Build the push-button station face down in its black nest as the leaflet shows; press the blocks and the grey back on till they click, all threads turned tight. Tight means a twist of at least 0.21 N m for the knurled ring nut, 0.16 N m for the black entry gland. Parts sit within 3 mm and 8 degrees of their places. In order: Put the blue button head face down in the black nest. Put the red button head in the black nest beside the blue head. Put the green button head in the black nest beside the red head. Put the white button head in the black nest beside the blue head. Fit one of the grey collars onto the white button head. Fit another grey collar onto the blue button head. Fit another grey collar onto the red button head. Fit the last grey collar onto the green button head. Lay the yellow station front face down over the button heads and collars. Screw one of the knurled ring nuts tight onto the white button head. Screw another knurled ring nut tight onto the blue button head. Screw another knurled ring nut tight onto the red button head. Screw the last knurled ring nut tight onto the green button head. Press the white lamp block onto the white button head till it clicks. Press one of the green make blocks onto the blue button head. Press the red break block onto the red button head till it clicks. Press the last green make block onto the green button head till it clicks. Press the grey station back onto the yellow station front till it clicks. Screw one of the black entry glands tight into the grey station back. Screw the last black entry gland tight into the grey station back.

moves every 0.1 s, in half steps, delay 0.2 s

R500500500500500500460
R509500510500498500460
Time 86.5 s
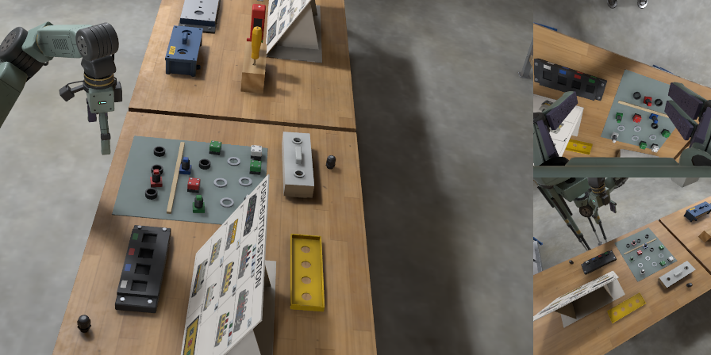C538 R434774625500600500471500596120e378756682

R524500527500496500460e497498500
R547500552500486500460e496496498
R568500579500472500460e500496497
R581500594500462500460e510496493
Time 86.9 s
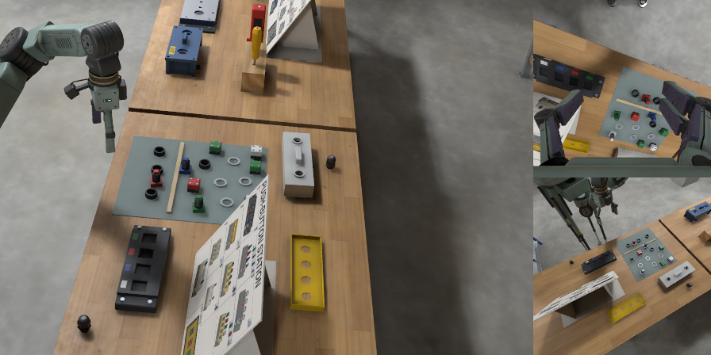C538 R439774631500600500467500594099e378756682

R587500600501458499460e519494488
R591500604501454499460e529494482
R591502604501454499462e538496477
R591504604501454499500e548498470
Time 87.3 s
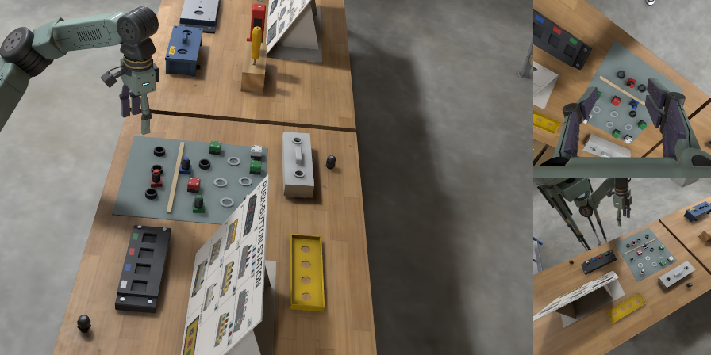C538 R456774651499600499441500581063e382755680

R588510601503456497500e559504463
R577536589503456497500e551516476
R561572568503454497500e534532499
R539604543503462497500
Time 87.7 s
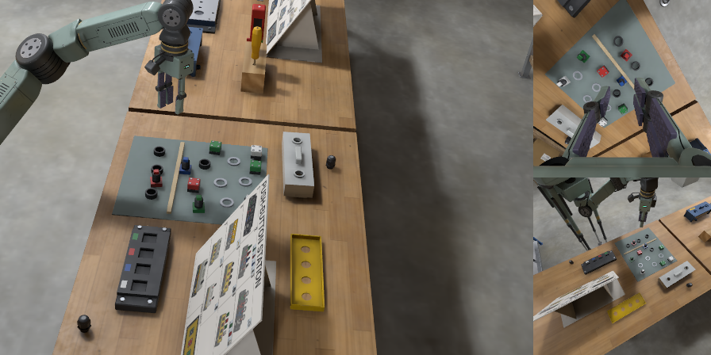C538 R474777671499600499419500558034e394756673

R517626519503474497500
R504630504503484497500
R500624500
R500600500
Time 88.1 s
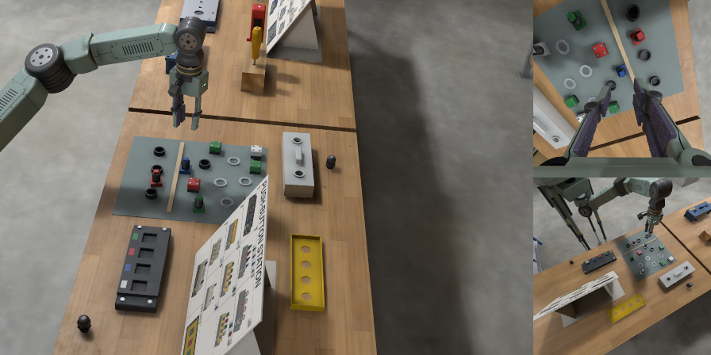C538 R479798677499600500409499541034e395764678

R500570500
R499542499
hold
hold
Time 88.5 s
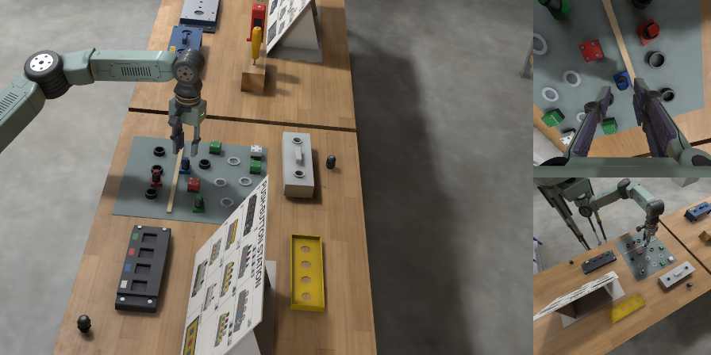C538 R479817677500600501408500540034e391773685

hold
R501504499
R503524500
R503546503
R501548504
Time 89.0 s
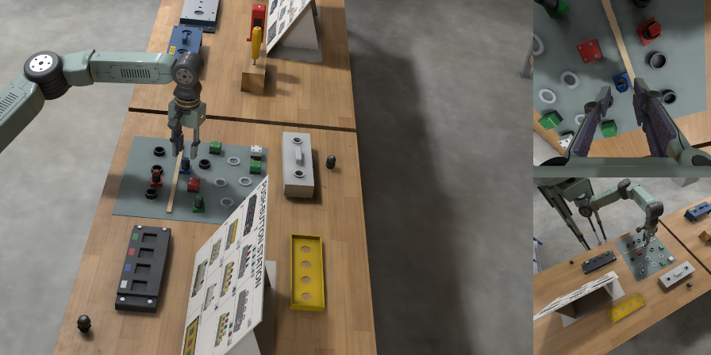C538 R479818677500600500408500540034e391775686

R500538500
R499520499
R500506500
hold
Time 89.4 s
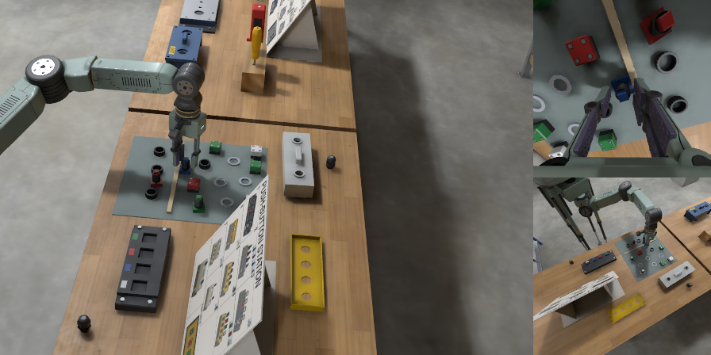C538 R479827677500600500408500540034e390778687

hold
R500500500500500500466
hold
hold
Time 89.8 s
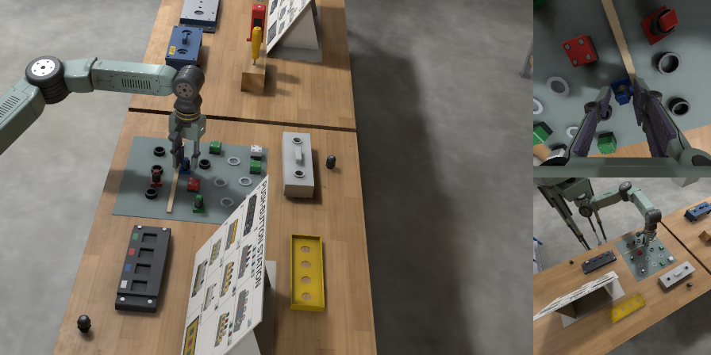C538 R479827677500600500408500540034e390778687

hold
hold
hold
R500496500
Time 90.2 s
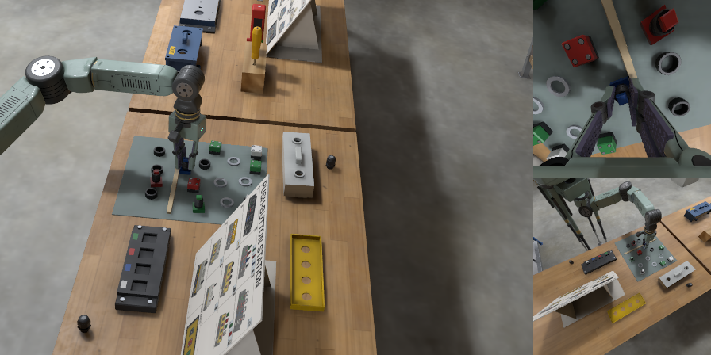C538 R479827677500600500408500540020e390778687

R500480500
R500460494
R496440469
R489434437
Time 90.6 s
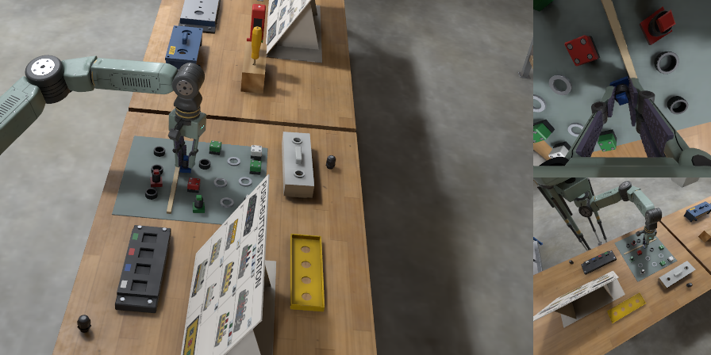C538 R479823677500600500408500540020e391776687

R484450404
R482474384499500501500
R480494376
R479500371
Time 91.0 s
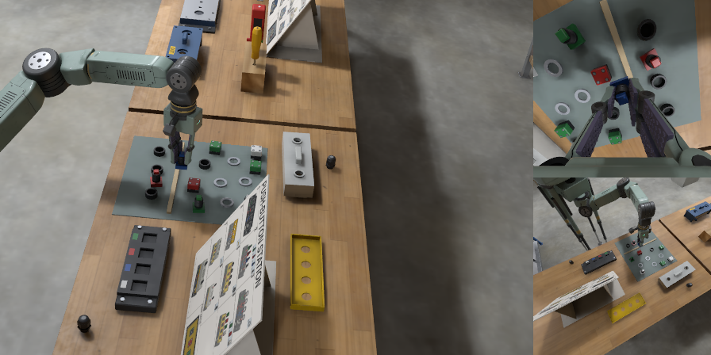C538 R477813662501600501408500540020e391771684

R478500374e521480476
R480500373e528484472
R480500373e543508473
R480500373e548514470
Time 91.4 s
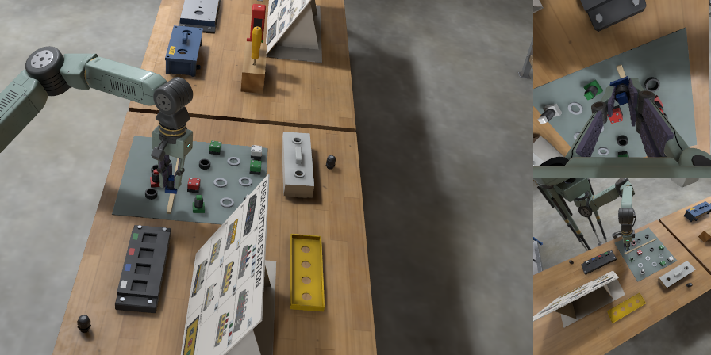C538 R472813633500600501408500540020e396766679

R480500373e547500460
R480500373
R480500376e555506448
R480502376e560516444
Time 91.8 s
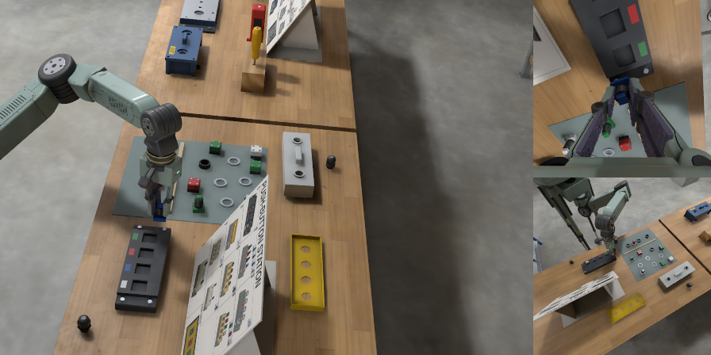C538 R468813606500600500408500539020e406766670

R482508384e553510442
R483512397
R487518428
R492522456
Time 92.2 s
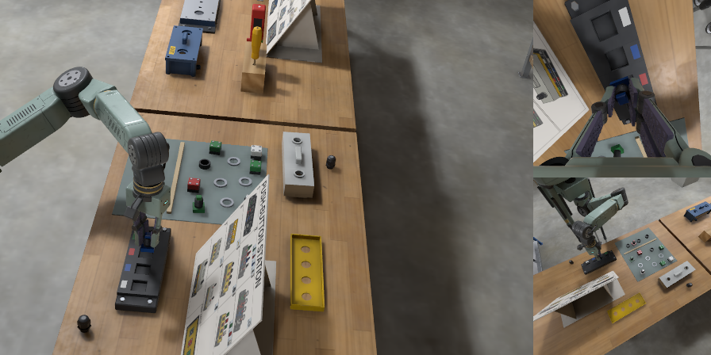C538 R464814584500600501408500540020e415768661

R497516481
hold
hold
R501500501
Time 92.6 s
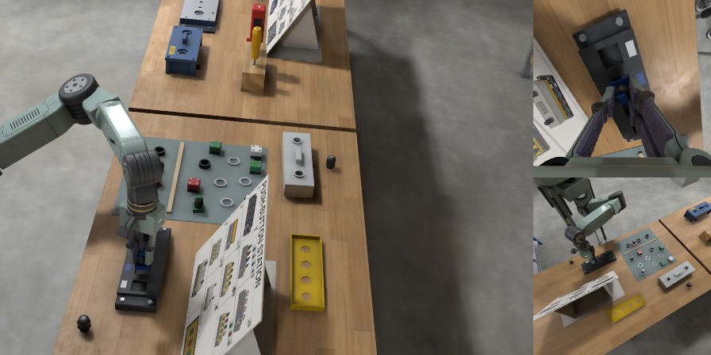C538 R462818576500600500408500540020e419769654

hold
hold
R501514501
R501526504
R501528504500502500500
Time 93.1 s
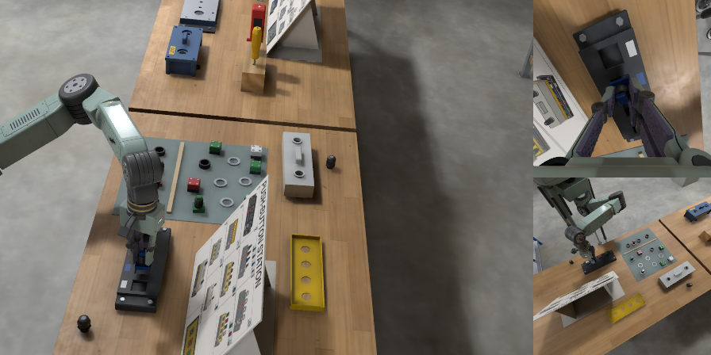C538 R462818576500600500408500540020e419769655

R501520501
R500512500
R500506500
hold
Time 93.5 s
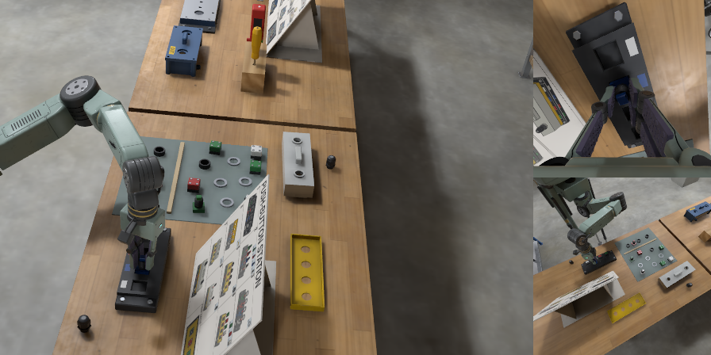C538 R463823577500600500409500540020e420771656

hold
R500504500500500500514
hold
hold
hold
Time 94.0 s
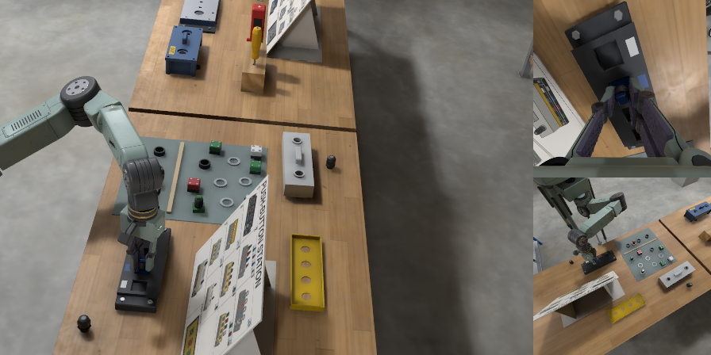C538 R463823577500600500409500540022e420771656

R500498500
hold
R500488503
R502470509
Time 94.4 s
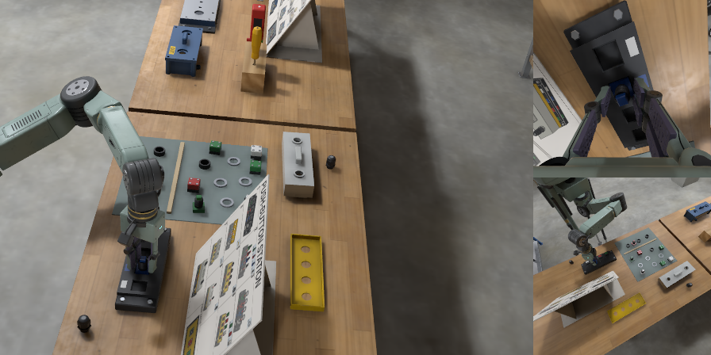C538 R463823577500600500409500540034e420771656

R508456536
R513454577
R519466614500498500500
R521482629
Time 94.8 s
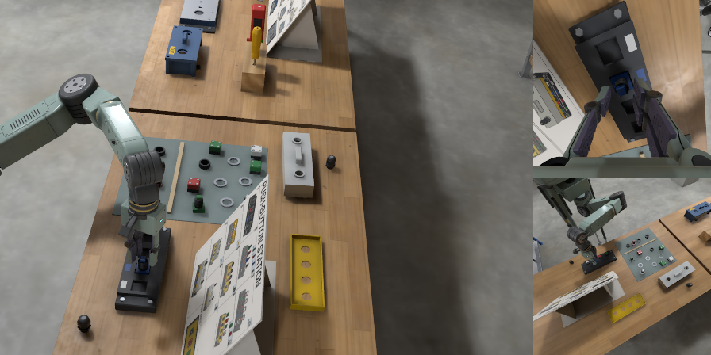C538 R464817582500600500409500540034e416769660

R523496630
R521500634501498501500
R513500637
R503500638
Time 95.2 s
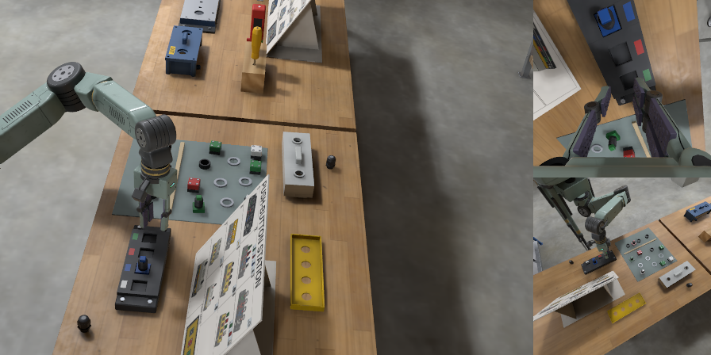C538 R468813605500600499408500540034e408771670

R490500635
R479500632500498500500
R470504629
R468508620
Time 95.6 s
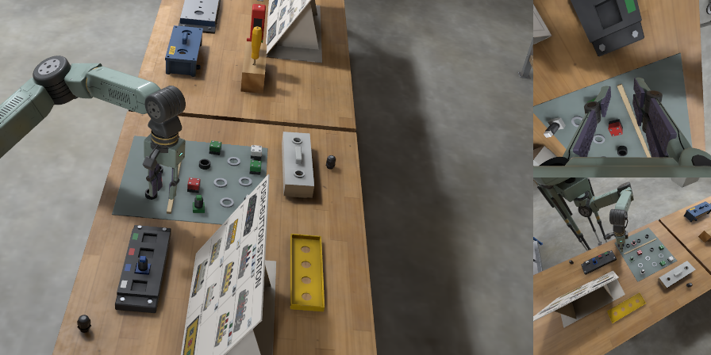C538 R468813636500600499408500539034e392775685

R472516595
R481524563
R490522533503500500500
R497512511
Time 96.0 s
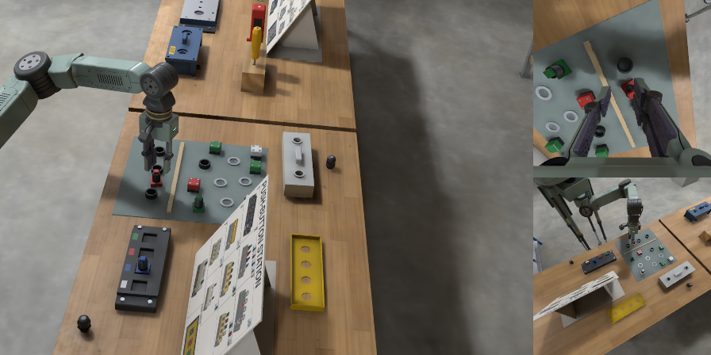C538 R462815659500600499408500538034e381779693

hold
hold
hold
R501524501
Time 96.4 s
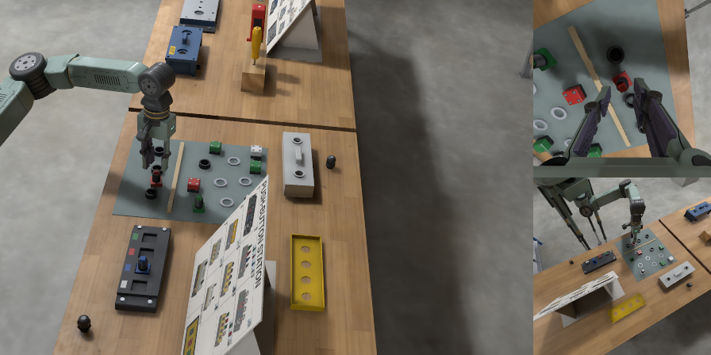C538 R461818662500600500408500538034e380780693

R501548501
R501550501
R499536499
R499518499
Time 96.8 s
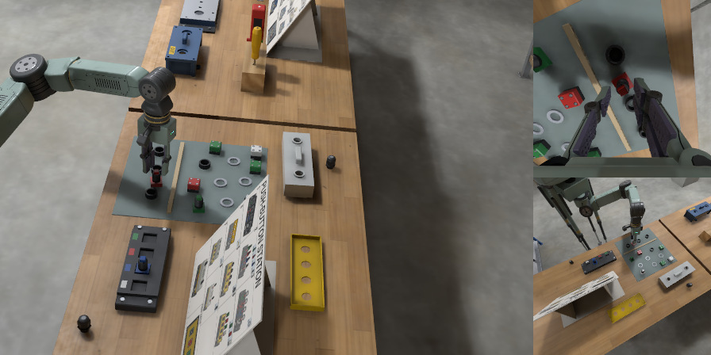C538 R462823662500600500408500538034e380782694

R500506500
hold
hold
R500500500500500500466
hold
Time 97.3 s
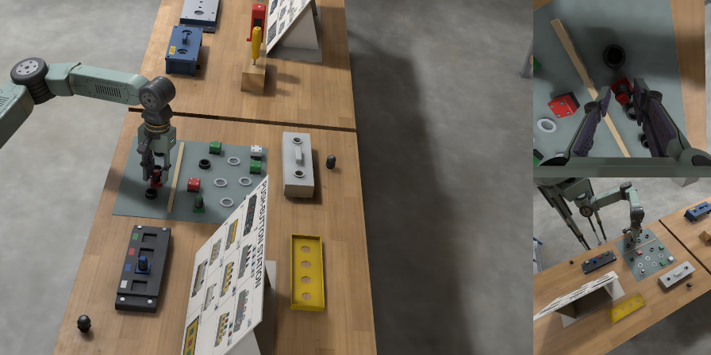C538 R462827662500600500408500538034e379784695

hold
hold
hold
hold
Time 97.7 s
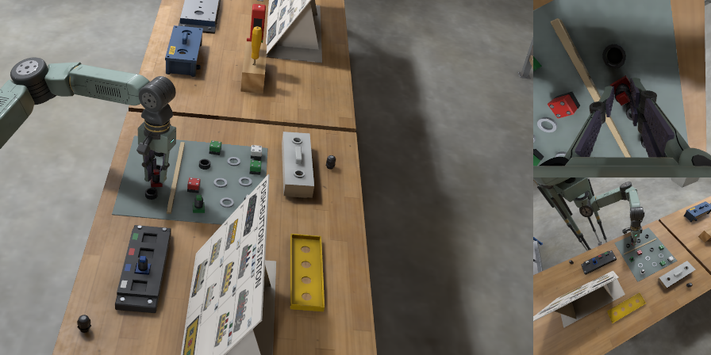C538 R462827662500600500408500538020e379784695

R500496500
R500482500
R499462496
R500440470
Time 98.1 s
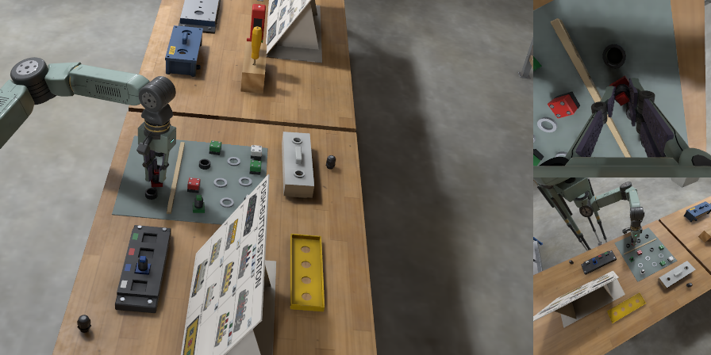C538 R462827662500600500408500538020e379784694

R502434442
R503448408500506500500
R503474387500510500500
R504492376500512500500
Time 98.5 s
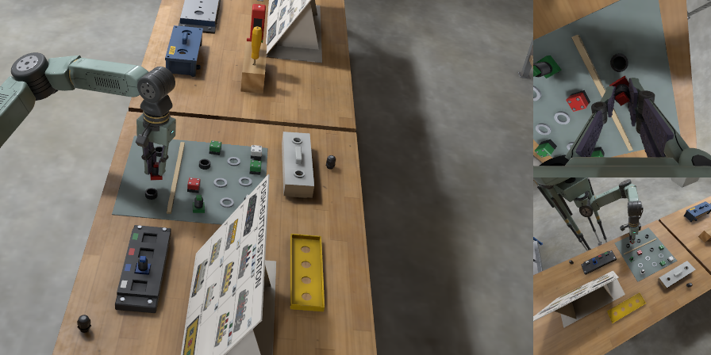C538 R462815654500600500408500538020e384777690

R505498374499512501500
R504500376499512501500
R504500376497512500500
R504500378499512499500
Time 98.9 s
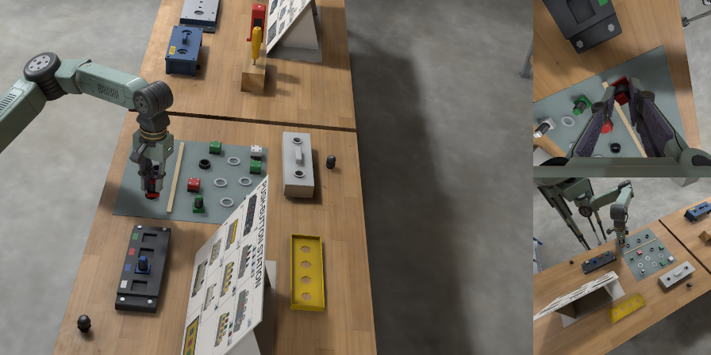C538 R462813628500600500411500546020e396773682

R504502378499512499500
R503508387500510500500
R502512401499508501500
R501518429
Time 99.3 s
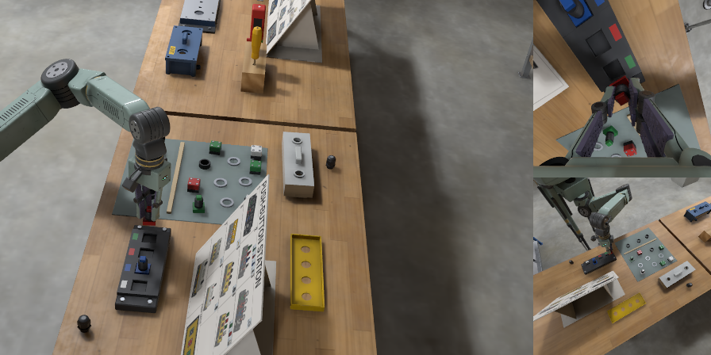C538 R463813603500600501416500554020e409771670

R499522457
R499516484499500499500
hold
hold
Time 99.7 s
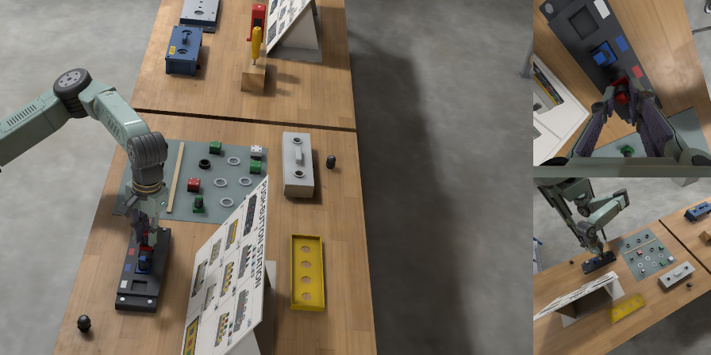C538 R463817590499600500417499556020e414772664

hold
R501514501500502500500
R501526501
R500528500500502500500
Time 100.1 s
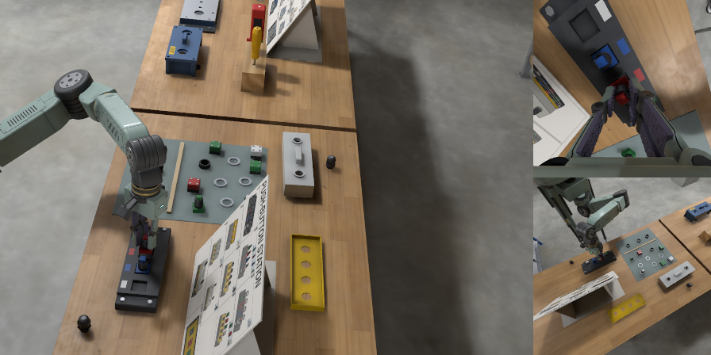C538 R463818589500600500417500556020e414772664

R500520500
R500514500
hold
hold
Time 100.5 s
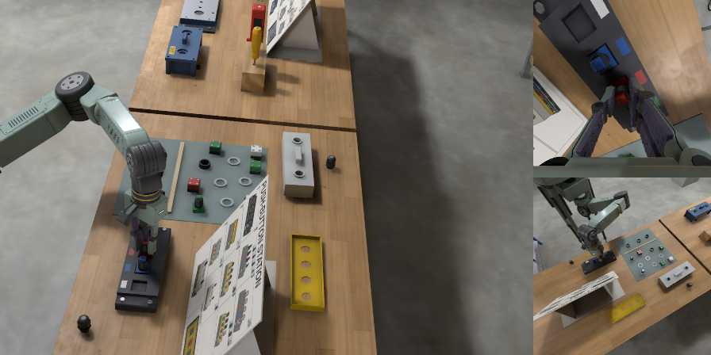C538 R463823590500600500418500557020e415774665

R500502500500500500514
hold
hold
hold
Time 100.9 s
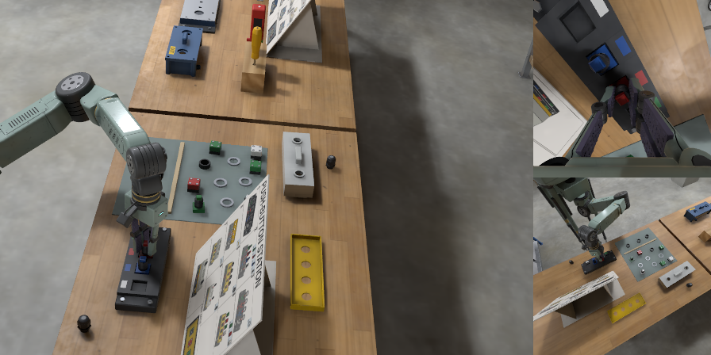C538 R463823590500600500418500557023e415774665

hold
hold
R503490503
R504470507
R517456531
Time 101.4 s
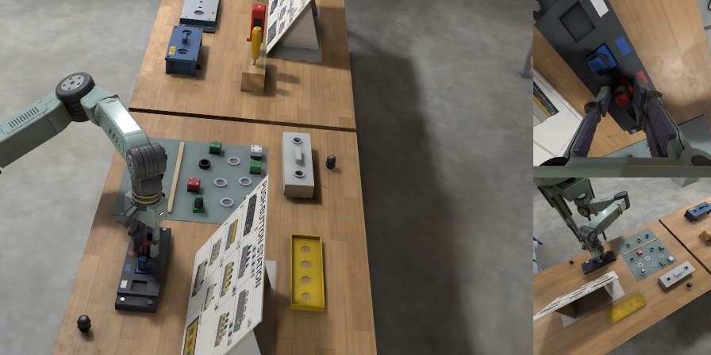C538 R463823590500600500418500557034e415774665

R535454566
R553466595
R562482611
R565496617
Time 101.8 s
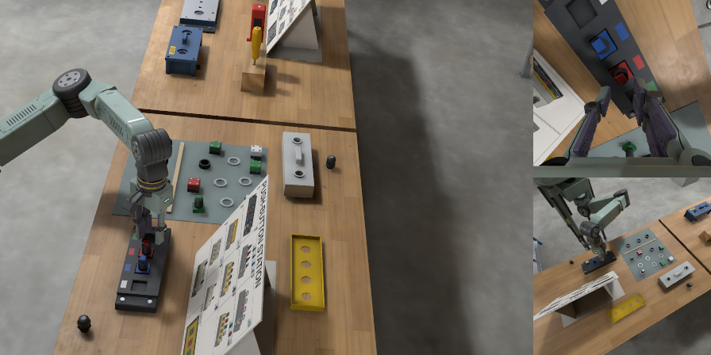C538 R468814599500600500418500557034e411772668

R564502620
R563504615
R558510606
R547518582
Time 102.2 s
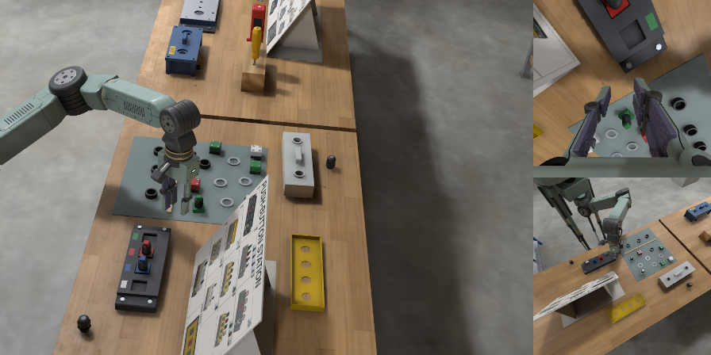C538 R482813623499600499418500557034e409775672

R531524555
R517522528
hold
hold
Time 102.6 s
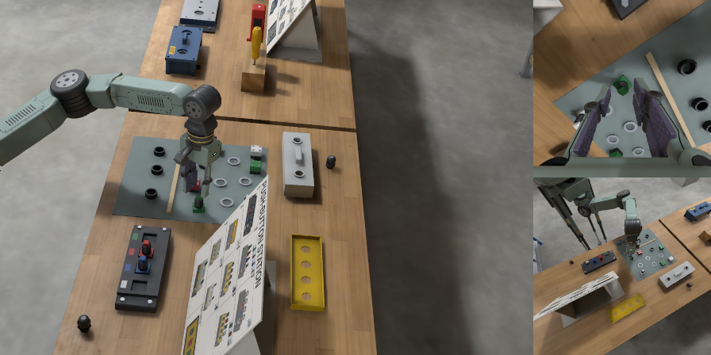C538 R490816637499600499418500557034e410777672

R500500500
hold
R500514500500502500500
R501536499
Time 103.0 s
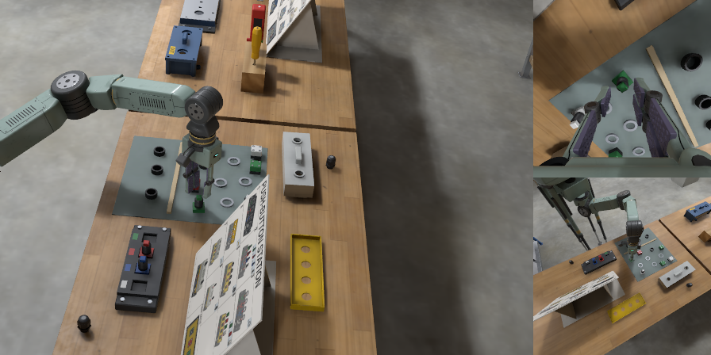C538 R490818639500600500418500557034e410778673

R500550500
R500544500
R500528500
hold
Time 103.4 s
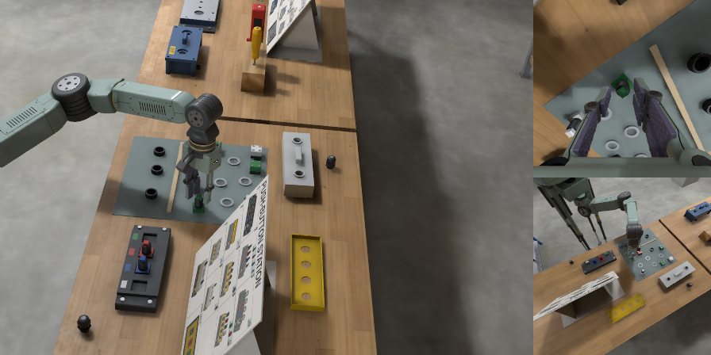C538 R491825639500600500418500558034e409782674

hold
hold
R500500500500500500466
hold
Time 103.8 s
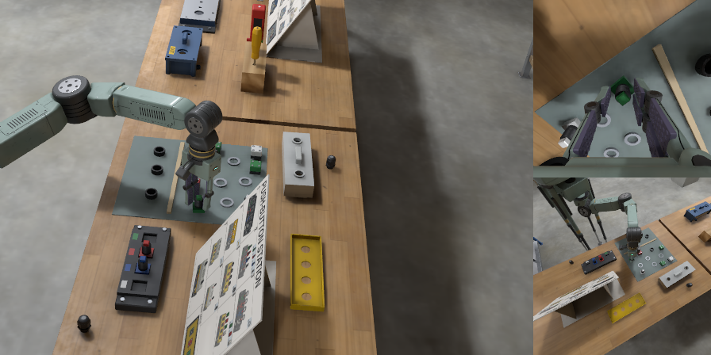C538 R491827639500600500418500558034e409783675

hold
hold
hold
hold
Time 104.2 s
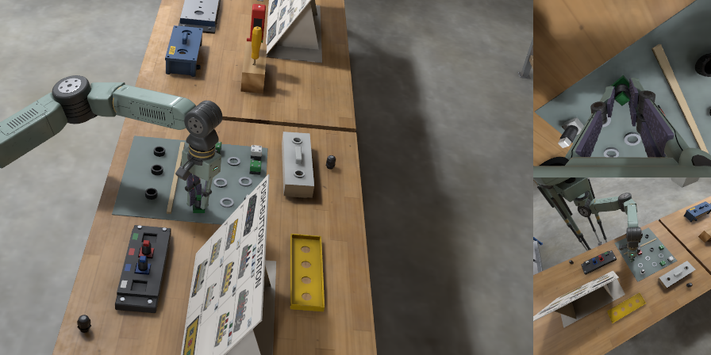C538 R491827639500600500418500558020e409783675

hold
hold
R500488500
R500468500
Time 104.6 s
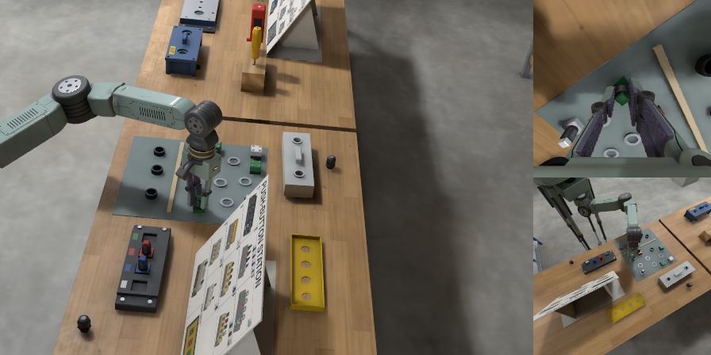C538 R491827639500600500418500558020e409783675

R489448488
R474436465500502500500
R456442440500506500500
R443462422500508500500
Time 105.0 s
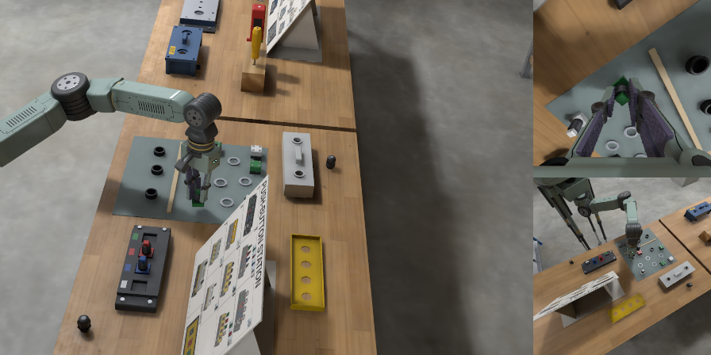C538 R488818636500600500419500558020e409778673

R435484413500510500500
R434498411499512501500
R433504407499512501500
R435510410500512503500e505490490
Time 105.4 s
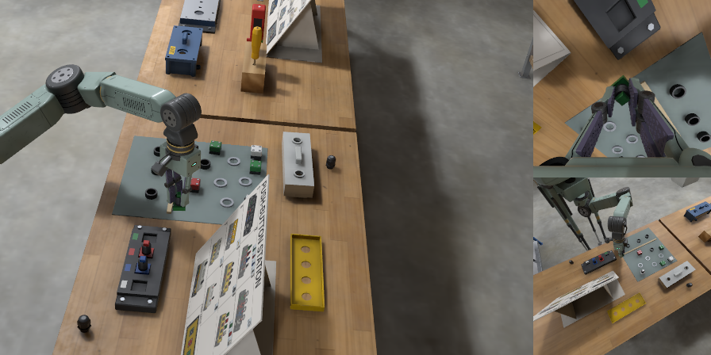C538 R476813619501600500423501564020e407774674

R446516425
R464524451499504501500
R482522474
R493512490
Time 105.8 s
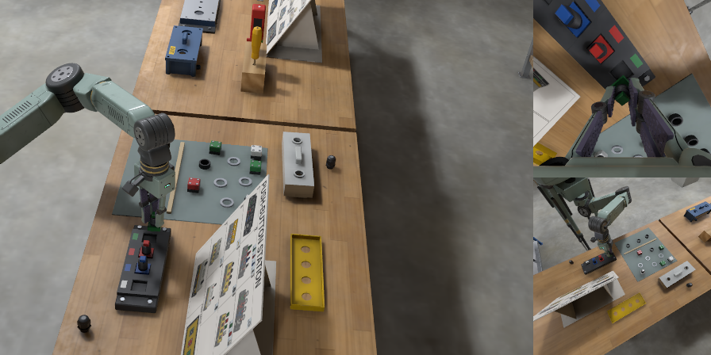C538 R464816604501600501427500568020e408773672

hold
hold
hold
R500512500500502500500
R500524500
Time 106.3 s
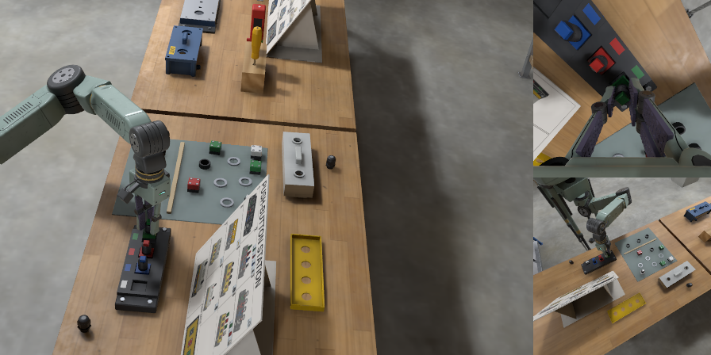C538 R464818603500600500427500568020e408774672

R500528500
R500522500
hold
hold
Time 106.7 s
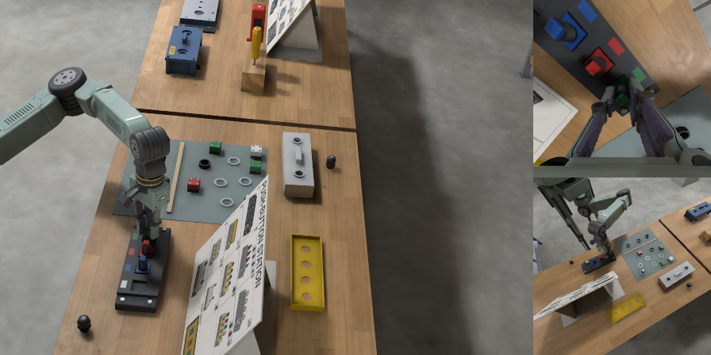C538 R464822602500600500427500569020e409776672

R500502500500500500512
hold
hold
hold
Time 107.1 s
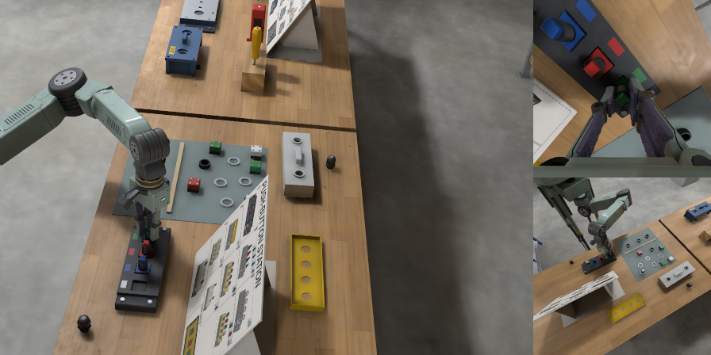C538 R464823602500600500427500569024e409776673

hold
hold
R500496500
R500482500
R499462501
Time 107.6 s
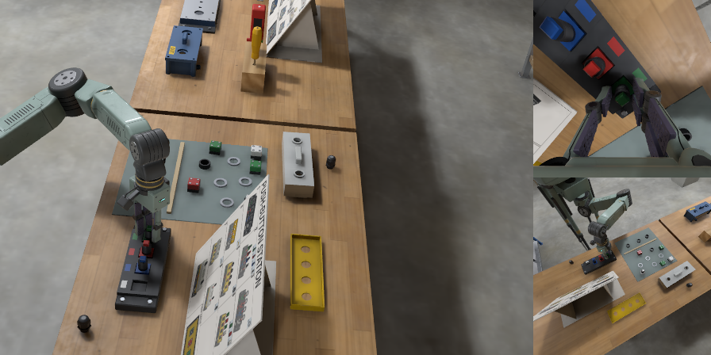C538 R464823602500600500427500569032e409776673

R492436510
R482426525
R466444546
R456478561
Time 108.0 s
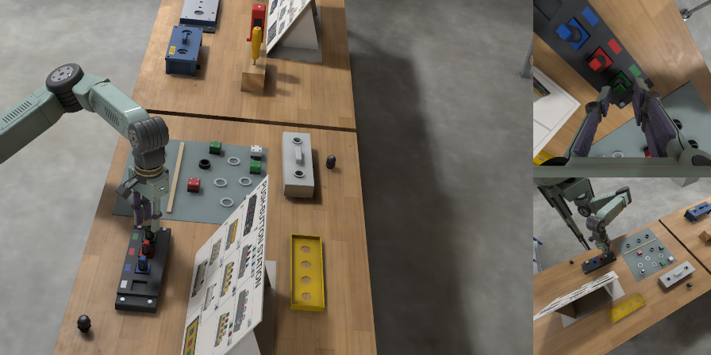C538 R462811605500600500427500569032e406771673

R462506553
R476518533
R488516514
hold
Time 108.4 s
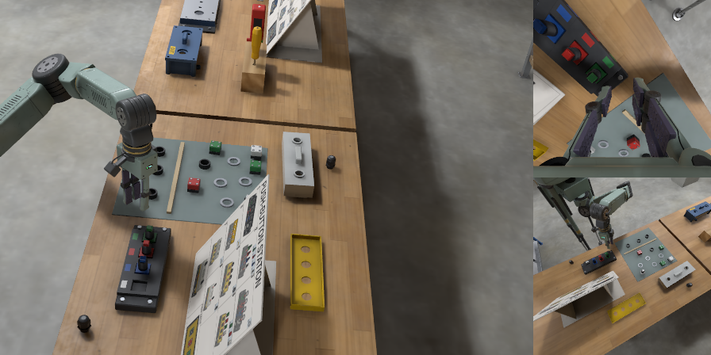C538 R455810615501600500427501569032e397772681

hold
hold
B502501499
B507505496
B516512490
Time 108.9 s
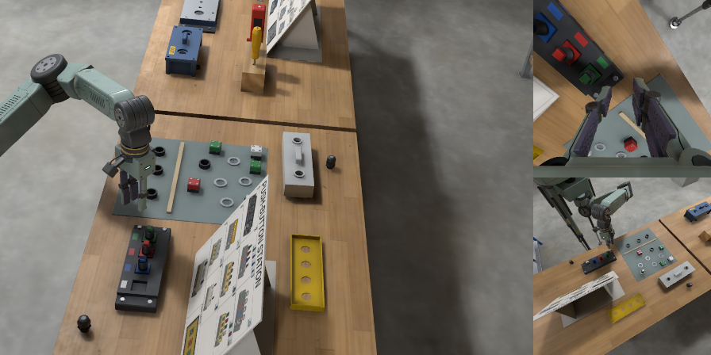C538 R454811615500600500427500569032e397773681

B525518485
B533524480
B539528477
B545533472
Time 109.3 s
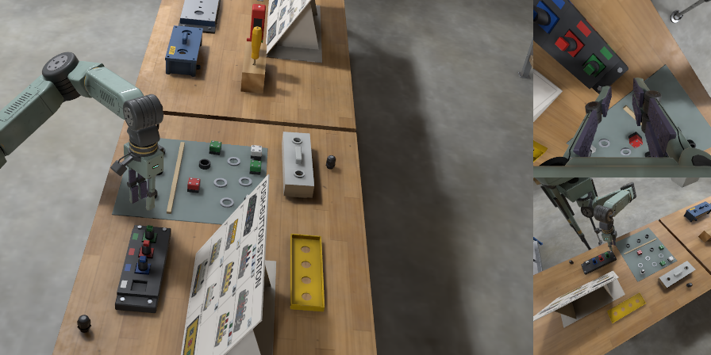C538 R462811618500600500430500572032e407773686

B550536470
B554538467
B557540466
B559541465
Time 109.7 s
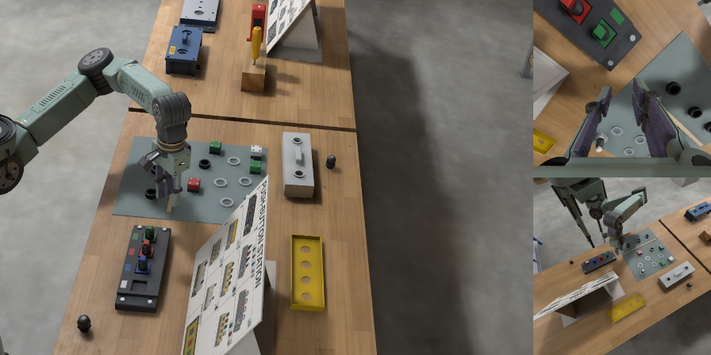C538 R478811623500600500436500577032e430773696

B559541465
B557539466
B554538467
B548534471
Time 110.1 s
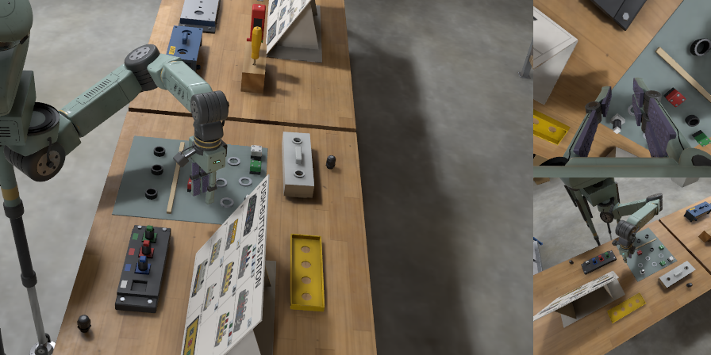C538 R497811627500600500444500583032e451773702

B543531474
B537526477
B529521482
B522516487
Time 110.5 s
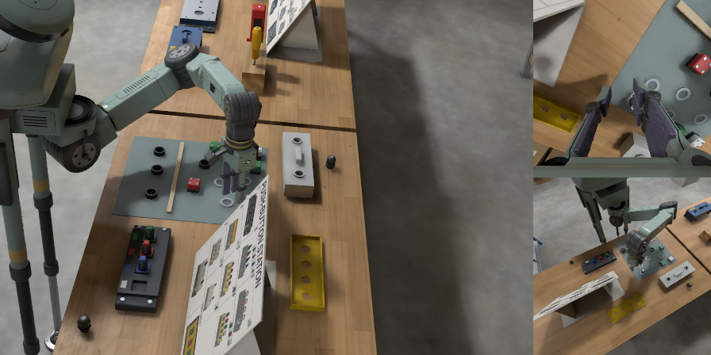C538 R514811629500600500451500587032e476773708

B513510492
R500500500
hold
hold
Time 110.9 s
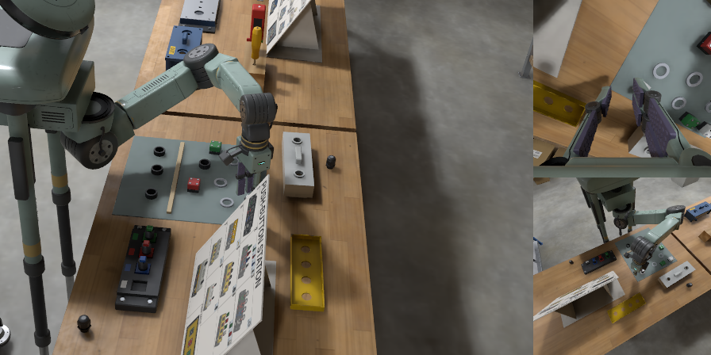C538 R521811629500600500454500589032e488773710

hold
hold
hold
R500500503500500500503
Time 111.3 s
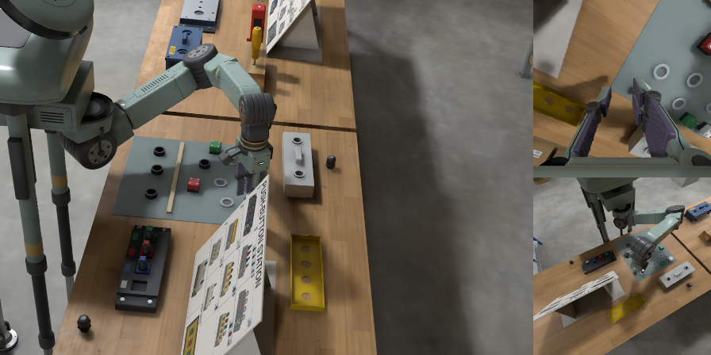C538 R521811629500600500454500589032e488773710

R502502517
R501504534500498500500
R503512554
R504522564500498500500
R504530550
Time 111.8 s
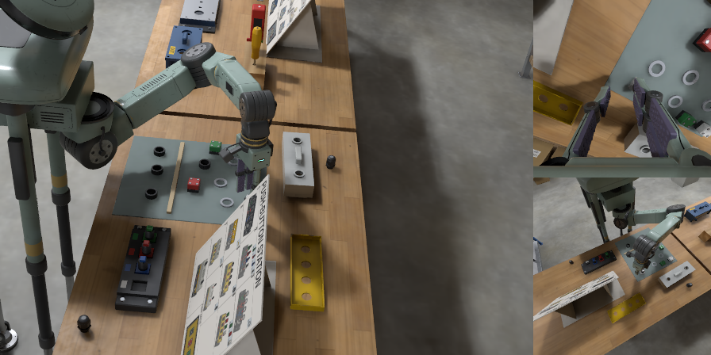C538 R521811633500600500453500588035e487774712

R501530526
R500520508
hold
hold
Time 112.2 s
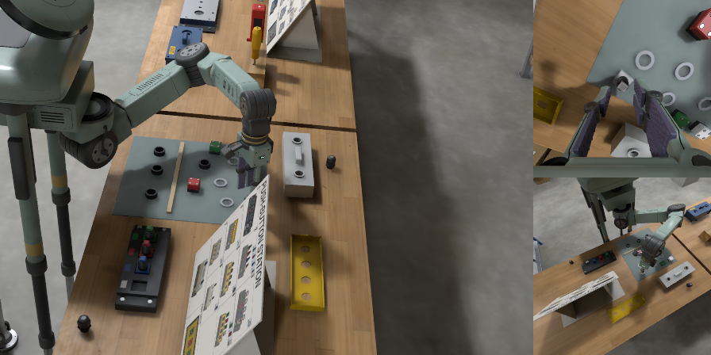C538 R522817642500600500453500588035e482779720

hold
R501524499500498500500
R501548499
R501552499
R501536499
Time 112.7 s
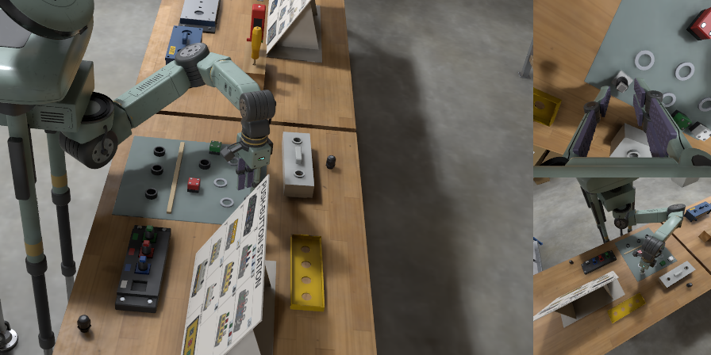C538 R522821642500600500452500588035e482781721

R500520500
hold
hold
hold
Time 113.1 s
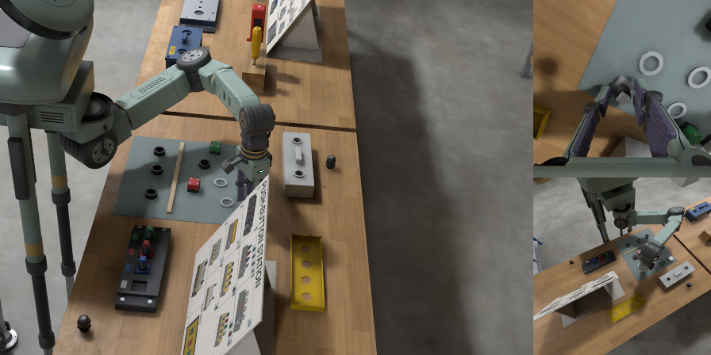C538 R522827642500600500452500588035e483784721

R500498500500500500465
hold
R500500500
hold
hold
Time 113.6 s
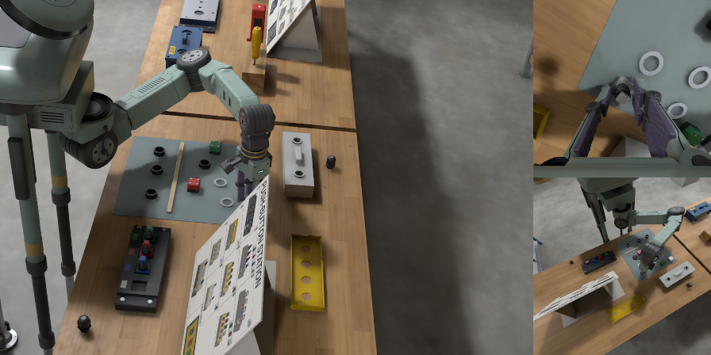C538 R522827642500600500452500588025e482783721

hold
hold
hold
R500490500
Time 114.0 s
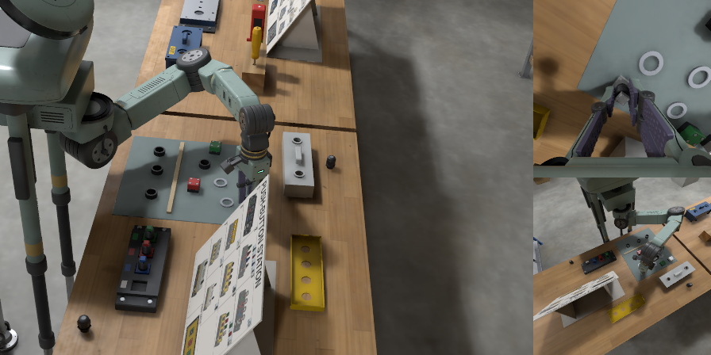C538 R522827642500600500452500588020e483783721

R500470500
R496440498
R490410495
R467406481
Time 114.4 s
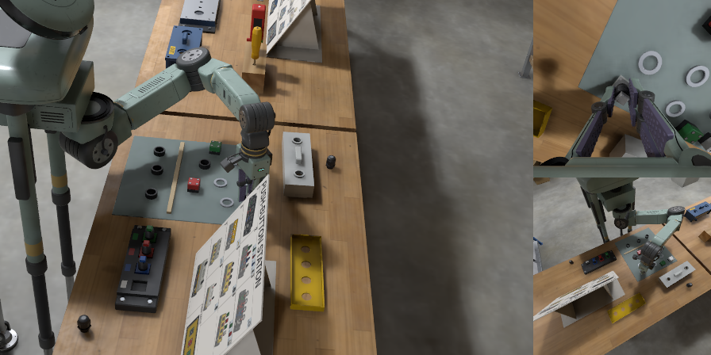C538 R522823642500600500452500588020e482780721

R430428461500498500500
R400462445501496501500
R387484437501494501500
R387496434500494503500e500458473
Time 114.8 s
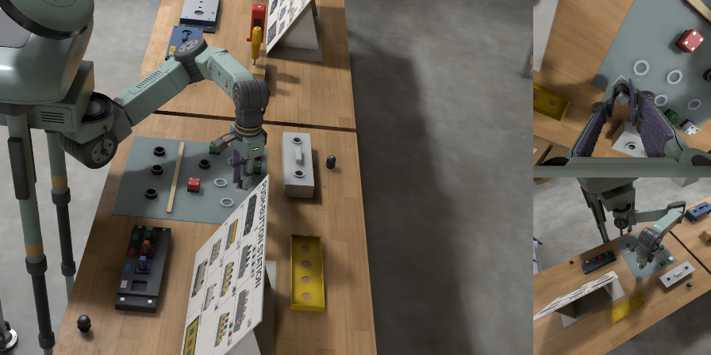C538 R512807636501600500451501587020e481770717

R389500430499494501500
R395502419499494501500e530474441
R410502409e560498414
R425502395498496504500e574510388
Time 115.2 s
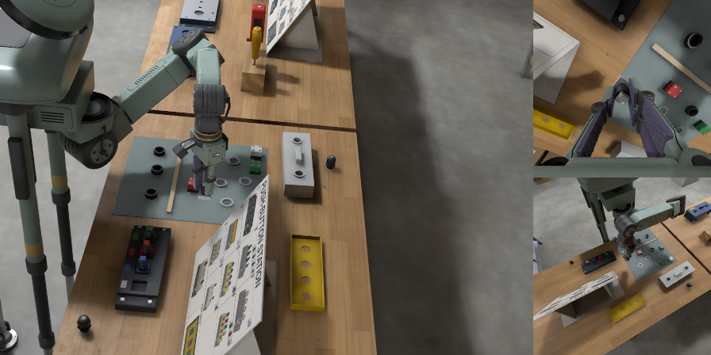C538 R489805623502600501447500585020e483762709

R439502388500494503500e569508371
R449502377499492501500e560512355
R457500377497494500500e539504358
R461502376497494500500e527510357
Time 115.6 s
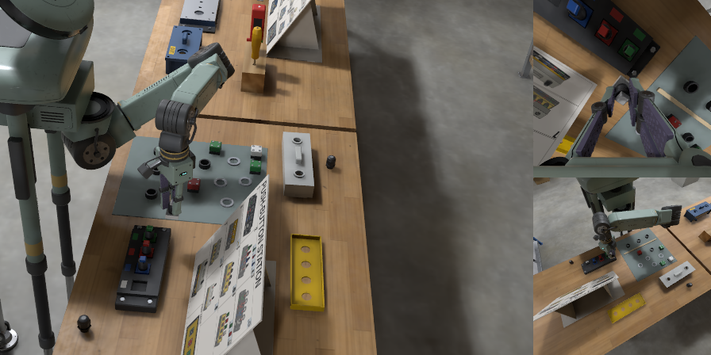C538 R475805604500600501445499583020e494763690

R463506375497494500500e516510359
R465522383e504510376
R471542402497498500500
R481554431497498500500
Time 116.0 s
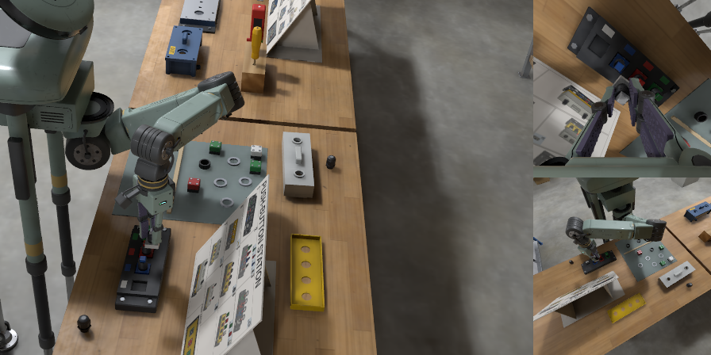C538 R466806578500600501441499581020e500764659

R492552467
R499538490
R501520501
R501506501
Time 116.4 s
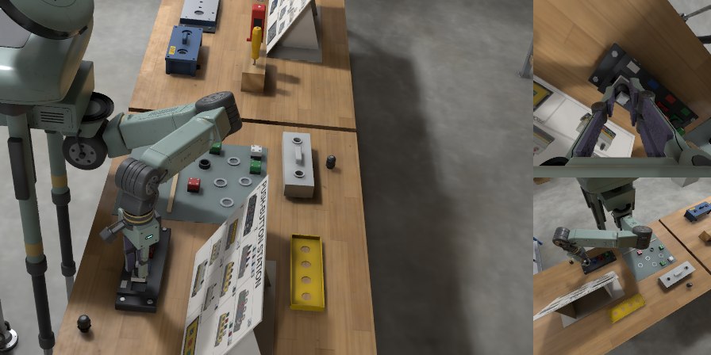C538 R462816563500600501440500580020e500768644

hold
hold
R501512499
R501524499500502500500
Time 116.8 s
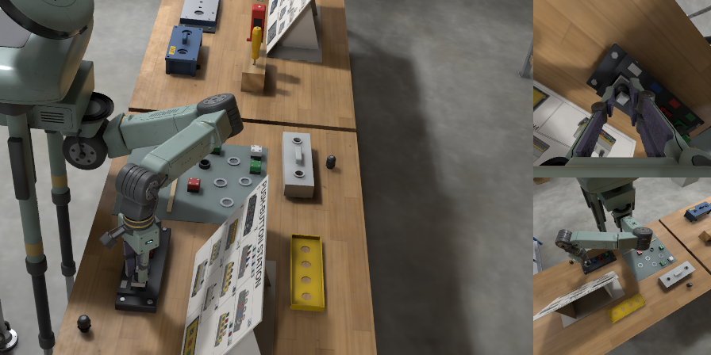C538 R462818564500600500440500580020e500768645

R500528500
R500520500
R500512500
hold
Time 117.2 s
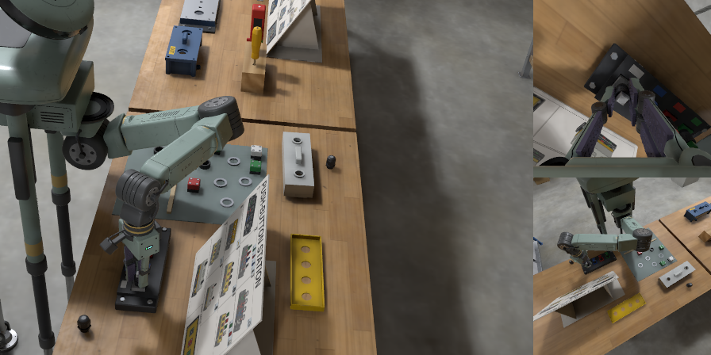C538 R462822563500600500441500581020e501770645

hold
R500502500500500500526
hold
hold
R500500500
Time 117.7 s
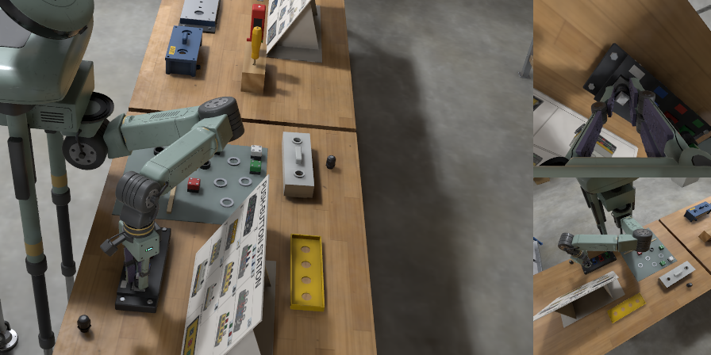C538 R462823563500600500441500581025e501770644

hold
hold
hold
hold
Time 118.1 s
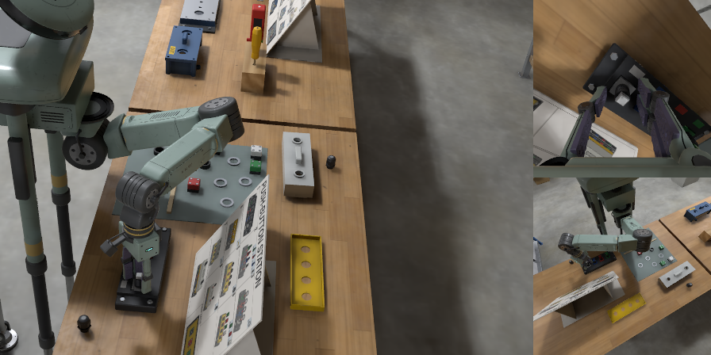C538 R462823563500600500441500581046e501770644

R500488500
R500466500
R501434510
R501406526
R507412558
R514448600
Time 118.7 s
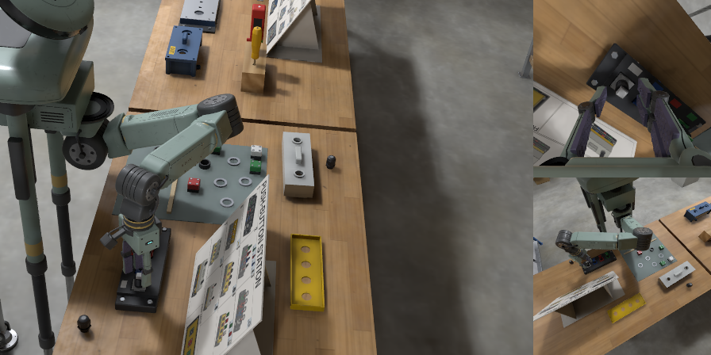C538 R462813565500600500441500581046e499765647

R532484625
R548498631
R564502628
R573502620e486536634
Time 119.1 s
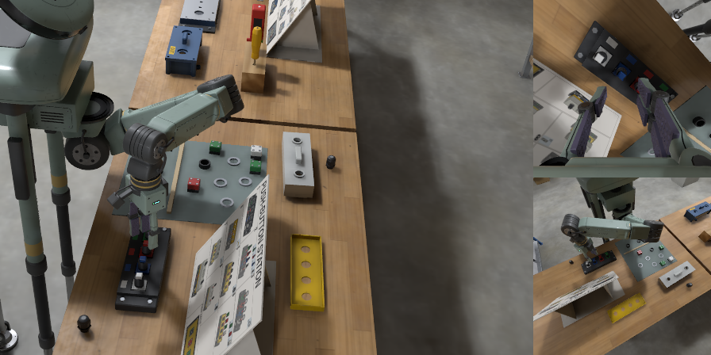C538 R467803585500600499441501581046e501766670

R582502618e467524634
R583500616e446504632
R582502615e428490626
R582502615e426494612
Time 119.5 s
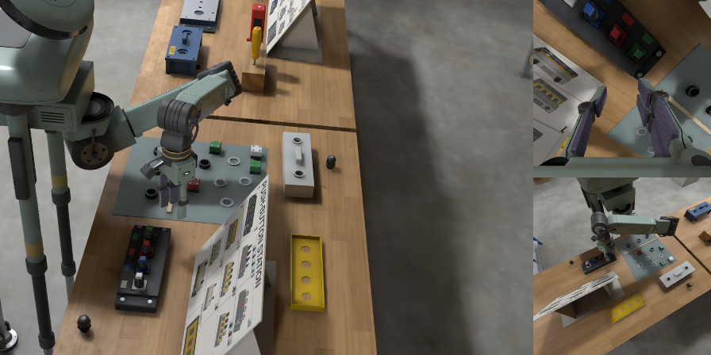C538 R482803610500600499441501581046e495772698

R583506616e422496599
R580514613501498499500e425500584
R571538600e434508570
R551570572e459528550
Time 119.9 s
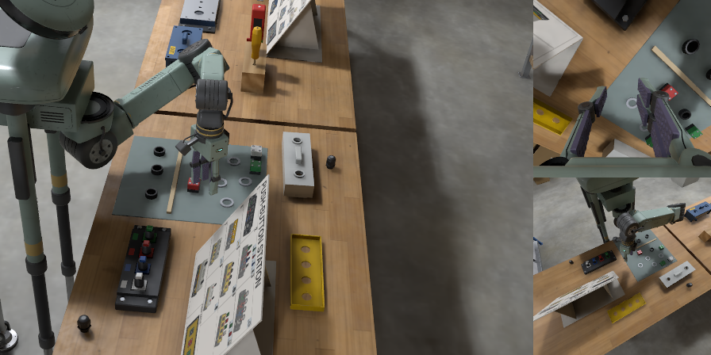C538 R499804633500600499441500581046e479772720

R529582541
R511572515
R503546503
R499520499
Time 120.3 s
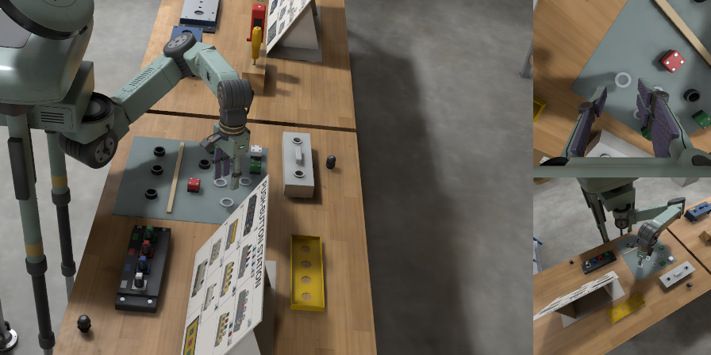C538 R508817647500600500440500580046e474778728

R500506500
hold
hold
R500524500
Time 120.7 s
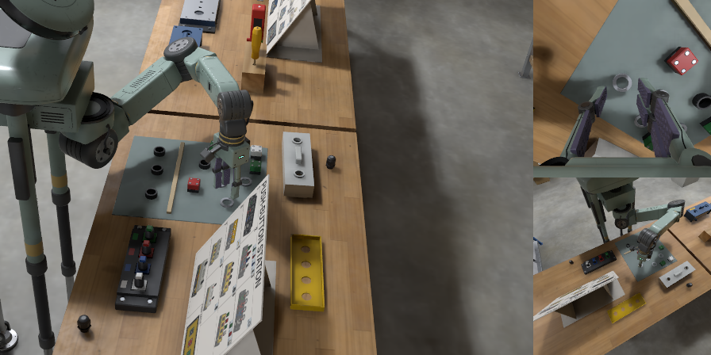C538 R508822647500600500440500580046e474779728

R500548500
R501550499
R500538500
R499520499
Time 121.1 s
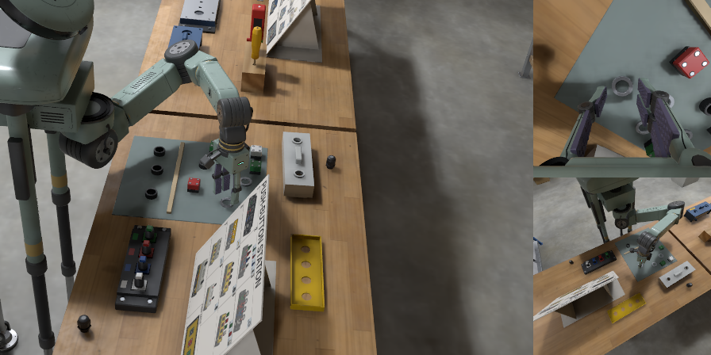C538 R508829647500600500440500580046e474783729

hold
R500500500
hold
R500500500500500500460
R500500500500500500460
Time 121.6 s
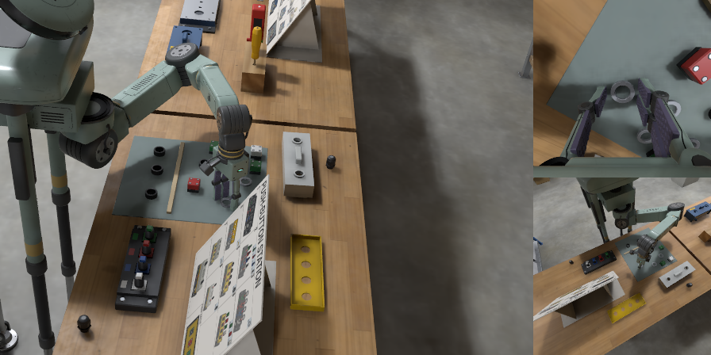C538 R508831646500600500440500580046e474784729

R500500500500500500460
R500500500500500500462
hold
hold
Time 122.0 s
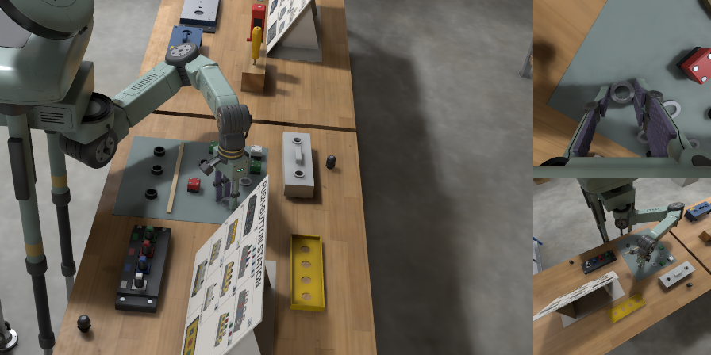C538 R508831646500600500440500580035e474784729

R500496500
R500480500
R500456500
R495424494
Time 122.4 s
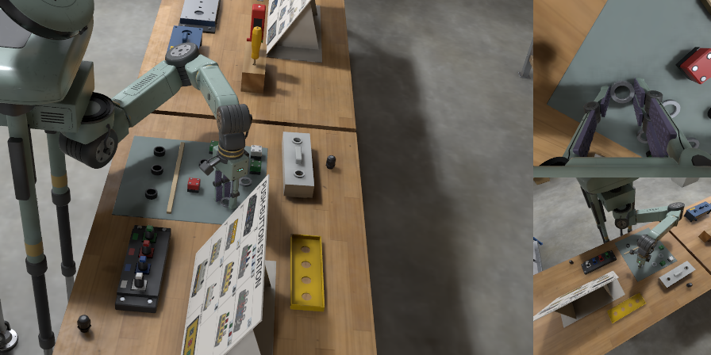C538 R508830646500600500440500580034e474784729

R484404485
R457416458500494500500
R429448430501488501500
R410476412501484501500
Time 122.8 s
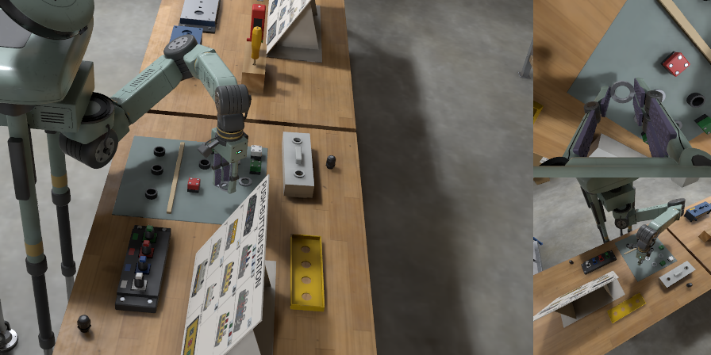C538 R506815644501600500440501580034e474777727

R407492406499480501500e533456441
R415500402499478501500e555480426
R422500395499478501500e573494405
R431502387499478501500e580502382
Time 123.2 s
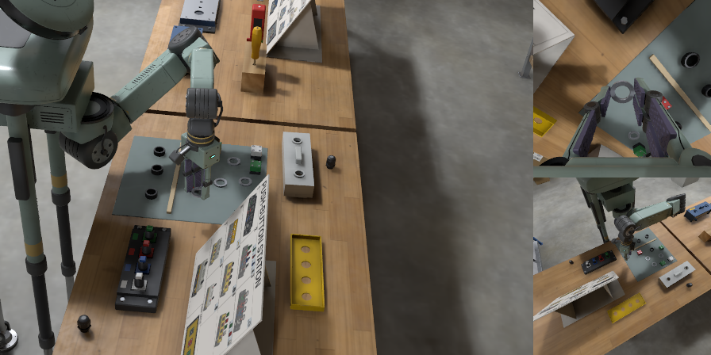C538 R486810624501600501429500570034e481764712

R441502384499478501500e575508368
R450502378499478501500e561504359
R456502373499478501500e545500355
R460500372497478500500e535508353
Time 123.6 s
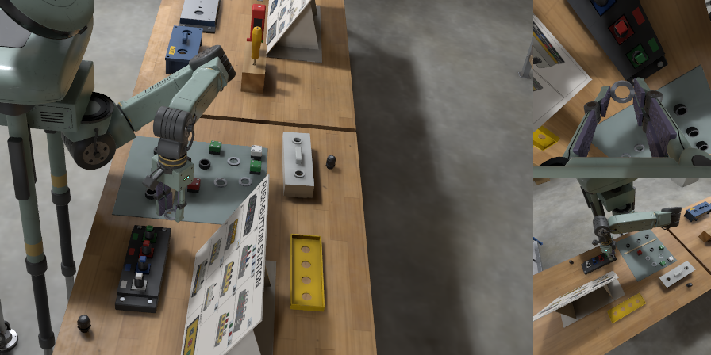C538 R475810604500600501420500560034e493764693

R463502375497480500500e520508358
R467508382497482500500e511516369
R470514395497484500500e503522384
R477522421e500522416
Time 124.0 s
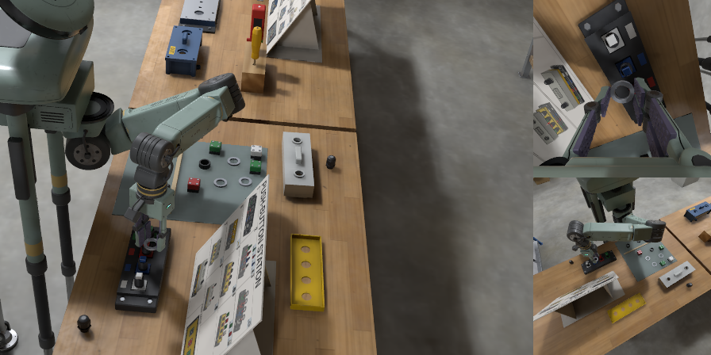C538 R465810575500600501411499546034e501765656

R488526454
R495518480
hold
hold
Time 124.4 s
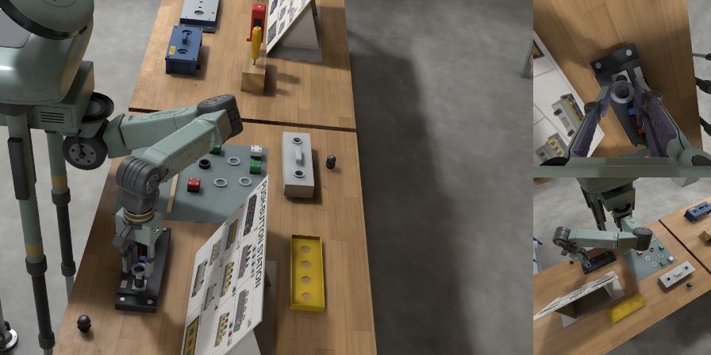C538 R462814564500600500409500542034e500768644

hold
R500516500
R500530500
R500538500
R501534499
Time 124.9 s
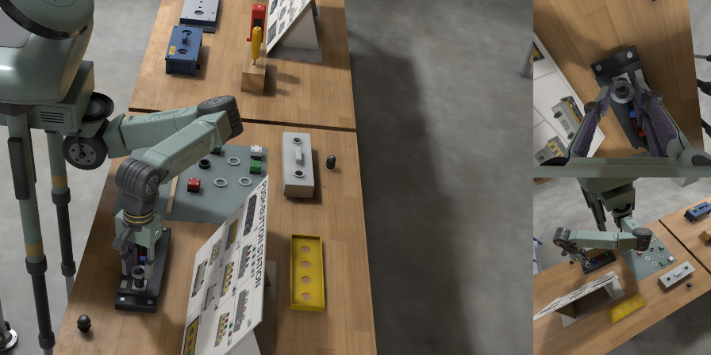C538 R462816563500600500409500542034e501770644

R500530500
R500522500
R500512500
hold
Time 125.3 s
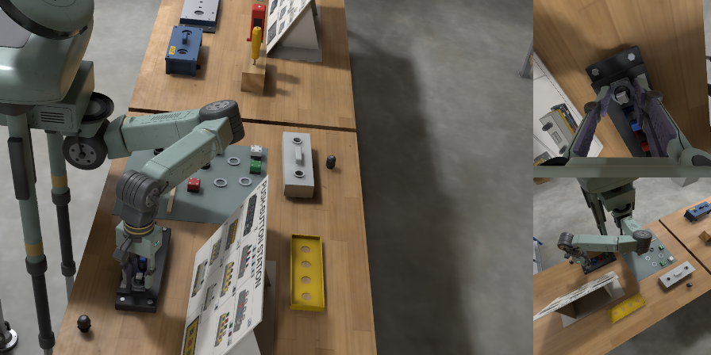C538 R462823563500600500409500542034e502772644

hold
R500502500500500500512
hold
hold
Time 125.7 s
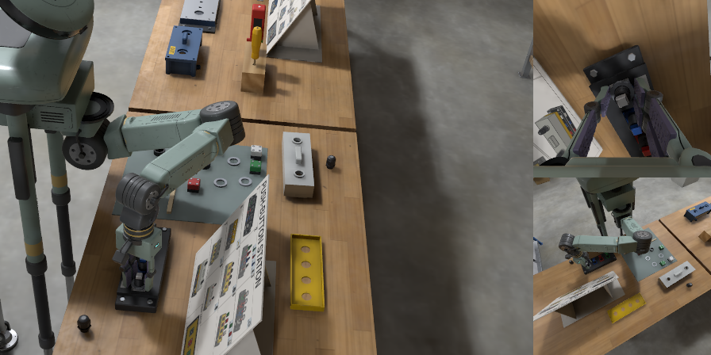C538 R462824563500600500409500542034e502772644

hold
hold
hold
R500488500
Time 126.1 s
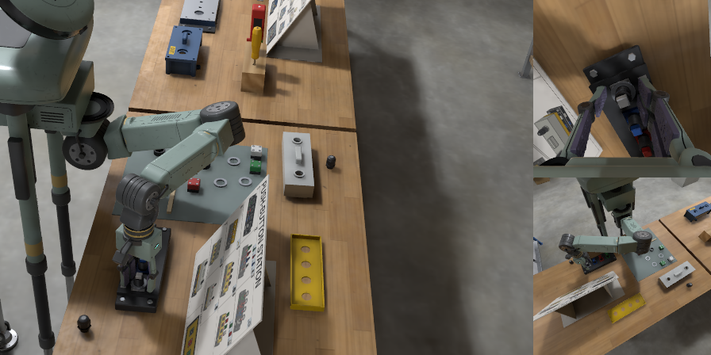C538 R462824563500600500409500542046e502773644

R500468500
R505446514
R516428539
R529434571
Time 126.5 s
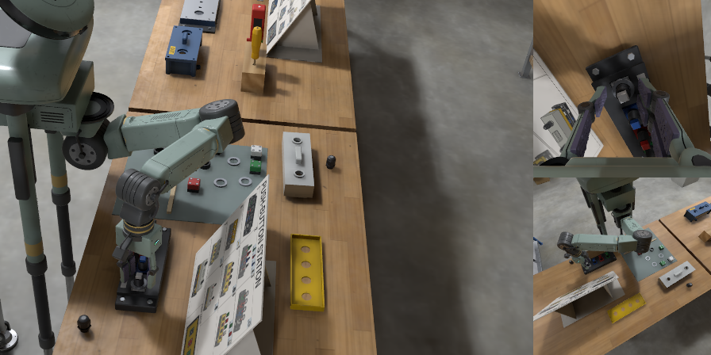C538 R462818564500600500409500542046e501770645

R539458600
R546484617
R550496624e506536626
R550500624e493532630
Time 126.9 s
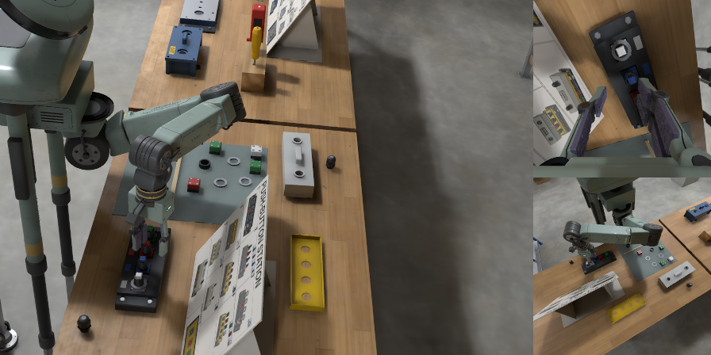C538 R470808583500600499409501542046e502769665

R549502623e470512637
R549502623e454506638
R547502624e440504637
R549500623e425498632
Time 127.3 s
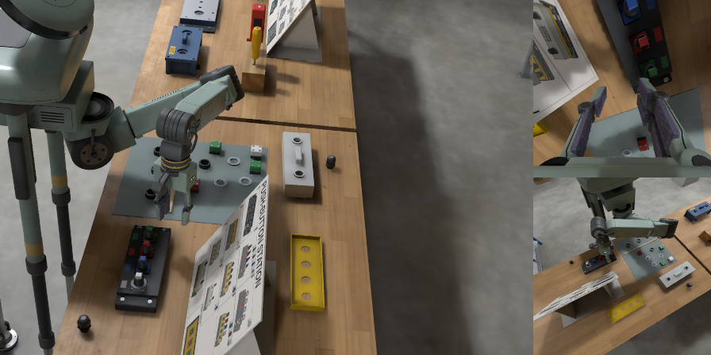C538 R479808605500600499409500542046e500773686

R549500623e407490627
R549500623e403496611
R549502623503498500500e399494597
R549504623e401502584
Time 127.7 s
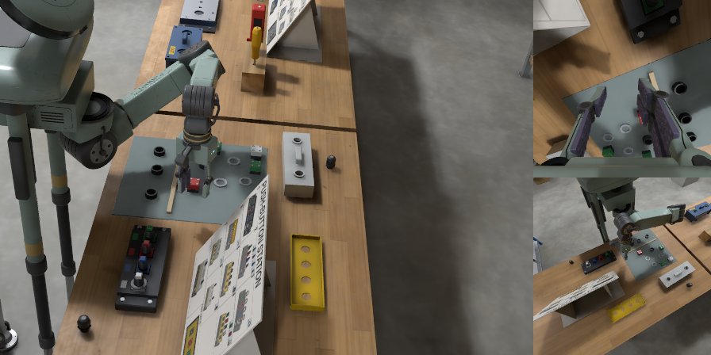C538 R489808631500600499409500542046e485773714

R549508623e403504571
R544524611e409502557
R535548590e425504543
R524560559e456520529
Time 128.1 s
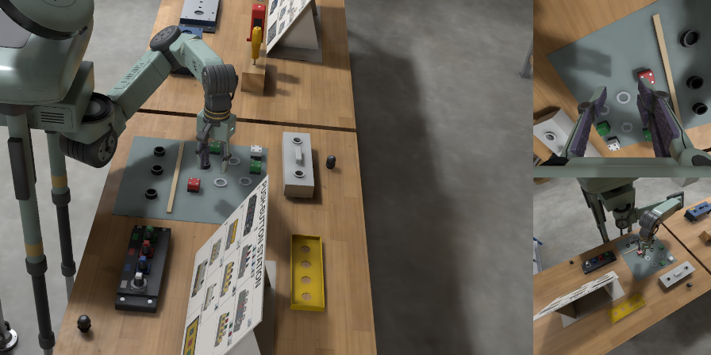C538 R500810659500600499409500542046e460774736

R513558529e482528519
R504542507e497520508
hold
hold
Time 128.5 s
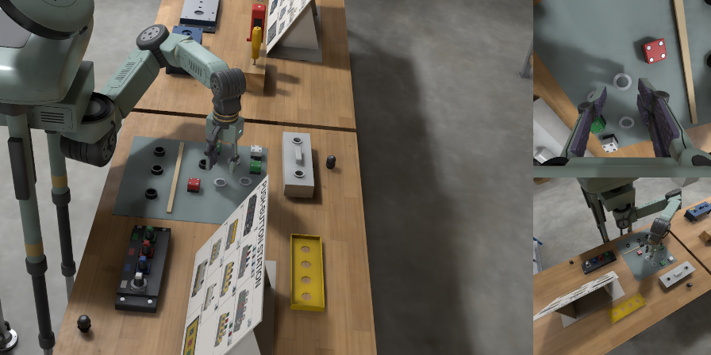C538 R503821666500600500409500542046e454779740

hold
R500524500
R500548500500502500500
R499552501
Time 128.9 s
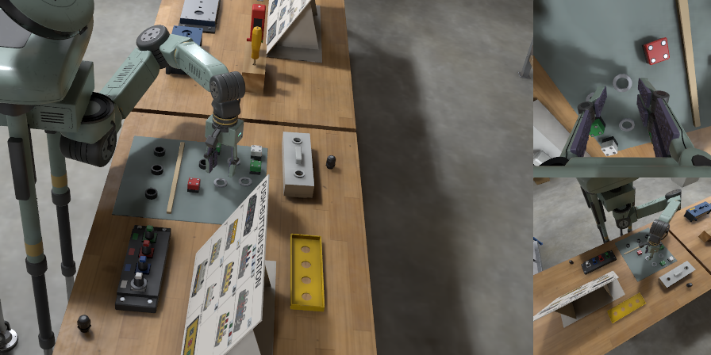C538 R503823666500600500409500542046e454779740

R500536500
R500518500
R500506500
hold
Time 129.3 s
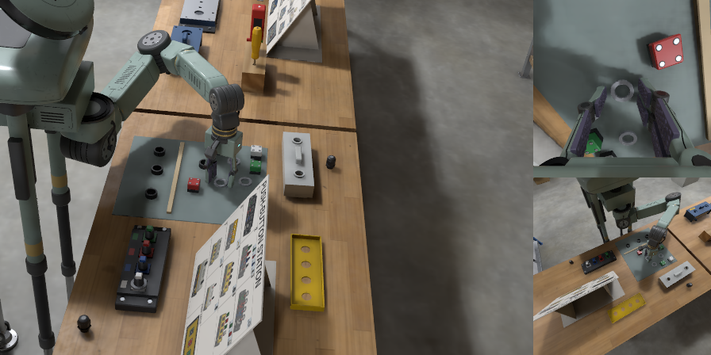C538 R503831666500600500409500543046e454783741

hold
R500500500500500500460
R500500500500500500460
R500500500500500500460
R500500500500500500460
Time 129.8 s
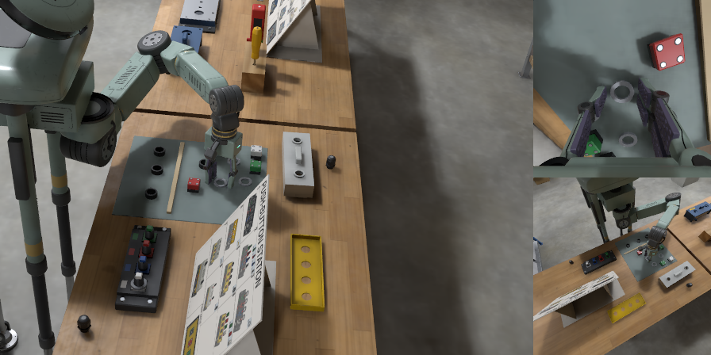C538 R503831666500600500409500542042e454783741

R500500500500500500465
hold
hold
hold
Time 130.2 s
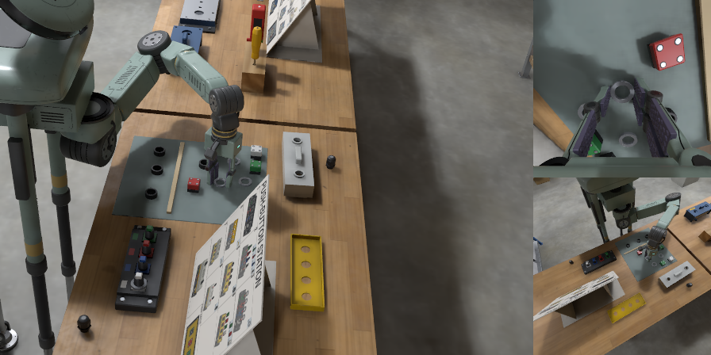C538 R503831666500600500409500542034e454783741

R500488500
R500470500
R499440496
R495410488
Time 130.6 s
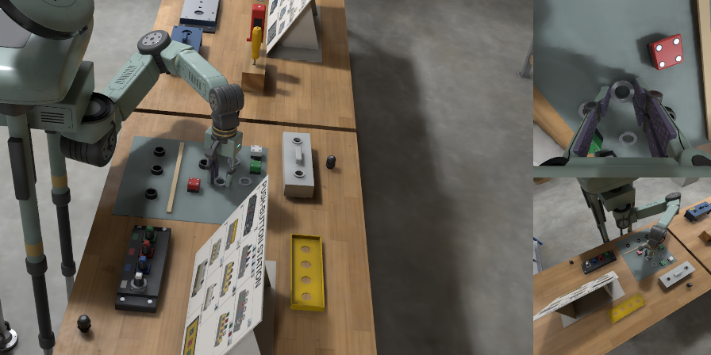C538 R503828666500600500409500542034e454782741

R482406462
R466430423
R453464394
R448486380
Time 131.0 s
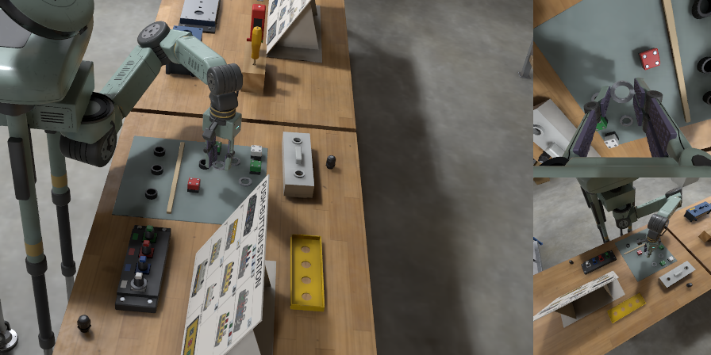C538 R501813661500600500409500542034e455775738

R446498377e576468432
R444502378e592490423
R446502380e601504409
R446500377499502501500e602504392
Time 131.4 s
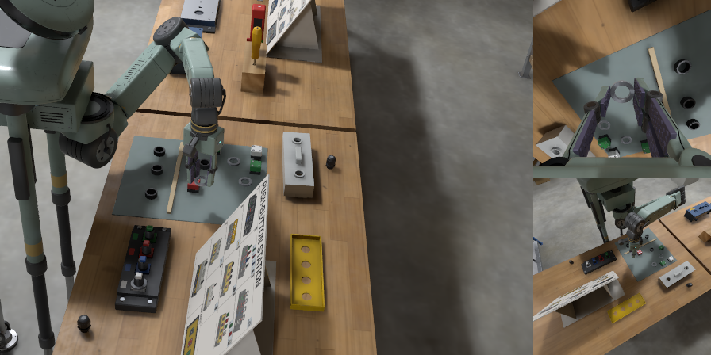C538 R489810634500600501409500542034e472764721

R446500377e594506378
R444502375e588512365
R446502380e570508362
R444502375497502500500e555504354
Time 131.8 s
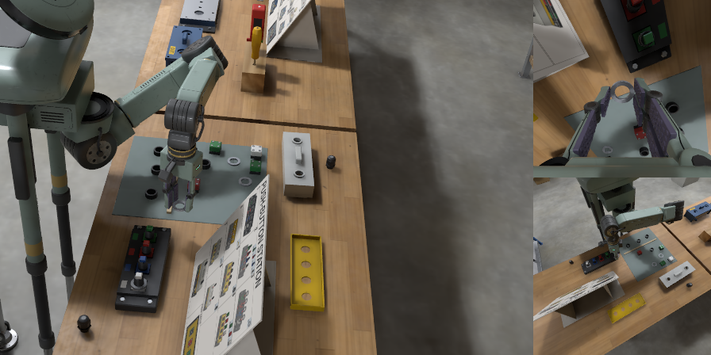C538 R477809609500600501410499543034e492764696

R448506383e537506362
R451510391e521506371
R461516412e519522392
R473524441e515530424
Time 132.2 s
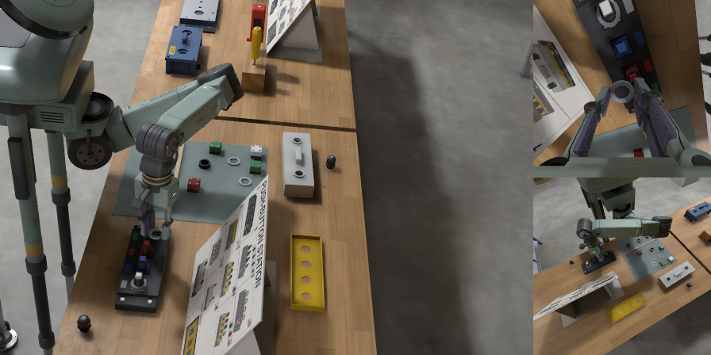C538 R466810585500600501410500544034e500765667

R487522471e510524464
R495512488e503508489
hold
hold
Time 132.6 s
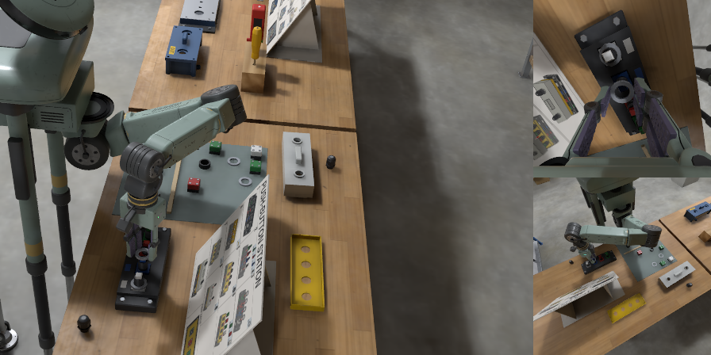C538 R462814576500600500410500544034e502769656

hold
R501514501
R501528501
R501536501
R500536500
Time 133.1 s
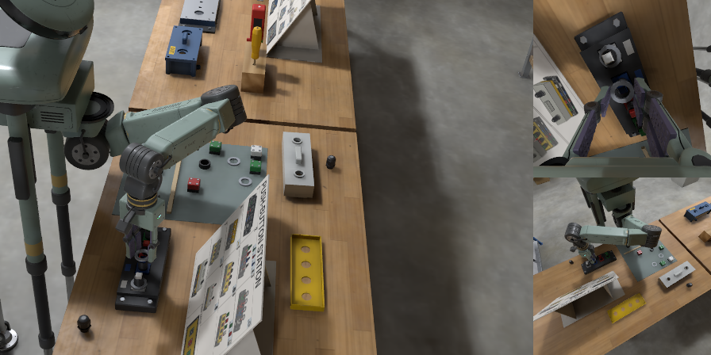C538 R462816576500600500410500544034e502770656

R500530500
R500524500
R500514500
hold
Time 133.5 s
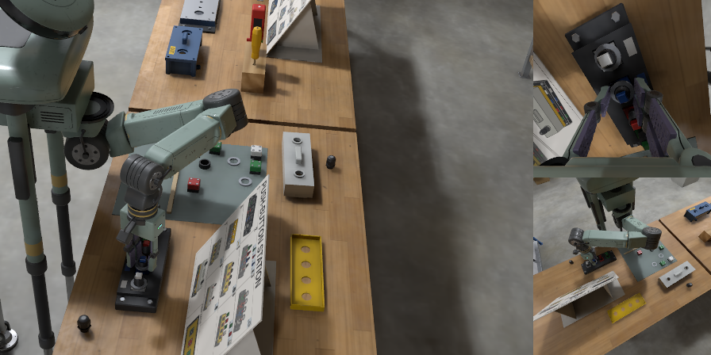C538 R463823576500600500410500544034e504772656

hold
R500502500500500500512
hold
hold
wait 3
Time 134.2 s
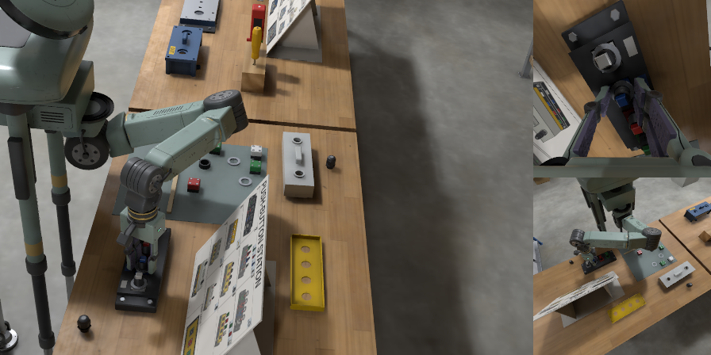C538 R463824577500600500410500544034e504773656

hold
hold
R500488500
R500468500
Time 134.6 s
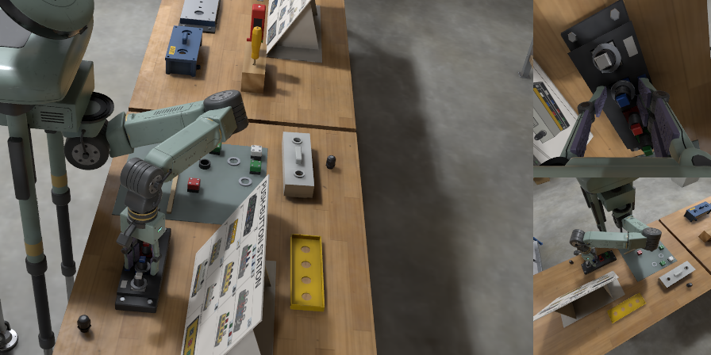C538 R463824577500600500410500544046e504773656

R506446513
R516428539
R530432570
R543458599
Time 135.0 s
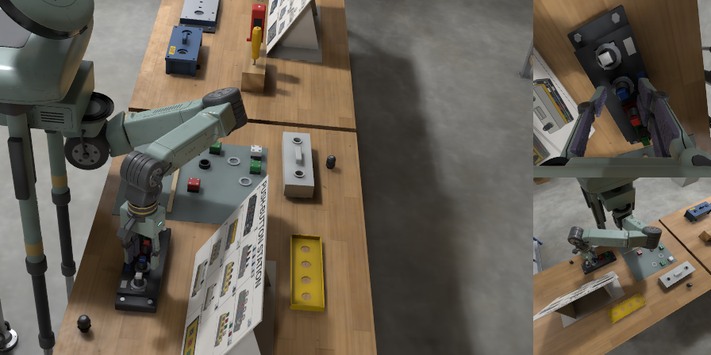C538 R463816578500600500410500544046e502769660

R550484616
R551496623e480530631
R550500622e462518637
R551502623503498500500e438502644
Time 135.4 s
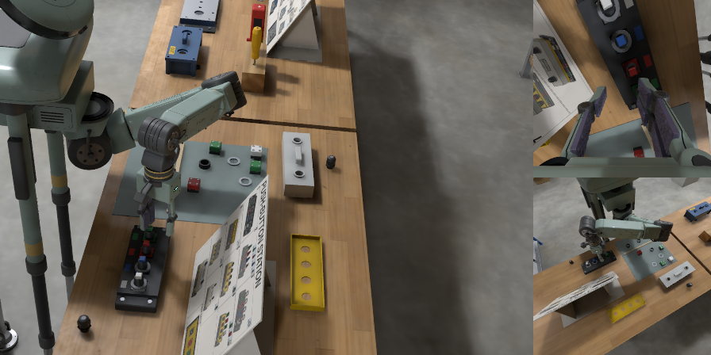C538 R472808599500600499410500544046e500773685

R553500625e416488643
R551500623e411498628
R549500620e406502614
R552502620e395496602
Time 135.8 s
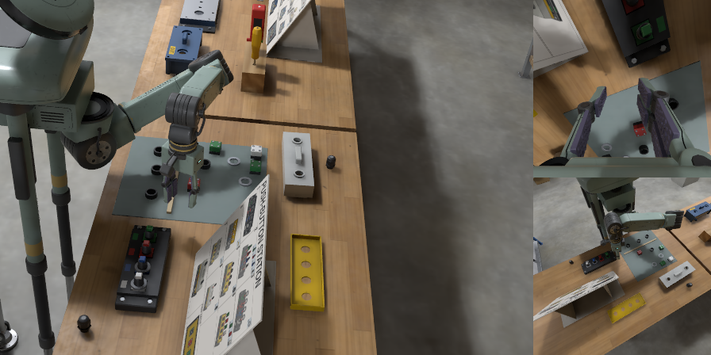C538 R482808621500600499410500543046e490773707

R551502623e393498588
R551500623e394496574
R550500619e396486555
R552500620501498499500e411496545
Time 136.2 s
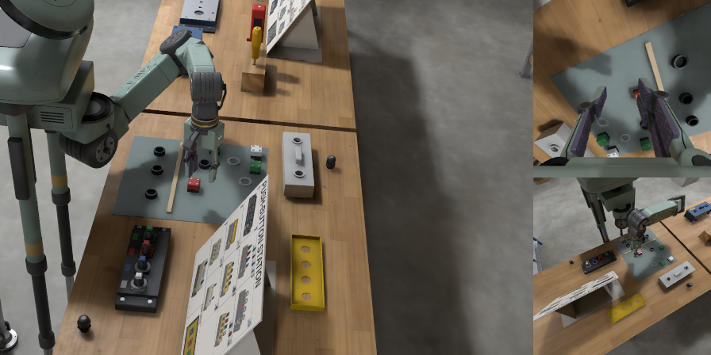C538 R494808649500600499410500543046e464774733

R550504622e419496532
R551508623e438508526
R548524610e447502518
R539548588e461506513
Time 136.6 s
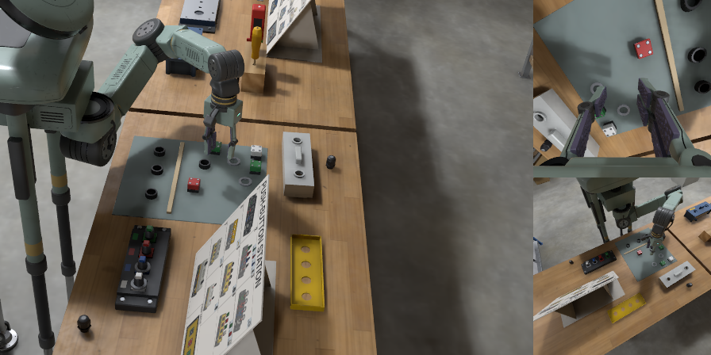C538 R504809674500600499409500543046e447774741

R527562559e472512511
R511558528
R503540506
R501520499
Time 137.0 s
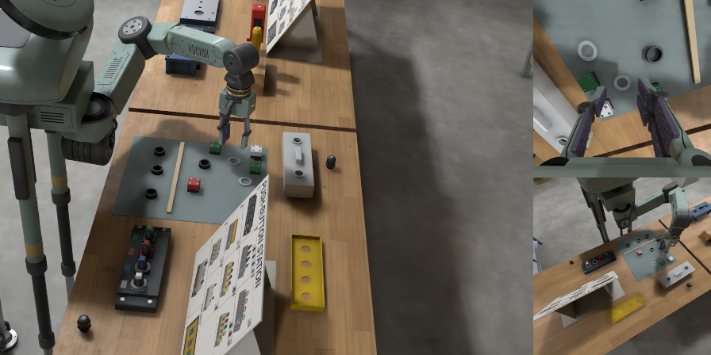C538 R511818690500600499409500542046e441777744

R501504499
hold
hold
hold
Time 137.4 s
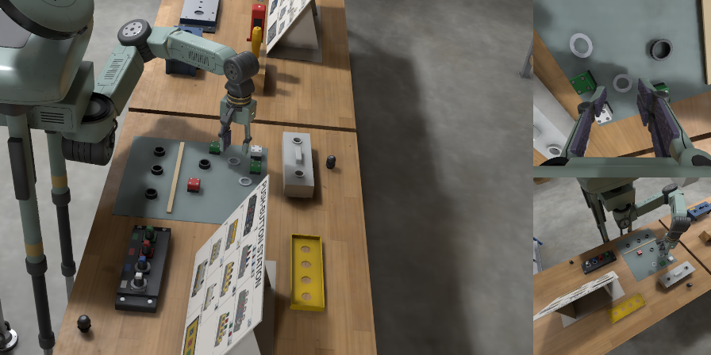C538 R512822690500600500409500543046e441778744

R499526501
R500548503
R501550501
R500538500
R499518499
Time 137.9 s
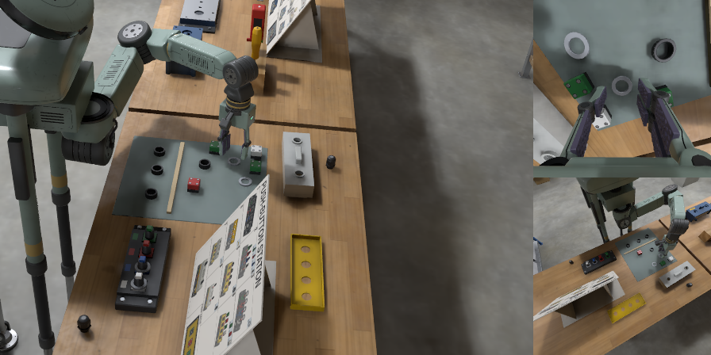C538 R512828691500600500409500543046e441781745

R500506500
hold
hold
R500500500500498500460
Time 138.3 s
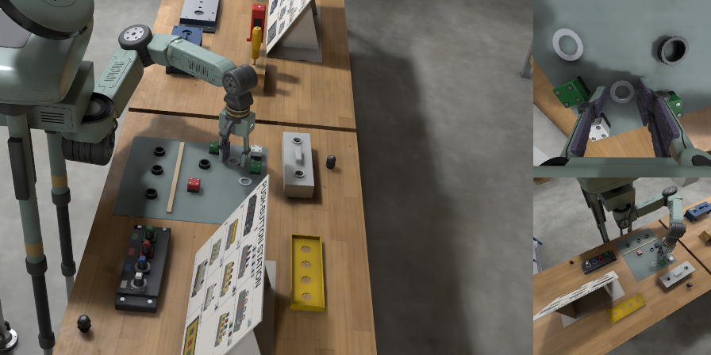C538 R512831691500600500409500543046e441782746

R500500500500498500460
R500500500500500500460
R500500500500502500461
hold
hold
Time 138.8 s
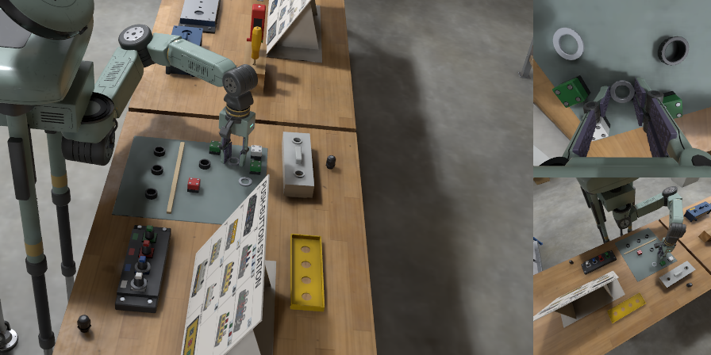C538 R512831691500600500409500542035e440782746

R500498500
R500480500
R499456499
R496422493
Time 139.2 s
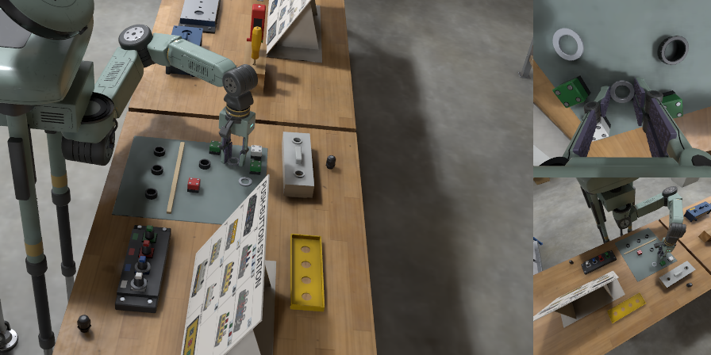C538 R512831691500600500409500542034e440782745

R490402480
R473416443
R457446407
R445476385e528452472
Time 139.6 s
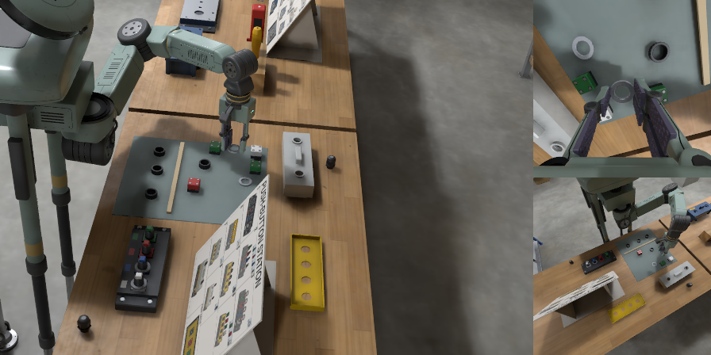C538 R510815688501600500409501542034e441773742

R445492382e533454468
R441500378e557478468
R441502378e577496466
R443502379e593504457
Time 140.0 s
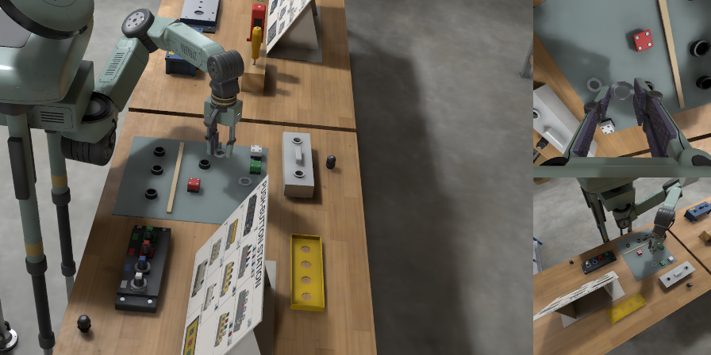C538 R499810665501600501409500542034e449764736

R444502381e601502442
R443502379e607504428
R443502379e611504411
R443502379e609504394
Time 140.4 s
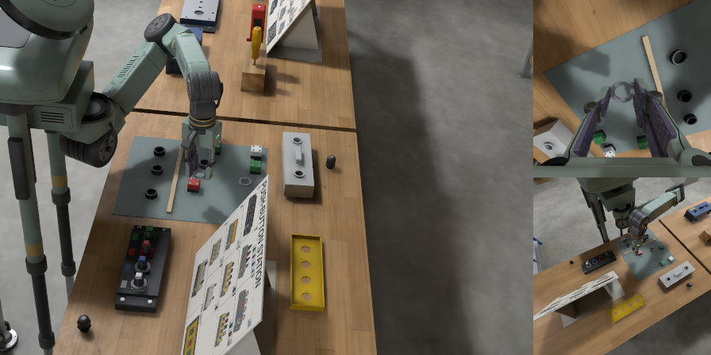C538 R489810643501600501409500542034e464764728

R443502379e600500381
R444502381e589502369
R444502381e580510358
R446508389499502501500e567520359
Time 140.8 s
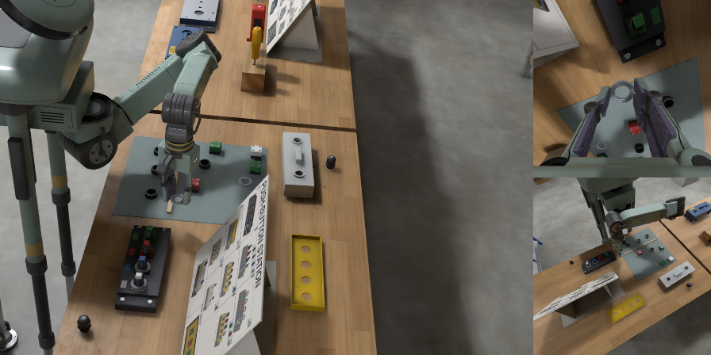C538 R475810615501600501409500542034e490763699

R452514398e544510375
R466520429e521502416
R480524456e517514447
R491518478e513518475
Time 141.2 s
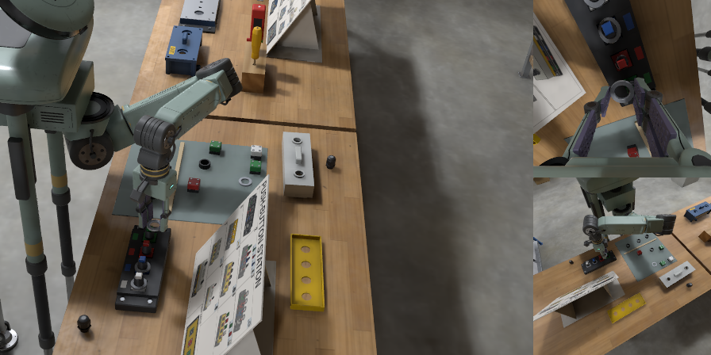C538 R465812593500600501410500543034e499765674

Re506512492
hold
hold
R500514500
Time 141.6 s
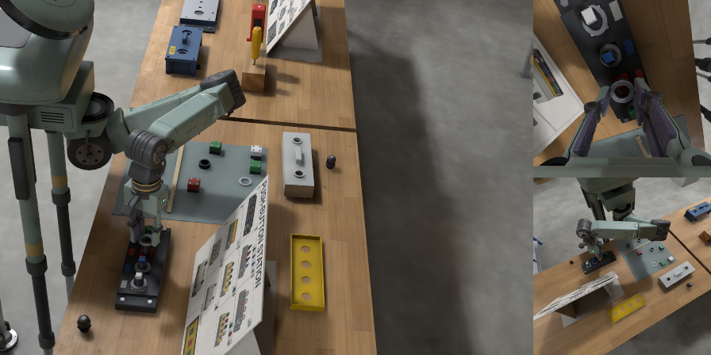C538 R463814589500600500410500543034e501767670

R499528501
R499536501
R500536503
R500530500
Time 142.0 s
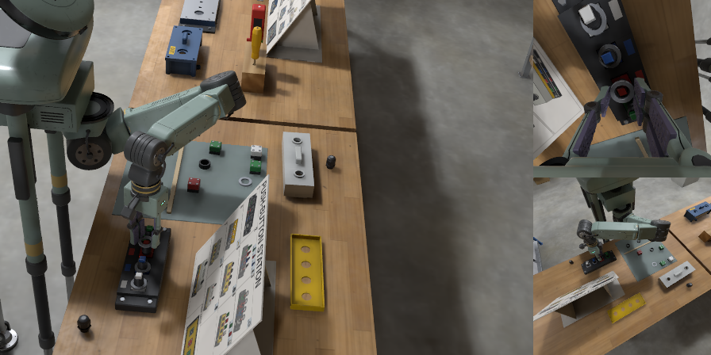C538 R463818589500600500410500543034e502769670

R500522500
R500512500
hold
R500502500
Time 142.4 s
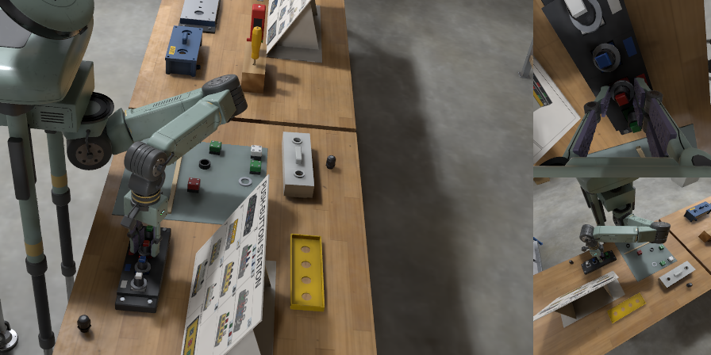C538 R463824590500600500410500543034e502771670

hold
R500502500500500500512
hold
hold
hold
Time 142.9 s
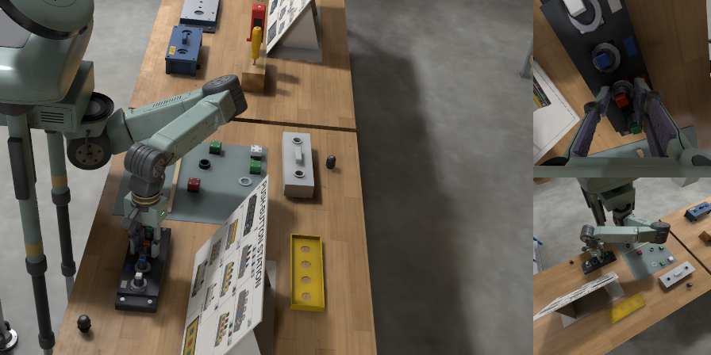C538 R463824590500600500410500543037e502771670

R500496500
R500478500
R503458503
R517436522
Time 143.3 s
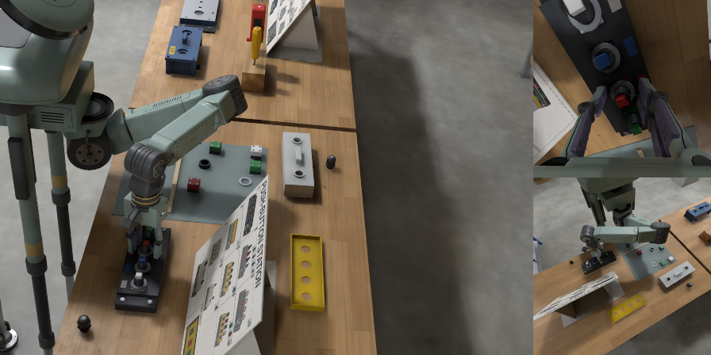C538 R463824590500600500410500543046e502771670

R536426549
R554444578
R566474597
R574492606e467528621
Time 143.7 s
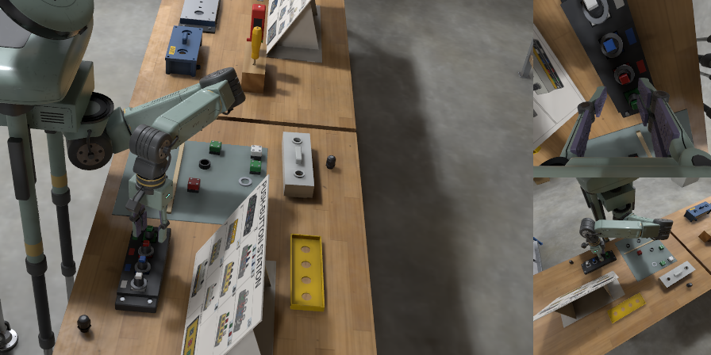C538 R468810596500600500410500543046e499769682

R578500610e449520626
R579500612e431504624
R576502609501502499500e419490610
R576500609e415490597
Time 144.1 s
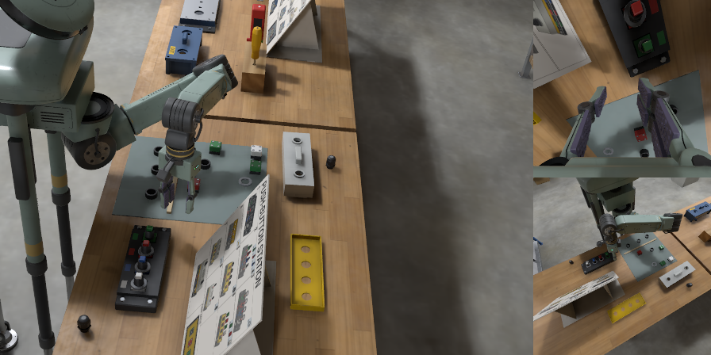C538 R483808618500600499410500543046e490774707

R576500609e421496582
R576502606501502501500e430500566
R578502610e432498556
R576506609e440498544
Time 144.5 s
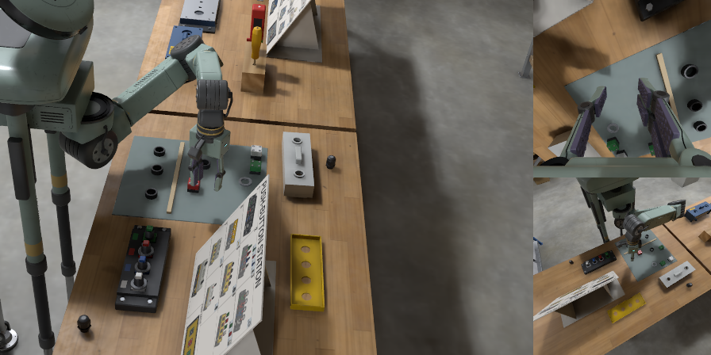C538 R497808638500600499410500544046e477773722

R575514607e443494535
R563536588e462510529
R547556568
R529562538
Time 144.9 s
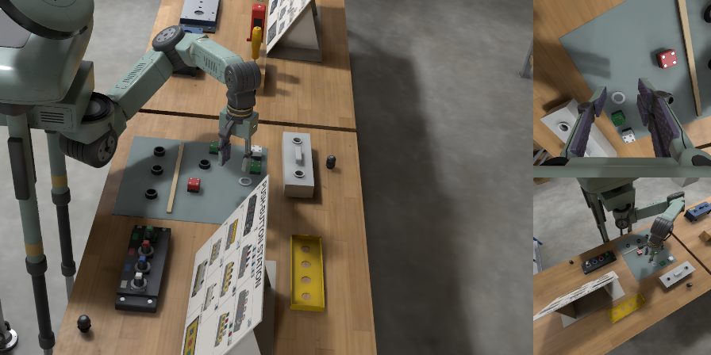C538 R513809660499600499411499545046e465773732

R511550515
R500530500
hold
hold
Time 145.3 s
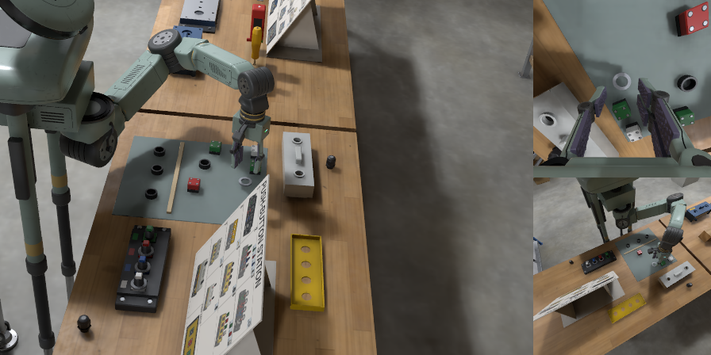C538 R520820670499600500411499545046e462779736

hold
R501526501501502499500
R501548501
R500552500
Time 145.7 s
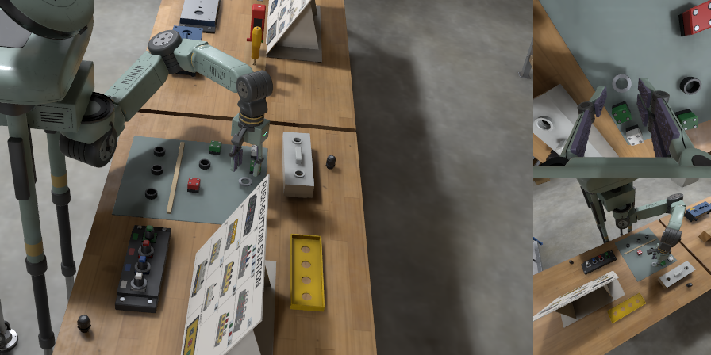C538 R520822669499600500411500545046e462780736

R500536500
R500518500
hold
hold
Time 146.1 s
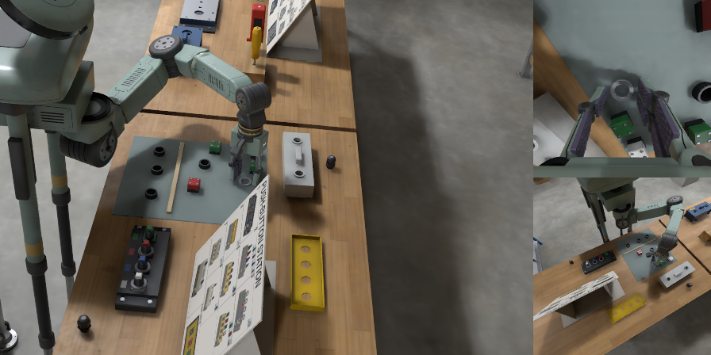C538 R520831669500600501411500546046e462784737

hold
R500500500500500500460
R500500500500500500460
R500500500500500500460
R500500500500500500461
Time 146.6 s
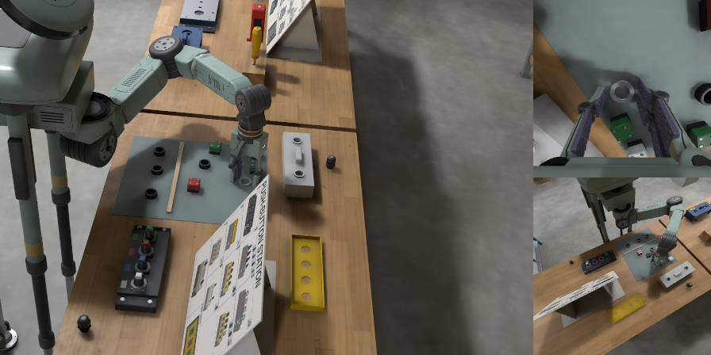C538 R520831669500600500411500546042e462784737

hold
hold
hold
hold
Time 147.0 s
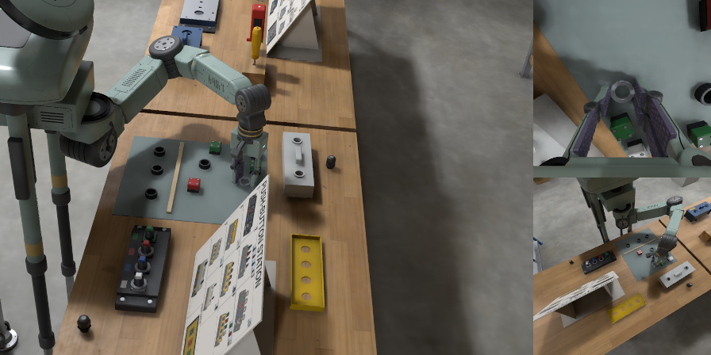C538 R520831669500600500411500546034e462784737

R500488500
R500468500
R496438496
R491406490
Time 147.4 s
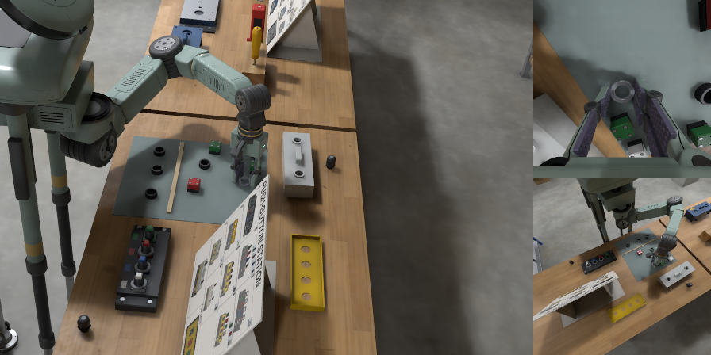C538 R520830669500600500411500546034e462783737

R471406464
R444432432
R424466407
R416488398499502501500
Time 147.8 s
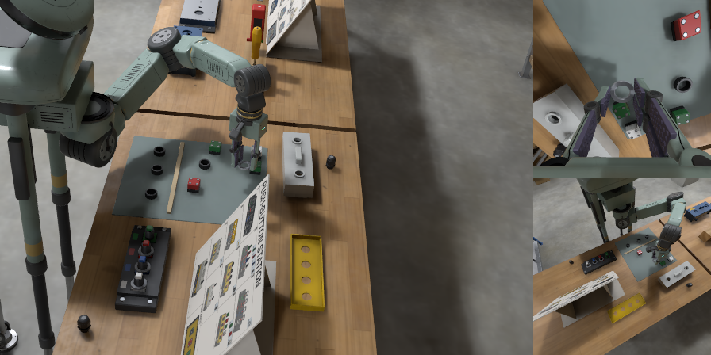C538 R516813664500600500411500545034e463773733

R412498396e523460463
R412500396e539470454
R413500398e558486445
R412502393e580504431
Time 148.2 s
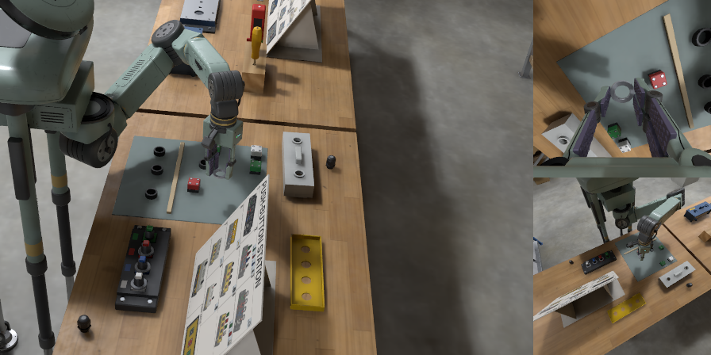C538 R498810644501600501411500546034e468765725

R412502393e582500415
R415502396499502501500e583500401
R416506401e582506388
R420510405e576512381
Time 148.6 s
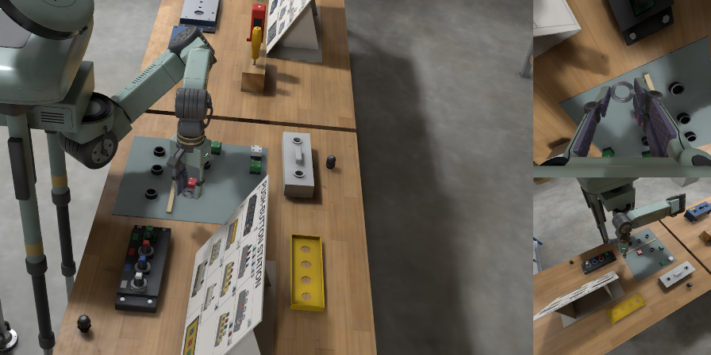C538 R482810625501600501411500546034e480764713

R436518423e558514397
R456524448e534510430
R479522473
R491512490
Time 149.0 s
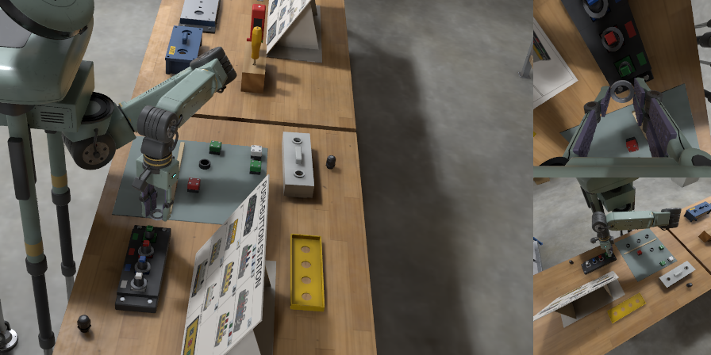C538 R465812605501600501412500547034e496765687

hold
R500500500
hold
R500508500
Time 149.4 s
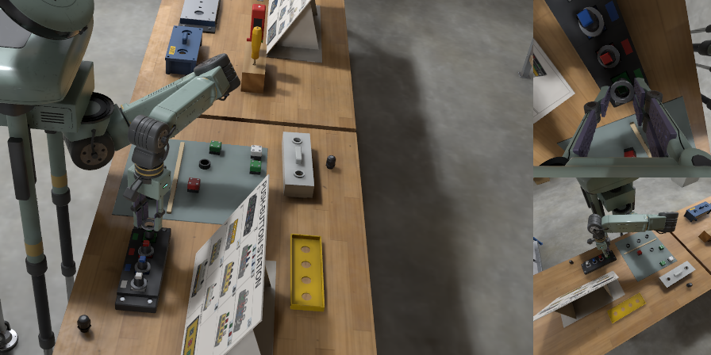C538 R463814602500600500412500547034e497765686

R500520500
R501530499
R501536499
R501534501
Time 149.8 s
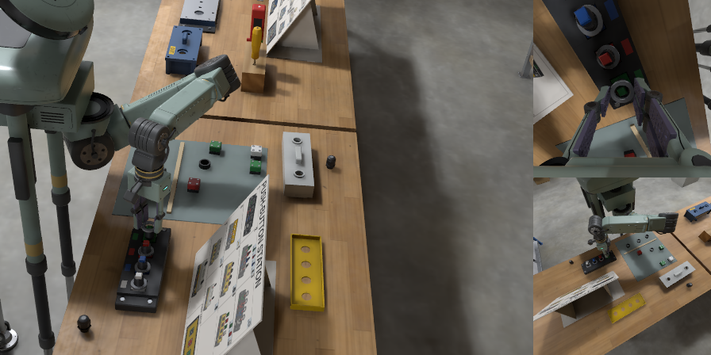C538 R463818602500600500412500547034e497767686

R499526501
R499516501
hold
hold
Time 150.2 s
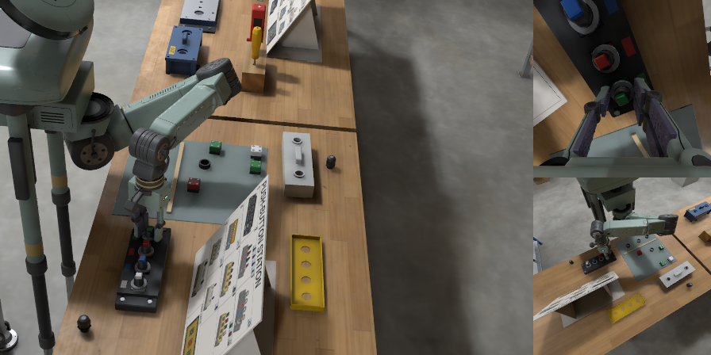C538 R463824602500600500412500547034e498769686

R501500499500500500540
R501500499500500500540
R500500500500500500540
R500500500500500500540
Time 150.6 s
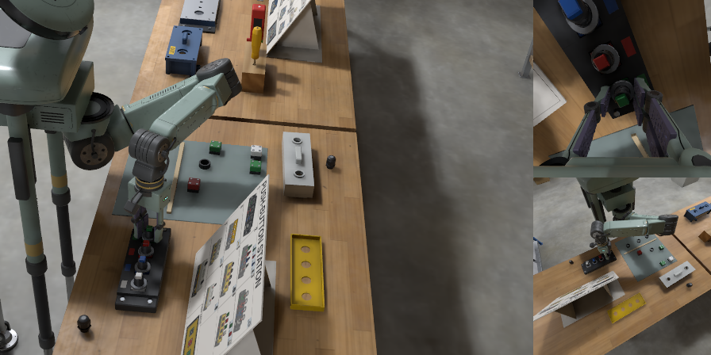C538 R464824602500600500412500547035e498769686

R500500500500500500540
R500500500500500500539
hold
hold
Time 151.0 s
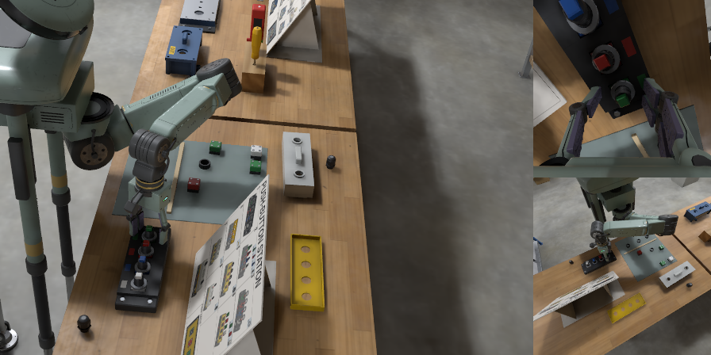C538 R464824602500600500412500547066e498769686

hold
hold
hold
hold
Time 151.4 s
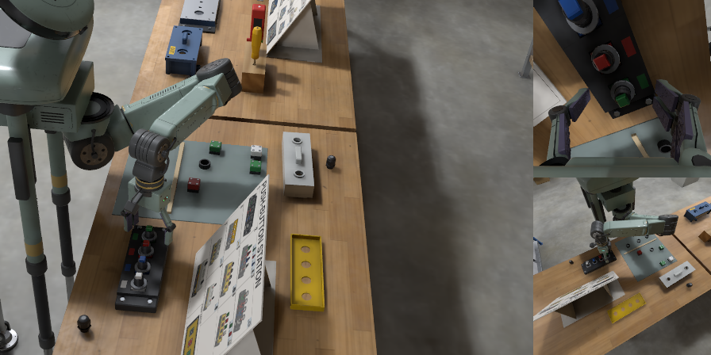C538 R463824602500600500412500547092e498769686

R501496501
R512488511
R526480523
R554480545500496500500
R579486567500492500500
R595492582500490500500
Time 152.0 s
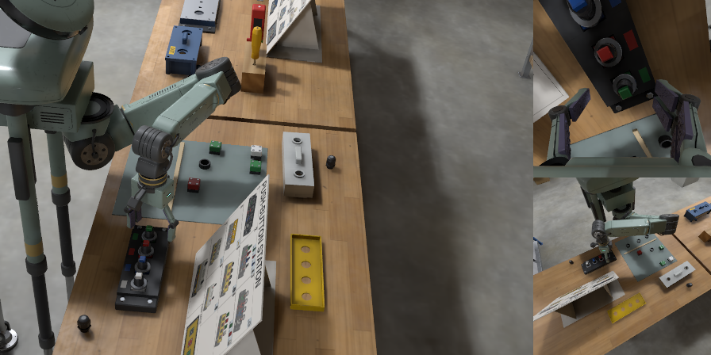C538 R467821606500600500412500547092e496771693

R598498582500488500500e460536590
R602500575501486499500e449506578
R611500567501486499500e454496560
R619500552501486499500
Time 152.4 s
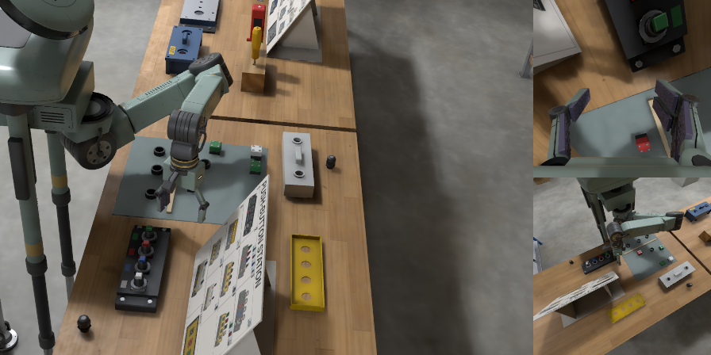C538 R487819622499600499408500540092e488777712

R625502538501486499500
R628502520501486499500
R629500505501486499500
R633500496500486497500
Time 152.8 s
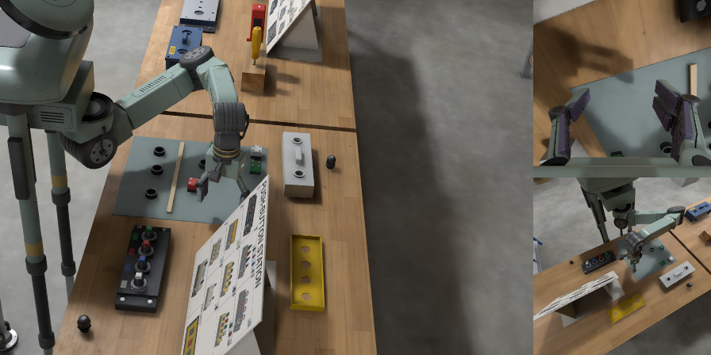C538 R511820632499600499405499531092e486779715

R634502493500486497500
R630500483502486496500
R625500466502484496500
R601500433500486497500
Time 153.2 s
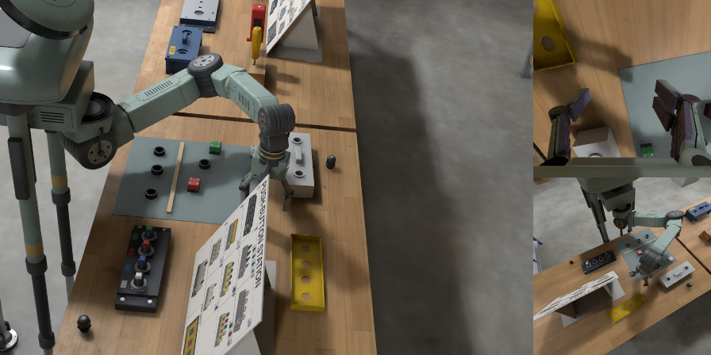C538 R538820631498600499402498521092e494779704

R576500405500486497500
R540500380502486496500
R514502369500486494500
R498506372500490494500
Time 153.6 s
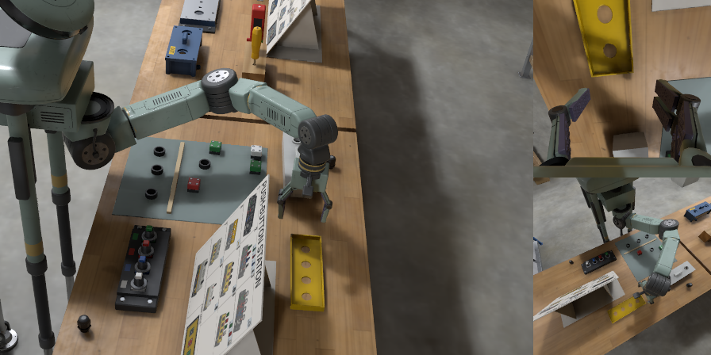C538 R557820617498600500401498510092e503779682

R496510388500492497500
R497518419
R497524449499498499500
R498518477
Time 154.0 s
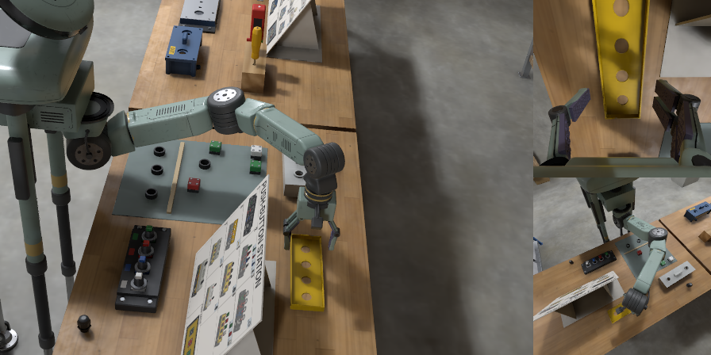C538 R557821593499600501400499503092e506779662

hold
R500500497
hold
R499504499
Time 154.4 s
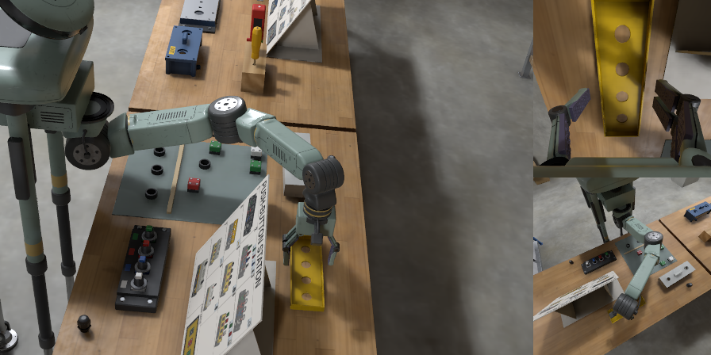C538 R557824588500600500400500503092e506780661

R499520499
R500538500
R500542500
R500532500
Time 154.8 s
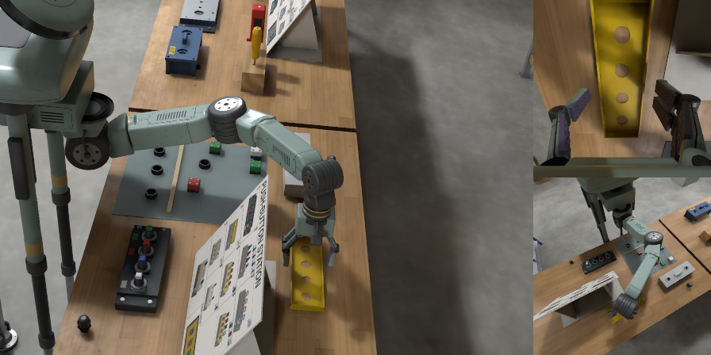C538 R557825588500600500400500503092e506781661

R500516500
hold
hold
hold
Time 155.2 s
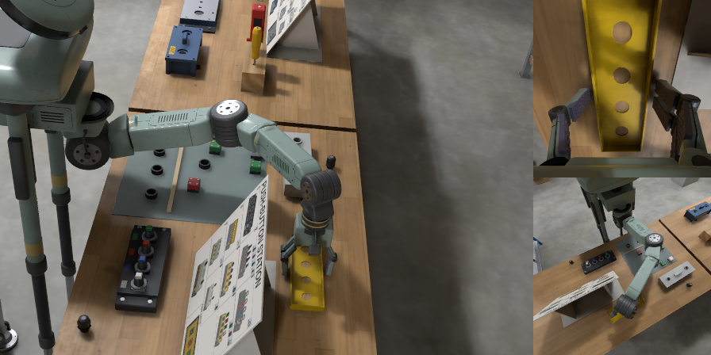C538 R557832588500600500400500503092e507784662

R500500500500500500460
R500500500500500500460
R500500500500500500460
R500500500500500500460
R500500500500500500460
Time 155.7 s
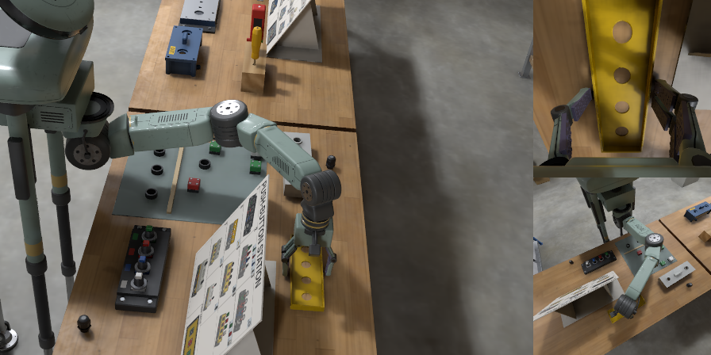C538 R557832588500600500400500503082e507784662

R500500500500500500490
R500500500500500500490
R500500500500500500490
R500488500
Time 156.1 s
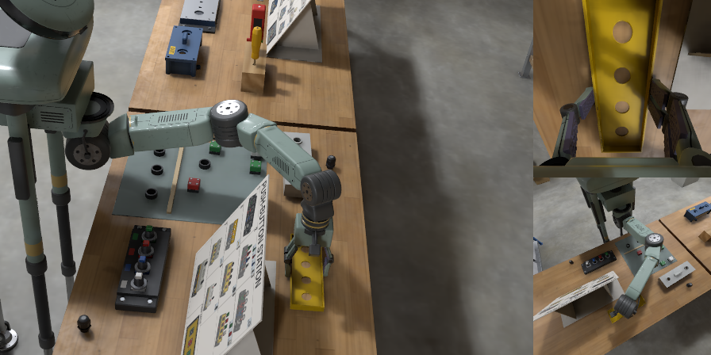C538 R557832588500600500400500503076e507784662

R500468500
R500434503
R501400507
R501396534
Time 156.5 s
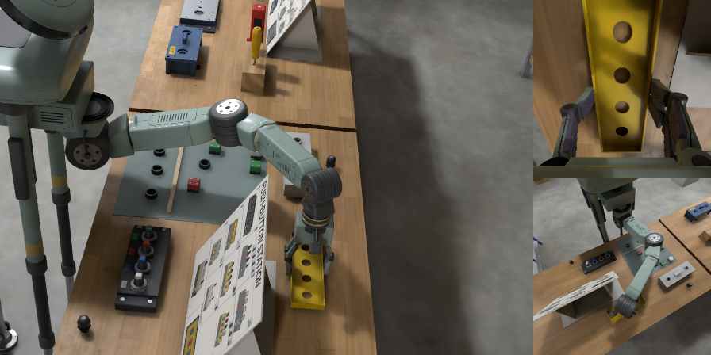C538 R557828588500600500400500503075e506781661

R501422579
R505458616
R507482634
R507496639
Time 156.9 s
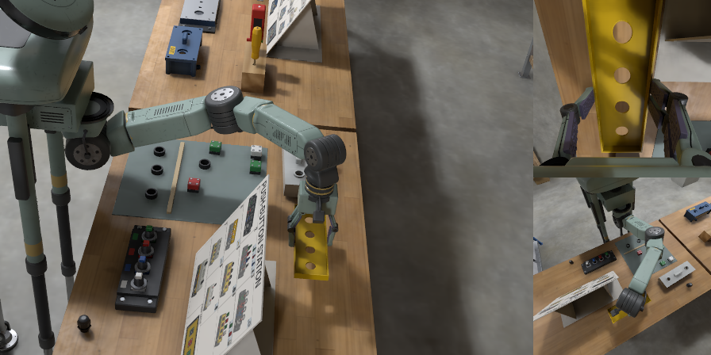C538 R558810599500600500400500503075e503773670

R504500636
R493502633
R472500630
R440500607e446510608
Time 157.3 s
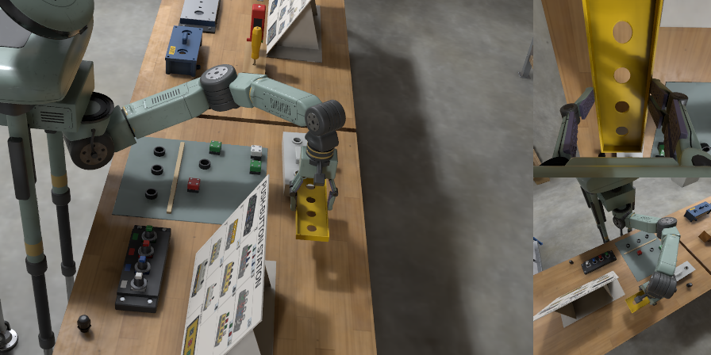C538 R559808627500600500400500503075e497773693

R404500576
R379500544
R369500518
R362500505500502503500
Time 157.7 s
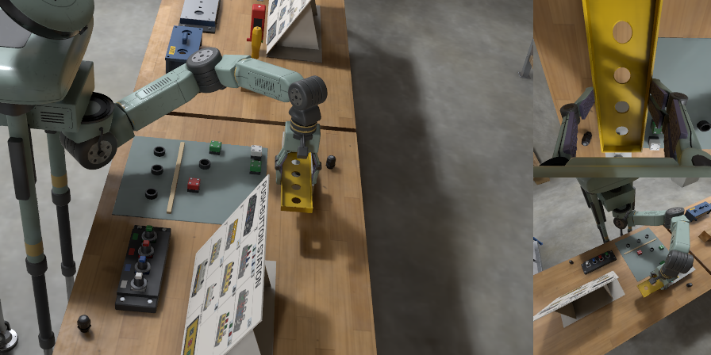C538 R547809646501600499400501503075e488774710

R363500500
R363500488
R371500468
R381500440
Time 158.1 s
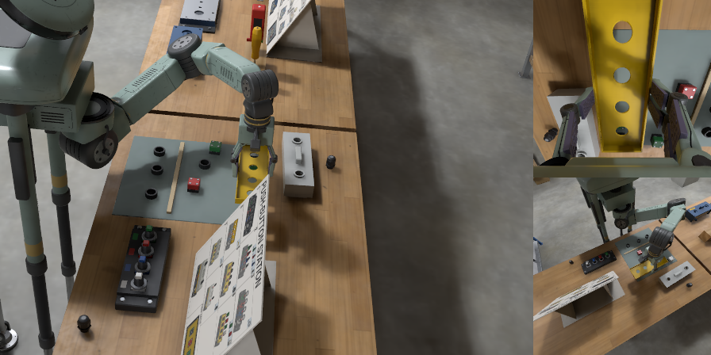C538 R516808649502600500400502504075e473773726

R397500415
R412500396
R425500384e568472414
R431500379e583486395
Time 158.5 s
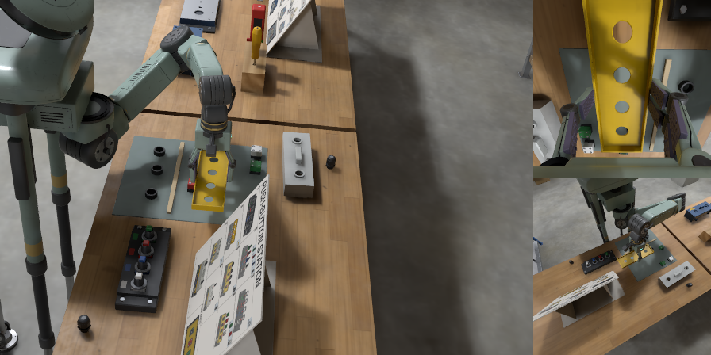C538 R493809636501600500400501504075e475766720

R434500379e586498380
R432500376e582506364
R433500377e570510356
R434506379e555506354
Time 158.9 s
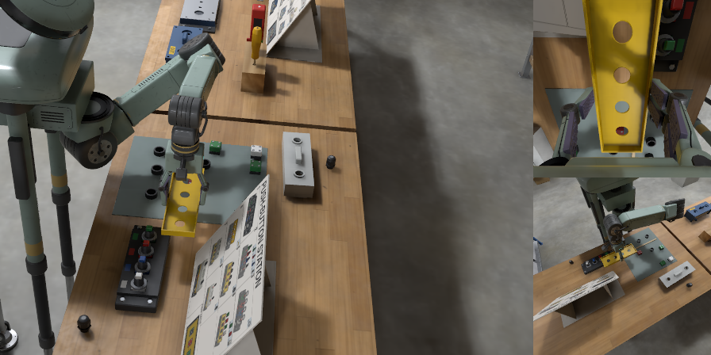C538 R479808612500600501400500504075e492764696

R439512388e540512359
R450522411e530522384
R468530443e518522427
R485526471
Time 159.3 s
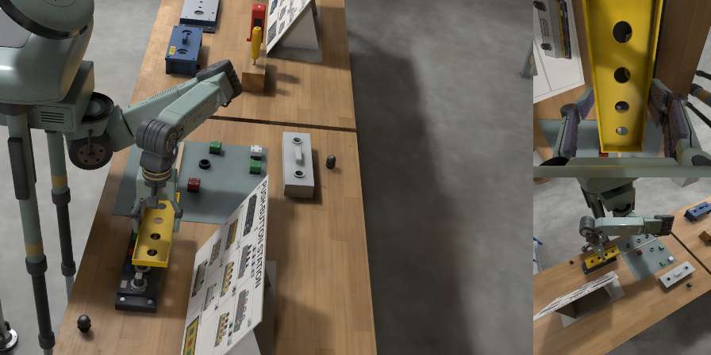C538 R466810588500600501400500504075e501766667

R493514490
hold
hold
hold
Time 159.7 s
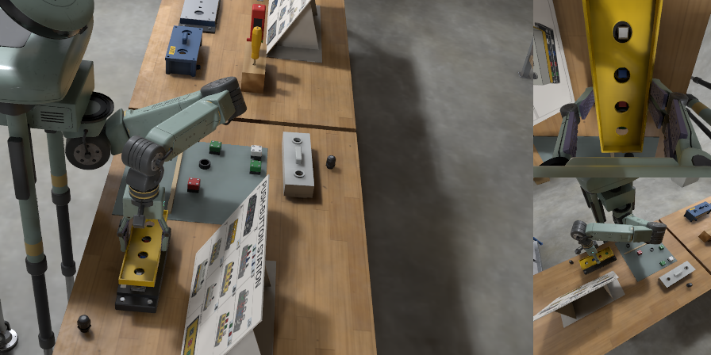C538 R463815583500600500400500504075e502768663

R499512499
R499524499
R499532499
R500528500
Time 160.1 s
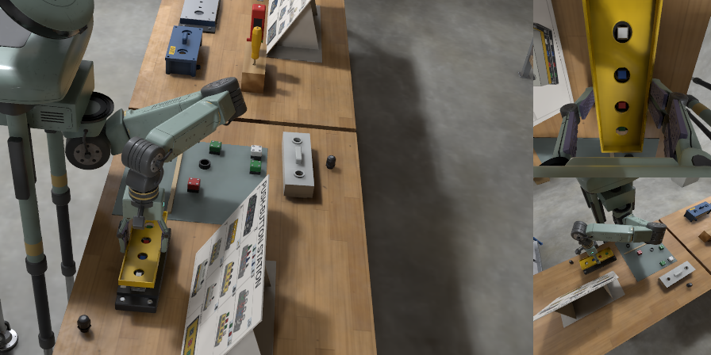C538 R462817583500600500400500504075e502769663

R500524500
R500520500
hold
hold
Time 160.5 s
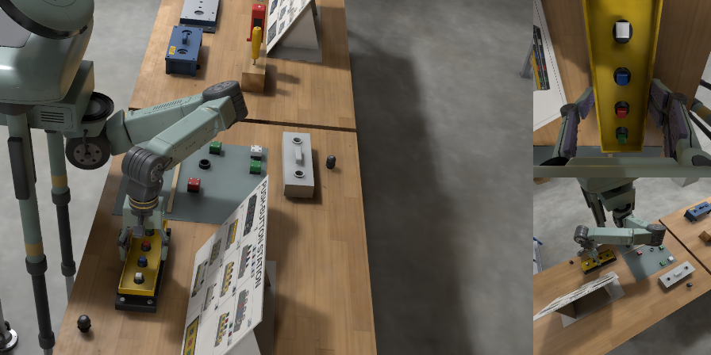C538 R462822583500600500400500504075e503771663

hold
hold
R500502500500500500513
hold
hold
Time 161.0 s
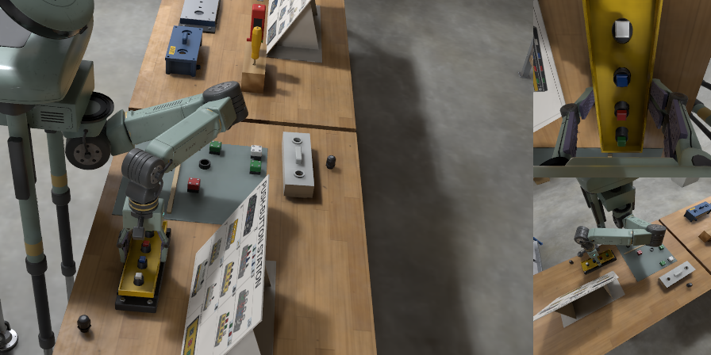C538 R462823583500600500400500504075e503771663

hold
hold
hold
R501496501
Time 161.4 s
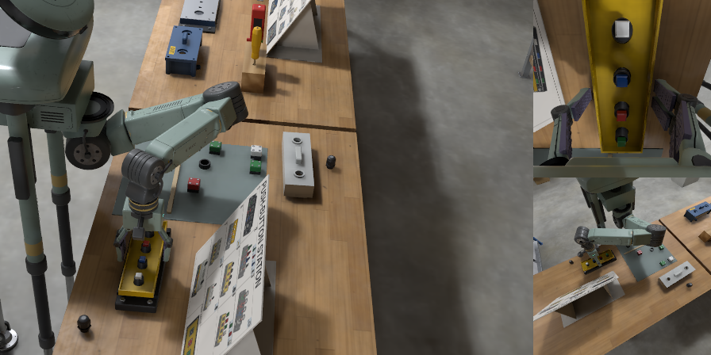C538 R462823583500600500400500504089e503771663

R504480507
R506464522
R515460556500496500500
R525464591500492500500
R532478611500484500500
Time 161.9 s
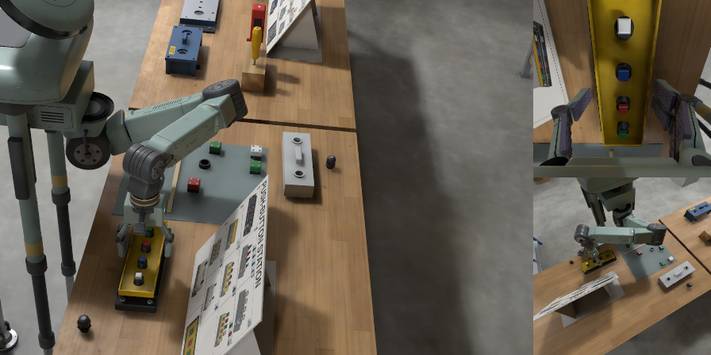C538 R463818586500600500400500504089e502769669

R533490621501478501500e473532632
R535500622503476500500e462536634
R536502624503474500500e433514644
R536500624503474500500e407496645
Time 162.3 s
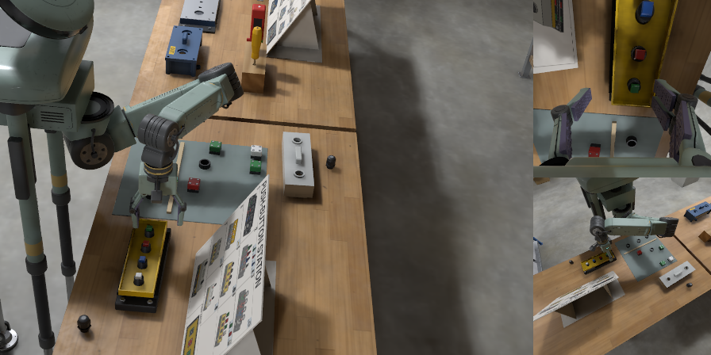C538 R470814609500600499400500491089e496775697

R534500625503474500500e391498639
R534500625501476501500e374498626
R534500625501476501500e368504610
R534500625501474499500e362502592
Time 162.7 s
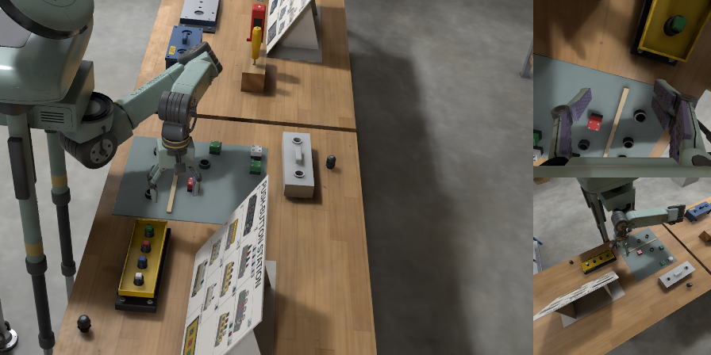C538 R477814634500600499404500474089e475776726

R535502622501474499500e362496570
R537502625503474500500e367496555
R536504624503476500500e375490537
R532516614503480500500e397502528
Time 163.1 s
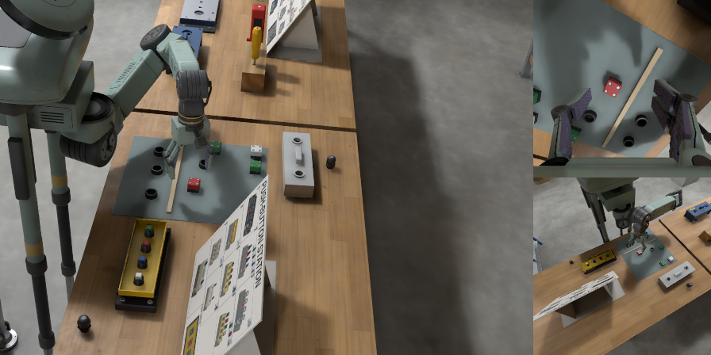C538 R485814660500600499410500457089e447776742

R526526592501486499500e423504516
R519534563e444498507
R510532532e470496503
R504520510
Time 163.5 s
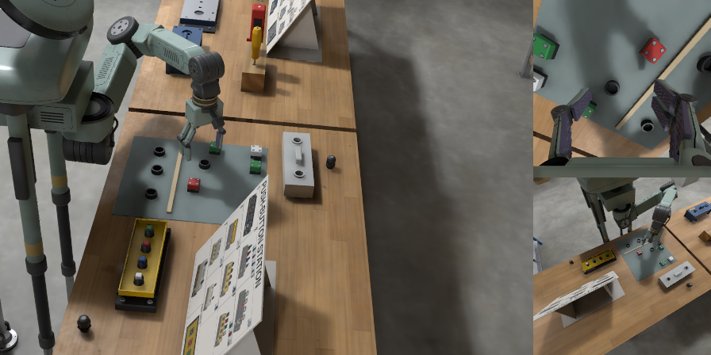C538 R490817680500600499416499446089e432777746

hold
R500502500
hold
R500506500
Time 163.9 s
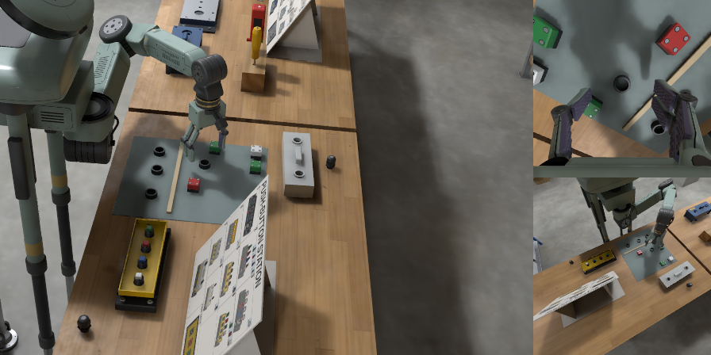C538 R492821684500600500416500446089e428777746

R500524500
R499542501
R499544501
R500532500
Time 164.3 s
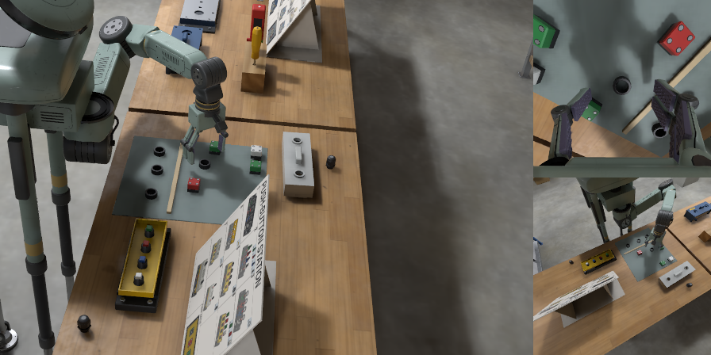C538 R491826684500600500416500446089e428779747

R500516500
hold
hold
R500500500500500500460
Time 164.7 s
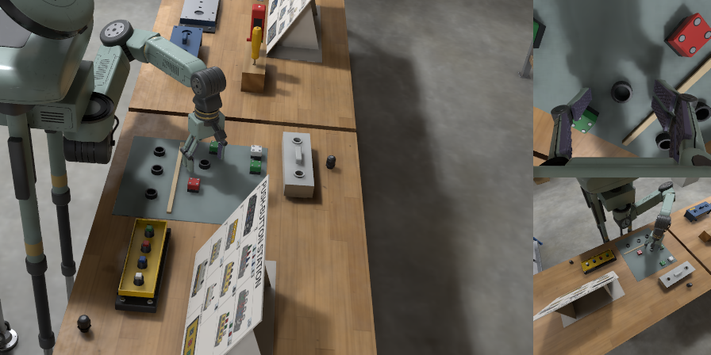C538 R492830684500600500416500446089e428781748

R500500500500500500460
R500500500500500500460
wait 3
R500500500500500500460
R500500500500500500460
R500500500500500500460
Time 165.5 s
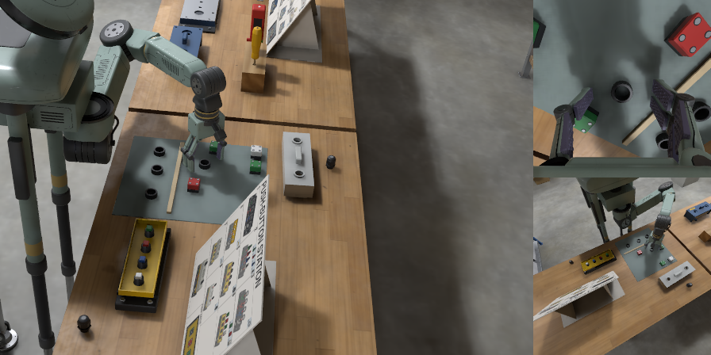C538 R492830684500600500416500446078e428781748

R500500500500500500460
R500500500500500500460
R500500500500500500460
R500500500500500500462
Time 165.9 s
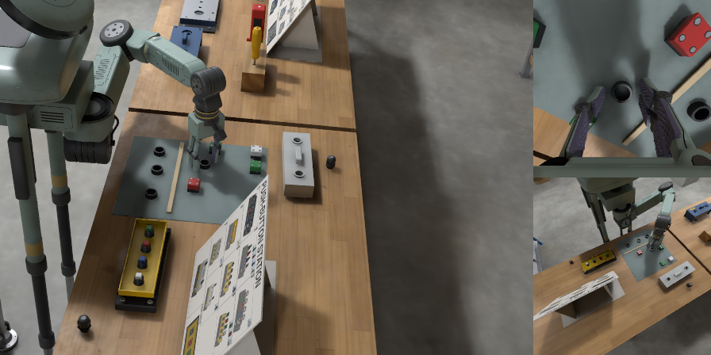C538 R492830684500600500416500446043e428781748

hold
hold
hold
hold
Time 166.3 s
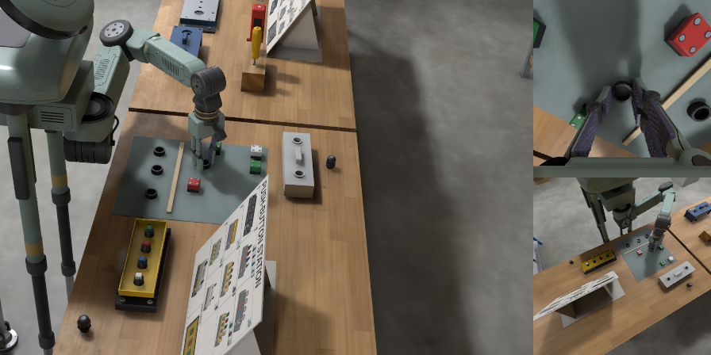C538 R492830684500600500416500446030e428781748

R500488500
R500468500
R500438494
R498408486
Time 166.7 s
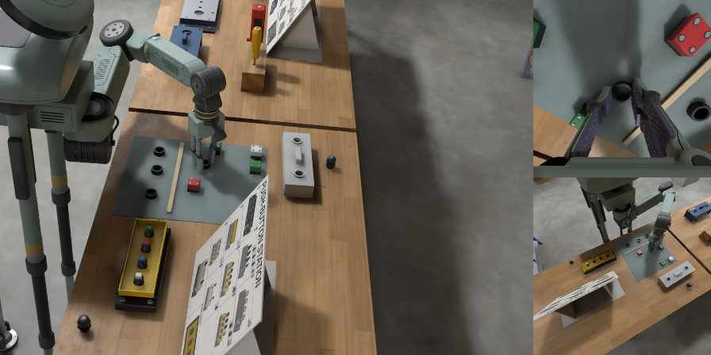C538 R491829684500600500416500446029e428780747

R490410456501492501500
R479434417500480503500
R473466387499468501500e570454467
R471486375499458501500e595476465
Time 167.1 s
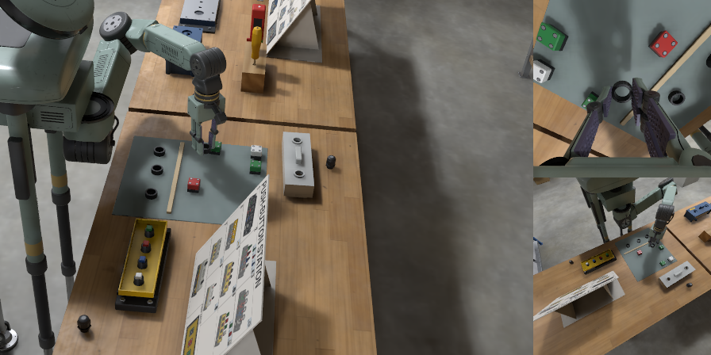C538 R491814680501600500417501444029e430772744

R469498372499452501500e614488459
R467502371499448501500e628492445
R469502372499450499500e634498431
R470502374497450500500e634500412
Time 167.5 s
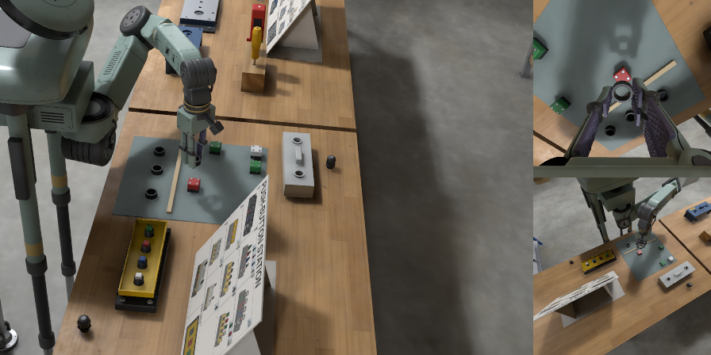C538 R484809652500600501439501420029e454763733

R469500369497450500500e633500394
R469500372499450501500e622504382
R467502374497450500500e610510369
R469502369497448500500e601516352
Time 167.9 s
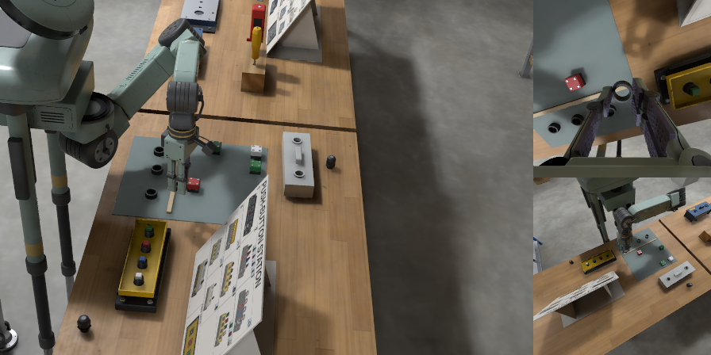C538 R478809629500600501467501406029e475762718

R470502374499450499500e579514351
R469502372500450500500e559508350
R469500372497450500500e541510351
R469500372497450500500e520498361
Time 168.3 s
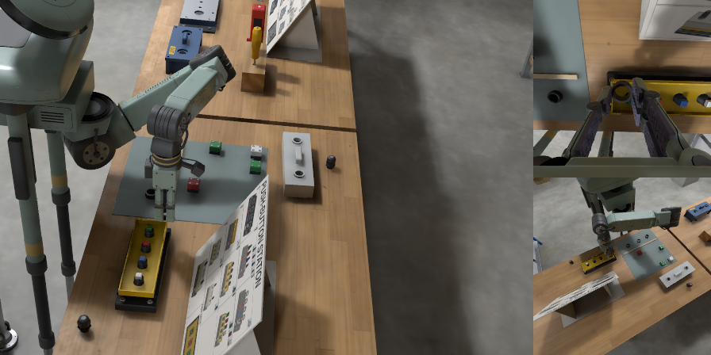C538 R471809600500600501507501400029e497764680

R471506381497456500500e507502370
R473512390499466499500e499506382
R481518413497478500500e496508412
R487524444e496506447
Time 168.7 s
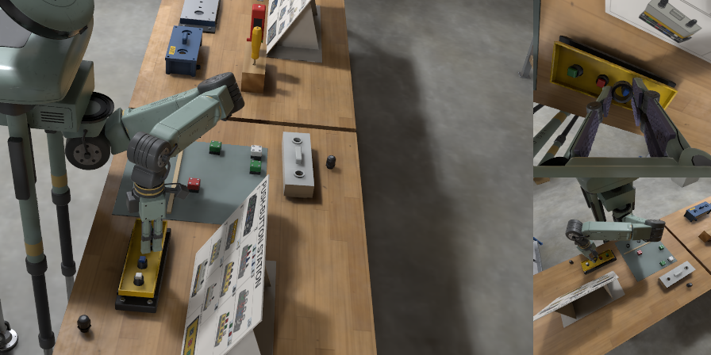C538 R464809574500600501540501408029e500765652

R493520471e500508476
R499512490
hold
hold
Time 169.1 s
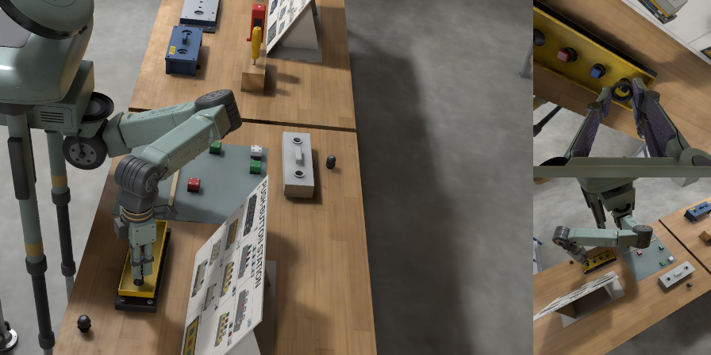C538 R461813564500600500546500411029e499766645

R500504500
R500516497
R500530497
R500532497
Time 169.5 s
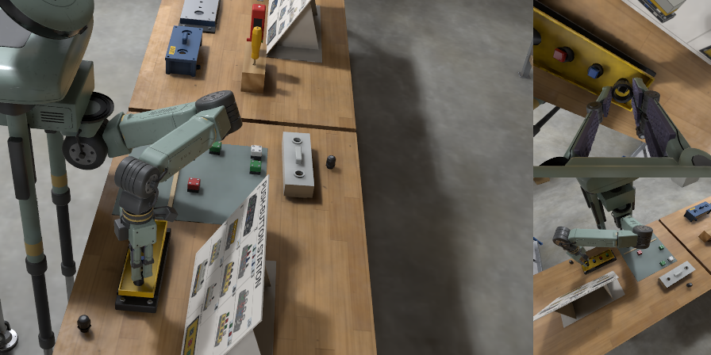C538 R462814564500600500546500411029e500766645

R500524500500502500500
R500512500500516500500
R500506500500534500500
R500504500500566500500
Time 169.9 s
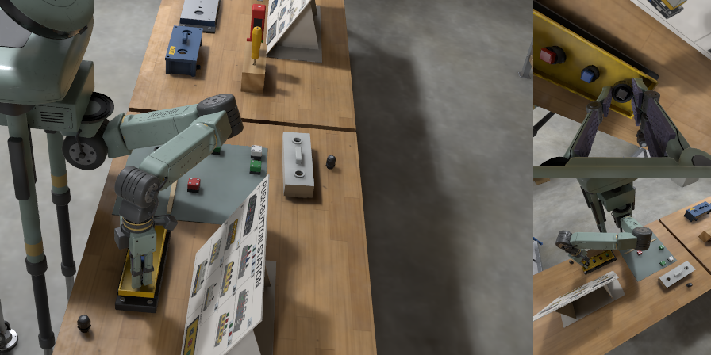C538 R462819563500600500545500411029e500768644

R500504500499596499500e513542488
R500504500499610499500
R501504499499614501500
R501504499499616501500e504518496
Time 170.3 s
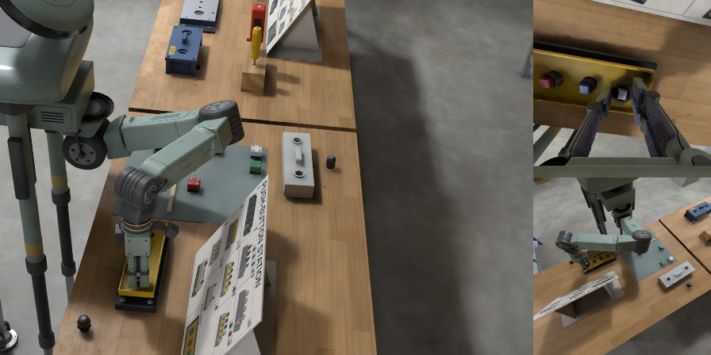C538 R461820563501600500493500400029e502775642

R500504497499616501500
R499504499500612500500e501504499
R500504497500616500500e501502501
R499504499499614501500e500496506
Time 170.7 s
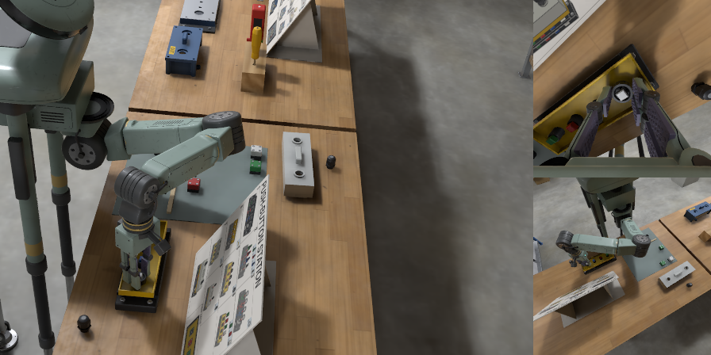C538 R462820564500600500430500428029e503778641

R499504499499616501500e501502504
R499504499500616503500e501506499
R499504499501616501500e500502497
R499504499501614501500
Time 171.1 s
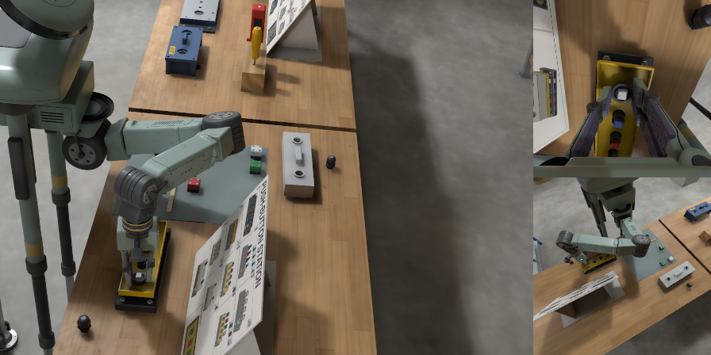C538 R462820563501600500401501512029e503778641

R499504499499616501500e500502500
R499504499500614503500e501504501
R497504500501616501500e498492504
R497504500501616501500
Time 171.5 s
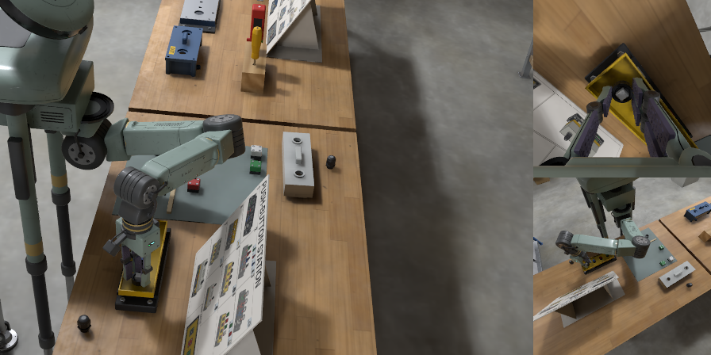C538 R462820563501600500433500574029e503778641

R497504500501616501500e500500500
R497504500501614501500e500500500
R499504501500614500500e501504499
R499504501500614500500e500500500
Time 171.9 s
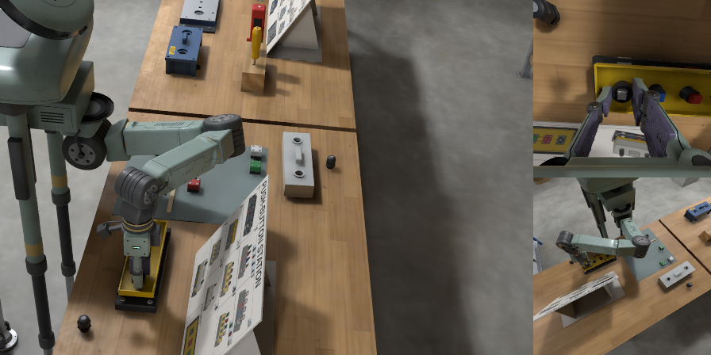C538 R462820563500600500518500598029e503778641

R499504501501614501500e499498499
R499504501503614500500e499498499
R499504501501612499500
R499504501500592500500e503518492
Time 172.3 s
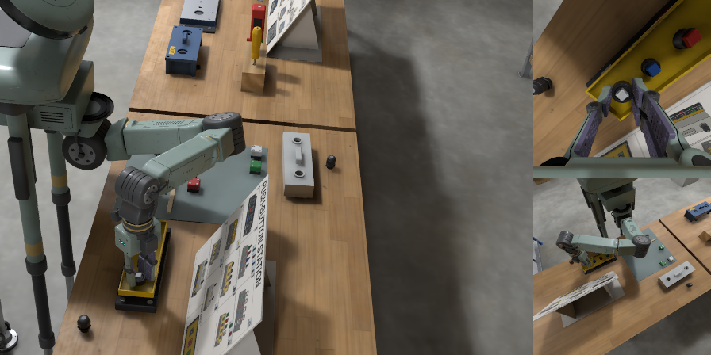C538 R462820563500600499577501563029e503778641

R499504501500566500500
R500504500500538500500
hold
hold
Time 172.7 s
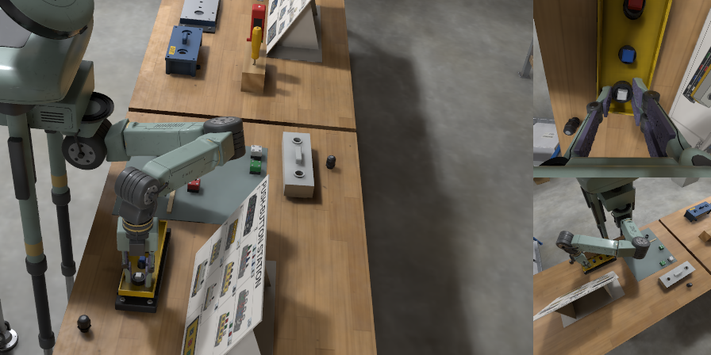C538 R462820563500600500600500499029e504781640

hold
R501504501500500500510
R501504501500500500506
hold
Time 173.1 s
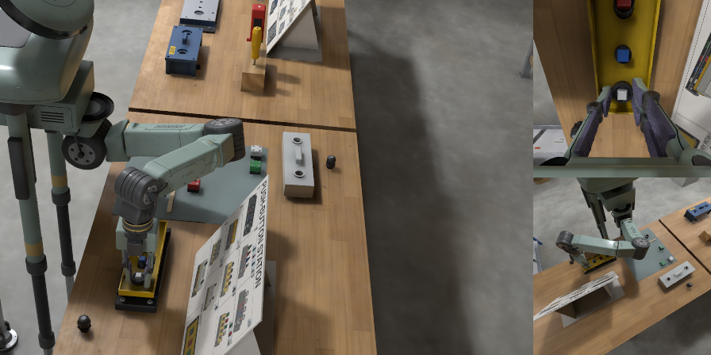C538 R462820563500600500600500497030e504781640

hold
R500494500
R500486500
R500484500500494500500
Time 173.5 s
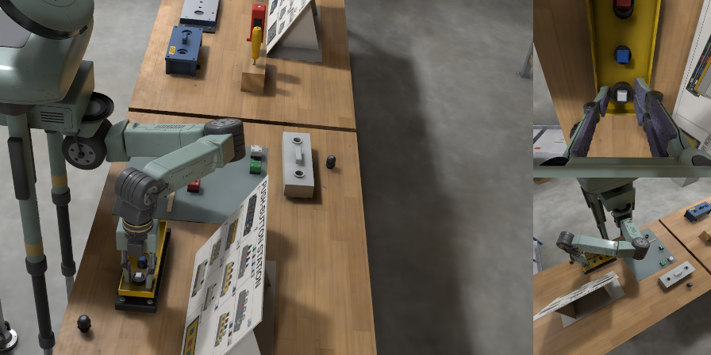C538 R462820563500600500600500497036e504781640

R500490500500480500500
R500494500500454500500
R500498500500420500500
R500500500500398500500
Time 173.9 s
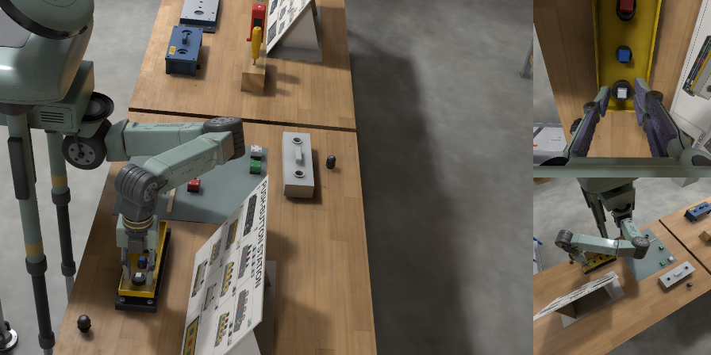C538 R462818563500600500600500503035e504780640

R500500500500388500500
R500500500500386500500
R500500500500388500500e491476508
R500500500500388500500e494484505
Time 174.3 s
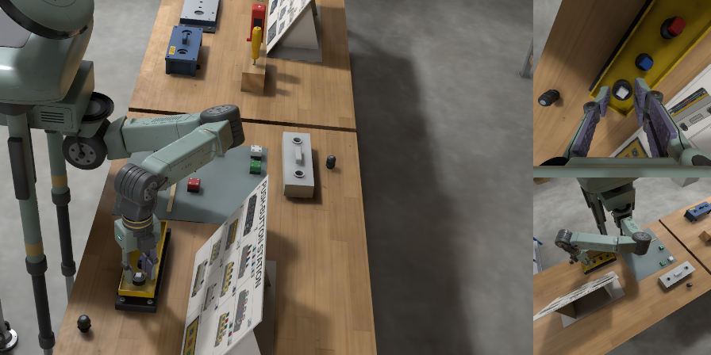C538 R462818563500600500570500572035e501770643

R500500500499388501500e500500500
R500500500500388500500e500496503
R500500500500386500500e501504499
R500500500500386500500e500500500
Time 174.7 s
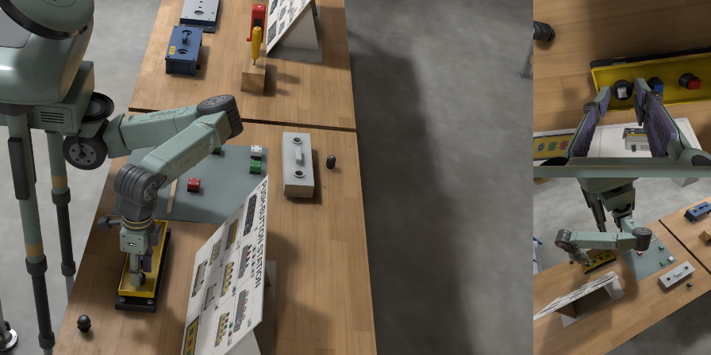C538 R462818563500600500497500600035e500768644

R500500500500386500500e504510499
R500500500500388500500e499498501
R500500500500388500500e500502500
R500500500500386500500e498492504
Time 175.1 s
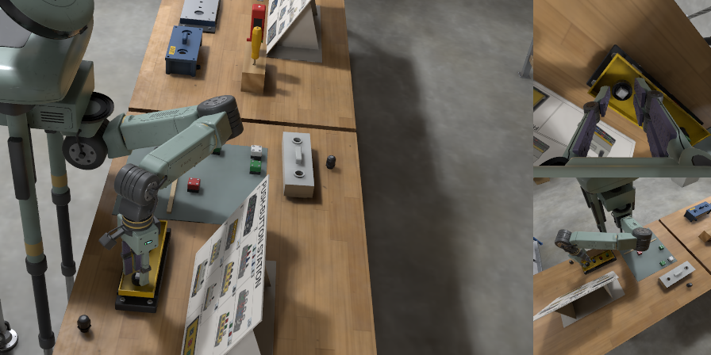C538 R462818563500600500432500573035e501769644

R500500500500386500500e503504500
R500500500500388500500e499496501
R500500500500388500500e500502500
R500500500500388500500e501504499
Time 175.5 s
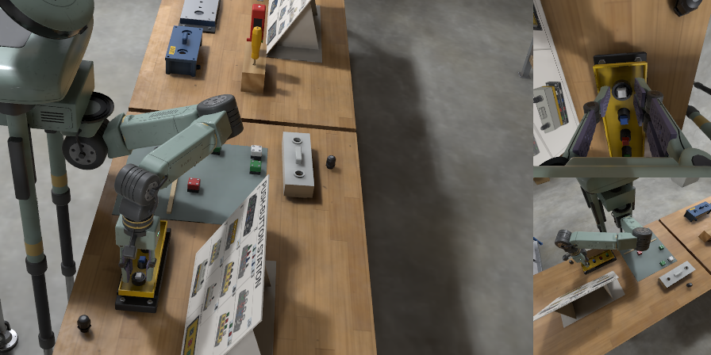C538 R462818563500600500400500501035e500769644

R500500500500388500500e501504499
R500500500500388500500e500500500
R500500500500386500500e500500500
R500500500500404500500
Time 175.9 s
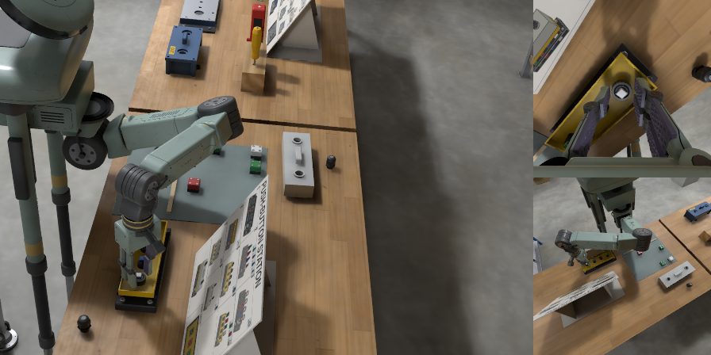C538 R462818563500600500438500422035e501769644

R500504500500434500500e497494500
R500506500500466500500e504512496
R500512500500486500500e509526492
R500512500e507522493
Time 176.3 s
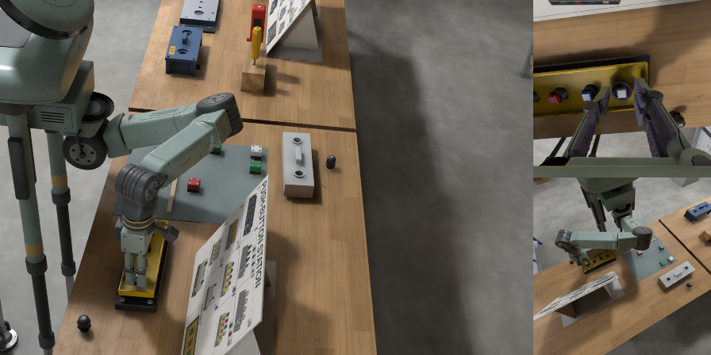C538 R462818563500600500492500400035e501769644

Re504512496
hold
hold
hold
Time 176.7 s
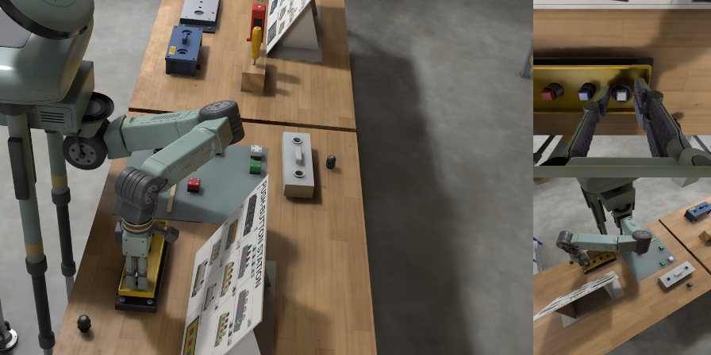C538 R462820563500600500495500400036e502772643

R500500500500500500465
hold
hold
hold
hold
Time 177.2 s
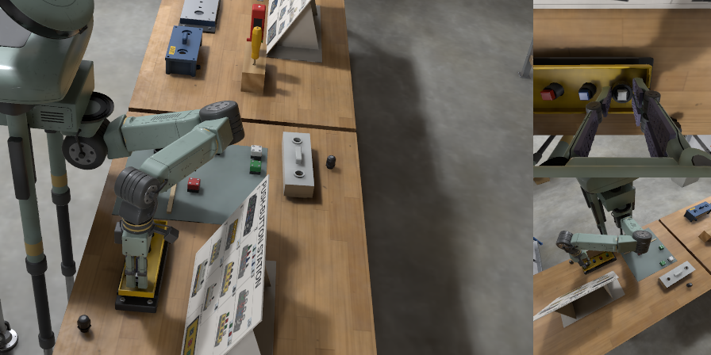C538 R462820563500600500495500400030e502772643

hold
R500502500500508500500
R500504500500522500500
R500504500500550500500
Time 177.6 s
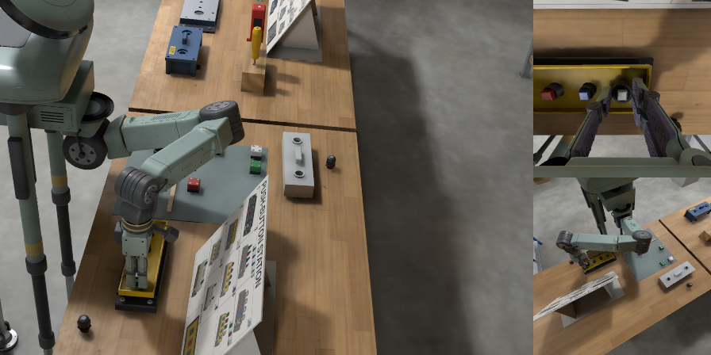C538 R462820563500600500495500400029e502772643

R500504500500582500500
R500504500500602500500e509542484
R500504500500610500500e505522493
R499504499500610500500e502510496
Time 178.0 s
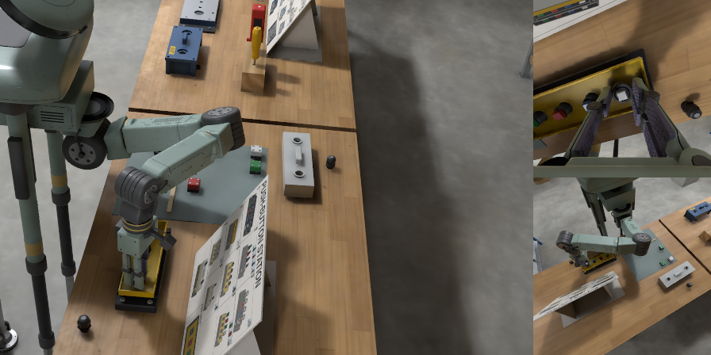C538 R462820563500600500454500411029e503775642

R499504499500612500500e501504499
R499504499500612500500e500500500
R499504499500614500500e500498503
R499504499500610500500e500496503
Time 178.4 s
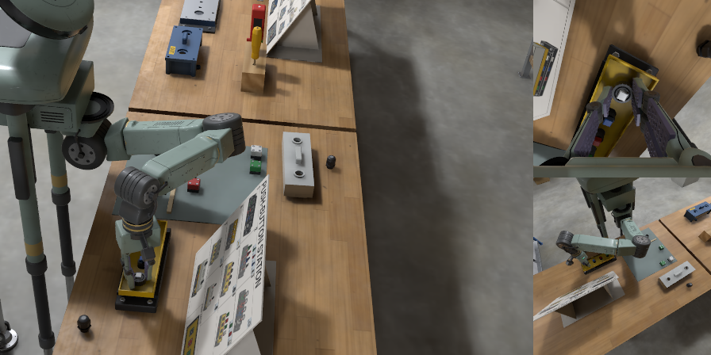C538 R462820563500600500402500481029e503778641

R499504499500612500500
R499504499500612500500e501500501
R499504499500612500500
R499504499500612500500e499496501
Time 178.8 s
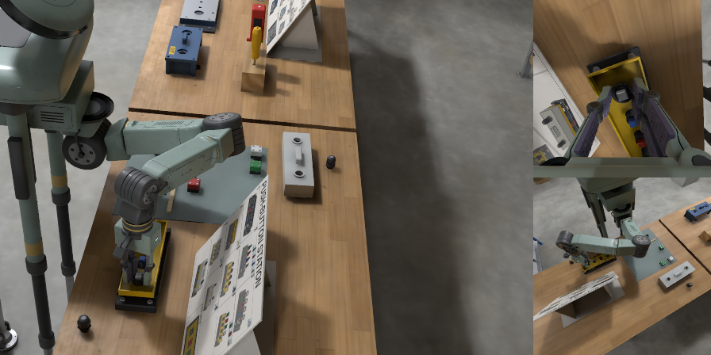C538 R462820563500600500417500556029e503778641

R499504499501612501500e500500500
R499504499501614501500e501502501
R497504500500612500500e501502501
R497504500499610501500e501508499
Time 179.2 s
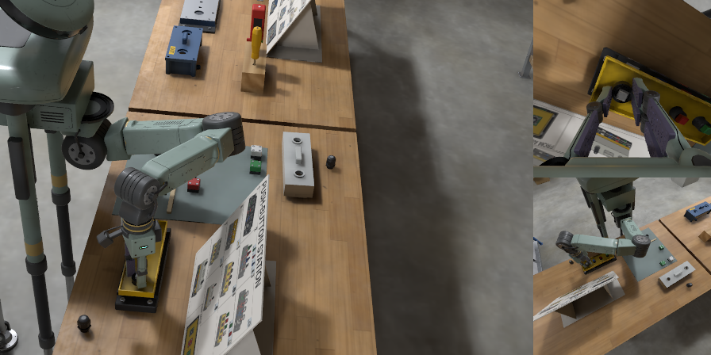C538 R462820563500600500482500598029e503778641

R499504501500612500500e500498503
R499504501501612501500
R499504501501612501500e500498503
R499504499501612501500e500500500
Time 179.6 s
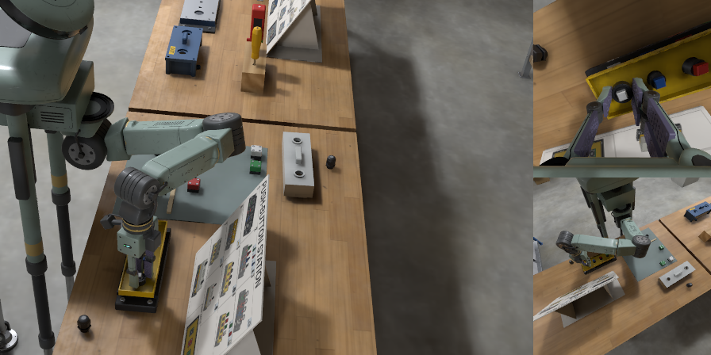C538 R462820563500600500557500582029e503779641

R499504499500610500500e500500500
R500504500500600500500e500498503
R499504501500578500500
R499504501500552500500
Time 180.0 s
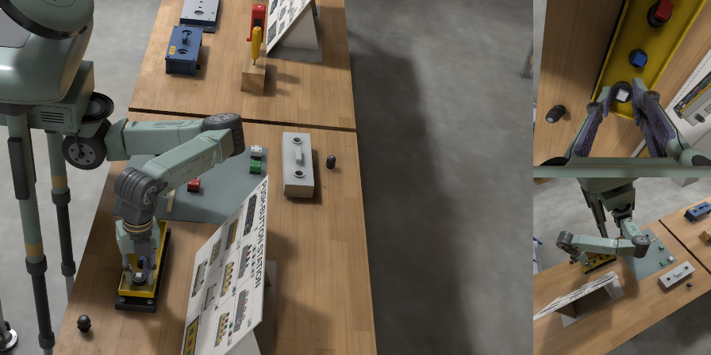C538 R462820563500600500598500520029e503778641

R500504500500524500500
hold
hold
R500504500501500501510
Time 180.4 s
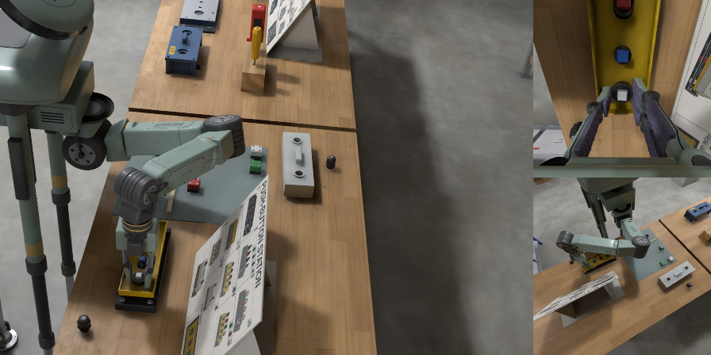C538 R462820563500600500600500497029e504779641

R500504500501500501506
R500504500500500500500
hold
R500498500
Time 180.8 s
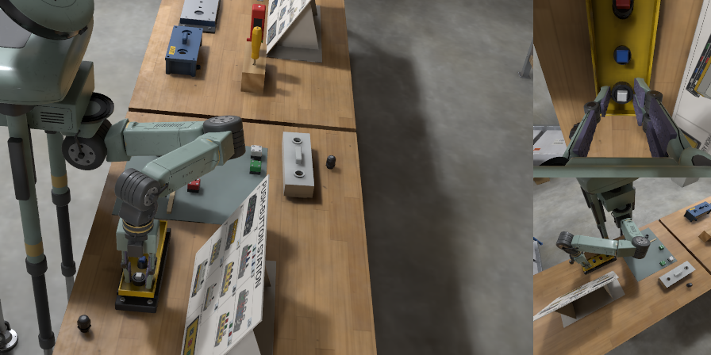C538 R462821563500600500600500497035e504780641

R500490500
R500482500500498500500
R497484500500486500500
R500492500500470500500
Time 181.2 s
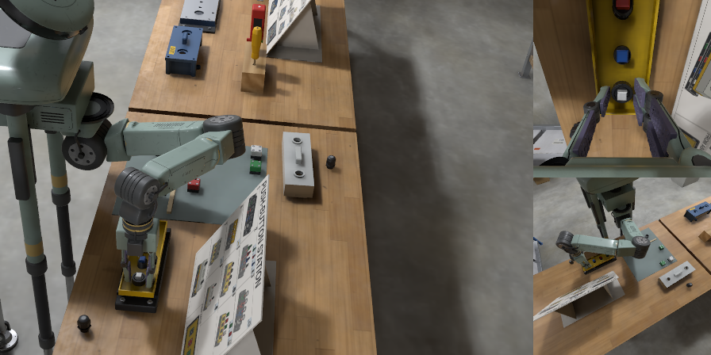C538 R462819563500600500600500497035e503779641

R500498500500436500500
R500500500500406500500e489458515
R500500500500390500500
R500498500500388500500
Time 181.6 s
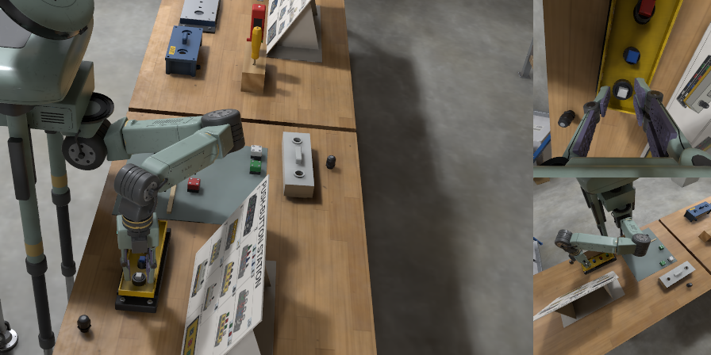C538 R461818563500600500592500539035e502773642

R500500500500388500500e495488507
R500500500500388500500e500498503
R500500500499388501500e503506500
R500498500500388500500e503506500
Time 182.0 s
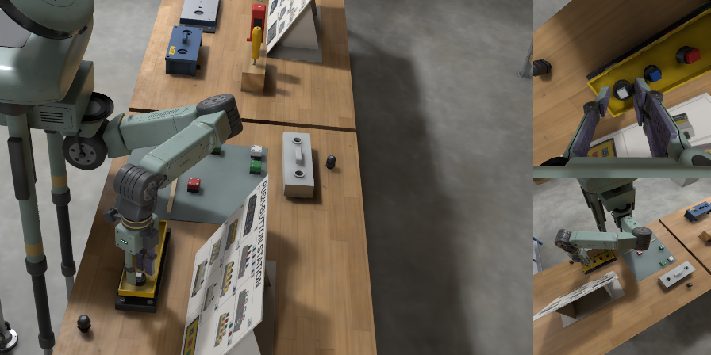C538 R461818563500600500535500594035e500768644

R500500500500388500500e501504499
R501502499500386500500e500500500
R500500500500388500500e500498503
R500500500500386500500e500502500
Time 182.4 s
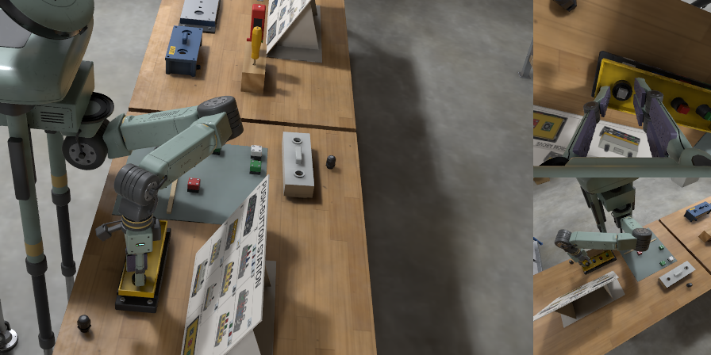C538 R462818563500600500457500590035e500769644

R500500500500388500500e499496501
R500500500500388500500e503508497
R500500500500388500500e500498500
R500500500500388500500e501504499
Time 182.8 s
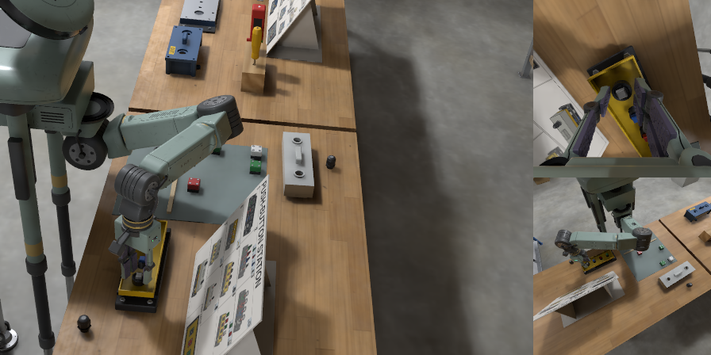C538 R462818563500600500405500530035e500769644

R501500501500386500500e497494503
R500500500500388500500e501504499
R500500500500386500500e497492503
R499500499500388500500e501502499
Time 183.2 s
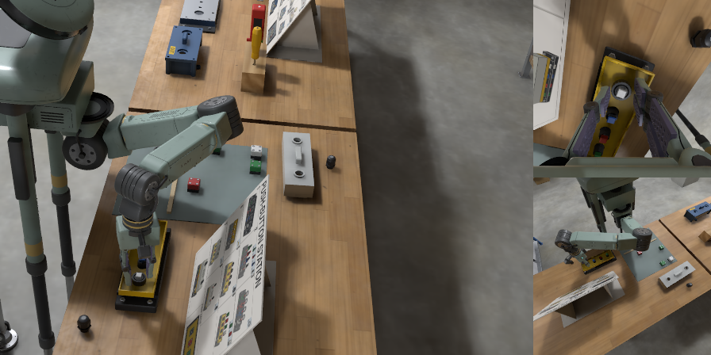C538 R462818563500600500412500452035e500769644

R500500500500390500500e500502500
R500500500500392500500e503508497
R501502501500418500500
R500504500500450500500e500498500
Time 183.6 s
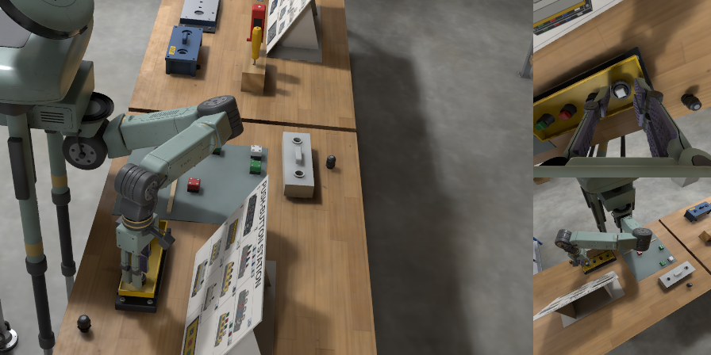C538 R462818563500600500473500404035e501769644

R500512500500476500500
R500516500
R500512500
hold
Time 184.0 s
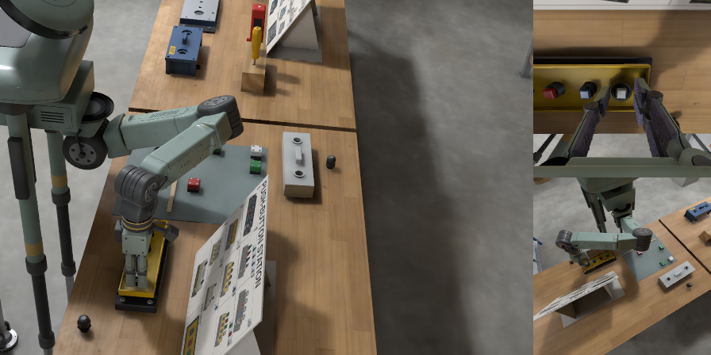C538 R462819563500600500496500400035e501769644

hold
hold
R500500500500500500465
hold
hold
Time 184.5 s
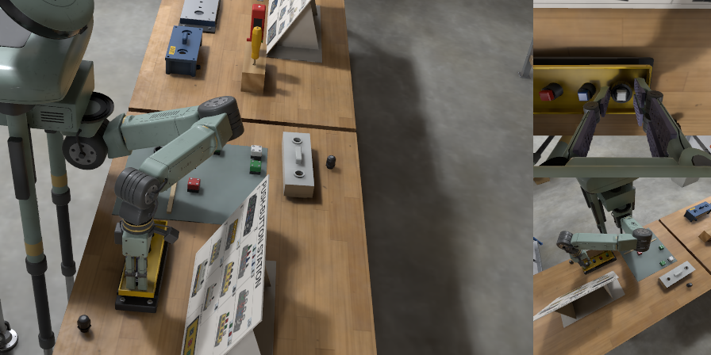C538 R462820563500600500496500400035e501769644

hold
R500500500
hold
R500500500500510500500
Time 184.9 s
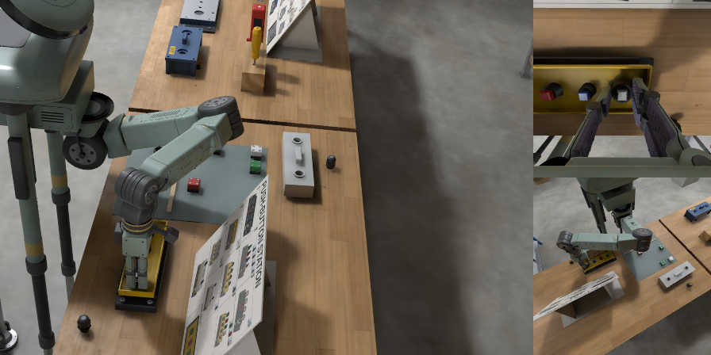C538 R462820563500600500496500400030e501769644

R500502500500524500500
R500504500500550500500
R500504500500580500500
R500504500500602500500
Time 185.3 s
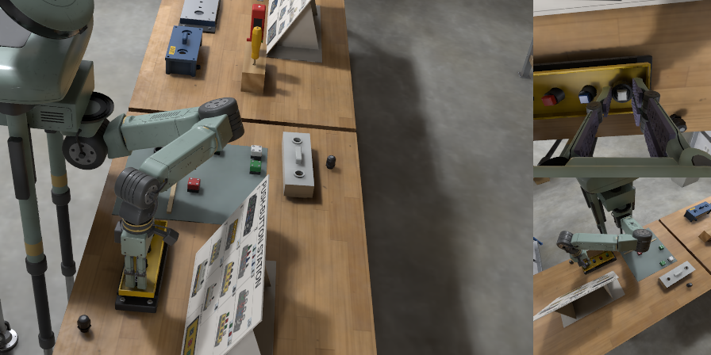C538 R462820563500600500484500401029e501770644

R500504500500608500500e511546482
R500504497500612500500e505522490
R500504497500610500500e502508496
R499504499500612500500e500500500
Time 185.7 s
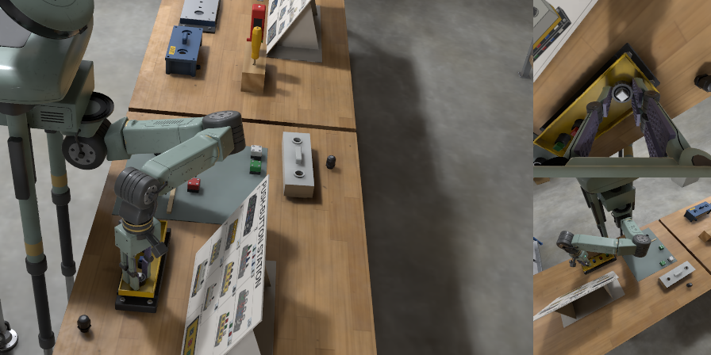C538 R462820563500600500418500443029e503778641

R499504499500612500500e500502500
R499504499500610500500
R499504499499612501500e501500504
R499504499499614501500
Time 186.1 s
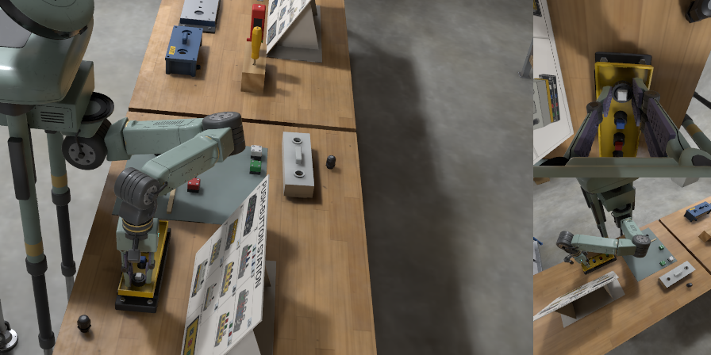C538 R462820563500600500402500518029e503779641

R499504499500610500500e500496503
R499504499500610500500e500500500
R499504499500610500500e500500500
R499504499500614500500e501502501
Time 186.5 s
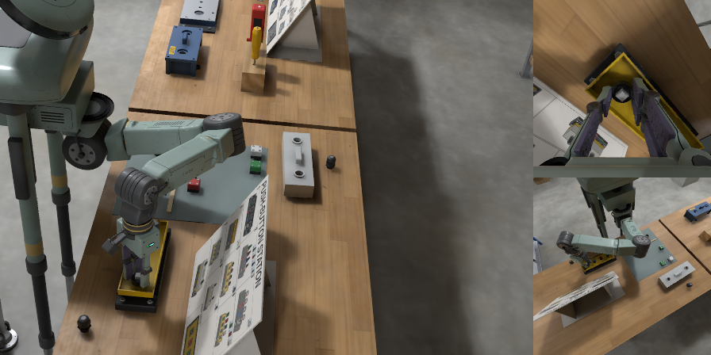C538 R462820563500600500444500583029e503778641

R497504500500612500500
R497504500500610500500e500500500
R497504500501610501500
R497504500501612501500e499494501
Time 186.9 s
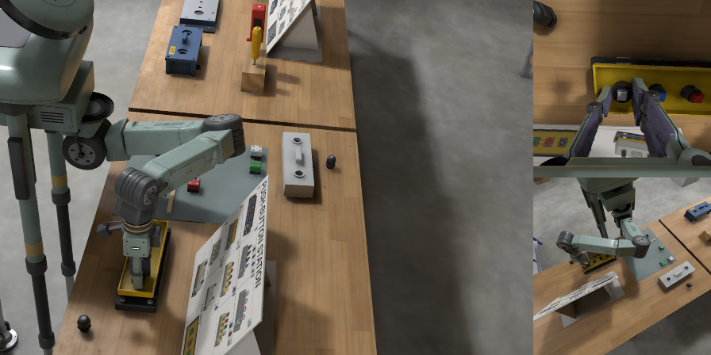C538 R462820563501600500511500599029e504779641

R497504500501614501500e500500500
R499504501500610500500e501500504
R499504501500612500500e501502501
R499504501500600500500
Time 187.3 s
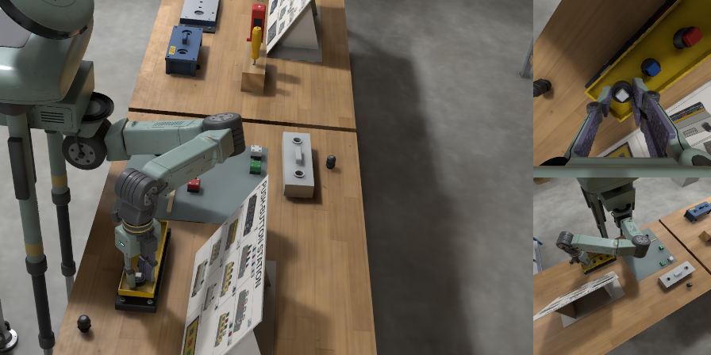C538 R462820563500600500584500554029e503778641

R499504501501580501500
R499504501501550501500
hold
R499504501500506500500
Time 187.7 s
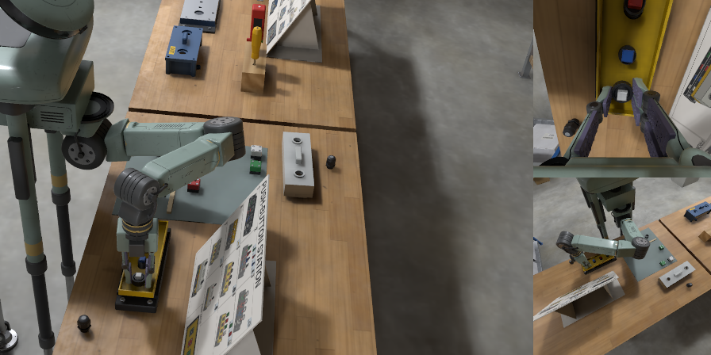C538 R462821563500600500600500502029e504780640

hold
hold
R500504500500500500510
R500504500500500500506
hold
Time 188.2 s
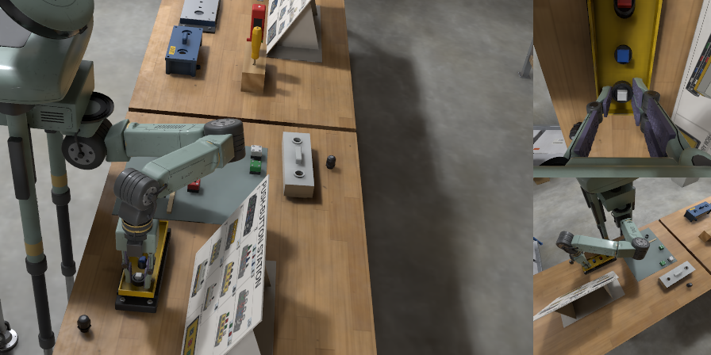C538 R462821563500600500600500497030e504781640

hold
R500494503
R501484501
R500480500500492500500
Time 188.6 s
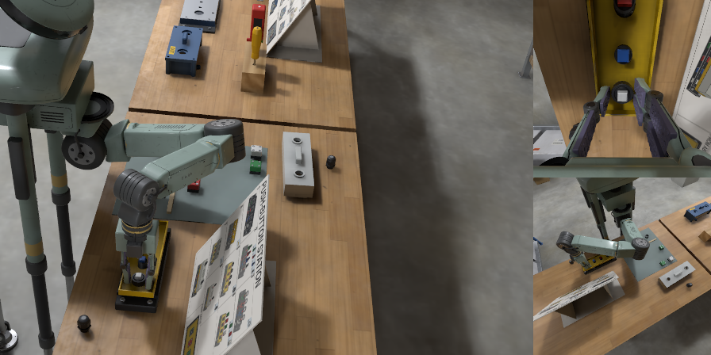C538 R462821563500600500600500497036e504781640

R500486500500480500500
R500492500500454500500
R500498500500420500500
R500500500500396500500e488458514
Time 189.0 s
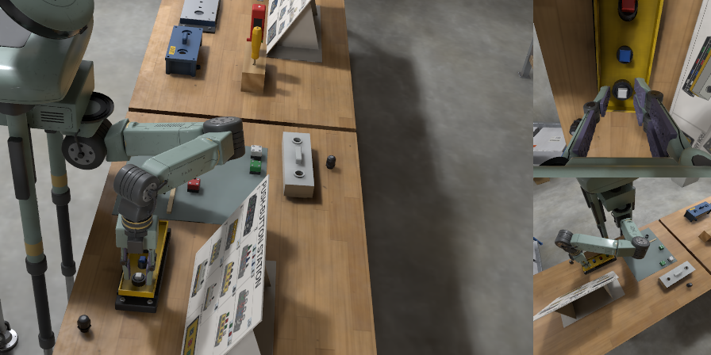C538 R462818563500600500600500507036e503778640

R500500500500390500500
R500500500499388501500
R500500500499388501500e492478510
R500500500500386500500e497490505
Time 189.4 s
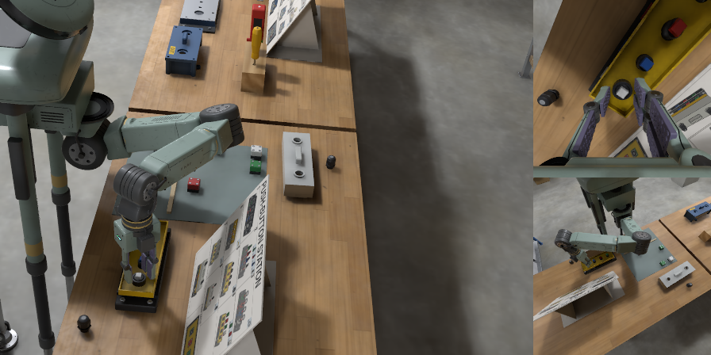C538 R462818563501600500576499565036e501772643

R500500500500386500500e503506497
R500500500500388500500e500498500
R500500500500386500500e501504499
R500500500500388500500e497494503
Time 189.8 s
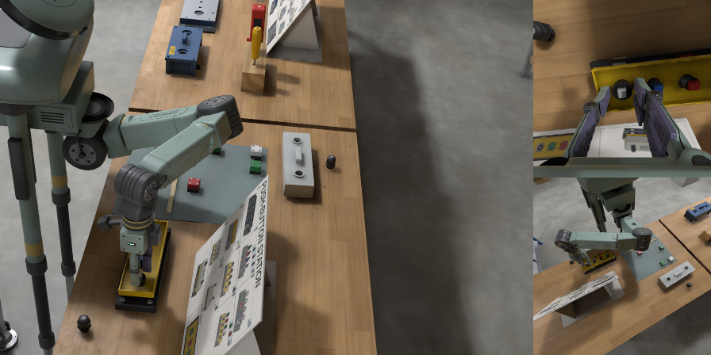C538 R461818563500600500496500600036e500769644

R500500500500388500500e500502500
R500500500500388500500e498494504
R500500500500388500500e501502499
R500500500500386500500e501504499
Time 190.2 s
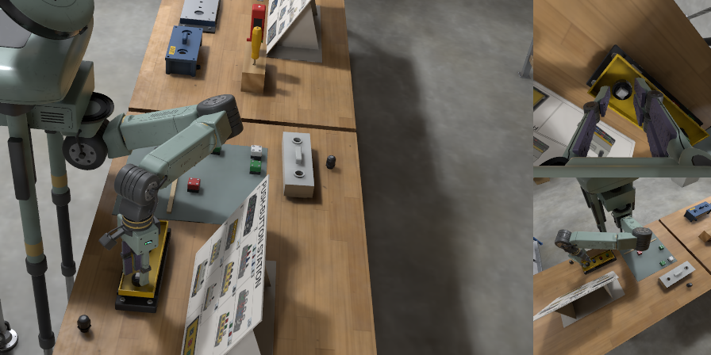C538 R462818563500600500425500566036e500768644

R500500500500388500500e501506499
R500500500500390500500e500500500
R500500500500390500500e500498500
R500500500500388500500e499496501
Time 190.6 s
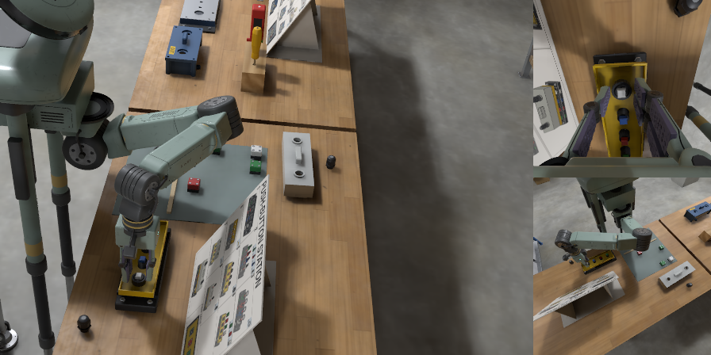C538 R462818563500600500400500500036e500769644

R500500500500386500500e499498501
R500500500500388500500e503508497
R500500500500390500500e500502497
R500502500500404500500e497496500
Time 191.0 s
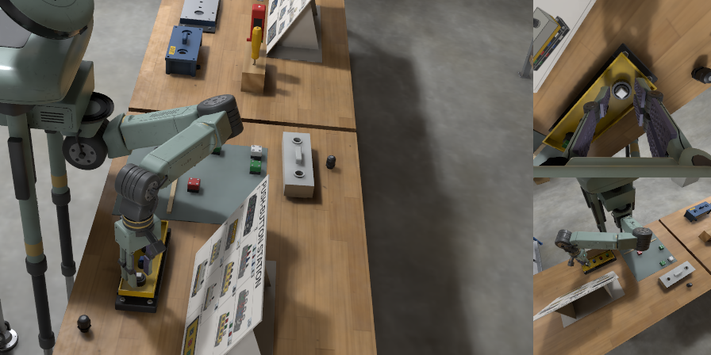C538 R462818563500600500438500422036e501769644

R500502500501432499500e502506496
R500508500500466500500
R500516500500486500500e507518496
R500516500
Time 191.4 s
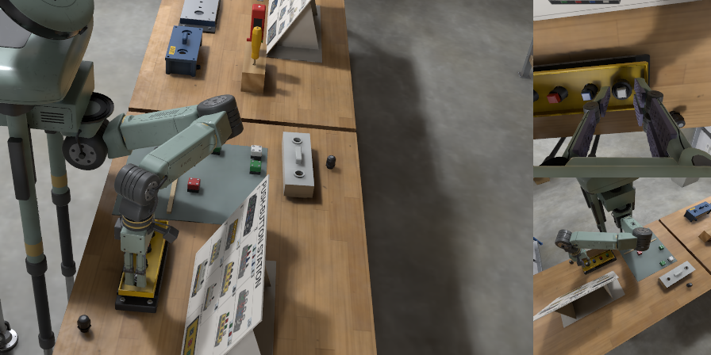C538 R461818563500600500493500400036e501770644

R500508500
R500502500
hold
hold
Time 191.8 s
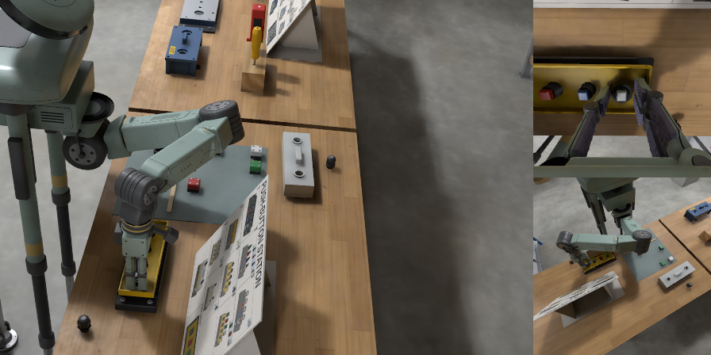C538 R462820563500600500496500400036e502772643

R500500500500500500465
hold
hold
hold
hold
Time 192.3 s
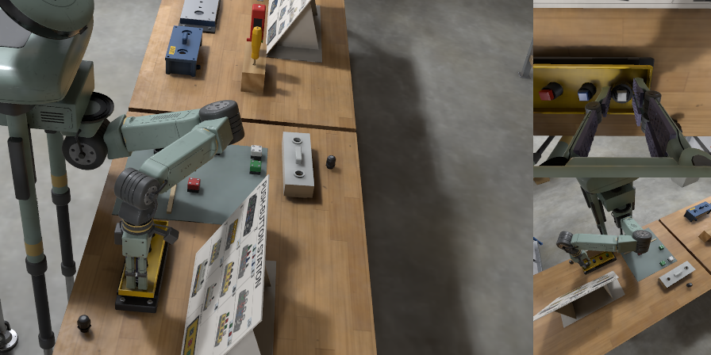C538 R462820563500600500496500400030e501771643

hold
R500502500500508500500
R500504500500524500500
R500504500500552500500
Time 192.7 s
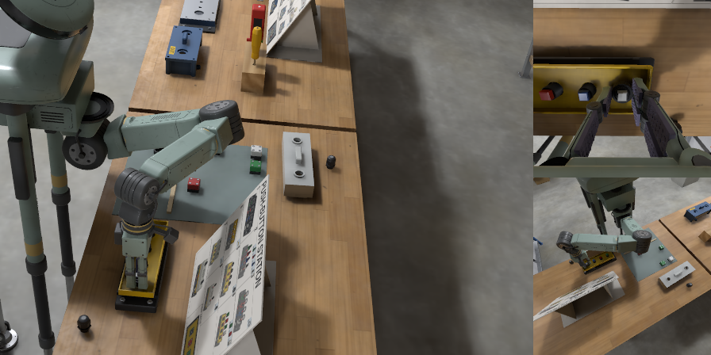C538 R462820563500600500495500400029e502772643

R500504500500582500500
R500504500500602500500
R499504499500612500500e505522490
R499504499500614500500e503514495
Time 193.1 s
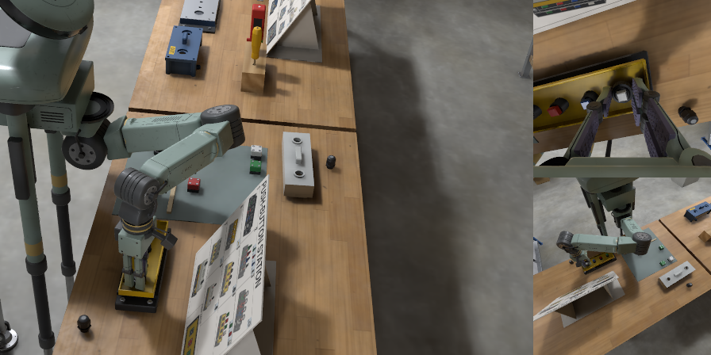C538 R462820563500600500453500412029e503777642

R499504499500614500500e503508500
R499504499501614501500e501502501
R499504499501614501500
R499504499500614500500e500500500
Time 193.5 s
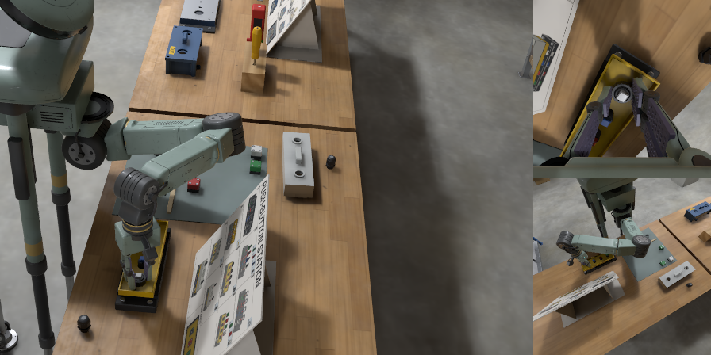C538 R462821563501600500404500473029e503778641

R499504499499612501500
R499504499499614501500e500498503
R499504499501612501500e500500500
R499504499500612500500e497490503
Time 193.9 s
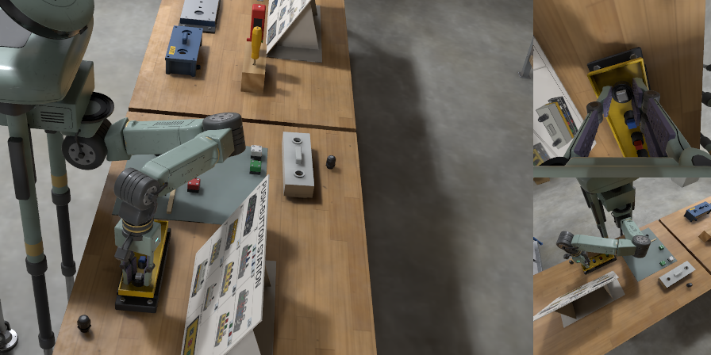C538 R462821563500600500409500542029e504779641

R497504500500616500500e500500500
R497504500500616500500e501504499
R497504500501614501500e500502497
R499504499501614501500
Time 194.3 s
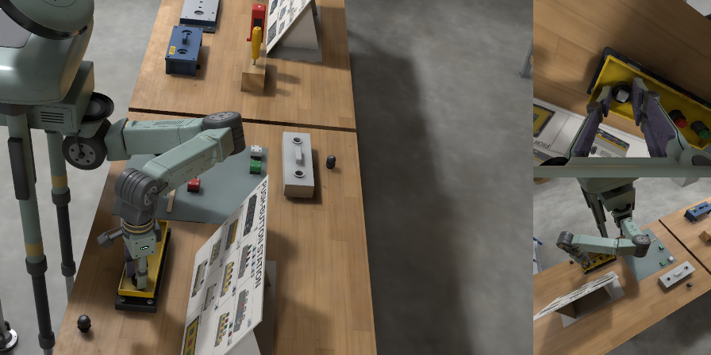C538 R462821563500600500468500595029e503778641

R499504501500614500500e499496501
R499504501500612500500
R499504501500614500500e500496503
R499504499501604501500e500498500
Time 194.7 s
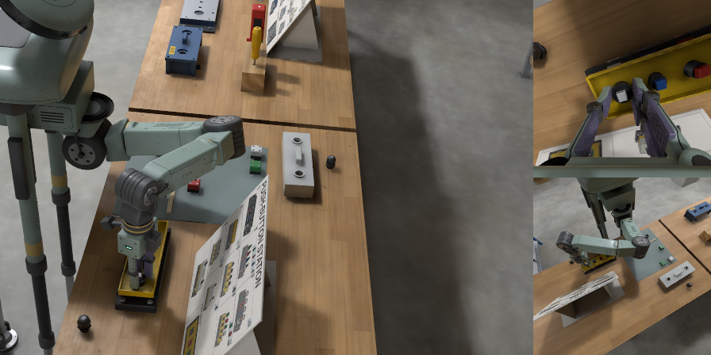C538 R462821563500600500555500584029e504779641

R499504499500588500500
R499504499500570500500
R500504500500556500500e499498501
R500504500500546500500e497482508
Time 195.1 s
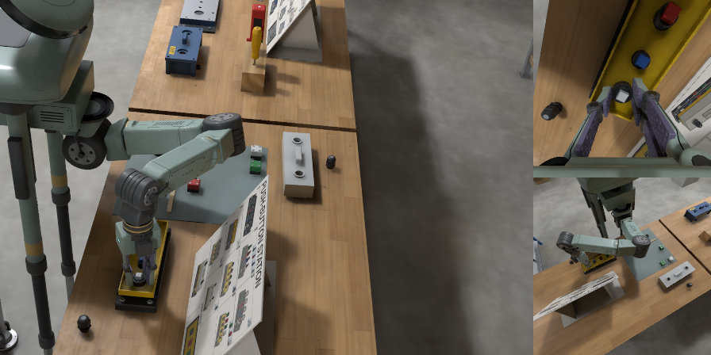C538 R462821563500600500595500530029e504780640

R500504500500538500500
R500504500500528500500
hold
hold
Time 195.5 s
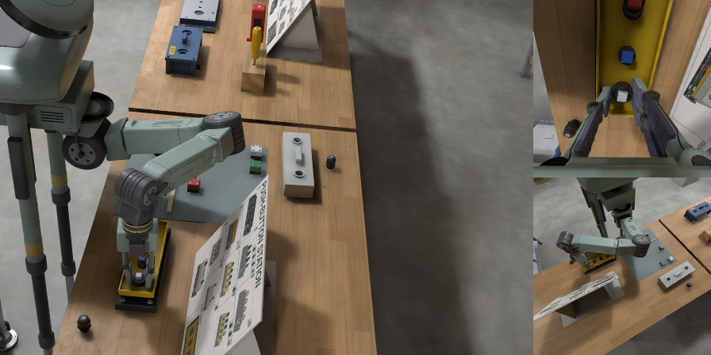C538 R462821563500600500600500501029e503778641

hold
R499504499500504500510
R499504499500502500506
hold
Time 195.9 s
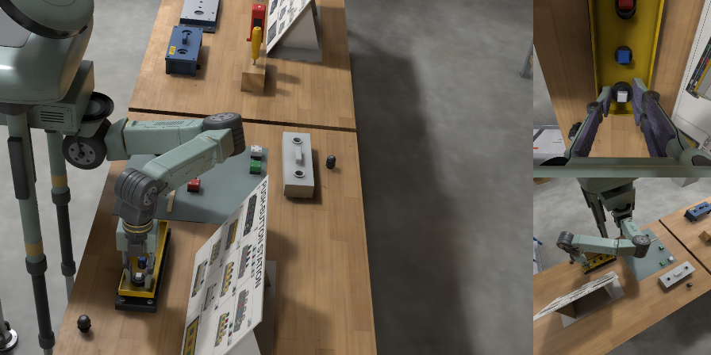C538 R462821563500600500600500498029e503778641

hold
R501486501
R501464501
R500444518500498500500
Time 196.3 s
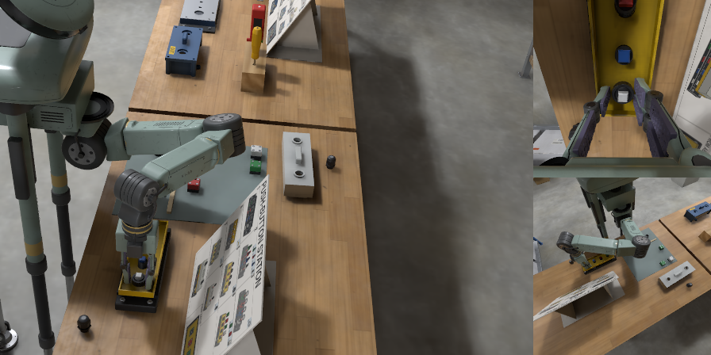C538 R461821563500600500600500497035e503778641

R500436545500492500500
R502456560500490500500
R503490554500492500500
R501510537501494501500
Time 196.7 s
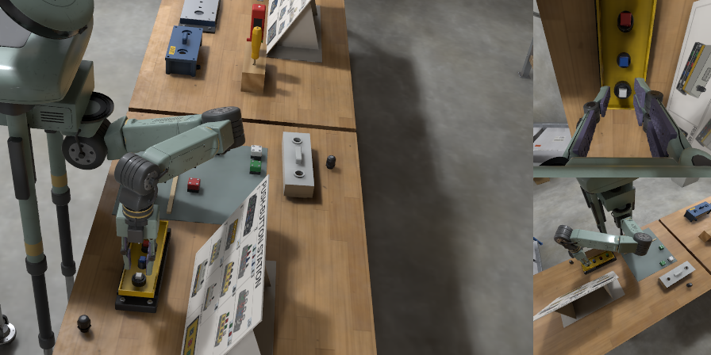C538 R462810569500600500600500501035e503773647

R500510518
hold
hold
hold
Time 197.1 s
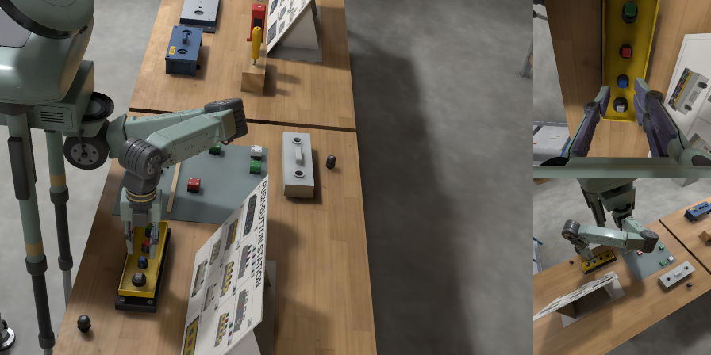C538 R462811576500600500600500504035e504774652

B496501500
B485506500
B470513500
B458520500
B452522500
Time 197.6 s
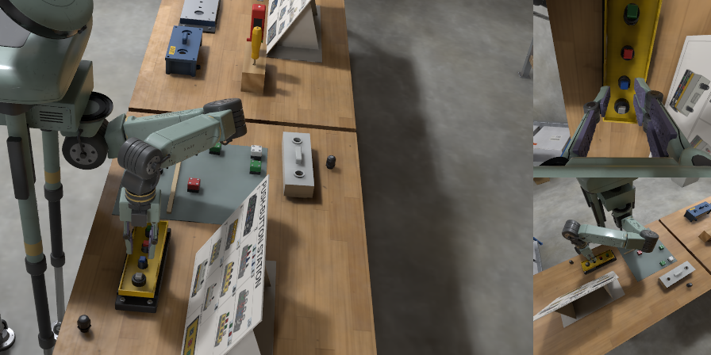C538 R459811577499600500600501504035e498774655

B451523499
B458519499
R501502499 B471513500
B486506500
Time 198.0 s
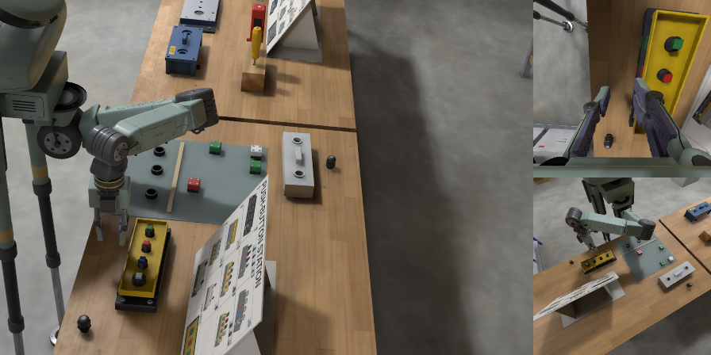C538 R439810587500600500600500504035e479774664

hold
hold
hold
hold
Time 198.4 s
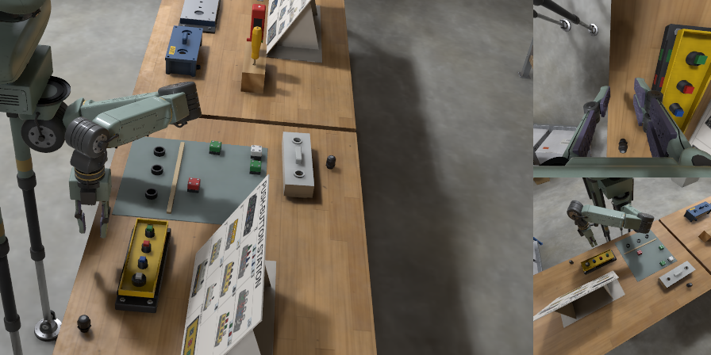C538 R434811590500600500600500504035e476774666

hold
hold
R507500520500490500506
R518500541500476500500
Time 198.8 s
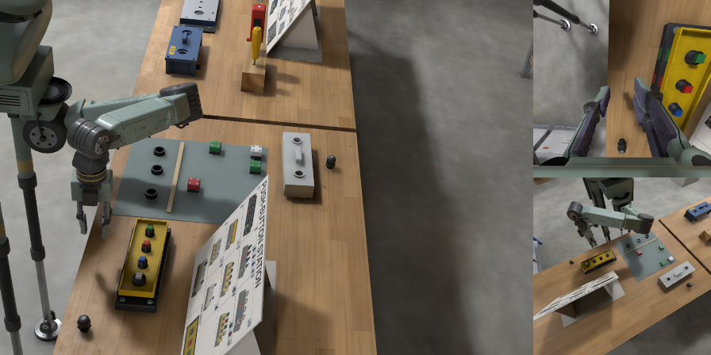C538 R434811590500600500600500504035e476774666

R525500561500452500500
R529500568500430500500
R531500577500418500500
R531500577501416501500
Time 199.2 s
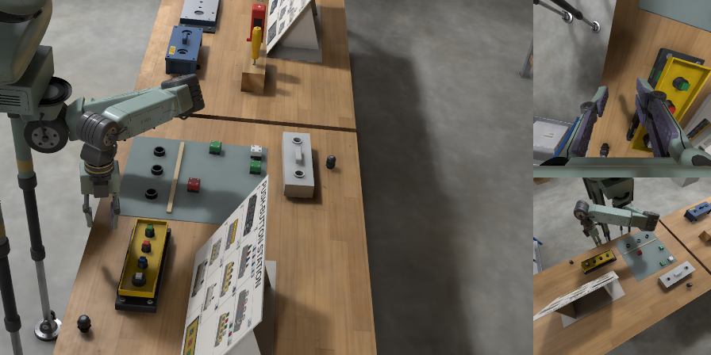C538 R438811599500600500596500528041e476774675

R531500574501416501500e468474602
R531500574501416501500
R530498572500416500500
R531500577501414499500
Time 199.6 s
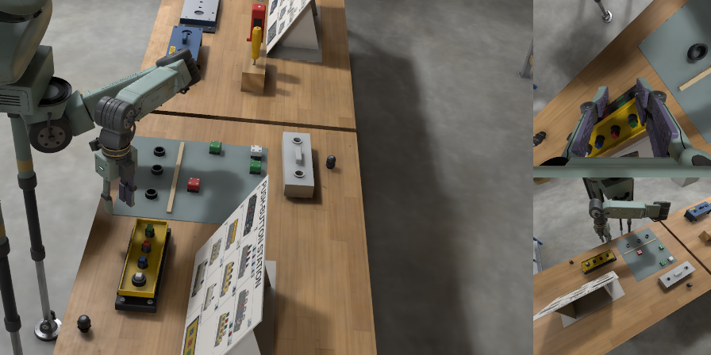C538 R445811616499600499557501582041e470768702

R531500574503416500500
R530500572501418501500
R531504574500416500500
R530510575500418500500e447512572
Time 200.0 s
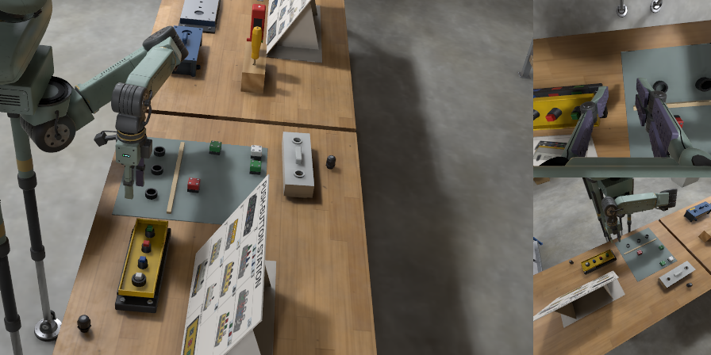C538 R451811630500600500506500600041e461766717

R530524572500428500500e455528564
R529540565501442501500
R519546542503466500500
R507542520
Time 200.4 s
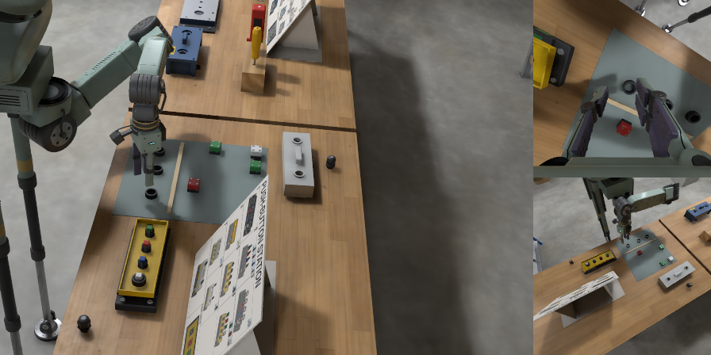C538 R458816647500600499449501586041e448770736

R501526504
R500510500
hold
hold
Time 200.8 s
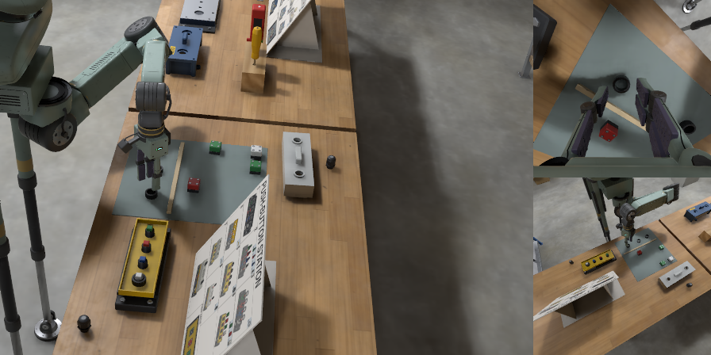C538 R459822649500600500444500583041e447772738

R501522499
R503542500
R501546499
R500532500
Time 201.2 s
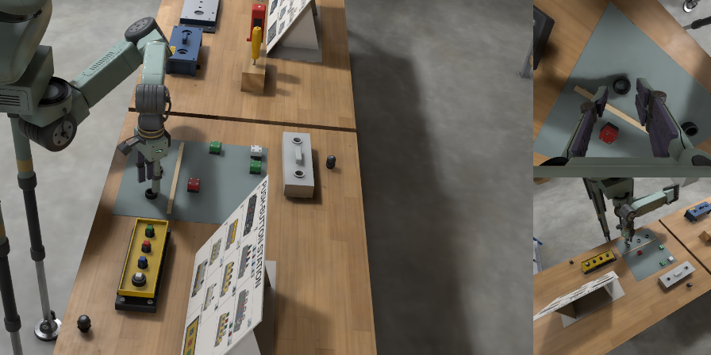C538 R459825649500600500444500583041e447772738

R500518500
hold
hold
hold
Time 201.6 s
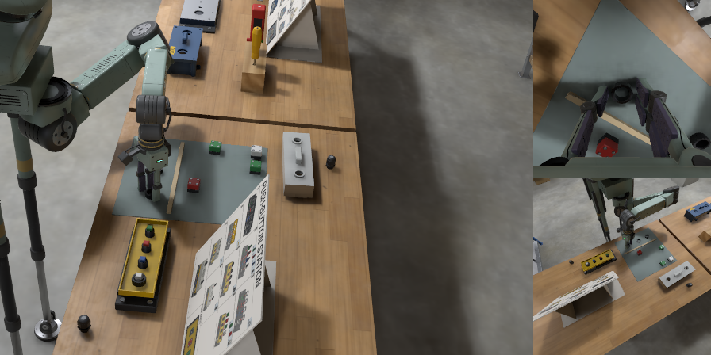C538 R459830649500600500444500583041e448775739

hold
hold
R501500499
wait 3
R501500501500500500460
hold
R500500500
hold
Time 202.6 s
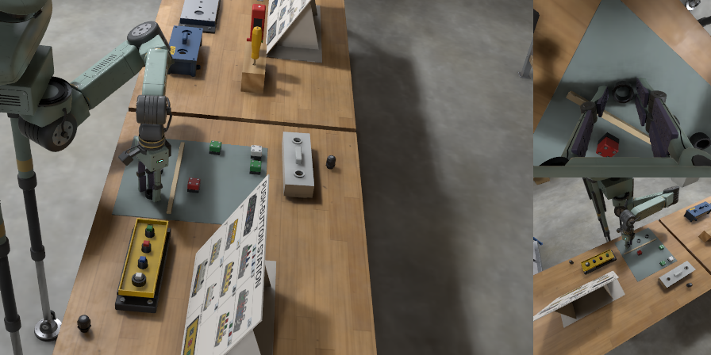C538 R460830649500600500444500583038e448775739

hold
hold
hold
hold
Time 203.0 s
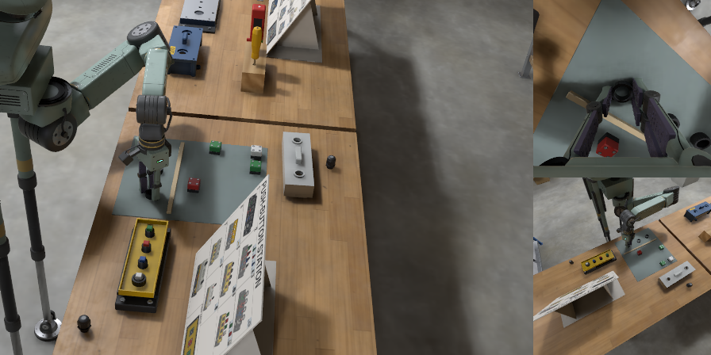C538 R460830649500600500444500583030e448775739

R500486500
R500466500
R500436494500498500500
R501408483
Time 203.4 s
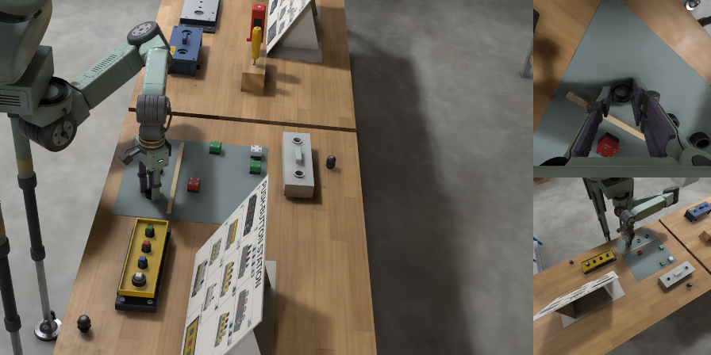C538 R460830649500600500444500583029e448775738

R500410465500480500500
R503438446500450500500e527456446
R503470435500426500500e544478439
R503488435500416500500e550494439
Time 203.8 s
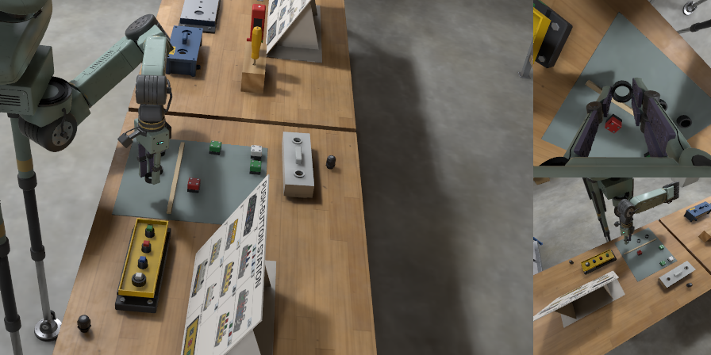C538 R460813646500600500440500580029e448767734

R502496436500412500500e546498440
R502498439499412499500e540502443
R502500439499412499500e537502443
R502500439499414499500e536504441
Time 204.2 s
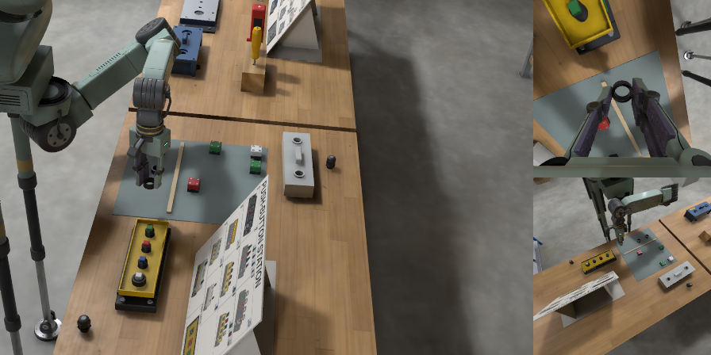C538 R460809631500600501403500526029e459763718

R502500439499414499500e534506440
R503500438499412499500e535512437
R503500438500410500500e527504438
R503500441500412500500e520498442
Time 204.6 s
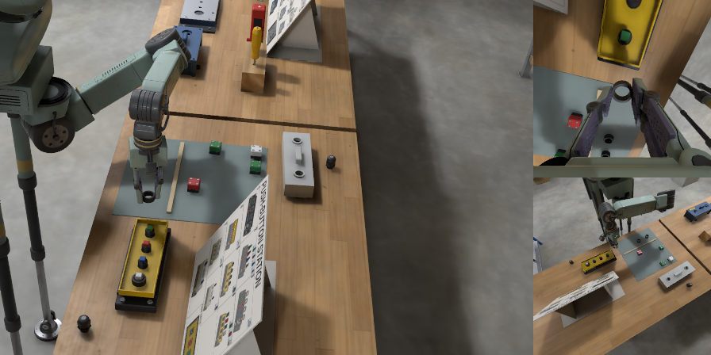C538 R461809618500600500407501464029e467765704

R502498439499412499500e519502440
R502500439499412499500e516500440
R503502438499410499500e516506440
R503500438499412499500e509496441
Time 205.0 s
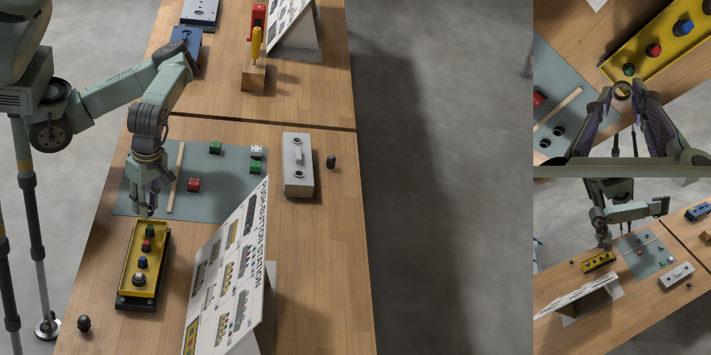C538 R461809607500600501439501421029e470764695

R502500439499414499500e509502441
R502500439499414499500e505498442
R503506438500414500500e506510438
R502508434500414500500e501502438
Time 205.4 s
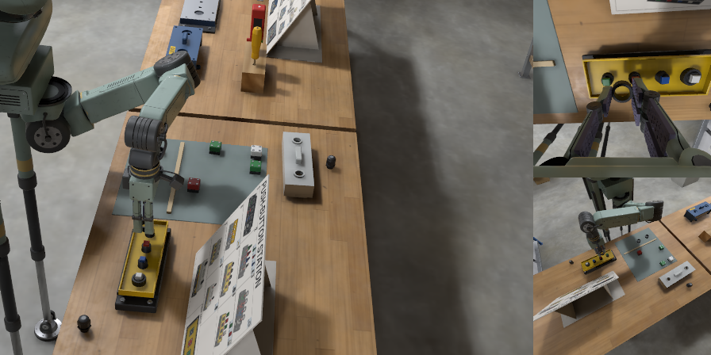C538 R462809592500600501507501400029e472765678

R501514438499430499500e496496445
R501520450499462499500
R502520469497486500500
R502512487
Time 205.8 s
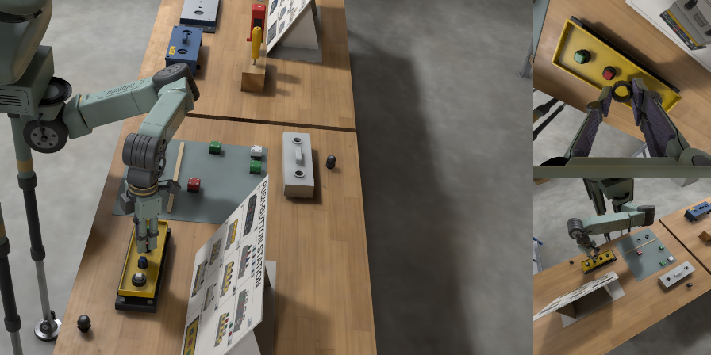C538 R462811579500600501557501418029e472765666

hold
hold
hold
R499516499
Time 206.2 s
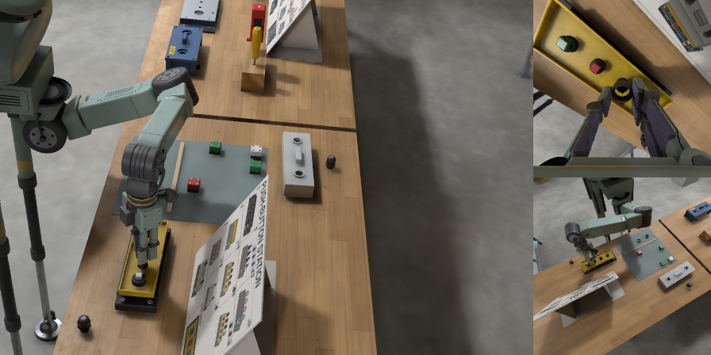C538 R462813576500600500559500420029e472765665

R499532499
R499534499
R500526500500502500500
R500514500500516500500
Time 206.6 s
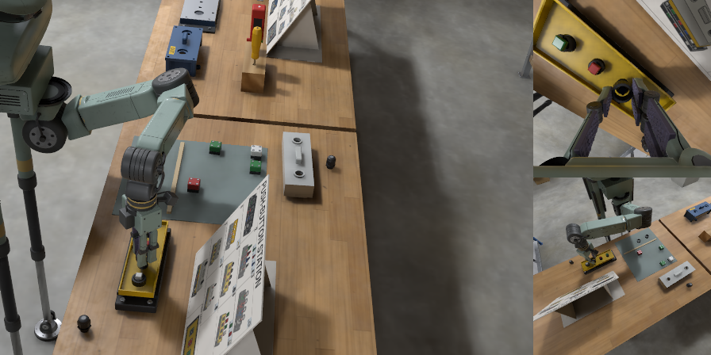C538 R462818576500600500559500419029e473767665

R500504500500534500500
R500504500500564500500
R500504500500590500500
R500504500500606500500
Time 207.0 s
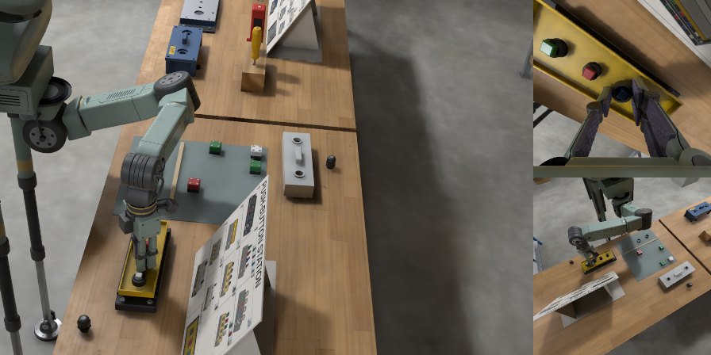C538 R462820576500600500545500411029e474769665

R500504500500608500500e513538494
R501504499500610500500
R500504497500608500500
R500504497500608500500
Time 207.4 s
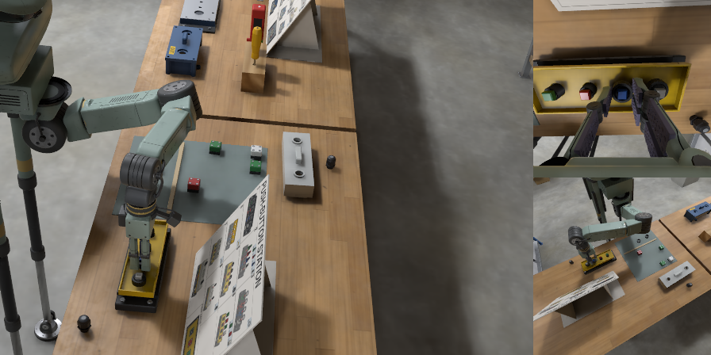C538 R462820576500600500473500404029e476776664

R500504497500608500500e500502500
R500504497499608501500
R500504497499608501500e503508500
R500504497500610500500e500496503
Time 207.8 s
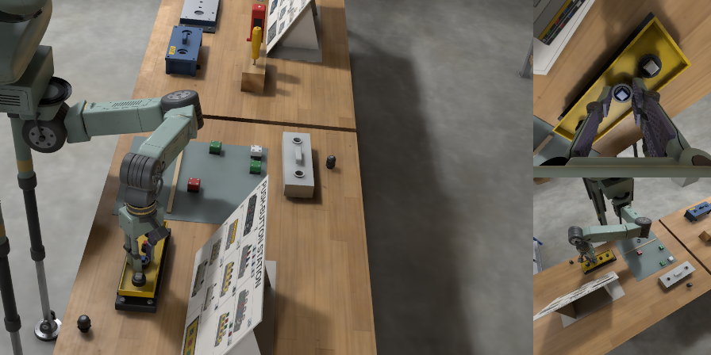C538 R462820577501600501414501449029e477778663

R497504497500608500500
R497504497500608500500e501508499
R497504497499608501500e499496501
R497504497499606501500
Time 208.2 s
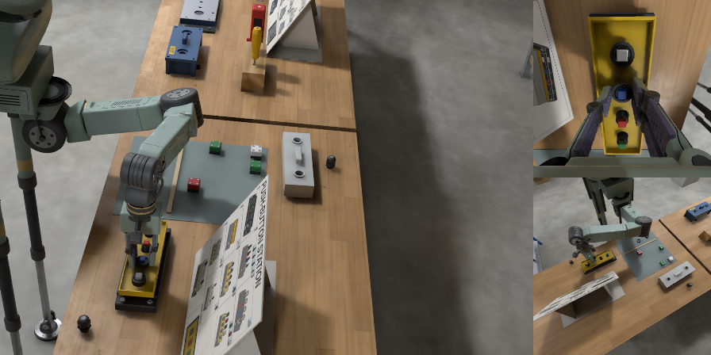C538 R462820577501600500403501524029e477779663

R497504497500610500500e503508500
R497504497500610500500e500498500
R497504497501610501500
R496504498500610503500e501508499
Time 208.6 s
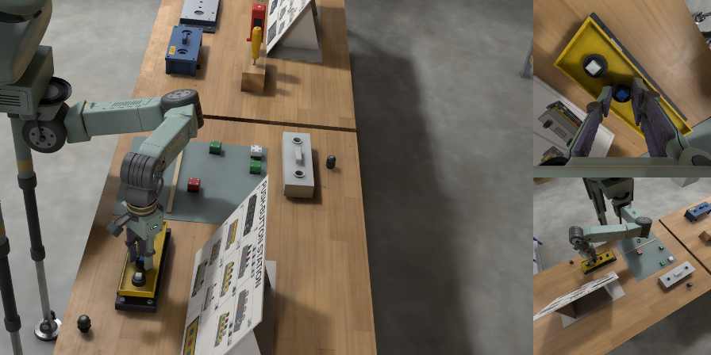C538 R462820576501600500446501584029e477778663

R496504498500608503500e499496501
R496504498500606500500
R497504500500608500500e502506496
R497504500501608501500e500500500
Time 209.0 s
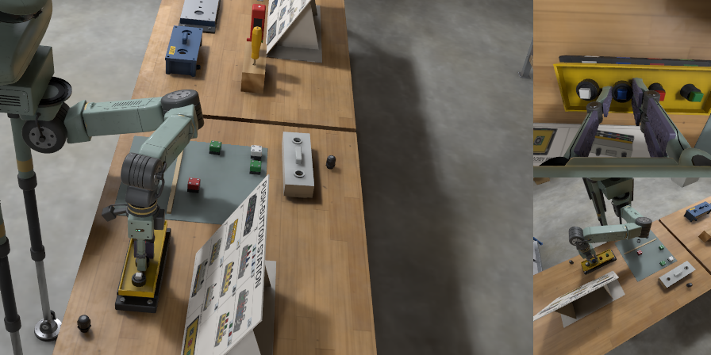C538 R462820576500600500520500598029e477778663

R497504500500610503500e500500500
R497504500500610500500
R497504500500604500500
R497504500500590500500
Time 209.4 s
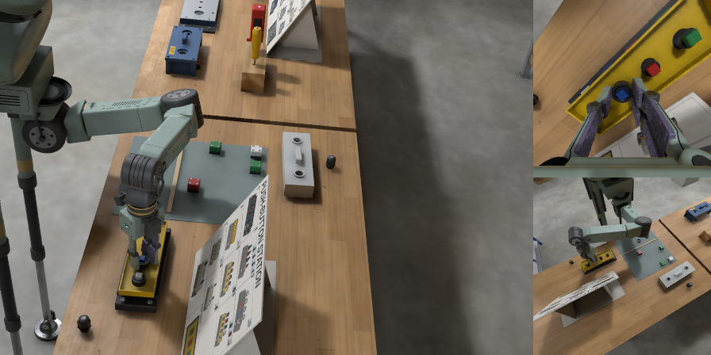C538 R462820576500600500577500564029e477778663

R499504501501566501500
R499504501501538501500
hold
hold
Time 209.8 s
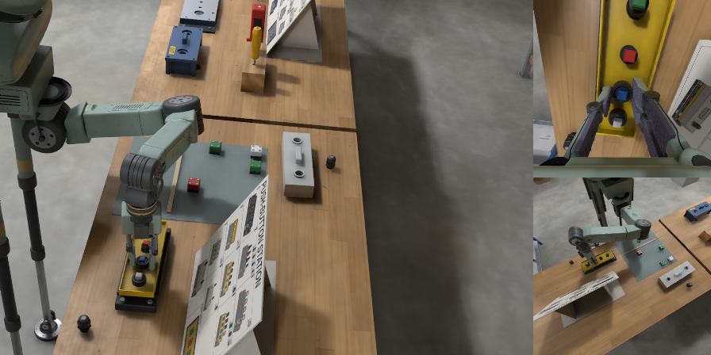C538 R462820576500600500600500503029e478782662

hold
R499504501500500500510
R499504501500500500506
hold
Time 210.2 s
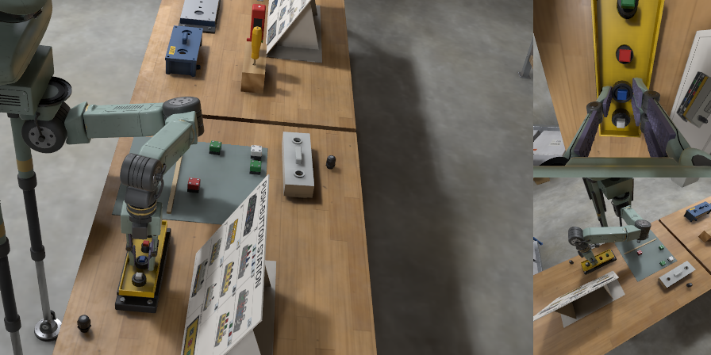C538 R462820576500600500600500501029e478783662

hold
R500494500
R500486500
R500484500500494500500
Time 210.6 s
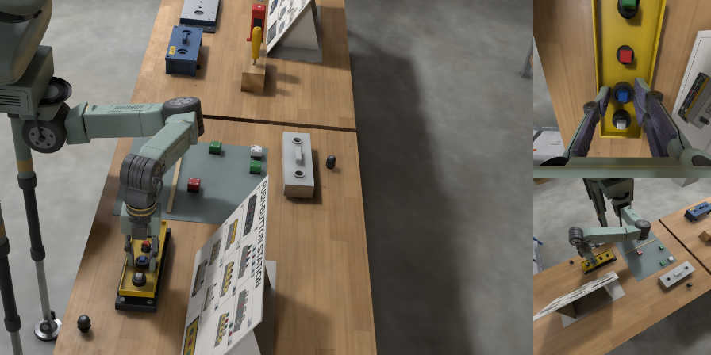C538 R462820576500600500600500501036e478783662

R500490500500480500500
R500496500500454500500
R501498499500420500500
R500498500500398500500
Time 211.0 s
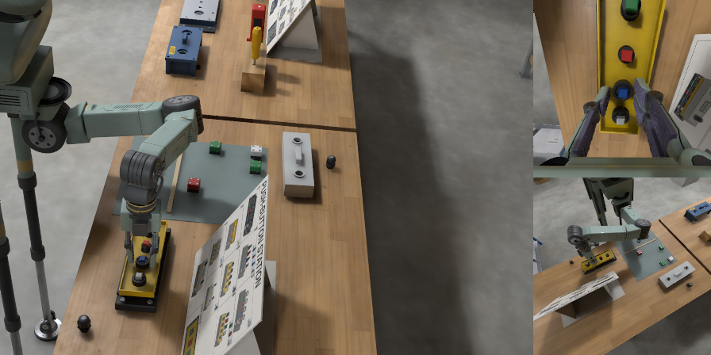C538 R462818576500600500600500507036e477781662

R500500500499390501500
R500500500500390500500
R500500500500388500500
R500500500500388500500
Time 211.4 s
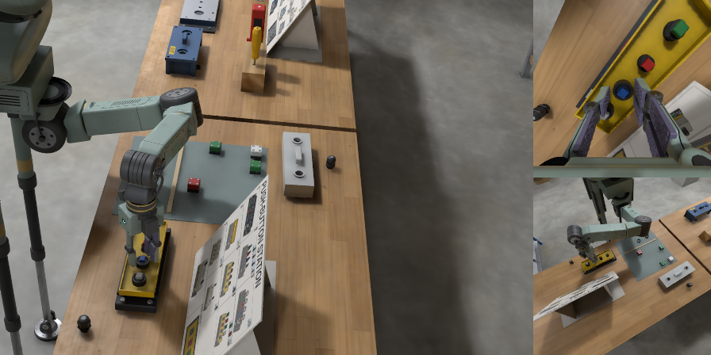C538 R462818576500600500567500574035e476775664

R500500500500390500500
R500500500500388500500e491476508
R500500500500388500500e497492503
R501500501499390499500
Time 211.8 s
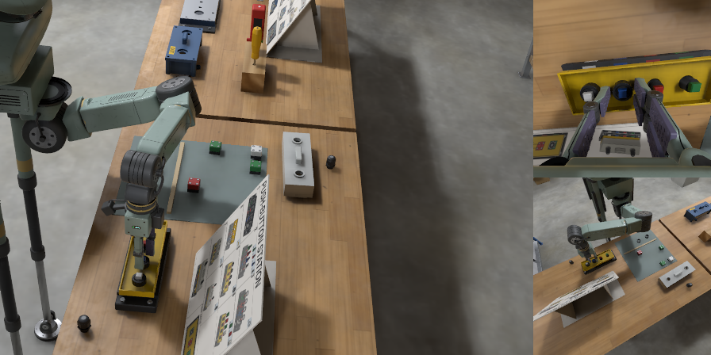C538 R462818576500600500493500600035e474769665

R500500500499390499500e501504501
R500498500500390500500
R500502500499390501500e503508497
R500500500500388500500e500500500
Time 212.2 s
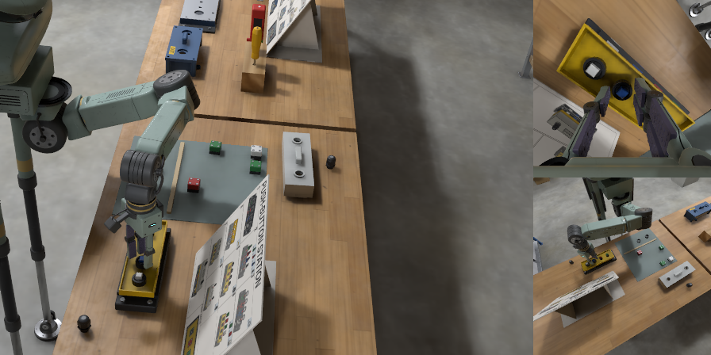C538 R462818576500600500424501565036e473768665

R500500500500388500500e501502499
R500500500500388500500e500500497
R500500500500388500500e501504499
R500500500500390500500e501506499
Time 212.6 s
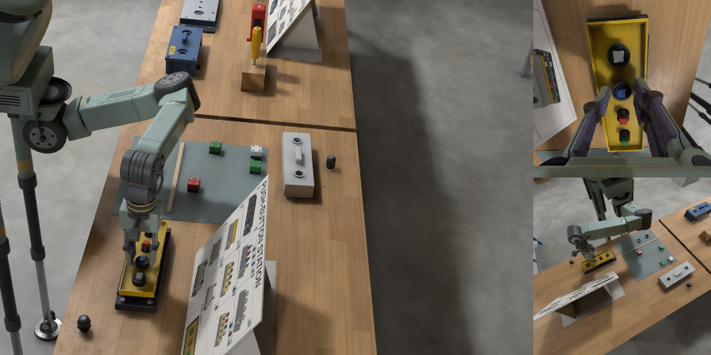C538 R462818576500600500401500489035e473768665

R500500500500388500500
R500500500500388500500e501504499
R500500500500388500500
R500502500500406500500e496490501
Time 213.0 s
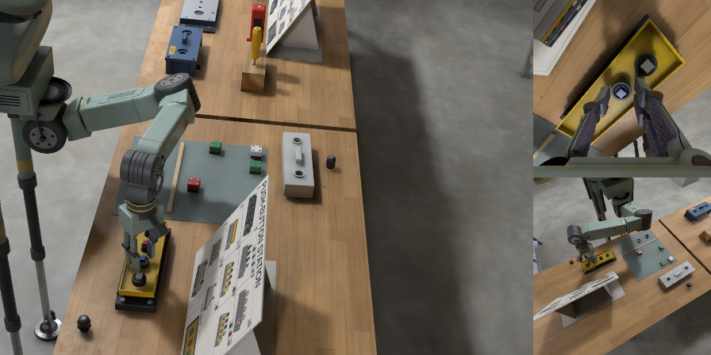C538 R462818576500600500430500428036e473768665

R501502501500434500500e499494501
R500506500500466500500e507514499
R500512500500486500500e510524496
R499512499e507520496
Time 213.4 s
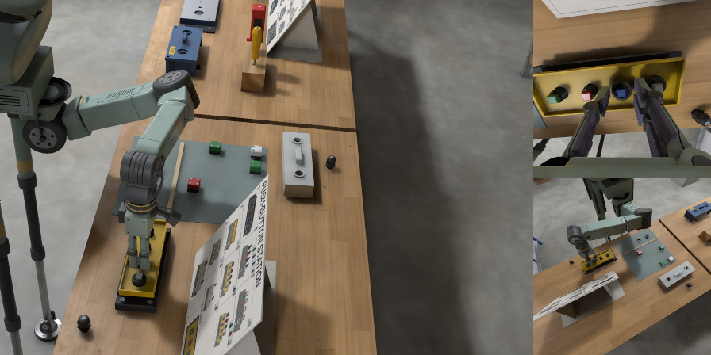C538 R462818576500600500492500400035e473768665

Re504512499
R500502500
hold
hold
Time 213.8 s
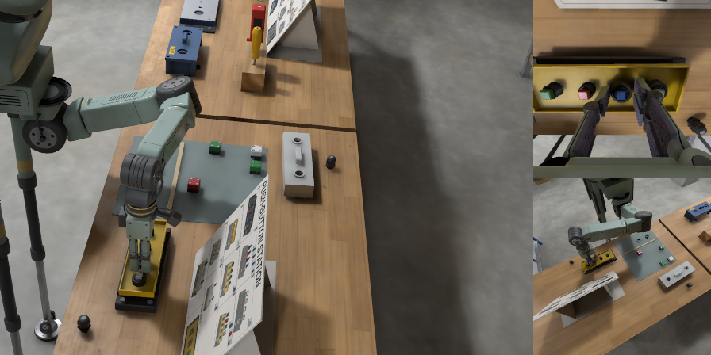C538 R462820576500600500496500400036e475771665

R500500500500500500465
hold
hold
hold
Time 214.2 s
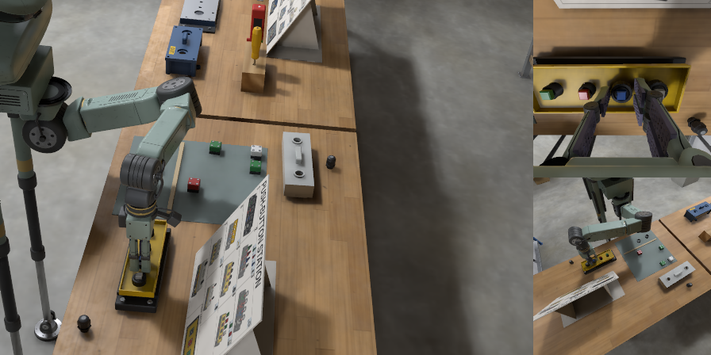C538 R462820576500600500496500400031e475771665

hold
hold
R500500500500510500500
R500502500500524500500
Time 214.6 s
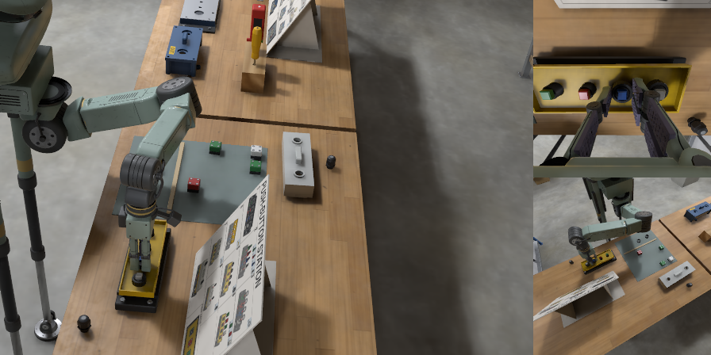C538 R462820576500600500496500400030e475771665

R500504500500550500500
R500504500500580500500
R501504499500600500500
R500504497500608500500
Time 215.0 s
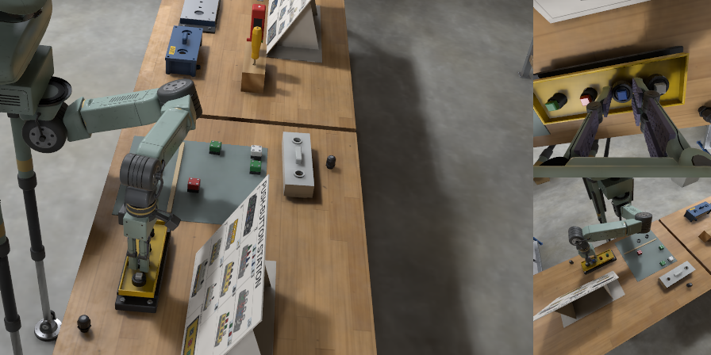C538 R462820576500600500462500407029e476774664

R500504497500610500500
R500504497500610500500e503512497
R499504499500610500500e501504501
R499504499500610500500
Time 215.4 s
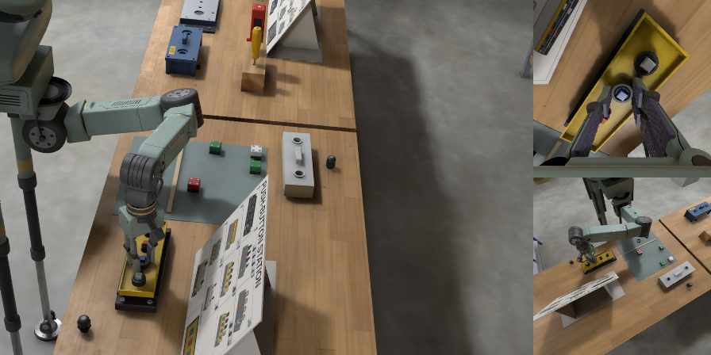C538 R462820576500600500408501461029e477778663

R499504499500610500500e500500500
R499504499501610501500e499496501
R497504497499610501500
R497504497499610501500e500500500
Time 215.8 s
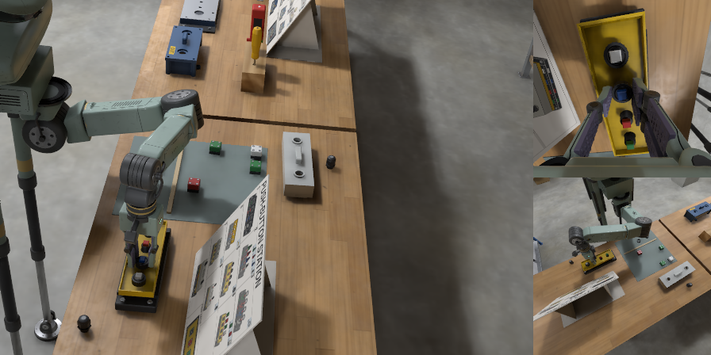C538 R462820577501600500407501538029e477778663

R497504497500612500500
R497504497500610500500e502508496
R499504499501608501500e500498500
R499504499500610503500e500498500
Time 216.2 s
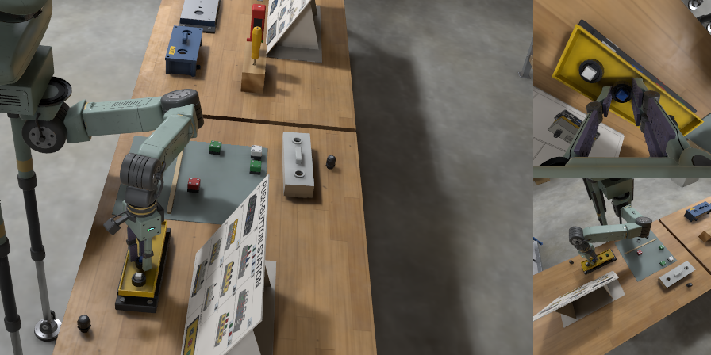C538 R462820576501600500461501592029e477779663

R497504500499610501500
R497504500500612500500e500500500
R497504500500612500500e499496499
R497504500500610500500e500502497
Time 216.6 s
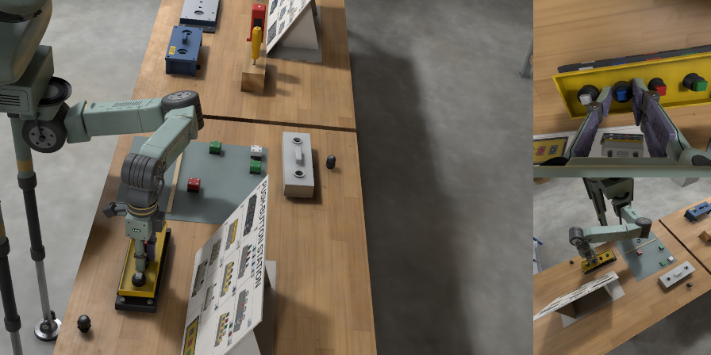C538 R462820576500600499528501596029e477779663

R497504500501610501500e499494501
R497504500501610501500
R497504500500596500500
R499504501500578500500
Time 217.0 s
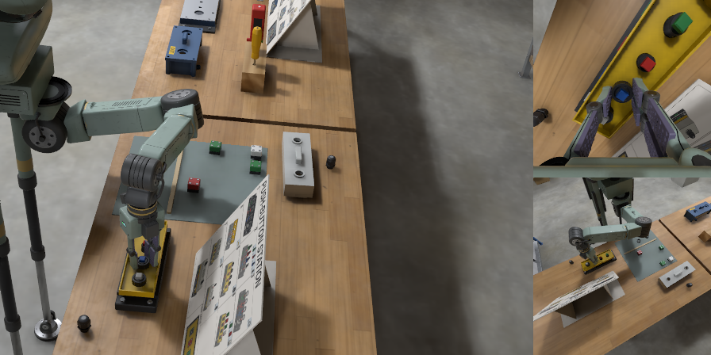C538 R462820576500600500588500548029e477778663

R499504501501552501500
hold
hold
hold
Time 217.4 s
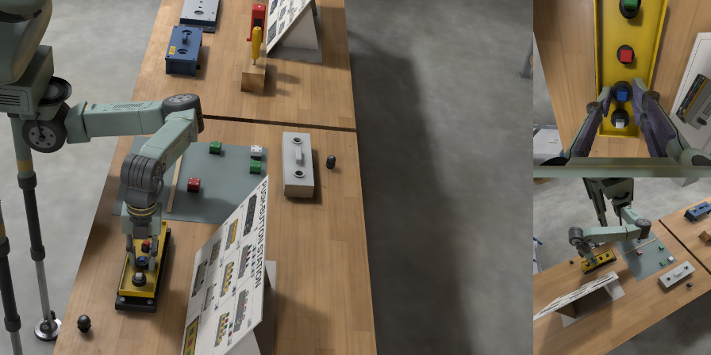C538 R462820576500600500600500501029e478781662

R499504501500500500510
R499504501500500500506
hold
R500500500
R500494500
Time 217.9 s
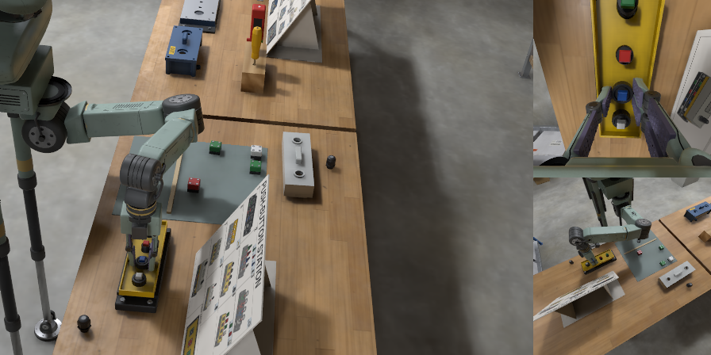C538 R462821576500600500600500501035e478781663

R500486500
R500482500500494500500
R500486500500480500500
R500494500500454500500
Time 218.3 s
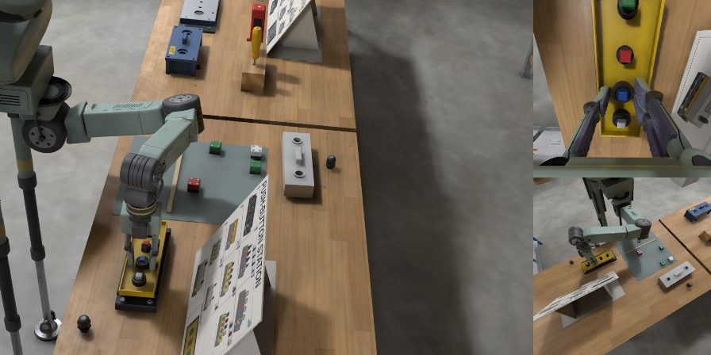C538 R462819576500600500600500501036e477780662

R500500500500420500500
R500500500500398500500e491468511
R500500500500390500500
R500500500499388501500
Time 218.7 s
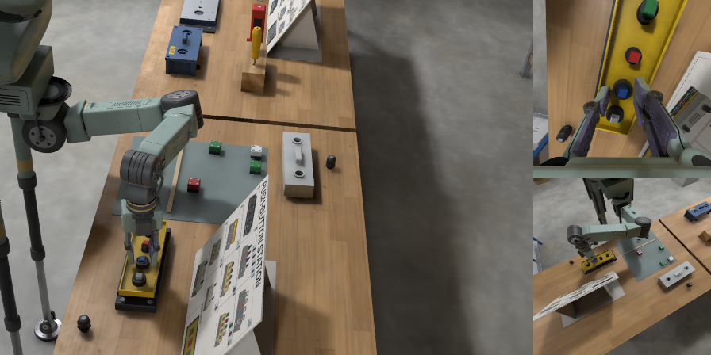C538 R462818576500600500591500542036e476776663

R501500499499388501500
R500500500500388500500
R500500500500390500500e496488501
R500500500500388500500
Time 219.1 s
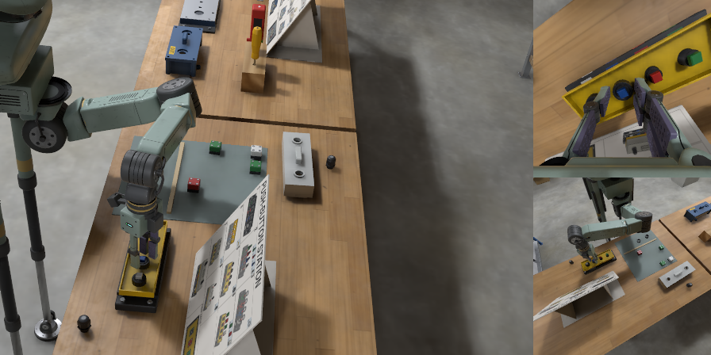C538 R462818576500600500533500594036e474769665

R500500500500390500500e501504501
R500498500500390500500e501504501
R500500500500388500500e500502500
R501500501500390500500e500500500
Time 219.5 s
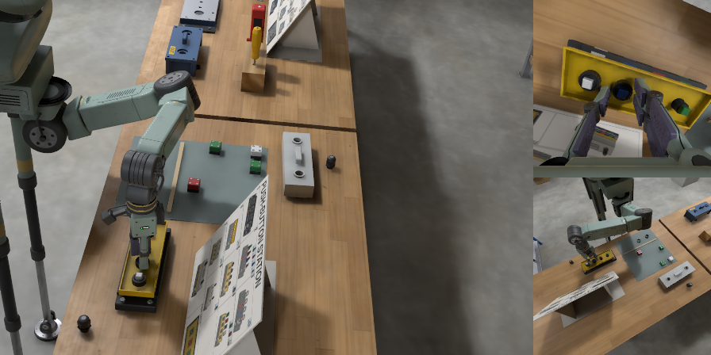C538 R462818576500600500455500589036e474769665

R500500500500388500500
R500500500500388500500e501504499
R500500500500388500500
R500502500500390500500e503506497
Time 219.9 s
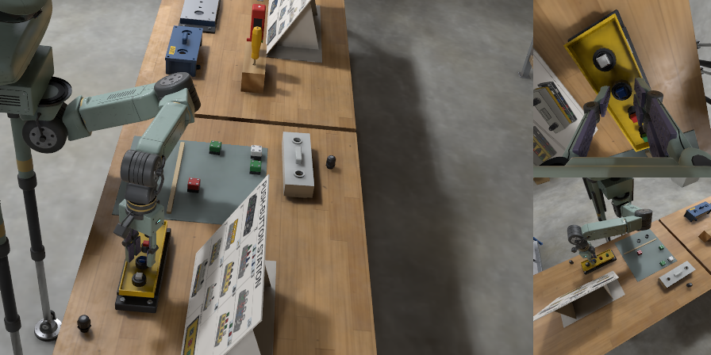C538 R462818576500600500404500529036e473768665

R500500500500388500500e500500497
R499500499500388500500e501502499
R500500500500388500500e500500500
R500498500500390500500e497494500
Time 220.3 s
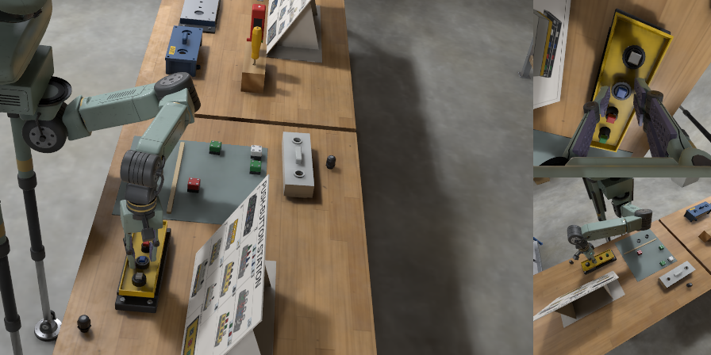C538 R462818576500600500412500452036e473768665

R501500501500390500500e501504499
R500500500500404500500
R500504500500434500500
R500508500501464499500e499498501
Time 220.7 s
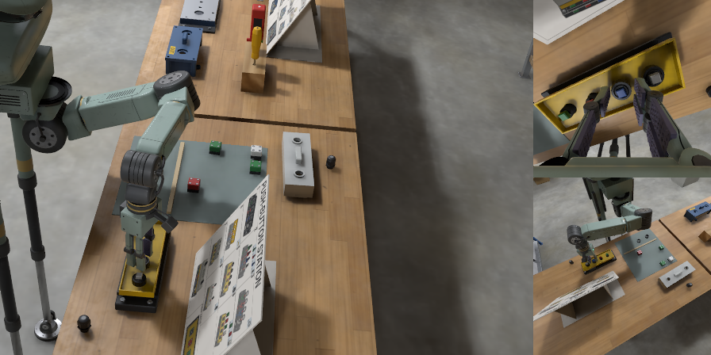C538 R462818576500600500464500407036e473768665

R499514501500486500500
R500514500
hold
hold
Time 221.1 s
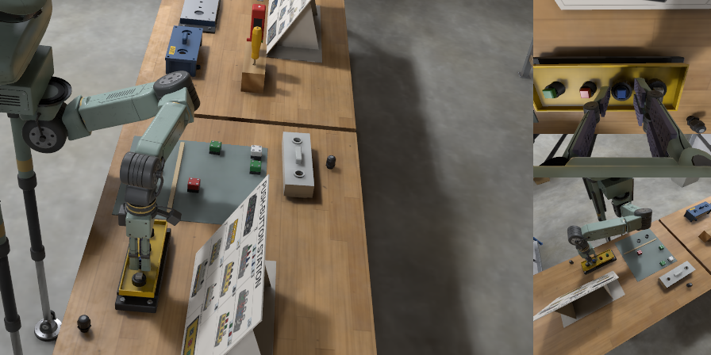C538 R462820576500600500496500400036e473768665

hold
R500500500500502500465
hold
R500500500500500500500
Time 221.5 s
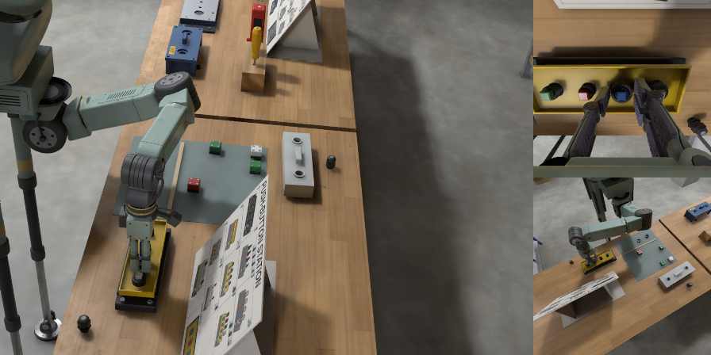C538 R462820576500600500495500400035e474769665

hold
hold
hold
R500502500500508500500
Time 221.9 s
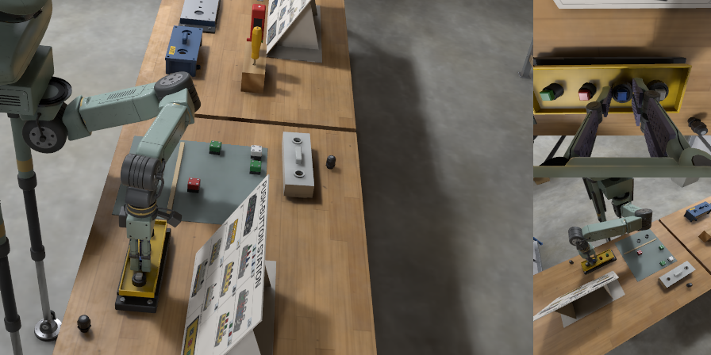C538 R462820576500600500495500400030e474769665

R500504500500524500500
R499504499500550500500
R499504499500580500500
R499504499500600500500
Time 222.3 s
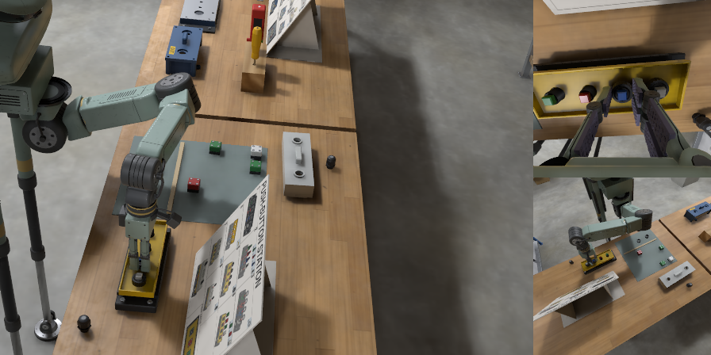C538 R462820576500600500478500403029e474770665

R500504500500610500500
R500504500501608501500
R499504499501610501500
R499504499500610500500
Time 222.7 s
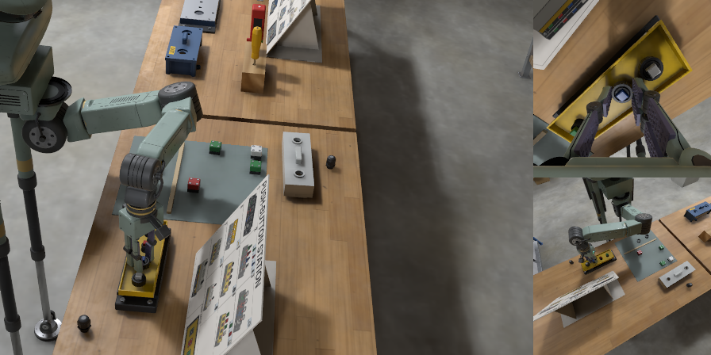C538 R462820576501600500418501443029e476776664

R499504499500610500500e503508500
R499504499500612500500
R499504499500610500500e503510497
R499504499501610501500e499496501
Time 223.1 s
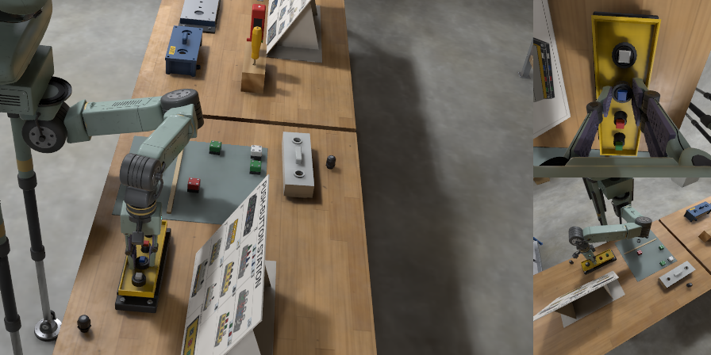C538 R462820576501600500400501509029e477778663

R499504499501610501500
R499504499499608501500e503510500
R499504499499608501500e500496503
R499504499500610500500
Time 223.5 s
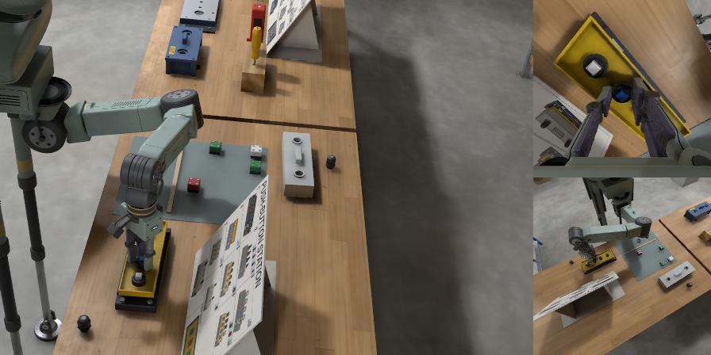C538 R462820576500600500444500583029e477779663

R497504500500610500500e503512497
R497504500500608500500e499496501
R497504500501610501500
R497504500501610501500e503512497
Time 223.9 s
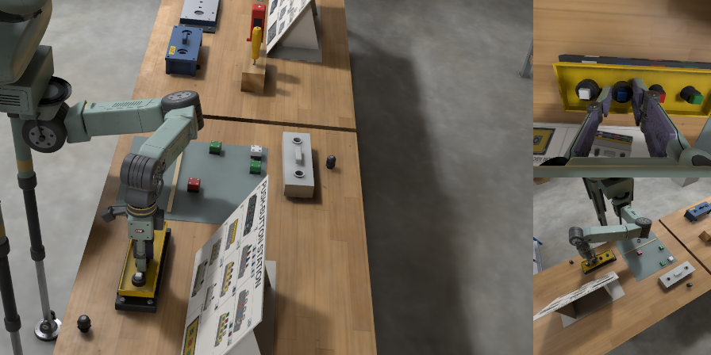C538 R462820576500600500519500598029e477779663

R499504499501612501500e499496501
R497504500499608501500
R497504500499612501500
R497504500500600500500
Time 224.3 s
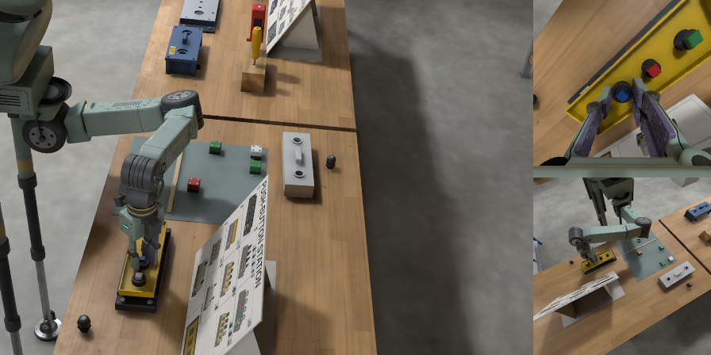C538 R462820576500600500582500557029e477779663

R499504499501578501500
R500504500501552501500
hold
R499504501500506500500
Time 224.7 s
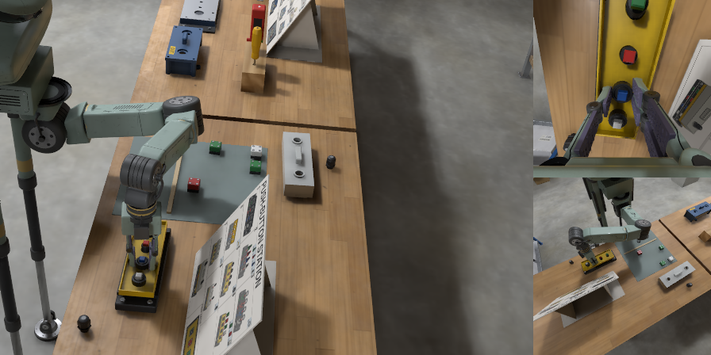C538 R462820576500600500600500503029e478783662

hold
hold
R500504500499500501510
R500504500499500501506
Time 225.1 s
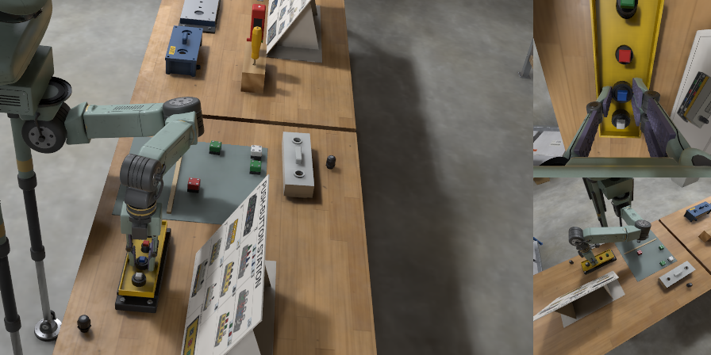C538 R462820576500600500600500501029e478783662

hold
hold
R500494500
R500484500
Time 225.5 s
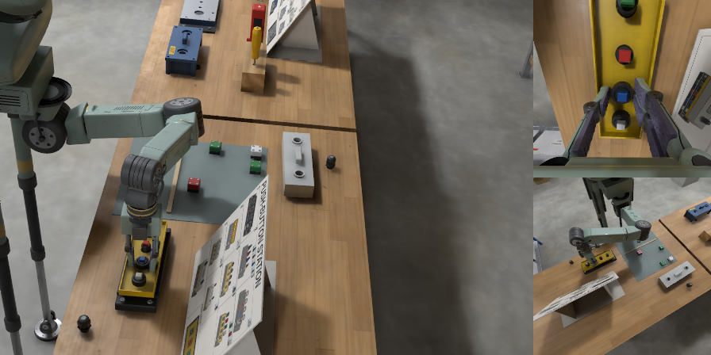C538 R462821576500600500600500500036e478783662

R500480500500492500500
R499486501501480499500
R499496501503454500500
R500500500501420501500
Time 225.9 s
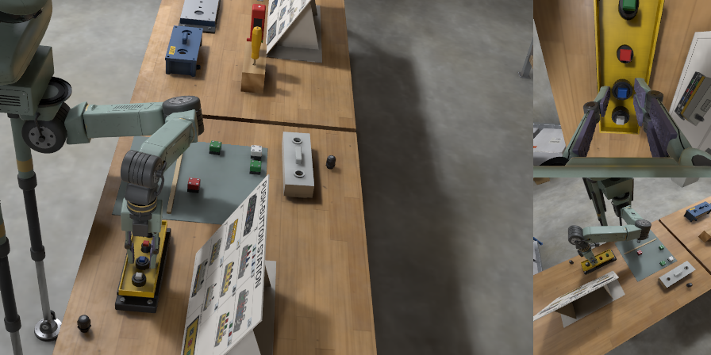C538 R462818576500600500600500507036e477781662

R501500499500398500500
R500500500499390499500e491464514
R500500500500390500500
R500498500499388501500
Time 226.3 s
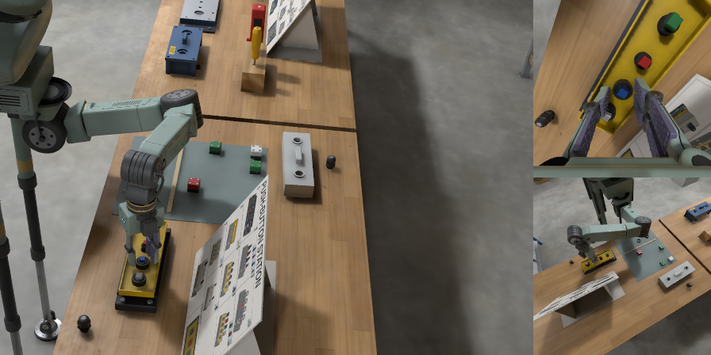C538 R462818576500600500575500566036e476776663

R500500500499390501500
R500500500500388500500
R500500500500386500500e496490501
R500500500500390500500
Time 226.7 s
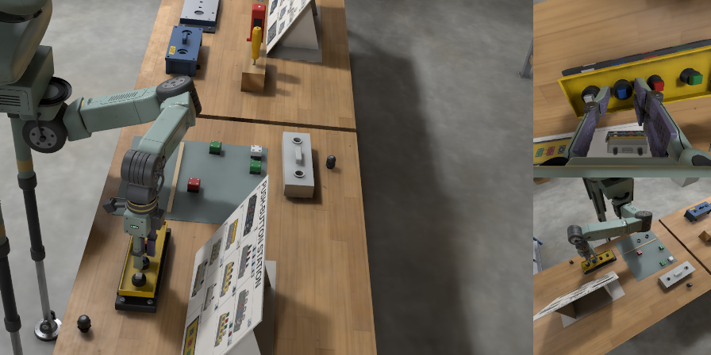C538 R462818576500600500514500599036e474771665

R500500500500388500500e501504499
R500500500500390500500e501502499
R500500500500388500500e501502499
R501500501500388500500e500500500
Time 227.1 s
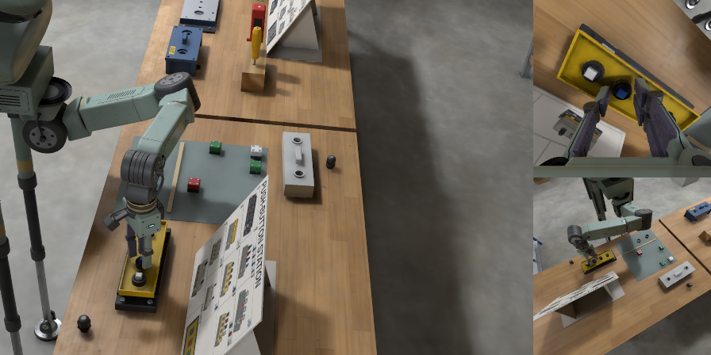C538 R462818576500600500438500578036e473769665

R500500500500386500500e497494500
R500500500500388500500e501504499
R500500500500390500500
R500500500500390500500e501504499
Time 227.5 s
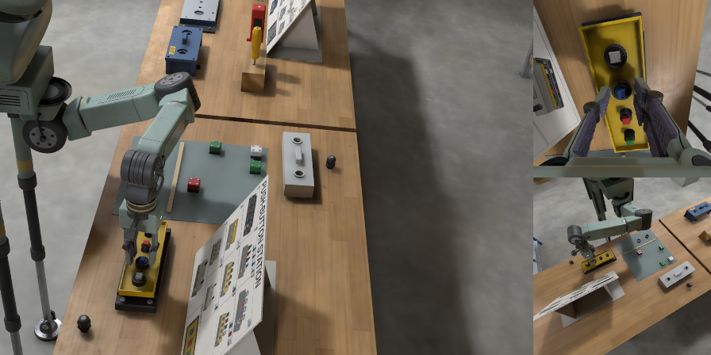C538 R462818576500600500400500500036e474769665

R500500500500390500500e501504499
R500500500500388500500e500502497
R500500500500386500500e500500500
R500500500500388500500
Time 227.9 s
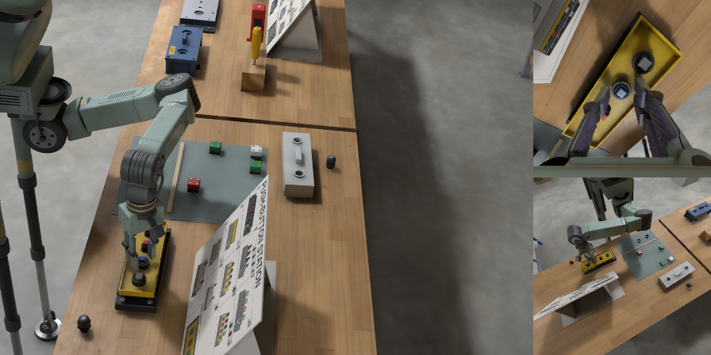C538 R462818576500600500430500428036e474769665

R500502500500406500500e501504499
R500502500500436500500e507518496
R500508500500466500500
R500516500500486500500
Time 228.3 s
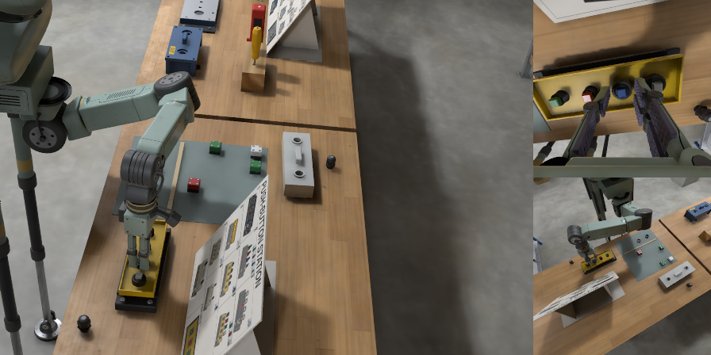C538 R462818576500600500489500401036e474770665

R499516501
hold
hold
hold
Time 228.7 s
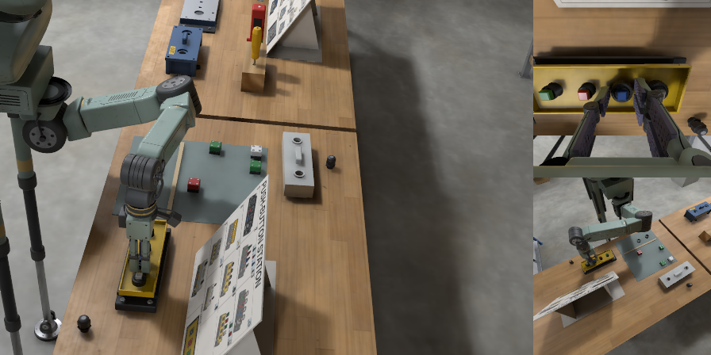C538 R462821576500600500496500400036e474771665

R501500499500500500465
hold
R500500500
hold
hold
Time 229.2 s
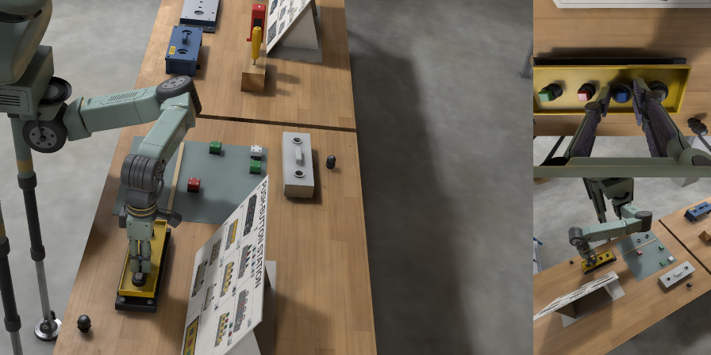C538 R462820576500600500495500400030e474771665

hold
R500500500500508500500
R500502500500524500500
R499504499500550500500
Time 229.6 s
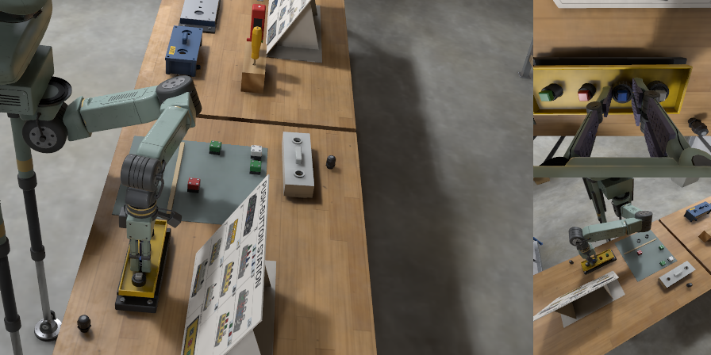C538 R462820576500600500495500400029e475771665

R499504499500582500500
R499504499500604500500
R499504499500612500500
R499504499500614500500
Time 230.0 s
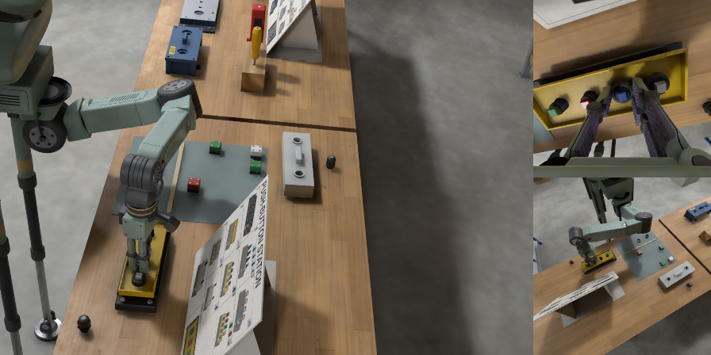C538 R462821576500600500462500407029e475773665

R499504499501612501500
R499504499501610501500e501506499
R499504499500610500500
R499504499500612500500e501504501
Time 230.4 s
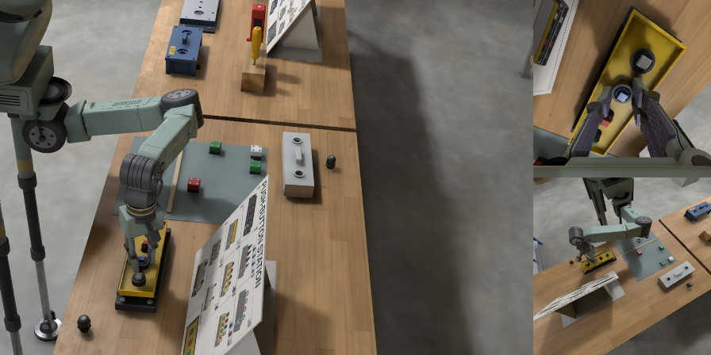C538 R462821576501600500404501473029e477779663

R499504499500614500500e499496501
R499504499501614501500
R499504499501614501500e501506499
R499504499500612503500e500498503
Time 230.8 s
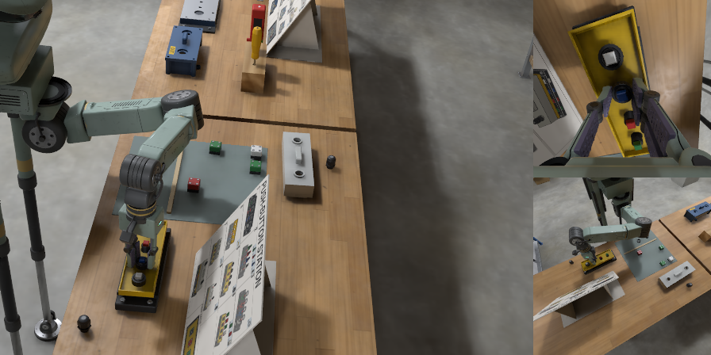C538 R462821576501600500413501549029e477779663

R499504499499610501500
R497504500500612500500e500496503
R497504500500612500500e499494501
R497504500500614500500
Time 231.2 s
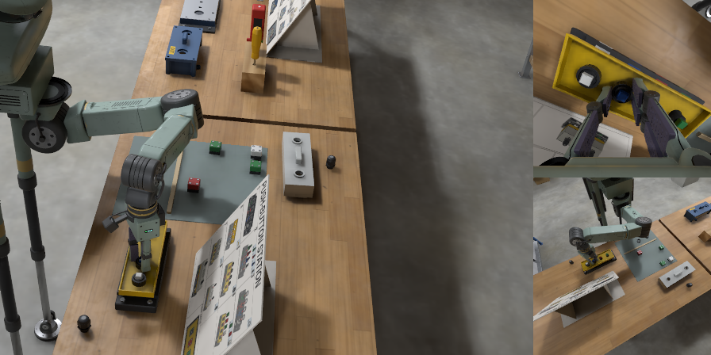C538 R462821576500600500475500597029e477779663

R497504500501614501500e500502500
R499504499501610501500e500498500
R497504500499610501500
R497504500499604501500
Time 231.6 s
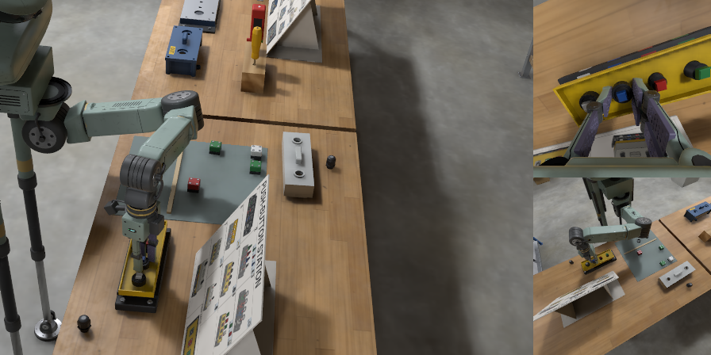C538 R462821576500600500553500585029e477778663

R499504501501586501500e504518499
R499504501501568501500e497490503
R499504501501558501500
R499504499500546500500e500496503
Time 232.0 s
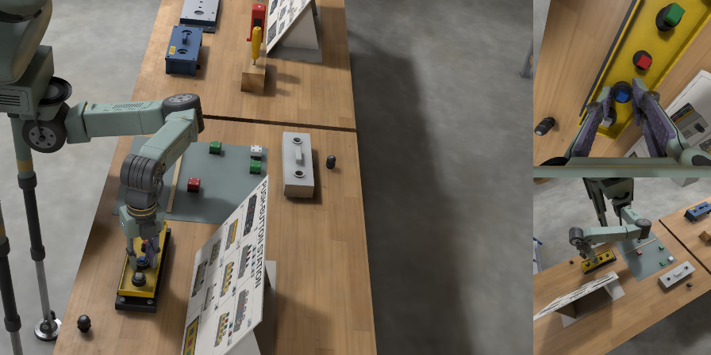C538 R462821576500600500594500533029e477780663

R499504499499538501500
R499504499499528501500
hold
hold
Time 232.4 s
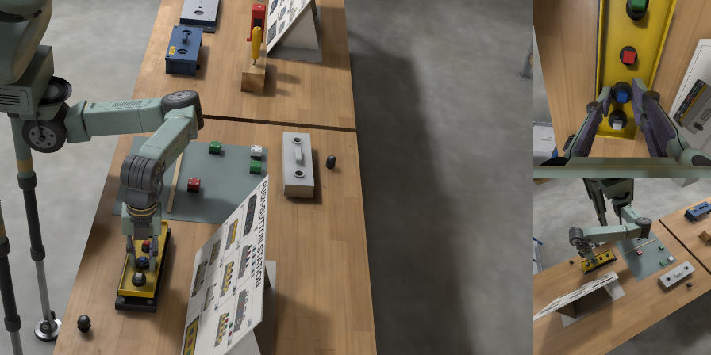C538 R462821576500600500600500504030e477780663

hold
R499502499501502501510
R499502499501502501506
R499502499500502500500
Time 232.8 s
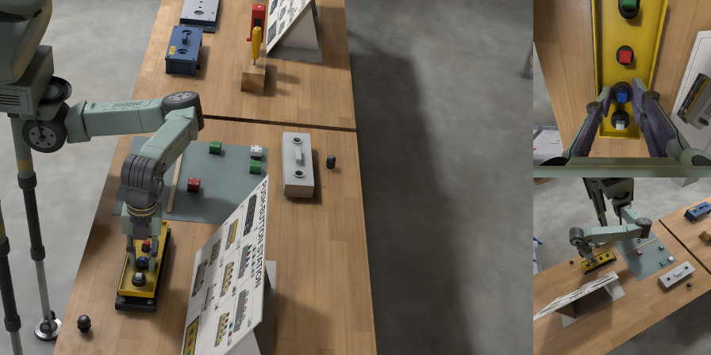C538 R462821576500600500600500501029e477780663

hold
R500488503
R500470503
R500452527500496500500
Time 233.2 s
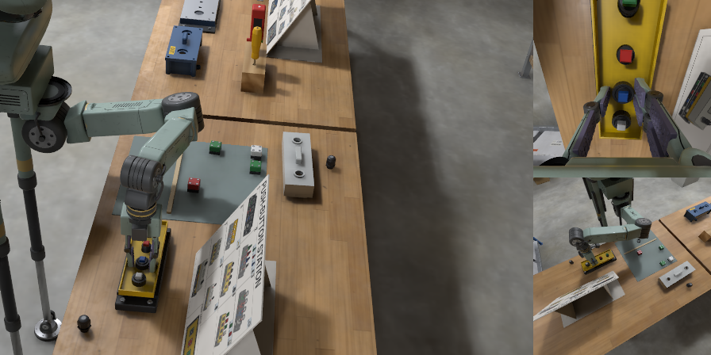C538 R462821576500600500600500500036e477780663

R498446566500488500500
R500454605500470500500
R498476623501450501500
R497492632501434501500
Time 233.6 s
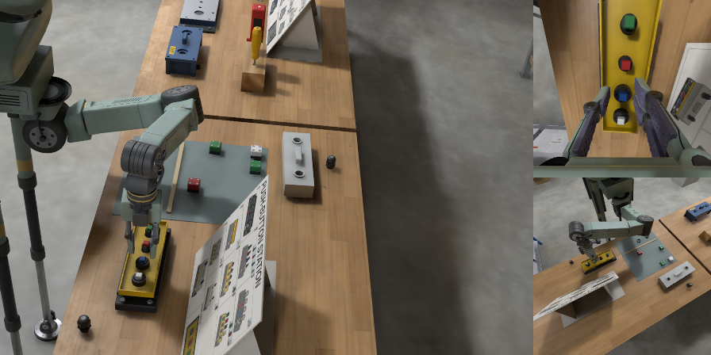C538 R462811585500600499600500506036e477775674

R496500633501428501500e469486639
R497500634501428501500
R497500637501426501500
R497500634501426501500
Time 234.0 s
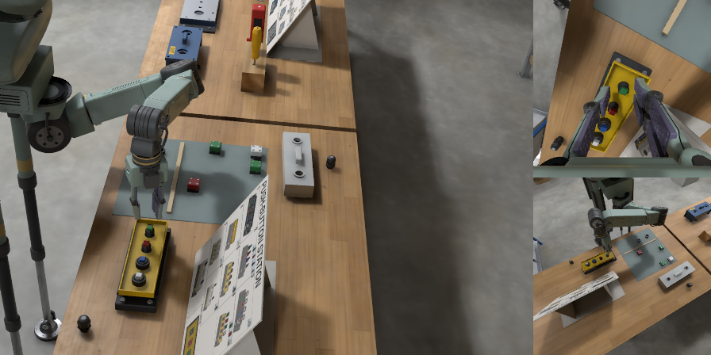C538 R461810612500600499586500551035e471773703

R497502634503426503500
R499502633503428503500e407502624
R498500636501426501500e392506622
R496500633501426501500e385510606
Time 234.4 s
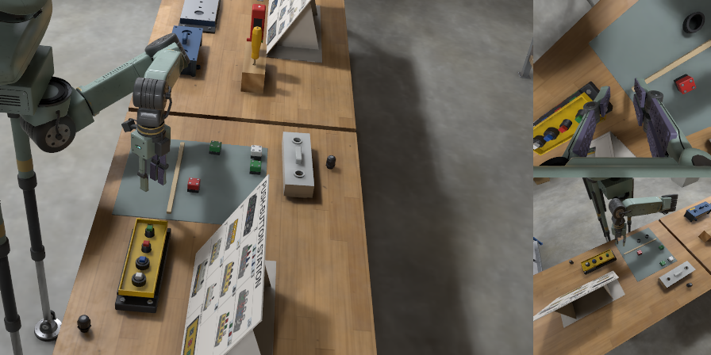C538 R461810640500600499549501587035e455774731

R496500633501426501500e366502596
R497502634501428501500e345488582
R497506634501428501500e348496567
R498520626501436501500e357500548
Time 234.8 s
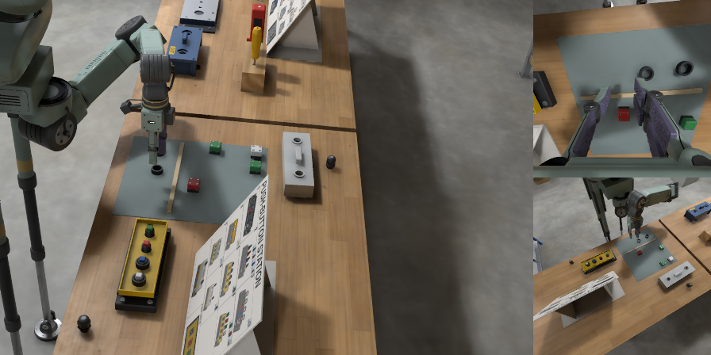C538 R461810668500600499499501600035e427774752

R498540609501454501500e375504532
R497552578503474500500e415514520
R498552537e463522512
R501538510
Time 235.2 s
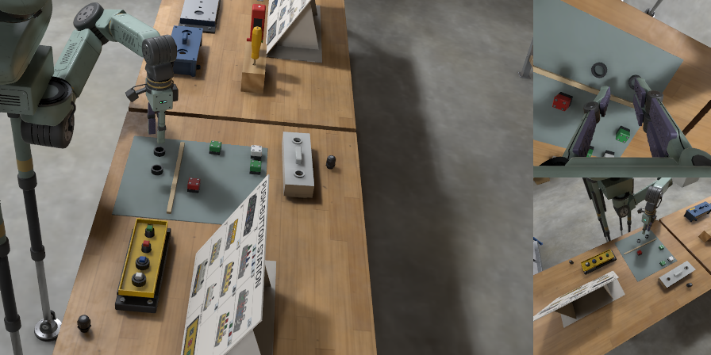C538 R460815692500600499460501592035e402777760

R501518501
R500504500
hold
hold
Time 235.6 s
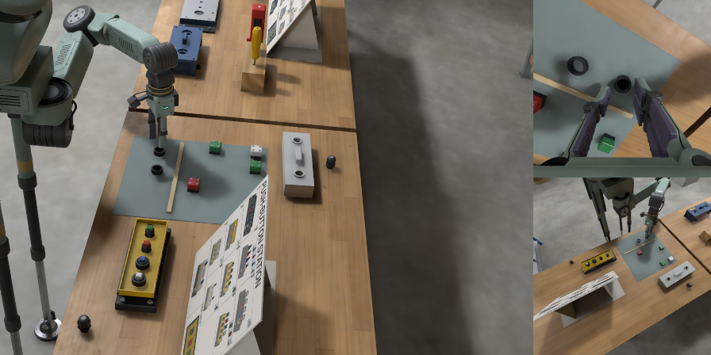C538 R460822695500600499459501591035e401779761

R500522500500500500506
R500542500
R501544501
R500532500
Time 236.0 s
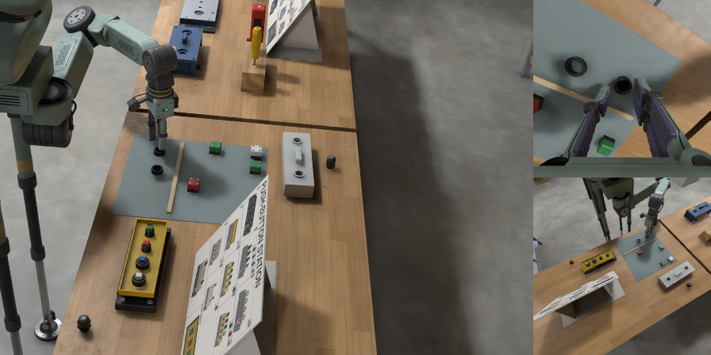C538 R460826695500600500459500591040e401781761

R500516500
R500506500
hold
hold
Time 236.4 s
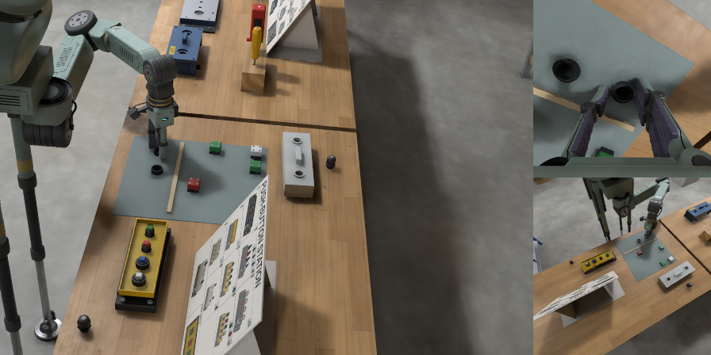C538 R460830695500600500459500591042e401783762

R500500500500500500460
hold
hold
hold
hold
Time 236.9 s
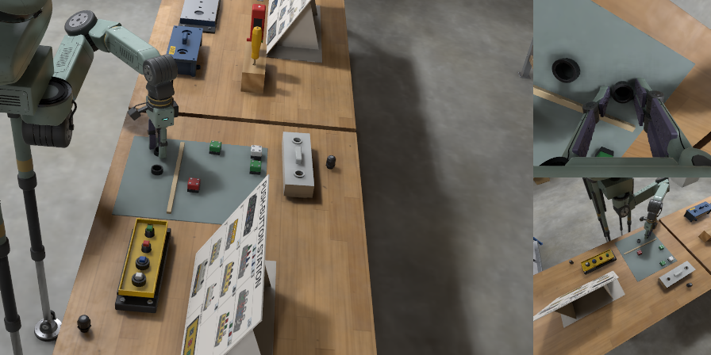C538 R460830695500600500459500591030e401783762

hold
hold
hold
R500496500
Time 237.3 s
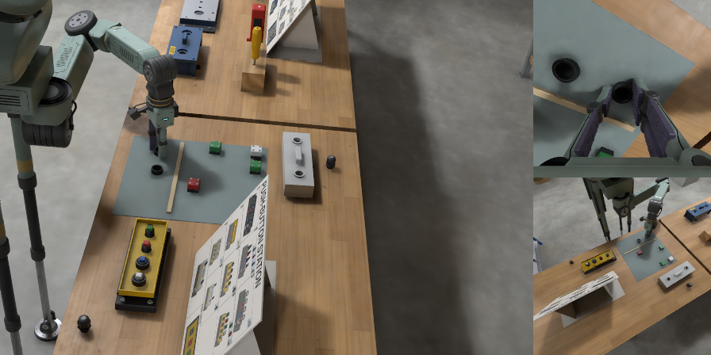C538 R460830695500600500459500591029e401783762

R500478500
R500452497
R501420489
R502402472500494500500e518432475
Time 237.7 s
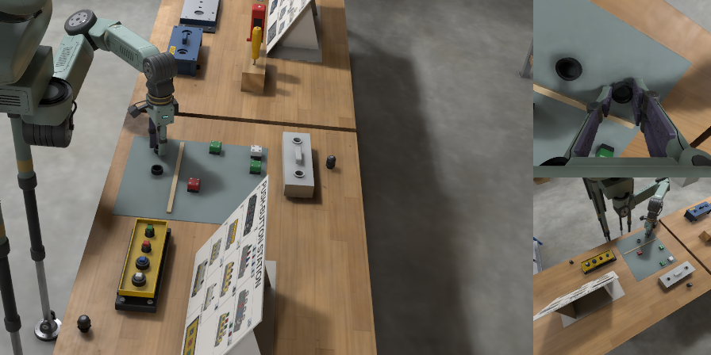C538 R460827695500600500459501591029e401783762

R502422442501468501500e533416465
R503452417500440500500e552426462
R503480408500422500500e570454464
R503494414497418500500e577480469
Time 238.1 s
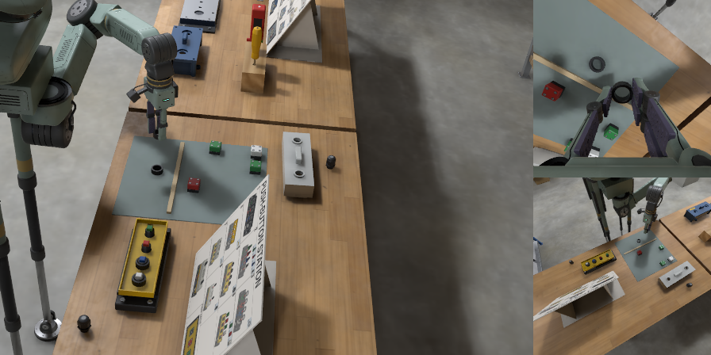C538 R460810684500600501440500580029e408766755

R502500415497414500500e580488466
R503500417497412500500e587496462
R503502417500414500500e593502457
R503500414500414500500e600510450
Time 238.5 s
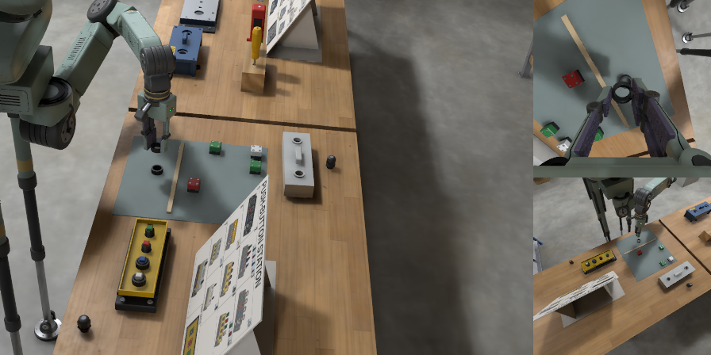C538 R461809666500600500405500532029e425762747

R502500415499414499500e595512444
R502500418499414499500e580502442
R503502417499412499500e577504433
R505500415499412499500e575506428
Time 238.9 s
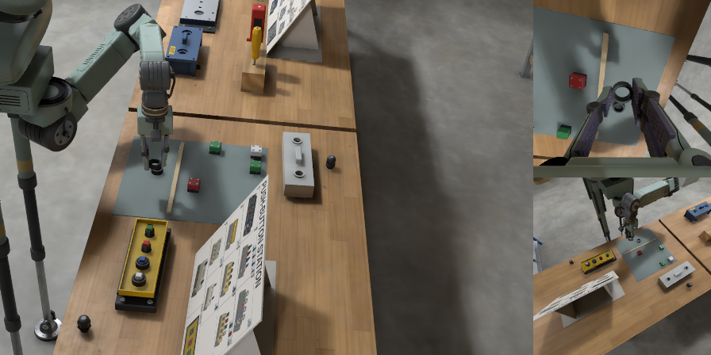C538 R461809648500600501404500471029e444763735

R502500415497412500500e569506424
R502500415497412500500e559500422
R502500418500414500500e558510421
R503500417500412500500e547502418
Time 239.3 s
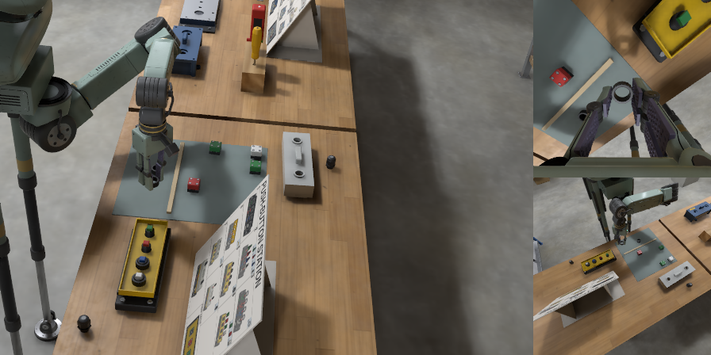C538 R462809631500600500439500421029e458764720

R503500417499414499500e538498420
R502500418499414499500e535502420
R503500417499412499500e537514416
R503504417499414499500e526506418
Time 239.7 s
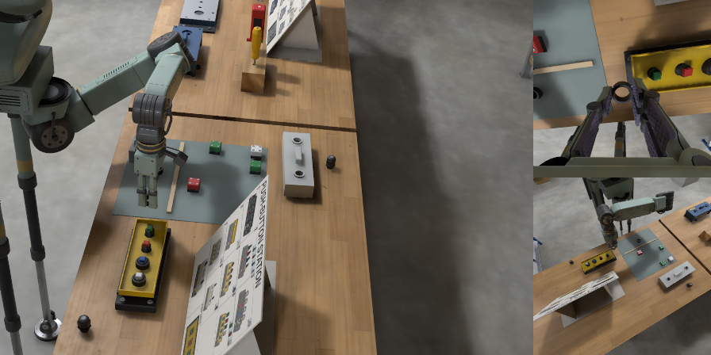C538 R462809613500600501498501400029e467764701

R502506412499420499500e523508412
R502510415499432499500e514502417
R502520431499456499500
R502524455499482499500
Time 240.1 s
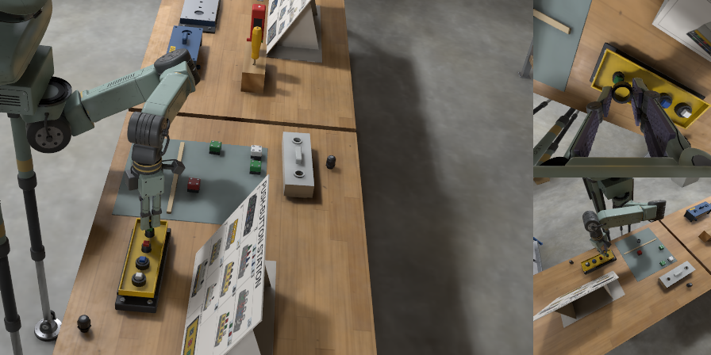C538 R462810595500600501552501415029e472765683

R501516480497496500500
hold
hold
R500500500
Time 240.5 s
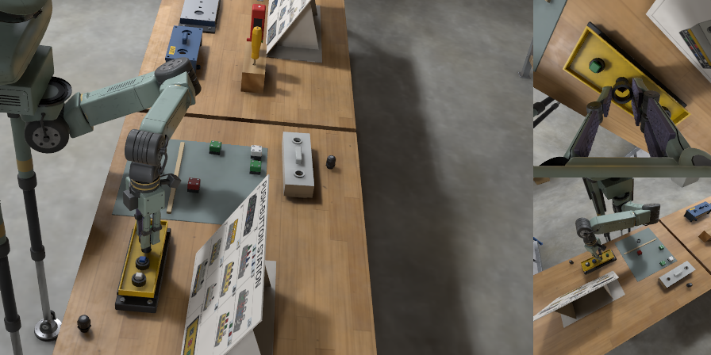C538 R463814589500600500559500419029e473766678

R500502500
R500516500
R501530501
R501532501
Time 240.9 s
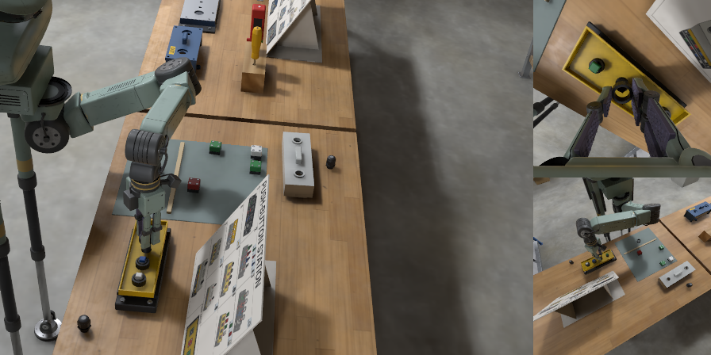C538 R463815589500600500559500419029e473766678

R501526501500502500500
R500514500500516500500
R500506500500534500500
R500504500500564500500
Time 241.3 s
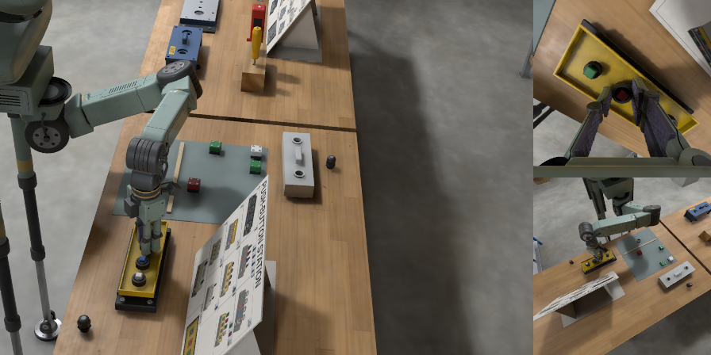C538 R463820589500600500558500418029e474768679

R500504500500590500500
R500504500500604500500e515542489
R500504500500610500500
R501504499500608500500
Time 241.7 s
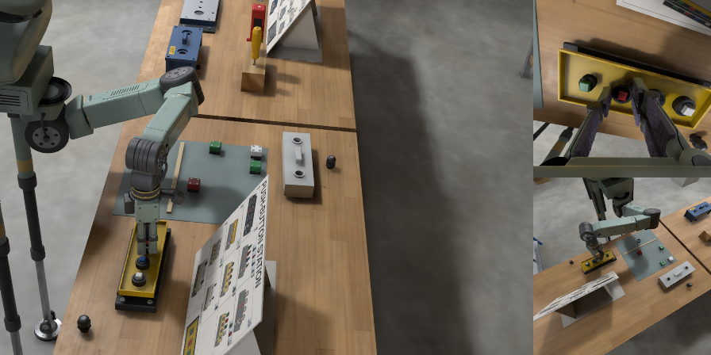C538 R463820589500600500501500400029e476774677

R501504499500610500500e503506497
R501504499500610500500
R500504500500608500500e500500500
R500504500500606500500e499498501
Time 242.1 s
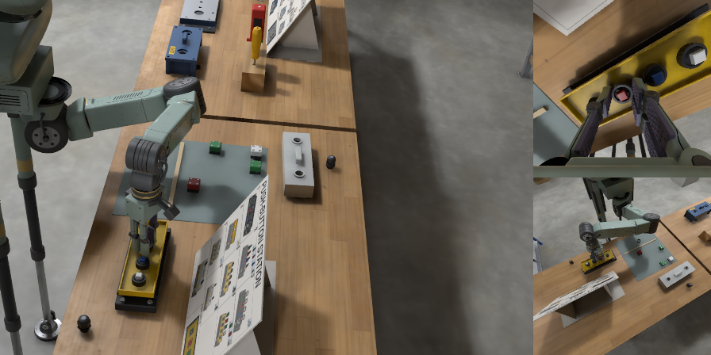C538 R463820589500600500431500428029e477778677

R500504500500610500500
R500504500500608500500e500500500
R500504500500610500500
R500504500500610500500e499494501
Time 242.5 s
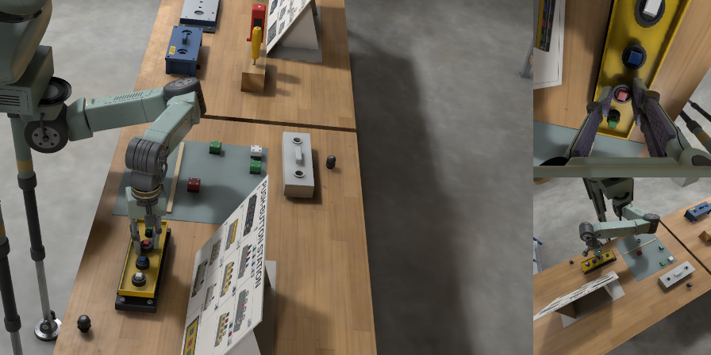C538 R463820589500600500400500495029e478778676

R500504500500608500500e499496501
R500504500500606500500
R500504500500606500500e500500500
R500504500500610500500
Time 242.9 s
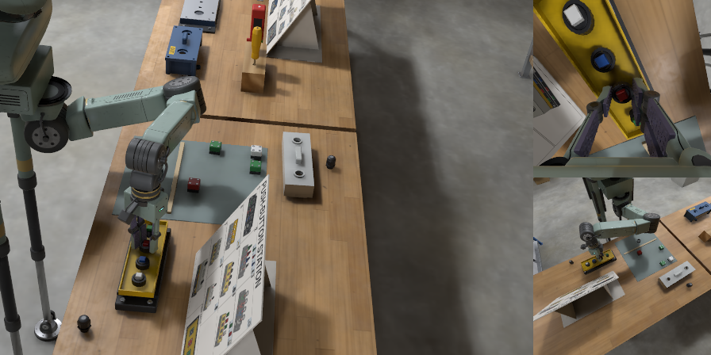C538 R463820589500600500425500566029e478779677

R500504500500608500500e501504499
R500504500500608500500e499496501
R500504500500606500500
R500504500500608500500e497492503
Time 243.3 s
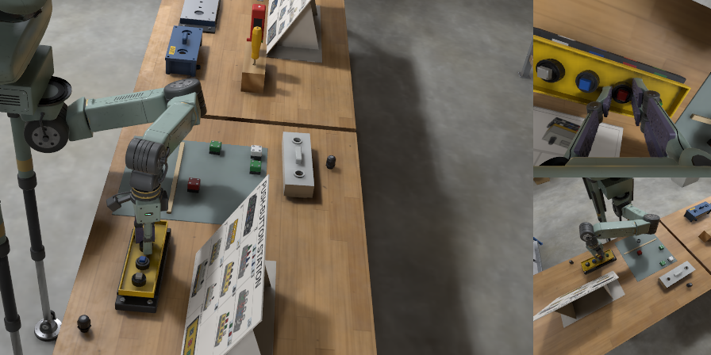C538 R463820589500600500493500600029e478778677

R500504500500608500500
R500504500500606500500e501506499
R500504500500606500500e500500500
R500504500500608500500
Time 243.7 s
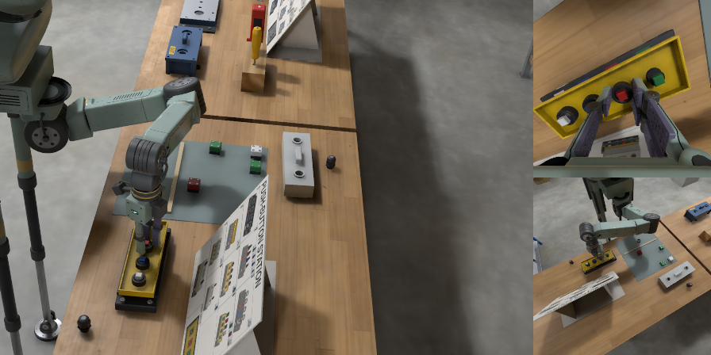C538 R463820589500600500564500577029e478779676

R500504500500606500500e504516496
R501504499500588500500
R500504500500564500500
R500504500500538500500
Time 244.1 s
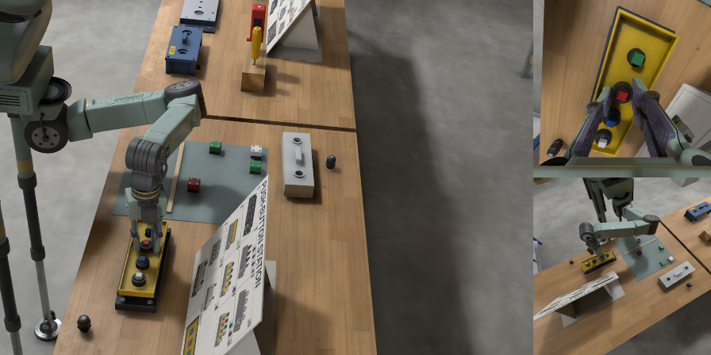C538 R463820589500600500599500517029e478781676

hold
hold
hold
R501504499500500500510
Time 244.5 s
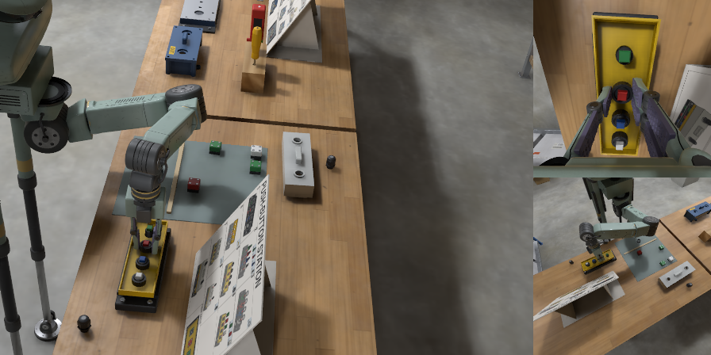C538 R463820589500600500600500500029e479782675

R501504499500500500506
R500502500
hold
R500494500
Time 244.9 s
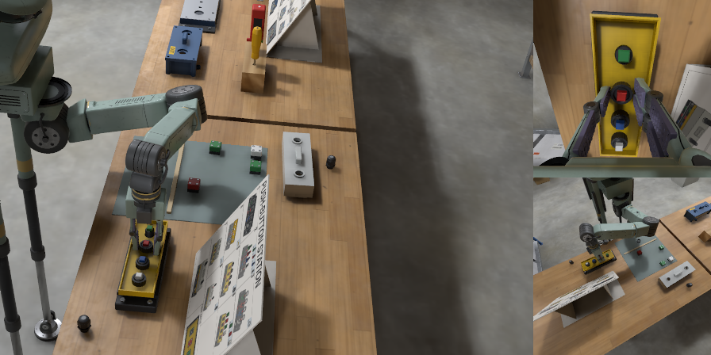C538 R463821589500600500600500500035e479782675

R500486500
R500484500500492500500
R500488500500480500500
R500496500500454500500
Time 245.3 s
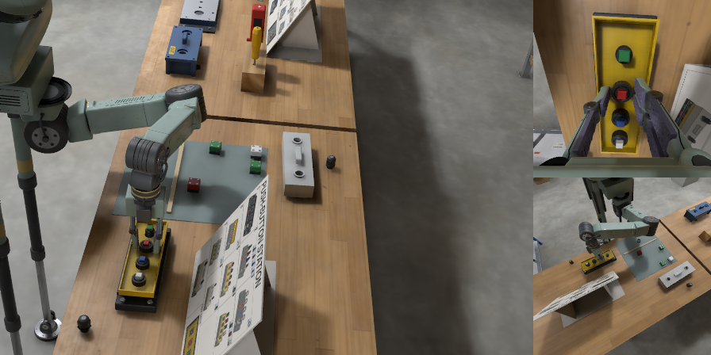C538 R463819589500600500600500501035e478782675

R500498500500420500500
R500500500500398500500
R501500501500388500500
R500500500500388500500
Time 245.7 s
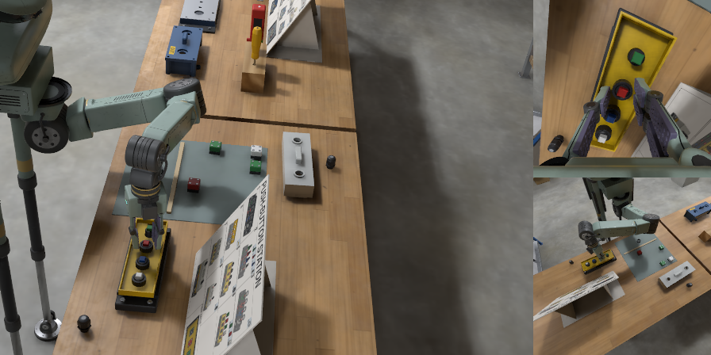C538 R463818589500600500587500550035e477776676

R500498500500388500500
R500500500499390501500e488472508
R501500501499388501500e495488507
R500500500500390500500e500500503
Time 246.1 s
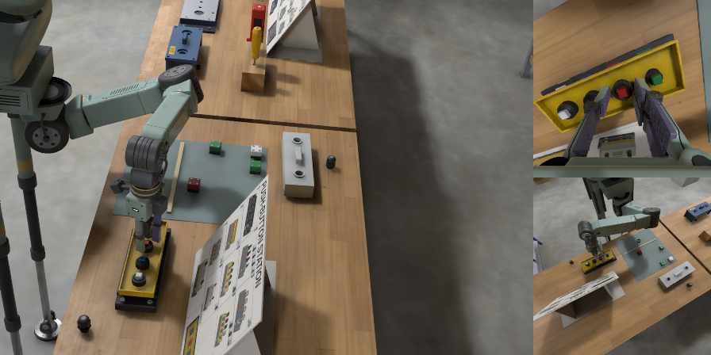C538 R463818589500600500533500594035e475770678

R500500500500390500500e501504499
R500500500500386500500
R500500500500390500500e500498500
R500500500500388500500e500498500
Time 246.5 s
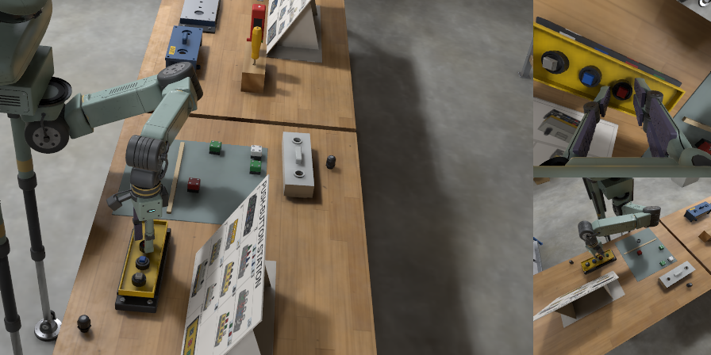C538 R463818589500600500447500584035e474768679

R500502500500388500500e503508497
R501500501501388499500e499498499
R500500500500390500500e503506497
R499500499500388500500e499496499
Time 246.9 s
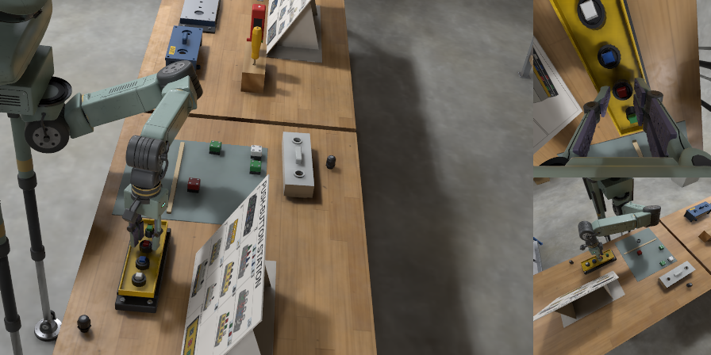C538 R463818589500600500405500530035e474768678

R500500500500390500500e501504499
R500500500500390500500e499498499
R500500500500390500500e503506500
R500500500500388500500e497494500
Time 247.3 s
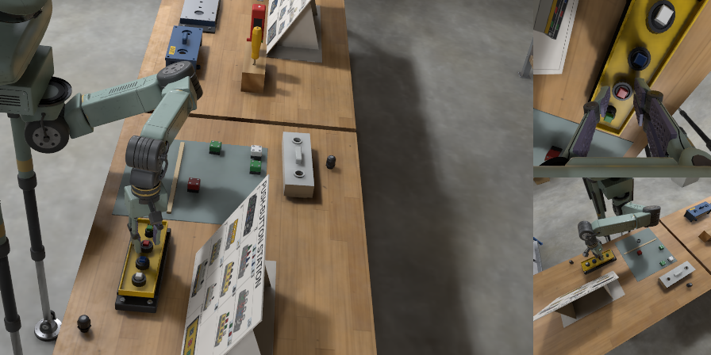C538 R463818589500600500417500444035e474769678

R500500500500388500500e500500500
R500500500500406500500e500500500
R500502500500436500500
R500508500500464500500
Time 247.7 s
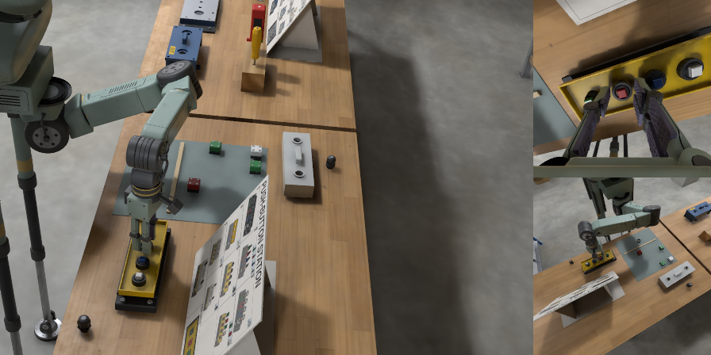C538 R463818589500600500472500404035e474768678

R500512500
R500512500
hold
hold
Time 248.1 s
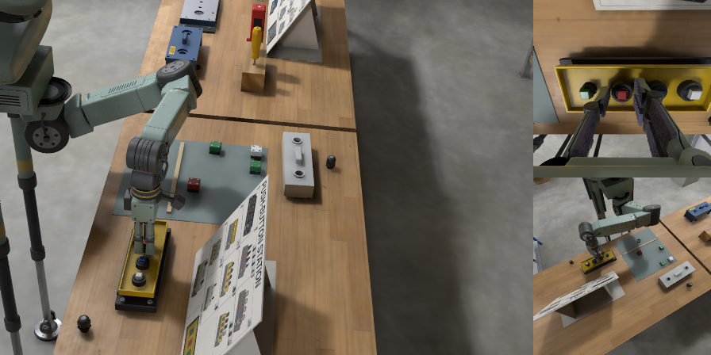C538 R463820589500600500495500400035e474768679

hold
R500500500500500500465
hold
hold
hold
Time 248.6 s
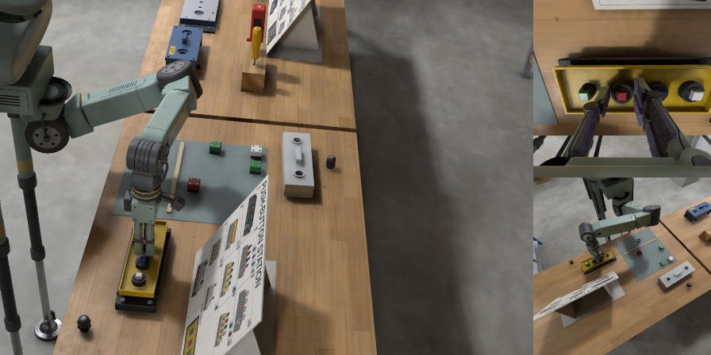C538 R463820589500600500495500400034e474768679

hold
hold
R500500500500508500500
R500502500500524500500
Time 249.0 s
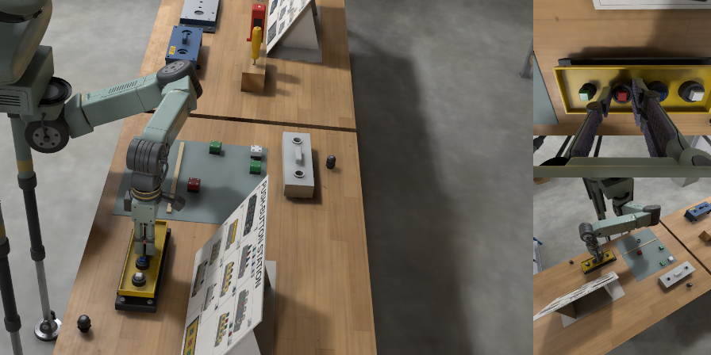C538 R463820589500600500495500400029e474768679

R500504500500550500500
R500504500500580500500e515536492
R500504500500600500500
R500504500500610500500
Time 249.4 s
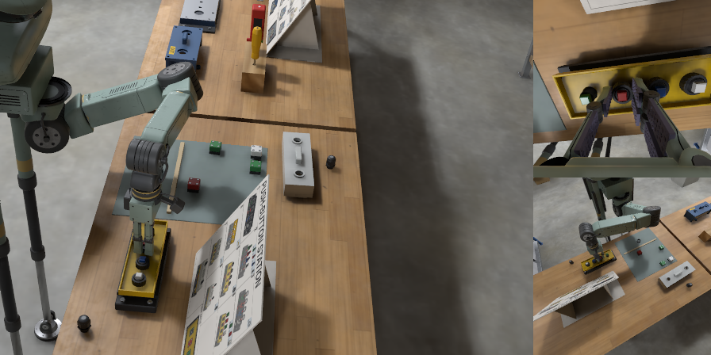C538 R463820589500600500471500404029e475772678

R500504500500608500500
R500504500500610500500e504514496
R500504500500612500500e501506499
R500504500500610500500e500502500
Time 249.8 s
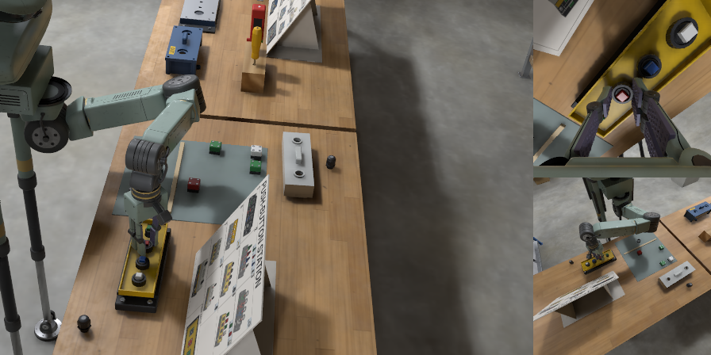C538 R463820589500600500412500452029e477778676

R500504500500610500500e499498501
R500504500500612500500
R500504500500608500500e500498503
R500504500500610500500
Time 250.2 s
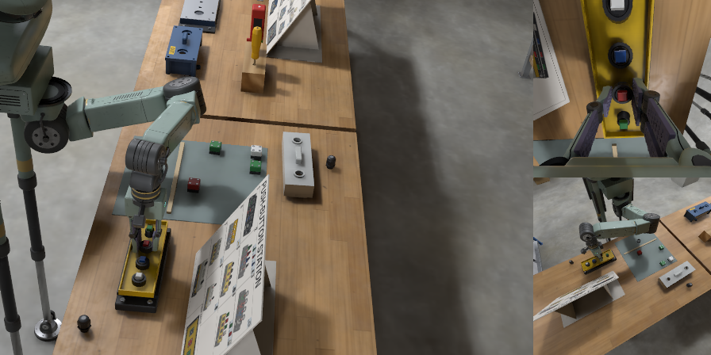C538 R463820589500600500404500528029e477778676

R500504500500610500500e503508500
R500504500500612500500e499496501
R500504500500610500500
R501504501500608500500e500498503
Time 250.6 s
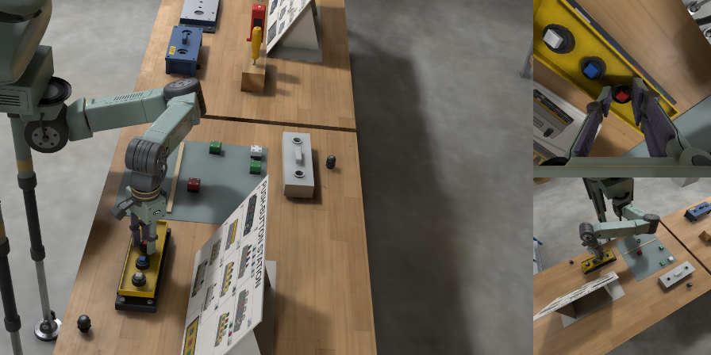C538 R463820589500600500452500588029e477778676

R503504500500610500500e500498503
R500504500500610500500
R501504499500610500500e500500500
R501504499500608500500
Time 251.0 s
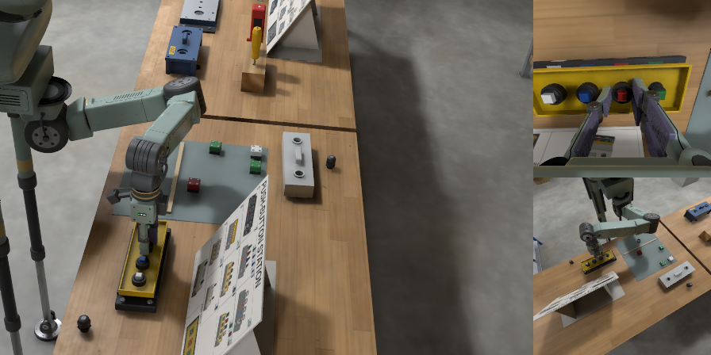C538 R463820589500600500529500596029e478779676

R500504500500608500500e501504501
R501504499500608500500e499498501
R501504499500600500500
R501504499500578500500
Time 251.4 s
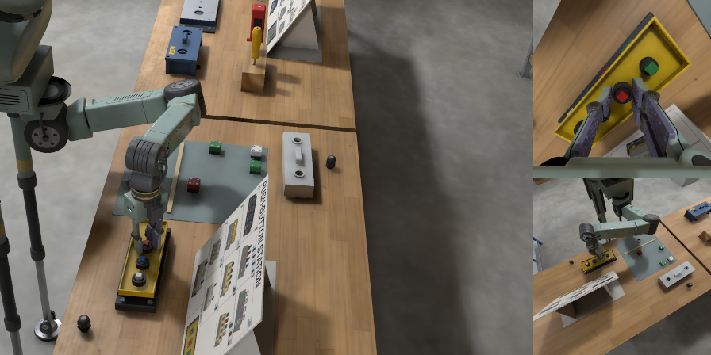C538 R463820589500600500582500557029e478779676

R501504499500550500500
R501504499499524501500
hold
R501504499500500500500
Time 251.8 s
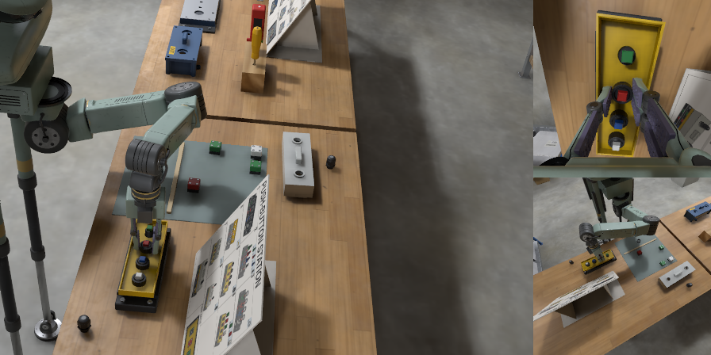C538 R463820589500600500600500503029e478781675

hold
R500504500500500500510
R500504500500500500506
hold
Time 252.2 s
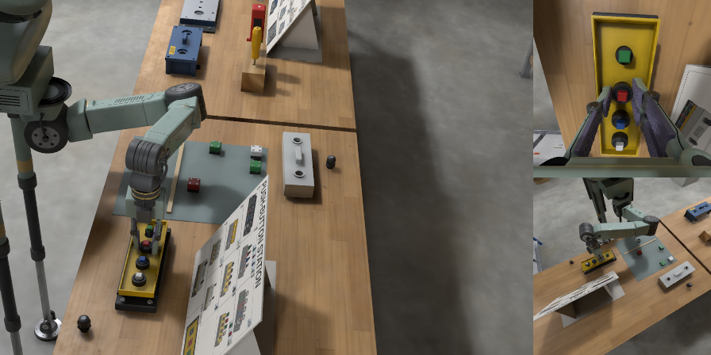C538 R463820589500600500600500500029e478781675

hold
R500494500
R500486500
R500482500500492500500
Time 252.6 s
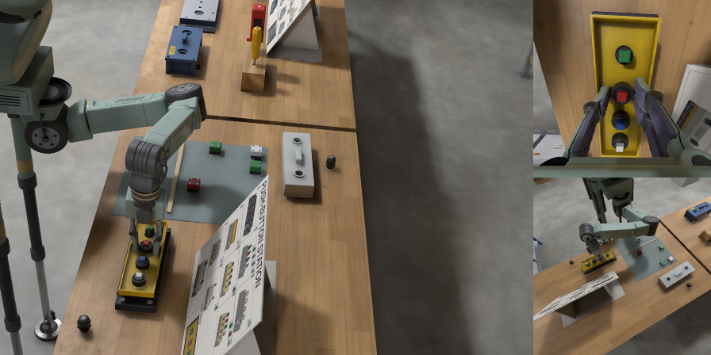C538 R463821589500600500600500500035e478781675

R500486500500480500500
R500494500500454500500
R501500499500420500500
R500500500500396500500e488462514
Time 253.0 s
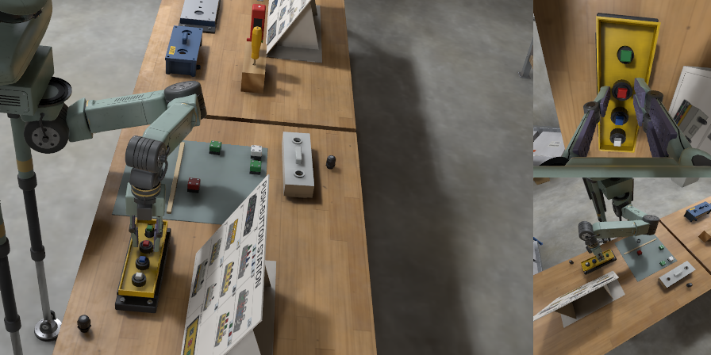C538 R463818589500600500600500510035e478778676

R500500500500390500500
R500500500499388499500
R500500500499390499500e490474509
R501500501500388500500e494486505
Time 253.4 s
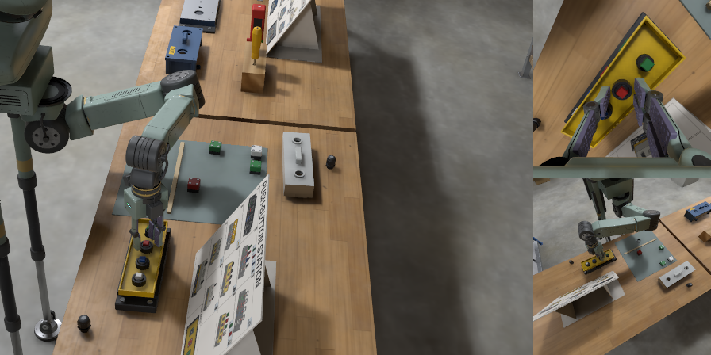C538 R463818589500600500568500573035e475771678

R500500500499390501500e500500503
R500500500499390501500e501504501
R500500500500386500500
R500500500500386500500e499498499
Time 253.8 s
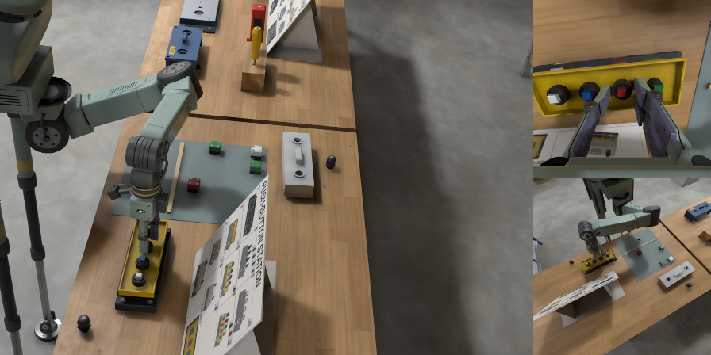C538 R463818589500600500495500600035e474769678

R500498500500388500500e500500500
R500500500500388500500e504510499
R501500501500388500500e499496501
R500500500500390500500e501504499
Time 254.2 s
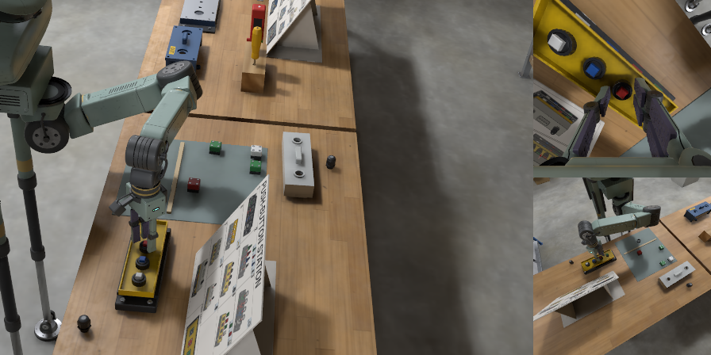C538 R463818589500600500424500565035e474768678

R500500500500388500500e499496499
R500500500500390500500e503506497
R500500500500388500500e500498500
R500500500500388500500e503506497
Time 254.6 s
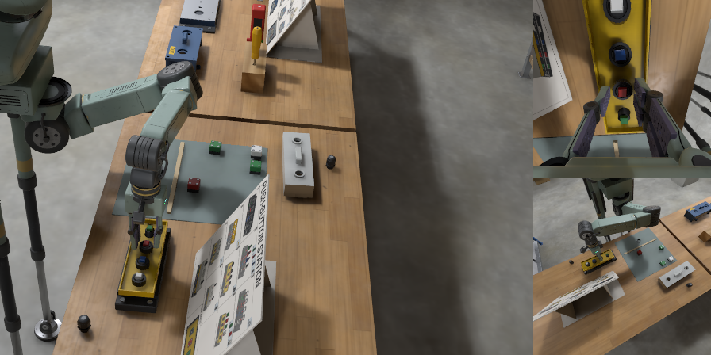C538 R463818589500600500400500501035e474768678

R500500500500388500500
R500500500500390500500e500500500
R500500500500390500500e499498499
R500502500500404500500e499500499
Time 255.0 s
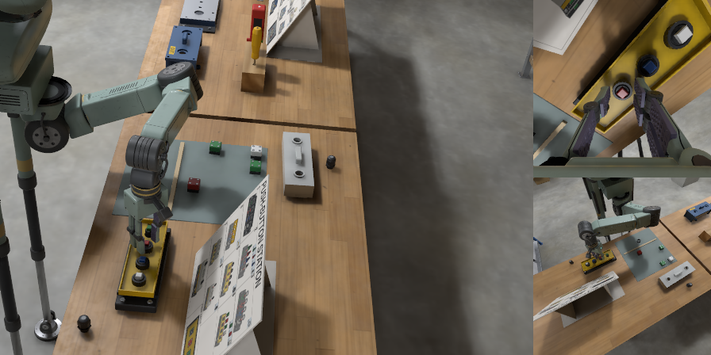C538 R463818589500600500438500422035e474768678

R500502500500436500500e503508497
R500506500500466500500e509520498
R500514500500486500500
R500516500
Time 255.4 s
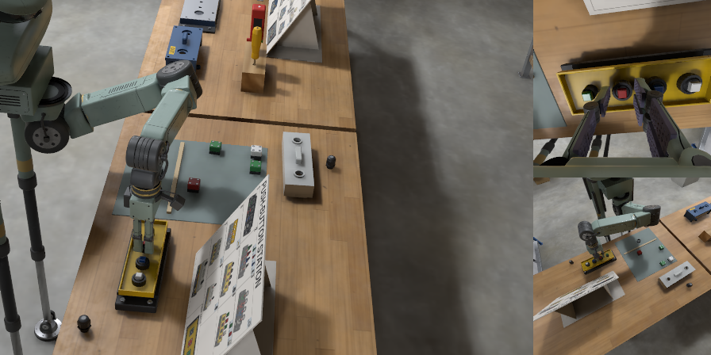C538 R463818589500600500489500401035e474769678

hold
hold
hold
R500500500500500500465
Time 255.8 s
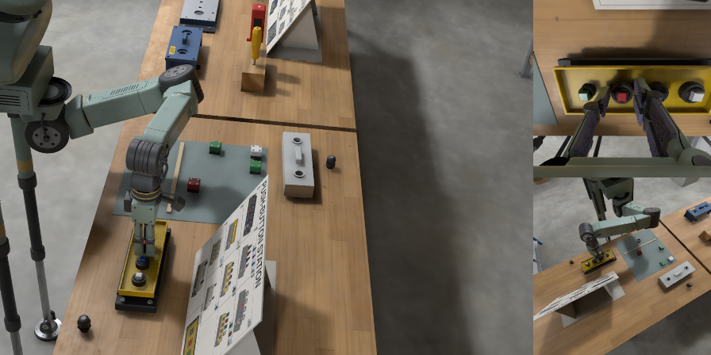C538 R463820589500600500495500400035e475771678

hold
hold
hold
hold
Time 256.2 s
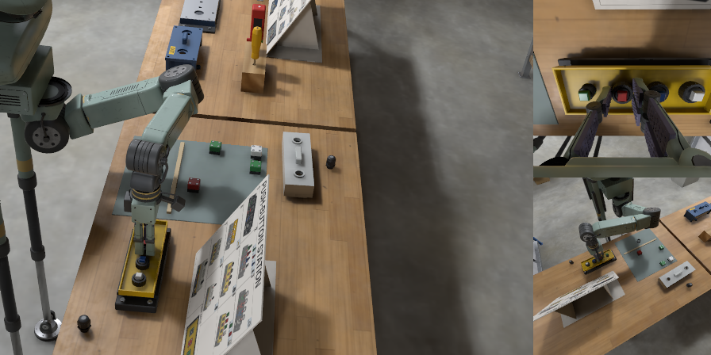C538 R463820589500600500495500400030e475771678

hold
R500500500500510500500
R500502500500524500500
R500504500500550500500
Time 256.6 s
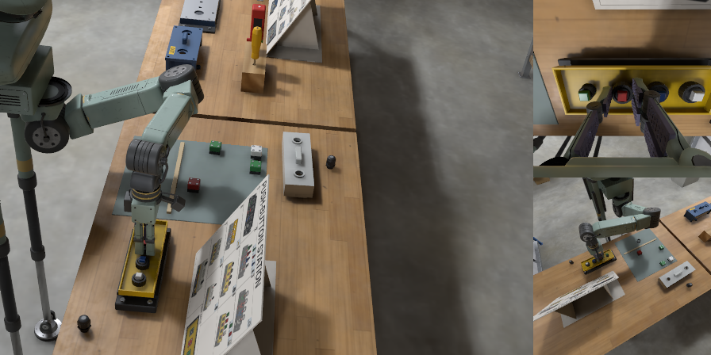C538 R463820589500600500493500400029e475771678

R500504500500580500500
R500504500500600500500
R500504500500608500500e513542491
R500504500500610500500e506518495
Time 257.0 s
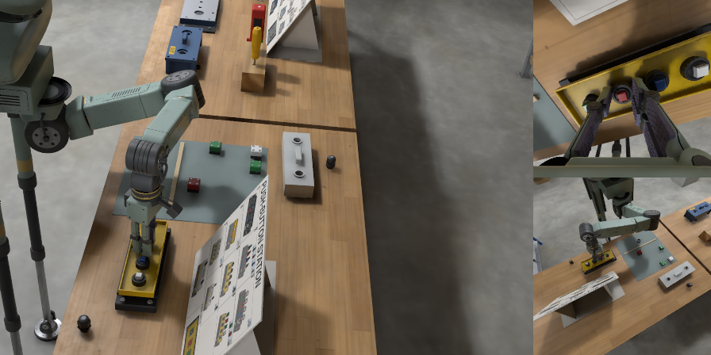C538 R463820589500600500445500417029e477776677

R500504500500608500500e501504499
R500504500500610500500e500500500
R500504500501610499500e499496501
R500504500501610499500
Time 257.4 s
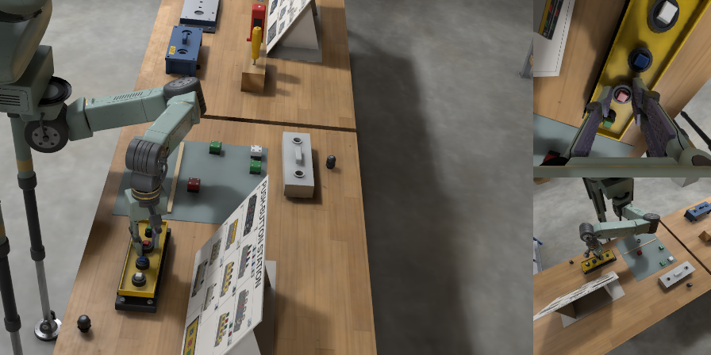C538 R463820589500600500405500470029e478778677

R500504500500610500500e500500500
R501504501500612500500e500500503
R501504501500610500500
R500504500501610499500e500500500
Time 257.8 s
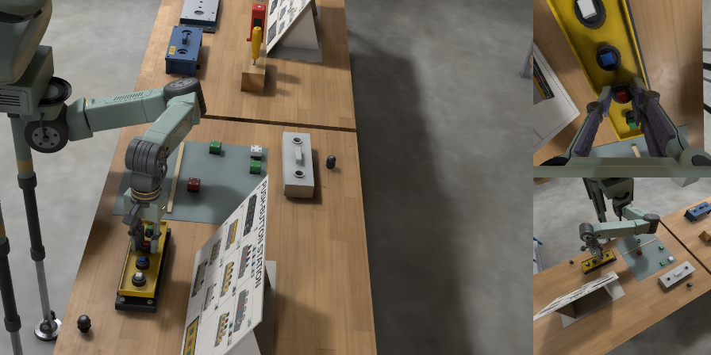C538 R463820589500600500417500555029e477778677

R500504500500612500500
R500504500500610500500e498494504
R501504501500608500500e499496501
R501504501500610500500e501506499
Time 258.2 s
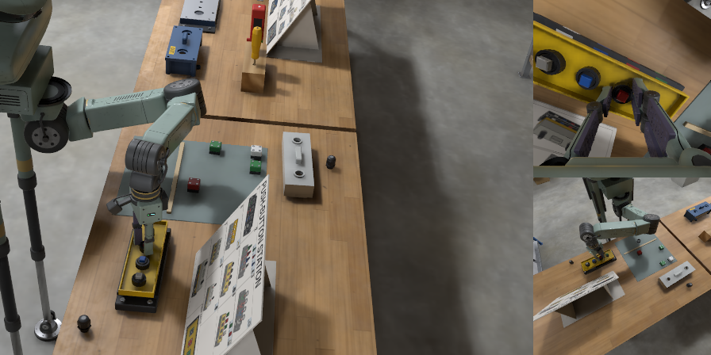C538 R463820589500600500480500598029e478779676

R503504500500608500500e499496501
R501504499500610500500
R501504499499610499500e498494504
R501504499499610499500e500500500
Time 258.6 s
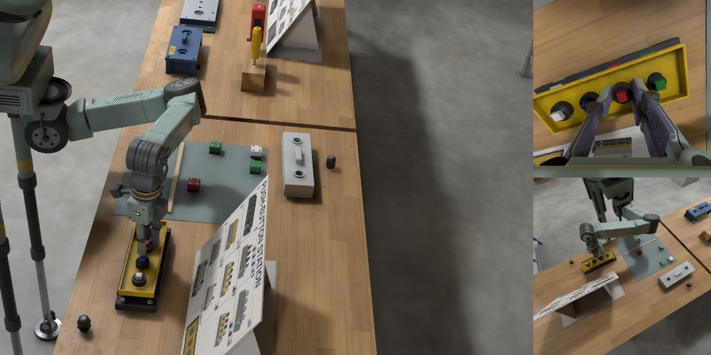C538 R463820589499600500555500584029e478779676

R501504499500610500500
R501504499500598500500
R501504499500578500500
R501504499500550500500
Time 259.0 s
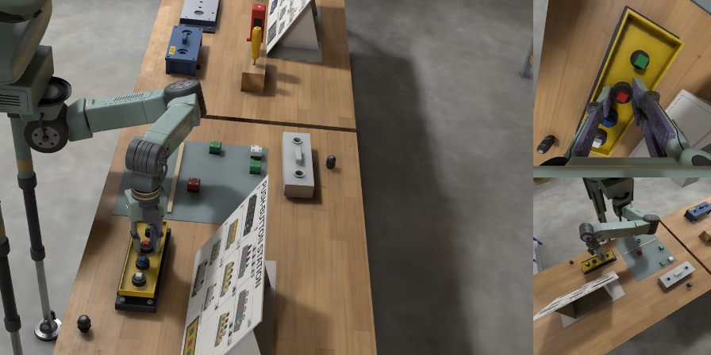C538 R463820589500600500595500530029e478780676

R501504499500524500500
hold
hold
R500504500500498500510
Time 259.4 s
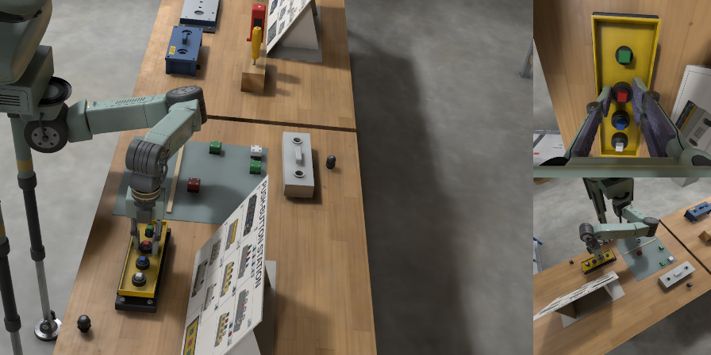C538 R463821589500600500600500500029e479783675

R500504500500498500506
hold
hold
R500496500
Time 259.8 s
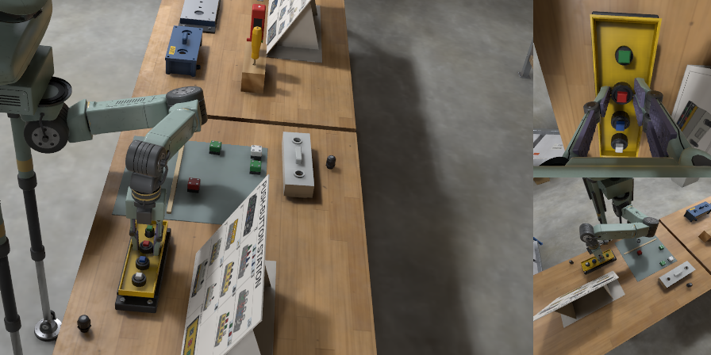C538 R463821589500600500600500500035e479783675

R500488500
R500480500500498500500
R500484500500488500500
R500492500500470500500
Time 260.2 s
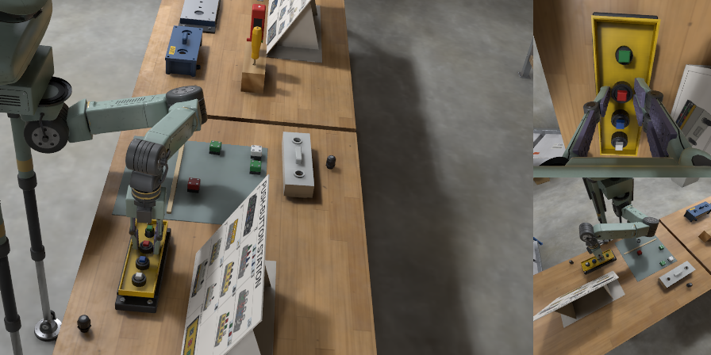C538 R463819589500600500600500501035e479782675

R500498500500436500500
R500500500500408500500e489464512
R500500500500390500500
R500500500500388500500
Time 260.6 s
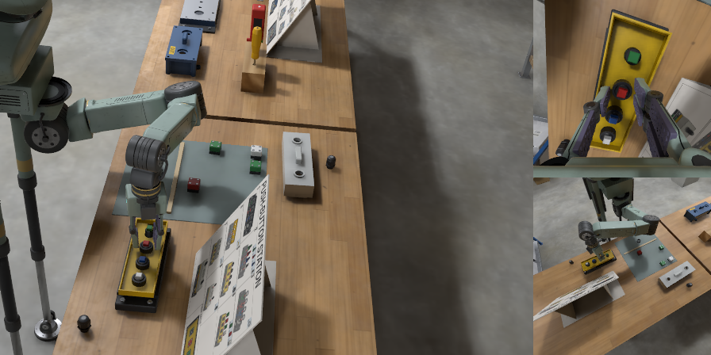C538 R463818589500600500595500532035e478780675

R500500500499388499500
R500500500500388500500
R500498500500388500500e494484505
R501498499499388501500e496492504
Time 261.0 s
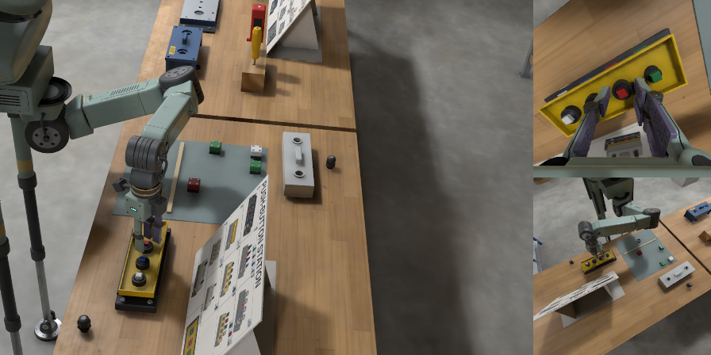C538 R463818589500600500543500590035e475771678

R500500500499388499500e501506501
R501500501500388500500
R500500500500390500500e504508499
R500500500500388500500
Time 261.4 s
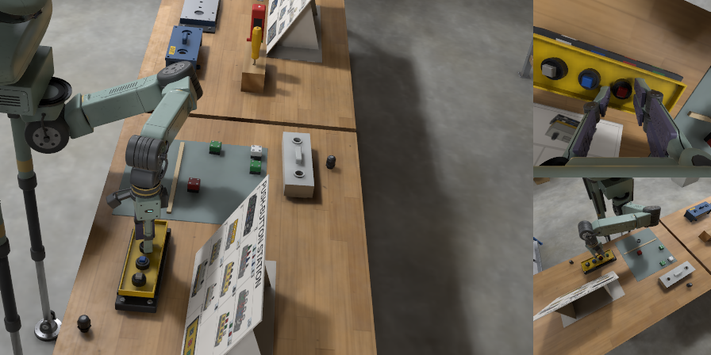C538 R463818589500600500455500590035e474768678

R499502499500388500500e500500500
R500500500500390500500e499498501
R500500500500388500500e503506500
R501500501500386500500e500498500
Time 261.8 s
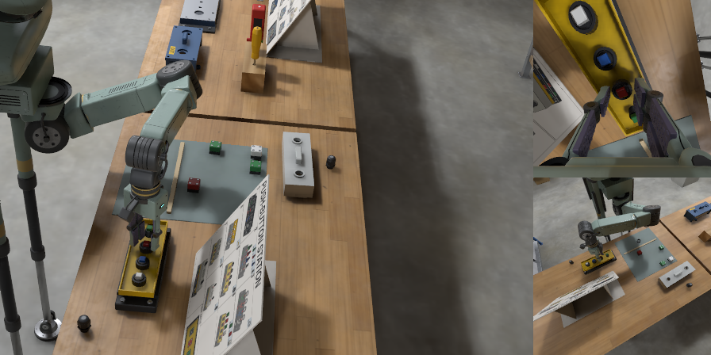C538 R463818589500600500405500531035e474768678

R500500500500388500500e501502499
R500500500500388500500e500500500
R500500500500390500500e501504499
R500500500500388500500e500500500
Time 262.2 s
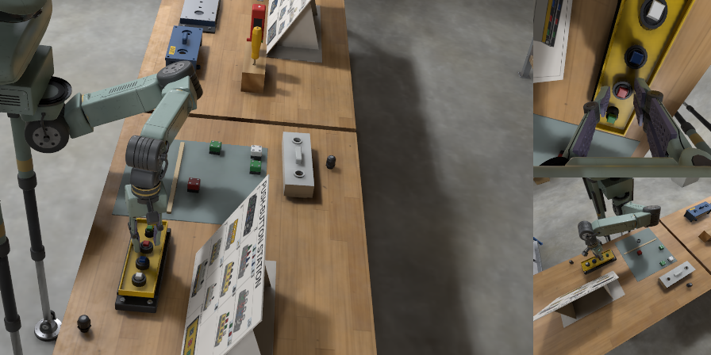C538 R463818589500600500412500452035e474768678

R500500500500390500500e501504499
R500500500500394500500e501502499
R500502500500420500500
R500504500500450500500
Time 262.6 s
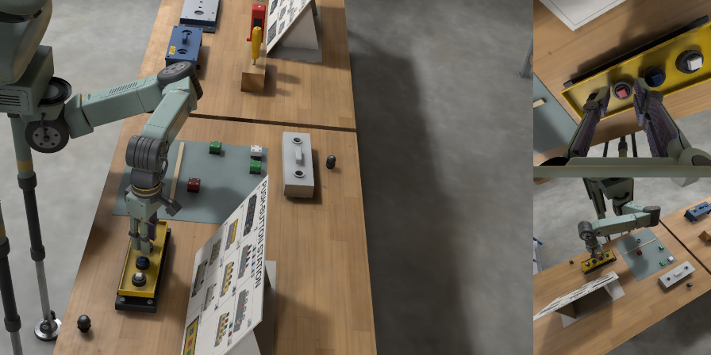C538 R463818589500600500472500404035e474769678

R500512500500478500500
R500516500
R500512500
R500504500500500500500
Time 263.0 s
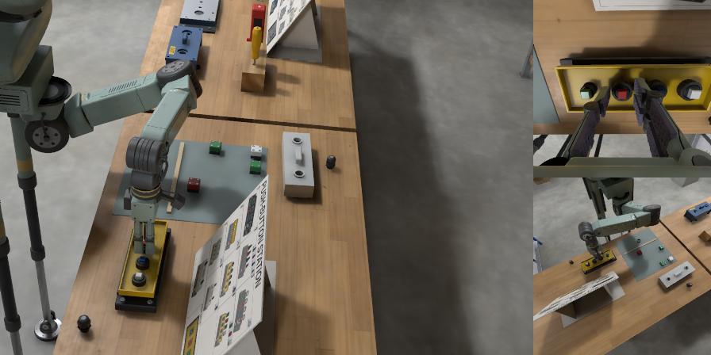C538 R463820589500600500495500400035e474768679

hold
hold
R500500500500500500465
hold
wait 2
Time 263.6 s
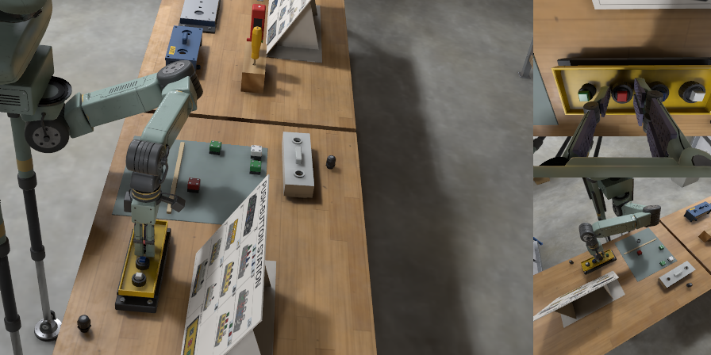C538 R463820589500600500495500400034e474768679

hold
hold
R500502500500508500500
R500504500500524500500
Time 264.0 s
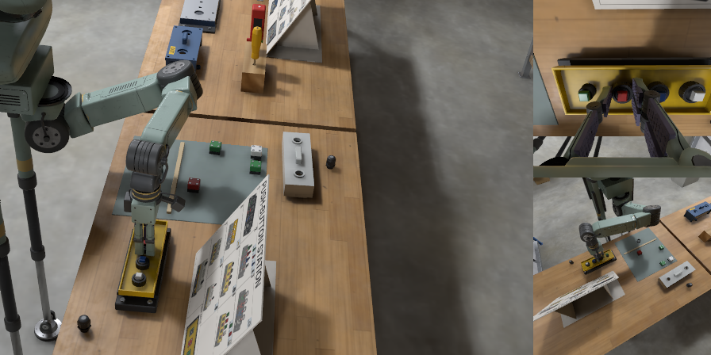C538 R463820589500600500495500400030e474768679

R500504500500550500500
R500504500500582500500
R500504500500604500500e515542489
R500504500500612500500
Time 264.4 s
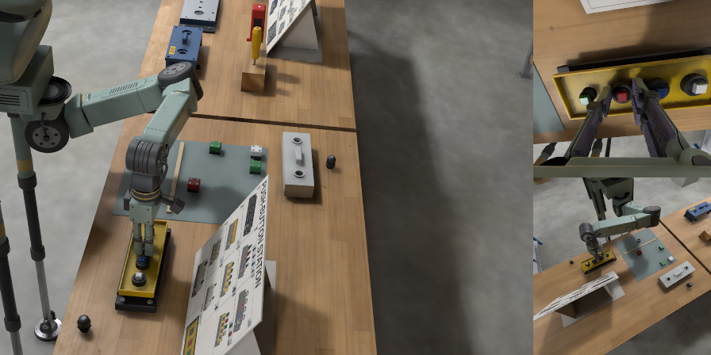C538 R463820589500600500471500404029e475771678

R500504500500610500500
R500504500500612500500e504514496
R500504500500614500500e501506499
R500504500500612500500e500502500
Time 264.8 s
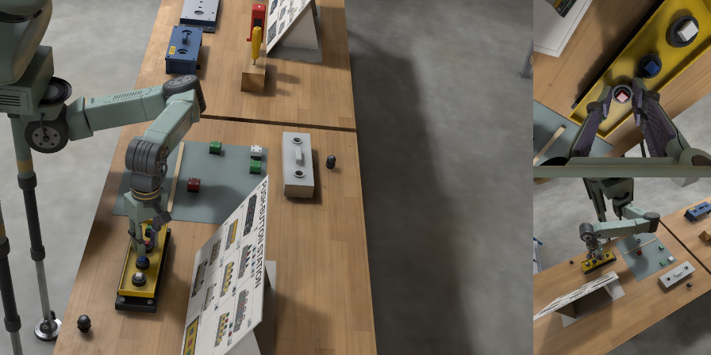C538 R463820589500600500417500445029e477778677

R500504500500612500500e500500500
R500504500500614500500
R500504500500612500500e500500500
R500504500500614500500e500500500
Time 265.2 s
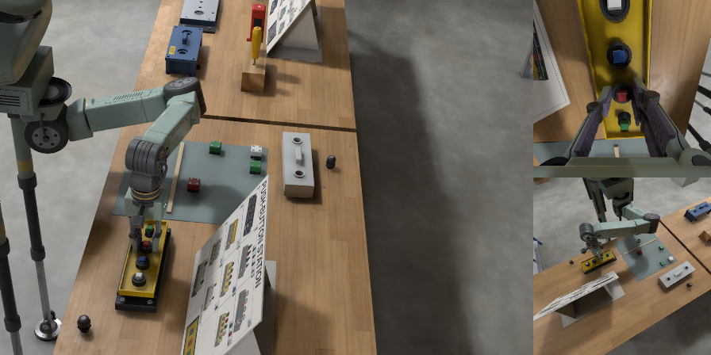C538 R463821589500600500405500531029e478779677

R500504500500614500500e500500500
R500504500500614500500e499496501
R500504500500614500500
R500504500500614500500e500502500
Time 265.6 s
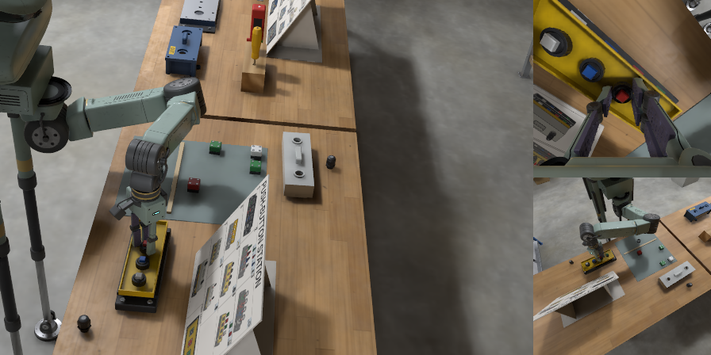C538 R463821589500600500456500590029e477778677

R500504500500612500500e500500500
R500504500500612500500e500498500
R500504500500612500500e500498500
R500504500500614500500
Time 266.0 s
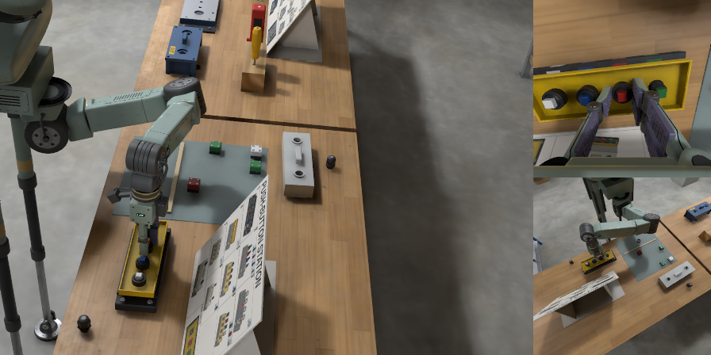C538 R463821589500600500534500594029e478778677

R501504499500602500500
R501504499500586500500e501506499
R501504499500570500500e495484507
R500504500500556500500
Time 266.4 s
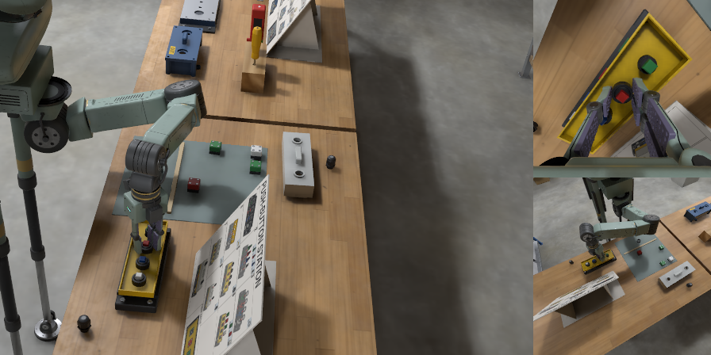C538 R463821589500600500589500545029e478780676

R500504500500548500500
R500504500500540500500
R501504499500528500500
hold
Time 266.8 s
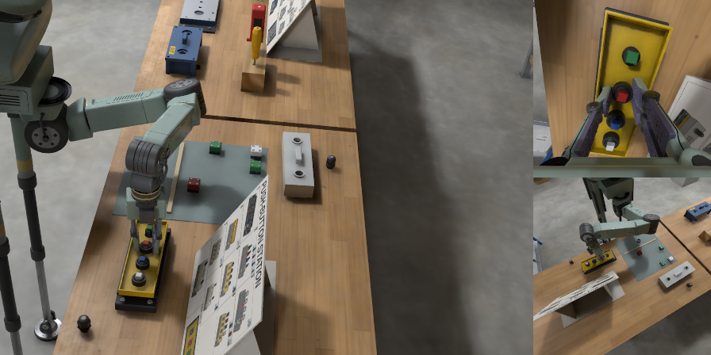C538 R463821589500600500600500509030e478780676

hold
hold
R500504500500502500510
R500504500500502500506
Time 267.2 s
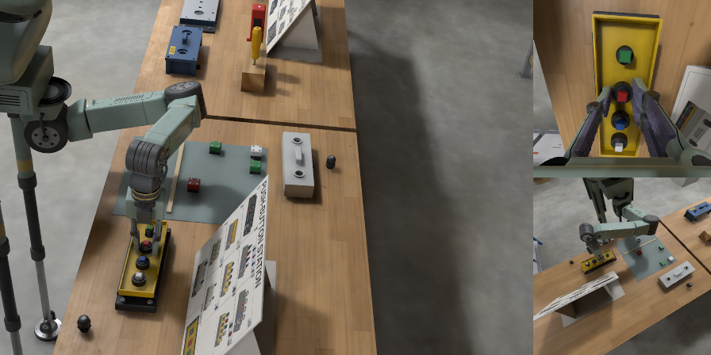C538 R463821589500600500600500501029e478780676

hold
hold
R501488501
R500470503
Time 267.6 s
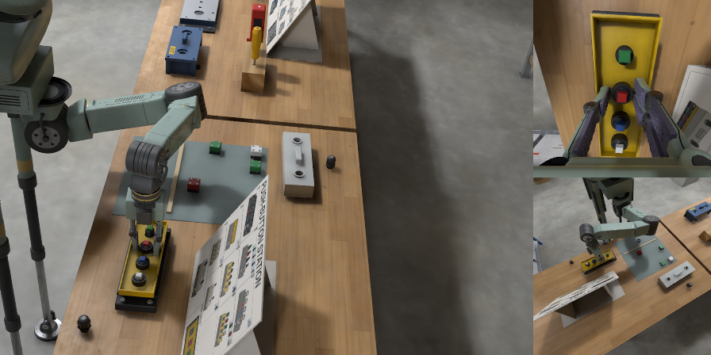C538 R463821589500600500600500500035e478781676

R499454523500494500500
R498448555500482500500
R499456579500460500500
R498474585500438500500
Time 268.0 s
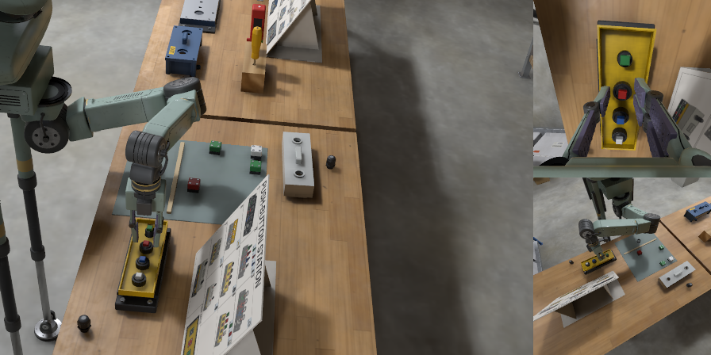C538 R463815592500600500600500503036e477778677

R498490582500424500500
R497498581501418501500e465472590
R496500582501416501500e458470591
R497500581501418501500e454474587
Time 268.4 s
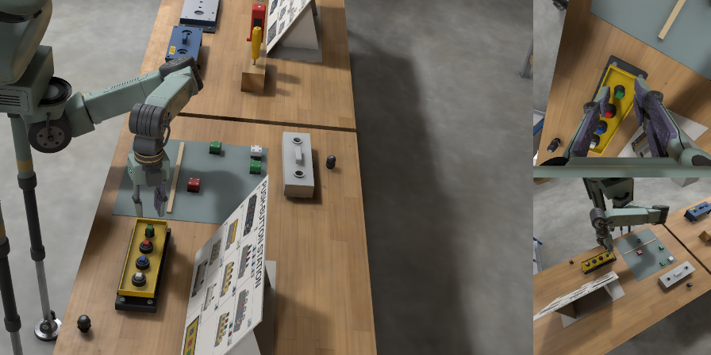C538 R462810612500600499584500554035e472772699

R497500581501418501500e449476586
R497500581500420500500e442476585
R497500581500420500500e436478582
R497500581501416501500e429478580
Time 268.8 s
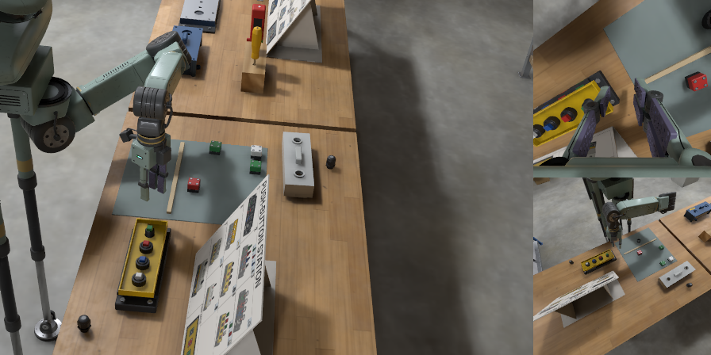C538 R462810629500600499540500591035e461766718

R497500581501416501500e441502572
R497500581501418501500e445516568
R498500582500418500500
R499500579500420500500
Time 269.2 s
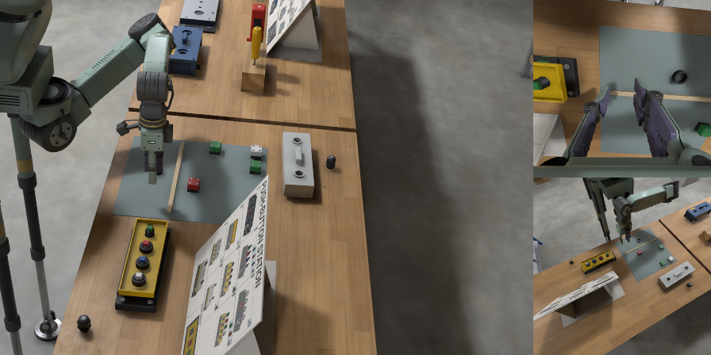C538 R461810646500600499481501598035e448766734

R497502581501418501500
R497508581501418501500
R497520578501426501500e408494545
R498538572500444500500e418508541
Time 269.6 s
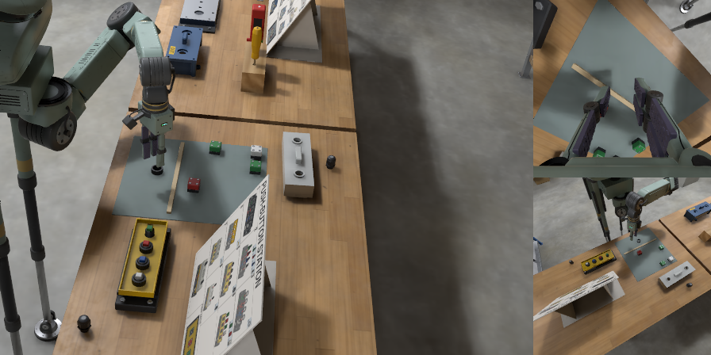C538 R461810663500600499429501571035e429765746

R498550555500464500500
R498552531
R498536507503496500500
hold
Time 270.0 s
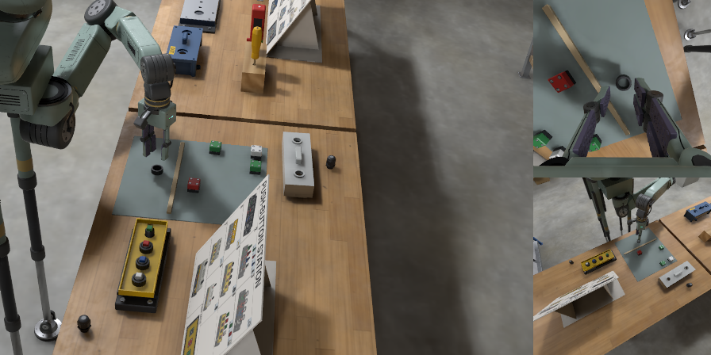C538 R460819674500600499412501547035e417768753

hold
hold
hold
R501522501500502500506
R503544503
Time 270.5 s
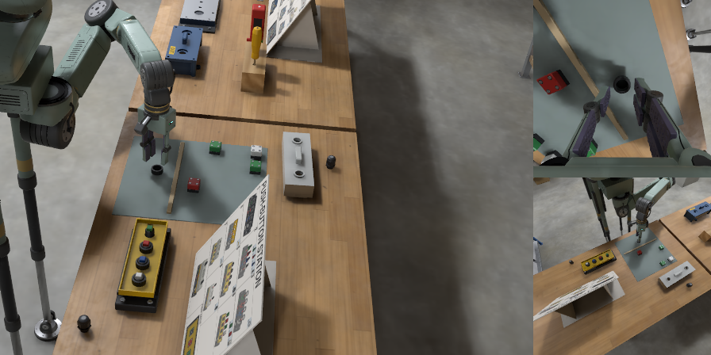C538 R460821674500600500412500547035e418768753

R503548503
R500532500
R500516500
R500506500
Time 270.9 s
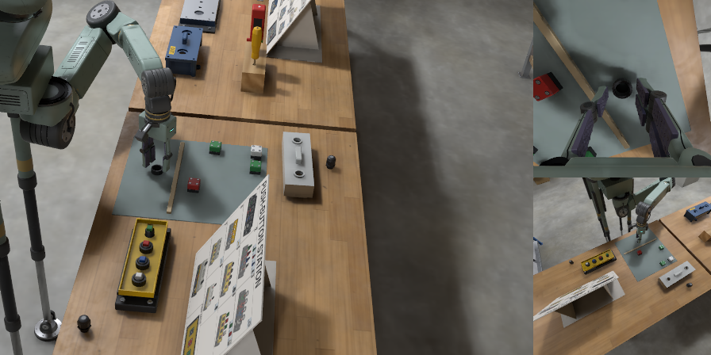C538 R461828674500600500412500548041e419771754

hold
hold
R500498500500500500460
hold
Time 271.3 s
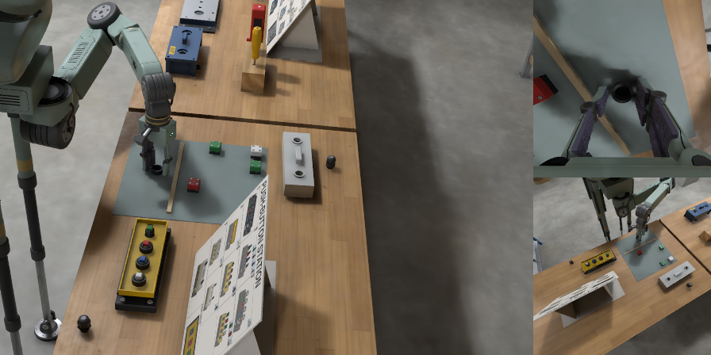C538 R461830674500600500412500548042e419772754

hold
hold
hold
hold
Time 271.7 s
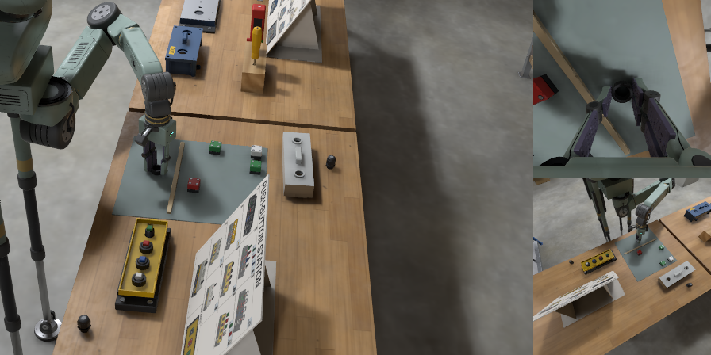C538 R461830674500600500412500548030e419772754

R500498500
R500480500
R500454500
R500422492500498500500
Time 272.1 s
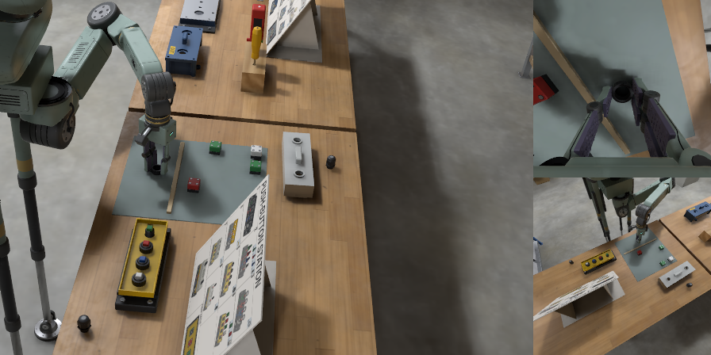C538 R461830674500600500412500548029e419772754

R501406477500492500500
R501422453500468500500e536460465
R503456435499442501500e566480460
R504480427499422501500e584498459
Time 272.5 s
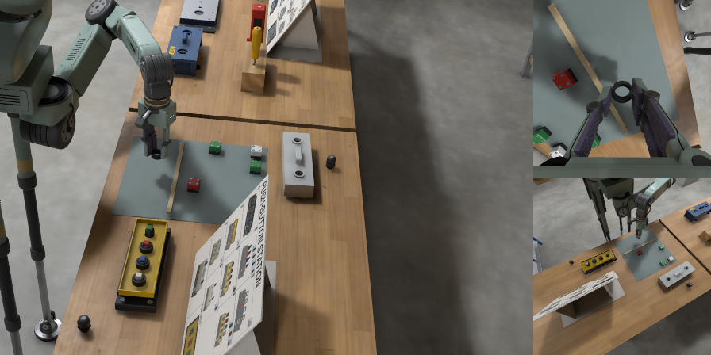C538 R461813671501600500410501543029e419766752

R504490429500416500500e590510457
R502496431500414500500e577504455
R504500432500414500500e571504450
R502500431499414499500e564500448
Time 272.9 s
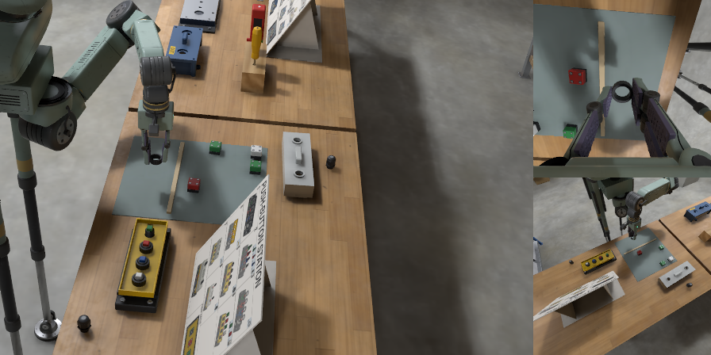C538 R462809655500600501402500482029e438763740

R502500431499414499500e567508446
R502500431499412499500e561504442
R504502432500412500500e556502439
R504500432500414500500e547498439
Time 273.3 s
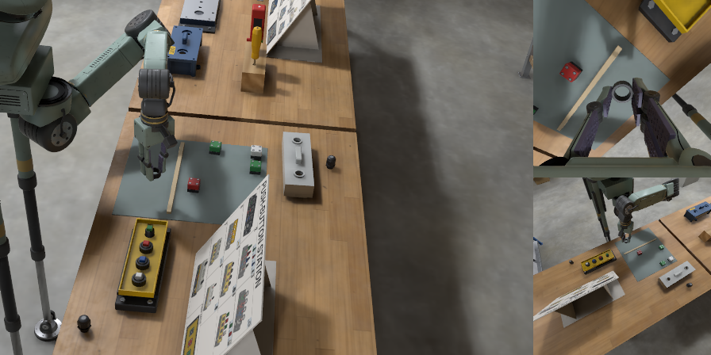C538 R462809641500600501430501428029e451764728

R502498431499414499500e546500437
R502500431499414499500e545506436
R504500432499414499500e543510434
R504502432499414499500e533500435
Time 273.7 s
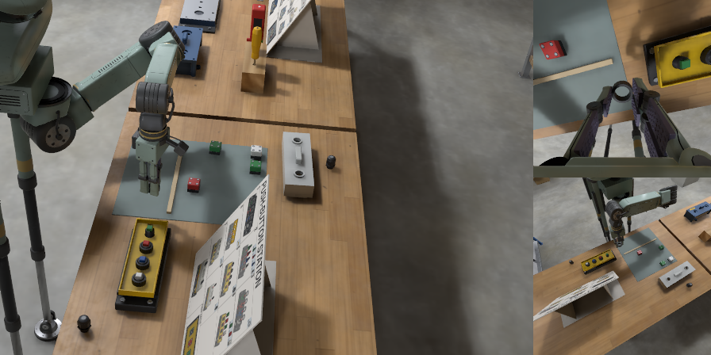C538 R462809628500600501477501403029e459763718

R502502431499414499500e529500434
R504506429499416499500e534512430
R504512429499424501500e528510432
R502518442499450501500e516500448
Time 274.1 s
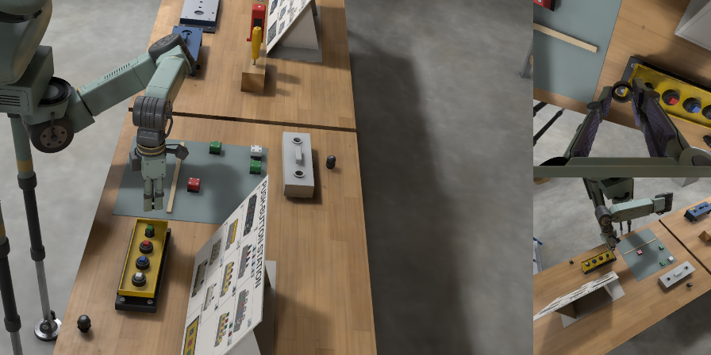C538 R463810612500600501545501411029e468765700

R501522459499476499500e509500465
R501516480e505502485
hold
hold
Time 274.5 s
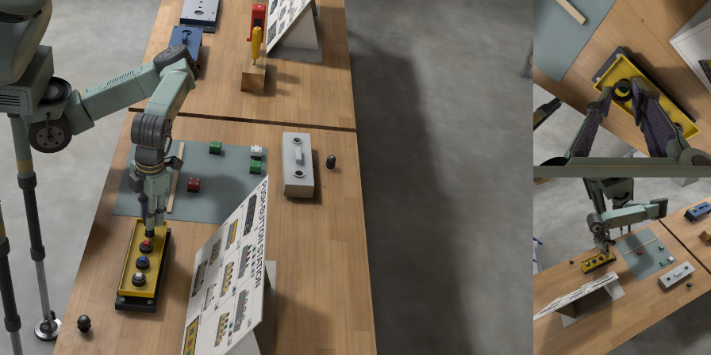C538 R463813603500600501565500424029e471765691

hold
R499516499
R499530499
R499534499
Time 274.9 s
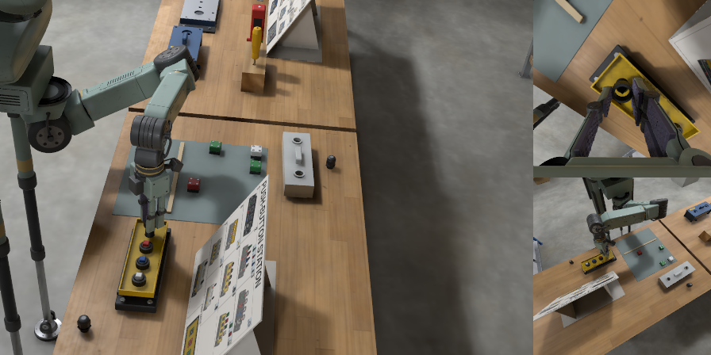C538 R463815602500600500564500424029e471766692

R499526501500502500500
R500514500500516500500
R500504500500534500500
R500504500500566500500
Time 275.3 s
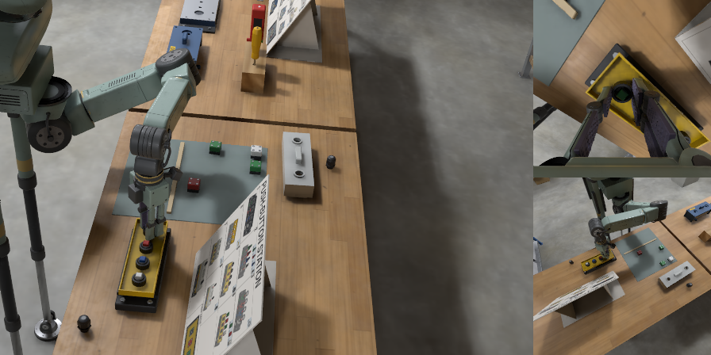C538 R463820602500600500563500423029e472767692

R500504500500592500500e517544492
R500504500500608500500
R500504500501610501500
R500504500500610500500e507518496
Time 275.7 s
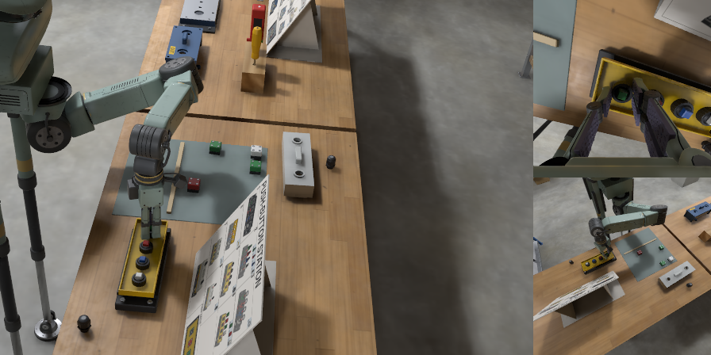C538 R463820602500600500517500402029e474772691

R500504500500608500500e504510499
R500504500500610500500e501504501
R501504499501608501500e501504501
R501504499500610500500e497494503
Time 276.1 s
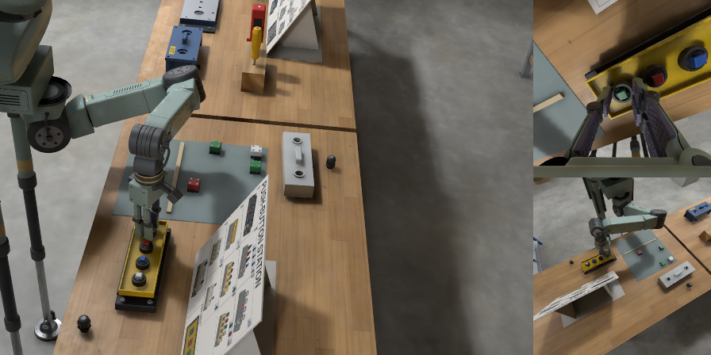C538 R463820602501600500436501423029e476778690

R500504500500608500500e500500503
R500504500500612500500e503508500
R499504499500612500500e500502500
R499504499500608500500e500502500
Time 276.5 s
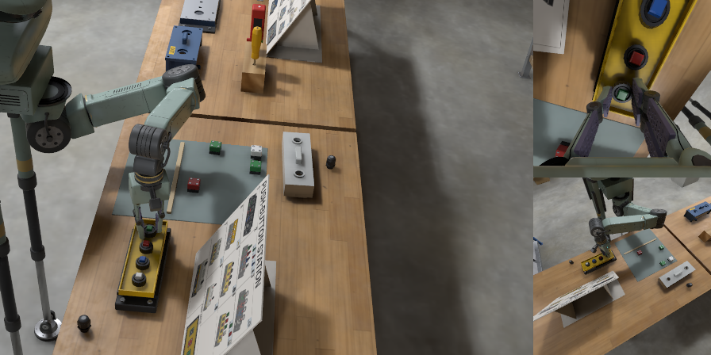C538 R463820602501600500400501491029e476778690

R499504499500608500500e499496501
R499504499501612501500
R499504499501612501500e500500500
R499504499501608501500e501504501
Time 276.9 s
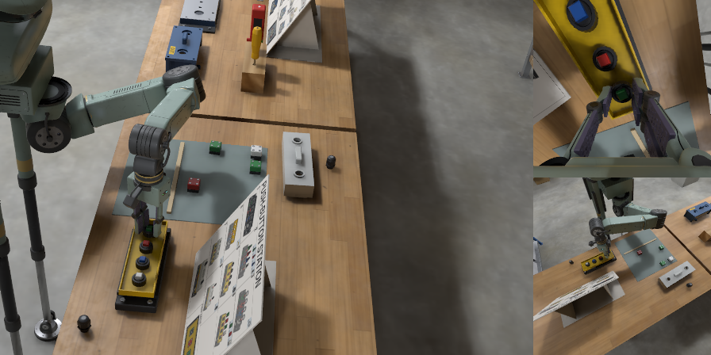C538 R463820602501600500423501564029e476778690

R499504499499608501500e500502503
R500504500500612500500e501504501
R500504500500608500500e498496504
R500504500500608500500e499498501
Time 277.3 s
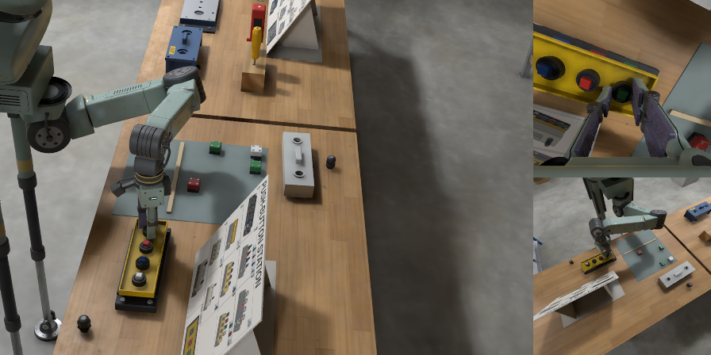C538 R463820602500600500490501600029e476778690

R499504501500610500500e501506499
R499504501500612500500e500502500
R499504501501608501500
R500504500501610501500e500498500
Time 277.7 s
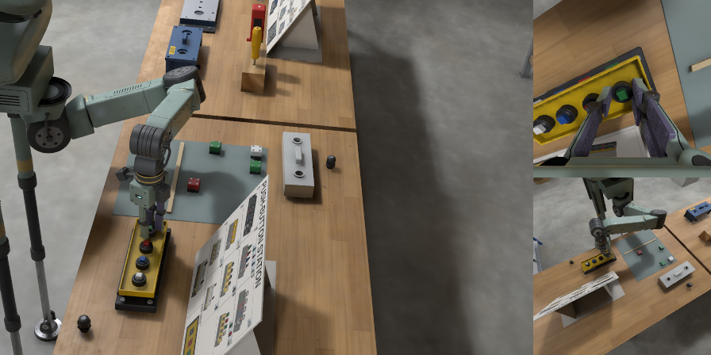C538 R463820602500600499562500578029e476778690

R500504500500608500500e500500500
R500504500500588500500
R499504501500566500500
R500504500500536500500
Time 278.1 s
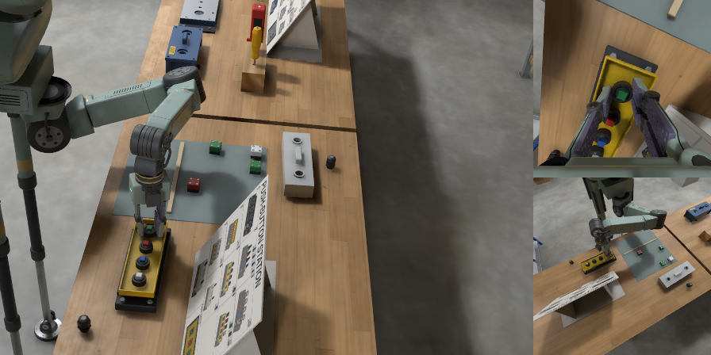C538 R463820602500600500597500523029e476778690

R500504500500514500500
hold
hold
R500504500500500500510
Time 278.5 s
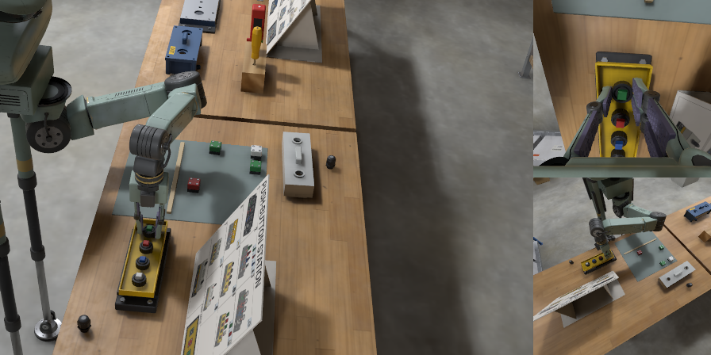C538 R463820602500600500600500502029e477781689

R500504500500500500506
hold
hold
R499494501
R500486500
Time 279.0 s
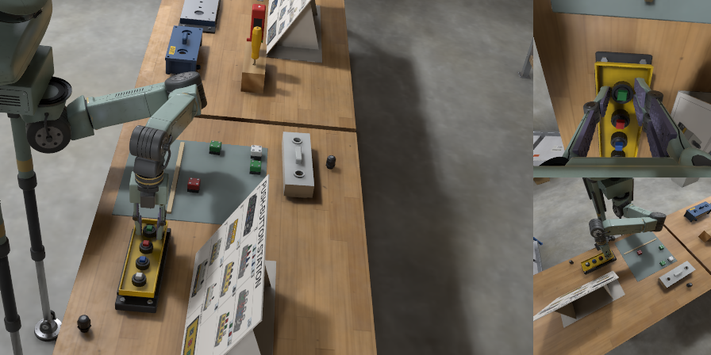C538 R463820602500600500600500502036e477781689

R501484501500494500500
R500490500500480500500
R500496500500454500500
R500498500500420500500
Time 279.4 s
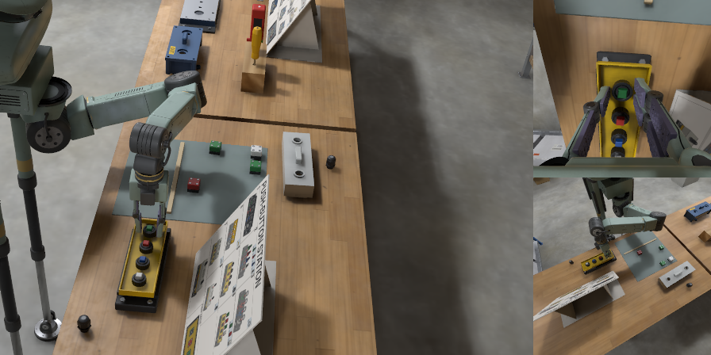C538 R463818602500600500600500505036e477780689

R500498500500398500500
R500500500500390500500e479450513
R500500500500390500500
R500500500500388500500e491480508
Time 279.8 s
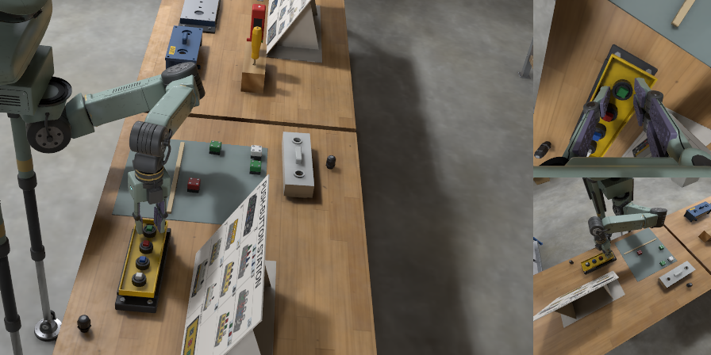C538 R463818602500600500581500559036e474772691

R500500500499388501500e496494504
R500500500499390501500e501506501
R500500500500388500500e503504500
R500500500500390500500e503504500
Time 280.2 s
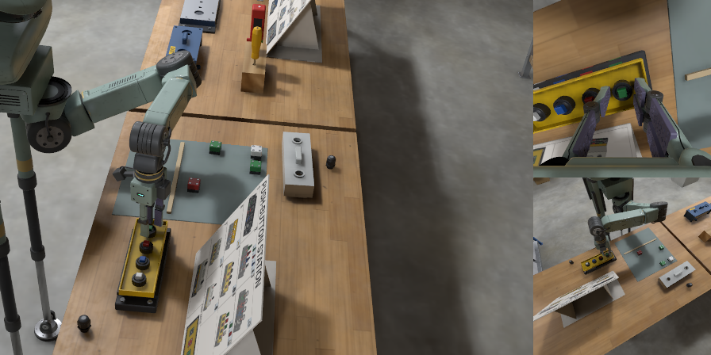C538 R463818602500600500513500599036e472769692

R500500500500390500500e500498500
R500500500500388500500e499498501
R500500500500388500500e497496500
R500500500500390500500e499498501
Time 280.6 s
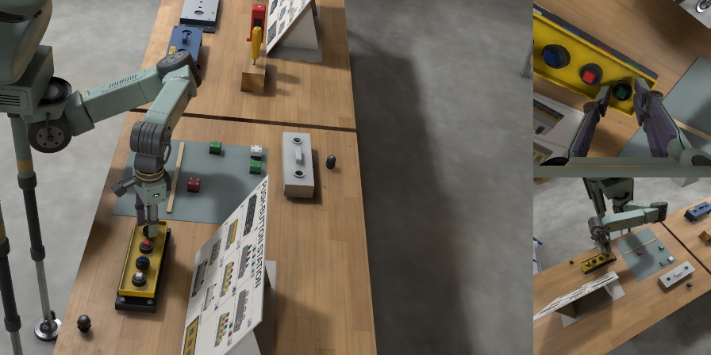C538 R463818602500600500438500579036e472768692

R500500500500388500500e503506497
R500500500500390500500e500498500
R500500500500388500500e501502499
R500500500500390500500e499498499
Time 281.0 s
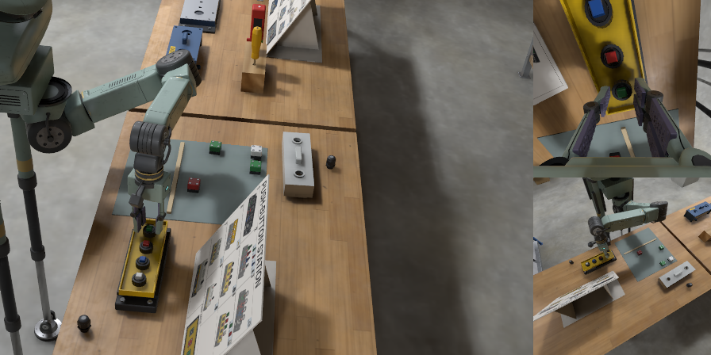C538 R463818602500600500402500520036e472769691

R500500500500388500500e503506497
R501500501500390500500e497494500
R500500500500390500500e500500497
R500500500500388500500e497494500
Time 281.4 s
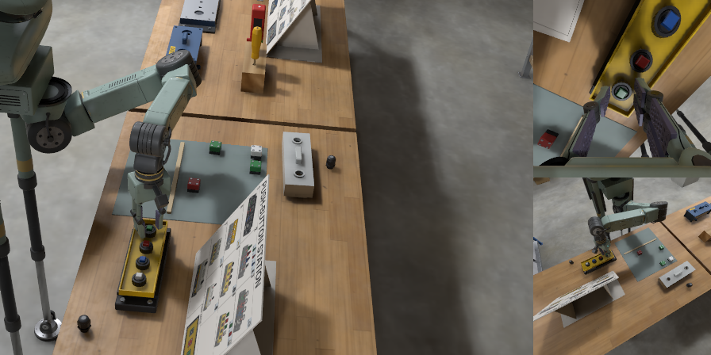C538 R463818602500600500423500436036e472768691

R500502500500406500500e501504499
R500502500500436500500e504508499
R500508500500466500500
R500512500500486500500
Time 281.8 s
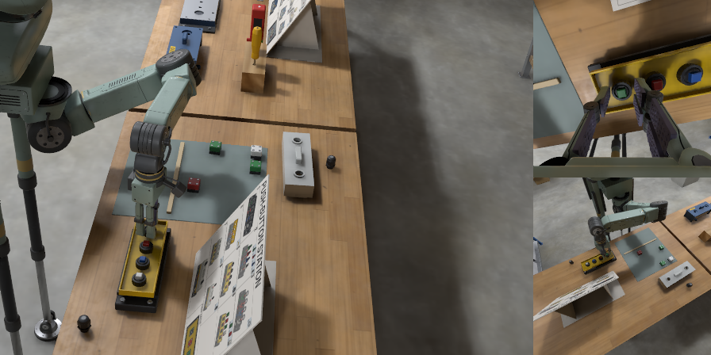C538 R463818602500600500479500402036e472768691

R500512500
R500506500
hold
hold
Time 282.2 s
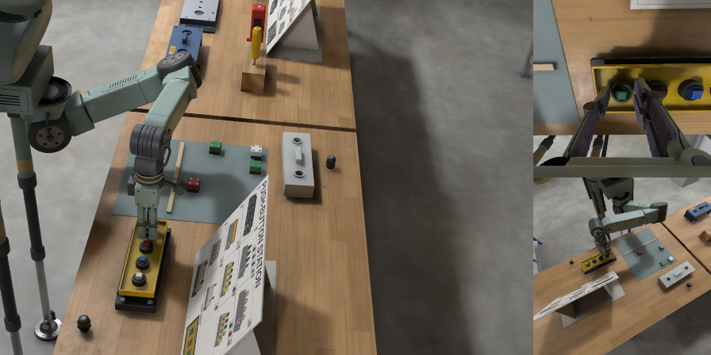C538 R463820602500600500494500400036e473769691

R500500500500500500465
hold
hold
hold
hold
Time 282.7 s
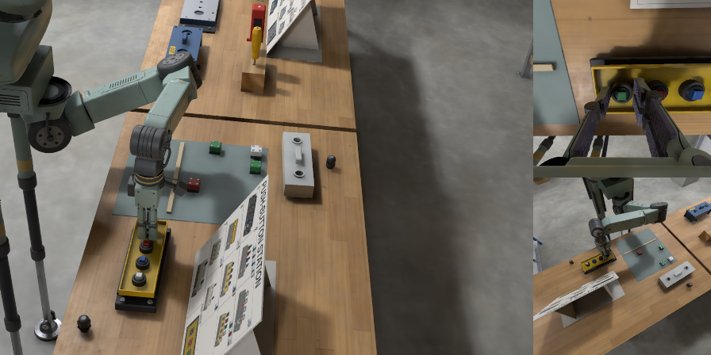C538 R463820602500600500494500400030e473769691

hold
R500500500500502500500
R500502500500516500500
R500502500500534500500
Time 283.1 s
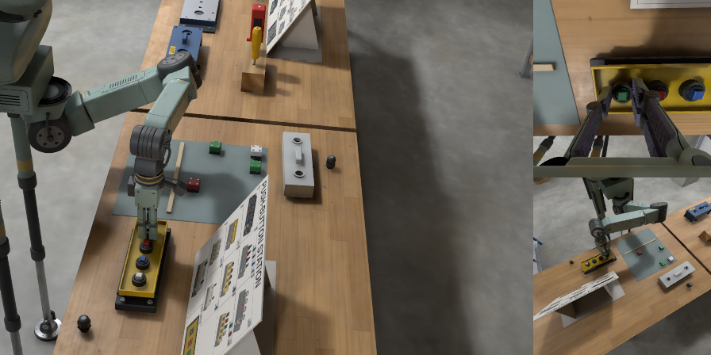C538 R463820602500600500494500400029e473769691

R500504500500566500500
R500504500500592500500e518544490
R500504500500606500500
R500504500500610500500e506518495
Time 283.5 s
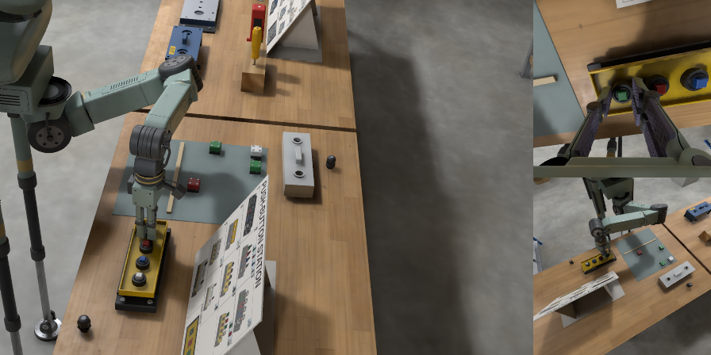C538 R463820602500600500469500405029e474772691

R499504499500608500500
R499504499500606500500e500502497
R499504499500610500500e500500500
R500504500500610500500e501504499
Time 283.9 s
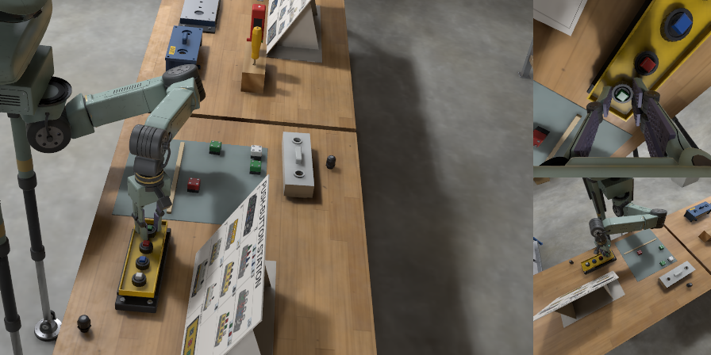C538 R463820602501600500408500461029e476778690

R499504499500608500500e500500500
R499504499500610500500e500502500
R499504499500610500500e499496501
R499504499500610500500
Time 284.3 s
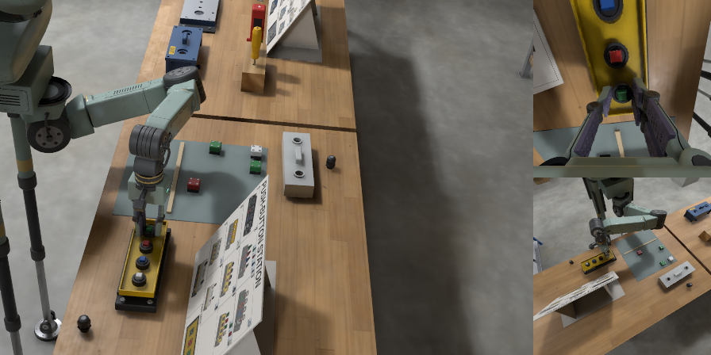C538 R463820602501600500404501528029e476778690

R499504499500610500500e500500503
R499504499501610501500e500502500
R500504500501608501500e497492505
R500504500500610500500e501504501
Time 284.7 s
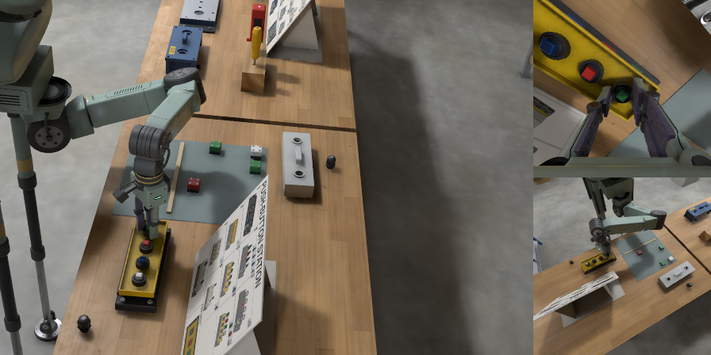C538 R463820602501600500461500592029e476778690

R499504501499610501500e500502503
R499504499500610500500e501504501
R499504499500610500500e503508497
R500504500500610500500e500500500
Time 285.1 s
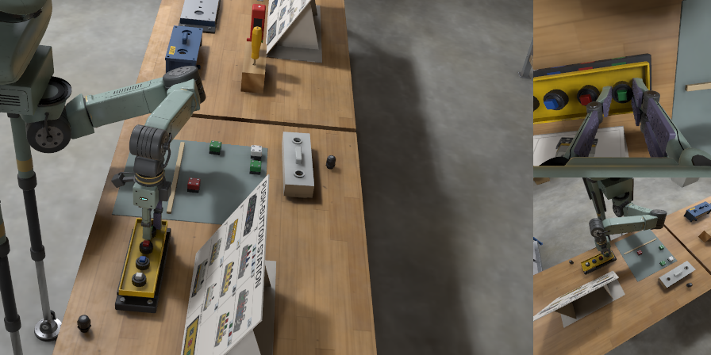C538 R463820602500600500536500593029e476778690

R500504500500608500500
R500504500500606500500
R500504500500590500500
R500504500500564503500
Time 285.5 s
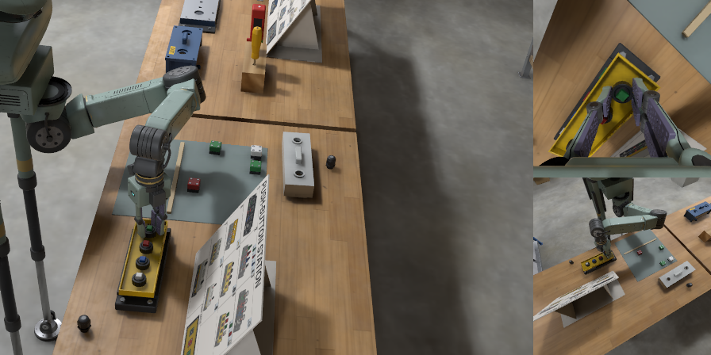C538 R463820602500600500587500549029e476779690

R500504500500536500500
R500504500500514500500
hold
hold
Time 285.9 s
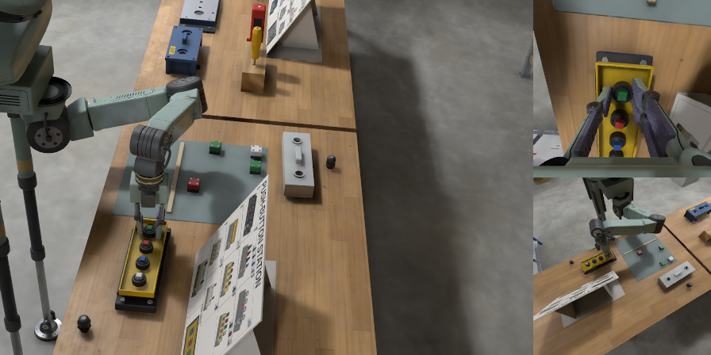C538 R463820602500600500600500502029e478784688

R500504500500500500510
R500504500500500500506
hold
hold
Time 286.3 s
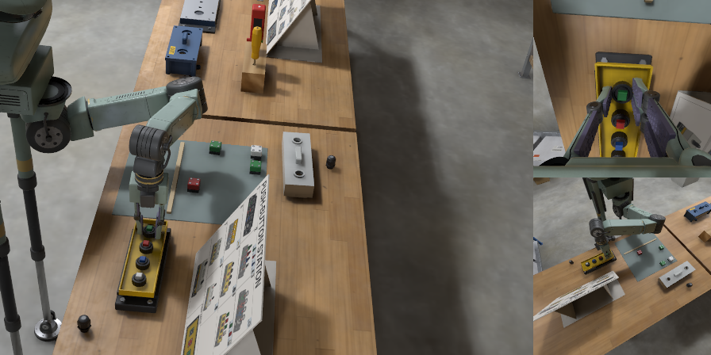C538 R463820602500600500600500501030e478784688

R500494500
R500484500
R500482500500492500500
R500488500500480500500
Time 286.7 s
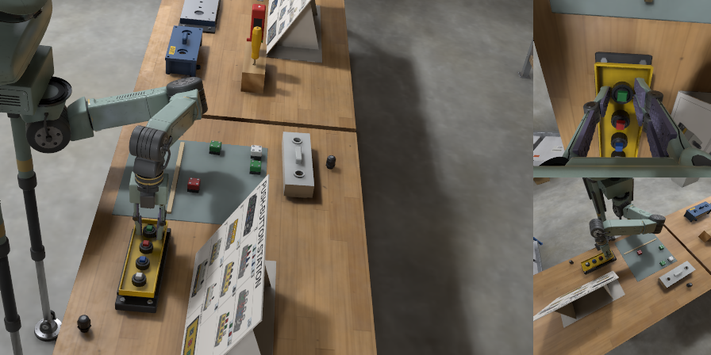C538 R463820602500600500600500501035e478784688

R500494500500454500500
R500498500500420500500e488464511
R500500500500396500500
R500500500500392500500
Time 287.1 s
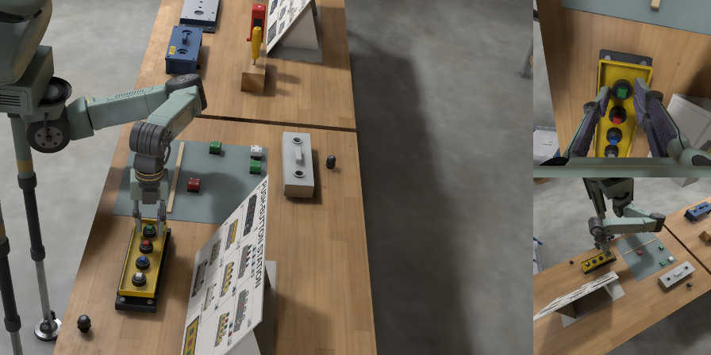C538 R463818602500600500597500525035e477779689

R500500500499388501500
R500500500499388501500
R500500500500390500500e488474508
R500500500500390500500e493486504
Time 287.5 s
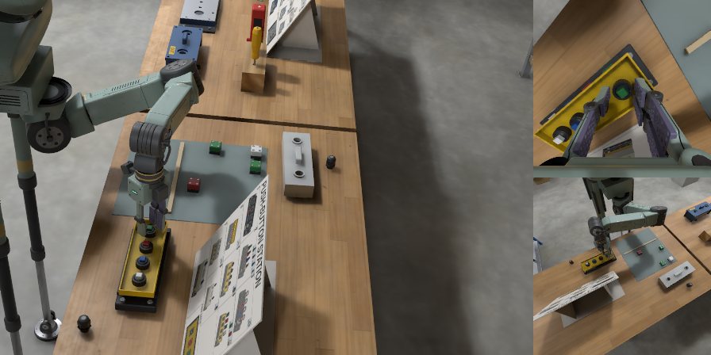C538 R463818602500600500551500586035e473770691

R500500500500390500500e501504501
R500500500500390500500e499496501
R500500500500390500500e501502499
R500500500500388500500e497492503
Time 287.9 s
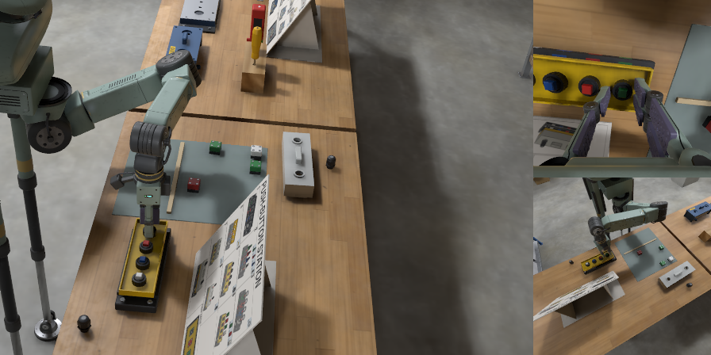C538 R463818602500600500473500596035e472769691

R500500500500390500500e500500500
R500498500500390500500e501502499
R500500500500390500500e501504499
R500500500500388500500e500500500
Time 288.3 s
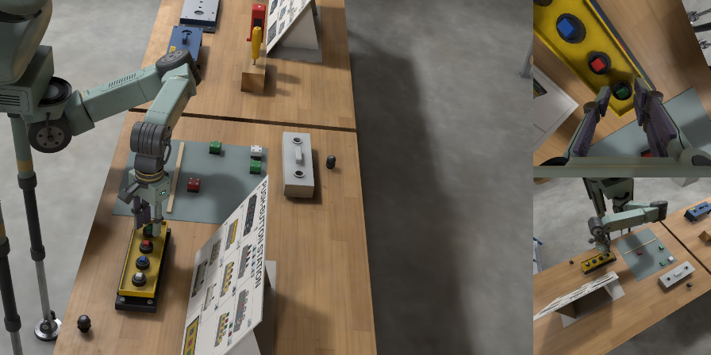C538 R463818602500600500413500549035e472768691

R500500500500388500500e499498501
R500500500500390500500e503506500
R501500501500388500500e499498499
R500500500500388500500e501502499
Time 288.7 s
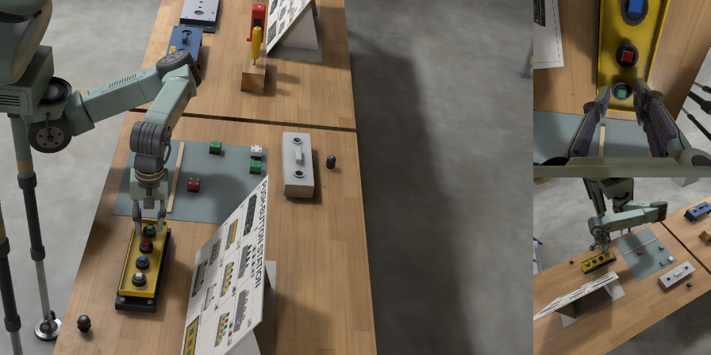C538 R463818602500600500402500481035e472768691

R500500500501388499500e497492500
R500500500500388500500e500500500
R500502500500406500500e500502500
R500504500500436500500
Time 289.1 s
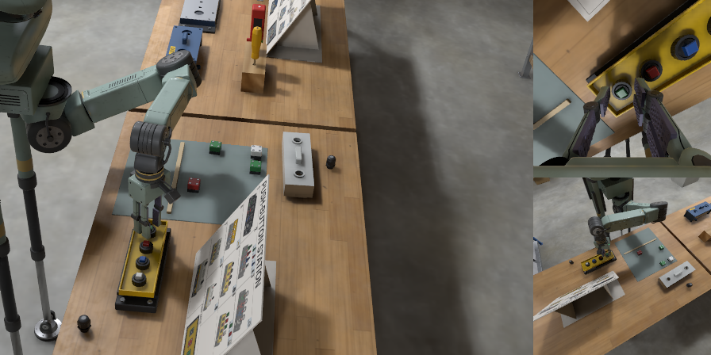C538 R463818602500600500446500416035e472768691

R500508500500466500500
R499512501500486500500
R500514500
hold
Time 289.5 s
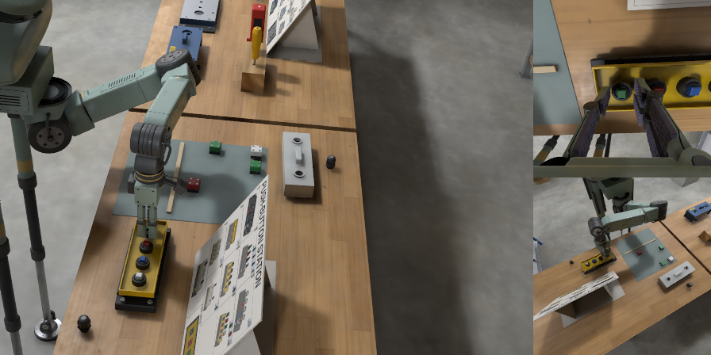C538 R463819602500600500494500400035e472767692

hold
hold
R500500500500500500465
R500500500
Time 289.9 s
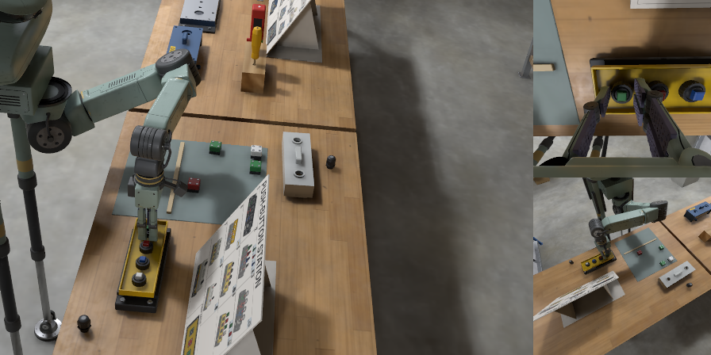C538 R463820602500600500494500400035e472768692

hold
hold
hold
hold
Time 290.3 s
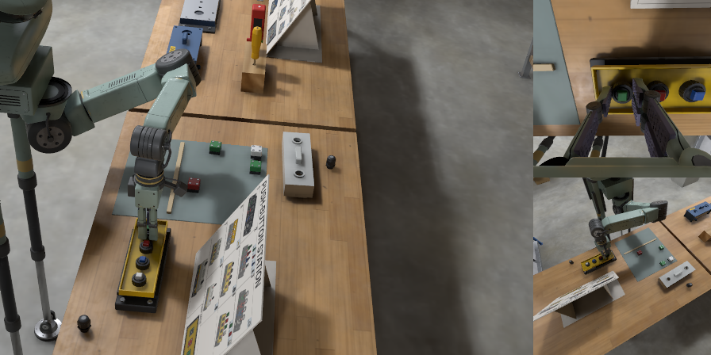C538 R463820602500600500495500400030e472768692

R500500500500508500500
R500502500500524500500
R500502500500550500500
R500504500500582500500
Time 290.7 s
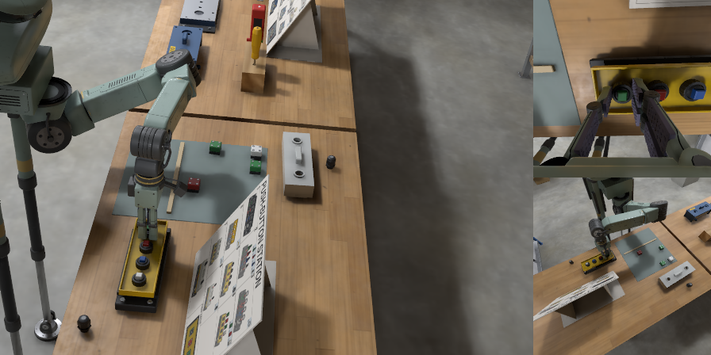C538 R463820602500600500491500400029e472768692

R500504500500602500500e520548490
R500504500500608500500
R500504500500608500500e512532492
R500504500500610500500e503510497
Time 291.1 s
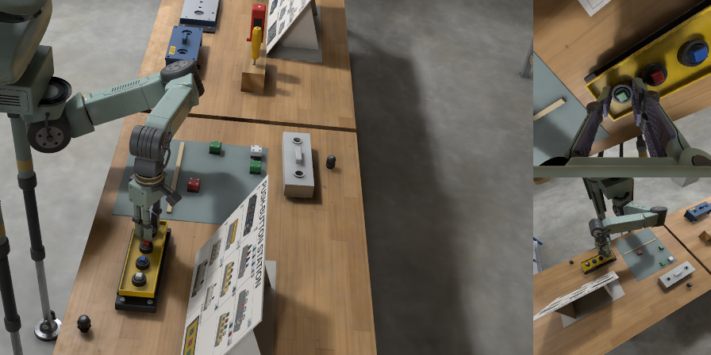C538 R463820602500600500430500429029e476777690

R499504499500610500500e500500500
R500504500500610500500e499496501
R500504500500610500500
R500504500500610500500e499500501
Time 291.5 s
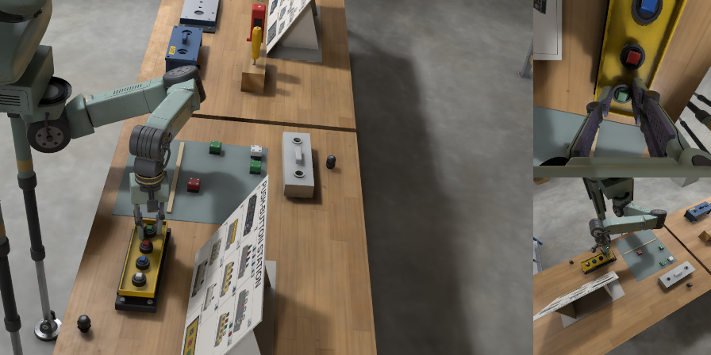C538 R463820602500600500401500490029e476778690

R499504499500610500500
R499504499500608500500e499496501
R500504500500608500500e500500500
R500504500500608500500e497492503
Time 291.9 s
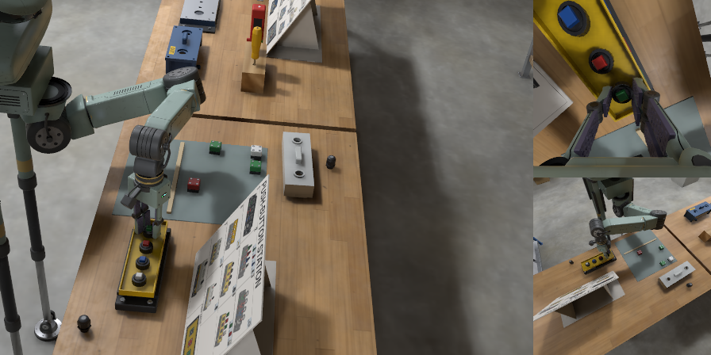C538 R463820602501600500429500570029e476778690

R500504500500610500500e500502500
R500504500500608500500e501504501
R500504500500608500500e500502500
R500504500500608500500e503508497
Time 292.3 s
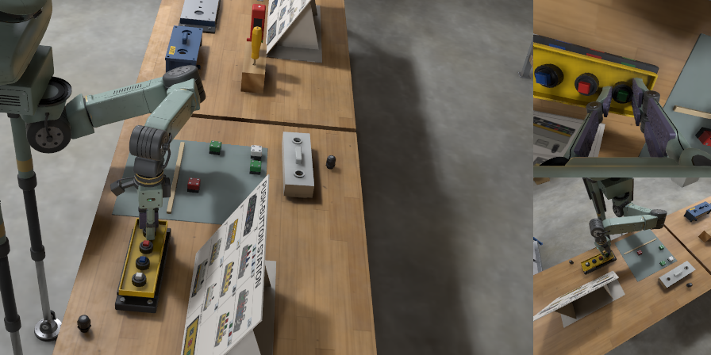C538 R463820602500600500499500600029e476778690

R500504500500610500500e500500500
R500504500500608500500e500502500
R500504500500608500500e497494503
R500504500500608500500
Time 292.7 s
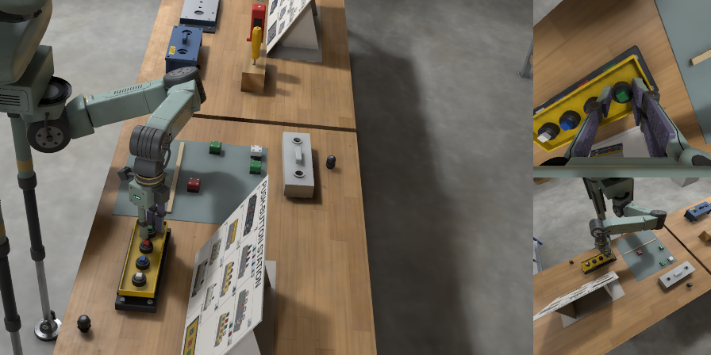C538 R463821602500600500563500578029e476778690

R500504500500598500500e506518495
R500502500501578501500
R500502500501550501500
R500502500500524500500
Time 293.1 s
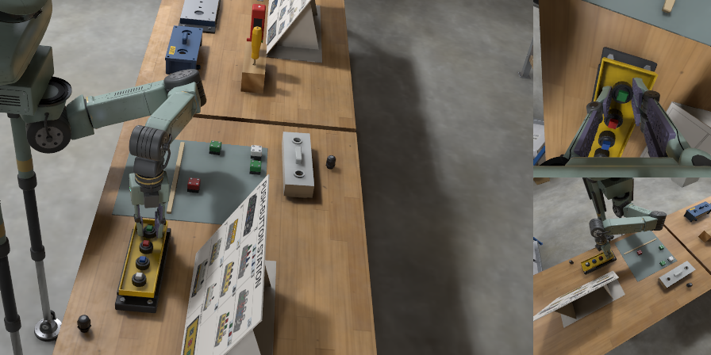C538 R463821602500600500599500512029e477781689

hold
hold
R500502500500500500510
R500502500500500500506
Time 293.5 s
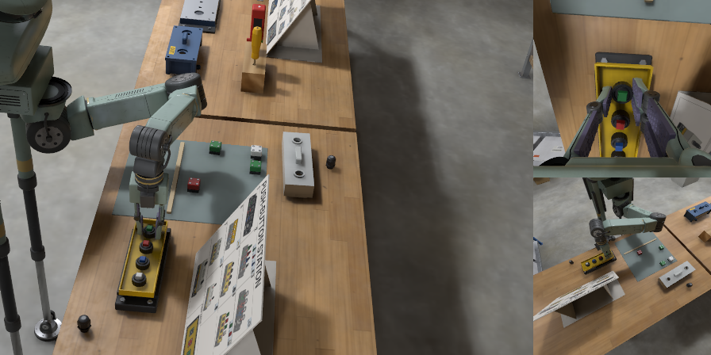C538 R463821602500600500600500501029e477782689

hold
hold
hold
R500490500
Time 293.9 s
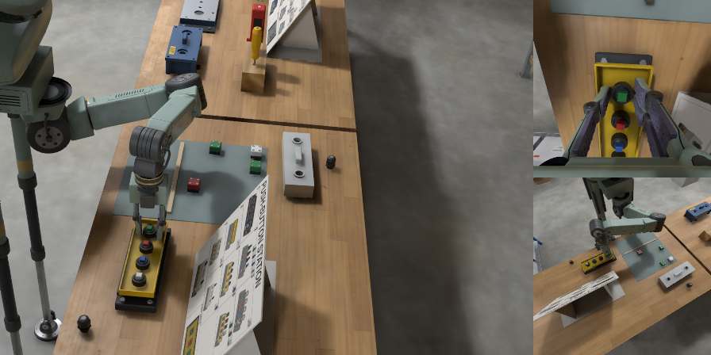C538 R463821602500600500600500501036e477782689

R500480500500498500500
R500482500500486500500
R500490500500468500500
R500498500500436500500
R500500500500408500500
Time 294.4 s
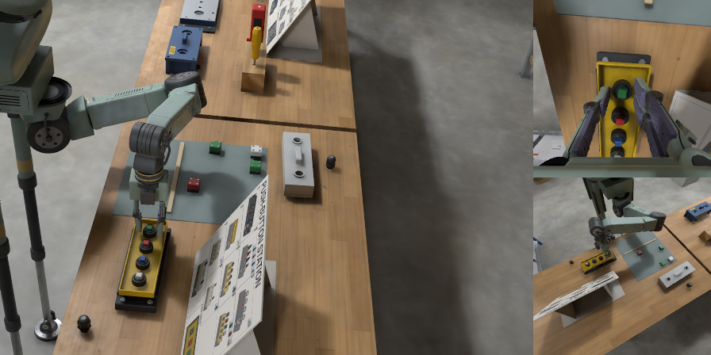C538 R463818602500600500600500508035e477780689

R500500500500394500500
R500498500499388501500
R500500500499388501500
R500500500500390500500e491480505
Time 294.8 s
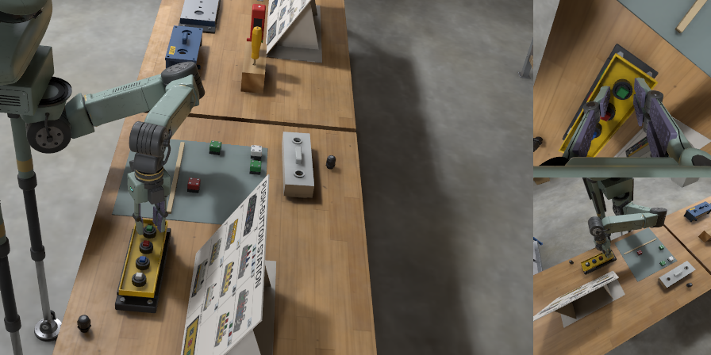C538 R463818602500600500574500567035e474772691

R500500500500390500500e496490501
R500500500500390500500e500500500
R500500500500390500500e497494503
R500500500500390500500e500500500
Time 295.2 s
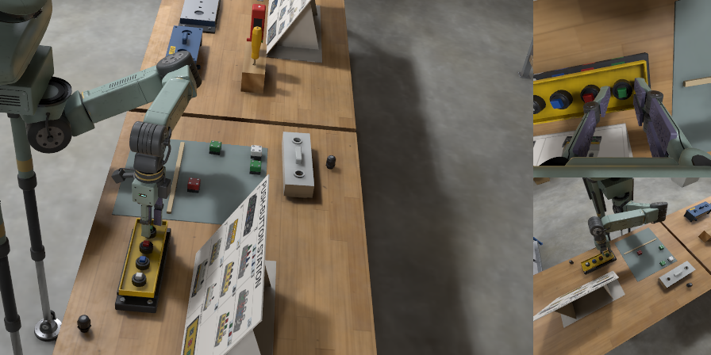C538 R463818602500600500513500599035e472769691

R500500500500388500500e503506500
R500500500500390500500e501502501
R500500500500392500500e500500500
R500500500500390500500e499496501
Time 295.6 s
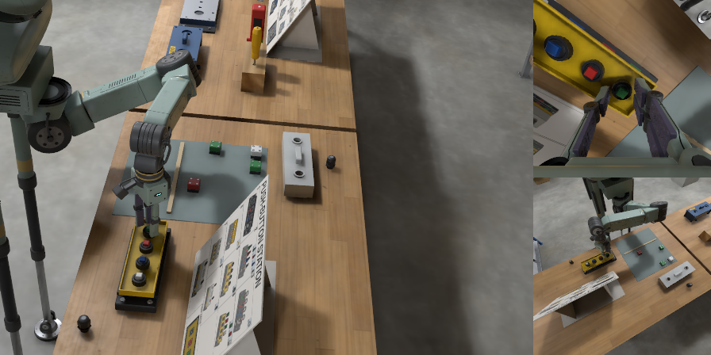C538 R463818602500600500430500572035e472769691

R500500500500388500500e504508499
R500500500500388500500e499496501
R500500500500390500500e500502500
R500500500501388499500e496492501
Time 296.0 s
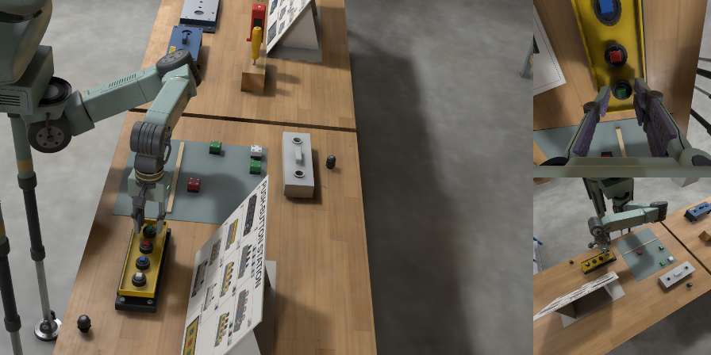C538 R463818602500600500400500500035e472769691

R500500500500390500500e501502499
R500500500500390500500e500500500
R500500500500390500500e503506500
R500500500500396500500e496492501
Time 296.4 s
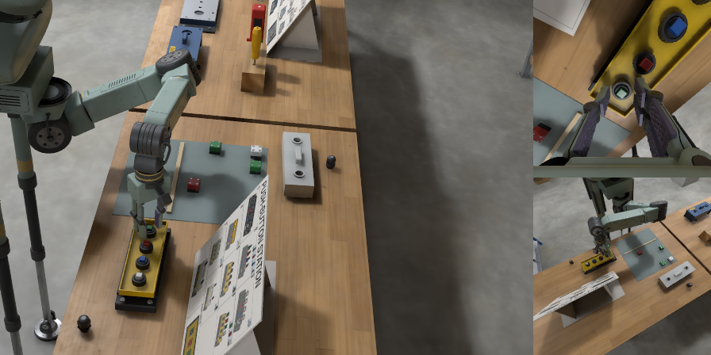C538 R463818602500600500430500428035e472768691

R500502500500422500500e500498500
R500506500500450500500e506514497
R500512500500476500500
R500516500
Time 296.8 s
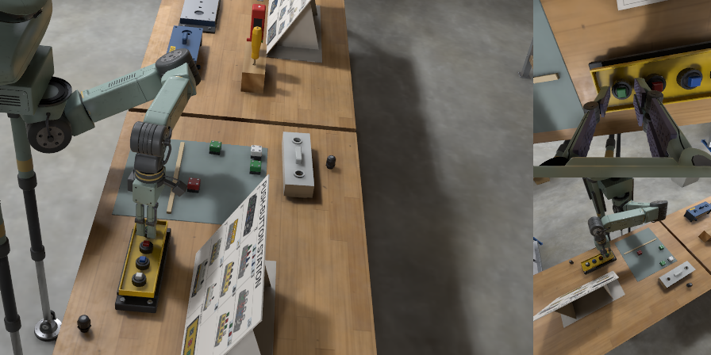C538 R463818602500600500488500401035e473769691

R500510500
R500504500
hold
hold
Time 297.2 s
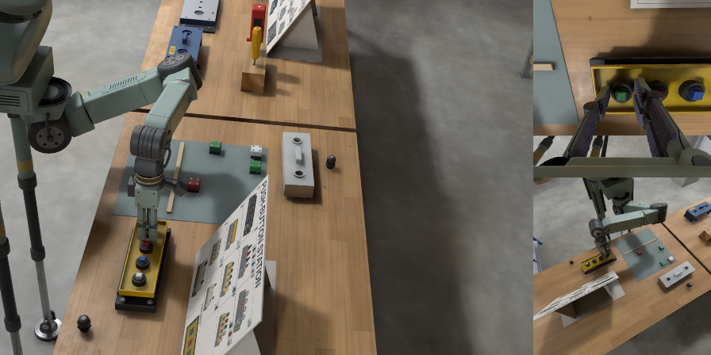C538 R463820602500600500495500400036e473770691

R500500500500500500465
hold
hold
hold
hold
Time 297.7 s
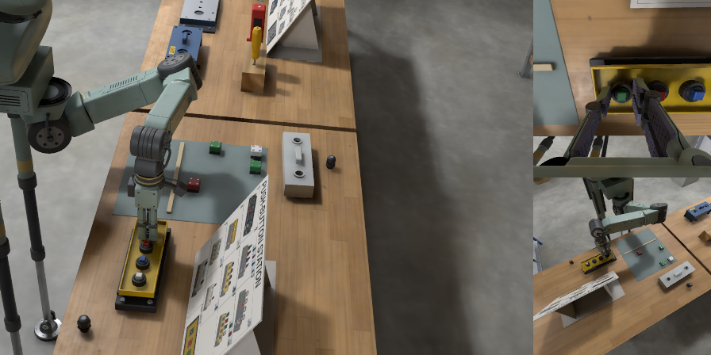C538 R463820602500600500495500400030e473770691

hold
R500500500500504500500
R500502500500516500500
R500504500500534500500
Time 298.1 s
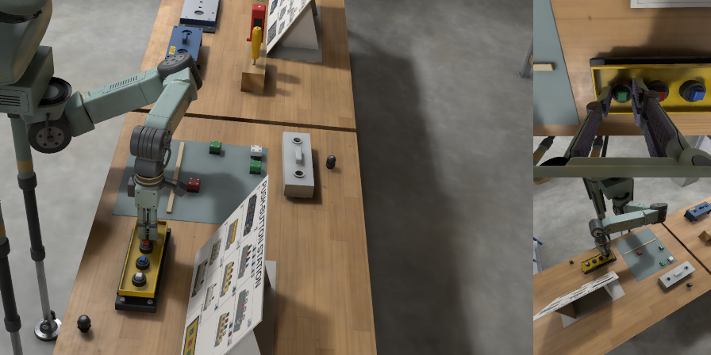C538 R463820602500600500494500400029e473770691

R500504500500566500500e515534492
R500504500500594500500
R500504500500608500500
R500504500500612500500e504514496
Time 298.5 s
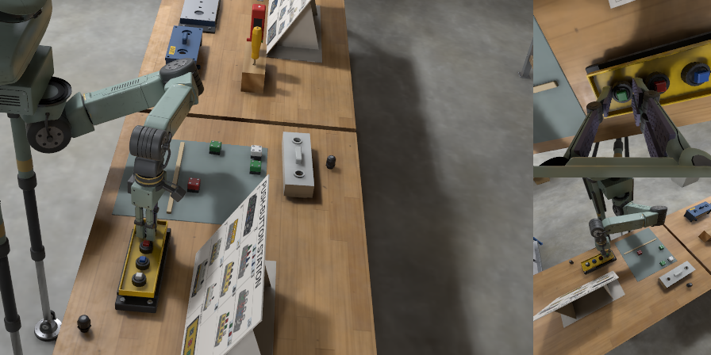C538 R463820602500600500452500412029e475776690

R501504499500614500500
R500504500500612500500e499498501
R499504499500612500500e500500500
R499504499500614500500e497490503
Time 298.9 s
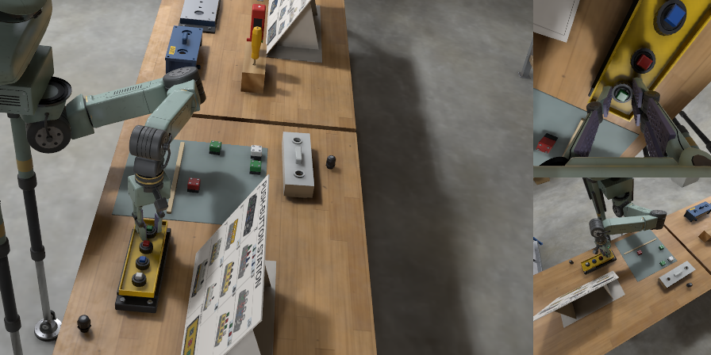C538 R463820602500600500404500472029e476779690

R499504499500612500500
R499504499500612500500e501504501
R499504499500614500500e500502500
R499504499500610500500e497494503
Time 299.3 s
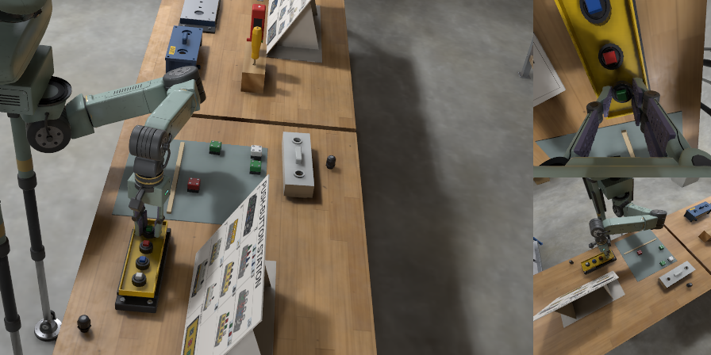C538 R463820602501600500413501550029e476778690

R499504499500612500500e500500503
R499504499501612501500e503506500
R499504499501614501500e501502501
R499504499500614500500e501504501
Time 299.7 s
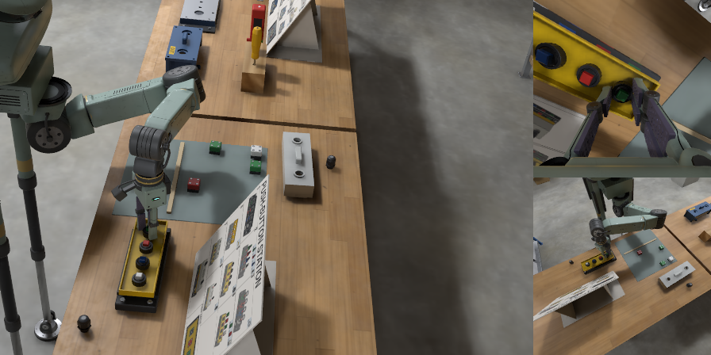C538 R463821602501600500465501594029e476778690

R499504501500612500500e498498504
R499504501500610500500
R499504501501610501500e500500500
R499504499501608501500e501502499
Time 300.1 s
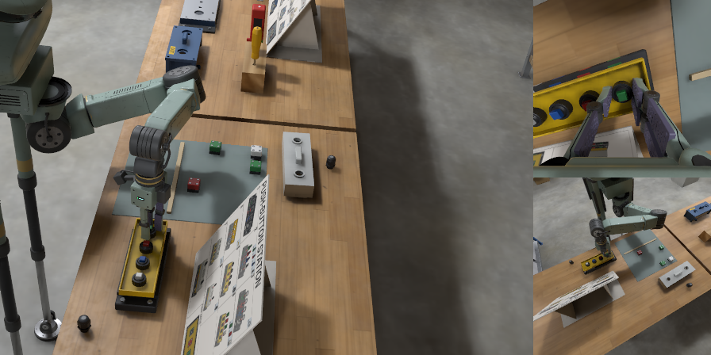C538 R463821602500600500544500590029e476778690

R499504501500592500500
R500504500500576500500
R500504500501562501500
R500504500501552501500
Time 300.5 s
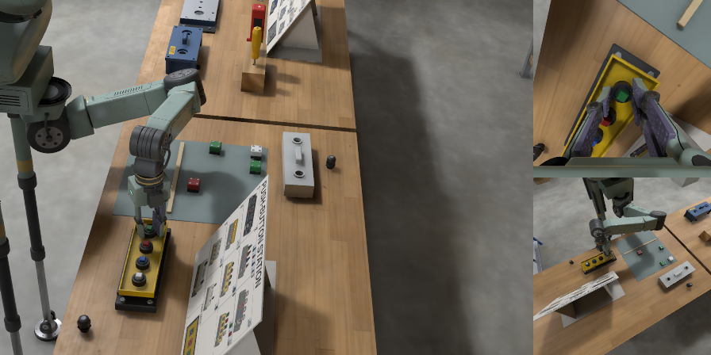C538 R463821602500600500594500535029e477781689

R500504500500542500500
R500504500500532500500
R500504500500520500500
hold
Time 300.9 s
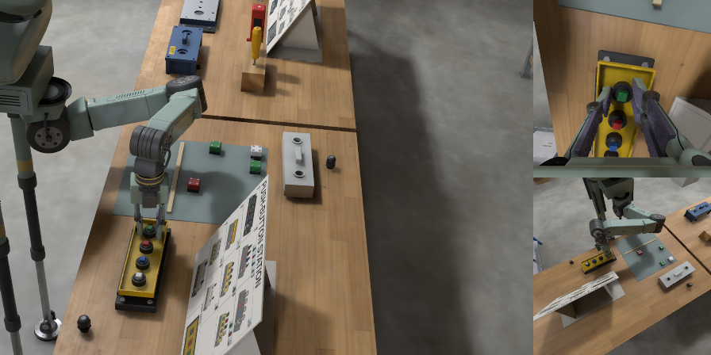C538 R463821602500600500600500506029e478784688

hold
R499504499500504500510
R499504499500504500506
hold
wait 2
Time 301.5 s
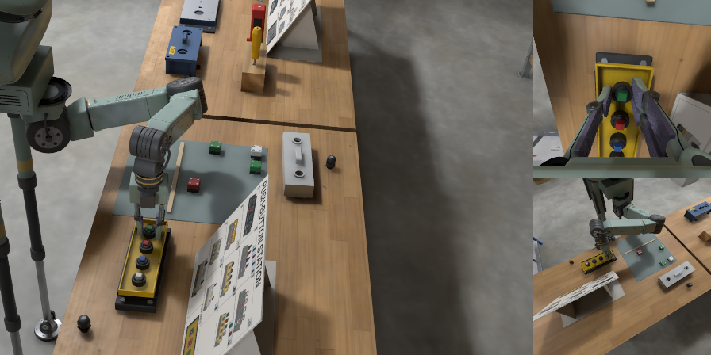C538 R463821602500600500600500503029e478784688

R500502500
R501496501
R501480504
R502462511e492474512
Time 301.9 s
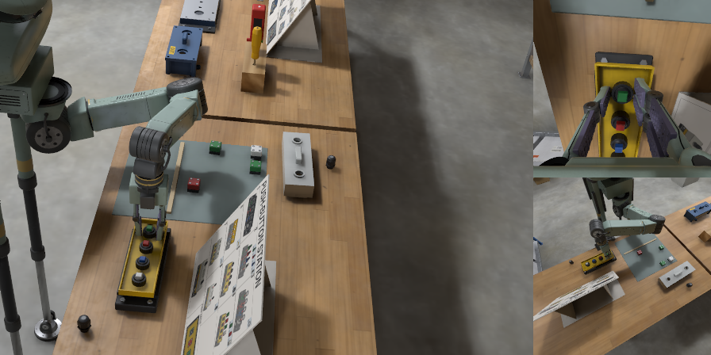C538 R463821602500600500600500501035e478785688

R515454543499492501500e476450551
R528456579500484500500e467456589
R541472606500468500500e462480607
R548490613500454500500
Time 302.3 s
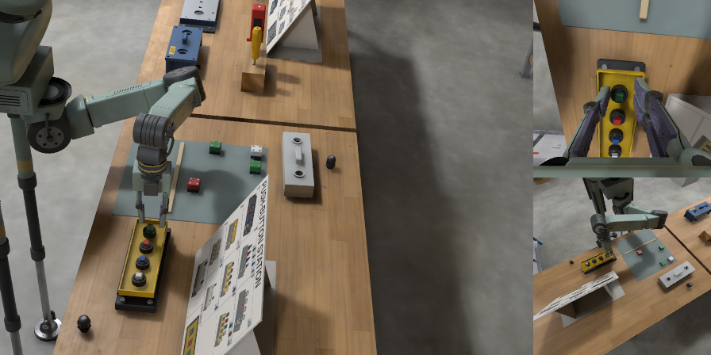C538 R465814608500600500600500505035e476779692

R559500614501448501500
R566500613501446501500
R572500610501444501500e439484587
R575500605501446499500e434468576
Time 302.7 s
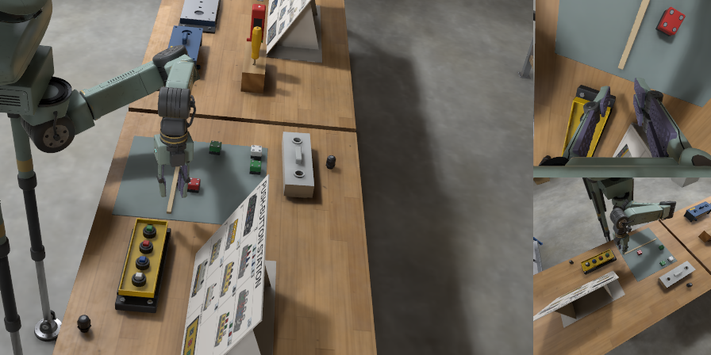C538 R476811632500600499593501536035e468778715

R579500606501444499500e443480562
R578500605501446499500e458496546
R579502606501446499500e463500539
R577500603501446499500
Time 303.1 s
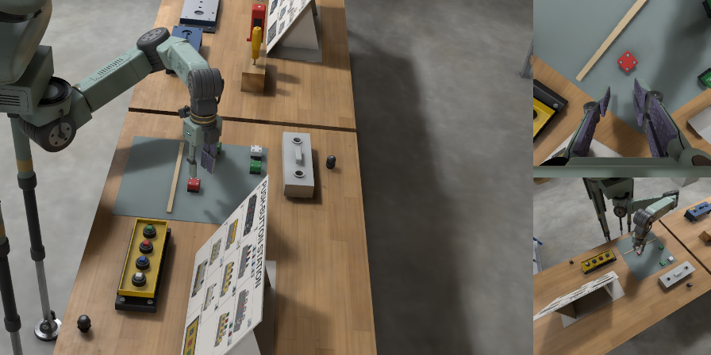C538 R494811656499600499568501573035e454775733

R578500605501444499500
R578500605501446499500
R578504602501446499500
R577508600501448499500
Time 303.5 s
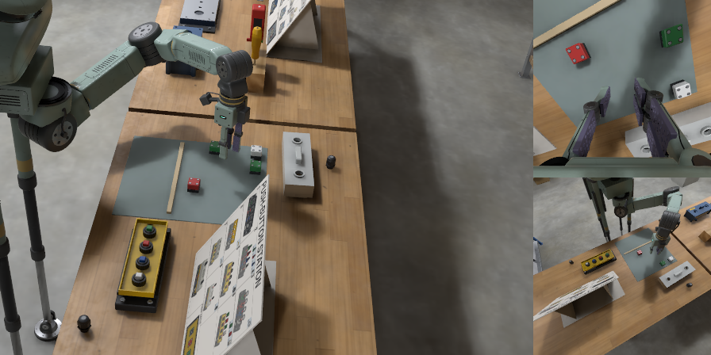C538 R510811678499600499535501594035e448776739

R569524591501460499500
R558540577501474499500
R536548543501488499500
R516544515
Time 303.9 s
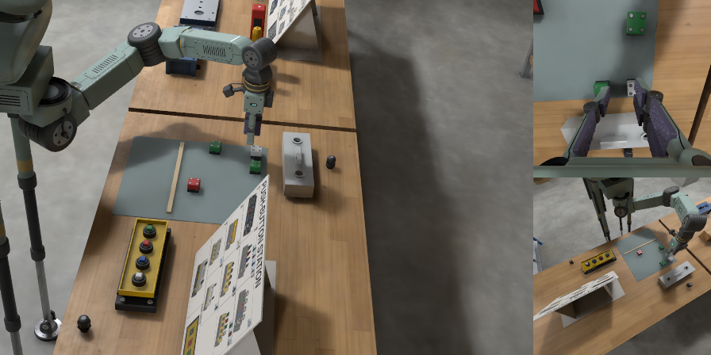C538 R525816698499600499506501600035e448778739

R504526502
hold
hold
R500500497
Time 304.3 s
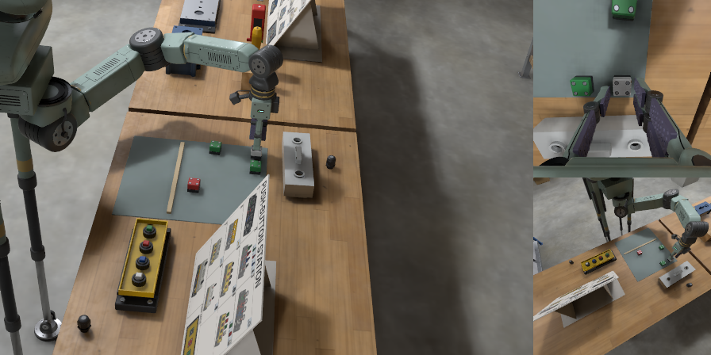C538 R527822700500600500504500600035e449781740

hold
hold
hold
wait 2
R501520499500498500506
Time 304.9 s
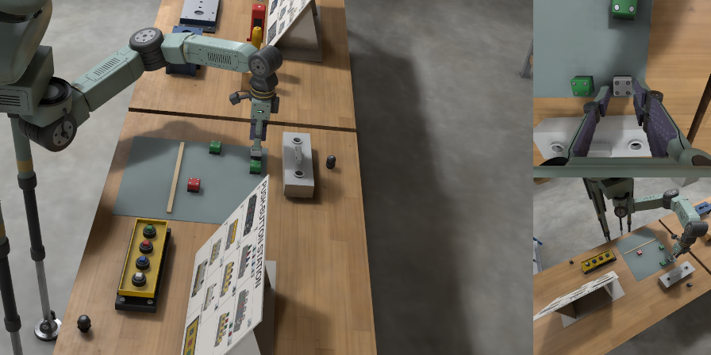C538 R527822700500600500505500600035e449781740

R501540499
R500542500
R500532500
R500516500
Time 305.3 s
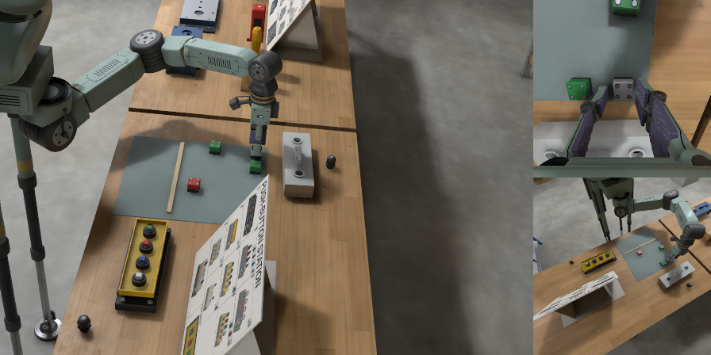C538 R527828699500600500504500600041e449784741

hold
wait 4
R500498503
hold
hold
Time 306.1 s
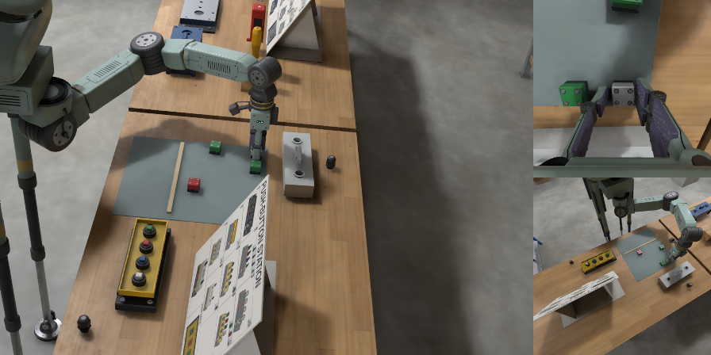C538 R527830699500600500504500600041e449785741

hold
R500500500500500500460
hold
hold
hold
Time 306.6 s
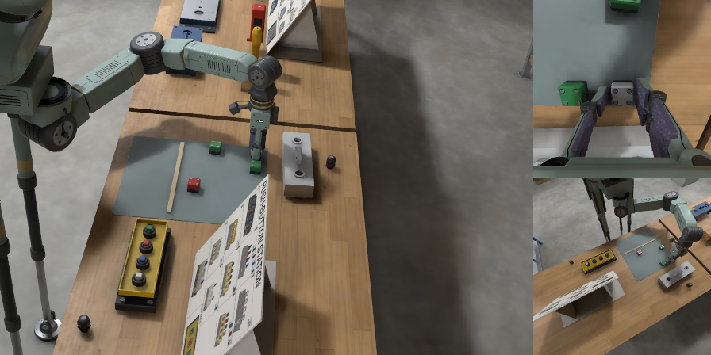C538 R527829700500600500504500600039e448785742

hold
hold
hold
hold
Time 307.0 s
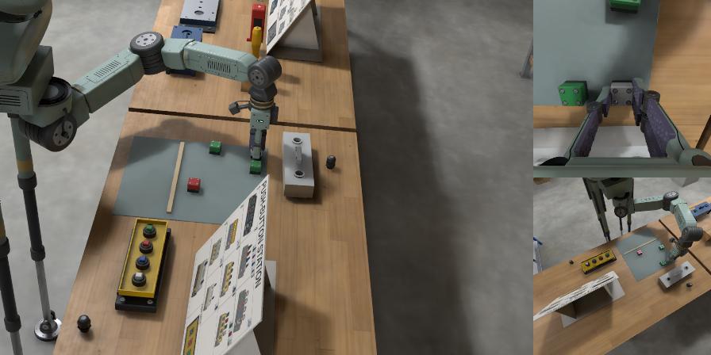C538 R527829700500600500504500600029e448785742

R500490500
R500470500
R500438497
R497404494
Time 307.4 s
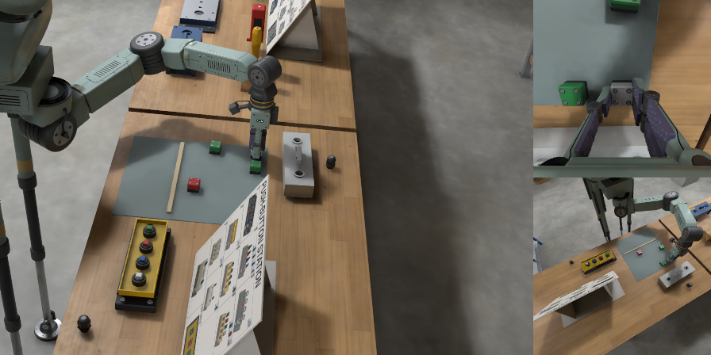C538 R527829700500600500504500600029e448785741

R486402470
R467424430
R453456400
R447480387
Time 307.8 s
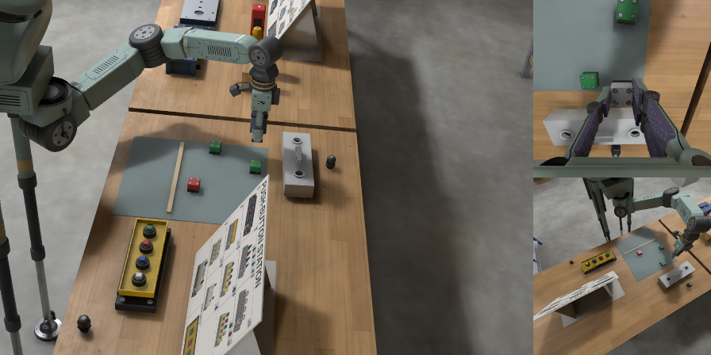C538 R525810695500600500504500600029e449774737

R445496382e514482477
R443500379e519480470
R443502377499502501500e523482463
R443502379e526482458
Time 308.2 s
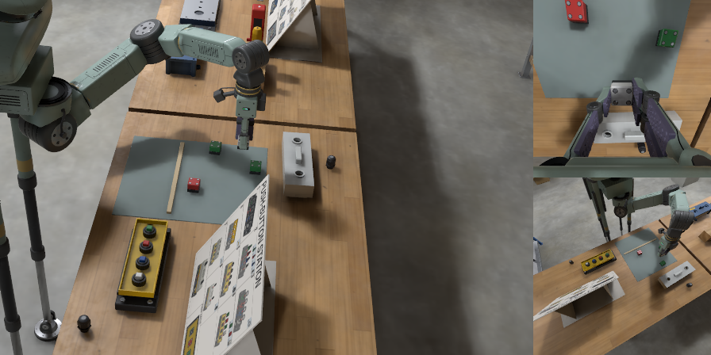C538 R514806672500600501504499600029e452769732

R444502381
R441500378
R443500379
R444500378e541494429
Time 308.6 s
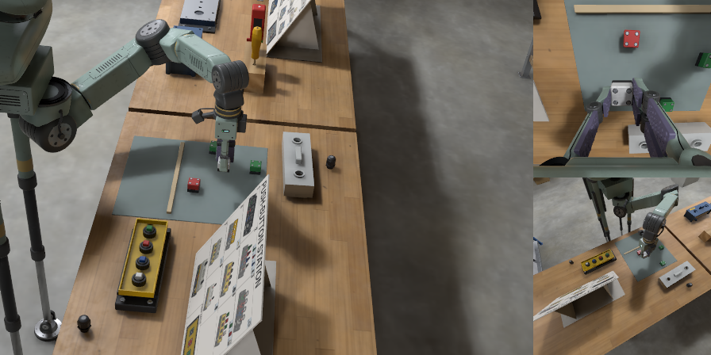C538 R502806647500600501505499600029e458765721

R444500381e547508423
R445502382
R445502382
R444500381e529498401
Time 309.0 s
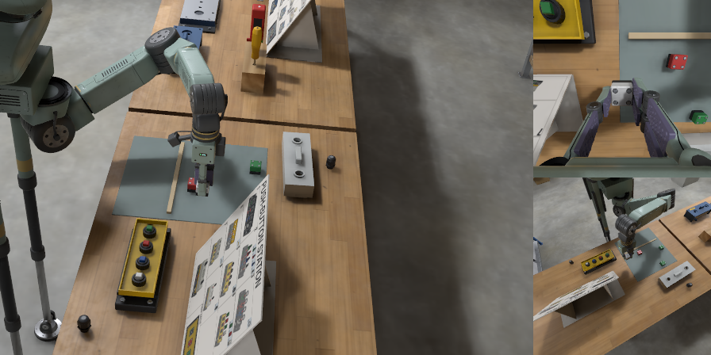C538 R490806622500600501505499600029e467764704

R444500381e531514397
R443502379497502500500e523512391
R445500382
R445500385
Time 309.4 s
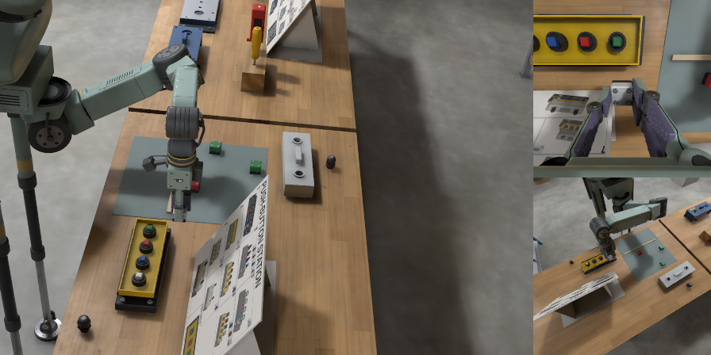C538 R478806597500600501505499600029e472765682

R447504387
R450514394
R463522417
R476530446
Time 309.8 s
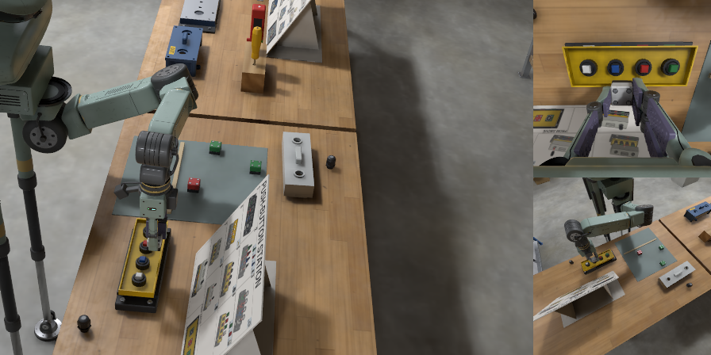C538 R466807573500600501505499600029e470764659

R490528474
hold
hold
hold
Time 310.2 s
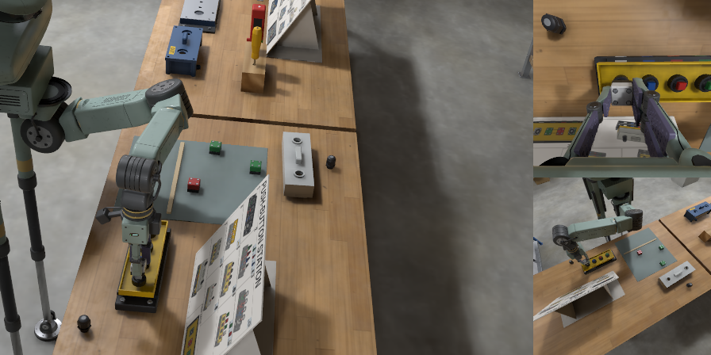C538 R461812563500600500505500600029e470766652

hold
R503510500
R503518500
R504516502500498500500
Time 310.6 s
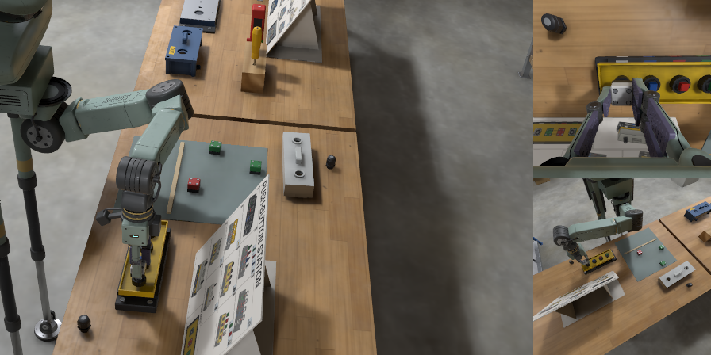C538 R462812563500600500505500600029e470766652

R503508503500494500500
R500506503
R499504501
R497504500501506499500
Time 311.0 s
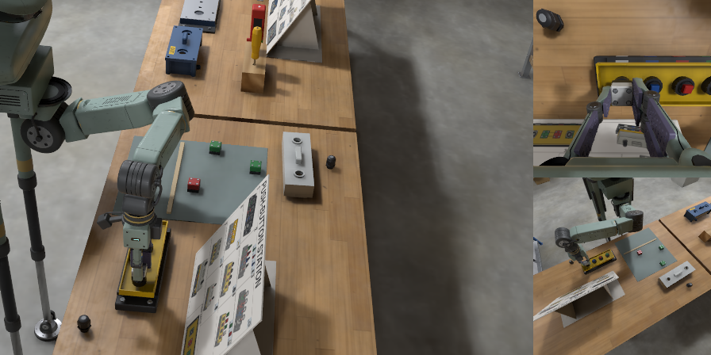C538 R462815564500600499503501600029e471767653

R499504499500512500500
R501502499
R504504499
R503508500500498500500
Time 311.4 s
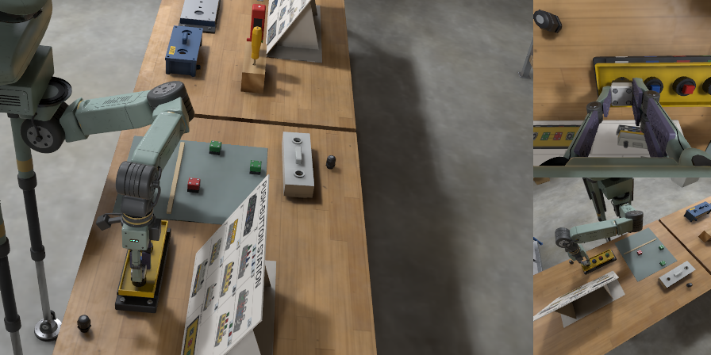C538 R462815563500600499508501600029e471768653

R500512500501494499500
R500516500
R500518500
hold
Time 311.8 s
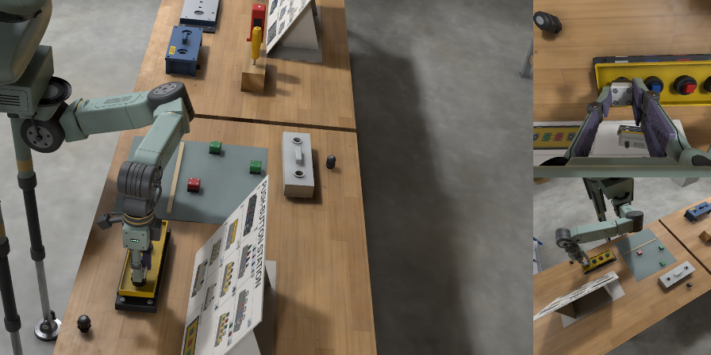C538 R462815563500600499506500600029e471768653

hold
R501510501
R501504501
R501502501
R501502501500500500500
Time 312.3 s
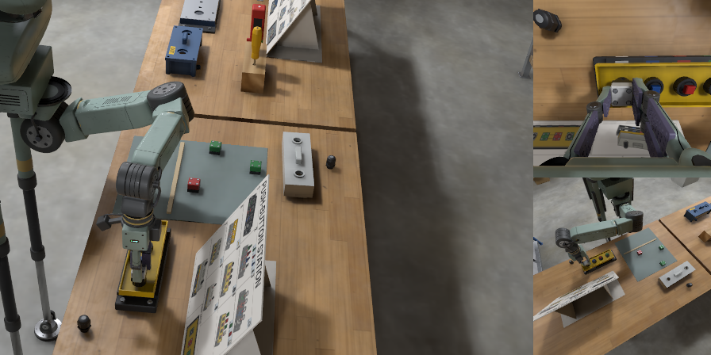C538 R462816563500600500505500600029e471768653

hold
hold
R500502500500500500511
hold
hold
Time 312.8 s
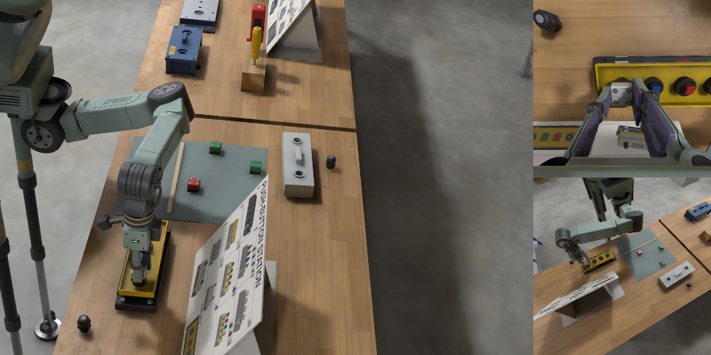C538 R462816563500600500505500600029e471768653

hold
hold
hold
R500488500
R500466500
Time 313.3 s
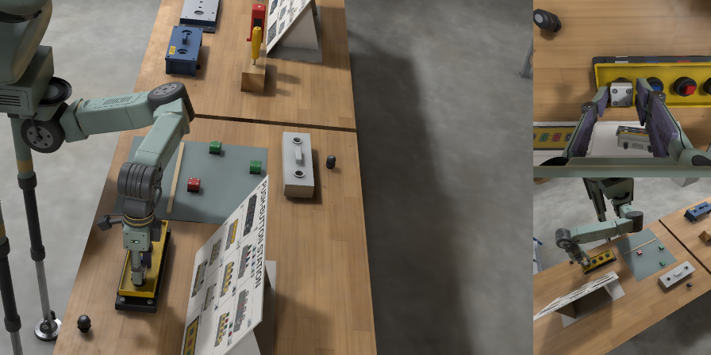C538 R462816564500600500505500600040e471768653

R505444520500498500500
R514430555500496500500
R525440591500486500500e507484580
R531466615500472500500e517506606
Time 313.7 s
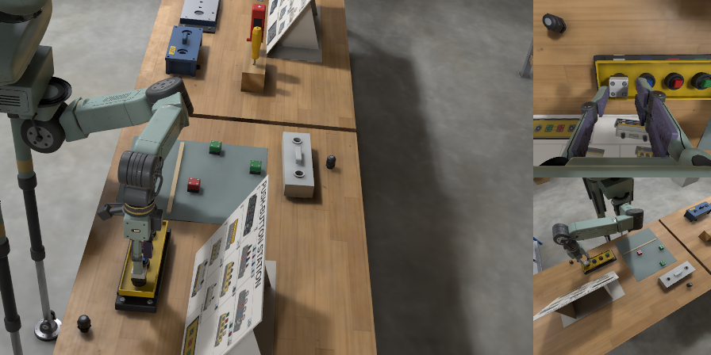C538 R463806568500600500504500600040e470763657

R534488631500462500500
R535498635501456501500
R535500638501454501500
R535502638501454501500
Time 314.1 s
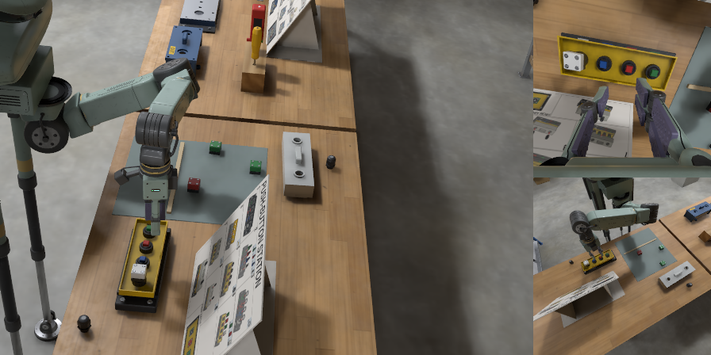C538 R470801594501600499480502598040e472764682

R535500638503454500500
R535500638504454502500
R534502634503454503500
R535502638501452501500
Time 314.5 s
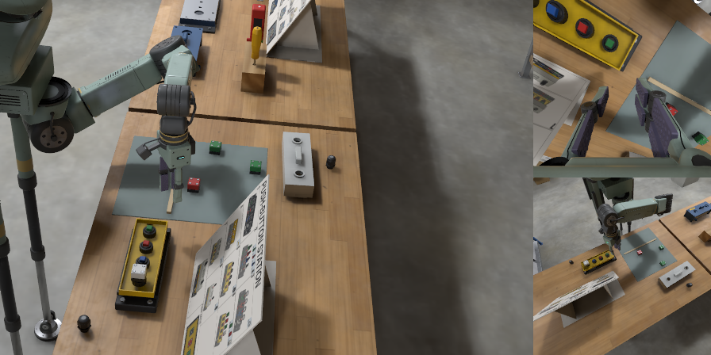C538 R477801622501600499450501586040e465765708

R534500636501454501500e426498604
R534500636503454500500e420492593
R535500635503454500500e423502582
R535502635500454500500e430512571
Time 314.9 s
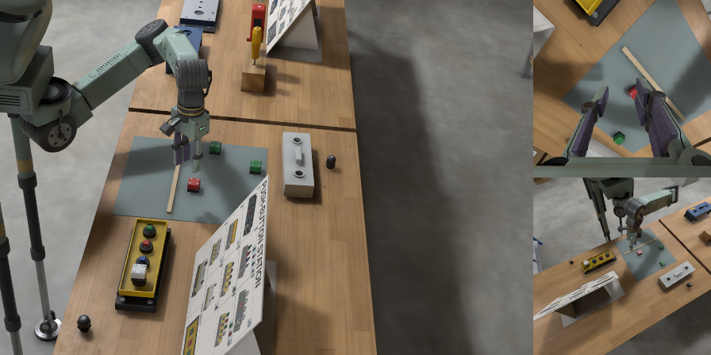C538 R485801650500600499424501565040e451766730

R535502635500454500500
R534500634503456500500
R535508635503456500500
R534522631503458500500
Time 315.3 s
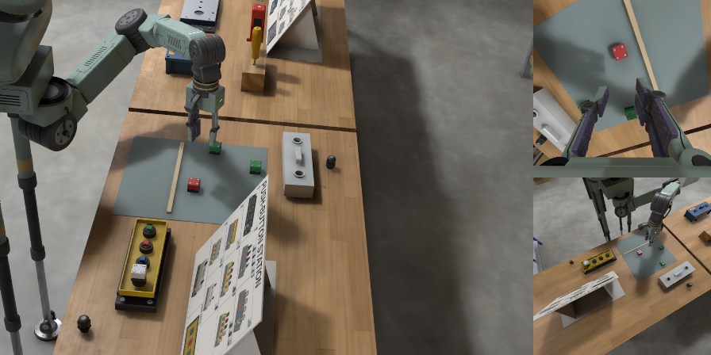C538 R491801675500600499408501540040e440768742

R528548606500466500500
R518582568500480500500
R508592530501492499500
R504576507
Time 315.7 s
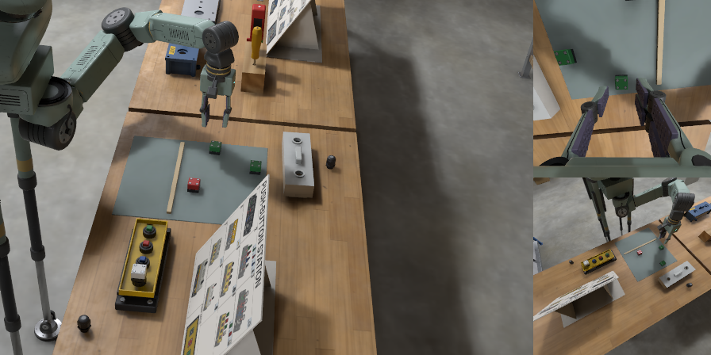C538 R498811700500600499401500514040e428776752

R501544499
R499520499
hold
R500500500
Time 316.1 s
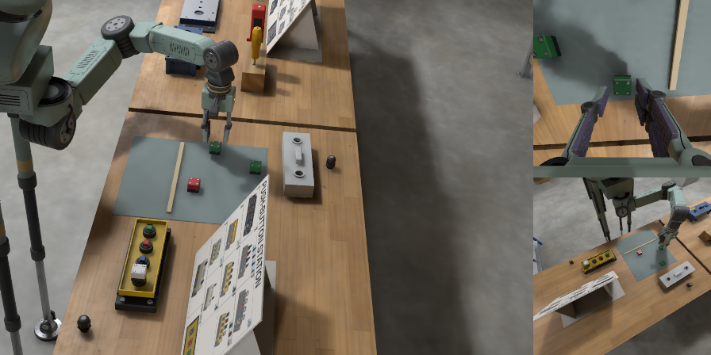C538 R498821701500600500401500513040e428781754

hold
R500510500
R501530501
R500540503
R500534503
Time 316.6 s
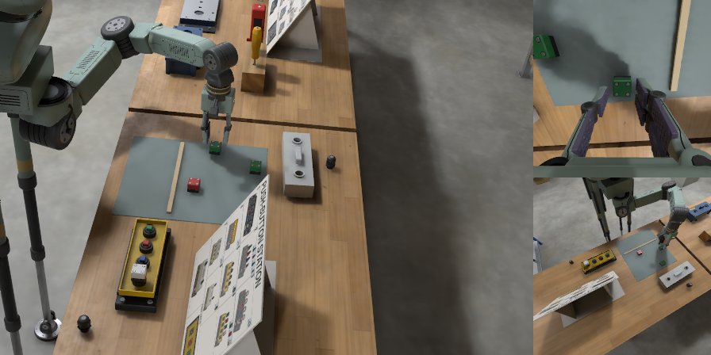C538 R498824701501600500401501513040e427782755

R500522500
hold
hold
R500500500
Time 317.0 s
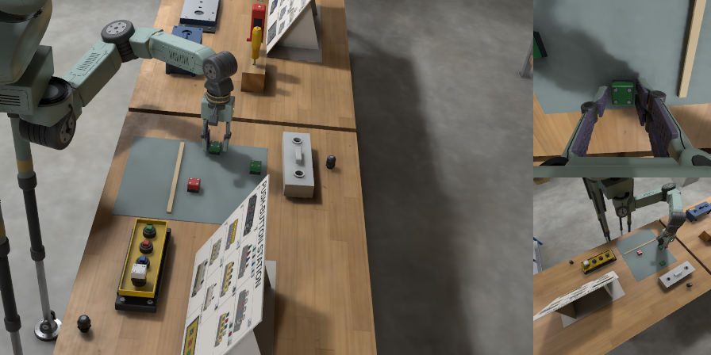C538 R498829702501600500401501513040e427785755

hold
R500500500500500500460
hold
hold
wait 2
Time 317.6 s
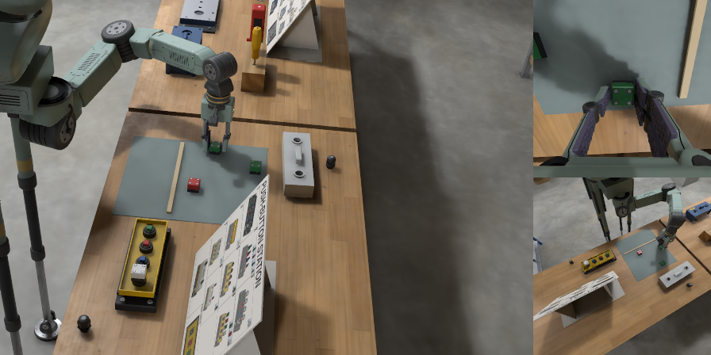C538 R498829702501600500401501513034e427785755

hold
hold
hold
R500488500
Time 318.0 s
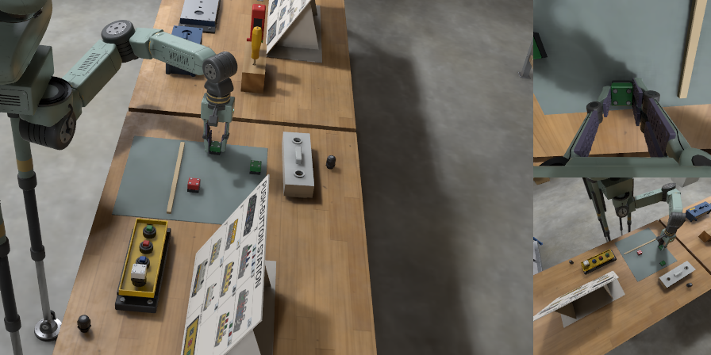C538 R498829702501600500401501513029e427785755

R500468500
R499436496
R496406487
R487406455
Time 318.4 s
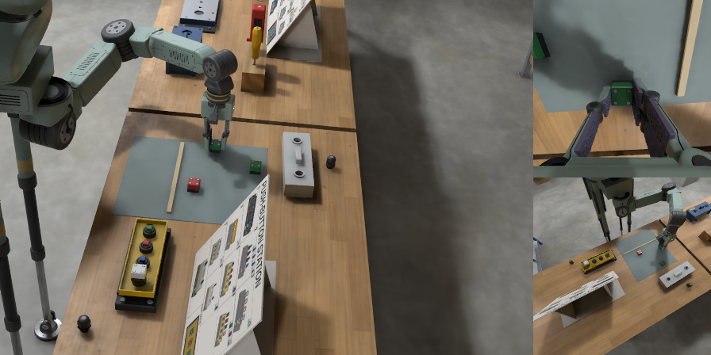C538 R498827702501600500401501513029e427784755

R476430414
R469466382501498501500
R464488371
R464498371499498501500e546464453
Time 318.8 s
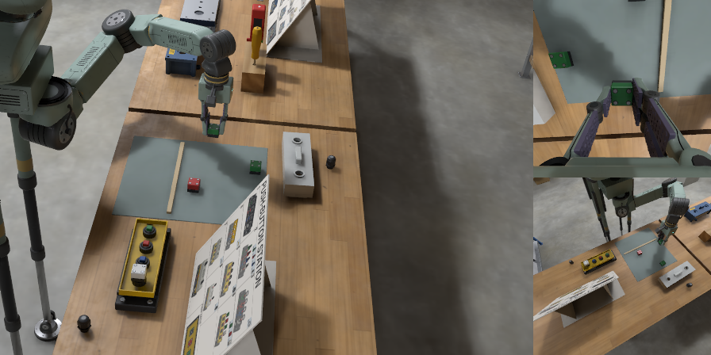C538 R495808689501600500401501513029e433771748

R464500371e548462446
R463502369499498501500e558474439
R462502368499496501500e573494432
R463502369e579504424
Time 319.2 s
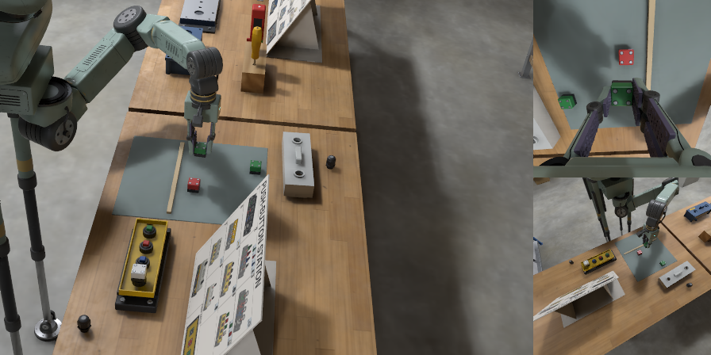C538 R487807662500600501401500511029e444764736

R464500371497498500500e581512414
R465500368497498500500e572502403
R464500371e568508393
R463500369499498499500e559502386
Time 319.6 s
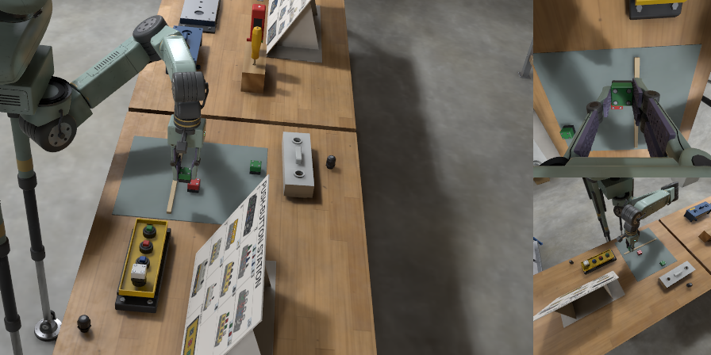C538 R479808635500600501400500509029e460764718

R464502371499496499500e543492383
R464502371e539502376
R463500366499498501500e535512369
R466506375499498501500e521508376
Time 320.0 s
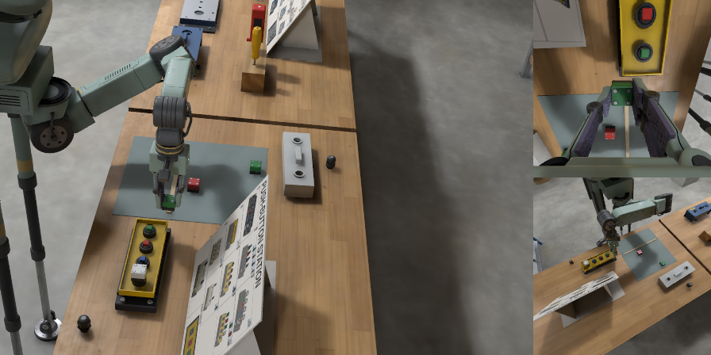C538 R472808608500600501400500507029e470764692

R467510382e505500386
R473516404497498497500
R485522435
R493522466
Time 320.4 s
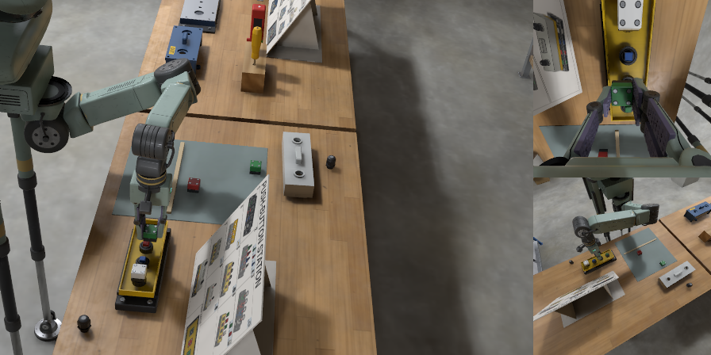C538 R465809585499600501400499506029e472765672

hold
R501504499
hold
hold
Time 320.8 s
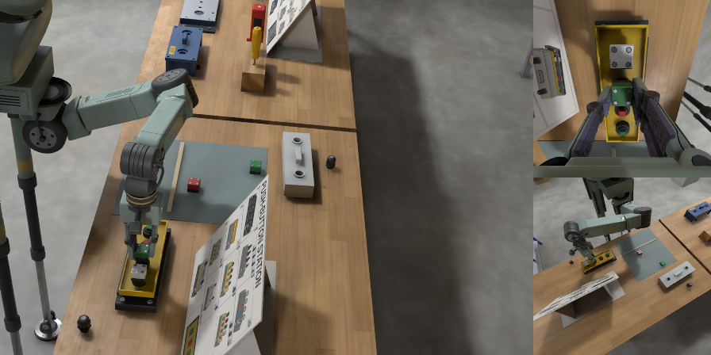C538 R462812576500600500400500505029e472766665

R501510501
R500518503
R501516504500496500500
R501508504500494500500
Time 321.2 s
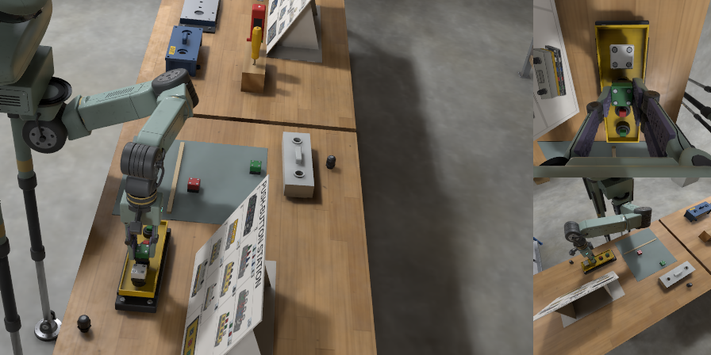C538 R462814576501600500400501505029e473766665

hold
R499506501
R499504499501506501500
R499504499501512501500
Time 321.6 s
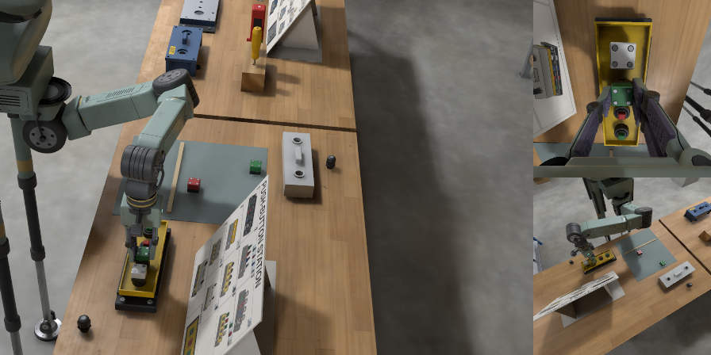C538 R462815576501600500400501503029e473767665

R500504497
R503504497
R503508500500498500500
R501512501499494499500
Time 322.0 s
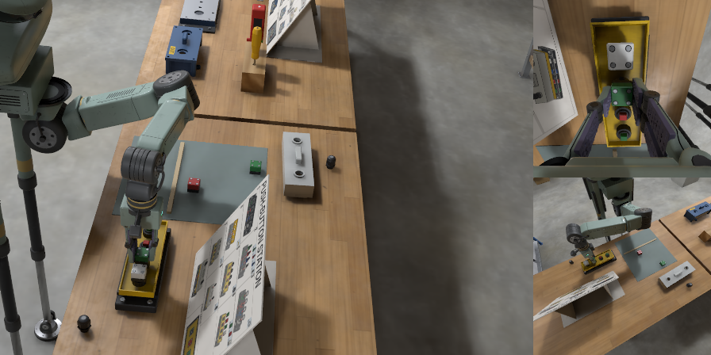C538 R462815576500600500400500508029e473767665

R501516501
R500518500
R500520500501500501500
R501516499
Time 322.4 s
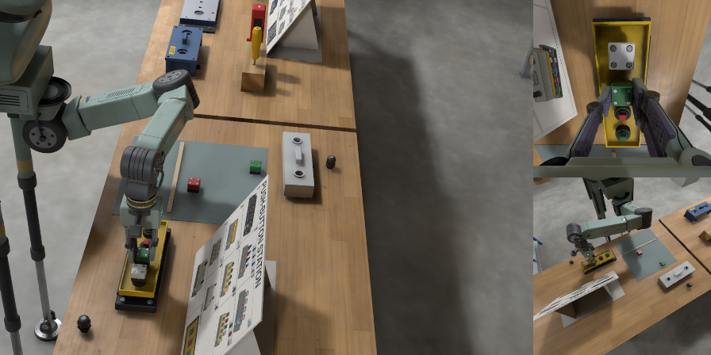C538 R462815576501600499400501506029e473767665

R503510500
R500504500
R500502500
hold
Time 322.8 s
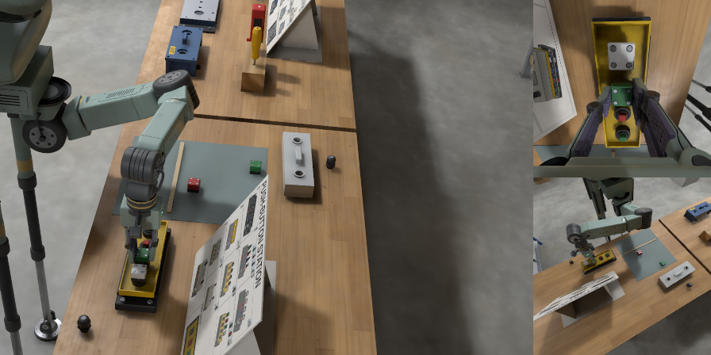C538 R462816576500600500400500506029e473767665

hold
R500502500500500500511
hold
hold
hold
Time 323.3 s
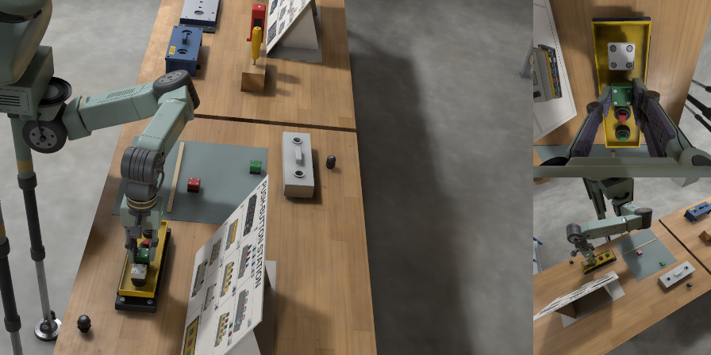C538 R462816576500600500400500506029e473767665

hold
hold
R501488501
R501468501
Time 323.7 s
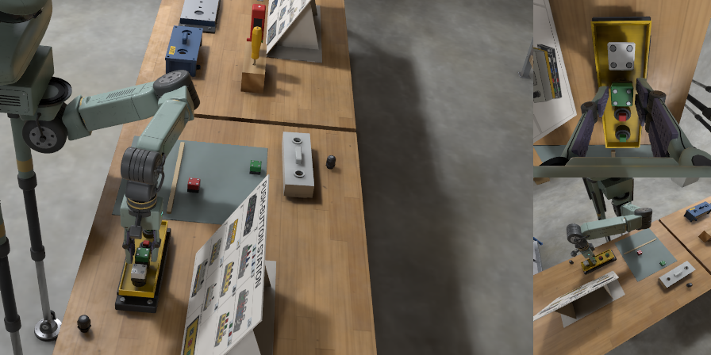C538 R462816576500600500400500506040e473767665

R509452525
R518446565
R527454599
R533474621
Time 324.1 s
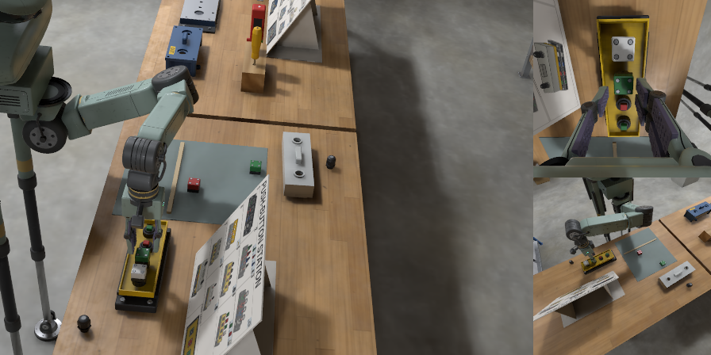C538 R464809580500600500400500506040e472765667

R537492628501502501500
R538500632
R538500632
R536502629503502500500
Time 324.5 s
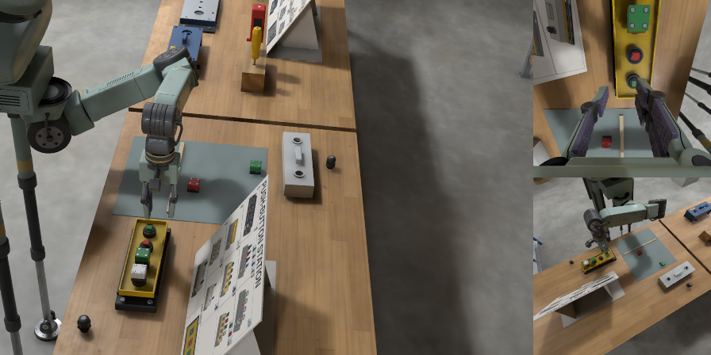C538 R472804608500600499400500506040e470766696

R536502629
R537502631501502501500e447516609
R537506628e441514602
R538514630503502500500e431510597
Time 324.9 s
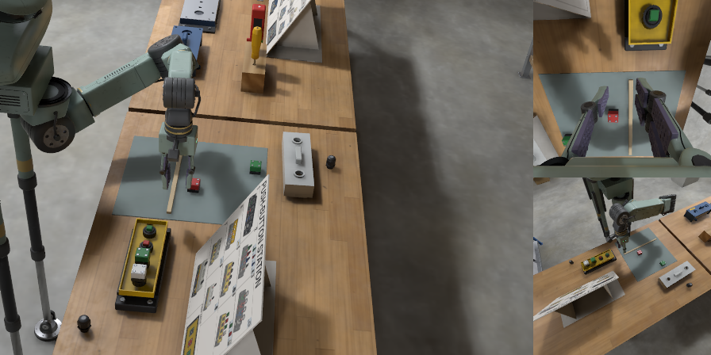C538 R479804635500600499400500508040e462771719

R532538608e436510579
R521570578e453524561
R509580540
R505568514500500500500
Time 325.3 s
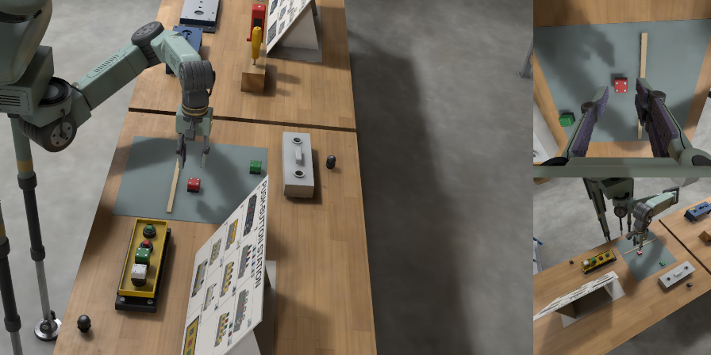C538 R486812657500600500400500508040e450774736

R503542503
R500518500
hold
hold
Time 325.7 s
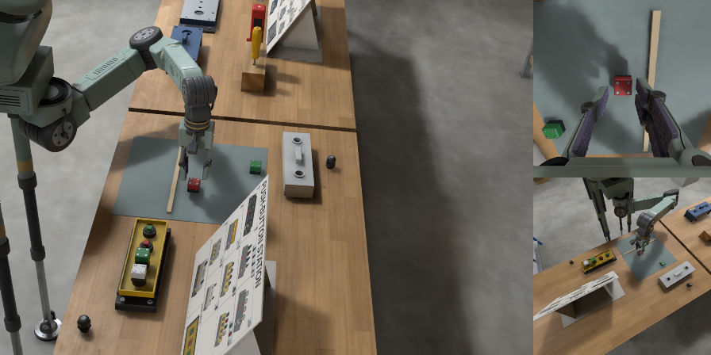C538 R486822659500600500400500509040e449779739

hold
R499520501
R499538501
R499540501
R500530500
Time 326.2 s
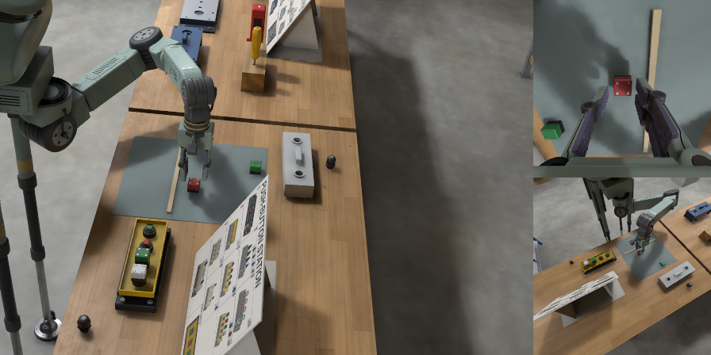C538 R486823659500600500400500509040e449780739

R500516500
hold
hold
R500500500500500500460
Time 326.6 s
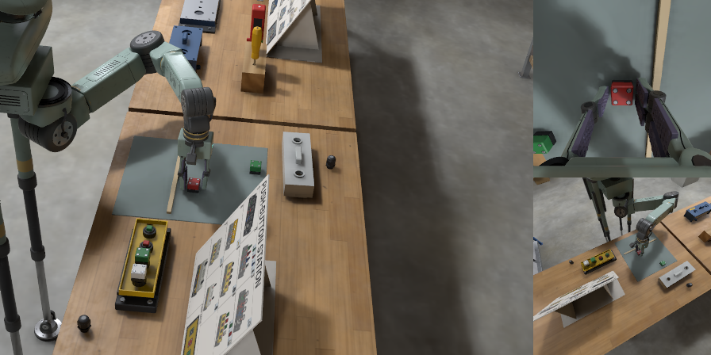C538 R486829659500600500400500508040e449783740

hold
hold
hold
hold
hold
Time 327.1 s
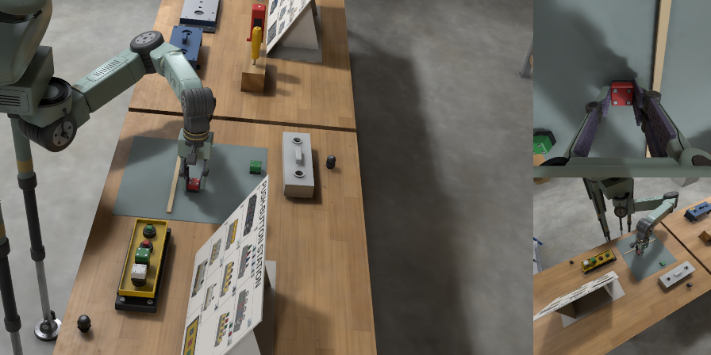C538 R486830659500600500400500508030e449783740

R500496500
R500478500
R499454499
R496420490
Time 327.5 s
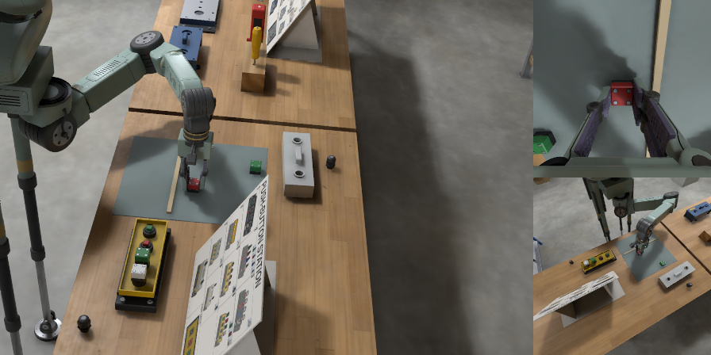C538 R486829659500600500400500508029e449782740

R491402475
R481418437
R469450399
R461478379
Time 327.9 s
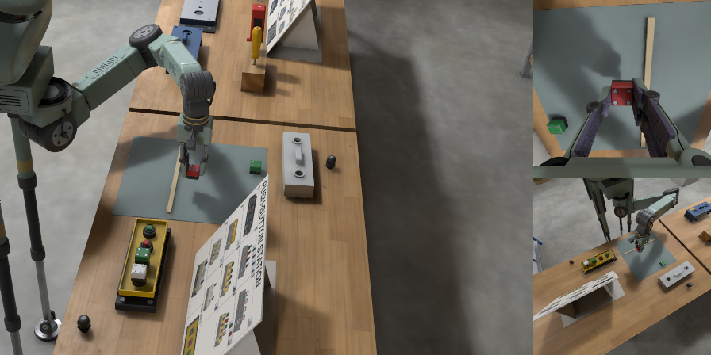C538 R485812655500600500400500508029e451773734

R459492373
R457500372e552476399
R459502373497498500500e558500391
R459502370e552498384
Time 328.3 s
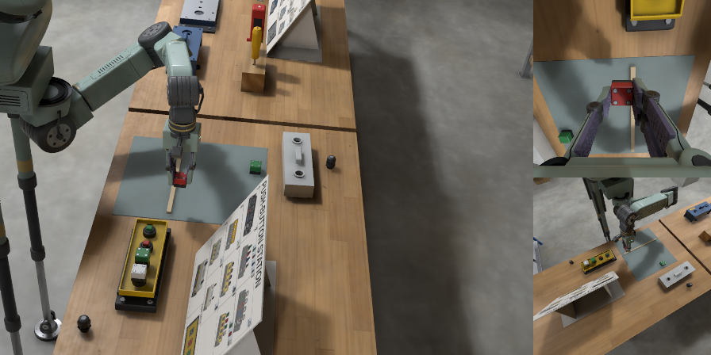C538 R477807630500600501400500509029e462764714

R459502370e545504376
R461506379499498499500e538514380
R465514392e526514391
R476522422
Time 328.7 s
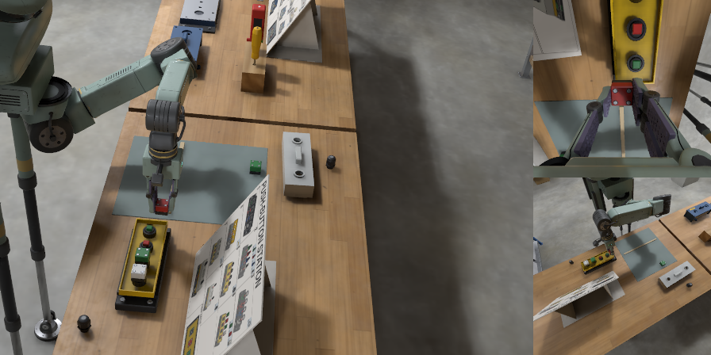C538 R468808604500600501400500508029e471765689

R484524452
R495518480
hold
R500502500
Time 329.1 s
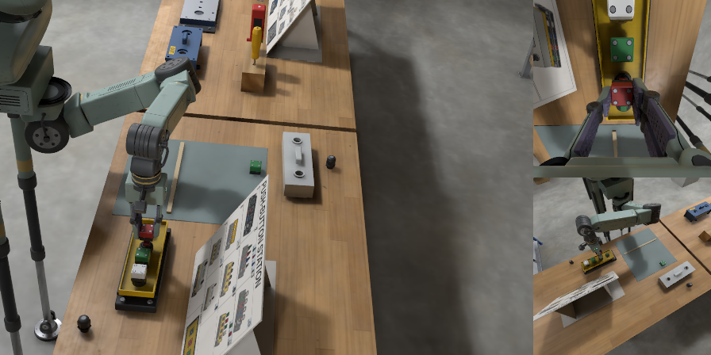C538 R463812589501600500400500507029e473766677

hold
R500502500
R499510501
R500518503500498500500
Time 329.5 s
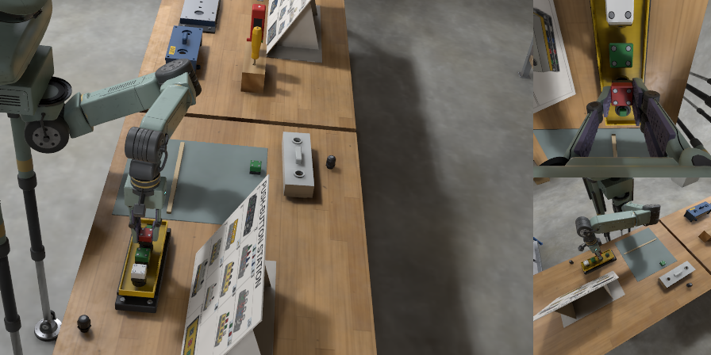C538 R463812589500600500400500507029e473766678

R500514503500496500500
R501506501500494500500
R500506500
R499504501
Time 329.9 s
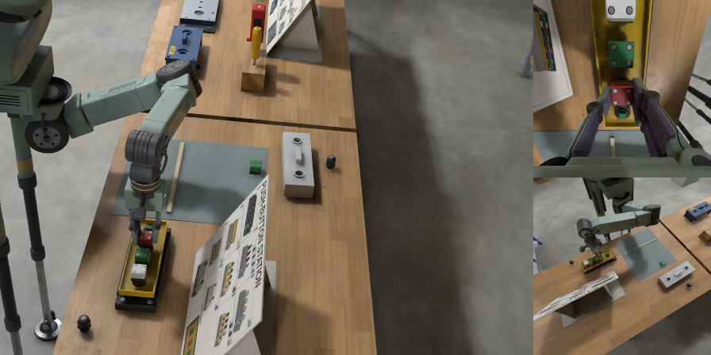C538 R463815590500600500400500504029e473767678

R497502500500506500500
R497502497501510501500
R500502497501508501500
R503504497
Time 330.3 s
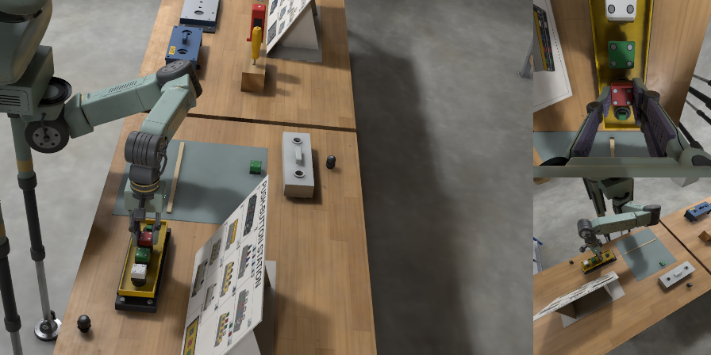C538 R463815589500600500400500507029e474768678

R501508499500498500500
R500512500500496500500
R500516500
R500518500499498501500
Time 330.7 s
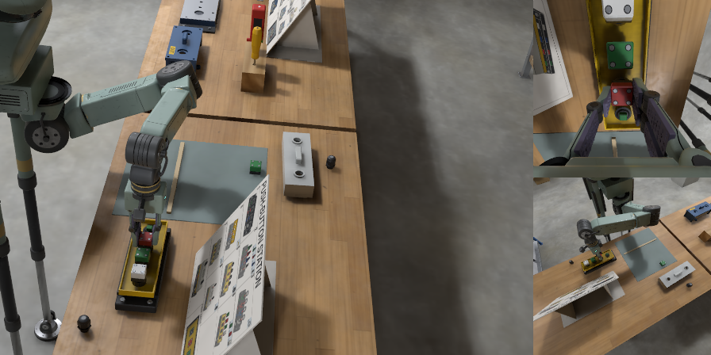C538 R463816589500600500400500507029e474768678

hold
hold
R500510500
R500504500
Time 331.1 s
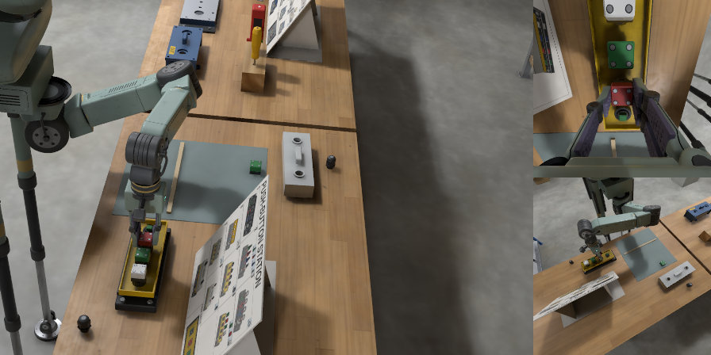C538 R463816590500600500400500507029e474768678

R500502500
hold
hold
R499502499500500500511
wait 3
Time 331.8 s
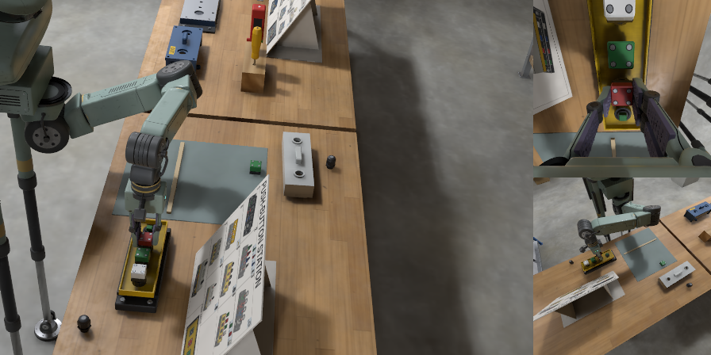C538 R463816590500600500400500507030e474768678

hold
hold
R501488501
R501470504
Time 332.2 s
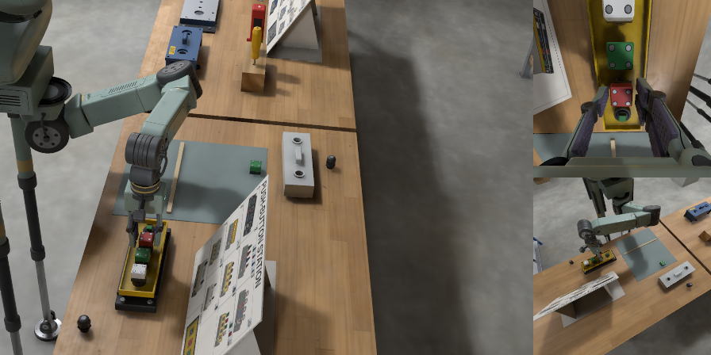C538 R463816589500600500400500507040e474768678

R506454527
R516448566
R529462598500498500500
R540482617
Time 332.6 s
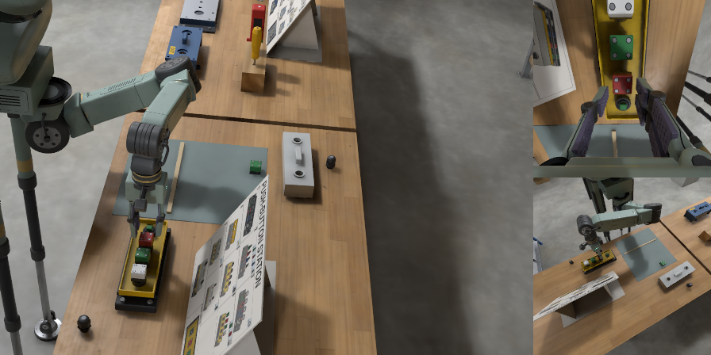C538 R463809593500600500400500507040e473766680

R553496616
R567500617
R575502610
R581502608e469518579
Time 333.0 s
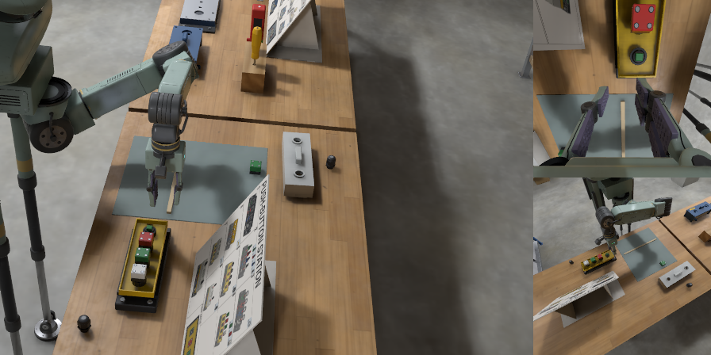C538 R475805619500600499400500506040e468769706

R584502605e461500570
R584500602503498500500e464502559
R587500602e472512549
R587502602e467496544
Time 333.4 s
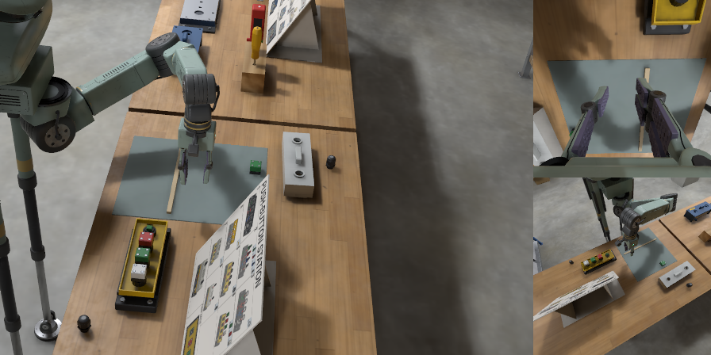C538 R492805641500600500400500505040e461772722

R586502605e465488536
R586500605
R585506601
R584514599501498499500
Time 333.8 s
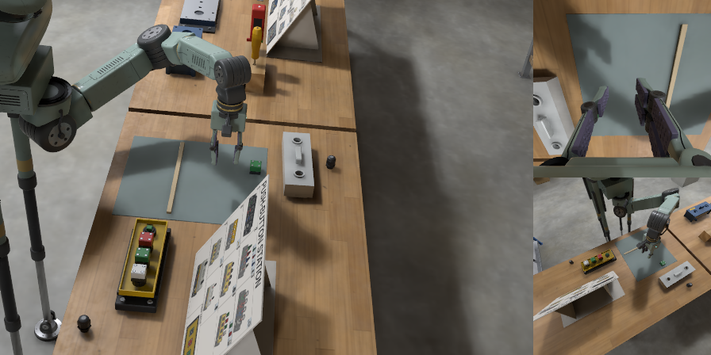C538 R510805663499600500400499505040e455772729

R575534589
R553562562e495520515
R532574536e489508515
R515564516
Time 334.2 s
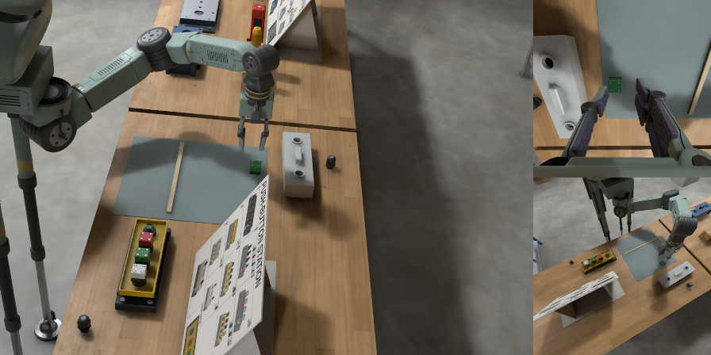C538 R524812680499600500400499504040e455776732

R503540503
R500518497
R499504499
hold
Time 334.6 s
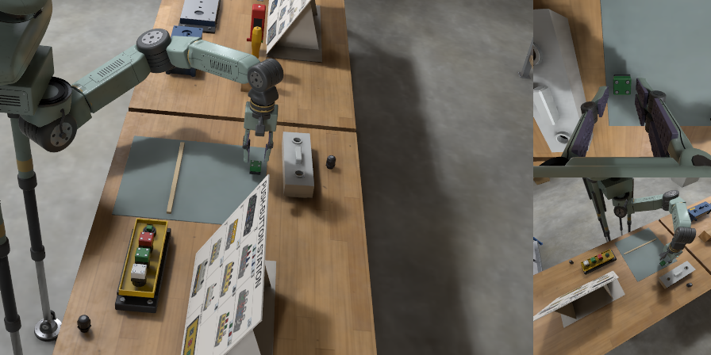C538 R526821682500600500400500504040e454778734

hold
R501522501
R501540501
R501542501
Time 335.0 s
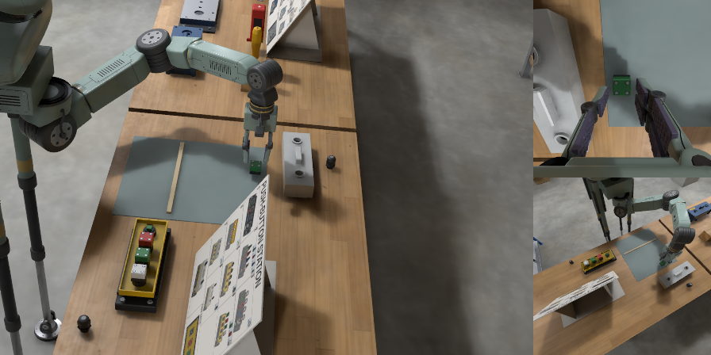C538 R526822682500600500400500504040e454778734

R500530500
R499516501
R500506500
R500500500
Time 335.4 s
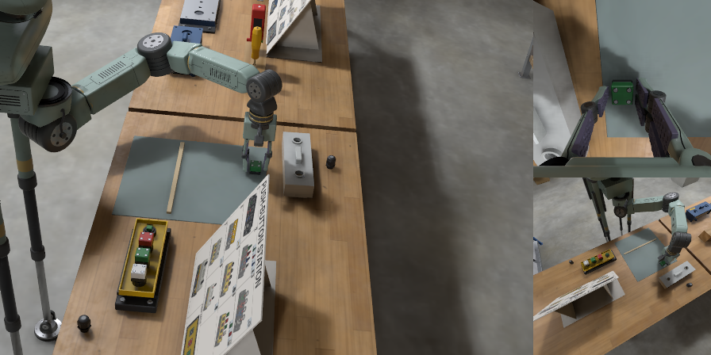C538 R526830682500600500400500504040e454782735

hold
R500500500500500500460
hold
hold
hold
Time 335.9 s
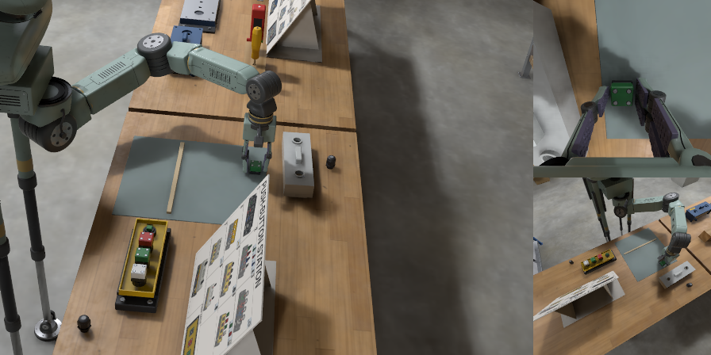C538 R526830682500600500400500504036e454782735

hold
hold
R500496500
R500478500
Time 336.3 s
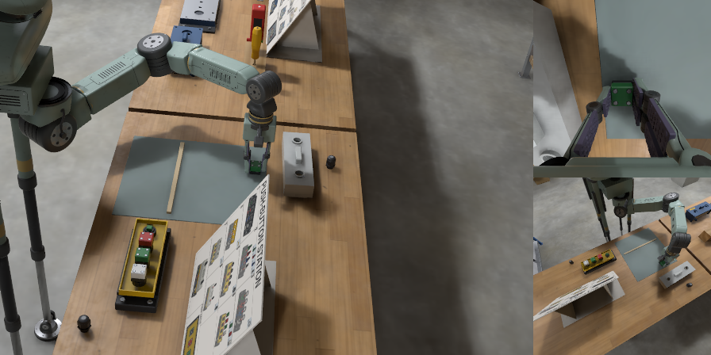C538 R526830682500600500400500504030e454782735

R499454499
R493420493
R484400479500500500500
R460416447
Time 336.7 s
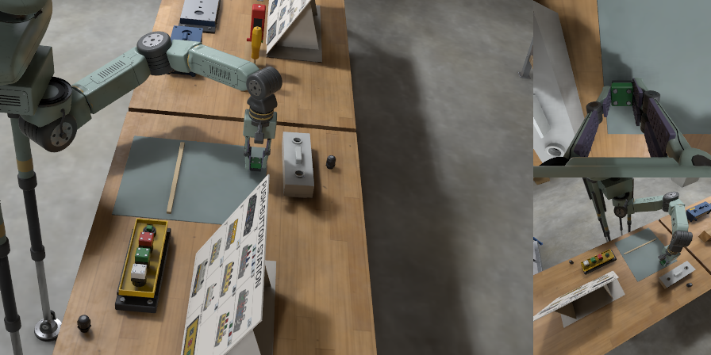C538 R526823682500600500400500504030e454778734

R435448416
R421480397
R417494392
R417500392
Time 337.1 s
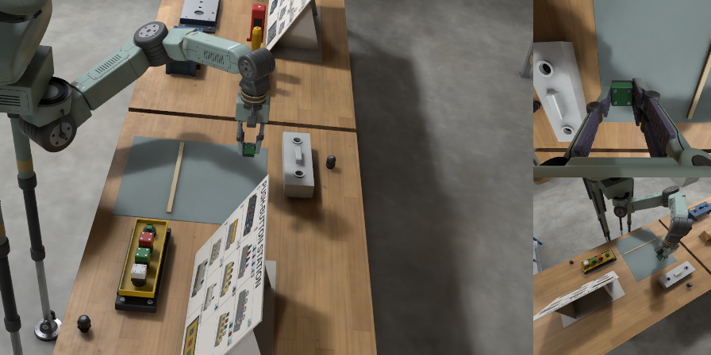C538 R518809673501600500400501504030e453771731

R418502394499502501500
R415502391
R418500394
R418500394e540504445
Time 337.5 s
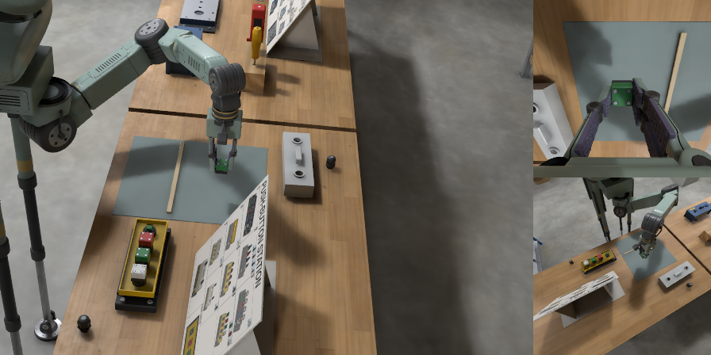C538 R501808650501600501400501505030e455766725

R415502391e543504434
R418504394e542504427
R418502394e544508415
R423506402499502501500e536506417
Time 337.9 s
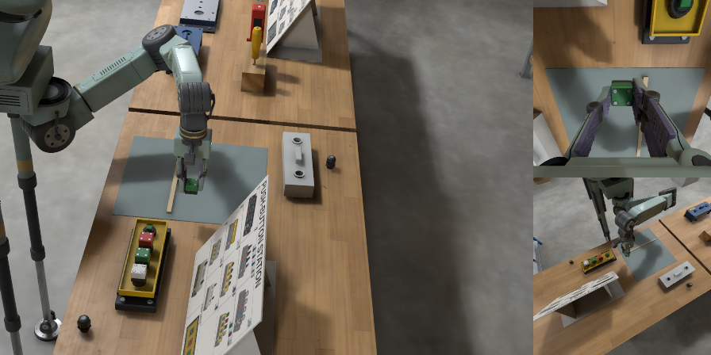C538 R482808625501600501400501505030e464764709

R431512411e525496421
R450520435e523510439
R468524459e525530459
R487518482e518530481
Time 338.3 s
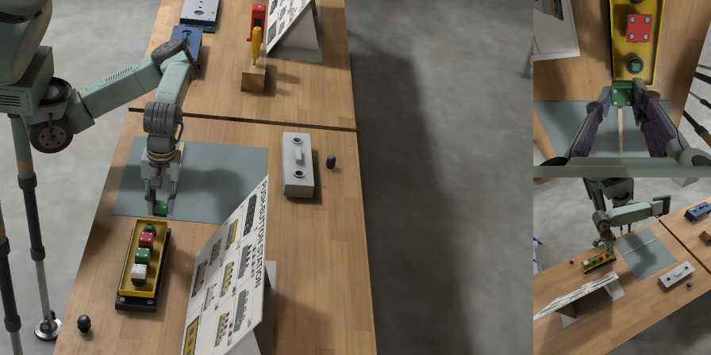C538 R466809606500600501400500506030e470765693

hold
hold
hold
R501512501
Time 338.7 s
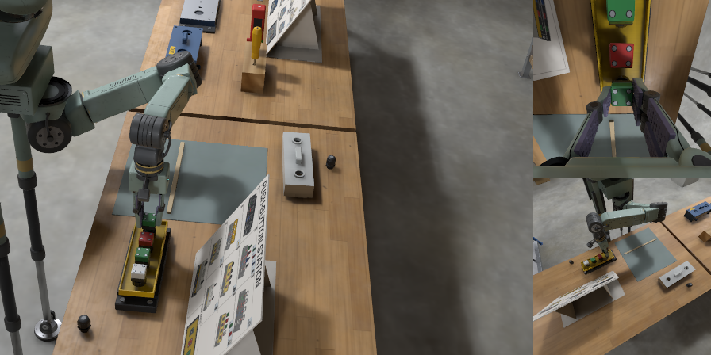C538 R463812602500600500400500506030e473768691

R501520501
R503516503500496500500
R503506503500494500500
R500502503
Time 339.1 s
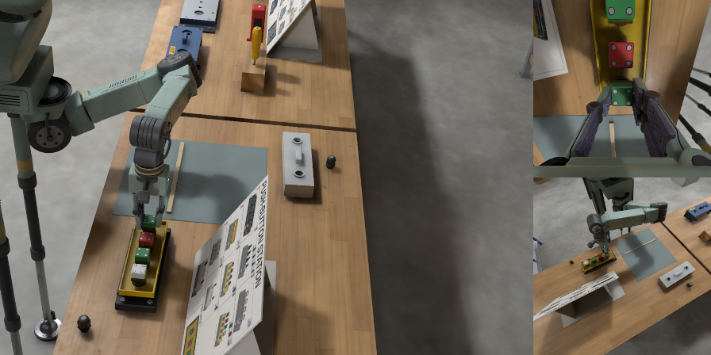C538 R463815603500600500400500506030e473769691

R499504501
R497504500500506500500
R499504499500512500500
R501502499
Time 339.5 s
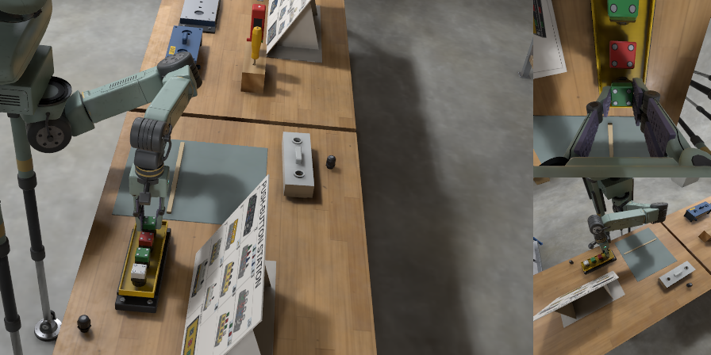C538 R463816603500600500400500503030e473770691

R503504497
R503508500500498500500
R500512500500494500500
R500516500
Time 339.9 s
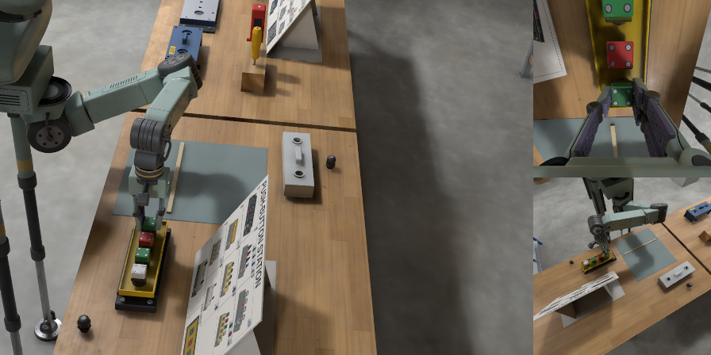C538 R463816603500600500400500508030e473770691

R500518500
R501518501
hold
R500510500
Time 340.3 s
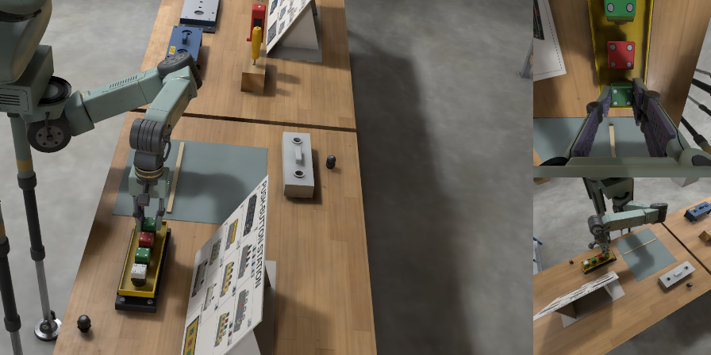C538 R463816603500600500400500506030e473770691

R500504500
R500502500
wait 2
R500502500500500500510
hold
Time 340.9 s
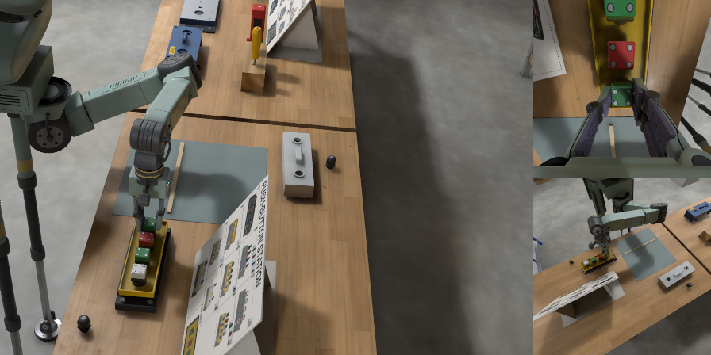C538 R463816603500600500400500506030e473770691

hold
hold
hold
hold
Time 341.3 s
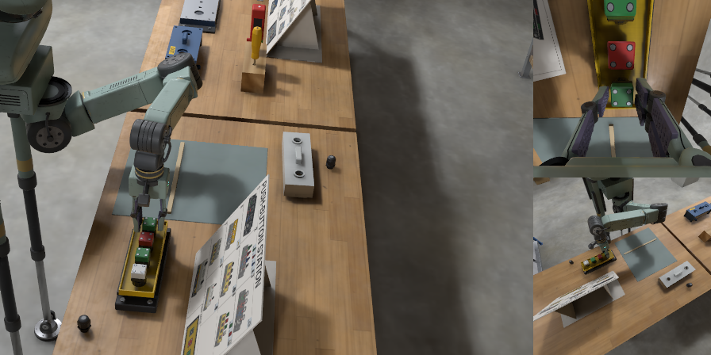C538 R463816603500600500400500506040e473770691

R500488500
R500466500
R516444515
R545432541
R574442568
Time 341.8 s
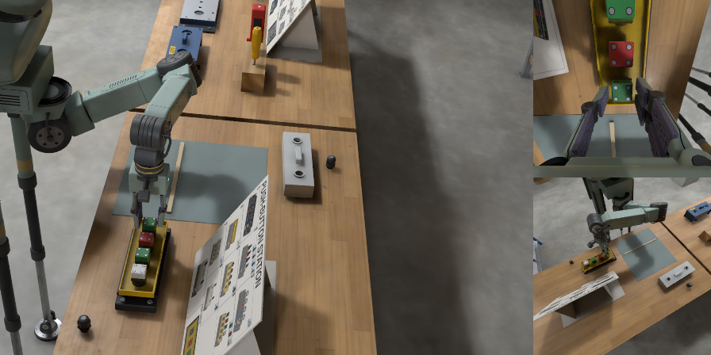C538 R464810603500600500400500506040e472767692

R590468583500498500500
R600488593
R601498595500498500500
R604502595501498499500e477508558
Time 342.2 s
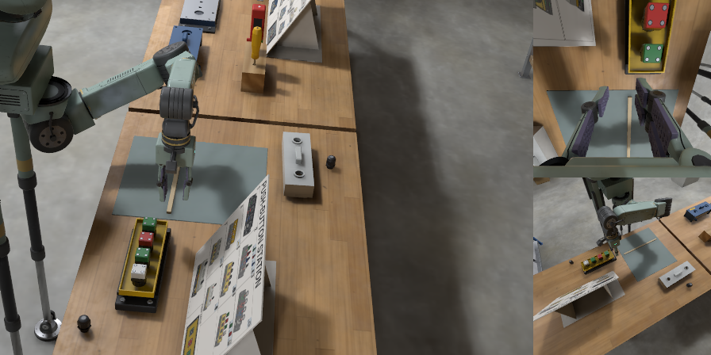C538 R482802620500600499400500505040e469769705

R605502596501496499500e472492549
R607500598
R602500596
R607504598501498499500
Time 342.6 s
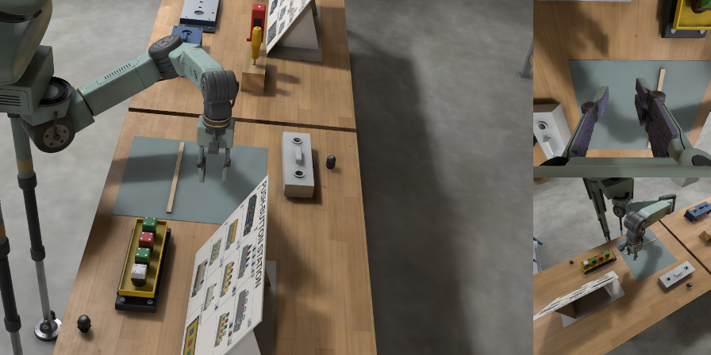C538 R503801639500600499400500503040e464770715

R604502595
R603502593501498499500
R605502596
R605504596501498499500
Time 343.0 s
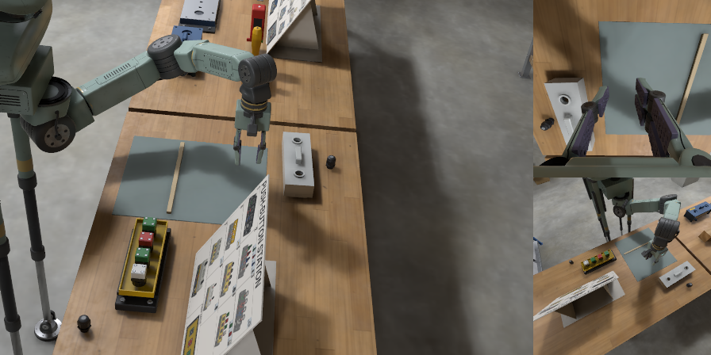C538 R525802659499600499400499502040e464773717

R604504595502496496500
R597518587
R586538578
R564554556
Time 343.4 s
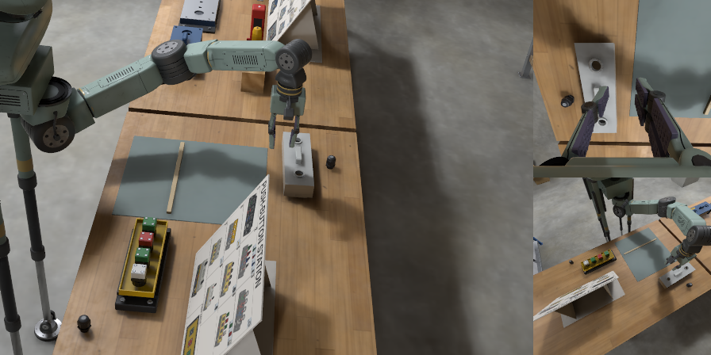C538 R546803679499600499400499500040e468774711

R534556529
R511542506
R501520499501500499500
hold
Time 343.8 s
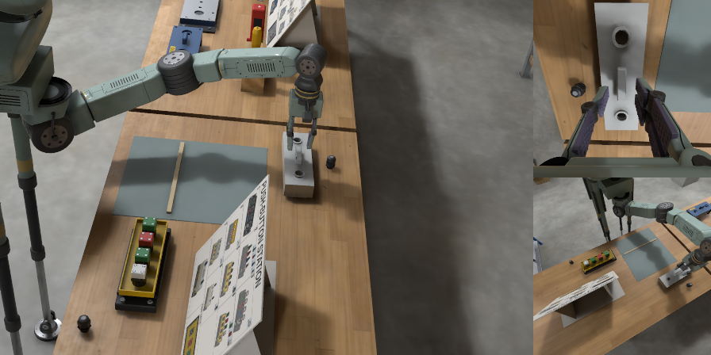C538 R554812686500600499400500500040e471778707

R501500499
hold
R500508500
R500522500
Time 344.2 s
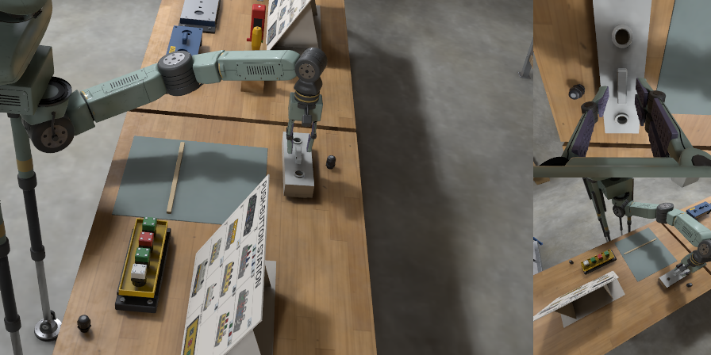C538 R555814686500600500400500500040e471779708

R500530500
R500530500
R500520500
hold
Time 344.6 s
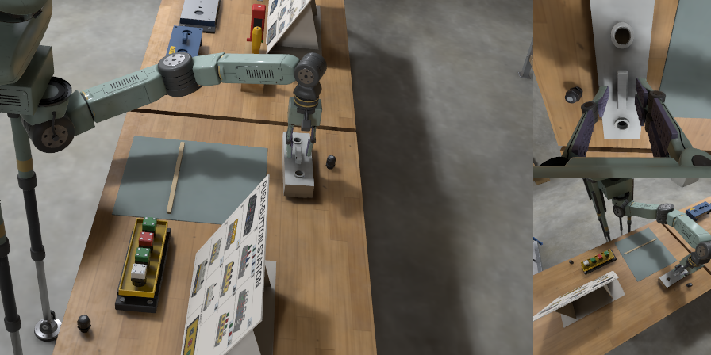C538 R555819686500600500400500500040e471782710

hold
hold
R500500500500500500461
hold
hold
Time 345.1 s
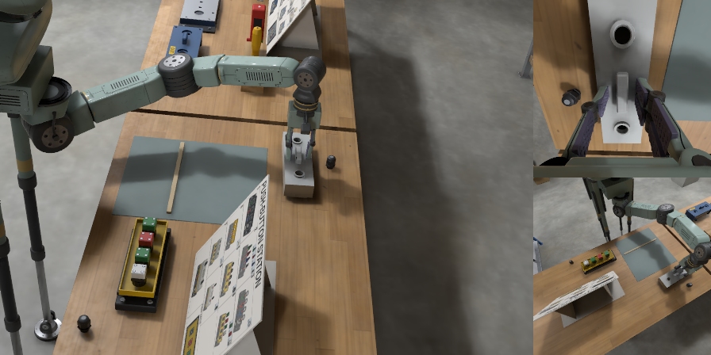C538 R555820686500600500400500500040e471782711

hold
hold
hold
hold
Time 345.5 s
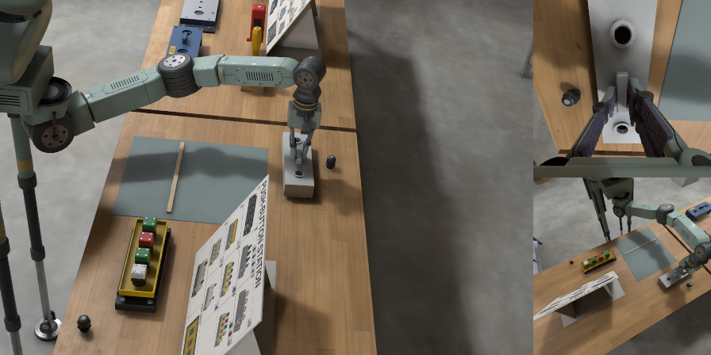C538 R555820686500600500400500500016e471782711

hold
R500488500
R500468500
R499436499
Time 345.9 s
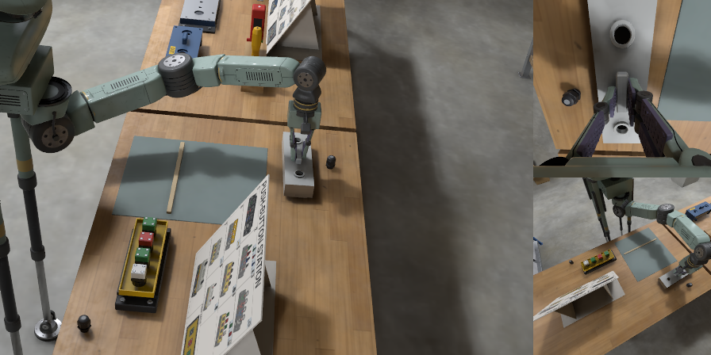C538 R555819686500600500400500500016e471782711

R496400498
R474392492
R439404477
R408436467
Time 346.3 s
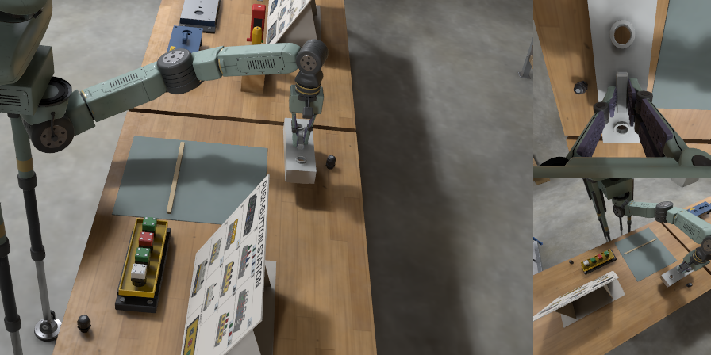C538 R553802685500600500400500500016e470773705

R386468460
R376490455
R372498454
R374498452498502504500e446482557
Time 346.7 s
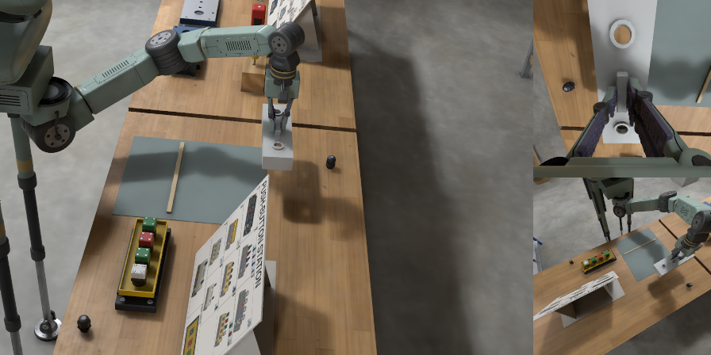C538 R531793678502600501400502500016e460769721

R374500452e445474547
R377500447e456478534
R380502436e469484520
R391500421500502503500e492488500
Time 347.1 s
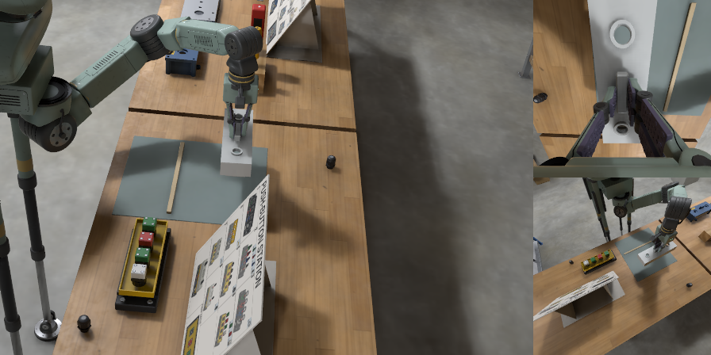C538 R506793668501600501400501501016e450765731

R407500406e515492478
R424500391499502501500
R438502381
R449500374e544474420
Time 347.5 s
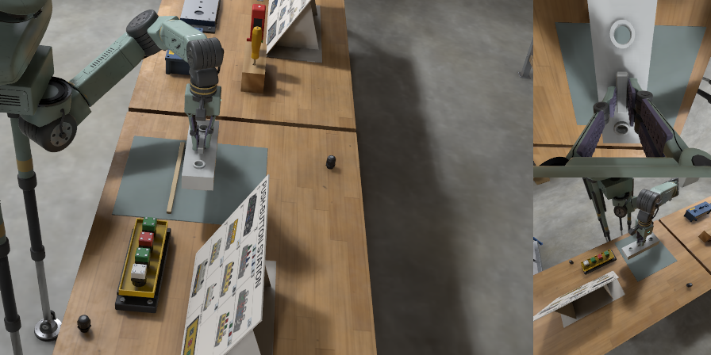C538 R486793649501600501400501502016e451761727

R457500374499502501500e557496408
R459500373e564510397
R459500373e551504392
R459500373e547508385
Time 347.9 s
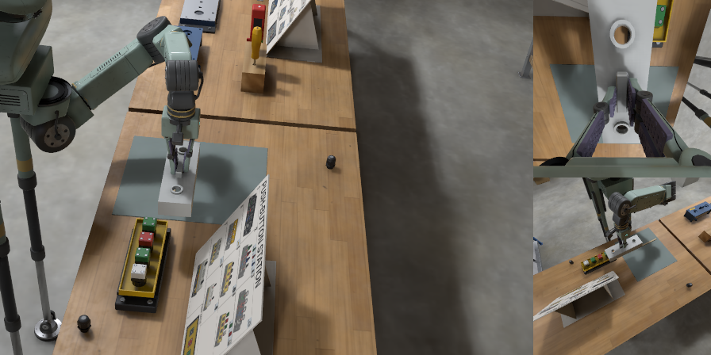C538 R476793623500600501400500503016e462759708

R456500370e536506382
R458504376497502500500
R462508386
R469514409e515518412
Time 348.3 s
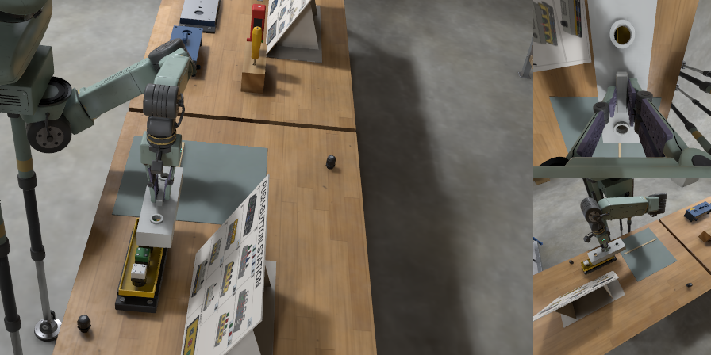C538 R468794597500600501400500503016e469759683

R479524438e519534437
R490524468
hold
hold
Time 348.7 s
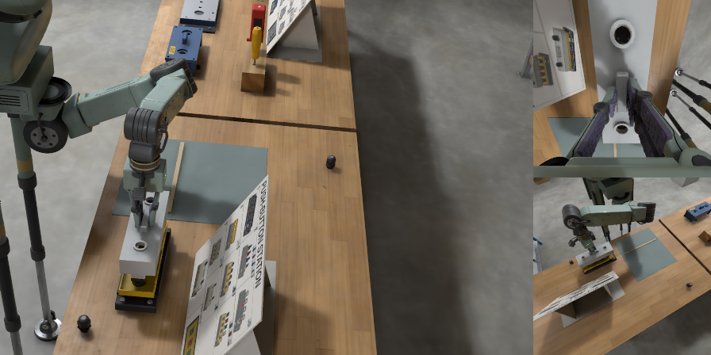C538 R463797584500600500400500504016e471761670

hold
hold
R500516500
R500532500
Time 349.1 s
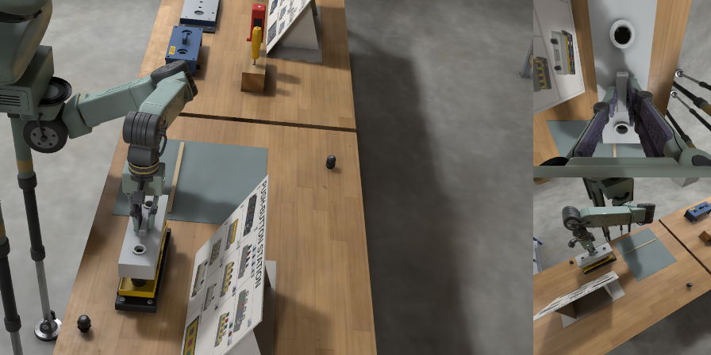C538 R463798583500600500400500504016e471763669

R500540500
R500536500
R499528501
R500520500
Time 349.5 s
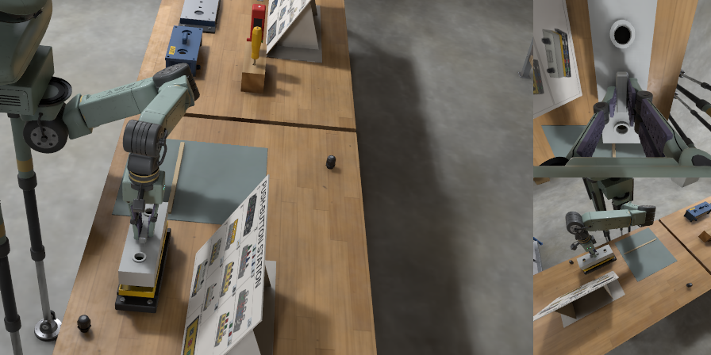C538 R463804583500600500400500504016e472765670

R500516500
R500516500
R500520500
R501524501
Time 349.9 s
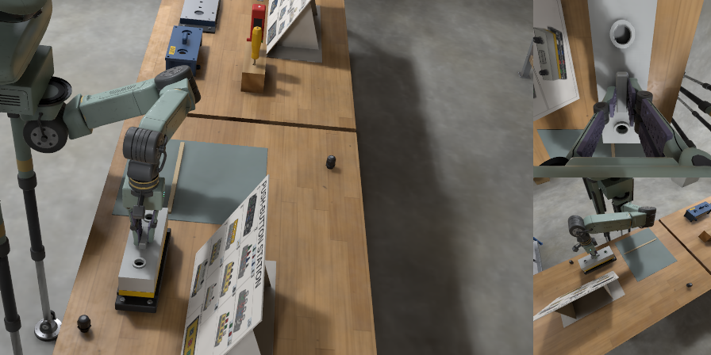C538 R463808583500600500400501504016e473767670

hold
hold
R500512500
R500504500
R500500500
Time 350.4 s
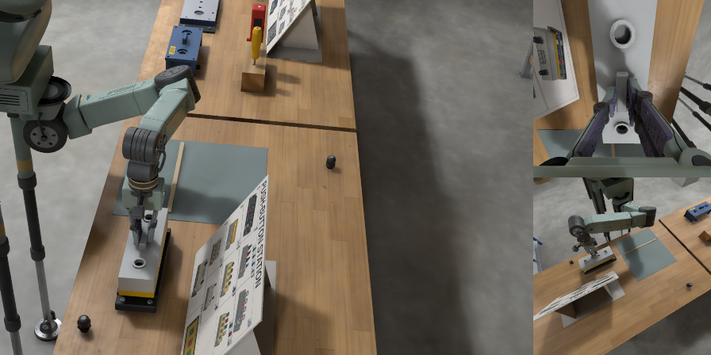C538 R463808583501600500400501504016e473767671

hold
hold
R500502500500500500521
hold
hold
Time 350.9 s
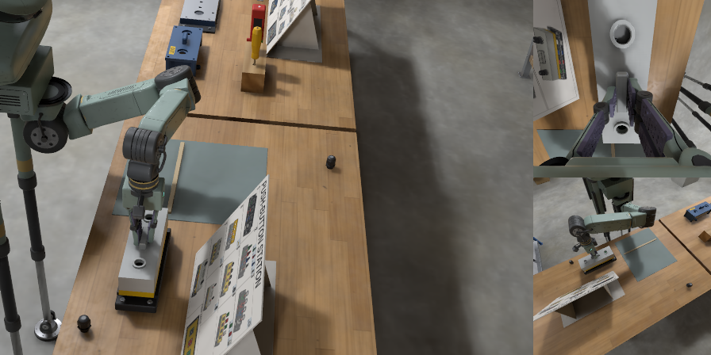C538 R463808583500600500400500504016e473767671

hold
hold
hold
R500492494
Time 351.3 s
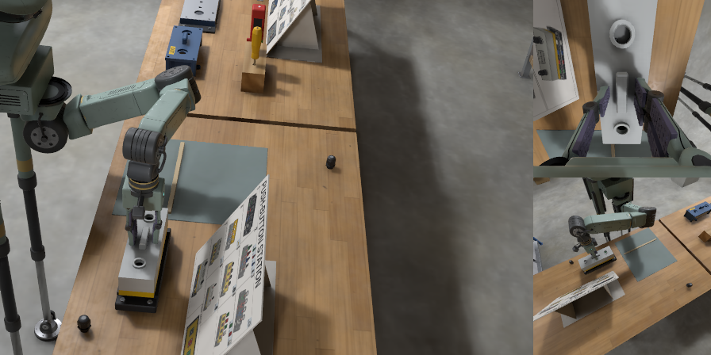C538 R463808583500600500400500504037e473767671

R501480483
R498476456500492500500
R496482420500476500500
R486490394500460500500
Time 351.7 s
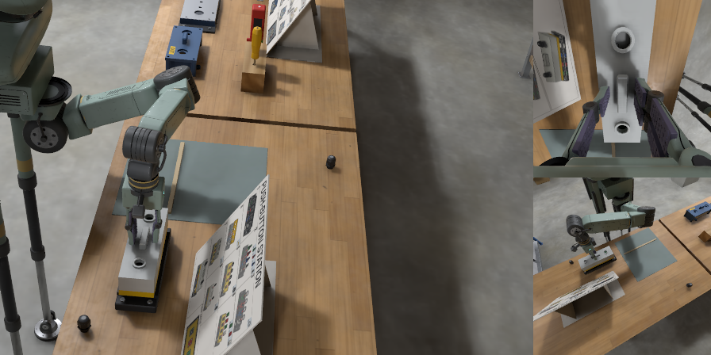C538 R463806581500600500400500503037e473766669

R469496385500452500500
R448500391500448500500
R430500401499448499500e457494401
R417504408499446499500e460514404
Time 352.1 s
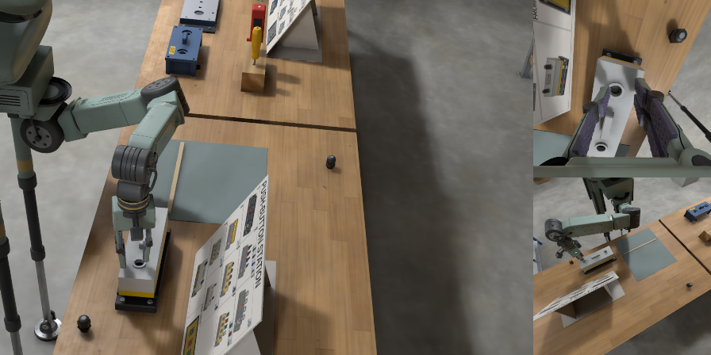C538 R457804557499600501404500471037e465762644

R411516413499446499500e458520411
R424538431499456499500e465520432
R449562455499470499500e485524460
R474570477497484500500
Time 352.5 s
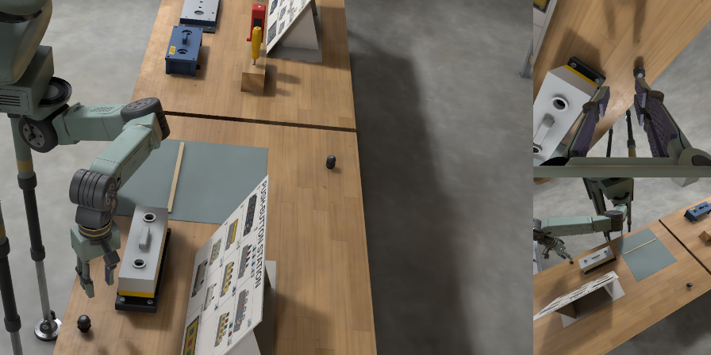C538 R440807539500600501421501438037e456765626

R492560491
R496538498
R500514500500500500500
hold
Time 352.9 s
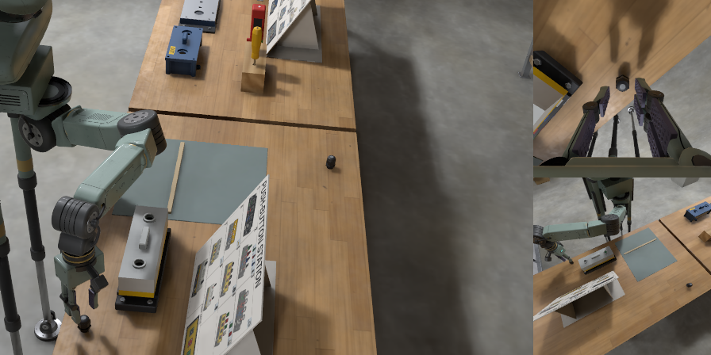C538 R436819536500600500426500433037e457770623

R500500500
hold
R499512501
R499534501
R499544501
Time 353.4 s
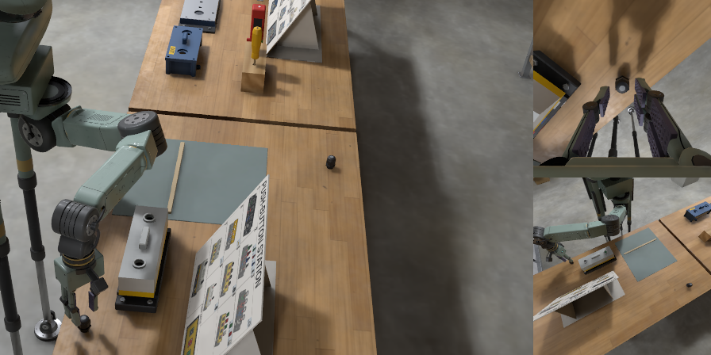C538 R436820536500600500426500433037e457770623

R500540500
R500524500
R500510500
hold
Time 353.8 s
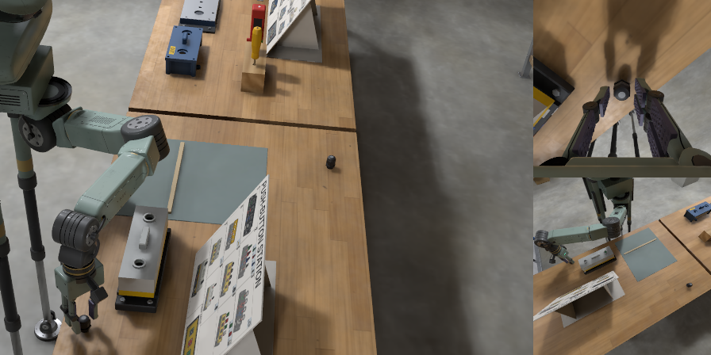C538 R436828536500600500426500433037e459774623

hold
R500500500500500500463
hold
hold
hold
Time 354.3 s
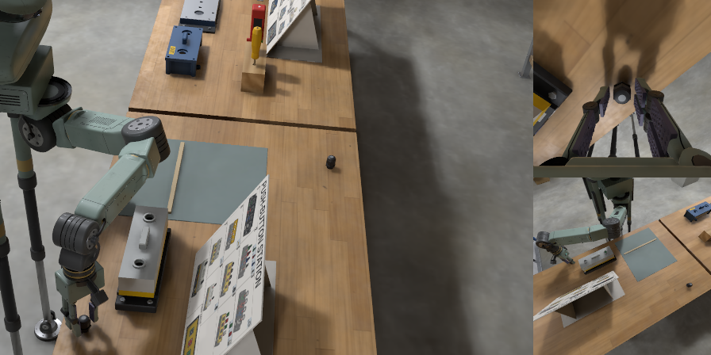C538 R436828537500600500426500433036e459774623

hold
hold
hold
hold
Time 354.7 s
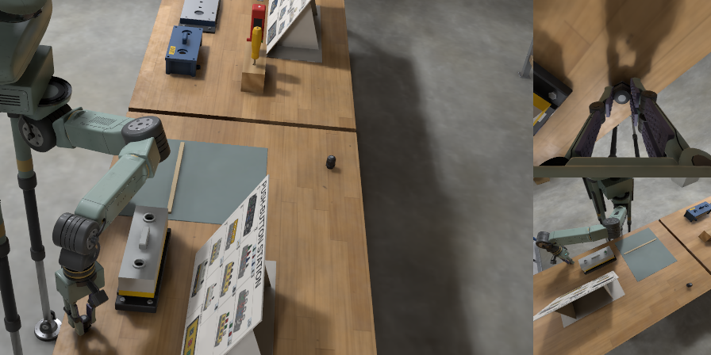C538 R436828537500600500426500433024e459774623

R500488500
R500466500
R500430500
R500394500
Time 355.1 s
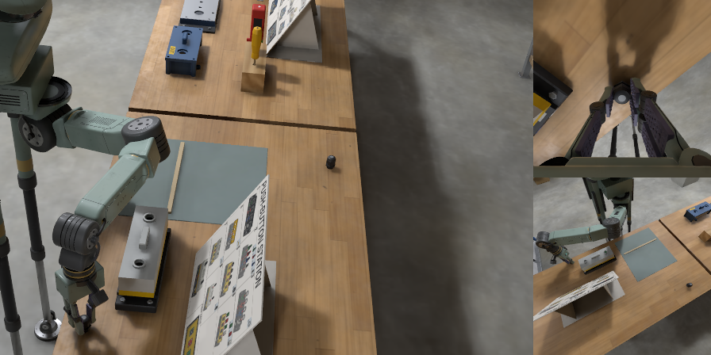C538 R436827536500600500426500433023e459772623

R504388507500492500500
R515404516500476500500
R527432527500452500500
R532460536500430500500e514488530
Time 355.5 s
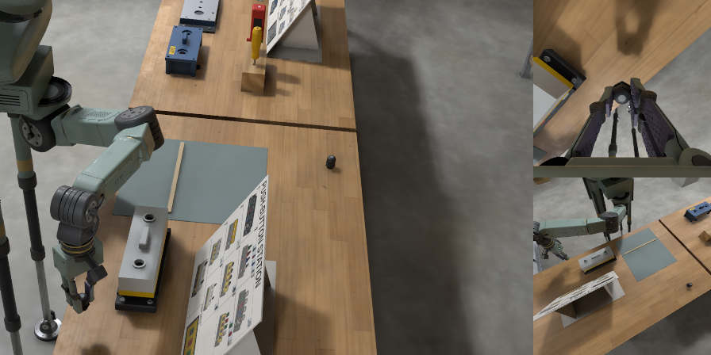C538 R436806537500600500429500430023e454763625

R537480542500416500500e524496535
R540490542501410501500e523494541
R540494542501412501500e523500538
R540498545503410500500e525502542
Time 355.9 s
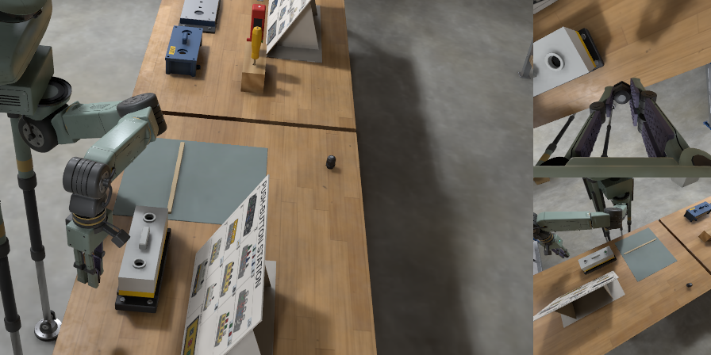C538 R444799545500600499472499404023e458760632

R540502545501410499500e523500544
R539500543500410500500e525506542
R540504542500412500500e520504544
R542508543501410501500e514492549
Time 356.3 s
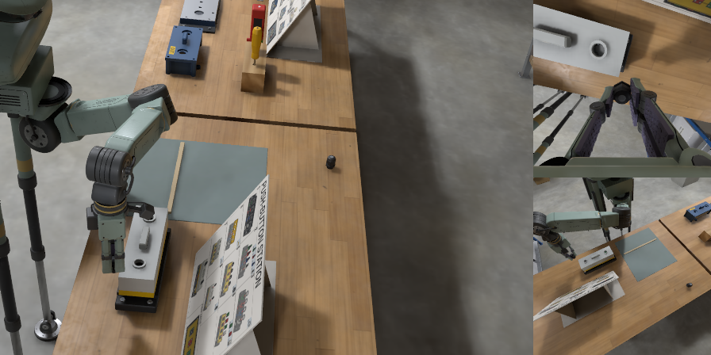C538 R452798554500600500536500407023e463761642

R537514542501426501500e512490546
R531520534500456500500
R523522522500480500500
R509512510
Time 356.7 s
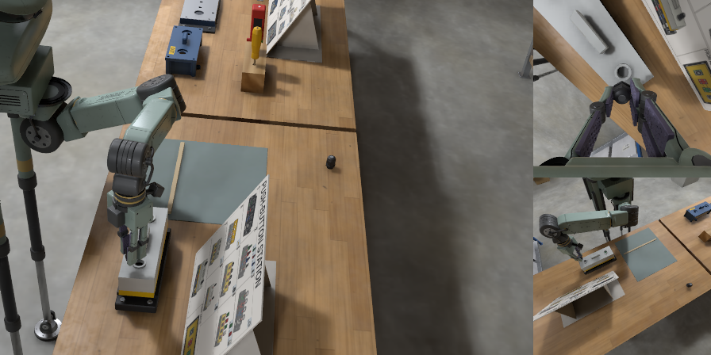C538 R460800562500600500580500440023e466760651

hold
hold
hold
R500510497
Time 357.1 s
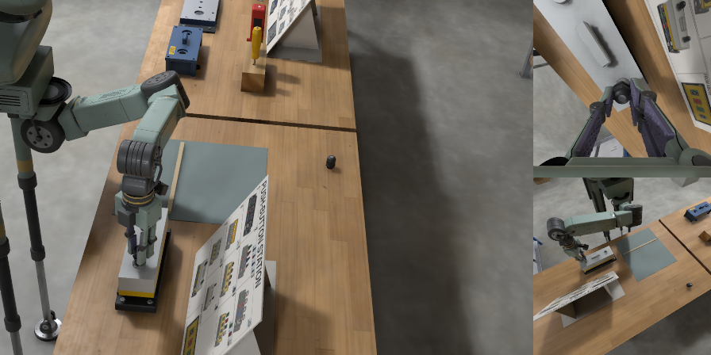C538 R462802564500600500583500444023e467761653

R502518496
R502516496500514500500
R501506499500534500500
R500504500500566500500
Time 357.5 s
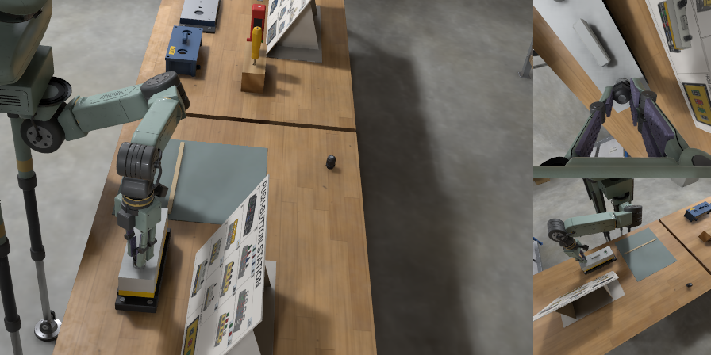C538 R462805564500600500582500443023e468762652

R500504500500594500500
R501504499500608500500
R501504499500612500500
R501504499499612499500
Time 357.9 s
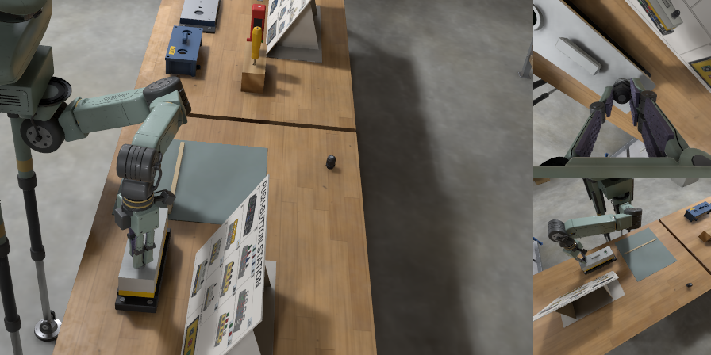C538 R462805564500600500544500410023e469766651

R501504499499612499500e512532492
R501504499499610499500
R501504499500612500500
R500504497500612500500e503510497
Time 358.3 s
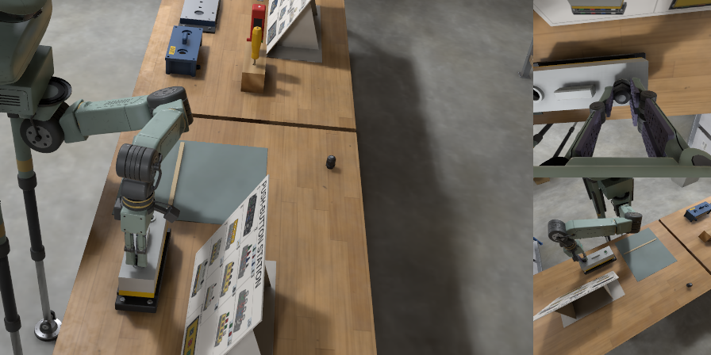C538 R462805564500600500468500405023e471771649

R502504496500612500500e500500500
R502504496499610501500
R500504497499612501500e501502501
R500504497497610500500e500496503
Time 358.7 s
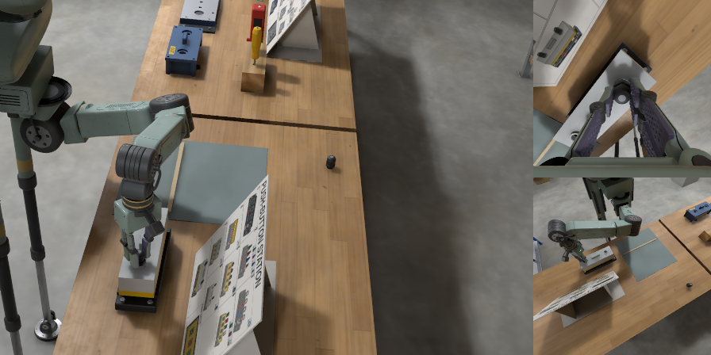C538 R462805564500600501410500456023e472773649

R500504497499612501500
R499504496500612500500e502510496
R499504496500612500500e499496501
R499504496499612501500
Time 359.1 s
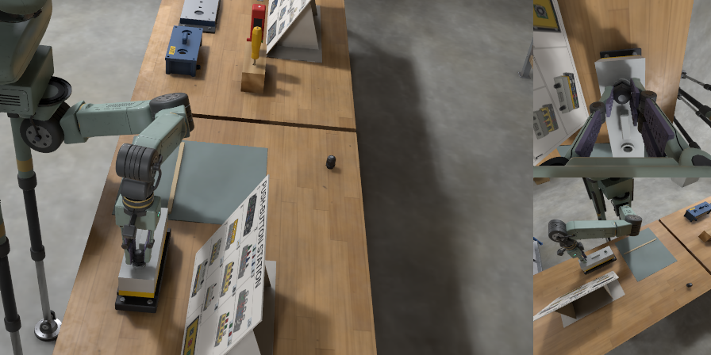C538 R462805564500600500403500522023e472773649

R499504496499614501500e503508497
R499504496500610500500e499496501
R497504497500610500500
R497504497499610501500e503508497
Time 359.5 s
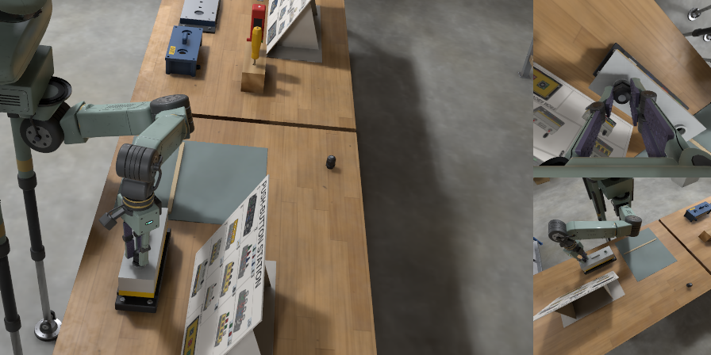C538 R462805564500600500457500590023e472772649

R500504497501610501500e499496501
R499504499501610501500
R499504499500610500500
R499504499500612500500e500500500
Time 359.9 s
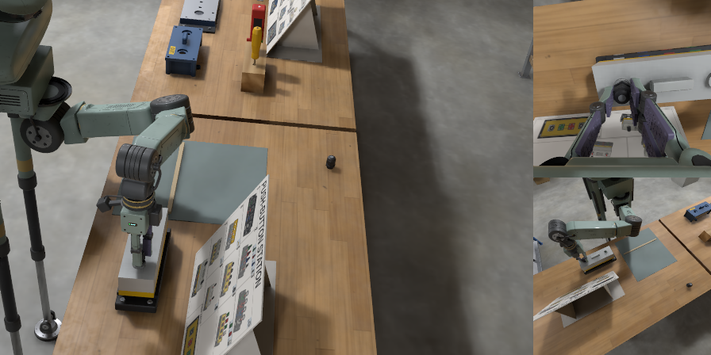C538 R462805564500600500533500594023e472772649

R499504499501608501500
R499504499500586500500e500500500
R500504500500566500500
R500504500500538500500
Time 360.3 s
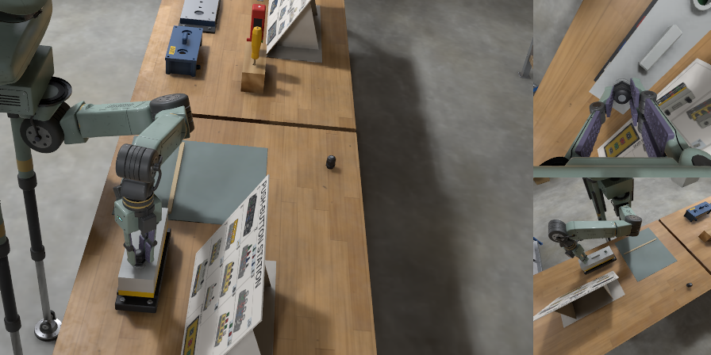C538 R462805564500600500589500546023e472773649

hold
hold
hold
R500504500500500500511
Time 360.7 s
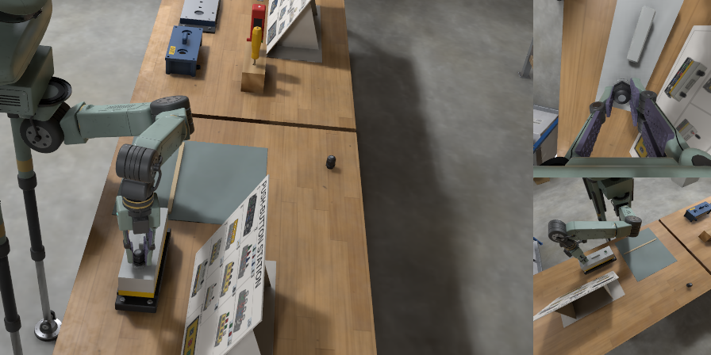C538 R462805564500600500597500525023e472774649

hold
hold
hold
R500498500500492500500
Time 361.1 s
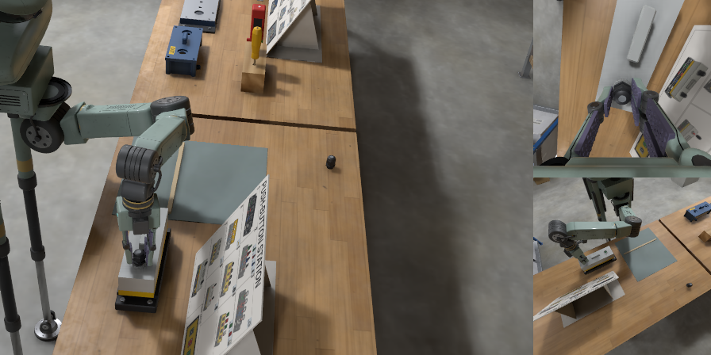C538 R462805564500600500597500525034e472774649

R500496500500478500500
R500496500500450500500
R500498500500416500500
R500500500500396500500
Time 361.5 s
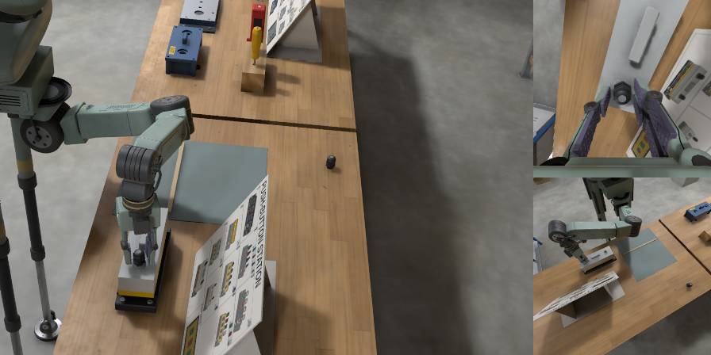C538 R462805564500600500594500535035e472773649

R500500500500388500500
R500500500500388500500
R500500500500388500500
R500500500500388500500
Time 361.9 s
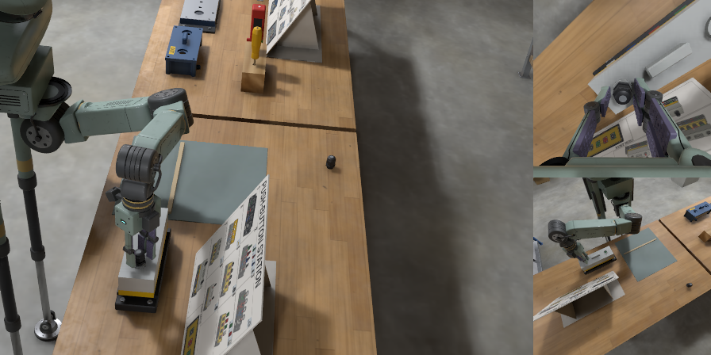C538 R462805564500600500544500590035e470768650

R500500500500386500500
R500500500500388500500e498494504
R500498500499386499500
R500500500500386500500e503504500
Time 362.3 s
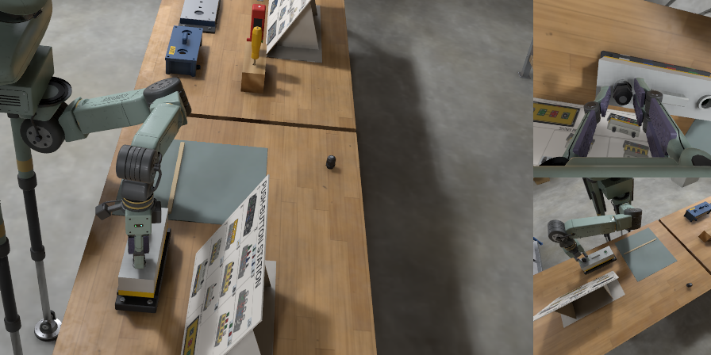C538 R462805564500600500466500594035e468763652

R500500500500386500500e500502500
R500502500500388500500e500502500
R500500500500388500500e501502501
R500498500500386500500
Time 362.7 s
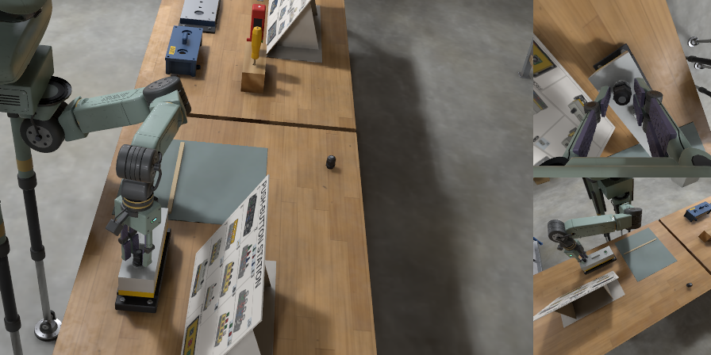C538 R462805564500600500408500539035e468763652

R500500500500388500500e501504499
R500500500500388500500
R500502500500388500500e503506500
R501498501500386500500e500500500
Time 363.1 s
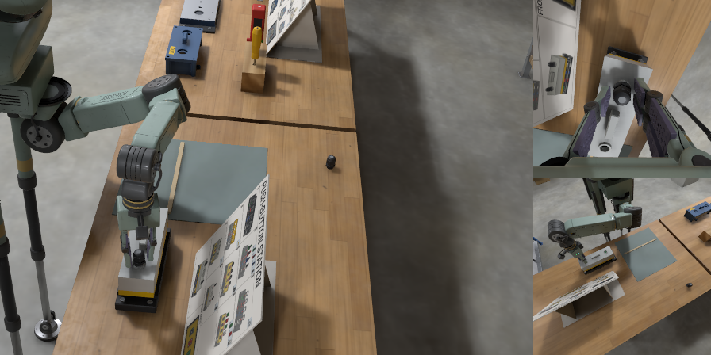C538 R462805564500600500408500460035e468763652

R500500500500386500500e501502501
R500500500501388499500e500500500
R499500499500386500500
R500500500500386500500e501504499
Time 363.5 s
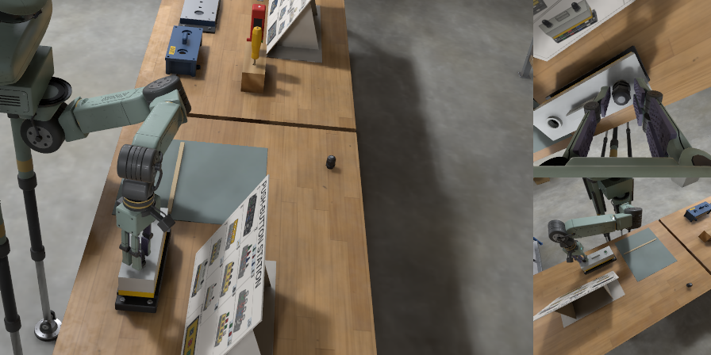C538 R462805564500600500466500406035e468763652

R501500501500388500500
R500502500500400500500e500502500
R500500500500420500500e503508497
R499500499500450500500
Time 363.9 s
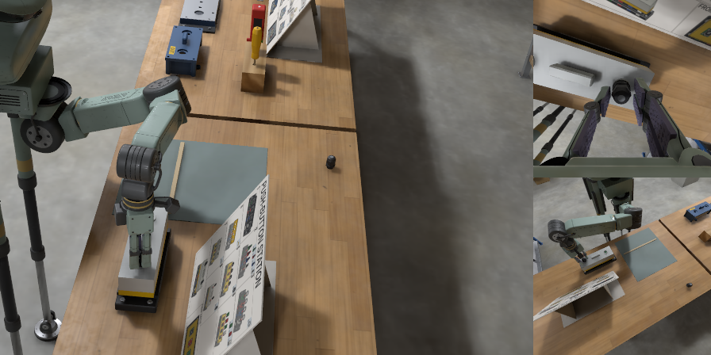C538 R462805564500600500536500407035e468763652

hold
hold
R500500500500500500500
hold
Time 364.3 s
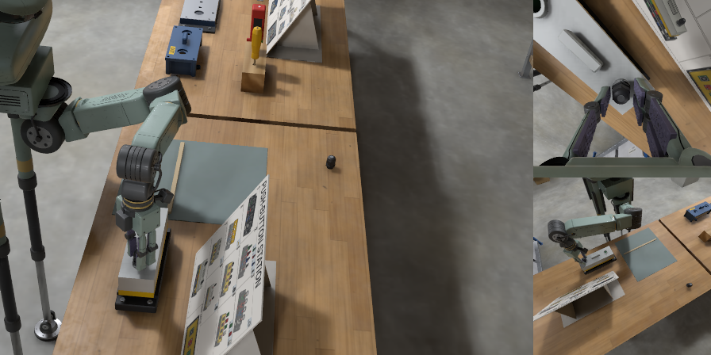C538 R462805564500600500570500428035e468763652

hold
R500500500500500500466
hold
hold
hold
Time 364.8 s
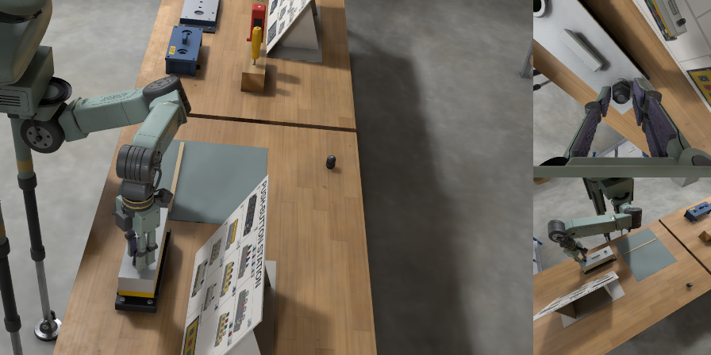C538 R462805564500600500570500428027e468763652

R500500500
hold
R500500500500508500500
R500502500500524500500
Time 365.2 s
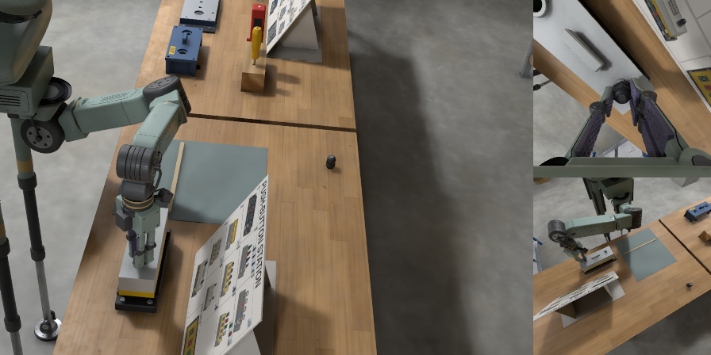C538 R462805564500600500570500428023e468763652

R500504500500552500500
R500504500500584500500
R500504500501604501500e513534491
R501504499501612501500
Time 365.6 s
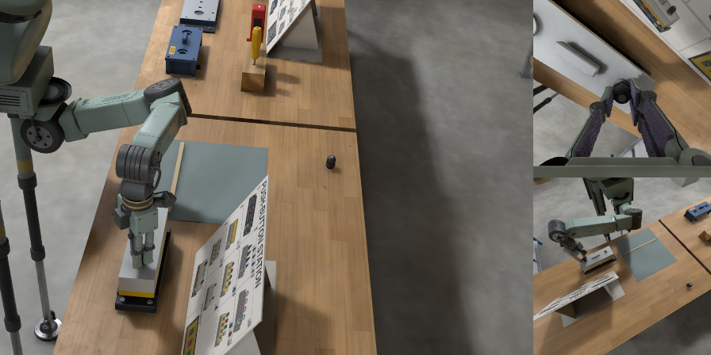C538 R462805564500600500541500409023e469766651

R501504499500612500500
R501504499500612500500
R500504497501612499500
R500504497501616499500e500504494
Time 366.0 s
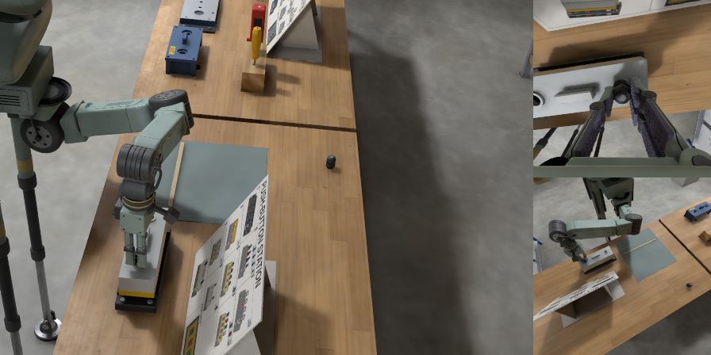C538 R462805564500600500463499407023e472772650

R501504499500616500500
R501504499500614500500
R502504496500614500500e497494500
R502504496500614500500
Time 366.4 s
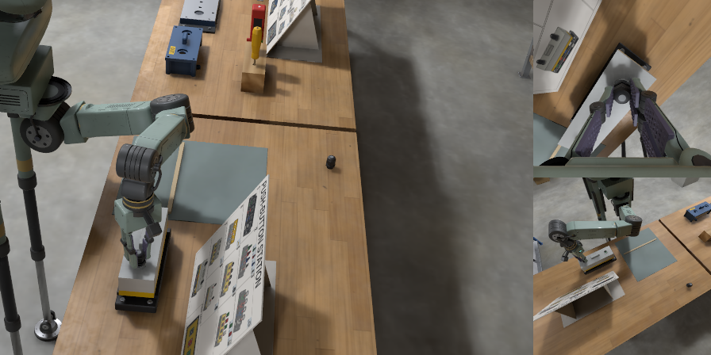C538 R462805564500600500407500464023e472774649

R500504497499612499500
R500504497499614499500e499496501
R500504497500614500500
R499504496500614500500e501504499
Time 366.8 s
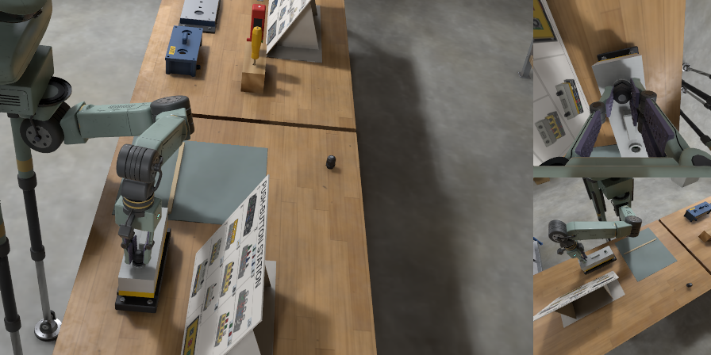C538 R462805564500600500410500544023e472773649

R499504496500612500500e499494501
R499504496499614501500
R500504497499614501500
R500504497499616501500e500498503
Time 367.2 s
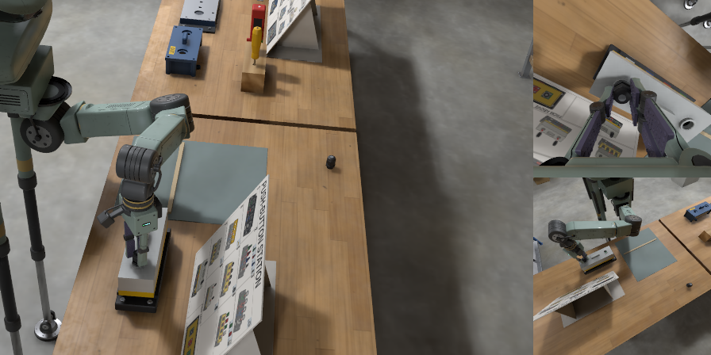C538 R462805564500600501469500595023e472773649

R497504497499616501500
R497504497499616501500e501504501
R499504499499614501500e500494506
R499504499499612501500
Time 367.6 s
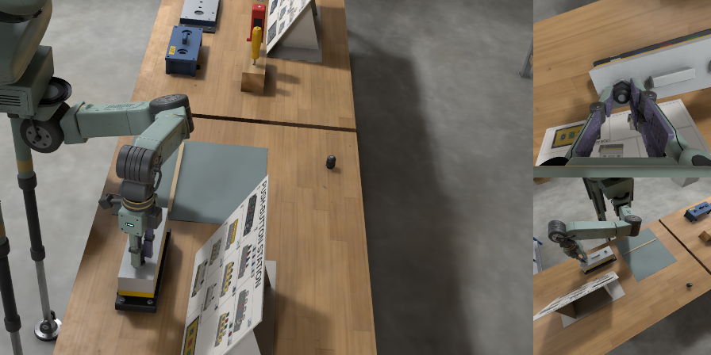C538 R462805564500600501549499587023e472773648

R499504499499602501500
R499504499499578501500
R500504500499552501500
hold
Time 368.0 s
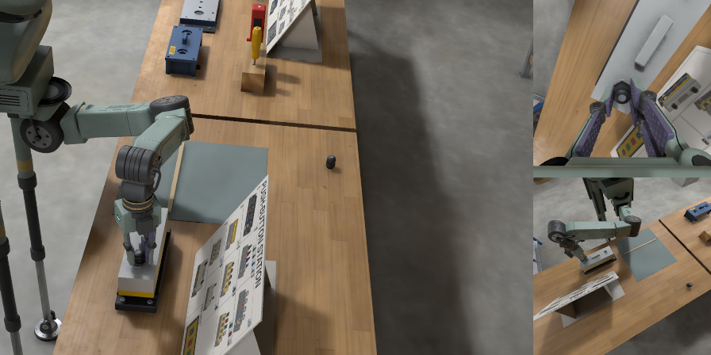C538 R462805564500600501594500534023e472774648

R500504500499506501500
hold
hold
R500504500499498501511
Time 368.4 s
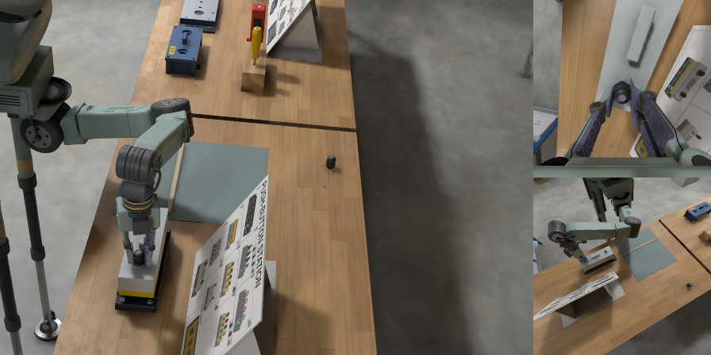C538 R462805564500600500597500524023e472775648

hold
hold
hold
hold
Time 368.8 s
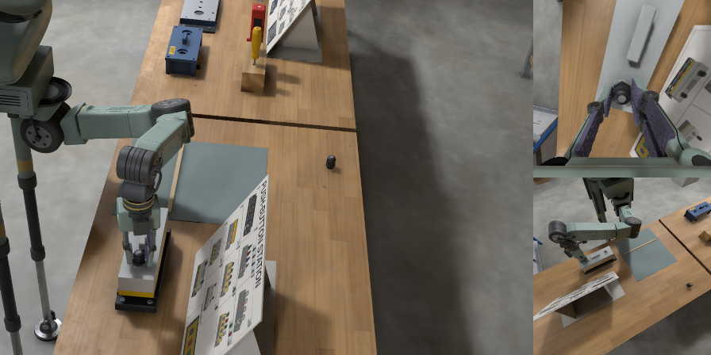C538 R462806564500600500597500525032e472775648

hold
R500498500500492500500
R500496500500478500500
R500496500500450500500
R500498500500416500500
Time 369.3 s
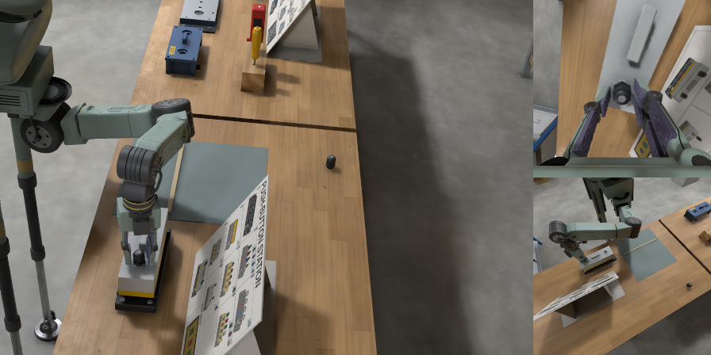C538 R462806564500600500596500528034e472775648

R499500501500394500500
R500500500500388500500
R500500500500386500500
R500500500500388500500
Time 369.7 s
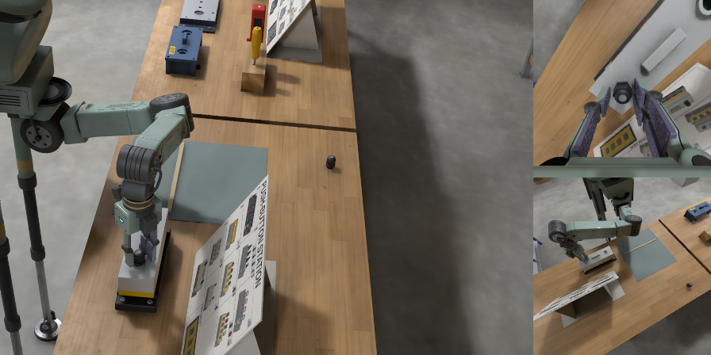C538 R462805564500600500562500578034e471770650

R500500500500388500500
R500500500500388500500
R500500500500388500500
R500500500500386500500e496490504
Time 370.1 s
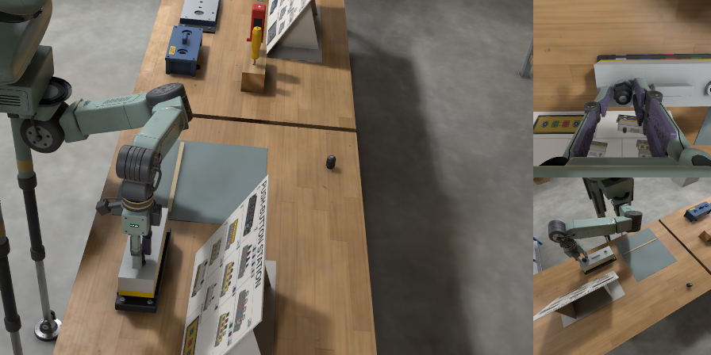C538 R462805564500600500495500600034e470766651

R500498500500384500500
R500500500500388500500e503506500
R500500500500388500500
R500502500500388500500e503506500
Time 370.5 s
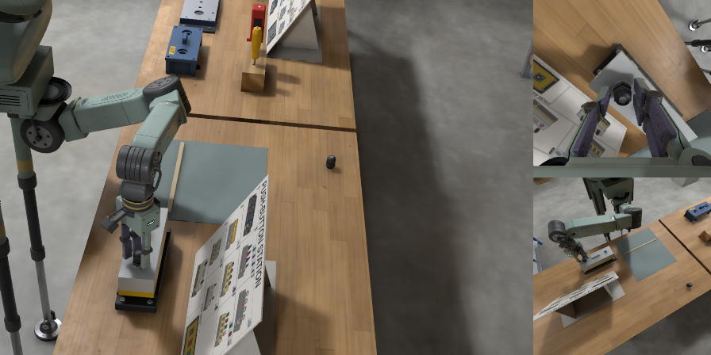C538 R462805564500600500418500557034e468763652

R501498501500386500500e501500501
R500500500500388500500e501502501
R500500500500388500500e500502500
R500500500500386500500e501504499
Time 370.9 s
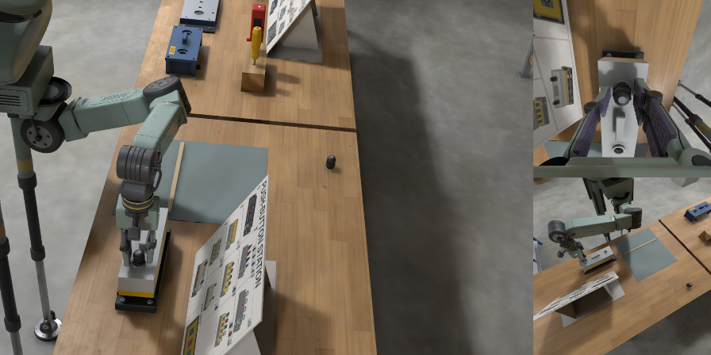C538 R462805564500600500402500480034e468763652

R500500500500386500500e503506497
R500500500500388500500
R500500500500388500500e501502499
R500500500500384500500
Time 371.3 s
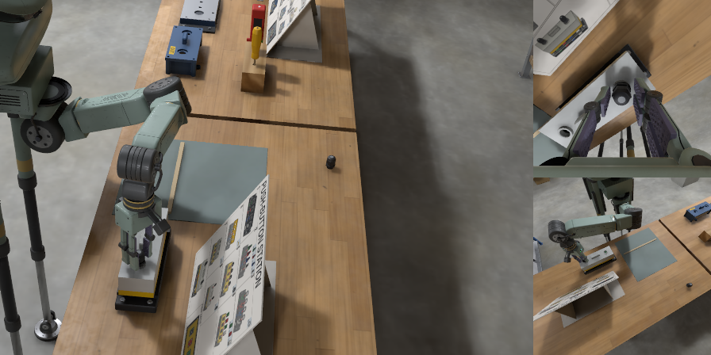C538 R462805564500600500447500415034e468763652

R500502500500388500500e503506497
R500500500501388499500e500502497
R500500500500400500500
R500500500500420500500
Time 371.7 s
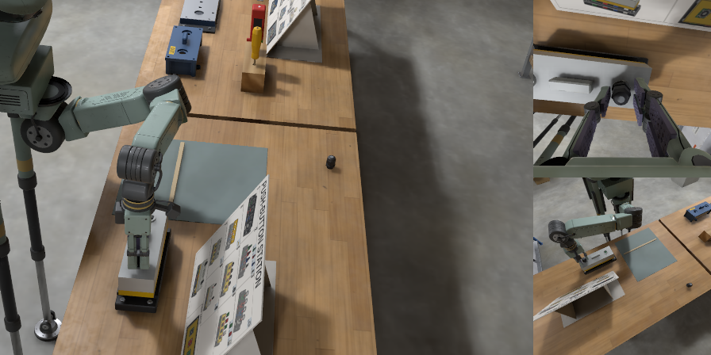C538 R462805564500600500526500403034e469764652

R500500500500450500500
R500500500500478500500
hold
hold
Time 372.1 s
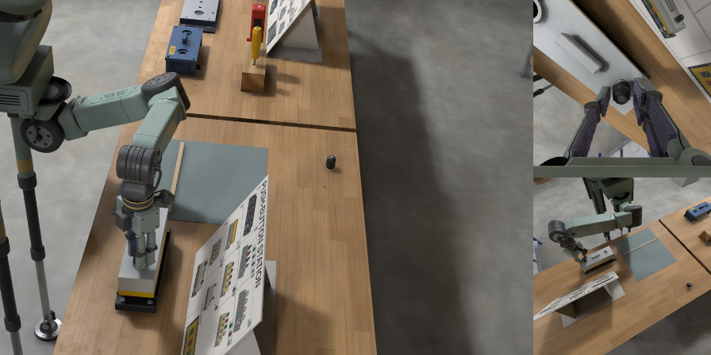C538 R462805564500600500569500428034e467761652

hold
R500500500500500500466
hold
hold
hold
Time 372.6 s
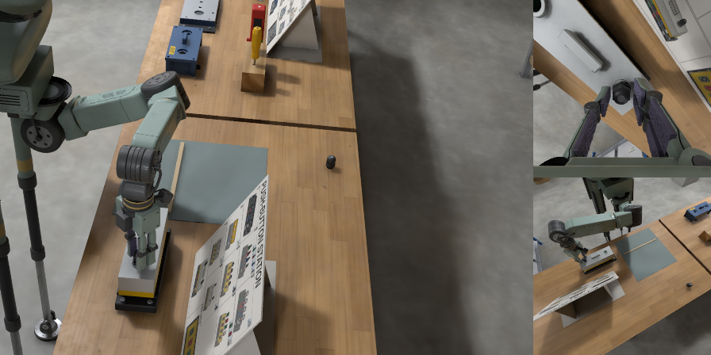C538 R462805564500600500570500429033e467761653

hold
hold
hold
hold
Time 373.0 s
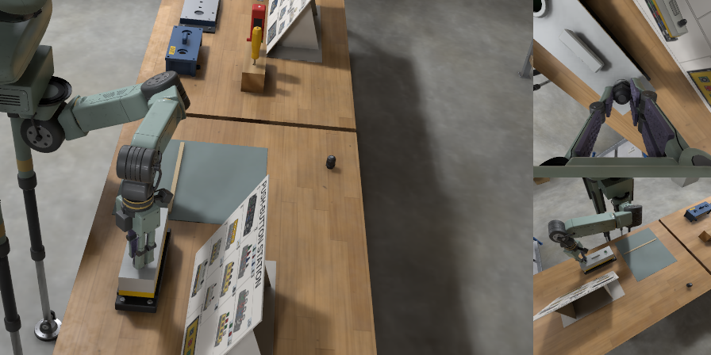C538 R462805564500600500570500429024e467761653

R500500500500510500500
R500502500500524500500
R500504500500550500500
R501504499500582500500
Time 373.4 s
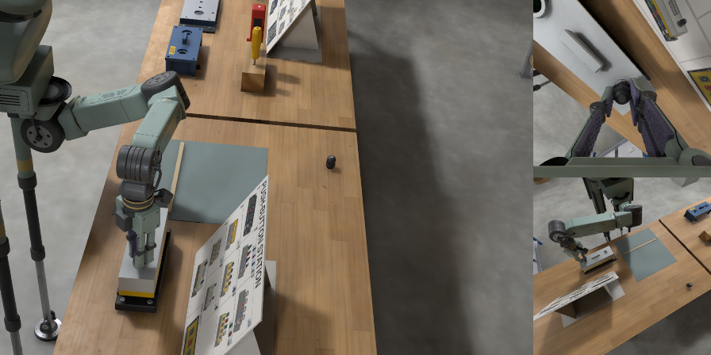C538 R462805564500600500567500426023e468761652

R501504499500606500500
R501504499500614500500e515538489
R500504497500612500500
R500504497500614500500
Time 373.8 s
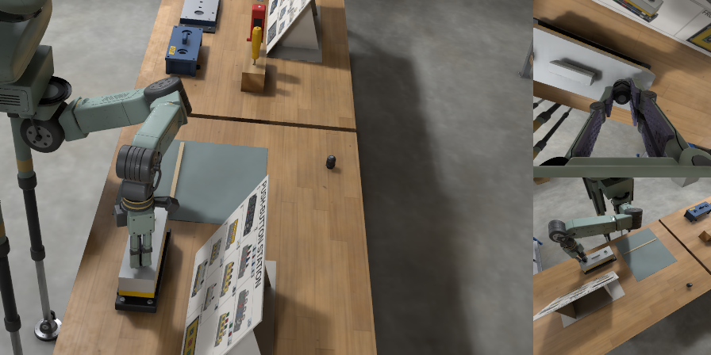C538 R462805564500600500512500401023e470767651

R500504497500616500500
R500504497500616500500
R500504497500616500500
R500504497500614500500e499498499
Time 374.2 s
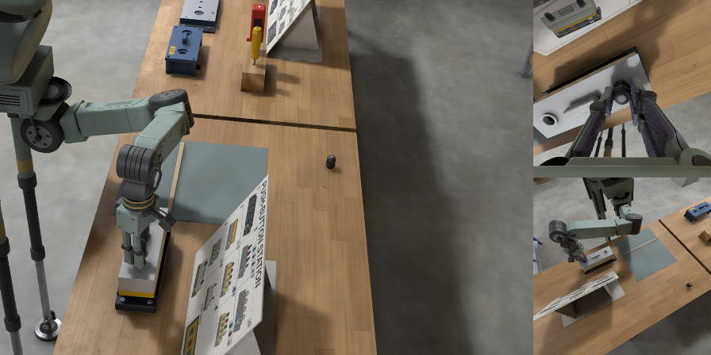C538 R462805564500600500436500423023e472772649

R500504497500612500500
R500504497500612500500e500502497
R500504497500616500500e499498499
R500504497500616500500
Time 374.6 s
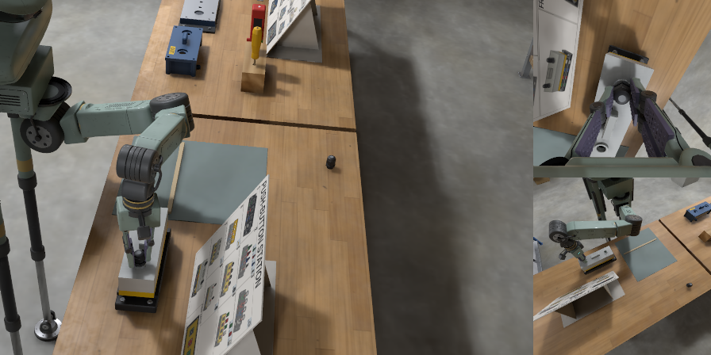C538 R462805564500600500401500483023e472773649

R500504497500614500500e501504499
R500504497500614500500e499494501
R500504497500614500500
R499504496500612500500e501508499
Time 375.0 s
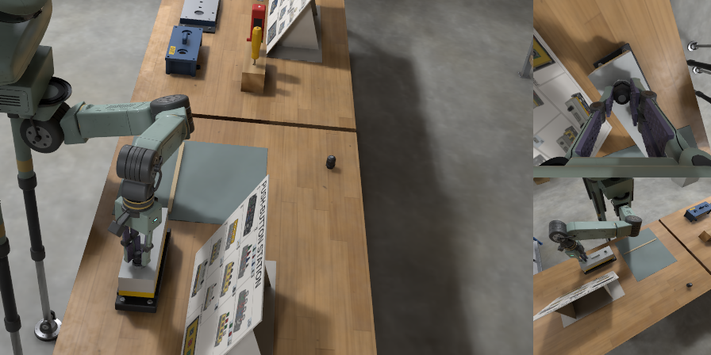C538 R462805564500600500427500569023e472772649

R500504497500614500500e500498500
R499504499500614500500
R499504499499614501500e501504501
R499504499499614501500e498494504
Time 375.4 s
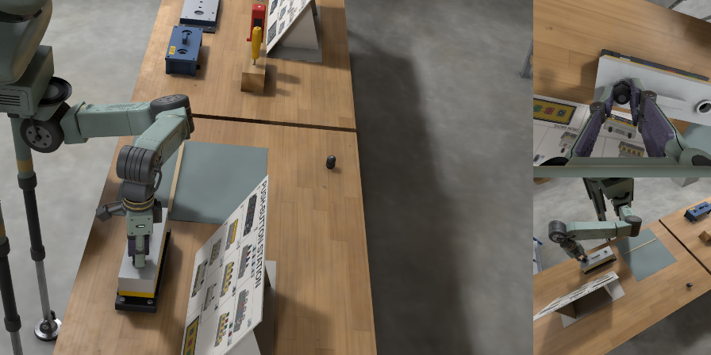C538 R462805564500600501499499600023e472773649

R499504499499616501500
R499504499499614501500
R499504499499600501500
R499504499499578501500e501500504
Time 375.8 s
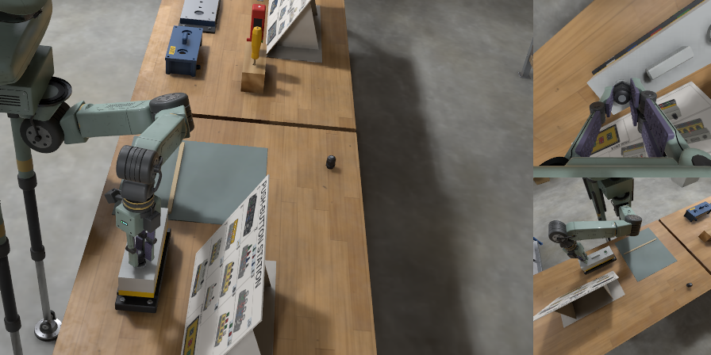C538 R462806564500600500566500575023e472773649

R499504499500550500500e497484508
R499502499499522501500
hold
hold
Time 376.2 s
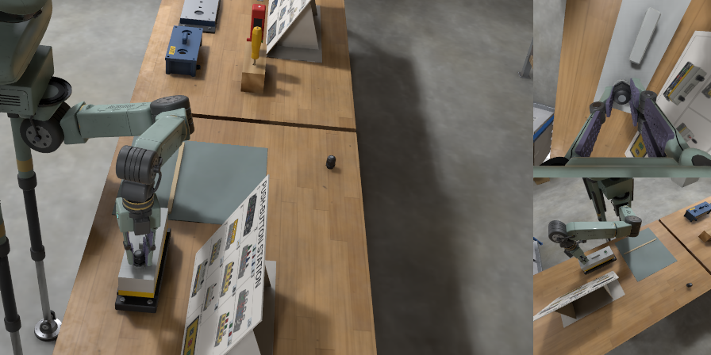C538 R462806564500600501596500527023e472773649

hold
R500502500500500500511
hold
R500502500
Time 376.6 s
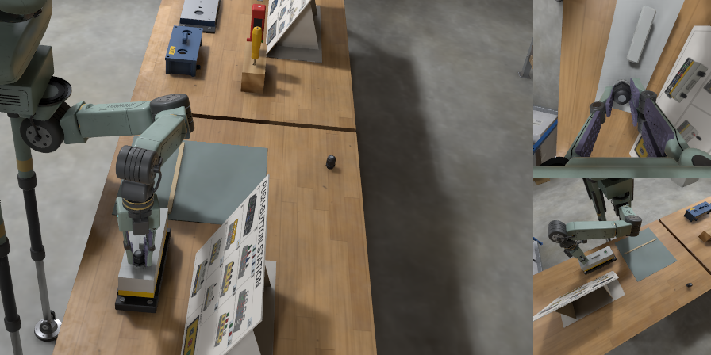C538 R462806564500600501597500524025e472773649

hold
R500500500499492501500
R500496500499476501500
R500496500500450500500
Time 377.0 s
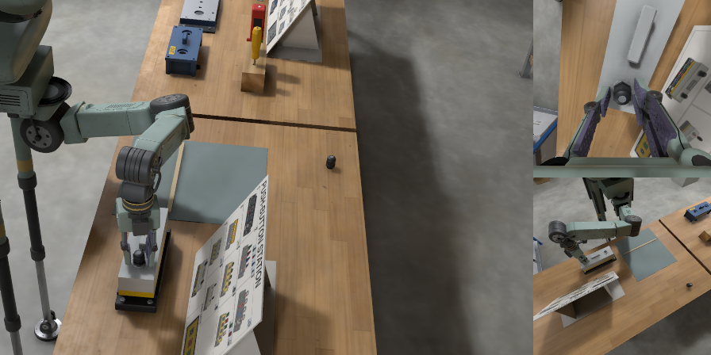C538 R462806564500600500596500526035e472773649

R500498500500418500500
R500500500500398500500
R500500500500388500500
R500500500500388500500
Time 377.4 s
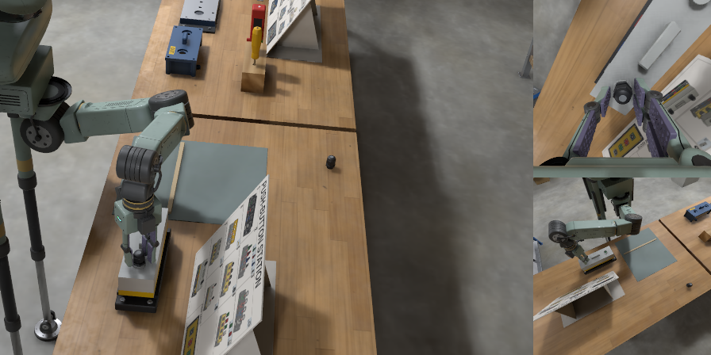C538 R462806564500600500571500571034e471769650

R500500500500390500500
R500500500500390500500
R500500500500388500500e494488503
R500498500500390500500
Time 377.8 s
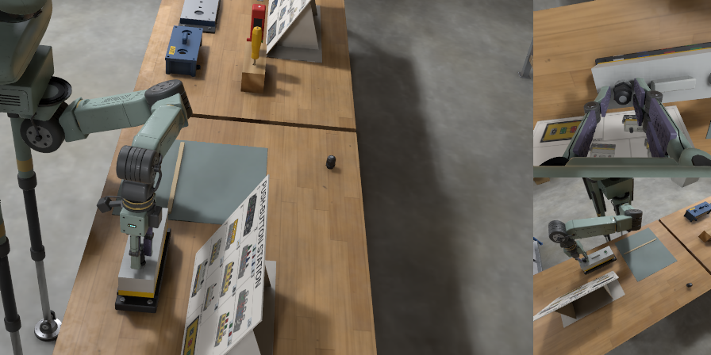C538 R462806564500600500508500600034e469765651

R500500500500388500500e501504499
R500500500500388500500e501502499
R500502500500388500500e503504500
R500500500500388500500e500502500
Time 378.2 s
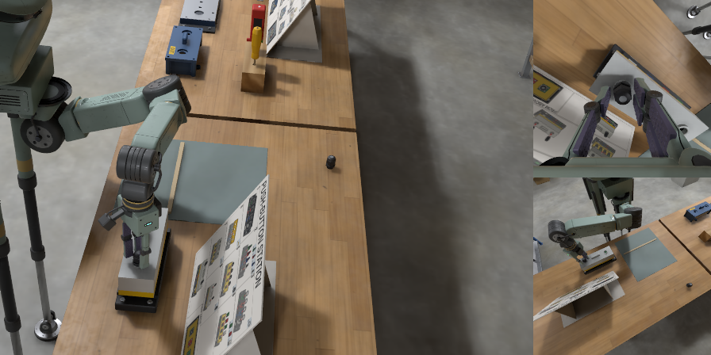C538 R462806564500600500427500568034e469764652

R500500500500388500500
R500500500500402500500e501504499
R500498500500422500500e504508499
R500500500500450500500
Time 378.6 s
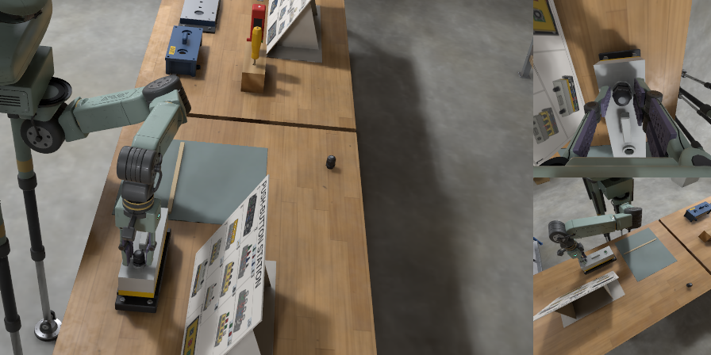C538 R462805564500600500400500498034e468763652

hold
R500500500
R500500500500500500500
hold
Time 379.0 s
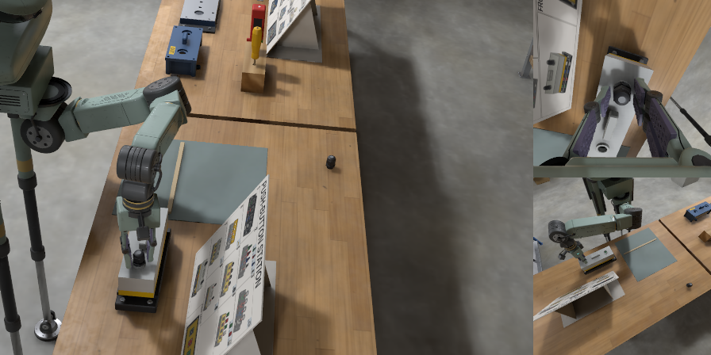C538 R462805564500600500403500475034e468764652

R500500500
R500500500500500500466
hold
hold
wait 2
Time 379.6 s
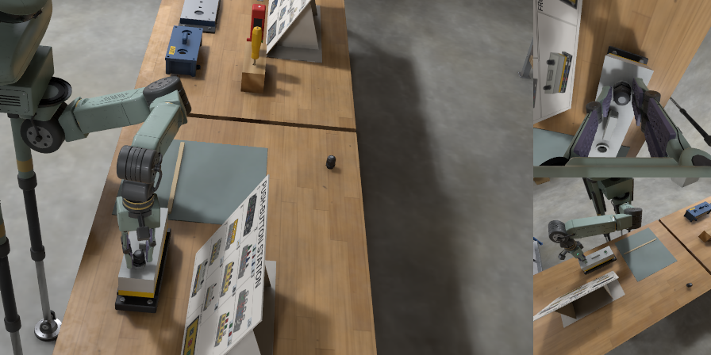C538 R462805564500600500403500475024e468764652

hold
hold
hold
R500502500500508500500
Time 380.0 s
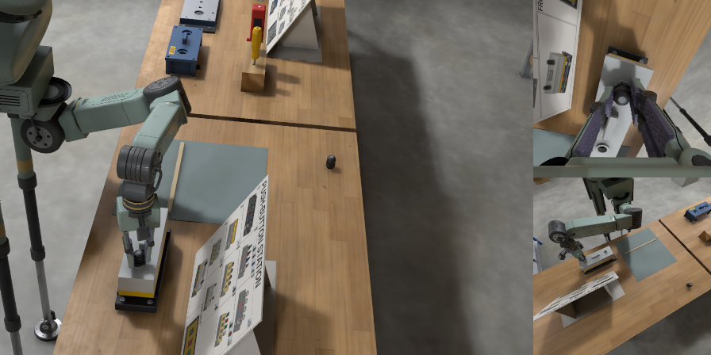C538 R462805564500600500403500475023e468764652

R500504500500524500500
R500504500500550500500
R500504500500580500500
R500504500500598500500
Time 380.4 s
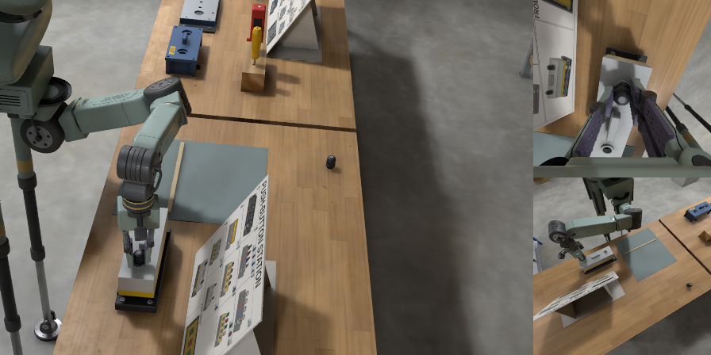C538 R462805564500600500401500487023e469764652

R500504500500604500500
R500504500500608500500
R501504499500606500500
R501504499500608500500
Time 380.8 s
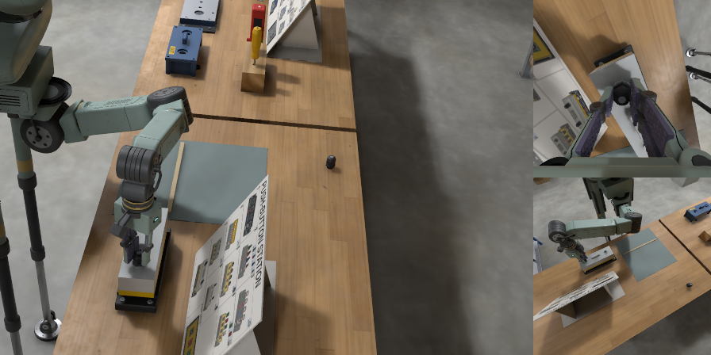C538 R462805564500600500415500553023e470769650

R501504499499608499500e506516497
R501504499499606499500e501500504
R501504499500606500500
R501504499500606500500
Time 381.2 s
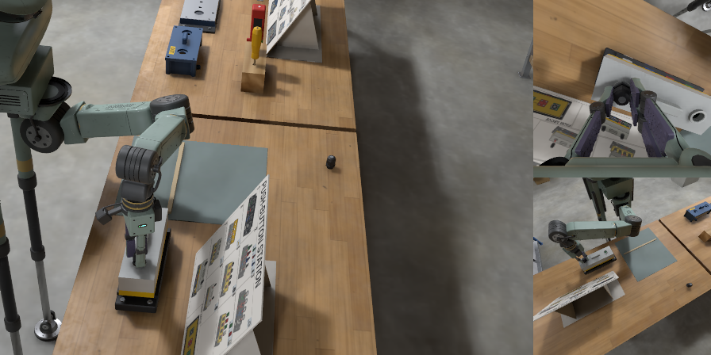C538 R462806564500600500486500599023e472773649

R501504499500608500500e500496503
R501504499499600501500
R500504497499586501500
R502504496500568500500
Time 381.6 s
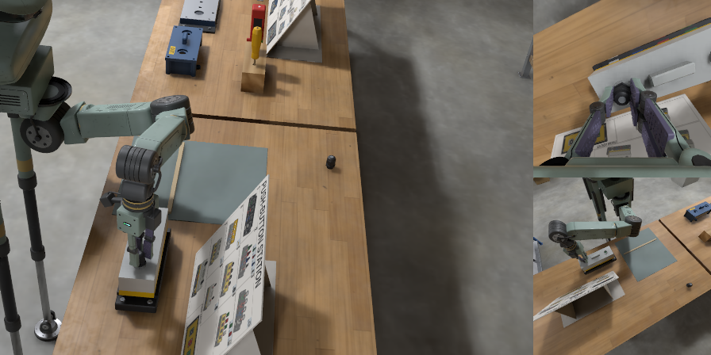C538 R462806564500600500556500583023e472773649

R500504497500556500500
R500504497499548499500
R500504497499538499500e500498503
R502504496499526501500e497488505
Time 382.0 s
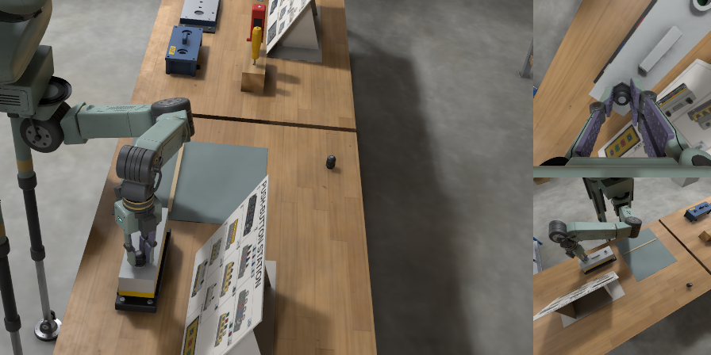C538 R462806564500600500585500553023e472775648

hold
hold
hold
R499504496499502499511
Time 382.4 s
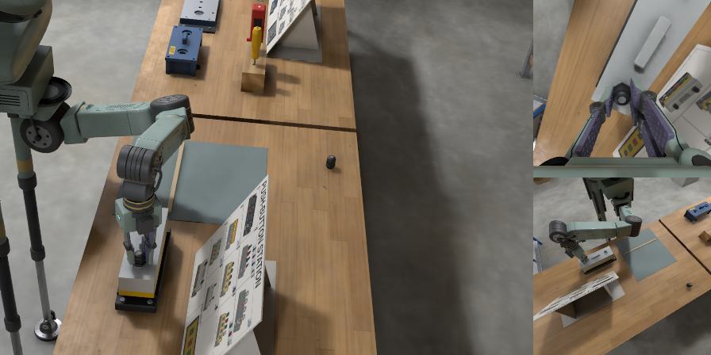C538 R462806564500600500590500544023e472773649

hold
hold
hold
hold
hold
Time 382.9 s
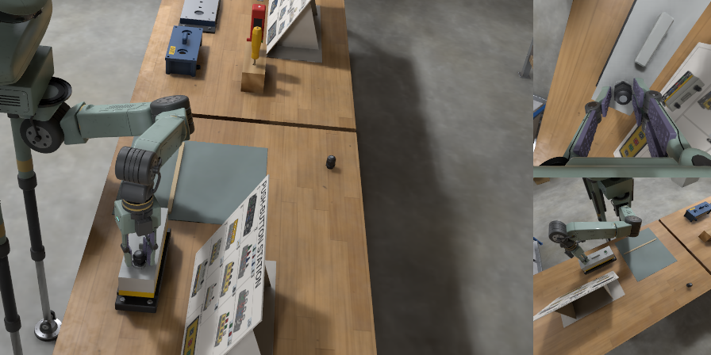C538 R462806564500600500590500543035e472773649

R500492500
R500476500
R501452504
R501430513
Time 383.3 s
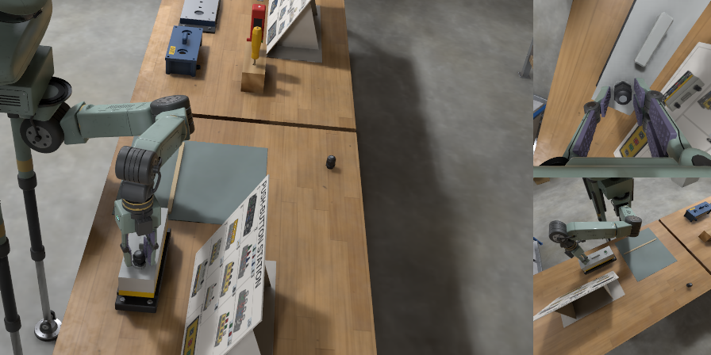C538 R462805564500600500590500543035e472772649

R501432531
R501458558
R502494562
R502516544
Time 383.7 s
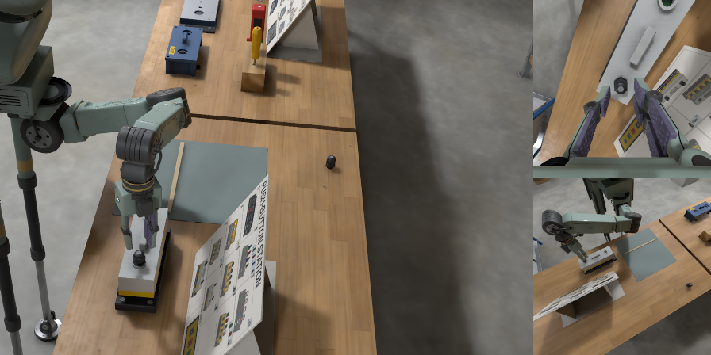C538 R462793567500600500590500543035e470767650

R500522521
R501514507
hold
hold
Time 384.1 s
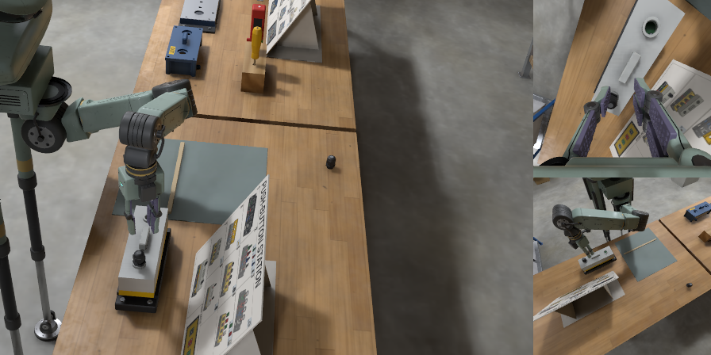C538 R462795576501600500590500543035e473769659

hold
B505500500
B517501500
B533501500
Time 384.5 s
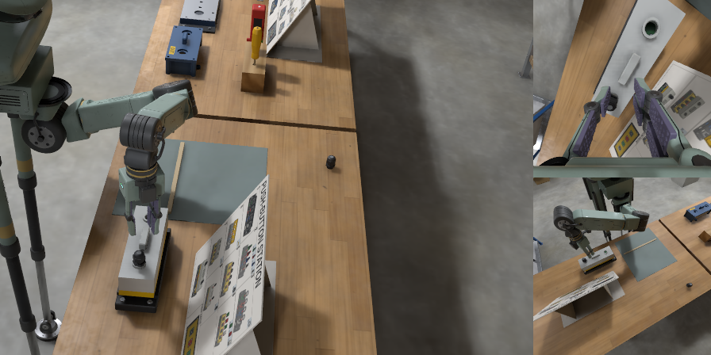C538 R463795576500600500590500543035e473769659

B543502500
B541502500
B530502500
B513500500
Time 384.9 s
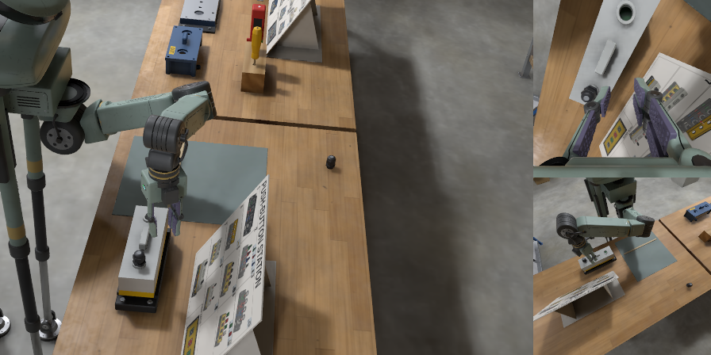C538 R479795576500600500590500543035e488769659

hold
hold
hold
hold
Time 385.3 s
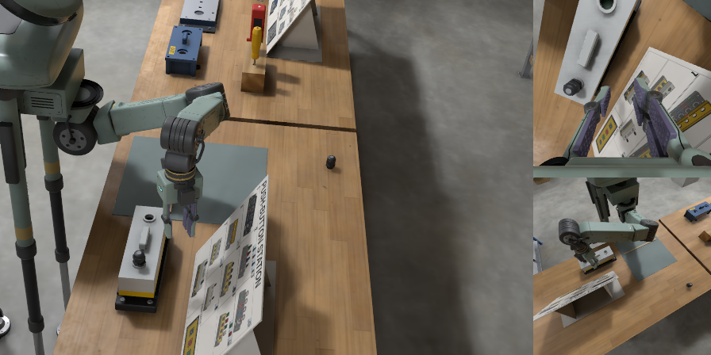C538 R482795576500600500590500543035e492769659

hold
hold
R496500522500498500503
R492500548500494500500
R487500584500480500500
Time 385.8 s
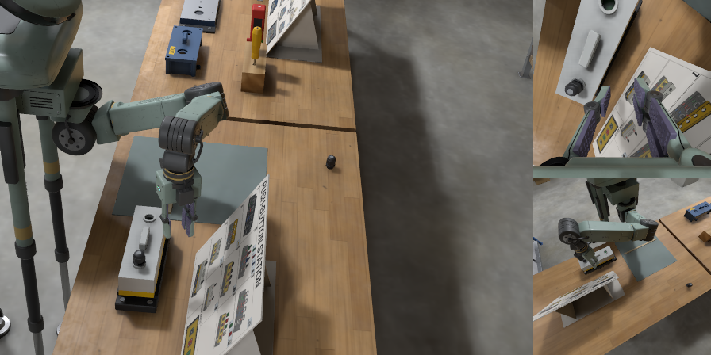C538 R481795576500600500590500543035e492769660

R488500613500462500500
R503500626501448501500
R523500630501440501500
R550500622501436501500
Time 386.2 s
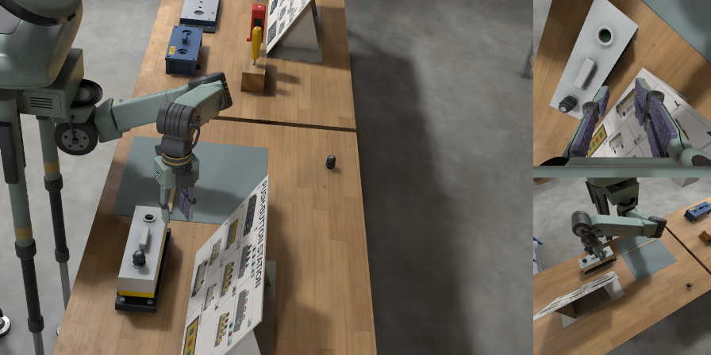C538 R479795595501600499580499560038e493769681

R573500612501436501500e461486618
R591500601501436501500e449470605
R600498596501434501500e453478585
R601498592501436501500e465494563
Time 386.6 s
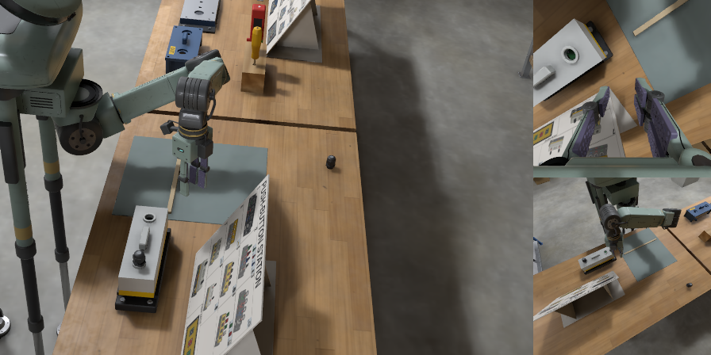C538 R491795620501600499546500589038e486767706

R604500592501436499500
R603500590501436499500
R601500589501436499500
R601500589501436499500
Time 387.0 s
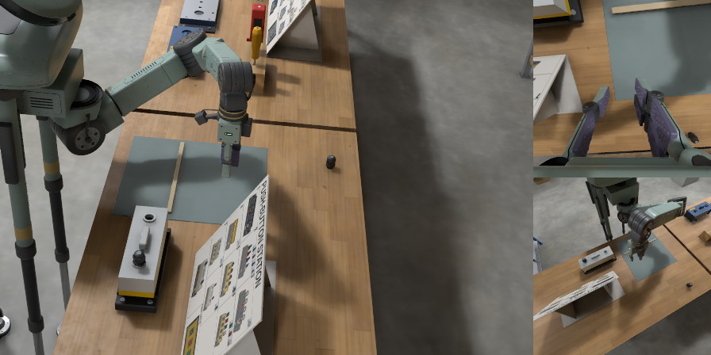C538 R512795639500600500501500600038e480766718

R604500592501434499500
R603500590501434499500
R601500589501436499500
R601500589500436497500
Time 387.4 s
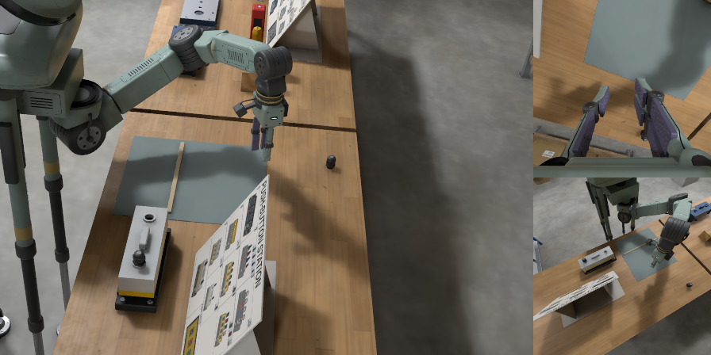C538 R534795658499600500456500590038e478766720

R603502590500436497500
R601504589503436497500
R603510588503436497500
R599532578503444497500
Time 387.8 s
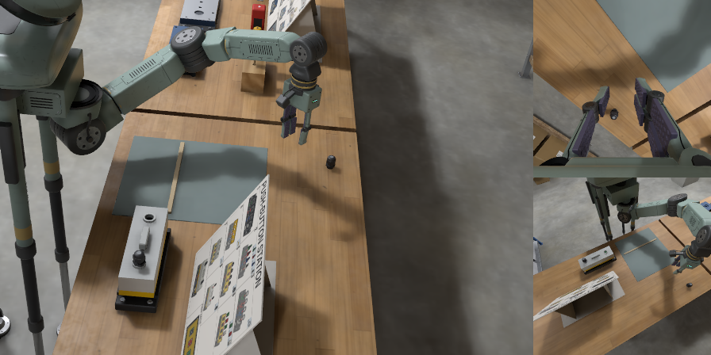C538 R555795677499600499421500561038e481766715

R589560563503454497500
R567590539503470497500
R540600515
R524588503
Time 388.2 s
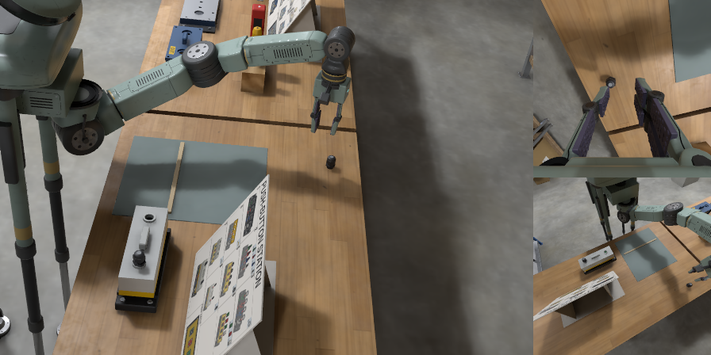C538 R573803692499600500404499527038e490773702

R516558499
R509530498
hold
hold
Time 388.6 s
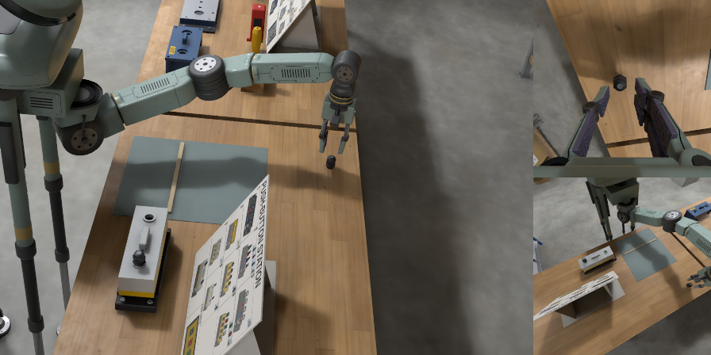C538 R578818693499600501403499525038e491779705

R500500500
hold
hold
hold
R499500499
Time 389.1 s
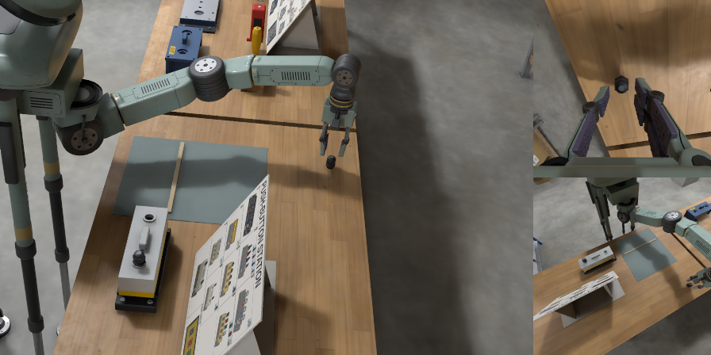C538 R578820693500600501403500525038e491779705

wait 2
R500500500
hold
R500512500
R501534501
R503546503
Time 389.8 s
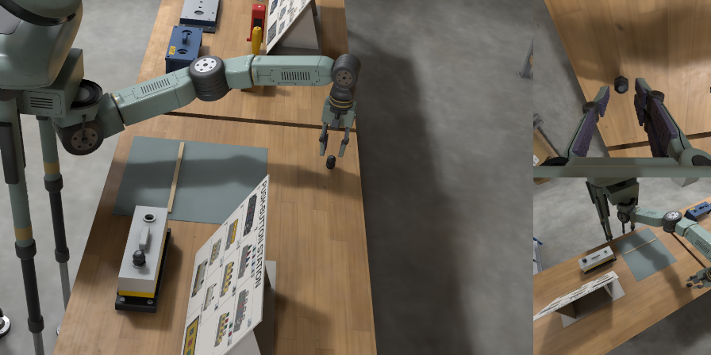C538 R578820693500600501403500525038e491780706

R501538501
R500524500
hold
R500502500
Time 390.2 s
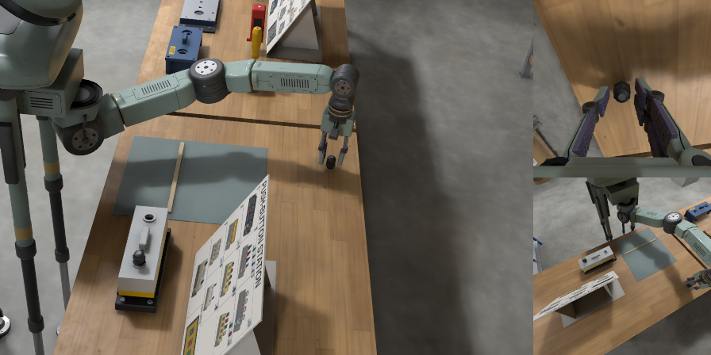C538 R578828693500600501403500525038e491783709

hold
hold
R500500500500498500463
hold
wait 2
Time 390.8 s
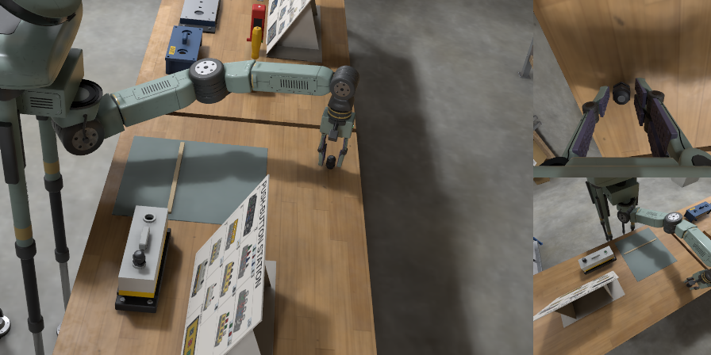C538 R578829693500600501403500524036e491783709

hold
hold
hold
hold
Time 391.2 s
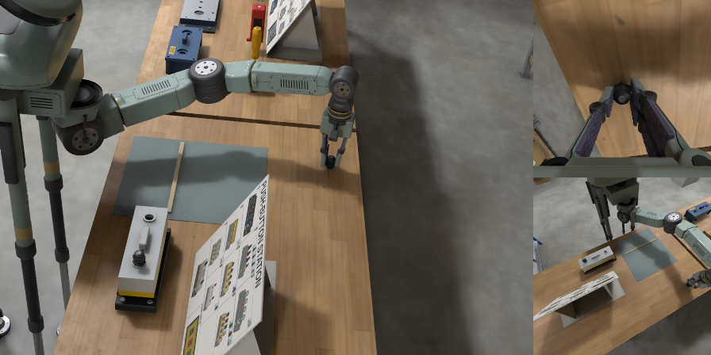C538 R578829693500600501403500524024e491783709

R500488500
R497470500
R490438498
R485406498
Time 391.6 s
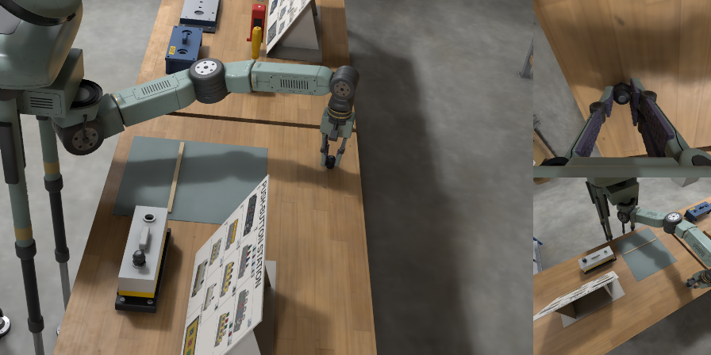C538 R578828693500600501403500524023e491783709

R474388492500498500500
R459390478499494501500
R437414457500480500500
R416450436500458500500
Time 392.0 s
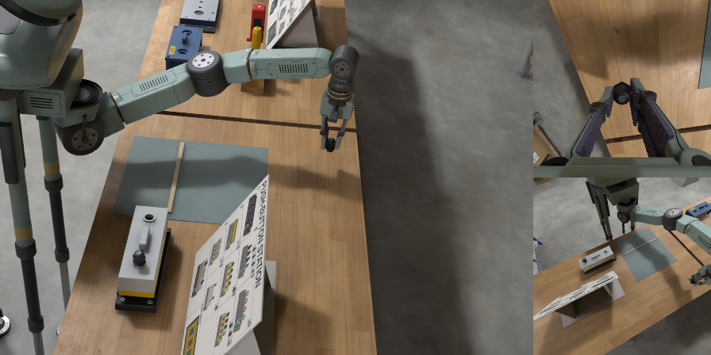C538 R574808692500600501403500523023e488772706

R402480424499440501500
R400494418497430503500
R400500415497428503500e460468533
R397502415498426504500e463466522
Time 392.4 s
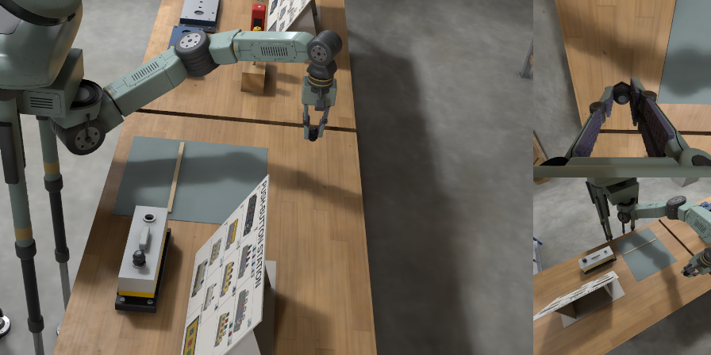C538 R556798678501600501400502491023e479765718

R397500415497426503500e476484519
R398502414497426503500e491500514
R398502414497426503500e497502505
R400502415499426501500e504504496
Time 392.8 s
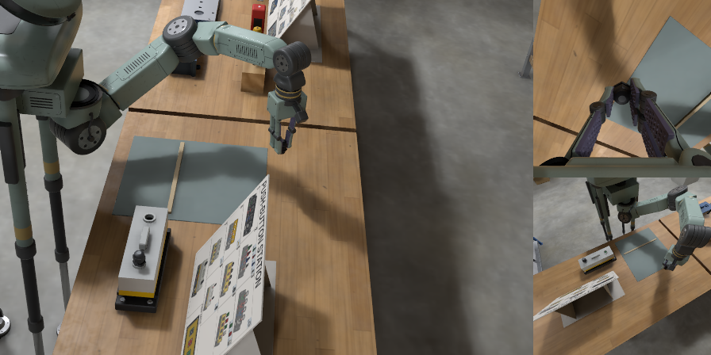C538 R535798661501600501419501442023e473760722

R396500414499424501500e508500488
R397500415497426503500e515500481
R400500415497428503500e523502471
R398502414499426501500e530506462
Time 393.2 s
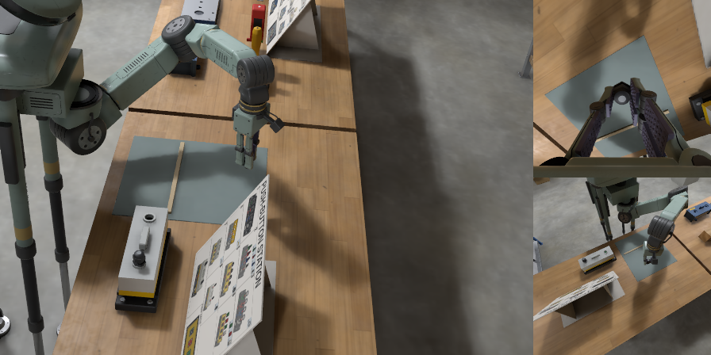C538 R514798644501600501459501409023e474760720

R400502415500426503500e534506451
R400502415499428501500e533500444
R398502414499426501500e538506431
R396500414499426501500e537504421
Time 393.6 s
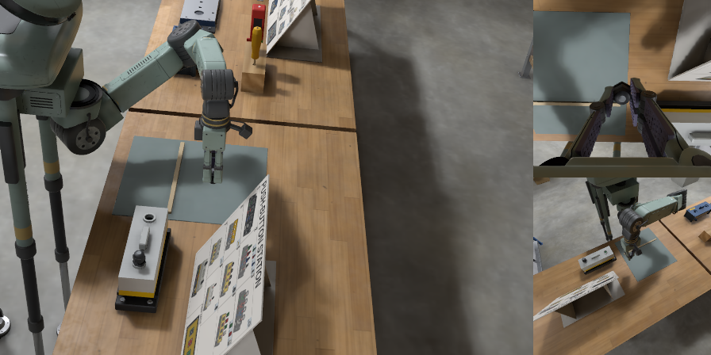C538 R493798626500600500510500401023e480760711

R402504418497436503500e530500417
R406508423499450501500e527500414
R427518439499468501500e518500430
R451524458499484501500e510500454
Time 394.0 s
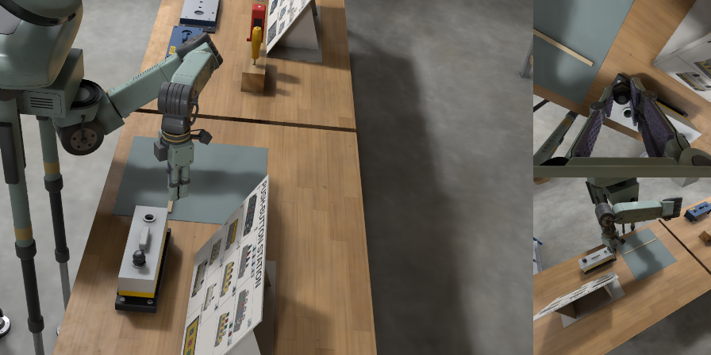C538 R472798609501600500555500417023e486759693

R477520480
R490512492
hold
hold
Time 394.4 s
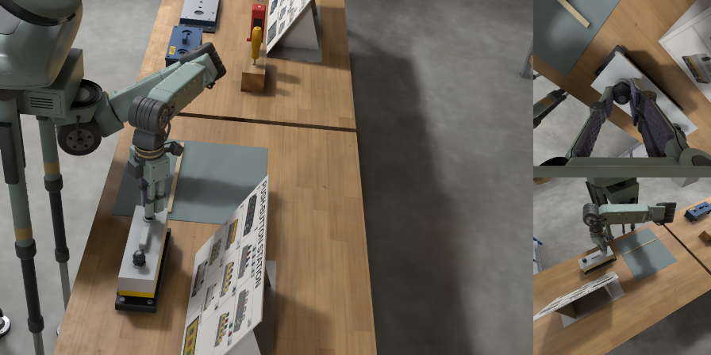C538 R463802602500600500564500423023e487759687

hold
R501508499
R501516499500502500500
R501514499500516500500
R500506500500534500500
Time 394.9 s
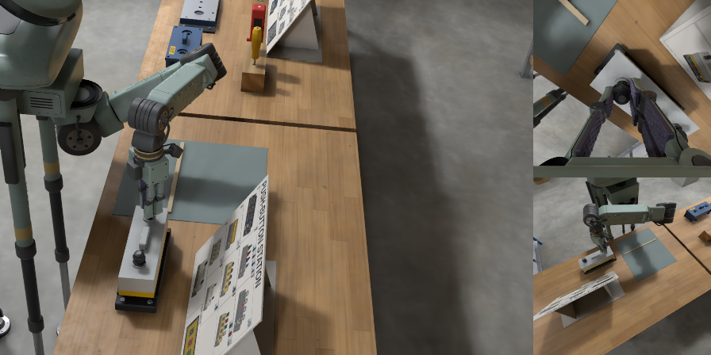C538 R463804602500600500564500423023e488760687

R500502500500566500500
R500502500500594500500e530554476
R501502499500608500500
R501502499500608500500e517534482
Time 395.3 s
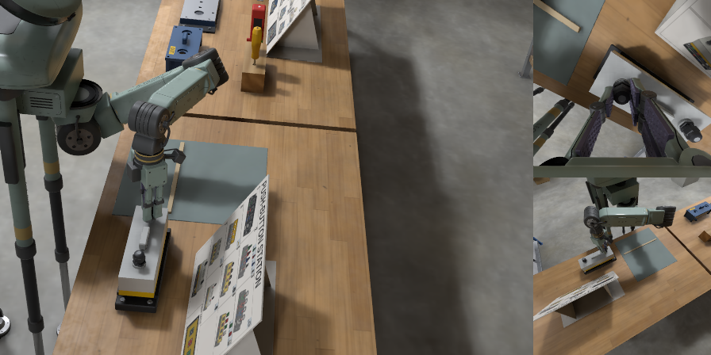C538 R463805602500600500534500406023e492767684

R501502499500612500500e508518490
R499502499499610499500e502504496
R500502497499610499500e499496501
R501502499500612500500e501502499
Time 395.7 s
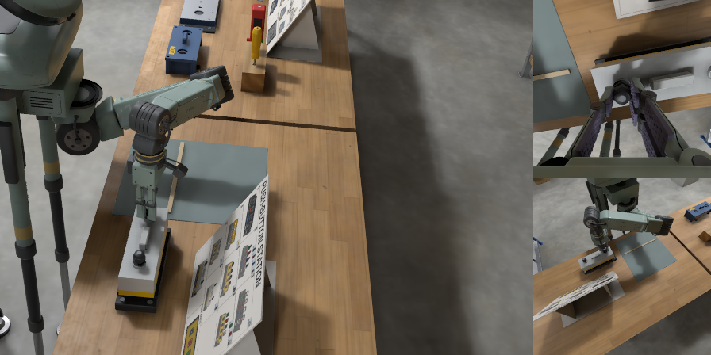C538 R463805602499600500459500409023e494772682

R501502499500610500500e502504496
R500502497500612500500e499496501
R500502497500610500500e500500497
R500502497500612500500e501502499
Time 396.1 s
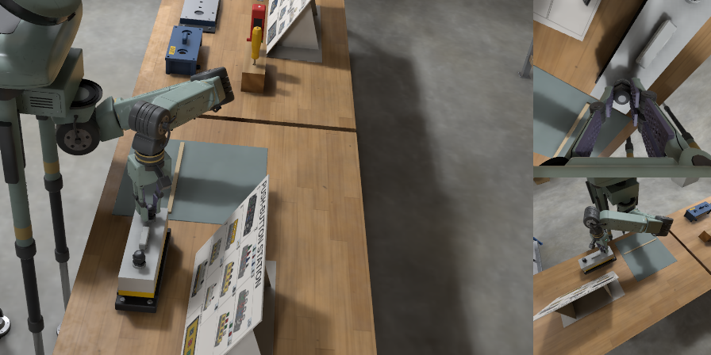C538 R463805602500600500407500464023e494771682

R500502497500610500500e499496501
R500502497500610500500e500500500
R500502497500610500500e501502499
R500502497500612500500e499496501
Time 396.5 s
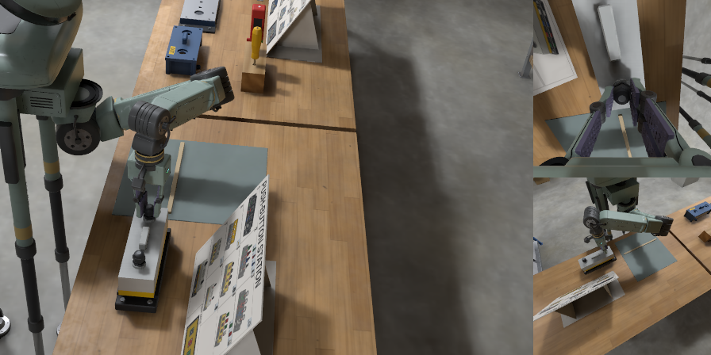C538 R463805602500600500409500541023e494771682

R499502499500610500500e501502499
R499502499500612500500e502504496
R499502499500610500500e501502499
R499502499500610500500e500500500
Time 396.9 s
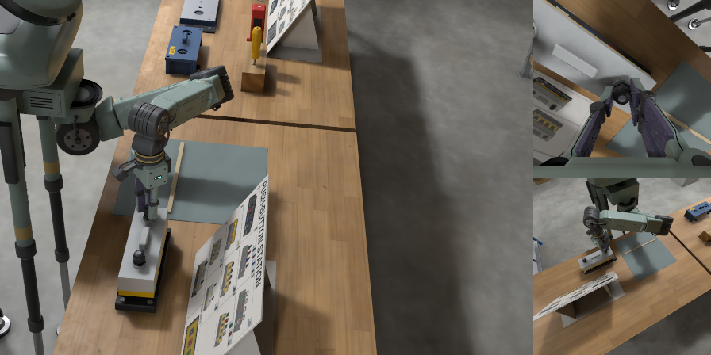C538 R463805602500600500465500594023e494772681

R499502499500610500500e500500500
R499502499501610501500e500500500
R500502500501612501500e500502500
R500502500500608500500e500500503
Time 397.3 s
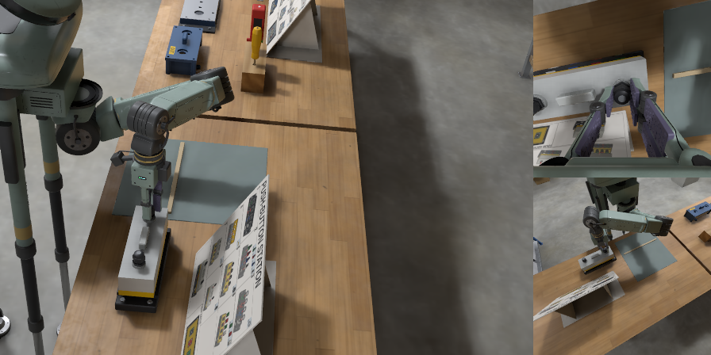C538 R463805602501600500542500591023e494772681

R500502500500608500500e500500503
R500502500500606500500e503506497
R500502500500588500500
R500502500500564500500
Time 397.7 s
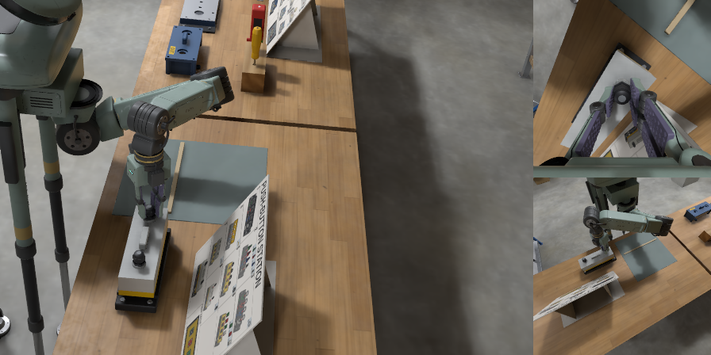C538 R463805601500600500594500534023e494772682

R500502500500536500500
hold
hold
hold
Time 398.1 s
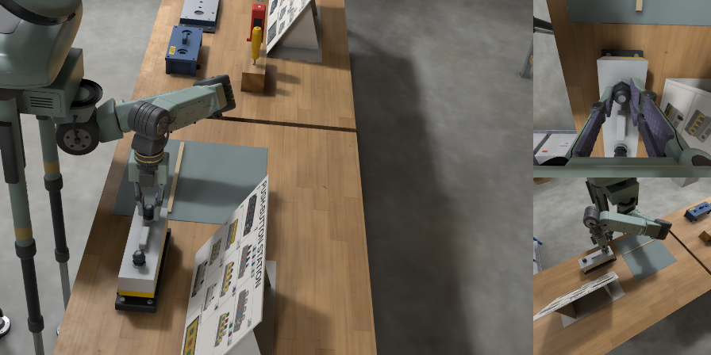C538 R463805601500600500600500496023e496776680

R500502500500498500511
hold
hold
hold
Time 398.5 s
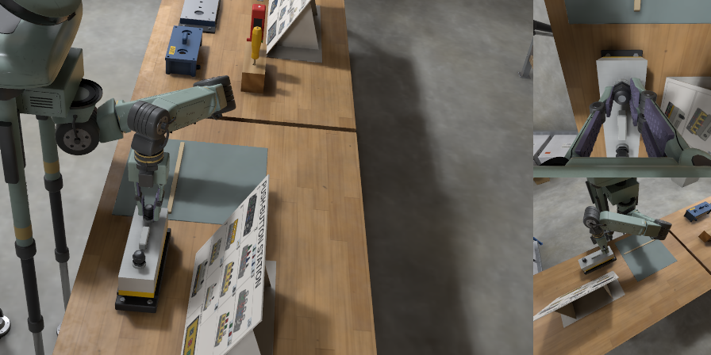C538 R463805601500600500600500495025e496776680

R500500500500500500500
hold
R500500500500492500500
R500496500500476500500
R500496500500450500500
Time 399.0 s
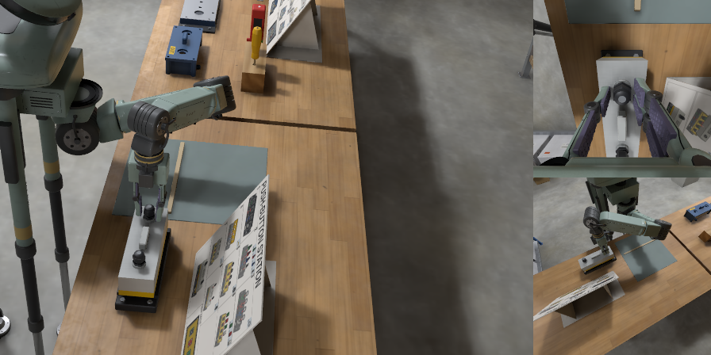C538 R463805601500600500600500497034e496776680

R500498500500418500500e478450523
R500500500500396500500
R500498500500386500500
R500500500500388500500e484468515
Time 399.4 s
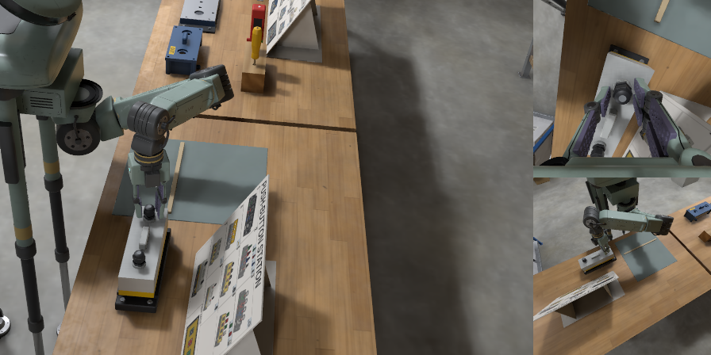C538 R463805601501600500587499549034e492767684

R500500500500388500500e499496501
R500500500499386501500e503506497
R500500500499386501500e501502501
R500500500500386500500e501502501
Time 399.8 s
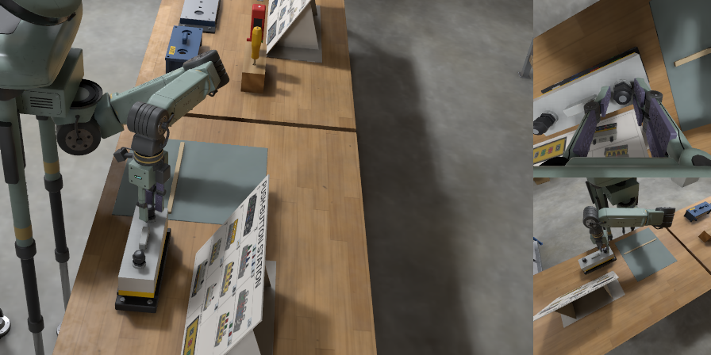C538 R463805601500600500525500597034e490763685

R500500500500386500500e497496500
R500500500500388500500e496494504
R500500500500386500500e499498501
R500500500500388500500e503506497
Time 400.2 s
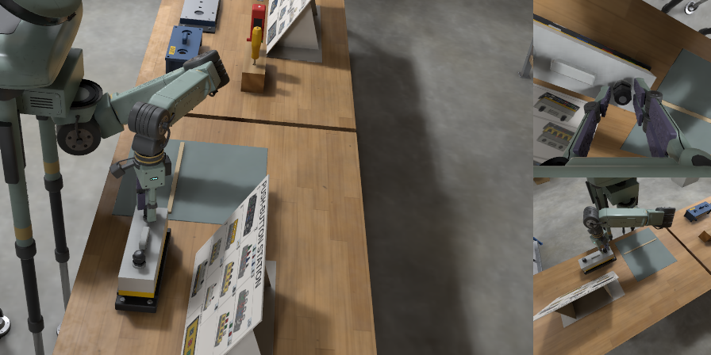C538 R463805601500600500446500584034e489762686

R500500500500386500500e503504497
R500500500500386500500e500500500
R500500500500384500500e500500500
R500500500500386500500e503506497
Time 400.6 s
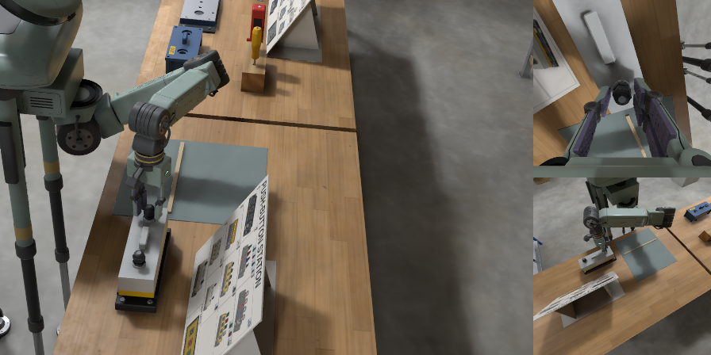C538 R463805601499600500402499519034e490763686

R500500500500386500500e503506497
R500500500500388500500e497496503
R500500500500388500500e497494503
R500500500500388500500e499496501
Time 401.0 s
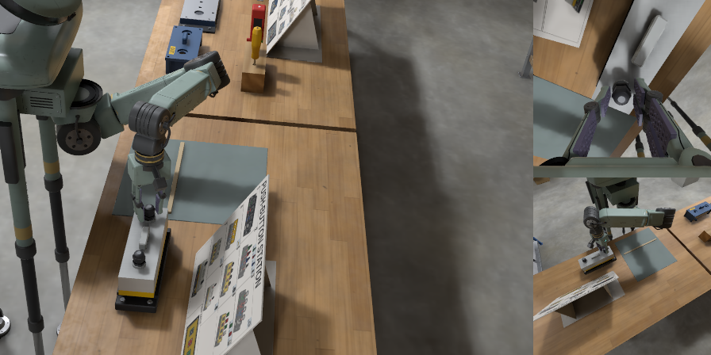C538 R463805601499600500414499449034e490764685

R500500500500388500500e499498501
R501500501500388500500e499500501
R500500500500386500500e503506497
R500500500500400500500e500500500
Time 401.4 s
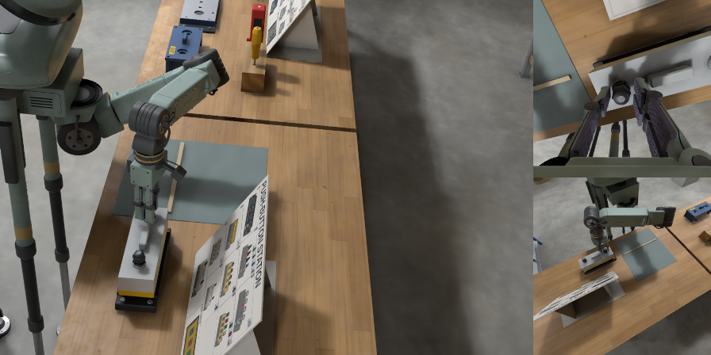C538 R463805601500600499487499401034e489763686

R500500500500420500500e503504497
R500500500500448500500e506510495
R500502500501478501500
hold
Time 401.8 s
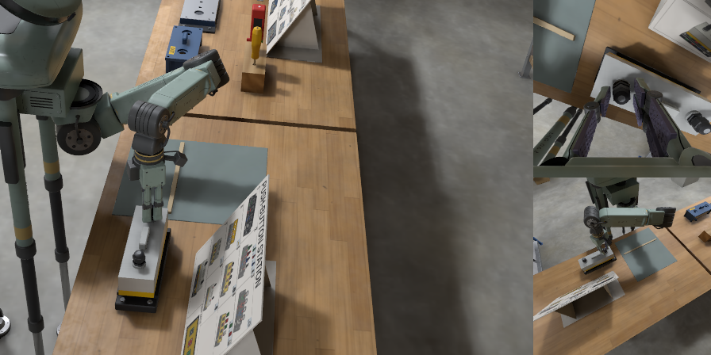C538 R463805601500600499544499410034e490764686

R500500500500500500500
hold
R500500500500500500466
hold
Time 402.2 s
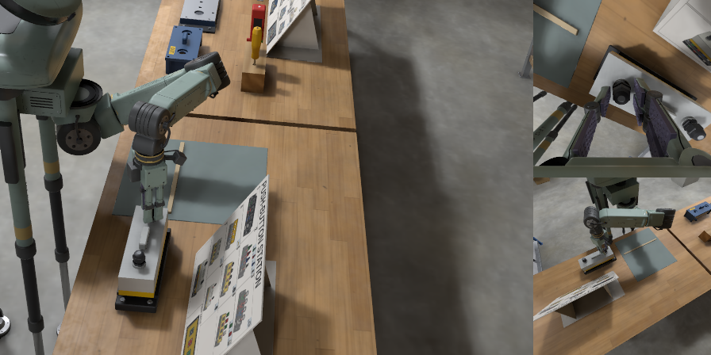C538 R463805601500600500546500411034e490764685

hold
hold
hold
hold
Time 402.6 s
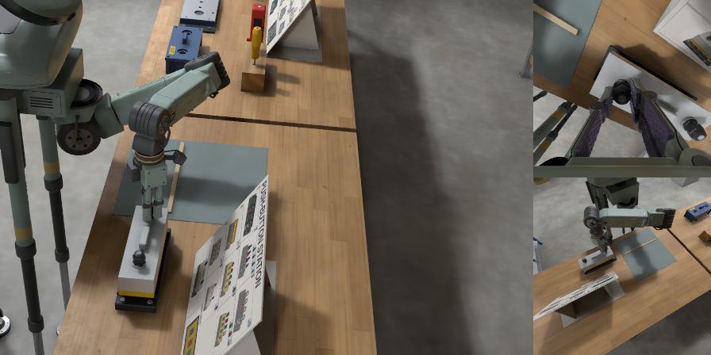C538 R463805602500600500546500411024e490764685

hold
hold
R500500500500508500500
R500502500500524500500
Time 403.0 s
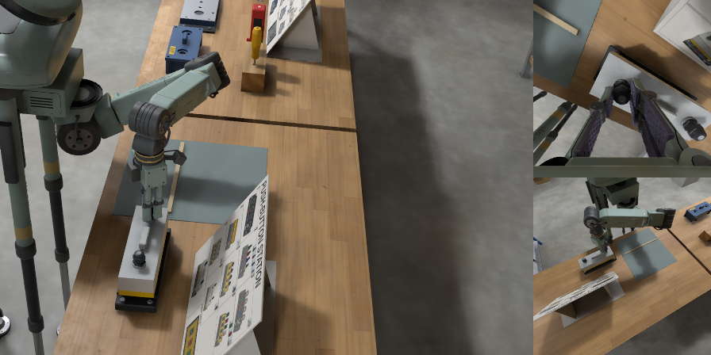C538 R463805602500600500546500411023e490764685

R500502500500552500500
R500504500500582500500e524548479
R499504499500604500500e518538481
R501504499500614500500e506516492
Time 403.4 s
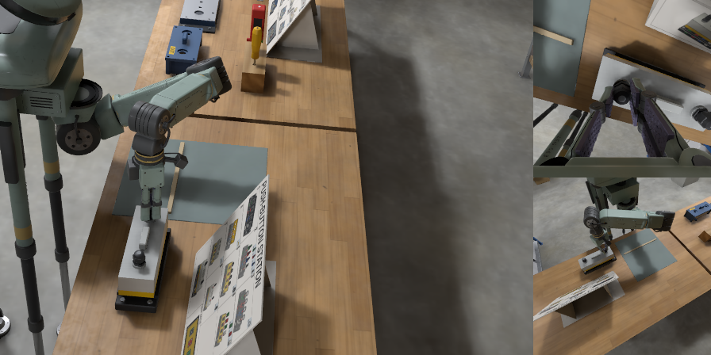C538 R463805602500600500513500401023e493769683

R500504497500616500500e503506497
R501504499500612500500e501502499
R500504497500614500500e500500500
R500504497500614500500e501506499
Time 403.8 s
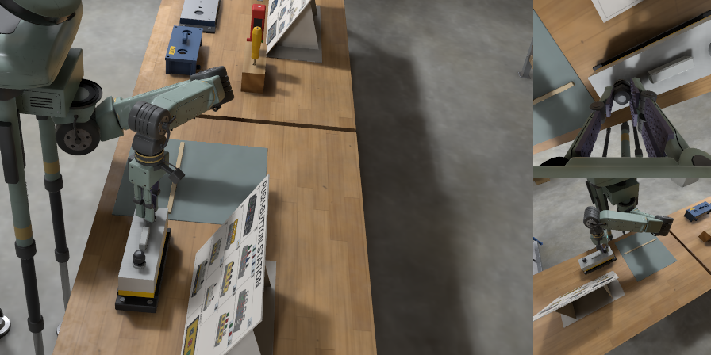C538 R463805602500600500437500422023e494772682

R500504497500616500500e502504496
R500504497500614500500e500498500
R500504497500616500500e500498500
R500504497500616500500e499498501
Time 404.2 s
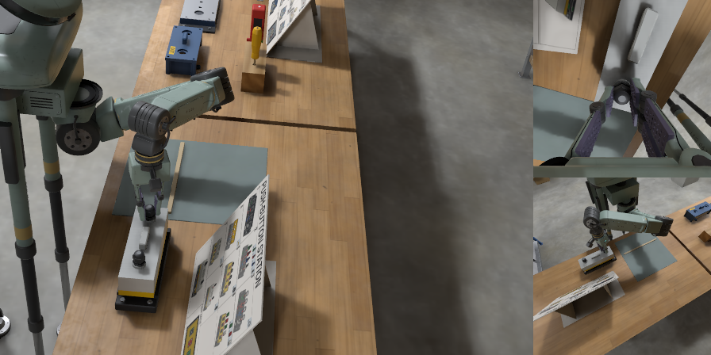C538 R463805602500600500400500492023e494772682

R500504497500614500500e501502499
R500504497500612500500e502504496
R499504499500616500500e500500497
R499504499500616500500e500502497
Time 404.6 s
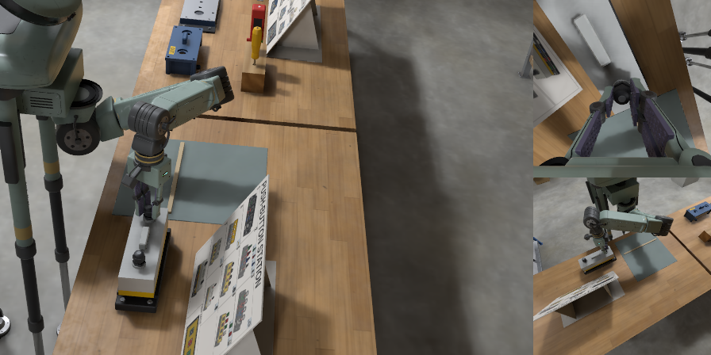C538 R463805602500600500426500567023e494772682

R500504497500614500500e502504496
R500504497500614500500e500500500
R500504497500614500500e496490504
R499504499500614500500e501504499
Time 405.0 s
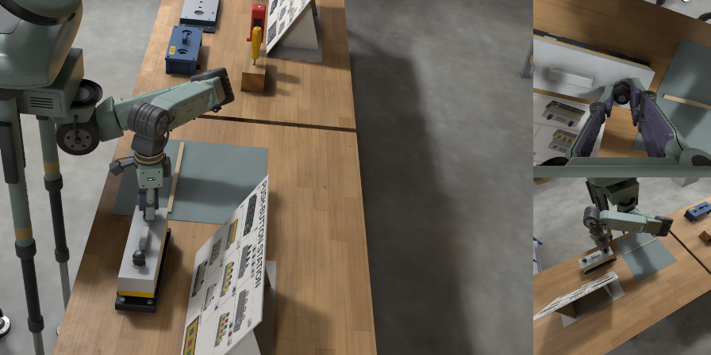C538 R463805602500600500499500600023e494772682

R499504499500616500500e503506497
R499504499500614500500e499498501
R500504500500614500500e501504499
R500504500500614500500e501506499
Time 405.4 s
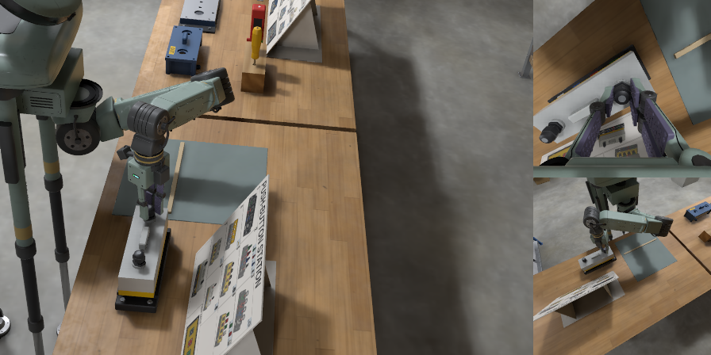C538 R463805602500600500572500569023e494772682

R500504500500604500500e505514490
R500502500500578500500
R500502500500550500500
R500502500500524500500
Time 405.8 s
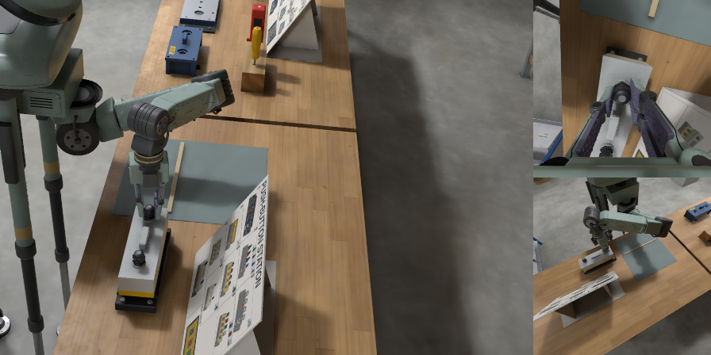C538 R463805602500600500599500512023e495773681

hold
hold
R500502500500500500511
hold
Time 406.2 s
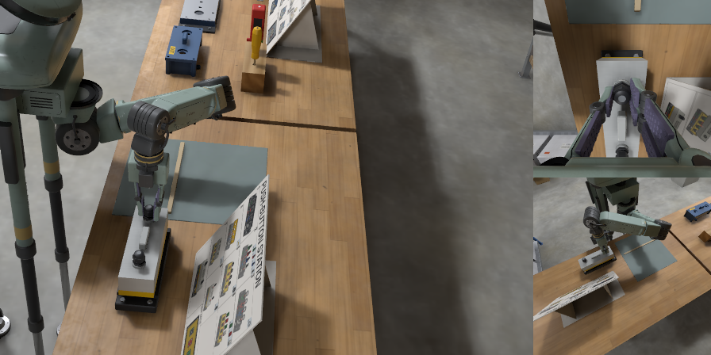C538 R463805602500600500600500496023e496776679

hold
hold
R500500500500498500500
R500498500500486500500
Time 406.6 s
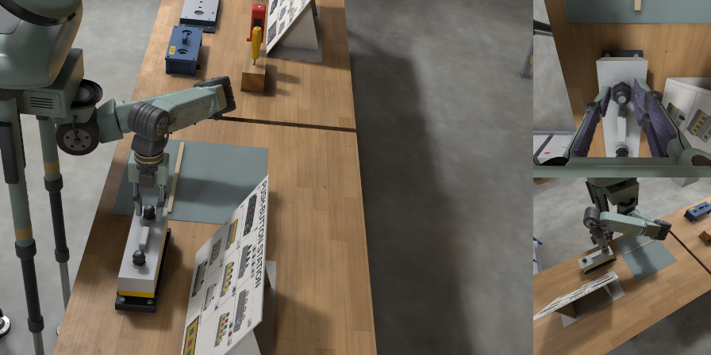C538 R463805602500600500600500496035e496776680

R500498500500466500500
R500498500500432500500
R500498500500404500500e477446526
R500498500500388500500
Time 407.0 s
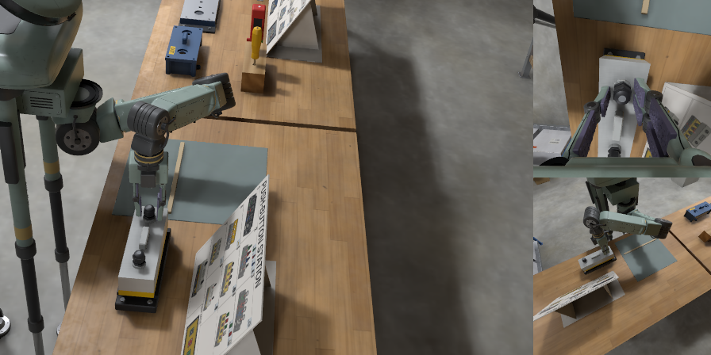C538 R463805601500600500598500520035e495773681

R500500500500388500500e478456520
R500500500500388500500e485474513
R500500500500388500500e494490505
R500500500500386500500e500500500
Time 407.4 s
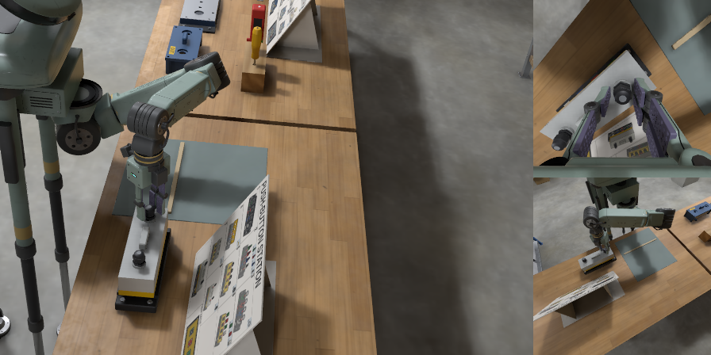C538 R463805601501600500562499579034e490764685

R500500500500388500500e501502501
R501500499499388499500e500500503
R500500500499388499500e503504500
R500500500500386500500e504508499
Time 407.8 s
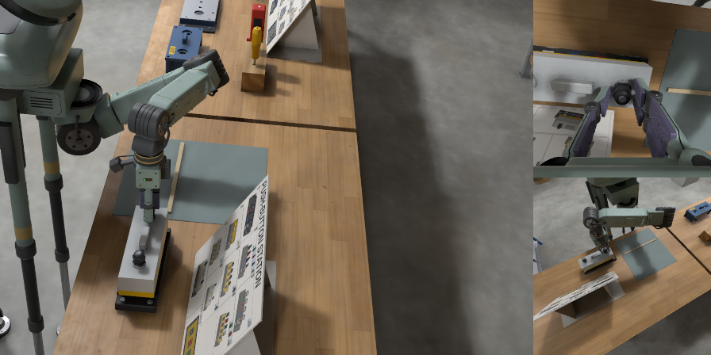C538 R463805601500600501484499599034e490763685

R500500500500388500500e501502501
R500500500500386500500e499500501
R500500500500386500500e498496504
R500500500500386500500e498496504
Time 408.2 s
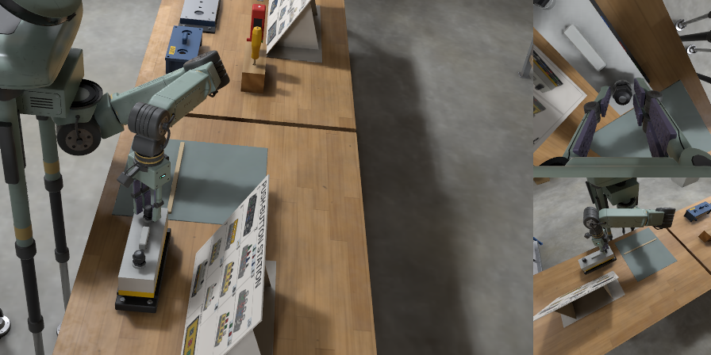C538 R463805601500600501412500548034e490763685

R500500500500388500500e498496504
R500500500500388500500e503506500
R500500500500388500500e504508499
R500500500500388500500e500502500
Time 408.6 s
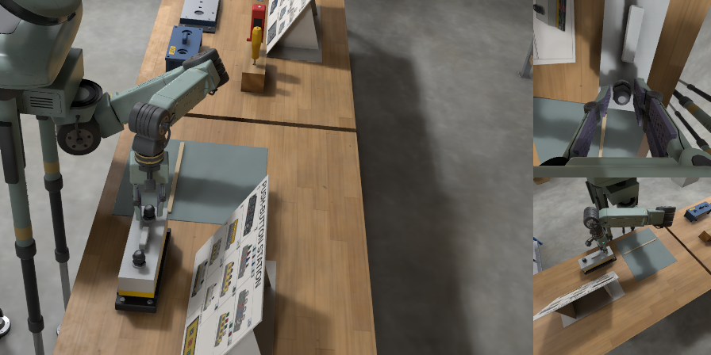C538 R463805601499600500405500468034e490763686

R500500500500384500500e499498501
R500500500500384500500e501502499
R500500500500386500500e503506497
R500500500500388500500e501502499
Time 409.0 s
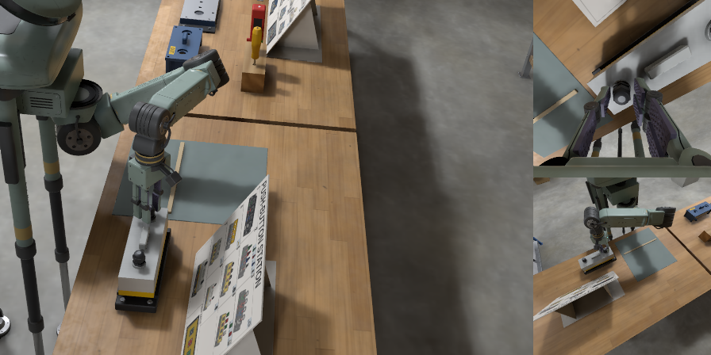C538 R463805601499600500458499409034e490763686

R500500500500390500500e500500500
R500500500500412500500e494490503
R500500500500434500500e494492500
R500500500500464500500
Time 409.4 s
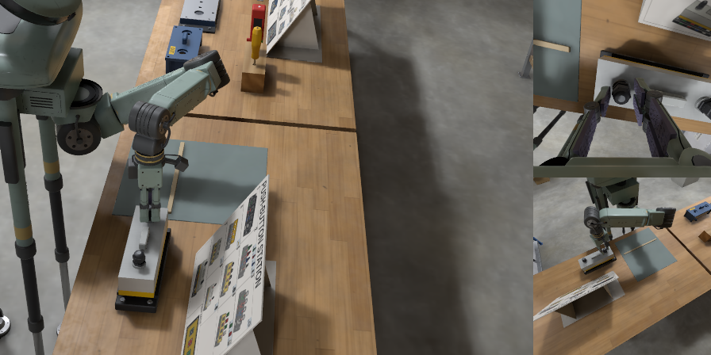C538 R463805601500600499531499405034e490763686

R500500500500488500500
hold
hold
R500500500500500500466
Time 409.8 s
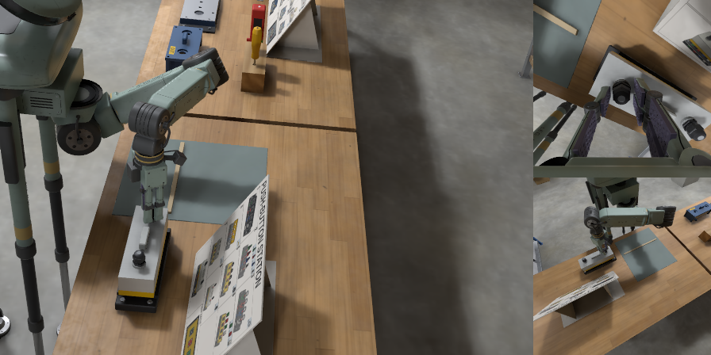C538 R463805601500600499546500411035e489762686

hold
hold
hold
hold
hold
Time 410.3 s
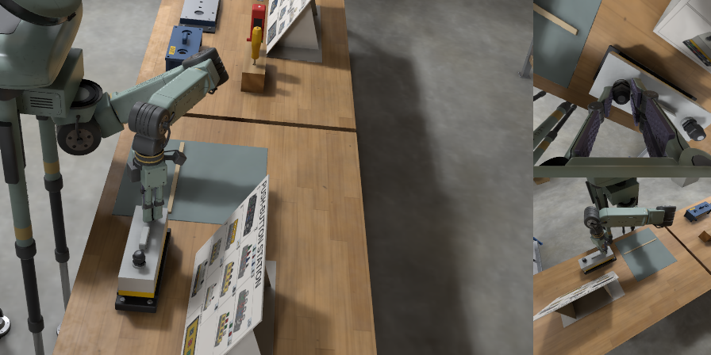C538 R463805602500600500546500411024e489762686

R499500499500504500500
R499502499500516500500
R500504500500536500500e515526489
R500504500500568500500
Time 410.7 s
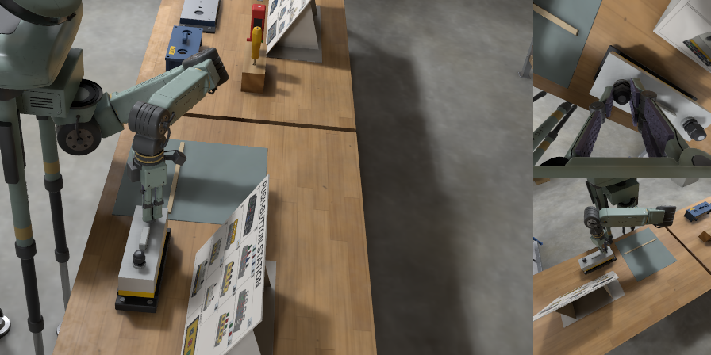C538 R463805602500600500546500411023e489762686

R501504499500596500500
R501504499500610500500e519544480
R501504499500614500500e511524488
R499504499500614500500e502504496
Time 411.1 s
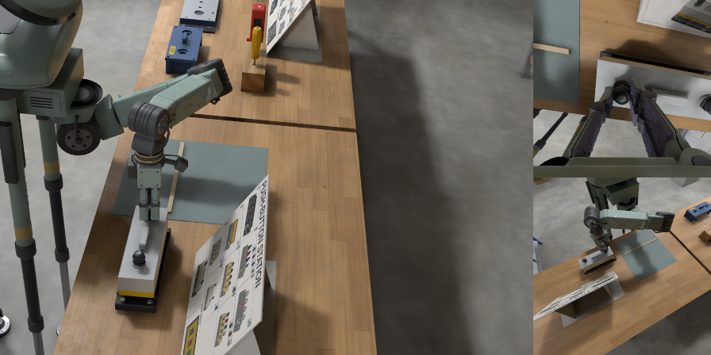C538 R463805602500600500504500400023e493769683

R499504499500616500500e499496501
R499504499500616500500e501504499
R501504499500614500500e502506496
R501504499500616500500e500500500
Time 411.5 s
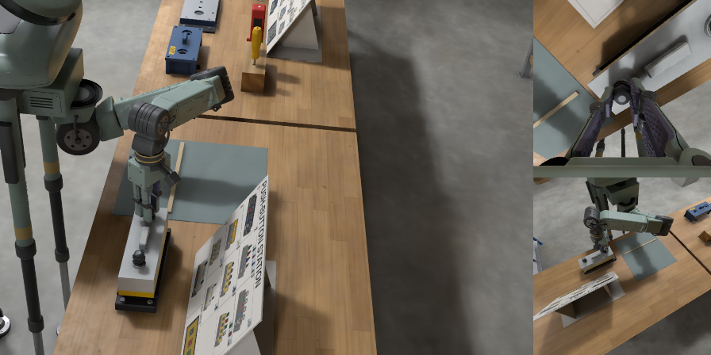C538 R463805602500600500429500429023e494771682

R500504497500616500500e502502496
R499504499500614500500e502504496
R499504499500616500500e499498501
R501504499500614500500e496492504
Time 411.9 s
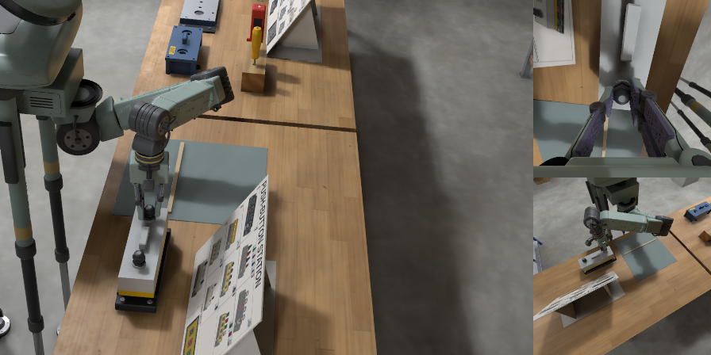C538 R463805602500600500401500513023e494772682

R501504499500612500500e501504499
R500504497500616500500e503504497
R499504499500614500500e500498500
R499504499500616500500e501504499
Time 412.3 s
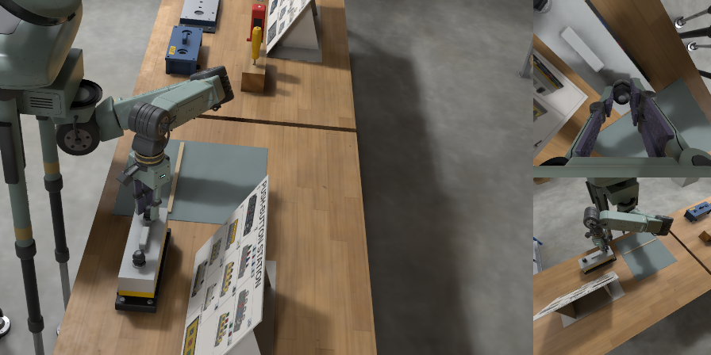C538 R463805602500600500441500581023e494772682

R500504500500614500500e501504501
R501504499500614500500e500498503
R500504497500616500500e500498503
R499504499500614500500e500500503
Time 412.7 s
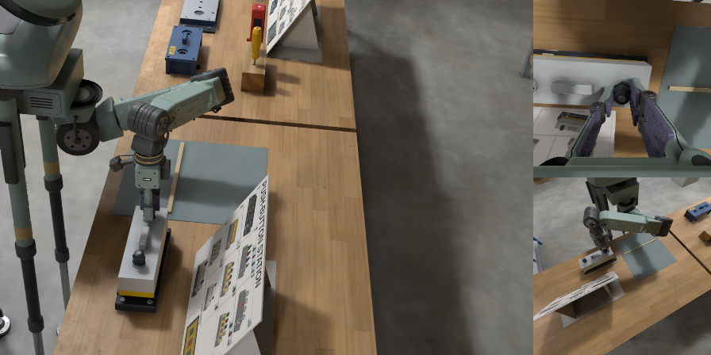C538 R463805602500600500519500598023e494772682

R499504499500614500500e501502501
R500504500500614500500e503508497
R501504499500610500500e503506500
R501504499500592500500e503508500
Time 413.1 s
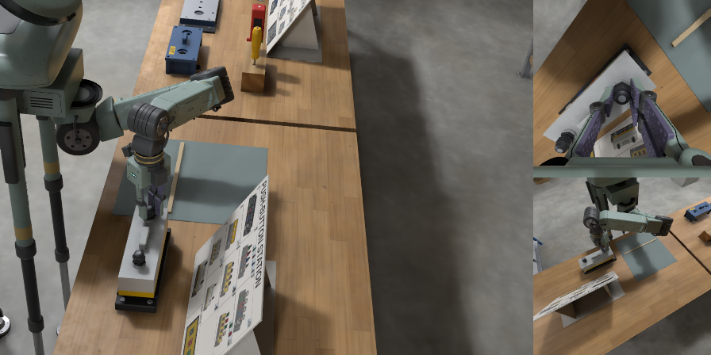C538 R463805602501600500584499554023e494772682

R499504499500566500500
R499504499500538500500
hold
hold
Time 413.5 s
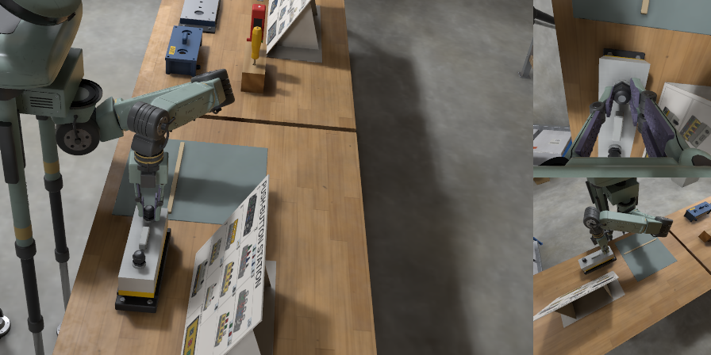C538 R463805602501600500600499498023e495774680

hold
R501504499500500500511
hold
hold
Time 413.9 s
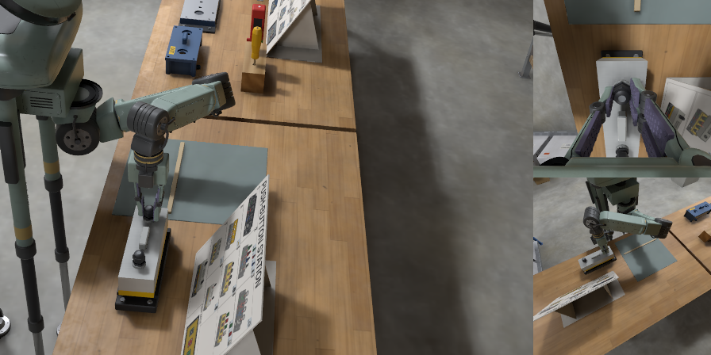C538 R463805602501600500600499495024e495774680

hold
hold
hold
R500498500500492500500
R500496500500476500500
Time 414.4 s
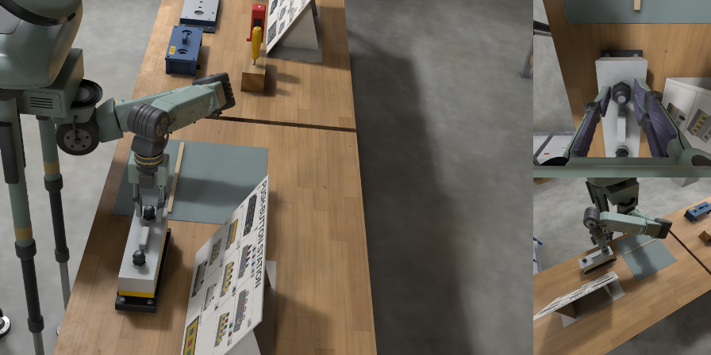C538 R463806601501600500600499495035e495775680

R500496500500450500500
R499498501500418500500
R499500501500398500500e473444527
R500500500500392500500e475452523
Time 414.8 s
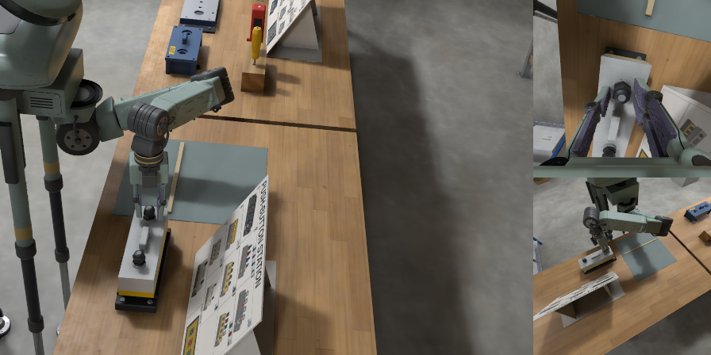C538 R463805601501600500595499531035e493769683

R500500500499390501500e485474513
R500500500499390501500e498498504
R500500500500390500500e506508497
R500500500500388500500e499498501
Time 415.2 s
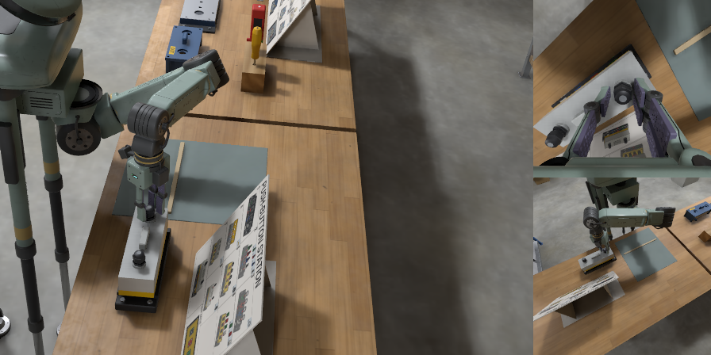C538 R463805601500600500546500589035e490763686

R500500500500388500500e497494503
R501500501500388500500e500502500
R500500500500388500500e503506497
R500500500500390500500e501502499
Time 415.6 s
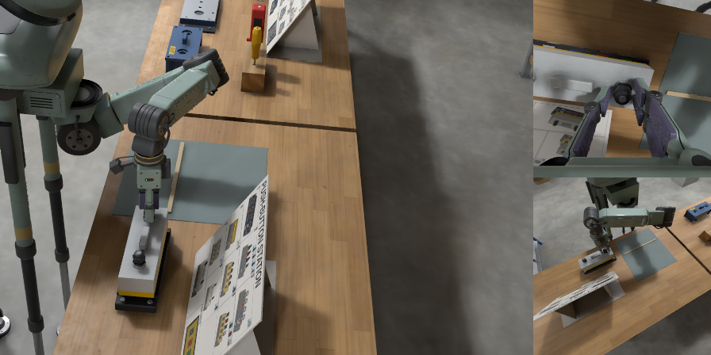C538 R463805602500600500468500595035e490763686

R500500500500388500500e501502499
R500500500500390500500e499498501
R500500500500404500500e499498501
R500500500500420500500e497494503
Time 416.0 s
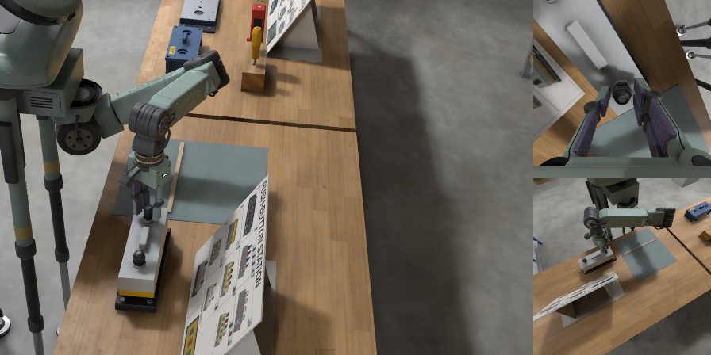C538 R463805601499600500410499543035e490763686

R500500500500450500500e500500500
hold
R500500500500496500500
hold
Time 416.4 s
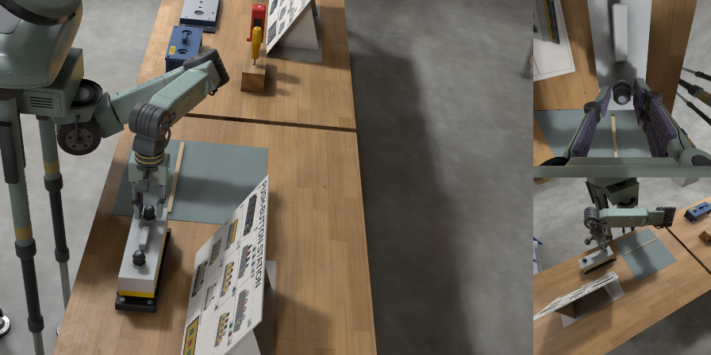C538 R463805601499600500400499505035e490763686

hold
R500500500500500500466
hold
hold
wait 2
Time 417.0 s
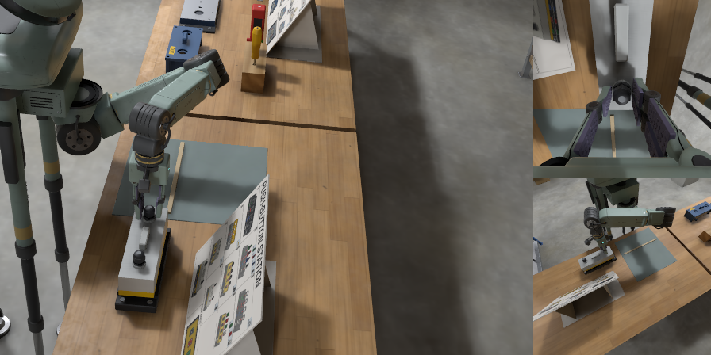C538 R463805601499600500400499505024e490763686

hold
hold
hold
R500502500500508500500
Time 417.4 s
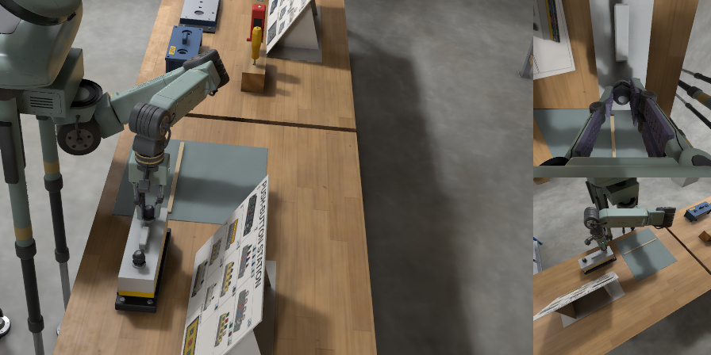C538 R463805601499600500400499505023e490763686

R500504500500524500500
R500504500500550500500
R500504500500578500500
R500504500500600500500
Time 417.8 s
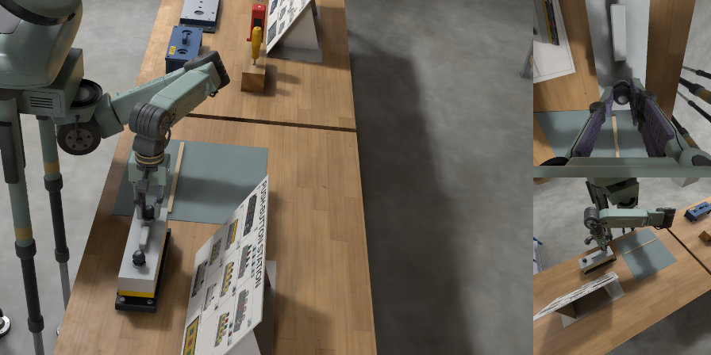C538 R463805601499600500401499512023e490764685

R500504500500606500500e514530485
R500504500500606500500e503508495
R500504500499608499500e500502500
R501504499500610500500e499498501
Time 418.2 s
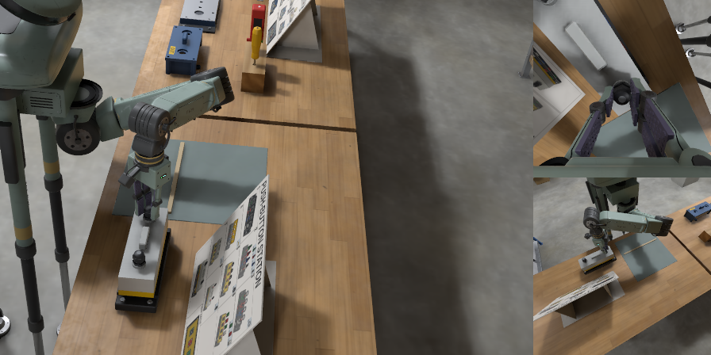C538 R463805602500600501434499575023e494772682

R501504499500608500500e500500500
R501504499499606499500e503506500
R501504499499608499500e501502501
R501504499500608500500e503506500
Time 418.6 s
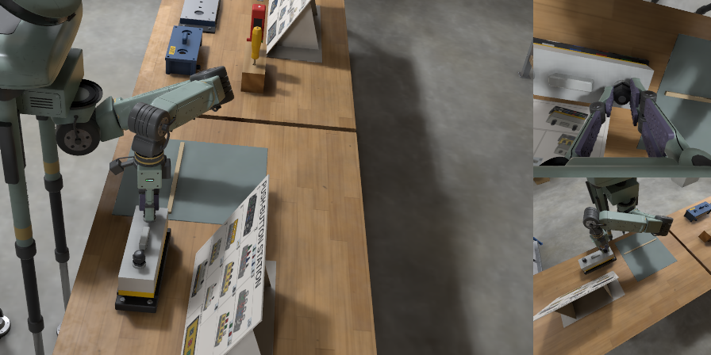C538 R463805602500600501504499600023e494772681

R501504499500608500500e501502501
R500504497500600500500e498496504
R500504497499582501500e497494505
R500504497499568501500
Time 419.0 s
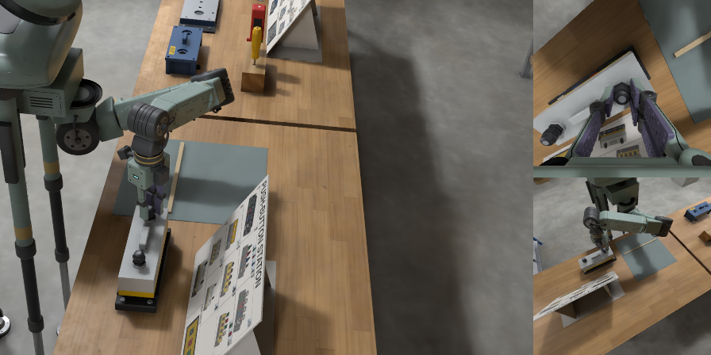C538 R463805602500600501572499569023e494772682

R500504497500558500500e506514495
R500504497500548500500e499498501
R500504497499538501500e495490507
R500504497500526500500
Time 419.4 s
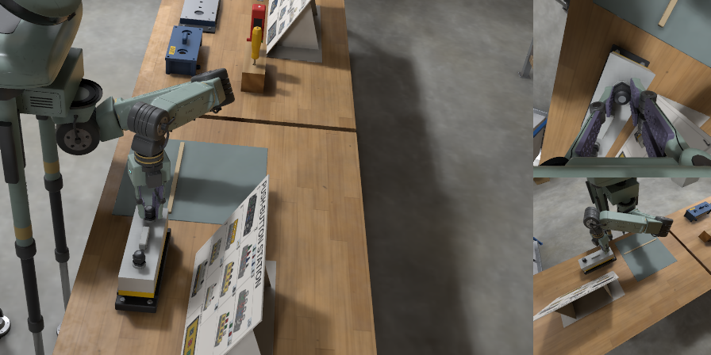C538 R463805602501600500594499533023e494773681

R499504499500514500500
hold
R500504497
hold
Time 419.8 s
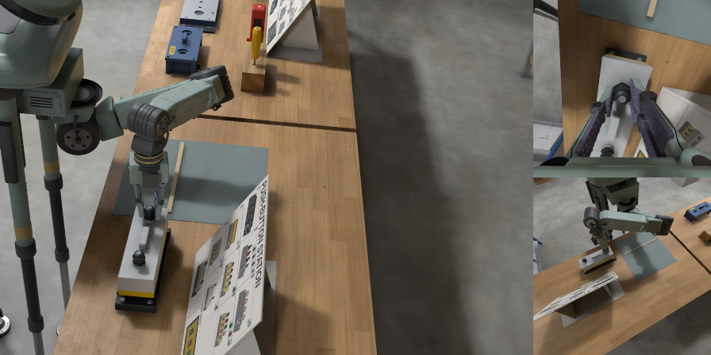C538 R463806602501600500599499516023e494771682

R500504497499502501537
hold
hold
hold
hold
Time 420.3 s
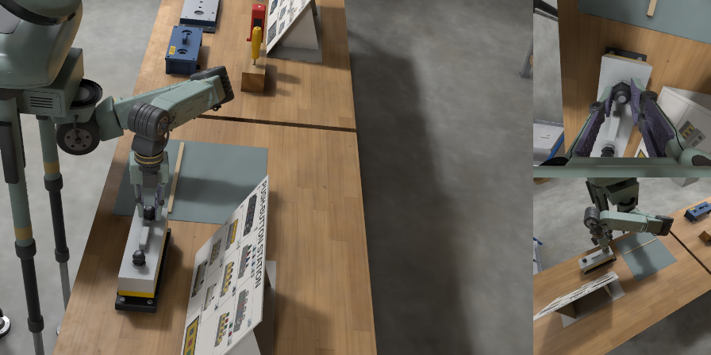C538 R463806601500600499599500516030e494772682

hold
hold
hold
R500498500
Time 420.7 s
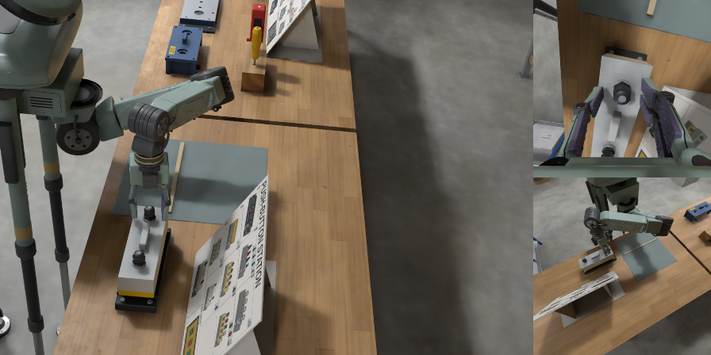C538 R463806601500600499599500515060e494772682

hold
R500488500
R500472500
R500446500
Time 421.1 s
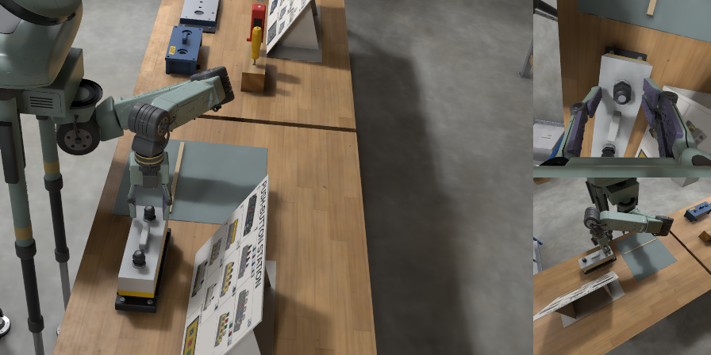C538 R463806601500600499599500515061e494772682

R500418500
R500404500
R500400500
R500418500e475454485
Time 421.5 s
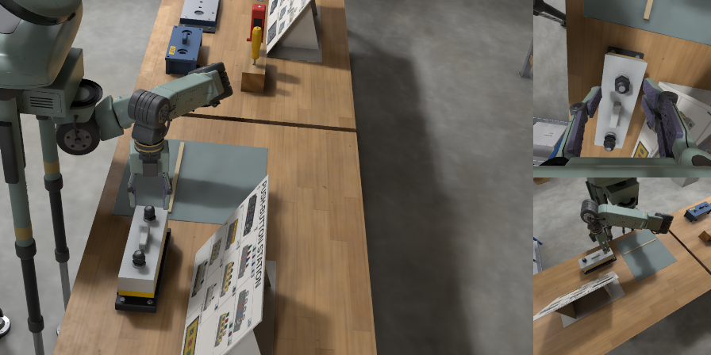C538 R464792601500600499599500515061e491765680

R500438500
R499462501
hold
R500498500
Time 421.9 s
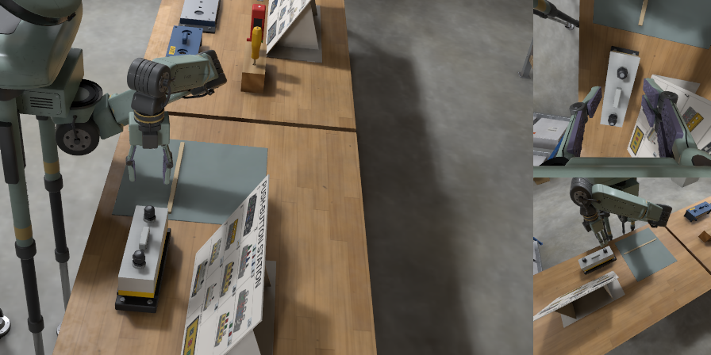C538 R463776601500600499599500515061e487758678

hold
hold
hold
hold
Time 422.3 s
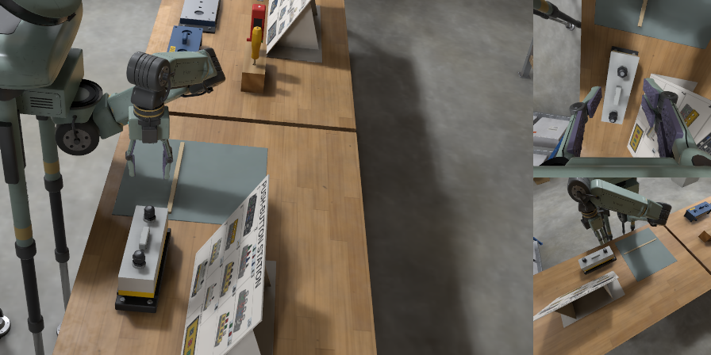C538 R463775601500600499599500515061e487757678

hold
hold
hold
hold
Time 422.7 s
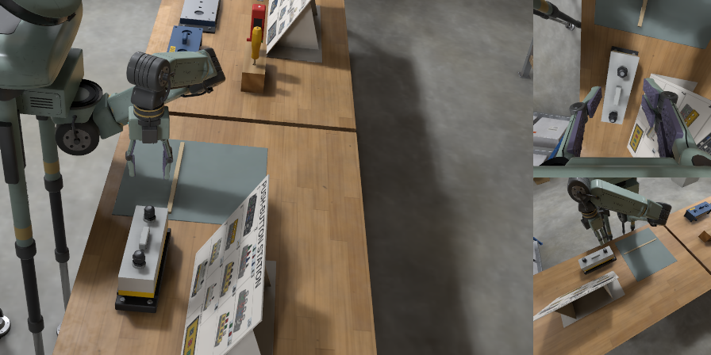C538 R463775601500600499599500515061e487757678

hold
hold
hold
hold
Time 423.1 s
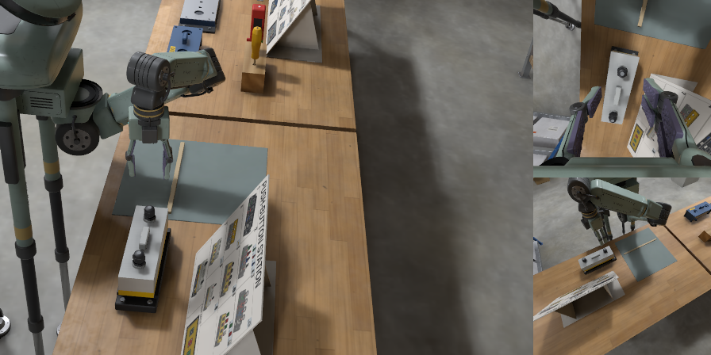C538 R463775601500600499599500515061e487757678

done
